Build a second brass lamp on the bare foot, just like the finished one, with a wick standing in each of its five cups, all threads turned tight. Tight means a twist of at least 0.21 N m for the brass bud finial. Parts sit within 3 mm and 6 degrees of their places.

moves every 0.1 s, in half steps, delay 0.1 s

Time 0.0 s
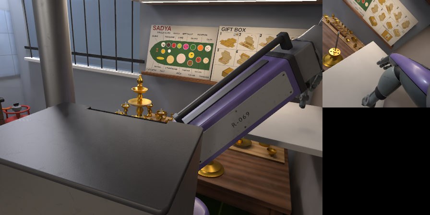C519 R602541409500600500535500594093t515490622i521603619m504605623r487605619l472601598e577506377

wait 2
Ri501500500r500493502l500498501
Ri502500500m501500500r500464501l501481507
Rm502500500r501442485l504457503
Rm502500500r503439464l509440482
Ri501500500r504462462l509452467
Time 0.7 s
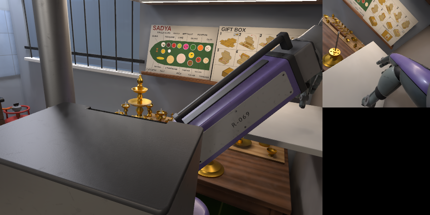C519 R602541409500600500535500594093t515490622i523603619m505605623r487570620l473581605e577506377

Rr503484472
Rr501496488l503493484
Rr500499495
R495496512499498498500t500504500i500497501m500496500r500500497l501499498
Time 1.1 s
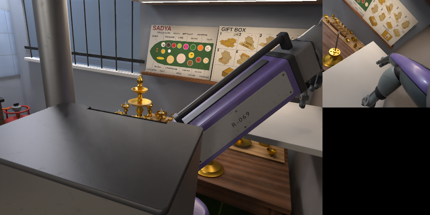C519 R602541409500600500535500594093t515490622i524603619m506605623r491532581l481533573e577506377

R486492531499492498500t500507500i500494502m500493500
R475494559496486497500t500510500i500491503m500490500
R466502581496482495500t500511500i500492502m500489500
R458512596497478495500t500511500i500491502m500489500
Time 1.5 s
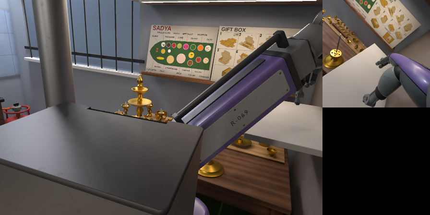C519 R600540415501600499530501595086t515497622i524598621m506598623r491532579l481532571e576505382

R451520604497474495500t500511500i500491501m500489500
R447528606500472496500t500510500i500490501m500489500
R447534606501472497500t500507500i500489500m500489500
R447540601502472499500t500506500i500489500m500489500
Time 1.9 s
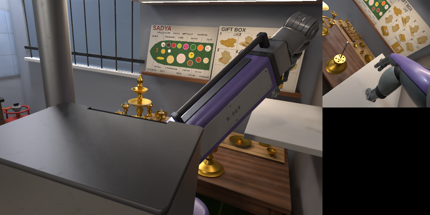C519 R591543435505600496515503599060t515510622i524586623m506584623r491532578l481532571e571507399

R446544600503472501500t500505500i500489500m500489500
R445548596504472503500t500506500i500490500
R445552593506472504500t500507500i500495500m500495500
R445558592505472506500t500507500i500495500m500496500
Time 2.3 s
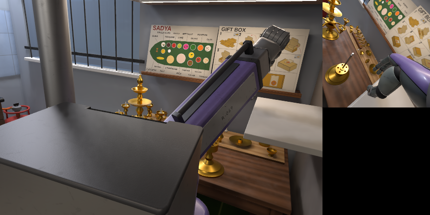C519 R580552455506600498496503600039t515517622i524572623m506571623r491532578l481532571e566514414

R443562588505472506500t500508500
R445566583506474508500t500504500
R445570578505474511500t500501500i500498500
R447572575506474513500t500505498i500497499m500497499r500499498l501500499
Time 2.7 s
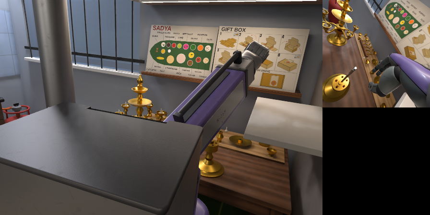C519 R569564472502600501477500597026t515526622i524567623m506567623r491532578l481532571e563524429

R449570569504476513500t500502500i500500499m501500500r500499499l501500500
R455564558504480513500i500501500
R461556548503484512500m500501500
R475540530504488507500
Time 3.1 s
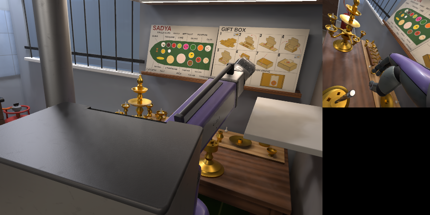C519 R559578486493600502462495592023t515528622i524566622m507567623r491531578l482532570e562537442

R488518512
R498504501
hold
hold
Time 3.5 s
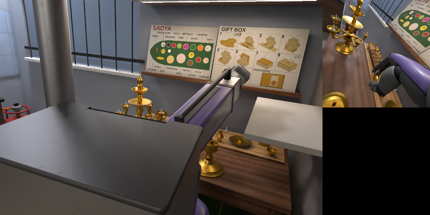C519 R555583490490599503457493590024t515528622i524567623m506567623r491531578l482532571e561542446

hold
hold
hold
R501498497
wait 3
B504503500
B514509500
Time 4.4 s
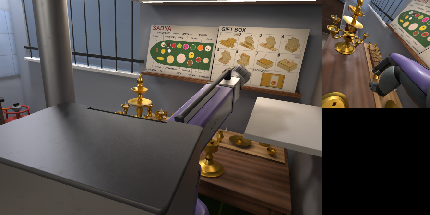C519 R555583490490599503457493590024t515528622i524567623m506567623r491531578l482532571e561542445

B527518500
B538525501
R498500505498500501500 B544530501
B544529501
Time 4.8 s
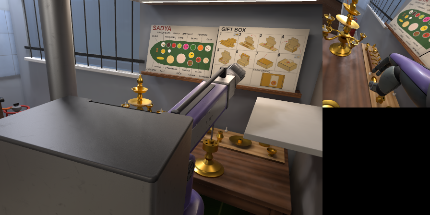C519 R553583502490599503457493590024t515528622i524567623m506567623r491531578l482532571e559542457

B540527500
B530520500
B516511500
hold
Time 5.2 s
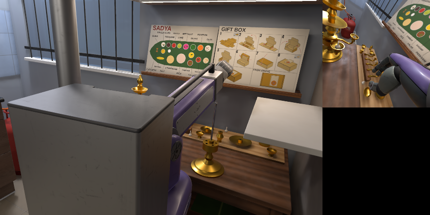C519 R548583522490599502457493590024t515528622i524567623m506567623r491531578l482532571e554541477

hold
hold
hold
hold
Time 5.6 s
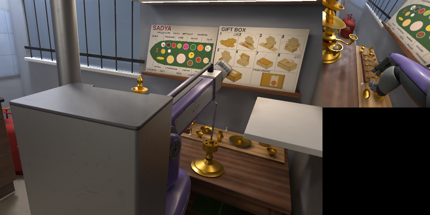C519 R547583523490599503457493590024t515528622i524567623m506567623r491531578l482532571e554541478

hold
hold
R499490498e498492501
R499476498e500476500
R502458499e501460502
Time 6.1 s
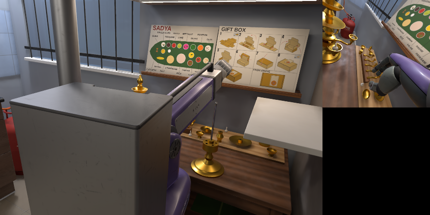C519 R547582523490599503457493590024t515528622i524567623m506567623r491531578l482532571e554541478

R502446499e501448502
R501438497e500442500
R499442498e500446500
R499454498e500456500
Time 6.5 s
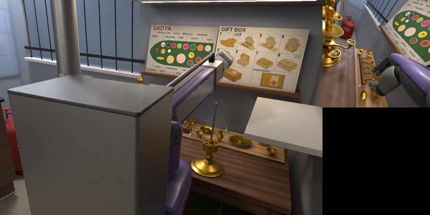C519 R547571523490599503457493590024t515528622i524567623m506567623r491531578l482532571e554531478

R499458498e500458500
R501452497e500452500
R502448499e501450502
R502450499e501452502
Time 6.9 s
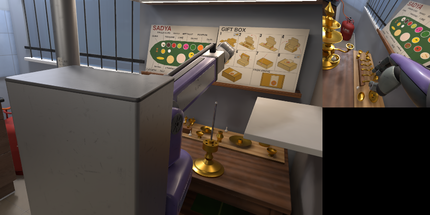C519 R547562523490599503457493590024t515528622i524567623m506567623r491531578l482532571e554522478

R499456498e500456500
R499466498e499464498
R499480498
hold
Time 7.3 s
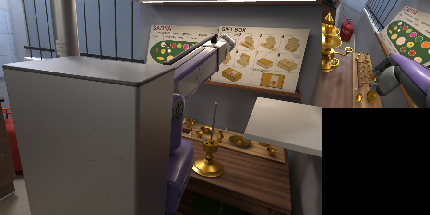C519 R547554523490599503457493590024t515528622i524567623m506567623r491531578l482532571e554513478

hold
hold
R502498499
hold
R497506504500498500500
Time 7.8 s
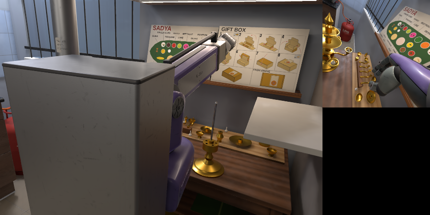C519 R547554523490599503457493590024t515528622i524567623m506567623r491531578l482532571e554513478

R488524517503492501500
R477544536504486505500
R470564552507482505500
R463578562510480506500
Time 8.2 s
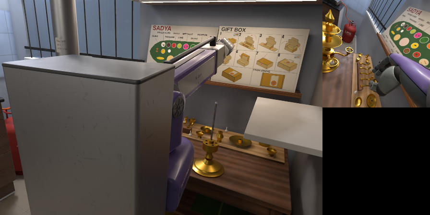C519 R544560528488599504451491587024t515528622i524567623m506567623r491531578l482532571e554517481

R461588561513482509500
R457594559517482512500
R458596551520486515500
R457598548523486515500
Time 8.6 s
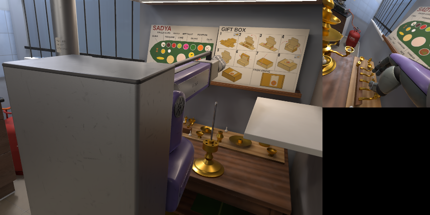C519 R536578540481598510442480579024t515528622i524567623m506567623r491531578l482532571e553533492

R457600543523488515500
R456600546520486515500
R455598549516484514500
R456596555512480512500
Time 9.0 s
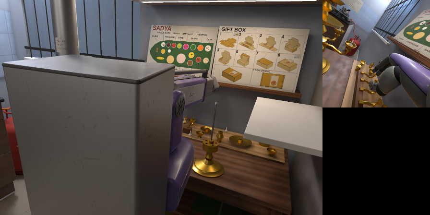C519 R527598550469593521438464569024t515528622i524567623m506567623r491531578l482532571e551555499

R458588560506476508500
R463576565500472504500
R471558563494470496500
R478542555489472492500
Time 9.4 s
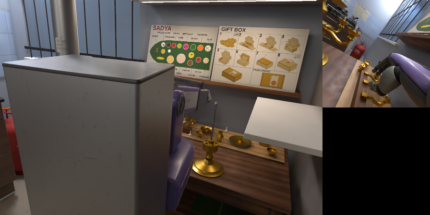C519 R519615562461590517429459557024t515528622i524567623m506567623r491531578l482532571e550574516

R485528543489478492500
R492518529492486493500
R497506512
R499500503499498498500
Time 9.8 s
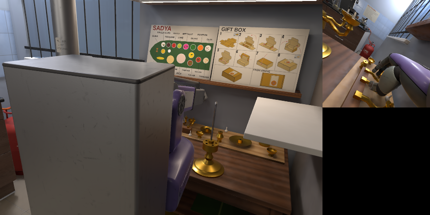C519 R516621570464593506419466549024t515528622i524567623m506567623r491531578l482532571e549578533

hold
hold
R497510499
R496524502502500499500
R498532501
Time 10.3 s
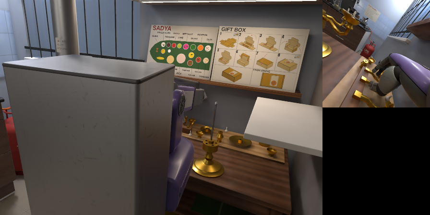C519 R516621570465593506419466548024t515528622i524567623m506567623r491531578l482532571e549578534

R499532498
R501526497
R501516497
hold
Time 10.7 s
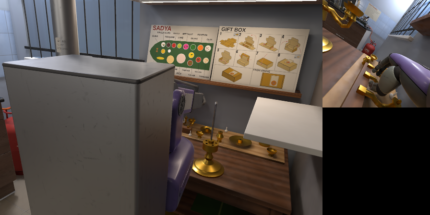C519 R515628571465593506419466548024t515528622i524567623m506567623r491531578l482532571e548584534

hold
hold
Rt500504500i500497500m500497500
R501500497501500502500t500505500i500495500m500496500
Ri500495500m500496500
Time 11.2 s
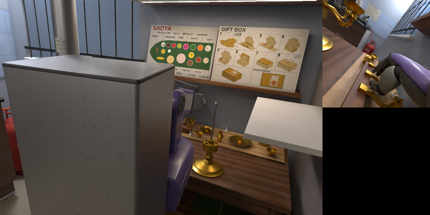C519 R515629570465594506419466548019t515531622i524566623m506565623r491531578l482532571e548585534

Rt499505500i500495499m500496500
R499496498i500495499m500496500
Rt500504500m500496500
Rt500504500i500503501
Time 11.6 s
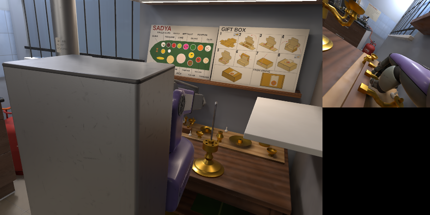C519 R515629571464593507419466548009t515536622i524560622m506561623r491531578l482532571e549585534

Rt501507497i499500500m500497499r500500499l501500499
Rt502515494i498495499m500493497r500499496l501499497
Rt503521490i498490498m499489495l502499496
Rt502519491r500499496l502499496
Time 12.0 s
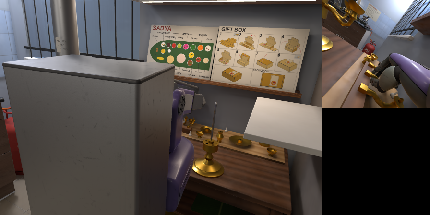C519 R515629571464593507419466548007t515538622i523560622m506560623r492531576l482531569e549585534

Rt503521490i499491497m499488494r500499496l502500496
Rr500499496l501499496
Rr500499496l501499496
Rm500488495r500499496l501500496
R501492497i499491498r500499496l501500497
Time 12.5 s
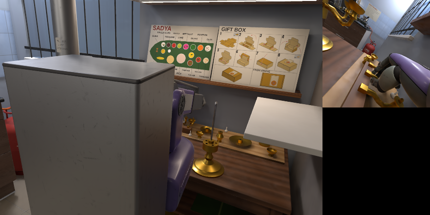C519 R515629571464593507419466548006t515539622i523560622m506559623r492529572l483530563e549585534

R501486497r500499496
R501478497t502520491r500499496l500500498
R501472497
R501466497
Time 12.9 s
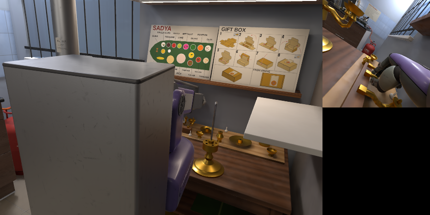C519 R515627570464593507419466548005t515538622i524559622m507559623r492528568l484530559e549584534

R501466497r500500497l500501499
R501472497
R502480499
R502488499
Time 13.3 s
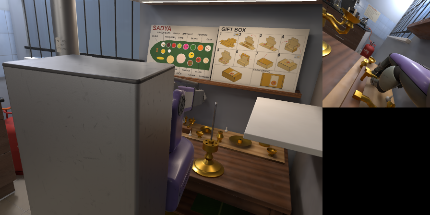C519 R515622570464593507419466548006t515538622i524559622m507559623r492528565l483531557e549579534

hold
Rr500501498
hold
R498496496500502500500
R497490493500510500500
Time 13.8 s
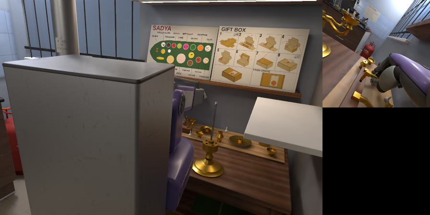C519 R516620571464593507419466548006t515538622i524559622m507559623r492528564l483531556e549578534

R494484487502520499500
R492480479501534497500
R491478473501544497500
R493478468500550496500
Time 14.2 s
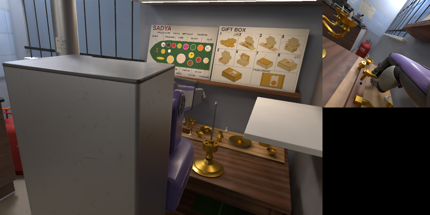C519 R515618569466593511426466558005t515538622i524559622m507559623r492529564l483531556e545575527

R495478467500554496500
R499478465500556496500
R502476463499556494500i498492498m498487494
R507476463498556492500
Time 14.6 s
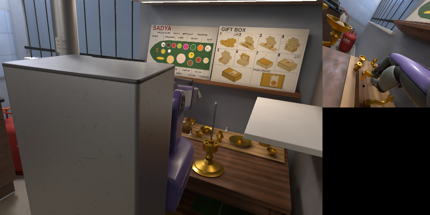C519 R514615564474594521450468580005t515538622i524559622m507559623r492529564l483531556e535571510

R509474464497554493500
R513474463496554491500
R516472464496554491500
R520470464493554490500
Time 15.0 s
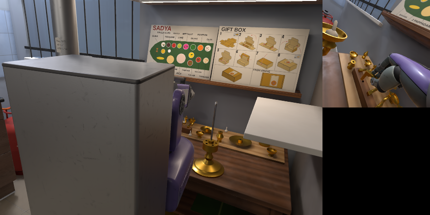C519 R516610557488596525481473594005t515538622i523559622m505558623r492529564l483531556e524565495

R525468464491554491500
R531466463491554491500
R534464464489552492500
R540462463488552493500
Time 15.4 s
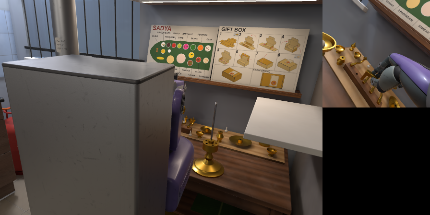C519 R521605550501597522515478596005t515538622i523559622m505558623r492529564l483531556e514558487

R546462462485554492500
R552460461485552492500
R557458461484552494500
R562456459482550495500
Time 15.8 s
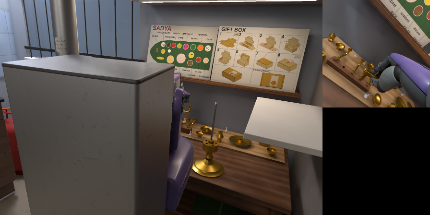C519 R529598542511599511546485587005t515538622i523559622m505558623r492529564l483531556e509550485

R568454461480550496500
R572454461479548499500
R574454460478548500500
R578454460479544502500t501520491
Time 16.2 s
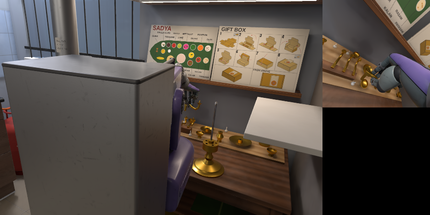C519 R542590534514599496572493569005t515538622i523559622m505558623r492529564l483531556e512541489

R577452462479542502500
R571458468482534504500
R558466472484528503500
R536478483489516501500
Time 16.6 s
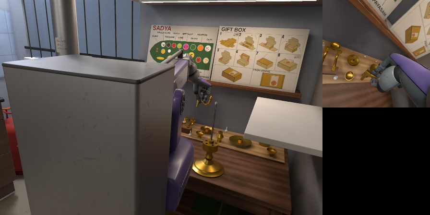C519 R556581526508598480588502547005t515538622i523559622m505559623r492529564l483531556e522533496

hold
R504496498497502499500
R501498497
hold
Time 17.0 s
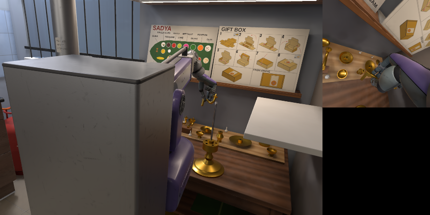C519 R560579524506597475592505540005t515538622i523559622m505559623r492529564l483531556e526530498

B499503500
B497512500
Rt500520491 B494525500
B491538500
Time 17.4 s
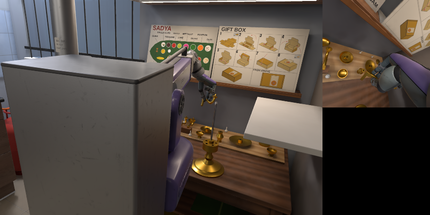C519 R559579524505597475592505540005t515538622i523559622m505559623r492529564l483531556e524530498

B489548500
B487556500
B486558500
B486558500
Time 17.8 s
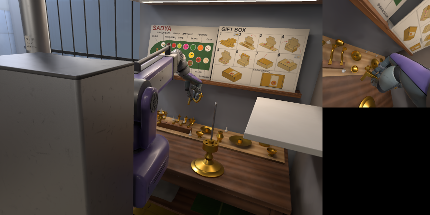C519 R539579527505597475592505540005t514538622i523559622m505559623r492529564l483531556e504530501

B487554500
R502498499 B488548500
B491538500
B494525500
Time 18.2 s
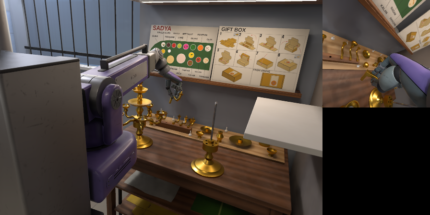C519 R515579529506597475592505540005t514538622i523559622m505559623r492529564l483531556e481530503

B497512500
hold
hold
hold
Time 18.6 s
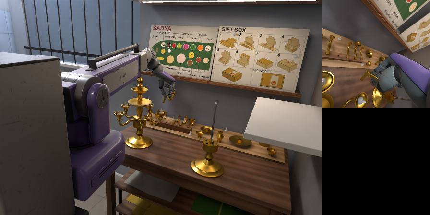C519 R509579530506597475592505540005t514538622i523559622m505559623r492529564l483531556e475530504

Ri500493498m500487493
hold
hold
R509502482504510498500
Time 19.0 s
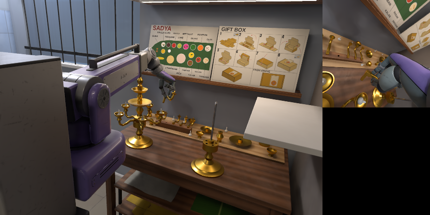C519 R509579530506597475592505540005t514538622i524559622m505559623r492529564l483531556e474530504

R519506462505520497500
R529512441507530497500
R536514432508538494500
R541514424509544491500
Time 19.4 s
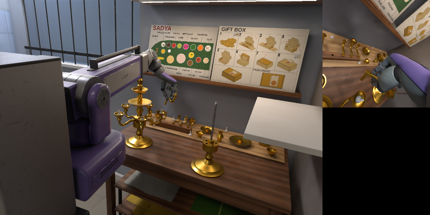C519 R512580524504597478596502529005t514538622i524559622m505559623r492529564l483531556e476532500

R541510424509546491500
R543510424506546490500
R541510424506546490500
R542510426505546488500
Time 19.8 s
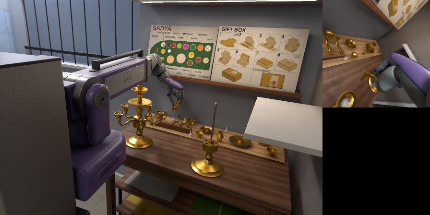C519 R520583510504598483600496499005t514538622i524559622m505559623r492529564l483531556e480535492

R540510427505546487500
R538512428502546486500
R536514427501546484500
R536516427498546483500
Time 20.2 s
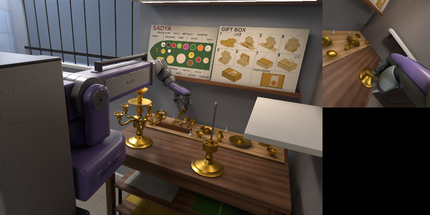C519 R528586496507599485594489468005t514538622i524559622m505559623r492529564l483531556e485539486

R536518427498546483500
R535520425498544481500
R535520425498544481500
R533524426496544482500
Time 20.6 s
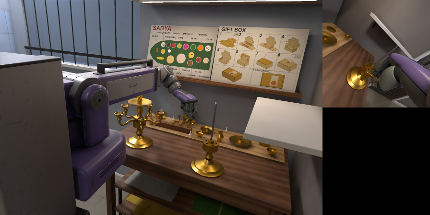C519 R535589481513598482578479441005t514538622i524559622m505559623r492529564l483531556e491545482

R533526426494544483500
R529528432492540484500
R527526440493536486500
R519524453495528489500
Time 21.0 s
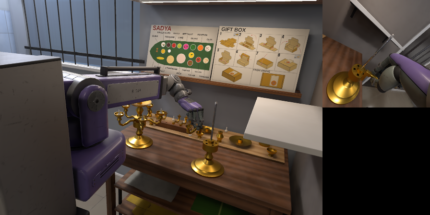C519 R541595467518595475556469423005t514538622i524559622m505559623r492529564l483531556e499553478

R515522466497520493500
R508514480
R504506494497504499500
hold
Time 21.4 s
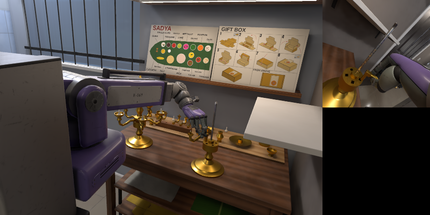C519 R544599460520593470542464417005t514538622i524559622m505559623r492529564l483531556e504558477

R500498500
hold
R501500497
R504504498498498501500
R504506498498496501500
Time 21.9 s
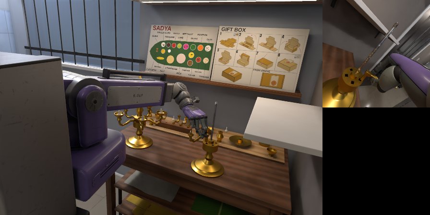C519 R545599459520593469541463417005t514538622i524559622m505559623r492529564l483531556e504559477

R504504498
R501502497
R500502496
R500502496
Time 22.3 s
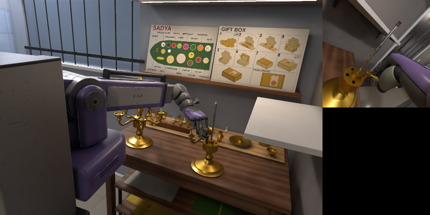C519 R545600459520593469543463418005t514538622i524559622m505559623r492529564l483531556e504560477

R500502496
R501502497t501519492i498492498m500486493
hold
R500500500
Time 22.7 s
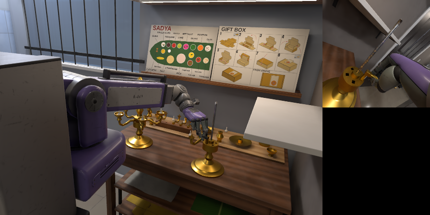C519 R545601459520593469543463418005t514538622i524559622m506559623r492529564l483531556e504560476

R498502501
hold
Rt502520491i499493498
hold
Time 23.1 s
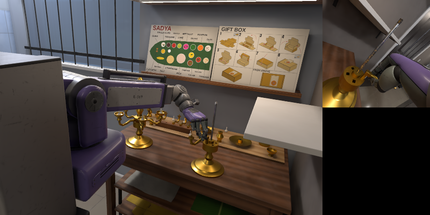C519 R545602459520593469543463418005t514538622i523559622m507558623r492529564l483531556e504561476

hold
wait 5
R500500500
R500502500
R500508500
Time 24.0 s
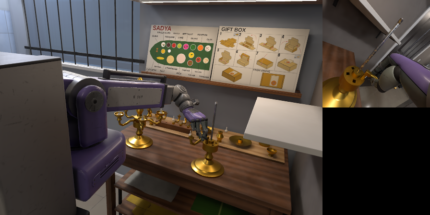C519 R545602459520593469543463418005t515538622i523559622m507558623r492529564l483531556e504561476

R499510498
R499510498
R499510498
R500512500
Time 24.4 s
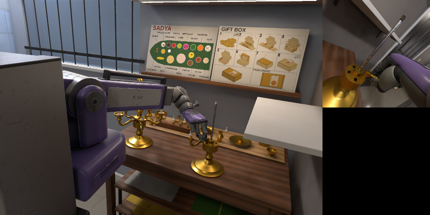C519 R545604459520593469543463418005t515538622i523559622m507558623r492529564l483531556e504562477

R500512500
R500512500
R499510498
R499510498
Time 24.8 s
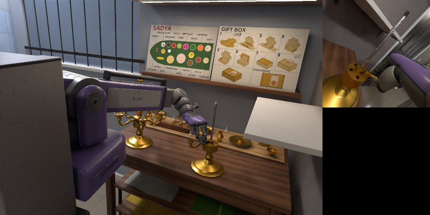C519 R545606459520593469543463418005t515538622i523559622m507558623r492529564l483531556e504564477

R499508498
hold
R500498500
hold
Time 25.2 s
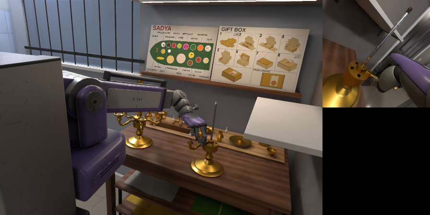C519 R545608459520593469543463418005t515538622i523559622m507558623r492529564l483531556e504566477

hold
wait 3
R501500497498500501500
R501500497496500502500
R504500498495500504500
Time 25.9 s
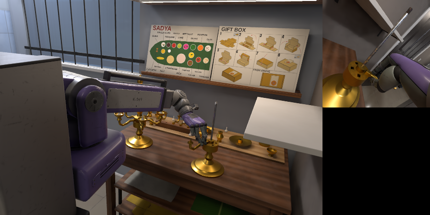C519 R545608459520593468543462418005t515538622i523559622m507558623r492529564l483531556e504566477

hold
hold
R499498498
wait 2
Rt500520491i499494498
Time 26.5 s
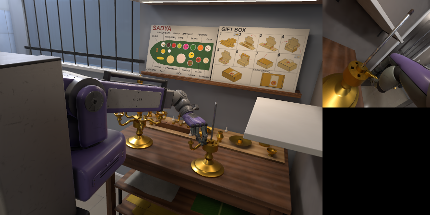C519 R545607459518592467544462419005t515538622i523559622m507558623r492529564l483531556e505566477

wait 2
R502500499t500512495i500497499m499492496
Rt500501500i500499500m500499500r500500499
Rt500499500i500501500m500501500r500500499
Rr499500500
Rt500500499i500501500m500501499r499500500
Rt500500499i500501500r500500499
Rt500496500i500505501m500505500r501500500
Rt501491500i500508501m500507501r500500503l500500506
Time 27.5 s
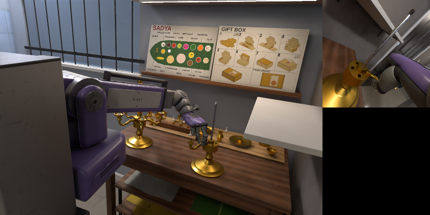C519 R545608459518592466544462419010t514535622i524561622m506561622r492529564l483531556e505566478

Rt501493500i500506500r499501509l500500505
Rm500503500l500501509
Rl500500504
Rt500501500r500502505l500501505
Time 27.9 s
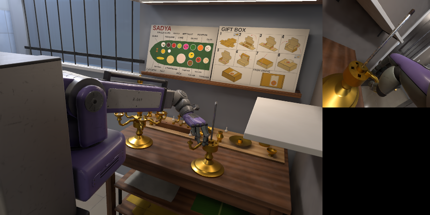C519 R545608459518592466544462419024t515528622i524567623m507567623r492529572l482531564e505566478

R499496498r500501503l500501504
R499490498r500501503
R499480498r500501502l500501502
R502470499l500501502
R502466499
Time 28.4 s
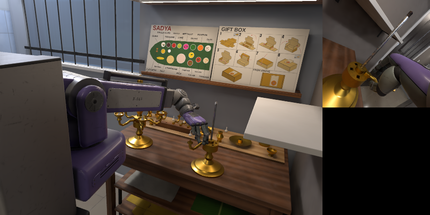C519 R545606459518592467544462419023t515528622i524567623m507567623r492531577l482532568e505564477

R499466498l500500502
R499474498
R499484498
hold
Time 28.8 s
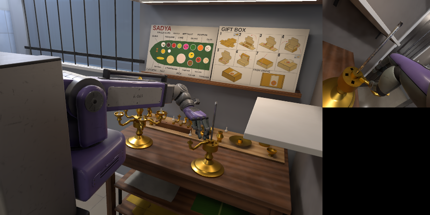C519 R545600459518593467544462419023t515528622i524567623m507567623r492532578l482532570e505559477

hold
R500500500
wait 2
R490484507500494504500
R477470516503488510500
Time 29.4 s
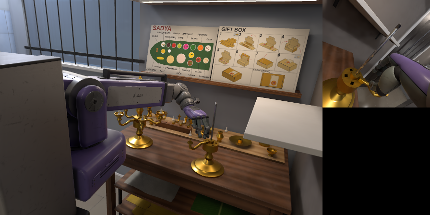C519 R545599459518592466544462419023t515528622i524567623m507567623r492532578l482532570e505559477

R460460533505480515500
R451460546507472519500
R448464558508464521500
R452470566508460521500
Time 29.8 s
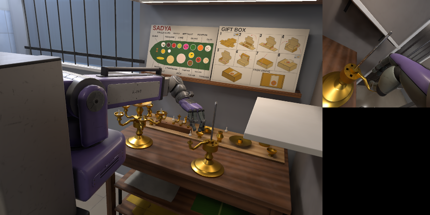C519 R539592465514595471557468424023t515529622i524567623m507567623r492532578l482532570e498551478

R458476574507458519500
R465480579506456517500
R475486581506454513500
R480492583509452509500
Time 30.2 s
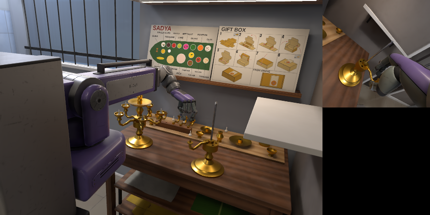C519 R530587479508597478579480442023t515529622i524567623m507567623r492532578l482532570e489543482

R487496584511452508500
R495500585511452508500
R502504581512454505500
R504506578511456504500
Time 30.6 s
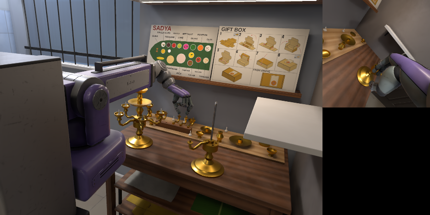C519 R527587496508599485594487469023t515529622i524567623m507567623r492532578l482532570e484540486

R508506567512462503500
R509506556510468502500
R509504531507482501500
R503502512504492500500
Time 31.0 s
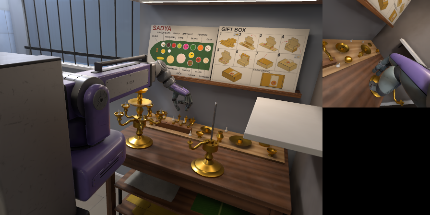C519 R528588510509599494599491494023t515529622i524567623m507567623r492532578l482532570e485540488

R502500499
hold
hold
hold
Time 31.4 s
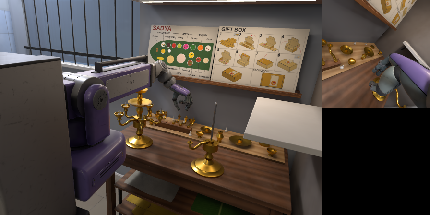C519 R528588512509600496600491498023t515529622i524567623m507567623r492532578l482532570e485541488

hold
R502500499
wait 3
B502496500
B508486500
B516472501
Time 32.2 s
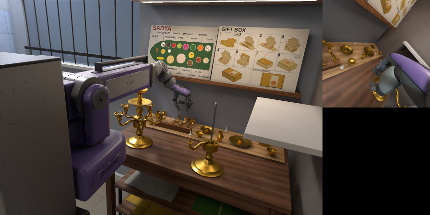C519 R529588512509600496600491498023t515529622i524567623m507567623r492532578l482532570e486541488

B523461501
B525456500
B525457500
B520465501
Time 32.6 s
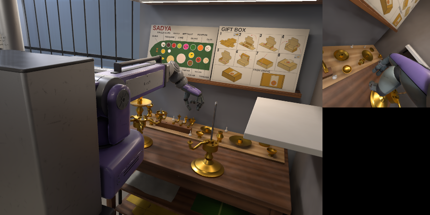C519 R546588515509600496600491498023t515529622i524567623m507567623r492532578l482532570e502541491

B513478501
hold
hold
hold
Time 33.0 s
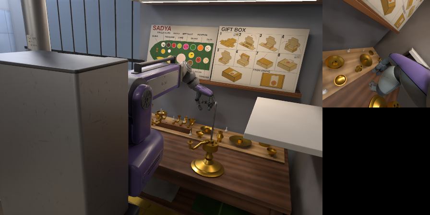C519 R558589517508600496600491498023t515529622i524567623m507567623r492532578l482532570e514541493

hold
hold
hold
hold
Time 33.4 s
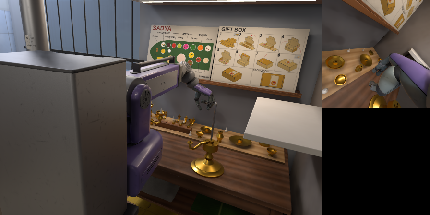C519 R557588517509600496600491498023t515529622i524567623m507567623r492532578l482532570e514541493

R491504509501488497500
R484510521502474495500
R473514535501462493500
R467518547500454491500
R463520556502450490500
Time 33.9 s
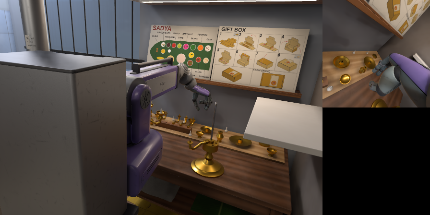C519 R554590521512599498599488512023t515529622i524567623m507567623r492532578l482532570e510543492

R463520558503448492500
R462518560504446494500
R462518560505446493500
R462518558505446493500
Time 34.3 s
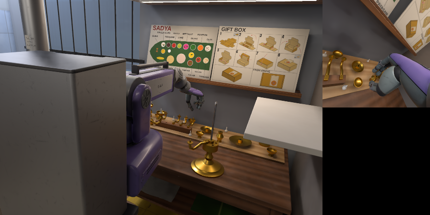C519 R547594533518598503588483545023t515529622i524567623m507567623r492532578l482532570e506548492

R462518554507444492500
R462518550508444494500
R463518547509444496500
R464518544512444497500
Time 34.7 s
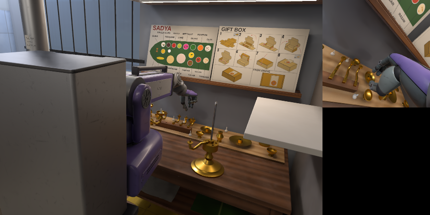C519 R539598544520597513564477573023t515529622i524567623m507567623r492532578l482532570e505553491

R464518540513444498500
R464516535515446499500
R465516533515446499500
R466518530516446501500
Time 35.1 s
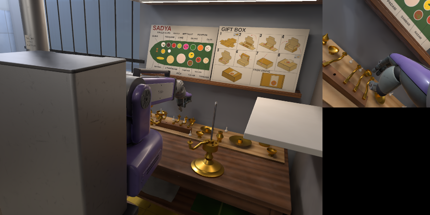C519 R532602553515595526533470590023t515529622i524567623m507567623r492532578l482532570e508558491

R467518529517444503500
R468516526518444505500
R468516526519444507500
R468518526518446509500
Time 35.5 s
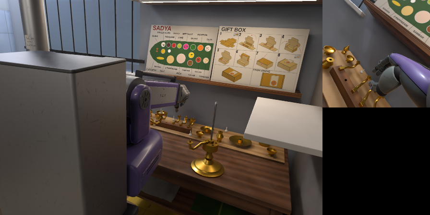C519 R524606559502592539499461592023t515529622i524567623m507567623r492532578l482532570e516565492

R470518526517444512500
R472518525517446512500
R474520524515446513500
R472522525514446515500
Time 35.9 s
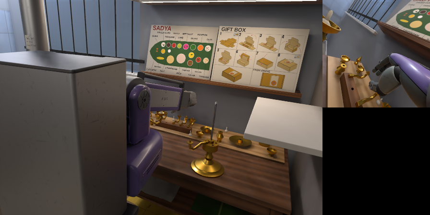C519 R517610565481587546470451582023t515529622i524567623m507567623r492532578l482532570e526573499

R473522526512446516500
R474524528511446519500
R476524529510448517500
R479526526508452516500
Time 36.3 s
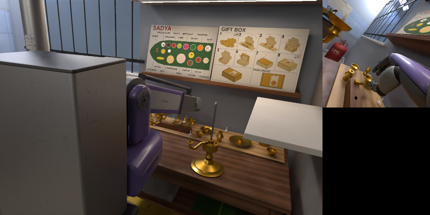C519 R511614570457580542449440562023t515529622i524567623m507567623r492532578l482532570e537583513

R481526525505458515500
R484524521504466513500
R488522517503476510500
R495512507501486506500
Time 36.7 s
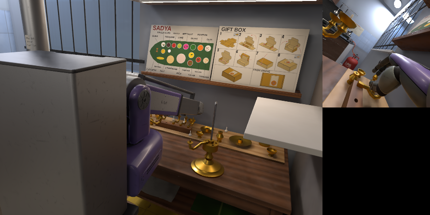C519 R506619575439573531440432543023t515529622i524567623m507567623r492532578l482532570e543593530

hold
R501498497
hold
hold
R499512498
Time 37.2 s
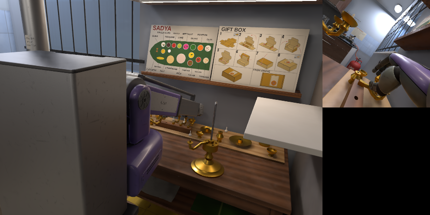C519 R506621576435571527440431539023t515529622i524567623m507567623r492532578l482532570e545596534

R497524499
R497534499
R500532500
R502524499
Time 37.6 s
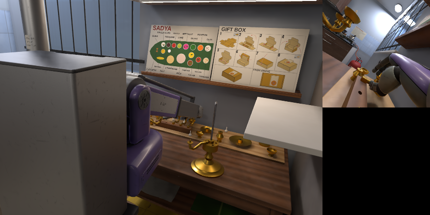C519 R505625576435571527440431539023t515529622i524567623m507567623r492532578l482532570e544600534

R501514497
R499506498
hold
Rt500499500
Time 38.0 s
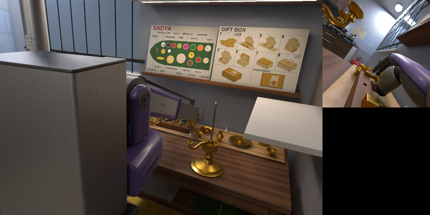C519 R505629576435571527440431539023t515529622i524567623m507567623r492532578l482532570e545603534

R501498497
hold
hold
hold
R499496498
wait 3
R501498497t500503500i500498500m500497500
Rt500505500i500497500m500495500
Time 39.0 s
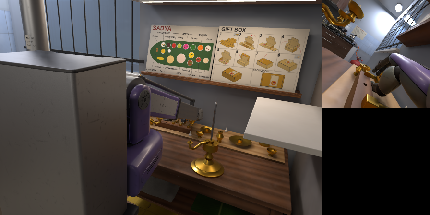C519 R505629576436571527440431539024t515528622i524567623m507567623r492532578l482532570e545603534

Rm500495500
Rt500504500i500497500m500495500
Rt500504500i500497500m500495500
Rt500504500i500497500m500495500
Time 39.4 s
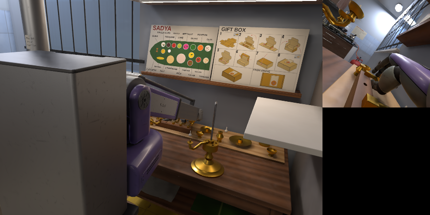C519 R505629576436571527440431539014t515533622i524564623m507561623r492532578l482532570e545603534

Rt500504500i500497500m500499500
Rt500504500i500496499
Rt500499500i500496499
hold
Rt501506498i500502500m500496498
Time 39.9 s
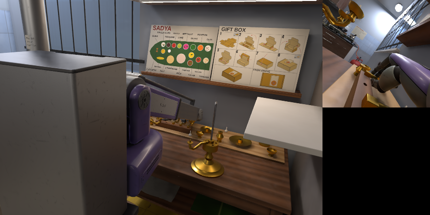C519 R505629576436571527440431539009t515535622i524559622m507560623r492532578l482532570e545603534

Rt502514495i499498500m499492497r500499496l501499498
Rt502521491i498493498m499489495l501499496
Rt502521491i498491498m499488495r500499496l502499496
Rr500499496l502500496
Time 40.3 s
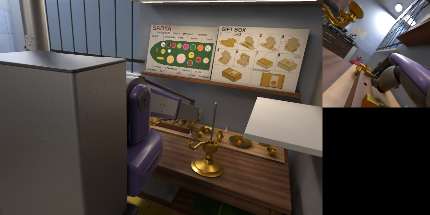C519 R505629576436572527440431539006t515538621i523559622m506559623r492531575l482531567e545603534

Ri499493498r500499496l502500496
Rr500499496l501499496
Rr500499496l500499496
R499496498r500499496l500499496
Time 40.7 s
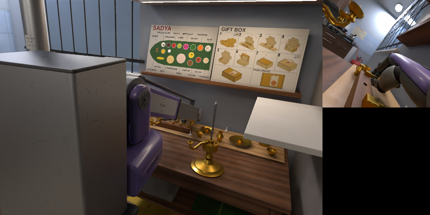C519 R505629576435571527440431539005t515538622i523559622m506559623r492530571l484531562e545603534

R499492498r500499496
R499486498r500499496l501501498
R501478497r500500496
R501472497
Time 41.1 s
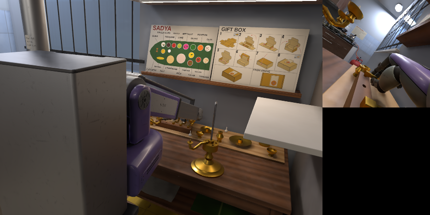C519 R505628576436572527440431539005t515538622i523558622m506559623r492528567l484530558e544602534

R501468497
R501468497r499500497l500500499
R499470498
R499478498
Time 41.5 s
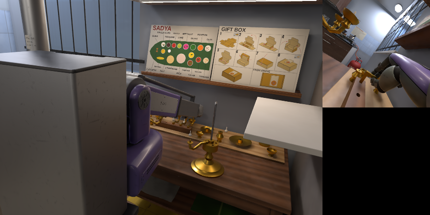C519 R505622576436572527439431539005t515538622i523559622m506558623r492529565l483531556e544598534

hold
hold
R501498497
hold
R501494497
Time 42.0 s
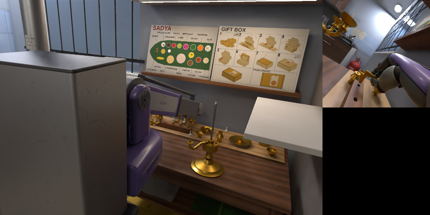C519 R505621576436572527440431539005t515538622i523559622m506558623r492529564l483531556e544596534

R502472495503500501500
R504444489
R508416474508502503500
R512398461512502506500
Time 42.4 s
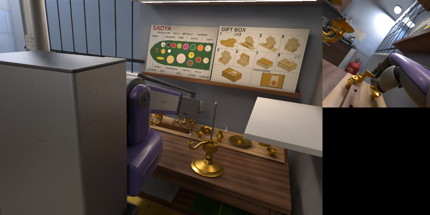C519 R506614575435571528440430539005t515538622i523559622m506558623r492529564l483531556e545592533

R517388447517504507500
R519386438520504508500
R523388429522506509500t501520491
R526392425522506509500
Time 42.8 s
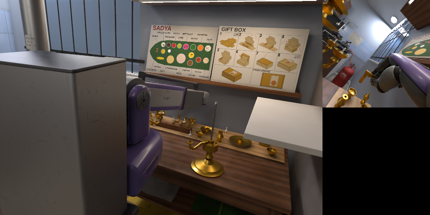C519 R509592565433564538444423532005t515538622i523559622m506558623r492529564l483531556e546577521

R528396424524508508500
R529396422526508508500
R527398418526508508500
R530400419525508506500
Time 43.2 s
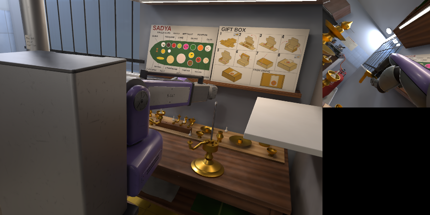C519 R515571550433554551450416522005t515538622i523559622m506558623r492529564l483531556e548564504

R532402418527508505500
R532402418527508505500
R532406418526510503500
R532404418527510500500
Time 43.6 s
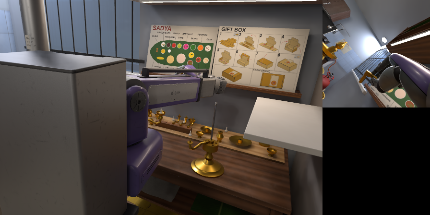C519 R521552535436542564453412510005t515538622i523559622m506558623r492529564l483531556e551553487

R532406420526512499500
R533406422526512499500
R535406421525514497500t500520491i500494498
R536404423524516495500
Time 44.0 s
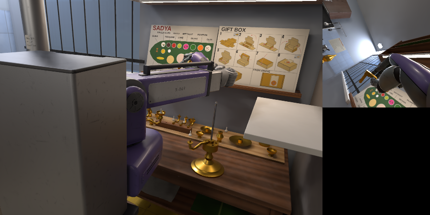C519 R527533519442531575452412499005t515538622i523559622m506558623r492529564l483531556e552542470

R535406425522518491500
R536406427522520491500
R536406427520522490500
R537408429519524489500
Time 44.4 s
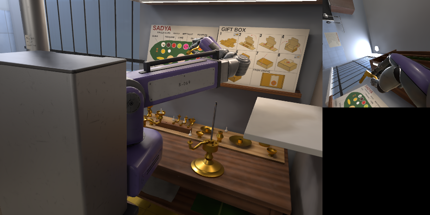C519 R535514505455522586446416493005t515538622i524558622m506558623r492529564l483531556e554529454

R535408434515524486500
R534416441514526487500
R530426452510524489500
R524440462508520489500
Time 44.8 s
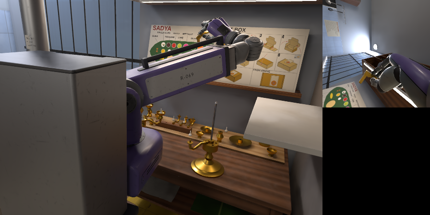C519 R542497492472518594437422496005t515538622i524558622m506558623r492529564l483531556e554516440

R514464478505512493500
hold
hold
hold
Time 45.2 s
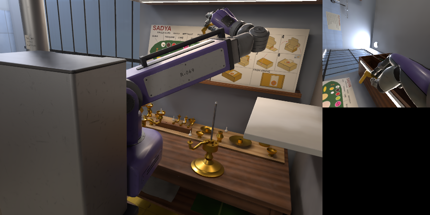C519 R545491488480516597434425499005t515538622i524558622m506558623r492529564l483531556e554509433

hold
hold
R498500501
hold
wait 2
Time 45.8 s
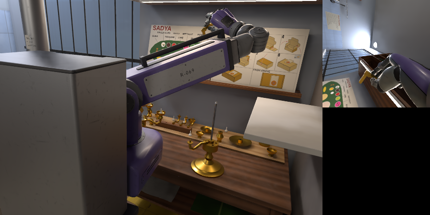C519 R545491489480516597434425498005t515538622i524558622m506558623r492529564l483531556e554509433

B497501500
B487506500
B472513500
B460519500
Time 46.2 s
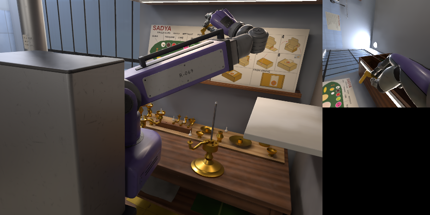C519 R543491487480516597434425498005t515538622i524558622m506558623r492529564l483531556e552509432

B452522500
B450524500
B452523500
R501500502 B459519500
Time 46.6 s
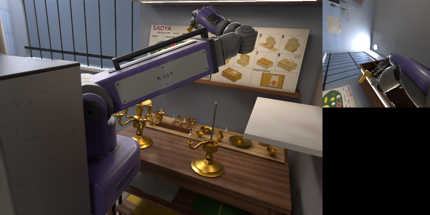C519 R527491470480516597434425498005t515538622i524558622m506558623r492529564l483531556e538509417

B471513500
B486507500
hold
hold
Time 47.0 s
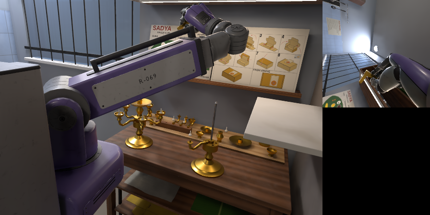C519 R518491462480516597434425498005t515538622i524558622m506558623r492529564l483531556e528510407

hold
hold
hold
hold
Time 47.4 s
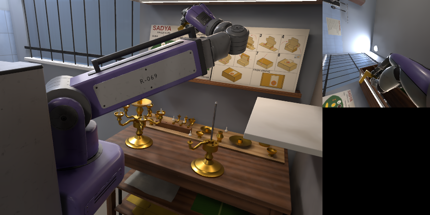C519 R519491463480516597434425498005t515538622i524558622m506558623r492529564l483531556e528510407

Rt499519491
R500502500
R500508500e500508500
R500516500e500516500
R499524498e500526500
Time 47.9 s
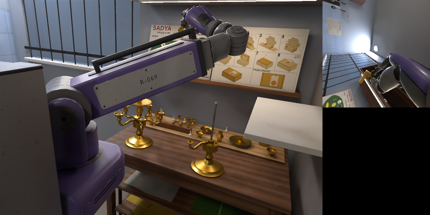C519 R519492463480516597434425498005t515538621i524558622m506558623r492529564l483531556e528510408

R499530498e500532500
R499538498e500540500
R500544500e500546500
R500552500e500552500
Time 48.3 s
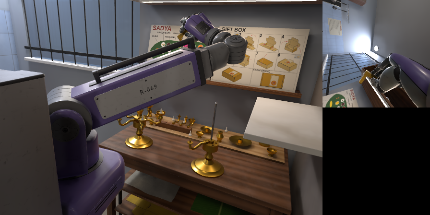C519 R519499463480516597434425498005t515538621i524558622m506558623r492529564l483531556e528516407

R500558500e500558500
R500556500e500556500
R500552500e500552500
R498550501e500550500
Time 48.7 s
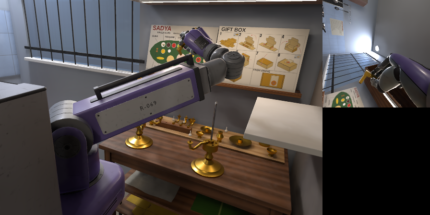C519 R519510463480516597434425498005t515538621i524558622m506558623r492529564l483531556e528527407

R497542499e497542499
R499540498e500542500
R499546498e502548499
R500540500e500542500
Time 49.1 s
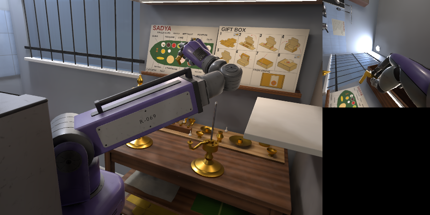C519 R519519463480516597434425498005t515538621i524558622m506558623r492529564l483531556e527536407

R500542500e500542500
R500540500e500542500
R500546500e500546500
R500544500e500546500
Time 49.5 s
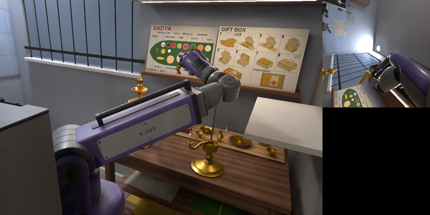C519 R519528463480516597434425498005t515538621i524558622m506558623r492529564l483531556e528545407

R500546500e500548500
R499548498e500550500
R499550498e498550501
R500546500t500519492i499493498e500548500
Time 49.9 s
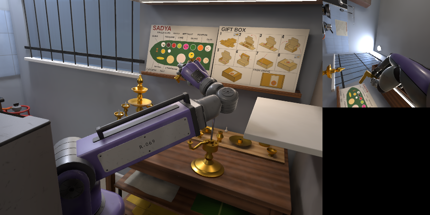C519 R519538463480516597434425498005t515538621i524558622m506558623r492529564l483531556e528555408

R500546500e500548500
R500548500e500548500
R499548498e500550500
R500548500e500548500
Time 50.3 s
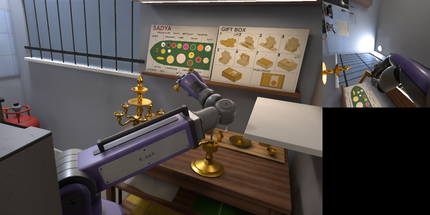C519 R519547463480516597434425498005t515538622i524558622m506558623r492529564l483531556e528564407

R500544500e500544500
R500542500e500544500
R499546498e498546501
R499546498e497546499
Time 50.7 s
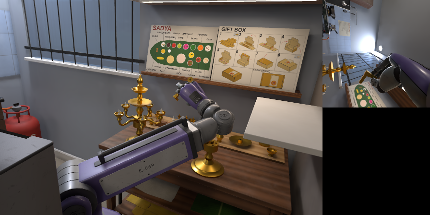C519 R519556463480516597434425498005t515538622i524558622m506558623r492529564l483531556e528573408

R500546500e500546500
R500542500e500542500
R500538500e500540500
R500542500e500542500
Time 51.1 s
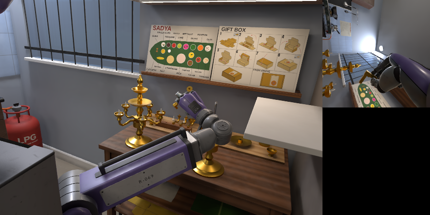C519 R519565463480516597434425498005t515538622i524558622m506558623r492529564l483531556e528583407

R500542500e500542500
R498538501e500540500
R497536499e500540500
R499534498e499536498
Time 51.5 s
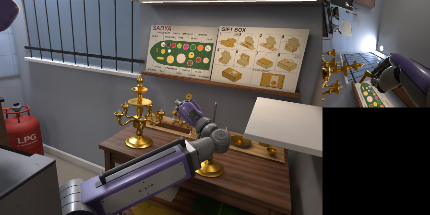C519 R519573463480516597434425498005t515538622i524558622m506558623r492529564l483531556e528591408

R500528500e500530500
R500518500
R500510500e502512499
hold
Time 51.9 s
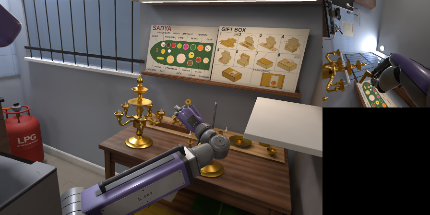C519 R519578463480516597434425498005t515538622i524558622m506558623r492529564l483531556e528597408

hold
hold
Rt501519492i498493498
hold
hold
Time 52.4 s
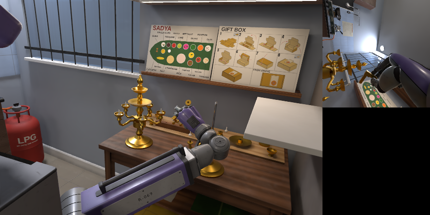C519 R519579463480516597434425498005t515538622i524558622m506558623r492529564l483531556e528597408

R515502495495506504500
R538506486489516510500
R563508470485522516500
R580508455485526519500
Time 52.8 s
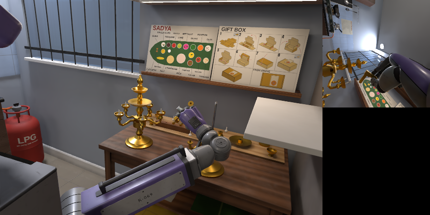C519 R522579462483518597436423504005t515538622i523559622m506558623r492529564l483531556e528597405

R590512448486530522500
R593520449485532525500
R589530459483534528500
R586536472482536531500
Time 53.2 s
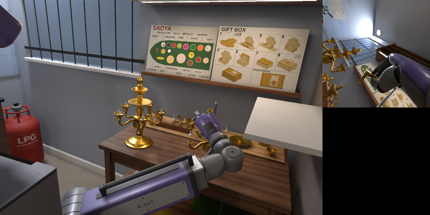C519 R539582452498526596451416522005t515538622i523559622m506558623r492529564l483531556e534598394

R579540489478536533500
R576540501474536535500
R566538517472532534500
R558534528470528534500
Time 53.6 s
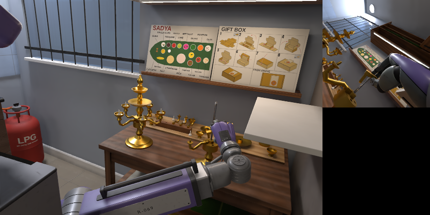C519 R556590449512541590478413543005t515538622i523559622m506558623r492529564l483531556e536600388

R546526540469524533500
R535520545469518528500
R524516542475510521500
R515514535480506514500
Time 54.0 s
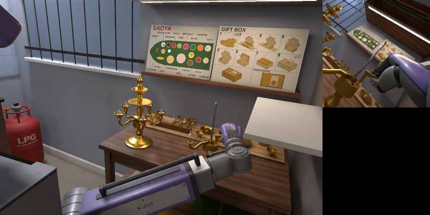C519 R566597455514561578504421562005t515538622i523559622m506558623r492529564l483531556e538596394

R507508523486504509500
hold
hold
hold
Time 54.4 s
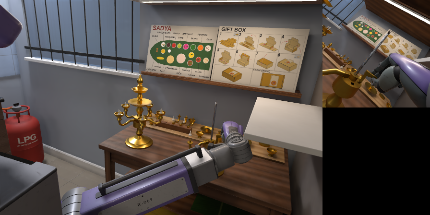C519 R568600460511570571512428569005t515538622i523559622m506558623r492529564l483531556e540593399

Rt500518492
hold
R498500501
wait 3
R497498499505496497500
R497500499508496494500
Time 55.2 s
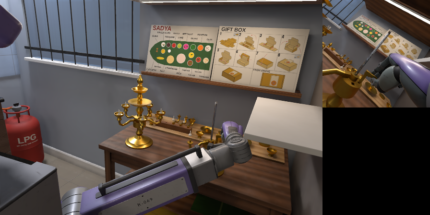C519 R568600460511570571512428569005t515538622i523559622m506558623r492529564l483531556e540593399

R498502501506496495500
R499504503
R502504504
R502504504
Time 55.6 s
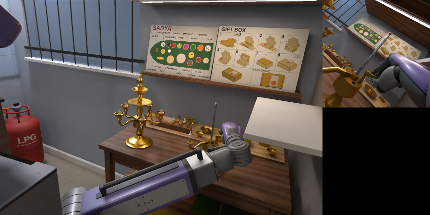C519 R568600460511567574508426566005t515538622i523559622m506558623r492529564l483531556e540595399

hold
R499502503
R500500504
R502502504
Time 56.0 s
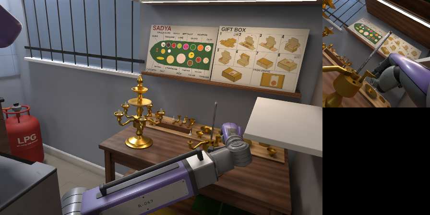C519 R568601461511567574508426566005t515538622i523559622m506558623r492529564l483531556e541596399

hold
R499502498
hold
R497502499
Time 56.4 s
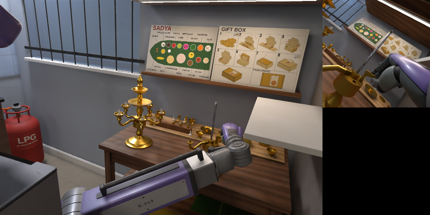C519 R568601461511567574508426566005t515538622i523559622m506558623r492529564l483531556e541596400

R499502498
R499500498t499518493
hold
hold
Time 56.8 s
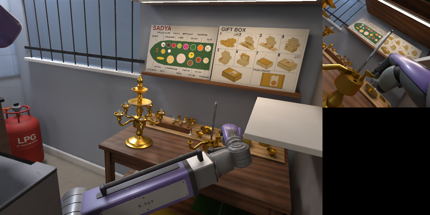C519 R568602461511567574508426566005t515538622i523559622m506558623r492529564l483531556e541597400

hold
R500500500
R500502500
R500508500
R498510501
R498512501
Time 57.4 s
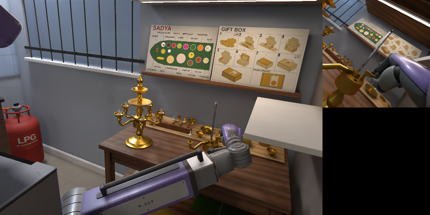C519 R568603461511567574508426566005t515538622i523559622m506558623r492529564l483531556e541597400

R498510501
R500512500
R500512500
R500512500
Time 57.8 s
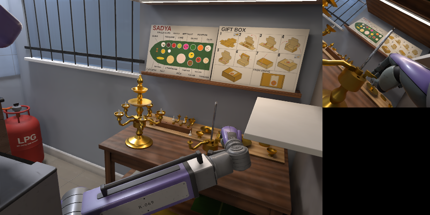C519 R568605461511567574508426566005t515538622i523559622m506558623r492529564l483531556e541599400

R500510500
R500510500
hold
hold
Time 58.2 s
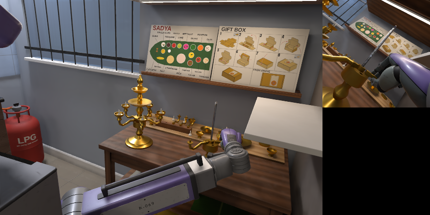C519 R568608461511567574508426566005t515538622i523559622m506558623r492529564l483531556e541601400

R500498500
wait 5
Rt499509497i500496499m500494497r500500499
Rt500501500i500501500m500501500r500499500
Rt500499500r499500500
R497500499r500501500
Rt500499499i500501500m500500499r500501500
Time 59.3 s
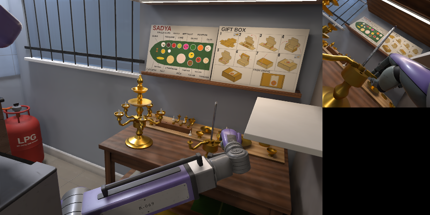C519 R568608461511567574508426566008t515537622i523561622m507560623r492528565l483531556e541601400

Rm500501499r500500499
Rt500495500i500505501m500505500r500499500l500500501
Rt500491500i500507500m500508500r500501506l499500505
Rt500493500i500506500m500506500r500501507l499501511
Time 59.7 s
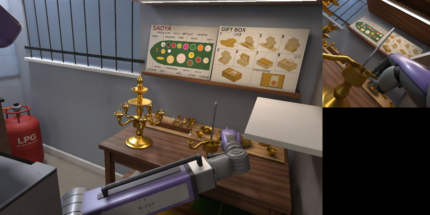C519 R568608461511567574508426566012t515535622i523563623m506562623r492528565l483531556e540601399

Ri500502500m500502500r500501505l500501509
R500498500i500499499r499502507l500501505
Rl500501502
R500496500r500501503l500501502
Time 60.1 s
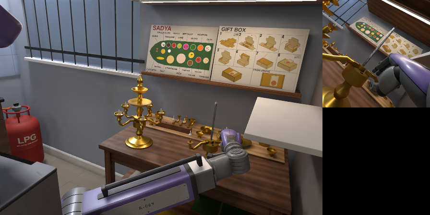C519 R568608461511567574508426566024t514528622i523567623m506567623r492530573l482531565e540601399

R500490500r500501502l500501505
R500480500
R498468501
R498464501
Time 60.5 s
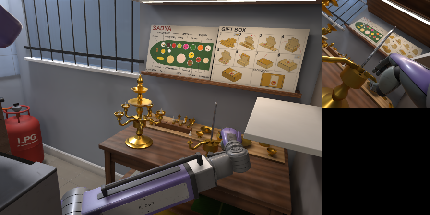C519 R568606461511567574508426566023t514528622i523566623m506567623r491532578l482532569e541600399

R498466501
R500476500
R500488500
hold
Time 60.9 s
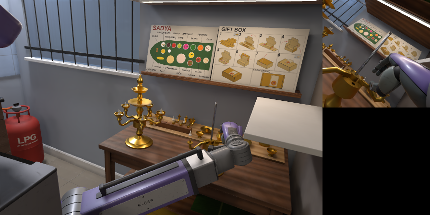C519 R568600461511567573508426566023t514528622i523567623m506567623r491532578l482532570e541595400

hold
R496500478506502499500
R494500456513504498500
R492500442515504499500
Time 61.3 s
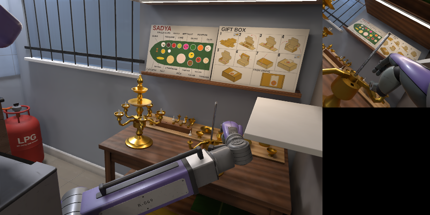C519 R568599460511566574508425565023t514528622i523567623m506567623r491532578l482532570e540595399

R488500448513502498500
R472494469507496497500
R452486497500488496500
R427478520493478495500
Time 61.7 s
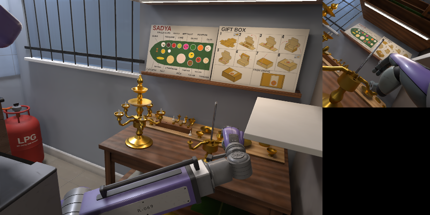C519 R565599450513559580508419559023t514528622i523567623m506567623r491532578l482532570e536599390

R410476530490474494500
R401474539488470494500
R399476544487470495500
R402478554484472494500
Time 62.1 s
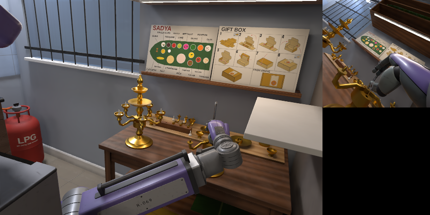C519 R549595456504563577495423563023t514528622i523567623m506567623r491532578l482532570e529593394

R403480560480472496500
R409486573477474498500
R418492579475478499500
R431502591471482500500
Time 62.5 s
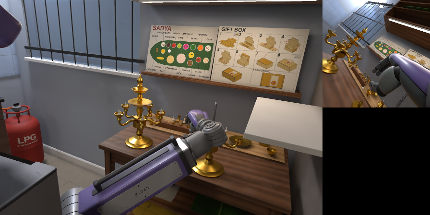C519 R529591467492573568480432571023t514528622i523567623m506567623r491532578l482532570e521585406

R443508598468486502500
R464516600466490503500
R480520596467496505500
R492522586471500505500
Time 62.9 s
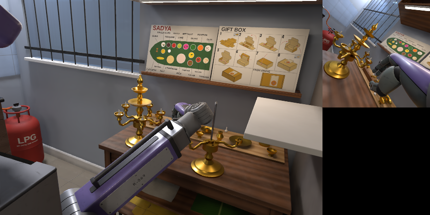C519 R518594484486586550473448581023t514528622i523567623m506567623r491532578l482532570e518577426

R502520568478502504500
R504512540486502502500
hold
hold
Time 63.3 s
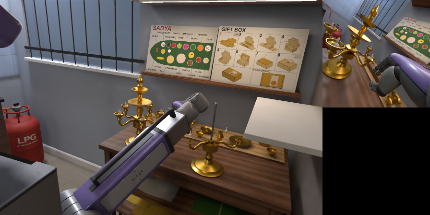C519 R517598498483592535475462589023t514528622i523567623m506567623r491532578l482532570e519574442

hold
hold
hold
R502498499
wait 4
R500492500e502494499
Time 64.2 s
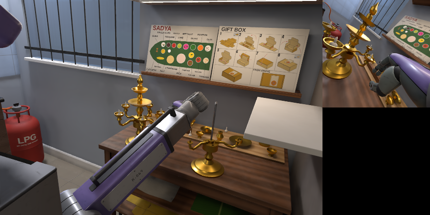C519 R517598498483592535475462589023t514528622i523567623m506567623r491532578l482532570e520574442

R499484498e500486500
R499474498e501478502
R501468497e502470499
R502462499e503464501
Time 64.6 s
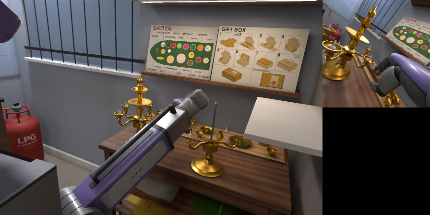C519 R517594498483592535475462589023t514528622i523567623m506567623r491532578l482532570e519571442

R500454500e503456501
R500448500e502450499
R499442498e502446499
R499442498e502444499
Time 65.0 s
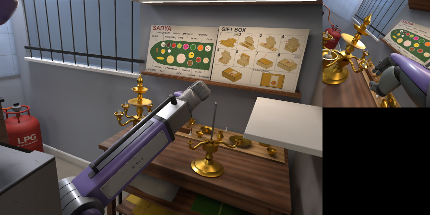C519 R517585498483592535475462589023t514528622i523567623m506567623r491532578l482532570e520563442

R500444500e502446499
R500450500e503452501
R500450500e502452499
R499454498e502456499
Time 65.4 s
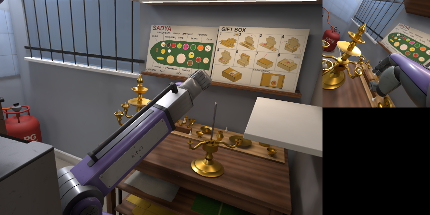C519 R517574498483592535475462589023t514528622i523567623m506567623r491532578l482532570e520552442

R499454498e502456499
R499452498e502454499
R502448499e503450501
R502448499e503450501
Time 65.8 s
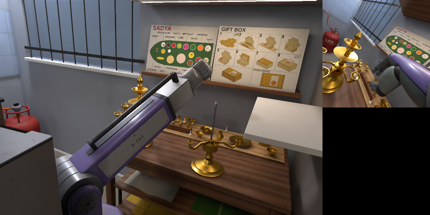C519 R517565498483592535475462589023t514528622i523567623m506567623r491532578l482532570e520543442

R500448500e502450499
R499454498e500456500
R499454498e500456500
R499454498e502456499
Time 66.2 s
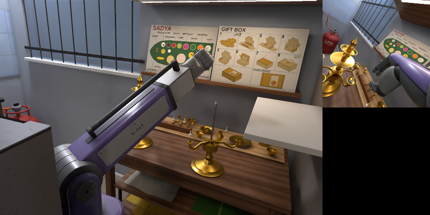C519 R517556498483592534475462589023t514528622i523567623m506567623r491532578l482532570e520533442

R500450500e502452499
R500454500e503456501
R500450500e501452502
R499450498e502452499
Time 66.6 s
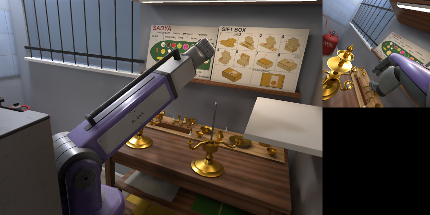C519 R517546498483592535475462589023t514528622i523567623m506567623r491532578l482532570e520524442

R499450498e502452499
R501448497e502450499
R502448499e503450501
R500446500e502448499
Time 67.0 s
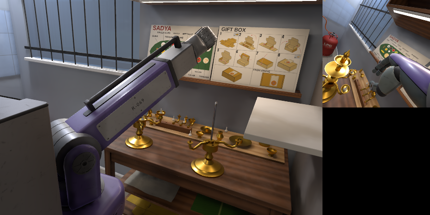C519 R517536498483592535475462589023t514528622i523567623m506567623r491532578l482532570e520514442

R499456498e500458500
R499458498e500460500
R499456498e502458499
R500452500e502454499
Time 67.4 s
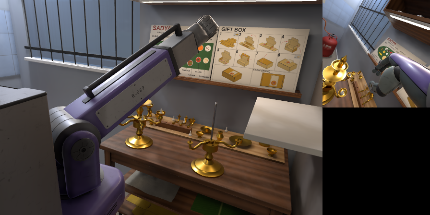C519 R517527498483592535475462589023t514528622i523567623m506567623r491532578l482532570e520505442

R500456500e501458502
R499458498e502460499
R499456498e502458499
R501456497e502456499
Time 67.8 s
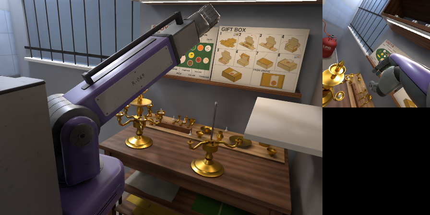C519 R517519498483592535475462589023t514528622i523567623m506567623r491532578l482532570e520497442

R502460499e501460502
R500468500e500468500
R499476498e500478500
R499484498
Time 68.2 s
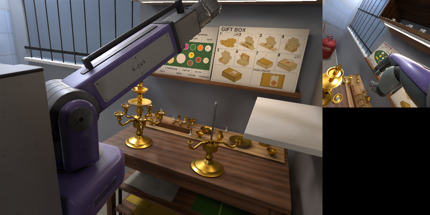C519 R517512498483592535475462589023t514528622i523567623m506567623r491532578l482532570e520489442

hold
hold
hold
hold
B502497500
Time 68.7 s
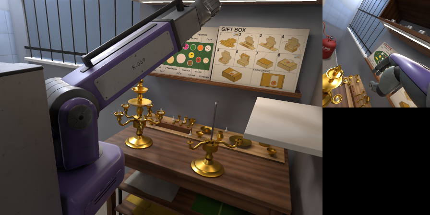C519 R517511498483592535475462589023t514528622i523567623m506567623r491532578l482532570e520487442

B509488500
B517477500
B525467500
B531459500
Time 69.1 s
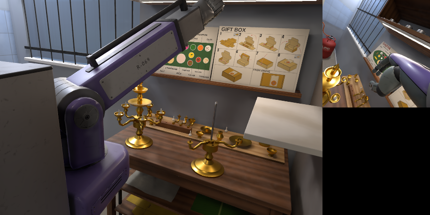C519 R522510499483592535475462589023t514528622i523567623m506567623r491532578l482532570e525487444

B536453500
B537451499
B537452499
B534455500
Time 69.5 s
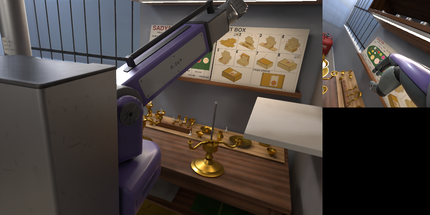C519 R546511506483592535475462589023t514528622i523567623m506567623r491532578l482532570e548487451

B528463500
B521472500
B513483500
hold
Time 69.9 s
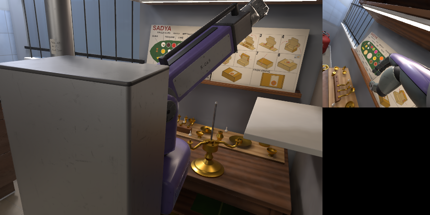C519 R566511512483592534475462589023t514528622i523567623m506567623r491532578l482532570e567487457

hold
hold
hold
R490524511498494501500
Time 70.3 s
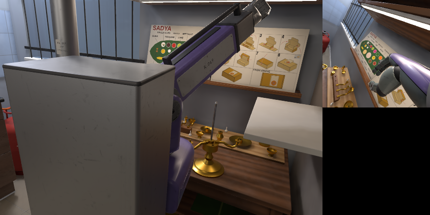C519 R567511513483592535475462589023t514528622i523567623m506567623r491532578l482532570e569487457

R475550526497488504500
R455578540496482506500
R445592547495480509500
R439602549497478508500
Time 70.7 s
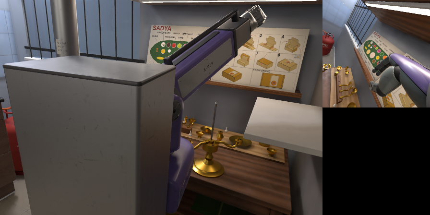C519 R562519517479592532470463588023t514528622i523567623m506567623r491532578l482532570e568494462

R442608550499480507500
R446610548503480505500
R450614549504480505500
R453616549506480504500
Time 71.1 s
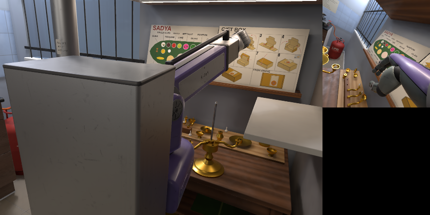C519 R550541527470591527459462583023t514528622i523567623m506567623r491532578l482532570e564512474

R456618552505482502500
R458618551505482502500
R461618552507480501500
R463618551507480501500
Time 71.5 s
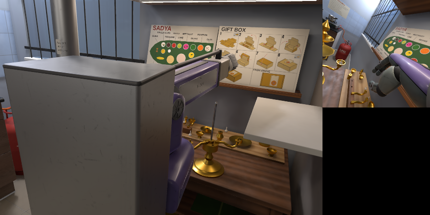C519 R541564537464590526450458576023t514528622i523567623m506567623r491532578l482532570e561533485

R465618552506480499500
R464618555504478498500
R467616556503478496500
R468616558501476497500
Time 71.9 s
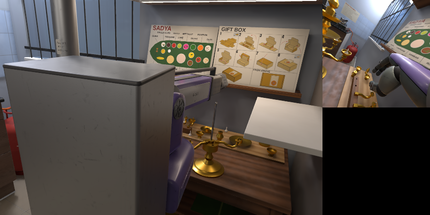C519 R533588548460589524439455566023t514528622i523567623m506567623r491532578l482532570e560554499

R472612556500476496500
R475602554497474493500
R480586550493476490500
R490560538490480489500
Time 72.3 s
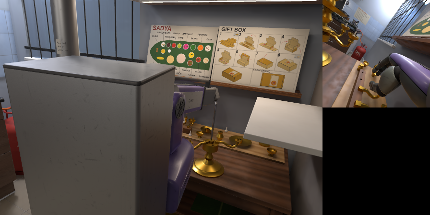C519 R527611560459590516428457554023t514528622i523567623m506567623r491532578l482532570e558573517

R496538524489484487500
R501516511
hold
hold
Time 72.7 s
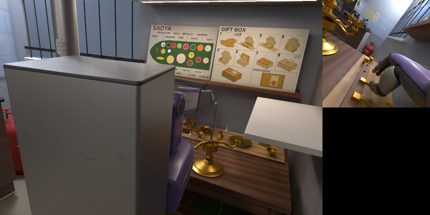C519 R526621565464593506419466548023t514528622i523567623m506567623r491532578l482532570e558578530

hold
hold
hold
R499512498
R499526498
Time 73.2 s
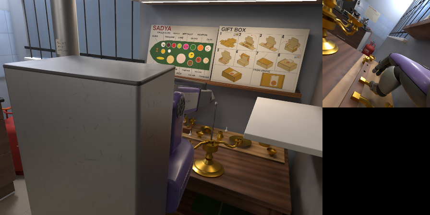C519 R526621565464593506419466548023t514528622i523567623m506567623r491532578l482532570e558578530

R499534498
R501532497
R501526497
R501516497
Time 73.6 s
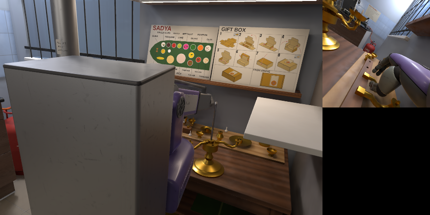C519 R526627565464593506419466548023t514528622i523567623m506567623r491532578l482532570e558583530

R501506497
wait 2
Rt501498501
Rt501497501
Rt500501501i501499501m500496500
Rt500504501i501498501m500494500
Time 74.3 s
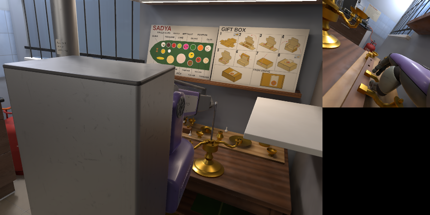C519 R526629565465593506419466548022t515530622i523567623m506567623r491532578l482532570e558585530

Rt500505500i500496500
Rt500506500i500493499m500494500
Rt500505500i500494499m500494500
Rt500504500i500495499m500499500
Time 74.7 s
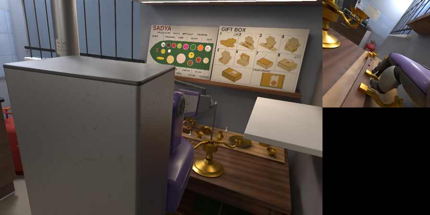C519 R526629565464593506419466548012t515534622i524562623m507561623r491532578l482532570e558585530

Rt500501499i500499500m500498499
Rt501508496i499496499m499494497r500499498l501500499
Rt502516493i498492498m499489496r500499496l501499496
Rt503521490i498489496m499487494
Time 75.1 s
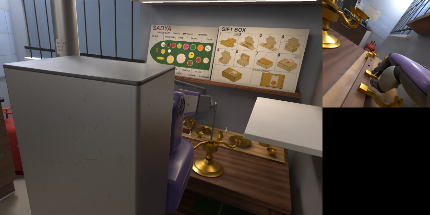C519 R526629565464593506419466548008t515536622i524560622m506559623r491532578l482532570e558585530

Ri498490497r500499496l502499496
Rt502521491i498490497r500499496l502500496
Rm499489495r500499496
Rr500499496l501499496
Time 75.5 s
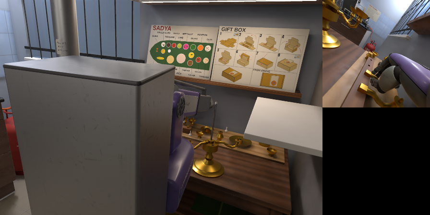C519 R526629565464593506419466548006t515537621i523559622m506558623r492530574l483531564e558585530

R499496498r500499496l500499496
R499492498
R500486500r500499496l500500497
R501478497r500499496
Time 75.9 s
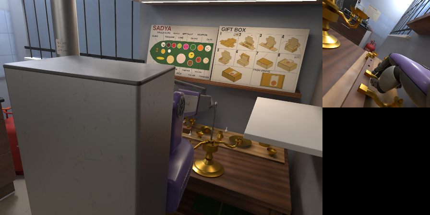C519 R526629565464593506419466548006t515537622i523558622m506558623r492529569l483530559e558585530

R501472497
R501466497r500500496
R499468498
R501470497
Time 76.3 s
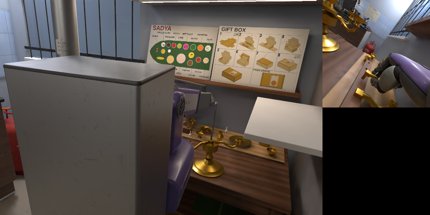C519 R526624565465593506419466548006t515537621i523559622m506558623r492528566l483531557e558581530

R501478497
hold
hold
hold
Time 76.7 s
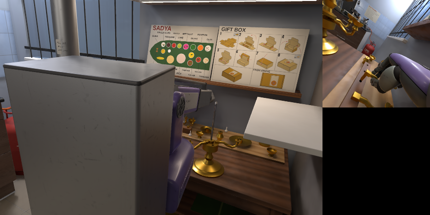C519 R526620565464593506419466548006t515537621i523559622m506558623r492528565l483531557e558578529

R497490490501508497500
R492482479505518496500
R490476465505532493500
R493478457505540491500
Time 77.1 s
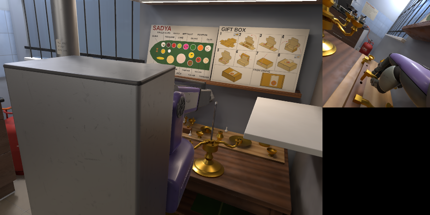C519 R525619563467594510423467554006t515537621i523559622m506558623r492528565l483531557e556576525

R502476448504548489500t501520491l501500500
R508472443503550488500
R519466438500550487500
R527464436498550487500
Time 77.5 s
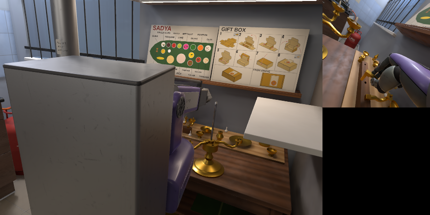C519 R526614554479596521441471575006t515537621i523559622m506558623r492528565l483531556e546570505

R539460434497548488500
R549456432495546489500
R563452432491542491500
R572448434488540494500
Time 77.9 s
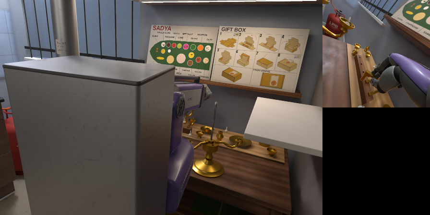C519 R535607541493597522467477591006t515537621i523559622m506558623r492528565l483530556e540561485

R582444436488534497500
R589442437488530499500
R597442438487526500500
R600442440486522502500
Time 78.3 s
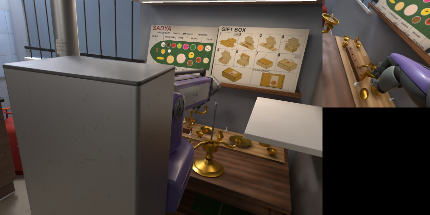C519 R551596528498599516488484598006t514537621i523558622m506558623r492528565l483530556e544550473

R604442443487518504500
R606440444487516506500
R608442448487512506500
R609442450487508506500
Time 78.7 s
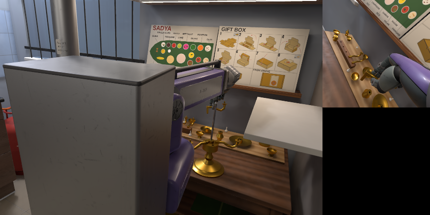C519 R570585517496600508501492600005t514537621i523558622m506558623r492528565l483530556e557540467

R608442452488506508500
R603444455488504508500
R591452463490502507500
R575462471492500506500
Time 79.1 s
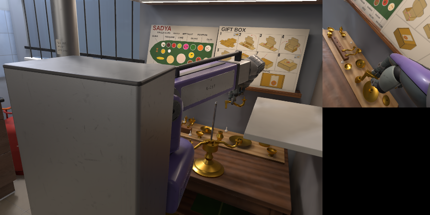C519 R590574508491600502505499600005t514537621i523558622m506558623r492528565l483530556e576529463

R545476483
R518488491
hold
hold
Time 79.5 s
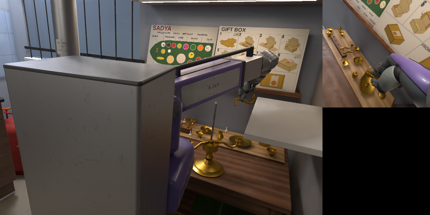C519 R598571505488599499505501600005t514538621i523558622m506558623r492528565l483530556e586524462

hold
B500502500
B501507500
B502516500
B503525500
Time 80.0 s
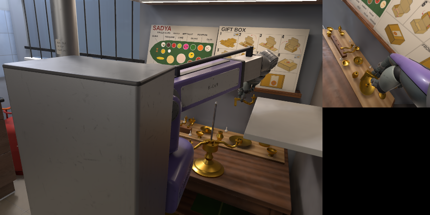C519 R597571505489599499505502600005t514538621i523558622m506558623r492528565l483530556e585524463

Rt502519492m500488494 B504534500
B505541500
B505549500
B506554500
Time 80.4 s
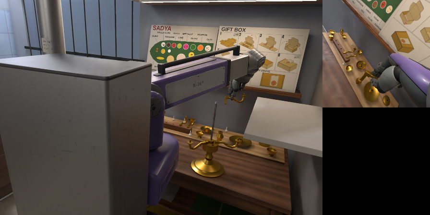C519 R585571511489599499505502600006t514537622i523558622m507558623r492528565l483530556e573524469

B507560499
B507565499
B507568500
B508570500
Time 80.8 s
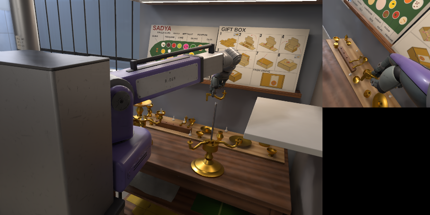C519 R563571522489599499505502600006t515537622i523558622m507558623r492528565l483530556e551524480

B509573499
B508572500
B508572500
B508569500
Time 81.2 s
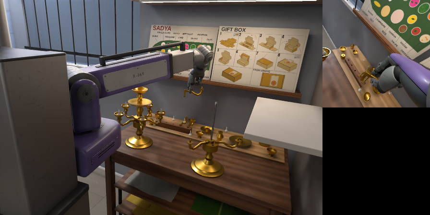C519 R536571536489599499505502600006t515537622i523558622m507558623r492528565l483530556e524524493

B507566499
B507563499
B506558500
B505550500
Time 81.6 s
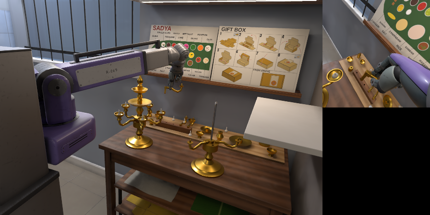C519 R510571549489599499505502600006t515537622i523558622m507558623r492528565l483530556e498524506

B505544500
B504536500
B503529500
B502521500
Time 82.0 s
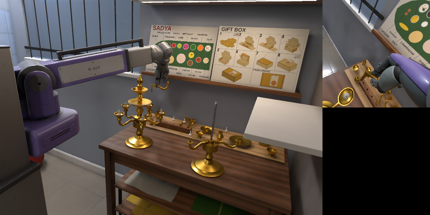C519 R493571557489599499505502600006t515537622i523558622m508558623r492528565l483530556e481524515

B502512500
hold
Rt502519492m498487494
hold
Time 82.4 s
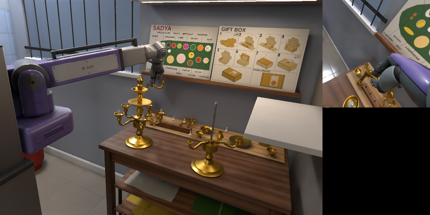C519 R488571560489599499505502600006t515537622i523558622m507558623r492528565l483530556e476524517

hold
hold
R514504478502508499500
R531508454504516500500
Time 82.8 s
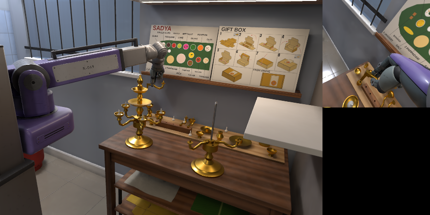C519 R488571560489599499505502600006t515537622i523558622m507558623r492528565l483530556e476524517

R547514428507526501500
R557514416507532501500
R563516407507536501500
R564514402507536501500
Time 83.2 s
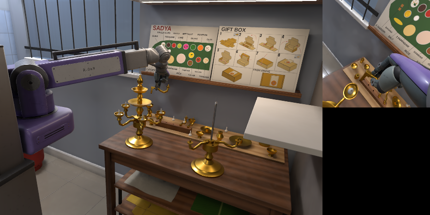C519 R496573548488599505521498598006t515537622i523558622m507558623r492528565l483530556e479528505

R561514397507536501500
R559512393506536499500
R556510390508536498500
R552510392507534496500
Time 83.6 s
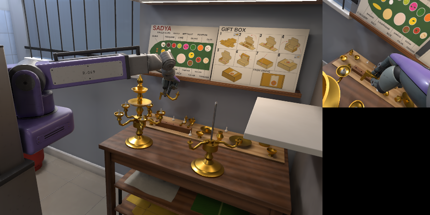C519 R509576529489599513544493589006t515537622i523558622m507558623r492528565l483530556e482532486

R548510390505534496500
R548510388505534496500
R545508387505534493500
R545510387505532491500
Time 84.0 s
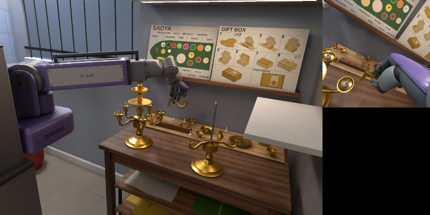C519 R519578507495598520563488576006t515537622i523558622m507558623r492528565l483530556e482535468

R542512386502532490500
R543512388502534490500
R544514389501534488500
R545518391500534487500
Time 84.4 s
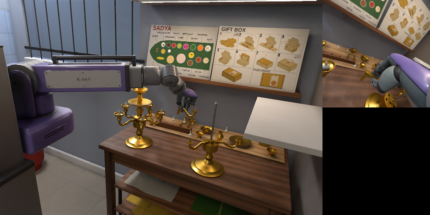C519 R528581485505597523578481560006t515537622i523558622m507558623r492528565l483530556e481539452

R549522396499534485500
R554526400498536483500
R560534413497536484500
R566538425494536483500
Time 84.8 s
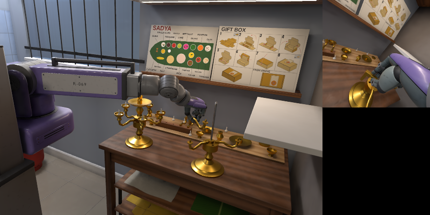C519 R538585464519596522587473541006t515537622i523558622m507558623r492528565l483530556e481544440

R568544447495532485500
R562544467495528485500
R552542488495520489500
R538536499496514493500
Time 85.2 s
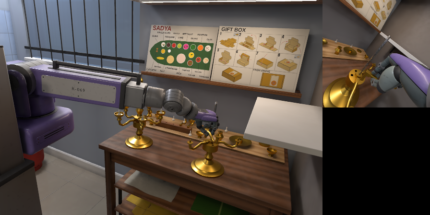C519 R552594452532594514591465522006t515537622i523558622m507558623r492528565l483530556e486554437

R521522506
hold
hold
Ri499491497m498487493
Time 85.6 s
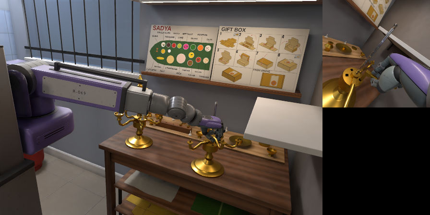C519 R557599452536593511591463517006t515537622i523558622m507558623r492528565l483530556e489559440

hold
hold
Rm501489495
hold
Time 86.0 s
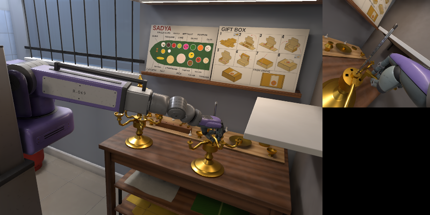C519 R557599452536593510591463517005t515537622i524558622m504557622r492528565l483530556e489559440

R498498501
hold
hold
R501498502496500502500i498492498m499488494
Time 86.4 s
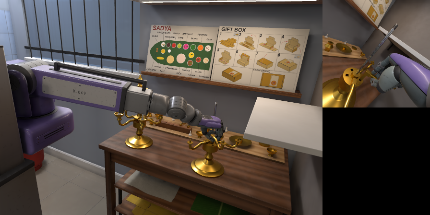C519 R557599452536593510591463517006t515537622i524558622m507557623r492528565l483530556e489559440

R501500502493500504500
R503502501
R503504501
R503504501
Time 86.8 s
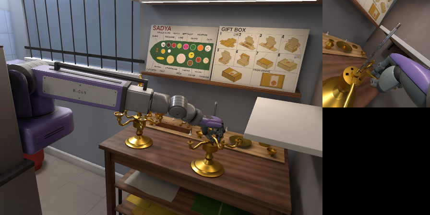C519 R557599452535594508592465518005t515537622i523558622m507557623r492528565l483530556e490558441

R503504501
R503504501
hold
R501502502
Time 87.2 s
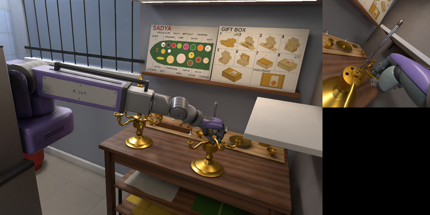C519 R558601452535594508592465518005t515537622i523558622m507557623r492528565l483530556e491559441

hold
R500502500
hold
R497500499
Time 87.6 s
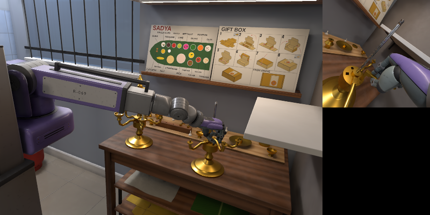C519 R558601452535594508592465518005t515537622i523558622m507557623r492528565l483530556e491560441

Rt500519492
R496500502
R498500501
hold
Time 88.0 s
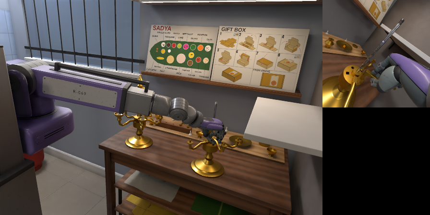C519 R558601452535594508592465518006t515537622i523558622m507557623r492528565l483530556e491560441

hold
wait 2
R498498501
R498502501
R498506501
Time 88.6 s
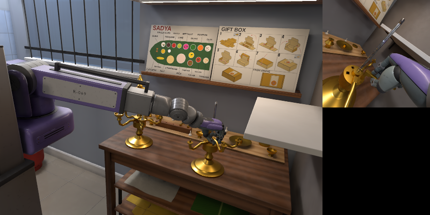C519 R558602452535594508592465518006t515537622i523558622m507557623r492528565l483530556e491560441

R498510501
R498510501
R500510500
R500510500
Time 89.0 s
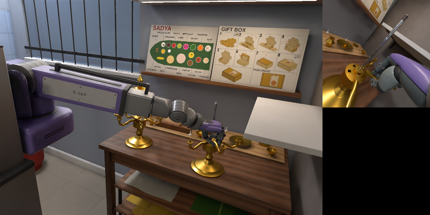C519 R558604452535594508592465518006t515537622i523558622m506557623r492528565l483530556e491562441

R500510500
R498510501
R498512501t499519492i499492498
R498496501
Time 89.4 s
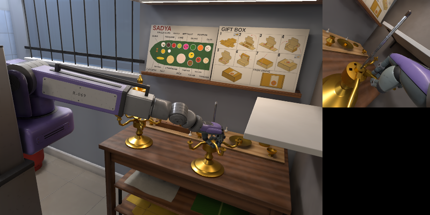C519 R558606452535593508592465518005t515537622i523558622m506557623r492528565l483530556e491564441

hold
hold
hold
hold
hold
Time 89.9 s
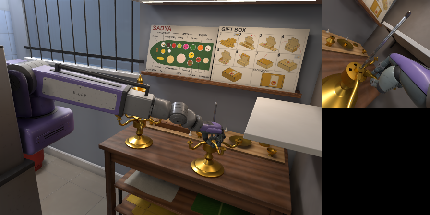C519 R558605452535594508592465518005t515537622i524558622m507557623r492528565l483530556e491564441

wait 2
R500500500501500502500
R500502500
R498504501
R498504501
R498504501
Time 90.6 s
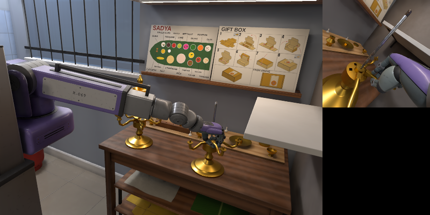C519 R558606452534594508592465518005t515537622i524558622m507557623r492528565l483530556e492564441

R498504501
R498504501
R498504501
hold
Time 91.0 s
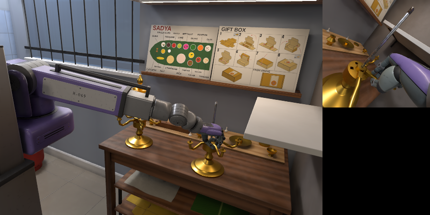C519 R558607452534594508592465518005t515537622i524558622m507557623r492528565l483530556e492565441

R498500501
R498498501
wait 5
R501498502497498499500
R501498502493498499500
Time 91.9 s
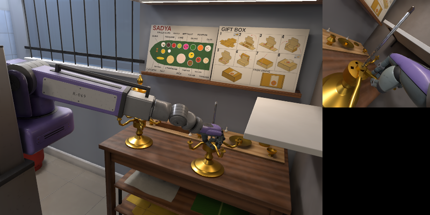C519 R558607452534594508592465518005t515537622i524558622m507557623r492528565l483530556e491565441

R501498502
R501498502495500498500
R500500500
hold
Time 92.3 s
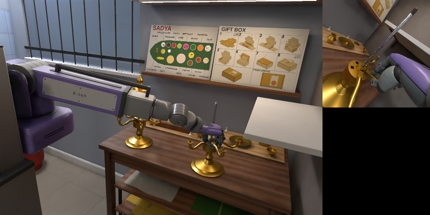C519 R558607452534594505592465519005t515536622i524558622m507557623r492528565l483530556e492565441

hold
hold
hold
R500498500
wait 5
Rt499515494i499495499m499492497
Rt499505499i500498500m500497499r500500499
Rt500499500i500501500m500501500r500500501
Rr499500500
Rt500500499i500501500r500500499
Rt500500499i500501500m500501499r500500499
Rt500498500i500503501m500503500
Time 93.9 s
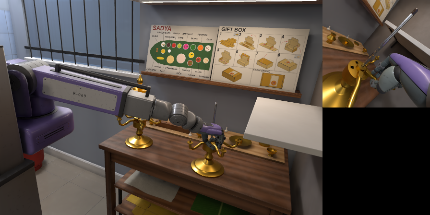C519 R559607452535594505592465520009t515534622i524559622m506558623r492528565l483530556e492565442

Rt500494500i500507501m500507500r500500503l500500502
Rt500493500i500507501m500508501r500500505l499500508
Rt500496500m500506500r499502508l499500507
Rr499502506l499502510
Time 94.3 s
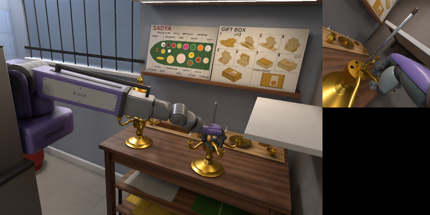C519 R559607452535594505592465520022t515528622i524566623m507566623r492528569l483530561e492565442

Rr500501503
Rr500501503l500501505
R498492501r500501503l500501503
R498484501
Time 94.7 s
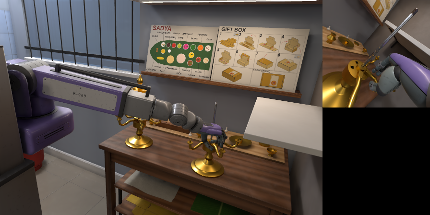C519 R559607452535594505592465520024t515528622i524567623m507567623r492530576l482532568e492565442

R498474501l500501502
R498468501r500500501
R500464500
R500468500
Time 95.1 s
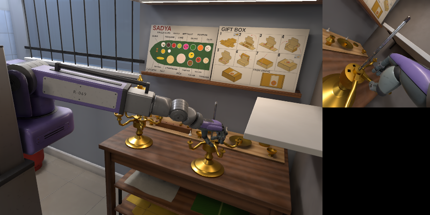C519 R558602452535594505592465520024t515528622i524567623m507567623r492531578l481532570e491562442

R498480501
hold
hold
hold
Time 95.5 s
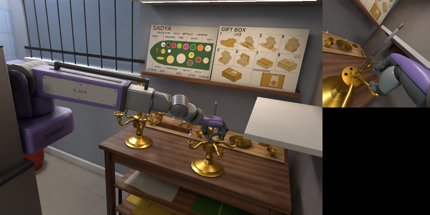C519 R558599452535594505592465520024t515528622i524567623m507567623r492531578l481533570e491558442

R497474499503504501500
R495446498503510501500
R488416499502520504500
R481400503502528504500
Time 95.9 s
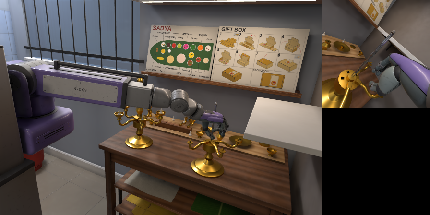C519 R558593452534594504593466515024t515528622i524567623m507567623r492531578l481533570e491554442

R474388506504534503500
R467386514503536501500
R460388522500538500500
R454394529497538499500
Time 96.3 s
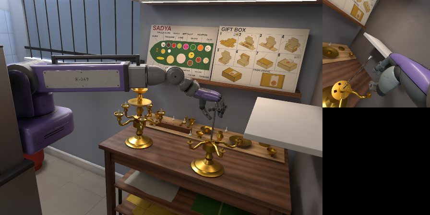C519 R552571453533594499594467493024t515528622i524567623m507568623r492531578l481533570e485537449

R447404542497540499500
R439414552496540497500
R430432570492538497500
R423452584489536496500
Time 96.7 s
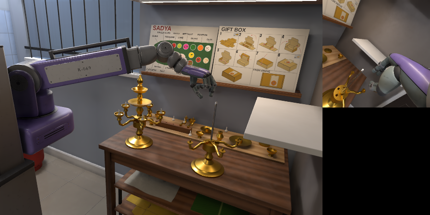C519 R542553461533594488589465469024t515528622i524567623m507568623r492531578l481533570e477522464

R423480598486530498500
R425502606484524499500
R430526612482518500500
R437542613483514502500
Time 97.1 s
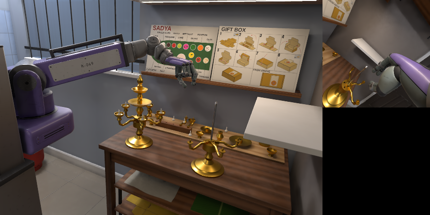C519 R527549479531591473580460456024t515528622i524567623m507568623r492531578l481533570e466519487

R445556611483508502500
R452566610484504503500
R458576610484500503500
R464584609487498504500
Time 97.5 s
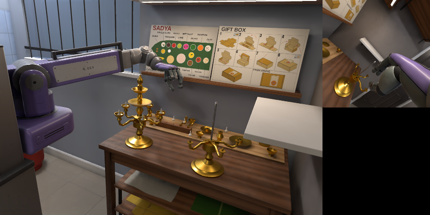C519 R516560501530587461578454457024t515528622i524567623m507568623r492531578l481533570e459529510

R471588605487496506500
R480590601487494506500
R489594601487494506500
R496596597490492507500
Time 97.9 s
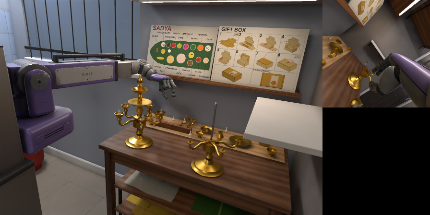C519 R511577521529584453580452463024t515528622i524567623m507568623r492531578l481533570e456544530

R505598598493492508500
R513596594493492508500
R525594592495494509500
R538592586498494510500
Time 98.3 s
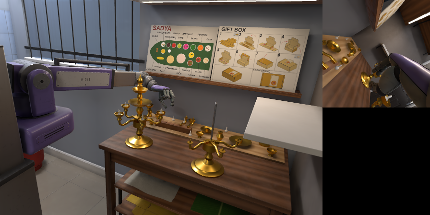C519 R513596540528581449583453470024t515528622i524567623m507568623r492531578l481533570e458561548

R553588581500496513500
R566580572503498514500
R576566561507500514500
R577548545508502512500
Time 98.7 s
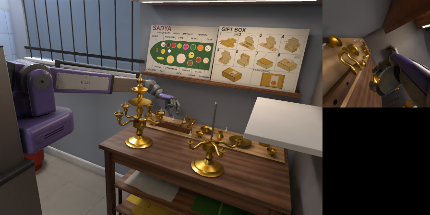C519 R524613556521583449587460472024t515528622i524567623m507568623r492531578l481533570e470574565

R570532526508504512500
R555522513507504510500
R531510505
hold
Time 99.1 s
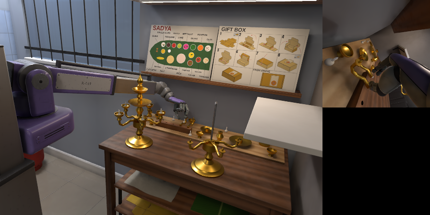C519 R536620561513587452589468468024t515528622i524567623m507568623r492531578l481533570e486578572

R499498498502500499500
hold
hold
hold
hold
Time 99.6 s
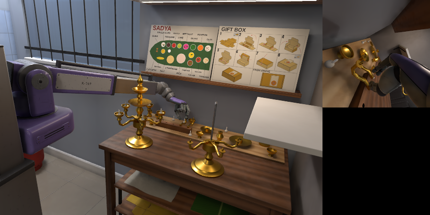C519 R536621561514587453589469467024t515528622i524567623m507568623r492531578l481533570e487579572

R501496497
R500496496
hold
R499498498
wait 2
R497512499
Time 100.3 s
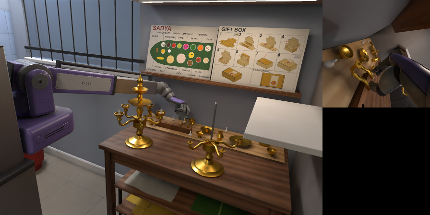C519 R537621561514587453589469467024t515528622i524567623m507568623r492531578l481533570e488578572

R497526499
R497536499
R499534498
R499526498
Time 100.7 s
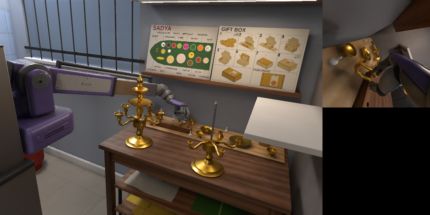C519 R536625561514587453589468467024t515528622i524567623m507568623r492531578l481533570e487582572

R499516498
hold
hold
hold
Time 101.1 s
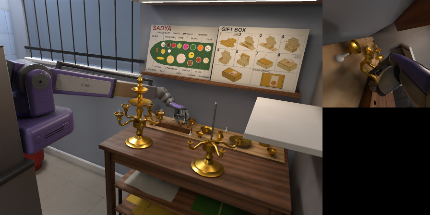C519 R536629561514587453589468467024t515528622i524567623m507568623r492531578l481533570e487586572

Rt500502500i500495499m500498500
Rt500506500i500491499m500495500
Ri500493499
Rt500505500m500495500
Rt500505500i499500500m500495500
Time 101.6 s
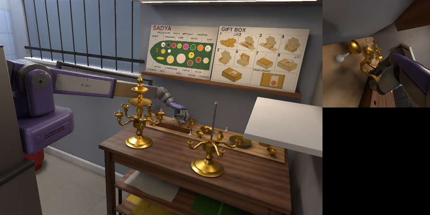C519 R536629561514587453589468467014t515532622i524560622m507564623r492531578l481533570e487586572

Rt500504500m500495500
Rt500505500m500495500
Rt500499500m500495500
Rt501508497i500496499m499496498r500500499l501500499
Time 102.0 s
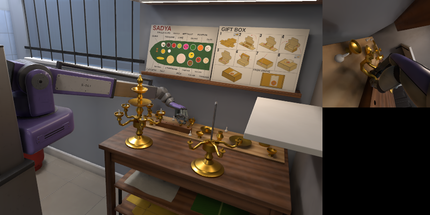C519 R536629561514587453589468467008t515536623i523560622m507559623r492531578l481533570e487586572

Rt502516493i499492498m499493496r500499496l501499497
R499500498t503523489i498489497m499490494l502499496
Rt502522490r500499496l502499496
Rm499489495r500499496l502500496
Ri499490497r500499496l501499496
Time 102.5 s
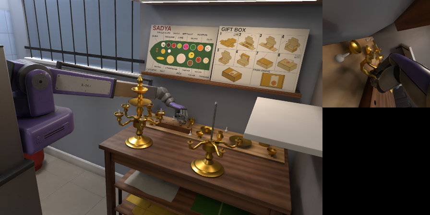C519 R536629561514587453589468467005t515537622i523558622m506557622r492530574l483531565e487586572

Rr500499496l501499496
R499494498r500499496l501499496
R499490498r500499496l501500496
R499484498r500499496
R499476498m500490495r500499496l500500498
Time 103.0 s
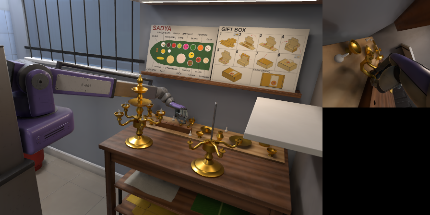C519 R536629561514587453589468467005t515537622i524558622m505557623r492529569l484530560e487586572

R499470498
R499466498
R499468498r500501498l500501499
R499472498
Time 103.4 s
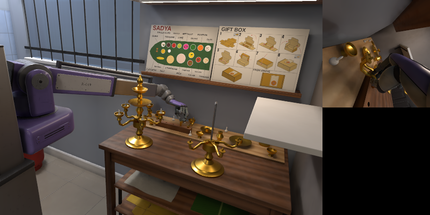C519 R536624561514587453589469467005t515537622i524558622m506557623r492528566l483530558e487581572

hold
Rr499501497
hold
hold
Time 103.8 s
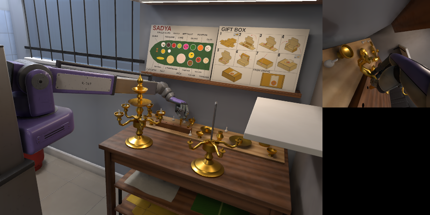C519 R536621561513587453589469467005t515537622i524558622m506557623r492529564l483531556e487579572

R481488485500494496500
R459476471500488491500
R434458452501480488500
R421446443503474488500
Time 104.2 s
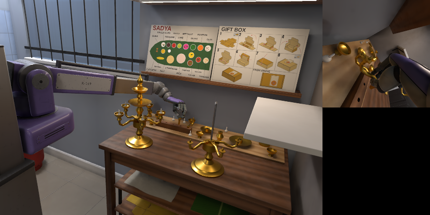C519 R532618558519587454590465472005t515537622i524558622m506557623r492529564l483531556e482578568

R418426438502472490500
R425410441501472493500
R442394446500472496500
R459384449499474498500
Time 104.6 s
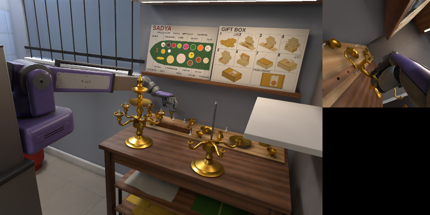C519 R517603547533585460591460489005t515537622i524558622m506557623r492529564l483531556e461567549

R484378450499476503500
R502378450497476508500
R525390446495474509500
R541406438495472509500
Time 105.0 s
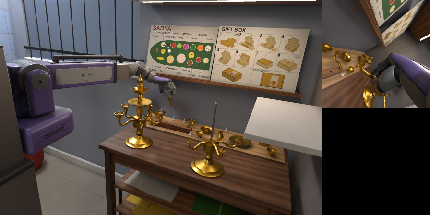C519 R514580537537586465593463506005t515537622i524558622m506557623r492529564l483531556e453547532

R555430426497468508500
R560454417496466506500
R564482408497464504500
R562506403499464503500
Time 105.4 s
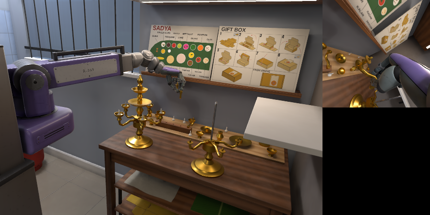C519 R525567523539588471591469527005t515537622i524558622m506557623r492529564l483531556e460533513

R558530396503462501500
R551546395504462500500
R544558394505462497500
R540566396505464497500
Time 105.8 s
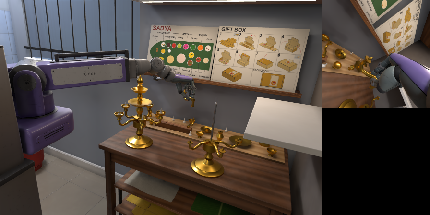C519 R537574504544588483581469550005t515537622i524558622m506557623r492529564l483531556e469536488

R536572396506464499500
R530576398508466498500
R522574409508468498500
R518566422508474498500
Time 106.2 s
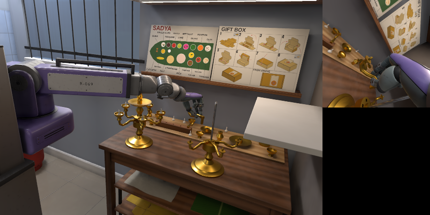C519 R543588484547588498567466566005t515537622i524558622m506557623r492529564l483531556e478548463

R513556440506478499500
R507542459505484497500
R503524479
hold
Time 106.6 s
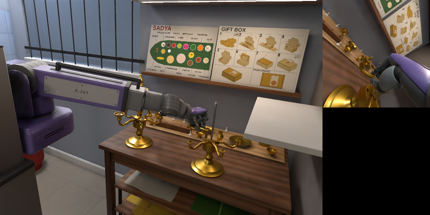C519 R546598474548587508557462573005t515537622i524558622m506557623r492529564l483531556e483559447

R498500501499500503500
hold
hold
hold
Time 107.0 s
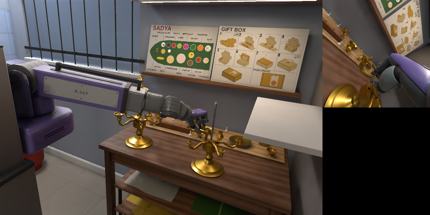C519 R546599473547588508557462573005t515537622i524558622m506557623r492529564l483531556e484560446

hold
Rt502521491i498490497r500500499
R499500503
hold
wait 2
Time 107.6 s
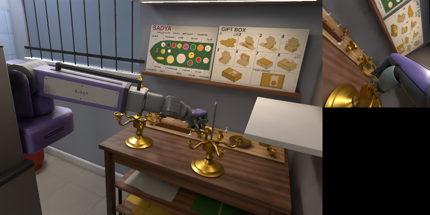C519 R546599474547588508557462573005t515537622i524557622m506557623r492529564l483531556e484560446

R498496501504504498500
R498496501505506497500
R500500500
R503504501501502497500
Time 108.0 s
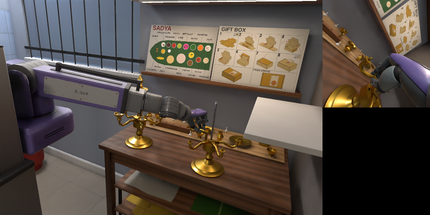C519 R546599474548587509558460571005t515537622i524557622m506557623r492529564l483531556e483561447

R503504501
R503504501
R503502501
R503502501
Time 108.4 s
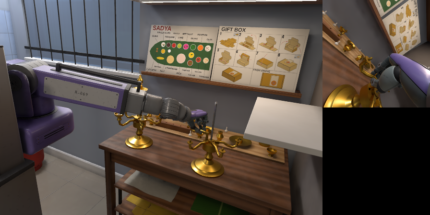C519 R546600474549587509558460570005t515537622i524557622m506557623r492529564l483531556e483562447

R503500501
hold
R500500500
R497502499
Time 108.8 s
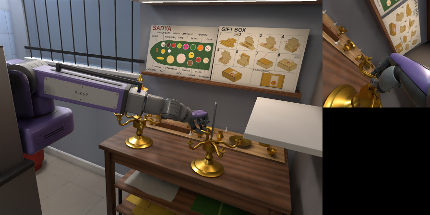C519 R547600474549587509558460570005t515537622i524557622m506557623r492529564l483531556e484562447

R496504500
hold
hold
hold
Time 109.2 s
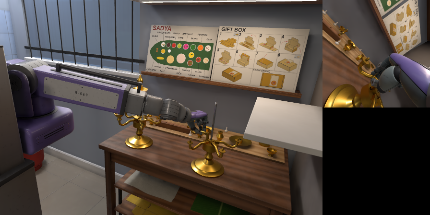C519 R547601474549587509558460570005t514537622i523556622m506557623r492529564l483531556e483563447

R500498500
R500494500
R500490500
R498486501
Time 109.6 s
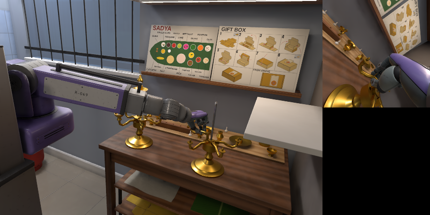C519 R547601474549587509558460570005t514537622i523556622m506557623r492529564l483531556e484563447

R498488501
hold
hold
Rt504522490i498491497
hold
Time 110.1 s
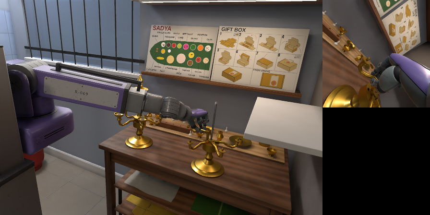C519 R547599474549587509558460570005t514537622i523556622m506557623r492529564l483531556e484561447

R497498499503502501500
R495496498508502503500
R495496498513502505500
R494496496515502504500
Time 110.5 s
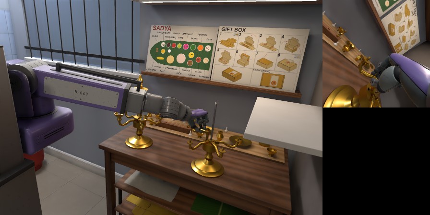C519 R546599474549587510559459569005t515537622i523557622m506557623r492529564l483531556e483561447

R495498498512502503500
R497502499
R503506501
hold
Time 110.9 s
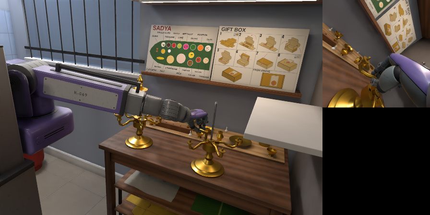C519 R546599473547587517561454565005t515537622i523557622m506557623r492529564l483531556e483562445

R503502501
R503502501
hold
R503500501
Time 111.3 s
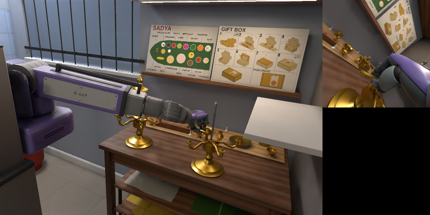C519 R546600473547587517561454565005t515537622i523557622m506557623r492529564l483531556e484563445

R500500500
R498500501
R496502502
hold
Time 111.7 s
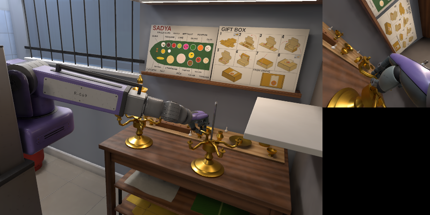C519 R547601473547587517561455565005t515537622i523557622m506557623r492529564l483531556e484564445

R498500501
hold
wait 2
R497500499
R497502499
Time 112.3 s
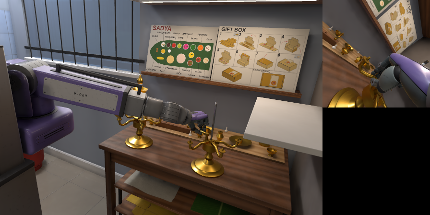C519 R547601474547587517561455565005t515537622i523557622m506557623r492529564l483531556e484564445

R497506499
R500510500
R500512500
R498512501
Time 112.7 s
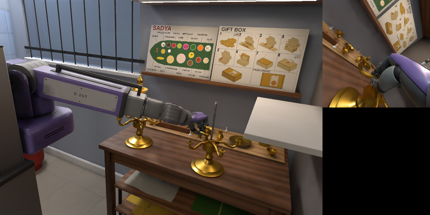C519 R546602473547587517561454565005t515537622i523557622m506557623r492529564l483531556e484565445

R498512501
R498512501
R500510500
R500510500
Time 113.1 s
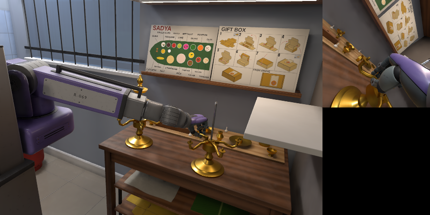C519 R546605474547587517561454565005t515537622i523557622m506557623r492529564l483531556e484567445

R498510501
R498510501
hold
hold
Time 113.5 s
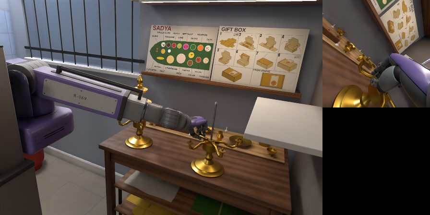C519 R546607474547587517561454565005t515537622i523557622m506557623r492529564l483531556e484569445

hold
Rt502511496i499495498m500494497
Rt501500500i500501500m500499500r500500501
Rt500499500m500501500r500500501
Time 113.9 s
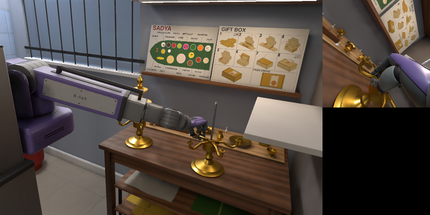C519 R546607474547587517561454565006t515537622i523558622m506558623r492529564l483531556e484569445

Rr500500499
Rt500500499i500501500m500501499r500500499
Rt500499500r499500500
Rt500495500i500505501m500505500r500500501l500500501
Rt500491500i500508501m500507500r500501507l500500506
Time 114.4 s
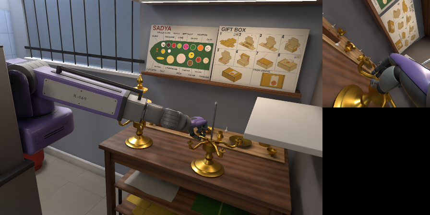C519 R546607474547587517561454565010t514534622i523560622m506560622r492529565l483531556e484569445

Rt500494500i500506501l500500509
Rl500499508
Ri500501500r499501503l500501507
Rt501500500r499501503l499502504
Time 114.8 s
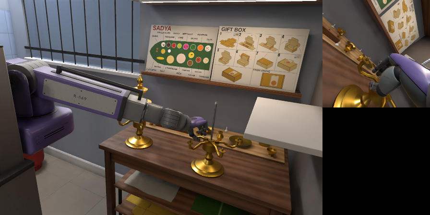C519 R546607474547587517561454565024t514528622i523566623m506567622r492530572l483531565e484569445

R500496500r499501503l500502504
R500490500r500501503
R500480500l500500503
R498468501l500500502
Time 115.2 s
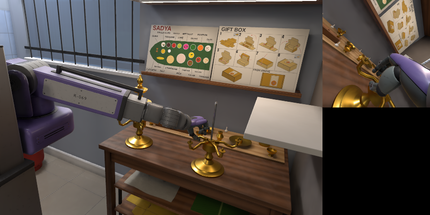C519 R547606473547587517561455565024t515528622i523567623m506567622r491531577l482532569e484569445

R498462501r500500501
R498464501
R500476500
R500486500
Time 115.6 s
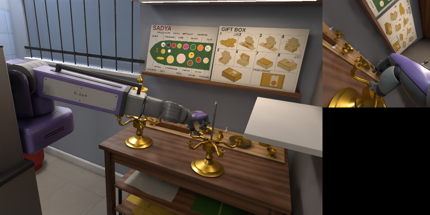C519 R546600473547587517561455565024t515528622i523567623m506567622r491532578l482532570e484564445

hold
hold
hold
R496482515499506503500
R491464531499512507500
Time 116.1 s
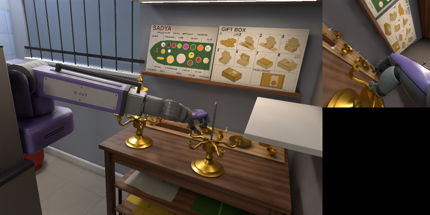C519 R546599473547587517561455565024t515528622i523567623m506567622r491532578l482532570e484562445

R482446555497518512500
R478440573497522517500
R471438590497526517500
R465438597497528517500
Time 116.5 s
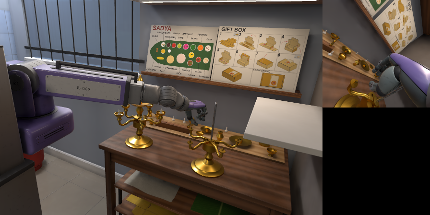C519 R543590483541591510571461559024t515528622i523567623m506567622r491532578l482532570e480553456

R458440601497530517500
R455444600496530515500
R452450602497528512500
R447454601496528511500
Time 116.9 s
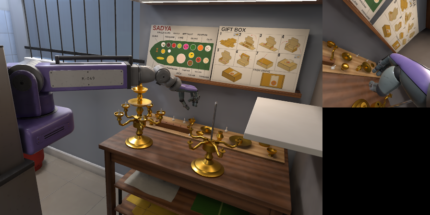C519 R536579502532595501585471544024t515528622i523567623m506567622r491532578l482532570e474540477

R442460604495528509500
R439464603493526508500
R435470603492524506500
R432474602493522504500
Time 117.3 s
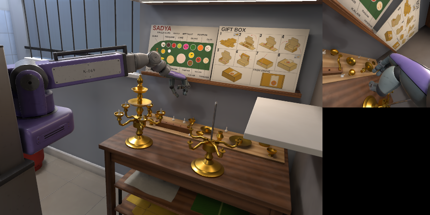C519 R524571522525597492593478528024t515528622i523567623m506567622r491532578l482532570e466531501

R427480600492522502500
R423484598489520501500
R422490596487518500500
R425494588487516500500
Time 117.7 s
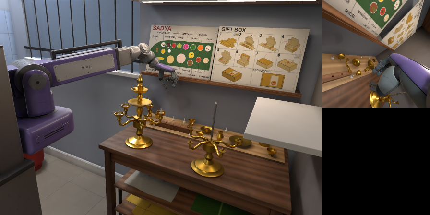C519 R510567542522596483597480515024t515528622i523567623m506567622r491532578l482532570e455527524

R434498575488514499500
R448500557490510498500
R467502534
hold
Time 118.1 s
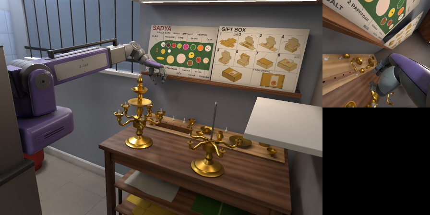C519 R497566557522594473598479507024t515528622i523567623m506567622r491532578l482532570e445527543

hold
hold
R502500499498500501500
hold
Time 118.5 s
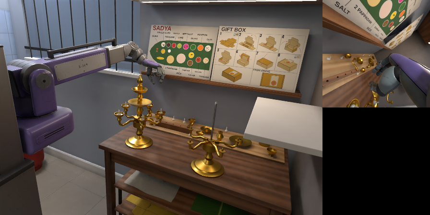C519 R495566558522594472598479506024t515528622i523567623m506567622r491532578l482532570e444527545

hold
B500498500
B499492500
R501498497 B498484500
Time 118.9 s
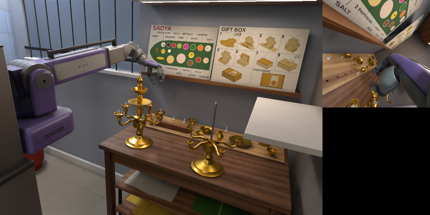C519 R495566558521593471598480507024t515528622i523567623m506567622r491532578l482532570e444527546

B497475500
B496467499
B495458499
B495451499
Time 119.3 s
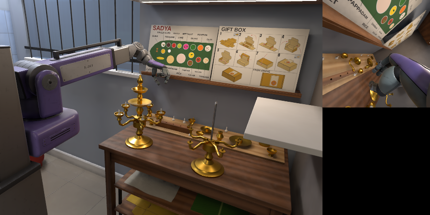C519 R504566554521593471598480506024t515528622i523567623m506567622r491532578l482532570e453527541

B494445500
B493441499
B492436499
B492431499
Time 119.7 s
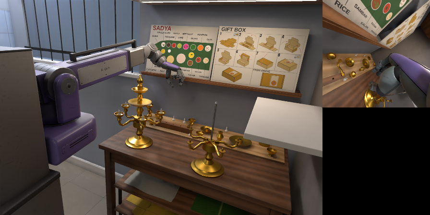C519 R524566543521593471598480506024t515528622i523567623m506567622r491532578l482532570e473527531

B492429499
B492428499
B492429499
B492429499
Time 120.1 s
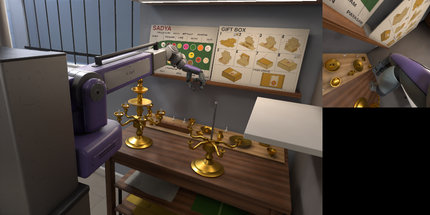C519 R551566529521593471598480506024t515528622i523567623m506567622r491532578l482532570e500527517

B492431499
B492434499
B493439499
B493444499
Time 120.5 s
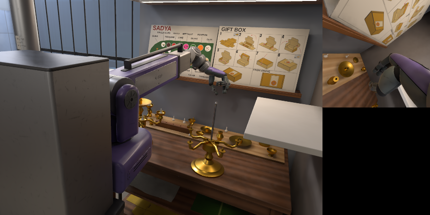C519 R578566515521593471598480506024t515528622i523567623m506567622r491532578l482532570e526527503

B494450500
B495458500
B496466499
B497473499
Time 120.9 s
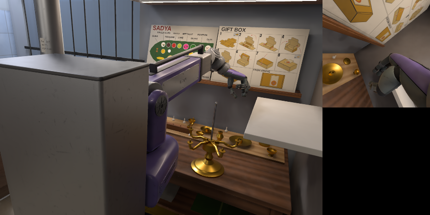C519 R597566505521593471598480506024t515528622i523567623m506567622r491532578l482532570e545527493

B498482500
B499492500
hold
hold
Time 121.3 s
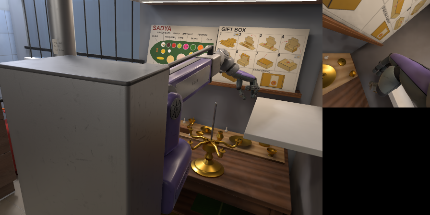C519 R604566501521593471598480505024t515528622i523567623m506567622r491532578l482532570e553527489

hold
hold
R481514516501504497500
R460530536500506496500
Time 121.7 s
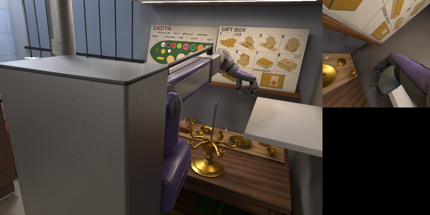C519 R604566501521593471598480505024t515528622i523567623m506567622r491532578l482532570e553527489

R438548556500508491500
R426556566500508487500
R419566570501506479500
R418572568499506476500
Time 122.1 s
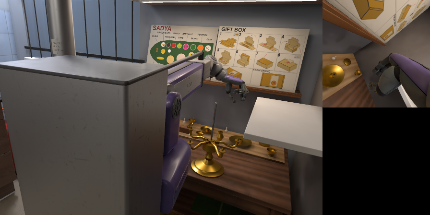C519 R594574511525592470597474501024t515528622i523567623m506567622r491532578l482532570e543536499

R422578564498506474500
R426584562499508476500
R428586561498510479500
R428588561497512481500
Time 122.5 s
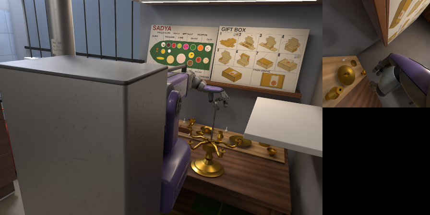C519 R579590524540586468590457497024t515528622i523567623m506567622r491532578l482532570e526555513

R428586565496516488500
R428582570498520496500
R427572573502524508500
R428562574505526515500
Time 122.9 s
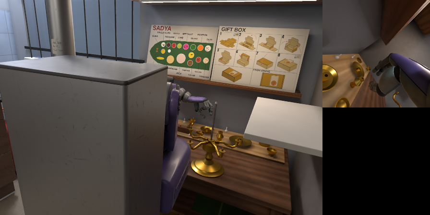C519 R564607537544581461585448488024t515528622i523567623m506567622r491532578l482532570e513574531

R435548571507526523500
R446534561508524525500
R463524546507518523500
R473518531507514519500
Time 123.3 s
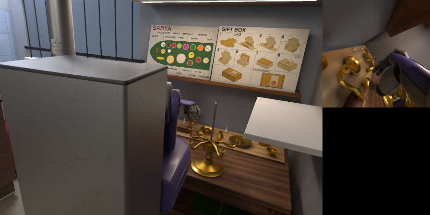C519 R551618551528587458587459472024t515528622i523567623m506567622r491532578l482532570e508579551

R486510516
hold
hold
R501496497501500502500
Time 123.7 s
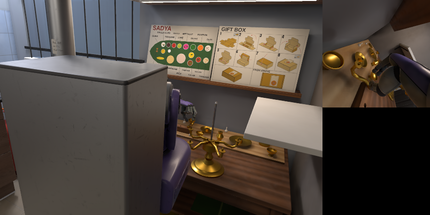C519 R546621555518590460588467465024t515528622i523567623m506567622r491532578l482532570e509578557

hold
hold
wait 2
R504496496
hold
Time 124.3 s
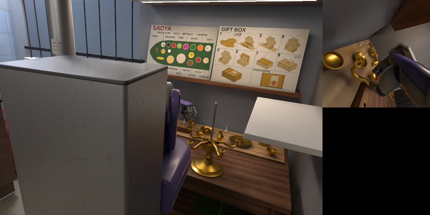C519 R546621555518590460588467465024t515528622i523567623m506567622r491532578l482532570e509578557

hold
hold
R503512496
R503526496
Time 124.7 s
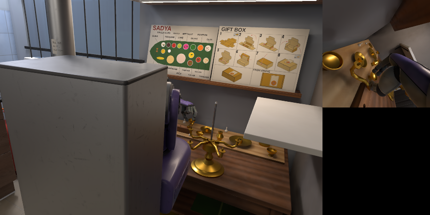C519 R547621555518590460588467465024t515528622i523567623m506567622r491532578l482532570e509578557

R503534496
R502532499
R502526499
R501516497
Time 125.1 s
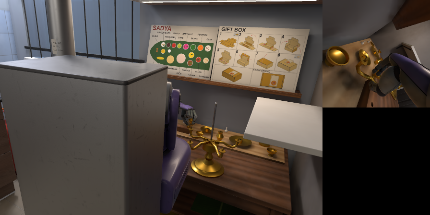C519 R547627555518590460588467465024t515528622i523567623m506567622r491532578l482532570e509583557

hold
hold
hold
Rt500503500i500497500m501498500
Rt500505500i500495500m501496500
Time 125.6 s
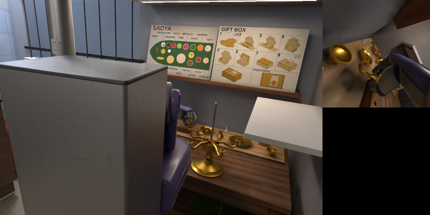C519 R547629555518590460588467465024t515528622i523567623m506567622r491532578l482532570e509585557

hold
Rt500504500i500495499m500496500
Rt500504500i500496499m500496500
Rt500504500m500496500
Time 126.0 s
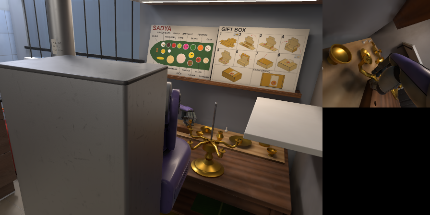C519 R547629555518590460588467465013t515533622i523561622m507562623r491532578l482532570e509585557

Rt500499500m500496500
Rm500496500
Ri500501500m500496500
Rm500496500
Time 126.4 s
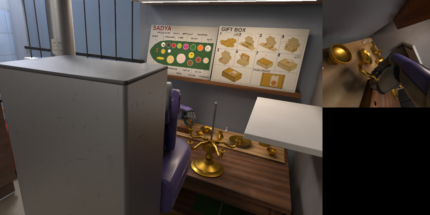C519 R547629555518590460588467465010t515532622i523559622m507557623r491532578l482532570e509585557

Rm499500500
Rt500509497i500501500m499497498r500499498l501500500
Rt501517494i499497499m499493496r500499496l501499497
Rt502519493i499495499m500491496l502499496
Ri499495499m500490496r500499496
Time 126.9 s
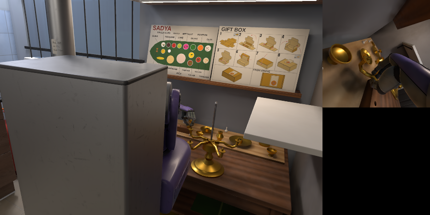C519 R547629555518590460588467465007t515535621i523560622m506556623r491531577l482532569e509585557

Ri499495499m499489495r500499496l502500496
R502498499t501517493i499494498m498488494r500499496l501500496
Rr500499496l501499496
R502496499t502518492r500499496l501499496
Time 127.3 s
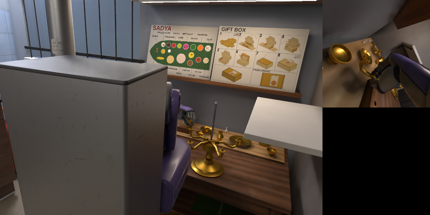C519 R547629555518590460588467465006t515536621i523558622m506556623r492530573l483531564e509585557

R501492497t502519492m500488494r500499496l501500496
R501486497r500499496
R499480498i499494498r500499496
R499472498r500500496l500501498
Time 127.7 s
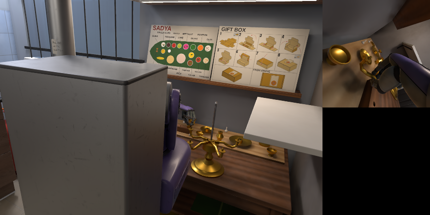C519 R547628555518590460588467465005t515536621i523559622m505556623r492528568l484531558e509584557

R499466498
R501466497
R502470499r500500497
R502480499
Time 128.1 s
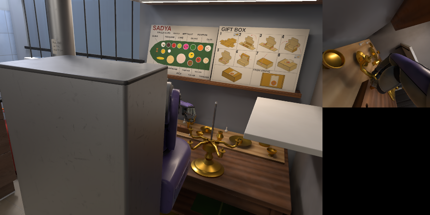C519 R547622555518590460588467465005t515537621i522559622m505556623r492529565l483531556e509580557

hold
R501496497t501512494m500494497
hold
Rt498491504i502508502m501506503r499503514l499501515
Rt498494505i502505502m501502504
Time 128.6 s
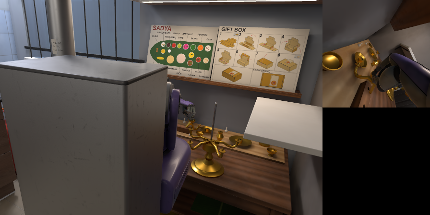C519 R547620555518590460588467465000t517547617i522556621m505549620r492528564l483531556e509578557

Rt498496504i501503501m501501503
Rt499501502i500499500
Rt500499500i500496499m500503500
R501494502502492499500t500493500i500499500m500509500
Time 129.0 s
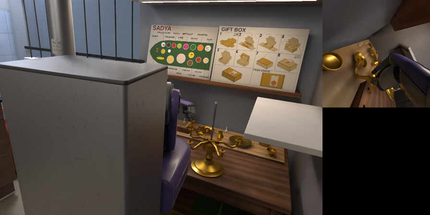C519 R547620555518590460588467465000t515541622i524561622m506552623r491532579l482532570e509578557

R503490505505482497500t500490500i500504501m500512500
R503490510508468494500t500488500i500508501m500512500
R504494512511458495500
R505498513513448495500i500504500
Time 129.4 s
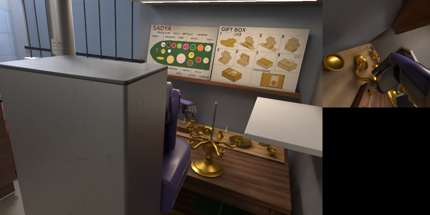C519 R548619557523591464591467474015t515533622i524563623m506563623r491532579l482532570e507577553

R509498513516444496500
R511498512519444497500
R511496512520444499500
R513494512520444504500
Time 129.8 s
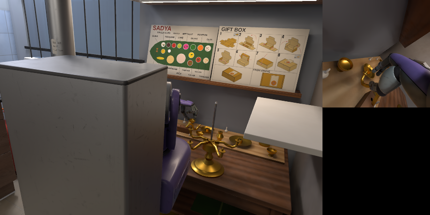C519 R549619561535592484594465504024t515528622i524567623m506567623r491532579l482532570e503576539

R514492511517442507500
R514490511516442510500
R515488508515444512500
R517482507515444517500
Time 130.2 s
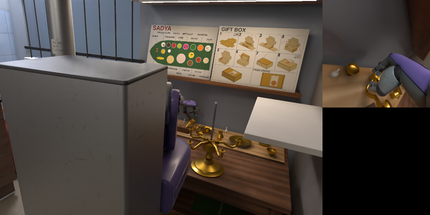C519 R552618564533594507587467536024t515528622i524567623m506567623r491532579l482532570e509574523

R519478506513444521500
R521472503509446522500
R521468503505450522500
R523464502502454521500
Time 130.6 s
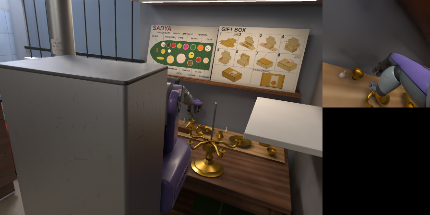C519 R554615567515596522572474564024t515528622i524567623m506567623r491532579l482532570e522569511

R521464501501462520500
R513472500501474515500
hold
hold
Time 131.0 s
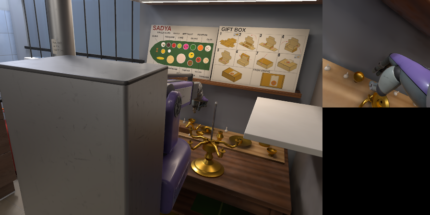C519 R557609567497597524557482580024t515528622i524567623m506567623r491532579l482532570e536562507

hold
hold
hold
B501506500
B503517500
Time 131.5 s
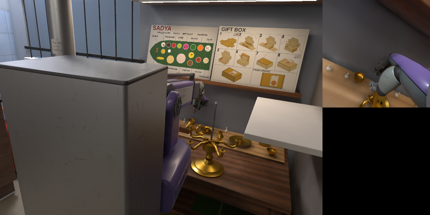C519 R557609567495597524556482581024t515528622i524567623m506567623r491532579l482532570e537562507

B505526500
B505525500
B503514500
hold
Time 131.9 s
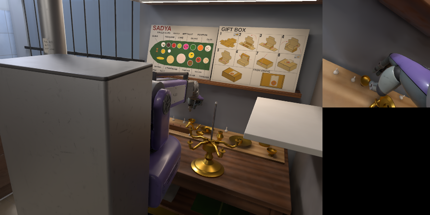C519 R549609572495597524556482581024t515528622i524567623m506567623r491532579l482532570e530562512

hold
hold
hold
hold
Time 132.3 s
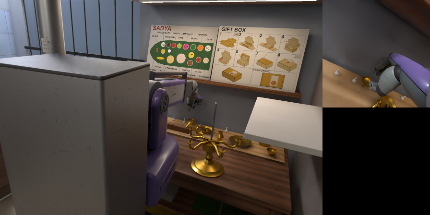C519 R549609572495597524556482581024t515528622i524567623m506567623r491532579l482532570e529562513

R501498497
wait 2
R502502490502490504500
R504506482504478507500
R512508474504464509500
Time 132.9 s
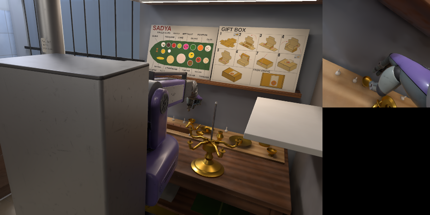C519 R548609572494597524554482582024t515528622i524567623m506567623r491532579l482532570e530562512

R517508471504456509500
R521508471504452509500
R522506473504448507500
R521506471503446505500
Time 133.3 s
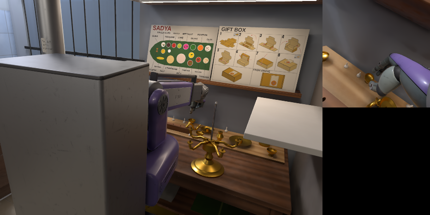C519 R550611567482596524531483593024t515528622i524567623m506567623r491532579l482532570e542564506

R519508470500446504500
R516510470498446505500
R512512470498446505500
R506516468497446508500
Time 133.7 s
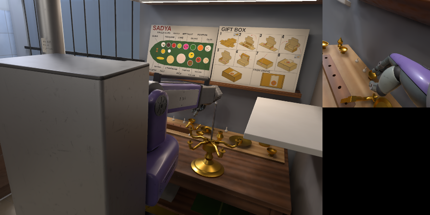C519 R554613562473595516497483598024t515528622i524567623m506567623r491532579l482532570e558567506

R497520468496448511500
R491522469495454512500
R485522470496464513500
R487518475495472512500
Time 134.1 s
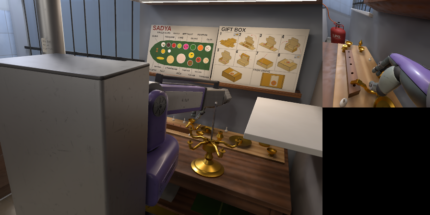C519 R553617555464593504465483592024t515528622i524567623m506567623r491532579l482532570e569571510

R491512482496478509500
R497506490496486504500
R499502494
hold
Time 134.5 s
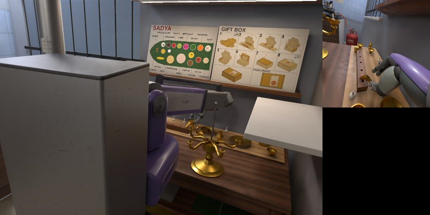C519 R551620551459591495452483586024t515528622i524567623m506567623r491532579l482532570e573575512

hold
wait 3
R497498499
hold
hold
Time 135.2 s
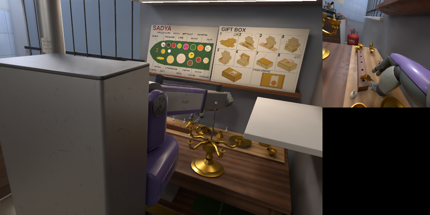C519 R551620551458591494452483586024t515528622i524567623m506567623r491532579l482532570e573575513

hold
R495498498497498499500
R491500500495498498500
R496508502495498498500
R505516502
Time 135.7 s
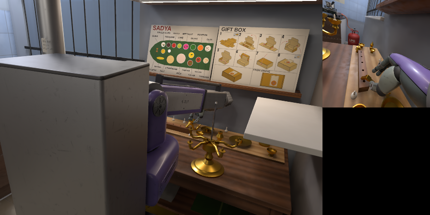C519 R550620551459591492451485586024t515528622i524567623m506567623r491532579l482532570e572575513

R504524498
R496526496
R491522496
R493512499
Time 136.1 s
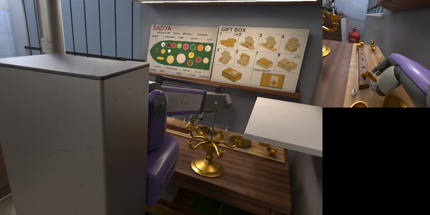C519 R550625551459591491450486586024t515528622i524567623m506567623r491532579l482532570e572578514

R497504499
R499500498
hold
hold
R499498498t500504500i500493499m500495500
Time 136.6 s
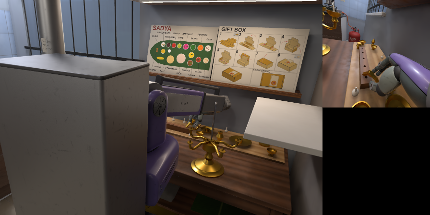C519 R549627551459591491450486586024t515528622i524567623m506567623r491532579l482532570e572580514

Rt500506500i500491499m500494500
Rm500494500
Rt500505500i500495499m500494500
Rt500504500i500495499m500494500
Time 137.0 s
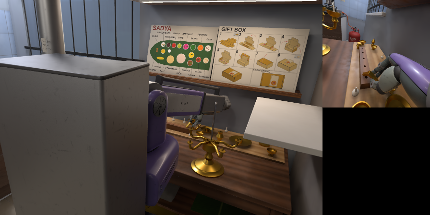C519 R549627551459591491450486586011t515533622i524559622m506561623r491532579l482532570e572580514

Rt500499500i500499500m500494500
Rt500504499i500498500m500497499
Rt501514495i499495499m500495497r500499496l501500498
Rt503523491i498491497m500492495l501499496
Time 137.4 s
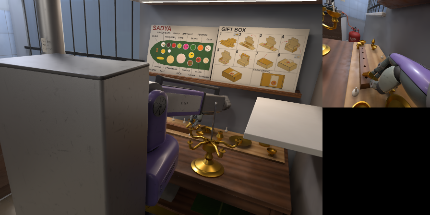C519 R549627551459591491450486586009t515533623i524557622m506557624r491532579l482532570e572580514

Rt503523490i498490497m499489494r500499496l502499496
Rt503522490i498489496m499487494r500499496l502499496
Rr500499496l501500496
Rt503521491r500499496l501499496
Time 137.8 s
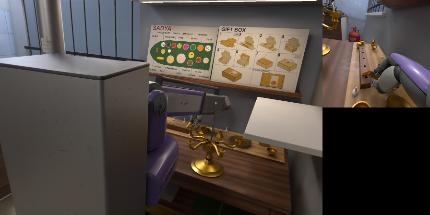C519 R549627551459591491450486586006t515536622i524556622m507557623r491530574l483531565e572580514

Rr500499496l501499496
R499496498r500499496l501500496
R499494498
R499490498r500499496
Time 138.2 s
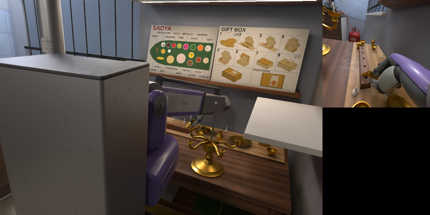C519 R549627551459591491450486586006t515536622i524556621m507557623r492529570l484530560e571580514

R499484498r500499496l500500498
R501476497
R501472497r500500496
R502472499
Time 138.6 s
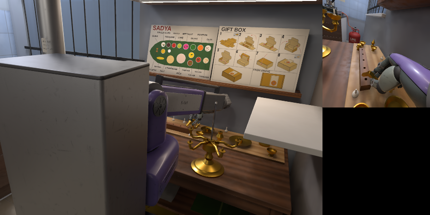C519 R549624551459591491450486586006t515536622i524556621m507557623r492528567l484530557e571578514

R500476500
R499482498
hold
hold
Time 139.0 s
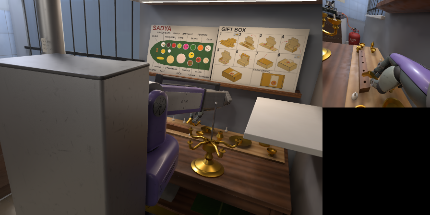C519 R549620551459591491450486586006t515536622i524556621m507557623r492528565l484531556e571574514

hold
R496496497504498491500
R493496495511496481500
R487496493518490469500
R483496493521484462500
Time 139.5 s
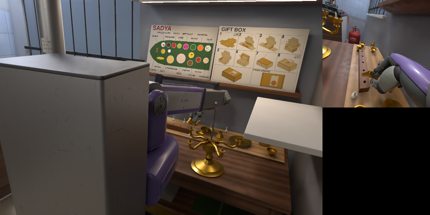C519 R549620551464593493449487585006t515536622i524556621m507557623r492528565l484531556e569573513

R484496495523478457500
R485498496523474457500t504522491m498486493r500501497
R486500498521470458500
R488500499520470461500
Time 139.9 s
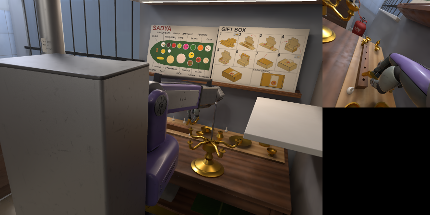C519 R547620551491599505434490575006t515536622i524556621m508557623r492528565l484531556e558568509

R490498498520470465500
R493498499519472470500
R496498500515478477500
R496498500512484483500
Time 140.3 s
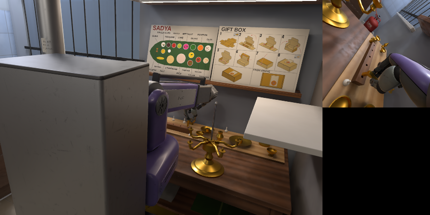C519 R546620551513597519419499559006t516535622i524556621m508557623r492529564l483531556e551566507

hold
R499498498503496496500
hold
R499498498500500500500
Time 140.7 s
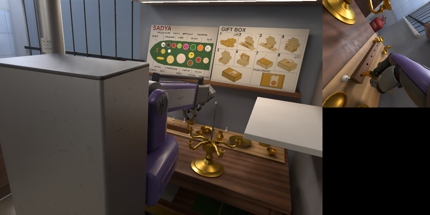C519 R545620552519595525415503553006t516535622i524556621m508557623r492529564l483531556e548566506

hold
hold
R502502499502500499500
R501506502504498498500
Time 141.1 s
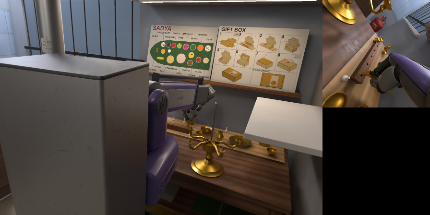C519 R545620552519595525415503553006t516535622i524556621m508557623r492529564l483531556e548566506

R501506502504498498500
R500504500
R500504500
hold
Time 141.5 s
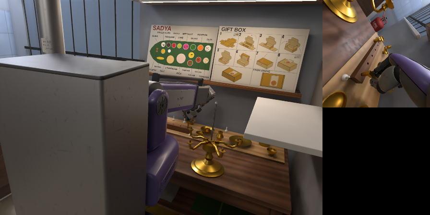C519 R545622553520594527415503552006t516535622i524556621m508557623r492529564l483531556e548567506

R498502501
hold
R499500498
R501500497
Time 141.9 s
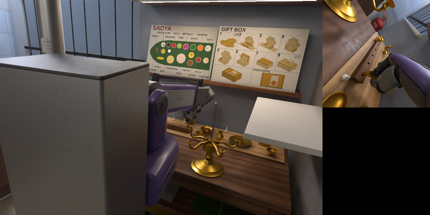C519 R545623553520594527415503552006t516535622i524556621m508557623r492529564l483531556e548568507

hold
Rt504522490i497491497m497486492
hold
hold
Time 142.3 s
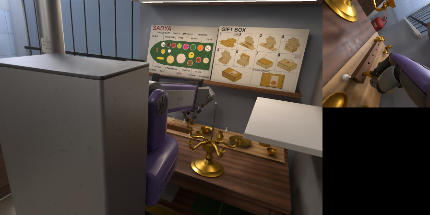C519 R545623553520594527415503552006t516535622i524556621m507557623r492529564l483531556e548569507

R499498498i498489496m500488494
hold
hold
R499498498502500499500
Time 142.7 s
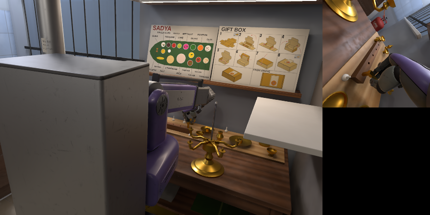C519 R545623553520594527415503552006t516535622i523556621m506556623r492529564l483531556e548569507

R499498498504500498500
R498502496504500498500
R500506496
R501510497t502521491i498490497
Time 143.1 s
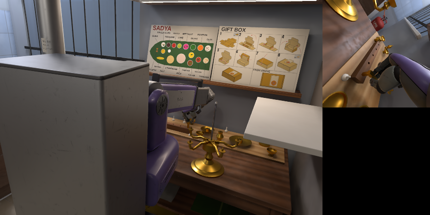C519 R545623553520594528415503552006t516535622i523556621m506557623r492529564l483531556e548569506

R501510497
R499510498
R499510498
R499510498
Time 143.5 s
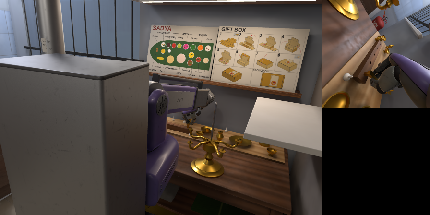C519 R545626553520594528415503552006t516535622i523556621m506557623r492529564l483531556e548571506

R499510498
R501510497
R501510497
R501498497
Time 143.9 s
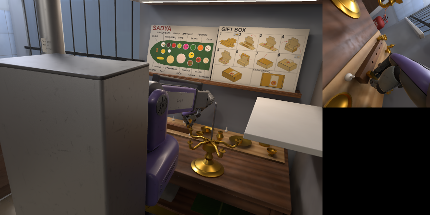C519 R545628553520594528415503552006t516535622i523555621m506557623r492529564l483531556e548573506

hold
hold
hold
hold
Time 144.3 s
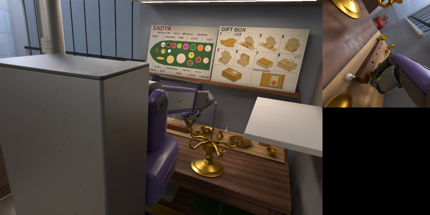C519 R545628553520594528415503552006t515535622i523555621m506556623r492529564l483531556e548573506

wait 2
R499498498504500496500
R499498498506500495500t502522491i499492497
R501500497506500495500
hold
R499498498500500500500
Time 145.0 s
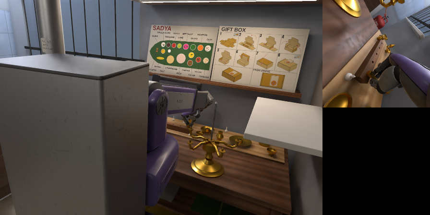C519 R545628553523592531415503552006t515535622i523555621m506556623r492529564l483531556e547573505

hold
hold
R502498499
hold
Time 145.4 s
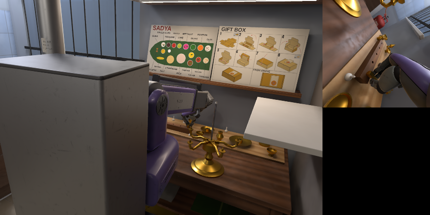C519 R545628553523592531415503552006t515535622i524555621m506556623r492529564l483531556e547573505

hold
Rt501518492i499494498m499490495r500500499
R501498497502500499500t500507498i500498500m500496499
Rt500499500i500501500m500501500r499500500l500500499
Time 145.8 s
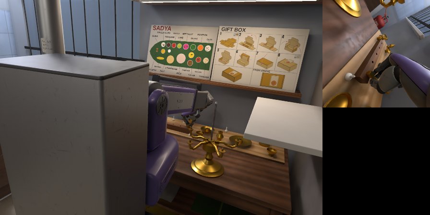C519 R545628553523592531415503552006t515535622i524555621m506557623r492529564l483531556e547573505

Rr499500500l500500499
Ri500501500m500501499r500500499l500500501
Rt500500499i500501500r501500500l500500501
Rt500498500i500503501m500502500
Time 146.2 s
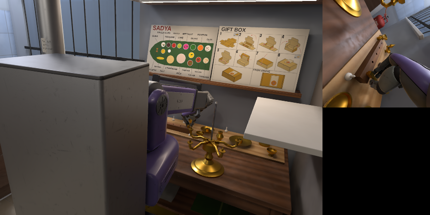C519 R545628553523592531415503552010t515533622i524557622m506558623r492529564l483531556e547573504

Rt500494499i500508501m500506500r500500503l500500503
Rt500493500i500513501m500508500l500500505
R500500500t500496500i500514501r499501509l500501510
Rt500500501i500512500l500501506
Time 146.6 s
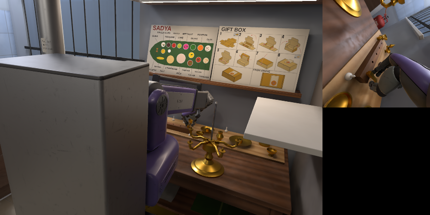C519 R545628553523592531415503552022t515527622i523563623m506565623r492529568l483530560e547573504

Rt500501500i500510499
Rr500501503l500500504
R499494498i501505500r500502504l500501506
R499486498i501502501r500501503l500501502
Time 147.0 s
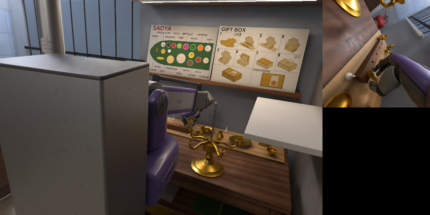C519 R545628553523592531415503552026t515528622i523572622m506567623r492530575l482531566e547573504

R500476500i501497501l500501502
R500466500i500494501l500501502
R501464497i500494500
R501468497
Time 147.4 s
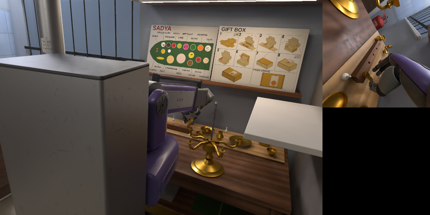C519 R545623553523592531415503552025t515528622i524570623m506567623r492531578l482532569e546570504

R501478497
hold
hold
hold
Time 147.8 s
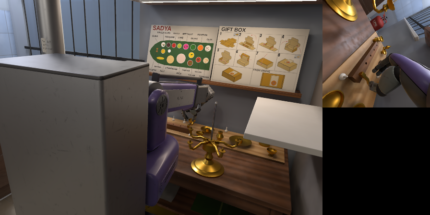C519 R545619553523592531415503552024t515528622i524567623m506567623r492531578l482532570e546566504

R500486500499510498500
R502472499499522498500
R504462498497536499500
R507460496497546499500
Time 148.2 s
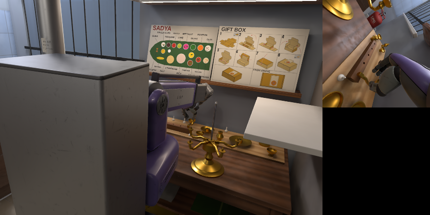C519 R546616553526592528420504560024t515528622i524567623m506567623r492531578l482532570e545564503

R509464496498552501500
R511466495501554502500
R514470493504554503500
R516476492504552503500
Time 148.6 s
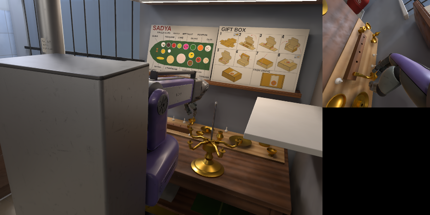C519 R548610552533593517446504584024t515528622i524567623m506567623r492531578l482532570e538558500

R518482491506552504500
R518484491509552504500
R519488488511550504500
R519490488513550503500
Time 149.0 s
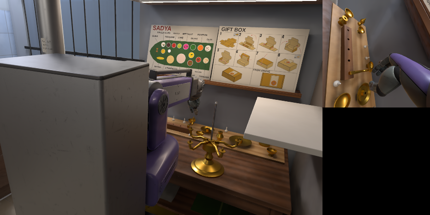C519 R551606550535593508478499598024t515528622i524567623m506567623r492531578l482532570e533555497

R517494489513550503500
R515498490513548500500
R515500490515548499500
R515504490514548497500
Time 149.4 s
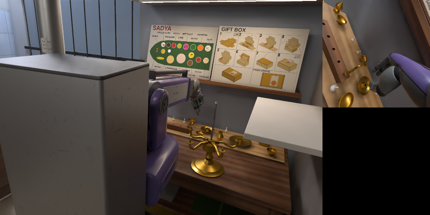C519 R555605548535593505512490599024t515528622i524567623m506567623r492531578l482532570e528556495

R513506491513548495500
R512508492513548495500
R510510493513548494500
R509512496512550492500
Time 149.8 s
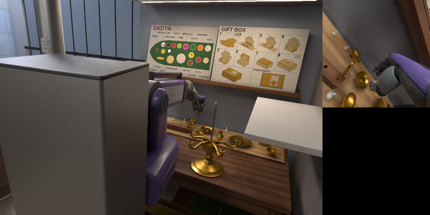C519 R557607547538592502542480588024t515528622i524567623m506567623r492531578l482532570e521560496

R508512498511550490500
R504512500511550490500
R501514502509552491500
R499516503508552489500
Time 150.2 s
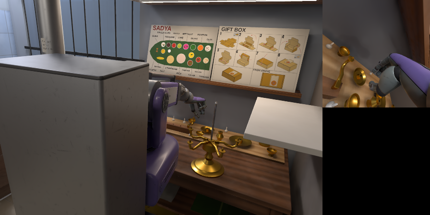C519 R559609546543590496568471568024t515528622i524567623m506567623r492531578l482532570e514565502

R497516504506552490500
R495518507504552491500
R491518509501554493500
R488520513500554496500
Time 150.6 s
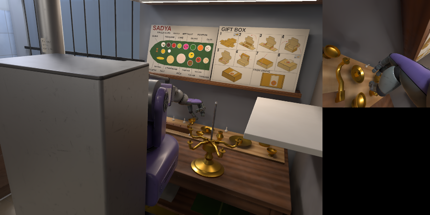C519 R558612547545588485585464539024t515528622i524567623m506567623r492531578l482532570e508570514

R485518514501556497500
R482518518499556498500
R477518521498558501500
R473518522500558504500
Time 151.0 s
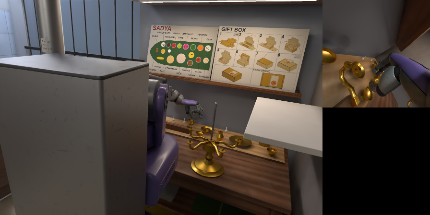C519 R555616550538588471592461505024t515528622i524567623m506567623r492531578l482532570e506575533

R473514522501552506500
R475514522502546508500
R479514517500536509500
R484512513502528508500
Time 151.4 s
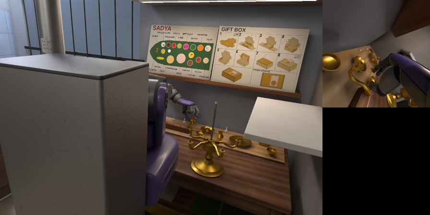C519 R549619555524589462590465473024t515528622i524567623m506567623r492531578l482532570e506577552

R489506505500516504500
R496502500
hold
hold
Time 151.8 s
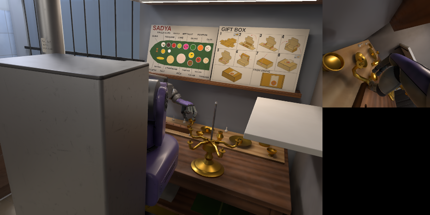C519 R547621556518590460587467465024t515528622i524567623m506567623r492531578l482532570e508578558

hold
hold
hold
R503498496
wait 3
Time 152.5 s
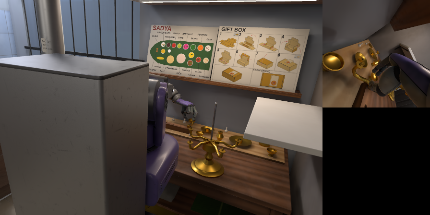C519 R547621556518590460588467465024t515528622i524567623m506567623r492531578l482532570e508578558

R503510496
R504524494501502502500
R502534495
R501532497
R501524497
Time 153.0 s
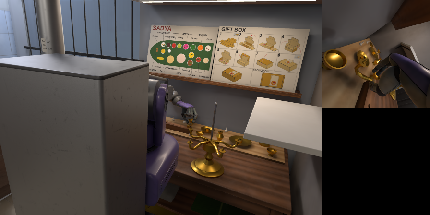C519 R547625555517590460587467464024t515528622i524567623m506567623r492531578l482532570e509582558

R501514497
R501506497
hold
hold
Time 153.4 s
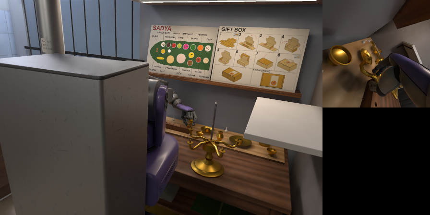C519 R547629555517590460587467464024t515528622i524567623m506567623r492531578l482532570e509585558

hold
Rt500503500i500497500m500497500
Rt500504500i500496500m500495500
Rt500504500i500496500
Rt500504500i500495499m500495500
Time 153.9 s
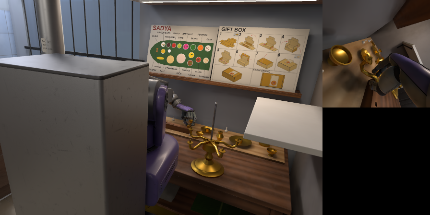C519 R547629555517590460587467464018t515531622i524564623m506563623r492531578l482532570e509585558

Rt500504500i500496499m500495500
Rt500504500i500497499m500495500
Rt500504500i500499500m500495500
Rt500504500m500497500
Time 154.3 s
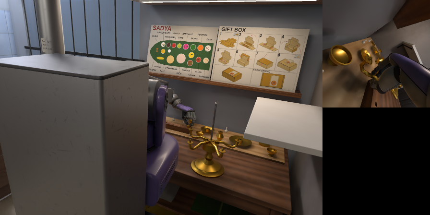C519 R547629555517590460587467464009t515534622i524559622m506558623r492531578l482532570e509585558

Rt500499500m500500499
hold
Ri500499500m500500499
hold
Ri500498500
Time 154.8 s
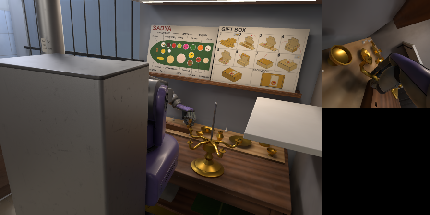C519 R547629555517590460587467464010t515534622i524559622m506558623r492531578l482532570e509585558

Ri500496499
Ri500495499
Rt500502500i500499500
Rt501510497i499497499m500496499r500500498l500500499
Rt502518493i498493498m499492497r500499496l501499496
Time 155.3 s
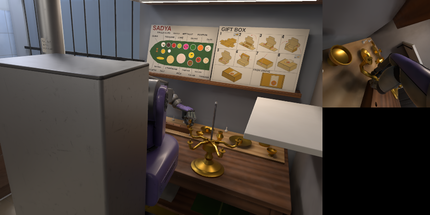C519 R547629555517590460587467464008t515533622i524557622m506558623r492531578l482532570e509585558

Rt502522490i497489496m499490495
Rt502520491r500499496l502499496
Rt503520491i498488496m500490495r500499496l501500496
Rr500499496l501500496
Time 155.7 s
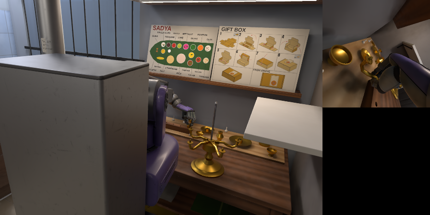C519 R547629555517590460587467464004t515537621i523556621m506556622r492530574l483531566e509585558

Rr500499496l501499496
Ri498490496r500499496l501500496
Rr500499496l500500496
R499494498r500499496
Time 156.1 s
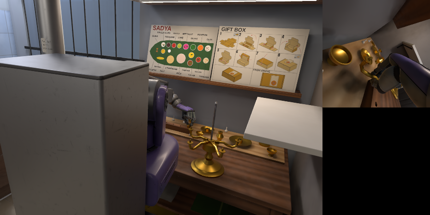C519 R547629555517590460587467464004t515537622i524555621m507556622r492529570l484531560e509585558

R499486498r500500496l500500498
R502478499
R502472499
R501466497i497490497r500500497
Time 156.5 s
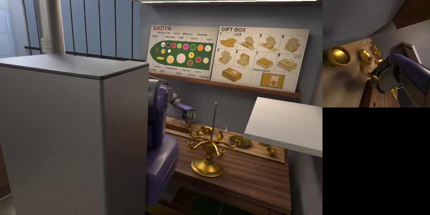C519 R547627555517590460587467464004t515537621i524555621m507556622r492528566l483531557e509584558

R499466498
R499470498
R501480497t502513494m499495498
Ri499493497
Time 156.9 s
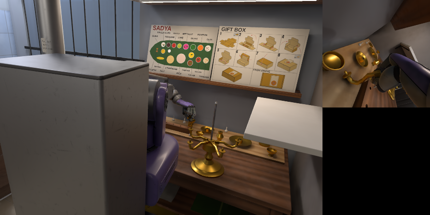C519 R547621555517590460588468464000t515544619i523552620m506551620r492528564l483531556e509578558

Rt502514494
Ri498492497m500494498
Ri498492497
hold
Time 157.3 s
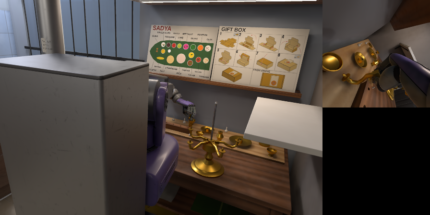C519 R547620555517590460587467464000t516545619i523553620m506551620r492528564l483531556e509578558

R504494498501494497500t502514494
R507488496503488496500t502515493i498491496
R511486495504478496500m498493496
R512486492506472495500
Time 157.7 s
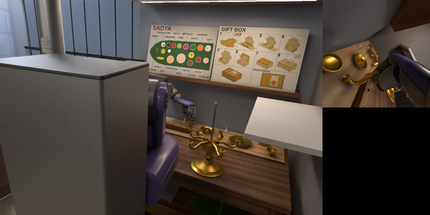C519 R548620555520590461588466467000t516545619i523552620m507551621r492528564l483531556e508577556

R512486492507466492500
R513486491508464494500
R512486489509462496500
R514488488509462496500m501494497
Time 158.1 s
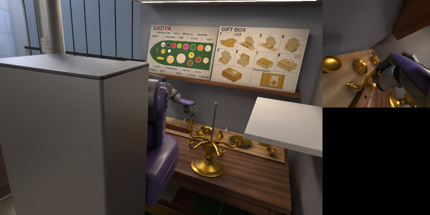C519 R551617555531590470592464485000t515546619i524552620m505550620r492528564l483531556e505576546

R512488489509462496500
R512488489510462497500
R510486488509464500500
R509488487509464500500
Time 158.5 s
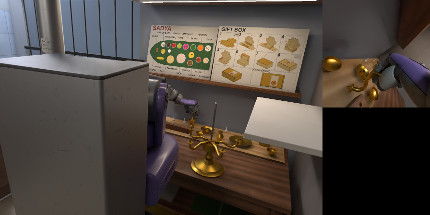C519 R553615554539591484592462507000t516546619i524553620m507550621r492528564l483531556e504574532

R508488489510462502500
R508488489510462502500
R507486487508462503500
R507488487506462504500
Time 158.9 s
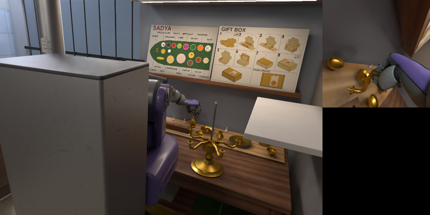C519 R555613552540592499588462528000t516546619i524553620m507550621r492528564l483531556e507572517

R505488488507462505500
R505488488507462505500
R503488487505464506500
R501488488504462507500
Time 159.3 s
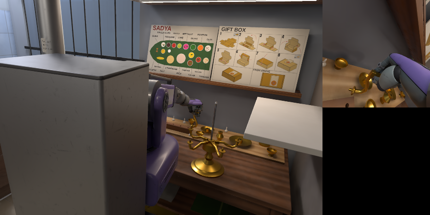C519 R556612551536593513579463548000t516546619i524553620m507550621r492528564l483531556e511569504

R501488488504462507500
R500488487501462506500
R498490487501462506500
R496490488499462507500
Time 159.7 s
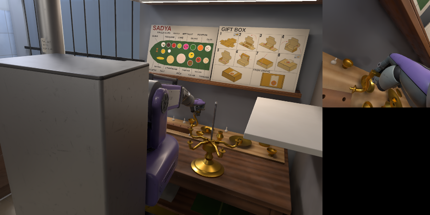C519 R555610549528594522566465567000t516546619i524553620m507550621r492528564l483531556e517567494

R496490488499464507500
R495490489498462505500
R494492487496462506500
R492492488496462504500
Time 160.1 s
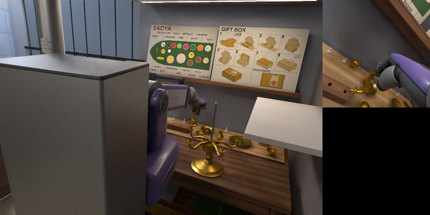C519 R554608548518595526548468582000t516546619i524553620m507550621r492528564l483531556e524564487

R487492488494462505500
R486494489494462505500
R485496488495462503500
R483496488495460503500
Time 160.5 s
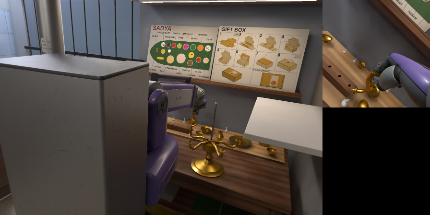C519 R552607545509596526527472592000t516546619i524553620m507550621r492528564l483531556e531562484

R480496488494460501500
R480496488494460501500
R479498486495462498500
R479500486495462498500
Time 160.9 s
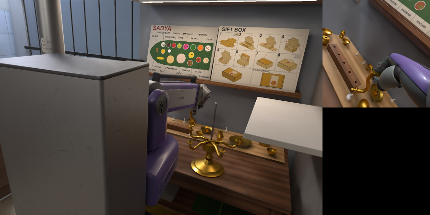C519 R548607543503597524502476597000t516546619i524553620m507550621r492528564l483531556e536560483

R477502485495462498500
R477504485496462497500
R477506485497462495500
R478506482497462495500
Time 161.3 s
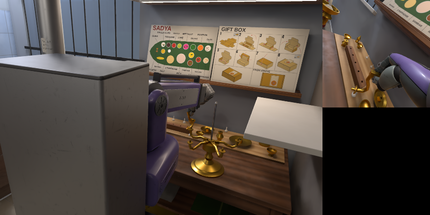C519 R544608540500598521477479595000t516546619i524553620m507550621r492528564l483531556e540560483

R478508482500462496500
R479508481500462496500
R480510483502462495500
R482510482504462496500
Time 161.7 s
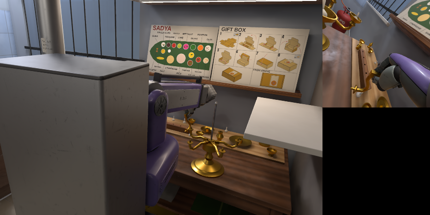C519 R539609537498598521452481586000t516546619i524553620m507550621r492528564l483531556e542561484

R481512480505462497500
R483512479505462497500
R486514480505464497500
R488514481506462499500
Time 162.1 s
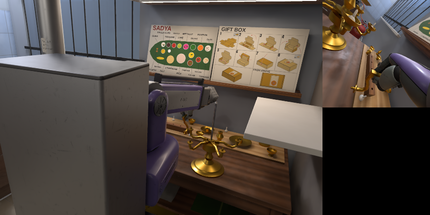C519 R535612534496597524431480570000t516546619i524553620m507550621r492528564l483531556e545563485

R488514481507462501500
R491514482507462501500
R491514482506462504500
R494514483506462504500
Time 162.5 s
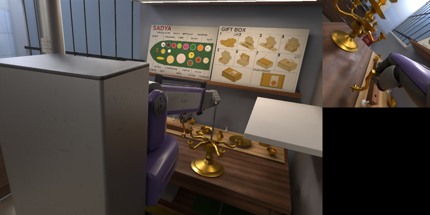C519 R533615530490596527416477549000t516546619i524553620m507550621r492528564l483531556e549567487

R495512485504462504500
R495510485504462504500
R495508485502462504500
R495508487502462504500
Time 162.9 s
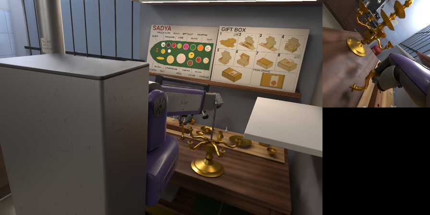C519 R531618527480594527407474525000t516546619i524553620m507550621r492528564l483531556e553571491

R496504488501466502500
R497502490501470502500
R496500493498478501500
R498500496498484501500
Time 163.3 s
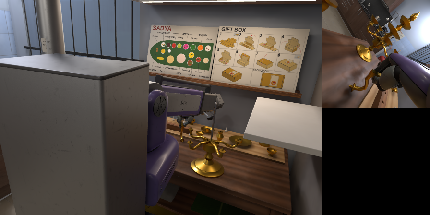C519 R530619525473594523404472502000t516546619i524553620m507550621r492528564l483531556e556573497

R501498497500490500500
R501496497500496500500
hold
R499498498
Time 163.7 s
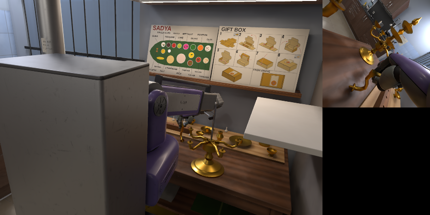C519 R530619524471594520404472494000t516546619i524553620m507550621r492528564l483531556e557573500

hold
hold
R494502501
R485504505499500498500
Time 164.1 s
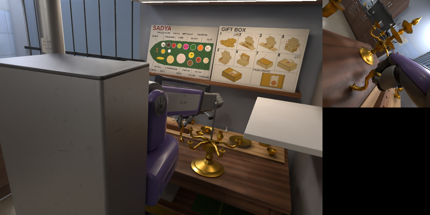C519 R530619524471594520404472495000t516546619i524553620m507550621r492528564l483531556e556573500

R474508511496500496500
R466510513495502494500
R461514515495502494500
R459518516497502495500
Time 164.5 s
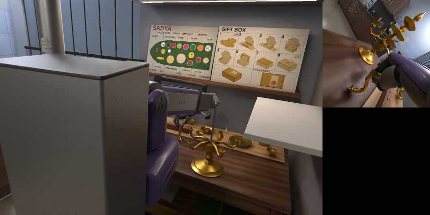C519 R525621526473595518404474496000t516546619i524553620m507550621r492528564l483531556e552574502

R459522516496500493500t499495503i500510503m500503502r499503514l499501514
R461524515495502494500t499498503i500506502m500501502
R462528514495502494500
R467530514495502494500i500497500
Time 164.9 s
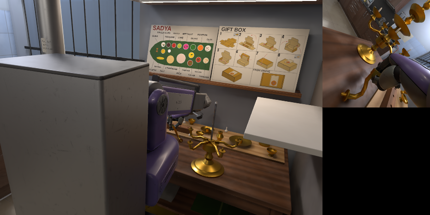C519 R517626530478596515402478497000t516544621i524559622m507552622r492530575l482531567e543576505

R469532513496500493500i500496499
R471534510496500493500i500495499
R479532506497500495500i500496499
R483528506496502496500t499502499i500499500m499498499
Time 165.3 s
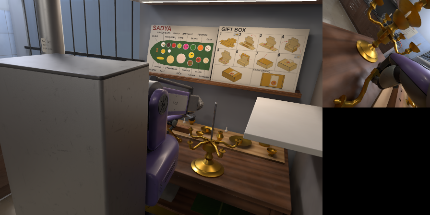C519 R511632533483598512402483498000t516544622i524556621m507552623r491531578l482532570e537580509

R489520505t500511495i499496499m499494497r500499497l501500498
R492514502499500498500t501515493i498494498m499492496r500499496l501499496
R497508499r500499496l502499496
Ri498493498r500499496l502499496
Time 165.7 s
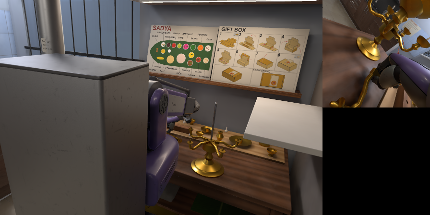C519 R509637534485598510401485499000t517546621i524555621m506550622r492531577l482532568e534584511

Rt501514494m499493497r500499496l501500496
Rr500499496l501499496
Rr500499496l501499496
Rt500507497i499497499m500497498r500500499l500500499
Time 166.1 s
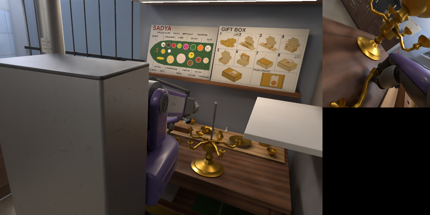C519 R508638534485598510401485499000t516546621i523554621m505550622r492530572l484531562e534584511

Rt500500499i500501500m501500500r500501502l500500502
Rt500499500m500501500
Rm500501500l500501502
Rt500500499i500501500m500501499
Rt500499500m500502500
Rt500495500i500505501m500505500l500500501
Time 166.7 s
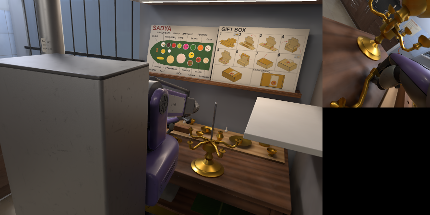C519 R508638534485598510401485499000t517544621i523556621m506551622r492530573l483531563e534584511

Rt499490500i500508501m500510500r500500502l500500504
Rt499487500i500510501m500512500r500501503
Rt499486500i500511500m500513500l499500504
Rt499487500i500510500m500511500r500501502
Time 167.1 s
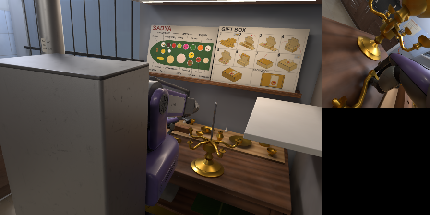C519 R508638534485598510401485499012t516535621i523564623m506561622r492530575l483531566e534584511

Rt499492500i500506500l500501502
Ri500502500l500502503
hold
Ri500499500
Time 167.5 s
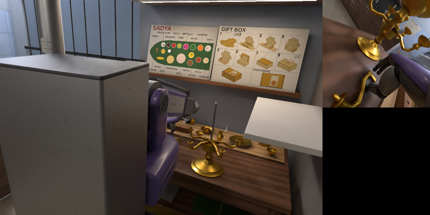C519 R508638534485598510401485499034t515523621i523573623m506572622r492532578l483532569e534584511

hold
Rl500500501
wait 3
R499494498
R499490498
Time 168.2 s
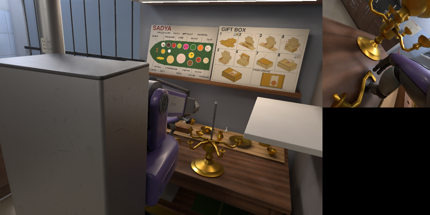C519 R508638534485598510401485499034t515523621i523572623m506572622r492532578l482532570e534584511

R499482498
R502472499
R502462499
R501456497
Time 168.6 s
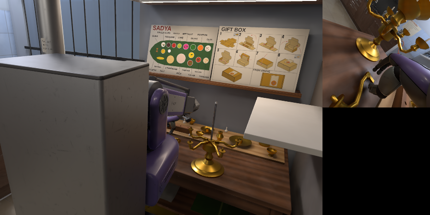C519 R508635534485598510401485499034t515523621i523572623m506572622r492532578l482532570e533582511

R499458498
R499462498
R500472500
hold
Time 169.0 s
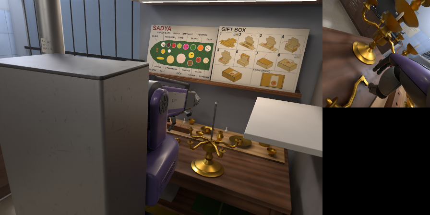C519 R508627534485598510401485499034t515523621i523572623m506572622r492532578l482532570e533575510

hold
hold
R516496496498510496500t500501500
R535494494499522494500t500504500i500497500m500496500
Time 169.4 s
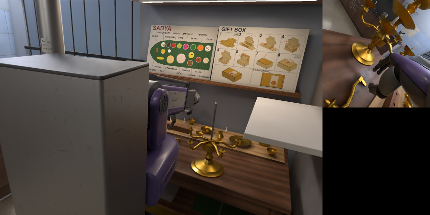C519 R508625534485598510401485499034t515523621i523572623m506572622r492532578l482532570e533574510

R556490492500536491500
R569488490501544488500t500504500i500497500
R575486489498550487500t500501500i500501500m500501500
R579486487495552487500t501507498i500497499m500497499r500499498l500500499
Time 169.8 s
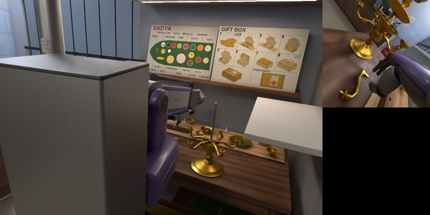C519 R518624533493599511403491520027t515527621i523569623m506568622r492532578l482532570e538571503

R579488487492554488500t500501500i500499500m501499500r499500500l500500501
R576488486491554491500t500504499m500498500r500500499l501500500
R572488486490554494500t501510498i500496500m500496499r500499496l501500497
R567486486490552494500t500498501i500501500m500500501r500499500l500500501
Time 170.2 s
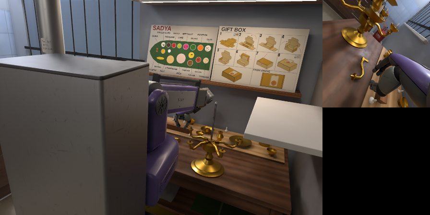C519 R533622530503600507415499553022t515530621i523568623m506567622r491531578l482532570e544567494

R556488487490546498500t500499501i500501500m500500501r500500501l500500501
R543490487493536499500t499493502i500501500m500502501
R525494492496522500500
Rl500501501
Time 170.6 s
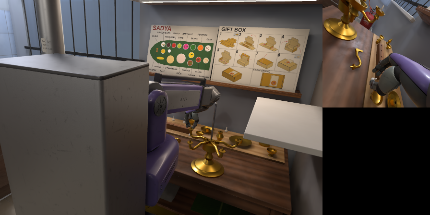C519 R545620528505600499436504577021t515531621i523568623m506566623r492531578l482532570e548564489

hold
hold
hold
hold
B500504500
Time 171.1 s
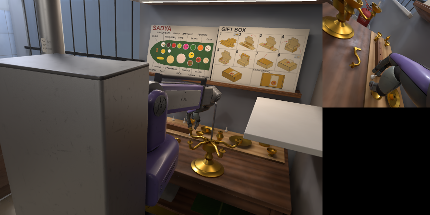C519 R546620527506600498439505579023t515528622i523567622m506567623r492531578l481533571e549563489

B498515500
B496530500
R495498498 B495543500
B495552499
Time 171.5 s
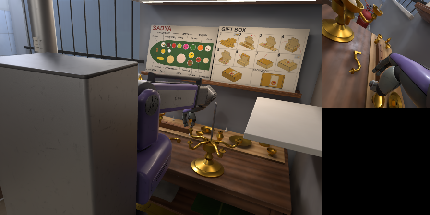C519 R538620529505600498439505579023t515528622i523567622m506567623r492531578l481533571e543563490

B494557499
B494555500
B495548500
B496537500
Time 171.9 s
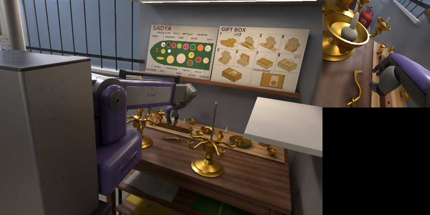C519 R515620535506600498439505579023t515528622i523567622m506567623r492531578l481533571e521563496

B497522500
hold
hold
hold
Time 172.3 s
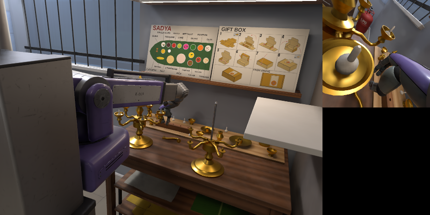C519 R508620537506600498439505579023t515528622i523567622m506567623r492531578l481533571e511563498

hold
hold
hold
R512506492501512502500
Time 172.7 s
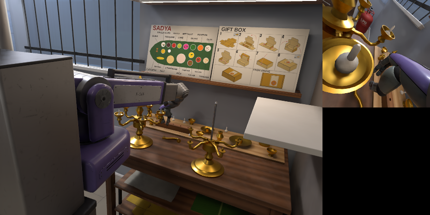C519 R508620537506600498439505579023t515528622i523567622m506567623r492531578l481533571e511563498

R526514485500524504500
R541522475500536504500
R550528470500540504500
R547528469499542503500
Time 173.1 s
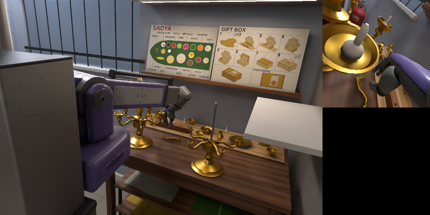C519 R514623534503600497454504588023t515528622i523567622m506567623r492531578l481533571e513566494

R538524474500540500500
R523522484500532500500
R511520490503522501500
R503514496502512499500
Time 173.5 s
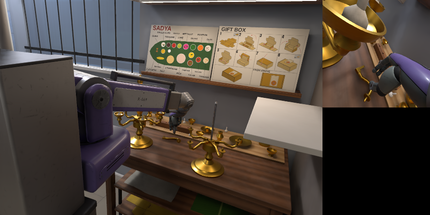C519 R520628530500600497477503597023t515528622i523567622m506567623r492531578l481533571e514570487

hold
hold
R500498500500500500500
hold
R502508499
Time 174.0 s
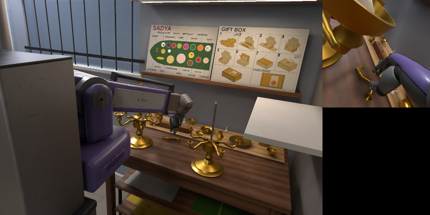C519 R520630530501600497480503598023t515528622i523567622m506567623r492531578l481533571e513572486

R501526497
R499538498500498500500
R499538498
R500530500
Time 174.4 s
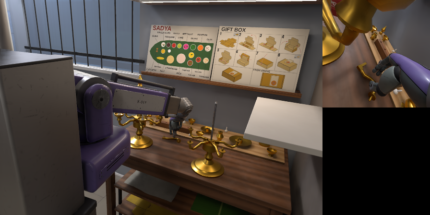C519 R520635530500600497479503598023t515528622i523567622m506567623r492531578l481533571e514576486

R500520500
R500512500
hold
hold
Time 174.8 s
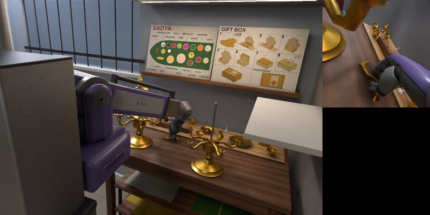C519 R520639530501600497479503598023t515528622i523567622m506567623r492531578l481533571e514580487

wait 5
R497500499
R497502499
R499504498
hold
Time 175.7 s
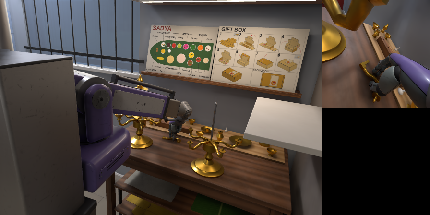C519 R520639530501600497479503598023t515528622i523567622m506567623r492531578l481533571e514580487

R500504500
R500498500
hold
Rm500501501
hold
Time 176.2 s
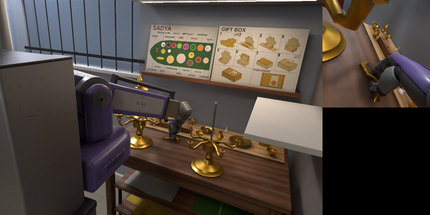C519 R520639530501600497479503598024t515528622i523567622m506567623r492531578l481533571e514580487

hold
hold
Rm500501500
R501502497
hold
R501504497
hold
R500498500m501500500
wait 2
R501500497
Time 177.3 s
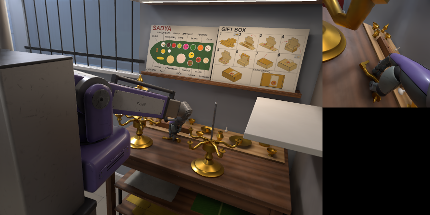C519 R520639530501600497479503598024t515528622i523567622m507567623r492531578l481533571e514580487

Rm499500500
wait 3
R500500500500502500500
R502502499
hold
R502504499
R500506500m500500501
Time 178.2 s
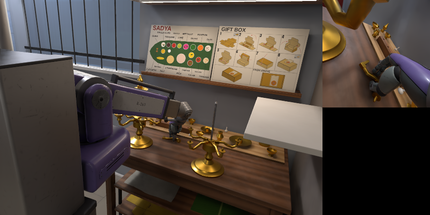C519 R520639530501600498480502598024t515528622i523567622m506567622r492531578l481533571e514580487

R500500500i500503501m500501501
Rt501505499i500501500m500499500r500500499l501500499
Rt501510498i500497500m500496499r500499496l501499496
Rt501511497i500495499m500495498l502499496
Ri500495499r500499496l502499496
Rt500506498m500497499r500499496l502500496
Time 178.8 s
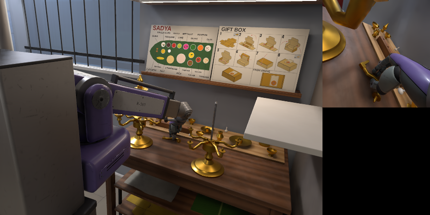C519 R520639530501600497480503598014t516536620i523566623m506563622r492531576l482532567e514580487

Rt500503499r500499496l501499496
Rt501507498i499497500m500497500r500499496l501499496
Rt501512495i499494499m500494498r500499496l501499496
Rm500493498r500499496
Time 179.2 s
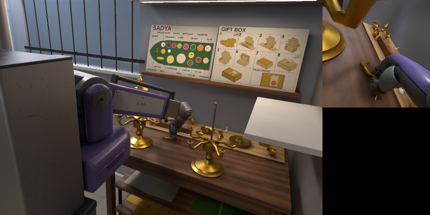C519 R520640530501600497480503598008t516539619i523562622m506562621r492530572l484531562e514580487

Rt501513495i499493498m499491497r500499496l500500497
Rr500499496
Ri499493498r500500496
Rt502513494l500501499
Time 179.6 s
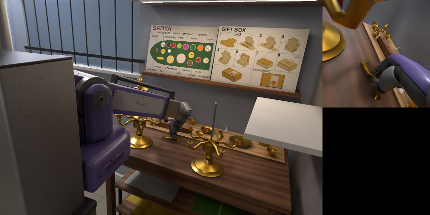C519 R520639530501600497480503598005t516540619i523561622m506560622r492528566l483530558e514580487

Rr500500497
R501496497m500491496
R501492497
R500484500
R500476500
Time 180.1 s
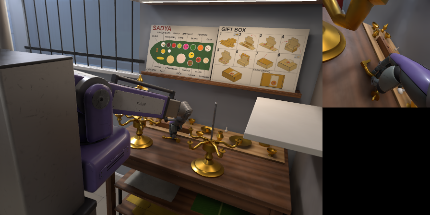C519 R520639530501600497480503598005t516540620i523561622m506559621r492528565l483531557e514580487

R500468500
R499462498
R499464498t500514494i500492498m500493497r499501498
R499468498
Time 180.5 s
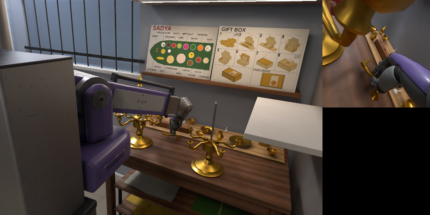C519 R520633530501600497480503598005t517540620i523561622m506559621r492528564l483531557e513575487

R500480500
hold
Rt501511495m500494498r500500499
Ri499496499m500496499
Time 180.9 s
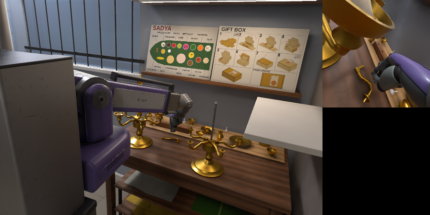C519 R520629530501600497480503598000t516548617i523557621m506555620r492529564l483531556e513572486

Rt499490505i500507502m500505503r499503514l499501514
Rt499493505i500504501m500502503
Rt499495505i501502501m500500503
Rt500500502i500498500m500497501r500501503
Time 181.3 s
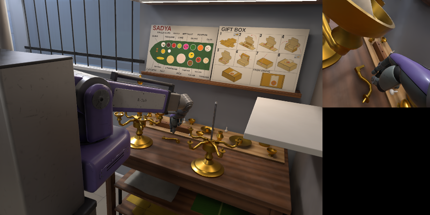C519 R520629530501600497480503598002t515542621i523561622m506557622r491531577l482532568e513572486

Rt500503501m500495500
Rt500502500i500497500m500496500
Rt500496500m500502500
R499498494500498500500t500492499i500501500m500507499
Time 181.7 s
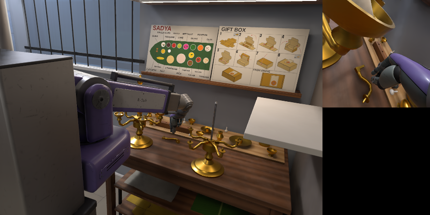C519 R520629530501600497480503598000t515543622i524558622m506553623r491532578l482532570e513572486

R497500490500494500500t500489499i500506501m500510499
R497508490500494500500t500490500i500508501m500510500
R499516494500496500500
R500524496
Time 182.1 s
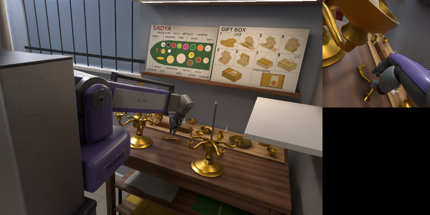C519 R520630529501600497477503597017t515532622i524564623m506564623r491532578l482532570e513572486

R501528497
R499528498
R500526500
R500522500
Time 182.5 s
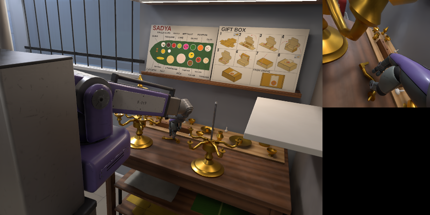C519 R520636528501600497477503597020t515530622i524566623m506566623r491532578l482532570e514577486

R499518498
R499510498
R500506500
hold
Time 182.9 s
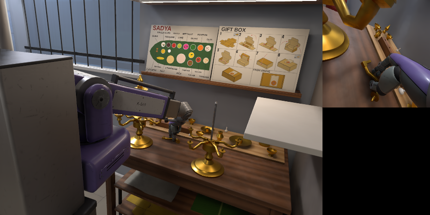C519 R520639528501600497477503597020t515530622i524566623m506566623r491532578l482532570e514580486

R502504499
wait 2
Rt500504500i500494499m500498500
Rt500506500i500493499m500496501
Rm500496500
Rt500506500i499500500m500495500
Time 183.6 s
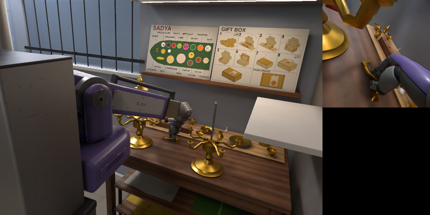C519 R520639528501600498477503597016t515531622i524561623m506564623r491532578l482532570e514580486

Rt500499500i500501500m500495500
Rt500499500m500495500
Ri500501500m500495500
Ri500503501m500495500
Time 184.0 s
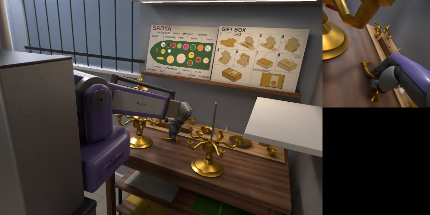C519 R520639529501600497477503597010t515534622i524561622m506559623r491532578l482532570e514580486

Rt500503499i500502500m500499499
Rt501510496i500497499m500497498r500499497l501500499
Rt502516494i499493499m499494497r500499496l502499496
Rt502516494i499493499m499493497r500499496
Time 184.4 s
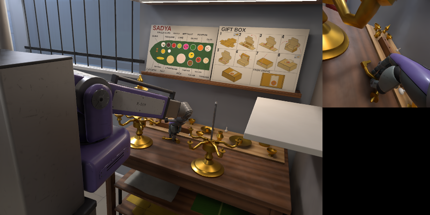C519 R520639529501600498477503597008t516536621i524561622m507557622r491531577l482532569e514580486

Rt501514495m499492497r500499496l502499496
Ri499494498m500491496r500499496l502500496
Rt501514494r500499496l501499496
Rr500499496l501499496
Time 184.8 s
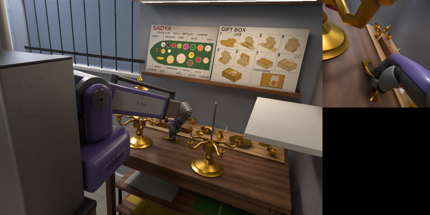C519 R520639529501600498477503597006t516537621i523560622m506557622r492530573l484531563e514580486

Rm499492497r500499496l500500497
R499502498t500514495r500499496l500500497
Rr500499496
Rr500500496l500501498
Rr500500496
hold
R501500497r500500496
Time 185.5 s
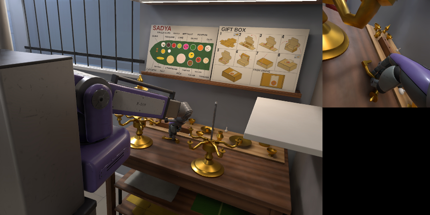C519 R520639529501600498477503597006t516537621i523560622m506557622r492529566l483531557e514580486

R501498497
R499496498
R499492498
R500488500
R502486499
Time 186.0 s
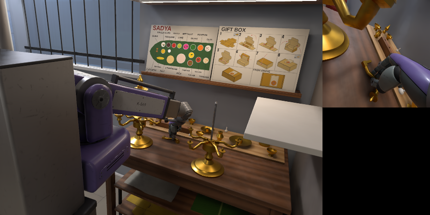C519 R520639528501600497477503597006t516537621i523560622m506557623r492529564l483531557e514580486

R500486500
R499486498
R499490498
hold
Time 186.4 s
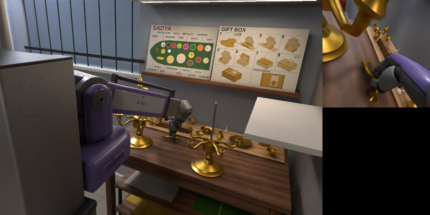C519 R520637528501600497477503597006t516537621i523560622m506557623r492529564l483531557e514578486

hold
R509492491493494499500
R518486482484486499500
R529476469477478498500
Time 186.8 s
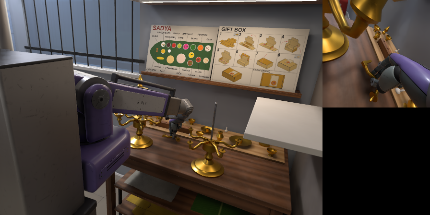C519 R521635527501600494474506597006t516537621i523560622m506557623r492529564l483531557e514577486

R537472461470470495500
R543466456469464491500t499514495m499491496
R547464456469460487500
R550460457468460485500
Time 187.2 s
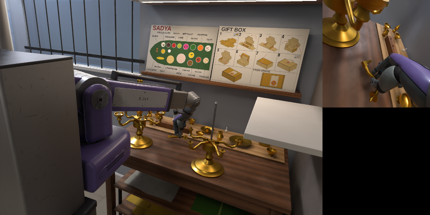C519 R528630519508597477456524586006t515537622i523560622m506557623r492529564l483531557e522570490

R551458459469460482500
R553454462468460480500
R554452464467462479500
R555450468464466478500
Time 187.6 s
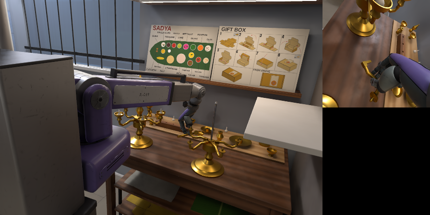C519 R539622511528588463440546565006t515537622i523560622m506557623r492529564l483531557e527562495

R556450469463468476500
R553452471462468474500
R550452470461470472500
R545454469459472472500
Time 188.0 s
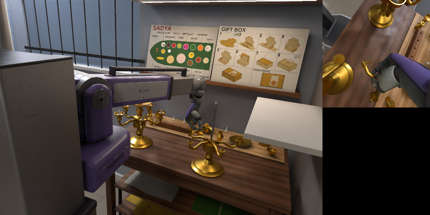C519 R551612504550572452438569537006t515537622i523560622m506557623r492529564l483531557e529555502

R542460468457474472500
R534466465457474472500
R529470461454474472500
R521478453454474472500
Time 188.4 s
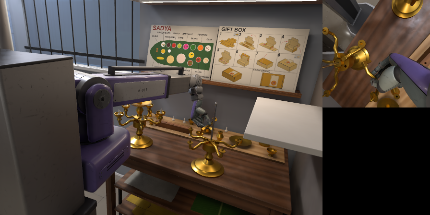C519 R560604498570546446448585505006t515537622i523560622m506557623r492529564l483531557e526555507

R515486450454474472500
R507494447459474476500
R502502450464476478500
R496510457474482484500
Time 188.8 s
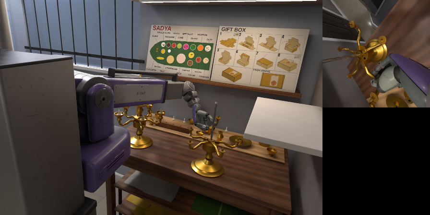C519 R563601488585518450465589472006t515537622i523560622m506557623r492529564l483531557e518563505

R494514465480486488500
R496510479487492493500
hold
hold
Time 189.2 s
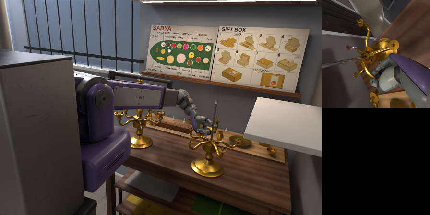C519 R563602483589505456474587459006t515537622i523560622m506557623r492529564l483531557e512571499

hold
R499498498504500500500
R498496496507500501500
R500500496
R503504496
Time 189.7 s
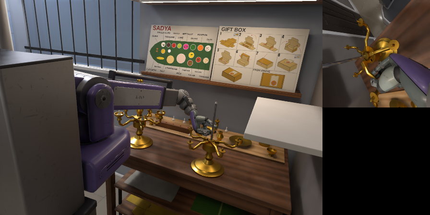C519 R563602483589507456474588461006t515537622i523560622m506557623r492529564l483531557e512570499

R503506496m500490495
R503504496
R501504497
R501502497
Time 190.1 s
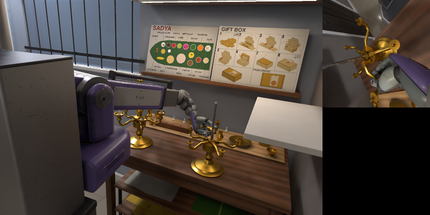C519 R563604482589507456474589462006t515537622i523559622m507557623r492529564l483531557e512571498

R501502497
R503502496
hold
R500500500
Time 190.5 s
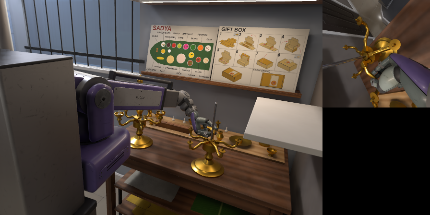C519 R563604482589507456474589462006t515537622i523559622m507557623r492529564l483531557e512572498

R498500501
R498502501
hold
hold
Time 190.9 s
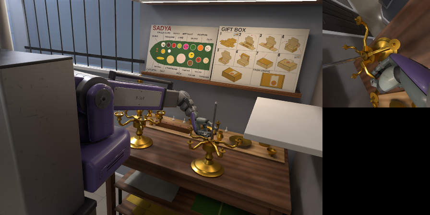C519 R563605482589507456474589462006t515537622i523559622m507557623r492529564l483531557e512572498

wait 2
R499500498
R499502498
R499506498t501513495m498489495
R500510500
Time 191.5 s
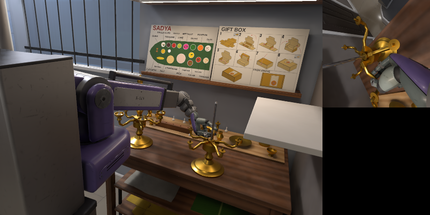C519 R563605482589507456474589462006t515537622i523559622m507557623r492529564l483531557e512572498

R500512500
R500512500
R500510500
R500510500
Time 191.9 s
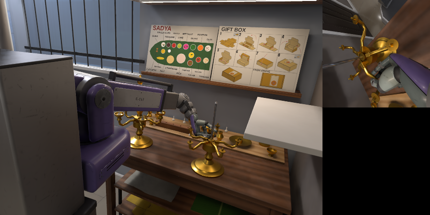C519 R563608482589507456474588461006t514537622i523558622m505557623r492529564l483531557e512574498

R499498498t502514494i500497500
hold
Rt502516494i500499500m500491496
R502498499
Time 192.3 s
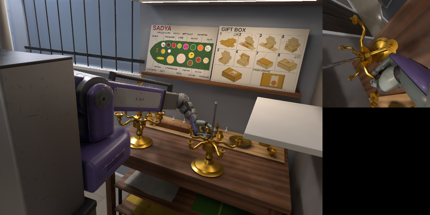C519 R563608482589507456474589461006t515536622i523559622m505556623r492529564l483531557e512575498

hold
Rt500514494i499496499m500490495
hold
R501498497502500499500
R501498497504500498500
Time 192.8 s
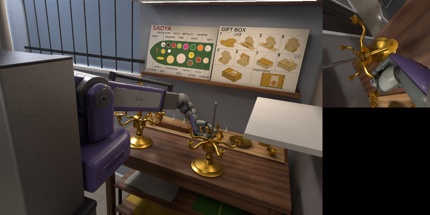C519 R563608482589507456474589461005t515537622i523559622m506556623r492529564l483531557e512575498

R501502497
R500504500
R500506500
R500506500
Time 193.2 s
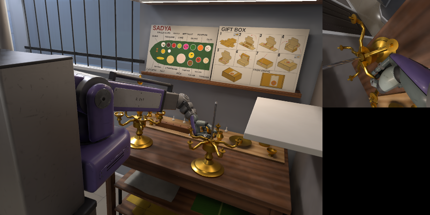C519 R563608482589507456475589463005t515537622i523558622m506556623r492529564l483531557e512575498

R501508497
R501508497
R499508498
R500498500
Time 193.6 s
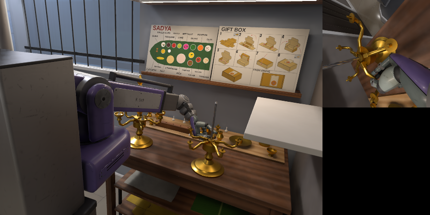C519 R563610482589507456475589463005t515536622i523558622m506556623r492529564l483531557e512576498

hold
R502496499t500516494i500499500m499492496
hold
hold
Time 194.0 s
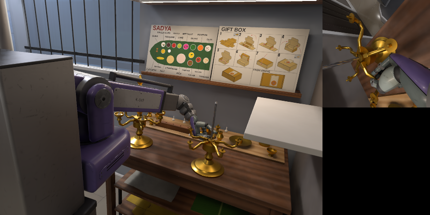C519 R563610482589507456475589463005t515536622i523558622m506556623r492529564l483531557e512576498

hold
Rt500508497m500494497r500500499
Rt500501500i500499500m500499500r500500499l501500500
Rt500499500i500501500m500501500r499500500l500500499
Rr499500500l500500501
Rt500500499i500501500m500501499r500500499l500500501
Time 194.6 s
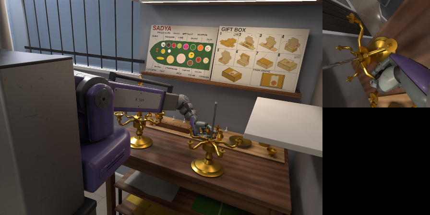C519 R563610482589507456475589463008t515535622i523559622m506558623r492529564l483531556e512576498

Rt500499499i500501500r501500500
Rt500496500i500505501m500504500
Rt500494500i500507500m500508500r500501506l500499504
Rt500496500i500505500r499501507l500500509
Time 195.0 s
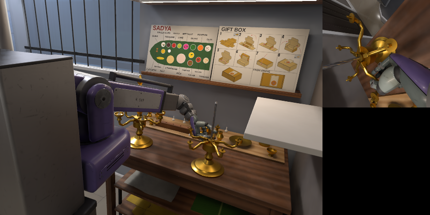C519 R563610482589507456475589463013t515533621i523562623m506561623r493529565l483531557e512576498

Rt500498500m500504500r499501505l500500506
R498498501r499502507l500501507
R495498507i501500500r500501506l500501505
R490498516l500502504
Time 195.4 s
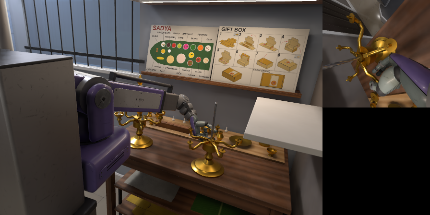C519 R563610482589507456475589463021t515529621i523566623m506566623r491530574l482531565e512576498

R484496526l500501502
R480496532r500501501l500501503
R481496534
R485496528
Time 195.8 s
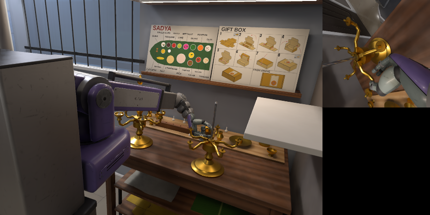C519 R560609488590507456475589463021t515529622i524566623m506566623r492531578l482532569e510575502

hold
R497498504l500500501
hold
hold
R496498504511506504500
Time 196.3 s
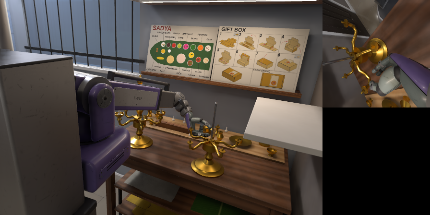C519 R558609491589507456475589463021t515529622i524566623m506566623r492532578l482532570e509575506

R494494510520514508500
R492490515530522512500
R494490519537528515500
R496486522544530516500
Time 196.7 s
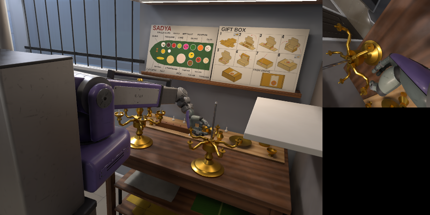C519 R557608493584519449467592480021t515529622i524566623m506566623r492532578l482532570e511570507

R499484521547530517500
R501484520550530515500
R506484517550530515500
R509482518551528512500
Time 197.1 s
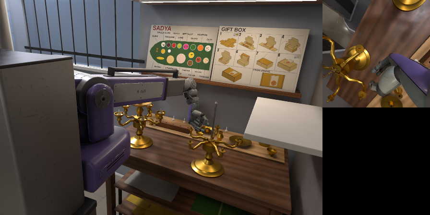C519 R556607497569545443456588517021t515529622i524566623m506566623r492532578l482532570e519558505

R513480516552526510500
R513482513550524506500
R514484511546522506500
R513486509539518503500
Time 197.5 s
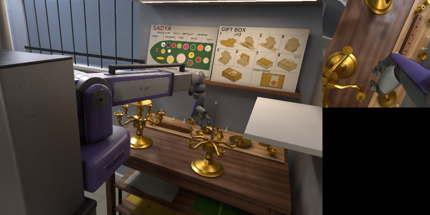C519 R558604501556567451457574552021t515529622i524566623m506566623r492532578l482532570e526549496

R513486507531514500500
R506492504520508499500
R502496499509504500500
hold
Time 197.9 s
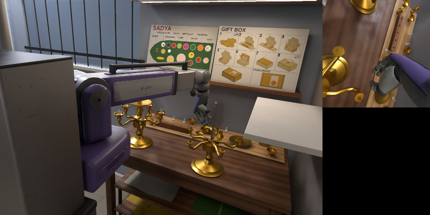C519 R559602503552575460462563568021t515529622i524566623m506566623r492532578l482532570e529546489

hold
hold
R500490500e503490501
R500472500e503474501
R500454500e500456500
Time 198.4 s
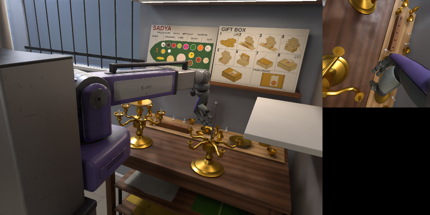C519 R559601503552576460462562568021t515529622i524566623m506566623r492532578l482532570e529545488

R499446498e500450500
R501450497e502452499
R501458497e502458499
R500470500e501468502
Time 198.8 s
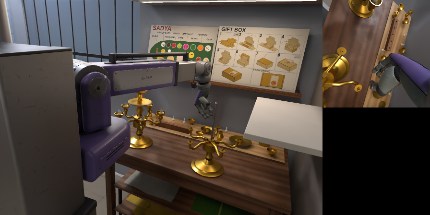C519 R559592503552576460462562568021t515529622i524566623m506566623r492532578l482532570e529536488

hold
hold
hold
hold
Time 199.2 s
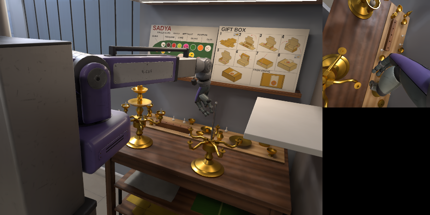C519 R559589503552576460462562568021t515529622i524566623m506566623r492532578l482532570e529532489

hold
R501500488502508508500
R504500478505518515500
R506500463511530521500
R506500454514536524500
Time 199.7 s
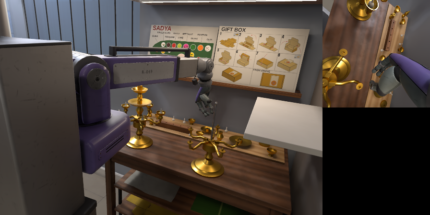C519 R559589501546578458463560571021t515529622i524566623m506566623r492532578l482532570e531532487

R505500448515540526500
R508500445518540527500
R510500444521542528500
R510502444522542529500
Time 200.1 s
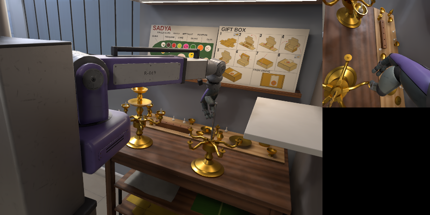C519 R560590492521589459474546585021t515529622i524566623m506566623r492532578l482532570e540532475

R511504445520542530500
R512508449520542530500
R516512456522544531500
R515514463525544528500
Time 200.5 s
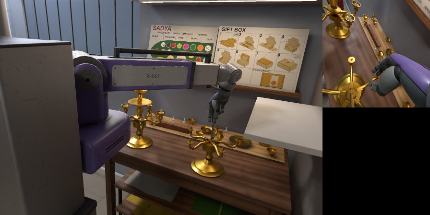C519 R561591481491595470493529595021t515529622i524566623m506566623r492532578l482532570e548534459

R513516469527548522500
R506518472527548518500
R502518477526548512500
R501518479522544504500
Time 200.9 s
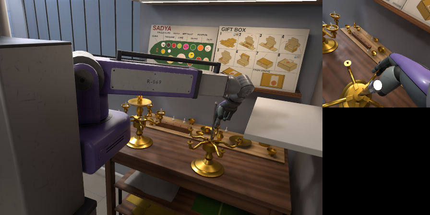C519 R563595476469595494520513597021t515529622i524566623m506566623r492532578l482532570e552541443

R499520485518536500500
R497520490513526498500
R497514495508514498500
hold
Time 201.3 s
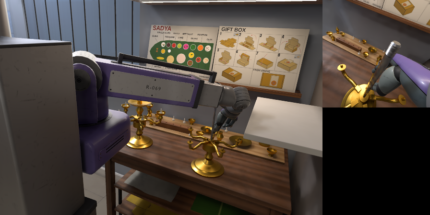C519 R563599473468594514544501590021t515529622i524566623m506566623r492532578l482532570e545548433

hold
hold
hold
R499502498497500499500
R499506498
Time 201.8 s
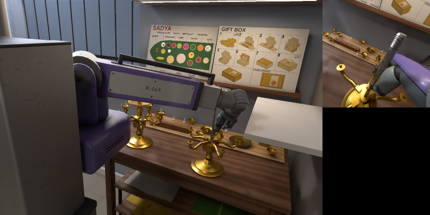C519 R562599473469594516546499589021t515529622i524566623m506566623r492532578l482532570e544549432

hold
R498502501
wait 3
R500502500
R500506500
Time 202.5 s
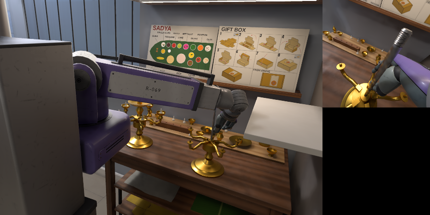C519 R562600473470594516546500589021t515529622i524566623m506566623r492532578l482532570e544549433

R500508500
R500508500
R500510500
R500510500
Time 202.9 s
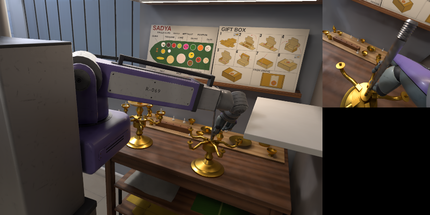C519 R562602473470594516546500589021t515529622i524566623m506566623r492532578l482532570e544551433

R498510501
R498510501t500500501
R500510500
hold
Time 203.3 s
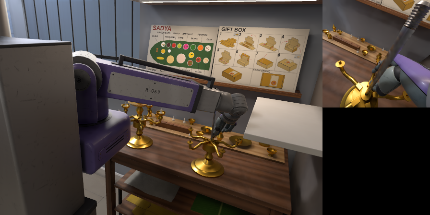C519 R562604473470594516546500589021t515529622i524566623m506566623r492532578l482532570e544552433

hold
Rt498499500
hold
R498504501t497498500i500501500m501501500
R498498501t497497501
R498490501t497497501
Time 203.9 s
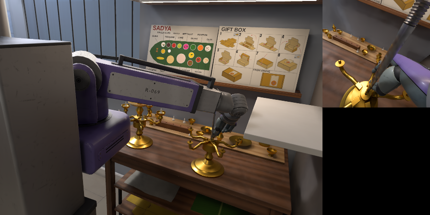C519 R563604473469594515546501589021t516530622i524566623m506566623r492532578l482532570e544552433

R500478500
R500466500t500499500
R500464500t501500499
R498468501
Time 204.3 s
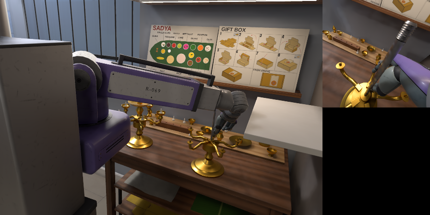C519 R563600473470594515546500589024t514527622i524567623m507567623r492532578l482532570e544549433

R498480501t501501500
hold
hold
hold
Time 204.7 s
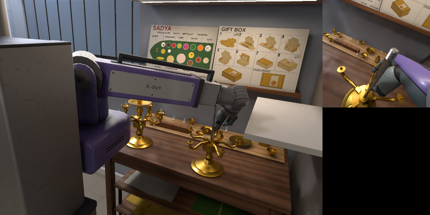C519 R562596473470594515546500589024t515528622i524567623m507567623r492532578l482532570e544546433

R500476500
R500450500
R500426500
R499420498
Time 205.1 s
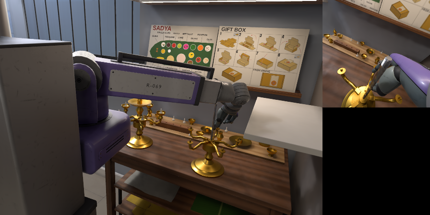C519 R563592473470594515546500589023t515528622i524567623m507567623r492532578l482532570e544542433

R497426499
R498442501
R500466500
R500486500
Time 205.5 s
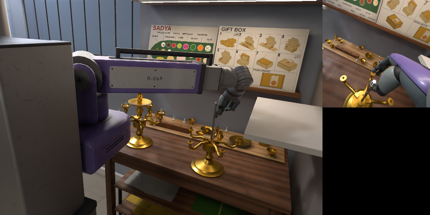C519 R562578473470594515546500589023t515528622i524567623m507567623r492532578l482532570e543531433

hold
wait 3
Ri500501500
Rt500496501i499506501m499497499
Rt499485502i497518500m498489495
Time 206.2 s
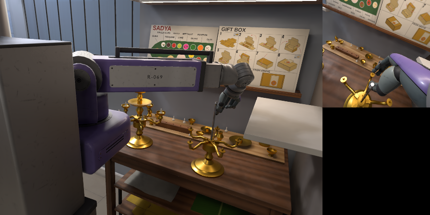C519 R562576473470594516546500589024t515528622i524567623m507567623r492532578l482532570e544530433

Rt500472502i496528498m499476479
Rt500468499i493529495m500475471
Rt502474498m501483475
Rt502475497i496509497m501493486
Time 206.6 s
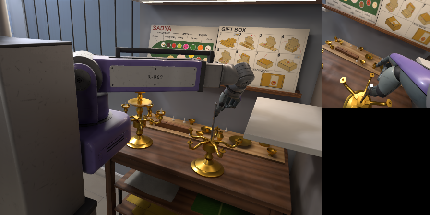C519 R563576474470594516546500589041t513513625i518598621m505541599r492532578l482532570e544530433

Rt502473496m501497493
Rt502471495m500498495
Rt502469494i500501500
Rt502470492m500500498
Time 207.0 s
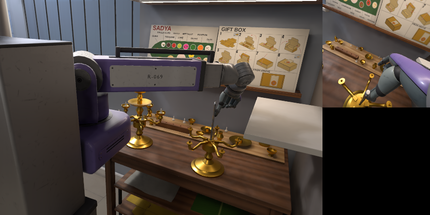C519 R563576474470594515546500589052t515503624i516603619m506536588r492532578l482532570e544529433

Rt501472491
Rt500475490
Rt502477490
hold
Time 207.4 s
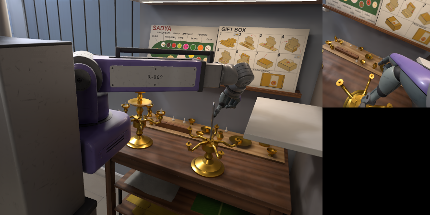C519 R563576474470594516546500589065t516490623i516604618m506537587r492532578l482532570e544530433

Rt500481491
Rt499482491
Rt501484491
Rt502487492
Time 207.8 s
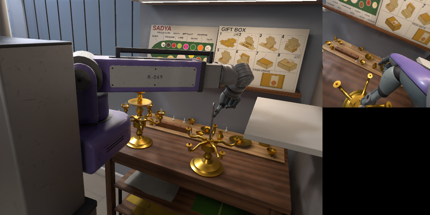C519 R563576474470594516546500589066t517488622i516604618m506537587r492532578l482532570e544530433

Rt498488492
Rt498488494
Rt502496498
Rt502508504
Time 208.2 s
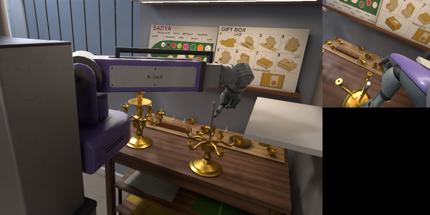C519 R562576473470594516546500589075t513480616i516604618m506537587r492532578l482532570e544530433

Rt502509505
Rt500507504
R499496503t500507502i500498501
R504486516501494502500t499509501i500495502
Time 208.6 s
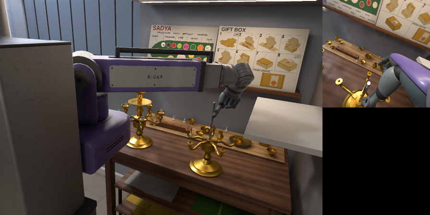C519 R562576473470594516546500589065t516489621i516604618m506537587r492532578l482532570e544530433

R509474536500488504500t499510500i499493502
R511464566499484507500t500508500i500491502
R506460591499484507500t501497500i499490502
R491458610498490505500i500492502
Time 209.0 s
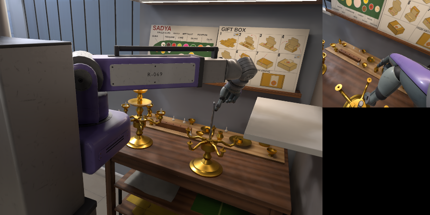C519 R564571482465593512539502592050t515500622i515594621m506537587r492532578l482532570e549526439

R476462617497498504500t500495500i500494501
R460464616496508502500t501500500i500494501
R449468613496514500500t500507501i500490501m500499499r500499499l501500500
R439470605495522498500t500501500i500498500m500499500
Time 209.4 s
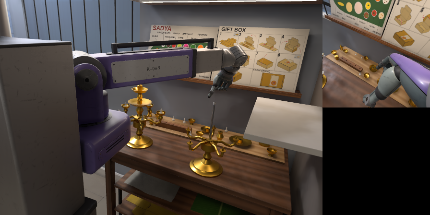C519 R559564505463592510538506592051t515495622i515586623m506537587r492532578l482532570e549520459

R433472599494528496500t500503500m500500501
R427476591493534495500t500505500m500500501l500500501
R425478583493536495500t500509500
R423480577492538493500t500510499
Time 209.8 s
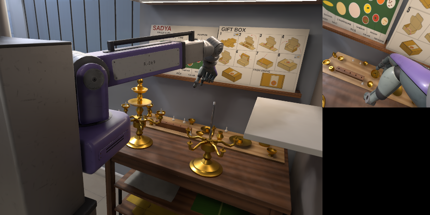C519 R546559524468594511556510582044t515501622i515585623m506536587r492531578l482532570e533514476

R424482572492538493500t500503500i500495501m500500499
R425484565493538495500t500507500i500489501m500499497r500499497l501500498
R429486558491538496500t500503500i500501500m500501500r499500500l500501500
R438488549492534497500m500501501
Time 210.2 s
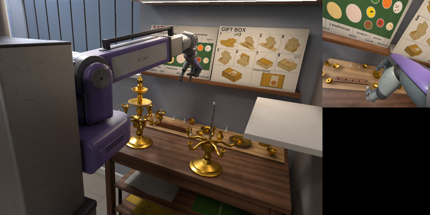C519 R532556538474596513575512565032t515509622i515578623m506536585r492531577l482532569e513510490

R450490539492526497500r500501501
R471494522496516500500i500502500
hold
hold
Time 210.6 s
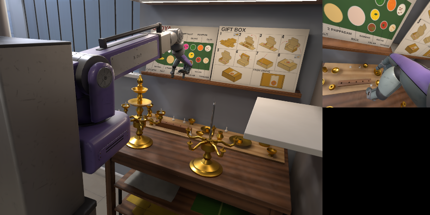C519 R523554545478597512585513551035t515510622i515584623m506537587r491532578l482533570e500507500

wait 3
R501500497
hold
hold
R501498497
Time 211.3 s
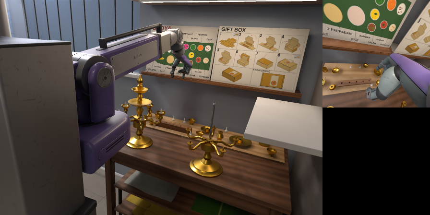C519 R523554545477597512585513551035t515510622i515584623m506537587r492532578l482533570e500508500

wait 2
R499502498e500504500
R499512498e500514500
R501524497e500526500
R502538499e500540500
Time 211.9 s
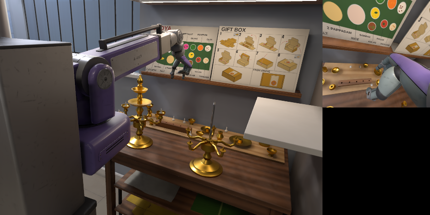C519 R523556545477597512585513551035t515510622i515584623m506537587r492532578l482533570e500508500

R502550499e500550500
R499556498e500556500
R499548498e499548498
R499542498e499544498
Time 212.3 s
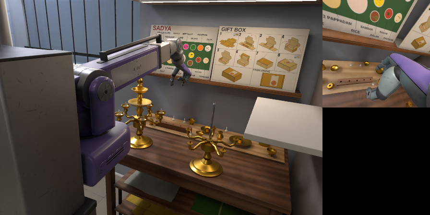C519 R523566545477597512585513551035t515510622i515584623m506537587r492532578l482533570e500518500

R502544499e500546500
R501548497e500550500
R501544497e500546500
R499540498e499544498
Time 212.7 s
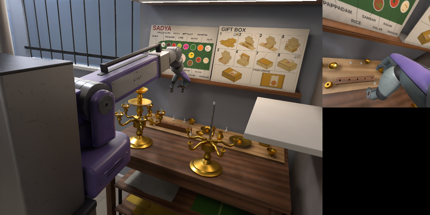C519 R523576545477597512585513551035t515510622i515584623m506537587r492532578l482533570e500527500

R500542500e500546500
R500548500e500550500
R501550497e500552500
R501546497e499548498
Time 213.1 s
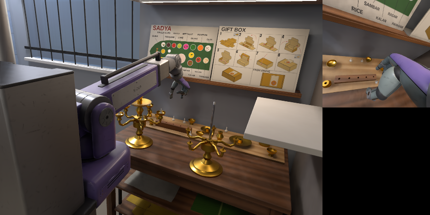C519 R523585545477597512585513551035t515510622i515584623m506537587r492532578l482533570e500536500

R501540497e497542499
R500526500e501530502
R499512498
hold
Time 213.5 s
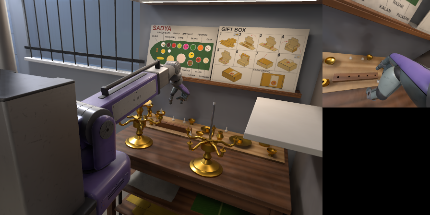C519 R523592545478597512585513551035t515510622i515584623m506537587r492532578l482533570e500545500

hold
hold
hold
hold
B498495500
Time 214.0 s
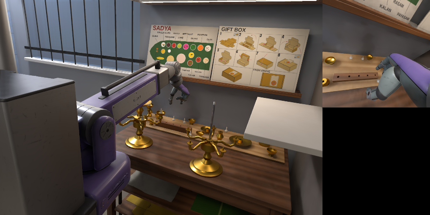C519 R523592545477597512585513551035t515510622i515584623m506537587r492532578l482533570e500545500

B495486500
B491474500
B488463500
B484454500
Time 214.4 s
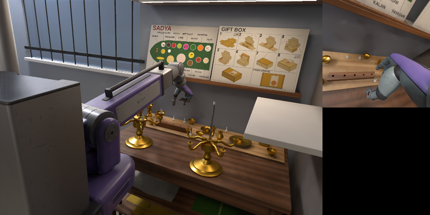C519 R529592540478597512585513551035t515510622i515584623m506537587r492532578l482533570e504545496

B481447501
B480441501
B479438500
B478437500
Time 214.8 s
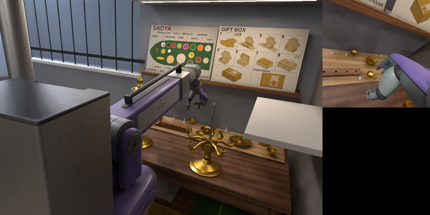C519 R548592524478597512585513551035t515510622i515584623m506537587r492532578l482533570e522545481

B478436500
B479438500
B481445500
B483452501
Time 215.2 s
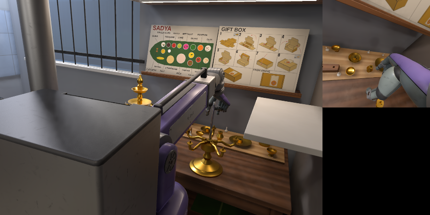C519 R569592506477597512585513551035t515510622i515584623m506537587r492532578l482533570e543545463

B486460501
B490470500
B494482500
hold
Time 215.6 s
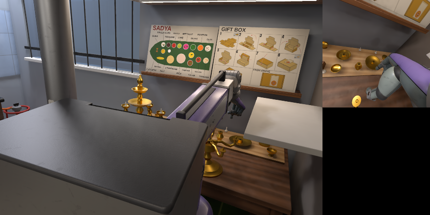C519 R581592496477597512585513551035t515510622i515584623m506537587r492532578l482533570e557545452

hold
hold
hold
R503502496
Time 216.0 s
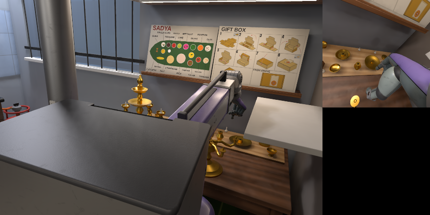C519 R581592495477597512585513552035t515510622i515584623m506537587r492532578l482533570e558545450

R513522491504502496500
R529546486508506489500
R546570479512512483500
R560584477513518478500
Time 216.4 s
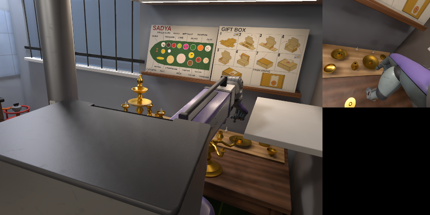C519 R585598494482597516586508550035t515510622i515584623m506537587r492532578l482533570e559549448

R575586476510526475500
R586580479507530474500
R591570486501534475500
R596560490497538477500
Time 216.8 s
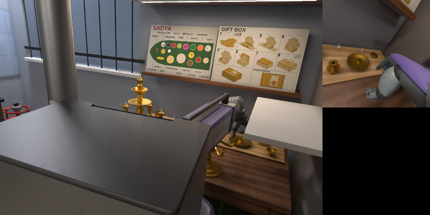C519 R601614490500597523593491535035t515510622i515584623m506537587r492532578l482533570e561566445

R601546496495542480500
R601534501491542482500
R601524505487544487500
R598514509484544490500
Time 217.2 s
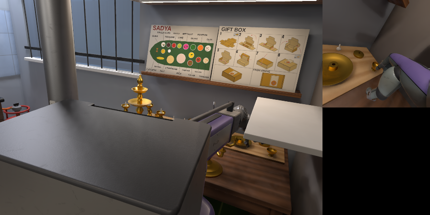C519 R621623489517597516598481509035t515510622i515584623m506537587r492532578l482533570e569577453

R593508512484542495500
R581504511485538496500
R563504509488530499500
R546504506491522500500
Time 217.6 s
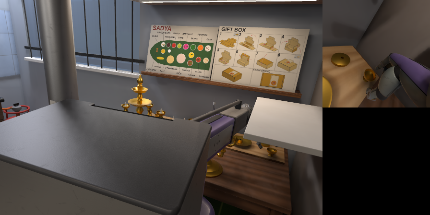C519 R638626491522597500596478485035t515510622i515584623m506537587r492532578l482533570e583580469

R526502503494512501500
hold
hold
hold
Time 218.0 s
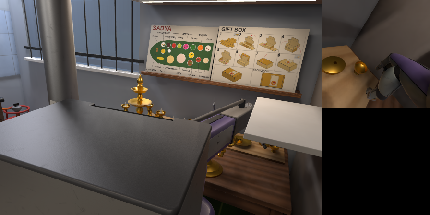C519 R643626491521598495595478479035t515510622i515584623m506537587r492532578l482533570e590581476

hold
R511504490498496492500
R524508481500494487500
R538508472506494486500
R544504471513494489500
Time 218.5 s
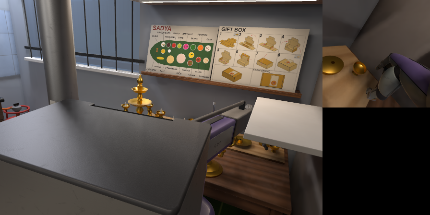C519 R645627490526597495595474481035t515510622i515584623m506537587r492532578l482533570e590583474

R531502478511496495500
hold
hold
hold
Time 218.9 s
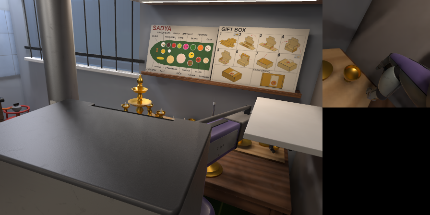C519 R651628486530595502594471482035t515510622i515584623m506537587r492532578l482533570e593585467

B500504500
B501515500
B502527500
B503531499
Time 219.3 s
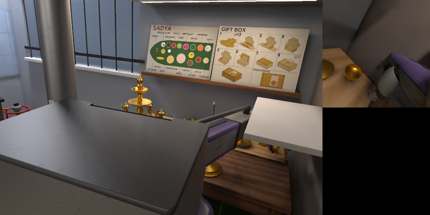C519 R649628487530595502594471482035t515510622i515584623m506537587r492532578l482533570e591585468

B502522499
hold
hold
hold
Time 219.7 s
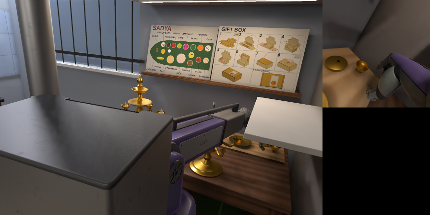C519 R640628491530595501594470482035t515510622i515584623m506537587r492532578l482533570e583585472

hold
hold
hold
hold
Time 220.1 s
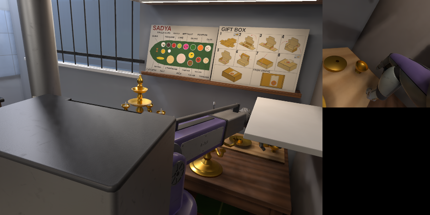C519 R641628491530595502594471482035t515510622i515584623m506537587r492532578l482533570e583585472

R517490512499500503500
R535484525496500504500
R544484538495502507500
R540488545495504507500
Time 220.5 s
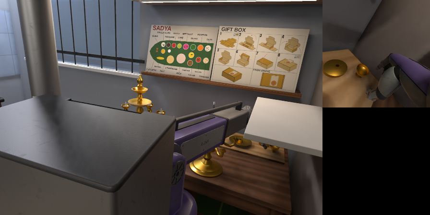C519 R645627494528596500594472482035t515510622i515584623m506537587r492532578l482533570e587584475

R531494540496506509500
R522500531496506509500
R513502516496504506500
hold
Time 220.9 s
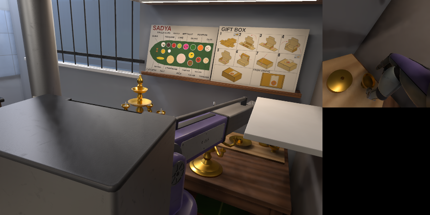C519 R651626501522597495595477479035t515510622i515584623m506537587r492532578l482533570e596581486

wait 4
R499496498
hold
hold
hold
R499508498
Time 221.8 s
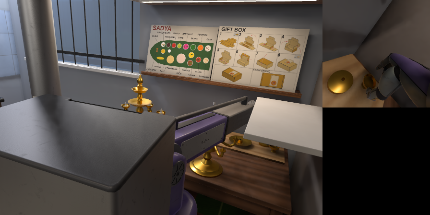C519 R651626502522597495595478479035t515510622i515584623m506537587r492532578l482533570e597581487

R499520498
R499528498
R499528498
R499520498
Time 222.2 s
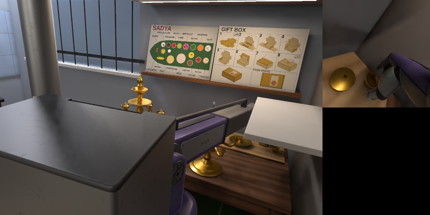C519 R651630502522597495595478479035t515510622i515584623m506537587r492532578l482533570e597584487

R499512498
hold
hold
R499498498
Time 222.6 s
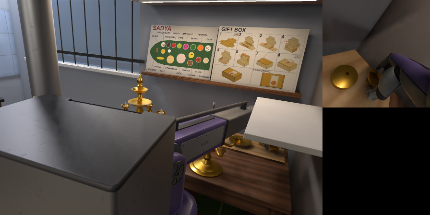C519 R651633502522597495595478479035t515510622i515584623m506537587r492532578l482533570e597587487

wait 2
Rt500503500i500497500
Rt500505500i500496500
Ri500496500
Ri500495500
Ri500494500
Rt500501500
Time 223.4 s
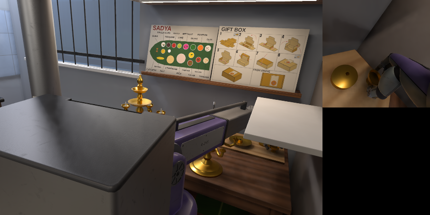C519 R651633502522597495595478479028t515515622i516579623m506537587r492532578l482533570e597587487

Rt500502500i499495500
Rt500503500i499496500
Rt500503500i500495500
Rt500503500i500493500
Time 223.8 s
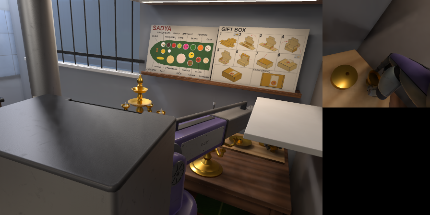C519 R651633502522597495595478479023t515517622i515573623m506537587r492532578l482533570e597587487

Rt500500499i500497500
Rt501505499i501493499m500499498r500499497l501499499
Rt500506499m500498496r500499496l501499497
Rt500508499i501493499m500498496r500499496l501499496
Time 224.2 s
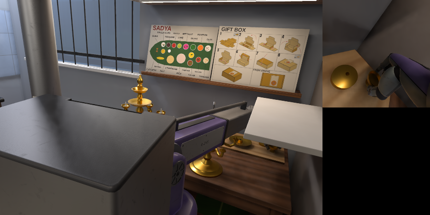C519 R651633502522597495595478479022t515517622i515571623m506537587r492532578l482533570e597587487

Rt500509499m500498496r500499496l501499496
Rt500508499m500498496r500499496l501499496
Rt501507499m500498496r500499496l501500496
R499494498m500499496r500499496
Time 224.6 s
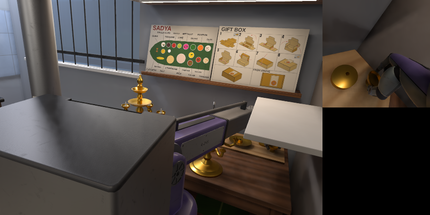C519 R651633502522597495595478479019t515517622i515570623m506534581r492530572l483531564e597587487

R499488498
R499482498m500500497r500500497
R500478500
R500474500
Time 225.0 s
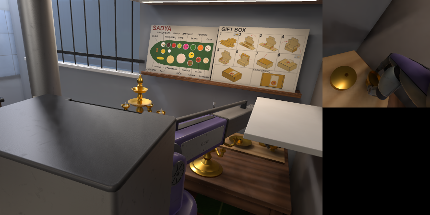C519 R651631502522597495595478479019t515517622i515570623m507533577r492529570l483531562e597586487

R499472498
R499474498
R499482498
hold
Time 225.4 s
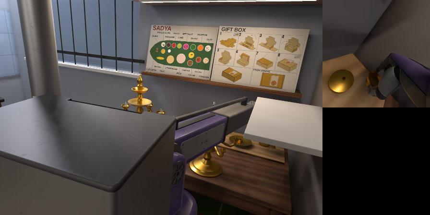C519 R651626502522597495595478479019t515517622i515570623m507533576r492530569l483531561e597582487

hold
hold
R495498498501494497500
R487498497501488497500
R478498496503482496500
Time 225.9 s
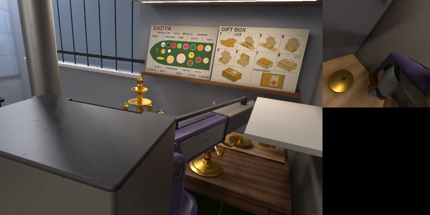C519 R650626502523597496596477481019t515517622i515570623m507533576r492530569l483531561e596581487

R470498495504478498500
R461496493506474499500
R453496492507474501500
R448494490508476503500
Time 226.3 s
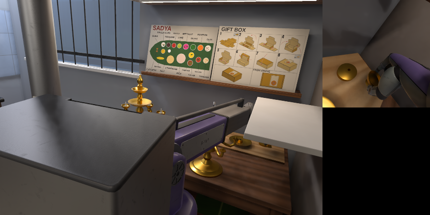C519 R644626501524597502597476496019t515517622i515570623m507533576r492530569l483531561e590581480

R444494490507476505500
R441492489507478505500
R443492489508478507500
R444492490510478506500
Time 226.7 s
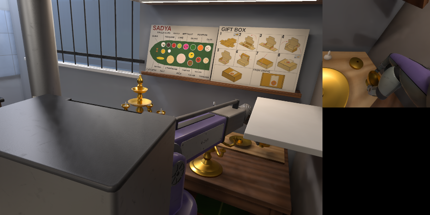C519 R633625500520597510597479510019t515517622i515570623m507533576r492530569l483531561e581580470

R444492490510478506500
R443492493512480505500
R445490492512480505500
R446486491512478505500
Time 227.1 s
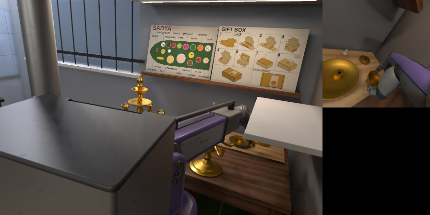C519 R622624499515597519596481522019t515517622i515570623m507533576r492530569l483531561e574579461

R447480489508478503500
R451472487504478500500
R453464486504480498500
R454454485503482496500
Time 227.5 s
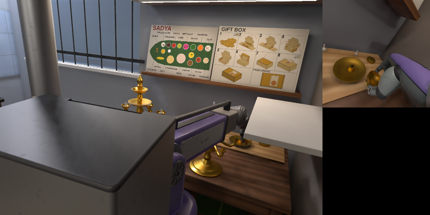C519 R611620497511596525591480536019t515517622i515570623m507533576r492530569l483531561e567576453

R456448484504484498500
R458448488508488503500
R462448490514492506500
R463448494516496510500
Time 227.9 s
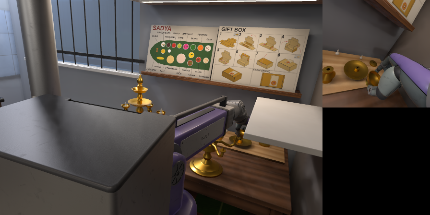C519 R603610495508595530588478543019t515517622i515570623m507533576r492530569l483531561e560570446

R465450497513498513500
R466456499502500513500
R465462497489502510500
R461466493480506505500
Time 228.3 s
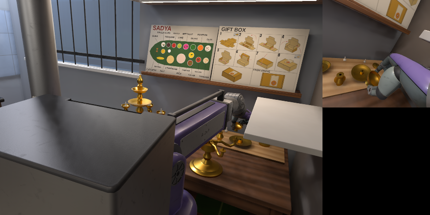C519 R595601495501594535589483543019t515517622i515570623m507533576r492530569l483531561e557562442

R457468490479510502500
R454468489481514498500
R453470488482516496500
R452474488484518495500
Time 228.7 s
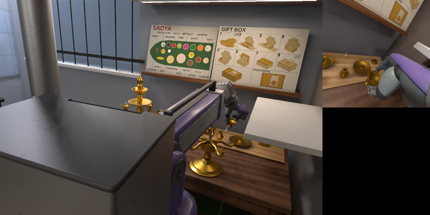C519 R587595493503597523592489538019t515517622i515570623m507533576r492530569l483531561e549554446

R450478489486520494500
R449484492487524493500
R453488495488524490500
R454494498490524489500
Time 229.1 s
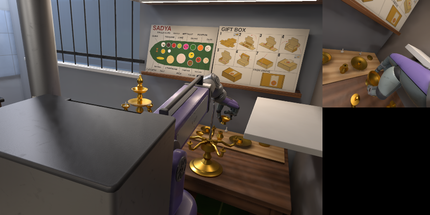C519 R577591491510599513596487525019t515517622i515570623m507533576r492530569l483531561e537550450

R457498499492524488500
R462500499492524488500
R466502499493520490500
R474502502495516494500
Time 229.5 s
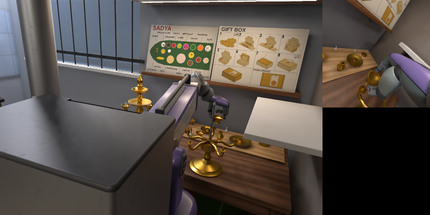C519 R569591490519598505597480511019t515517622i515570623m507533576r492530569l483531561e526551457

R480502501496512496500
hold
R497500499499502498500
hold
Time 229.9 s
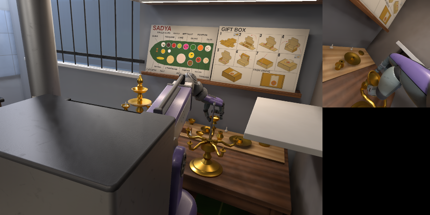C519 R566591490522597501597478504019t515517622i515570623m507533576r492530569l483531561e521552461

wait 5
R502500499
hold
hold
hold
R499504498
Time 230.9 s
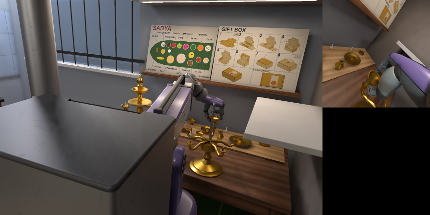C519 R566592491522597501597477504019t515517622i515570623m507533576r492530569l483531561e521552461

R499510498
R499512498
R501510497
R502506499
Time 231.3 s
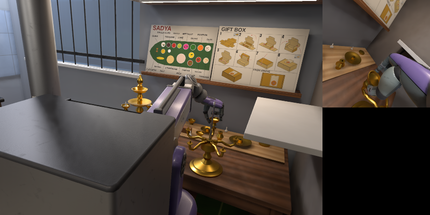C519 R566594491523597501597477504019t515517622i515570623m507533576r492530569l483531561e521554461

hold
R500502500
R498502496
R500502496
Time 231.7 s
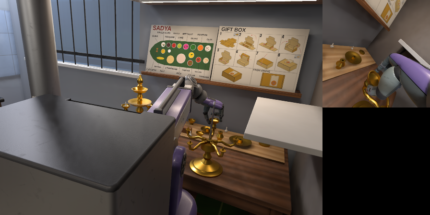C519 R566595491522597501597477504019t515517622i515570623m507533576r492530569l483531561e521555461

R503500496
R504502498
R500502500
hold
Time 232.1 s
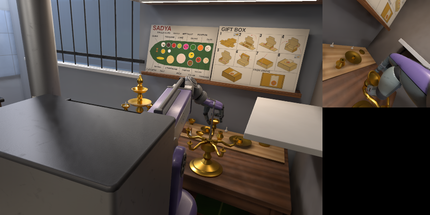C519 R566596490522597501597477504019t515517622i515570623m507533576r492530569l483531561e521555461

hold
hold
R501504497
R501508497
R502508499
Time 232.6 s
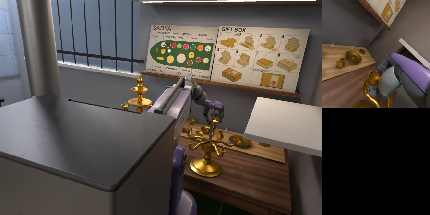C519 R566596491522597501597477504019t515517622i515570623m507533576r492530569l483531561e521556461

R502506499
hold
hold
hold
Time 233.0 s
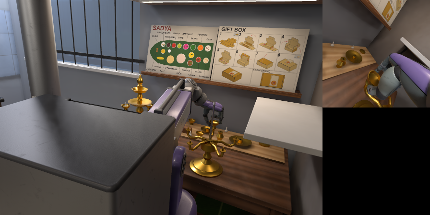C519 R566597491523597501597477504019t515518622i515570623m507533576r492530569l483531561e521557461

Rt500504500i500497500
Rt500501500i500499500r500500501
Rt500499500i500500499r500500501
Rt500499500i500500499r500500499
Rt500499500i500501500r500500499
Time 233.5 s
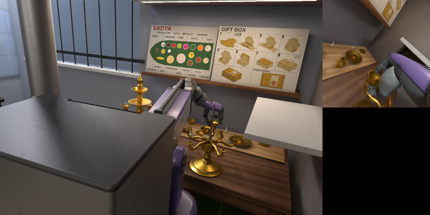C519 R566597491522597501597477504020t515517622i515571623m507533576r492530570l483531562e521557461

Rt500498500
Rt500495500i500505500m500500501
Rt500492500i500511500m500501504r500501503l500500504
Ri500511500m500502508r500500505l500500506
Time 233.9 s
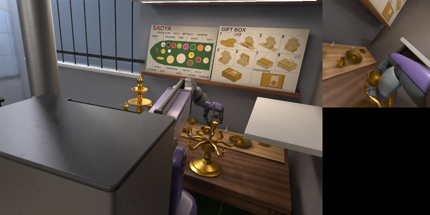C519 R566597491522597501597478504023t515514622i515573623m507533576r492530570l483531562e521557461

Rt500497500m500502507r499500505l499501504
R499496498t500501500r499501503l499501504
R496492497m500501503r499501503l500501504
R495484498
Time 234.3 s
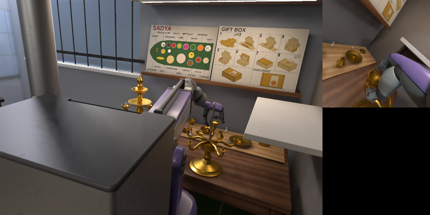C519 R566597491522597501597477504035t515509622i515584623m507535584r491530575l482532567e521557461

R497476499m500501502
R501470497
R501470497
R501478497
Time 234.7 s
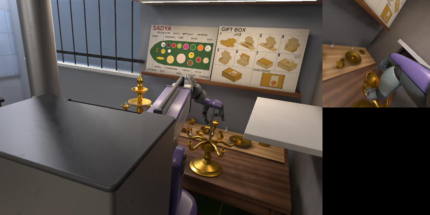C519 R566593491522597501597478504035t515510622i515584623m507536586r491531578l482532570e520554461

hold
hold
hold
R509490496501498502500t500498500i500503500
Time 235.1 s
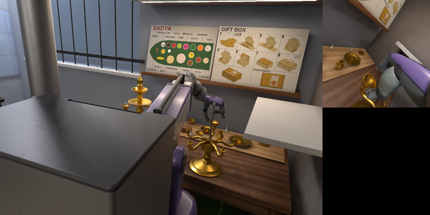C519 R566591490522597501597478504035t515510622i515584623m507536586r491531578l482532570e520551461

R515480490500494504500t500495500i500506499
R529476483501488506500
R540480478502482508500
R551490477504480512500i500501500
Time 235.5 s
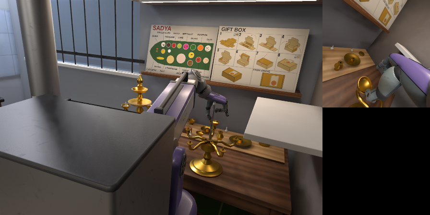C519 R569588488519598503598481510042t515506622i515590622m507536587r491531578l482532570e524549458

R556500478505482515500
R558512482510486515500
R556524487513492516500
R555534494514494515500
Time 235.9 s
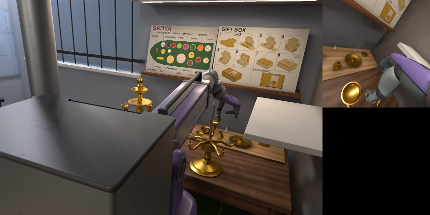C519 R580589485509599509597490520043t515505622i515590622m507536587r491531578l482532570e536546450

R554540500514496515500
R552542501515496512500
R550544502518498509500
R550546502519500506500
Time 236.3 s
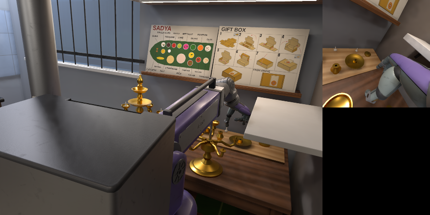C519 R590597486498598518597497523043t515505622i515590622m507536587r491531578l482532570e549551446

R547546501519502502500
R542548499515508495500
R538552496512512489500l500500501
R536554500512514487500
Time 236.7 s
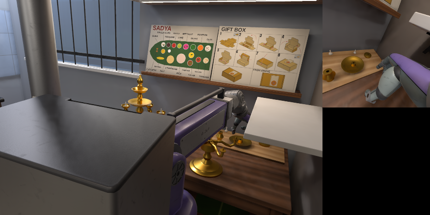C519 R599606486499596529598495520043t515505622i515590622m507536587r491531578l482532570e557560443

R538552503509514487500
R543550510506514490500
R550548515504514494500
R555542520504514498500
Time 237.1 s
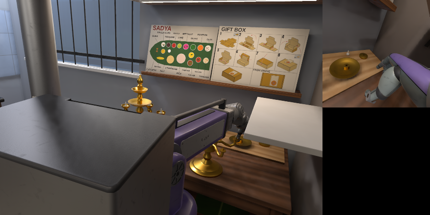C519 R607617488508594534599487510043t515505622i515590622m507536587r491531578l482532570e559572444

R556536523503512501500
R556528528504514503500
R556524530504514503500
R556518535504516503500
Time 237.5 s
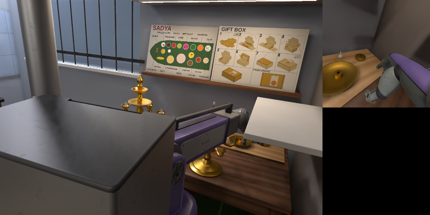C519 R619624493511593536599488501043t515505622i515590622m507536587r491531578l482532570e568579451

R556514535502514504500
R556510539502514504500
R555508542502514504500
R552506545502514504500
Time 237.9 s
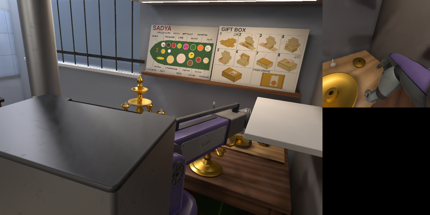C519 R630627500512593536599491491043t515505622i515590622m507536587r491531578l482532570e578581461

R551504548502512504500
R549504549503510505500
R548504550504510507500
R540506545504508507500
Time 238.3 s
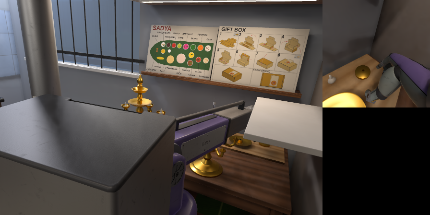C519 R640628510511593536598495483043t515505622i515590622m507536587r491531578l482532570e589582473

R536508540504506507500
R526508529504504507500
R520504521504502507500
R510500511
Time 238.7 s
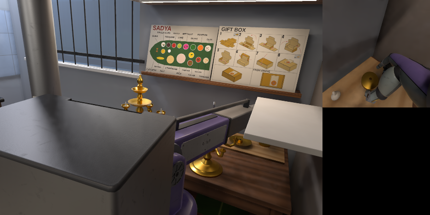C519 R646630518508592538598501479043t515505622i515590622m507536587r491531578l482532570e597582482

hold
R499498498
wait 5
R497496499
hold
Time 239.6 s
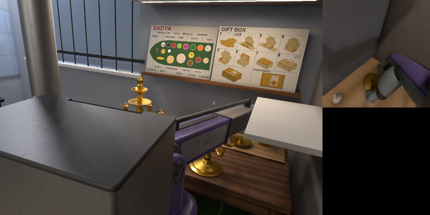C519 R647631519506592538598502479043t515505622i515590622m507536587r491531578l482532570e599583483

hold
hold
R499508498
R500518500
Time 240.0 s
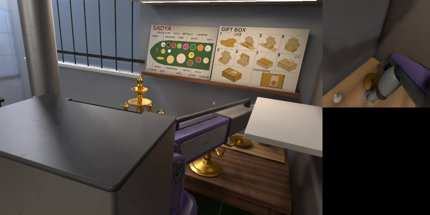C519 R647630519506592538598502479043t515505622i515590622m507536587r491531578l482532570e599582483

R500524500
R500522500
R499516498
R499510498
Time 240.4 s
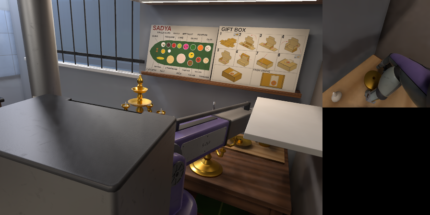C519 R647635519506592538598502479043t515505622i515590622m507536587r491531578l482532570e599586483

hold
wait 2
Rt500501500i500498500
Rt500504500i500495501
Ri500496501
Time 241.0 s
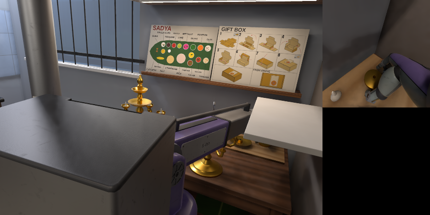C519 R647636519506592538598502479042t515505622i515589622m507536587r491531578l482532570e599588484

Ri500496501
Ri500496500
Rt500501500i500495500
Rt500502500i500495500
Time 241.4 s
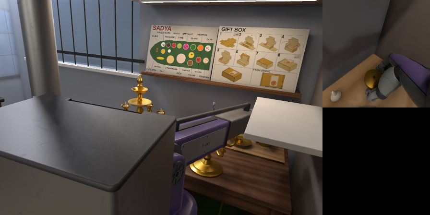C519 R647636519506592538598502479035t515509622i515583623m507536587r491531578l482532570e599588484

Rt500503500i500493500
Rt500503500i500499500
Rt499500500i500498500
Rt500505499i500493500m500499498r500500498l501500499
Ri500491500m500498496r501499496l502500497
Rt500506500i500491500m500498496l502499496
R496498493501492497500m500498496r500499496l501499496
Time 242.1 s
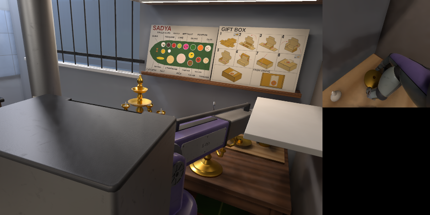C519 R647636519506592538598502479030t515512622i515580623m507535585r491531577l482532569e599588484

R493498490501484497500m500498496r500499496l501499496
R489498483502478499500t500506499m500499496r500499496
R487498478500476500500t499506499m500499496r500499496l501500498
R482498469500474500500
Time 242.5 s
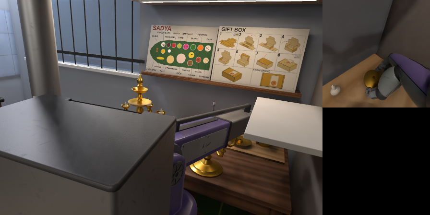C519 R646636518504592539599501488029t516511622i515579623m507533580r492529572l483530563e599588480

R475498463500474500500t498506499i501492500m500500497r500500497l500501499
R468498449500482500500
R461498441
R458498438500496500500t497505499r500500497
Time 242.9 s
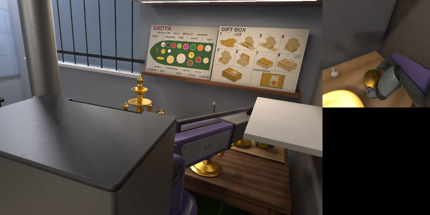C519 R641636511498592539600501503029t516512622i515580623m507533576r492529570l483531561e597588469

R457498441500494500500
R461498453500486500500
R464498469500478500500
R469500482500472500500
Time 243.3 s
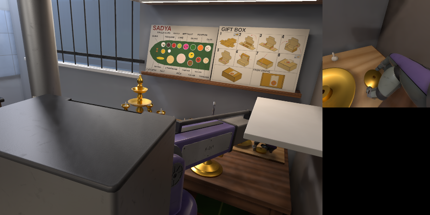C519 R633636500496592539600501508029t515513622i515580623m507533576r492529568l483531561e590587457

R470500488500472500500
R467500488500476500500
R464500487500482500500
R467500488
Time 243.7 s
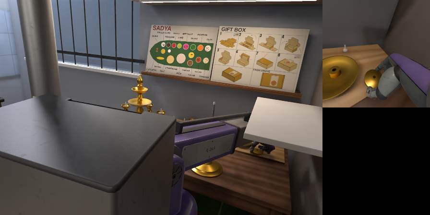C519 R627636497489592538597501526028t515513622i515581623m507533576r492529568l483531561e588587451

R473500491501496502500
R483500493t500503500
hold
hold
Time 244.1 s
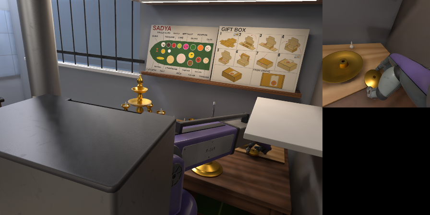C519 R621636495487592537595501530029t514513622i515581623m507533576r492529568l483531561e584587448

hold
Rt500502500i500496500r500500499
Rt500501500i500501500r500499500l500499500
Rt500499500r499500500l500500499
Ri500501500r500500499l500501500
R500498500t500499500i500501500r500501500l500501500
Rt500498500
Rt500496500i500503500
Rm500500501r500500501l500500501
Ri500503500m500501506r500500504l500500504
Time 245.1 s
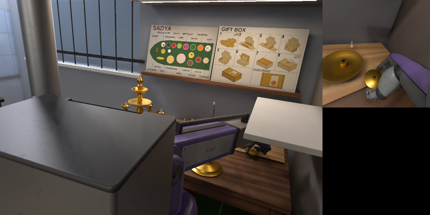C519 R621636495487592537595501530034t515509622i515583623m507533576r492530569l482532561e584587448

Ri500502500m500502508r500500505
R499498498499496498500i500502500m499503508r499501506l500501508
R500496500499492498500t500501500m499502505r499501505l500501506
R500496500499488498500m500501503l500501502
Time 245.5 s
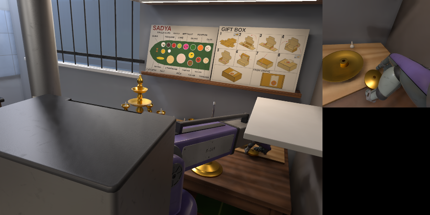C519 R621636495487592537595501531039t515507622i515586623m507535583r492530574l482532565e584587448

R499500498500486496500m500501502l500500502
R499504498501488493500r500501501
R497508499503490487500
R497508499503492487500l500500502
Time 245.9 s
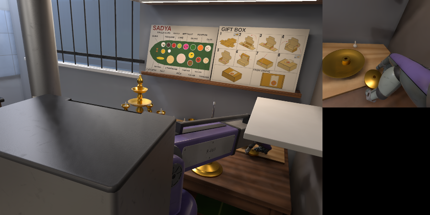C519 R621637495487592536592498539039t515508622i515587623m506536586r491531578l482532569e585588447

R497504499503496492500
R499500498
hold
hold
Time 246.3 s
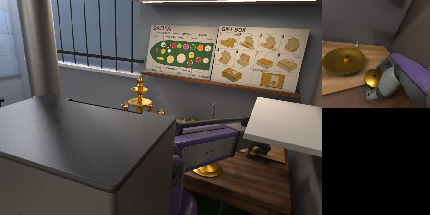C519 R621638495491593537591492542039t515508622i515587622m506536586r491532579l482532570e584590445

Rt500502500i500496501
Rt500504500i500494501
hold
Ri500495500
hold
Rt500501500
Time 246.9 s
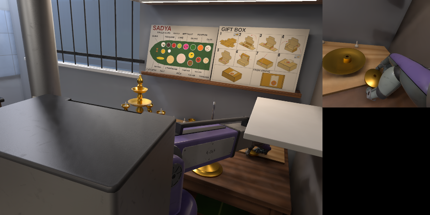C519 R621638495491593537591492542033t515511622i515583623m506536587r491532579l482532571e584590445

Rt500502500i499493500
Rt500500499
Rt500498499i500493500
Rt500504499r500499499l501500500
Rt501511499i501487500m500499497r500499496l501500497
Rt501518498i501481499m500498496l502499496
Ri501480498m500498496r500499496
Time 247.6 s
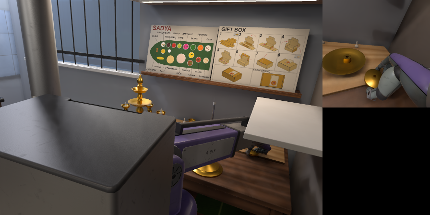C519 R621638495491593537591492542031t515512622i515581623m506536586r491531578l482532570e584590445

Rm500498496r500499496l502499496
Ri502481498m500498496r500499496l501499496
Rm500499496r500499496l501499496
Rm500499496r500499496l501500496
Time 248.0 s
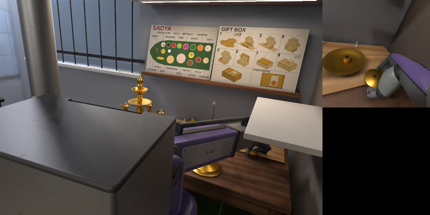C519 R621637495491593537591492542028t515513622i515580623m506534581r491530573l483530564e584590445

Rm501499496r500499496l501500497
Rm501499496r500499496
Rm500499496r500499496l500500498
hold
R498498501m500500497r500500496l500501499
R498492501
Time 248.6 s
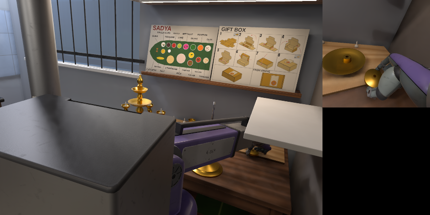C519 R621638495491593537591492542027t515513622i515580623m507532573r492528567l483530558e584590445

R499484498
R499476498m500501498r500500497l501500500
R501470497
R500470500
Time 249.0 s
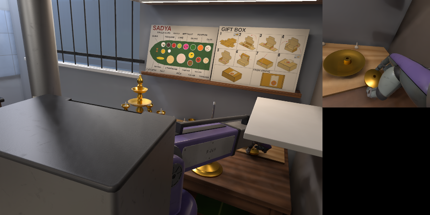C519 R621635495491593536591493542028t515513622i515579623m507532571r492528565l483531557e583588445

R499472498
R499478498
hold
hold
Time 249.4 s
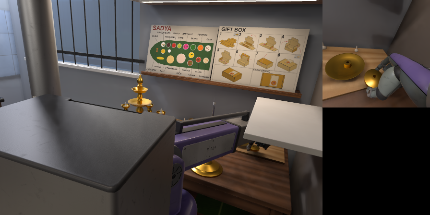C519 R621631495491593536591493542028t515513622i515579623m507533570r492528565l483531557e583584445

hold
R484484508503498496500
R467472519505498493500
R446458530510496488500
R430452535513492487500
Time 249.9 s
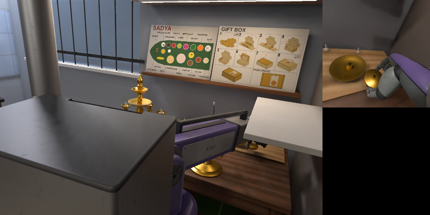C519 R618628497492592538590490542028t515513622i515579623m507533570r492528565l483531557e580583446

R418438537516490487500t502517497
R412428533517488489500
R416418524517484494500
R418412515515482499500
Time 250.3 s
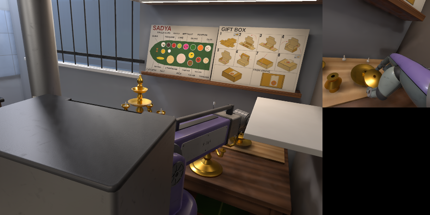C519 R603617504498589546586478546028t515513622i515579623m507533570r492528565l483531557e566577447

R428404503513480504500
R432398494511480508500
R442392487507478510500
R447388480506476513500
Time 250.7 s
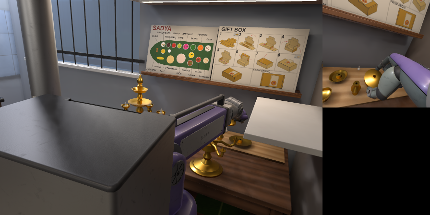C519 R588599506491584553580475554028t515513622i515579623m507533570r492528565l483531557e557565443

R456388471504474516500
R462388465502474517500
R471390461500474518500
R477398462497476517500
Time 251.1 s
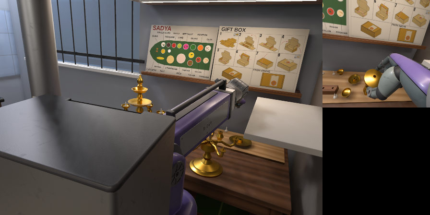C519 R578577501475582552573480566028t515513622i515579623m507533570r492528565l483531557e556548436

R482412464496480515500
R487428471496482513500
R495456480
R500480491500494504500
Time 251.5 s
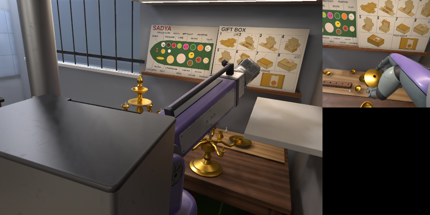C519 R573560495461580546565488575028t515513622i515579623m507533570r492528565l483531557e561533432

hold
hold
hold
hold
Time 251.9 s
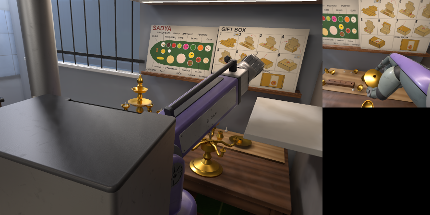C519 R573558494458579545563489577028t515513622i515579623m507533570r492528565l483531557e562532431

hold
hold
R502498499
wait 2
R499498498
Rt503517497
B501505500
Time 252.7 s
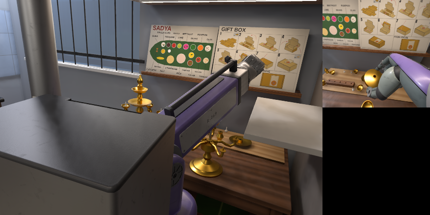C519 R573558494458579545563489577028t515513622i515579623m507533570r492528565l483531557e562532431

B502513500
B504522500
B506530500
B507539500
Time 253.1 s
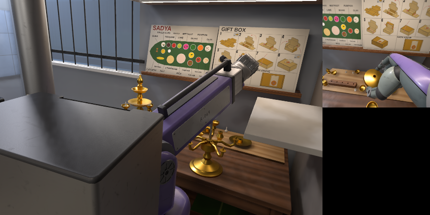C519 R568558497458579545563489577028t516512622i515579623m507533570r492528565l483531557e558532434

B509547501
B510553501
B511559500
B512564500
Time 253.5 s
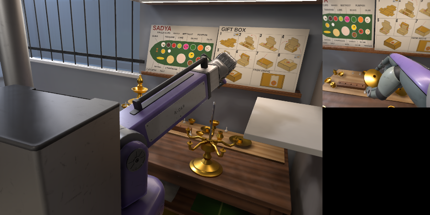C519 R550558508458579545563490577028t516512622i515579623m507533570r492528565l483531557e542532444

B513567501
B513569501
B513572500
B513570500
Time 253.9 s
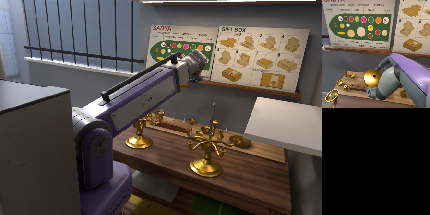C519 R525558524458579545563489577028t516512622i515579623m507533570r492528565l483531557e517532459

B513570501
B512566501
B511563500
B510557500
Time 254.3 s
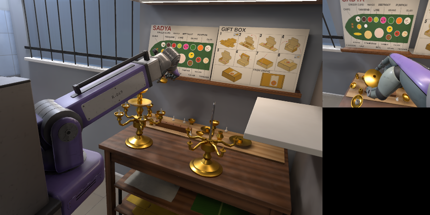C519 R499558539458579545563489577028t516512622i515579623m507533570r492528565l483531557e492532475

B510552500
Rt500517497 B509543501
B507535501
B505528500
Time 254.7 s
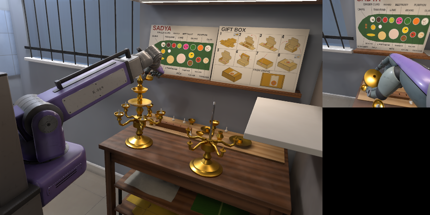C519 R482558551458579545563489577028t515512622i515579623m507533570r492528565l483531557e473532487

B503519500
B501509500
hold
hold
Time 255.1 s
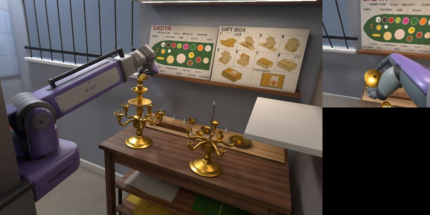C519 R476558554458579545563489577028t514513622i515579623m507533570r492528565l483531557e465532491

hold
Rt503517497
hold
hold
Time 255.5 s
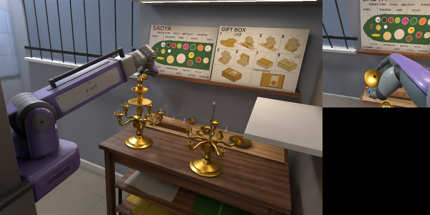C519 R476558554458579545563489577028t515513622i515579623m507533570r492528565l483531557e465532491

R517498476499506498500
R537498453499514498500
R557498425498520496500
R568496413496524497500
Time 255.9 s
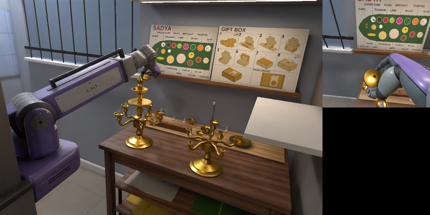C519 R481558548461580547567489574028t515512622i515579623m507533570r492528565l483531557e466532488

R575494403496528496500
R578492401496530496500
R578486401496532496500
R579482403496532496500
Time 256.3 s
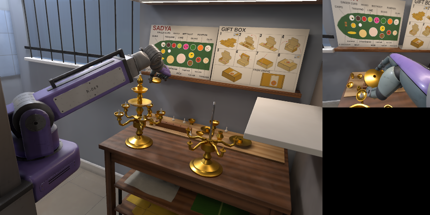C519 R496557529473581551579489560028t515512622i515579623m507533570r492528565l483531557e470531473

R580478405493532495500
R581476406491530495500
R583476410492530497500
R584480409490530498500
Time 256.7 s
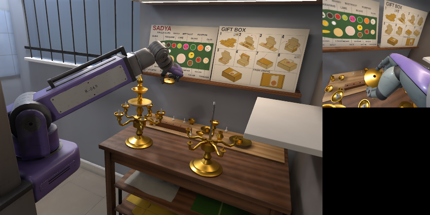C519 R512553511486584552590489543028t515512622i515579623m507533570r492528565l483531557e474527461

R584484409490530498500
R584486409488530499500
R586494408489528501500
R586500408489526501500
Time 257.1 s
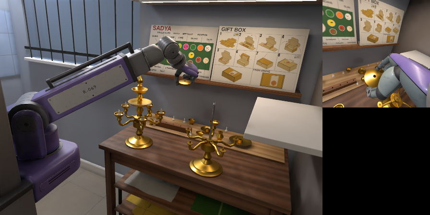C519 R529551493496587549596491525028t515512622i515579623m507533570r492528565l483531557e482523452

R586508408487526502500
R584512409487524502500
R574518416490520503500
R564522426492518502500
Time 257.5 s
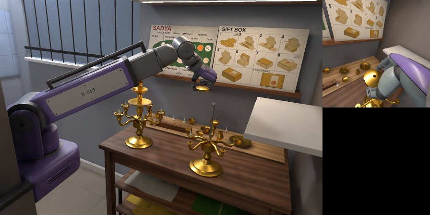C519 R546553475502590543599494510028t516512622i515579623m507533570r492528565l483531557e494521444

R549526442494514501500
R535524458494510501500
R518514478
hold
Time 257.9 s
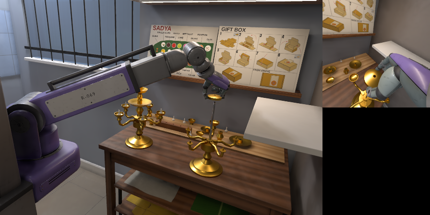C519 R555558464504592539600495502028t516512622i515579623m507533570r492528565l483531557e502523437

hold
hold
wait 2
R496498502
Rt500517496
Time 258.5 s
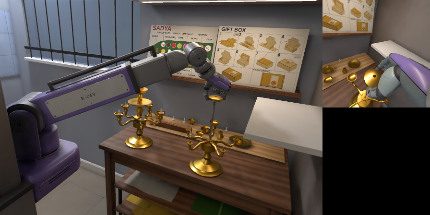C519 R555559464504592538600495501028t516512622i515579623m507533570r492528565l483531557e502524437

hold
R498496501
hold
hold
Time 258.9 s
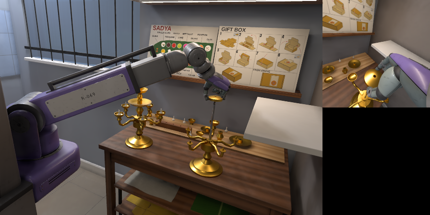C519 R555559464504592538600495501028t514513622i515579623m507533570r492528565l483531557e502524437

R500504500
R500510500
R498510501
R497506499
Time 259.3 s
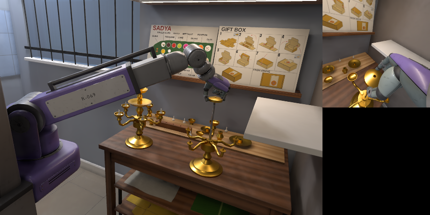C519 R555560464504592538600495501028t514513622i515579623m507533570r492528565l483531557e502525437

R498504501
R500502500500502500500t502517497
R498502501
R497500499
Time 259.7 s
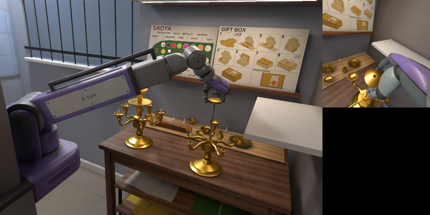C519 R555561464504592538600495501028t514513622i515579623m507533570r492528565l483531557e502526437

R497500499
R499500498
R499502498
R500502500
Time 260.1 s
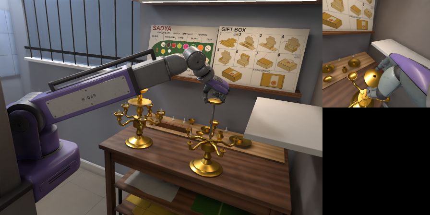C519 R555562464504592538600495500028t515513622i515579623m507533570r492528565l483531557e502527437

hold
R498498501
hold
hold
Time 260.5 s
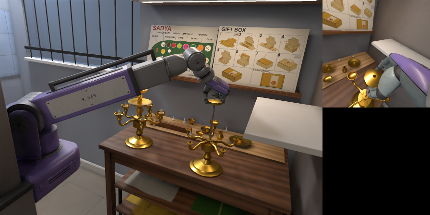C519 R555563464504592538600495500028t515513622i515579623m507533570r492528565l483531557e502527437

hold
R499506498
R499522498
R498546501
R498568501
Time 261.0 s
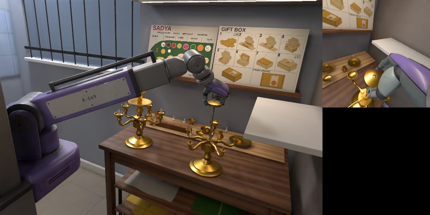C519 R555566464504592538600495500028t515513622i515579623m507533570r492528565l483531557e502529437

R500586500
R500596500
R500600500
R500600500
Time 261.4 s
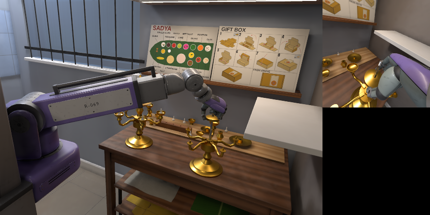C519 R555583464504592539600495500028t515512622i515579623m507533570r492528565l483531557e501542437

R500588500
R498574501
R498554501
R499540498
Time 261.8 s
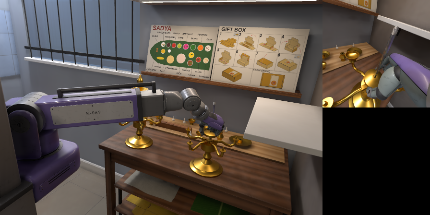C519 R555600464504592539600495500028t515512622i515579623m507533570r492528565l483531557e501557437

R499522498
R500508500
hold
hold
R498500501t501509499i501491500r500500499
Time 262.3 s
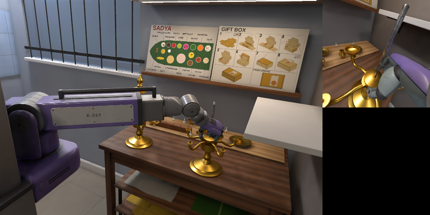C519 R555605464504592538600495500028t515512622i515579623m507533570r492528565l483531557e501562437

Rt499500500i500501500r500500499l500500499
Rt500499500r499500500l499500500
Rt500499500r499500500l500500501
Rt500499500i500501500r501500500l500500501
Rt500499500r501500500l501500500
Rt501495500i500505500m500500501l501500501
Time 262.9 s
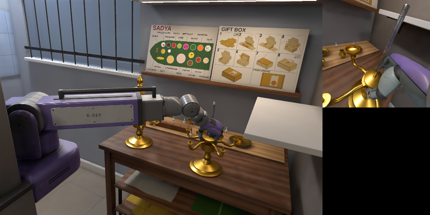C519 R555605464504592538600495500032t514510623i516581623m507533570r492528565l483530557e500562437

Ri500508499m500501508r499500503l500499505
Rt500497499m500502509r499502506l500500508
Rt500501500i500502500m499502509r499502507
R500496500m499502508l499502509
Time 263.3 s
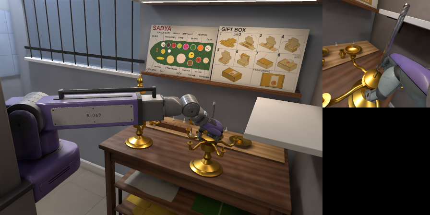C519 R555605464504592538600495500040t515506622i516589622m507534578r492529570l483530562e501562437

R500490500t500501500m499502507r500501503
R500480500m500501505r500501503
R497472499r500501503
R497468499l501501502
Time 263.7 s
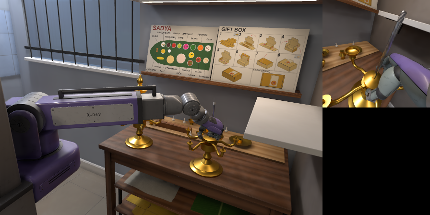C519 R555602464504592538600495500039t515507622i516588622m506536586r492531576l482531569e501561437

R500470500r500500502
R500476500m500501501
hold
hold
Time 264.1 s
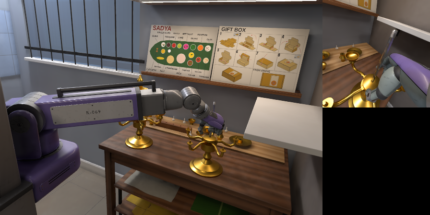C519 R555597464504592538600495500039t515507622i516588622m506536586r492531578l482532570e501556437

hold
R493488486497504499500i499499500
R483474470494512501500t500502500i499500500
R468458462487520502500t500504500i500495501m500499499r500500498
R454450467484526504500t500499500i500499500m500499500r500500499
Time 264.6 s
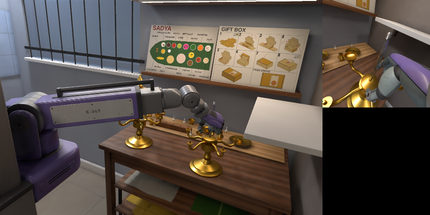C519 R554595461505593537600495497039t515508622i515587622m506537587r492531579l482532570e499554436

R445442487484528504500t500502500i500498500
R436438511484528504500t500504500i500494501m500500499r500500499
R429438542485524505500t500499500i500499500m500501500r499500500
R425440569485522505500t500499500
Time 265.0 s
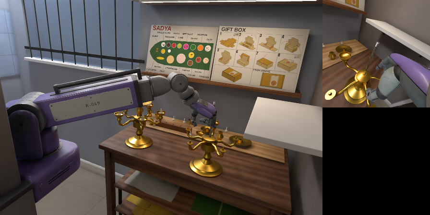C519 R544585458509596526598496480034t515510622i515584623m506536587r492531578l482532570e488544441

R425446588486518507500t500499500m500500501
R427454601487512506500
R432464610491508504500
R433472618493504504500
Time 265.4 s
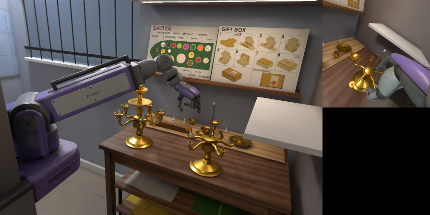C519 R530574473508598515595497468035t515510622i515584623m506536587r491531578l482532570e477534460

R436482619493502504500
R437488621495498503500
R438496622495496503500
R441504623496494502500
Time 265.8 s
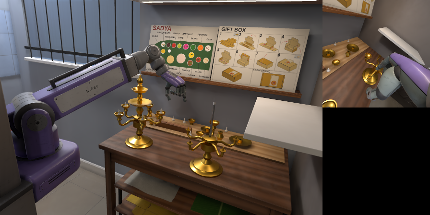C519 R517570495508599510594496466034t515510622i515584623m506536587r491531578l482532570e468530481

R442510622496494502500
R444518621496492502500
R446524621496490500500
R447530618496488500500
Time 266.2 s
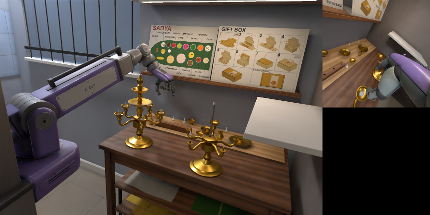C519 R506572519507600507595495469034t515510622i515584623m506536587r491531578l482532570e460531502

R449536617497486499500
R448542615497486499500
R450550612497486499500
R451556609497484499500
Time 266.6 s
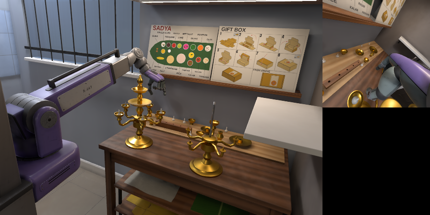C519 R496579542508600504597493477034t515510622i515584623m506536587r491531578l482532570e452537521

R455562603497484499500
R456568600497482499500
R458578595497482499500
R459584589499482498500
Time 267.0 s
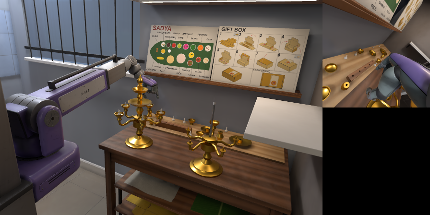C519 R486591563509600501599492488034t515510622i515584623m506536587r491531578l482532570e445547539

R463592583499484498500
R467596572499484498500
R475596557499486498500
R480588541499488498500
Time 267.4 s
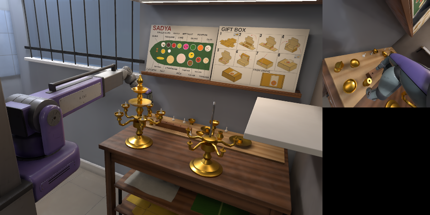C519 R479609580510599500599490499034t515510622i515584623m506536587r491531578l482532570e438563552

R487574524
R493556512
R497532504503498501500
hold
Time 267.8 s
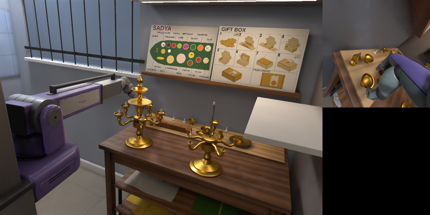C519 R476625587511599500599489504034t515510622i515584623m506536587r491531578l482532570e436576557

hold
R501496497500500500500
hold
R504504498
R504514498500502500500
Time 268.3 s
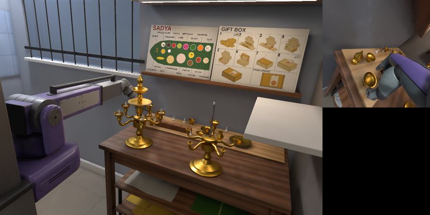C519 R476626587511599501599489505034t515510622i515584623m506536587r491531578l482532570e436577557

R504522498
R502526499
R502524499
R501516497
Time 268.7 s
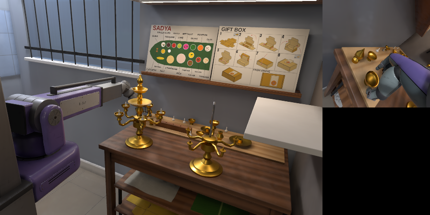C519 R476630587511599500599489504034t515510622i515584623m506536587r491531578l482532570e436581558

R501506497
R501502497
hold
hold
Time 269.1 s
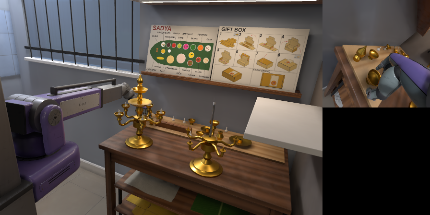C519 R476633587511599500599489504034t515510622i515584623m506536587r491531578l482532570e436583558

hold
hold
hold
R503496496
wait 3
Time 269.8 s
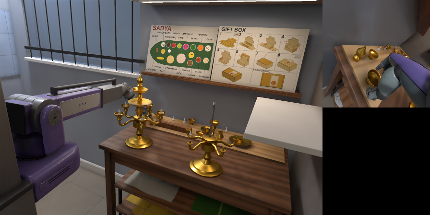C519 R477633587511599500599489504034t515510622i515584623m506536587r491531578l482532570e437583557

Rt500502500i500499500
Rt500505500i500496500
Rt500505500
Ri500495500
Ri500495500
Rt500501500i500494500
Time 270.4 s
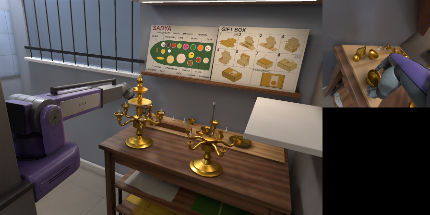C519 R477633587511599500599489504027t515515622i515579623m506536587r491531578l482532570e437583557

Rt500502500
Rt500503500i499495500
Ri499495500
Rt500503500i500495500
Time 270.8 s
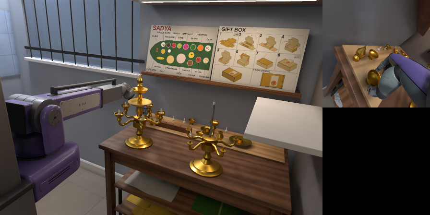C519 R477633587511599500599489504022t515517622i515573623m506536587r491531578l482532570e437583557

Rt501502500
Rt500506499i501493499m500499497r501499496l501500498
Rm500498496l501499496
Rt500510498i501491499m500498496r500499496
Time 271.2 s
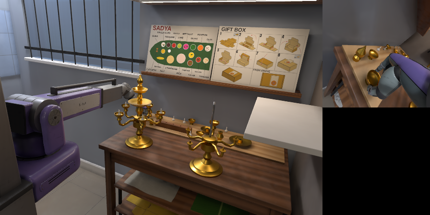C519 R477633587511599500599489504021t515517622i515571623m506536586r491531577l482532569e437583557

Rm500498496r500499496l501499496
Rt501508498m500498496r500499496l501500496
Rt501508499m500499496r500499496
R499496498m500499496r500499496l501500498
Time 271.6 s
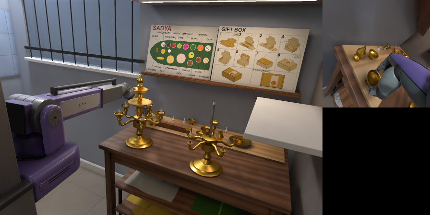C519 R477633587511599500599489504019t515518622i515571623m506533581r492530572l483531563e437583557

R499492498
R501486497m500500497r500500497l501500499
R501480497
R501474497
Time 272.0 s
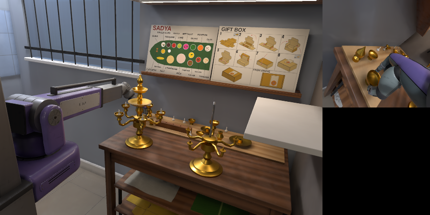C519 R477631587511599500599489504019t515517622i515570623m507533577r492529569l483531561e437582557

R499472498
R499476498
R499480498
R501486497
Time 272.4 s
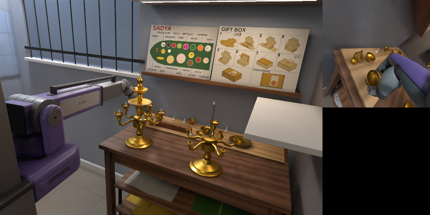C519 R477627587511599500599489504019t515517622i515570623m507533576r492529569l483531561e436578557

hold
hold
hold
R509478487497502499500
R519456471495502498500
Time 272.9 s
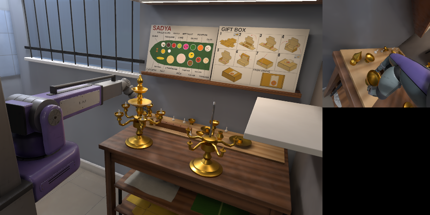C519 R477626586511599500599489504019t515517622i515570623m507533576r492529569l483531561e436577557

R533430450493504499500
R540416436493506499500
R543404425496508500500
R545398420496508502500
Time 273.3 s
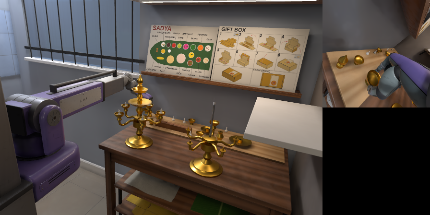C519 R482614578511599496599489502019t515517622i515570623m507533576r492529569l483531561e441567552

R545394415501510502500
R544398413504510503500
R544406409505512502500
R548414403508512503500
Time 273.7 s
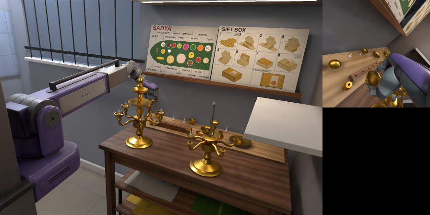C519 R490594562510599496599490496019t515517622i515570623m507533576r492529569l483531561e448550538

R551426396510514502500
R554438388510516502500
R558456384507518501500
R559472381504518500500
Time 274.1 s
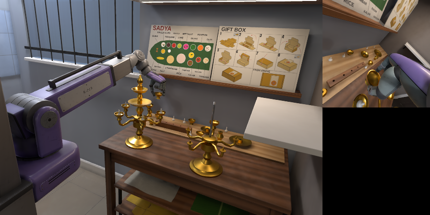C519 R500579542508600502599493486019t515517622i515570623m507533576r492529569l483531561e456537520

R563490379504518498500
R566502380502518499500
R566516380499520498500
R566526385496520497500
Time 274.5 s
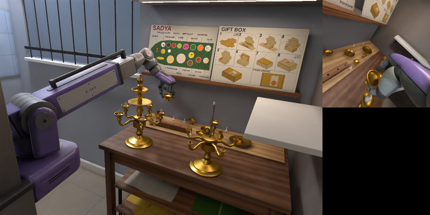C519 R512576519508600504596494474019t515517622i515570623m507533576r492529569l483531561e465535502

R567534387496520497500
R565538392495518498500
R560542401493518499500
R552542416492516497500
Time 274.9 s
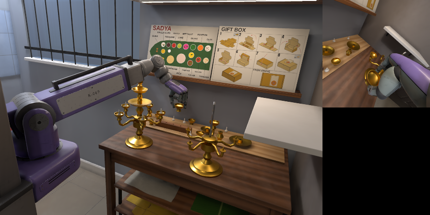C519 R525582497509600502592493462019t515517622i515570623m507533576r492529569l483531561e475541487

R541538435492512497500
R529532454493508499500
R514520475
R506508490
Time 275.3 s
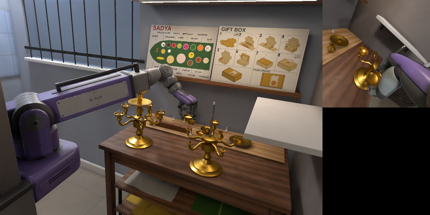C519 R534590483509600497589490455019t515517622i515570623m507533576r492529569l483531561e482547480

hold
hold
hold
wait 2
R498500501
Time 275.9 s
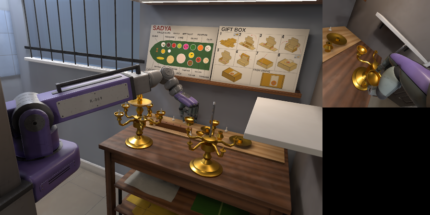C519 R535591482509599496588490455019t515517622i515570623m507533576r492529569l483531561e483548479

hold
hold
R500498500
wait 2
R500508500502500499500
R500516500
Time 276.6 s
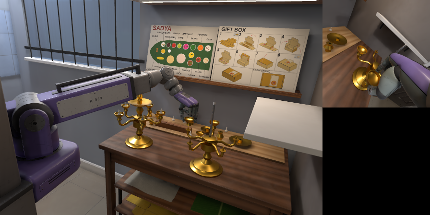C519 R535591482509599496588490455019t515517622i515570623m507533576r492529569l483531561e483548479

R498516501501502497500
R498510501
R500506500
R500504500
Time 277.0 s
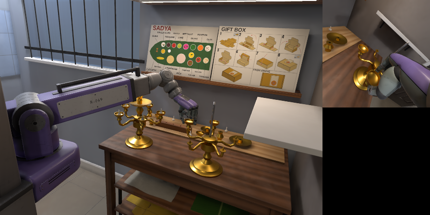C519 R535594482511599496588489454019t515518622i515570623m507533576r492529569l483531561e482551480

hold
R497502499
R499502498
R501502497
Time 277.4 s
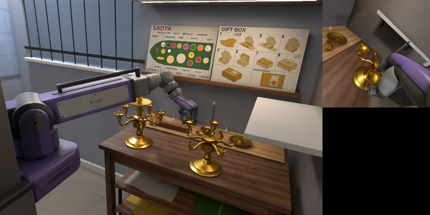C519 R534595482511599496588489454018t515518622i515570623m507533576r492529569l483531561e482552480

R502502499
R500502500
R498502501
hold
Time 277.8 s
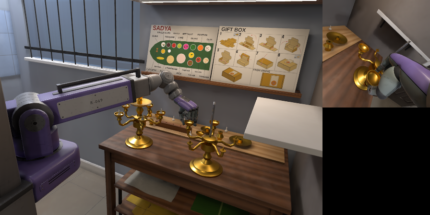C519 R535596482511599496588489454018t515518622i515570623m507533576r492529569l483531561e483552479

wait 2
R498502501
R498508501501498502500
R500510500
R499508498
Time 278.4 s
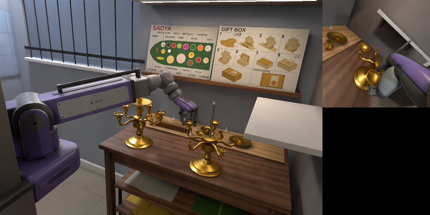C519 R535597482510599496588489454018t515518622i515570623m507533576r492529569l483531561e482553480

Rt502507499m500500499r500500498
hold
hold
Rt501506499i500495499
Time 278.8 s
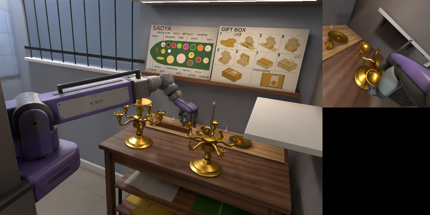C519 R535598482510599496588490454017t515519622i515569623m507533575r492529569l483531561e482554479

Rt500502500i500498500r500500499
Rt500499500i500501500r500500501
Rr500500501
Rt500499500i501500500r499500500
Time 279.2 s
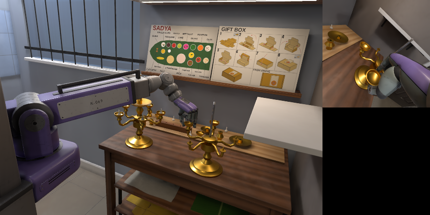C519 R534598482510599496588490454018t515519622i515571623m507533575r492529569l483531561e482554479

Rt500499500i501500500r500500499
Rt500497500i500503500
Rt500494500i500509500m500501503r500500502l500500502
Rt500491500i499514499m500502505r500501503l500500504
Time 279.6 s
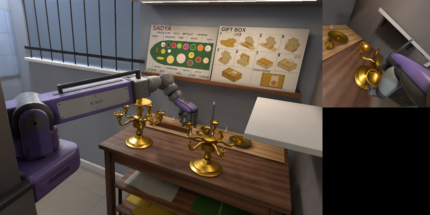C519 R534598482510599496588490454020t515517622i516572623m507533575r492529569l483531561e482554479

Ri500511500m500503505r499501506l500499505
Rt500496500i500505500m500501503r499502504l500500505
R498494501t500500499m500501503r499501503
R495488503t500502500m500501503r500501503l500501502
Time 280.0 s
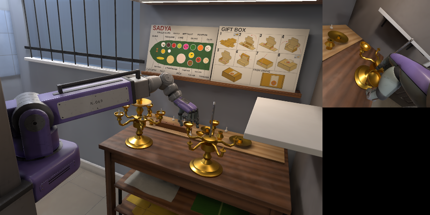C519 R534598482510599496588490454036t515509622i515585623m507536580r492530575l483530566e482554479

R495478503m500501503l500501502
R497472499m500500505l500501502
R499470498l500501503
R499474498l500501502
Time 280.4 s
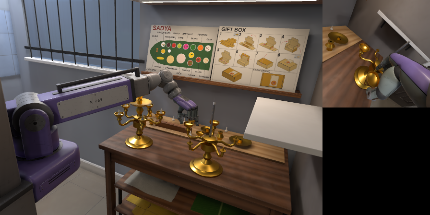C519 R534594483510599496588490454035t515510622i515585623m507536584r491531578l482531568e482551479

R500484500
hold
hold
hold
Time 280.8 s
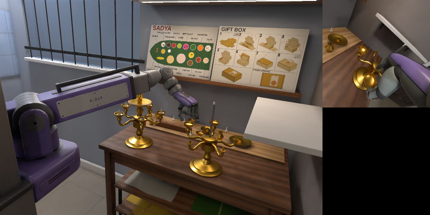C519 R534591482510599496588490454034t515511622i515585623m507536587r491532579l482532570e482548480

R496486511503498501500
R493476526503496501500
R484480548502492499500
R474494564499490498500
R468504567496490496500
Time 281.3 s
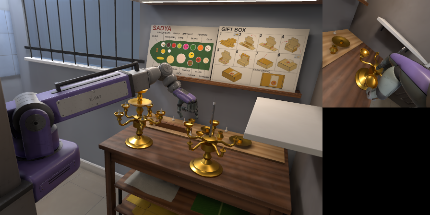C519 R532588487510600498590490457034t515511622i515585623m507536587r491532579l482532570e481545483

R473506558493492495500
R484506535494496496500
R494502514
hold
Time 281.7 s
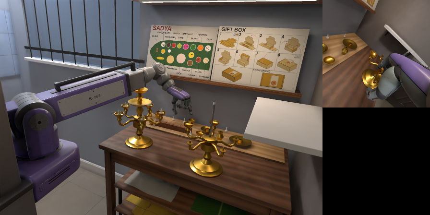C519 R528589499513599494591486462034t515511622i515585623m507536587r491532579l482532570e476547492

hold
hold
hold
R501498497
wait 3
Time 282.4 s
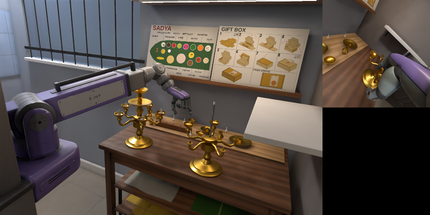C519 R528589499513599494591486462034t515511622i515585623m507536587r491532579l482532570e476547492

R499496498
R499486498e500488500
R500472500e500474500
R500460500e500462500
R500456500e500458500
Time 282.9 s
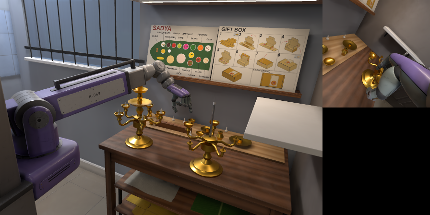C519 R528585499513599494591486462034t515511622i515585623m507536587r491532579l482532570e476545492

R499460498e499460498
R499460498e498460501
R499454498e500456500
R500454500e500456500
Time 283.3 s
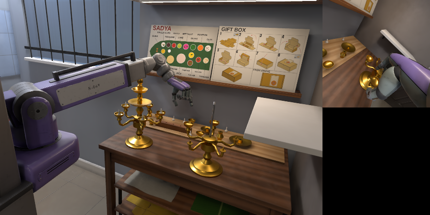C519 R528577499513599494591486462034t515511622i515585623m507536587r491532579l482532570e476537492

R500466500e500466500
R499468498e500468500
R499458498e498458501
R499450498e500452500
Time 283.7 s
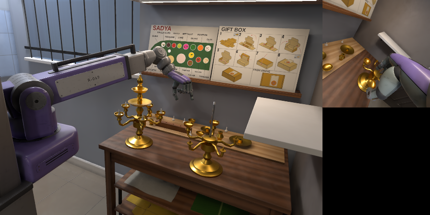C519 R528569499513599494591486462034t515511622i515585623m507536587r491532579l482532570e476529492

R500450500e501452502
R500454500e500454500
R500452500e498452501
R499456498e499456498
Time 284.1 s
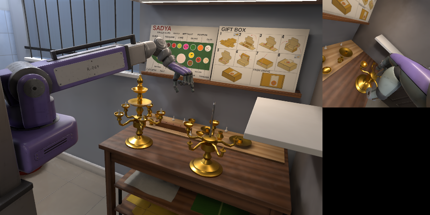C519 R528560499513599494591486462034t515511622i515585623m507536587r491532579l482532570e476520492

R499458498e499458498
R499462498e498462501
R499474498e500474500
hold
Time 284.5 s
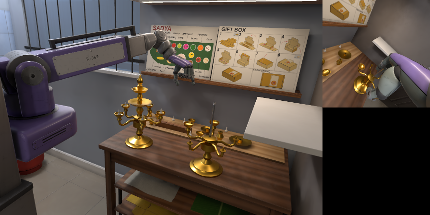C519 R528552499513599494591486462034t515511622i515585623m507536587r491532579l482532570e476511492

R500496500
hold
hold
hold
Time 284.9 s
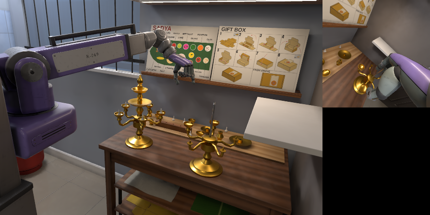C519 R528551499513599494591486462034t515511622i515585623m507536587r491532579l482532570e476510492

R493514521500496500500
R486532547500490500500
R475552575498486501500
R469560591496484502500
R465566605495482503500
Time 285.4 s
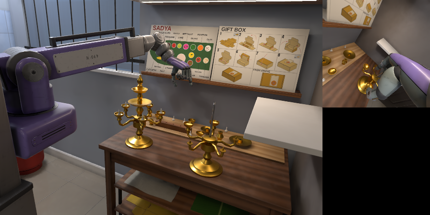C519 R525557507513599494593486467034t515511622i515585623m507536587r491532579l482532570e474514498

R462566608495480503500
R462568608494480501500
R463568610492480502500
R465568609493480499500
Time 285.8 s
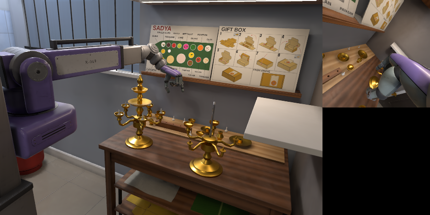C519 R518571528513599491597485480034t515511622i515585623m507536587r491532579l482532570e468525514

R466568606495478498500
R471572604499478498500
R474578600503478501500
R476580597505476502500
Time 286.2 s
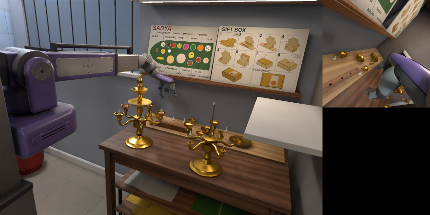C519 R512585549515598488598484494034t515511622i515585623m507536587r491532579l482532570e463538531

R476580597508476503500
R476580597508476503500
R476580597509476504500
R476582597507476505500
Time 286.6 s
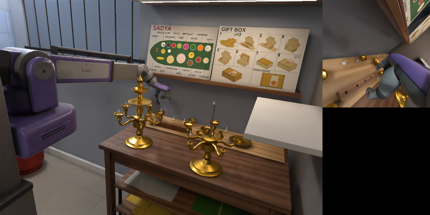C519 R507601569516599494598485509034t515511622i515585623m507536587r491532579l482532570e460551544

R477578594507478505500
R479574584507480505500
R480564572507482505500
R485552555507486505500
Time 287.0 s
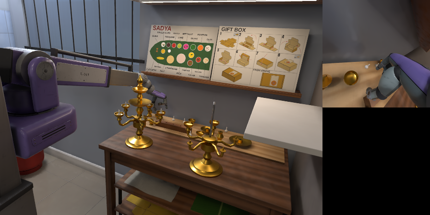C519 R502617588513599499597488523034t515511622i515585623m507536587r491532579l482532570e459565556

R491540540504490504500
R496522520
hold
hold
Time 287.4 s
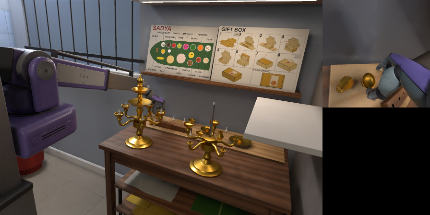C519 R500626597510599502595490530034t515511622i515585623m507536587r491532579l482532570e459572562

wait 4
R501496497
hold
R501496497
hold
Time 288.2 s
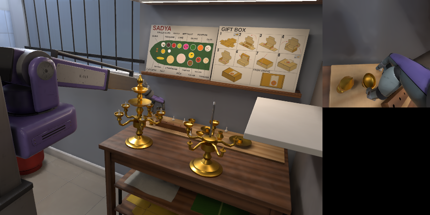C519 R500626597510599503595490530034t515511622i515585623m507536587r491532579l482532570e460572561

hold
R499508498
R497520499
R497528499
R499528498
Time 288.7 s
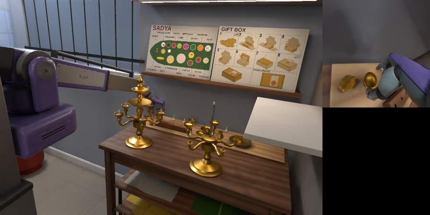C519 R500629597510599503595490530034t515511622i515585623m507536587r491532579l482532570e459574562

R499522498
R499512498
hold
hold
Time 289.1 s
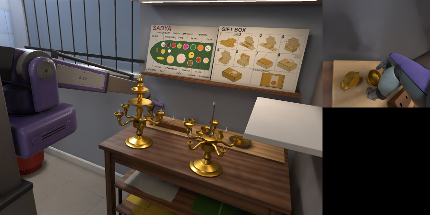C519 R499633597510599503595490530034t515511622i515585623m507536587r491532579l482532570e459578562

hold
Rt500502500i500497500
Rt500504500i500495500
hold
Ri499494500
Rt500502500i500494500
hold
Rt500502500i500495500
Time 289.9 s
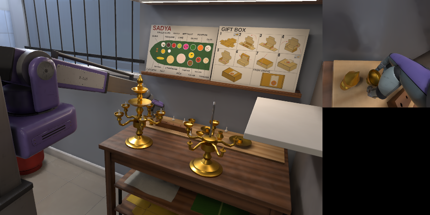C519 R499633597510599503595490530025t515515622i515576623m507536587r491532579l482532570e459578562

Rt500503500i500496500
Ri500496500
Rt500503500i500497500
Rt500502499i500497500m500500499r500500499
Rt501505498i501494499m500499497r500499496l501500498
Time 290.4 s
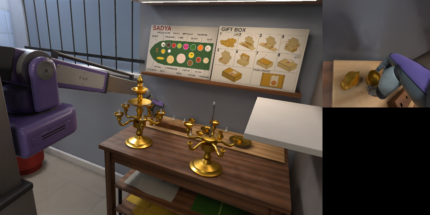C519 R499633597510599503595490530022t515517623i515572623m507536587r491532579l482532570e459578562

Rm500498496l501499496
Rt501508499i501492499m500498496r500499496
Rt500508499m500498496r500499496l501499496
Rm500498496r500499496
Rt500507499m500499496r500499496l501500497
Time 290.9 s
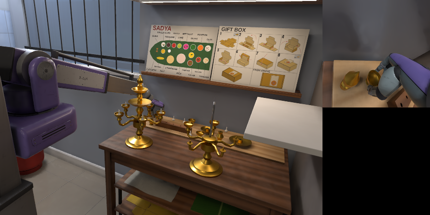C519 R499633597510599503595490530019t515518622i516570623m507533582r492530574l483531565e459578562

R501494497r500499496
R501488497
R501482497m500500497r500500496l500500499
R499476498
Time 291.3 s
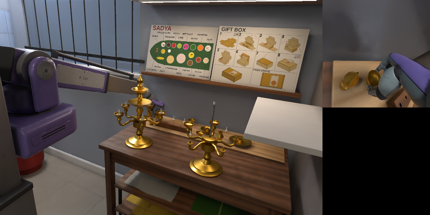C519 R500632597510599503595490530019t515518622i516570623m507533578r492529570l483531562e459578562

R499474498
R499474498
R501476497
R501482497
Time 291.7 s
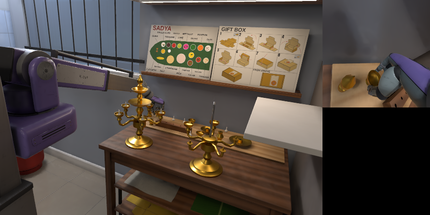C519 R499628597510599503595490530019t515518622i516570623m507533576r492530569l483531561e459574562

hold
hold
hold
R498474492
R498446483500498500500
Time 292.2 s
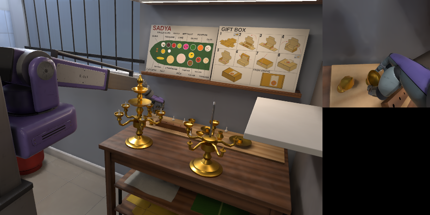C519 R500626597510599503595490530019t515518622i516570623m507533576r492530569l483531561e459572561

R498420461497496499500
R498410441496496500500
R499402422495494503500
R501402412493492504500
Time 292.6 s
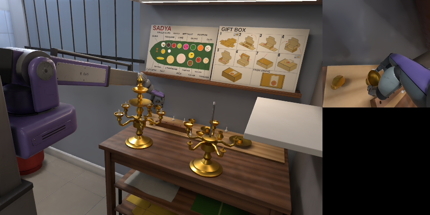C519 R499613591510599502594490532019t515518622i516570623m507533576r492530569l483531561e458561555

R504408404491490504500
R507412398492488506500
R514418393493486508500
R518426388493484508500
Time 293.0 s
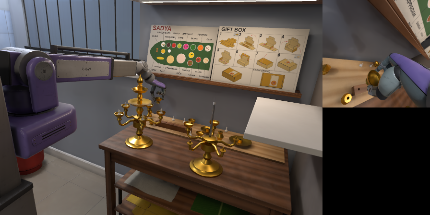C519 R499595573507600498592494538019t515518622i516570623m507533576r492530569l483531561e460543537

R524436386494480510500
R526448386494476510500
R532460384494474510500
R538470383496472509500
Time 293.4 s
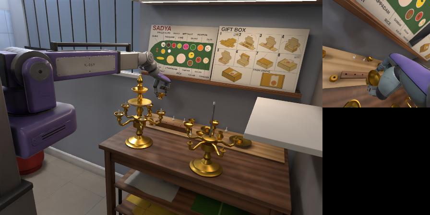C519 R503582551502600494586501551019t515518622i516570623m507533576r492530569l483531561e465531516

R540482382497470508500
R542490381498468505500
R542500381500468504500
R543506380502468504500
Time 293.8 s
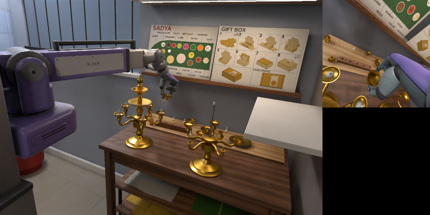C519 R511578528498600492574507567019t515518622i516570623m507533576r492530569l483531561e475527493

R542512381503468501500
R538516378504468500500
R536520379504470500500
R535522378505470497500
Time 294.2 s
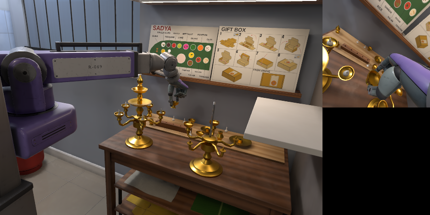C519 R519580504498600494558506582019t515518622i516570623m507533576r492530569l483531561e484529470

R533522378507472496500
R533522377509472496500
R531524378510474497500
R530524380510474497500
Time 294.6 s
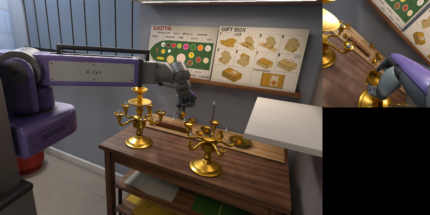C519 R525585480501600500541499591019t515518622i516570623m507533576r492530569l483531561e493534447

R524522390509478496500
R520522401509482496500
R514520424507486496500
R510518444504490500500
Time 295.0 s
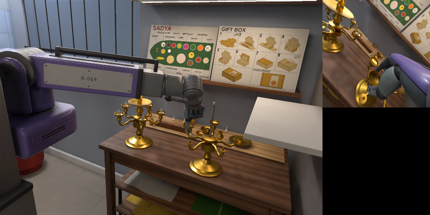C519 R531589459503600508526491596019t515518622i516570623m507533576r492530569l483531561e500539425

R505510471502494499500
hold
hold
R498498501498500501500
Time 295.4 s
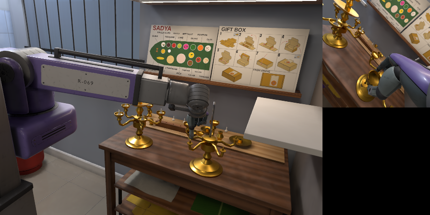C519 R532592451504599511521488597019t515518622i516570623m507533576r492530569l483531561e503542418

hold
R498502501499500503500
R496508502499500503500
R496512502497500504500
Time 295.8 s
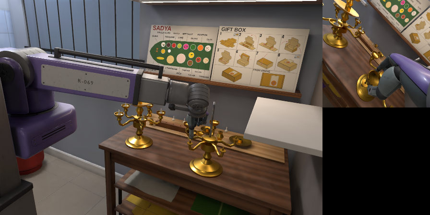C519 R532592451503599511521489597019t515518622i516570623m507533576r492530569l483531561e503542418

R496512502499500503500
R498508501
R499504503
R498502501
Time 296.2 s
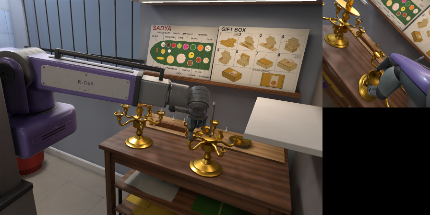C519 R531595451501599510521490597019t515518622i516570623m507533576r492530569l483531561e504544419

hold
R499502498
hold
R500502500
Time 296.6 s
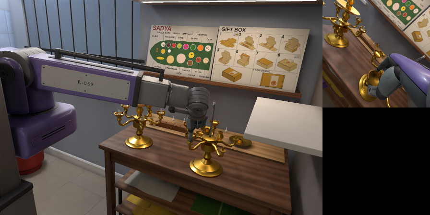C519 R531595451501599510521490597019t515518622i516570623m507533576r492530569l483531561e504545419

R500502500
R498502501
hold
R498500501
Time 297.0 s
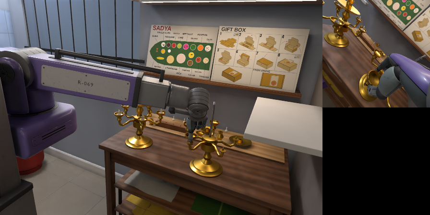C519 R532596451501599510521490597019t515518622i516570623m507533576r492530569l483531561e504545418

hold
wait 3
R498500501
hold
R497500504
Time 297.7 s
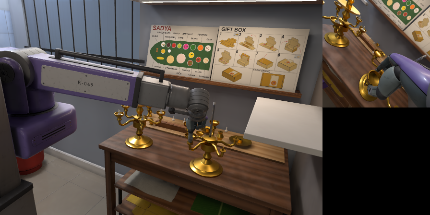C519 R531596451501599510521490597019t515518622i516570623m507533576r492530569l483531561e504545419

hold
R498498501
hold
Rt502507499i500493499
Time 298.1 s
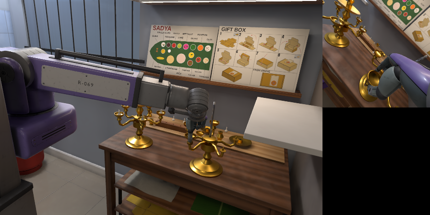C519 R531596451501599510521490597019t515518622i516570623m507533576r492530569l483531561e503545419

R500502500
R502506499
R501508497
R499506498
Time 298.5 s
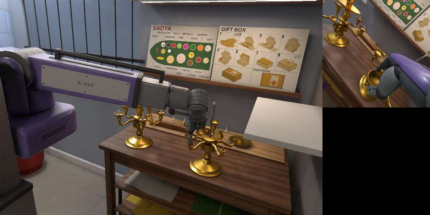C519 R532597451501599510521490597019t516518622i515570623m507533576r492530569l483531561e504546419

Rt500507499
hold
R500500500
hold
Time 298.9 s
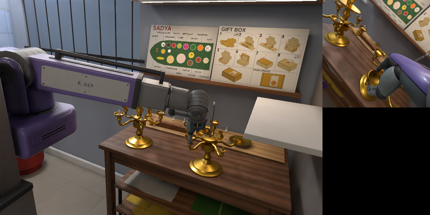C519 R531598451501599510521490597018t516518622i515570623m507533576r492530569l483531561e504547418

hold
Rt500503500i501497500r500500499
Rt500499500i500501500r500500501
Rr499500500
Rt500499500r500500499
Rt500499500i500501500r500500499
Rt500499500
Rt500495500i500506500m500500501r500500501
Rt500492500i500511500m500501504r500501503l500500502
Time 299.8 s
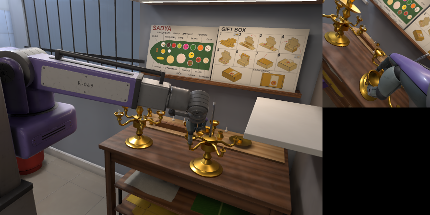C519 R532598451501599510521490597021t516516622i515572623m507533576r492530569l483531561e504547418

Rt500494500i500511500m500500506r499501506l500501505
Rt499498500m500501506r499501506l500501505
Rt499501500m499503506l500501505
Rm499503505r500501503
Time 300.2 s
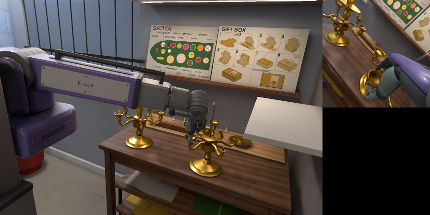C519 R532598451501599510521490597034t515509622i515584623m507533582r491530575l482531565e504547418

R498496501m500501503l500501502
R498492496m500501502l500501502
R498484496l500501503
R498476496l500500502
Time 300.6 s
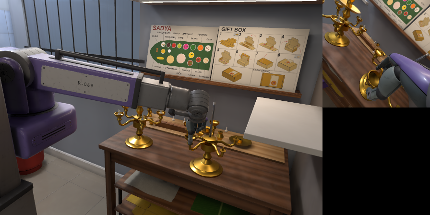C519 R531597451501599510521490597034t515510622i515584623m506536586r491531578l482532568e504546418

R498470501
R498470501l500500501
R498478501
hold
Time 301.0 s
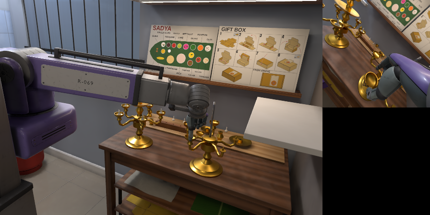C519 R531592450501599510521490597035t515510622i515584623m506536587r491532578l482532570e503542418

R500496500
hold
hold
R502490521501506497500
R503482547502512495500
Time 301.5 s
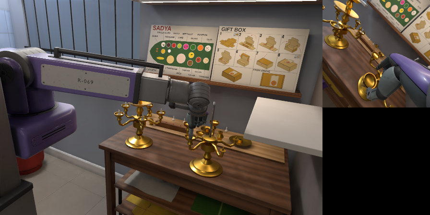C519 R531591450501599510521490597035t515510622i515584623m506536587r491532578l482532570e503541418

R508476579502518495500
R513476598500522496500
R519478615499526498500
R524482620497528499500
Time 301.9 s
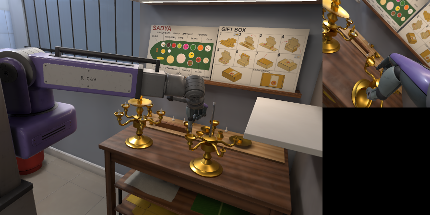C519 R533587464505599510531489594035t515510622i515584623m506536587r491532578l482532570e501538429

R530488624495528503500
R536498623494528505500
R543514617495528507500
R546530611496530509500
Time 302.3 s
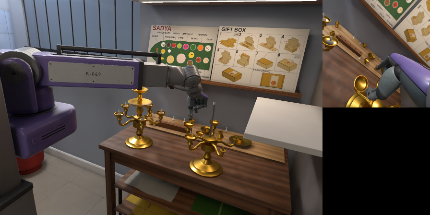C519 R539585487504600505548494587035t515510622i515584623m506536587r491532578l482532570e503535451

R549550603497530508500
R549566599498528505500
R545580591501526502500
R542586584504526498500
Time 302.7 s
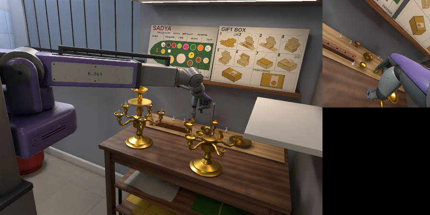C519 R548594508498600502565499576035t515510622i515584623m506536587r491532578l482532570e511541473

R536590578505528493500
R533592575504526491500
R526588570504524489500
R520578559504520489500
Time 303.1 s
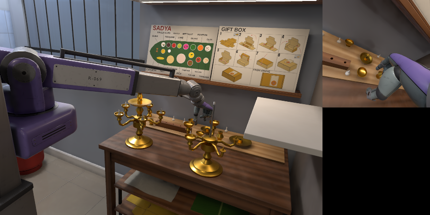C519 R556611524501600504577496564035t515510622i515584623m506536587r491532578l482532570e515557489

R513562545504516489500
R509548531502510490500
R505528515501506493500
hold
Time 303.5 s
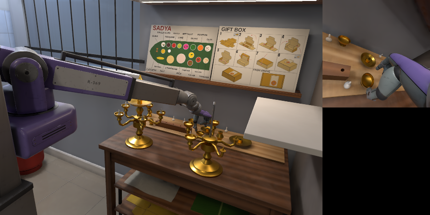C519 R560624534508600506583490555035t515510622i515584623m506536587r491532578l482532570e514570499

R499500498
hold
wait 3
R498498496
hold
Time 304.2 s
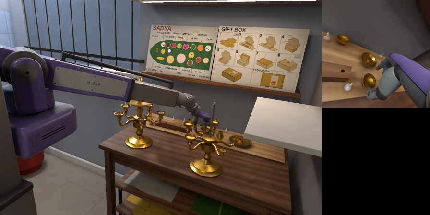C519 R560626535510599506584489554035t515510622i515584623m506536587r491532578l482532570e514572500

R501498497
hold
hold
hold
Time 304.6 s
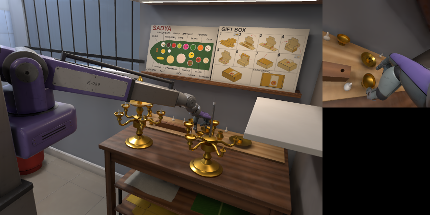C519 R560626534510599506584489554035t515510622i515584623m506536587r491532578l482532570e514572500

R497510499501500502500
R495522498
R497530499
R497528499
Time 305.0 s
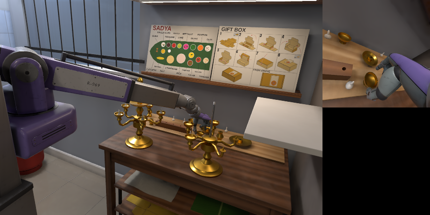C519 R560629534509599506584490554035t515510622i515584623m506536587r491532578l482532570e514574500

R500522500
R499514498
R499506498
hold
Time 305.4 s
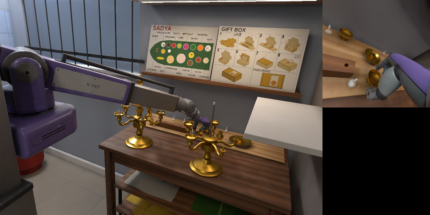C519 R560633534509599506584489554035t515510622i515584623m506536587r491532578l482532570e514578500

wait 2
Rt500503500i500497500
Rt500504500i500496500
Rt500504500i500496500
Rt500503500i500495500
Ri500494500
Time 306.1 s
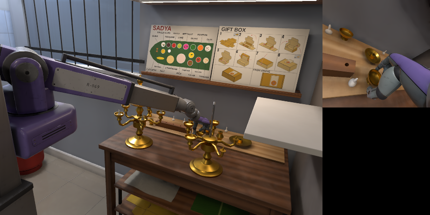C519 R560633534509599506584489554030t515514622i515580623m506536587r491532578l482532570e514578500

Rt500502500
Rt500502500i499495500
Rt500503500i499496500
Ri500495500
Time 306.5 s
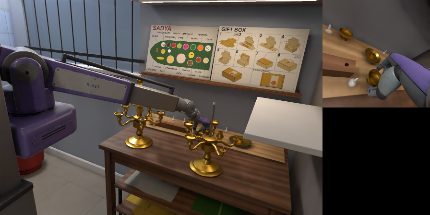C519 R560633534509599506584489554024t515516622i515575623m506536587r491532578l482532570e514578500

Rt500503500i500494500
Rt501500500i500497500
Rt501505499i501493499m500499498r500499498l501500499
Rt500507499m500498496r500499496l501499496
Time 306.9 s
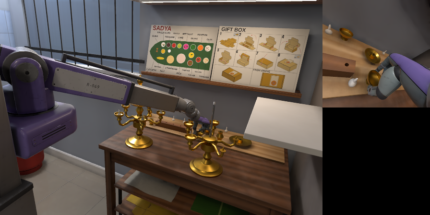C519 R560633534509599506584489554022t515517622i515571623m506536587r491532578l482532570e514578500

Rt500509499i501492499m500498496
Rm500498496r500499496l501499496
Rm500498496r500499496l501500497
R500496500m500498496r500499496l501500497
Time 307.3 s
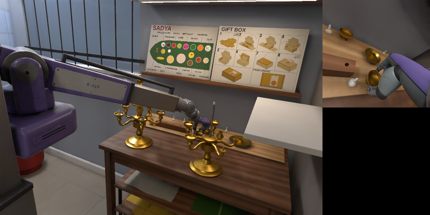C519 R560633534509599506584489554019t515517622i515570623m506534583r492531575l483531566e514578500

R500494500m500499496r500499496l501500497
R500488500r500499496
R497482499m500500497r500500496
R497478499
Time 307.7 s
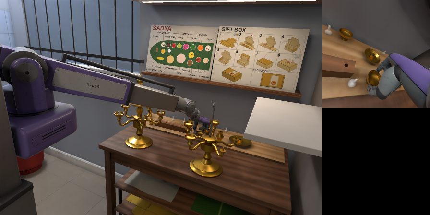C519 R560633534509599506584489554019t515517622i515570623m506533578r492529570l483531562e514577500

R499474498
R499474498
R499476498
R500482500
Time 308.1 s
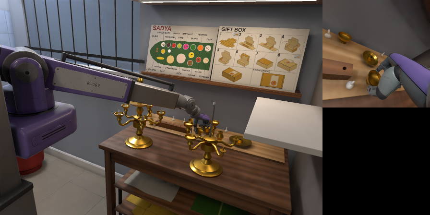C519 R560628534509599506584489554019t515517622i515570623m507533577r492529569l483531561e514574500

R500490500
hold
hold
R506476490500502500500
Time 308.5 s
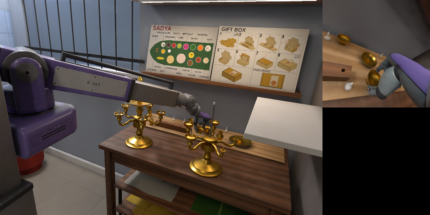C519 R560626534509599506584489554019t515517622i515570623m507533577r492529569l483531561e514572500

R518450478499502498500
R534426456500504496500
R546416439502508495500
R554410424501510493500
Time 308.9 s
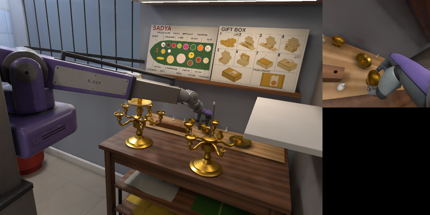C519 R563618531510599506584488552019t515517622i515570623m507533577r492529569l483531561e516565497

R555408417500510491500
R553408409500510491500
R549410406499510489500
R541410404496510488500
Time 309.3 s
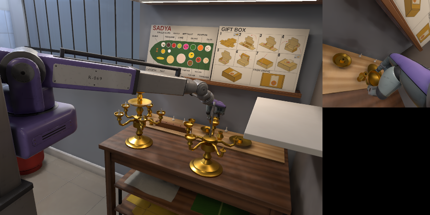C519 R574601515515599506587484547019t515517622i515570623m507533577r492529569l483531561e522552484

R535410400495512489500
R525416398495512489500
R518418393492512488500
R503422389490512489500
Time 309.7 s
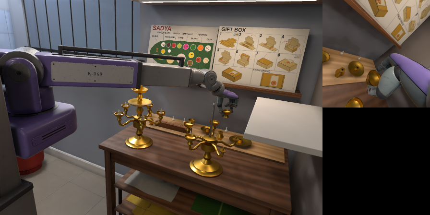C519 R582584495522597502589479540019t515517622i515570623m507533577r492529569l483531561e524538470

R486426386487512491500
R465440388485510492500
R448452390486510494500
R429476397486508498500
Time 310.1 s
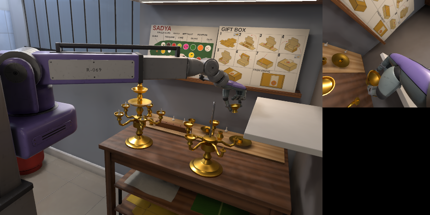C519 R580569473529596493590476536019t515517622i515570623m507533577r492529569l483531561e518528456

R417496405487508502500t502508498m500500499r500500498
R414524417493506508500
R420546428499504512500
R442564437506502517500
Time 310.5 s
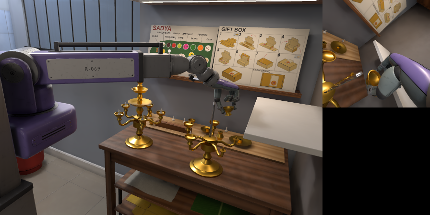C519 R566568453528595485592478533018t516518622i515569623m507533576r492529569l483531561e502526443

R466574445512500519500
R497576453519500520500
R520572459522500518500t500507499
R531560467519500515500
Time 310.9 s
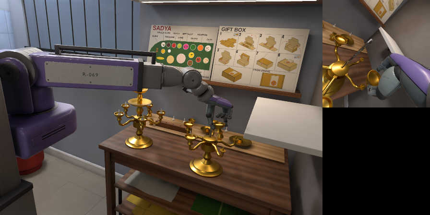C519 R558582442517598492594486531018t516518622i515569623m507533576r492529569l483531561e499534432

R530544479514500511500
R517524489
hold
hold
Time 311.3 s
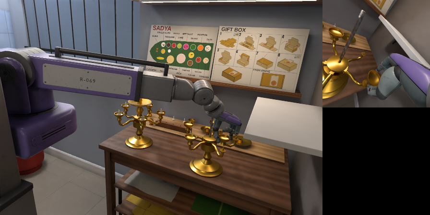C519 R563592438509600502595491530018t516517622i515569623m507533576r492529569l483531561e508541424

hold
hold
hold
R499498503
hold
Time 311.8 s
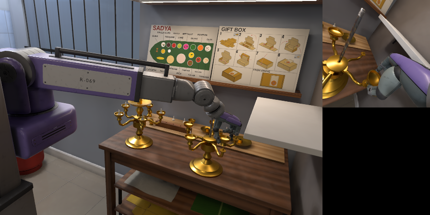C519 R563592438509600502595490530018t516517622i515569623m507533576r492529569l483531561e508541424

Rt499507499
hold
hold
R500506500502498499500
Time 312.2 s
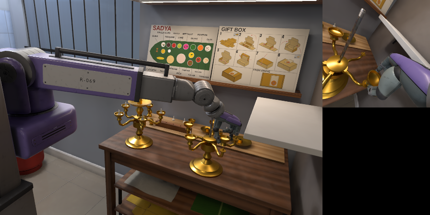C519 R563592438509600502595490530018t515517622i515569623m507533576r492529569l483531561e508541424

R501514497504498498500
R501516497
R500512500
hold
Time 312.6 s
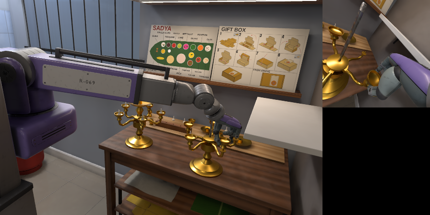C519 R563594438510599504595489530018t515517622i515569623m507533576r492529569l483531561e508544423

R498504501
hold
R497502499
R499500498
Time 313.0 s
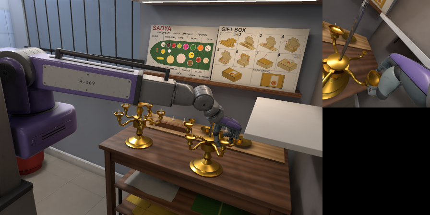C519 R563595438510599504595489530018t515517622i515569623m507533576r492529569l483531561e508545423

R499502498
R500502500
R499502503
hold
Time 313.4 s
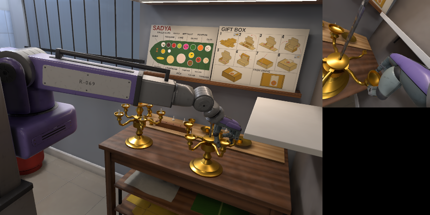C519 R563596438510599504595489530018t515517622i515569623m507533576r492529569l483531561e508545423

hold
hold
R499504498501500502500
R499508498
R500510500
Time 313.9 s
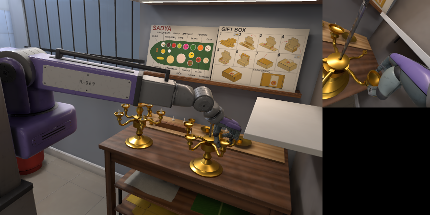C519 R563596438510599504595490530018t515517622i515569623m507533576r492529569l483531561e508546423

R498506501
hold
R498500501t502508499
hold
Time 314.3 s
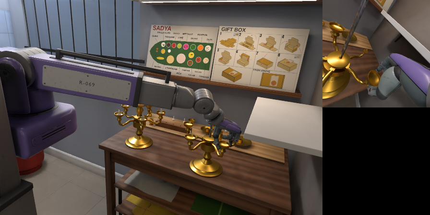C519 R563598438509599504595490530018t515517622i515569623m507533576r492529569l483531561e508547423

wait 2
Rt500506499i500495499
Rt500502500i500498500r500500499
Rt500499500i500501500r500500501l501500500
Rr499500500l499500500
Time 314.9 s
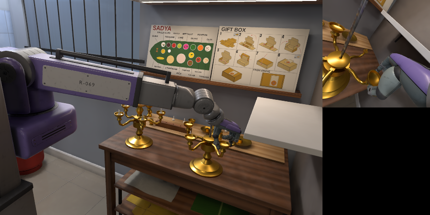C519 R563598438509599504595490530019t516517622i515570623m507533576r492529569l483531561e508547423

Rt500499500i500501500r500500499l499500500
Rt500499500r500500499l501500500
Rt500497500i500503500l501500500
Rt500494500i500508500m500501503r500500503l500501502
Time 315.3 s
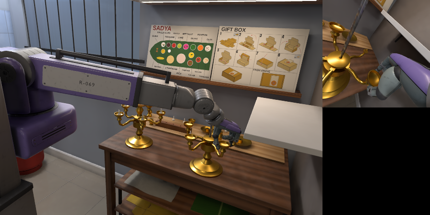C519 R563598438509599504595490530021t515516622i515571623m507533576r492529569l482531561e508547423

Rt500492500i500513500m500500505r500500504l499501504
Rt499495500m500501506r499501507l500501505
Rt499499500m500501506r499502506l500501506
Rt500502500m500501503l500501505
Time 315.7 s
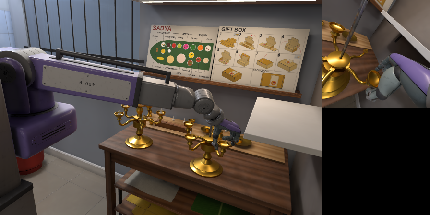C519 R563598438509599504595490530034t515508622i515583623m507533580r492530573l482531564e508547423

Rm500501503r500501502l500501505
R496494500m500501503l500500502
R493488499t500501500l500500502
R495478498m500501502
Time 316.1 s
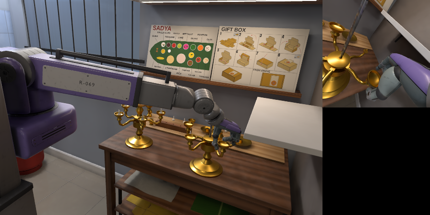C519 R563598438509599504595490530034t515510622i515584623m507535585r491531578l482532569e508547423

R497472499
R500470500
R498474501
R498482501
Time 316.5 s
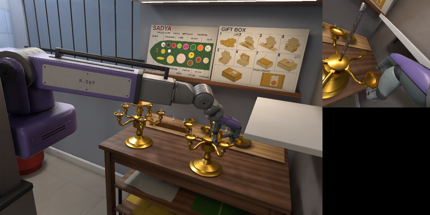C519 R562593437509599504595490530034t515510622i515584623m507536586r491531578l482532570e508543423

hold
hold
hold
R492480506499504498500
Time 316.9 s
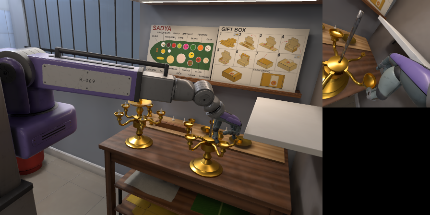C519 R562591437509599504595490530034t515510622i515584623m507536586r491531578l482532570e507541423

R481456516497506499500
R467430528496510497500
R456418537495514498500
R447410546492516497500
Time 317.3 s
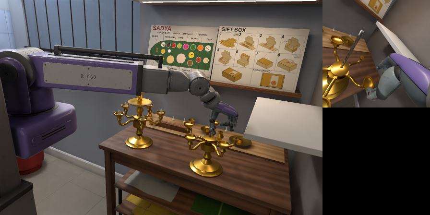C519 R558582441511599502596489526034t515510622i515584623m507536586r491531578l482532570e503535426

R443406555492516497500
R442408562491516500500
R440410568491518500500
R440416572492516502500
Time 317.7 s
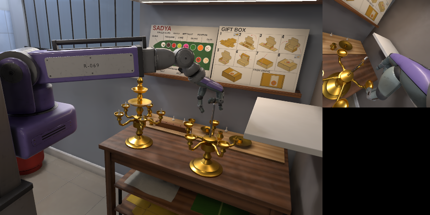C519 R547563451512599495598489515034t515511622i515584623m507536586r491531578l482532570e491521439

R439420579490514503500
R441430587489514505500
R442442594489512505500
R446458603490508507500
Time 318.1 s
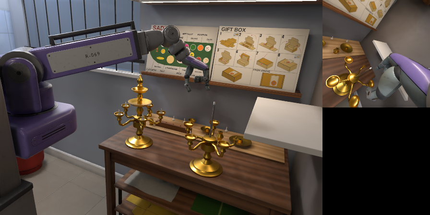C519 R535549467509599487599491505034t515511622i515584623m507536586r491531578l482532570e482508456

R449476608490506512500
R458500608491502513500
R467518604493498512500
R477532589495496512500
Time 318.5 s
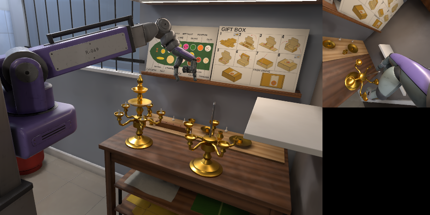C519 R526545487503598481600497502034t515511622i515584623m507536586r491531578l482532570e477502476

R487534569496496511500
R495522538497496508500
R497508517
hold
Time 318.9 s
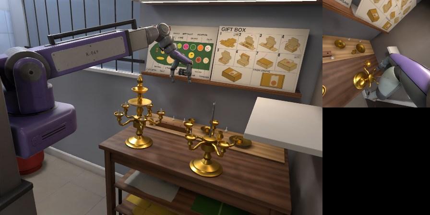C519 R523550499498597478600503504034t515511622i515584623m507536586r491531578l482532570e478505489

hold
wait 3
R500500496
hold
R501500497
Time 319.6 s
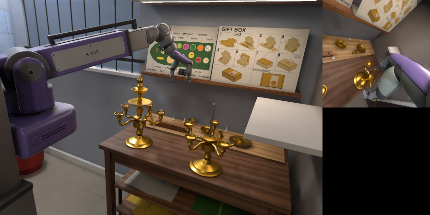C519 R523551499498598478600504505034t515511622i515584623m507536586r491531578l482532570e478505489

hold
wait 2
B500498500
B501489500
B503477500
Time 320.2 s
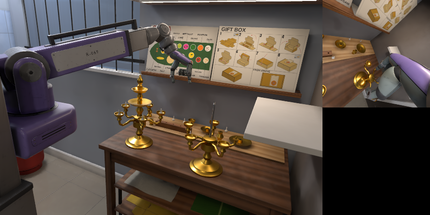C519 R523551499498598478600504505034t515511622i515584623m507536586r491531578l482532570e478505489

B505465500
B506455500
B507447500
B508440500
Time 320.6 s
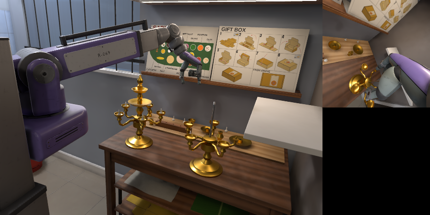C519 R537551496498597478600503505034t515511622i515584623m507536586r491531578l482532570e492505486

B509436500
B509434500
B509433500
B508436499
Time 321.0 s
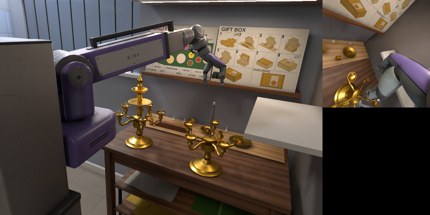C519 R562551490498598478600504505034t515511622i515584623m507536586r491531578l482532570e517505480

B507442499
B507449500
B506457500
B504468500
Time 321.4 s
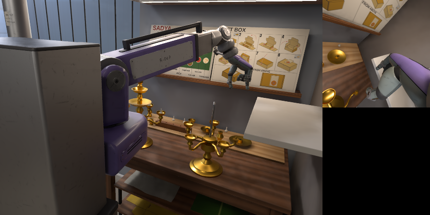C519 R587551483497598478600504504034t515511622i515584623m507536586r491531578l482532570e542505474

B502480500
hold
hold
hold
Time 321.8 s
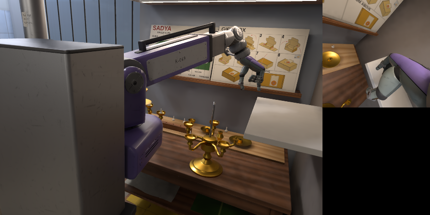C519 R597551481497598478600504504034t515511622i515584623m507536586r491531578l482532570e551505472

hold
hold
hold
R497502504
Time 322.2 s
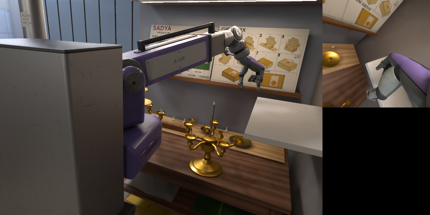C519 R596551481497598478600504504034t515511622i515584623m507536586r491531578l482532570e551505472

R488516521502498499500
R478534546503494496500
R467552572505492493500
R460564589507490492500
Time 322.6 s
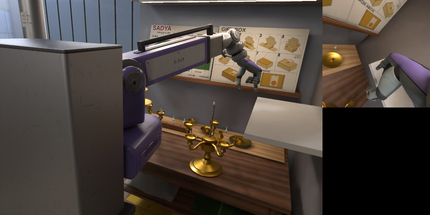C519 R594554486499598479600503506034t515511622i515584623m507536586r491531578l482532570e549508475

R453570599506488490500
R452574602505486488500
R450576601506486486500
R451578598508486485500
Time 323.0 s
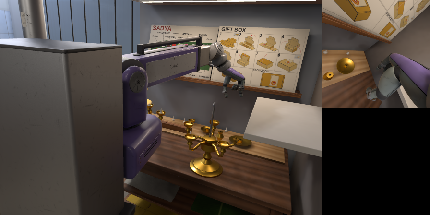C519 R586568505507598482599495514034t515511622i515584623m507536586r491531578l482532570e539521487

R450578597509488487500
R451580598510490488500
R454578601510492493500
R455578603511492495500
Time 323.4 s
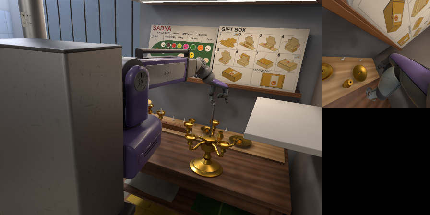C519 R577583524518598487597485521034t515511622i515584623m507536586r491531578l482532570e528536500

R455578603510494497500
R457576602511494499500
R457574602511494499500
R457574602511492499500
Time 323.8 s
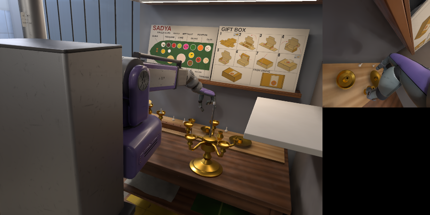C519 R568599545521598494595481524034t515511622i515584623m507536586r491531578l482532570e521551515

R459576601511492499500
R460574598510492502500
R463570592510494502500
R467562581509494500500
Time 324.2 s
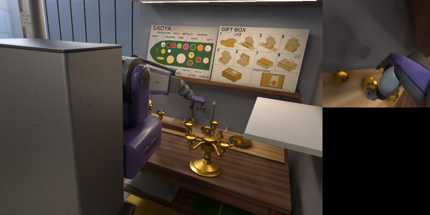C519 R560614566522598501594479527034t515511622i515584623m507536586r491531578l482532570e515565531

R476550563
R481538543504496500500
R491520522
R496506506
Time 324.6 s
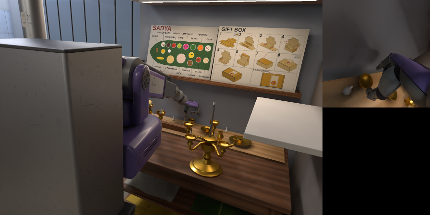C519 R554625580522597505593477529034t515511622i515584623m507536586r491531578l482532570e512575542

hold
hold
hold
hold
R503496496
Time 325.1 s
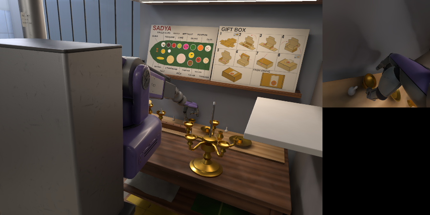C519 R554627581522597506593477530034t515511622i515584623m507536586r491531578l482532570e511576543

hold
hold
hold
R501508497
R503520496
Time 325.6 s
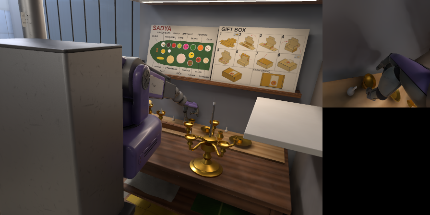C519 R554626581522597506593477530034t515511622i515584623m507536586r491531578l482532570e512576542

R503528496
R501528497
R500520500
R500512500
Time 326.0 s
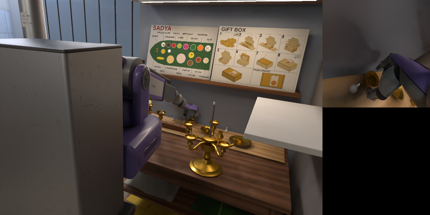C519 R554631580522597506593477530034t515511622i515584623m507536586r491531578l482532570e512580542

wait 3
Rt500503500i500497500
Rt500504500i500496500
Ri500495500
Rt500503500i500495500
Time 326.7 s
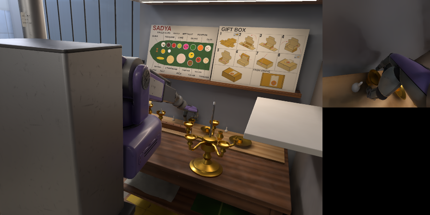C519 R554633581522597506593477530030t515513622i515581623m507536587r491531578l482532570e512582543

Ri500494500
Rt500502500i500495500
Rt500502500i500495500
Rt500503500i500495500
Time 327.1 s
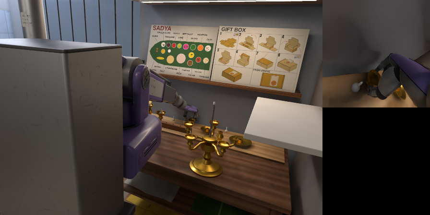C519 R554633581522597506593477530024t515516622i515575623m507536587r491531578l482532570e512582543

Rt500503500i500495500
Rt500503500i500495500
Rt500501500i500498500
Rt500505499i501494499m500500498r500499497l501500498
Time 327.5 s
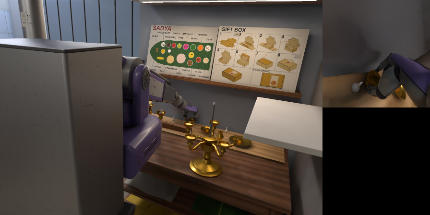C519 R554633581522597506593477530021t515518622i515572623m507536587r491531578l482532570e512582543

Rm500498496r500499496l501499496
Rt500509499i501491499m500498496r500499496
Rm500498496r500499496l501499496
Rm500498496r500499496l501500497
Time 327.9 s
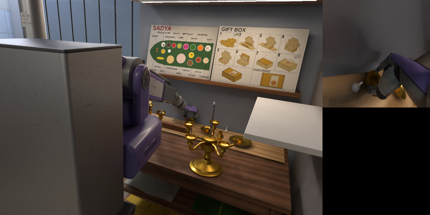C519 R554633581522597506593477530019t515518622i515570623m507534583r492530575l482531566e512582543

R501496497t501508499m500499496r500499496l501500497
R501494497m500499497r500499496l501500497
R501490497
R501484497m500500497r500500497
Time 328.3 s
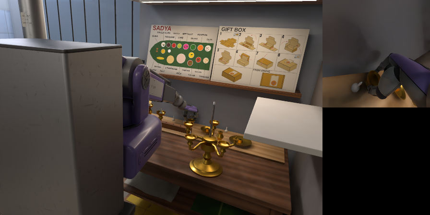C519 R554633580522597506593478530018t515518622i515570623m507533579r492529570l483531562e512581543

R499478498
R499472498
R500472500
R502474499
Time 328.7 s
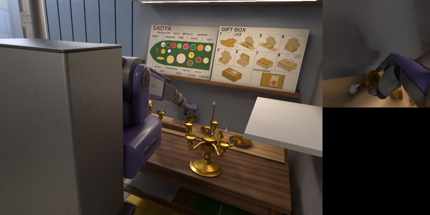C519 R554629580522597506593478530018t515518622i515570623m507533576r492529569l483531561e512579542

R501482497
hold
hold
hold
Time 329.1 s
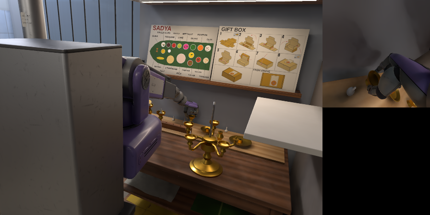C519 R554626580522597506593477530018t515518622i515570623m507533576r492529569l483531561e512576542

R505484479501506497500
R510470457500514496500
R517458427498522492500
R523456406497528490500
R529456392496532488500
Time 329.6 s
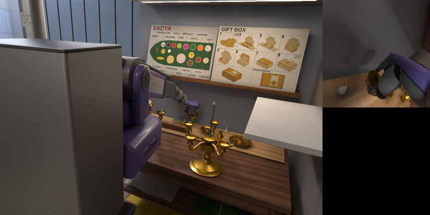C519 R556622573525597504594475522018t515518622i515570623m507533576r492529569l483531561e511572538

R533454387496534488500
R536454388496534487500
R538454387496534487500
R544452386496536488500
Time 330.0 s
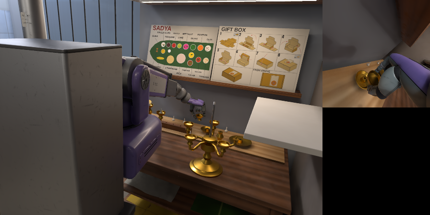C519 R562613552532595497595468502018t515518622i515570623m507533576r492529569l483531561e512567526

R548450389499536489500
R551448392502536490500
R552446394504534491500
R552448394509536496500
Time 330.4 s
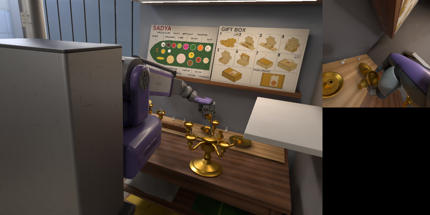C519 R571603530537592488590461480018t515518622i515570623m507533576r492529569l483531561e517561515

R548452391512538501500
R540458386513538504500
R529468383511538508500
R519478381509540509500
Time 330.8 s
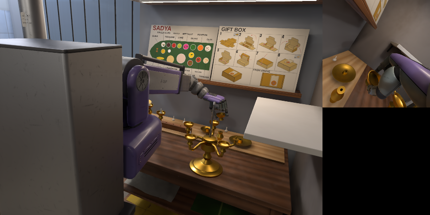C519 R580594509534593487582464456018t515518622i515570623m507533576r492529569l483531561e526553503

R514484379507540510500
R508490377505540511500
R506492377504538513500
R504496386502536513500
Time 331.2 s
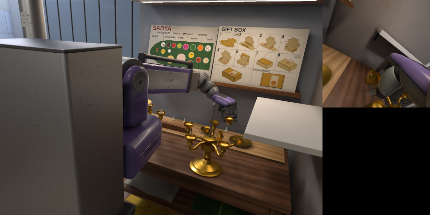C519 R583591485524596485570472434018t515518622i515570623m507533576r492529569l483531561e534547489

R501500399501532511500
R501504421500526509500
R501506439501520506500
R501504466
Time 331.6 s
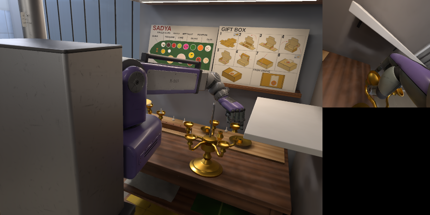C519 R583591466514598483556478420018t515518622i515570623m507533576r492529569l483531561e540545476

hold
hold
hold
hold
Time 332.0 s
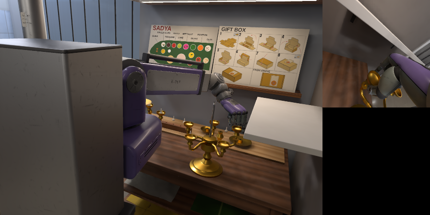C519 R583592461512598483553479418018t515518622i515570623m507533576r492529569l483531561e541545474

hold
R500500500
hold
R498500501
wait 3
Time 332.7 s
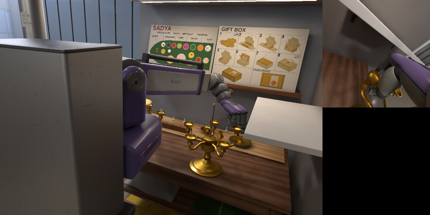C519 R583592462512598482553479418018t515518622i515570623m507533576r492529569l483531561e541545474

R500504500
R500508500498502501500
R500510500
R500508500
R500506500
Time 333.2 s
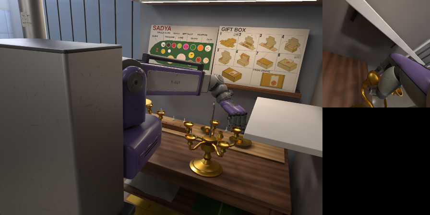C519 R583593462511598482552478417018t515518622i515570623m507533576r492529569l483531561e542546475

R500504500
hold
R499502498
hold
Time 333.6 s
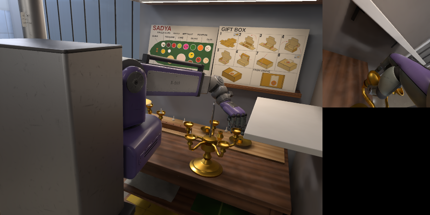C519 R583595462511598481552478417018t515518622i515570623m507533576r492529569l483531561e542547475

R501502497
R502502499
R500504500
hold
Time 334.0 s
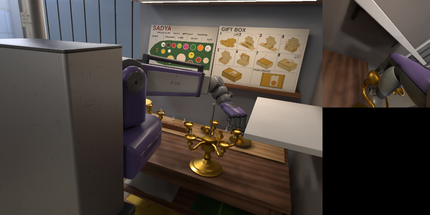C519 R583595462511598482552478417018t515518622i515570623m507533576r492529569l483531561e542548475

hold
hold
R499502498
R500506500502498499500
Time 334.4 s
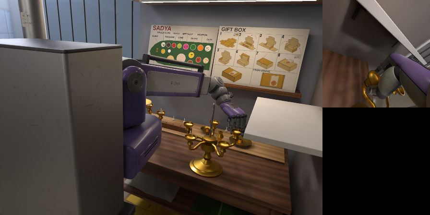C519 R583596462511598482552478417018t515518622i515570623m507533576r492529569l483531561e542548475

R500508500
R499508498
R499504498
hold
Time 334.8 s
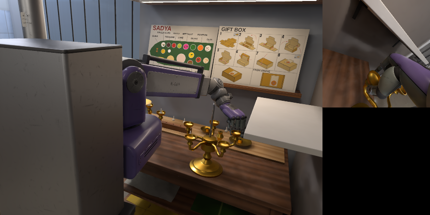C519 R583597462512598482553479418018t516518622i515570623m507533576r492529569l483531561e541549474

hold
Rt500504499i500496499
Rt501500500i500499500r500499500
Rt500499500i500501500r500500501
Rt500499500r500501500
Ri500501500r500500499
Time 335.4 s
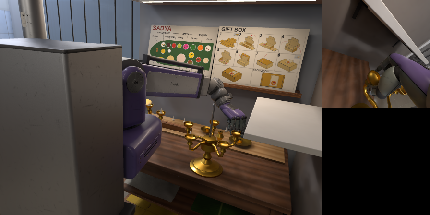C519 R583597462512598482553479418020t516517622i515572623m507533576r492529569l483531561e541549474

Rt499498500r500500499
Rt499495500i500505500m500500501
Rt499493500i500511500m500501504r500501503l500500502
Rt500492500i500512500m500502507
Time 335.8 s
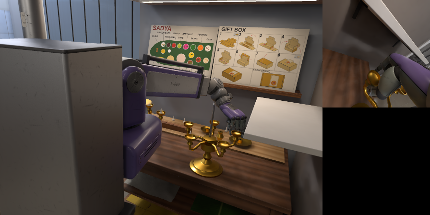C519 R583597462512598482553479418025t515514622i515575623m507533576r492529569l483531561e541549474

Rt500496500i500507500m499502507r499501503l499501508
R498496501t500499500m499502506r499501503
R497492504t500502500r499501503
R497484504m500501503r500501503
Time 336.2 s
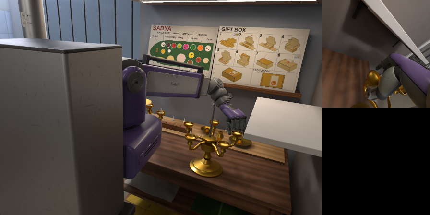C519 R583597462512598482553479418035t515509622i515584623m506535585r491531575l482531568e541549474

R498476501l500501502
R500472500m500501501r500500502l500501502
R500472500
R500478500
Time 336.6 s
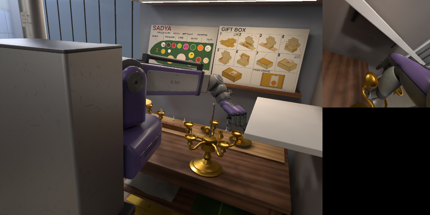C519 R582593462512598482553479418034t515510622i515584623m506536587r491531578l481532570e541546475

Rl501500501
hold
hold
R495492516500492500500t500501499i500499500
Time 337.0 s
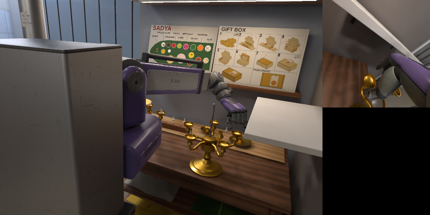C519 R582591462512598482553479418034t515511622i515584623m506536587r491531578l482532571e541544475

R489486537501482497500t500504499i500495500
R484482562501470497500t500508500i500492500
R480484577502462495500t500510500i500490500
R475488589503456496500i500490500
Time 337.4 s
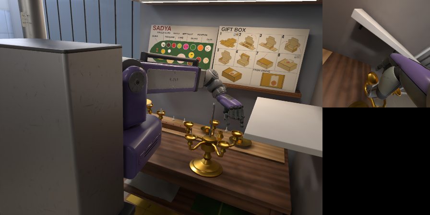C519 R580588471515598484563478426026t515516622i515578623m506536587r491531579l482532571e537542478

R472490592503452496500t500505500i500489500
R473494594503450496500t500504500i500495500
R472496592505450497500t500504500i500495500
R471500590505450497500t500507500i500497500
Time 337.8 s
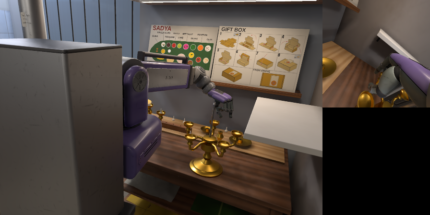C519 R575586490522597491583477449014t515523622i515568623m506536587r491531579l482532571e526541484

R470504589506448499500t500504500
R470510584504448500500t500505500
R469514582503448501500t500502499i501496499r500500499
R467518581503448501500t500505498i501493499m500498496r500499496l501500497
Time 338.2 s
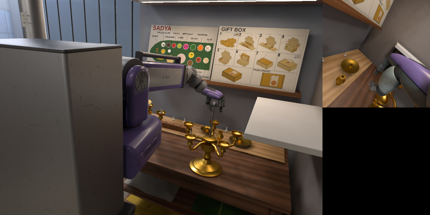C519 R570588507524597501595477480006t516529622i516565623m506536587r491531578l482532571e519542487

R466520580503448501500t499500500i500501500m501500500r500500499l500501500
R465524578501448502500t500504499i500499500m500500499r500500498l501500499
R464530576502448504500t499499501i499504501m500501502r500500501l500500502
R461534575502448504500
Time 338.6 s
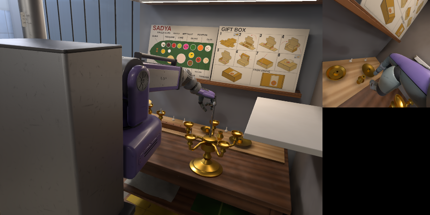C519 R563592524521597508597478514002t515532621i516562622m506536585r491531577l482532569e515545489

R461536573499448503500t500498501
R459538574498448501500
R460540576498448501500
R460540576499450503500
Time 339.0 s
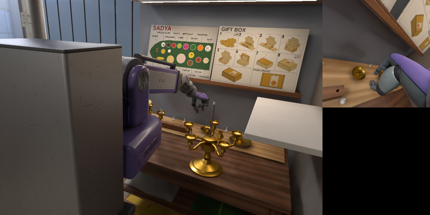C519 R555600539516598513586480546005t515530622i515565623m506536587r492531578l482532570e513550493

R459540574499450503500
R457540575498450501500
R458540577498450501500
R457540580498450501500
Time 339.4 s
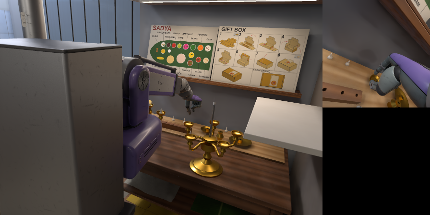C519 R546608554511598515566481573005t515530622i515565623m506536587r492531578l482532570e514556500

R457540580500450500500
R458538581500452500500
R458536581500452500500
R457536584500452500500
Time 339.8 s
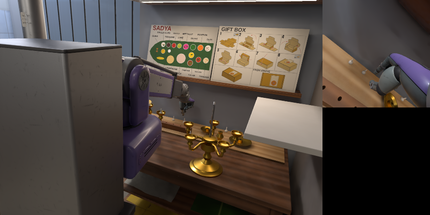C519 R537616570506598516539482590005t515530622i515565623m506536587r492531578l482532570e517563511

R459536583500452500500
R462534577500456500500
R467530568500462500500
R476524555503470501500
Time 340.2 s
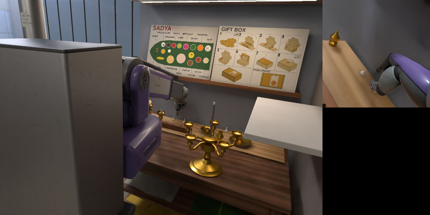C519 R529623586502599516509483598005t515530622i515565623m506536587r492531578l482532570e520570526

R482520540503478501500
R490512521501486502500
R495504507
hold
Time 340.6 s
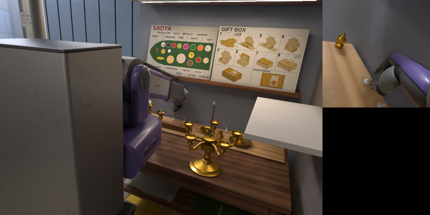C519 R526627594500599517496483598005t515530622i515565623m506536587r492531578l482532570e522574535

hold
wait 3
R503496496
hold
hold
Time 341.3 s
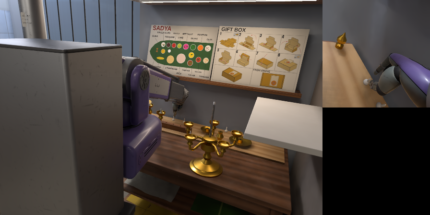C519 R526626593499599517496483598005t515530622i515565623m506536587r492531578l482532570e522574535

hold
R496508497
R495520498502500499500
R496528497
R499528498
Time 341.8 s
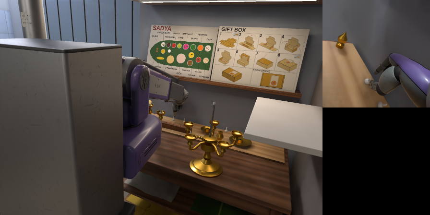C519 R525628593499598517496483598005t515530622i515565623m506536587r492531578l482532570e522576535

R501520497
R501512497
R501506497
hold
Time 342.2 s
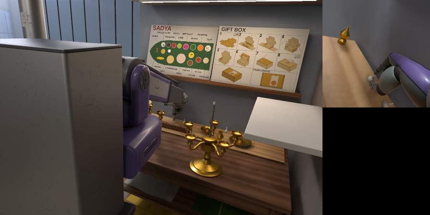C519 R525633593499598518496482598005t515530622i515565623m506536587r492531578l482532570e522580535

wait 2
Rt500504500i501497500
Rt500506500i501495499
hold
Rt500505500i500497499
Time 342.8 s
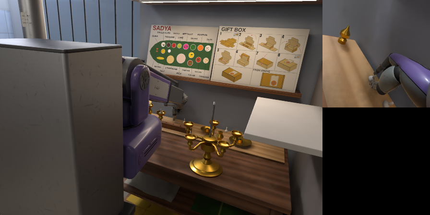C519 R525633593499598518496482598001t515533622i516562622m506536587r492531578l482532570e522580535

Rt500504500i499503501
Rt500504500i499505501
Rt500504500
Rt499505500i500499500
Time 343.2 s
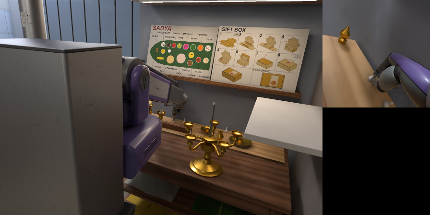C519 R525633593499598518496482598000t515538622i516563622m506536587r492531578l482532570e522580535

Ri501496500
Rt500504499i501495499
Rt500504499i501495499
hold
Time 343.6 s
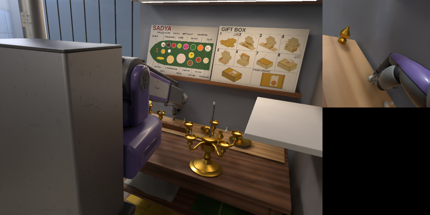C519 R525633593499598518496482598000t515540623i516560622m506537587r492531578l482532570e522580535

Rt500503498i500501500
Rt500509496i500496499m500498498r500500498l501500499
Rt501515493i501490497m500498496r500499496l502499496
Rt501515493i502487496m500498496
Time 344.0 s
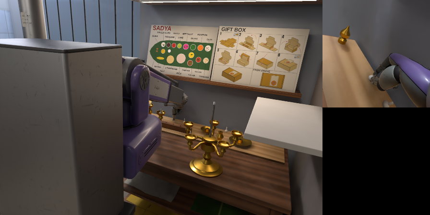C519 R525633593499598518496482598000t516542622i516559621m506537586r492531577l482532570e522580535

Rt501514494m500498496r500499496l502499496
Rm500498496r500499496l502500496
Rm500498496r500499496l501500496
Rm501498496r500499496l501499496
Rm501498496r500499496l501499496
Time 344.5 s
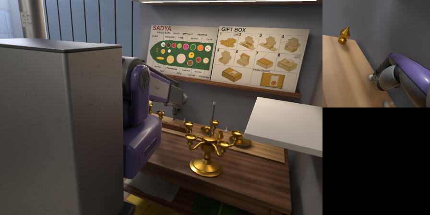C519 R525633593499598518496482598000t516542621i517558621m506536584r492530572l484531563e522580535

Rm500498496r500499496
Rm500498496r500499496
Rt500512495i501490497m500498496r500499496l500501499
R499494498t500510496i501492498m501499496r500500496
R499490498t500508497i501494499m501499496l500501499
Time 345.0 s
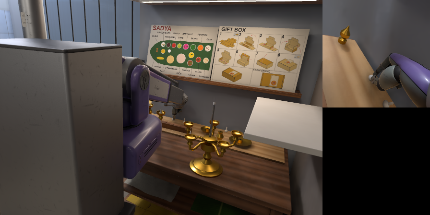C519 R525633593499598518496482598000t516542621i516558621m506535581r492528568l484530559e522580535

R499484498i501495499m500499496l500501499
R501480497t500506498m500499496r500501498
R501476497t499506498i500496499m500499496l500500501
R502474499i500497499m500499496
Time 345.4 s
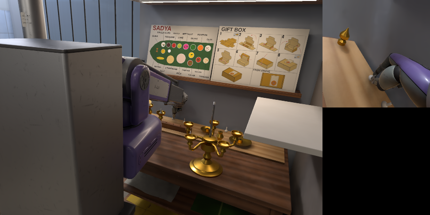C519 R525631593500598518496482598000t516542622i517558621m506535578r492528565l483531557e521578535

R500474500l501500503
R499478498t500506498m500499497r499500500
hold
R501494497m500499499r499500500l500500502
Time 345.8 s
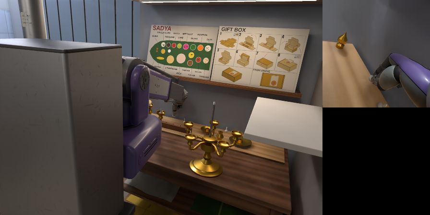C519 R525627593499598518496482598000t515542622i516558621m506534575r492529566l483531558e521574535

Rm500499500l501500502
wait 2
R507488483500510500500
R514480466500520500500
R522470445501532497500
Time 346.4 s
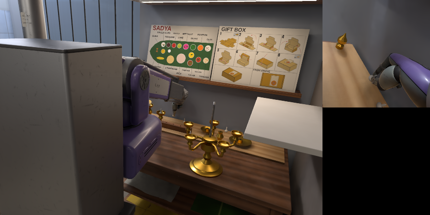C519 R526626593500598517498483598000t515542622i516558621m506533574r492529567l483531559e521574534

R527468433501540497500t501505498m500500501r500501500l501500502
R529466423501546497500
R531466420498548496500
R533464419498550496500t500507498i501495499r500500499
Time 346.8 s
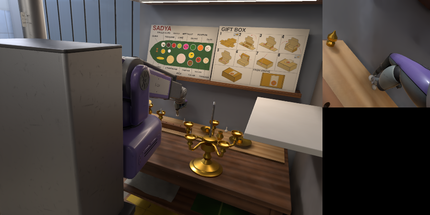C519 R531620581505598517522482596000t515542622i516558621m506533575r492530568l483530560e516569522

R536462420500552496500
R536464420500552496500
R536464420498552496500
R537462421498552496500
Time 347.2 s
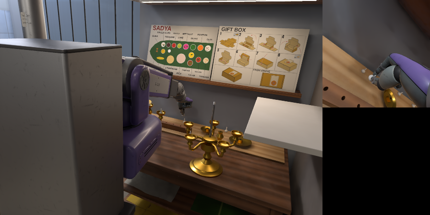C519 R537614565512598514553481583000t515542622i517558621m506534575r492530568l483530560e511562510

R539462422498552496500
R538462423498552496500
R538462423498552496500
R538462423499552498500
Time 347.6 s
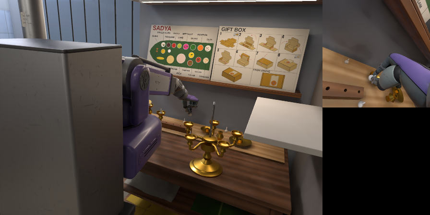C519 R545606549517598509578481560000t515542622i517558621m506534575r492530568l483530560e508556503

R540460424497552499500
R539460425497554499500
R539460427499554498500
R541458426500554500500
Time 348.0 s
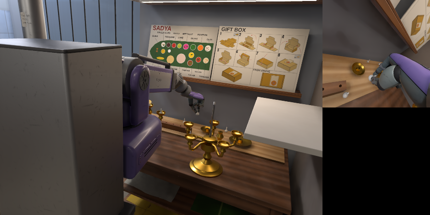C519 R552599535520598502593480530000t515542622i517558621m506534575r492530568l483530560e508550499

R542460428500552500500
R542460428501552502500
R541464426501554502500
R539468427502554504500
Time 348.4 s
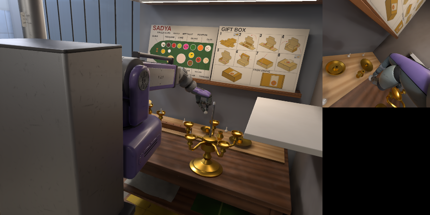C519 R560591520519598497598481496000t515542622i517558621m506534575r492530568l483530560e512544497

R539474425503552505500
R538480423504552507500
R536486420505552506500
R534490416505552506500
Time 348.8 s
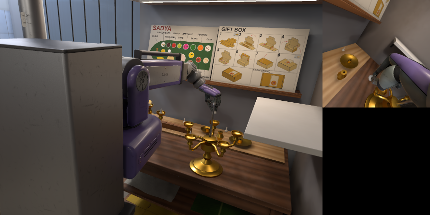C519 R567586506514599494591485461000t515542622i517558621m506534575r492530568l483530560e521538494

R534494412506552508500
R531496411506552508500
R531500411506552508500
R531502409505552506500
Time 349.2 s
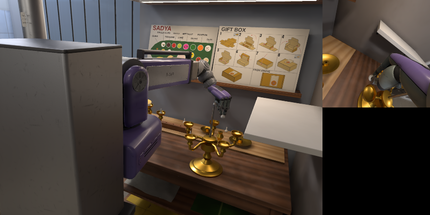C519 R574585489507600495573491432000t515542622i517558621m506534575r492530568l483530560e532535488

R530504412504550507500
R526506418504546507500t501507498i500496499
R523506426504540504500
R519508439504532504500
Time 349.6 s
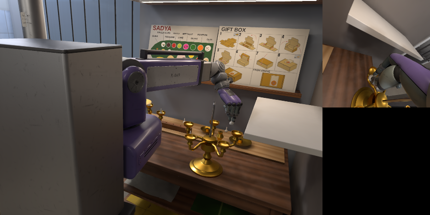C519 R579585472502600498547497412000t515542622i517558621m506534575r492530568l483530560e544535478

R513508455502524504500
R508506476501514502500
hold
hold
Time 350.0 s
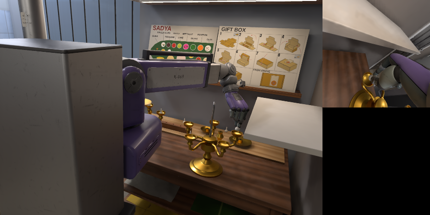C519 R582587463500600500531500405000t516542623i516558621m506534575r492530568l483530560e551535472

hold
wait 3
R497500499
hold
hold
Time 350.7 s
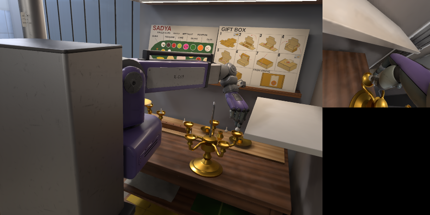C519 R582587463500600500530500405000t516542623i516558621m506534575r492530568l483530560e551535472

hold
R500512500
R501522502
R501528502498500501500
R500524500
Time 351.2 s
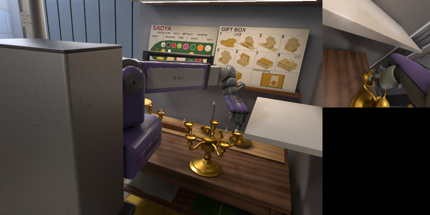C519 R582590463500600500530500405000t516542623i516558621m506534575r492530568l483530560e551537472

R499516498
R499510498
hold
hold
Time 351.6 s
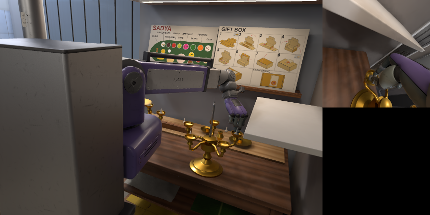C519 R582593463500600499530500405000t516542623i516558621m506534575r492530568l483530560e551540473

hold
Rt500501500i500501500r500500501l502500500
Rt500501500r500500501
Rt500500499i500501500r500500499
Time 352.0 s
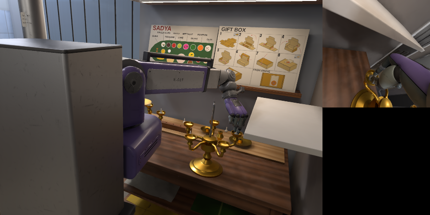C519 R582593463499600499530500405000t516541623i516559622m506534575r492530569l484530560e551541473

Rt500501500i500503501r500500499
Ri499503501
Rt500501500i499503500
Ri501501500
Ri501501500
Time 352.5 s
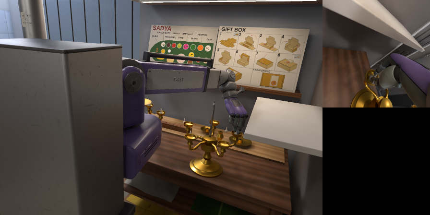C519 R582593463499600499530500405000t516541623i516563622m506534575r492530569l484530560e551541473

Ri501499500
Ri501499500
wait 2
Ri501500500
Rt499489499i498503500m500502508r499501508l499501507
R500498500
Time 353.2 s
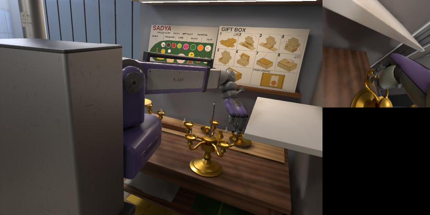C519 R582593463499600499530500405000t516541623i518562622m506534575r492530569l484530560e551541473

R500494500
R500488500m500501503r499501503
R499482498m500501503l499500503
R499478498
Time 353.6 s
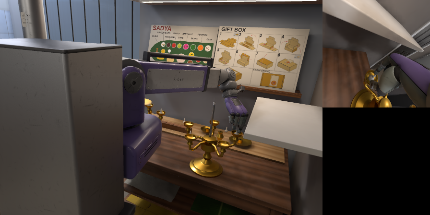C519 R582592463500600499530500405004t515531622i516565622m506536583r491531577l483531567e551540473

R499474498
R500474500m500500502l500501502
R500480500
R500490500
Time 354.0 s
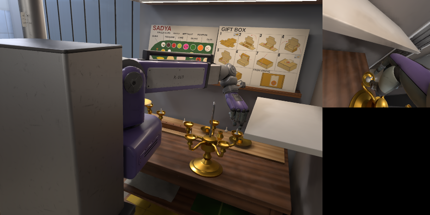C519 R582587463500600500530500405005t515531622i516565622m506536586r491531578l482531569e551536473

R499496498
Rl500501501
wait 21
R501498502501500497500
R501492520498494496500
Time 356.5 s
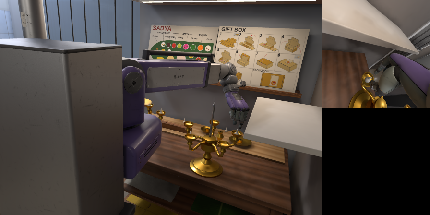C519 R582587463500600499530500405005t515530622i516565622m506536587r491532579l482532570e551535473

R501488542496486493500
R502492566495476489500
R501498582493468486500
R502506593492462484500
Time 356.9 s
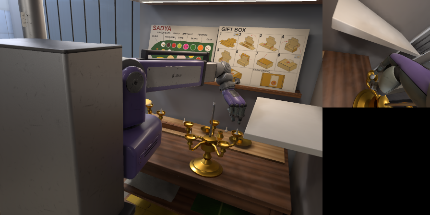C519 R582585473505600497541495409005t515530622i516565622m506536587r491532579l482532570e548535479

R503514595493458486500
R503522592493456486500
R506528589496454487500
R508534583496454488500
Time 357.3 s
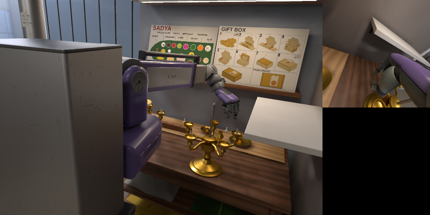C519 R583588491516598494564485424005t515530622i516565622m506536587r491532579l482532570e540540492

R511538580497454490500
R512544579496452493500
R516548577497452495500
R520552577498452496500
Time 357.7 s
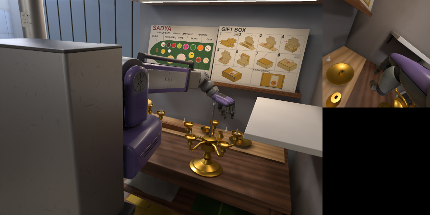C519 R586596508523597497583479448005t515530622i516565622m506536587r491532579l482532570e535548499

R524552575497452499500
R527554576497452499500
R530554579496452502500
R533554584497454504500
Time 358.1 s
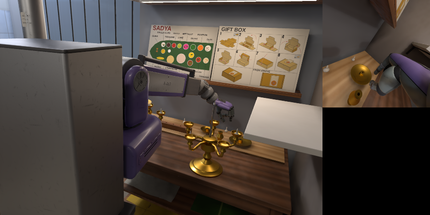C519 R591607523524597502595477478005t515530622i516565622m506536587r491532579l482532570e537558504

R536552585496456504500
R537550587496458504500
R537548589496458504500
R535542583497464504500
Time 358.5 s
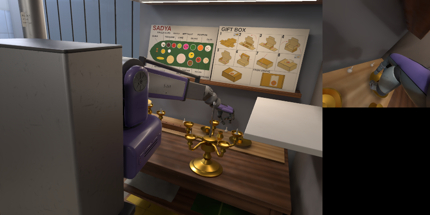C519 R597618541520598504598480507005t515530622i516565622m506536587r491532579l482532570e545566512

R531536572496470502500
R526530556498476501500
R520526541499482503500
R512516521501490502500
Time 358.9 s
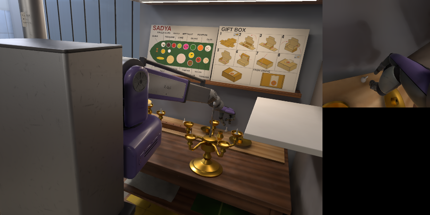C519 R603625555518598504595482527005t515530622i516565622m506536587r491532579l482532570e554573521

R505504506
hold
hold
hold
hold
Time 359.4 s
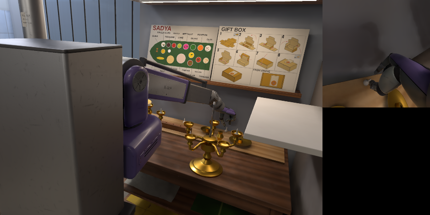C519 R604626557517598505594482530005t515530622i516565622m506536587r491532579l482532570e556574523

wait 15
R498508496
R498520496
R498528496
R499528498
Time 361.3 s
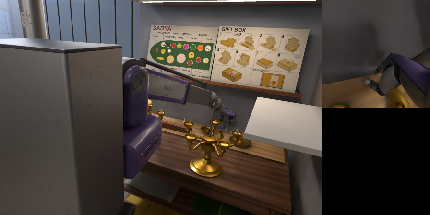C519 R604629557517598505594482529005t515530622i516565622m506536587r491532579l482532570e556576523

R499522498
R499514498
hold
hold
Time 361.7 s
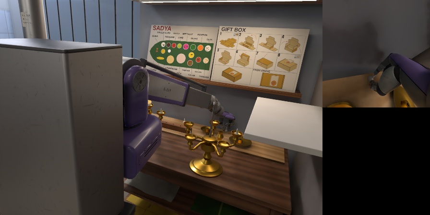C519 R604633556517598505594482529005t515530622i516565622m506536587r491532579l482532570e556580523

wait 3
Rt500502500i499504501
Rt500505500i499502500
Ri500499500
Rt500504500i500497500
Rt500503500i500499500
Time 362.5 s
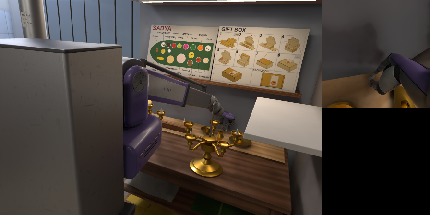C519 R604633556517598505594482529002t515534622i515567622m506536587r491532579l482532570e556580523

Rt500503500i500499500
Rt500503500i500497499
Rt500503500i500497500
Rt500503500i500499500
Rt500504500i500501500
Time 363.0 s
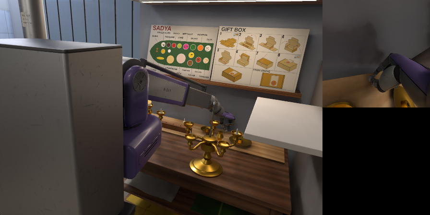C519 R604633556517598505594482529000t515539622i516563622m506536587r491532579l482532570e556580523

Ri500499500
Rt500504500i501496499
Rt500504499i501495499
hold
Ri499504501
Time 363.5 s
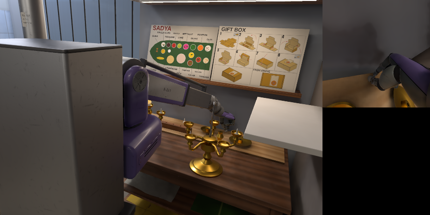C519 R604633556517598505594482529000t516540623i516560622m506537587r491532579l482532570e556580523

Rt499501499i499507501
Rt500506497i500502500m500499499r500500498
Rt501513495i501492498m500498496r501499496l501499497
Rt499501500i500499500m500499500r500500499l500500501
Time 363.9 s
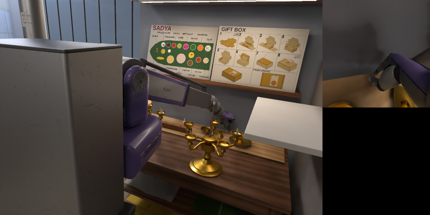C519 R604633556517598505594482529000t516542621i516563622m506537587r491532578l482532570e556580523

Rt499499501i499505501
Rt500502499i500503501m500499499l500501502
Rt500512495i501492498m500498496r500499496l501500497
Rt501517493i502486497l502499496
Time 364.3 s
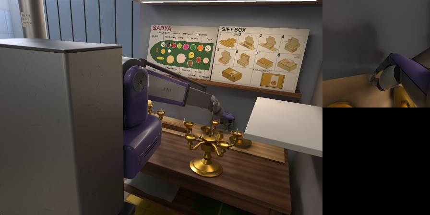C519 R604633556517598505594482529000t516542622i516564623m506537587r491532578l482532570e556580523

Rt499497501i500502500m500499500r501500500l501500500
Rt499498500i500504501r500500502l500501503
Rt499502499i500499500m500498497r500500498l500500501
Rm500498496r500499496l501499497
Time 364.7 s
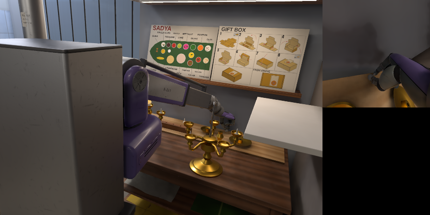C519 R604633556517598505594482529000t516541621i516563622m506536586r491531577l482532569e556580523

Rt500508497i501493498m501498496
Rt499499501i500499500m500500502r500500503l500501504
Rt499500500i500498500r500501503l499501505
Rt499505498i501493499m500499499r500500501l500501502
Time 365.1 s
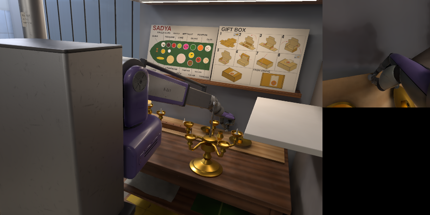C519 R604633556517598505594482529000t516542621i516560622m506536585r492531576l482531568e556580523

Rt500508496i502490497m501498496r500499496l501499496
Rt500505498i501495499l502499496
Rt499506498i500496499m500498496r500499496l502499496
Ri500498500m500498496r500499496l501500497
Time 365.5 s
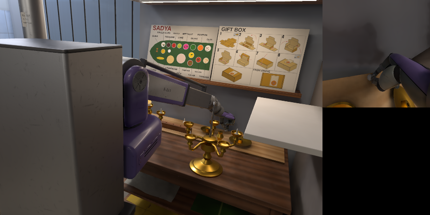C519 R604633556517598505594482529000t517542621i517557621m507536584r492530574l483531566e556580523

R500494500t499505499m500498496r500499496
R500488500m500498496
R499482498m500498496r500500497
R501476497t500506498
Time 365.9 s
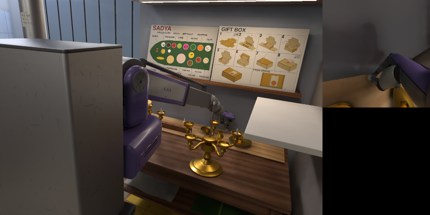C519 R604632557517598505594482530000t516542622i517556621m506535582r492529571l483531563e556580523

R501474497m501499496
R499474498
R499478498
R499484498
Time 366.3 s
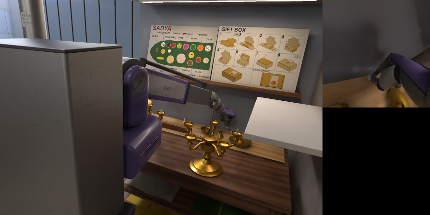C519 R604628557517598505594482529000t516542622i517557621m507535581r492529570l483531562e556576523

hold
hold
hold
R490486485502504499500
R478470469504510498500
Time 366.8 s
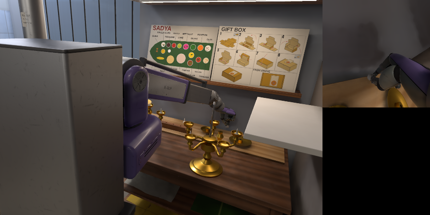C519 R604626556517598505594482529000t516542622i517557621m507535580r492529570l483531562e556574522

R463456447506518495500
R454450434506524495500
R449444425506530495500
R447438421505534497500
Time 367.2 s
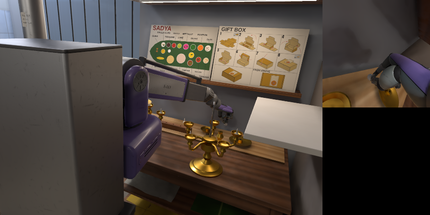C519 R596618546521598507596478516000t516542622i517557621m507535580r492529570l483531562e548569516

R447436421504536498500
R453434423501538502500t500507498i501496499m500499497
R455434424498538505500r500500498
R459434427498540510500m500499496r500500497l501500500
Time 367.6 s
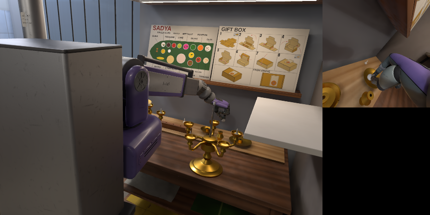C519 R587605531523597504597478492000t517543622i517557621m506535580r492529570l483531562e536559507

R461436426497540513500
R464438428496540515500i500495499
R464444428497540517500
R464450424499540521500
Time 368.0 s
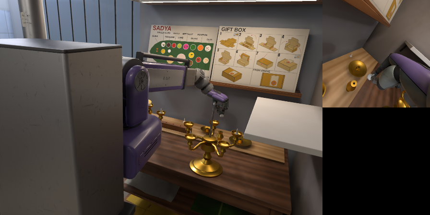C519 R579593517515599499593485467000t517543622i517557621m506535578r492529569l483531561e531546502

R462460419501540520500t499506498i501495499m500498498
R459468418502538517500t499506498l500501500
R460480424502532513500i501495499
R473490451502520508500
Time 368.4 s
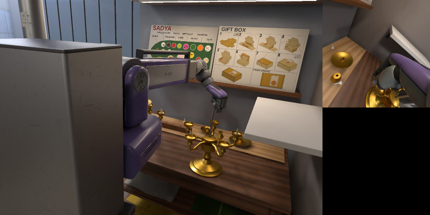C519 R570586501504600498582496443000t517543622i517555621m506534578r492529569l483531561e530536495

R489498479
Rl501500501
Rt499506498i500496499m501499498
R499498498500500500500i500497499m501499499r499500499l501500502
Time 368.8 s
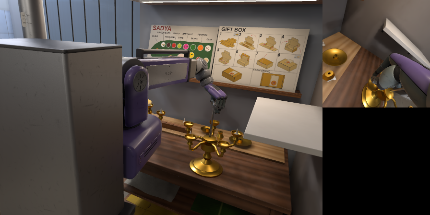C519 R568585497501600499579498439000t517543622i517554621m506534578r492529569l483531561e529534491

R499498498r499500500l500500502
Rt499505498m500499500
R505498502t499504498i501498499r500500501
R517490512505496502500t499497500i500504501m500500502r500501502l501500504
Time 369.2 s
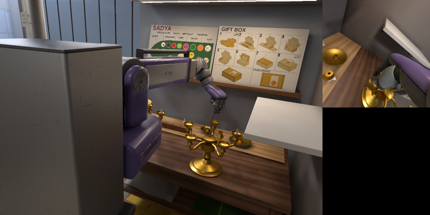C519 R568585497501600499579498439000t517543622i517555621m506534578r492529570l482531562e529534491

R529486523507492501500t498485500i498513502m500501505r500501506l500501506
R543490532507488496500t498480500i498518502m500502507r500502507
R546500533504488491500t499483500i498514501m500503507r500501504l499501504
R531502522m500501503r500501502
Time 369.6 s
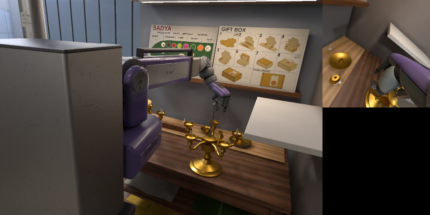C519 R574584502502600503582500443009t515528622i515569623m506535584r492531576l482532567e533532492

Rm500501502l500501503
hold
hold
hold
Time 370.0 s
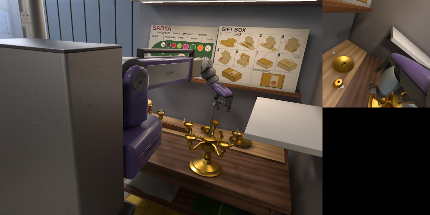C519 R577584504504600503583498445018t515522622i515573623m506537587r492532578l482533570e535533494

hold
B499502500
B494510500
B487522500
B480534500
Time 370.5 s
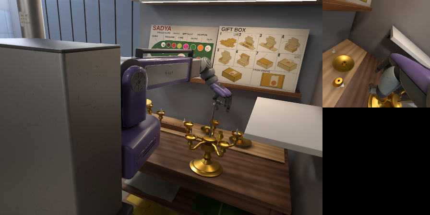C519 R575584504504600503583499445018t515522622i515573623m506537587r492532578l482533570e533533494

B475541500
B475542501
B478537501
B484527500
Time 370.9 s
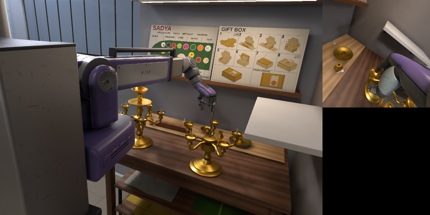C519 R554584500504600504584498445018t515522622i515573623m506537587r492532578l482533570e515533491

B491514500
hold
hold
hold
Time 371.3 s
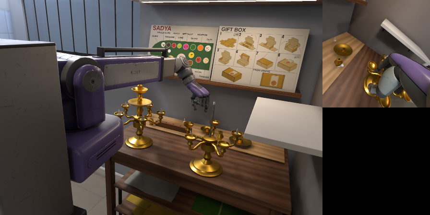C519 R549584499504600504584498445018t515522622i515573623m506537587r492532578l482533570e506533489

hold
hold
hold
R519514511504496498500
R539530525509490496500
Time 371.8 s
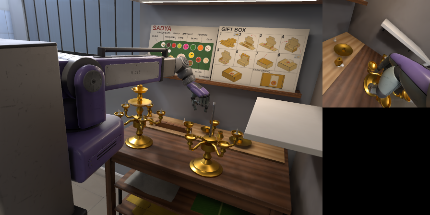C519 R548584499504600503584498445018t515522622i515573623m506537587r492532578l482533570e506533489

R562546543512484492500
R575552552513482491500
R585556558516480492500
R587560559519478493500
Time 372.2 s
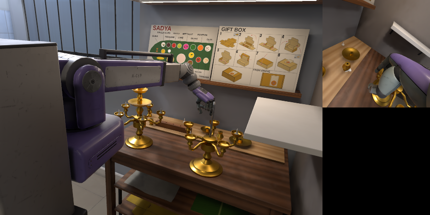C519 R559592507508599510588498453018t515522622i515573623m506537587r492532578l482533570e513540492

R582568553522476491500
R576576545525474492500
R566574534523476493500
R558568527520480495500
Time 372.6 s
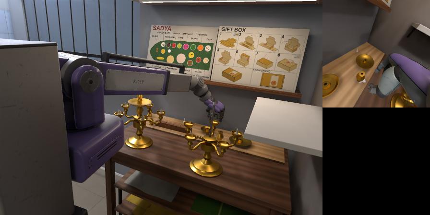C519 R575605518509597524594500467018t515522622i515573623m506537587r492532578l482533570e526553493

R543556519516486496500
R529546513512490496500
R516524505
R505510502504498498500
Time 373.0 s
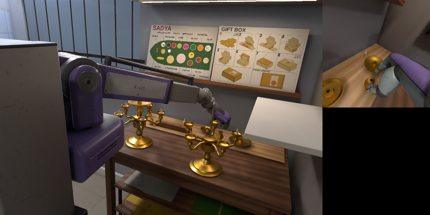C519 R584617523508593535597500477018t515522622i515573623m506537587r492532578l482533570e535565491

hold
hold
hold
hold
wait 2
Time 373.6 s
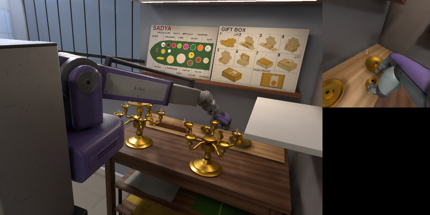C519 R585619524508593537598500478018t515522622i515573623m506537587r492532578l482533570e536567491

R498498501
hold
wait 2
R499512498
R499524498
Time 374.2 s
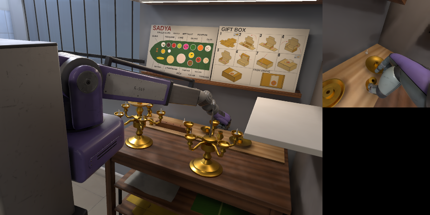C519 R585619524508593537598500478018t515522622i515573623m506537587r492532578l482533570e535567491

R499532498
R499532498
R499524498
R499516498
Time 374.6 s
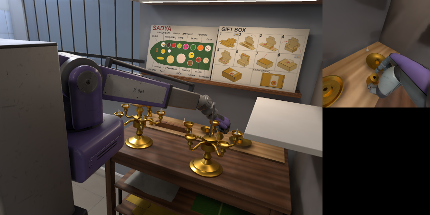C519 R585625524508593537598500478018t515522622i515573623m506537587r492532578l482533570e536571491

hold
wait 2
R500498500t500503500
Rt500506500i500497500
Rt500506500
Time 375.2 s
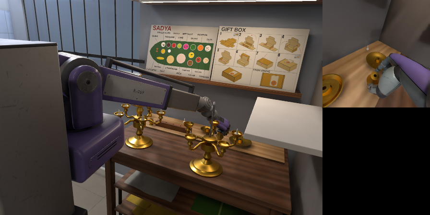C519 R585626524508593537598500478017t515522622i515573623m506537587r492532578l482533570e536573491

Rt500505500i500497500
Rt500505500i500497500
Rt500504500i500497500
Rt500499500i500497500
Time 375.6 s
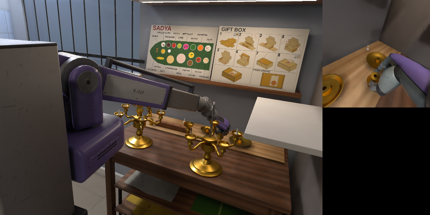C519 R585626524508593537598500478009t515529622i515570623m506537587r492532578l482533570e536573491

Ri500496500
Ri501496500
Ri501495499
Rt500507498m500499499
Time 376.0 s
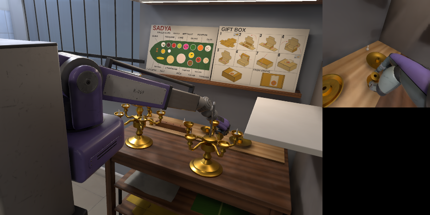C519 R585626524508593537598500478008t515528622i515566623m506537587r492532578l482533570e536573491

Rt501510498i501493499m500498497r500499497l501499498
Rm500498496r500499496l501499496
Rt501507498i501493499m500498496r500499496
Ri501492499m500498496r500499496l501499496
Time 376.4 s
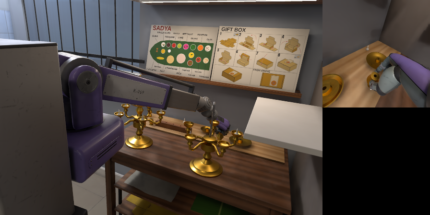C519 R585626524508593537598500478004t515530622i516565623m506535584r492531576l482532568e536573491

Rt500508497i501491498m500498496r500499496l501499496
Rt500510497i501490498m500499496r500499496
Rt500512496i501487497m500499496r500499496l501500497
Rt501513496i502486497m500499496r500499496l501500497
Rt501514496i502485497m501499496r500499496l501500497
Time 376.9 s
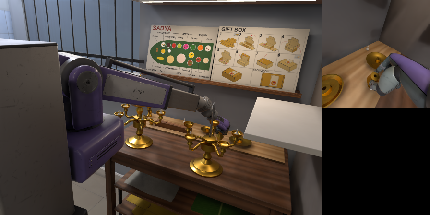C519 R585626524508593537598500478003t515530622i515564622m506533578r492530571l483531562e536573491

Rt501515495i502484496m501499496r500499496l501500497
R499496498t501518494i502484496m500500497r500500496
R499492498t502519493i503483495m500500497
R499486498t502520493i503482495r499500497
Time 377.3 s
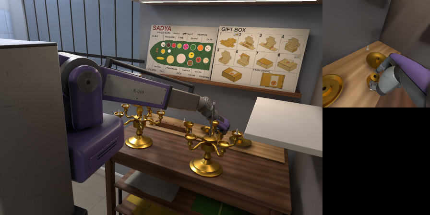C519 R585626524508593537598500478002t515530622i516563622m507532574r492529566l483531558e536573491

R500478500t503522492i503481494m500501498r499500497
R499470498i503481494m500501498
R499466498l500501500
R499466498i503480494m500500499
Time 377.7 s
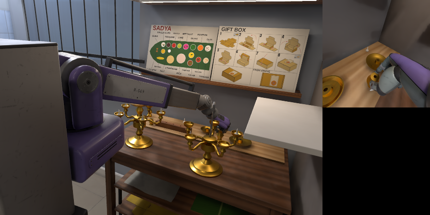C519 R585623524508593537598500478002t514530622i516562622m507533571r492529565l483531557e536571491

R499472498
hold
R499492498
hold
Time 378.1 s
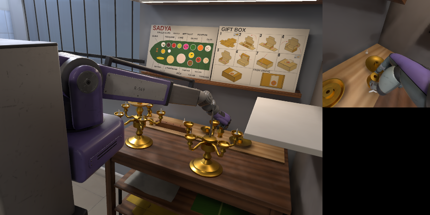C519 R585619524508593537598500478002t514530622i516563622m507533570r492529564l482531557e535567491

hold
R496476491497494499500
R491454482496488500500
R485430470495478498500
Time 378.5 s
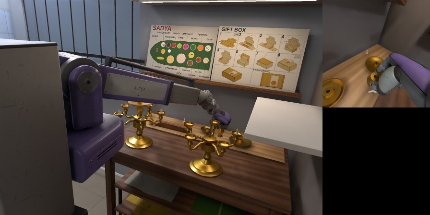C519 R585616523508593536598499480002t514530622i516562622m507533570r492529564l482531557e535566491

R480420461494470496500
R478410455496466496500
R477406453496462496500
R478402451498460496500t504522491
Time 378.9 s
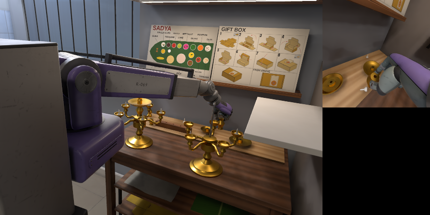C519 R580601516503594533600497500002t514530622i516562622m507533570r492529564l482531557e533553481

R478400451499460498500
R477402449503460501500
R476404447504458503500
R475408445504458504500
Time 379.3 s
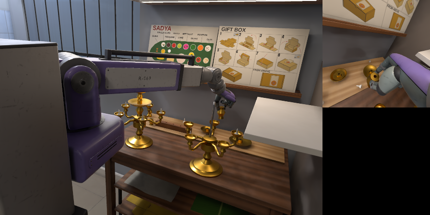C519 R576582506495594533596496528002t515531622i516563622m507533570r492529564l482531557e532537466

R473410442504458504500
R472414438503458505500
R470420435504458507500
R467426429502456508500
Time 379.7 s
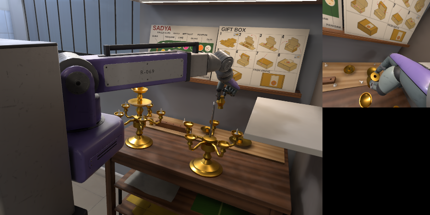C519 R570565495483594531585497553002t515531622i516563622m507533570r492529564l482531557e534523451

R465430426502456508500
R465436421501456506500
R465444419499458507500
R464456424499462507500
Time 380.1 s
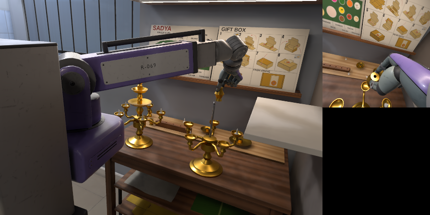C519 R563552480472593526566499575002t515531622i516563622m507533570r492529564l482531557e537512436

R467466429498466505500
R473480442497474504500
R480492456497480504500
R488498477
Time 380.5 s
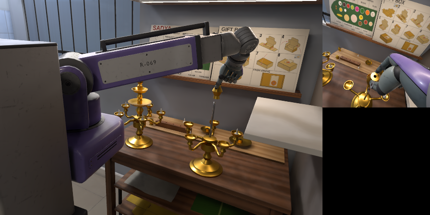C519 R557547467466592518549501587002t515531622i516563622m507533570r492529564l482531557e539507426

hold
R499498498
hold
hold
R497504499
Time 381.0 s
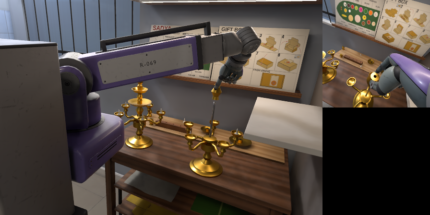C519 R556547465464592517546502589002t515531622i516563622m507533570r492529564l482531557e540507424

R496510497499500498500
R496510497
R497508499
hold
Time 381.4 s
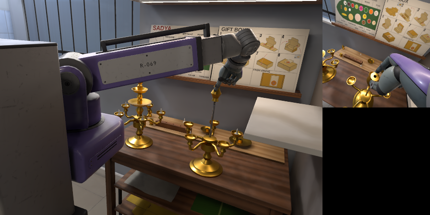C519 R555549464465592516546502589002t515531622i516563622m507533570r492529564l482531557e539508424

R500502500
R499502498
hold
R499500498t505521492
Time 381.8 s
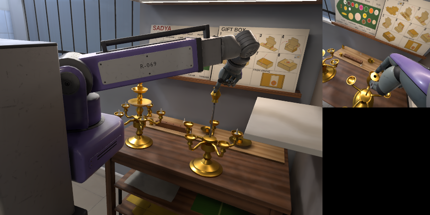C519 R555550464465592516546502589002t515531622i516563622m507533570r492529564l482531557e539509424

R499500498
R500502500
hold
hold
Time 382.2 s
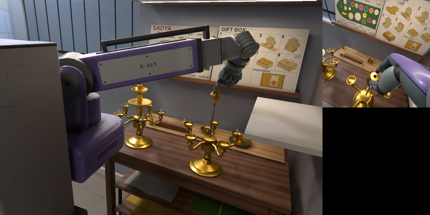C519 R555550464465592517546502589002t516531622i516563622m507533570r492529564l482531557e539510423

R497498499
hold
hold
hold
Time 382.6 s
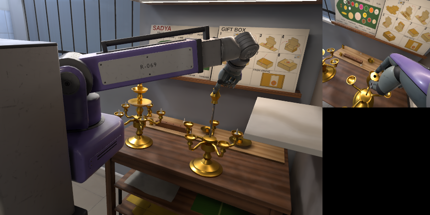C519 R555551464465592517546502589002t516531622i516563622m507533570r492529564l482531557e539510424

R499508498t501522491
R499528498
R499556498
R500584500
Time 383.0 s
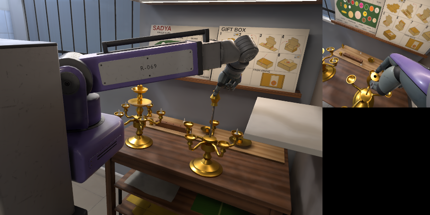C519 R555555464465592517546502589001t514531622i516563622m507533570r492529564l482531557e539512423

R500600500
R499610498500500500500
R501606497
R501592497
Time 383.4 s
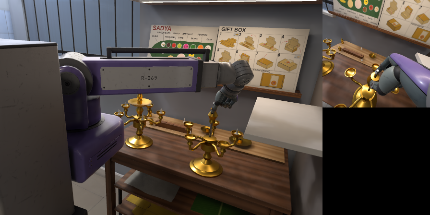C519 R555575465464592517546502589001t514531622i516563622m507533570r492529564l482531557e539527424

R499570498
R499550498
R499530498
hold
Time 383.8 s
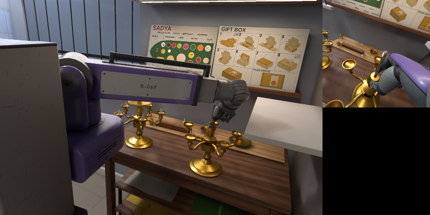C519 R555589465464592517546502589001t514531622i516563622m507533570r492529564l482531557e539540423

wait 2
R499498498t502511497i502489498r500500499l501500500
Rt500499500i500499500r500499500l500499500
Ri500501500r499500500l500500501
Rr500501500l500500501
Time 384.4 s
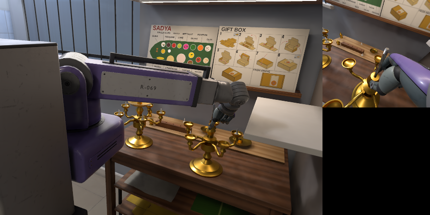C519 R555590465464592517546502589003t514530622i516564623m507533570r492528564l482531557e539542424

Rt500499500i500501500r500501500l500501500
hold
Rt500495500i499504500m500500501l501500501
Rt500493500i499508500m500502505r500501504l501500505
Rt501494500m499501510r500501506l500500509
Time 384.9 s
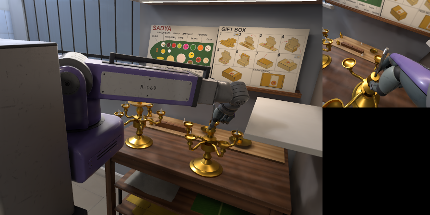C519 R555590464465592517546502589006t514528622i515567623m507533570r492529564l482532557e539541423

R500500500i500504500m499500509l500499508
Rm499502509r500500503l500501507
Rm500502507r499501503
R500496500m500502504r499501503l500502504
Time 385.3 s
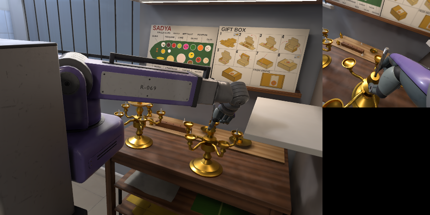C519 R555590464465592517546502589016t515522622i515573623m506534581r492530571l482531565e539542423

R499490498m500501503r499501503
R499480498m500501502r500501503
R498470501r500500502
R498466501r500500502l501500501
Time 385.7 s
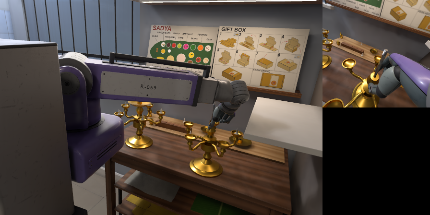C519 R555588464465592517546502589017t515522622i515574623m506536586r491531576l481532569e539540423

R498468501
R500476500l501500501
R500486500l501500501
hold
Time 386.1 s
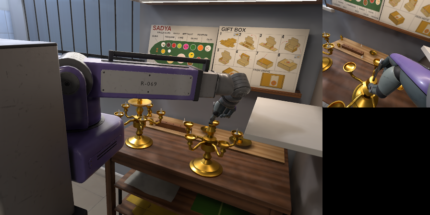C519 R555582464465592517546502589017t515522622i515574623m506536587r491531578l481532570e539535423

hold
hold
R518490491501506497500
R535478485501512493500t501506499i501496500m500500499r500500499l501500500
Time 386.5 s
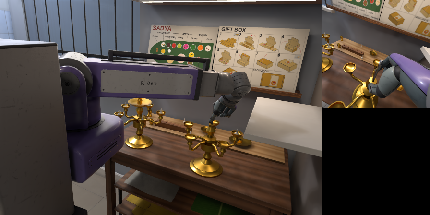C519 R555582464465592517546502589017t515522622i515574623m506536587r491532578l482532570e539535423

R548466489498522487500t500501500i500500501m500500501r500499500
R548462503497530486500t500503500i500498500m499500500
R545466527496538482500t500498500i499500500m500500501r500499500l500500501
R544472548496544482500r500500499
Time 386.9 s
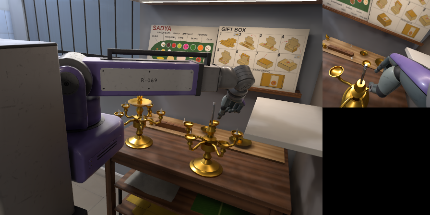C519 R565576463475595521560498580014t515525622i515572623m506536587r491531578l482532570e540530422

R544490567496544482500t500498500
R545506578496540482500
R542520575487532478500
R534528568478528473500
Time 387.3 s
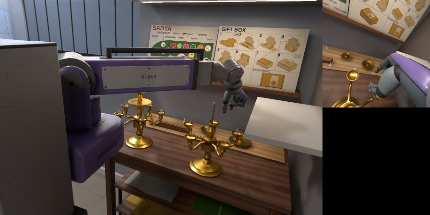C519 R574575476491597522579493561015t515523622i515572623m506536587r491531578l481532571e536528434

R527540567468526476500
R524548571463524480500
R522556576462522481500
R519562578460520482500
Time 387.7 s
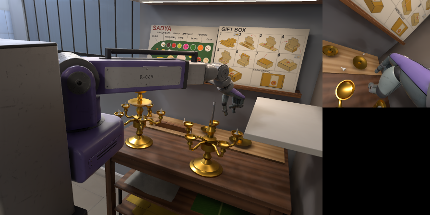C519 R581583488507600500587494549015t515523622i515572623m506536587r491531578l481532571e533533455

R513568576458518483500
R506576571458514483500
R501584569458510483500
R496592569459506485500
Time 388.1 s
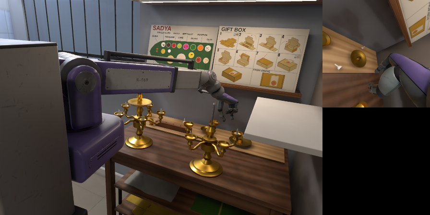C519 R584597502516594472592496540015t515523622i515572623m506536587r491531578l481532571e533544481

R495592567460504486500
R494592563461504488500
R494584555463502489500
R493574544469502491500
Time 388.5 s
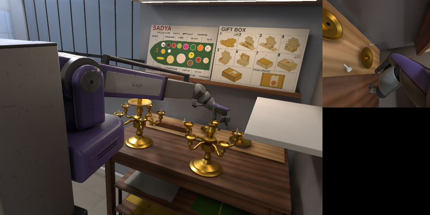C519 R583615514523581447593499537015t515523622i515572623m506536587r491531578l481532571e532563506

R493562530476500492500
R495548521484500495500
R498528510
hold
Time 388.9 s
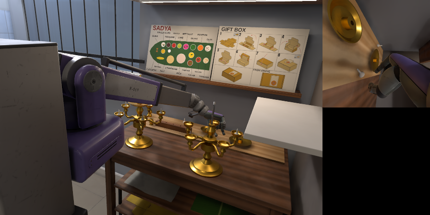C519 R582626519526571435593500537015t515523622i515572623m506536587r491531578l481532571e530579519

hold
hold
R499498498500500500500
R499502498
R499516498
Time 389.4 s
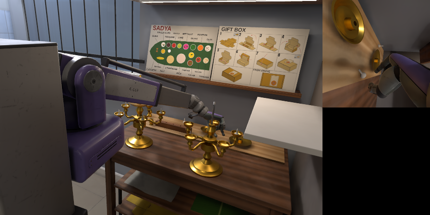C519 R582627520526571434593500537015t515523622i515572623m506536587r491531578l481532571e530580520

R500530500
R500536500
R500534500
R499526498
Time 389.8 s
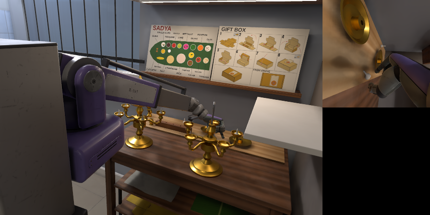C519 R582632520526571434593500537015t515523622i515572623m506536587r491531578l481532571e530585521

R499518498
R499510498
hold
R499500498
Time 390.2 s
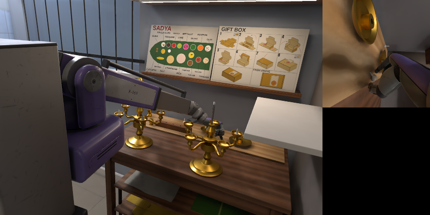C519 R582636520526571434593500537015t515523622i515572623m506536587r491531578l481532571e530589521

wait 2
Rt500503500i501495500
Rt500505500i501494499
Ri501494499
Rt500504500i500496499
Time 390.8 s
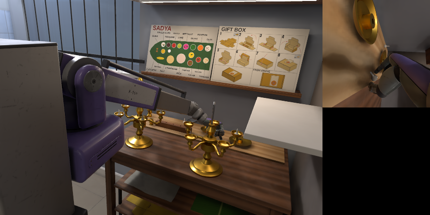C519 R582637520526571434593500537011t515526622i515568623m506536587r491531578l481532571e530589521

Rt500503500i500501500
Rt499503500i499502501
Rt500504500
Rt500504500i500500501
Rt500504500i500496499
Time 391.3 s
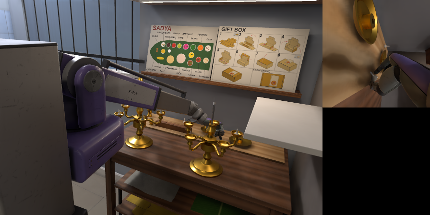C519 R582637520526571434593500537005t515531622i515567623m506536587r491531578l481532571e530589521

Rt500504500i501495499
Rt500504500i501497499
Rt500502499i500501500m500500499l501501500
Rt500506497i500496499m500499496r500499497l501500497
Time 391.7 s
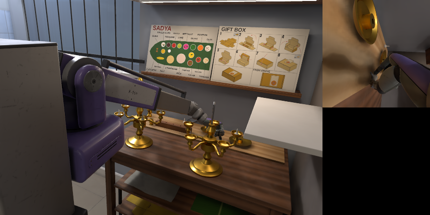C519 R582637520526571434593500537001t515534622i516564622m506536587r491531578l481532571e530589521

Rm500498496r500499496l502499496
Rm500498496r500499496
Rt501504499m500498496r500499496l502499496
Rm500498496r500499496l501499496
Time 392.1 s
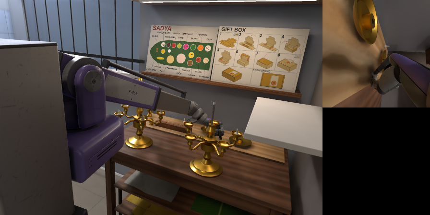C519 R582637520526571434593500537000t515535621i515565622m507535583r492530575l483531567e530589521

Rm500499496r500499496l501500496
Rm500499496r500499496l501500497
Rm500499496r500499496l501500498
Rm500499496r500499496l501500498
hold
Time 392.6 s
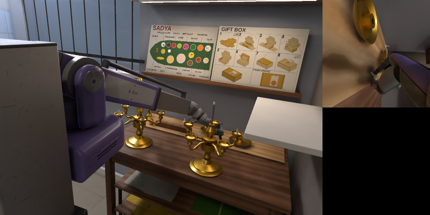C519 R582637520526571434593500537000t516535621i515565622m507533578r492529570l483530562e530589521

R500496500t500504499i501496500m500500497r500500497l500501499
R500490500t500503499r500501498
R499482498l500501501
R499474498t500505499i500494499m500500501
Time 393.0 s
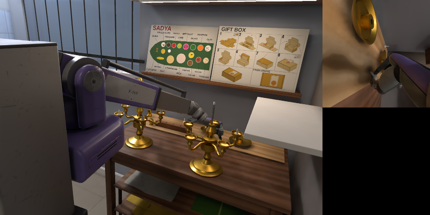C519 R582636520526571434593500537000t515535621i516565623m507533574r492529567l483531559e530589521

R501466497t500506499
R501462497
R499464498
R499472498
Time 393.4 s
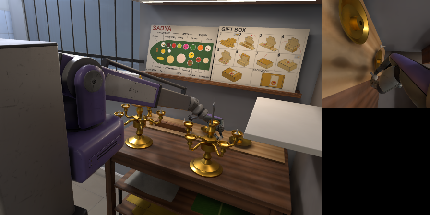C519 R582629520526571434593500537000t515535622i516564622m507532575r492529567l483531560e530583520

R500482500
hold
hold
hold
R504498504508506503500
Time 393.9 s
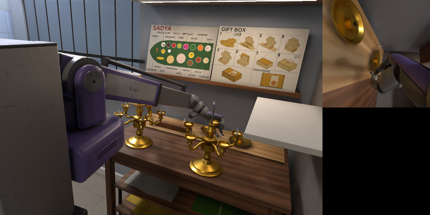C519 R582627520526571434593500537000t515535622i516564622m507532575r492529567l483531560e530580520

R510496511519512506500
R517492521529518510500
R523490529538522510500
R528488535545524509500
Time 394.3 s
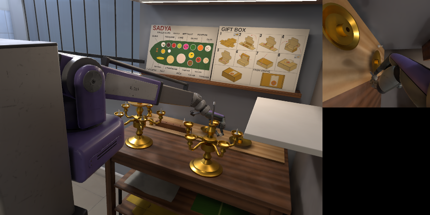C519 R584627522519578441595500531000t515535622i516564622m507532575r492529567l483531560e534577521

R529490537546526508500
R528490539547528506500
R528492539548528503500
R528496538550528502500
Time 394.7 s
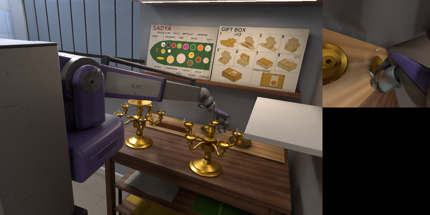C519 R589626531506593465599498513000t515535622i516564622m507532575r492529567l483531560e543571522

R526498534549530500500
R524500530548530498500
R520500526549530496500
R515502522548530494500
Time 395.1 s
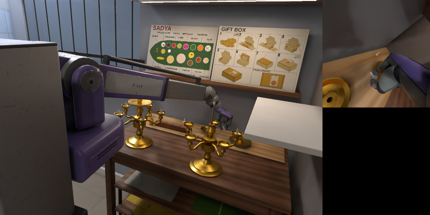C519 R594626539502600496600498492000t515535622i516564622m507532575r492529567l483531560e549570521

R511502517547530492500t501507498m500501501l501500502
R509504513548528489500
R504506509547528488500
R502506504542526486500
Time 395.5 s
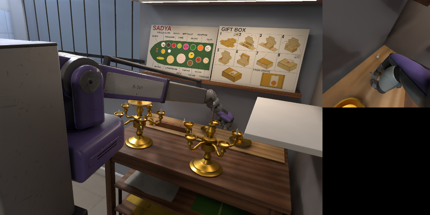C519 R597627544509596527596499471000t515535622i515564622m507533575r492529568l483531560e548573517

R499506503538522486500
R498508501530516488500
R497510499522512489500
R499508498513508494500
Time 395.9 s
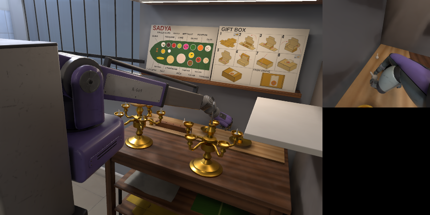C519 R598628546523584549590500457000t515535622i515564622m507533576r492529568l483531560e544579513

hold
R499498498
hold
hold
R500512500
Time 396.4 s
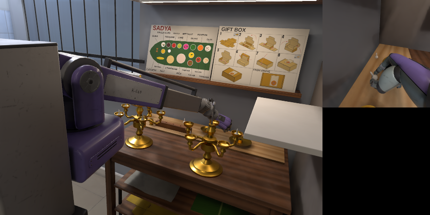C519 R598629546527581552589500454000t515535622i515564622m507533576r492529568l483531560e542582512

R500528500
R499532498
R499524498
R499512498
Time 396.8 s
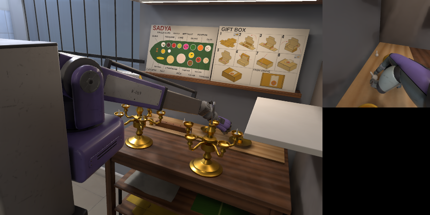C519 R598633546527581552589500454000t515535622i515564622m507533576r492529568l483531560e543586513

hold
R499498498
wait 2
R499498498
R499502498
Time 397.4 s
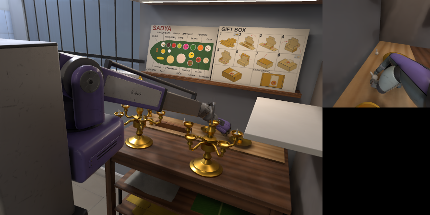C519 R598635546527581552589500454000t515535622i515564622m507533576r492529568l483531560e543588513

R499504498
R499504498
R499504498
hold
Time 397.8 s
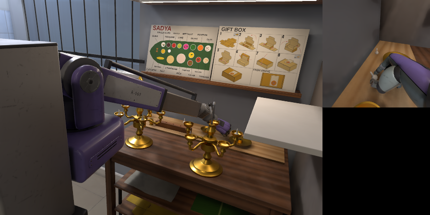C519 R598636546527581552589500454000t515535622i515564622m507533576r492529568l483531560e543589513

R499502498
R500498500
hold
hold
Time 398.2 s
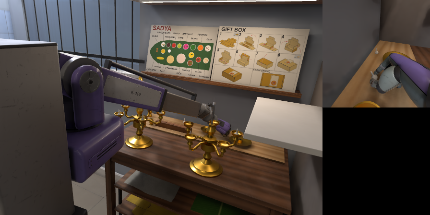C519 R598636546527581552589500454000t516535622i515564622m507533576r492529568l483531560e542589513

hold
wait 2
Rt500504499i500497500r500500499l500500501
Rt500501500i500499500r500500499l500500501
Rt500499500i500501500r500500499l501500500
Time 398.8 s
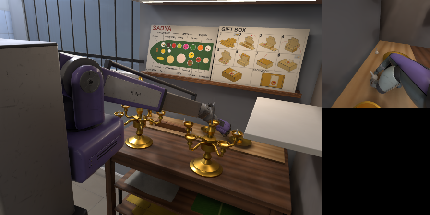C519 R598636546527581552589500454000t516535622i515564622m507533576r492529568l483531560e543589513

Rr499500500l501500500
Rt500499500i500501500r499500500
Rt500499500i500501500r500500499
R499498498t500495500i499504500r501500500
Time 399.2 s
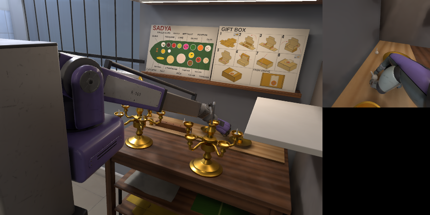C519 R598636546527581552589500454001t516534622i515566623m507533576r492529568l483531560e543589513

Rt500489499i500508500m500501504r500501503l500500502
Rt500485499i500510500m500502507r499502505
Rt499489500i500508500m500502507r499502505l499501508
Ri500504500m500501506r499501506l499501508
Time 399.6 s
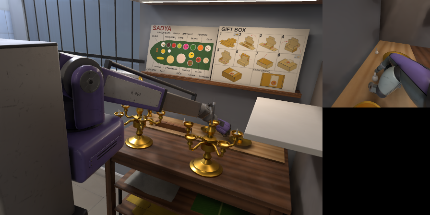C519 R598636546527581552589500454017t516522621i515574623m507535581r492530572l483531562e542589513

Ri500501500m499501504r500500505l499501507
Rr500500502
Rm500501502r500500501l500501502
hold
Rm500500501
Rt500501500
hold
hold
hold
hold
hold
Rt499500500
hold
hold
hold
hold
hold
hold
Rt499499500
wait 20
R499496498
R498488496t499500500
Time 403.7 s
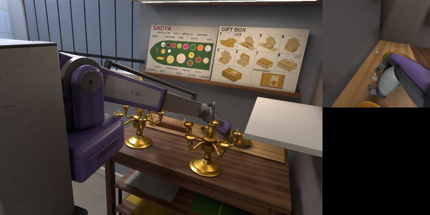C519 R598636546527581552589500454022t515519622i515576623m506536587r491531578l482532570e543589513

R496478493
R495468489t501500500
R494460487t501500500
R493454486
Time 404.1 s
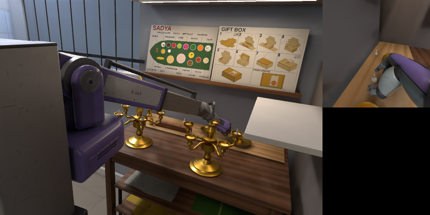C519 R597633545527581552589500454022t514519622i515576623m506536587r491531578l482532570e542586512

R494458487
R496472491
hold
hold
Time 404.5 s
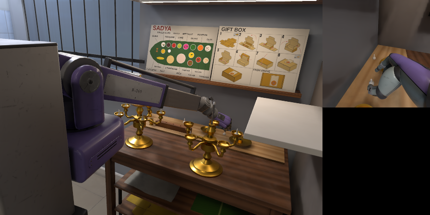C519 R596626543527581552589500454022t515519622i515576623m506536587r491531578l482532570e541579509

hold
hold
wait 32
R491490509497492499500i500495500
R478482520496482500500t500504500i500489499
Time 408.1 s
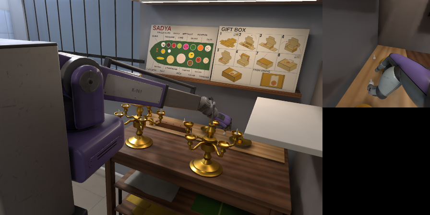C519 R596626543527581552589500454022t515519622i515576623m506536587r491531578l482532570e540579509

R462476532491472500500t500508500i500489499
R452476537488464499500t500510500
R445476543486458498500t500501499i500498500
R445478543484454499500t500503499i500495500m500499496r500499496l501499498
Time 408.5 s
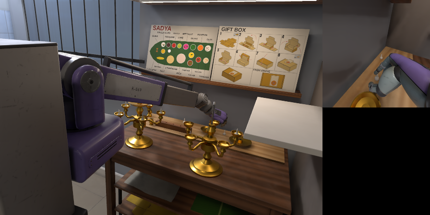C519 R588622550517584551596497473009t515527622i515565622m506536587r491531578l482532570e537575510

R443480542483452497500t500501500i500501500m500501500r500501500l501500501
R442484540483452497500t500503501i500501500m500500501r500500501
R442486536480452496500t500504500i500502500l500501502
R442486536479452495500t500503499i501495499m500499500r500499499l501500500
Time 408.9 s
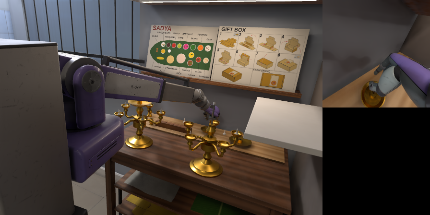C519 R576619558504590543600494505007t515528622i515565623m506536586r491531578l482532570e533571512

R444490535479452495500t500501500i500502500m500501500r500500499l500500501
R444494535479452495500i500505501m500501500
R444500535479450493500t500505499i500501500m500500498r500500498l500500499
R443502537479450493500m500498496r500499496l501499497
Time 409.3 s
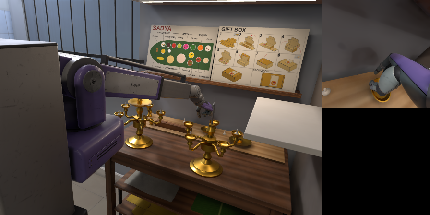C519 R566618564496595531594493534006t515530622i516565623m506537587r491531578l482532571e529567516

R444506539479450493500t500506498i500495499m500498496r500499496l502499496
R444510541480450492500m500498496r500499496l502499496
R444514545481450489500t500501500i500499500m500498496r500499496l502500496
R444518550481452489500m500499496r500499496l501500497
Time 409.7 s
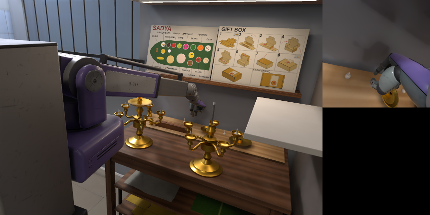C519 R554620572494599513574495567000t515536620i516562622m506534582r492530574l483531566e525566523

R451520549484458490500m501499496r500499496l501500498
R455520545488462493500t500495502i499506501m500503507r499502506l499502507
R466520535493470495500i500503501
R473518527496478496500t500499500i500501500m499502506r500501504l499502506
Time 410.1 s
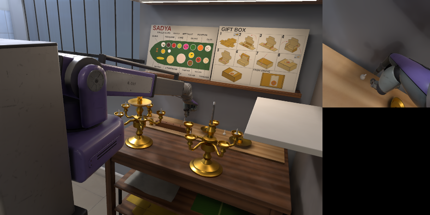C519 R545624582499600502552499585001t515534621i516565623m507535582r491530575l482531567e522568533

R485510514t500498500m500501502r500500501
Rm500500501
R501498497
hold
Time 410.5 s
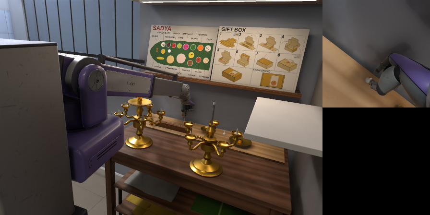C519 R542626584501600500546500589004t515531622i516564622m506536587r491531578l481532570e520570537

hold
Rl501500501
hold
R501498497
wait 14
R501508497
R501520497
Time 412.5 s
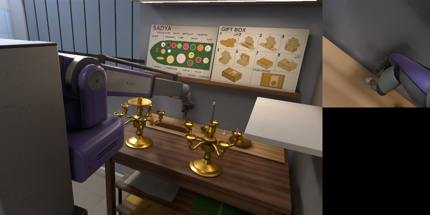C519 R542627584500600500546500589004t515531622i516564622m506536587r491531578l482532570e520570537

R501526497
R499526498
R499518498
R499512498
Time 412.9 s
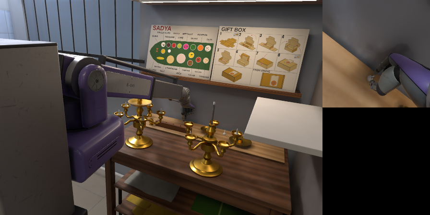C519 R542632584500600500546500589004t515531622i516564622m506536587r491531579l482532570e520574537

hold
hold
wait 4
Rt500502500i499504500
Rt500504500i500501500
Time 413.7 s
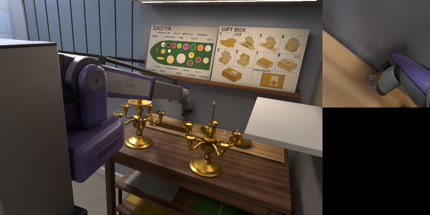C519 R542633584500600500546500589004t515531622i516564622m506536587r491531579l482532570e520576537

Rt500504500i500501500
Rt500504500i500501500
Rt500504500
hold
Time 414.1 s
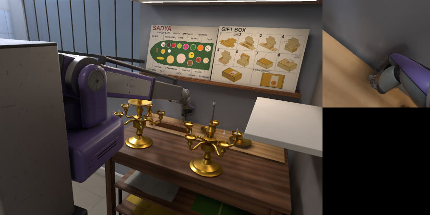C519 R542633584500600500546500589001t515535622i516566622m506536587r491531579l482532570e520576537

Rt500503500i500501500
Rt500503500
Rt500503500
Rt499503500
Rt499503500i499506501
Rt499504500
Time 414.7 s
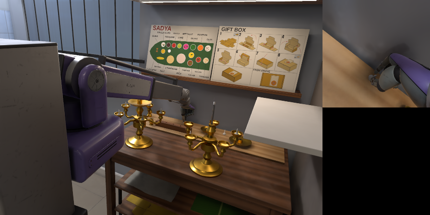C519 R542633584500600500546500589000t516539622i516567622m506537587r491531579l482532570e520576537

Rt500504500
Rt500506498i500493499m500499498r500500498l501500499
Rt500501499i500495500m500499499r500500499l500500501
Rt500503499i501493499l500500501
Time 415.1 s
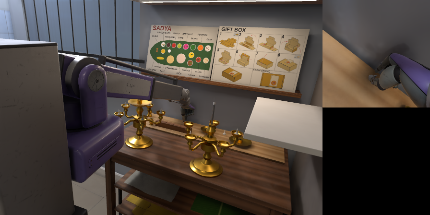C519 R542633584500600500546500589000t515541623i515572623m506537587r491531578l482532570e520576537

hold
Ri500497500
Ri500501500
Ri500501500
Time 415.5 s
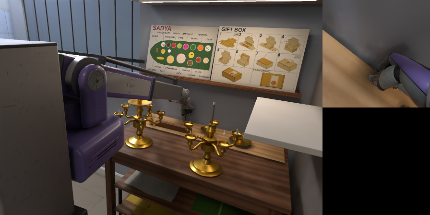C519 R542633584500600500546500589000t516541623i516565622m506537587r491531578l481532571e520576537

Ri500498500
hold
Ri500499500
Ri500498499
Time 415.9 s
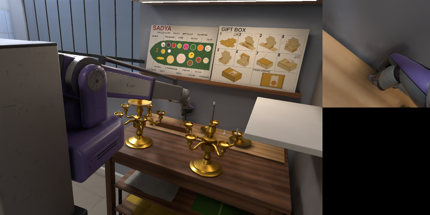C519 R542633584500600500546500589000t516540623i515564622m506537587r491531578l481532571e520576537

Ri500496499
Rt499501499i500499500
Ri499503501
hold
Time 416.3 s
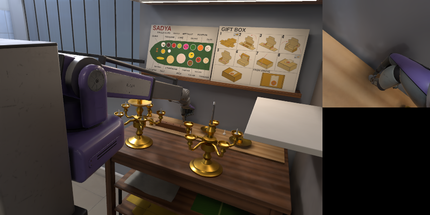C519 R542633584500600500546500589000t516540623i516561622m506537587r491531578l481532571e520576537

Rt499500500i500499500
Ri501496499
Ri501495499
hold
Rt500501499i499504501
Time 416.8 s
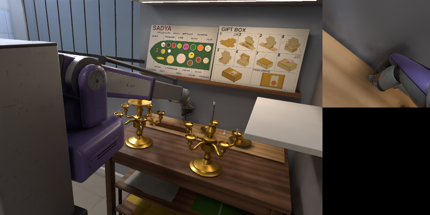C519 R542633584500600500546500589000t515539623i516560622m506537587r491531578l481532571e520576537

hold
Ri500503500
Ri501497500
Rt499500500i500499500
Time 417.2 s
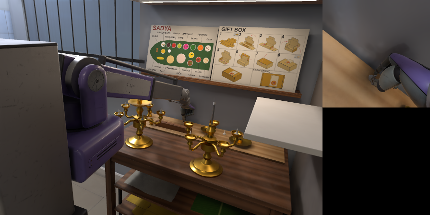C519 R542633584500600500546500589000t515539622i516563622m506536587r491531578l481532571e520576537

Ri499502500
Ri499500500
Ri501496499
hold
hold
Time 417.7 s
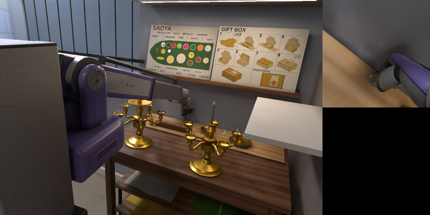C519 R542633584500600500546500589000t515539622i516561622m506536587r491531578l481532571e520576537

Ri499504501
Ri499506501
Ri499504501
Ri500499500
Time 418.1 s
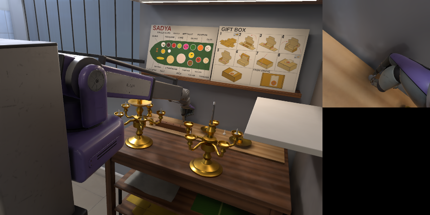C519 R542633584500600500546500589000t515538622i516562622m506536587r491531578l481532571e520576537

Ri500496500
Ri501495499
Ri501495499
hold
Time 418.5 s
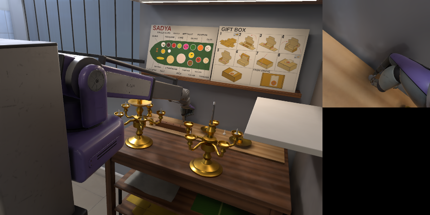C519 R542633584500600500546500589000t515539622i516560622m506536587r491531578l481532571e520576537

hold
hold
Ri500498500
hold
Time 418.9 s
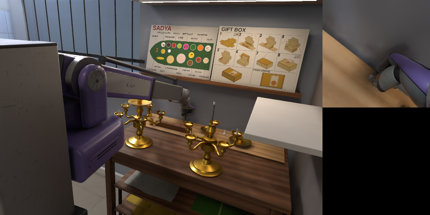C519 R542633584500600500546500589000t515538622i517557621m506536587r491531578l481532571e520576537

hold
Rt500505498i500498499l501500500
Rt501511496i501492498m500499497r500499496l501500497
Rt502516494i502487496m500498496l502499496
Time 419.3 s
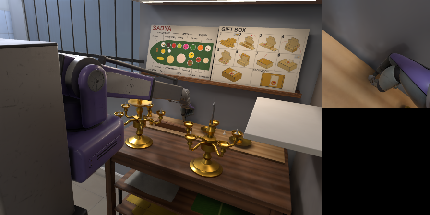C519 R542633584500600500546500589000t515538622i517556621m506536587r491531578l482532571e520576537

Rt502515494m500498496r500499496
Rt502516494i503486495m500498496r500499496l502500496
Rt502517493m501498496r500499496l502500496
Rm501498496r500499496l501500496
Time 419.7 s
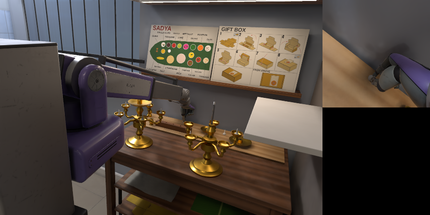C519 R542633584500600500546500589000t515540622i517554621m506535584r491530574l483531566e520576537

Ri500487495m501498496r500499496l501499496
hold
Rm500498496r500499496l501500497
hold
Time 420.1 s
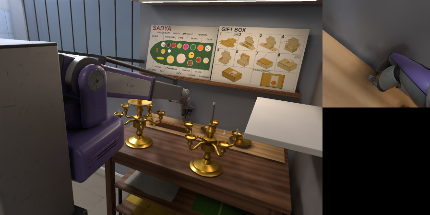C519 R542633584500600500546500589000t515540622i517554621m507535583r492529570l483530561e520576537

Rm500498496r500500496l500500498
Rt503515495i502490497r500500496l500501498
R499496498t502513495i501492497m500499496
R499492498t502511496i501493498m500499496r500500497
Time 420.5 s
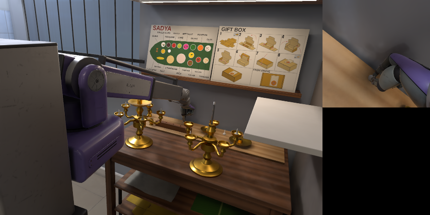C519 R542633584500600500546500589000t515540622i517555621m506534581r492528566l483531557e520576537

R499484498t502510496i501494498m500499496
R501478497m501499496r500501498l501500501
R501474497t502509497i501495499m501499496l501500502
R501474497m501499496r500501499
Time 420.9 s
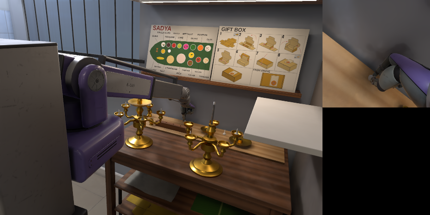C519 R542630584500600500546500589000t515540622i517555621m507534577r492529564l483531556e520574537

R500476500t501509497m500499496l500500503
R500480500r499500500
Ri500496499m500500499r499500500l500500503
hold
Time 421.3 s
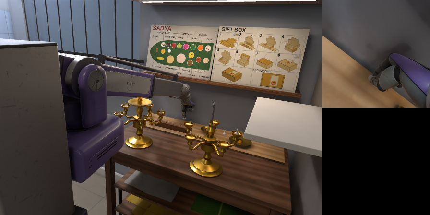C519 R542626584500600500546500589000t515540622i517555621m507533574r492529566l483531558e520570537

Rt502508497m500500501r500501500
hold
hold
R500490487499506503500
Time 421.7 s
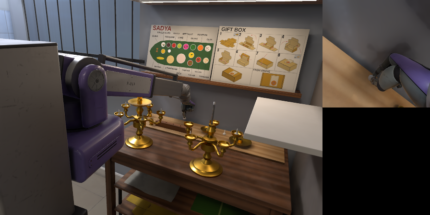C519 R542626584500600500546500589000t515540622i517556621m507533574r492530567l483531559e520570537

R499480471499514503500
R498470452501526502500
R498464436501536502500
R497460426501544502500
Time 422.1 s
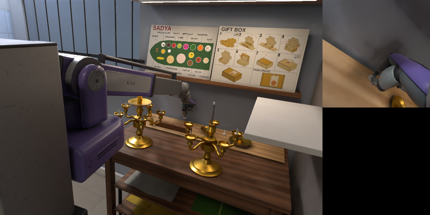C519 R542623578499600500557500582000t515540622i517556621m507533574r492530567l483531559e518567533

R497458421501548502500m500500501r500499500l501500502
R495458418501548502500
R495456418499550503500
R495456418499550503500
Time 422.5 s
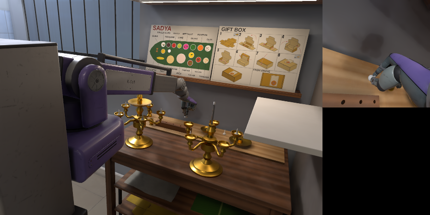C519 R541615563497600502579501561000t515540622i517556621m507533575r492529568l483531560e511560522

R496454419501550502500
R494454420501550502500
R495452422498550501500
R494450425498550501500
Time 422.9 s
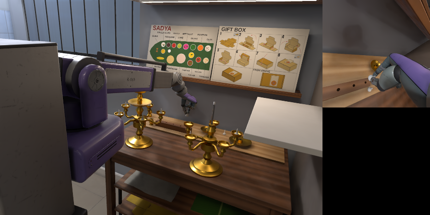C519 R540606547497600504595502531000t515540622i517556621m507533575r492529568l483531560e505552512

R494450425498550501500
R492450426498550501500
R492450426498550501500
R490450427496550500500
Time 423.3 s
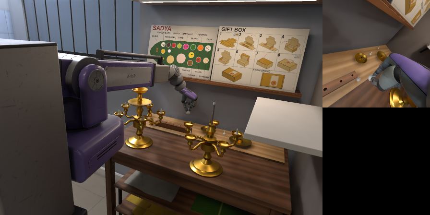C519 R539597533498600505600502497000t515540622i517556621m507533575r492529568l483531560e500544506

R490452427496550500500
R489458423494550501500
R489464419494550501500
R489474414494550501500
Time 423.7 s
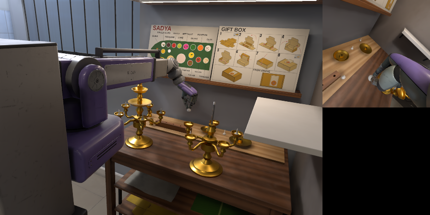C519 R537588518499600504593502464000t515540622i517556621m507533575r492529568l483531560e498536501

R489482410494550501500
R489490405495550503500
R490496404496548502500
R491502411496544502500
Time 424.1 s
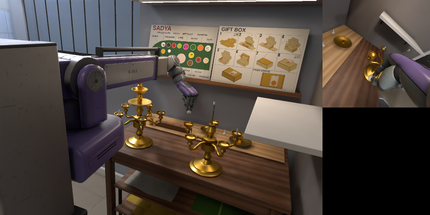C519 R535585500500600502576501435000t515540622i517556621m507533575r492529568l483531560e498533494

R493504419496540502500
R494508434496532502500
R496510446497524499500
R497508468497514499500
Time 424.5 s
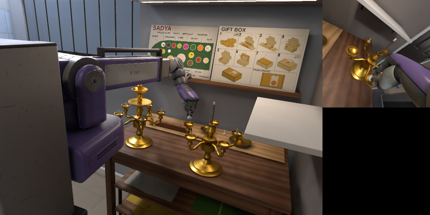C519 R533586485500600501558501418000t515540622i517556621m507533575r492529568l483531560e500534486

hold
hold
R499500498
R499500498
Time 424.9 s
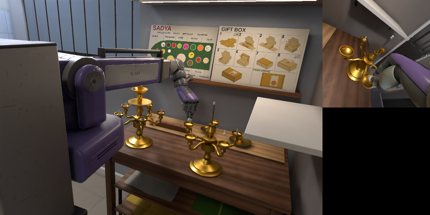C519 R533587482500600500554500416000t515540622i517556621m507533575r492529568l483531560e500535484

hold
hold
R500500500
hold
R500500500
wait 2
R500512500501502502500
R499522498
R499528498
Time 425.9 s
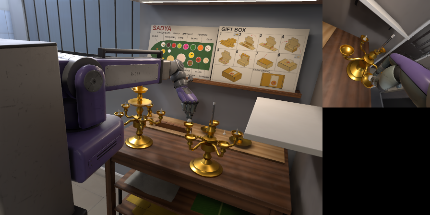C519 R533589483499600500554500416000t515540622i517556621m507533575r492529568l483531560e500536484

R499524498502500499500
R500516500
R500510500
hold
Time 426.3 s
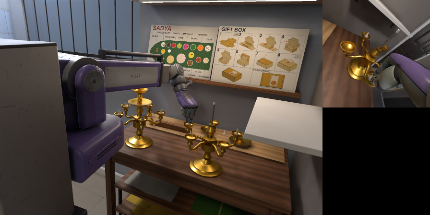C519 R533593483500600500554501416000t515540622i517556621m507533575r492529568l483531560e500540484

hold
hold
Rt500501500i500502500r500500501l502500500
Rt500501500r500500501
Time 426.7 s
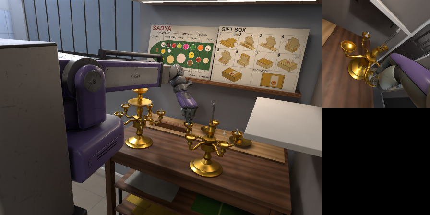C519 R533593483500600500554501416000t515540622i517556621m507533575r492529568l483531560e500540484

Rt500499500i500503501r500500499
R501500497t500501500i500499500r500500499
hold
Rt500501500i499500500
Ri499503501
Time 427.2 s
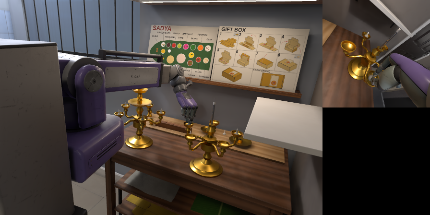C519 R533593483500600500554501416000t515540623i516558622m507533575r492529569l484531560e501540484

hold
hold
Ri501501500
hold
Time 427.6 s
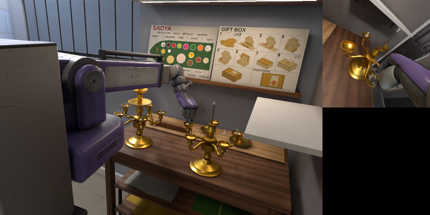C519 R533593483500600500554501416000t515540623i516561622m507533575r492529569l484531560e501540484

Ri501500500
Ri501499500
R500498500t500491500i499503501m500502507r499501507l499501507
R500496500
R500494500i498503500m499503508r499502506
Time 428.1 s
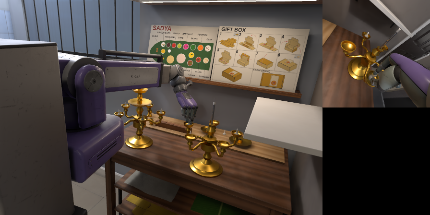C519 R533593483500600500554501416000t515536623i517563622m507534579r492530573l484531563e501540484

R499490498m499502507r500501503
R499484498r500501502l499500502
R499476498l499500502
R500472500l499501504
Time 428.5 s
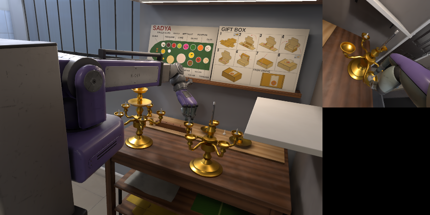C519 R533591483500600501554501416004t515531622i515564623m506536587r492531578l482532567e500539484

R500474500l500501503
R502480499
R501490497
hold
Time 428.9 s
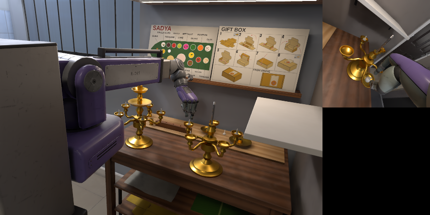C519 R533587483500600500554501416004t515531622i515564623m506537587r491531578l482532570e500535484

hold
hold
R510488506499494498500
R521478516498488496500
R538480532496482493500
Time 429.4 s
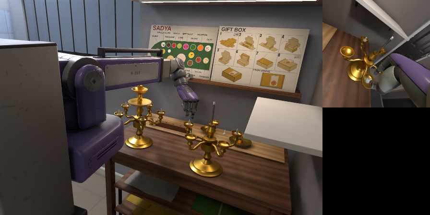C519 R534585484500600500556500417004t515531622i515564623m506537587r491532578l482532570e501534484

R551492544496476488500
R561504555495472485500
R565512559494470483500
R563518560493472481500
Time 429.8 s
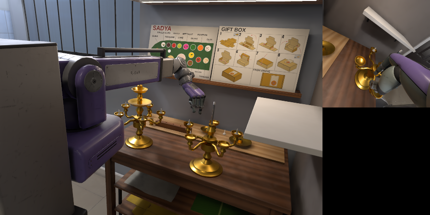C519 R545584493508600497568493427004t515531622i515564623m506537587r491532578l482532570e504534490

R558522554495476480500
R547522546497480481500
R538518537498484483500
R521512521499490489500
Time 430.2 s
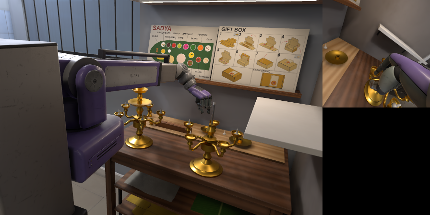C519 R556588503520598495577482439004t515531622i515564623m506537587r491532578l482532570e508541498

hold
hold
hold
hold
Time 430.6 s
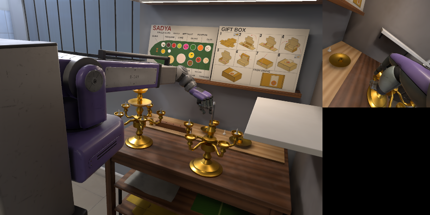C519 R558589505523597496578479441004t515531622i515564623m506537587r491532578l482532570e508544499

B501499500
B504492500
B511479500
B519466501
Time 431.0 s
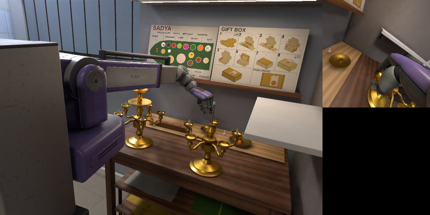C519 R560589505524597496578478441004t515531622i515564623m506537587r491532578l482532570e510544500

B524458501
B525454501
R500498500 B524457500
B519465500
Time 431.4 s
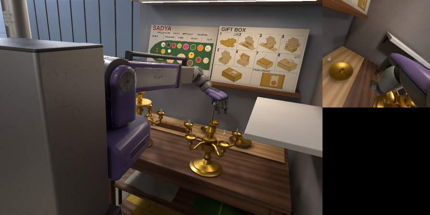C519 R580589508523597496578479441004t515531622i515564623m506537587r491532578l482532570e528544502

B511480500
hold
hold
hold
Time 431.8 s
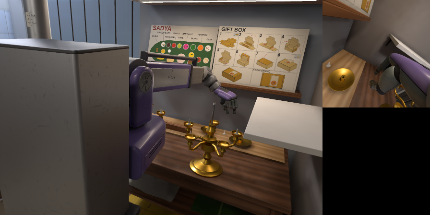C519 R588589509523597496578479441004t515531622i515564623m506537587r491532578l482532570e539543504

hold
R520514508501490502500
R536530518503480501500
R554548524506468499500
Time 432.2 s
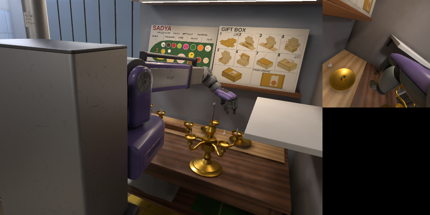C519 R590591510523597497581479444004t515531622i515564623m506537587r491532578l482532570e539544504

R564560526507462496500
R573568526507460492500
R575574530505462487500
R580576536500464487500
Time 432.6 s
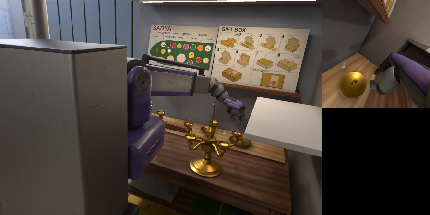C519 R603603516525597506591478465004t515531622i515564623m506537587r491532578l482532570e547554501

R583574546495466489500
R585566559488470495500
R582558567486472503500
R574548568487474509500
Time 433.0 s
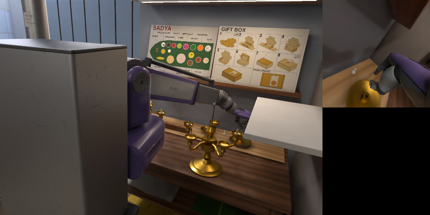C519 R620617526528596506595473486004t515531622i515564623m506537587r491532578l482532570e560569504

R564538562487476513500
R549530549488482512500
R533524535492488511500
R516514519496492506500
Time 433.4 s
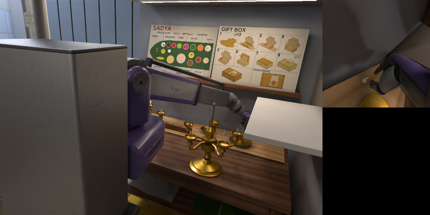C519 R631625537520598501598480502004t515531622i515564623m506537587r491532578l482532570e576574514

hold
hold
hold
hold
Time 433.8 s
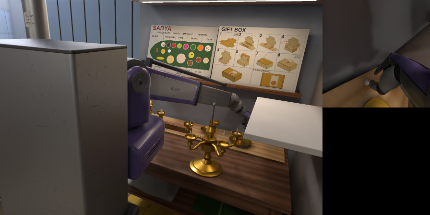C519 R632627539518598500598482505004t515531622i515564623m506537587r491532578l482532570e580575516

hold
R497498499
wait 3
R499508498
R499520498501502502500
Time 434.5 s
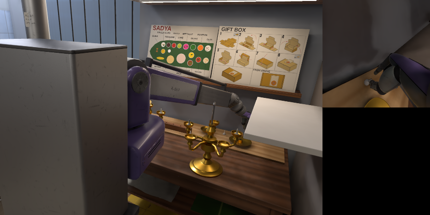C519 R632627539518598500598482505004t515531622i515564623m506537587r491532578l482532570e579575516

R499526498
R499526498
R499518498
R499512498
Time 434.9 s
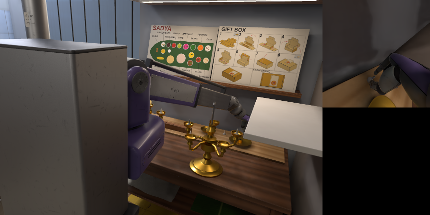C519 R632632539517599501598483504004t515531622i515564623m506537587r491532578l482532570e580579516

hold
hold
R499498498
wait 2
Rt500505499i501497499
Rt500506499i501495499
Rt500506500i500499500
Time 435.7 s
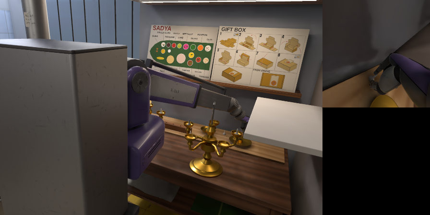C519 R632633539517599501598483504003t515532622i516564622m506537587r491532578l482532570e580581516

Rt500504500i499503501
Rt500504500i499503500
Rt500504500i500498500
Rt500504500i500499500
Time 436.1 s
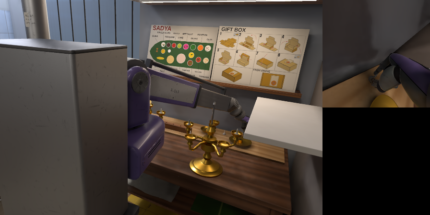C519 R632633539517599501598483504000t515538622i516564622m506537587r491532578l482532570e580581516

Rt500504500i500501500
Rt500504500i500499500
Ri501496499
hold
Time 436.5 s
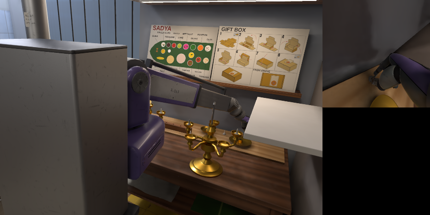C519 R632633539517599501598483504000t516541623i516563622m506537587r491532578l482532570e580581516

Ri500497499
Rt500503498i499507501
Rt500509496i499502500m501498498r500499498l500500499
Rt500510496i500498500m501498496r500499496l501499496
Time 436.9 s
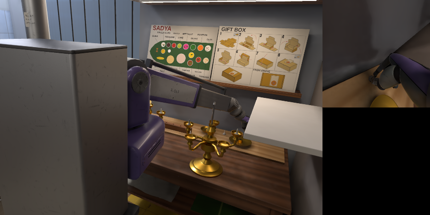C519 R632633539517599501598483504000t516541623i516561622m506537588r491532578l482532570e580581516

Rt500510496i501494499l502499496
Rt500510496i501494499m500498496r500499496l502499496
Rt500510496m500498496r500499496l501500496
Rm500498496r500499496l501499496
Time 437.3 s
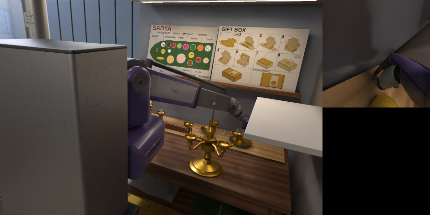C519 R632633539517599501598483504000t517544621i516561622m506537586r492530575l483531566e580581516

Rt500510496i501495499m500498496r500499496l501499496
Rt500510496i501494499m500498496r500499496l501500496
Rt500512496i501492498m500498496r500499496l501500497
Ri501491498m501498496r500499496l500500498
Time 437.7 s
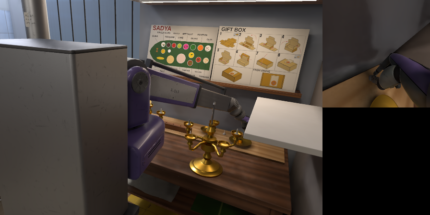C519 R632633539517599501598483504000t517545621i516561622m506537584r492529570l484530561e580581516

Rt500513495i501490497m501498496r500499496l500500498
Rr500500496
Rm500498496
R499496498t499512495i501492498r500500497
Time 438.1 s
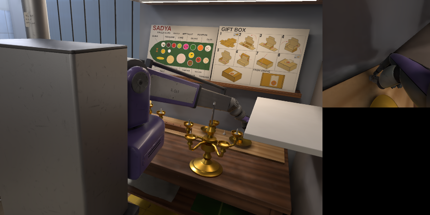C519 R632633539517599501598483504000t517545622i516561622m506537583r492528566l484531557e580581516

R499492498t499510496i501493498r500500497
R499486498t499509497i501494499m500498496
R499480498t499508497i501495499r500501498
R499476498l500500502
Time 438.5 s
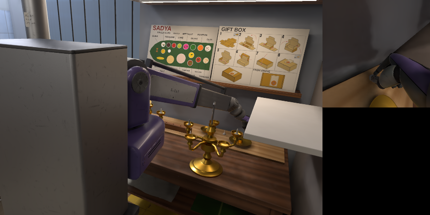C519 R632632539517599501598483504000t517545622i516561622m506537582r492528565l483531557e580580516

R500472500t499507497m501499496r499501500l500500503
R500474500i500496499
R500478500r499501501l501500503
R499488498l501500503
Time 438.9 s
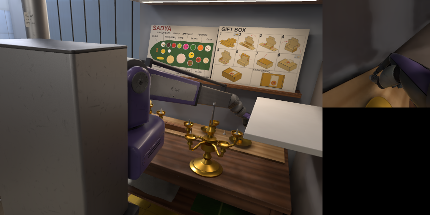C519 R632628539517599501598483504000t517545622i516561622m506537581r492529566l483531558e580576516

Rm500498497
Rr500500499
hold
hold
R482490482501502497500r500500499l501500502
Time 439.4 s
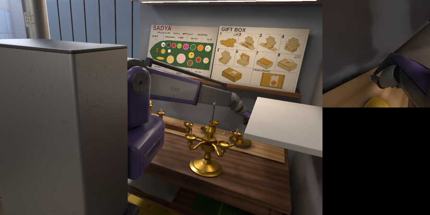C519 R632626539517599501598483504000t517545622i516561622m506536581r492530568l483531560e580575516

R463482465504506496500
R439476443505512493500
R423472431505516493500
R415466422506522495500
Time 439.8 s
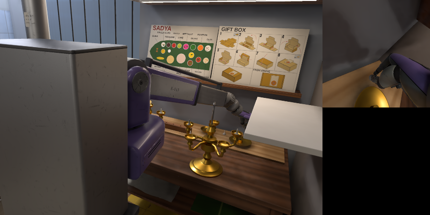C519 R624623532520598502598480498000t517545622i516561622m506536580r492530568l483530560e572573511

R412456421505526497500
R415448428503532501500
R417440436502536504500
R423434444502540508500
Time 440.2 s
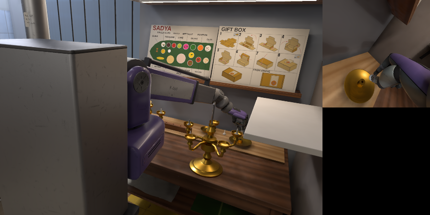C519 R607615517523597502595478480000t517545622i516561622m506536580r492530568l483530560e554566500

R429428450503540510500
R435428458502542513500
R438428464501544515500
R437430467502544517500
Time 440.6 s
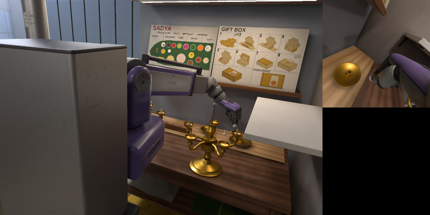C519 R593601508517599499587485454000t517545622i516561622m506536580r492530568l483530560e544553498

R436434465503544516500
R430442461503544516500
R426452458503544516500
R427468456504538513500
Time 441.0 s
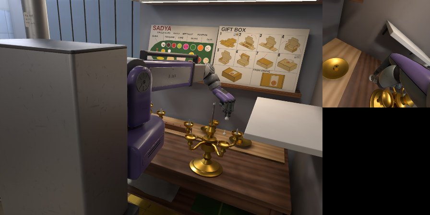C519 R579589500506600499571494430000t517545622i516561622m506536580r492530568l483530560e539540498

R430482457503532510500
R441498462501524506500
R456506470500516504500
R476508483
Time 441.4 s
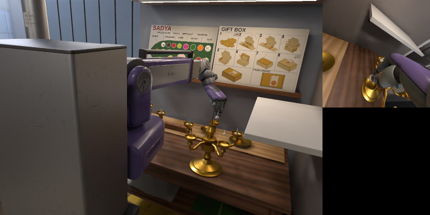C519 R566586493502600500556499417000t517545622i516561622m506536580r492530568l483530560e533535493

hold
R497500499
hold
hold
R502510499501502502500
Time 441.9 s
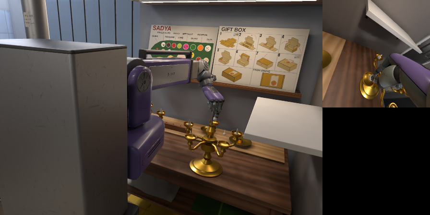C519 R564587491501600500555500416000t517545622i516561622m506536580r492530568l483530560e531536492

R503522501
R503528501
R500524500
R500516500
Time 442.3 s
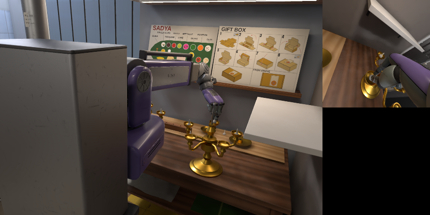C519 R564591492500600500554500416000t517545622i516561622m506536580r492530568l483530560e532538492

R499510498
hold
hold
hold
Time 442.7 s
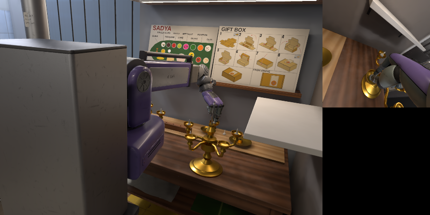C519 R564593492500600500554500416000t517545622i516561622m506536580r492530568l483530560e532540492

Rt500499500i500501500m500500501r499500500l502500500
Rt500499500m500500501r500500499
R500502500t500501500i500501500m500500499r500500499
Ri500501500m500500499
Ri500501500
Ri500501500
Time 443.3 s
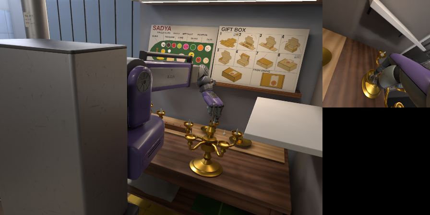C519 R564594492500600500554500416000t517545622i516564622m506537581r492530568l484530560e532541492

Ri500501500
Ri500501500r500500499
Ri500501500
Ri500501500
hold
Ri500501500
Ri501501500
R501498497t498486500i500499500m500500505r499501508l499501507
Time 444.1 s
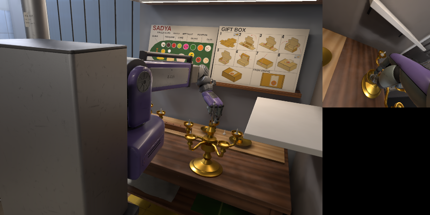C519 R564594492500600500554500416000t517545622i516565622m506537581r493530568l484530560e532541492

R502496499
R502492499i499499500
R500488500m500500502r499501503
R499484498t500497500l500501503
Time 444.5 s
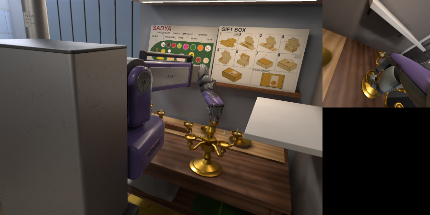C519 R564593492500600500554500416003t515532622i516564622m506537586r492531576l483531566e532540492

R499478498t500499500
R501474497r500500501
R502472499l499501502
R500478500l499501502
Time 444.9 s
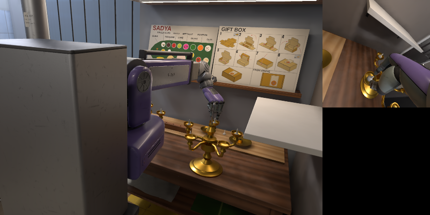C519 R564588492500600500554500416005t515531622i515564622m506537587r491531578l483532569e532537492

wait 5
R501500497
hold
hold
hold
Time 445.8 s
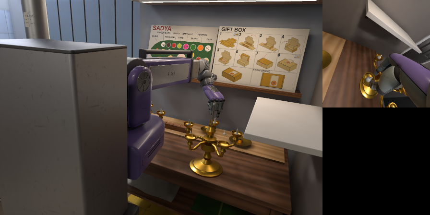C519 R564587492500600500554500416005t515531622i515564622m506537587r491531579l482533570e532535492

R493494517498496501500
R485492537499492503500
R474508560501484502500
R465532573502476504500
R459554585501470502500
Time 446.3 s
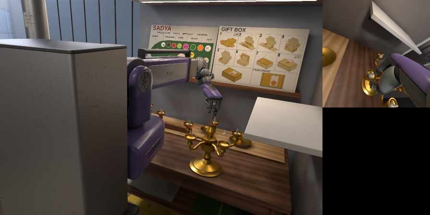C519 R562586498499600500558500419005t515531622i515564622m506537587r491531579l482533570e530535497

R461568588501470502500
R464578589502470499500
R466584586502472499500
R469586582502472499500
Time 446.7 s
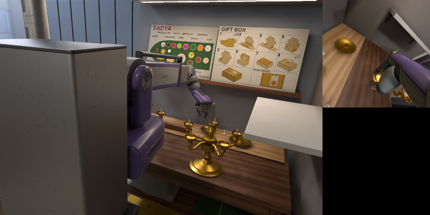C519 R554599516498600499573501432005t515531622i515564622m506537587r491531579l482533570e521545509

R472586579502472499500
R475582571502476499500
R479574562502480499500
R485560546502484499500
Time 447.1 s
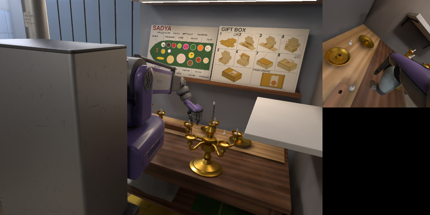C519 R548616531499600499584500447005t515531622i515564622m506537587r491531579l482533570e514560521

R489548532502488499500
R496526515
R498510505
hold
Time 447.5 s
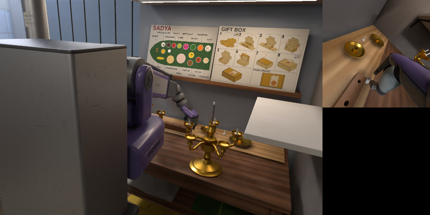C519 R546627539500600499589499454005t515531622i515564622m506537587r491531579l482533570e512569526

hold
R501498497
hold
R501500497
R502508499502500499500
R502518499
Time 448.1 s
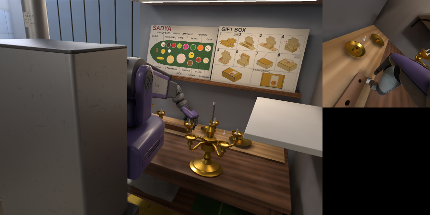C519 R546627539500600499589500454005t515531622i515564622m506537587r491531579l482533570e512569526

R501526497
R501526497
R499520498
R500512500
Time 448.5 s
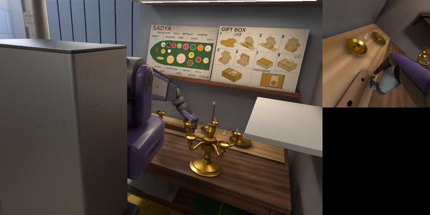C519 R546632539500600500589500454005t515531622i515564622m506537587r491531579l482533570e512573526

hold
R501500497
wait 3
Rt500504500
Rt500506500i500499500
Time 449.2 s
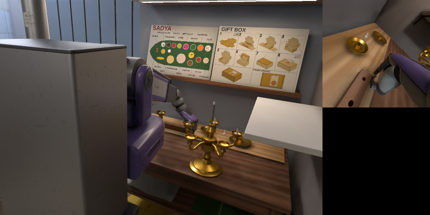C519 R546633539500600500589500454005t515531622i515564622m506537587r491531579l482533570e512575526

Rt500506500
Rt500505500i500498500
Rt500505499i501496499
Rt500505499i501495499
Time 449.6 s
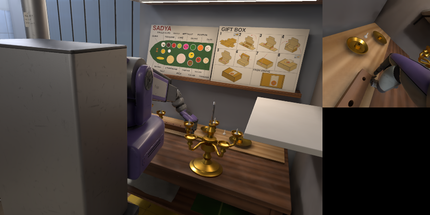C519 R546633539500600500589500454000t515537622i516563622m506537587r491531579l481533570e512575526

Rt500504500
Ri499504501
Rt499504500
Ri499503501
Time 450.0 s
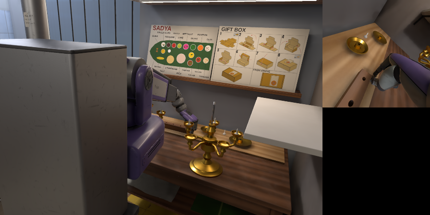C519 R546633539500600500589500454000t516540622i516560622m506537587r491531579l482533570e512575526

Ri500497499
Ri501496499
Ri500498500
Ri499504501
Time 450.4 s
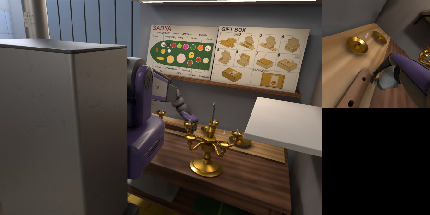C519 R546633539500600500589500454000t515541623i516560622m506537587r491531579l482533570e512575526

hold
Ri500499500
Ri501496499
Ri501495499
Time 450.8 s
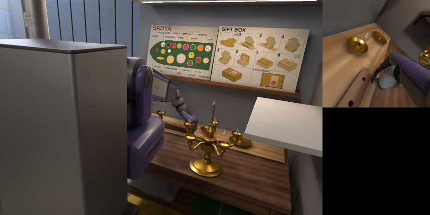C519 R546633539500600500589500454000t515541623i516563622m506537587r491531579l482533570e512575526

hold
Ri499504501
Rt500505498i499506501r500500499
Rt501511496i500499500m501498497r500499497l501499498
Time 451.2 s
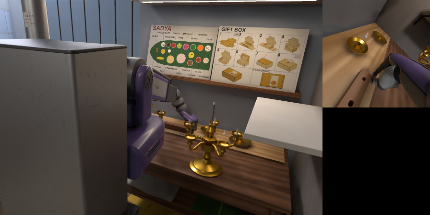C519 R546633539500600500589500454000t515541623i516560622m506537587r491531579l482533570e512575526

Rt502517493i502488497m501498496r500499496l502499496
Rt499500500i500499500m500499500r500501500l501500501
Rt498501499i500498500r500501501
Rt499507496i501493498m500498498r500500499l500500501
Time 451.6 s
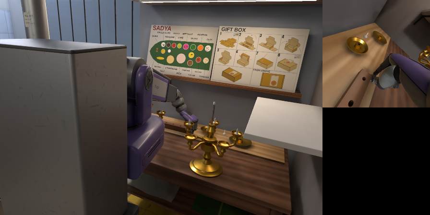C519 R546633539500600500589500454000t517544622i516561622m506537586r491531576l483532567e512575526

Rt500514493i502486496m500498496r500499496l501499496
Rt500515493i502487496
Rm501498496r500499496l502499496
Rm501498496r500499496l501500496
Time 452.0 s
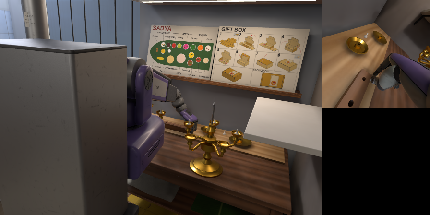C519 R546633539500600500589500454000t516544621i516559622m506537585r491531575l483531566e512575526

Rt501514494r500499496l501500496
Rm500498496r500499496l501500496
Rm500498496r500499496l501500497
hold
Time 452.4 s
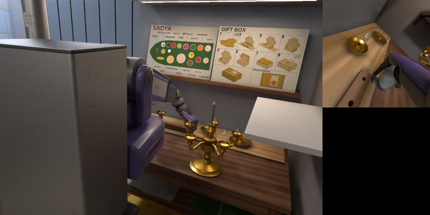C519 R546633539500600500589500454000t517543621i516559621m506536584r492529570l484531560e512575526

Rm500498496r500499496l500500498
Rt500512495i501490497m500498496r500500496l500500498
R500496500t500510496i501492498r500500496
R500492500t500509497i501493499m501499496r500500496
R501486497t500507497i501494498m501499496
R501480497i501494499m501499496
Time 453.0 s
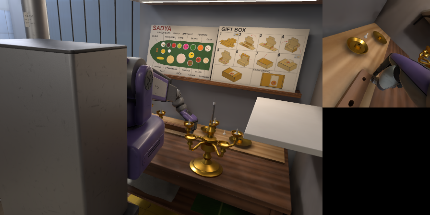C519 R546633539500600500589500454000t517544621i516560622m506535581r492529566l483531557e512574526

R501476497t500506498i501495499m500499496r500501498l500500502
R499474498i500496499m500499496r500501499
R499476498m500499496l500500503
R501480497
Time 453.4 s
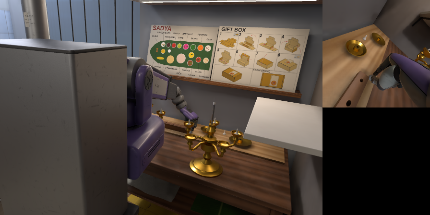C519 R546629539500600500589500454000t516543622i516559622m506535577r492529565l483531557e512571526

R502488499i501497499m500498498r499500500l501500503
hold
Ri501495499
hold
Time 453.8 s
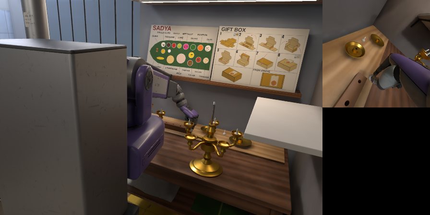C519 R546626539500600500589500454000t517543622i516560622m506534575r492529566l483530559e512569525

Rr500501500l501501502
R504490496500494500500
R513476489501486502500
R526460480502474504500
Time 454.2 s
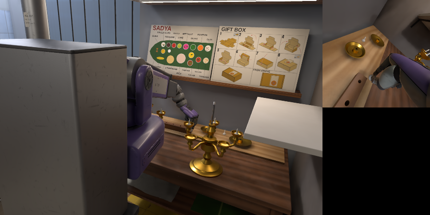C519 R546626539500600500589500455000t517543622i516560622m506534575r492530568l483531560e512568525

R538452472502464504500
R545448464500454504500
R549446458500450504500
R549446456500448504500
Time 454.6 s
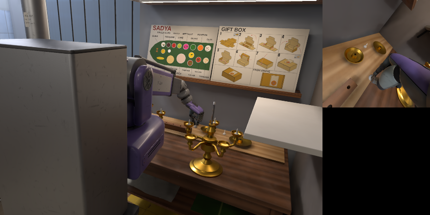C519 R552617534497600500597502476000t517543622i516560622m506534575r492530568l483531560e516560515

R549448454500448504500
R545450451500448504500
R546450448499448503500
R545450447499448503500
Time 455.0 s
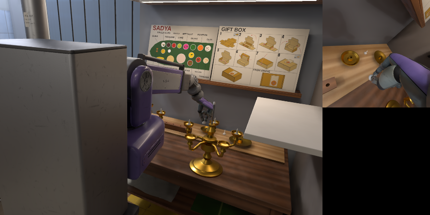C519 R562607526494600498599506511000t517543622i516560622m506534575r492530568l483531560e525551498

R544452445497448504500
R543452443497448504500m500499500
R541454442496446502500
R539454439496446502500
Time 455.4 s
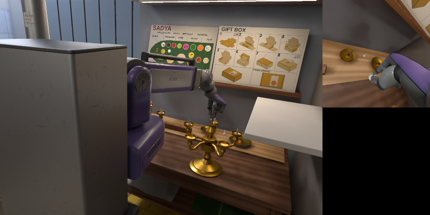C519 R570598515493600494589509545000t517543622i516560622m506533575r492530568l483531560e535542483

R540454436496448502500
R537456435496450502500
R533458437496450502500
R529462441496454500500
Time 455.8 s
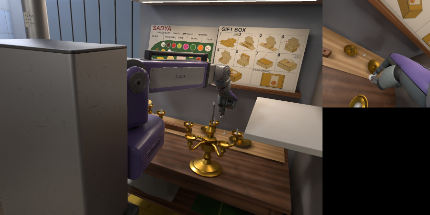C519 R578589503494599490567511573000t517543622i516559622m506533576r492530568l483531560e546534469

R524468450496462500500
R518478464498474501500
R509490482498486501500
hold
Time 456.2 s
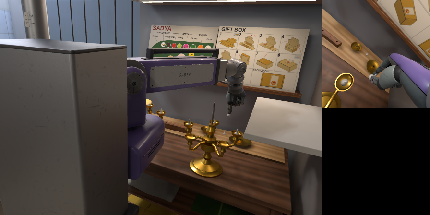C519 R583583493497599487546513588000t517543622i516559622m506533576r492530568l483531560e554529459

hold
hold
hold
B500501500
R499498498 B501507500
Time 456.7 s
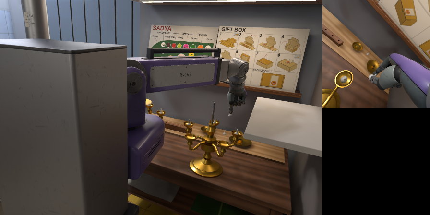C519 R583582492497599486544514589000t517543622i516559622m506533576r492530568l483531560e555529459

B502520500
B504534501
B505546501
B506554501
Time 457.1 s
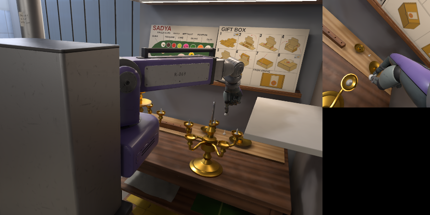C519 R577582495497599486544514589000t517543622i516559622m506533576r492530568l483531560e547529462

B506560501
B506562501
B506559501
B506552501
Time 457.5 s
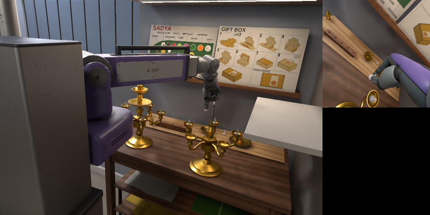C519 R554582507497599486544514589000t517543622i516559622m506533576r492530568l483531560e526529473

B505542501
B503530500
B501516500
hold
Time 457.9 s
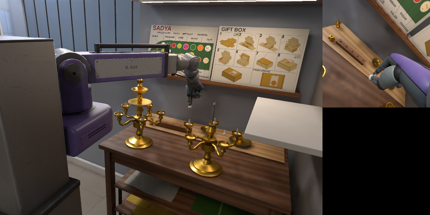C519 R537582516498599486544514589000t517543622i516559622m506533576r492530568l483531560e509529482

hold
hold
hold
R499498476500490500500
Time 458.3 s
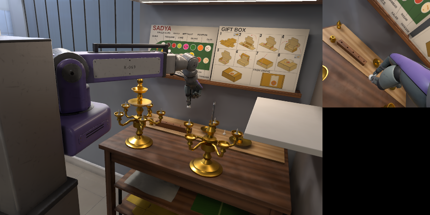C519 R537582516497599486544514589000t517543622i516559622m506533576r492530568l483531560e508529482

R502498450502478499500
R505496424504466500500
R509492413504460500500
R508488403506456499500
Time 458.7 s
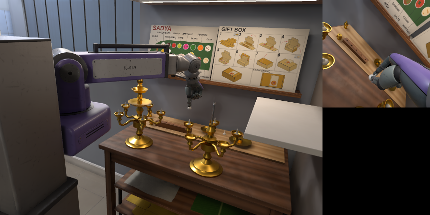C519 R537582508500599487532512594000t517543622i516559622m506533576r492530568l483531560e510529474

R507488399508454498500
R500492395511454499500
R498496394512454501500
R493500394510454502500
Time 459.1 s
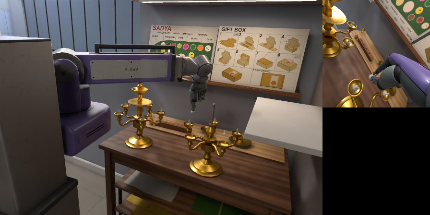C519 R538580489504600493502506600000t517543622i516559622m506533576r492530568l483531560e515528456

R491504395506454504500
R489508394504454505500
R486512393503456505500t501506498i500496499
R484516403501460506500
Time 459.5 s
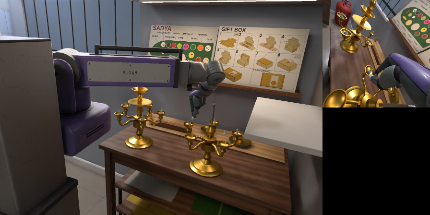C519 R536581468504600502471500596000t517543622i516559622m506533576r492530568l483531560e521530438

R484520417496466506500
R486526438493474503500
R488526457493482503500
R493518477495490503500
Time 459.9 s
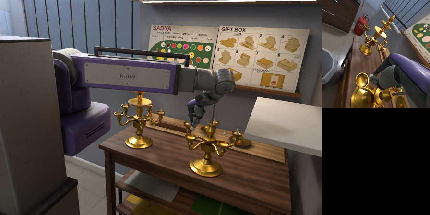C519 R533585452501600502450498587000t517543622i516559622m506533576r492530568l483531560e525534428

hold
hold
hold
hold
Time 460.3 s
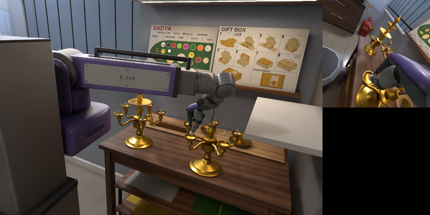C519 R533587448500600500446500584000t517543622i516559622m506533576r492530568l483531560e526535426

R498500501
R496500502
hold
hold
hold
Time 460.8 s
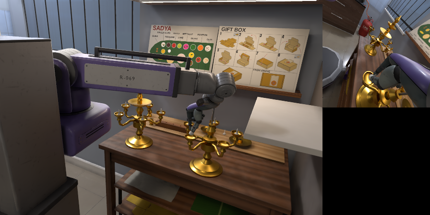C519 R532587449500600500446500584000t517543622i516559622m506533576r492530568l483531560e525536427

R499510503
R499520503
R499526503
R499524503
R498518501
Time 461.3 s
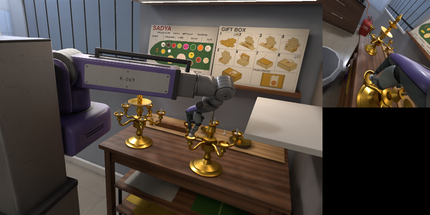C519 R532591449500600500446500584000t517543622i516559622m506533576r492530568l483531560e525538427

R500510500
R500504500
hold
hold
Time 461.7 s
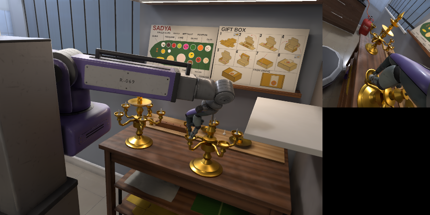C519 R532593449500600500446500584000t517543622i516559622m506533576r492530568l483531560e525540427

hold
Rt500501500i500501500r500499500l502500500
Rt499500500r500500501
Rt500501500i500501500r500500499
Rt500501500i500501500r500500499
hold
Ri500501500r500500499
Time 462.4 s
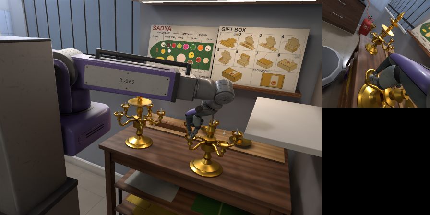C519 R532593449500600500446500584000t517542623i516562622m506533576r492530569l484531560e525540427

Ri500502500
Ri499503500
Ri499503500
Ri501502500
Ri501500500
Ri501499500
Ri501499500
R500498500t498489500i499501501m500502507r499501508l499501507
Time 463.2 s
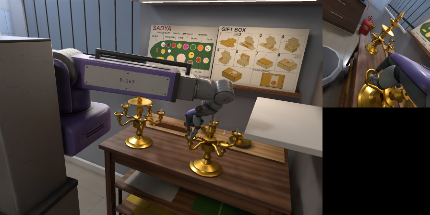C519 R532593449500600500446500584000t517542623i517564622m506533576r492530569l484531560e525540427

R500496500
R500492500t498490499r499501507
R498490501m500502506
R498484501r500501502l499501505
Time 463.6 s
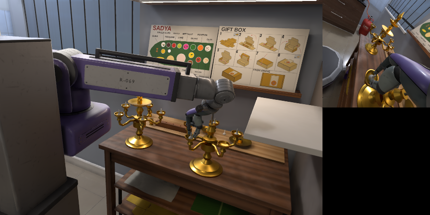C519 R532592449500600500446500584003t515532622i516565623m506535583r491531577l483532566e525540427

R498478501
R498474501
R500474500
R500478500
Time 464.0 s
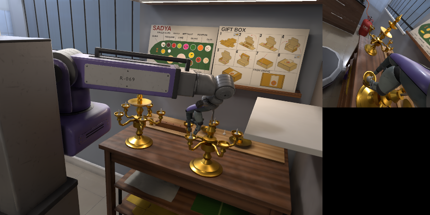C519 R532588449500600500446500584005t515530622i516565623m506536587r491532579l482533570e525537427

hold
hold
hold
R505488520501504497500
R509478542503512492500
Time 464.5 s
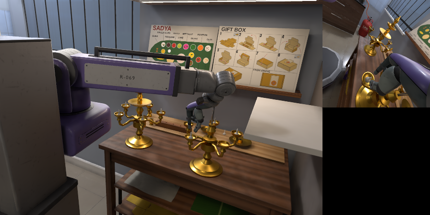C519 R532586449500600500446500584005t515530622i516565623m506536587r491532579l482533570e525535427

R516474570504522489500
R520478588504528489500
R528484604502534490500
R531492609501538488500
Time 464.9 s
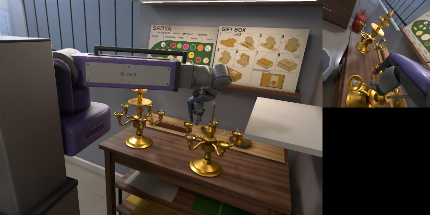C519 R535582461505600501457501590005t515530622i516565623m506536587r491532579l482533570e523531434

R535504610500542491500
R537516604499544494500
R542528600499546498500
R545538594500546500500
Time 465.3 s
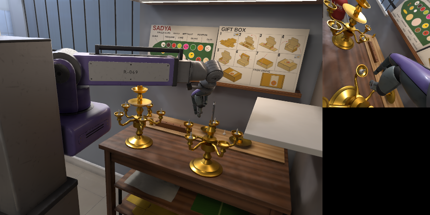C519 R542583482510599497483504598005t515530622i516565623m506536587r491532579l482533570e521531450

R551546586500544504500
R555552582500544504500
R561556579503544505500
R564558576504542505500
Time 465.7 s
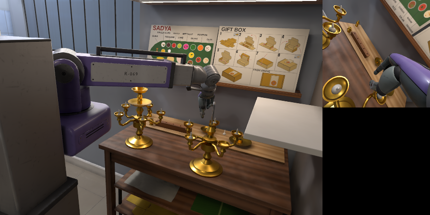C519 R552591499505600493513506599005t515530622i516565623m506536587r491532579l482533570e526537465

R565558571504542505500
R568558571504542505500
R573558572505542502500
R574554571504540500500
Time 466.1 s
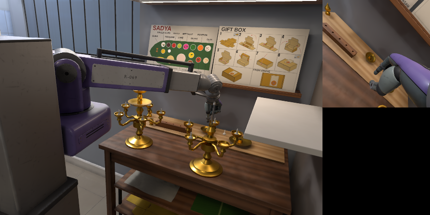C519 R564603514499600495540505592005t515530622i516565623m506536587r491532579l482533570e535547478

R574554571504540500500
R575552572505540497500
R576550574505540496500
R576548574505538496500
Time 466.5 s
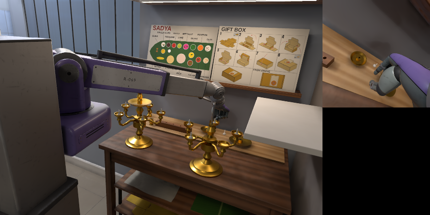C519 R579614528497600498563504578005t515530622i516565623m506536587r491532579l482533570e545557493

R572542570502536495500
R563538561502530495500
R548532548502524495500
R534526534500518496500
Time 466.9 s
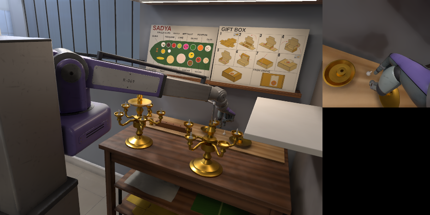C519 R593622542498600500579501561005t515530622i516565623m506536587r491532579l482533570e553566508

R520514519
hold
hold
hold
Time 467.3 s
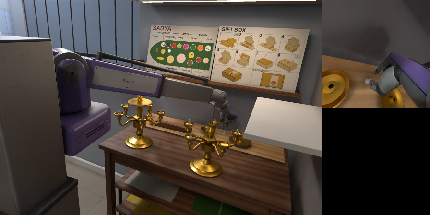C519 R598626547500600500584500554005t515530622i516565623m506536587r491532579l482533570e557569514

hold
hold
R498498496
hold
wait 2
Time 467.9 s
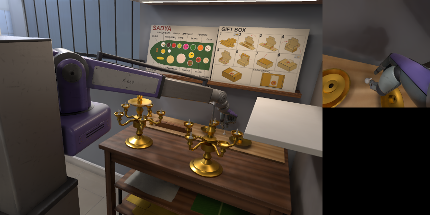C519 R598626546500600500584500554005t515530622i516565623m506536587r491532579l482533570e556570514

R499510498500502500500
R499520498
R499528498
R499528498
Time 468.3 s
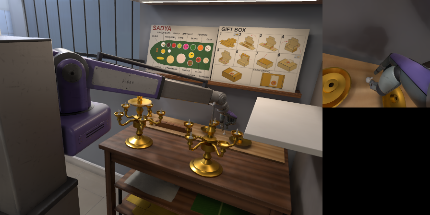C519 R598629546500600500584500554005t515530622i516565623m506536587r491532579l482533570e556571514

R499522498
R499512498
R499504498
hold
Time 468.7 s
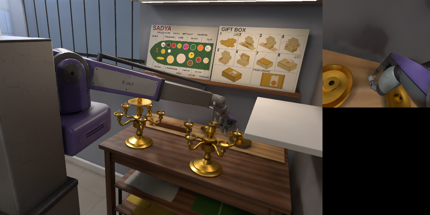C519 R598633546500600500584500554005t515530622i516565623m506536587r491532579l482533570e556575514

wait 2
Rt500503500i500497499
Rt500505500i500495499
Ri500498500
Rt500504500i500502500
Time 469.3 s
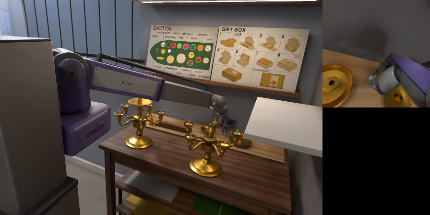C519 R598633546500600500584500554000t515534622i516561622m506536587r491532579l482533570e556576514

Rt500503500i500502500
Rt500503500i500498499
Rt500504500i500498500
Ri500503500
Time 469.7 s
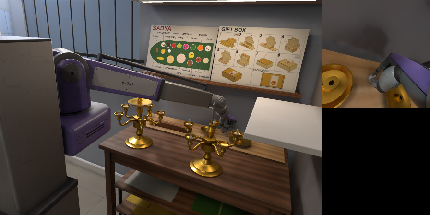C519 R598633546500600500584500554000t515537622i516562622m506536587r491532579l482533570e556576514

Rt500504500
Rt500504500i500499500
Ri500496499
Rt499504500i500495499
hold
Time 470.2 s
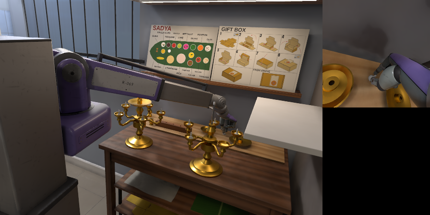C519 R598633546500600500584500554000t516540622i516562622m506537587r491532579l482533570e556576514

Ri500503500
hold
hold
Ri499504501
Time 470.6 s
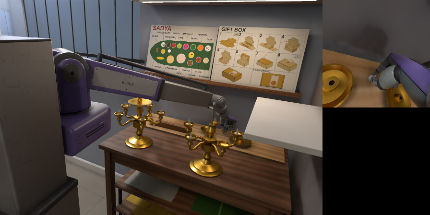C519 R598633546500600500584500554000t515540623i516562622m506537588r491532579l482533570e556576514

Ri499504501
Ri499502501
Ri500497500
Ri501495500
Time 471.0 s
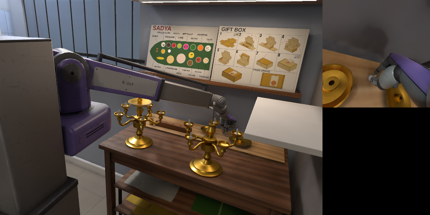C519 R598633546500600500584500554000t515540623i515566623m506537587r491532579l482533570e556576514

Ri501495499
Ri501495499
hold
Ri499503501
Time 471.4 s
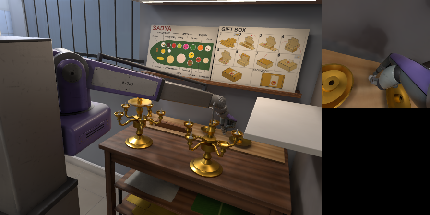C519 R598633546500600500584500554000t515540623i516560622m506537587r491532579l482533570e556576514

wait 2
Ri500498500
Ri501496499
Ri501495499
hold
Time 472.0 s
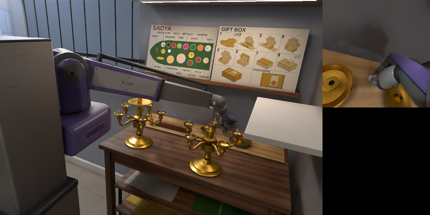C519 R598633546500600500584500554000t515540623i516561622m506537587r491532579l482533570e556576514

Ri499504501
Rt499503499
Rt500509496i500501500m500499499r500499498
Rt501515494i501492498m500498496r500499496l501499497
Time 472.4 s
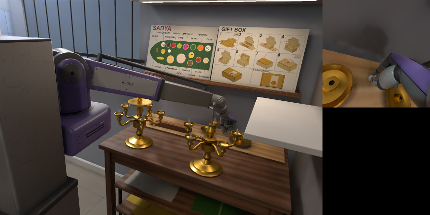C519 R598633546500600500584500554000t515540623i516562622m506537587r491532579l482533570e556576514

Rt499503499i500499500m500499500r500500499l501500500
Rt499501499i499505501m500499500l500500501
Rt500507497i500499500m500498498r500500499l500500501
Rt501516494i502489498m500498496r500499496l501499496
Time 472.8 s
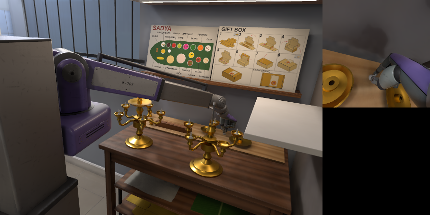C519 R598633546500600500584500554000t516542622i516562622m506537587r491531578l482532570e556576514

Rt501517493i502486497m500498496l502499496
Rt501517494i502488497m500498496r500499496l502500496
Rt501518493i502488497m501498496r500499496l502500496
Rm501498496r500499496
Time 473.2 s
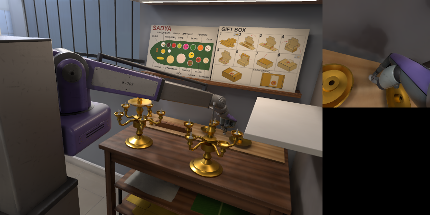C519 R598633546500600500584500554000t516544622i516559622m506537585r492531574l483531566e556576514

Rr500499496l501499496
Rt500518492m500498496r500499496l500499496
hold
Rm500498496r500499496l500500498
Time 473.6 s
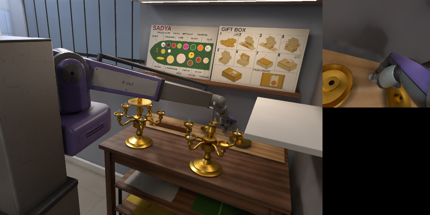C519 R598633546500600500584500554000t517545622i517560622m506537584r492529570l484530560e556576514

Rr500499496l500501498
hold
Rt500516492i501490497m501498496r500500497
R499496498t500514494i500492498r500500497
R499492498t500513495i500494499m500498496
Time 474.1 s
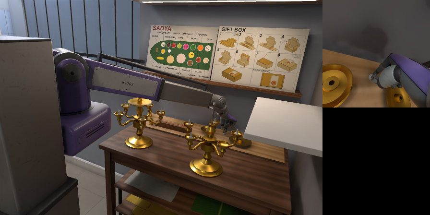C519 R598633546500600500584500554000t517545622i517560622m506537583r492528566l483531557e556576514

R499486498t500512495i501495499r500501498
R498480501t500511496i501495499m500499496
R498476501i501495499m501499496l501500501
R499474498t499510496i500496499m501499496l501500502
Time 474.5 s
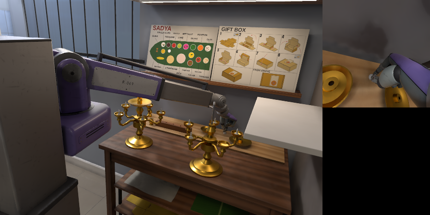C519 R598631546500600500584500554000t517545622i516561622m506537581r492529564l483531557e556574514

R499474498t499509496m501499496r499501500
R499478498l501500503
Rr499500501
R499494498t499508497m500498498
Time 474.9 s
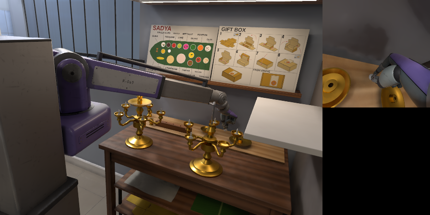C519 R598627546500600500584500554000t517546622i516562622m506537580r492529565l483531558e556570514

Rl500500502
hold
hold
R492484484500508500500
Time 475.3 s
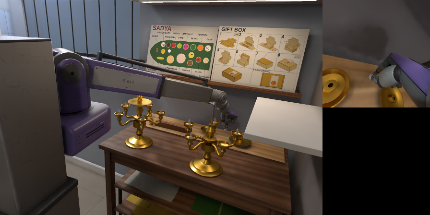C519 R598626546500600500584500554000t517545622i516562622m506537580r492529567l483531559e556570514

R485470465500518500500
R477456440499528503500
R472450425497536504500
R471446412497542504500
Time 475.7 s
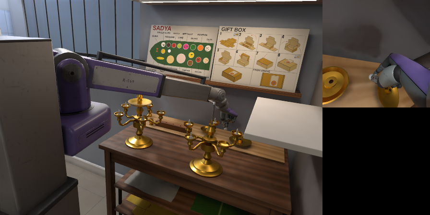C519 R596622540499600500590501544000t517545622i516562622m506537581r492529567l482531559e552565510

R468444407497544504500
R471444403497546504500
R472444405497546504500
R471446403497546504500
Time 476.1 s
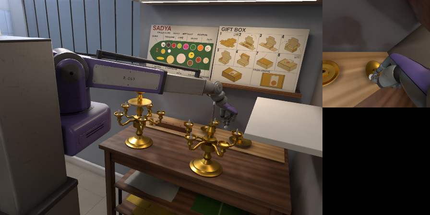C519 R590611522497600500599503517000t517545622i516562622m506537581r492529567l482531559e544555501

R473444404497546504500
R474446401497546504500
R475446403497546504500
R475446403496546502500r500501500l501500502
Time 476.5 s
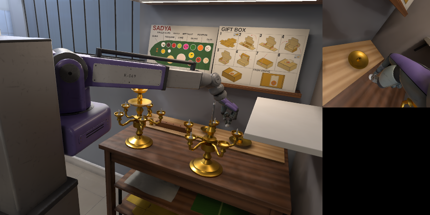C519 R584601503495600500599505486000t517545622i516562622m506537580r492529567l482531559e537546491

R475446403496546502500
R474450401496546502500
R474452401497548504500r500500499
R474456401496548502500
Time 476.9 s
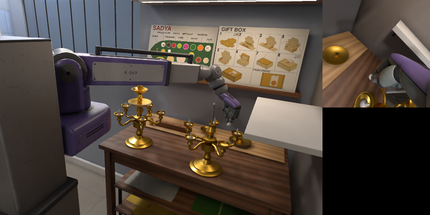C519 R579590484494600501590506456000t517545622i516562622m506537580r492530568l483531560e533537481

R473460400496548502500
R470468401496548500500
R467476400496548500500
R463488405496548497500
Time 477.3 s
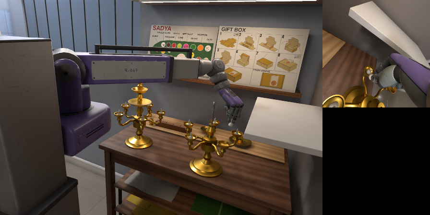C519 R574583465494600502571505429000t517546622i516562622m506537580r492530568l483531560e531531471

R459500406496548495500
R455512417496544495500
R456522428496540495500
R463526447496530497500
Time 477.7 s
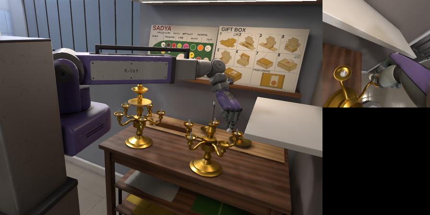C519 R566582447498600502545502411000t517546622i516562622m506537580r492530568l483531560e528531461

R471528463498522496500
R484518481
hold
hold
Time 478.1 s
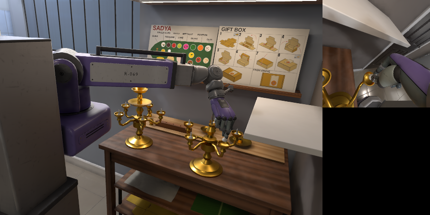C519 R561587439501600501531501405000t517546622i516562622m506537580r492530568l483531561e524535456

hold
hold
hold
R498500501
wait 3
R501510502498502501500
R499520503
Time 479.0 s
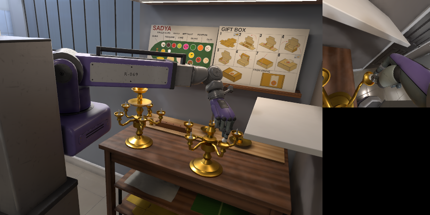C519 R561587439501600501531500405000t517546622i516562622m506537580r492530568l483531560e524536457

R499526503
R498522501
R500516500
R500510500
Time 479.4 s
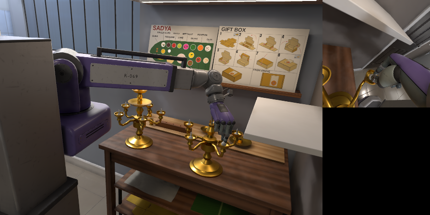C519 R561592439500600500530500405000t517546622i516562622m506537580r492530568l483531561e525539457

R500506500
hold
hold
hold
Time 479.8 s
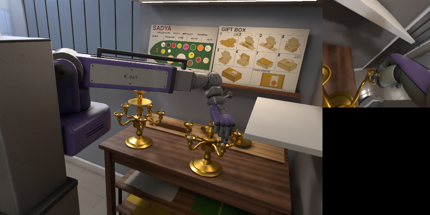C519 R561593439500600500530500405000t517546622i516562622m506537580r492530568l483531560e525541457

R501500502501500502500t500501500i500501500m500501500r500500501l502500500
Rt500501500m500500501r500500501
Rt500501500i500501500m500499500r500500499
Rt500501500i500501500m500499499r500500499
Ri500501500
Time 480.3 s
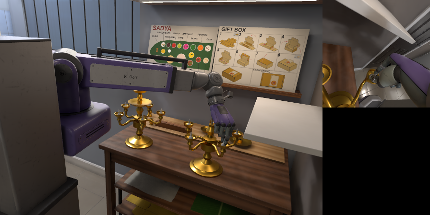C519 R561593439499600500530500405000t517545623i516564622m506537581r492530569l484531560e525540457

Ri500501500
Ri500501500
Ri500501500
Ri499502500
Ri501502500
hold
Ri501502500
Ri501502500
hold
R497498499t498486499i499497500m500499505r499501508l499501507
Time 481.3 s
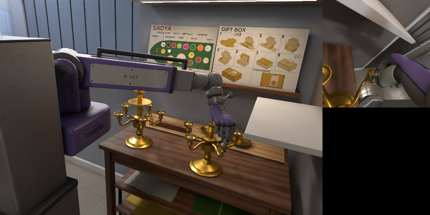C519 R561593439499600500530500405000t517545623i517568622m506537581r492530569l484531560e525540457

R497496499
R497494499499500498500r499501507
R500490500t498493499r500501503l499501506
R500484500t499496500m500500501
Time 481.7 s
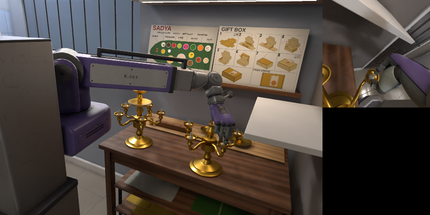C519 R561593439500600500530500405003t516532622i516565622m506536586r491531577l483532567e525540457

R500478500l500501502
R498474501t500500501l500501501
R498472501t500501500
R498478501l500500501
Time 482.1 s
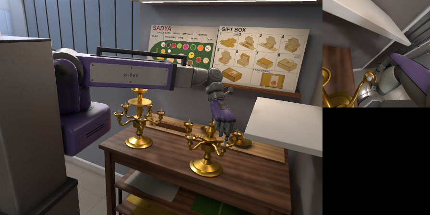C519 R561588439500600500530500405005t515530622i516565622m506536587r492531578l482533570e525537457

hold
hold
hold
R513488518502500499500t500493500i499506501
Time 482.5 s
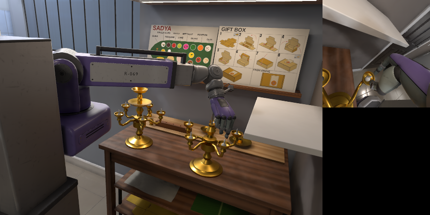C519 R561587439500600500530500405004t515531622i516565622m506536587r492531578l482532570e525535457

R530476539504498498500t500491500i499508501
R548472568505494496500
R560476587505492493500
R565488602509486491500
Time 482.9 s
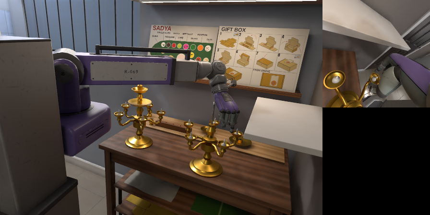C519 R567583448502600502532501405016t515523622i515572623m506536587r492531578l482532570e529532462

R567498605513482489500
R563516607514476487500
R558532605515474486500
R553548601515472486500
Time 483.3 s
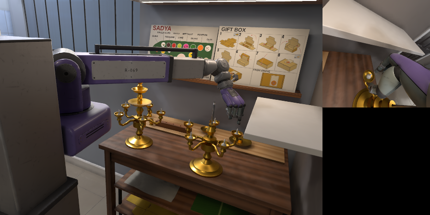C519 R581584469508599509544505410017t515522622i515572623m506536587r492531578l482532570e537531476

R551562595514470484500
R548572590513472485500
R547580588513474485500
R550582585512478488500
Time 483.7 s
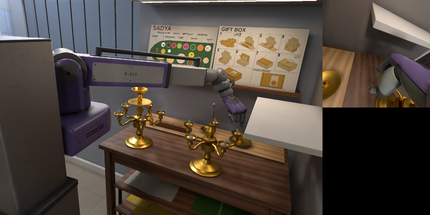C519 R591596489514597520561507421017t515522622i515572623m506536587r492531578l482532570e541542486

R552584584512480488500
R554584585509482487500
R556584584507486488500
R555576578504490489500
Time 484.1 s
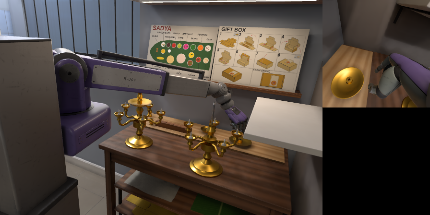C519 R602613506518594527571507430017t515522622i515572623m506536587r492531578l482532570e548557495

R551566569503492492500
R541552553503496492500
R529542537502498495500
R513524518
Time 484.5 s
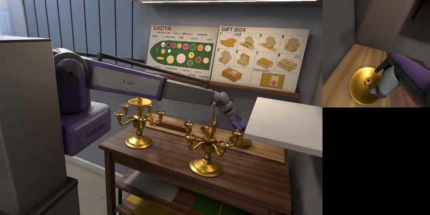C519 R612625519522593530574504433017t515522622i515572623m506536587r492531578l482532570e557571506

R505508506
hold
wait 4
R499496498
hold
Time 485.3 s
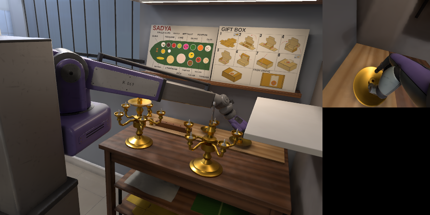C519 R613627521522593530574503433017t515522622i515572623m506536587r492531578l482532570e558574509

hold
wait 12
R497510499
R496522500
R496530500
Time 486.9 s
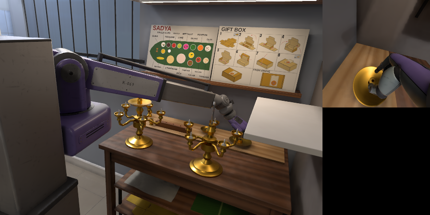C519 R613628520522593530574503433017t515522622i515572623m506536587r492531578l482532570e558574509

R497530499
R499524498
R500514500
hold
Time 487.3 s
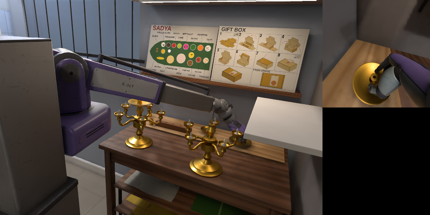C519 R613634520522593530574504433017t515522622i515572623m506536587r492531578l482532570e558580509

hold
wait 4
Rt500504500i500492499
Rt500506500i501491499
hold
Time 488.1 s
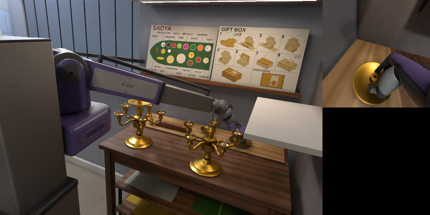C519 R613635521522593530574503433013t515524622i515568623m506536587r492531578l482532570e558580509

Rt500505500i500498500
Rt500504500i499504500
Rt500504500
Rt501509497i501492499m500499498r500500498l501500499
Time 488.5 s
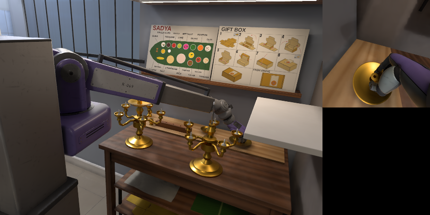C519 R613635521522593530574503433007t515529622i515567623m506536587r492531578l482532570e558580509

Rt502520492i503479495m501498496r500499496l501499496
Rt503528487i505470490m501498496l502499496
R499498498m500498496r500499496l502499496
Rt504527488i505472490m500498496r500499496l502499496
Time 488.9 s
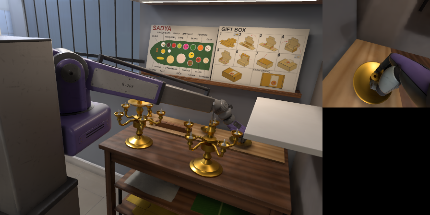C519 R613635521522593530574503433002t515532621i516564623m507534583r492531575l483531567e558581509

Rm500498496r500499496l501499496
Rm500499496r500499496l501499496
Rm500499496r500499496l500500497
Rm500499496r500499496l500500497
Rm500499496r500499496
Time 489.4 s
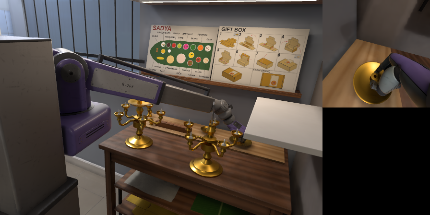C519 R613635521522593530574503433001t514532621i515564622m507532577r492529570l484530561e558581509

Rm500499496r500499496l500500498
hold
Rm500500497r500500497l500501499
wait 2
R499494498m500501498r500501497l501500500
R499488498
R499480498
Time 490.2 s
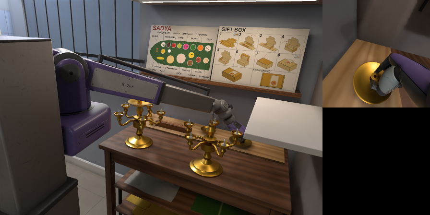C519 R613635520522593530574503433001t514532621i515564622m507532571r492528565l483531557e558580509

R497472499
R497468499
R497466499
R499470498
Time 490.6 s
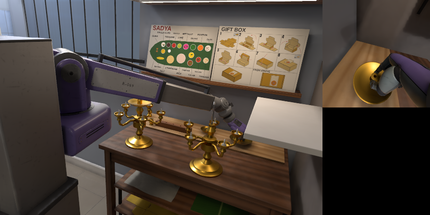C519 R613631520522593530574503433001t514532621i515564622m507533570r493529564l483531556e558577509

R499478498
Rt506527487
hold
hold
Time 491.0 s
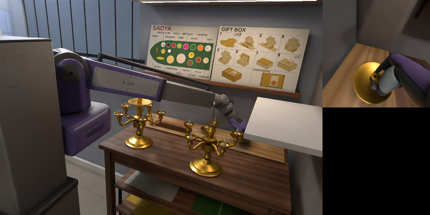C519 R613627520522593530574504433001t514532621i515564622m507533570r493529564l483531556e558574508

R490476489503502496500
R480454477506504495500
R466430458510506493500
R457418448513508494500
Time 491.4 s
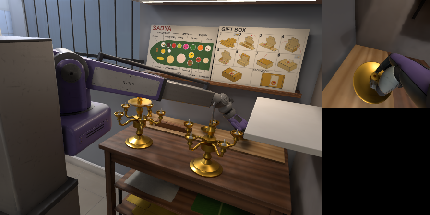C519 R612624519524592531574503433001t516532621i515564622m507533570r493529564l483531556e556571506

R451408439513508494500
R447400437511508495500
R443394439509508496500
R445392442505506497500
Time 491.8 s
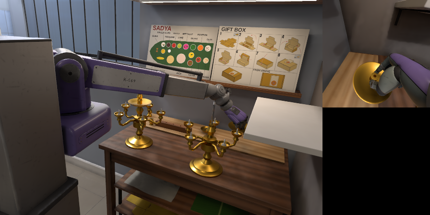C519 R603607508530588537570506429001t516532621i515564622m507533570r493529564l483531556e544558495

R445392447502504499500
R448388452499504503500
R450388457496502506500
R456394464495500507500t503526488
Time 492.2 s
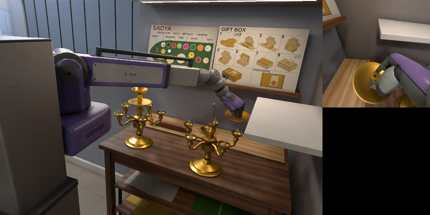C519 R592586497532587538568507427001t516532621i515564622m507533570r493529564l483531556e533540485

R462408472493498508500
R471424481493498508500
R484452490
hold
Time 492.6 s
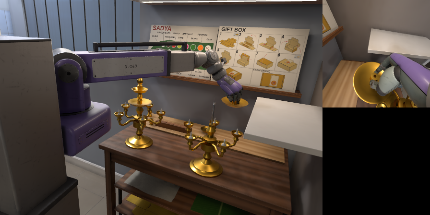C519 R584568491527590535568508427001t515532621i515564622m507533570r493529564l483531556e527524480

R498496501
hold
hold
hold
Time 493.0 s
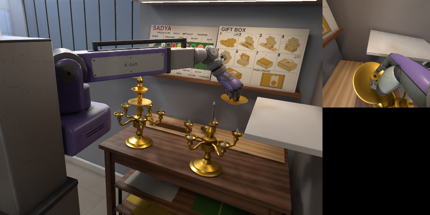C519 R584566491526590534568508427001t515532621i515564622m507533570r493529564l483531556e527521480

B500501500
B498510500
B495524500
B491538501
B489547501
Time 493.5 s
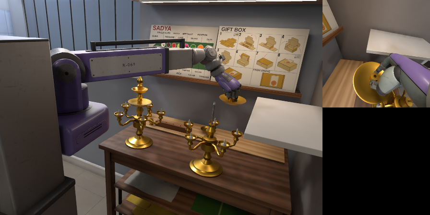C519 R580567492526590534568508427001t515532621i515564622m507533570r493529564l483531556e522521481

B490546501
B492537500
B495522500
hold
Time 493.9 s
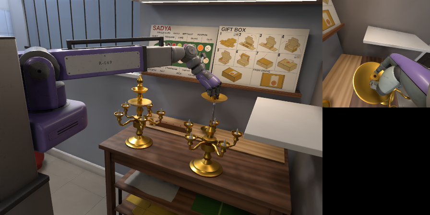C519 R560566495526590534568507427001t515532621i515564622m507533570r493529564l483531556e504521484

hold
hold
hold
hold
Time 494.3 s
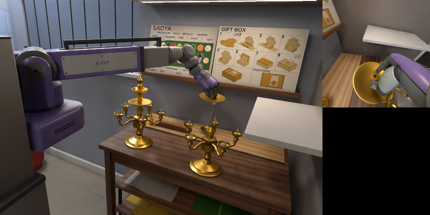C519 R559566495526590534568508427001t515532621i515564622m507533570r493529564l483531556e502522484

hold
hold
R498480481499502498500t505526489i505471490
R495462462497506499500
R494444441495508498500
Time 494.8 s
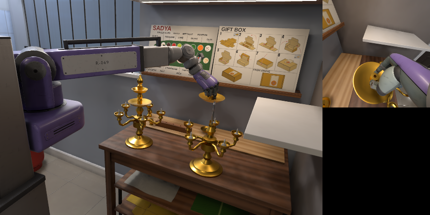C519 R559565494527590534568507427001t515532621i515564622m507533570r493529564l483531556e502521484

R493436430493508499500
R491444422493510499500
R488460419494512501500
R486480420495512503500
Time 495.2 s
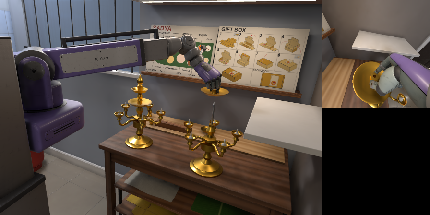C519 R558555481529591529564504423002t515531622i516564623m507533570r493529564l483531556e500513476

R484496426496512502500
R486510443498512501500
R487516460499510498500
hold
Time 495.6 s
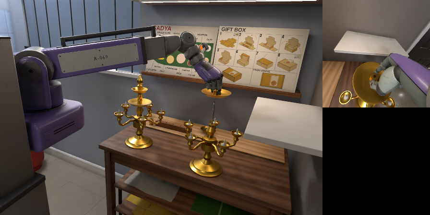C519 R555553467530592524557503418002t515531622i516564623m507533570r493529564l483531556e498512467

R497502493
hold
Rt505527488i504472490
R497496499
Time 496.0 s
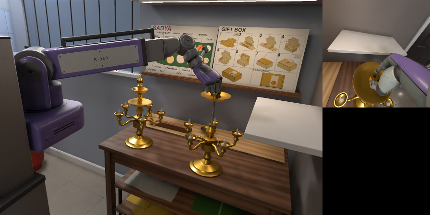C519 R554555465531592523555502417002t515531622i516564623m507533570r493529564l483531556e497513465

R497500499498500501500
R497506499495500503500
R497510499495500504500
R497510499
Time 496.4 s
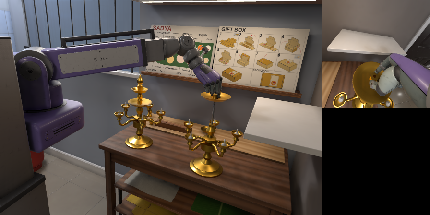C519 R554556464530593522555502417002t516531622i516564623m507533570r493529564l483531556e497514466

R498506501
R498502501
R498500501
R497500499
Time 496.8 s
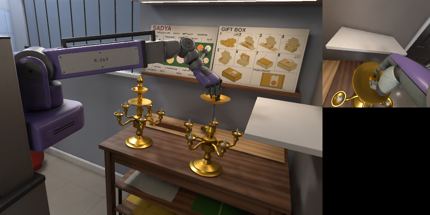C519 R554558464529593521555502417002t516531622i516564623m507533570r493529564l483531556e498515466

R496500497
R498500496
R499500498
R500500500
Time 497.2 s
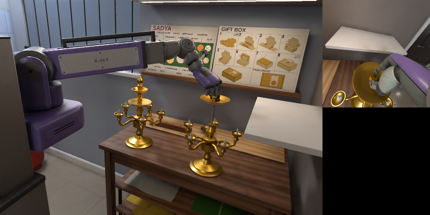C519 R554559464529593521555502417002t516531622i516564623m507533570r493529564l483531556e498516466

R498500501
hold
hold
hold
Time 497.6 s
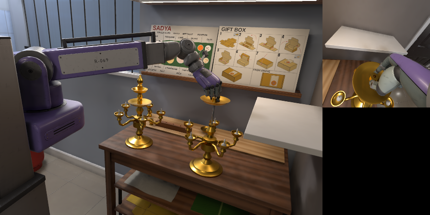C519 R554560464529593521555502417002t516531622i516564623m507533570r493529564l483531556e498516466

R498506501t503528487
R498524501
R499548498
R499570498
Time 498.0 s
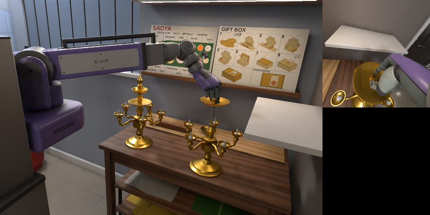C519 R554562464529593521555502417001t515531621i516564623m507533570r493529564l483531556e498518466

R499578498
R497574499
R497560499
R497544499
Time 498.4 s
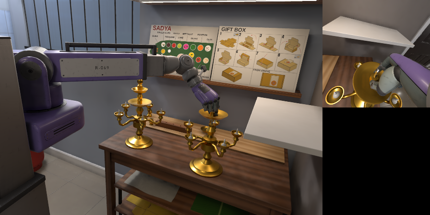C519 R554577464529593521555502417001t514531621i516564623m507533570r493529564l483531556e498530466

R499526498
hold
hold
hold
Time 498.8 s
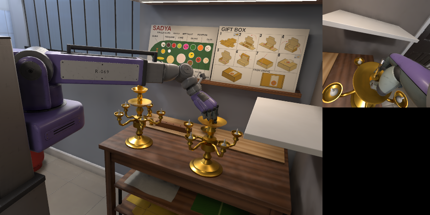C519 R554583464529593521555502417001t514532621i516564623m507533570r493529564l483531556e498536466

R497500499t503521491i503478493
Rt501507498i501492499r500500499
Rt500499500i500501500r500500499
R500498500r499500500
Rt500499500r499500500
Ri500501500r500500499
Rt500498499i500503500r500500499
Rt500493499i499507500m500500504r500500503l500500503
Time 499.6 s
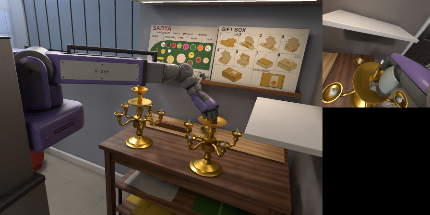C519 R554583464529593521555502417005t515529622i517566623m507533570r492529565l483531557e498536466

Rt500492500i498508500m500500507r499501507l500500505
Rt501495501i499505500m500502511r499501505l499501510
Ri499501500m500502507l500501506
Rm500501505r500501503
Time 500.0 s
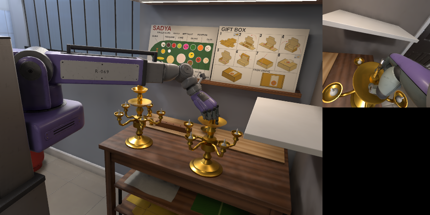C519 R554583464529593521555502417017t515522622i515574623m507533579r492530571l482531563e498536466

Rm500501503r500501503l500501502
R500494500m500501503r500501503l500501502
R498486501m499501503r500501503l500501502
R497476499m499501503r500501503l500501502
R497470499m500501503r500500503l500500505
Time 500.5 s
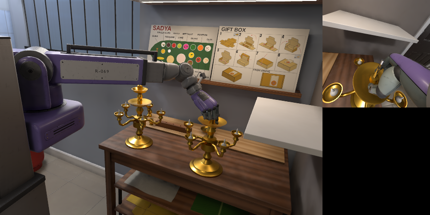C519 R554582464529593521555502417017t515522622i515573623m507535584r492531575l482532566e498535466

R500468500l500500504
R500472500
R500482500
hold
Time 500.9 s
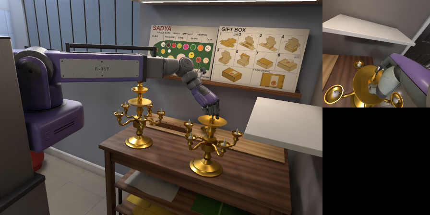C519 R554577464529593521555502417017t515522622i515573623m507536586r492531578l482532570e498530466

hold
hold
hold
R488490493500502509500t500501500i500499500
R473480486502504517500
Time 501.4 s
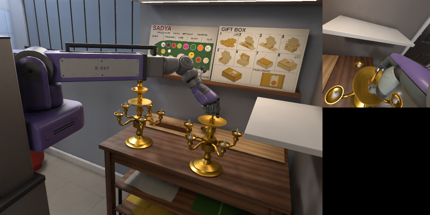C519 R554576464529593521555502417017t515522622i515573623m507536586r492531578l482532570e498530466

R455472484505504529500
R437472493507500537500
R420474514506494539500
R409476537505490538500
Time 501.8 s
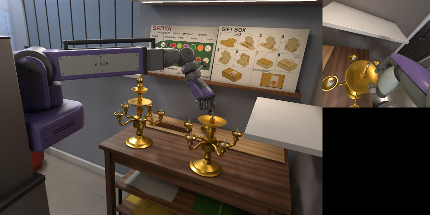C519 R544571462510597524552515416016t515523622i515572623m507536586r492531578l482532570e497522464

R407478565504484531500
R408482586504478522500
R414488603502476513500
R422494611501476506500
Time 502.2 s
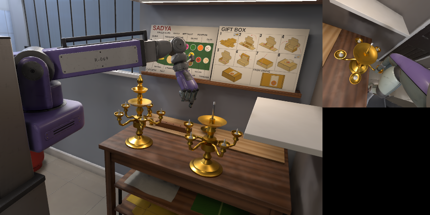C519 R525567476491596526558526423016t515523622i515572623m507536586r492531578l482532570e490516470

R430496618500476500500
R435500623500476496500
R439504623500478491500
R443508625502480490500
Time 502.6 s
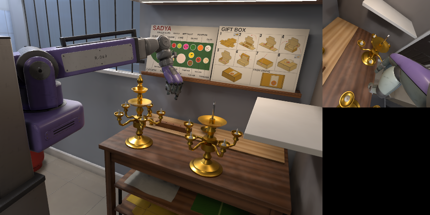C519 R512567498488597523569525432016t515523622i515572623m507536586r492531578l482532570e478515486

R446514628505484487500
R449518629504486485500
R453524627505490482500
R455530628506494480500
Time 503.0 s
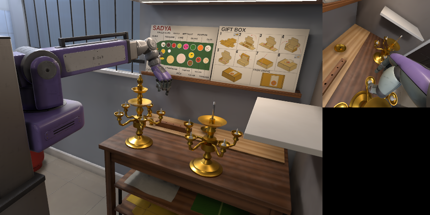C519 R502570523495597523578518440016t515523622i515572623m507536586r492531578l482532570e466518504

R457540623506502480500
R461546621506506480500
R463558618507512481500
R467570611507518481500
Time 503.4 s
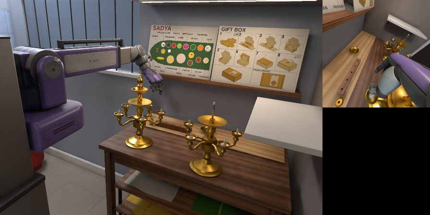C519 R494578548509596525579508439016t515523622i515572623m507536586r492531578l482532570e455527524

R471584596505526482500
R477594580504530485500
R482606564501532488500
R488614548500530491500
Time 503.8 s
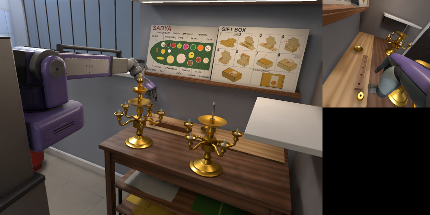C519 R490595566525594524567501426016t515523622i515572623m507536586r492531578l482532570e447543546

R492612529502524495500
R495604513501518497500
R498584505500512500500
R500562500
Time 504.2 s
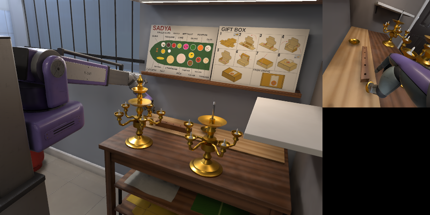C519 R488617572532593520555499416016t515523622i515572623m507536586r492531578l482532570e446564559

R499534498
hold
hold
hold
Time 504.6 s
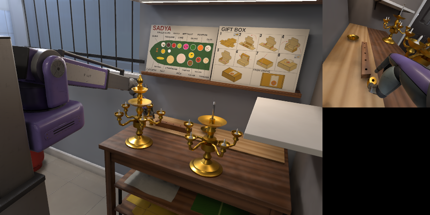C519 R488624572532593519554499416016t515523622i515572623m507536586r492531578l482532570e446572561

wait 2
R502498499
hold
R504498498
hold
R501498497
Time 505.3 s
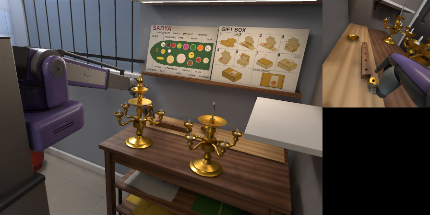C519 R489624572532593519554499416016t515523622i515572623m507536586r492531578l482532570e446571561

hold
hold
R497510499503500501500
R496520500
R497526499
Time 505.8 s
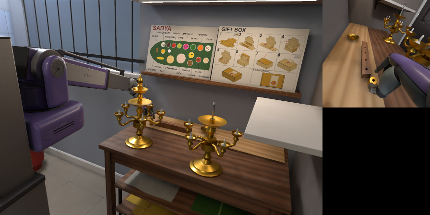C519 R488625572532593520554500416016t515523622i515572623m507536586r492531578l482532570e446572561

R499526498
R499520498
R499512498
R499504498
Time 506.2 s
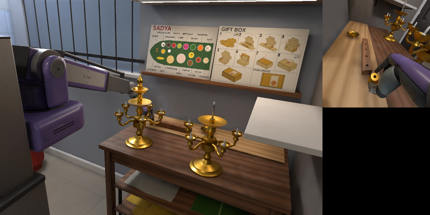C519 R488630572532593520554500416016t515523622i515572623m507536586r492531578l482532570e446576561

hold
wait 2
Rt499503500i500495500
Rt499505500i500493500
Rt500505500
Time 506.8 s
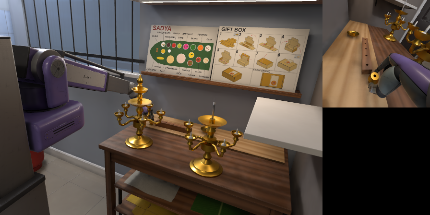C519 R488630572531593520554500416013t515524622i515569623m507536586r492531578l482532570e446577561

Rt500505500i501495499
Rt500504500i501495499
Rt500504500i500502500
Rt500501500i499504501
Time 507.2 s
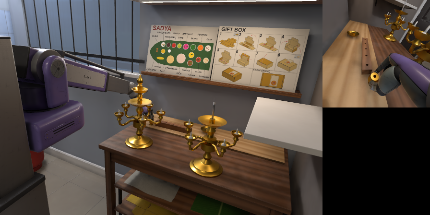C519 R488630572531593520554500416005t515529622i516565622m507536586r492531578l482532570e446577561

Rt501505498i500498500m500500499r500500498l501500499
Rt501507497i501495499m500498496r500499496l501499496
Rt501508498i501492499
Rm500498496r500499496l501499496
Rt500507498m500498496r500499496l501499496
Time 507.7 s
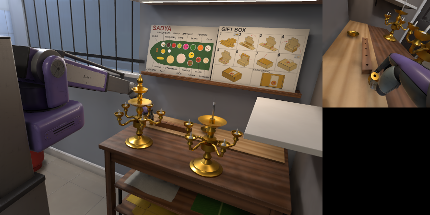C519 R488630572531593520554500416003t515532621i516565623m507534583r492531575l482531567e446577561

Rt500508498i501493499m500498496r500499496
Rm500499496r500499496l501500496
Rm500499496r500499496l501500496
Ri501493499m500499496r500499496
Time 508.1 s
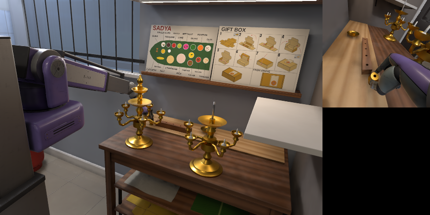C519 R488630572531593520554500416001t515532622i516564623m507532578r492529571l483531562e446577561

R502498499t501509497m500499496r500499496l501500497
R502496499i501492499m500500496r500499496
R501490497t501510497r500500496l500501498
R501482497m500500497
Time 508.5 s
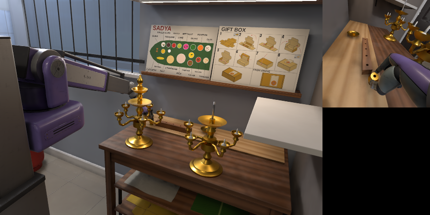C519 R488630572531593520554500416001t515532622i516564622m507532573r492528566l484531558e446577561

R499476498m500500497
R499472498m500501498r499501498
R499470498t501512496i501491498
R501472497t501513496i501490498
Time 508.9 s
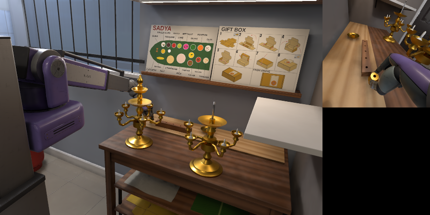C519 R488626572531593520554500416001t515532622i516564622m507532570r492529565l483531556e446573561

R501480497t502514495i502488497m500500499
Rt502514495i502487497
Rt502516494i502485496
hold
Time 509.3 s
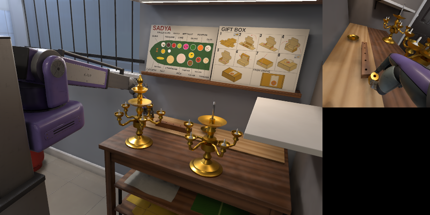C519 R488623572531593520554500416001t515533622i516564622m507533570r492529564l483531556e446570560

hold
R496472497501500497500
R493444495501500493500
R485412487499498485500
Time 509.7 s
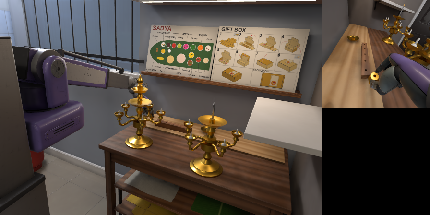C519 R488620572532592520554500416000t515533622i516564622m507533570r492529564l483531556e446569560

R481396478499496479500
R489388463499494476500
R505388451499492479500
R531394436496488487500
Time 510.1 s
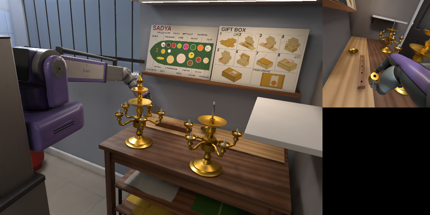C519 R485600567544587521556492418000t515533622i516564622m507533570r492529564l483531556e438557555

R553400426496484495500
R569410418495482503500
R578418413495480507500
R582428412494478510500
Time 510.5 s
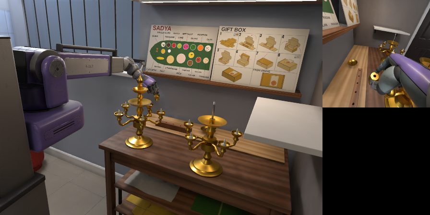C519 R496581553543587523565488425000t515533622i516564622m507533570r492529564l483531556e443542539

R585434410494478512500
R586440407495476513500
R585444405495476513500
R584448402496474511500
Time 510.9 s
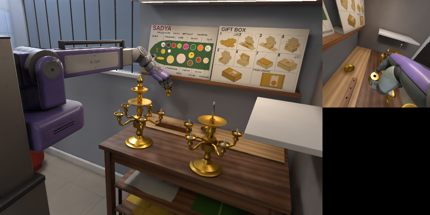C519 R512569535530592526577493436000t515533622i516564622m507533570r492529564l483531556e457528519

R583452400496474511500
R579456397495474509500
R578458396497472508500
R577462392499470507500
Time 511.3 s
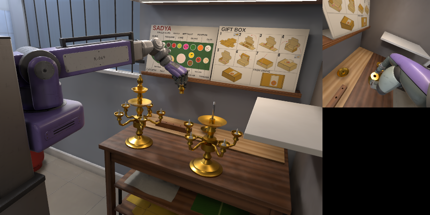C519 R528560516518594528588498452000t515533622i516564622m507533570r492529564l483531556e472518498

R573466389499470507500t503516495i502486497
R568470387500470504500
R562472385502468504500
R560476385505466502500
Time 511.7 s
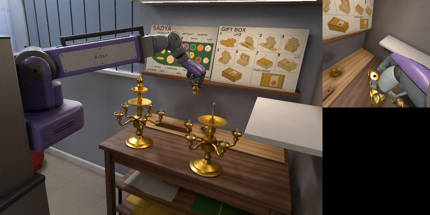C519 R541554494507595531596503471001t516532622i516563622m507533570r492529564l483531556e487512476

R555480384506466499500
R546486393508468498500
R535492403508472498500
R523500424508478498500
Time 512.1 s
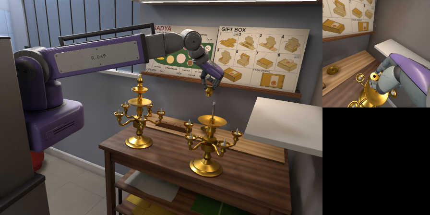C519 R552551473499593536600504494001t516532622i516563622m507533570r492529564l483531556e499509451

R515506444506484499500
R508504470504490498500
hold
R498498501
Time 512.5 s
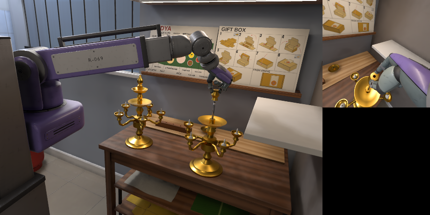C519 R554551463496592539600503504001t516532622i516563622m507533570r492529564l483531556e504510437

Rt502518493i502488497
hold
hold
hold
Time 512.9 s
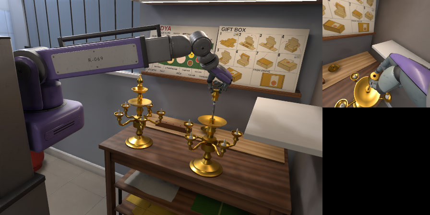C519 R554552463496592539600503504000t516533622i516564622m507533570r492529564l483531556e504510437

R496500502501500502500
hold
hold
hold
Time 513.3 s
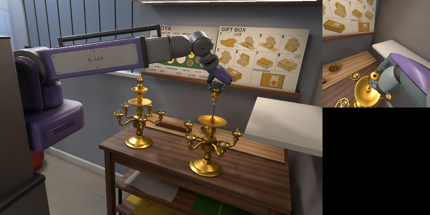C519 R554552463495592540600504504000t516533622i516564622m507533570r492529564l483531556e504510437

R502502504499500498500
R503506505498500496500
R502508504498498496500
R498506501
R498504501
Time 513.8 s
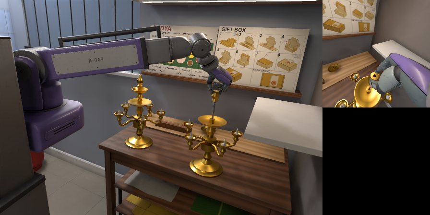C519 R555553464496592539600502505000t516533622i516564622m507533570r492529564l483531556e504512438

R499504503
R498502501t501517494i502485497
R497502499
R499502498
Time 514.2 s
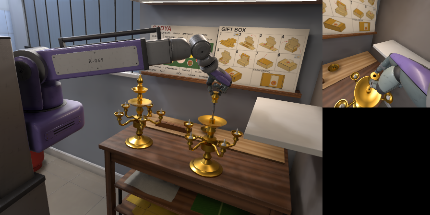C519 R555554464496592539600502505000t516533622i516564623m507533570r492529564l483531556e504513438

hold
R500500500
R498500501
R498500501
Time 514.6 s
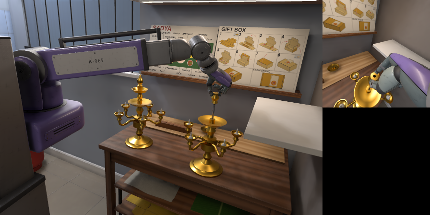C519 R555555464496592539600502505000t516532622i516563622m507533570r492529564l483531556e504513438

hold
hold
R498506501t501517494
R498520501
R500538500
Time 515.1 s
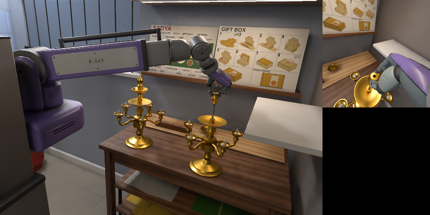C519 R555556464496592539600502505000t516532622i516563622m507533570r492529564l483531556e504514438

R499554498
R499560498
R498556501
R498544501498502501500
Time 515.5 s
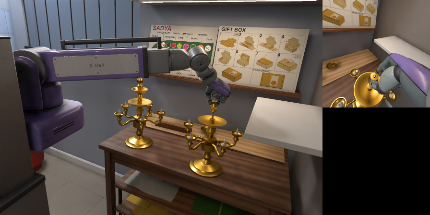C519 R555565464496592539600502505001t515532622i516563622m507533570r492529564l483531556e504522438

R498534501
R497520499
R497508499499500498500
hold
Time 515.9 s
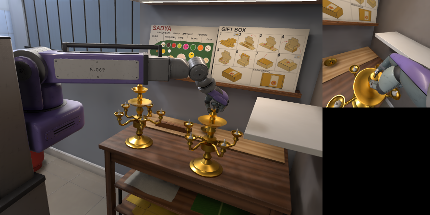C519 R555573464496592538600503504000t515532622i516563622m507533570r492529564l483531556e504528438

hold
R500498500
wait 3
R498500501t501514495i502488497
Rt500506498i500495499r500500499
Rt500499500i500501500r500500499
Rr499500500
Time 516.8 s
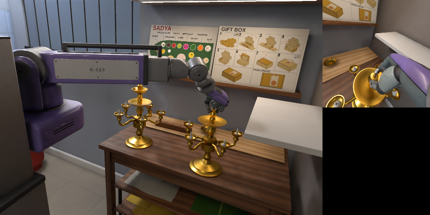C519 R555573464497592538600502504001t516532622i516563622m507533570r492529564l483531556e504528438

Rt500499500r499500500
Ri500501500r500500499
Rt500498500i500502500r500500499
Rt500494499i499506500m500500503r500500502l500500502
Rt499492499i499509500m500501508r500501507l500499506
Ri499506500m500500509r500501505l500500510
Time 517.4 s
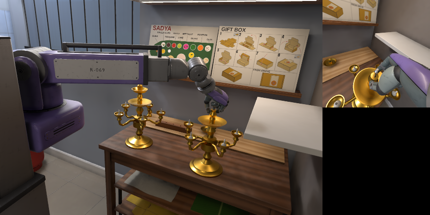C519 R555573464497592538600502504006t516528622i515567623m507533570r492529565l483531557e504528438

Rt500497500i500502500m499502510l500500505
Rr500501503l500500505
Rm500503505r500501503l500500505
R498494501t500501500m500501503
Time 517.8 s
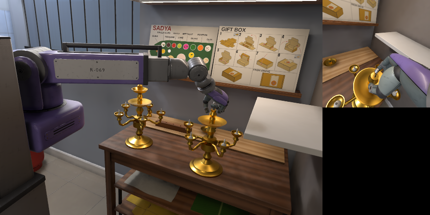C519 R555573464497592538600502504016t515522622i515572623m506534582r492530572l482531564e504528438

R498488501m500501503r499501503
R498480501m500501503r499501503l500501502
R500472500
R500468500l500501502
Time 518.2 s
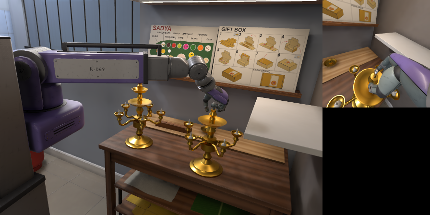C519 R555571464497592538600502504016t515523622i515572623m506536586r491531576l482531569e503526438

R498470501
R498480501
Rl501501501
R500498500
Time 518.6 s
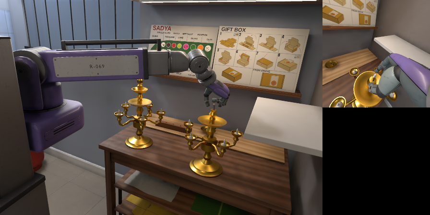C519 R554566464497592538600502504016t515523622i515572623m507536587r491532578l481532570e503522438

hold
hold
R498480514499500498500t500499500
R496464533496502497500
R497462559495502494500
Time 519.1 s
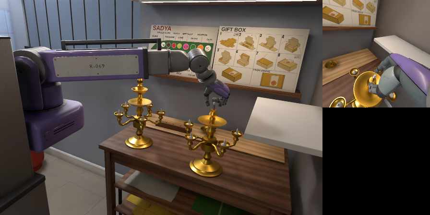C519 R555565465497592538600502504016t515523622i515572623m507536587r491532578l482532570e503521439

R500478578496502491500
R506504590499502489500
R514528593503502492500
R521558594506502495500
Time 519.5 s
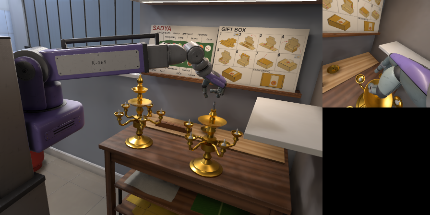C519 R555560478502594535600497503017t515522622i515572623m507536587r491532578l482532570e502518451

R527578593510500497500
R530590590509500500500
R532592589507498501500
R530594590505498502500
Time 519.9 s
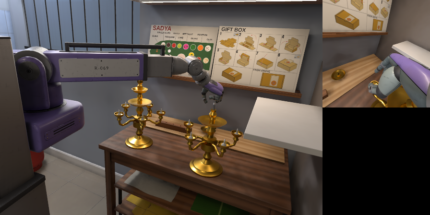C519 R560574497504592540600495502017t515522622i515572623m507536587r491532578l482532570e507531465

R529594593504498503500
R527592593502498504500
R526590594502498504500
R522590596500498504500
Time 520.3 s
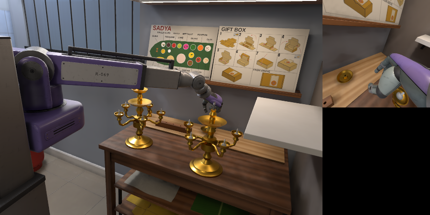C519 R566593515502591542600497503017t515522622i515572623m507536587r491532578l482532570e515546480

R523588598498498505500
R522586600498498505500
R521584599497498504500
R518574591495498504500
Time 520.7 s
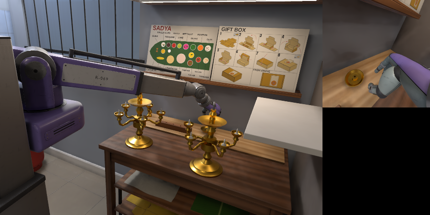C519 R571610535497591541600500505017t515522622i515572623m507536587r491532578l482532570e523560497

R514566580495500503500
R512552561496500502500
R507542546498500501500
R504522522
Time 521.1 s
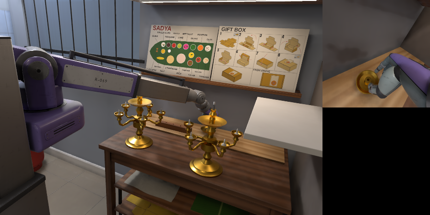C519 R574624551495592538600503506017t515522622i515572623m507536587r491532578l482532570e528571514

hold
hold
R497498499
hold
R499504498
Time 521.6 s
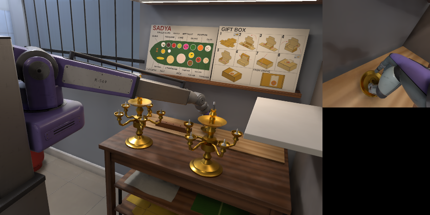C519 R574627554495593538600503506017t515522622i515572623m507536587r491532578l482532570e529574517

R499516498
R499526498
R499530498
R499526498
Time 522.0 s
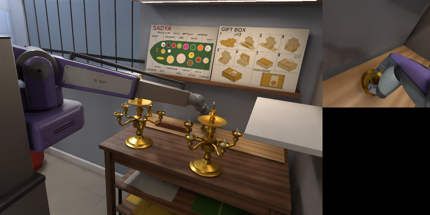C519 R574630554495593538600503506017t515522622i515572623m507536587r491532578l482532570e529577517

R499518498
R499508498
R499502498
hold
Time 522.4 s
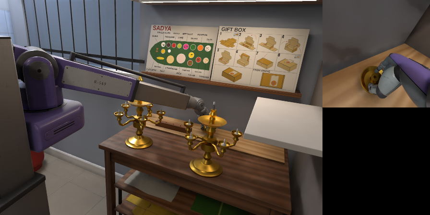C519 R574634554495592538600503506017t515522622i515572623m507536587r491532578l482532570e529581516

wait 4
R499498498
hold
hold
R499496498t500503500i500495500
Rt500505500i500493499
hold
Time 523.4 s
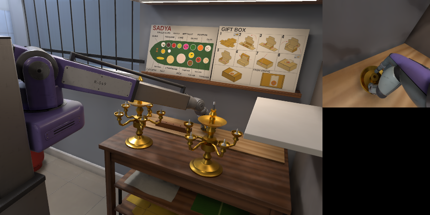C519 R574634554495593538600503506014t515523622i515570623m507536587r491532578l482532570e529581516

R499498498t500504500i501496499
Rt500504500i500500501
Rt500504500
Rt500499500
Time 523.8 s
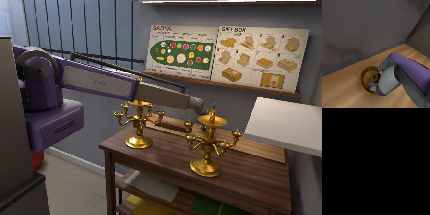C519 R574634554495592538600503506008t515528622i515566623m507536587r491532578l482532570e530581516

Ri500497500
Ri501495499
Ri501495499
Rt500507498i500495499r500499499
Rt501517495i501488497m500499496r500499496l501500497
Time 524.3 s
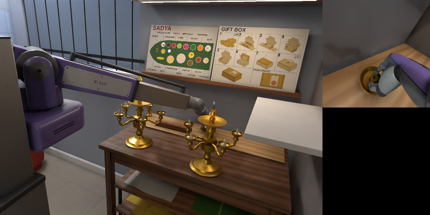C519 R574634554495593538600503506008t515526622i516563622m507536587r491532578l482532570e530581516

Rt502525491i503479494m500498496l502499496
Rt503524491i504477492m500498496r500499496
Rt503522492m500498496r500499496l502499496
Rm500498496r500499496l501499496
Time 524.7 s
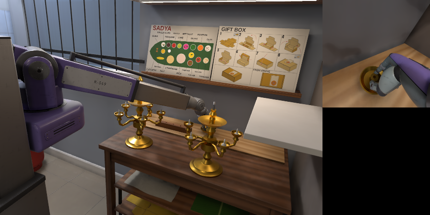C519 R574634554495593538600503506003t514530621i516563622m507535583r491531575l483531567e529581516

Ri504478493m500499496r500499496l501499496
Rt504523491m500499496r500499496l501500496
Rm500499496r500499496l501500497
R499494498i501477492m500499496r500499496l501500497
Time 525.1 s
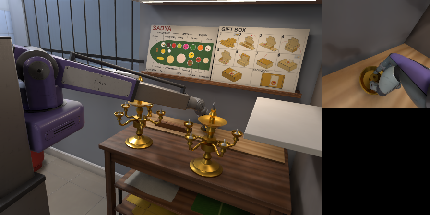C519 R574634554495593538600503506003t514530621i518562622m507533578r491530571l483530561e530581516

R499488498m500499496r500499496
R499480498
R498476501m500500497r500500496l500501499
R498472501
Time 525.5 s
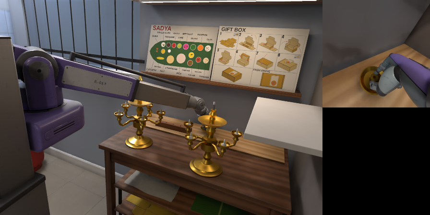C519 R574633554495593538600503506002t514530621i516562622m507532574r492529567l484530558e529579516

R499470498t505522491m500500497r500500496
R499472498
R499480498
hold
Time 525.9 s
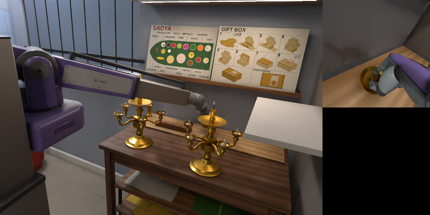C519 R574628554495593538600503506002t516530622i516562622m507532571r492529565l483531557e529575516

hold
hold
R495480485497500499500
R491458467t502522492
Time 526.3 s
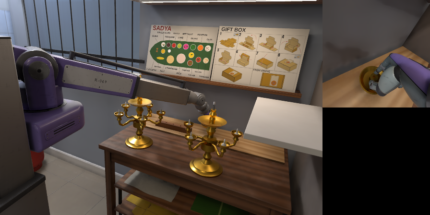C519 R574627554495593538600503506002t517530621i516562622m507532570r492529565l483531557e529574516

R486434443496500497500
R484422426496502497500
R480416412495502498500
R478412408495502498500
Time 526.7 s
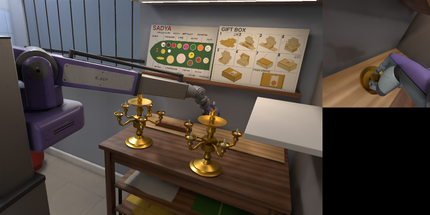C519 R572614542497594535600502505002t516530622i516562622m507532570r492529565l483531557e526564508

R476408405494500496500
R476408405496500495500
R478408404496500497500
R478408404495500498500
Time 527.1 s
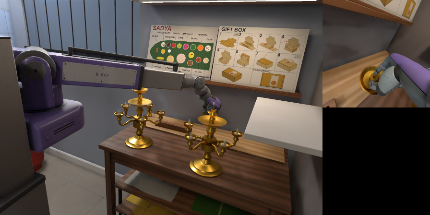C519 R567597523499595532600499505002t516530622i516562622m507532570r492529565l483531557e519549493

R477410407
R477408407496500497500
R476406405
R479408406497498499500
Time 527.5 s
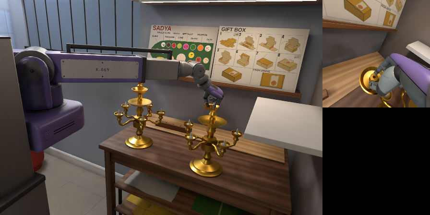C519 R563579505501595530600498504002t516530622i516562622m507532570r492529565l483531557e513534477

R479408406500498500500
R478408404500496500500
R478414404504496503500t502522491
R482428407506496504500
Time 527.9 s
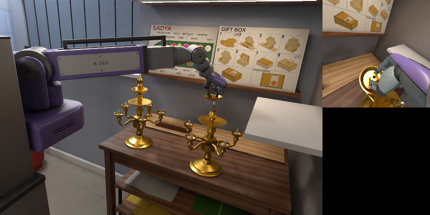C519 R559561486501595530600497506002t516530622i516562622m507532570r492529565l483531557e507519461

R486452411509498505500
R488474415509500505500
R490498429506502504500
R494512447
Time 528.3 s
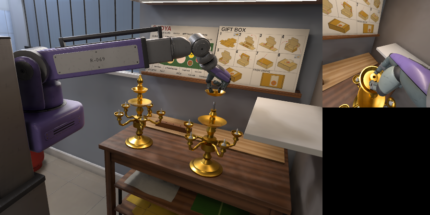C519 R556553469498593535600500507002t515530622i516562622m507532570r492529565l483531557e505512444

R497512470501502502500
hold
hold
hold
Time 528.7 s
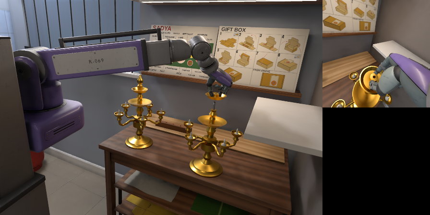C519 R555555464497593536600500506002t515530622i516562622m507532570r492529565l483531557e504513438

R498498501
hold
R498500501
R499500503
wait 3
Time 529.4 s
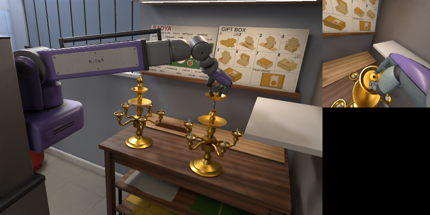C519 R555555464497593536600501506002t515530622i516562622m507532570r492529565l483531557e504513439

R497506499
R496512497
R497514499
R498508501
R499506503
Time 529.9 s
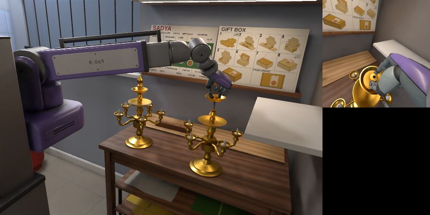C519 R555557464497593536600501506002t515530622i516562622m507532570r492529565l483531557e504515438

R498504501
hold
R497502499
R499502498
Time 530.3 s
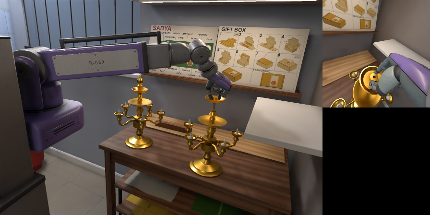C519 R555558464497593536600500506002t515530622i516562622m507532570r492529565l483531557e504516438

R501502497
R500502500
R498502501
hold
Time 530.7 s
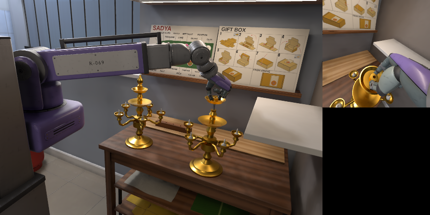C519 R555559464497593536600501506002t515530622i516562622m507532570r492529565l483531557e504516438

hold
hold
R498508501
R498524501
R500536500
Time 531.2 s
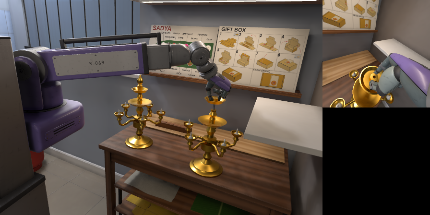C519 R555560464497593536600501506002t515530622i516562622m507532570r492529565l483531557e504517438

R500534500
R500524500
R498510501
hold
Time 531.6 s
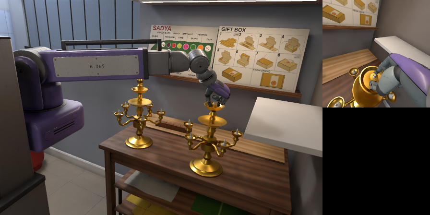C519 R555566464497593536600501506002t515530622i516562622m507532570r492529565l483531557e504522438

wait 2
Rt501512496i502488497r500500499
Rt500501500i500501500r500499500l500500499
Rt500499500r499500500l500500499
Rr500501500l500500501
R500500500t500499500i500499500r500501500l500500501
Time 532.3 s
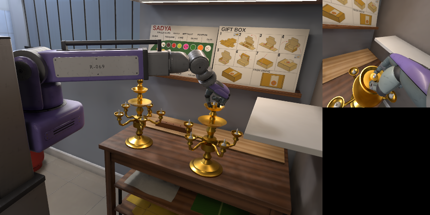C519 R555567464497593536600501506005t515528622i516565623m507532570r491528565l483531556e504523438

Rt500499500i500501500
Rt500495499i499505500m500500501
Rt500493500i499508500m500500506r500500505l500500505
Rm500502510r500499506l500501509
Rt500498501i500503500m500502507r500502509l500500506
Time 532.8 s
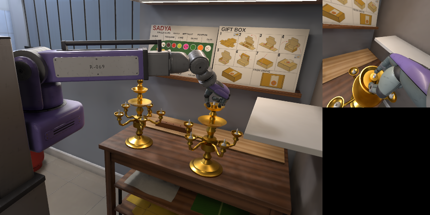C519 R555567464497593536600501506013t515523621i515571623m507532574r492529568l482531559e504523438

Rm500501504l500501508
Rm499503505r499502505
Rr499501503l500501506
Rm500502504l500501502
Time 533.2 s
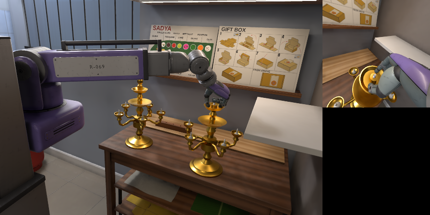C519 R555567464497593536600501506016t515522622i515572623m506535581r491531576l482531568e504523438

R498496501t499501500m500501503r500500501l500501502
R498492501
R498482501499500498500m500500502
R500472500
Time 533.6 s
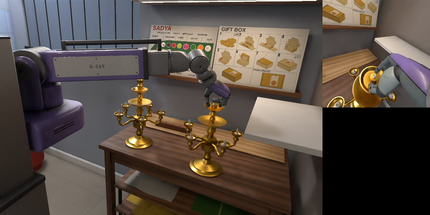C519 R555566464497593536600501506016t515523622i515572623m506536585r491531578l482532570e504522438

R500468500m500500502
R500470500m500500501
R498478501
hold
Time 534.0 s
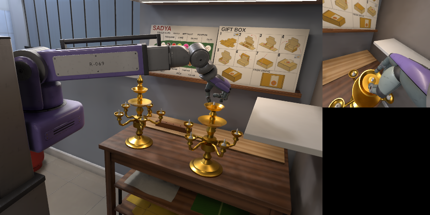C519 R555560464498593536600500506016t515523622i515572623m506536587r491531579l482532570e504518438

R498494501
hold
hold
R492496524499498498500t501499500i500501500
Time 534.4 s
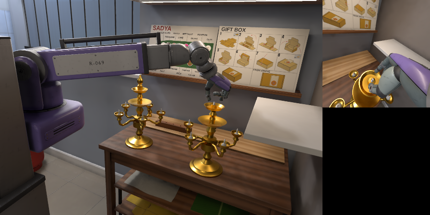C519 R555559464498593536600500506016t515523622i515572623m506536587r491531579l482532570e503517439

R482496551498496496500t501496500i500504500
R471498583496492495500
R462502601493490495500t500497500
R453504618490488494500
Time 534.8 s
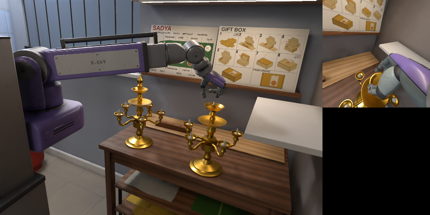C519 R551559475499594534600498509021t515519622i515575623m506536587r491531579l482532570e501517445

R446508624488488494500
R443510621486486498500
R438514621484486499500
R436516615480486501500
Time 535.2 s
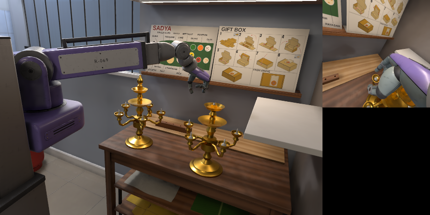C519 R541561499499597525598496518022t515519622i515576623m506536587r491531579l482532570e493517465

R432520613479486501500
R430524609476484505500
R428530604476484505500
R427538602477484507500
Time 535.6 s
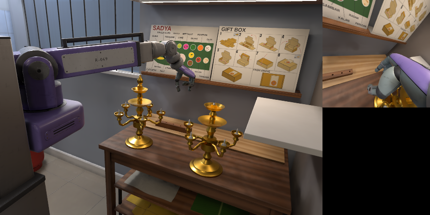C519 R528566520496600509596501528022t515519622i515576623m506536587r491531579l482532570e484518487

R427544602478484506500
R431548602482484504500
R433550601487482504500
R438556601490482503500
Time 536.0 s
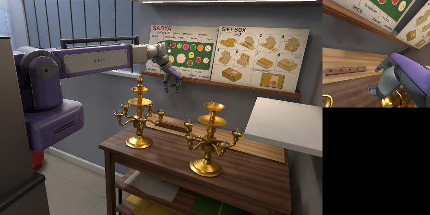C519 R514575540493600494592509537022t515519622i515576623m506536587r491531579l482532570e476522508

R441558604494480501500
R446560604497480499500
R448560605500480500500
R451562606504480498500
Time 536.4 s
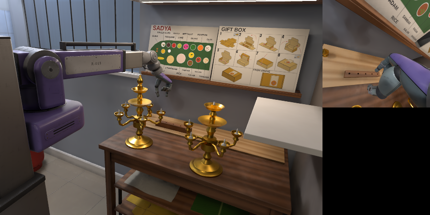C519 R502587560494599488587511549022t515519622i515576623m506536587r491531579l482532570e469531527

R454564607506478499500
R457564603508478498500
R461564603510480497500
R464566600512480497500
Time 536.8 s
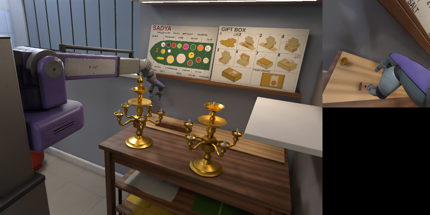C519 R493600582497599490579509561022t515519622i515576623m506536587r491531579l482532570e463543543

R466570599513480498500
R471568587513482498500
R478564573511486499500
R487556551509490500500
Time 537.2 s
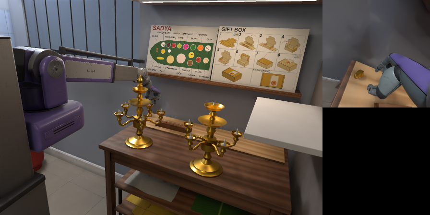C519 R487614601500600496571503571022t515519622i515576623m506536587r491531579l482532570e460556557

R491548533506494499500
R497528512504496500500
hold
R503498496
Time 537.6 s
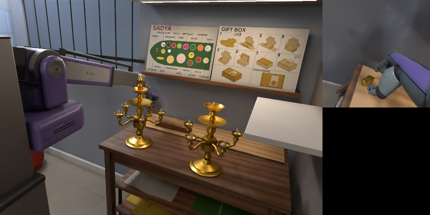C519 R485622607500600499567501574022t515519622i515576623m506536587r491531579l482532570e459565562

hold
hold
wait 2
R503496496
hold
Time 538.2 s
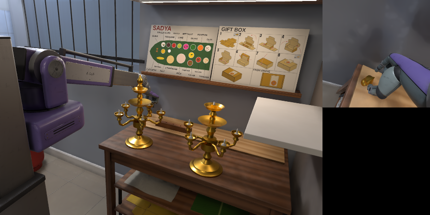C519 R485622607500600499567501574022t515519622i515576623m506536587r491531579l482532570e459565562

hold
hold
R499512498
R496524497502500499500
R497534499
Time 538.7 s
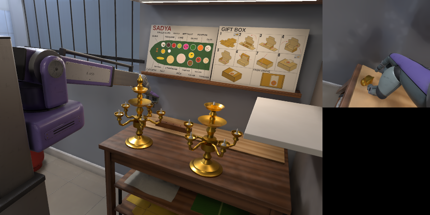C519 R485622607500600499567500574022t515519622i515576623m506536587r491531579l482532570e459566562

R499532498
R501524497
R501516497
hold
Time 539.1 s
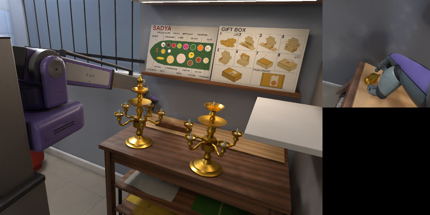C519 R485629607500600500567500574022t515519622i515576623m506536587r491531579l482532570e459572561

hold
R499498498
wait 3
Rt500503500i500498500
Rt500507500i500495500
Ri500494500
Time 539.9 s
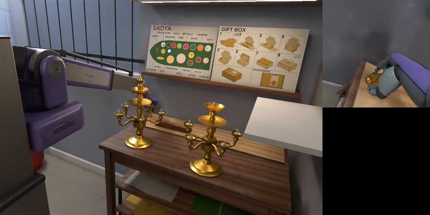C519 R485630607500600500567500574021t515519622i515576623m506536587r491531579l482532570e459573562

Rt500505500i500494500
Rt500504500i500494500
Rt500500499i500494499
Rt500501500i500498500
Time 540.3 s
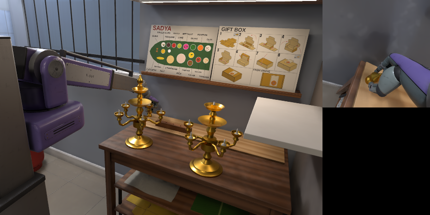C519 R485630607500600500567500574012t515525622i515568623m506536587r491531579l482532570e459573562

Rt500507498i500493499m500500499r500500498
Rt501514496i502488498m500498496r500499496l501499497
Rt501517495i502484497l502499496
Rm500498496r500499496
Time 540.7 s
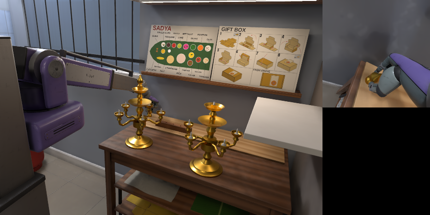C519 R485630607500600500567500574010t515526622i515567623m506536586r491531577l482532569e459573562

Rt501516495i502484496m500498496r500499496l502500496
Rm500498496r500499496l501499496
Rm500499496r500499496l501499496
Rm500499496r500499496l500499496
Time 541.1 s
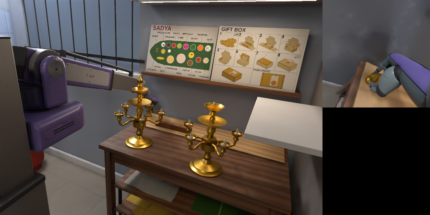C519 R485630607500600500567500574008t515526622i515566623m506533580r491530573l484531563e459573562

R501494497m500499496r500499496
R501488497m500499496r500499496l500500498
R501480497m500499496r500499496l501501498
R499474498
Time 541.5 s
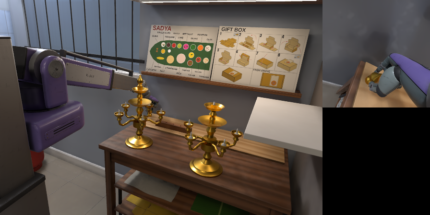C519 R485629607500600500567500574007t515526622i515566623m507532575r492528568l483530559e459572561

R499470498m500500497r500500496l500501498
R499464498
R501464497
R501472497m500501498r500501498
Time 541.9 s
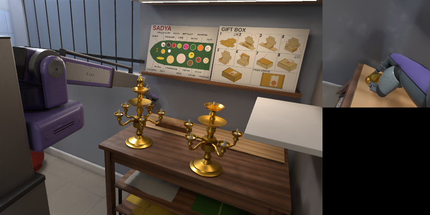C519 R485624607500600500567500574007t515526622i515566623m507532572r492528565l483531556e459568561

R501484497
hold
hold
hold
R505480482499502498500
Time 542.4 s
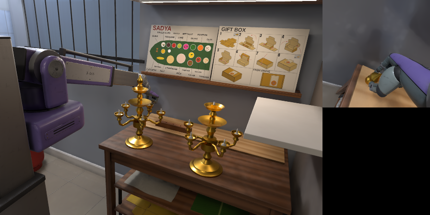C519 R485621607500600500567500574008t515526622i515566623m507533570r492529565l483531556e459565561

R511462463496504497500
R519442438494506496500
R524432422491508495500
R530426410487508495500
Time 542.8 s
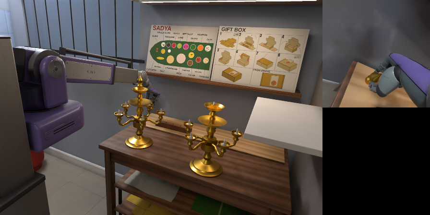C519 R488614598502600497570500572008t515526622i515566623m507533570r492529565l483531556e459559556

R536420405485508496500
R540420403484508499500
R543422401486508502500
R547424400487504504500
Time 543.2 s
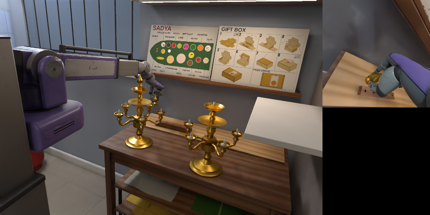C519 R495599580503599488574506567008t515526622i515566623m507533570r492529565l483531556e462546544

R551426398488502503500
R554430396491500504500
R556436395494498505500
R557440393497494504500
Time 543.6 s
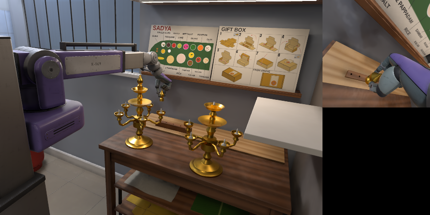C519 R504585560500598482574512566008t515527622i515566623m507533570r492529565l483531556e470533529

R558442390499492503500
R560444389500492504500
R559448392500490504500
R560450389502490504500
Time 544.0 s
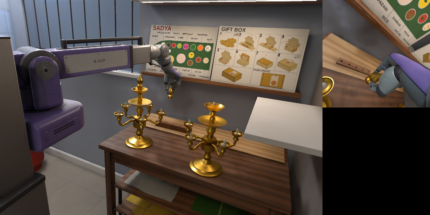C519 R516574539498598482570514570008t515527622i515566623m507533570r492529565l483531556e480523511

R560454389504490503500
R560456389505488502500
R560458389505488502500
R561460386505488502500
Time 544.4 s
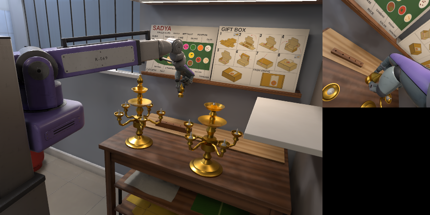C519 R527565517498599485564513576008t515527622i515566623m507533570r492529565l483531556e491516490

R560460385505488502500
R560462385508486503500
R561464386508486503500
R559466387508488503500
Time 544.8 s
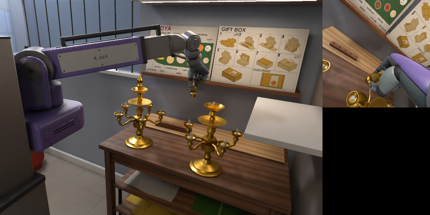C519 R539558495497599490557510582008t515527622i515566623m507533570r492529565l483531556e503510469

R557466388507488501500
R551472398507488501500
R547478409507490501500
R537486429505492502500
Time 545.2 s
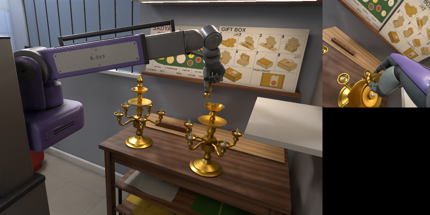C519 R550552474497600496549505587008t515527622i515566623m507533570r492529565l483531556e515506448

R528492447505494502500
R513496472
R504498489
hold
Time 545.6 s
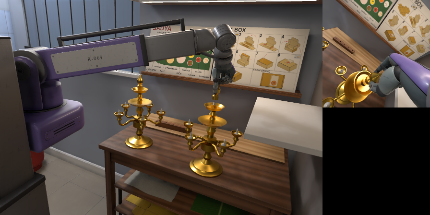C519 R555551465496600499546503589008t515527622i515566623m507533570r492529565l483531556e523505437

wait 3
R497498504
R495498504
hold
hold
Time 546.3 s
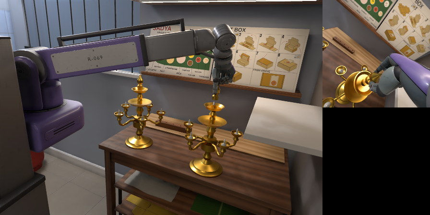C519 R555551465496600498546503589008t515527622i515566623m507533570r492529565l483531556e523505437

hold
R499502498498500501500
R502508499497500504500
R500510500
R500506500
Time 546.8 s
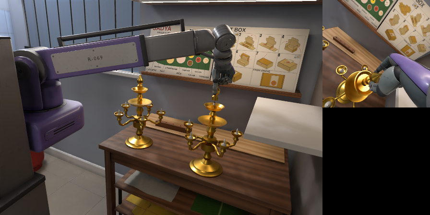C519 R555552465495600498546504589008t515527622i515566623m507533570r492529565l483531556e523505438

R498504501t502516495r500500498
hold
R498502501
R497500499
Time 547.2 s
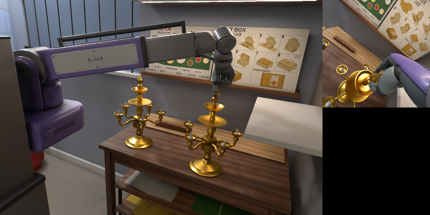C519 R555554465495600497546505589008t515526622i515566623m507533570r492529564l483531556e523507438

R497500499
R499500498
R500502500
R498502501
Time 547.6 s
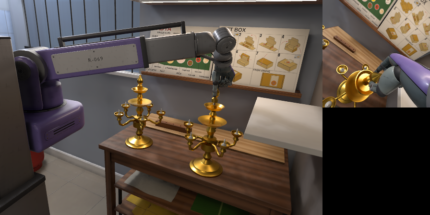C519 R555554465495600497546505589008t515527622i515566623m507533570r492529564l483531556e523507438

R498502501
hold
hold
hold
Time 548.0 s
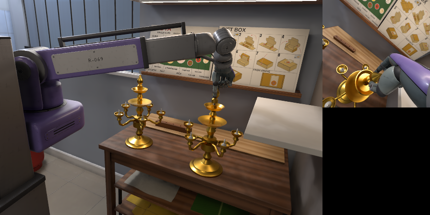C519 R555555465495600497546505589007t515527622i515566623m507533570r492529564l483531556e523508438

hold
R497502499498498501500
R497504499
hold
R497500499500504500500
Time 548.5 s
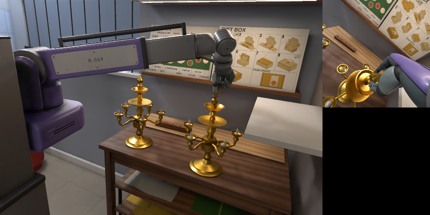C519 R555556465494600497545505589007t515527622i515566623m507533570r492529564l483531556e524508438

R497498499500518500500
R497498499500536500500
R497498499500566500500
R499498498498590501500
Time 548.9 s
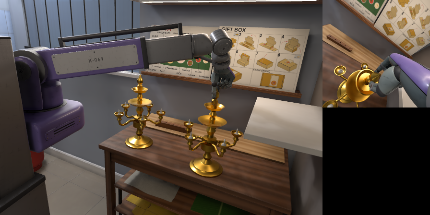C519 R555556465494600498559505580007t515527622i515566623m507533570r492529564l483531556e521508439

R496498497497604499500
R496498497499608498500
R496498497499608498500
R497498499499608498500
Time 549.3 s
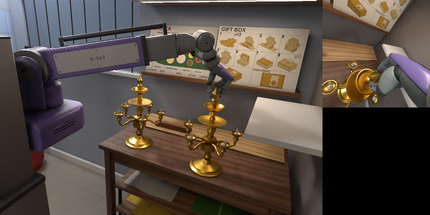C519 R555556465493600503597506523007t515527622i515567623m507533570r492529564l483531556e509509447

R497498499497606499500
R497498499497608499500
R497498499497608499500
R497498499497608499500
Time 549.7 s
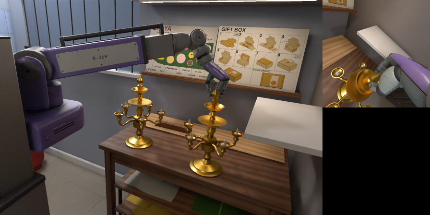C519 R555556464497600506588506453007t515527622i515566623m507533570r492529564l483531556e506509461

R497498499500608500500
R496498500500608500500
R496498502498600501500
R498498501498584501500
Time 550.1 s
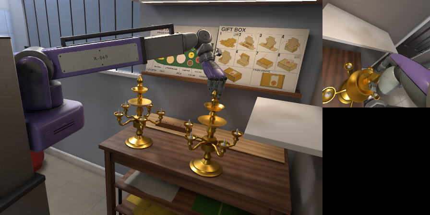C519 R555556464502600506535505407008t515526622i515566623m507533570r492529564l483531556e515508475

R498498501499552503500
R497498499499522503500
hold
hold
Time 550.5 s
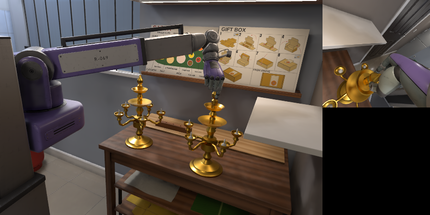C519 R554556464503600504505504400008t515526622i515566623m507533570r492529564l483531556e524508480

R500498500500496500500t502512497i502488498r500500499
R500500500500488500500t501504499i501496499
R500500500500468500500t500499500i500500499r499500500
R498500501500446500500i500501500r499500500
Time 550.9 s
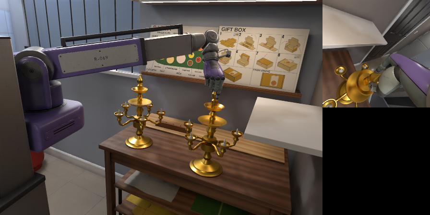C519 R555556464503600504510504401009t515526622i515566623m507533570r492529564l483531556e524508480

R498498501500422500500r500500499
R498498501500402500500t499499500i500501500r500500499
R500498500497392499500t500497500i500502500m500500501r501500500l500500501
R498498501499388498500t500497500i500503500
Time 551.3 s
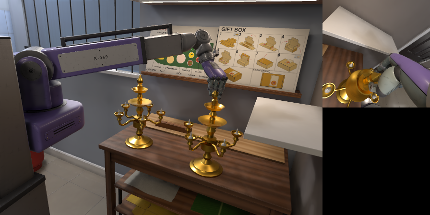C519 R555556464499600505561504421011t515525622i515569623m507533570r492528564l483531556e514509474

R498496501499390498500i500502499
R498496501501390497500
R500496500500390496500r499500500
R500496500500390496500
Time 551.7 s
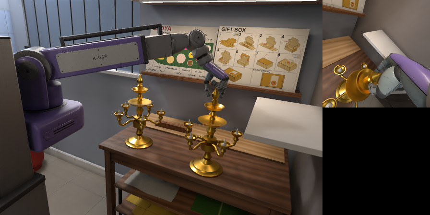C519 R554556465496600502599504484014t515522622i515571622m507533571r493528565l483531557e505509460

R499496498500390496500i500499501
R500498500503390496500i500500501m500500503r500500503l500500502
R500498500504390498500r500501505l500500506
R500498500504392498500r500501506
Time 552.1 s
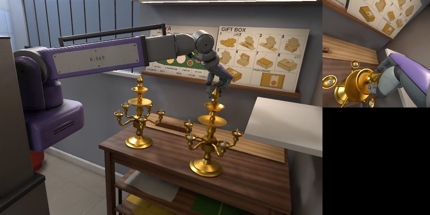C519 R554556465498600499584502555015t515522622i515571623m507533573r492528567l483531558e508509445

R500496500504398498500i500501500m500501503r500501506l500500508
R500496500504414498500m500503511r499502506l500501505
R500498500503446501500l500502504
Ri500501500r500501503l500501502
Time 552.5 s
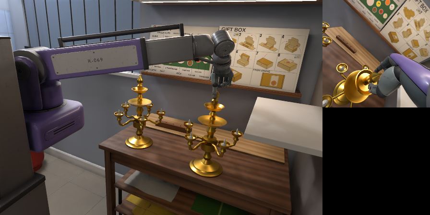C519 R555555465501600500535500594016t515522622i515572623m507534580r491530575l482532566e522509436

R498500501501494502500m499501504r500501502l500501502
Rr500500502l500500502
Rl500500504
Rl500500503
R498498501500502500500t500504500i500492499
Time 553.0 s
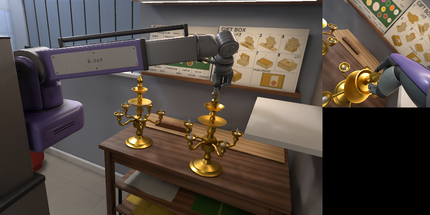C519 R555556465500600500529500596017t515522622i515572623m506536586r491531578l482532569e525509435

R498498501500504500500t500505500i500490499
R498498501500508500500t500505500i500492499
R498498501500512500500t500504500i499500500
R497498499500526500500t500501500i500497500
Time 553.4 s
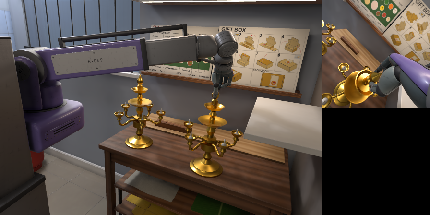C519 R555555465500600500533500594011t515526622i515568623m506536586r491531579l482532570e524509436

R499498498500548500500t501506498i501493499m500500499r500500498l500500499
R498500501500576500500t502510497i502487498m501498496r500499496l501499496
R498500501498602501500t502511496i502486497
R497498499497618499500t502512496i502486497m500498496r500499496l502499496
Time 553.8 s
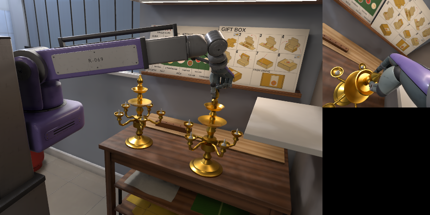C519 R555556465499600500566501575009t515527622i515567623m506535584r491531576l482532567e517509438

R497498499499624498500t502512497m500498496r500499496l502500496
R496498502499626498500m500498496r500499496l501500496
R496498502499628498500m500499496r500499496l501499496
R498498501497628499500t502511497m500499496r500499496l500499496
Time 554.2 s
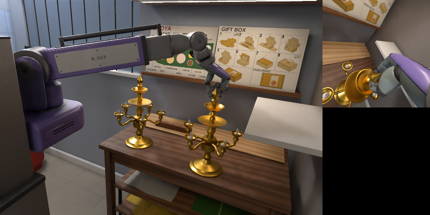C519 R555556465498600501600502502007t514528622i515567623m507533579r492529572l484531562e504509452

R498498501497628499500m500499496r500499496l500500496
R499498503496628500500m500499496r500499496
R501498502496630500500m500499496r500500496
R501498502496624502500
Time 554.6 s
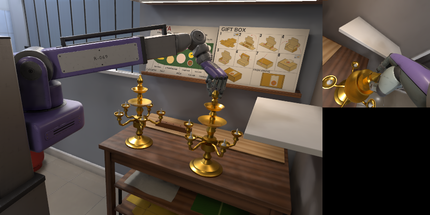C519 R555556465500600501566501425006t515528622i516567623m507532575r492528568l483531558e508509471

R500498500498610501500t503511497m500500497r500500497l500500499
R498498501498580501500
R498498501499542503500
R500498500499514503500m500501498r500501497
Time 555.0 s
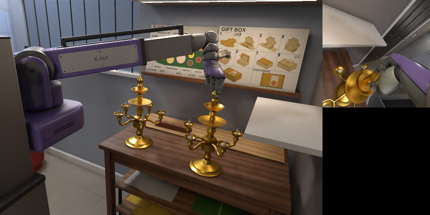C519 R555556465501600500507500400006t514527622i515567623m507532572r492528565l483531556e525509482

hold
hold
R498498501500496500500t503509498i501489498r500500499
R498498501500488500500t501503499i500496499r500499500
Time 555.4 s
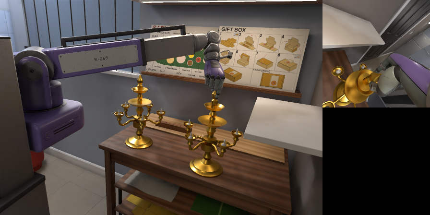C519 R555556465500600500504500400007t514527622i515567623m507532570r492529564l483531556e527509483

R500498500500468500500t500499500i500501500m500500501
R500498500500446500500
R498498501500420500500t500499500
R498498501500402500500i500501500r500501500
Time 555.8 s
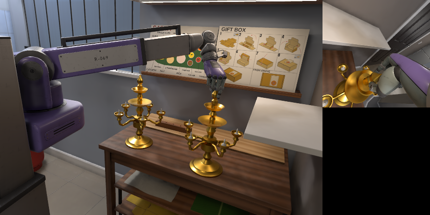C519 R555556465500600500530500405010t515526622i515569623m507533571r492528565l483531556e522509481

R497498499502392499500t499497500i500503500
R497500499502390499500
R496500497502392499500t500497500m500500502r500500501l500500501
R497498499501390497500m500501507r500500505l500500506
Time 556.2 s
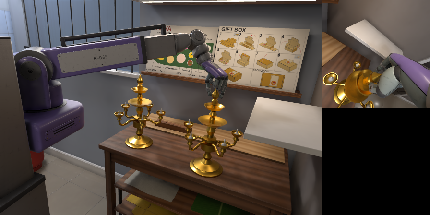C519 R555556465498600500586501448013t514523622i515571623m507533571r492529565l483531556e508509470

R497498499503390496500i500501500m500502507r500499506l500499507
R499498498504390498500m500501505r499502508l499501507
R499498498502390499500m500500507r499502506l500501504
R501496497502390499500m500501507r499502505
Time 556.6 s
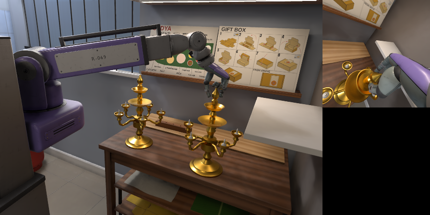C519 R555556465499600499598501520015t515522622i515573623m507534578r492529573l482531564e504510453

R499498498503388501500r500501504l500501506
R500498500504390500500m499501503
R500498500504398500500m499501503
R500498500503414501500m499501502
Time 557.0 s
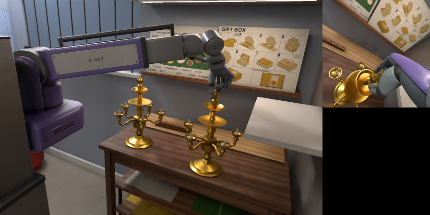C519 R555556465500600499559501581016t515522622i515573623m506535584r491531578l482532569e515509440

R500498500503444501500
Rm500501501
R497500499
hold
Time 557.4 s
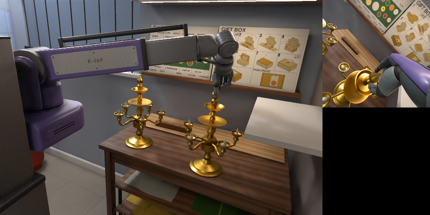C519 R555555465500600500530500595016t515522622i515573623m506536586r492531578l482532570e525509436

hold
R498498501500502500500t500503500i499498500
R498498501498506501500t500505500i499497500
R498498501500510500500i500496500
R498498501500518500500t500504500i500495500
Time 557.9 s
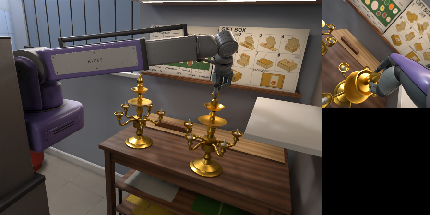C519 R555556465500600500532500595012t515526622i515571623m506536587r492531578l482532570e525509436

R498500501500536500500t500499500i500495500
R498500501500560500500t501501500i500499500
R498500501500590500500t502506498i501495499m500500499r500500498
R497498499498612501500t502512497i502491499m500498496r500499496l501499497
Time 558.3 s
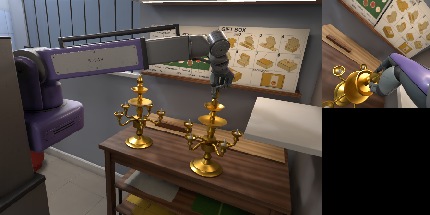C519 R555556465499600500559500581011t514525622i515568623m506536587r492531578l482532570e519509437

R498498501497622499500t502513497i502488498
R498498501498626496500m500498496r500499496l502499496
R498498501498626496500i501486497m501498496r500499496l502500496
R498498501497626499500t502512497m501498496r500499496l502500496
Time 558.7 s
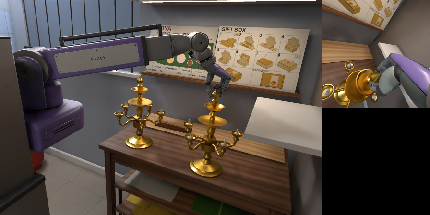C519 R555556465499600501599501512007t514528622i516568623m506534582r492530574l483531566e505510450

R500498500497628499500m500499496r500499496l501499496
R500498500497628499500m500499496r500499496l500499496
R498498501496626500500i502487498m500499496r500499496
R498498501496626502500m500499496r500499496l500500498
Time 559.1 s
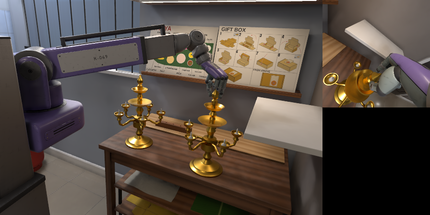C519 R555556465500600502574501433007t515528622i515567623m507532577r492529570l484530560e507509469

R498498501496616502500m500499496r500499496l500501498
R500498500496600502500
R498498501496562502500m500500497r500500497l500501499
hold
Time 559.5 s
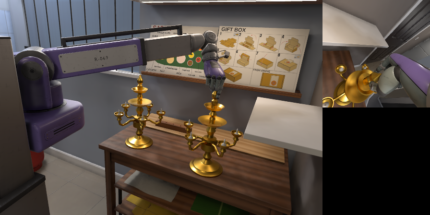C519 R555556465500600500510500401006t514528622i516567623m507531573r492528566l483531557e523509481

hold
Rt503512496m500501498r500501498
R498498501500502500500
hold
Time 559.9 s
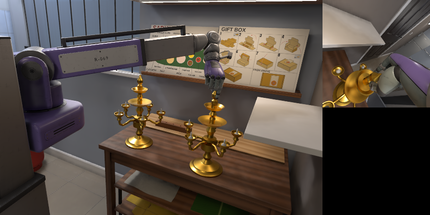C519 R555556465500600500505500400006t515528622i516567623m507532571r492528565l483531557e527509483

R498498501500500500500
R498498501500496500500t501506498i500494499
R498498501500494500500t500500501i500501500r500500501
R498498501500480500500t500499500r500500501
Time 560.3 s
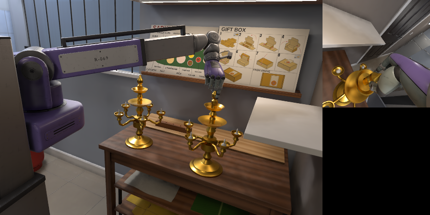C519 R555556465500600500506500400007t515527622i516567623m507532570r492529565l483531557e527509483

R498498501500458500500r500499500
R497498499500432500500t500499500i501500500r500500499
R499498498502410499500t500499500i500501500r500500499
R499498498502398499500t500495500i500505500m500500501r500501500
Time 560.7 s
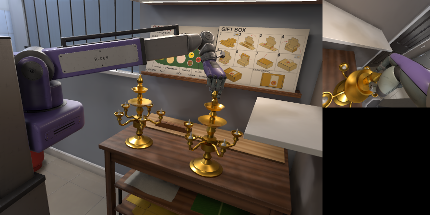C519 R555556465499600500538500407010t515526622i516569623m507532570r492528565l483531557e520509481

R497498499502392499500t500496500i499505500m500501507r499501505l499501504
R497498499501390497500i499503500m500501506l500500508
R497498499501390497500m500502511l500500510
R499498498501390497500i499499500m500502506r500501503l500500506
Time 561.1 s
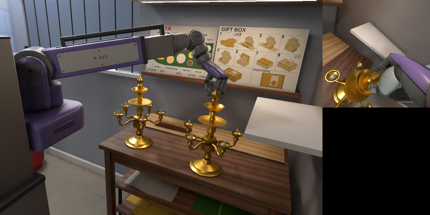C519 R555556465499600500590501457016t515522622i515574623m507533576r492529570l482531562e506509468

R499498498502390499500m499503505r500501503l499501504
R501498497504390498500m499501503r500501503l500502504
R501498497504390498500m500501503r500501503l500501502
R501498497504388498500m500501503r500501503l501501502
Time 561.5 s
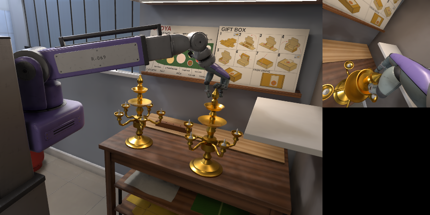C519 R555556465499600499595501530017t515522622i515573623m506536583r492531575l482532568e504509451

R499498498503390501500m500501503
R499498498503394501500
R500498500503404501500r500500501l500500501
R500498500503430501500m500500501l500500501
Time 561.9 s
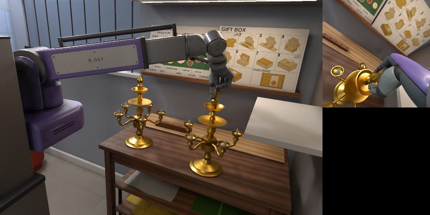C519 R555556465500600499552501586018t515522622i515573623m506536586r492531577l482533569e516509439

R500500500504464503500l500500501
Rl500500501
R498500501501498502500
hold
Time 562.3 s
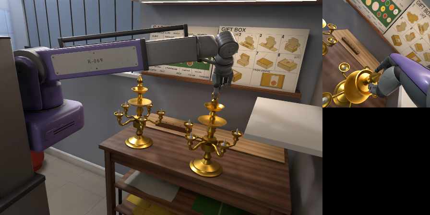C519 R555556465500600500530500595018t515522622i515573623m506536587r492531578l482532570e525509435

Rt500502500i500493500
R500498500500502500500t500506500i501490499
R497498499500506500500i501491499
R497498499500510500500t500505500i500499500
R497498499500518500500t500501499i500498500
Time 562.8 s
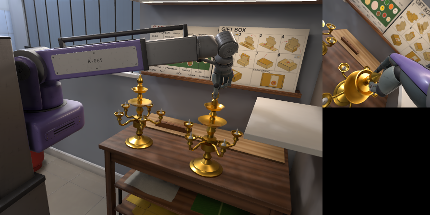C519 R555556465500600500532500595011t514526622i515568623m506536587r492531578l482532570e525509436

R498498501500536500500t501505498i501493499m500499499r500500498l501500499
R498498501500560500500t502509497i502487498m500498496r500499496l501499496
R497498499500588500500t502511497i502486498l502499496
R497498499497612499500t503512497m500498496r500499496l502499496
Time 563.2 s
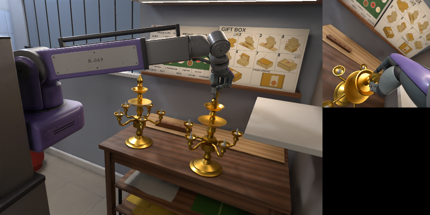C519 R555556465499600500559500581009t514527622i516567623m506535584r492531576l482532567e519509437

R496498500497624499500m500498496r500499496l501500496
R496498500499626498500m500498496r500499496l501499496
R496498500499626498500m500499496r500499496l501499496
R496498502497626499500m500499496r500499496l501500496
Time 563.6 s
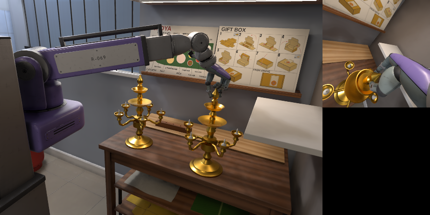C519 R555556465498600501599501512007t514527622i516567623m506533580r492530572l484531562e505510450

R498498501497626499500m501499496r500499496l500500497
R498498501497628499500m501499496r500499496l500500498
R498498501496628500500m500499496r500499496l500500498
R498498501496626500500
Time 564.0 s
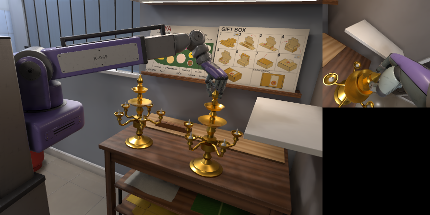C519 R555556464500600502574501433007t514527622i516566623m507532575r492528567l483530558e507509468

R498498501496616502500m500500497r500500497
R498498501498600501500
R498498501498562501500
Rt503513497m500501498r500501498
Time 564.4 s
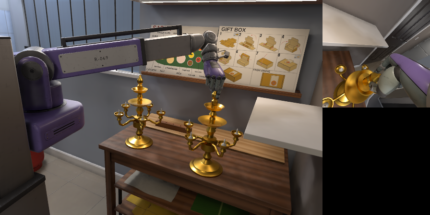C519 R555556465501600500510500401007t514527622i516566623m507532572r492528565l483531557e523509481

R498498501499506503500
hold
hold
R500498500500496500500t502506498i501494499
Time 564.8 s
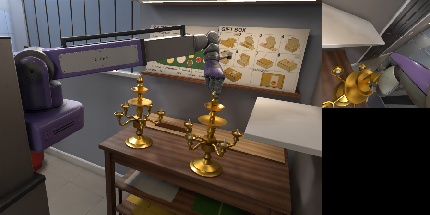C519 R554556465500600500504500400007t515527622i516566623m507533570r493529564l483531557e527509482

R500498500500488500500t500499500i500499500r500499500
R498498501500468500500i500501500r500499500
R498498501500446500500r499500500
R498498501500420500500t500499500i500501500r500501500
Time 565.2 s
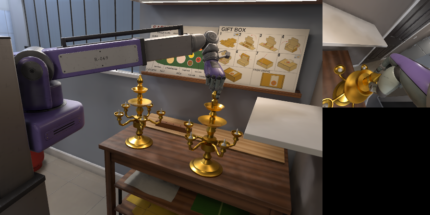C519 R555556465499600500519500402010t515525622i516568623m507533570r493528565l483531557e524509482

R498498501502402499500
R498498501502392499500t500495500i500505500m500500501
R497498499501390497500t500497500i500506500m500501507r499501506l500499505
R497500499501390497500i500505500m499501511r499501507l499500508
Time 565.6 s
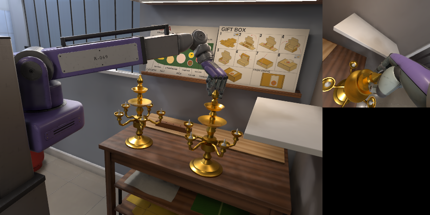C519 R555556465499600500575501433014t515522622i515571623m507533571r493529566l483531557e511509473

R497500499501388497500i499501500m499501506r499501505l499500506
R499498498502388499500m500500507r500501503l499502508
R499496498502392499500i500499500m500501505r500501503
R501498497504390498500m500501505l500502505
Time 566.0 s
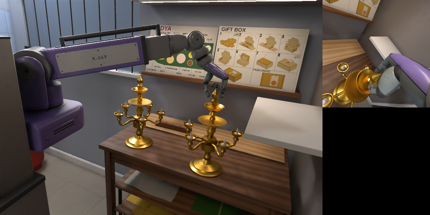C519 R554556465499600499600501503017t514521622i515574623m507533581r492530573l482531566e503510457

R500498500504390498500m500501503r499501503
R502498499503388501500m500501503l501501502
R500498500503390501500m500502502r500500502
R500498500503400501500m500502502
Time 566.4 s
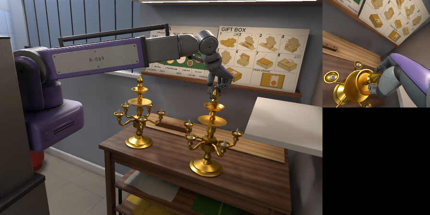C519 R555556465500600498572501569017t515521622i515573623m507535585r491532577l482532570e511509442

R499498498503414501500
R500498500503446501500l500500501
R499500498502476504500
hold
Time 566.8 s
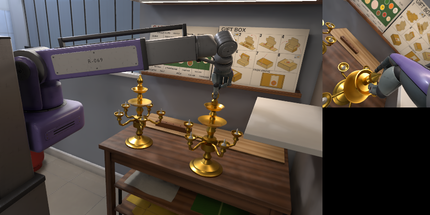C519 R555556465501600500531500595018t515521622i515573623m507536586r492531578l482532570e524509436

hold
hold
R498498501500502500500t500504500i500491499
R498498501500506500500t500505500i500490499
R498498501500510500500t500505500
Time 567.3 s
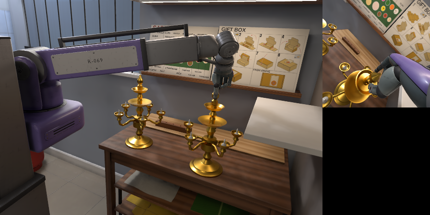C519 R555556465499600500530500595016t515522622i515571623m507536587r492531578l482532570e525509436

R498498501500518500500t500505500i500501500
R499498498500536500500t500501500i500499500
R499500498499560498500t501505498i501494499m500500499r500500499l501500499
R498500501499590498500t502509497i502488498m500498496r500499496l501499497
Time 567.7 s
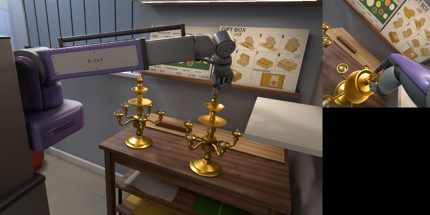C519 R555556465499600500543501590011t514526622i515569623m507536587r492531578l482532570e522509436

R496500502499610498500t502511497i502486498l502499496
R496498502499624498500m500498496r500499496l502499496
R496498502499626498500m500498496r500499496l502500496
R496498502499626498500t503510497i501488498m500498496r500499496l501499496
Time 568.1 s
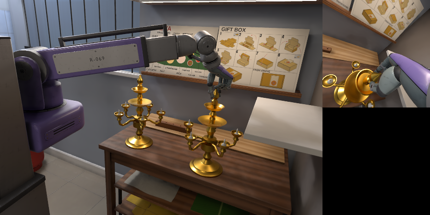C519 R555556465498600500590501543008t513527622i516567623m507534583r492530575l483531566e507510446

R496498502499628498500m500499496r500499496l501499496
R496498502497628499500t504511497m500499496r500499496l501499496
R499498503497628499500m500499496r500499496
R499498503497628499500m500499496r500499496l500500498
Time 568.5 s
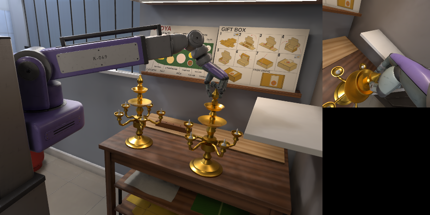C519 R555556464499600501591501459007t514527622i515567623m507533578r492529570l484530561e505510464

R499498503498626501500m500499496r500499496l500501498
R499498503496616502500
R499498503497600504500m500500497r500500497l500501499
R501498502496562502500
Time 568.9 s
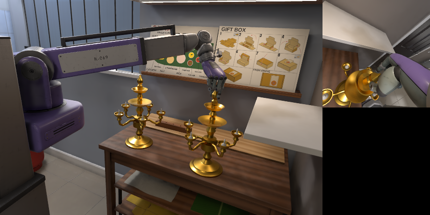C519 R555556464501600501532501405007t514527622i515566623m507532573r492528566l483530558e519509479

R501498502498526501500
Rm500501498r499501498l501500500
hold
R501498502501500502500
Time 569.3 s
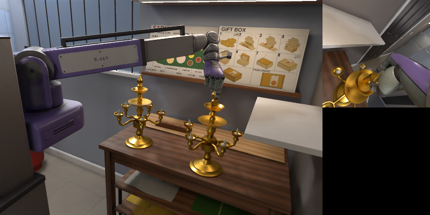C519 R554556465501600500505500400007t514527622i515566623m507532571r492528565l483531557e526509483

hold
hold
R501498502500496500500t502506499i501494499r500500499
R501498502500488500500t500501500i500501500r500499500l500500501
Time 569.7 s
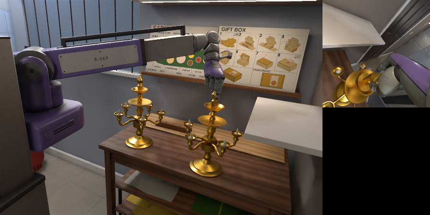C519 R555556465500600500504500400007t514527622i515566623m507533570r492529565l483531557e527509482

R500498500500468500500t500499500r499500500l500500501
R500498500500446500500r500501500l501500500
R498498501500420500500t500499500i500499500r500501500l501500500
R498498501500402500500t500499500i500501500
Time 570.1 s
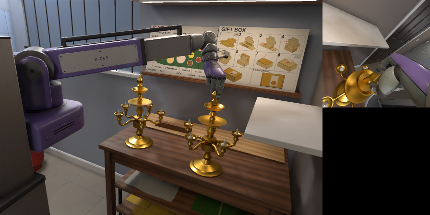C519 R555556465500600500524500403010t514525622i515568623m507533570r492529565l483531557e522509481

R497500499502392499500t500495500i500505500m500500501l500500501
R497500499502390499500t501496500i500505500m500502505r500500505l500500502
R497498499501390497500t501498500i500503500m500501510r500501507l500500508
R497498499501388497500m499502512l500500506
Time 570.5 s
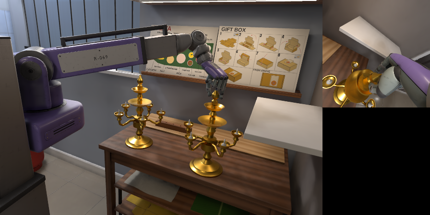C519 R555556465499600500580501440015t514522622i515572623m507533572r492529567l483531558e508510470

R497498499502388499500r499502507l500501509
R499498498502390499500m500501503r499500504l500500503
R499498498504390498500m500501503r499501503l500500503
R499498498504390498500m500501503r500501502l500501503
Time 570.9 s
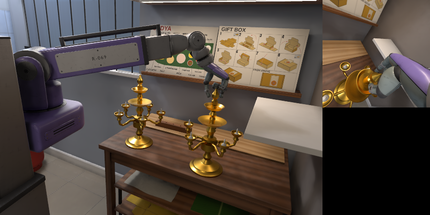C519 R555556465499600499599502512017t515522622i515573623m506535583r491531576l483531566e504510453

R502498499504390498500
R502498499502390499500m500501503
R500498500503400501500l500501502
R500498500503414501500
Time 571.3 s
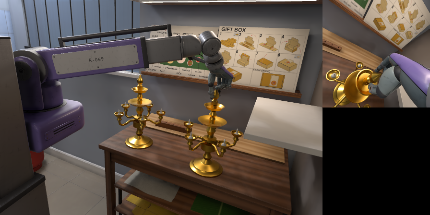C519 R555556465500600499565501576017t515522622i515573623m506536586r491532578l483532569e514510439

R500498500503444501500
hold
Rl500500501
hold
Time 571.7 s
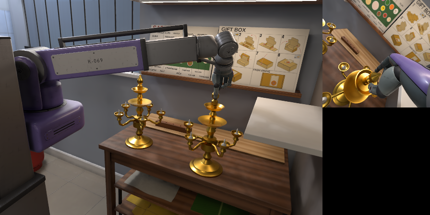C519 R555556465501600500530500595017t515522622i515573623m506536587r491532578l482532570e525509436

hold
R498498501501502502500t500503500i500495500
R498498501500504500500t500505500i500493500
R498498501500510500500i500493499
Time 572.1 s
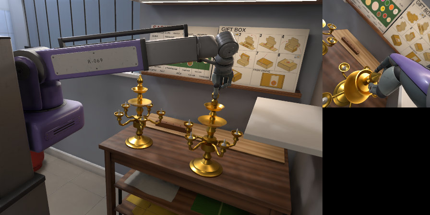C519 R555556465500600501531500595015t515523622i515571623m506536587r491532578l482532570e525509435

R498500501500518500500t500504500i500494499
R498500501500538500500t501500500i500498500
R498498501498560501500t501505499i501494500m500499498r500499498
R497498499498588501500t502510497i502490498m500498496r500499496l501500497
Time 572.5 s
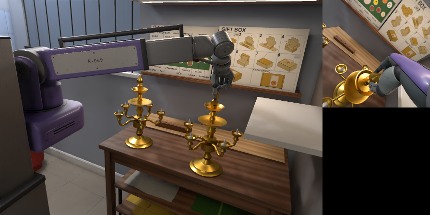C519 R555556465499600500548500588011t514525622i515568623m506536587r491532578l482532570e522510436

R497500499500610500500t502513496i502487497m500498496l501499496
R496500500499624498500m500498496r500499496l502499496
R496498502497628499500i501487498m500498496r500499496l502499496
R498498501497628499500m500498496r500499496l501500496
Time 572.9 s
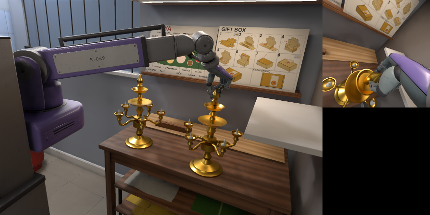C519 R555556465498600501594502533008t514528621i515567623m506534582r492531575l483531566e508510445

R498498501496626497500t503510498m500499496r500499496l501499496
R498498501496628497500m500499496r500499496l501499496
R498498501497628499500m500499496r500499496
R498498501498628501500t502511497m500499496r500499496l500500498
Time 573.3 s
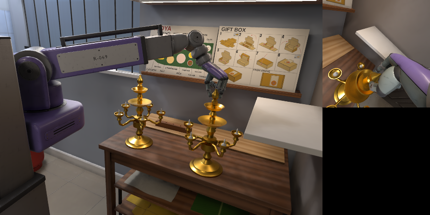C519 R555556465499600501586501449007t515527622i515567623m507532577r492529570l484530560e505510464

R498498501496624502500m500499496r500499496
R498498501496616502500
R498498501496600502500m500500497r500500496l500501499
R498498501498562501500
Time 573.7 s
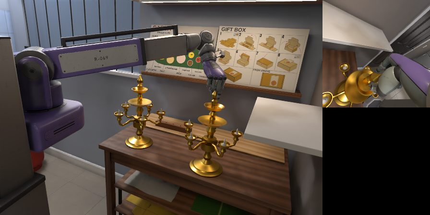C519 R555556464500600501523501403007t514527622i515566623m507531573r492528567l483530558e519509479

R498498501499528503500
Rm500501498r500500497
hold
hold
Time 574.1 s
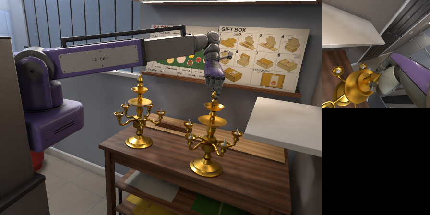C519 R555556465500600500504500400007t515527622i515566623m507532571r492528565l483531557e527509482

R498498501500494500500t501506498i500494499r500500499
R498498501500488500500t499500500i500499500m500499501r500500501l500500501
R498498501500468500500t500499500i500501500l500500501
R498498501500446500500l501500500
R498498501500420500500t500499500i500501500l500500499
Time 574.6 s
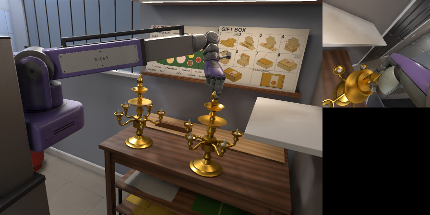C519 R555556465499600500514500401009t515525622i515568623m507532571r492528565l483531557e524509482

R498500501500402500500t500499500
R498500501501392497500t500495500i500505500m500500501l500500501
R497498499501390497500t500496500i500506500m500501503r500500503l500501505
R497498499502390499500t500498500i500505500m500502510r499502506l500499507
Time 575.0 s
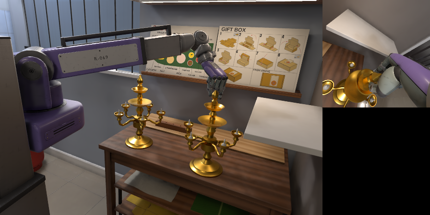C519 R555556465498600500568501427012t514524622i515570623m507532572r492528566l483531556e511510473

R497498499502390499500i500501500m500502508r499502507l500501507
R499498498504390498500m500501505r499501506l500500507
R499498498504390498500m500501503r500502504
R499498498504390498500m500501503r500501503l500500504
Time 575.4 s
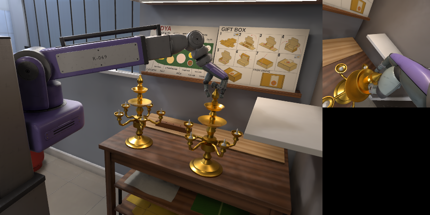C519 R554556465498600499600502493017t514522622i515574623m507534580r491530573l482531565e503510457

R500498500504390498500m500501503r500501503
R502498499504390498500m499502504l500501502
R502498499503392501500m499502504l500501502
R500498500503398501500m499502504l500501502
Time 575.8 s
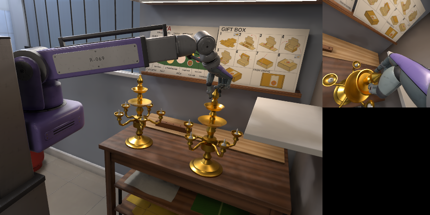C519 R555556465500600499578501562017t514522622i515573623m507535583r491531577l482531568e511510442

R500498500503414501500m500501502l500501502
R500500500503446501500
R499500498
R497500499501494502500
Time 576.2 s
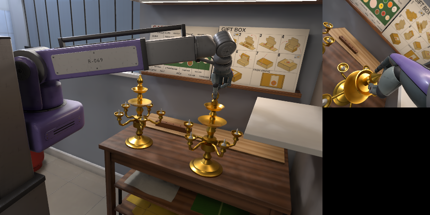C519 R555556465501600500532500595018t514522622i515573623m506536587r491532578l482532570e524509436

hold
hold
R498498501500504500500t500504500i500493500
R498498501500506500500t500505500i500491499
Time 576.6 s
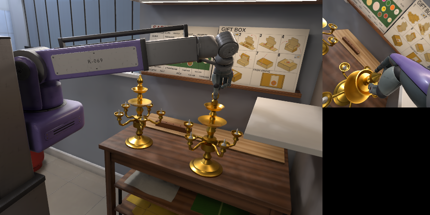C519 R555556465500600500529500596018t514522622i515573623m506536587r491532578l482532570e525510436

R498498501500510500500t500505500
R500498500500518500500t500504500i500499500
R500498500500538500500t500501500
R497500499500560500500t501506498i501494499m500499498r500499498l501500499
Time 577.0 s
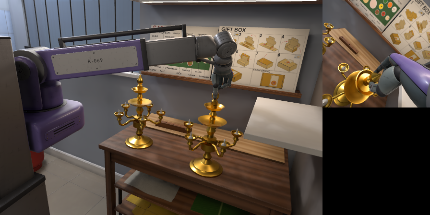C519 R555556465500600500536500593011t514526622i515568623m506537587r491532578l482532570e523509436

R496500500500588500500t502510497i502489498m500498496r500499496l501499496
R496500500498612501500t502512497i502488498m500498496l502499496
R496498502497624499500t502511497i501487498m500498496r500499496l502499496
R498498501499624498500m500498496r500499496l502500496
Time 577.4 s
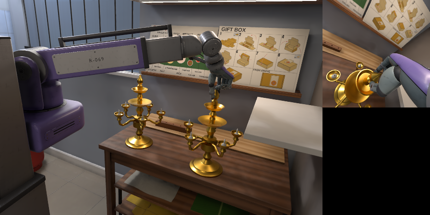C519 R555556465498600500580501560008t514528622i516568623m506535584r492531575l483531567e511510442

R498498501499626498500m500498496r500499496l501499496
R498498501497628499500t503510497m501499496r500499496l501499496
R498498501496628500500m501499496r500499496l500499496
R498498501496628500500m500499496r500499496
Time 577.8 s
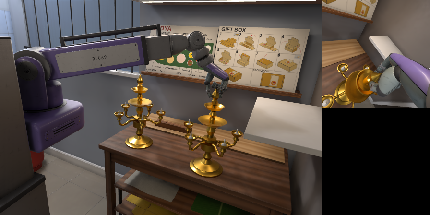C519 R555556465498600501598502480007t514528622i515567623m506533579r492530572l484530562e504510459

R498498501497628499500m500499496r500499496
R498498501497628499500i502489498m500499496r500499496l500501499
R498498501496616502500
R498498501496600502500m500500497r500500496l500501499
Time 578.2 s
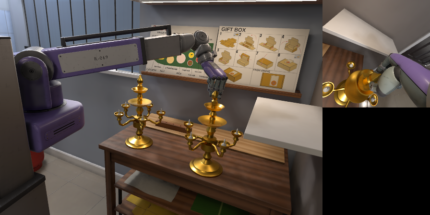C519 R555556465500600501549501413007t514527622i515566623m507532574r492528568l483530558e515509477

R498498501496560502500
R498498501499526503500
Rm500501498r500501498
hold
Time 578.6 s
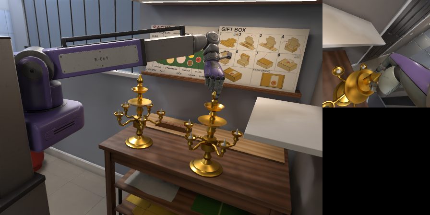C519 R555556465500600500505500400007t514527622i516567623m507532572r492528565l483531557e526509482

hold
R498498501500496500500t501506499i500494499r500500499
R498498501500488500500t500499500i500499500m500499501r500499500
R498498501500468500500i500501500
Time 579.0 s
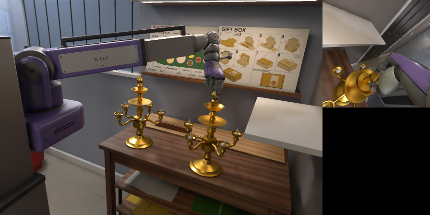C519 R555556465499600500506500400008t514527622i516567623m507533570r492529565l483531557e527509482

R498498501500446500500t500499500
R497498499500422500500t500499500i501500500
R499500498502404499500t500499500i500501500
R497500499501392497500t500496500i500503500
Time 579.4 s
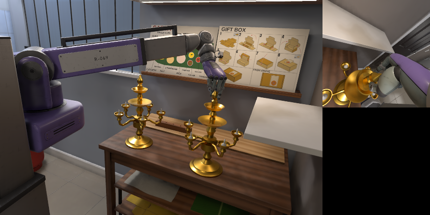C519 R555556465498600500545501411010t514525622i516569623m507532571r492528565l483531557e518509479

R498498501501390497500i500504500
R497498499501388497500t500498500i500503500m500501503r500501502l500500502
R499498498502390499500r500500504
R499498498502390499500i499500500m499502510r499502507l500500508
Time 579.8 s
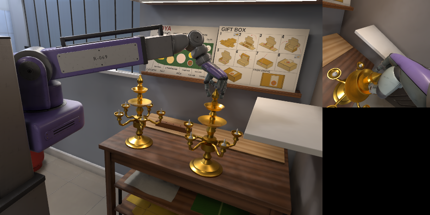C519 R555556465499600499594501465015t514522622i516573623m507532573r492528566l483531558e505510466

R499498498504390498500t501500500m500501507r499501506l500500505
R499498498504390498500m500501504l500501506
R499498498504388498500m500501503r500501503
R502498499504388498500m500501503r500501503
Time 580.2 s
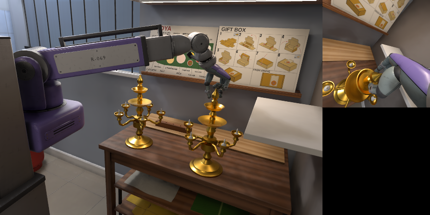C519 R554556465499600499592501538016t515522622i515573623m507534580r492529573l483531564e505510449

R502498499503392501500r500501503l500501502
R502498499503400501500m500501503r500501503l500501502
R500498500503414501500m499501503l500501505
R498500501504444503500m499501503
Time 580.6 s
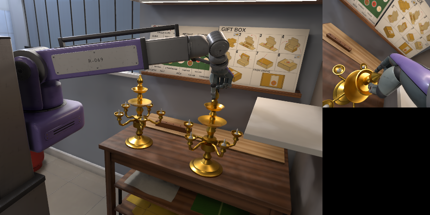C519 R555556465501600499546501589016t515522622i515573623m507535583r492531577l482532567e518510438

Rm500501503l500500502
Rm500501502l500500501
hold
R500498500500500500500
R500498500500502500500t500503500i500494499l500500501
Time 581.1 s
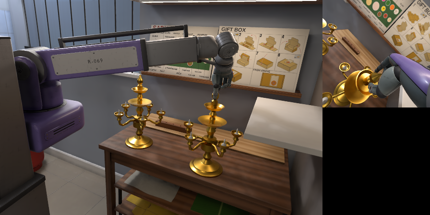C519 R555556465500600500530500595017t515522622i515573623m506536587r492531578l482532570e525510436

R500498500500504500500t500505500i500492499
R498498501500508500500i500494500
R497498499500512500500t500504500i500503500
R497498499500526500500t500502499i500501500
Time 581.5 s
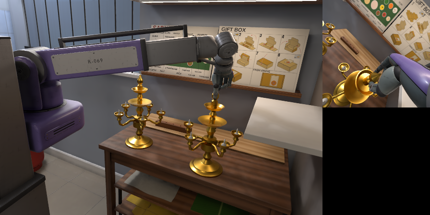C519 R555556465500600500533500594011t515526622i515568623m506536587r492531578l482532570e525510436

R498500501500548500500t501506498i501495499m500499498r500499497l500500499
R496500502498574501500t501510497i501489498m500498496r500499496l501499496
R496498502497600499500t501511497i501490498m500498496r500499496l502499496
R497498499499618498500t502511497i501490498m500498496r500499496l502500496
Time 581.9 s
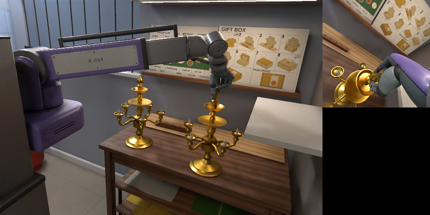C519 R555556465498600500565501576008t514527621i515568623m506535584r492531576l482531568e517510438

R497498499499626498500t503511497m500498496r500499496l502500496
R498498501499628498500m500498496r500499496l501499496
R498498501497628499500m500499496r500499496l501499496
R498498501496626497500m500499496r500499496l500499496
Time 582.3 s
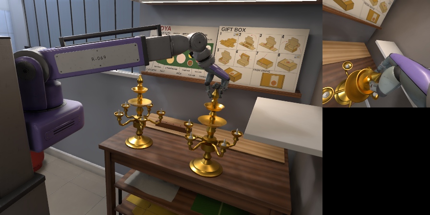C519 R555556465498600501600502501007t514528621i515568623m506533580r492529572l484531562e504510452

R500498500496628497500m501499496r500499496
R500498500497628499500m501499496r500499496l500500498
R500498500498628501500m500499496r500499496l500501498
R500498500496620502500
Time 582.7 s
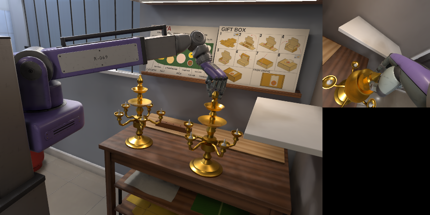C519 R554556465500600502566501425006t515528621i515568623m507532575r492528568l483530559e508510471

R500498500496610502500m500500497r500500497
R499496498496580502500
R499496498498544501500
Rm500501498r500501498
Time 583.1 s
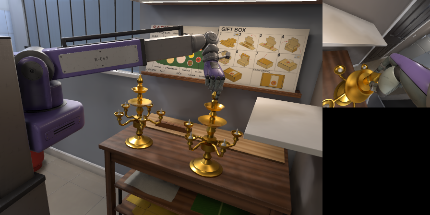C519 R555556465500600500507500400006t514528621i515568622m507532572r492528565l483531557e524509482

hold
hold
R499498498500496500500t501505499i501495500r500500499
R499498498500488500500t500501500i500501500m500499501r500500501
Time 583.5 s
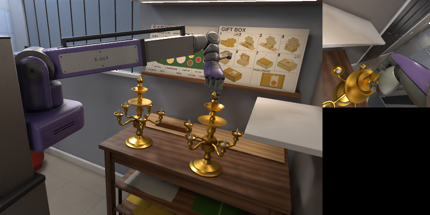C519 R555556465500600500505500400007t515528621i515568623m507533570r493529564l483531557e526509482

R499498498500468500500t500499500
R499498498500448500500
R499498498500422500500t500499500i500501500
R497498499500402500500
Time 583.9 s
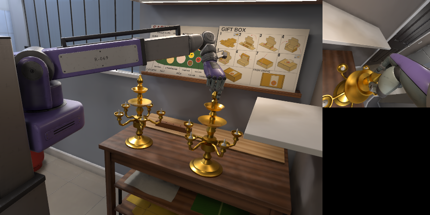C519 R555556465500600500530500404010t515525622i515569623m507532571r493528566l483531557e522509481

R497498499500392500500
R497498499502388499500t500500499i500500499
R497498499502388499500t500499500m500501503r500500502l500500502
R497498499502388499500t500499500
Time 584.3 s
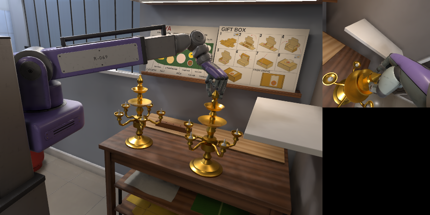C519 R555556465498600500586501448010t515525621i515569623m507532571r493528566l483531557e508510470

R499498498504390498500
R500498500504390498500
R500498500504390498500i500499501
R500498500504390498500
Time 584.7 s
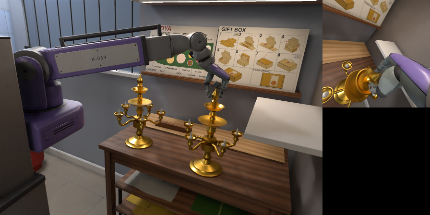C519 R555556465498600499598502521012t515524622i515570622m507533574r493528568l483531559e504510452

R499498498504390498500
R499498498504392498500
R500498500503400501500
R500498500503412501500i500499499
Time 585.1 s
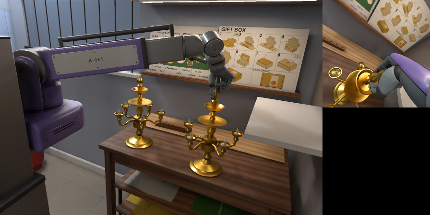C519 R555556464500600499559501581012t515524622i515570623m507533574r493528568l483531559e514510439

R500498500503444501500i500499499
hold
hold
hold
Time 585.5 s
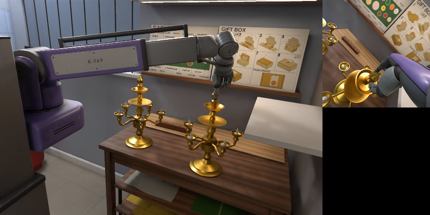C519 R555556464500600500530500595012t515524622i515570622m507533574r493528568l483531559e525509435

hold
R498500501500502500500t500503500i500505500m499504513r499503510l499501512
R498500501500504500500t500505501i500505501
R498498501500510500500
R498498501500518500500t500504500i500503500l500501503
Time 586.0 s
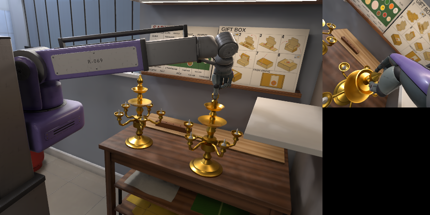C519 R555556464500600500532500595013t515527622i515575623m507536585r492531577l482531569e525510435

R498498501500538500500i500497500
R498500501500560500500t501507497i501492499m500499498r500499498l501500499
R498500501498588501500t502511496i501487499m500498496r500499496l501499496
R496500502498612501500t503512496i501489498m500498496l502499496
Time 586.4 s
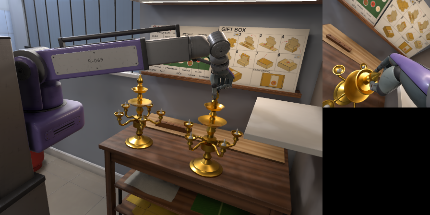C519 R555556464499600500559501581009t513529622i516570623m506536586r492531577l482532569e519510437

R497498504499622498500t503512497i501491499m500498496r500499496l502499496
R497498504498626496500m500498496r500499496l502500496
R497498504498628496500m500498496r500499496l501499496
R500498504497628499500m500499496r500499496l501499496
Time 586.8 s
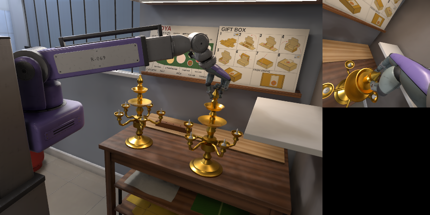C519 R554557464498600500599502512006t512530622i516569623m507533581r492530573l484531564e505510449

R502498504497626499500m500499496r500499496l500500497
R502498504497628499500m500499496r500499496
R501500502496628500500t505512496m500499496r500499496l500500498
R503500501496626500500m500499496r500499496l500501498
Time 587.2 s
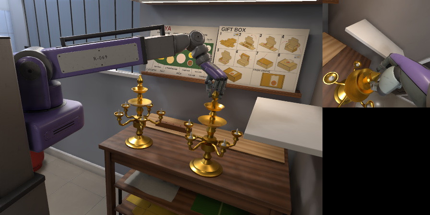C519 R554556465499600502574502433006t512530622i516569623m507532576r492529569l483530560e507510468

R503498501496616500500
R502498499498598501500m500500497r500500497l500501499
R502498499498562501500
hold
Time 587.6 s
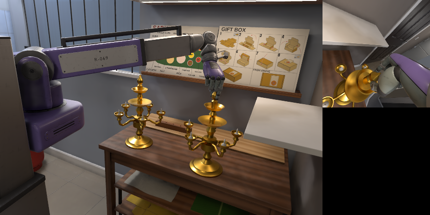C519 R554557465500600501510501401006t512529622i516569623m507532572r492528565l483531557e523510481

R501498497499506503500t506513496m500501498r500501498l501500500
hold
hold
R499498498
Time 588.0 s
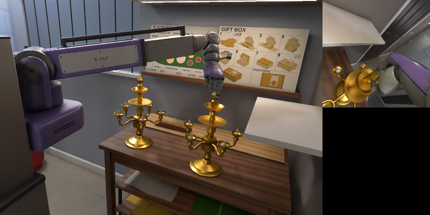C519 R554557465499600500505500400006t512529622i516569623m507533570r493529564l483531557e526510483

hold
R499498498499500498500
hold
R501498497500498500500t503508498i500495499
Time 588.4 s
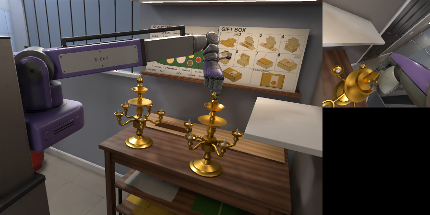C519 R554557465500600500505500400006t513529622i516569623m507533570r493529564l483531557e526510483

R503498496500494500500t500501500i500499500r500500499
R505498496500484500500t500499500i500501500r500499500
R503498496500464500500r499500500
R501500497500440500500t501500500i500501500r500501500
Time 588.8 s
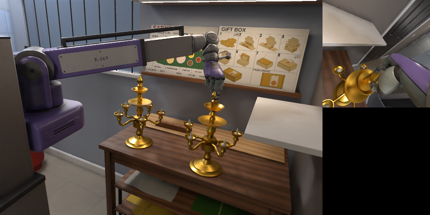C519 R555556465500600500512500401009t512527622i516569623m507533570r493528565l483531557e525510482

R499500498500414500500t501500500i500502500r500501500
R497498499500398500500t500498499i500503500
R497498499502392499500t500498499i500502500r500500499
R497498499502390499500i500501500
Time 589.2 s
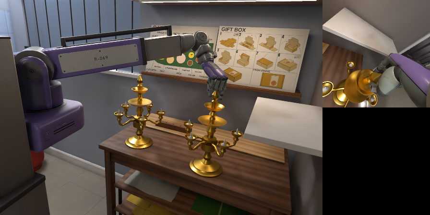C519 R555557465499600500565501424012t513525622i516572623m507533570r493529565l483531557e513510476

R497498499502390499500t501497500m500502505r499500504l500500502
R497498499501390497500i499500500m500501510r499499506l499500508
R499498498504390498500i499501500m500500510r499501509l499500506
R499498498504388498500t501500500m500502509l499501509
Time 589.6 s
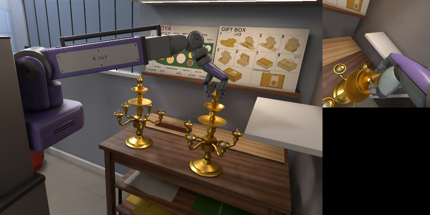C519 R554557465498600499599501488015t514522621i516572623m507534577r492529570l483531561e504510460

R502498499504388498500r500502505l500501505
R500498500504390498500m499503505r500502504l500501506
R500498500503390501500
R500498500503392501500
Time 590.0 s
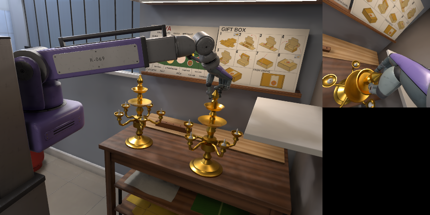C519 R554557465499600499581501559017t515522621i515573623m506536584r492531577l482532568e508510444

R502498499503400501500m500500502l500501502
R500498500503422501500
R500498500503456501500
hold
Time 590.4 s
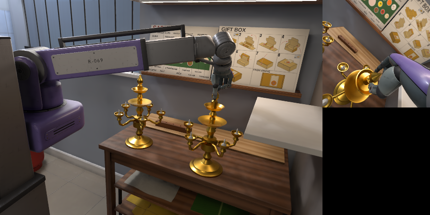C519 R555556465500600499533501594017t515522621i515573623m506536587r492532578l482532570e523510436

hold
hold
Rt501502501i500498500
R498498501500504500500t501504501i500495500
R498498501500510500500t500504500
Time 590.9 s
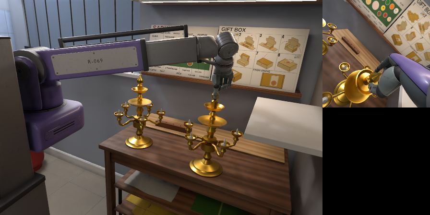C519 R555556465500600500531500595016t515523622i515572623m506536587r492532578l482532570e525510436

R498498501500518500500t500505500i500495500
R498500501500538500500t500505500i501494500
R497500499500558500500t500501500i500497500
R497500499500572500500t501505498i501493499m500500499r500499498l501500499
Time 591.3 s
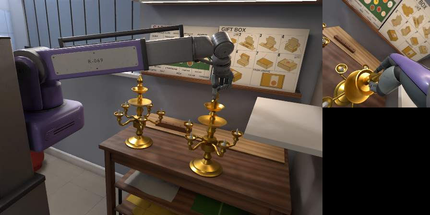C519 R555557465499600500548500588010t514526623i516568623m506536587r492532578l482532570e522510436

R497498499500578500500t502510496i501489498m500498496r500499496l501499496
R498498501499582498500t502512496i501486497l502499496
R497498499497584499500m500498496r500499496l502499496
R497498499497584499500m501498496r500499496l502499496
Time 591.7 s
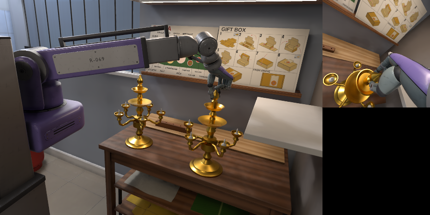C519 R555557465499600501585501552008t515527622i515567623m506535583r492531575l483531567e510510442

R497498499499584498500m501498496r500499496l501499496
R497498499499584498500m500499496r500499496l501499496
R497498499497584499500m500499496r500499496l501499496
R498498501498584501500m500499496r500499496
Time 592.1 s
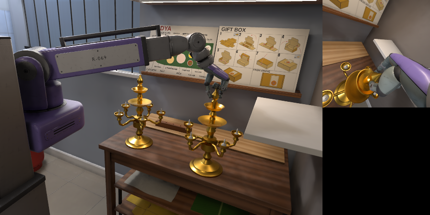C519 R555557465499600501600501498007t515528621i515567623m507533579r492530571l484530561e503510453

R498498501498584501500m500499496r500499496l500500498
R497498499498584501500m500499496r500499496l500501499
R497498499497582499500
R497498499498584501500m500500497r500500497l500501499
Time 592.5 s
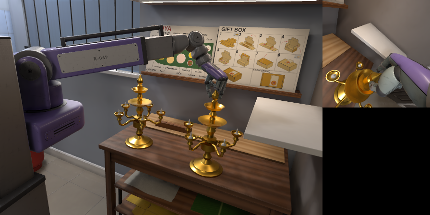C519 R555557465500600501583501445007t515528622i515567623m507532574r492528567l483530558e505510466

R497498499498584501500
R498498501498584501500
R498498501498582501500m500501498r499500497
R498496501499576503500
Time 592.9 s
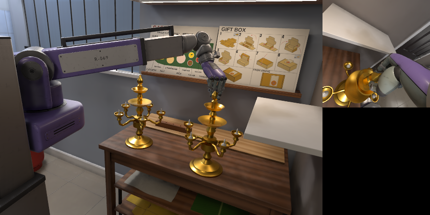C519 R555557465500600501540500409007t515527622i515567623m507532572r492528565l483531557e515510477

R498496501499564503500
R497498499499538503500
R497498499498516501500
hold
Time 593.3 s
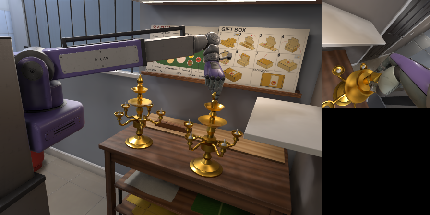C519 R555557465500600500505500400007t515527622i515567623m507533570r492528564l483531557e526510482

R498496501500500500500
hold
R497498499500496500500t500506499i501494499r500500499
R497498499500492500500t501500500i500499500r500500501l500500501
R497496499500480500500t500499500i500501500r500500499l499500500
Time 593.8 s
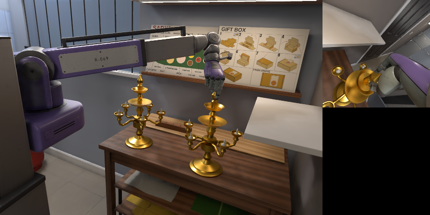C519 R555557465500600500505500400008t515527622i515567623m507533570r492528564l483531557e527510483

R498498501502460499500r500500499l501500500
R498498501502430499500t499499500i500501500r500500499l501500500
R497498499502400499500i500501500
R497498499500380500500t500497500i500502500
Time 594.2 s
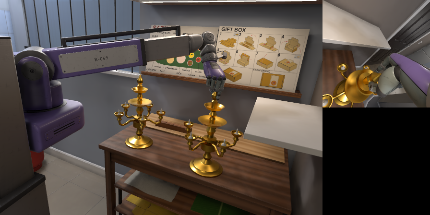C519 R555557465499600500531501405010t515526622i515569623m507533570r492528564l483531556e520510480

R497498499501372497500t500498500
R499498498501370497500
R499498498503372496500t500499500m500500503r500500503l500500502
R499498498504370498500i500501500m500500506r500500505l500499505
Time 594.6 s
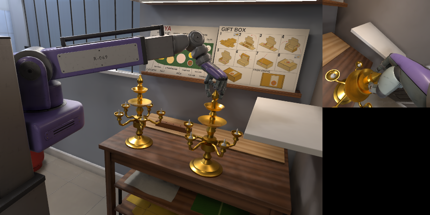C519 R554557465498600500591501459013t515523622i515571623m507533570r492528564l483531556e505510465

R499496498504370498500t500499500m499502511r499502508l500501507
R502496499503378496500t500499500i500501500m499502507r499501506l500500505
R502496499504390498500m500501504r500500505l500502508
R502498499504420498500m500501503r500501503
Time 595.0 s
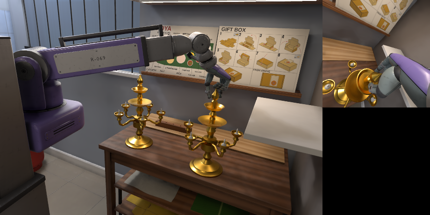C519 R554557465499600499590501543015t515523622i515572623m506534580r491529572l482531563e507510446

R500498500504456500500m500501503r500501503l500501506
R498498501m500501503r500501502l500501502
Rm500501503r500501502l500501502
Rm500501503l500501502
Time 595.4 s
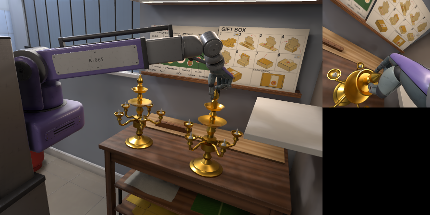C519 R555556465500600500568500573016t515522622i515573623m506535583r492530577l482532569e514510440

R500500500500502500500t500502500m500501503
R500500500500504500500t500505500i500496500
R498500501500506500500l500500501
R498498501500510500500t500504500i500496500
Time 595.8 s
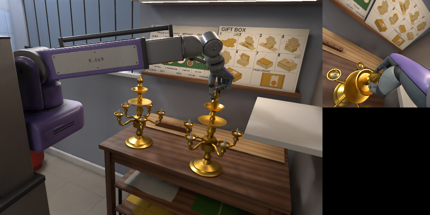C519 R555556465500600500570500572013t515525622i515571623m507536586r492531578l482533570e514510439

R498498501500518500500t500499500i500496500
R498498501500536500500i500495500
R497500499500556500500t500504499r500500499
R497500499500574500500t501509498i501492499m500499497r500499497l501499498
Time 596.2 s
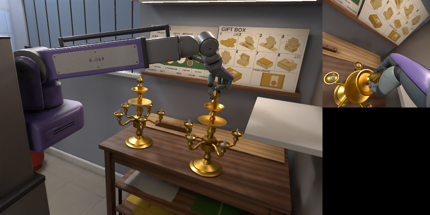C519 R555556465499600501581500558011t515525622i515568623m507536586r492531578l482532570e511510441

R497498499497584499500t501513497i502488498m500498496r500499496l502499496
R497498499497588499500i502487498m500498496r500499496
R497498499497588499500m500498496r500499496l502499496
R497498499500588500500t502510497m500498496r500499496l501499496
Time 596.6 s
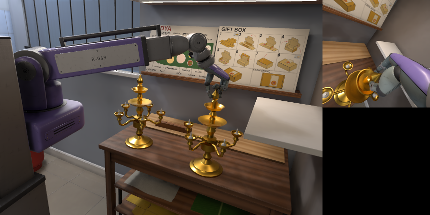C519 R555557465499600501600501506008t514528622i516568623m507534582r492530575l483531567e504510452

R497498499498588501500m500499496r500499496l501499496
R497498499498588501500t503510497m500499496r500499496l501499496
R497498499497590499500m500499496r500499496l501500497
R497498499498590501500t504511497i500489498m500499496r500499496l501500497
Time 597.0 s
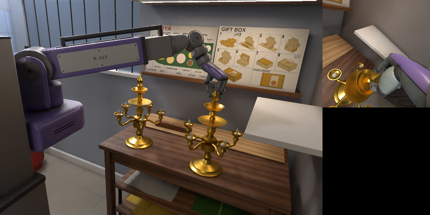C519 R555557465500600501586501450007t513527622i516567623m507533577r492529571l484530561e505510465

R497500499498588501500t506512497m500499496r500499496
R498498501500494500500m500500496r500499496l500501498
hold
Rt509512497m500500497r500500497l500501499
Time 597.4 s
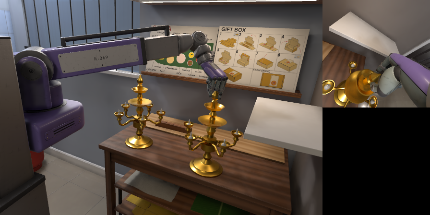C519 R555556464500600501571501430007t513527622i515566623m507532573r492528567l484530558e511510473

hold
Rt503512496m500500498
Rt504514495i502488497r500501498
Rt505527489i504474492m500501502r499501499l500500502
Rt507539479i508460482
Rt508541477i509457479m500500501r499501498l500500501
Rt508541477i509456479m500500499
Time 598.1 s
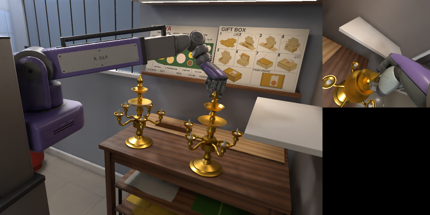C519 R554557464500600501575500434005t515529621i515566623m507533572r492529566l483531558e508510471

R502498504500510500500l501500500
R502498504500524500500r500500498
R502498504500532500500m500500499l501500500
R501498502500536500500
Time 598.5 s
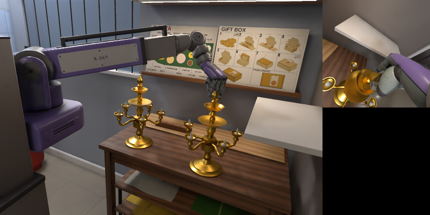C519 R554556465501600501568500427005t513529621i515566623m507533571r492529565l483531557e509510472

R501498502500536500500
R501498502500536500500
R500498500501536502500
R500498500499536503500t514540477
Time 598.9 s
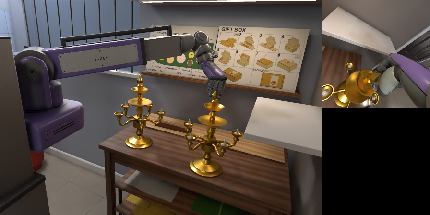C519 R555557465502600501549500413004t509530621i516566623m507533570r492529564l483531556e513510477

R500498500499530503500
R500498500500520500500
R500498500500514500500t516541477
R500498500500514500500
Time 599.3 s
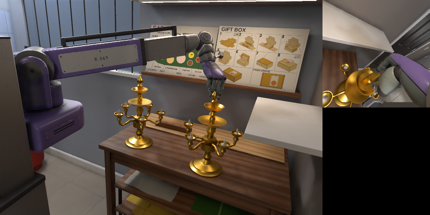C519 R555557465501600500534500406004t509530621i516566623m507533570r492529564l483531556e518510479

R500498500501514502500
R500498500501514502500t517541476
R500498500501512502500
R500498500500512500500
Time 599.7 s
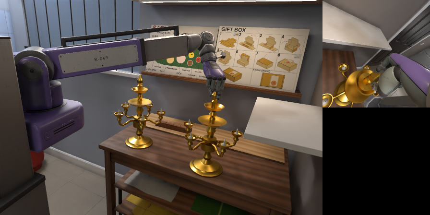C519 R555557465501600500526500403005t510530621i516566623m507533570r492529564l483531556e520510480

R500498500500512500500
R500498500500514500500
R500498500500514500500t518541475i509456479
R500498500500514500500
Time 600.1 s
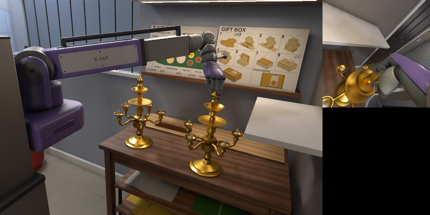C519 R554557465501600500519500402005t510530621i516566623m507533570r492529564l483531556e522510481

R500498500501512502500
R500498500500498500500i509457480
hold
hold
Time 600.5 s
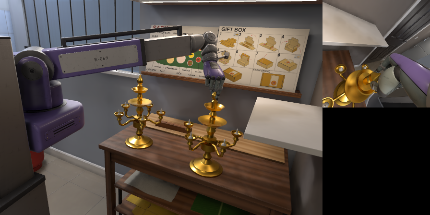C519 R554557465501600500517500401005t512529621i515566623m507533570r492529564l483531556e523510482

hold
hold
R500500500500500500500
hold
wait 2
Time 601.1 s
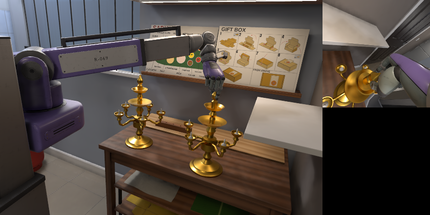C519 R554557465501600500518500402005t513529621i515566623m507533570r492529564l483531556e522510481

Rt513532485i506466488
Rt505512497i501488498r500500499
Rt500499500i500501500r500501500
Rr499500500
Rt501500499i500501500r499500500
Rt502500500r500500499
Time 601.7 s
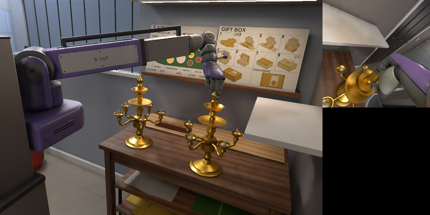C519 R554557465501600500518500402008t512527622i515568623m507533570r492529565l483531557e522510481

Rt502498500i500502500
Rt502493500i500507500m500500504r500500503l500499503
Rt503490500i500511500m500501505l499500505
Rt502494500i500507500m500502511r499501509l499501510
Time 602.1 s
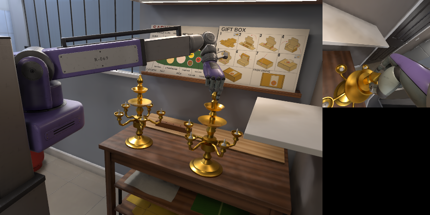C519 R554557465501600500518500402015t514523621i515573623m507533572r492529567l483530558e522510482

Rt501498501i500502500m500501506
Rt500501501i500498500m500501504r500502506l500501504
Ri500497500m499501503r500501503l500501502
Rt500501500r500501503l500501502
Rm500501503l500501505
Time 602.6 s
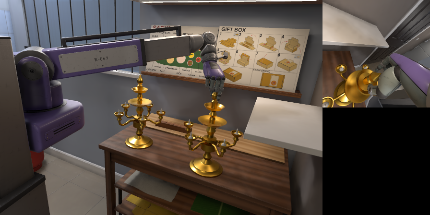C519 R554557465501600500517500402021t515519622i515576623m506535581r491531576l482532566e522510482

Rm500501503
Rm500501503
Rm500501503
hold
Rm500501502
R489492496t500496500i500503500
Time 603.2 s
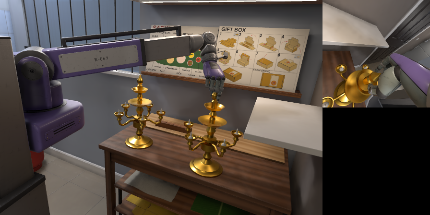C519 R554557465501600500517500402021t515520622i515576623m507536586r491531578l482532570e522510482

R472480489t500493500i500507500
R457470476502496499500t500490500i500510500
R451470459502492499500t500489500i500511499
R462472436499488498500t500489500i500511499
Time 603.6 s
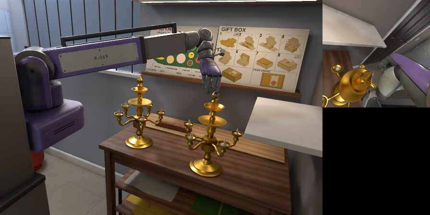C519 R549553462501600501519501402033t515512622i516584623m506537587r491531578l482532570e518507479

R479472415496482497500t500489500i500511498
R498472399495478498500t500489500i500510498
R511474390496476500500t500492500
R520474386497476499500
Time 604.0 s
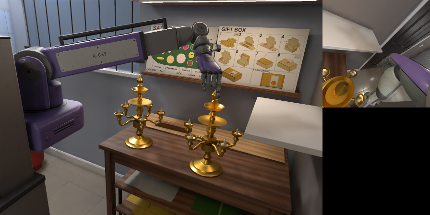C519 R546548445502600499531499405053t515498622i516597621m506537587r491531578l482532570e509504465

R523474382498474501500
R516472390500476500500
R508472401500480500500
R500476418500484500500
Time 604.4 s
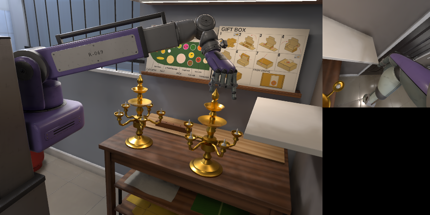C519 R549543423501600500547499412057t515495622i516599620m506537587r491531578l482532570e508500445

R496480437500486500500
R495486458500490500500
R497492479500496500500
hold
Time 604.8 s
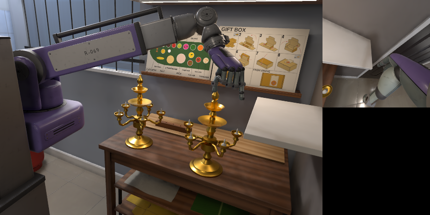C519 R549539411501600501554500416057t515495622i516599620m506537587r491531578l482532570e506496432

hold
R499500503
hold
hold
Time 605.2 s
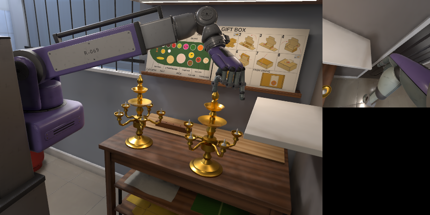C519 R549539411501600501554500416057t515495622i516599620m506537587r491531578l482532570e506496431

hold
hold
hold
hold
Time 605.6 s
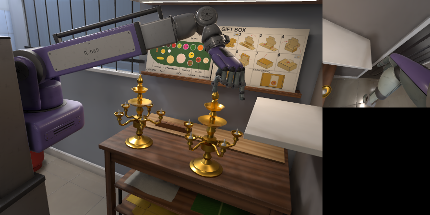C519 R549539411501600501554500416057t515495622i516599620m506537587r491531578l482532570e506496431

hold
hold
hold
hold
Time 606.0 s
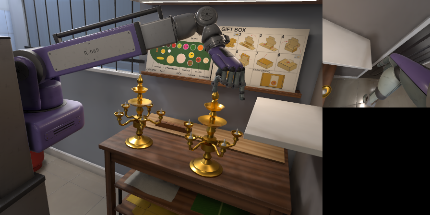C519 R549539411501600501554500416057t515495622i516599620m506537587r491531578l482532570e506496431

done
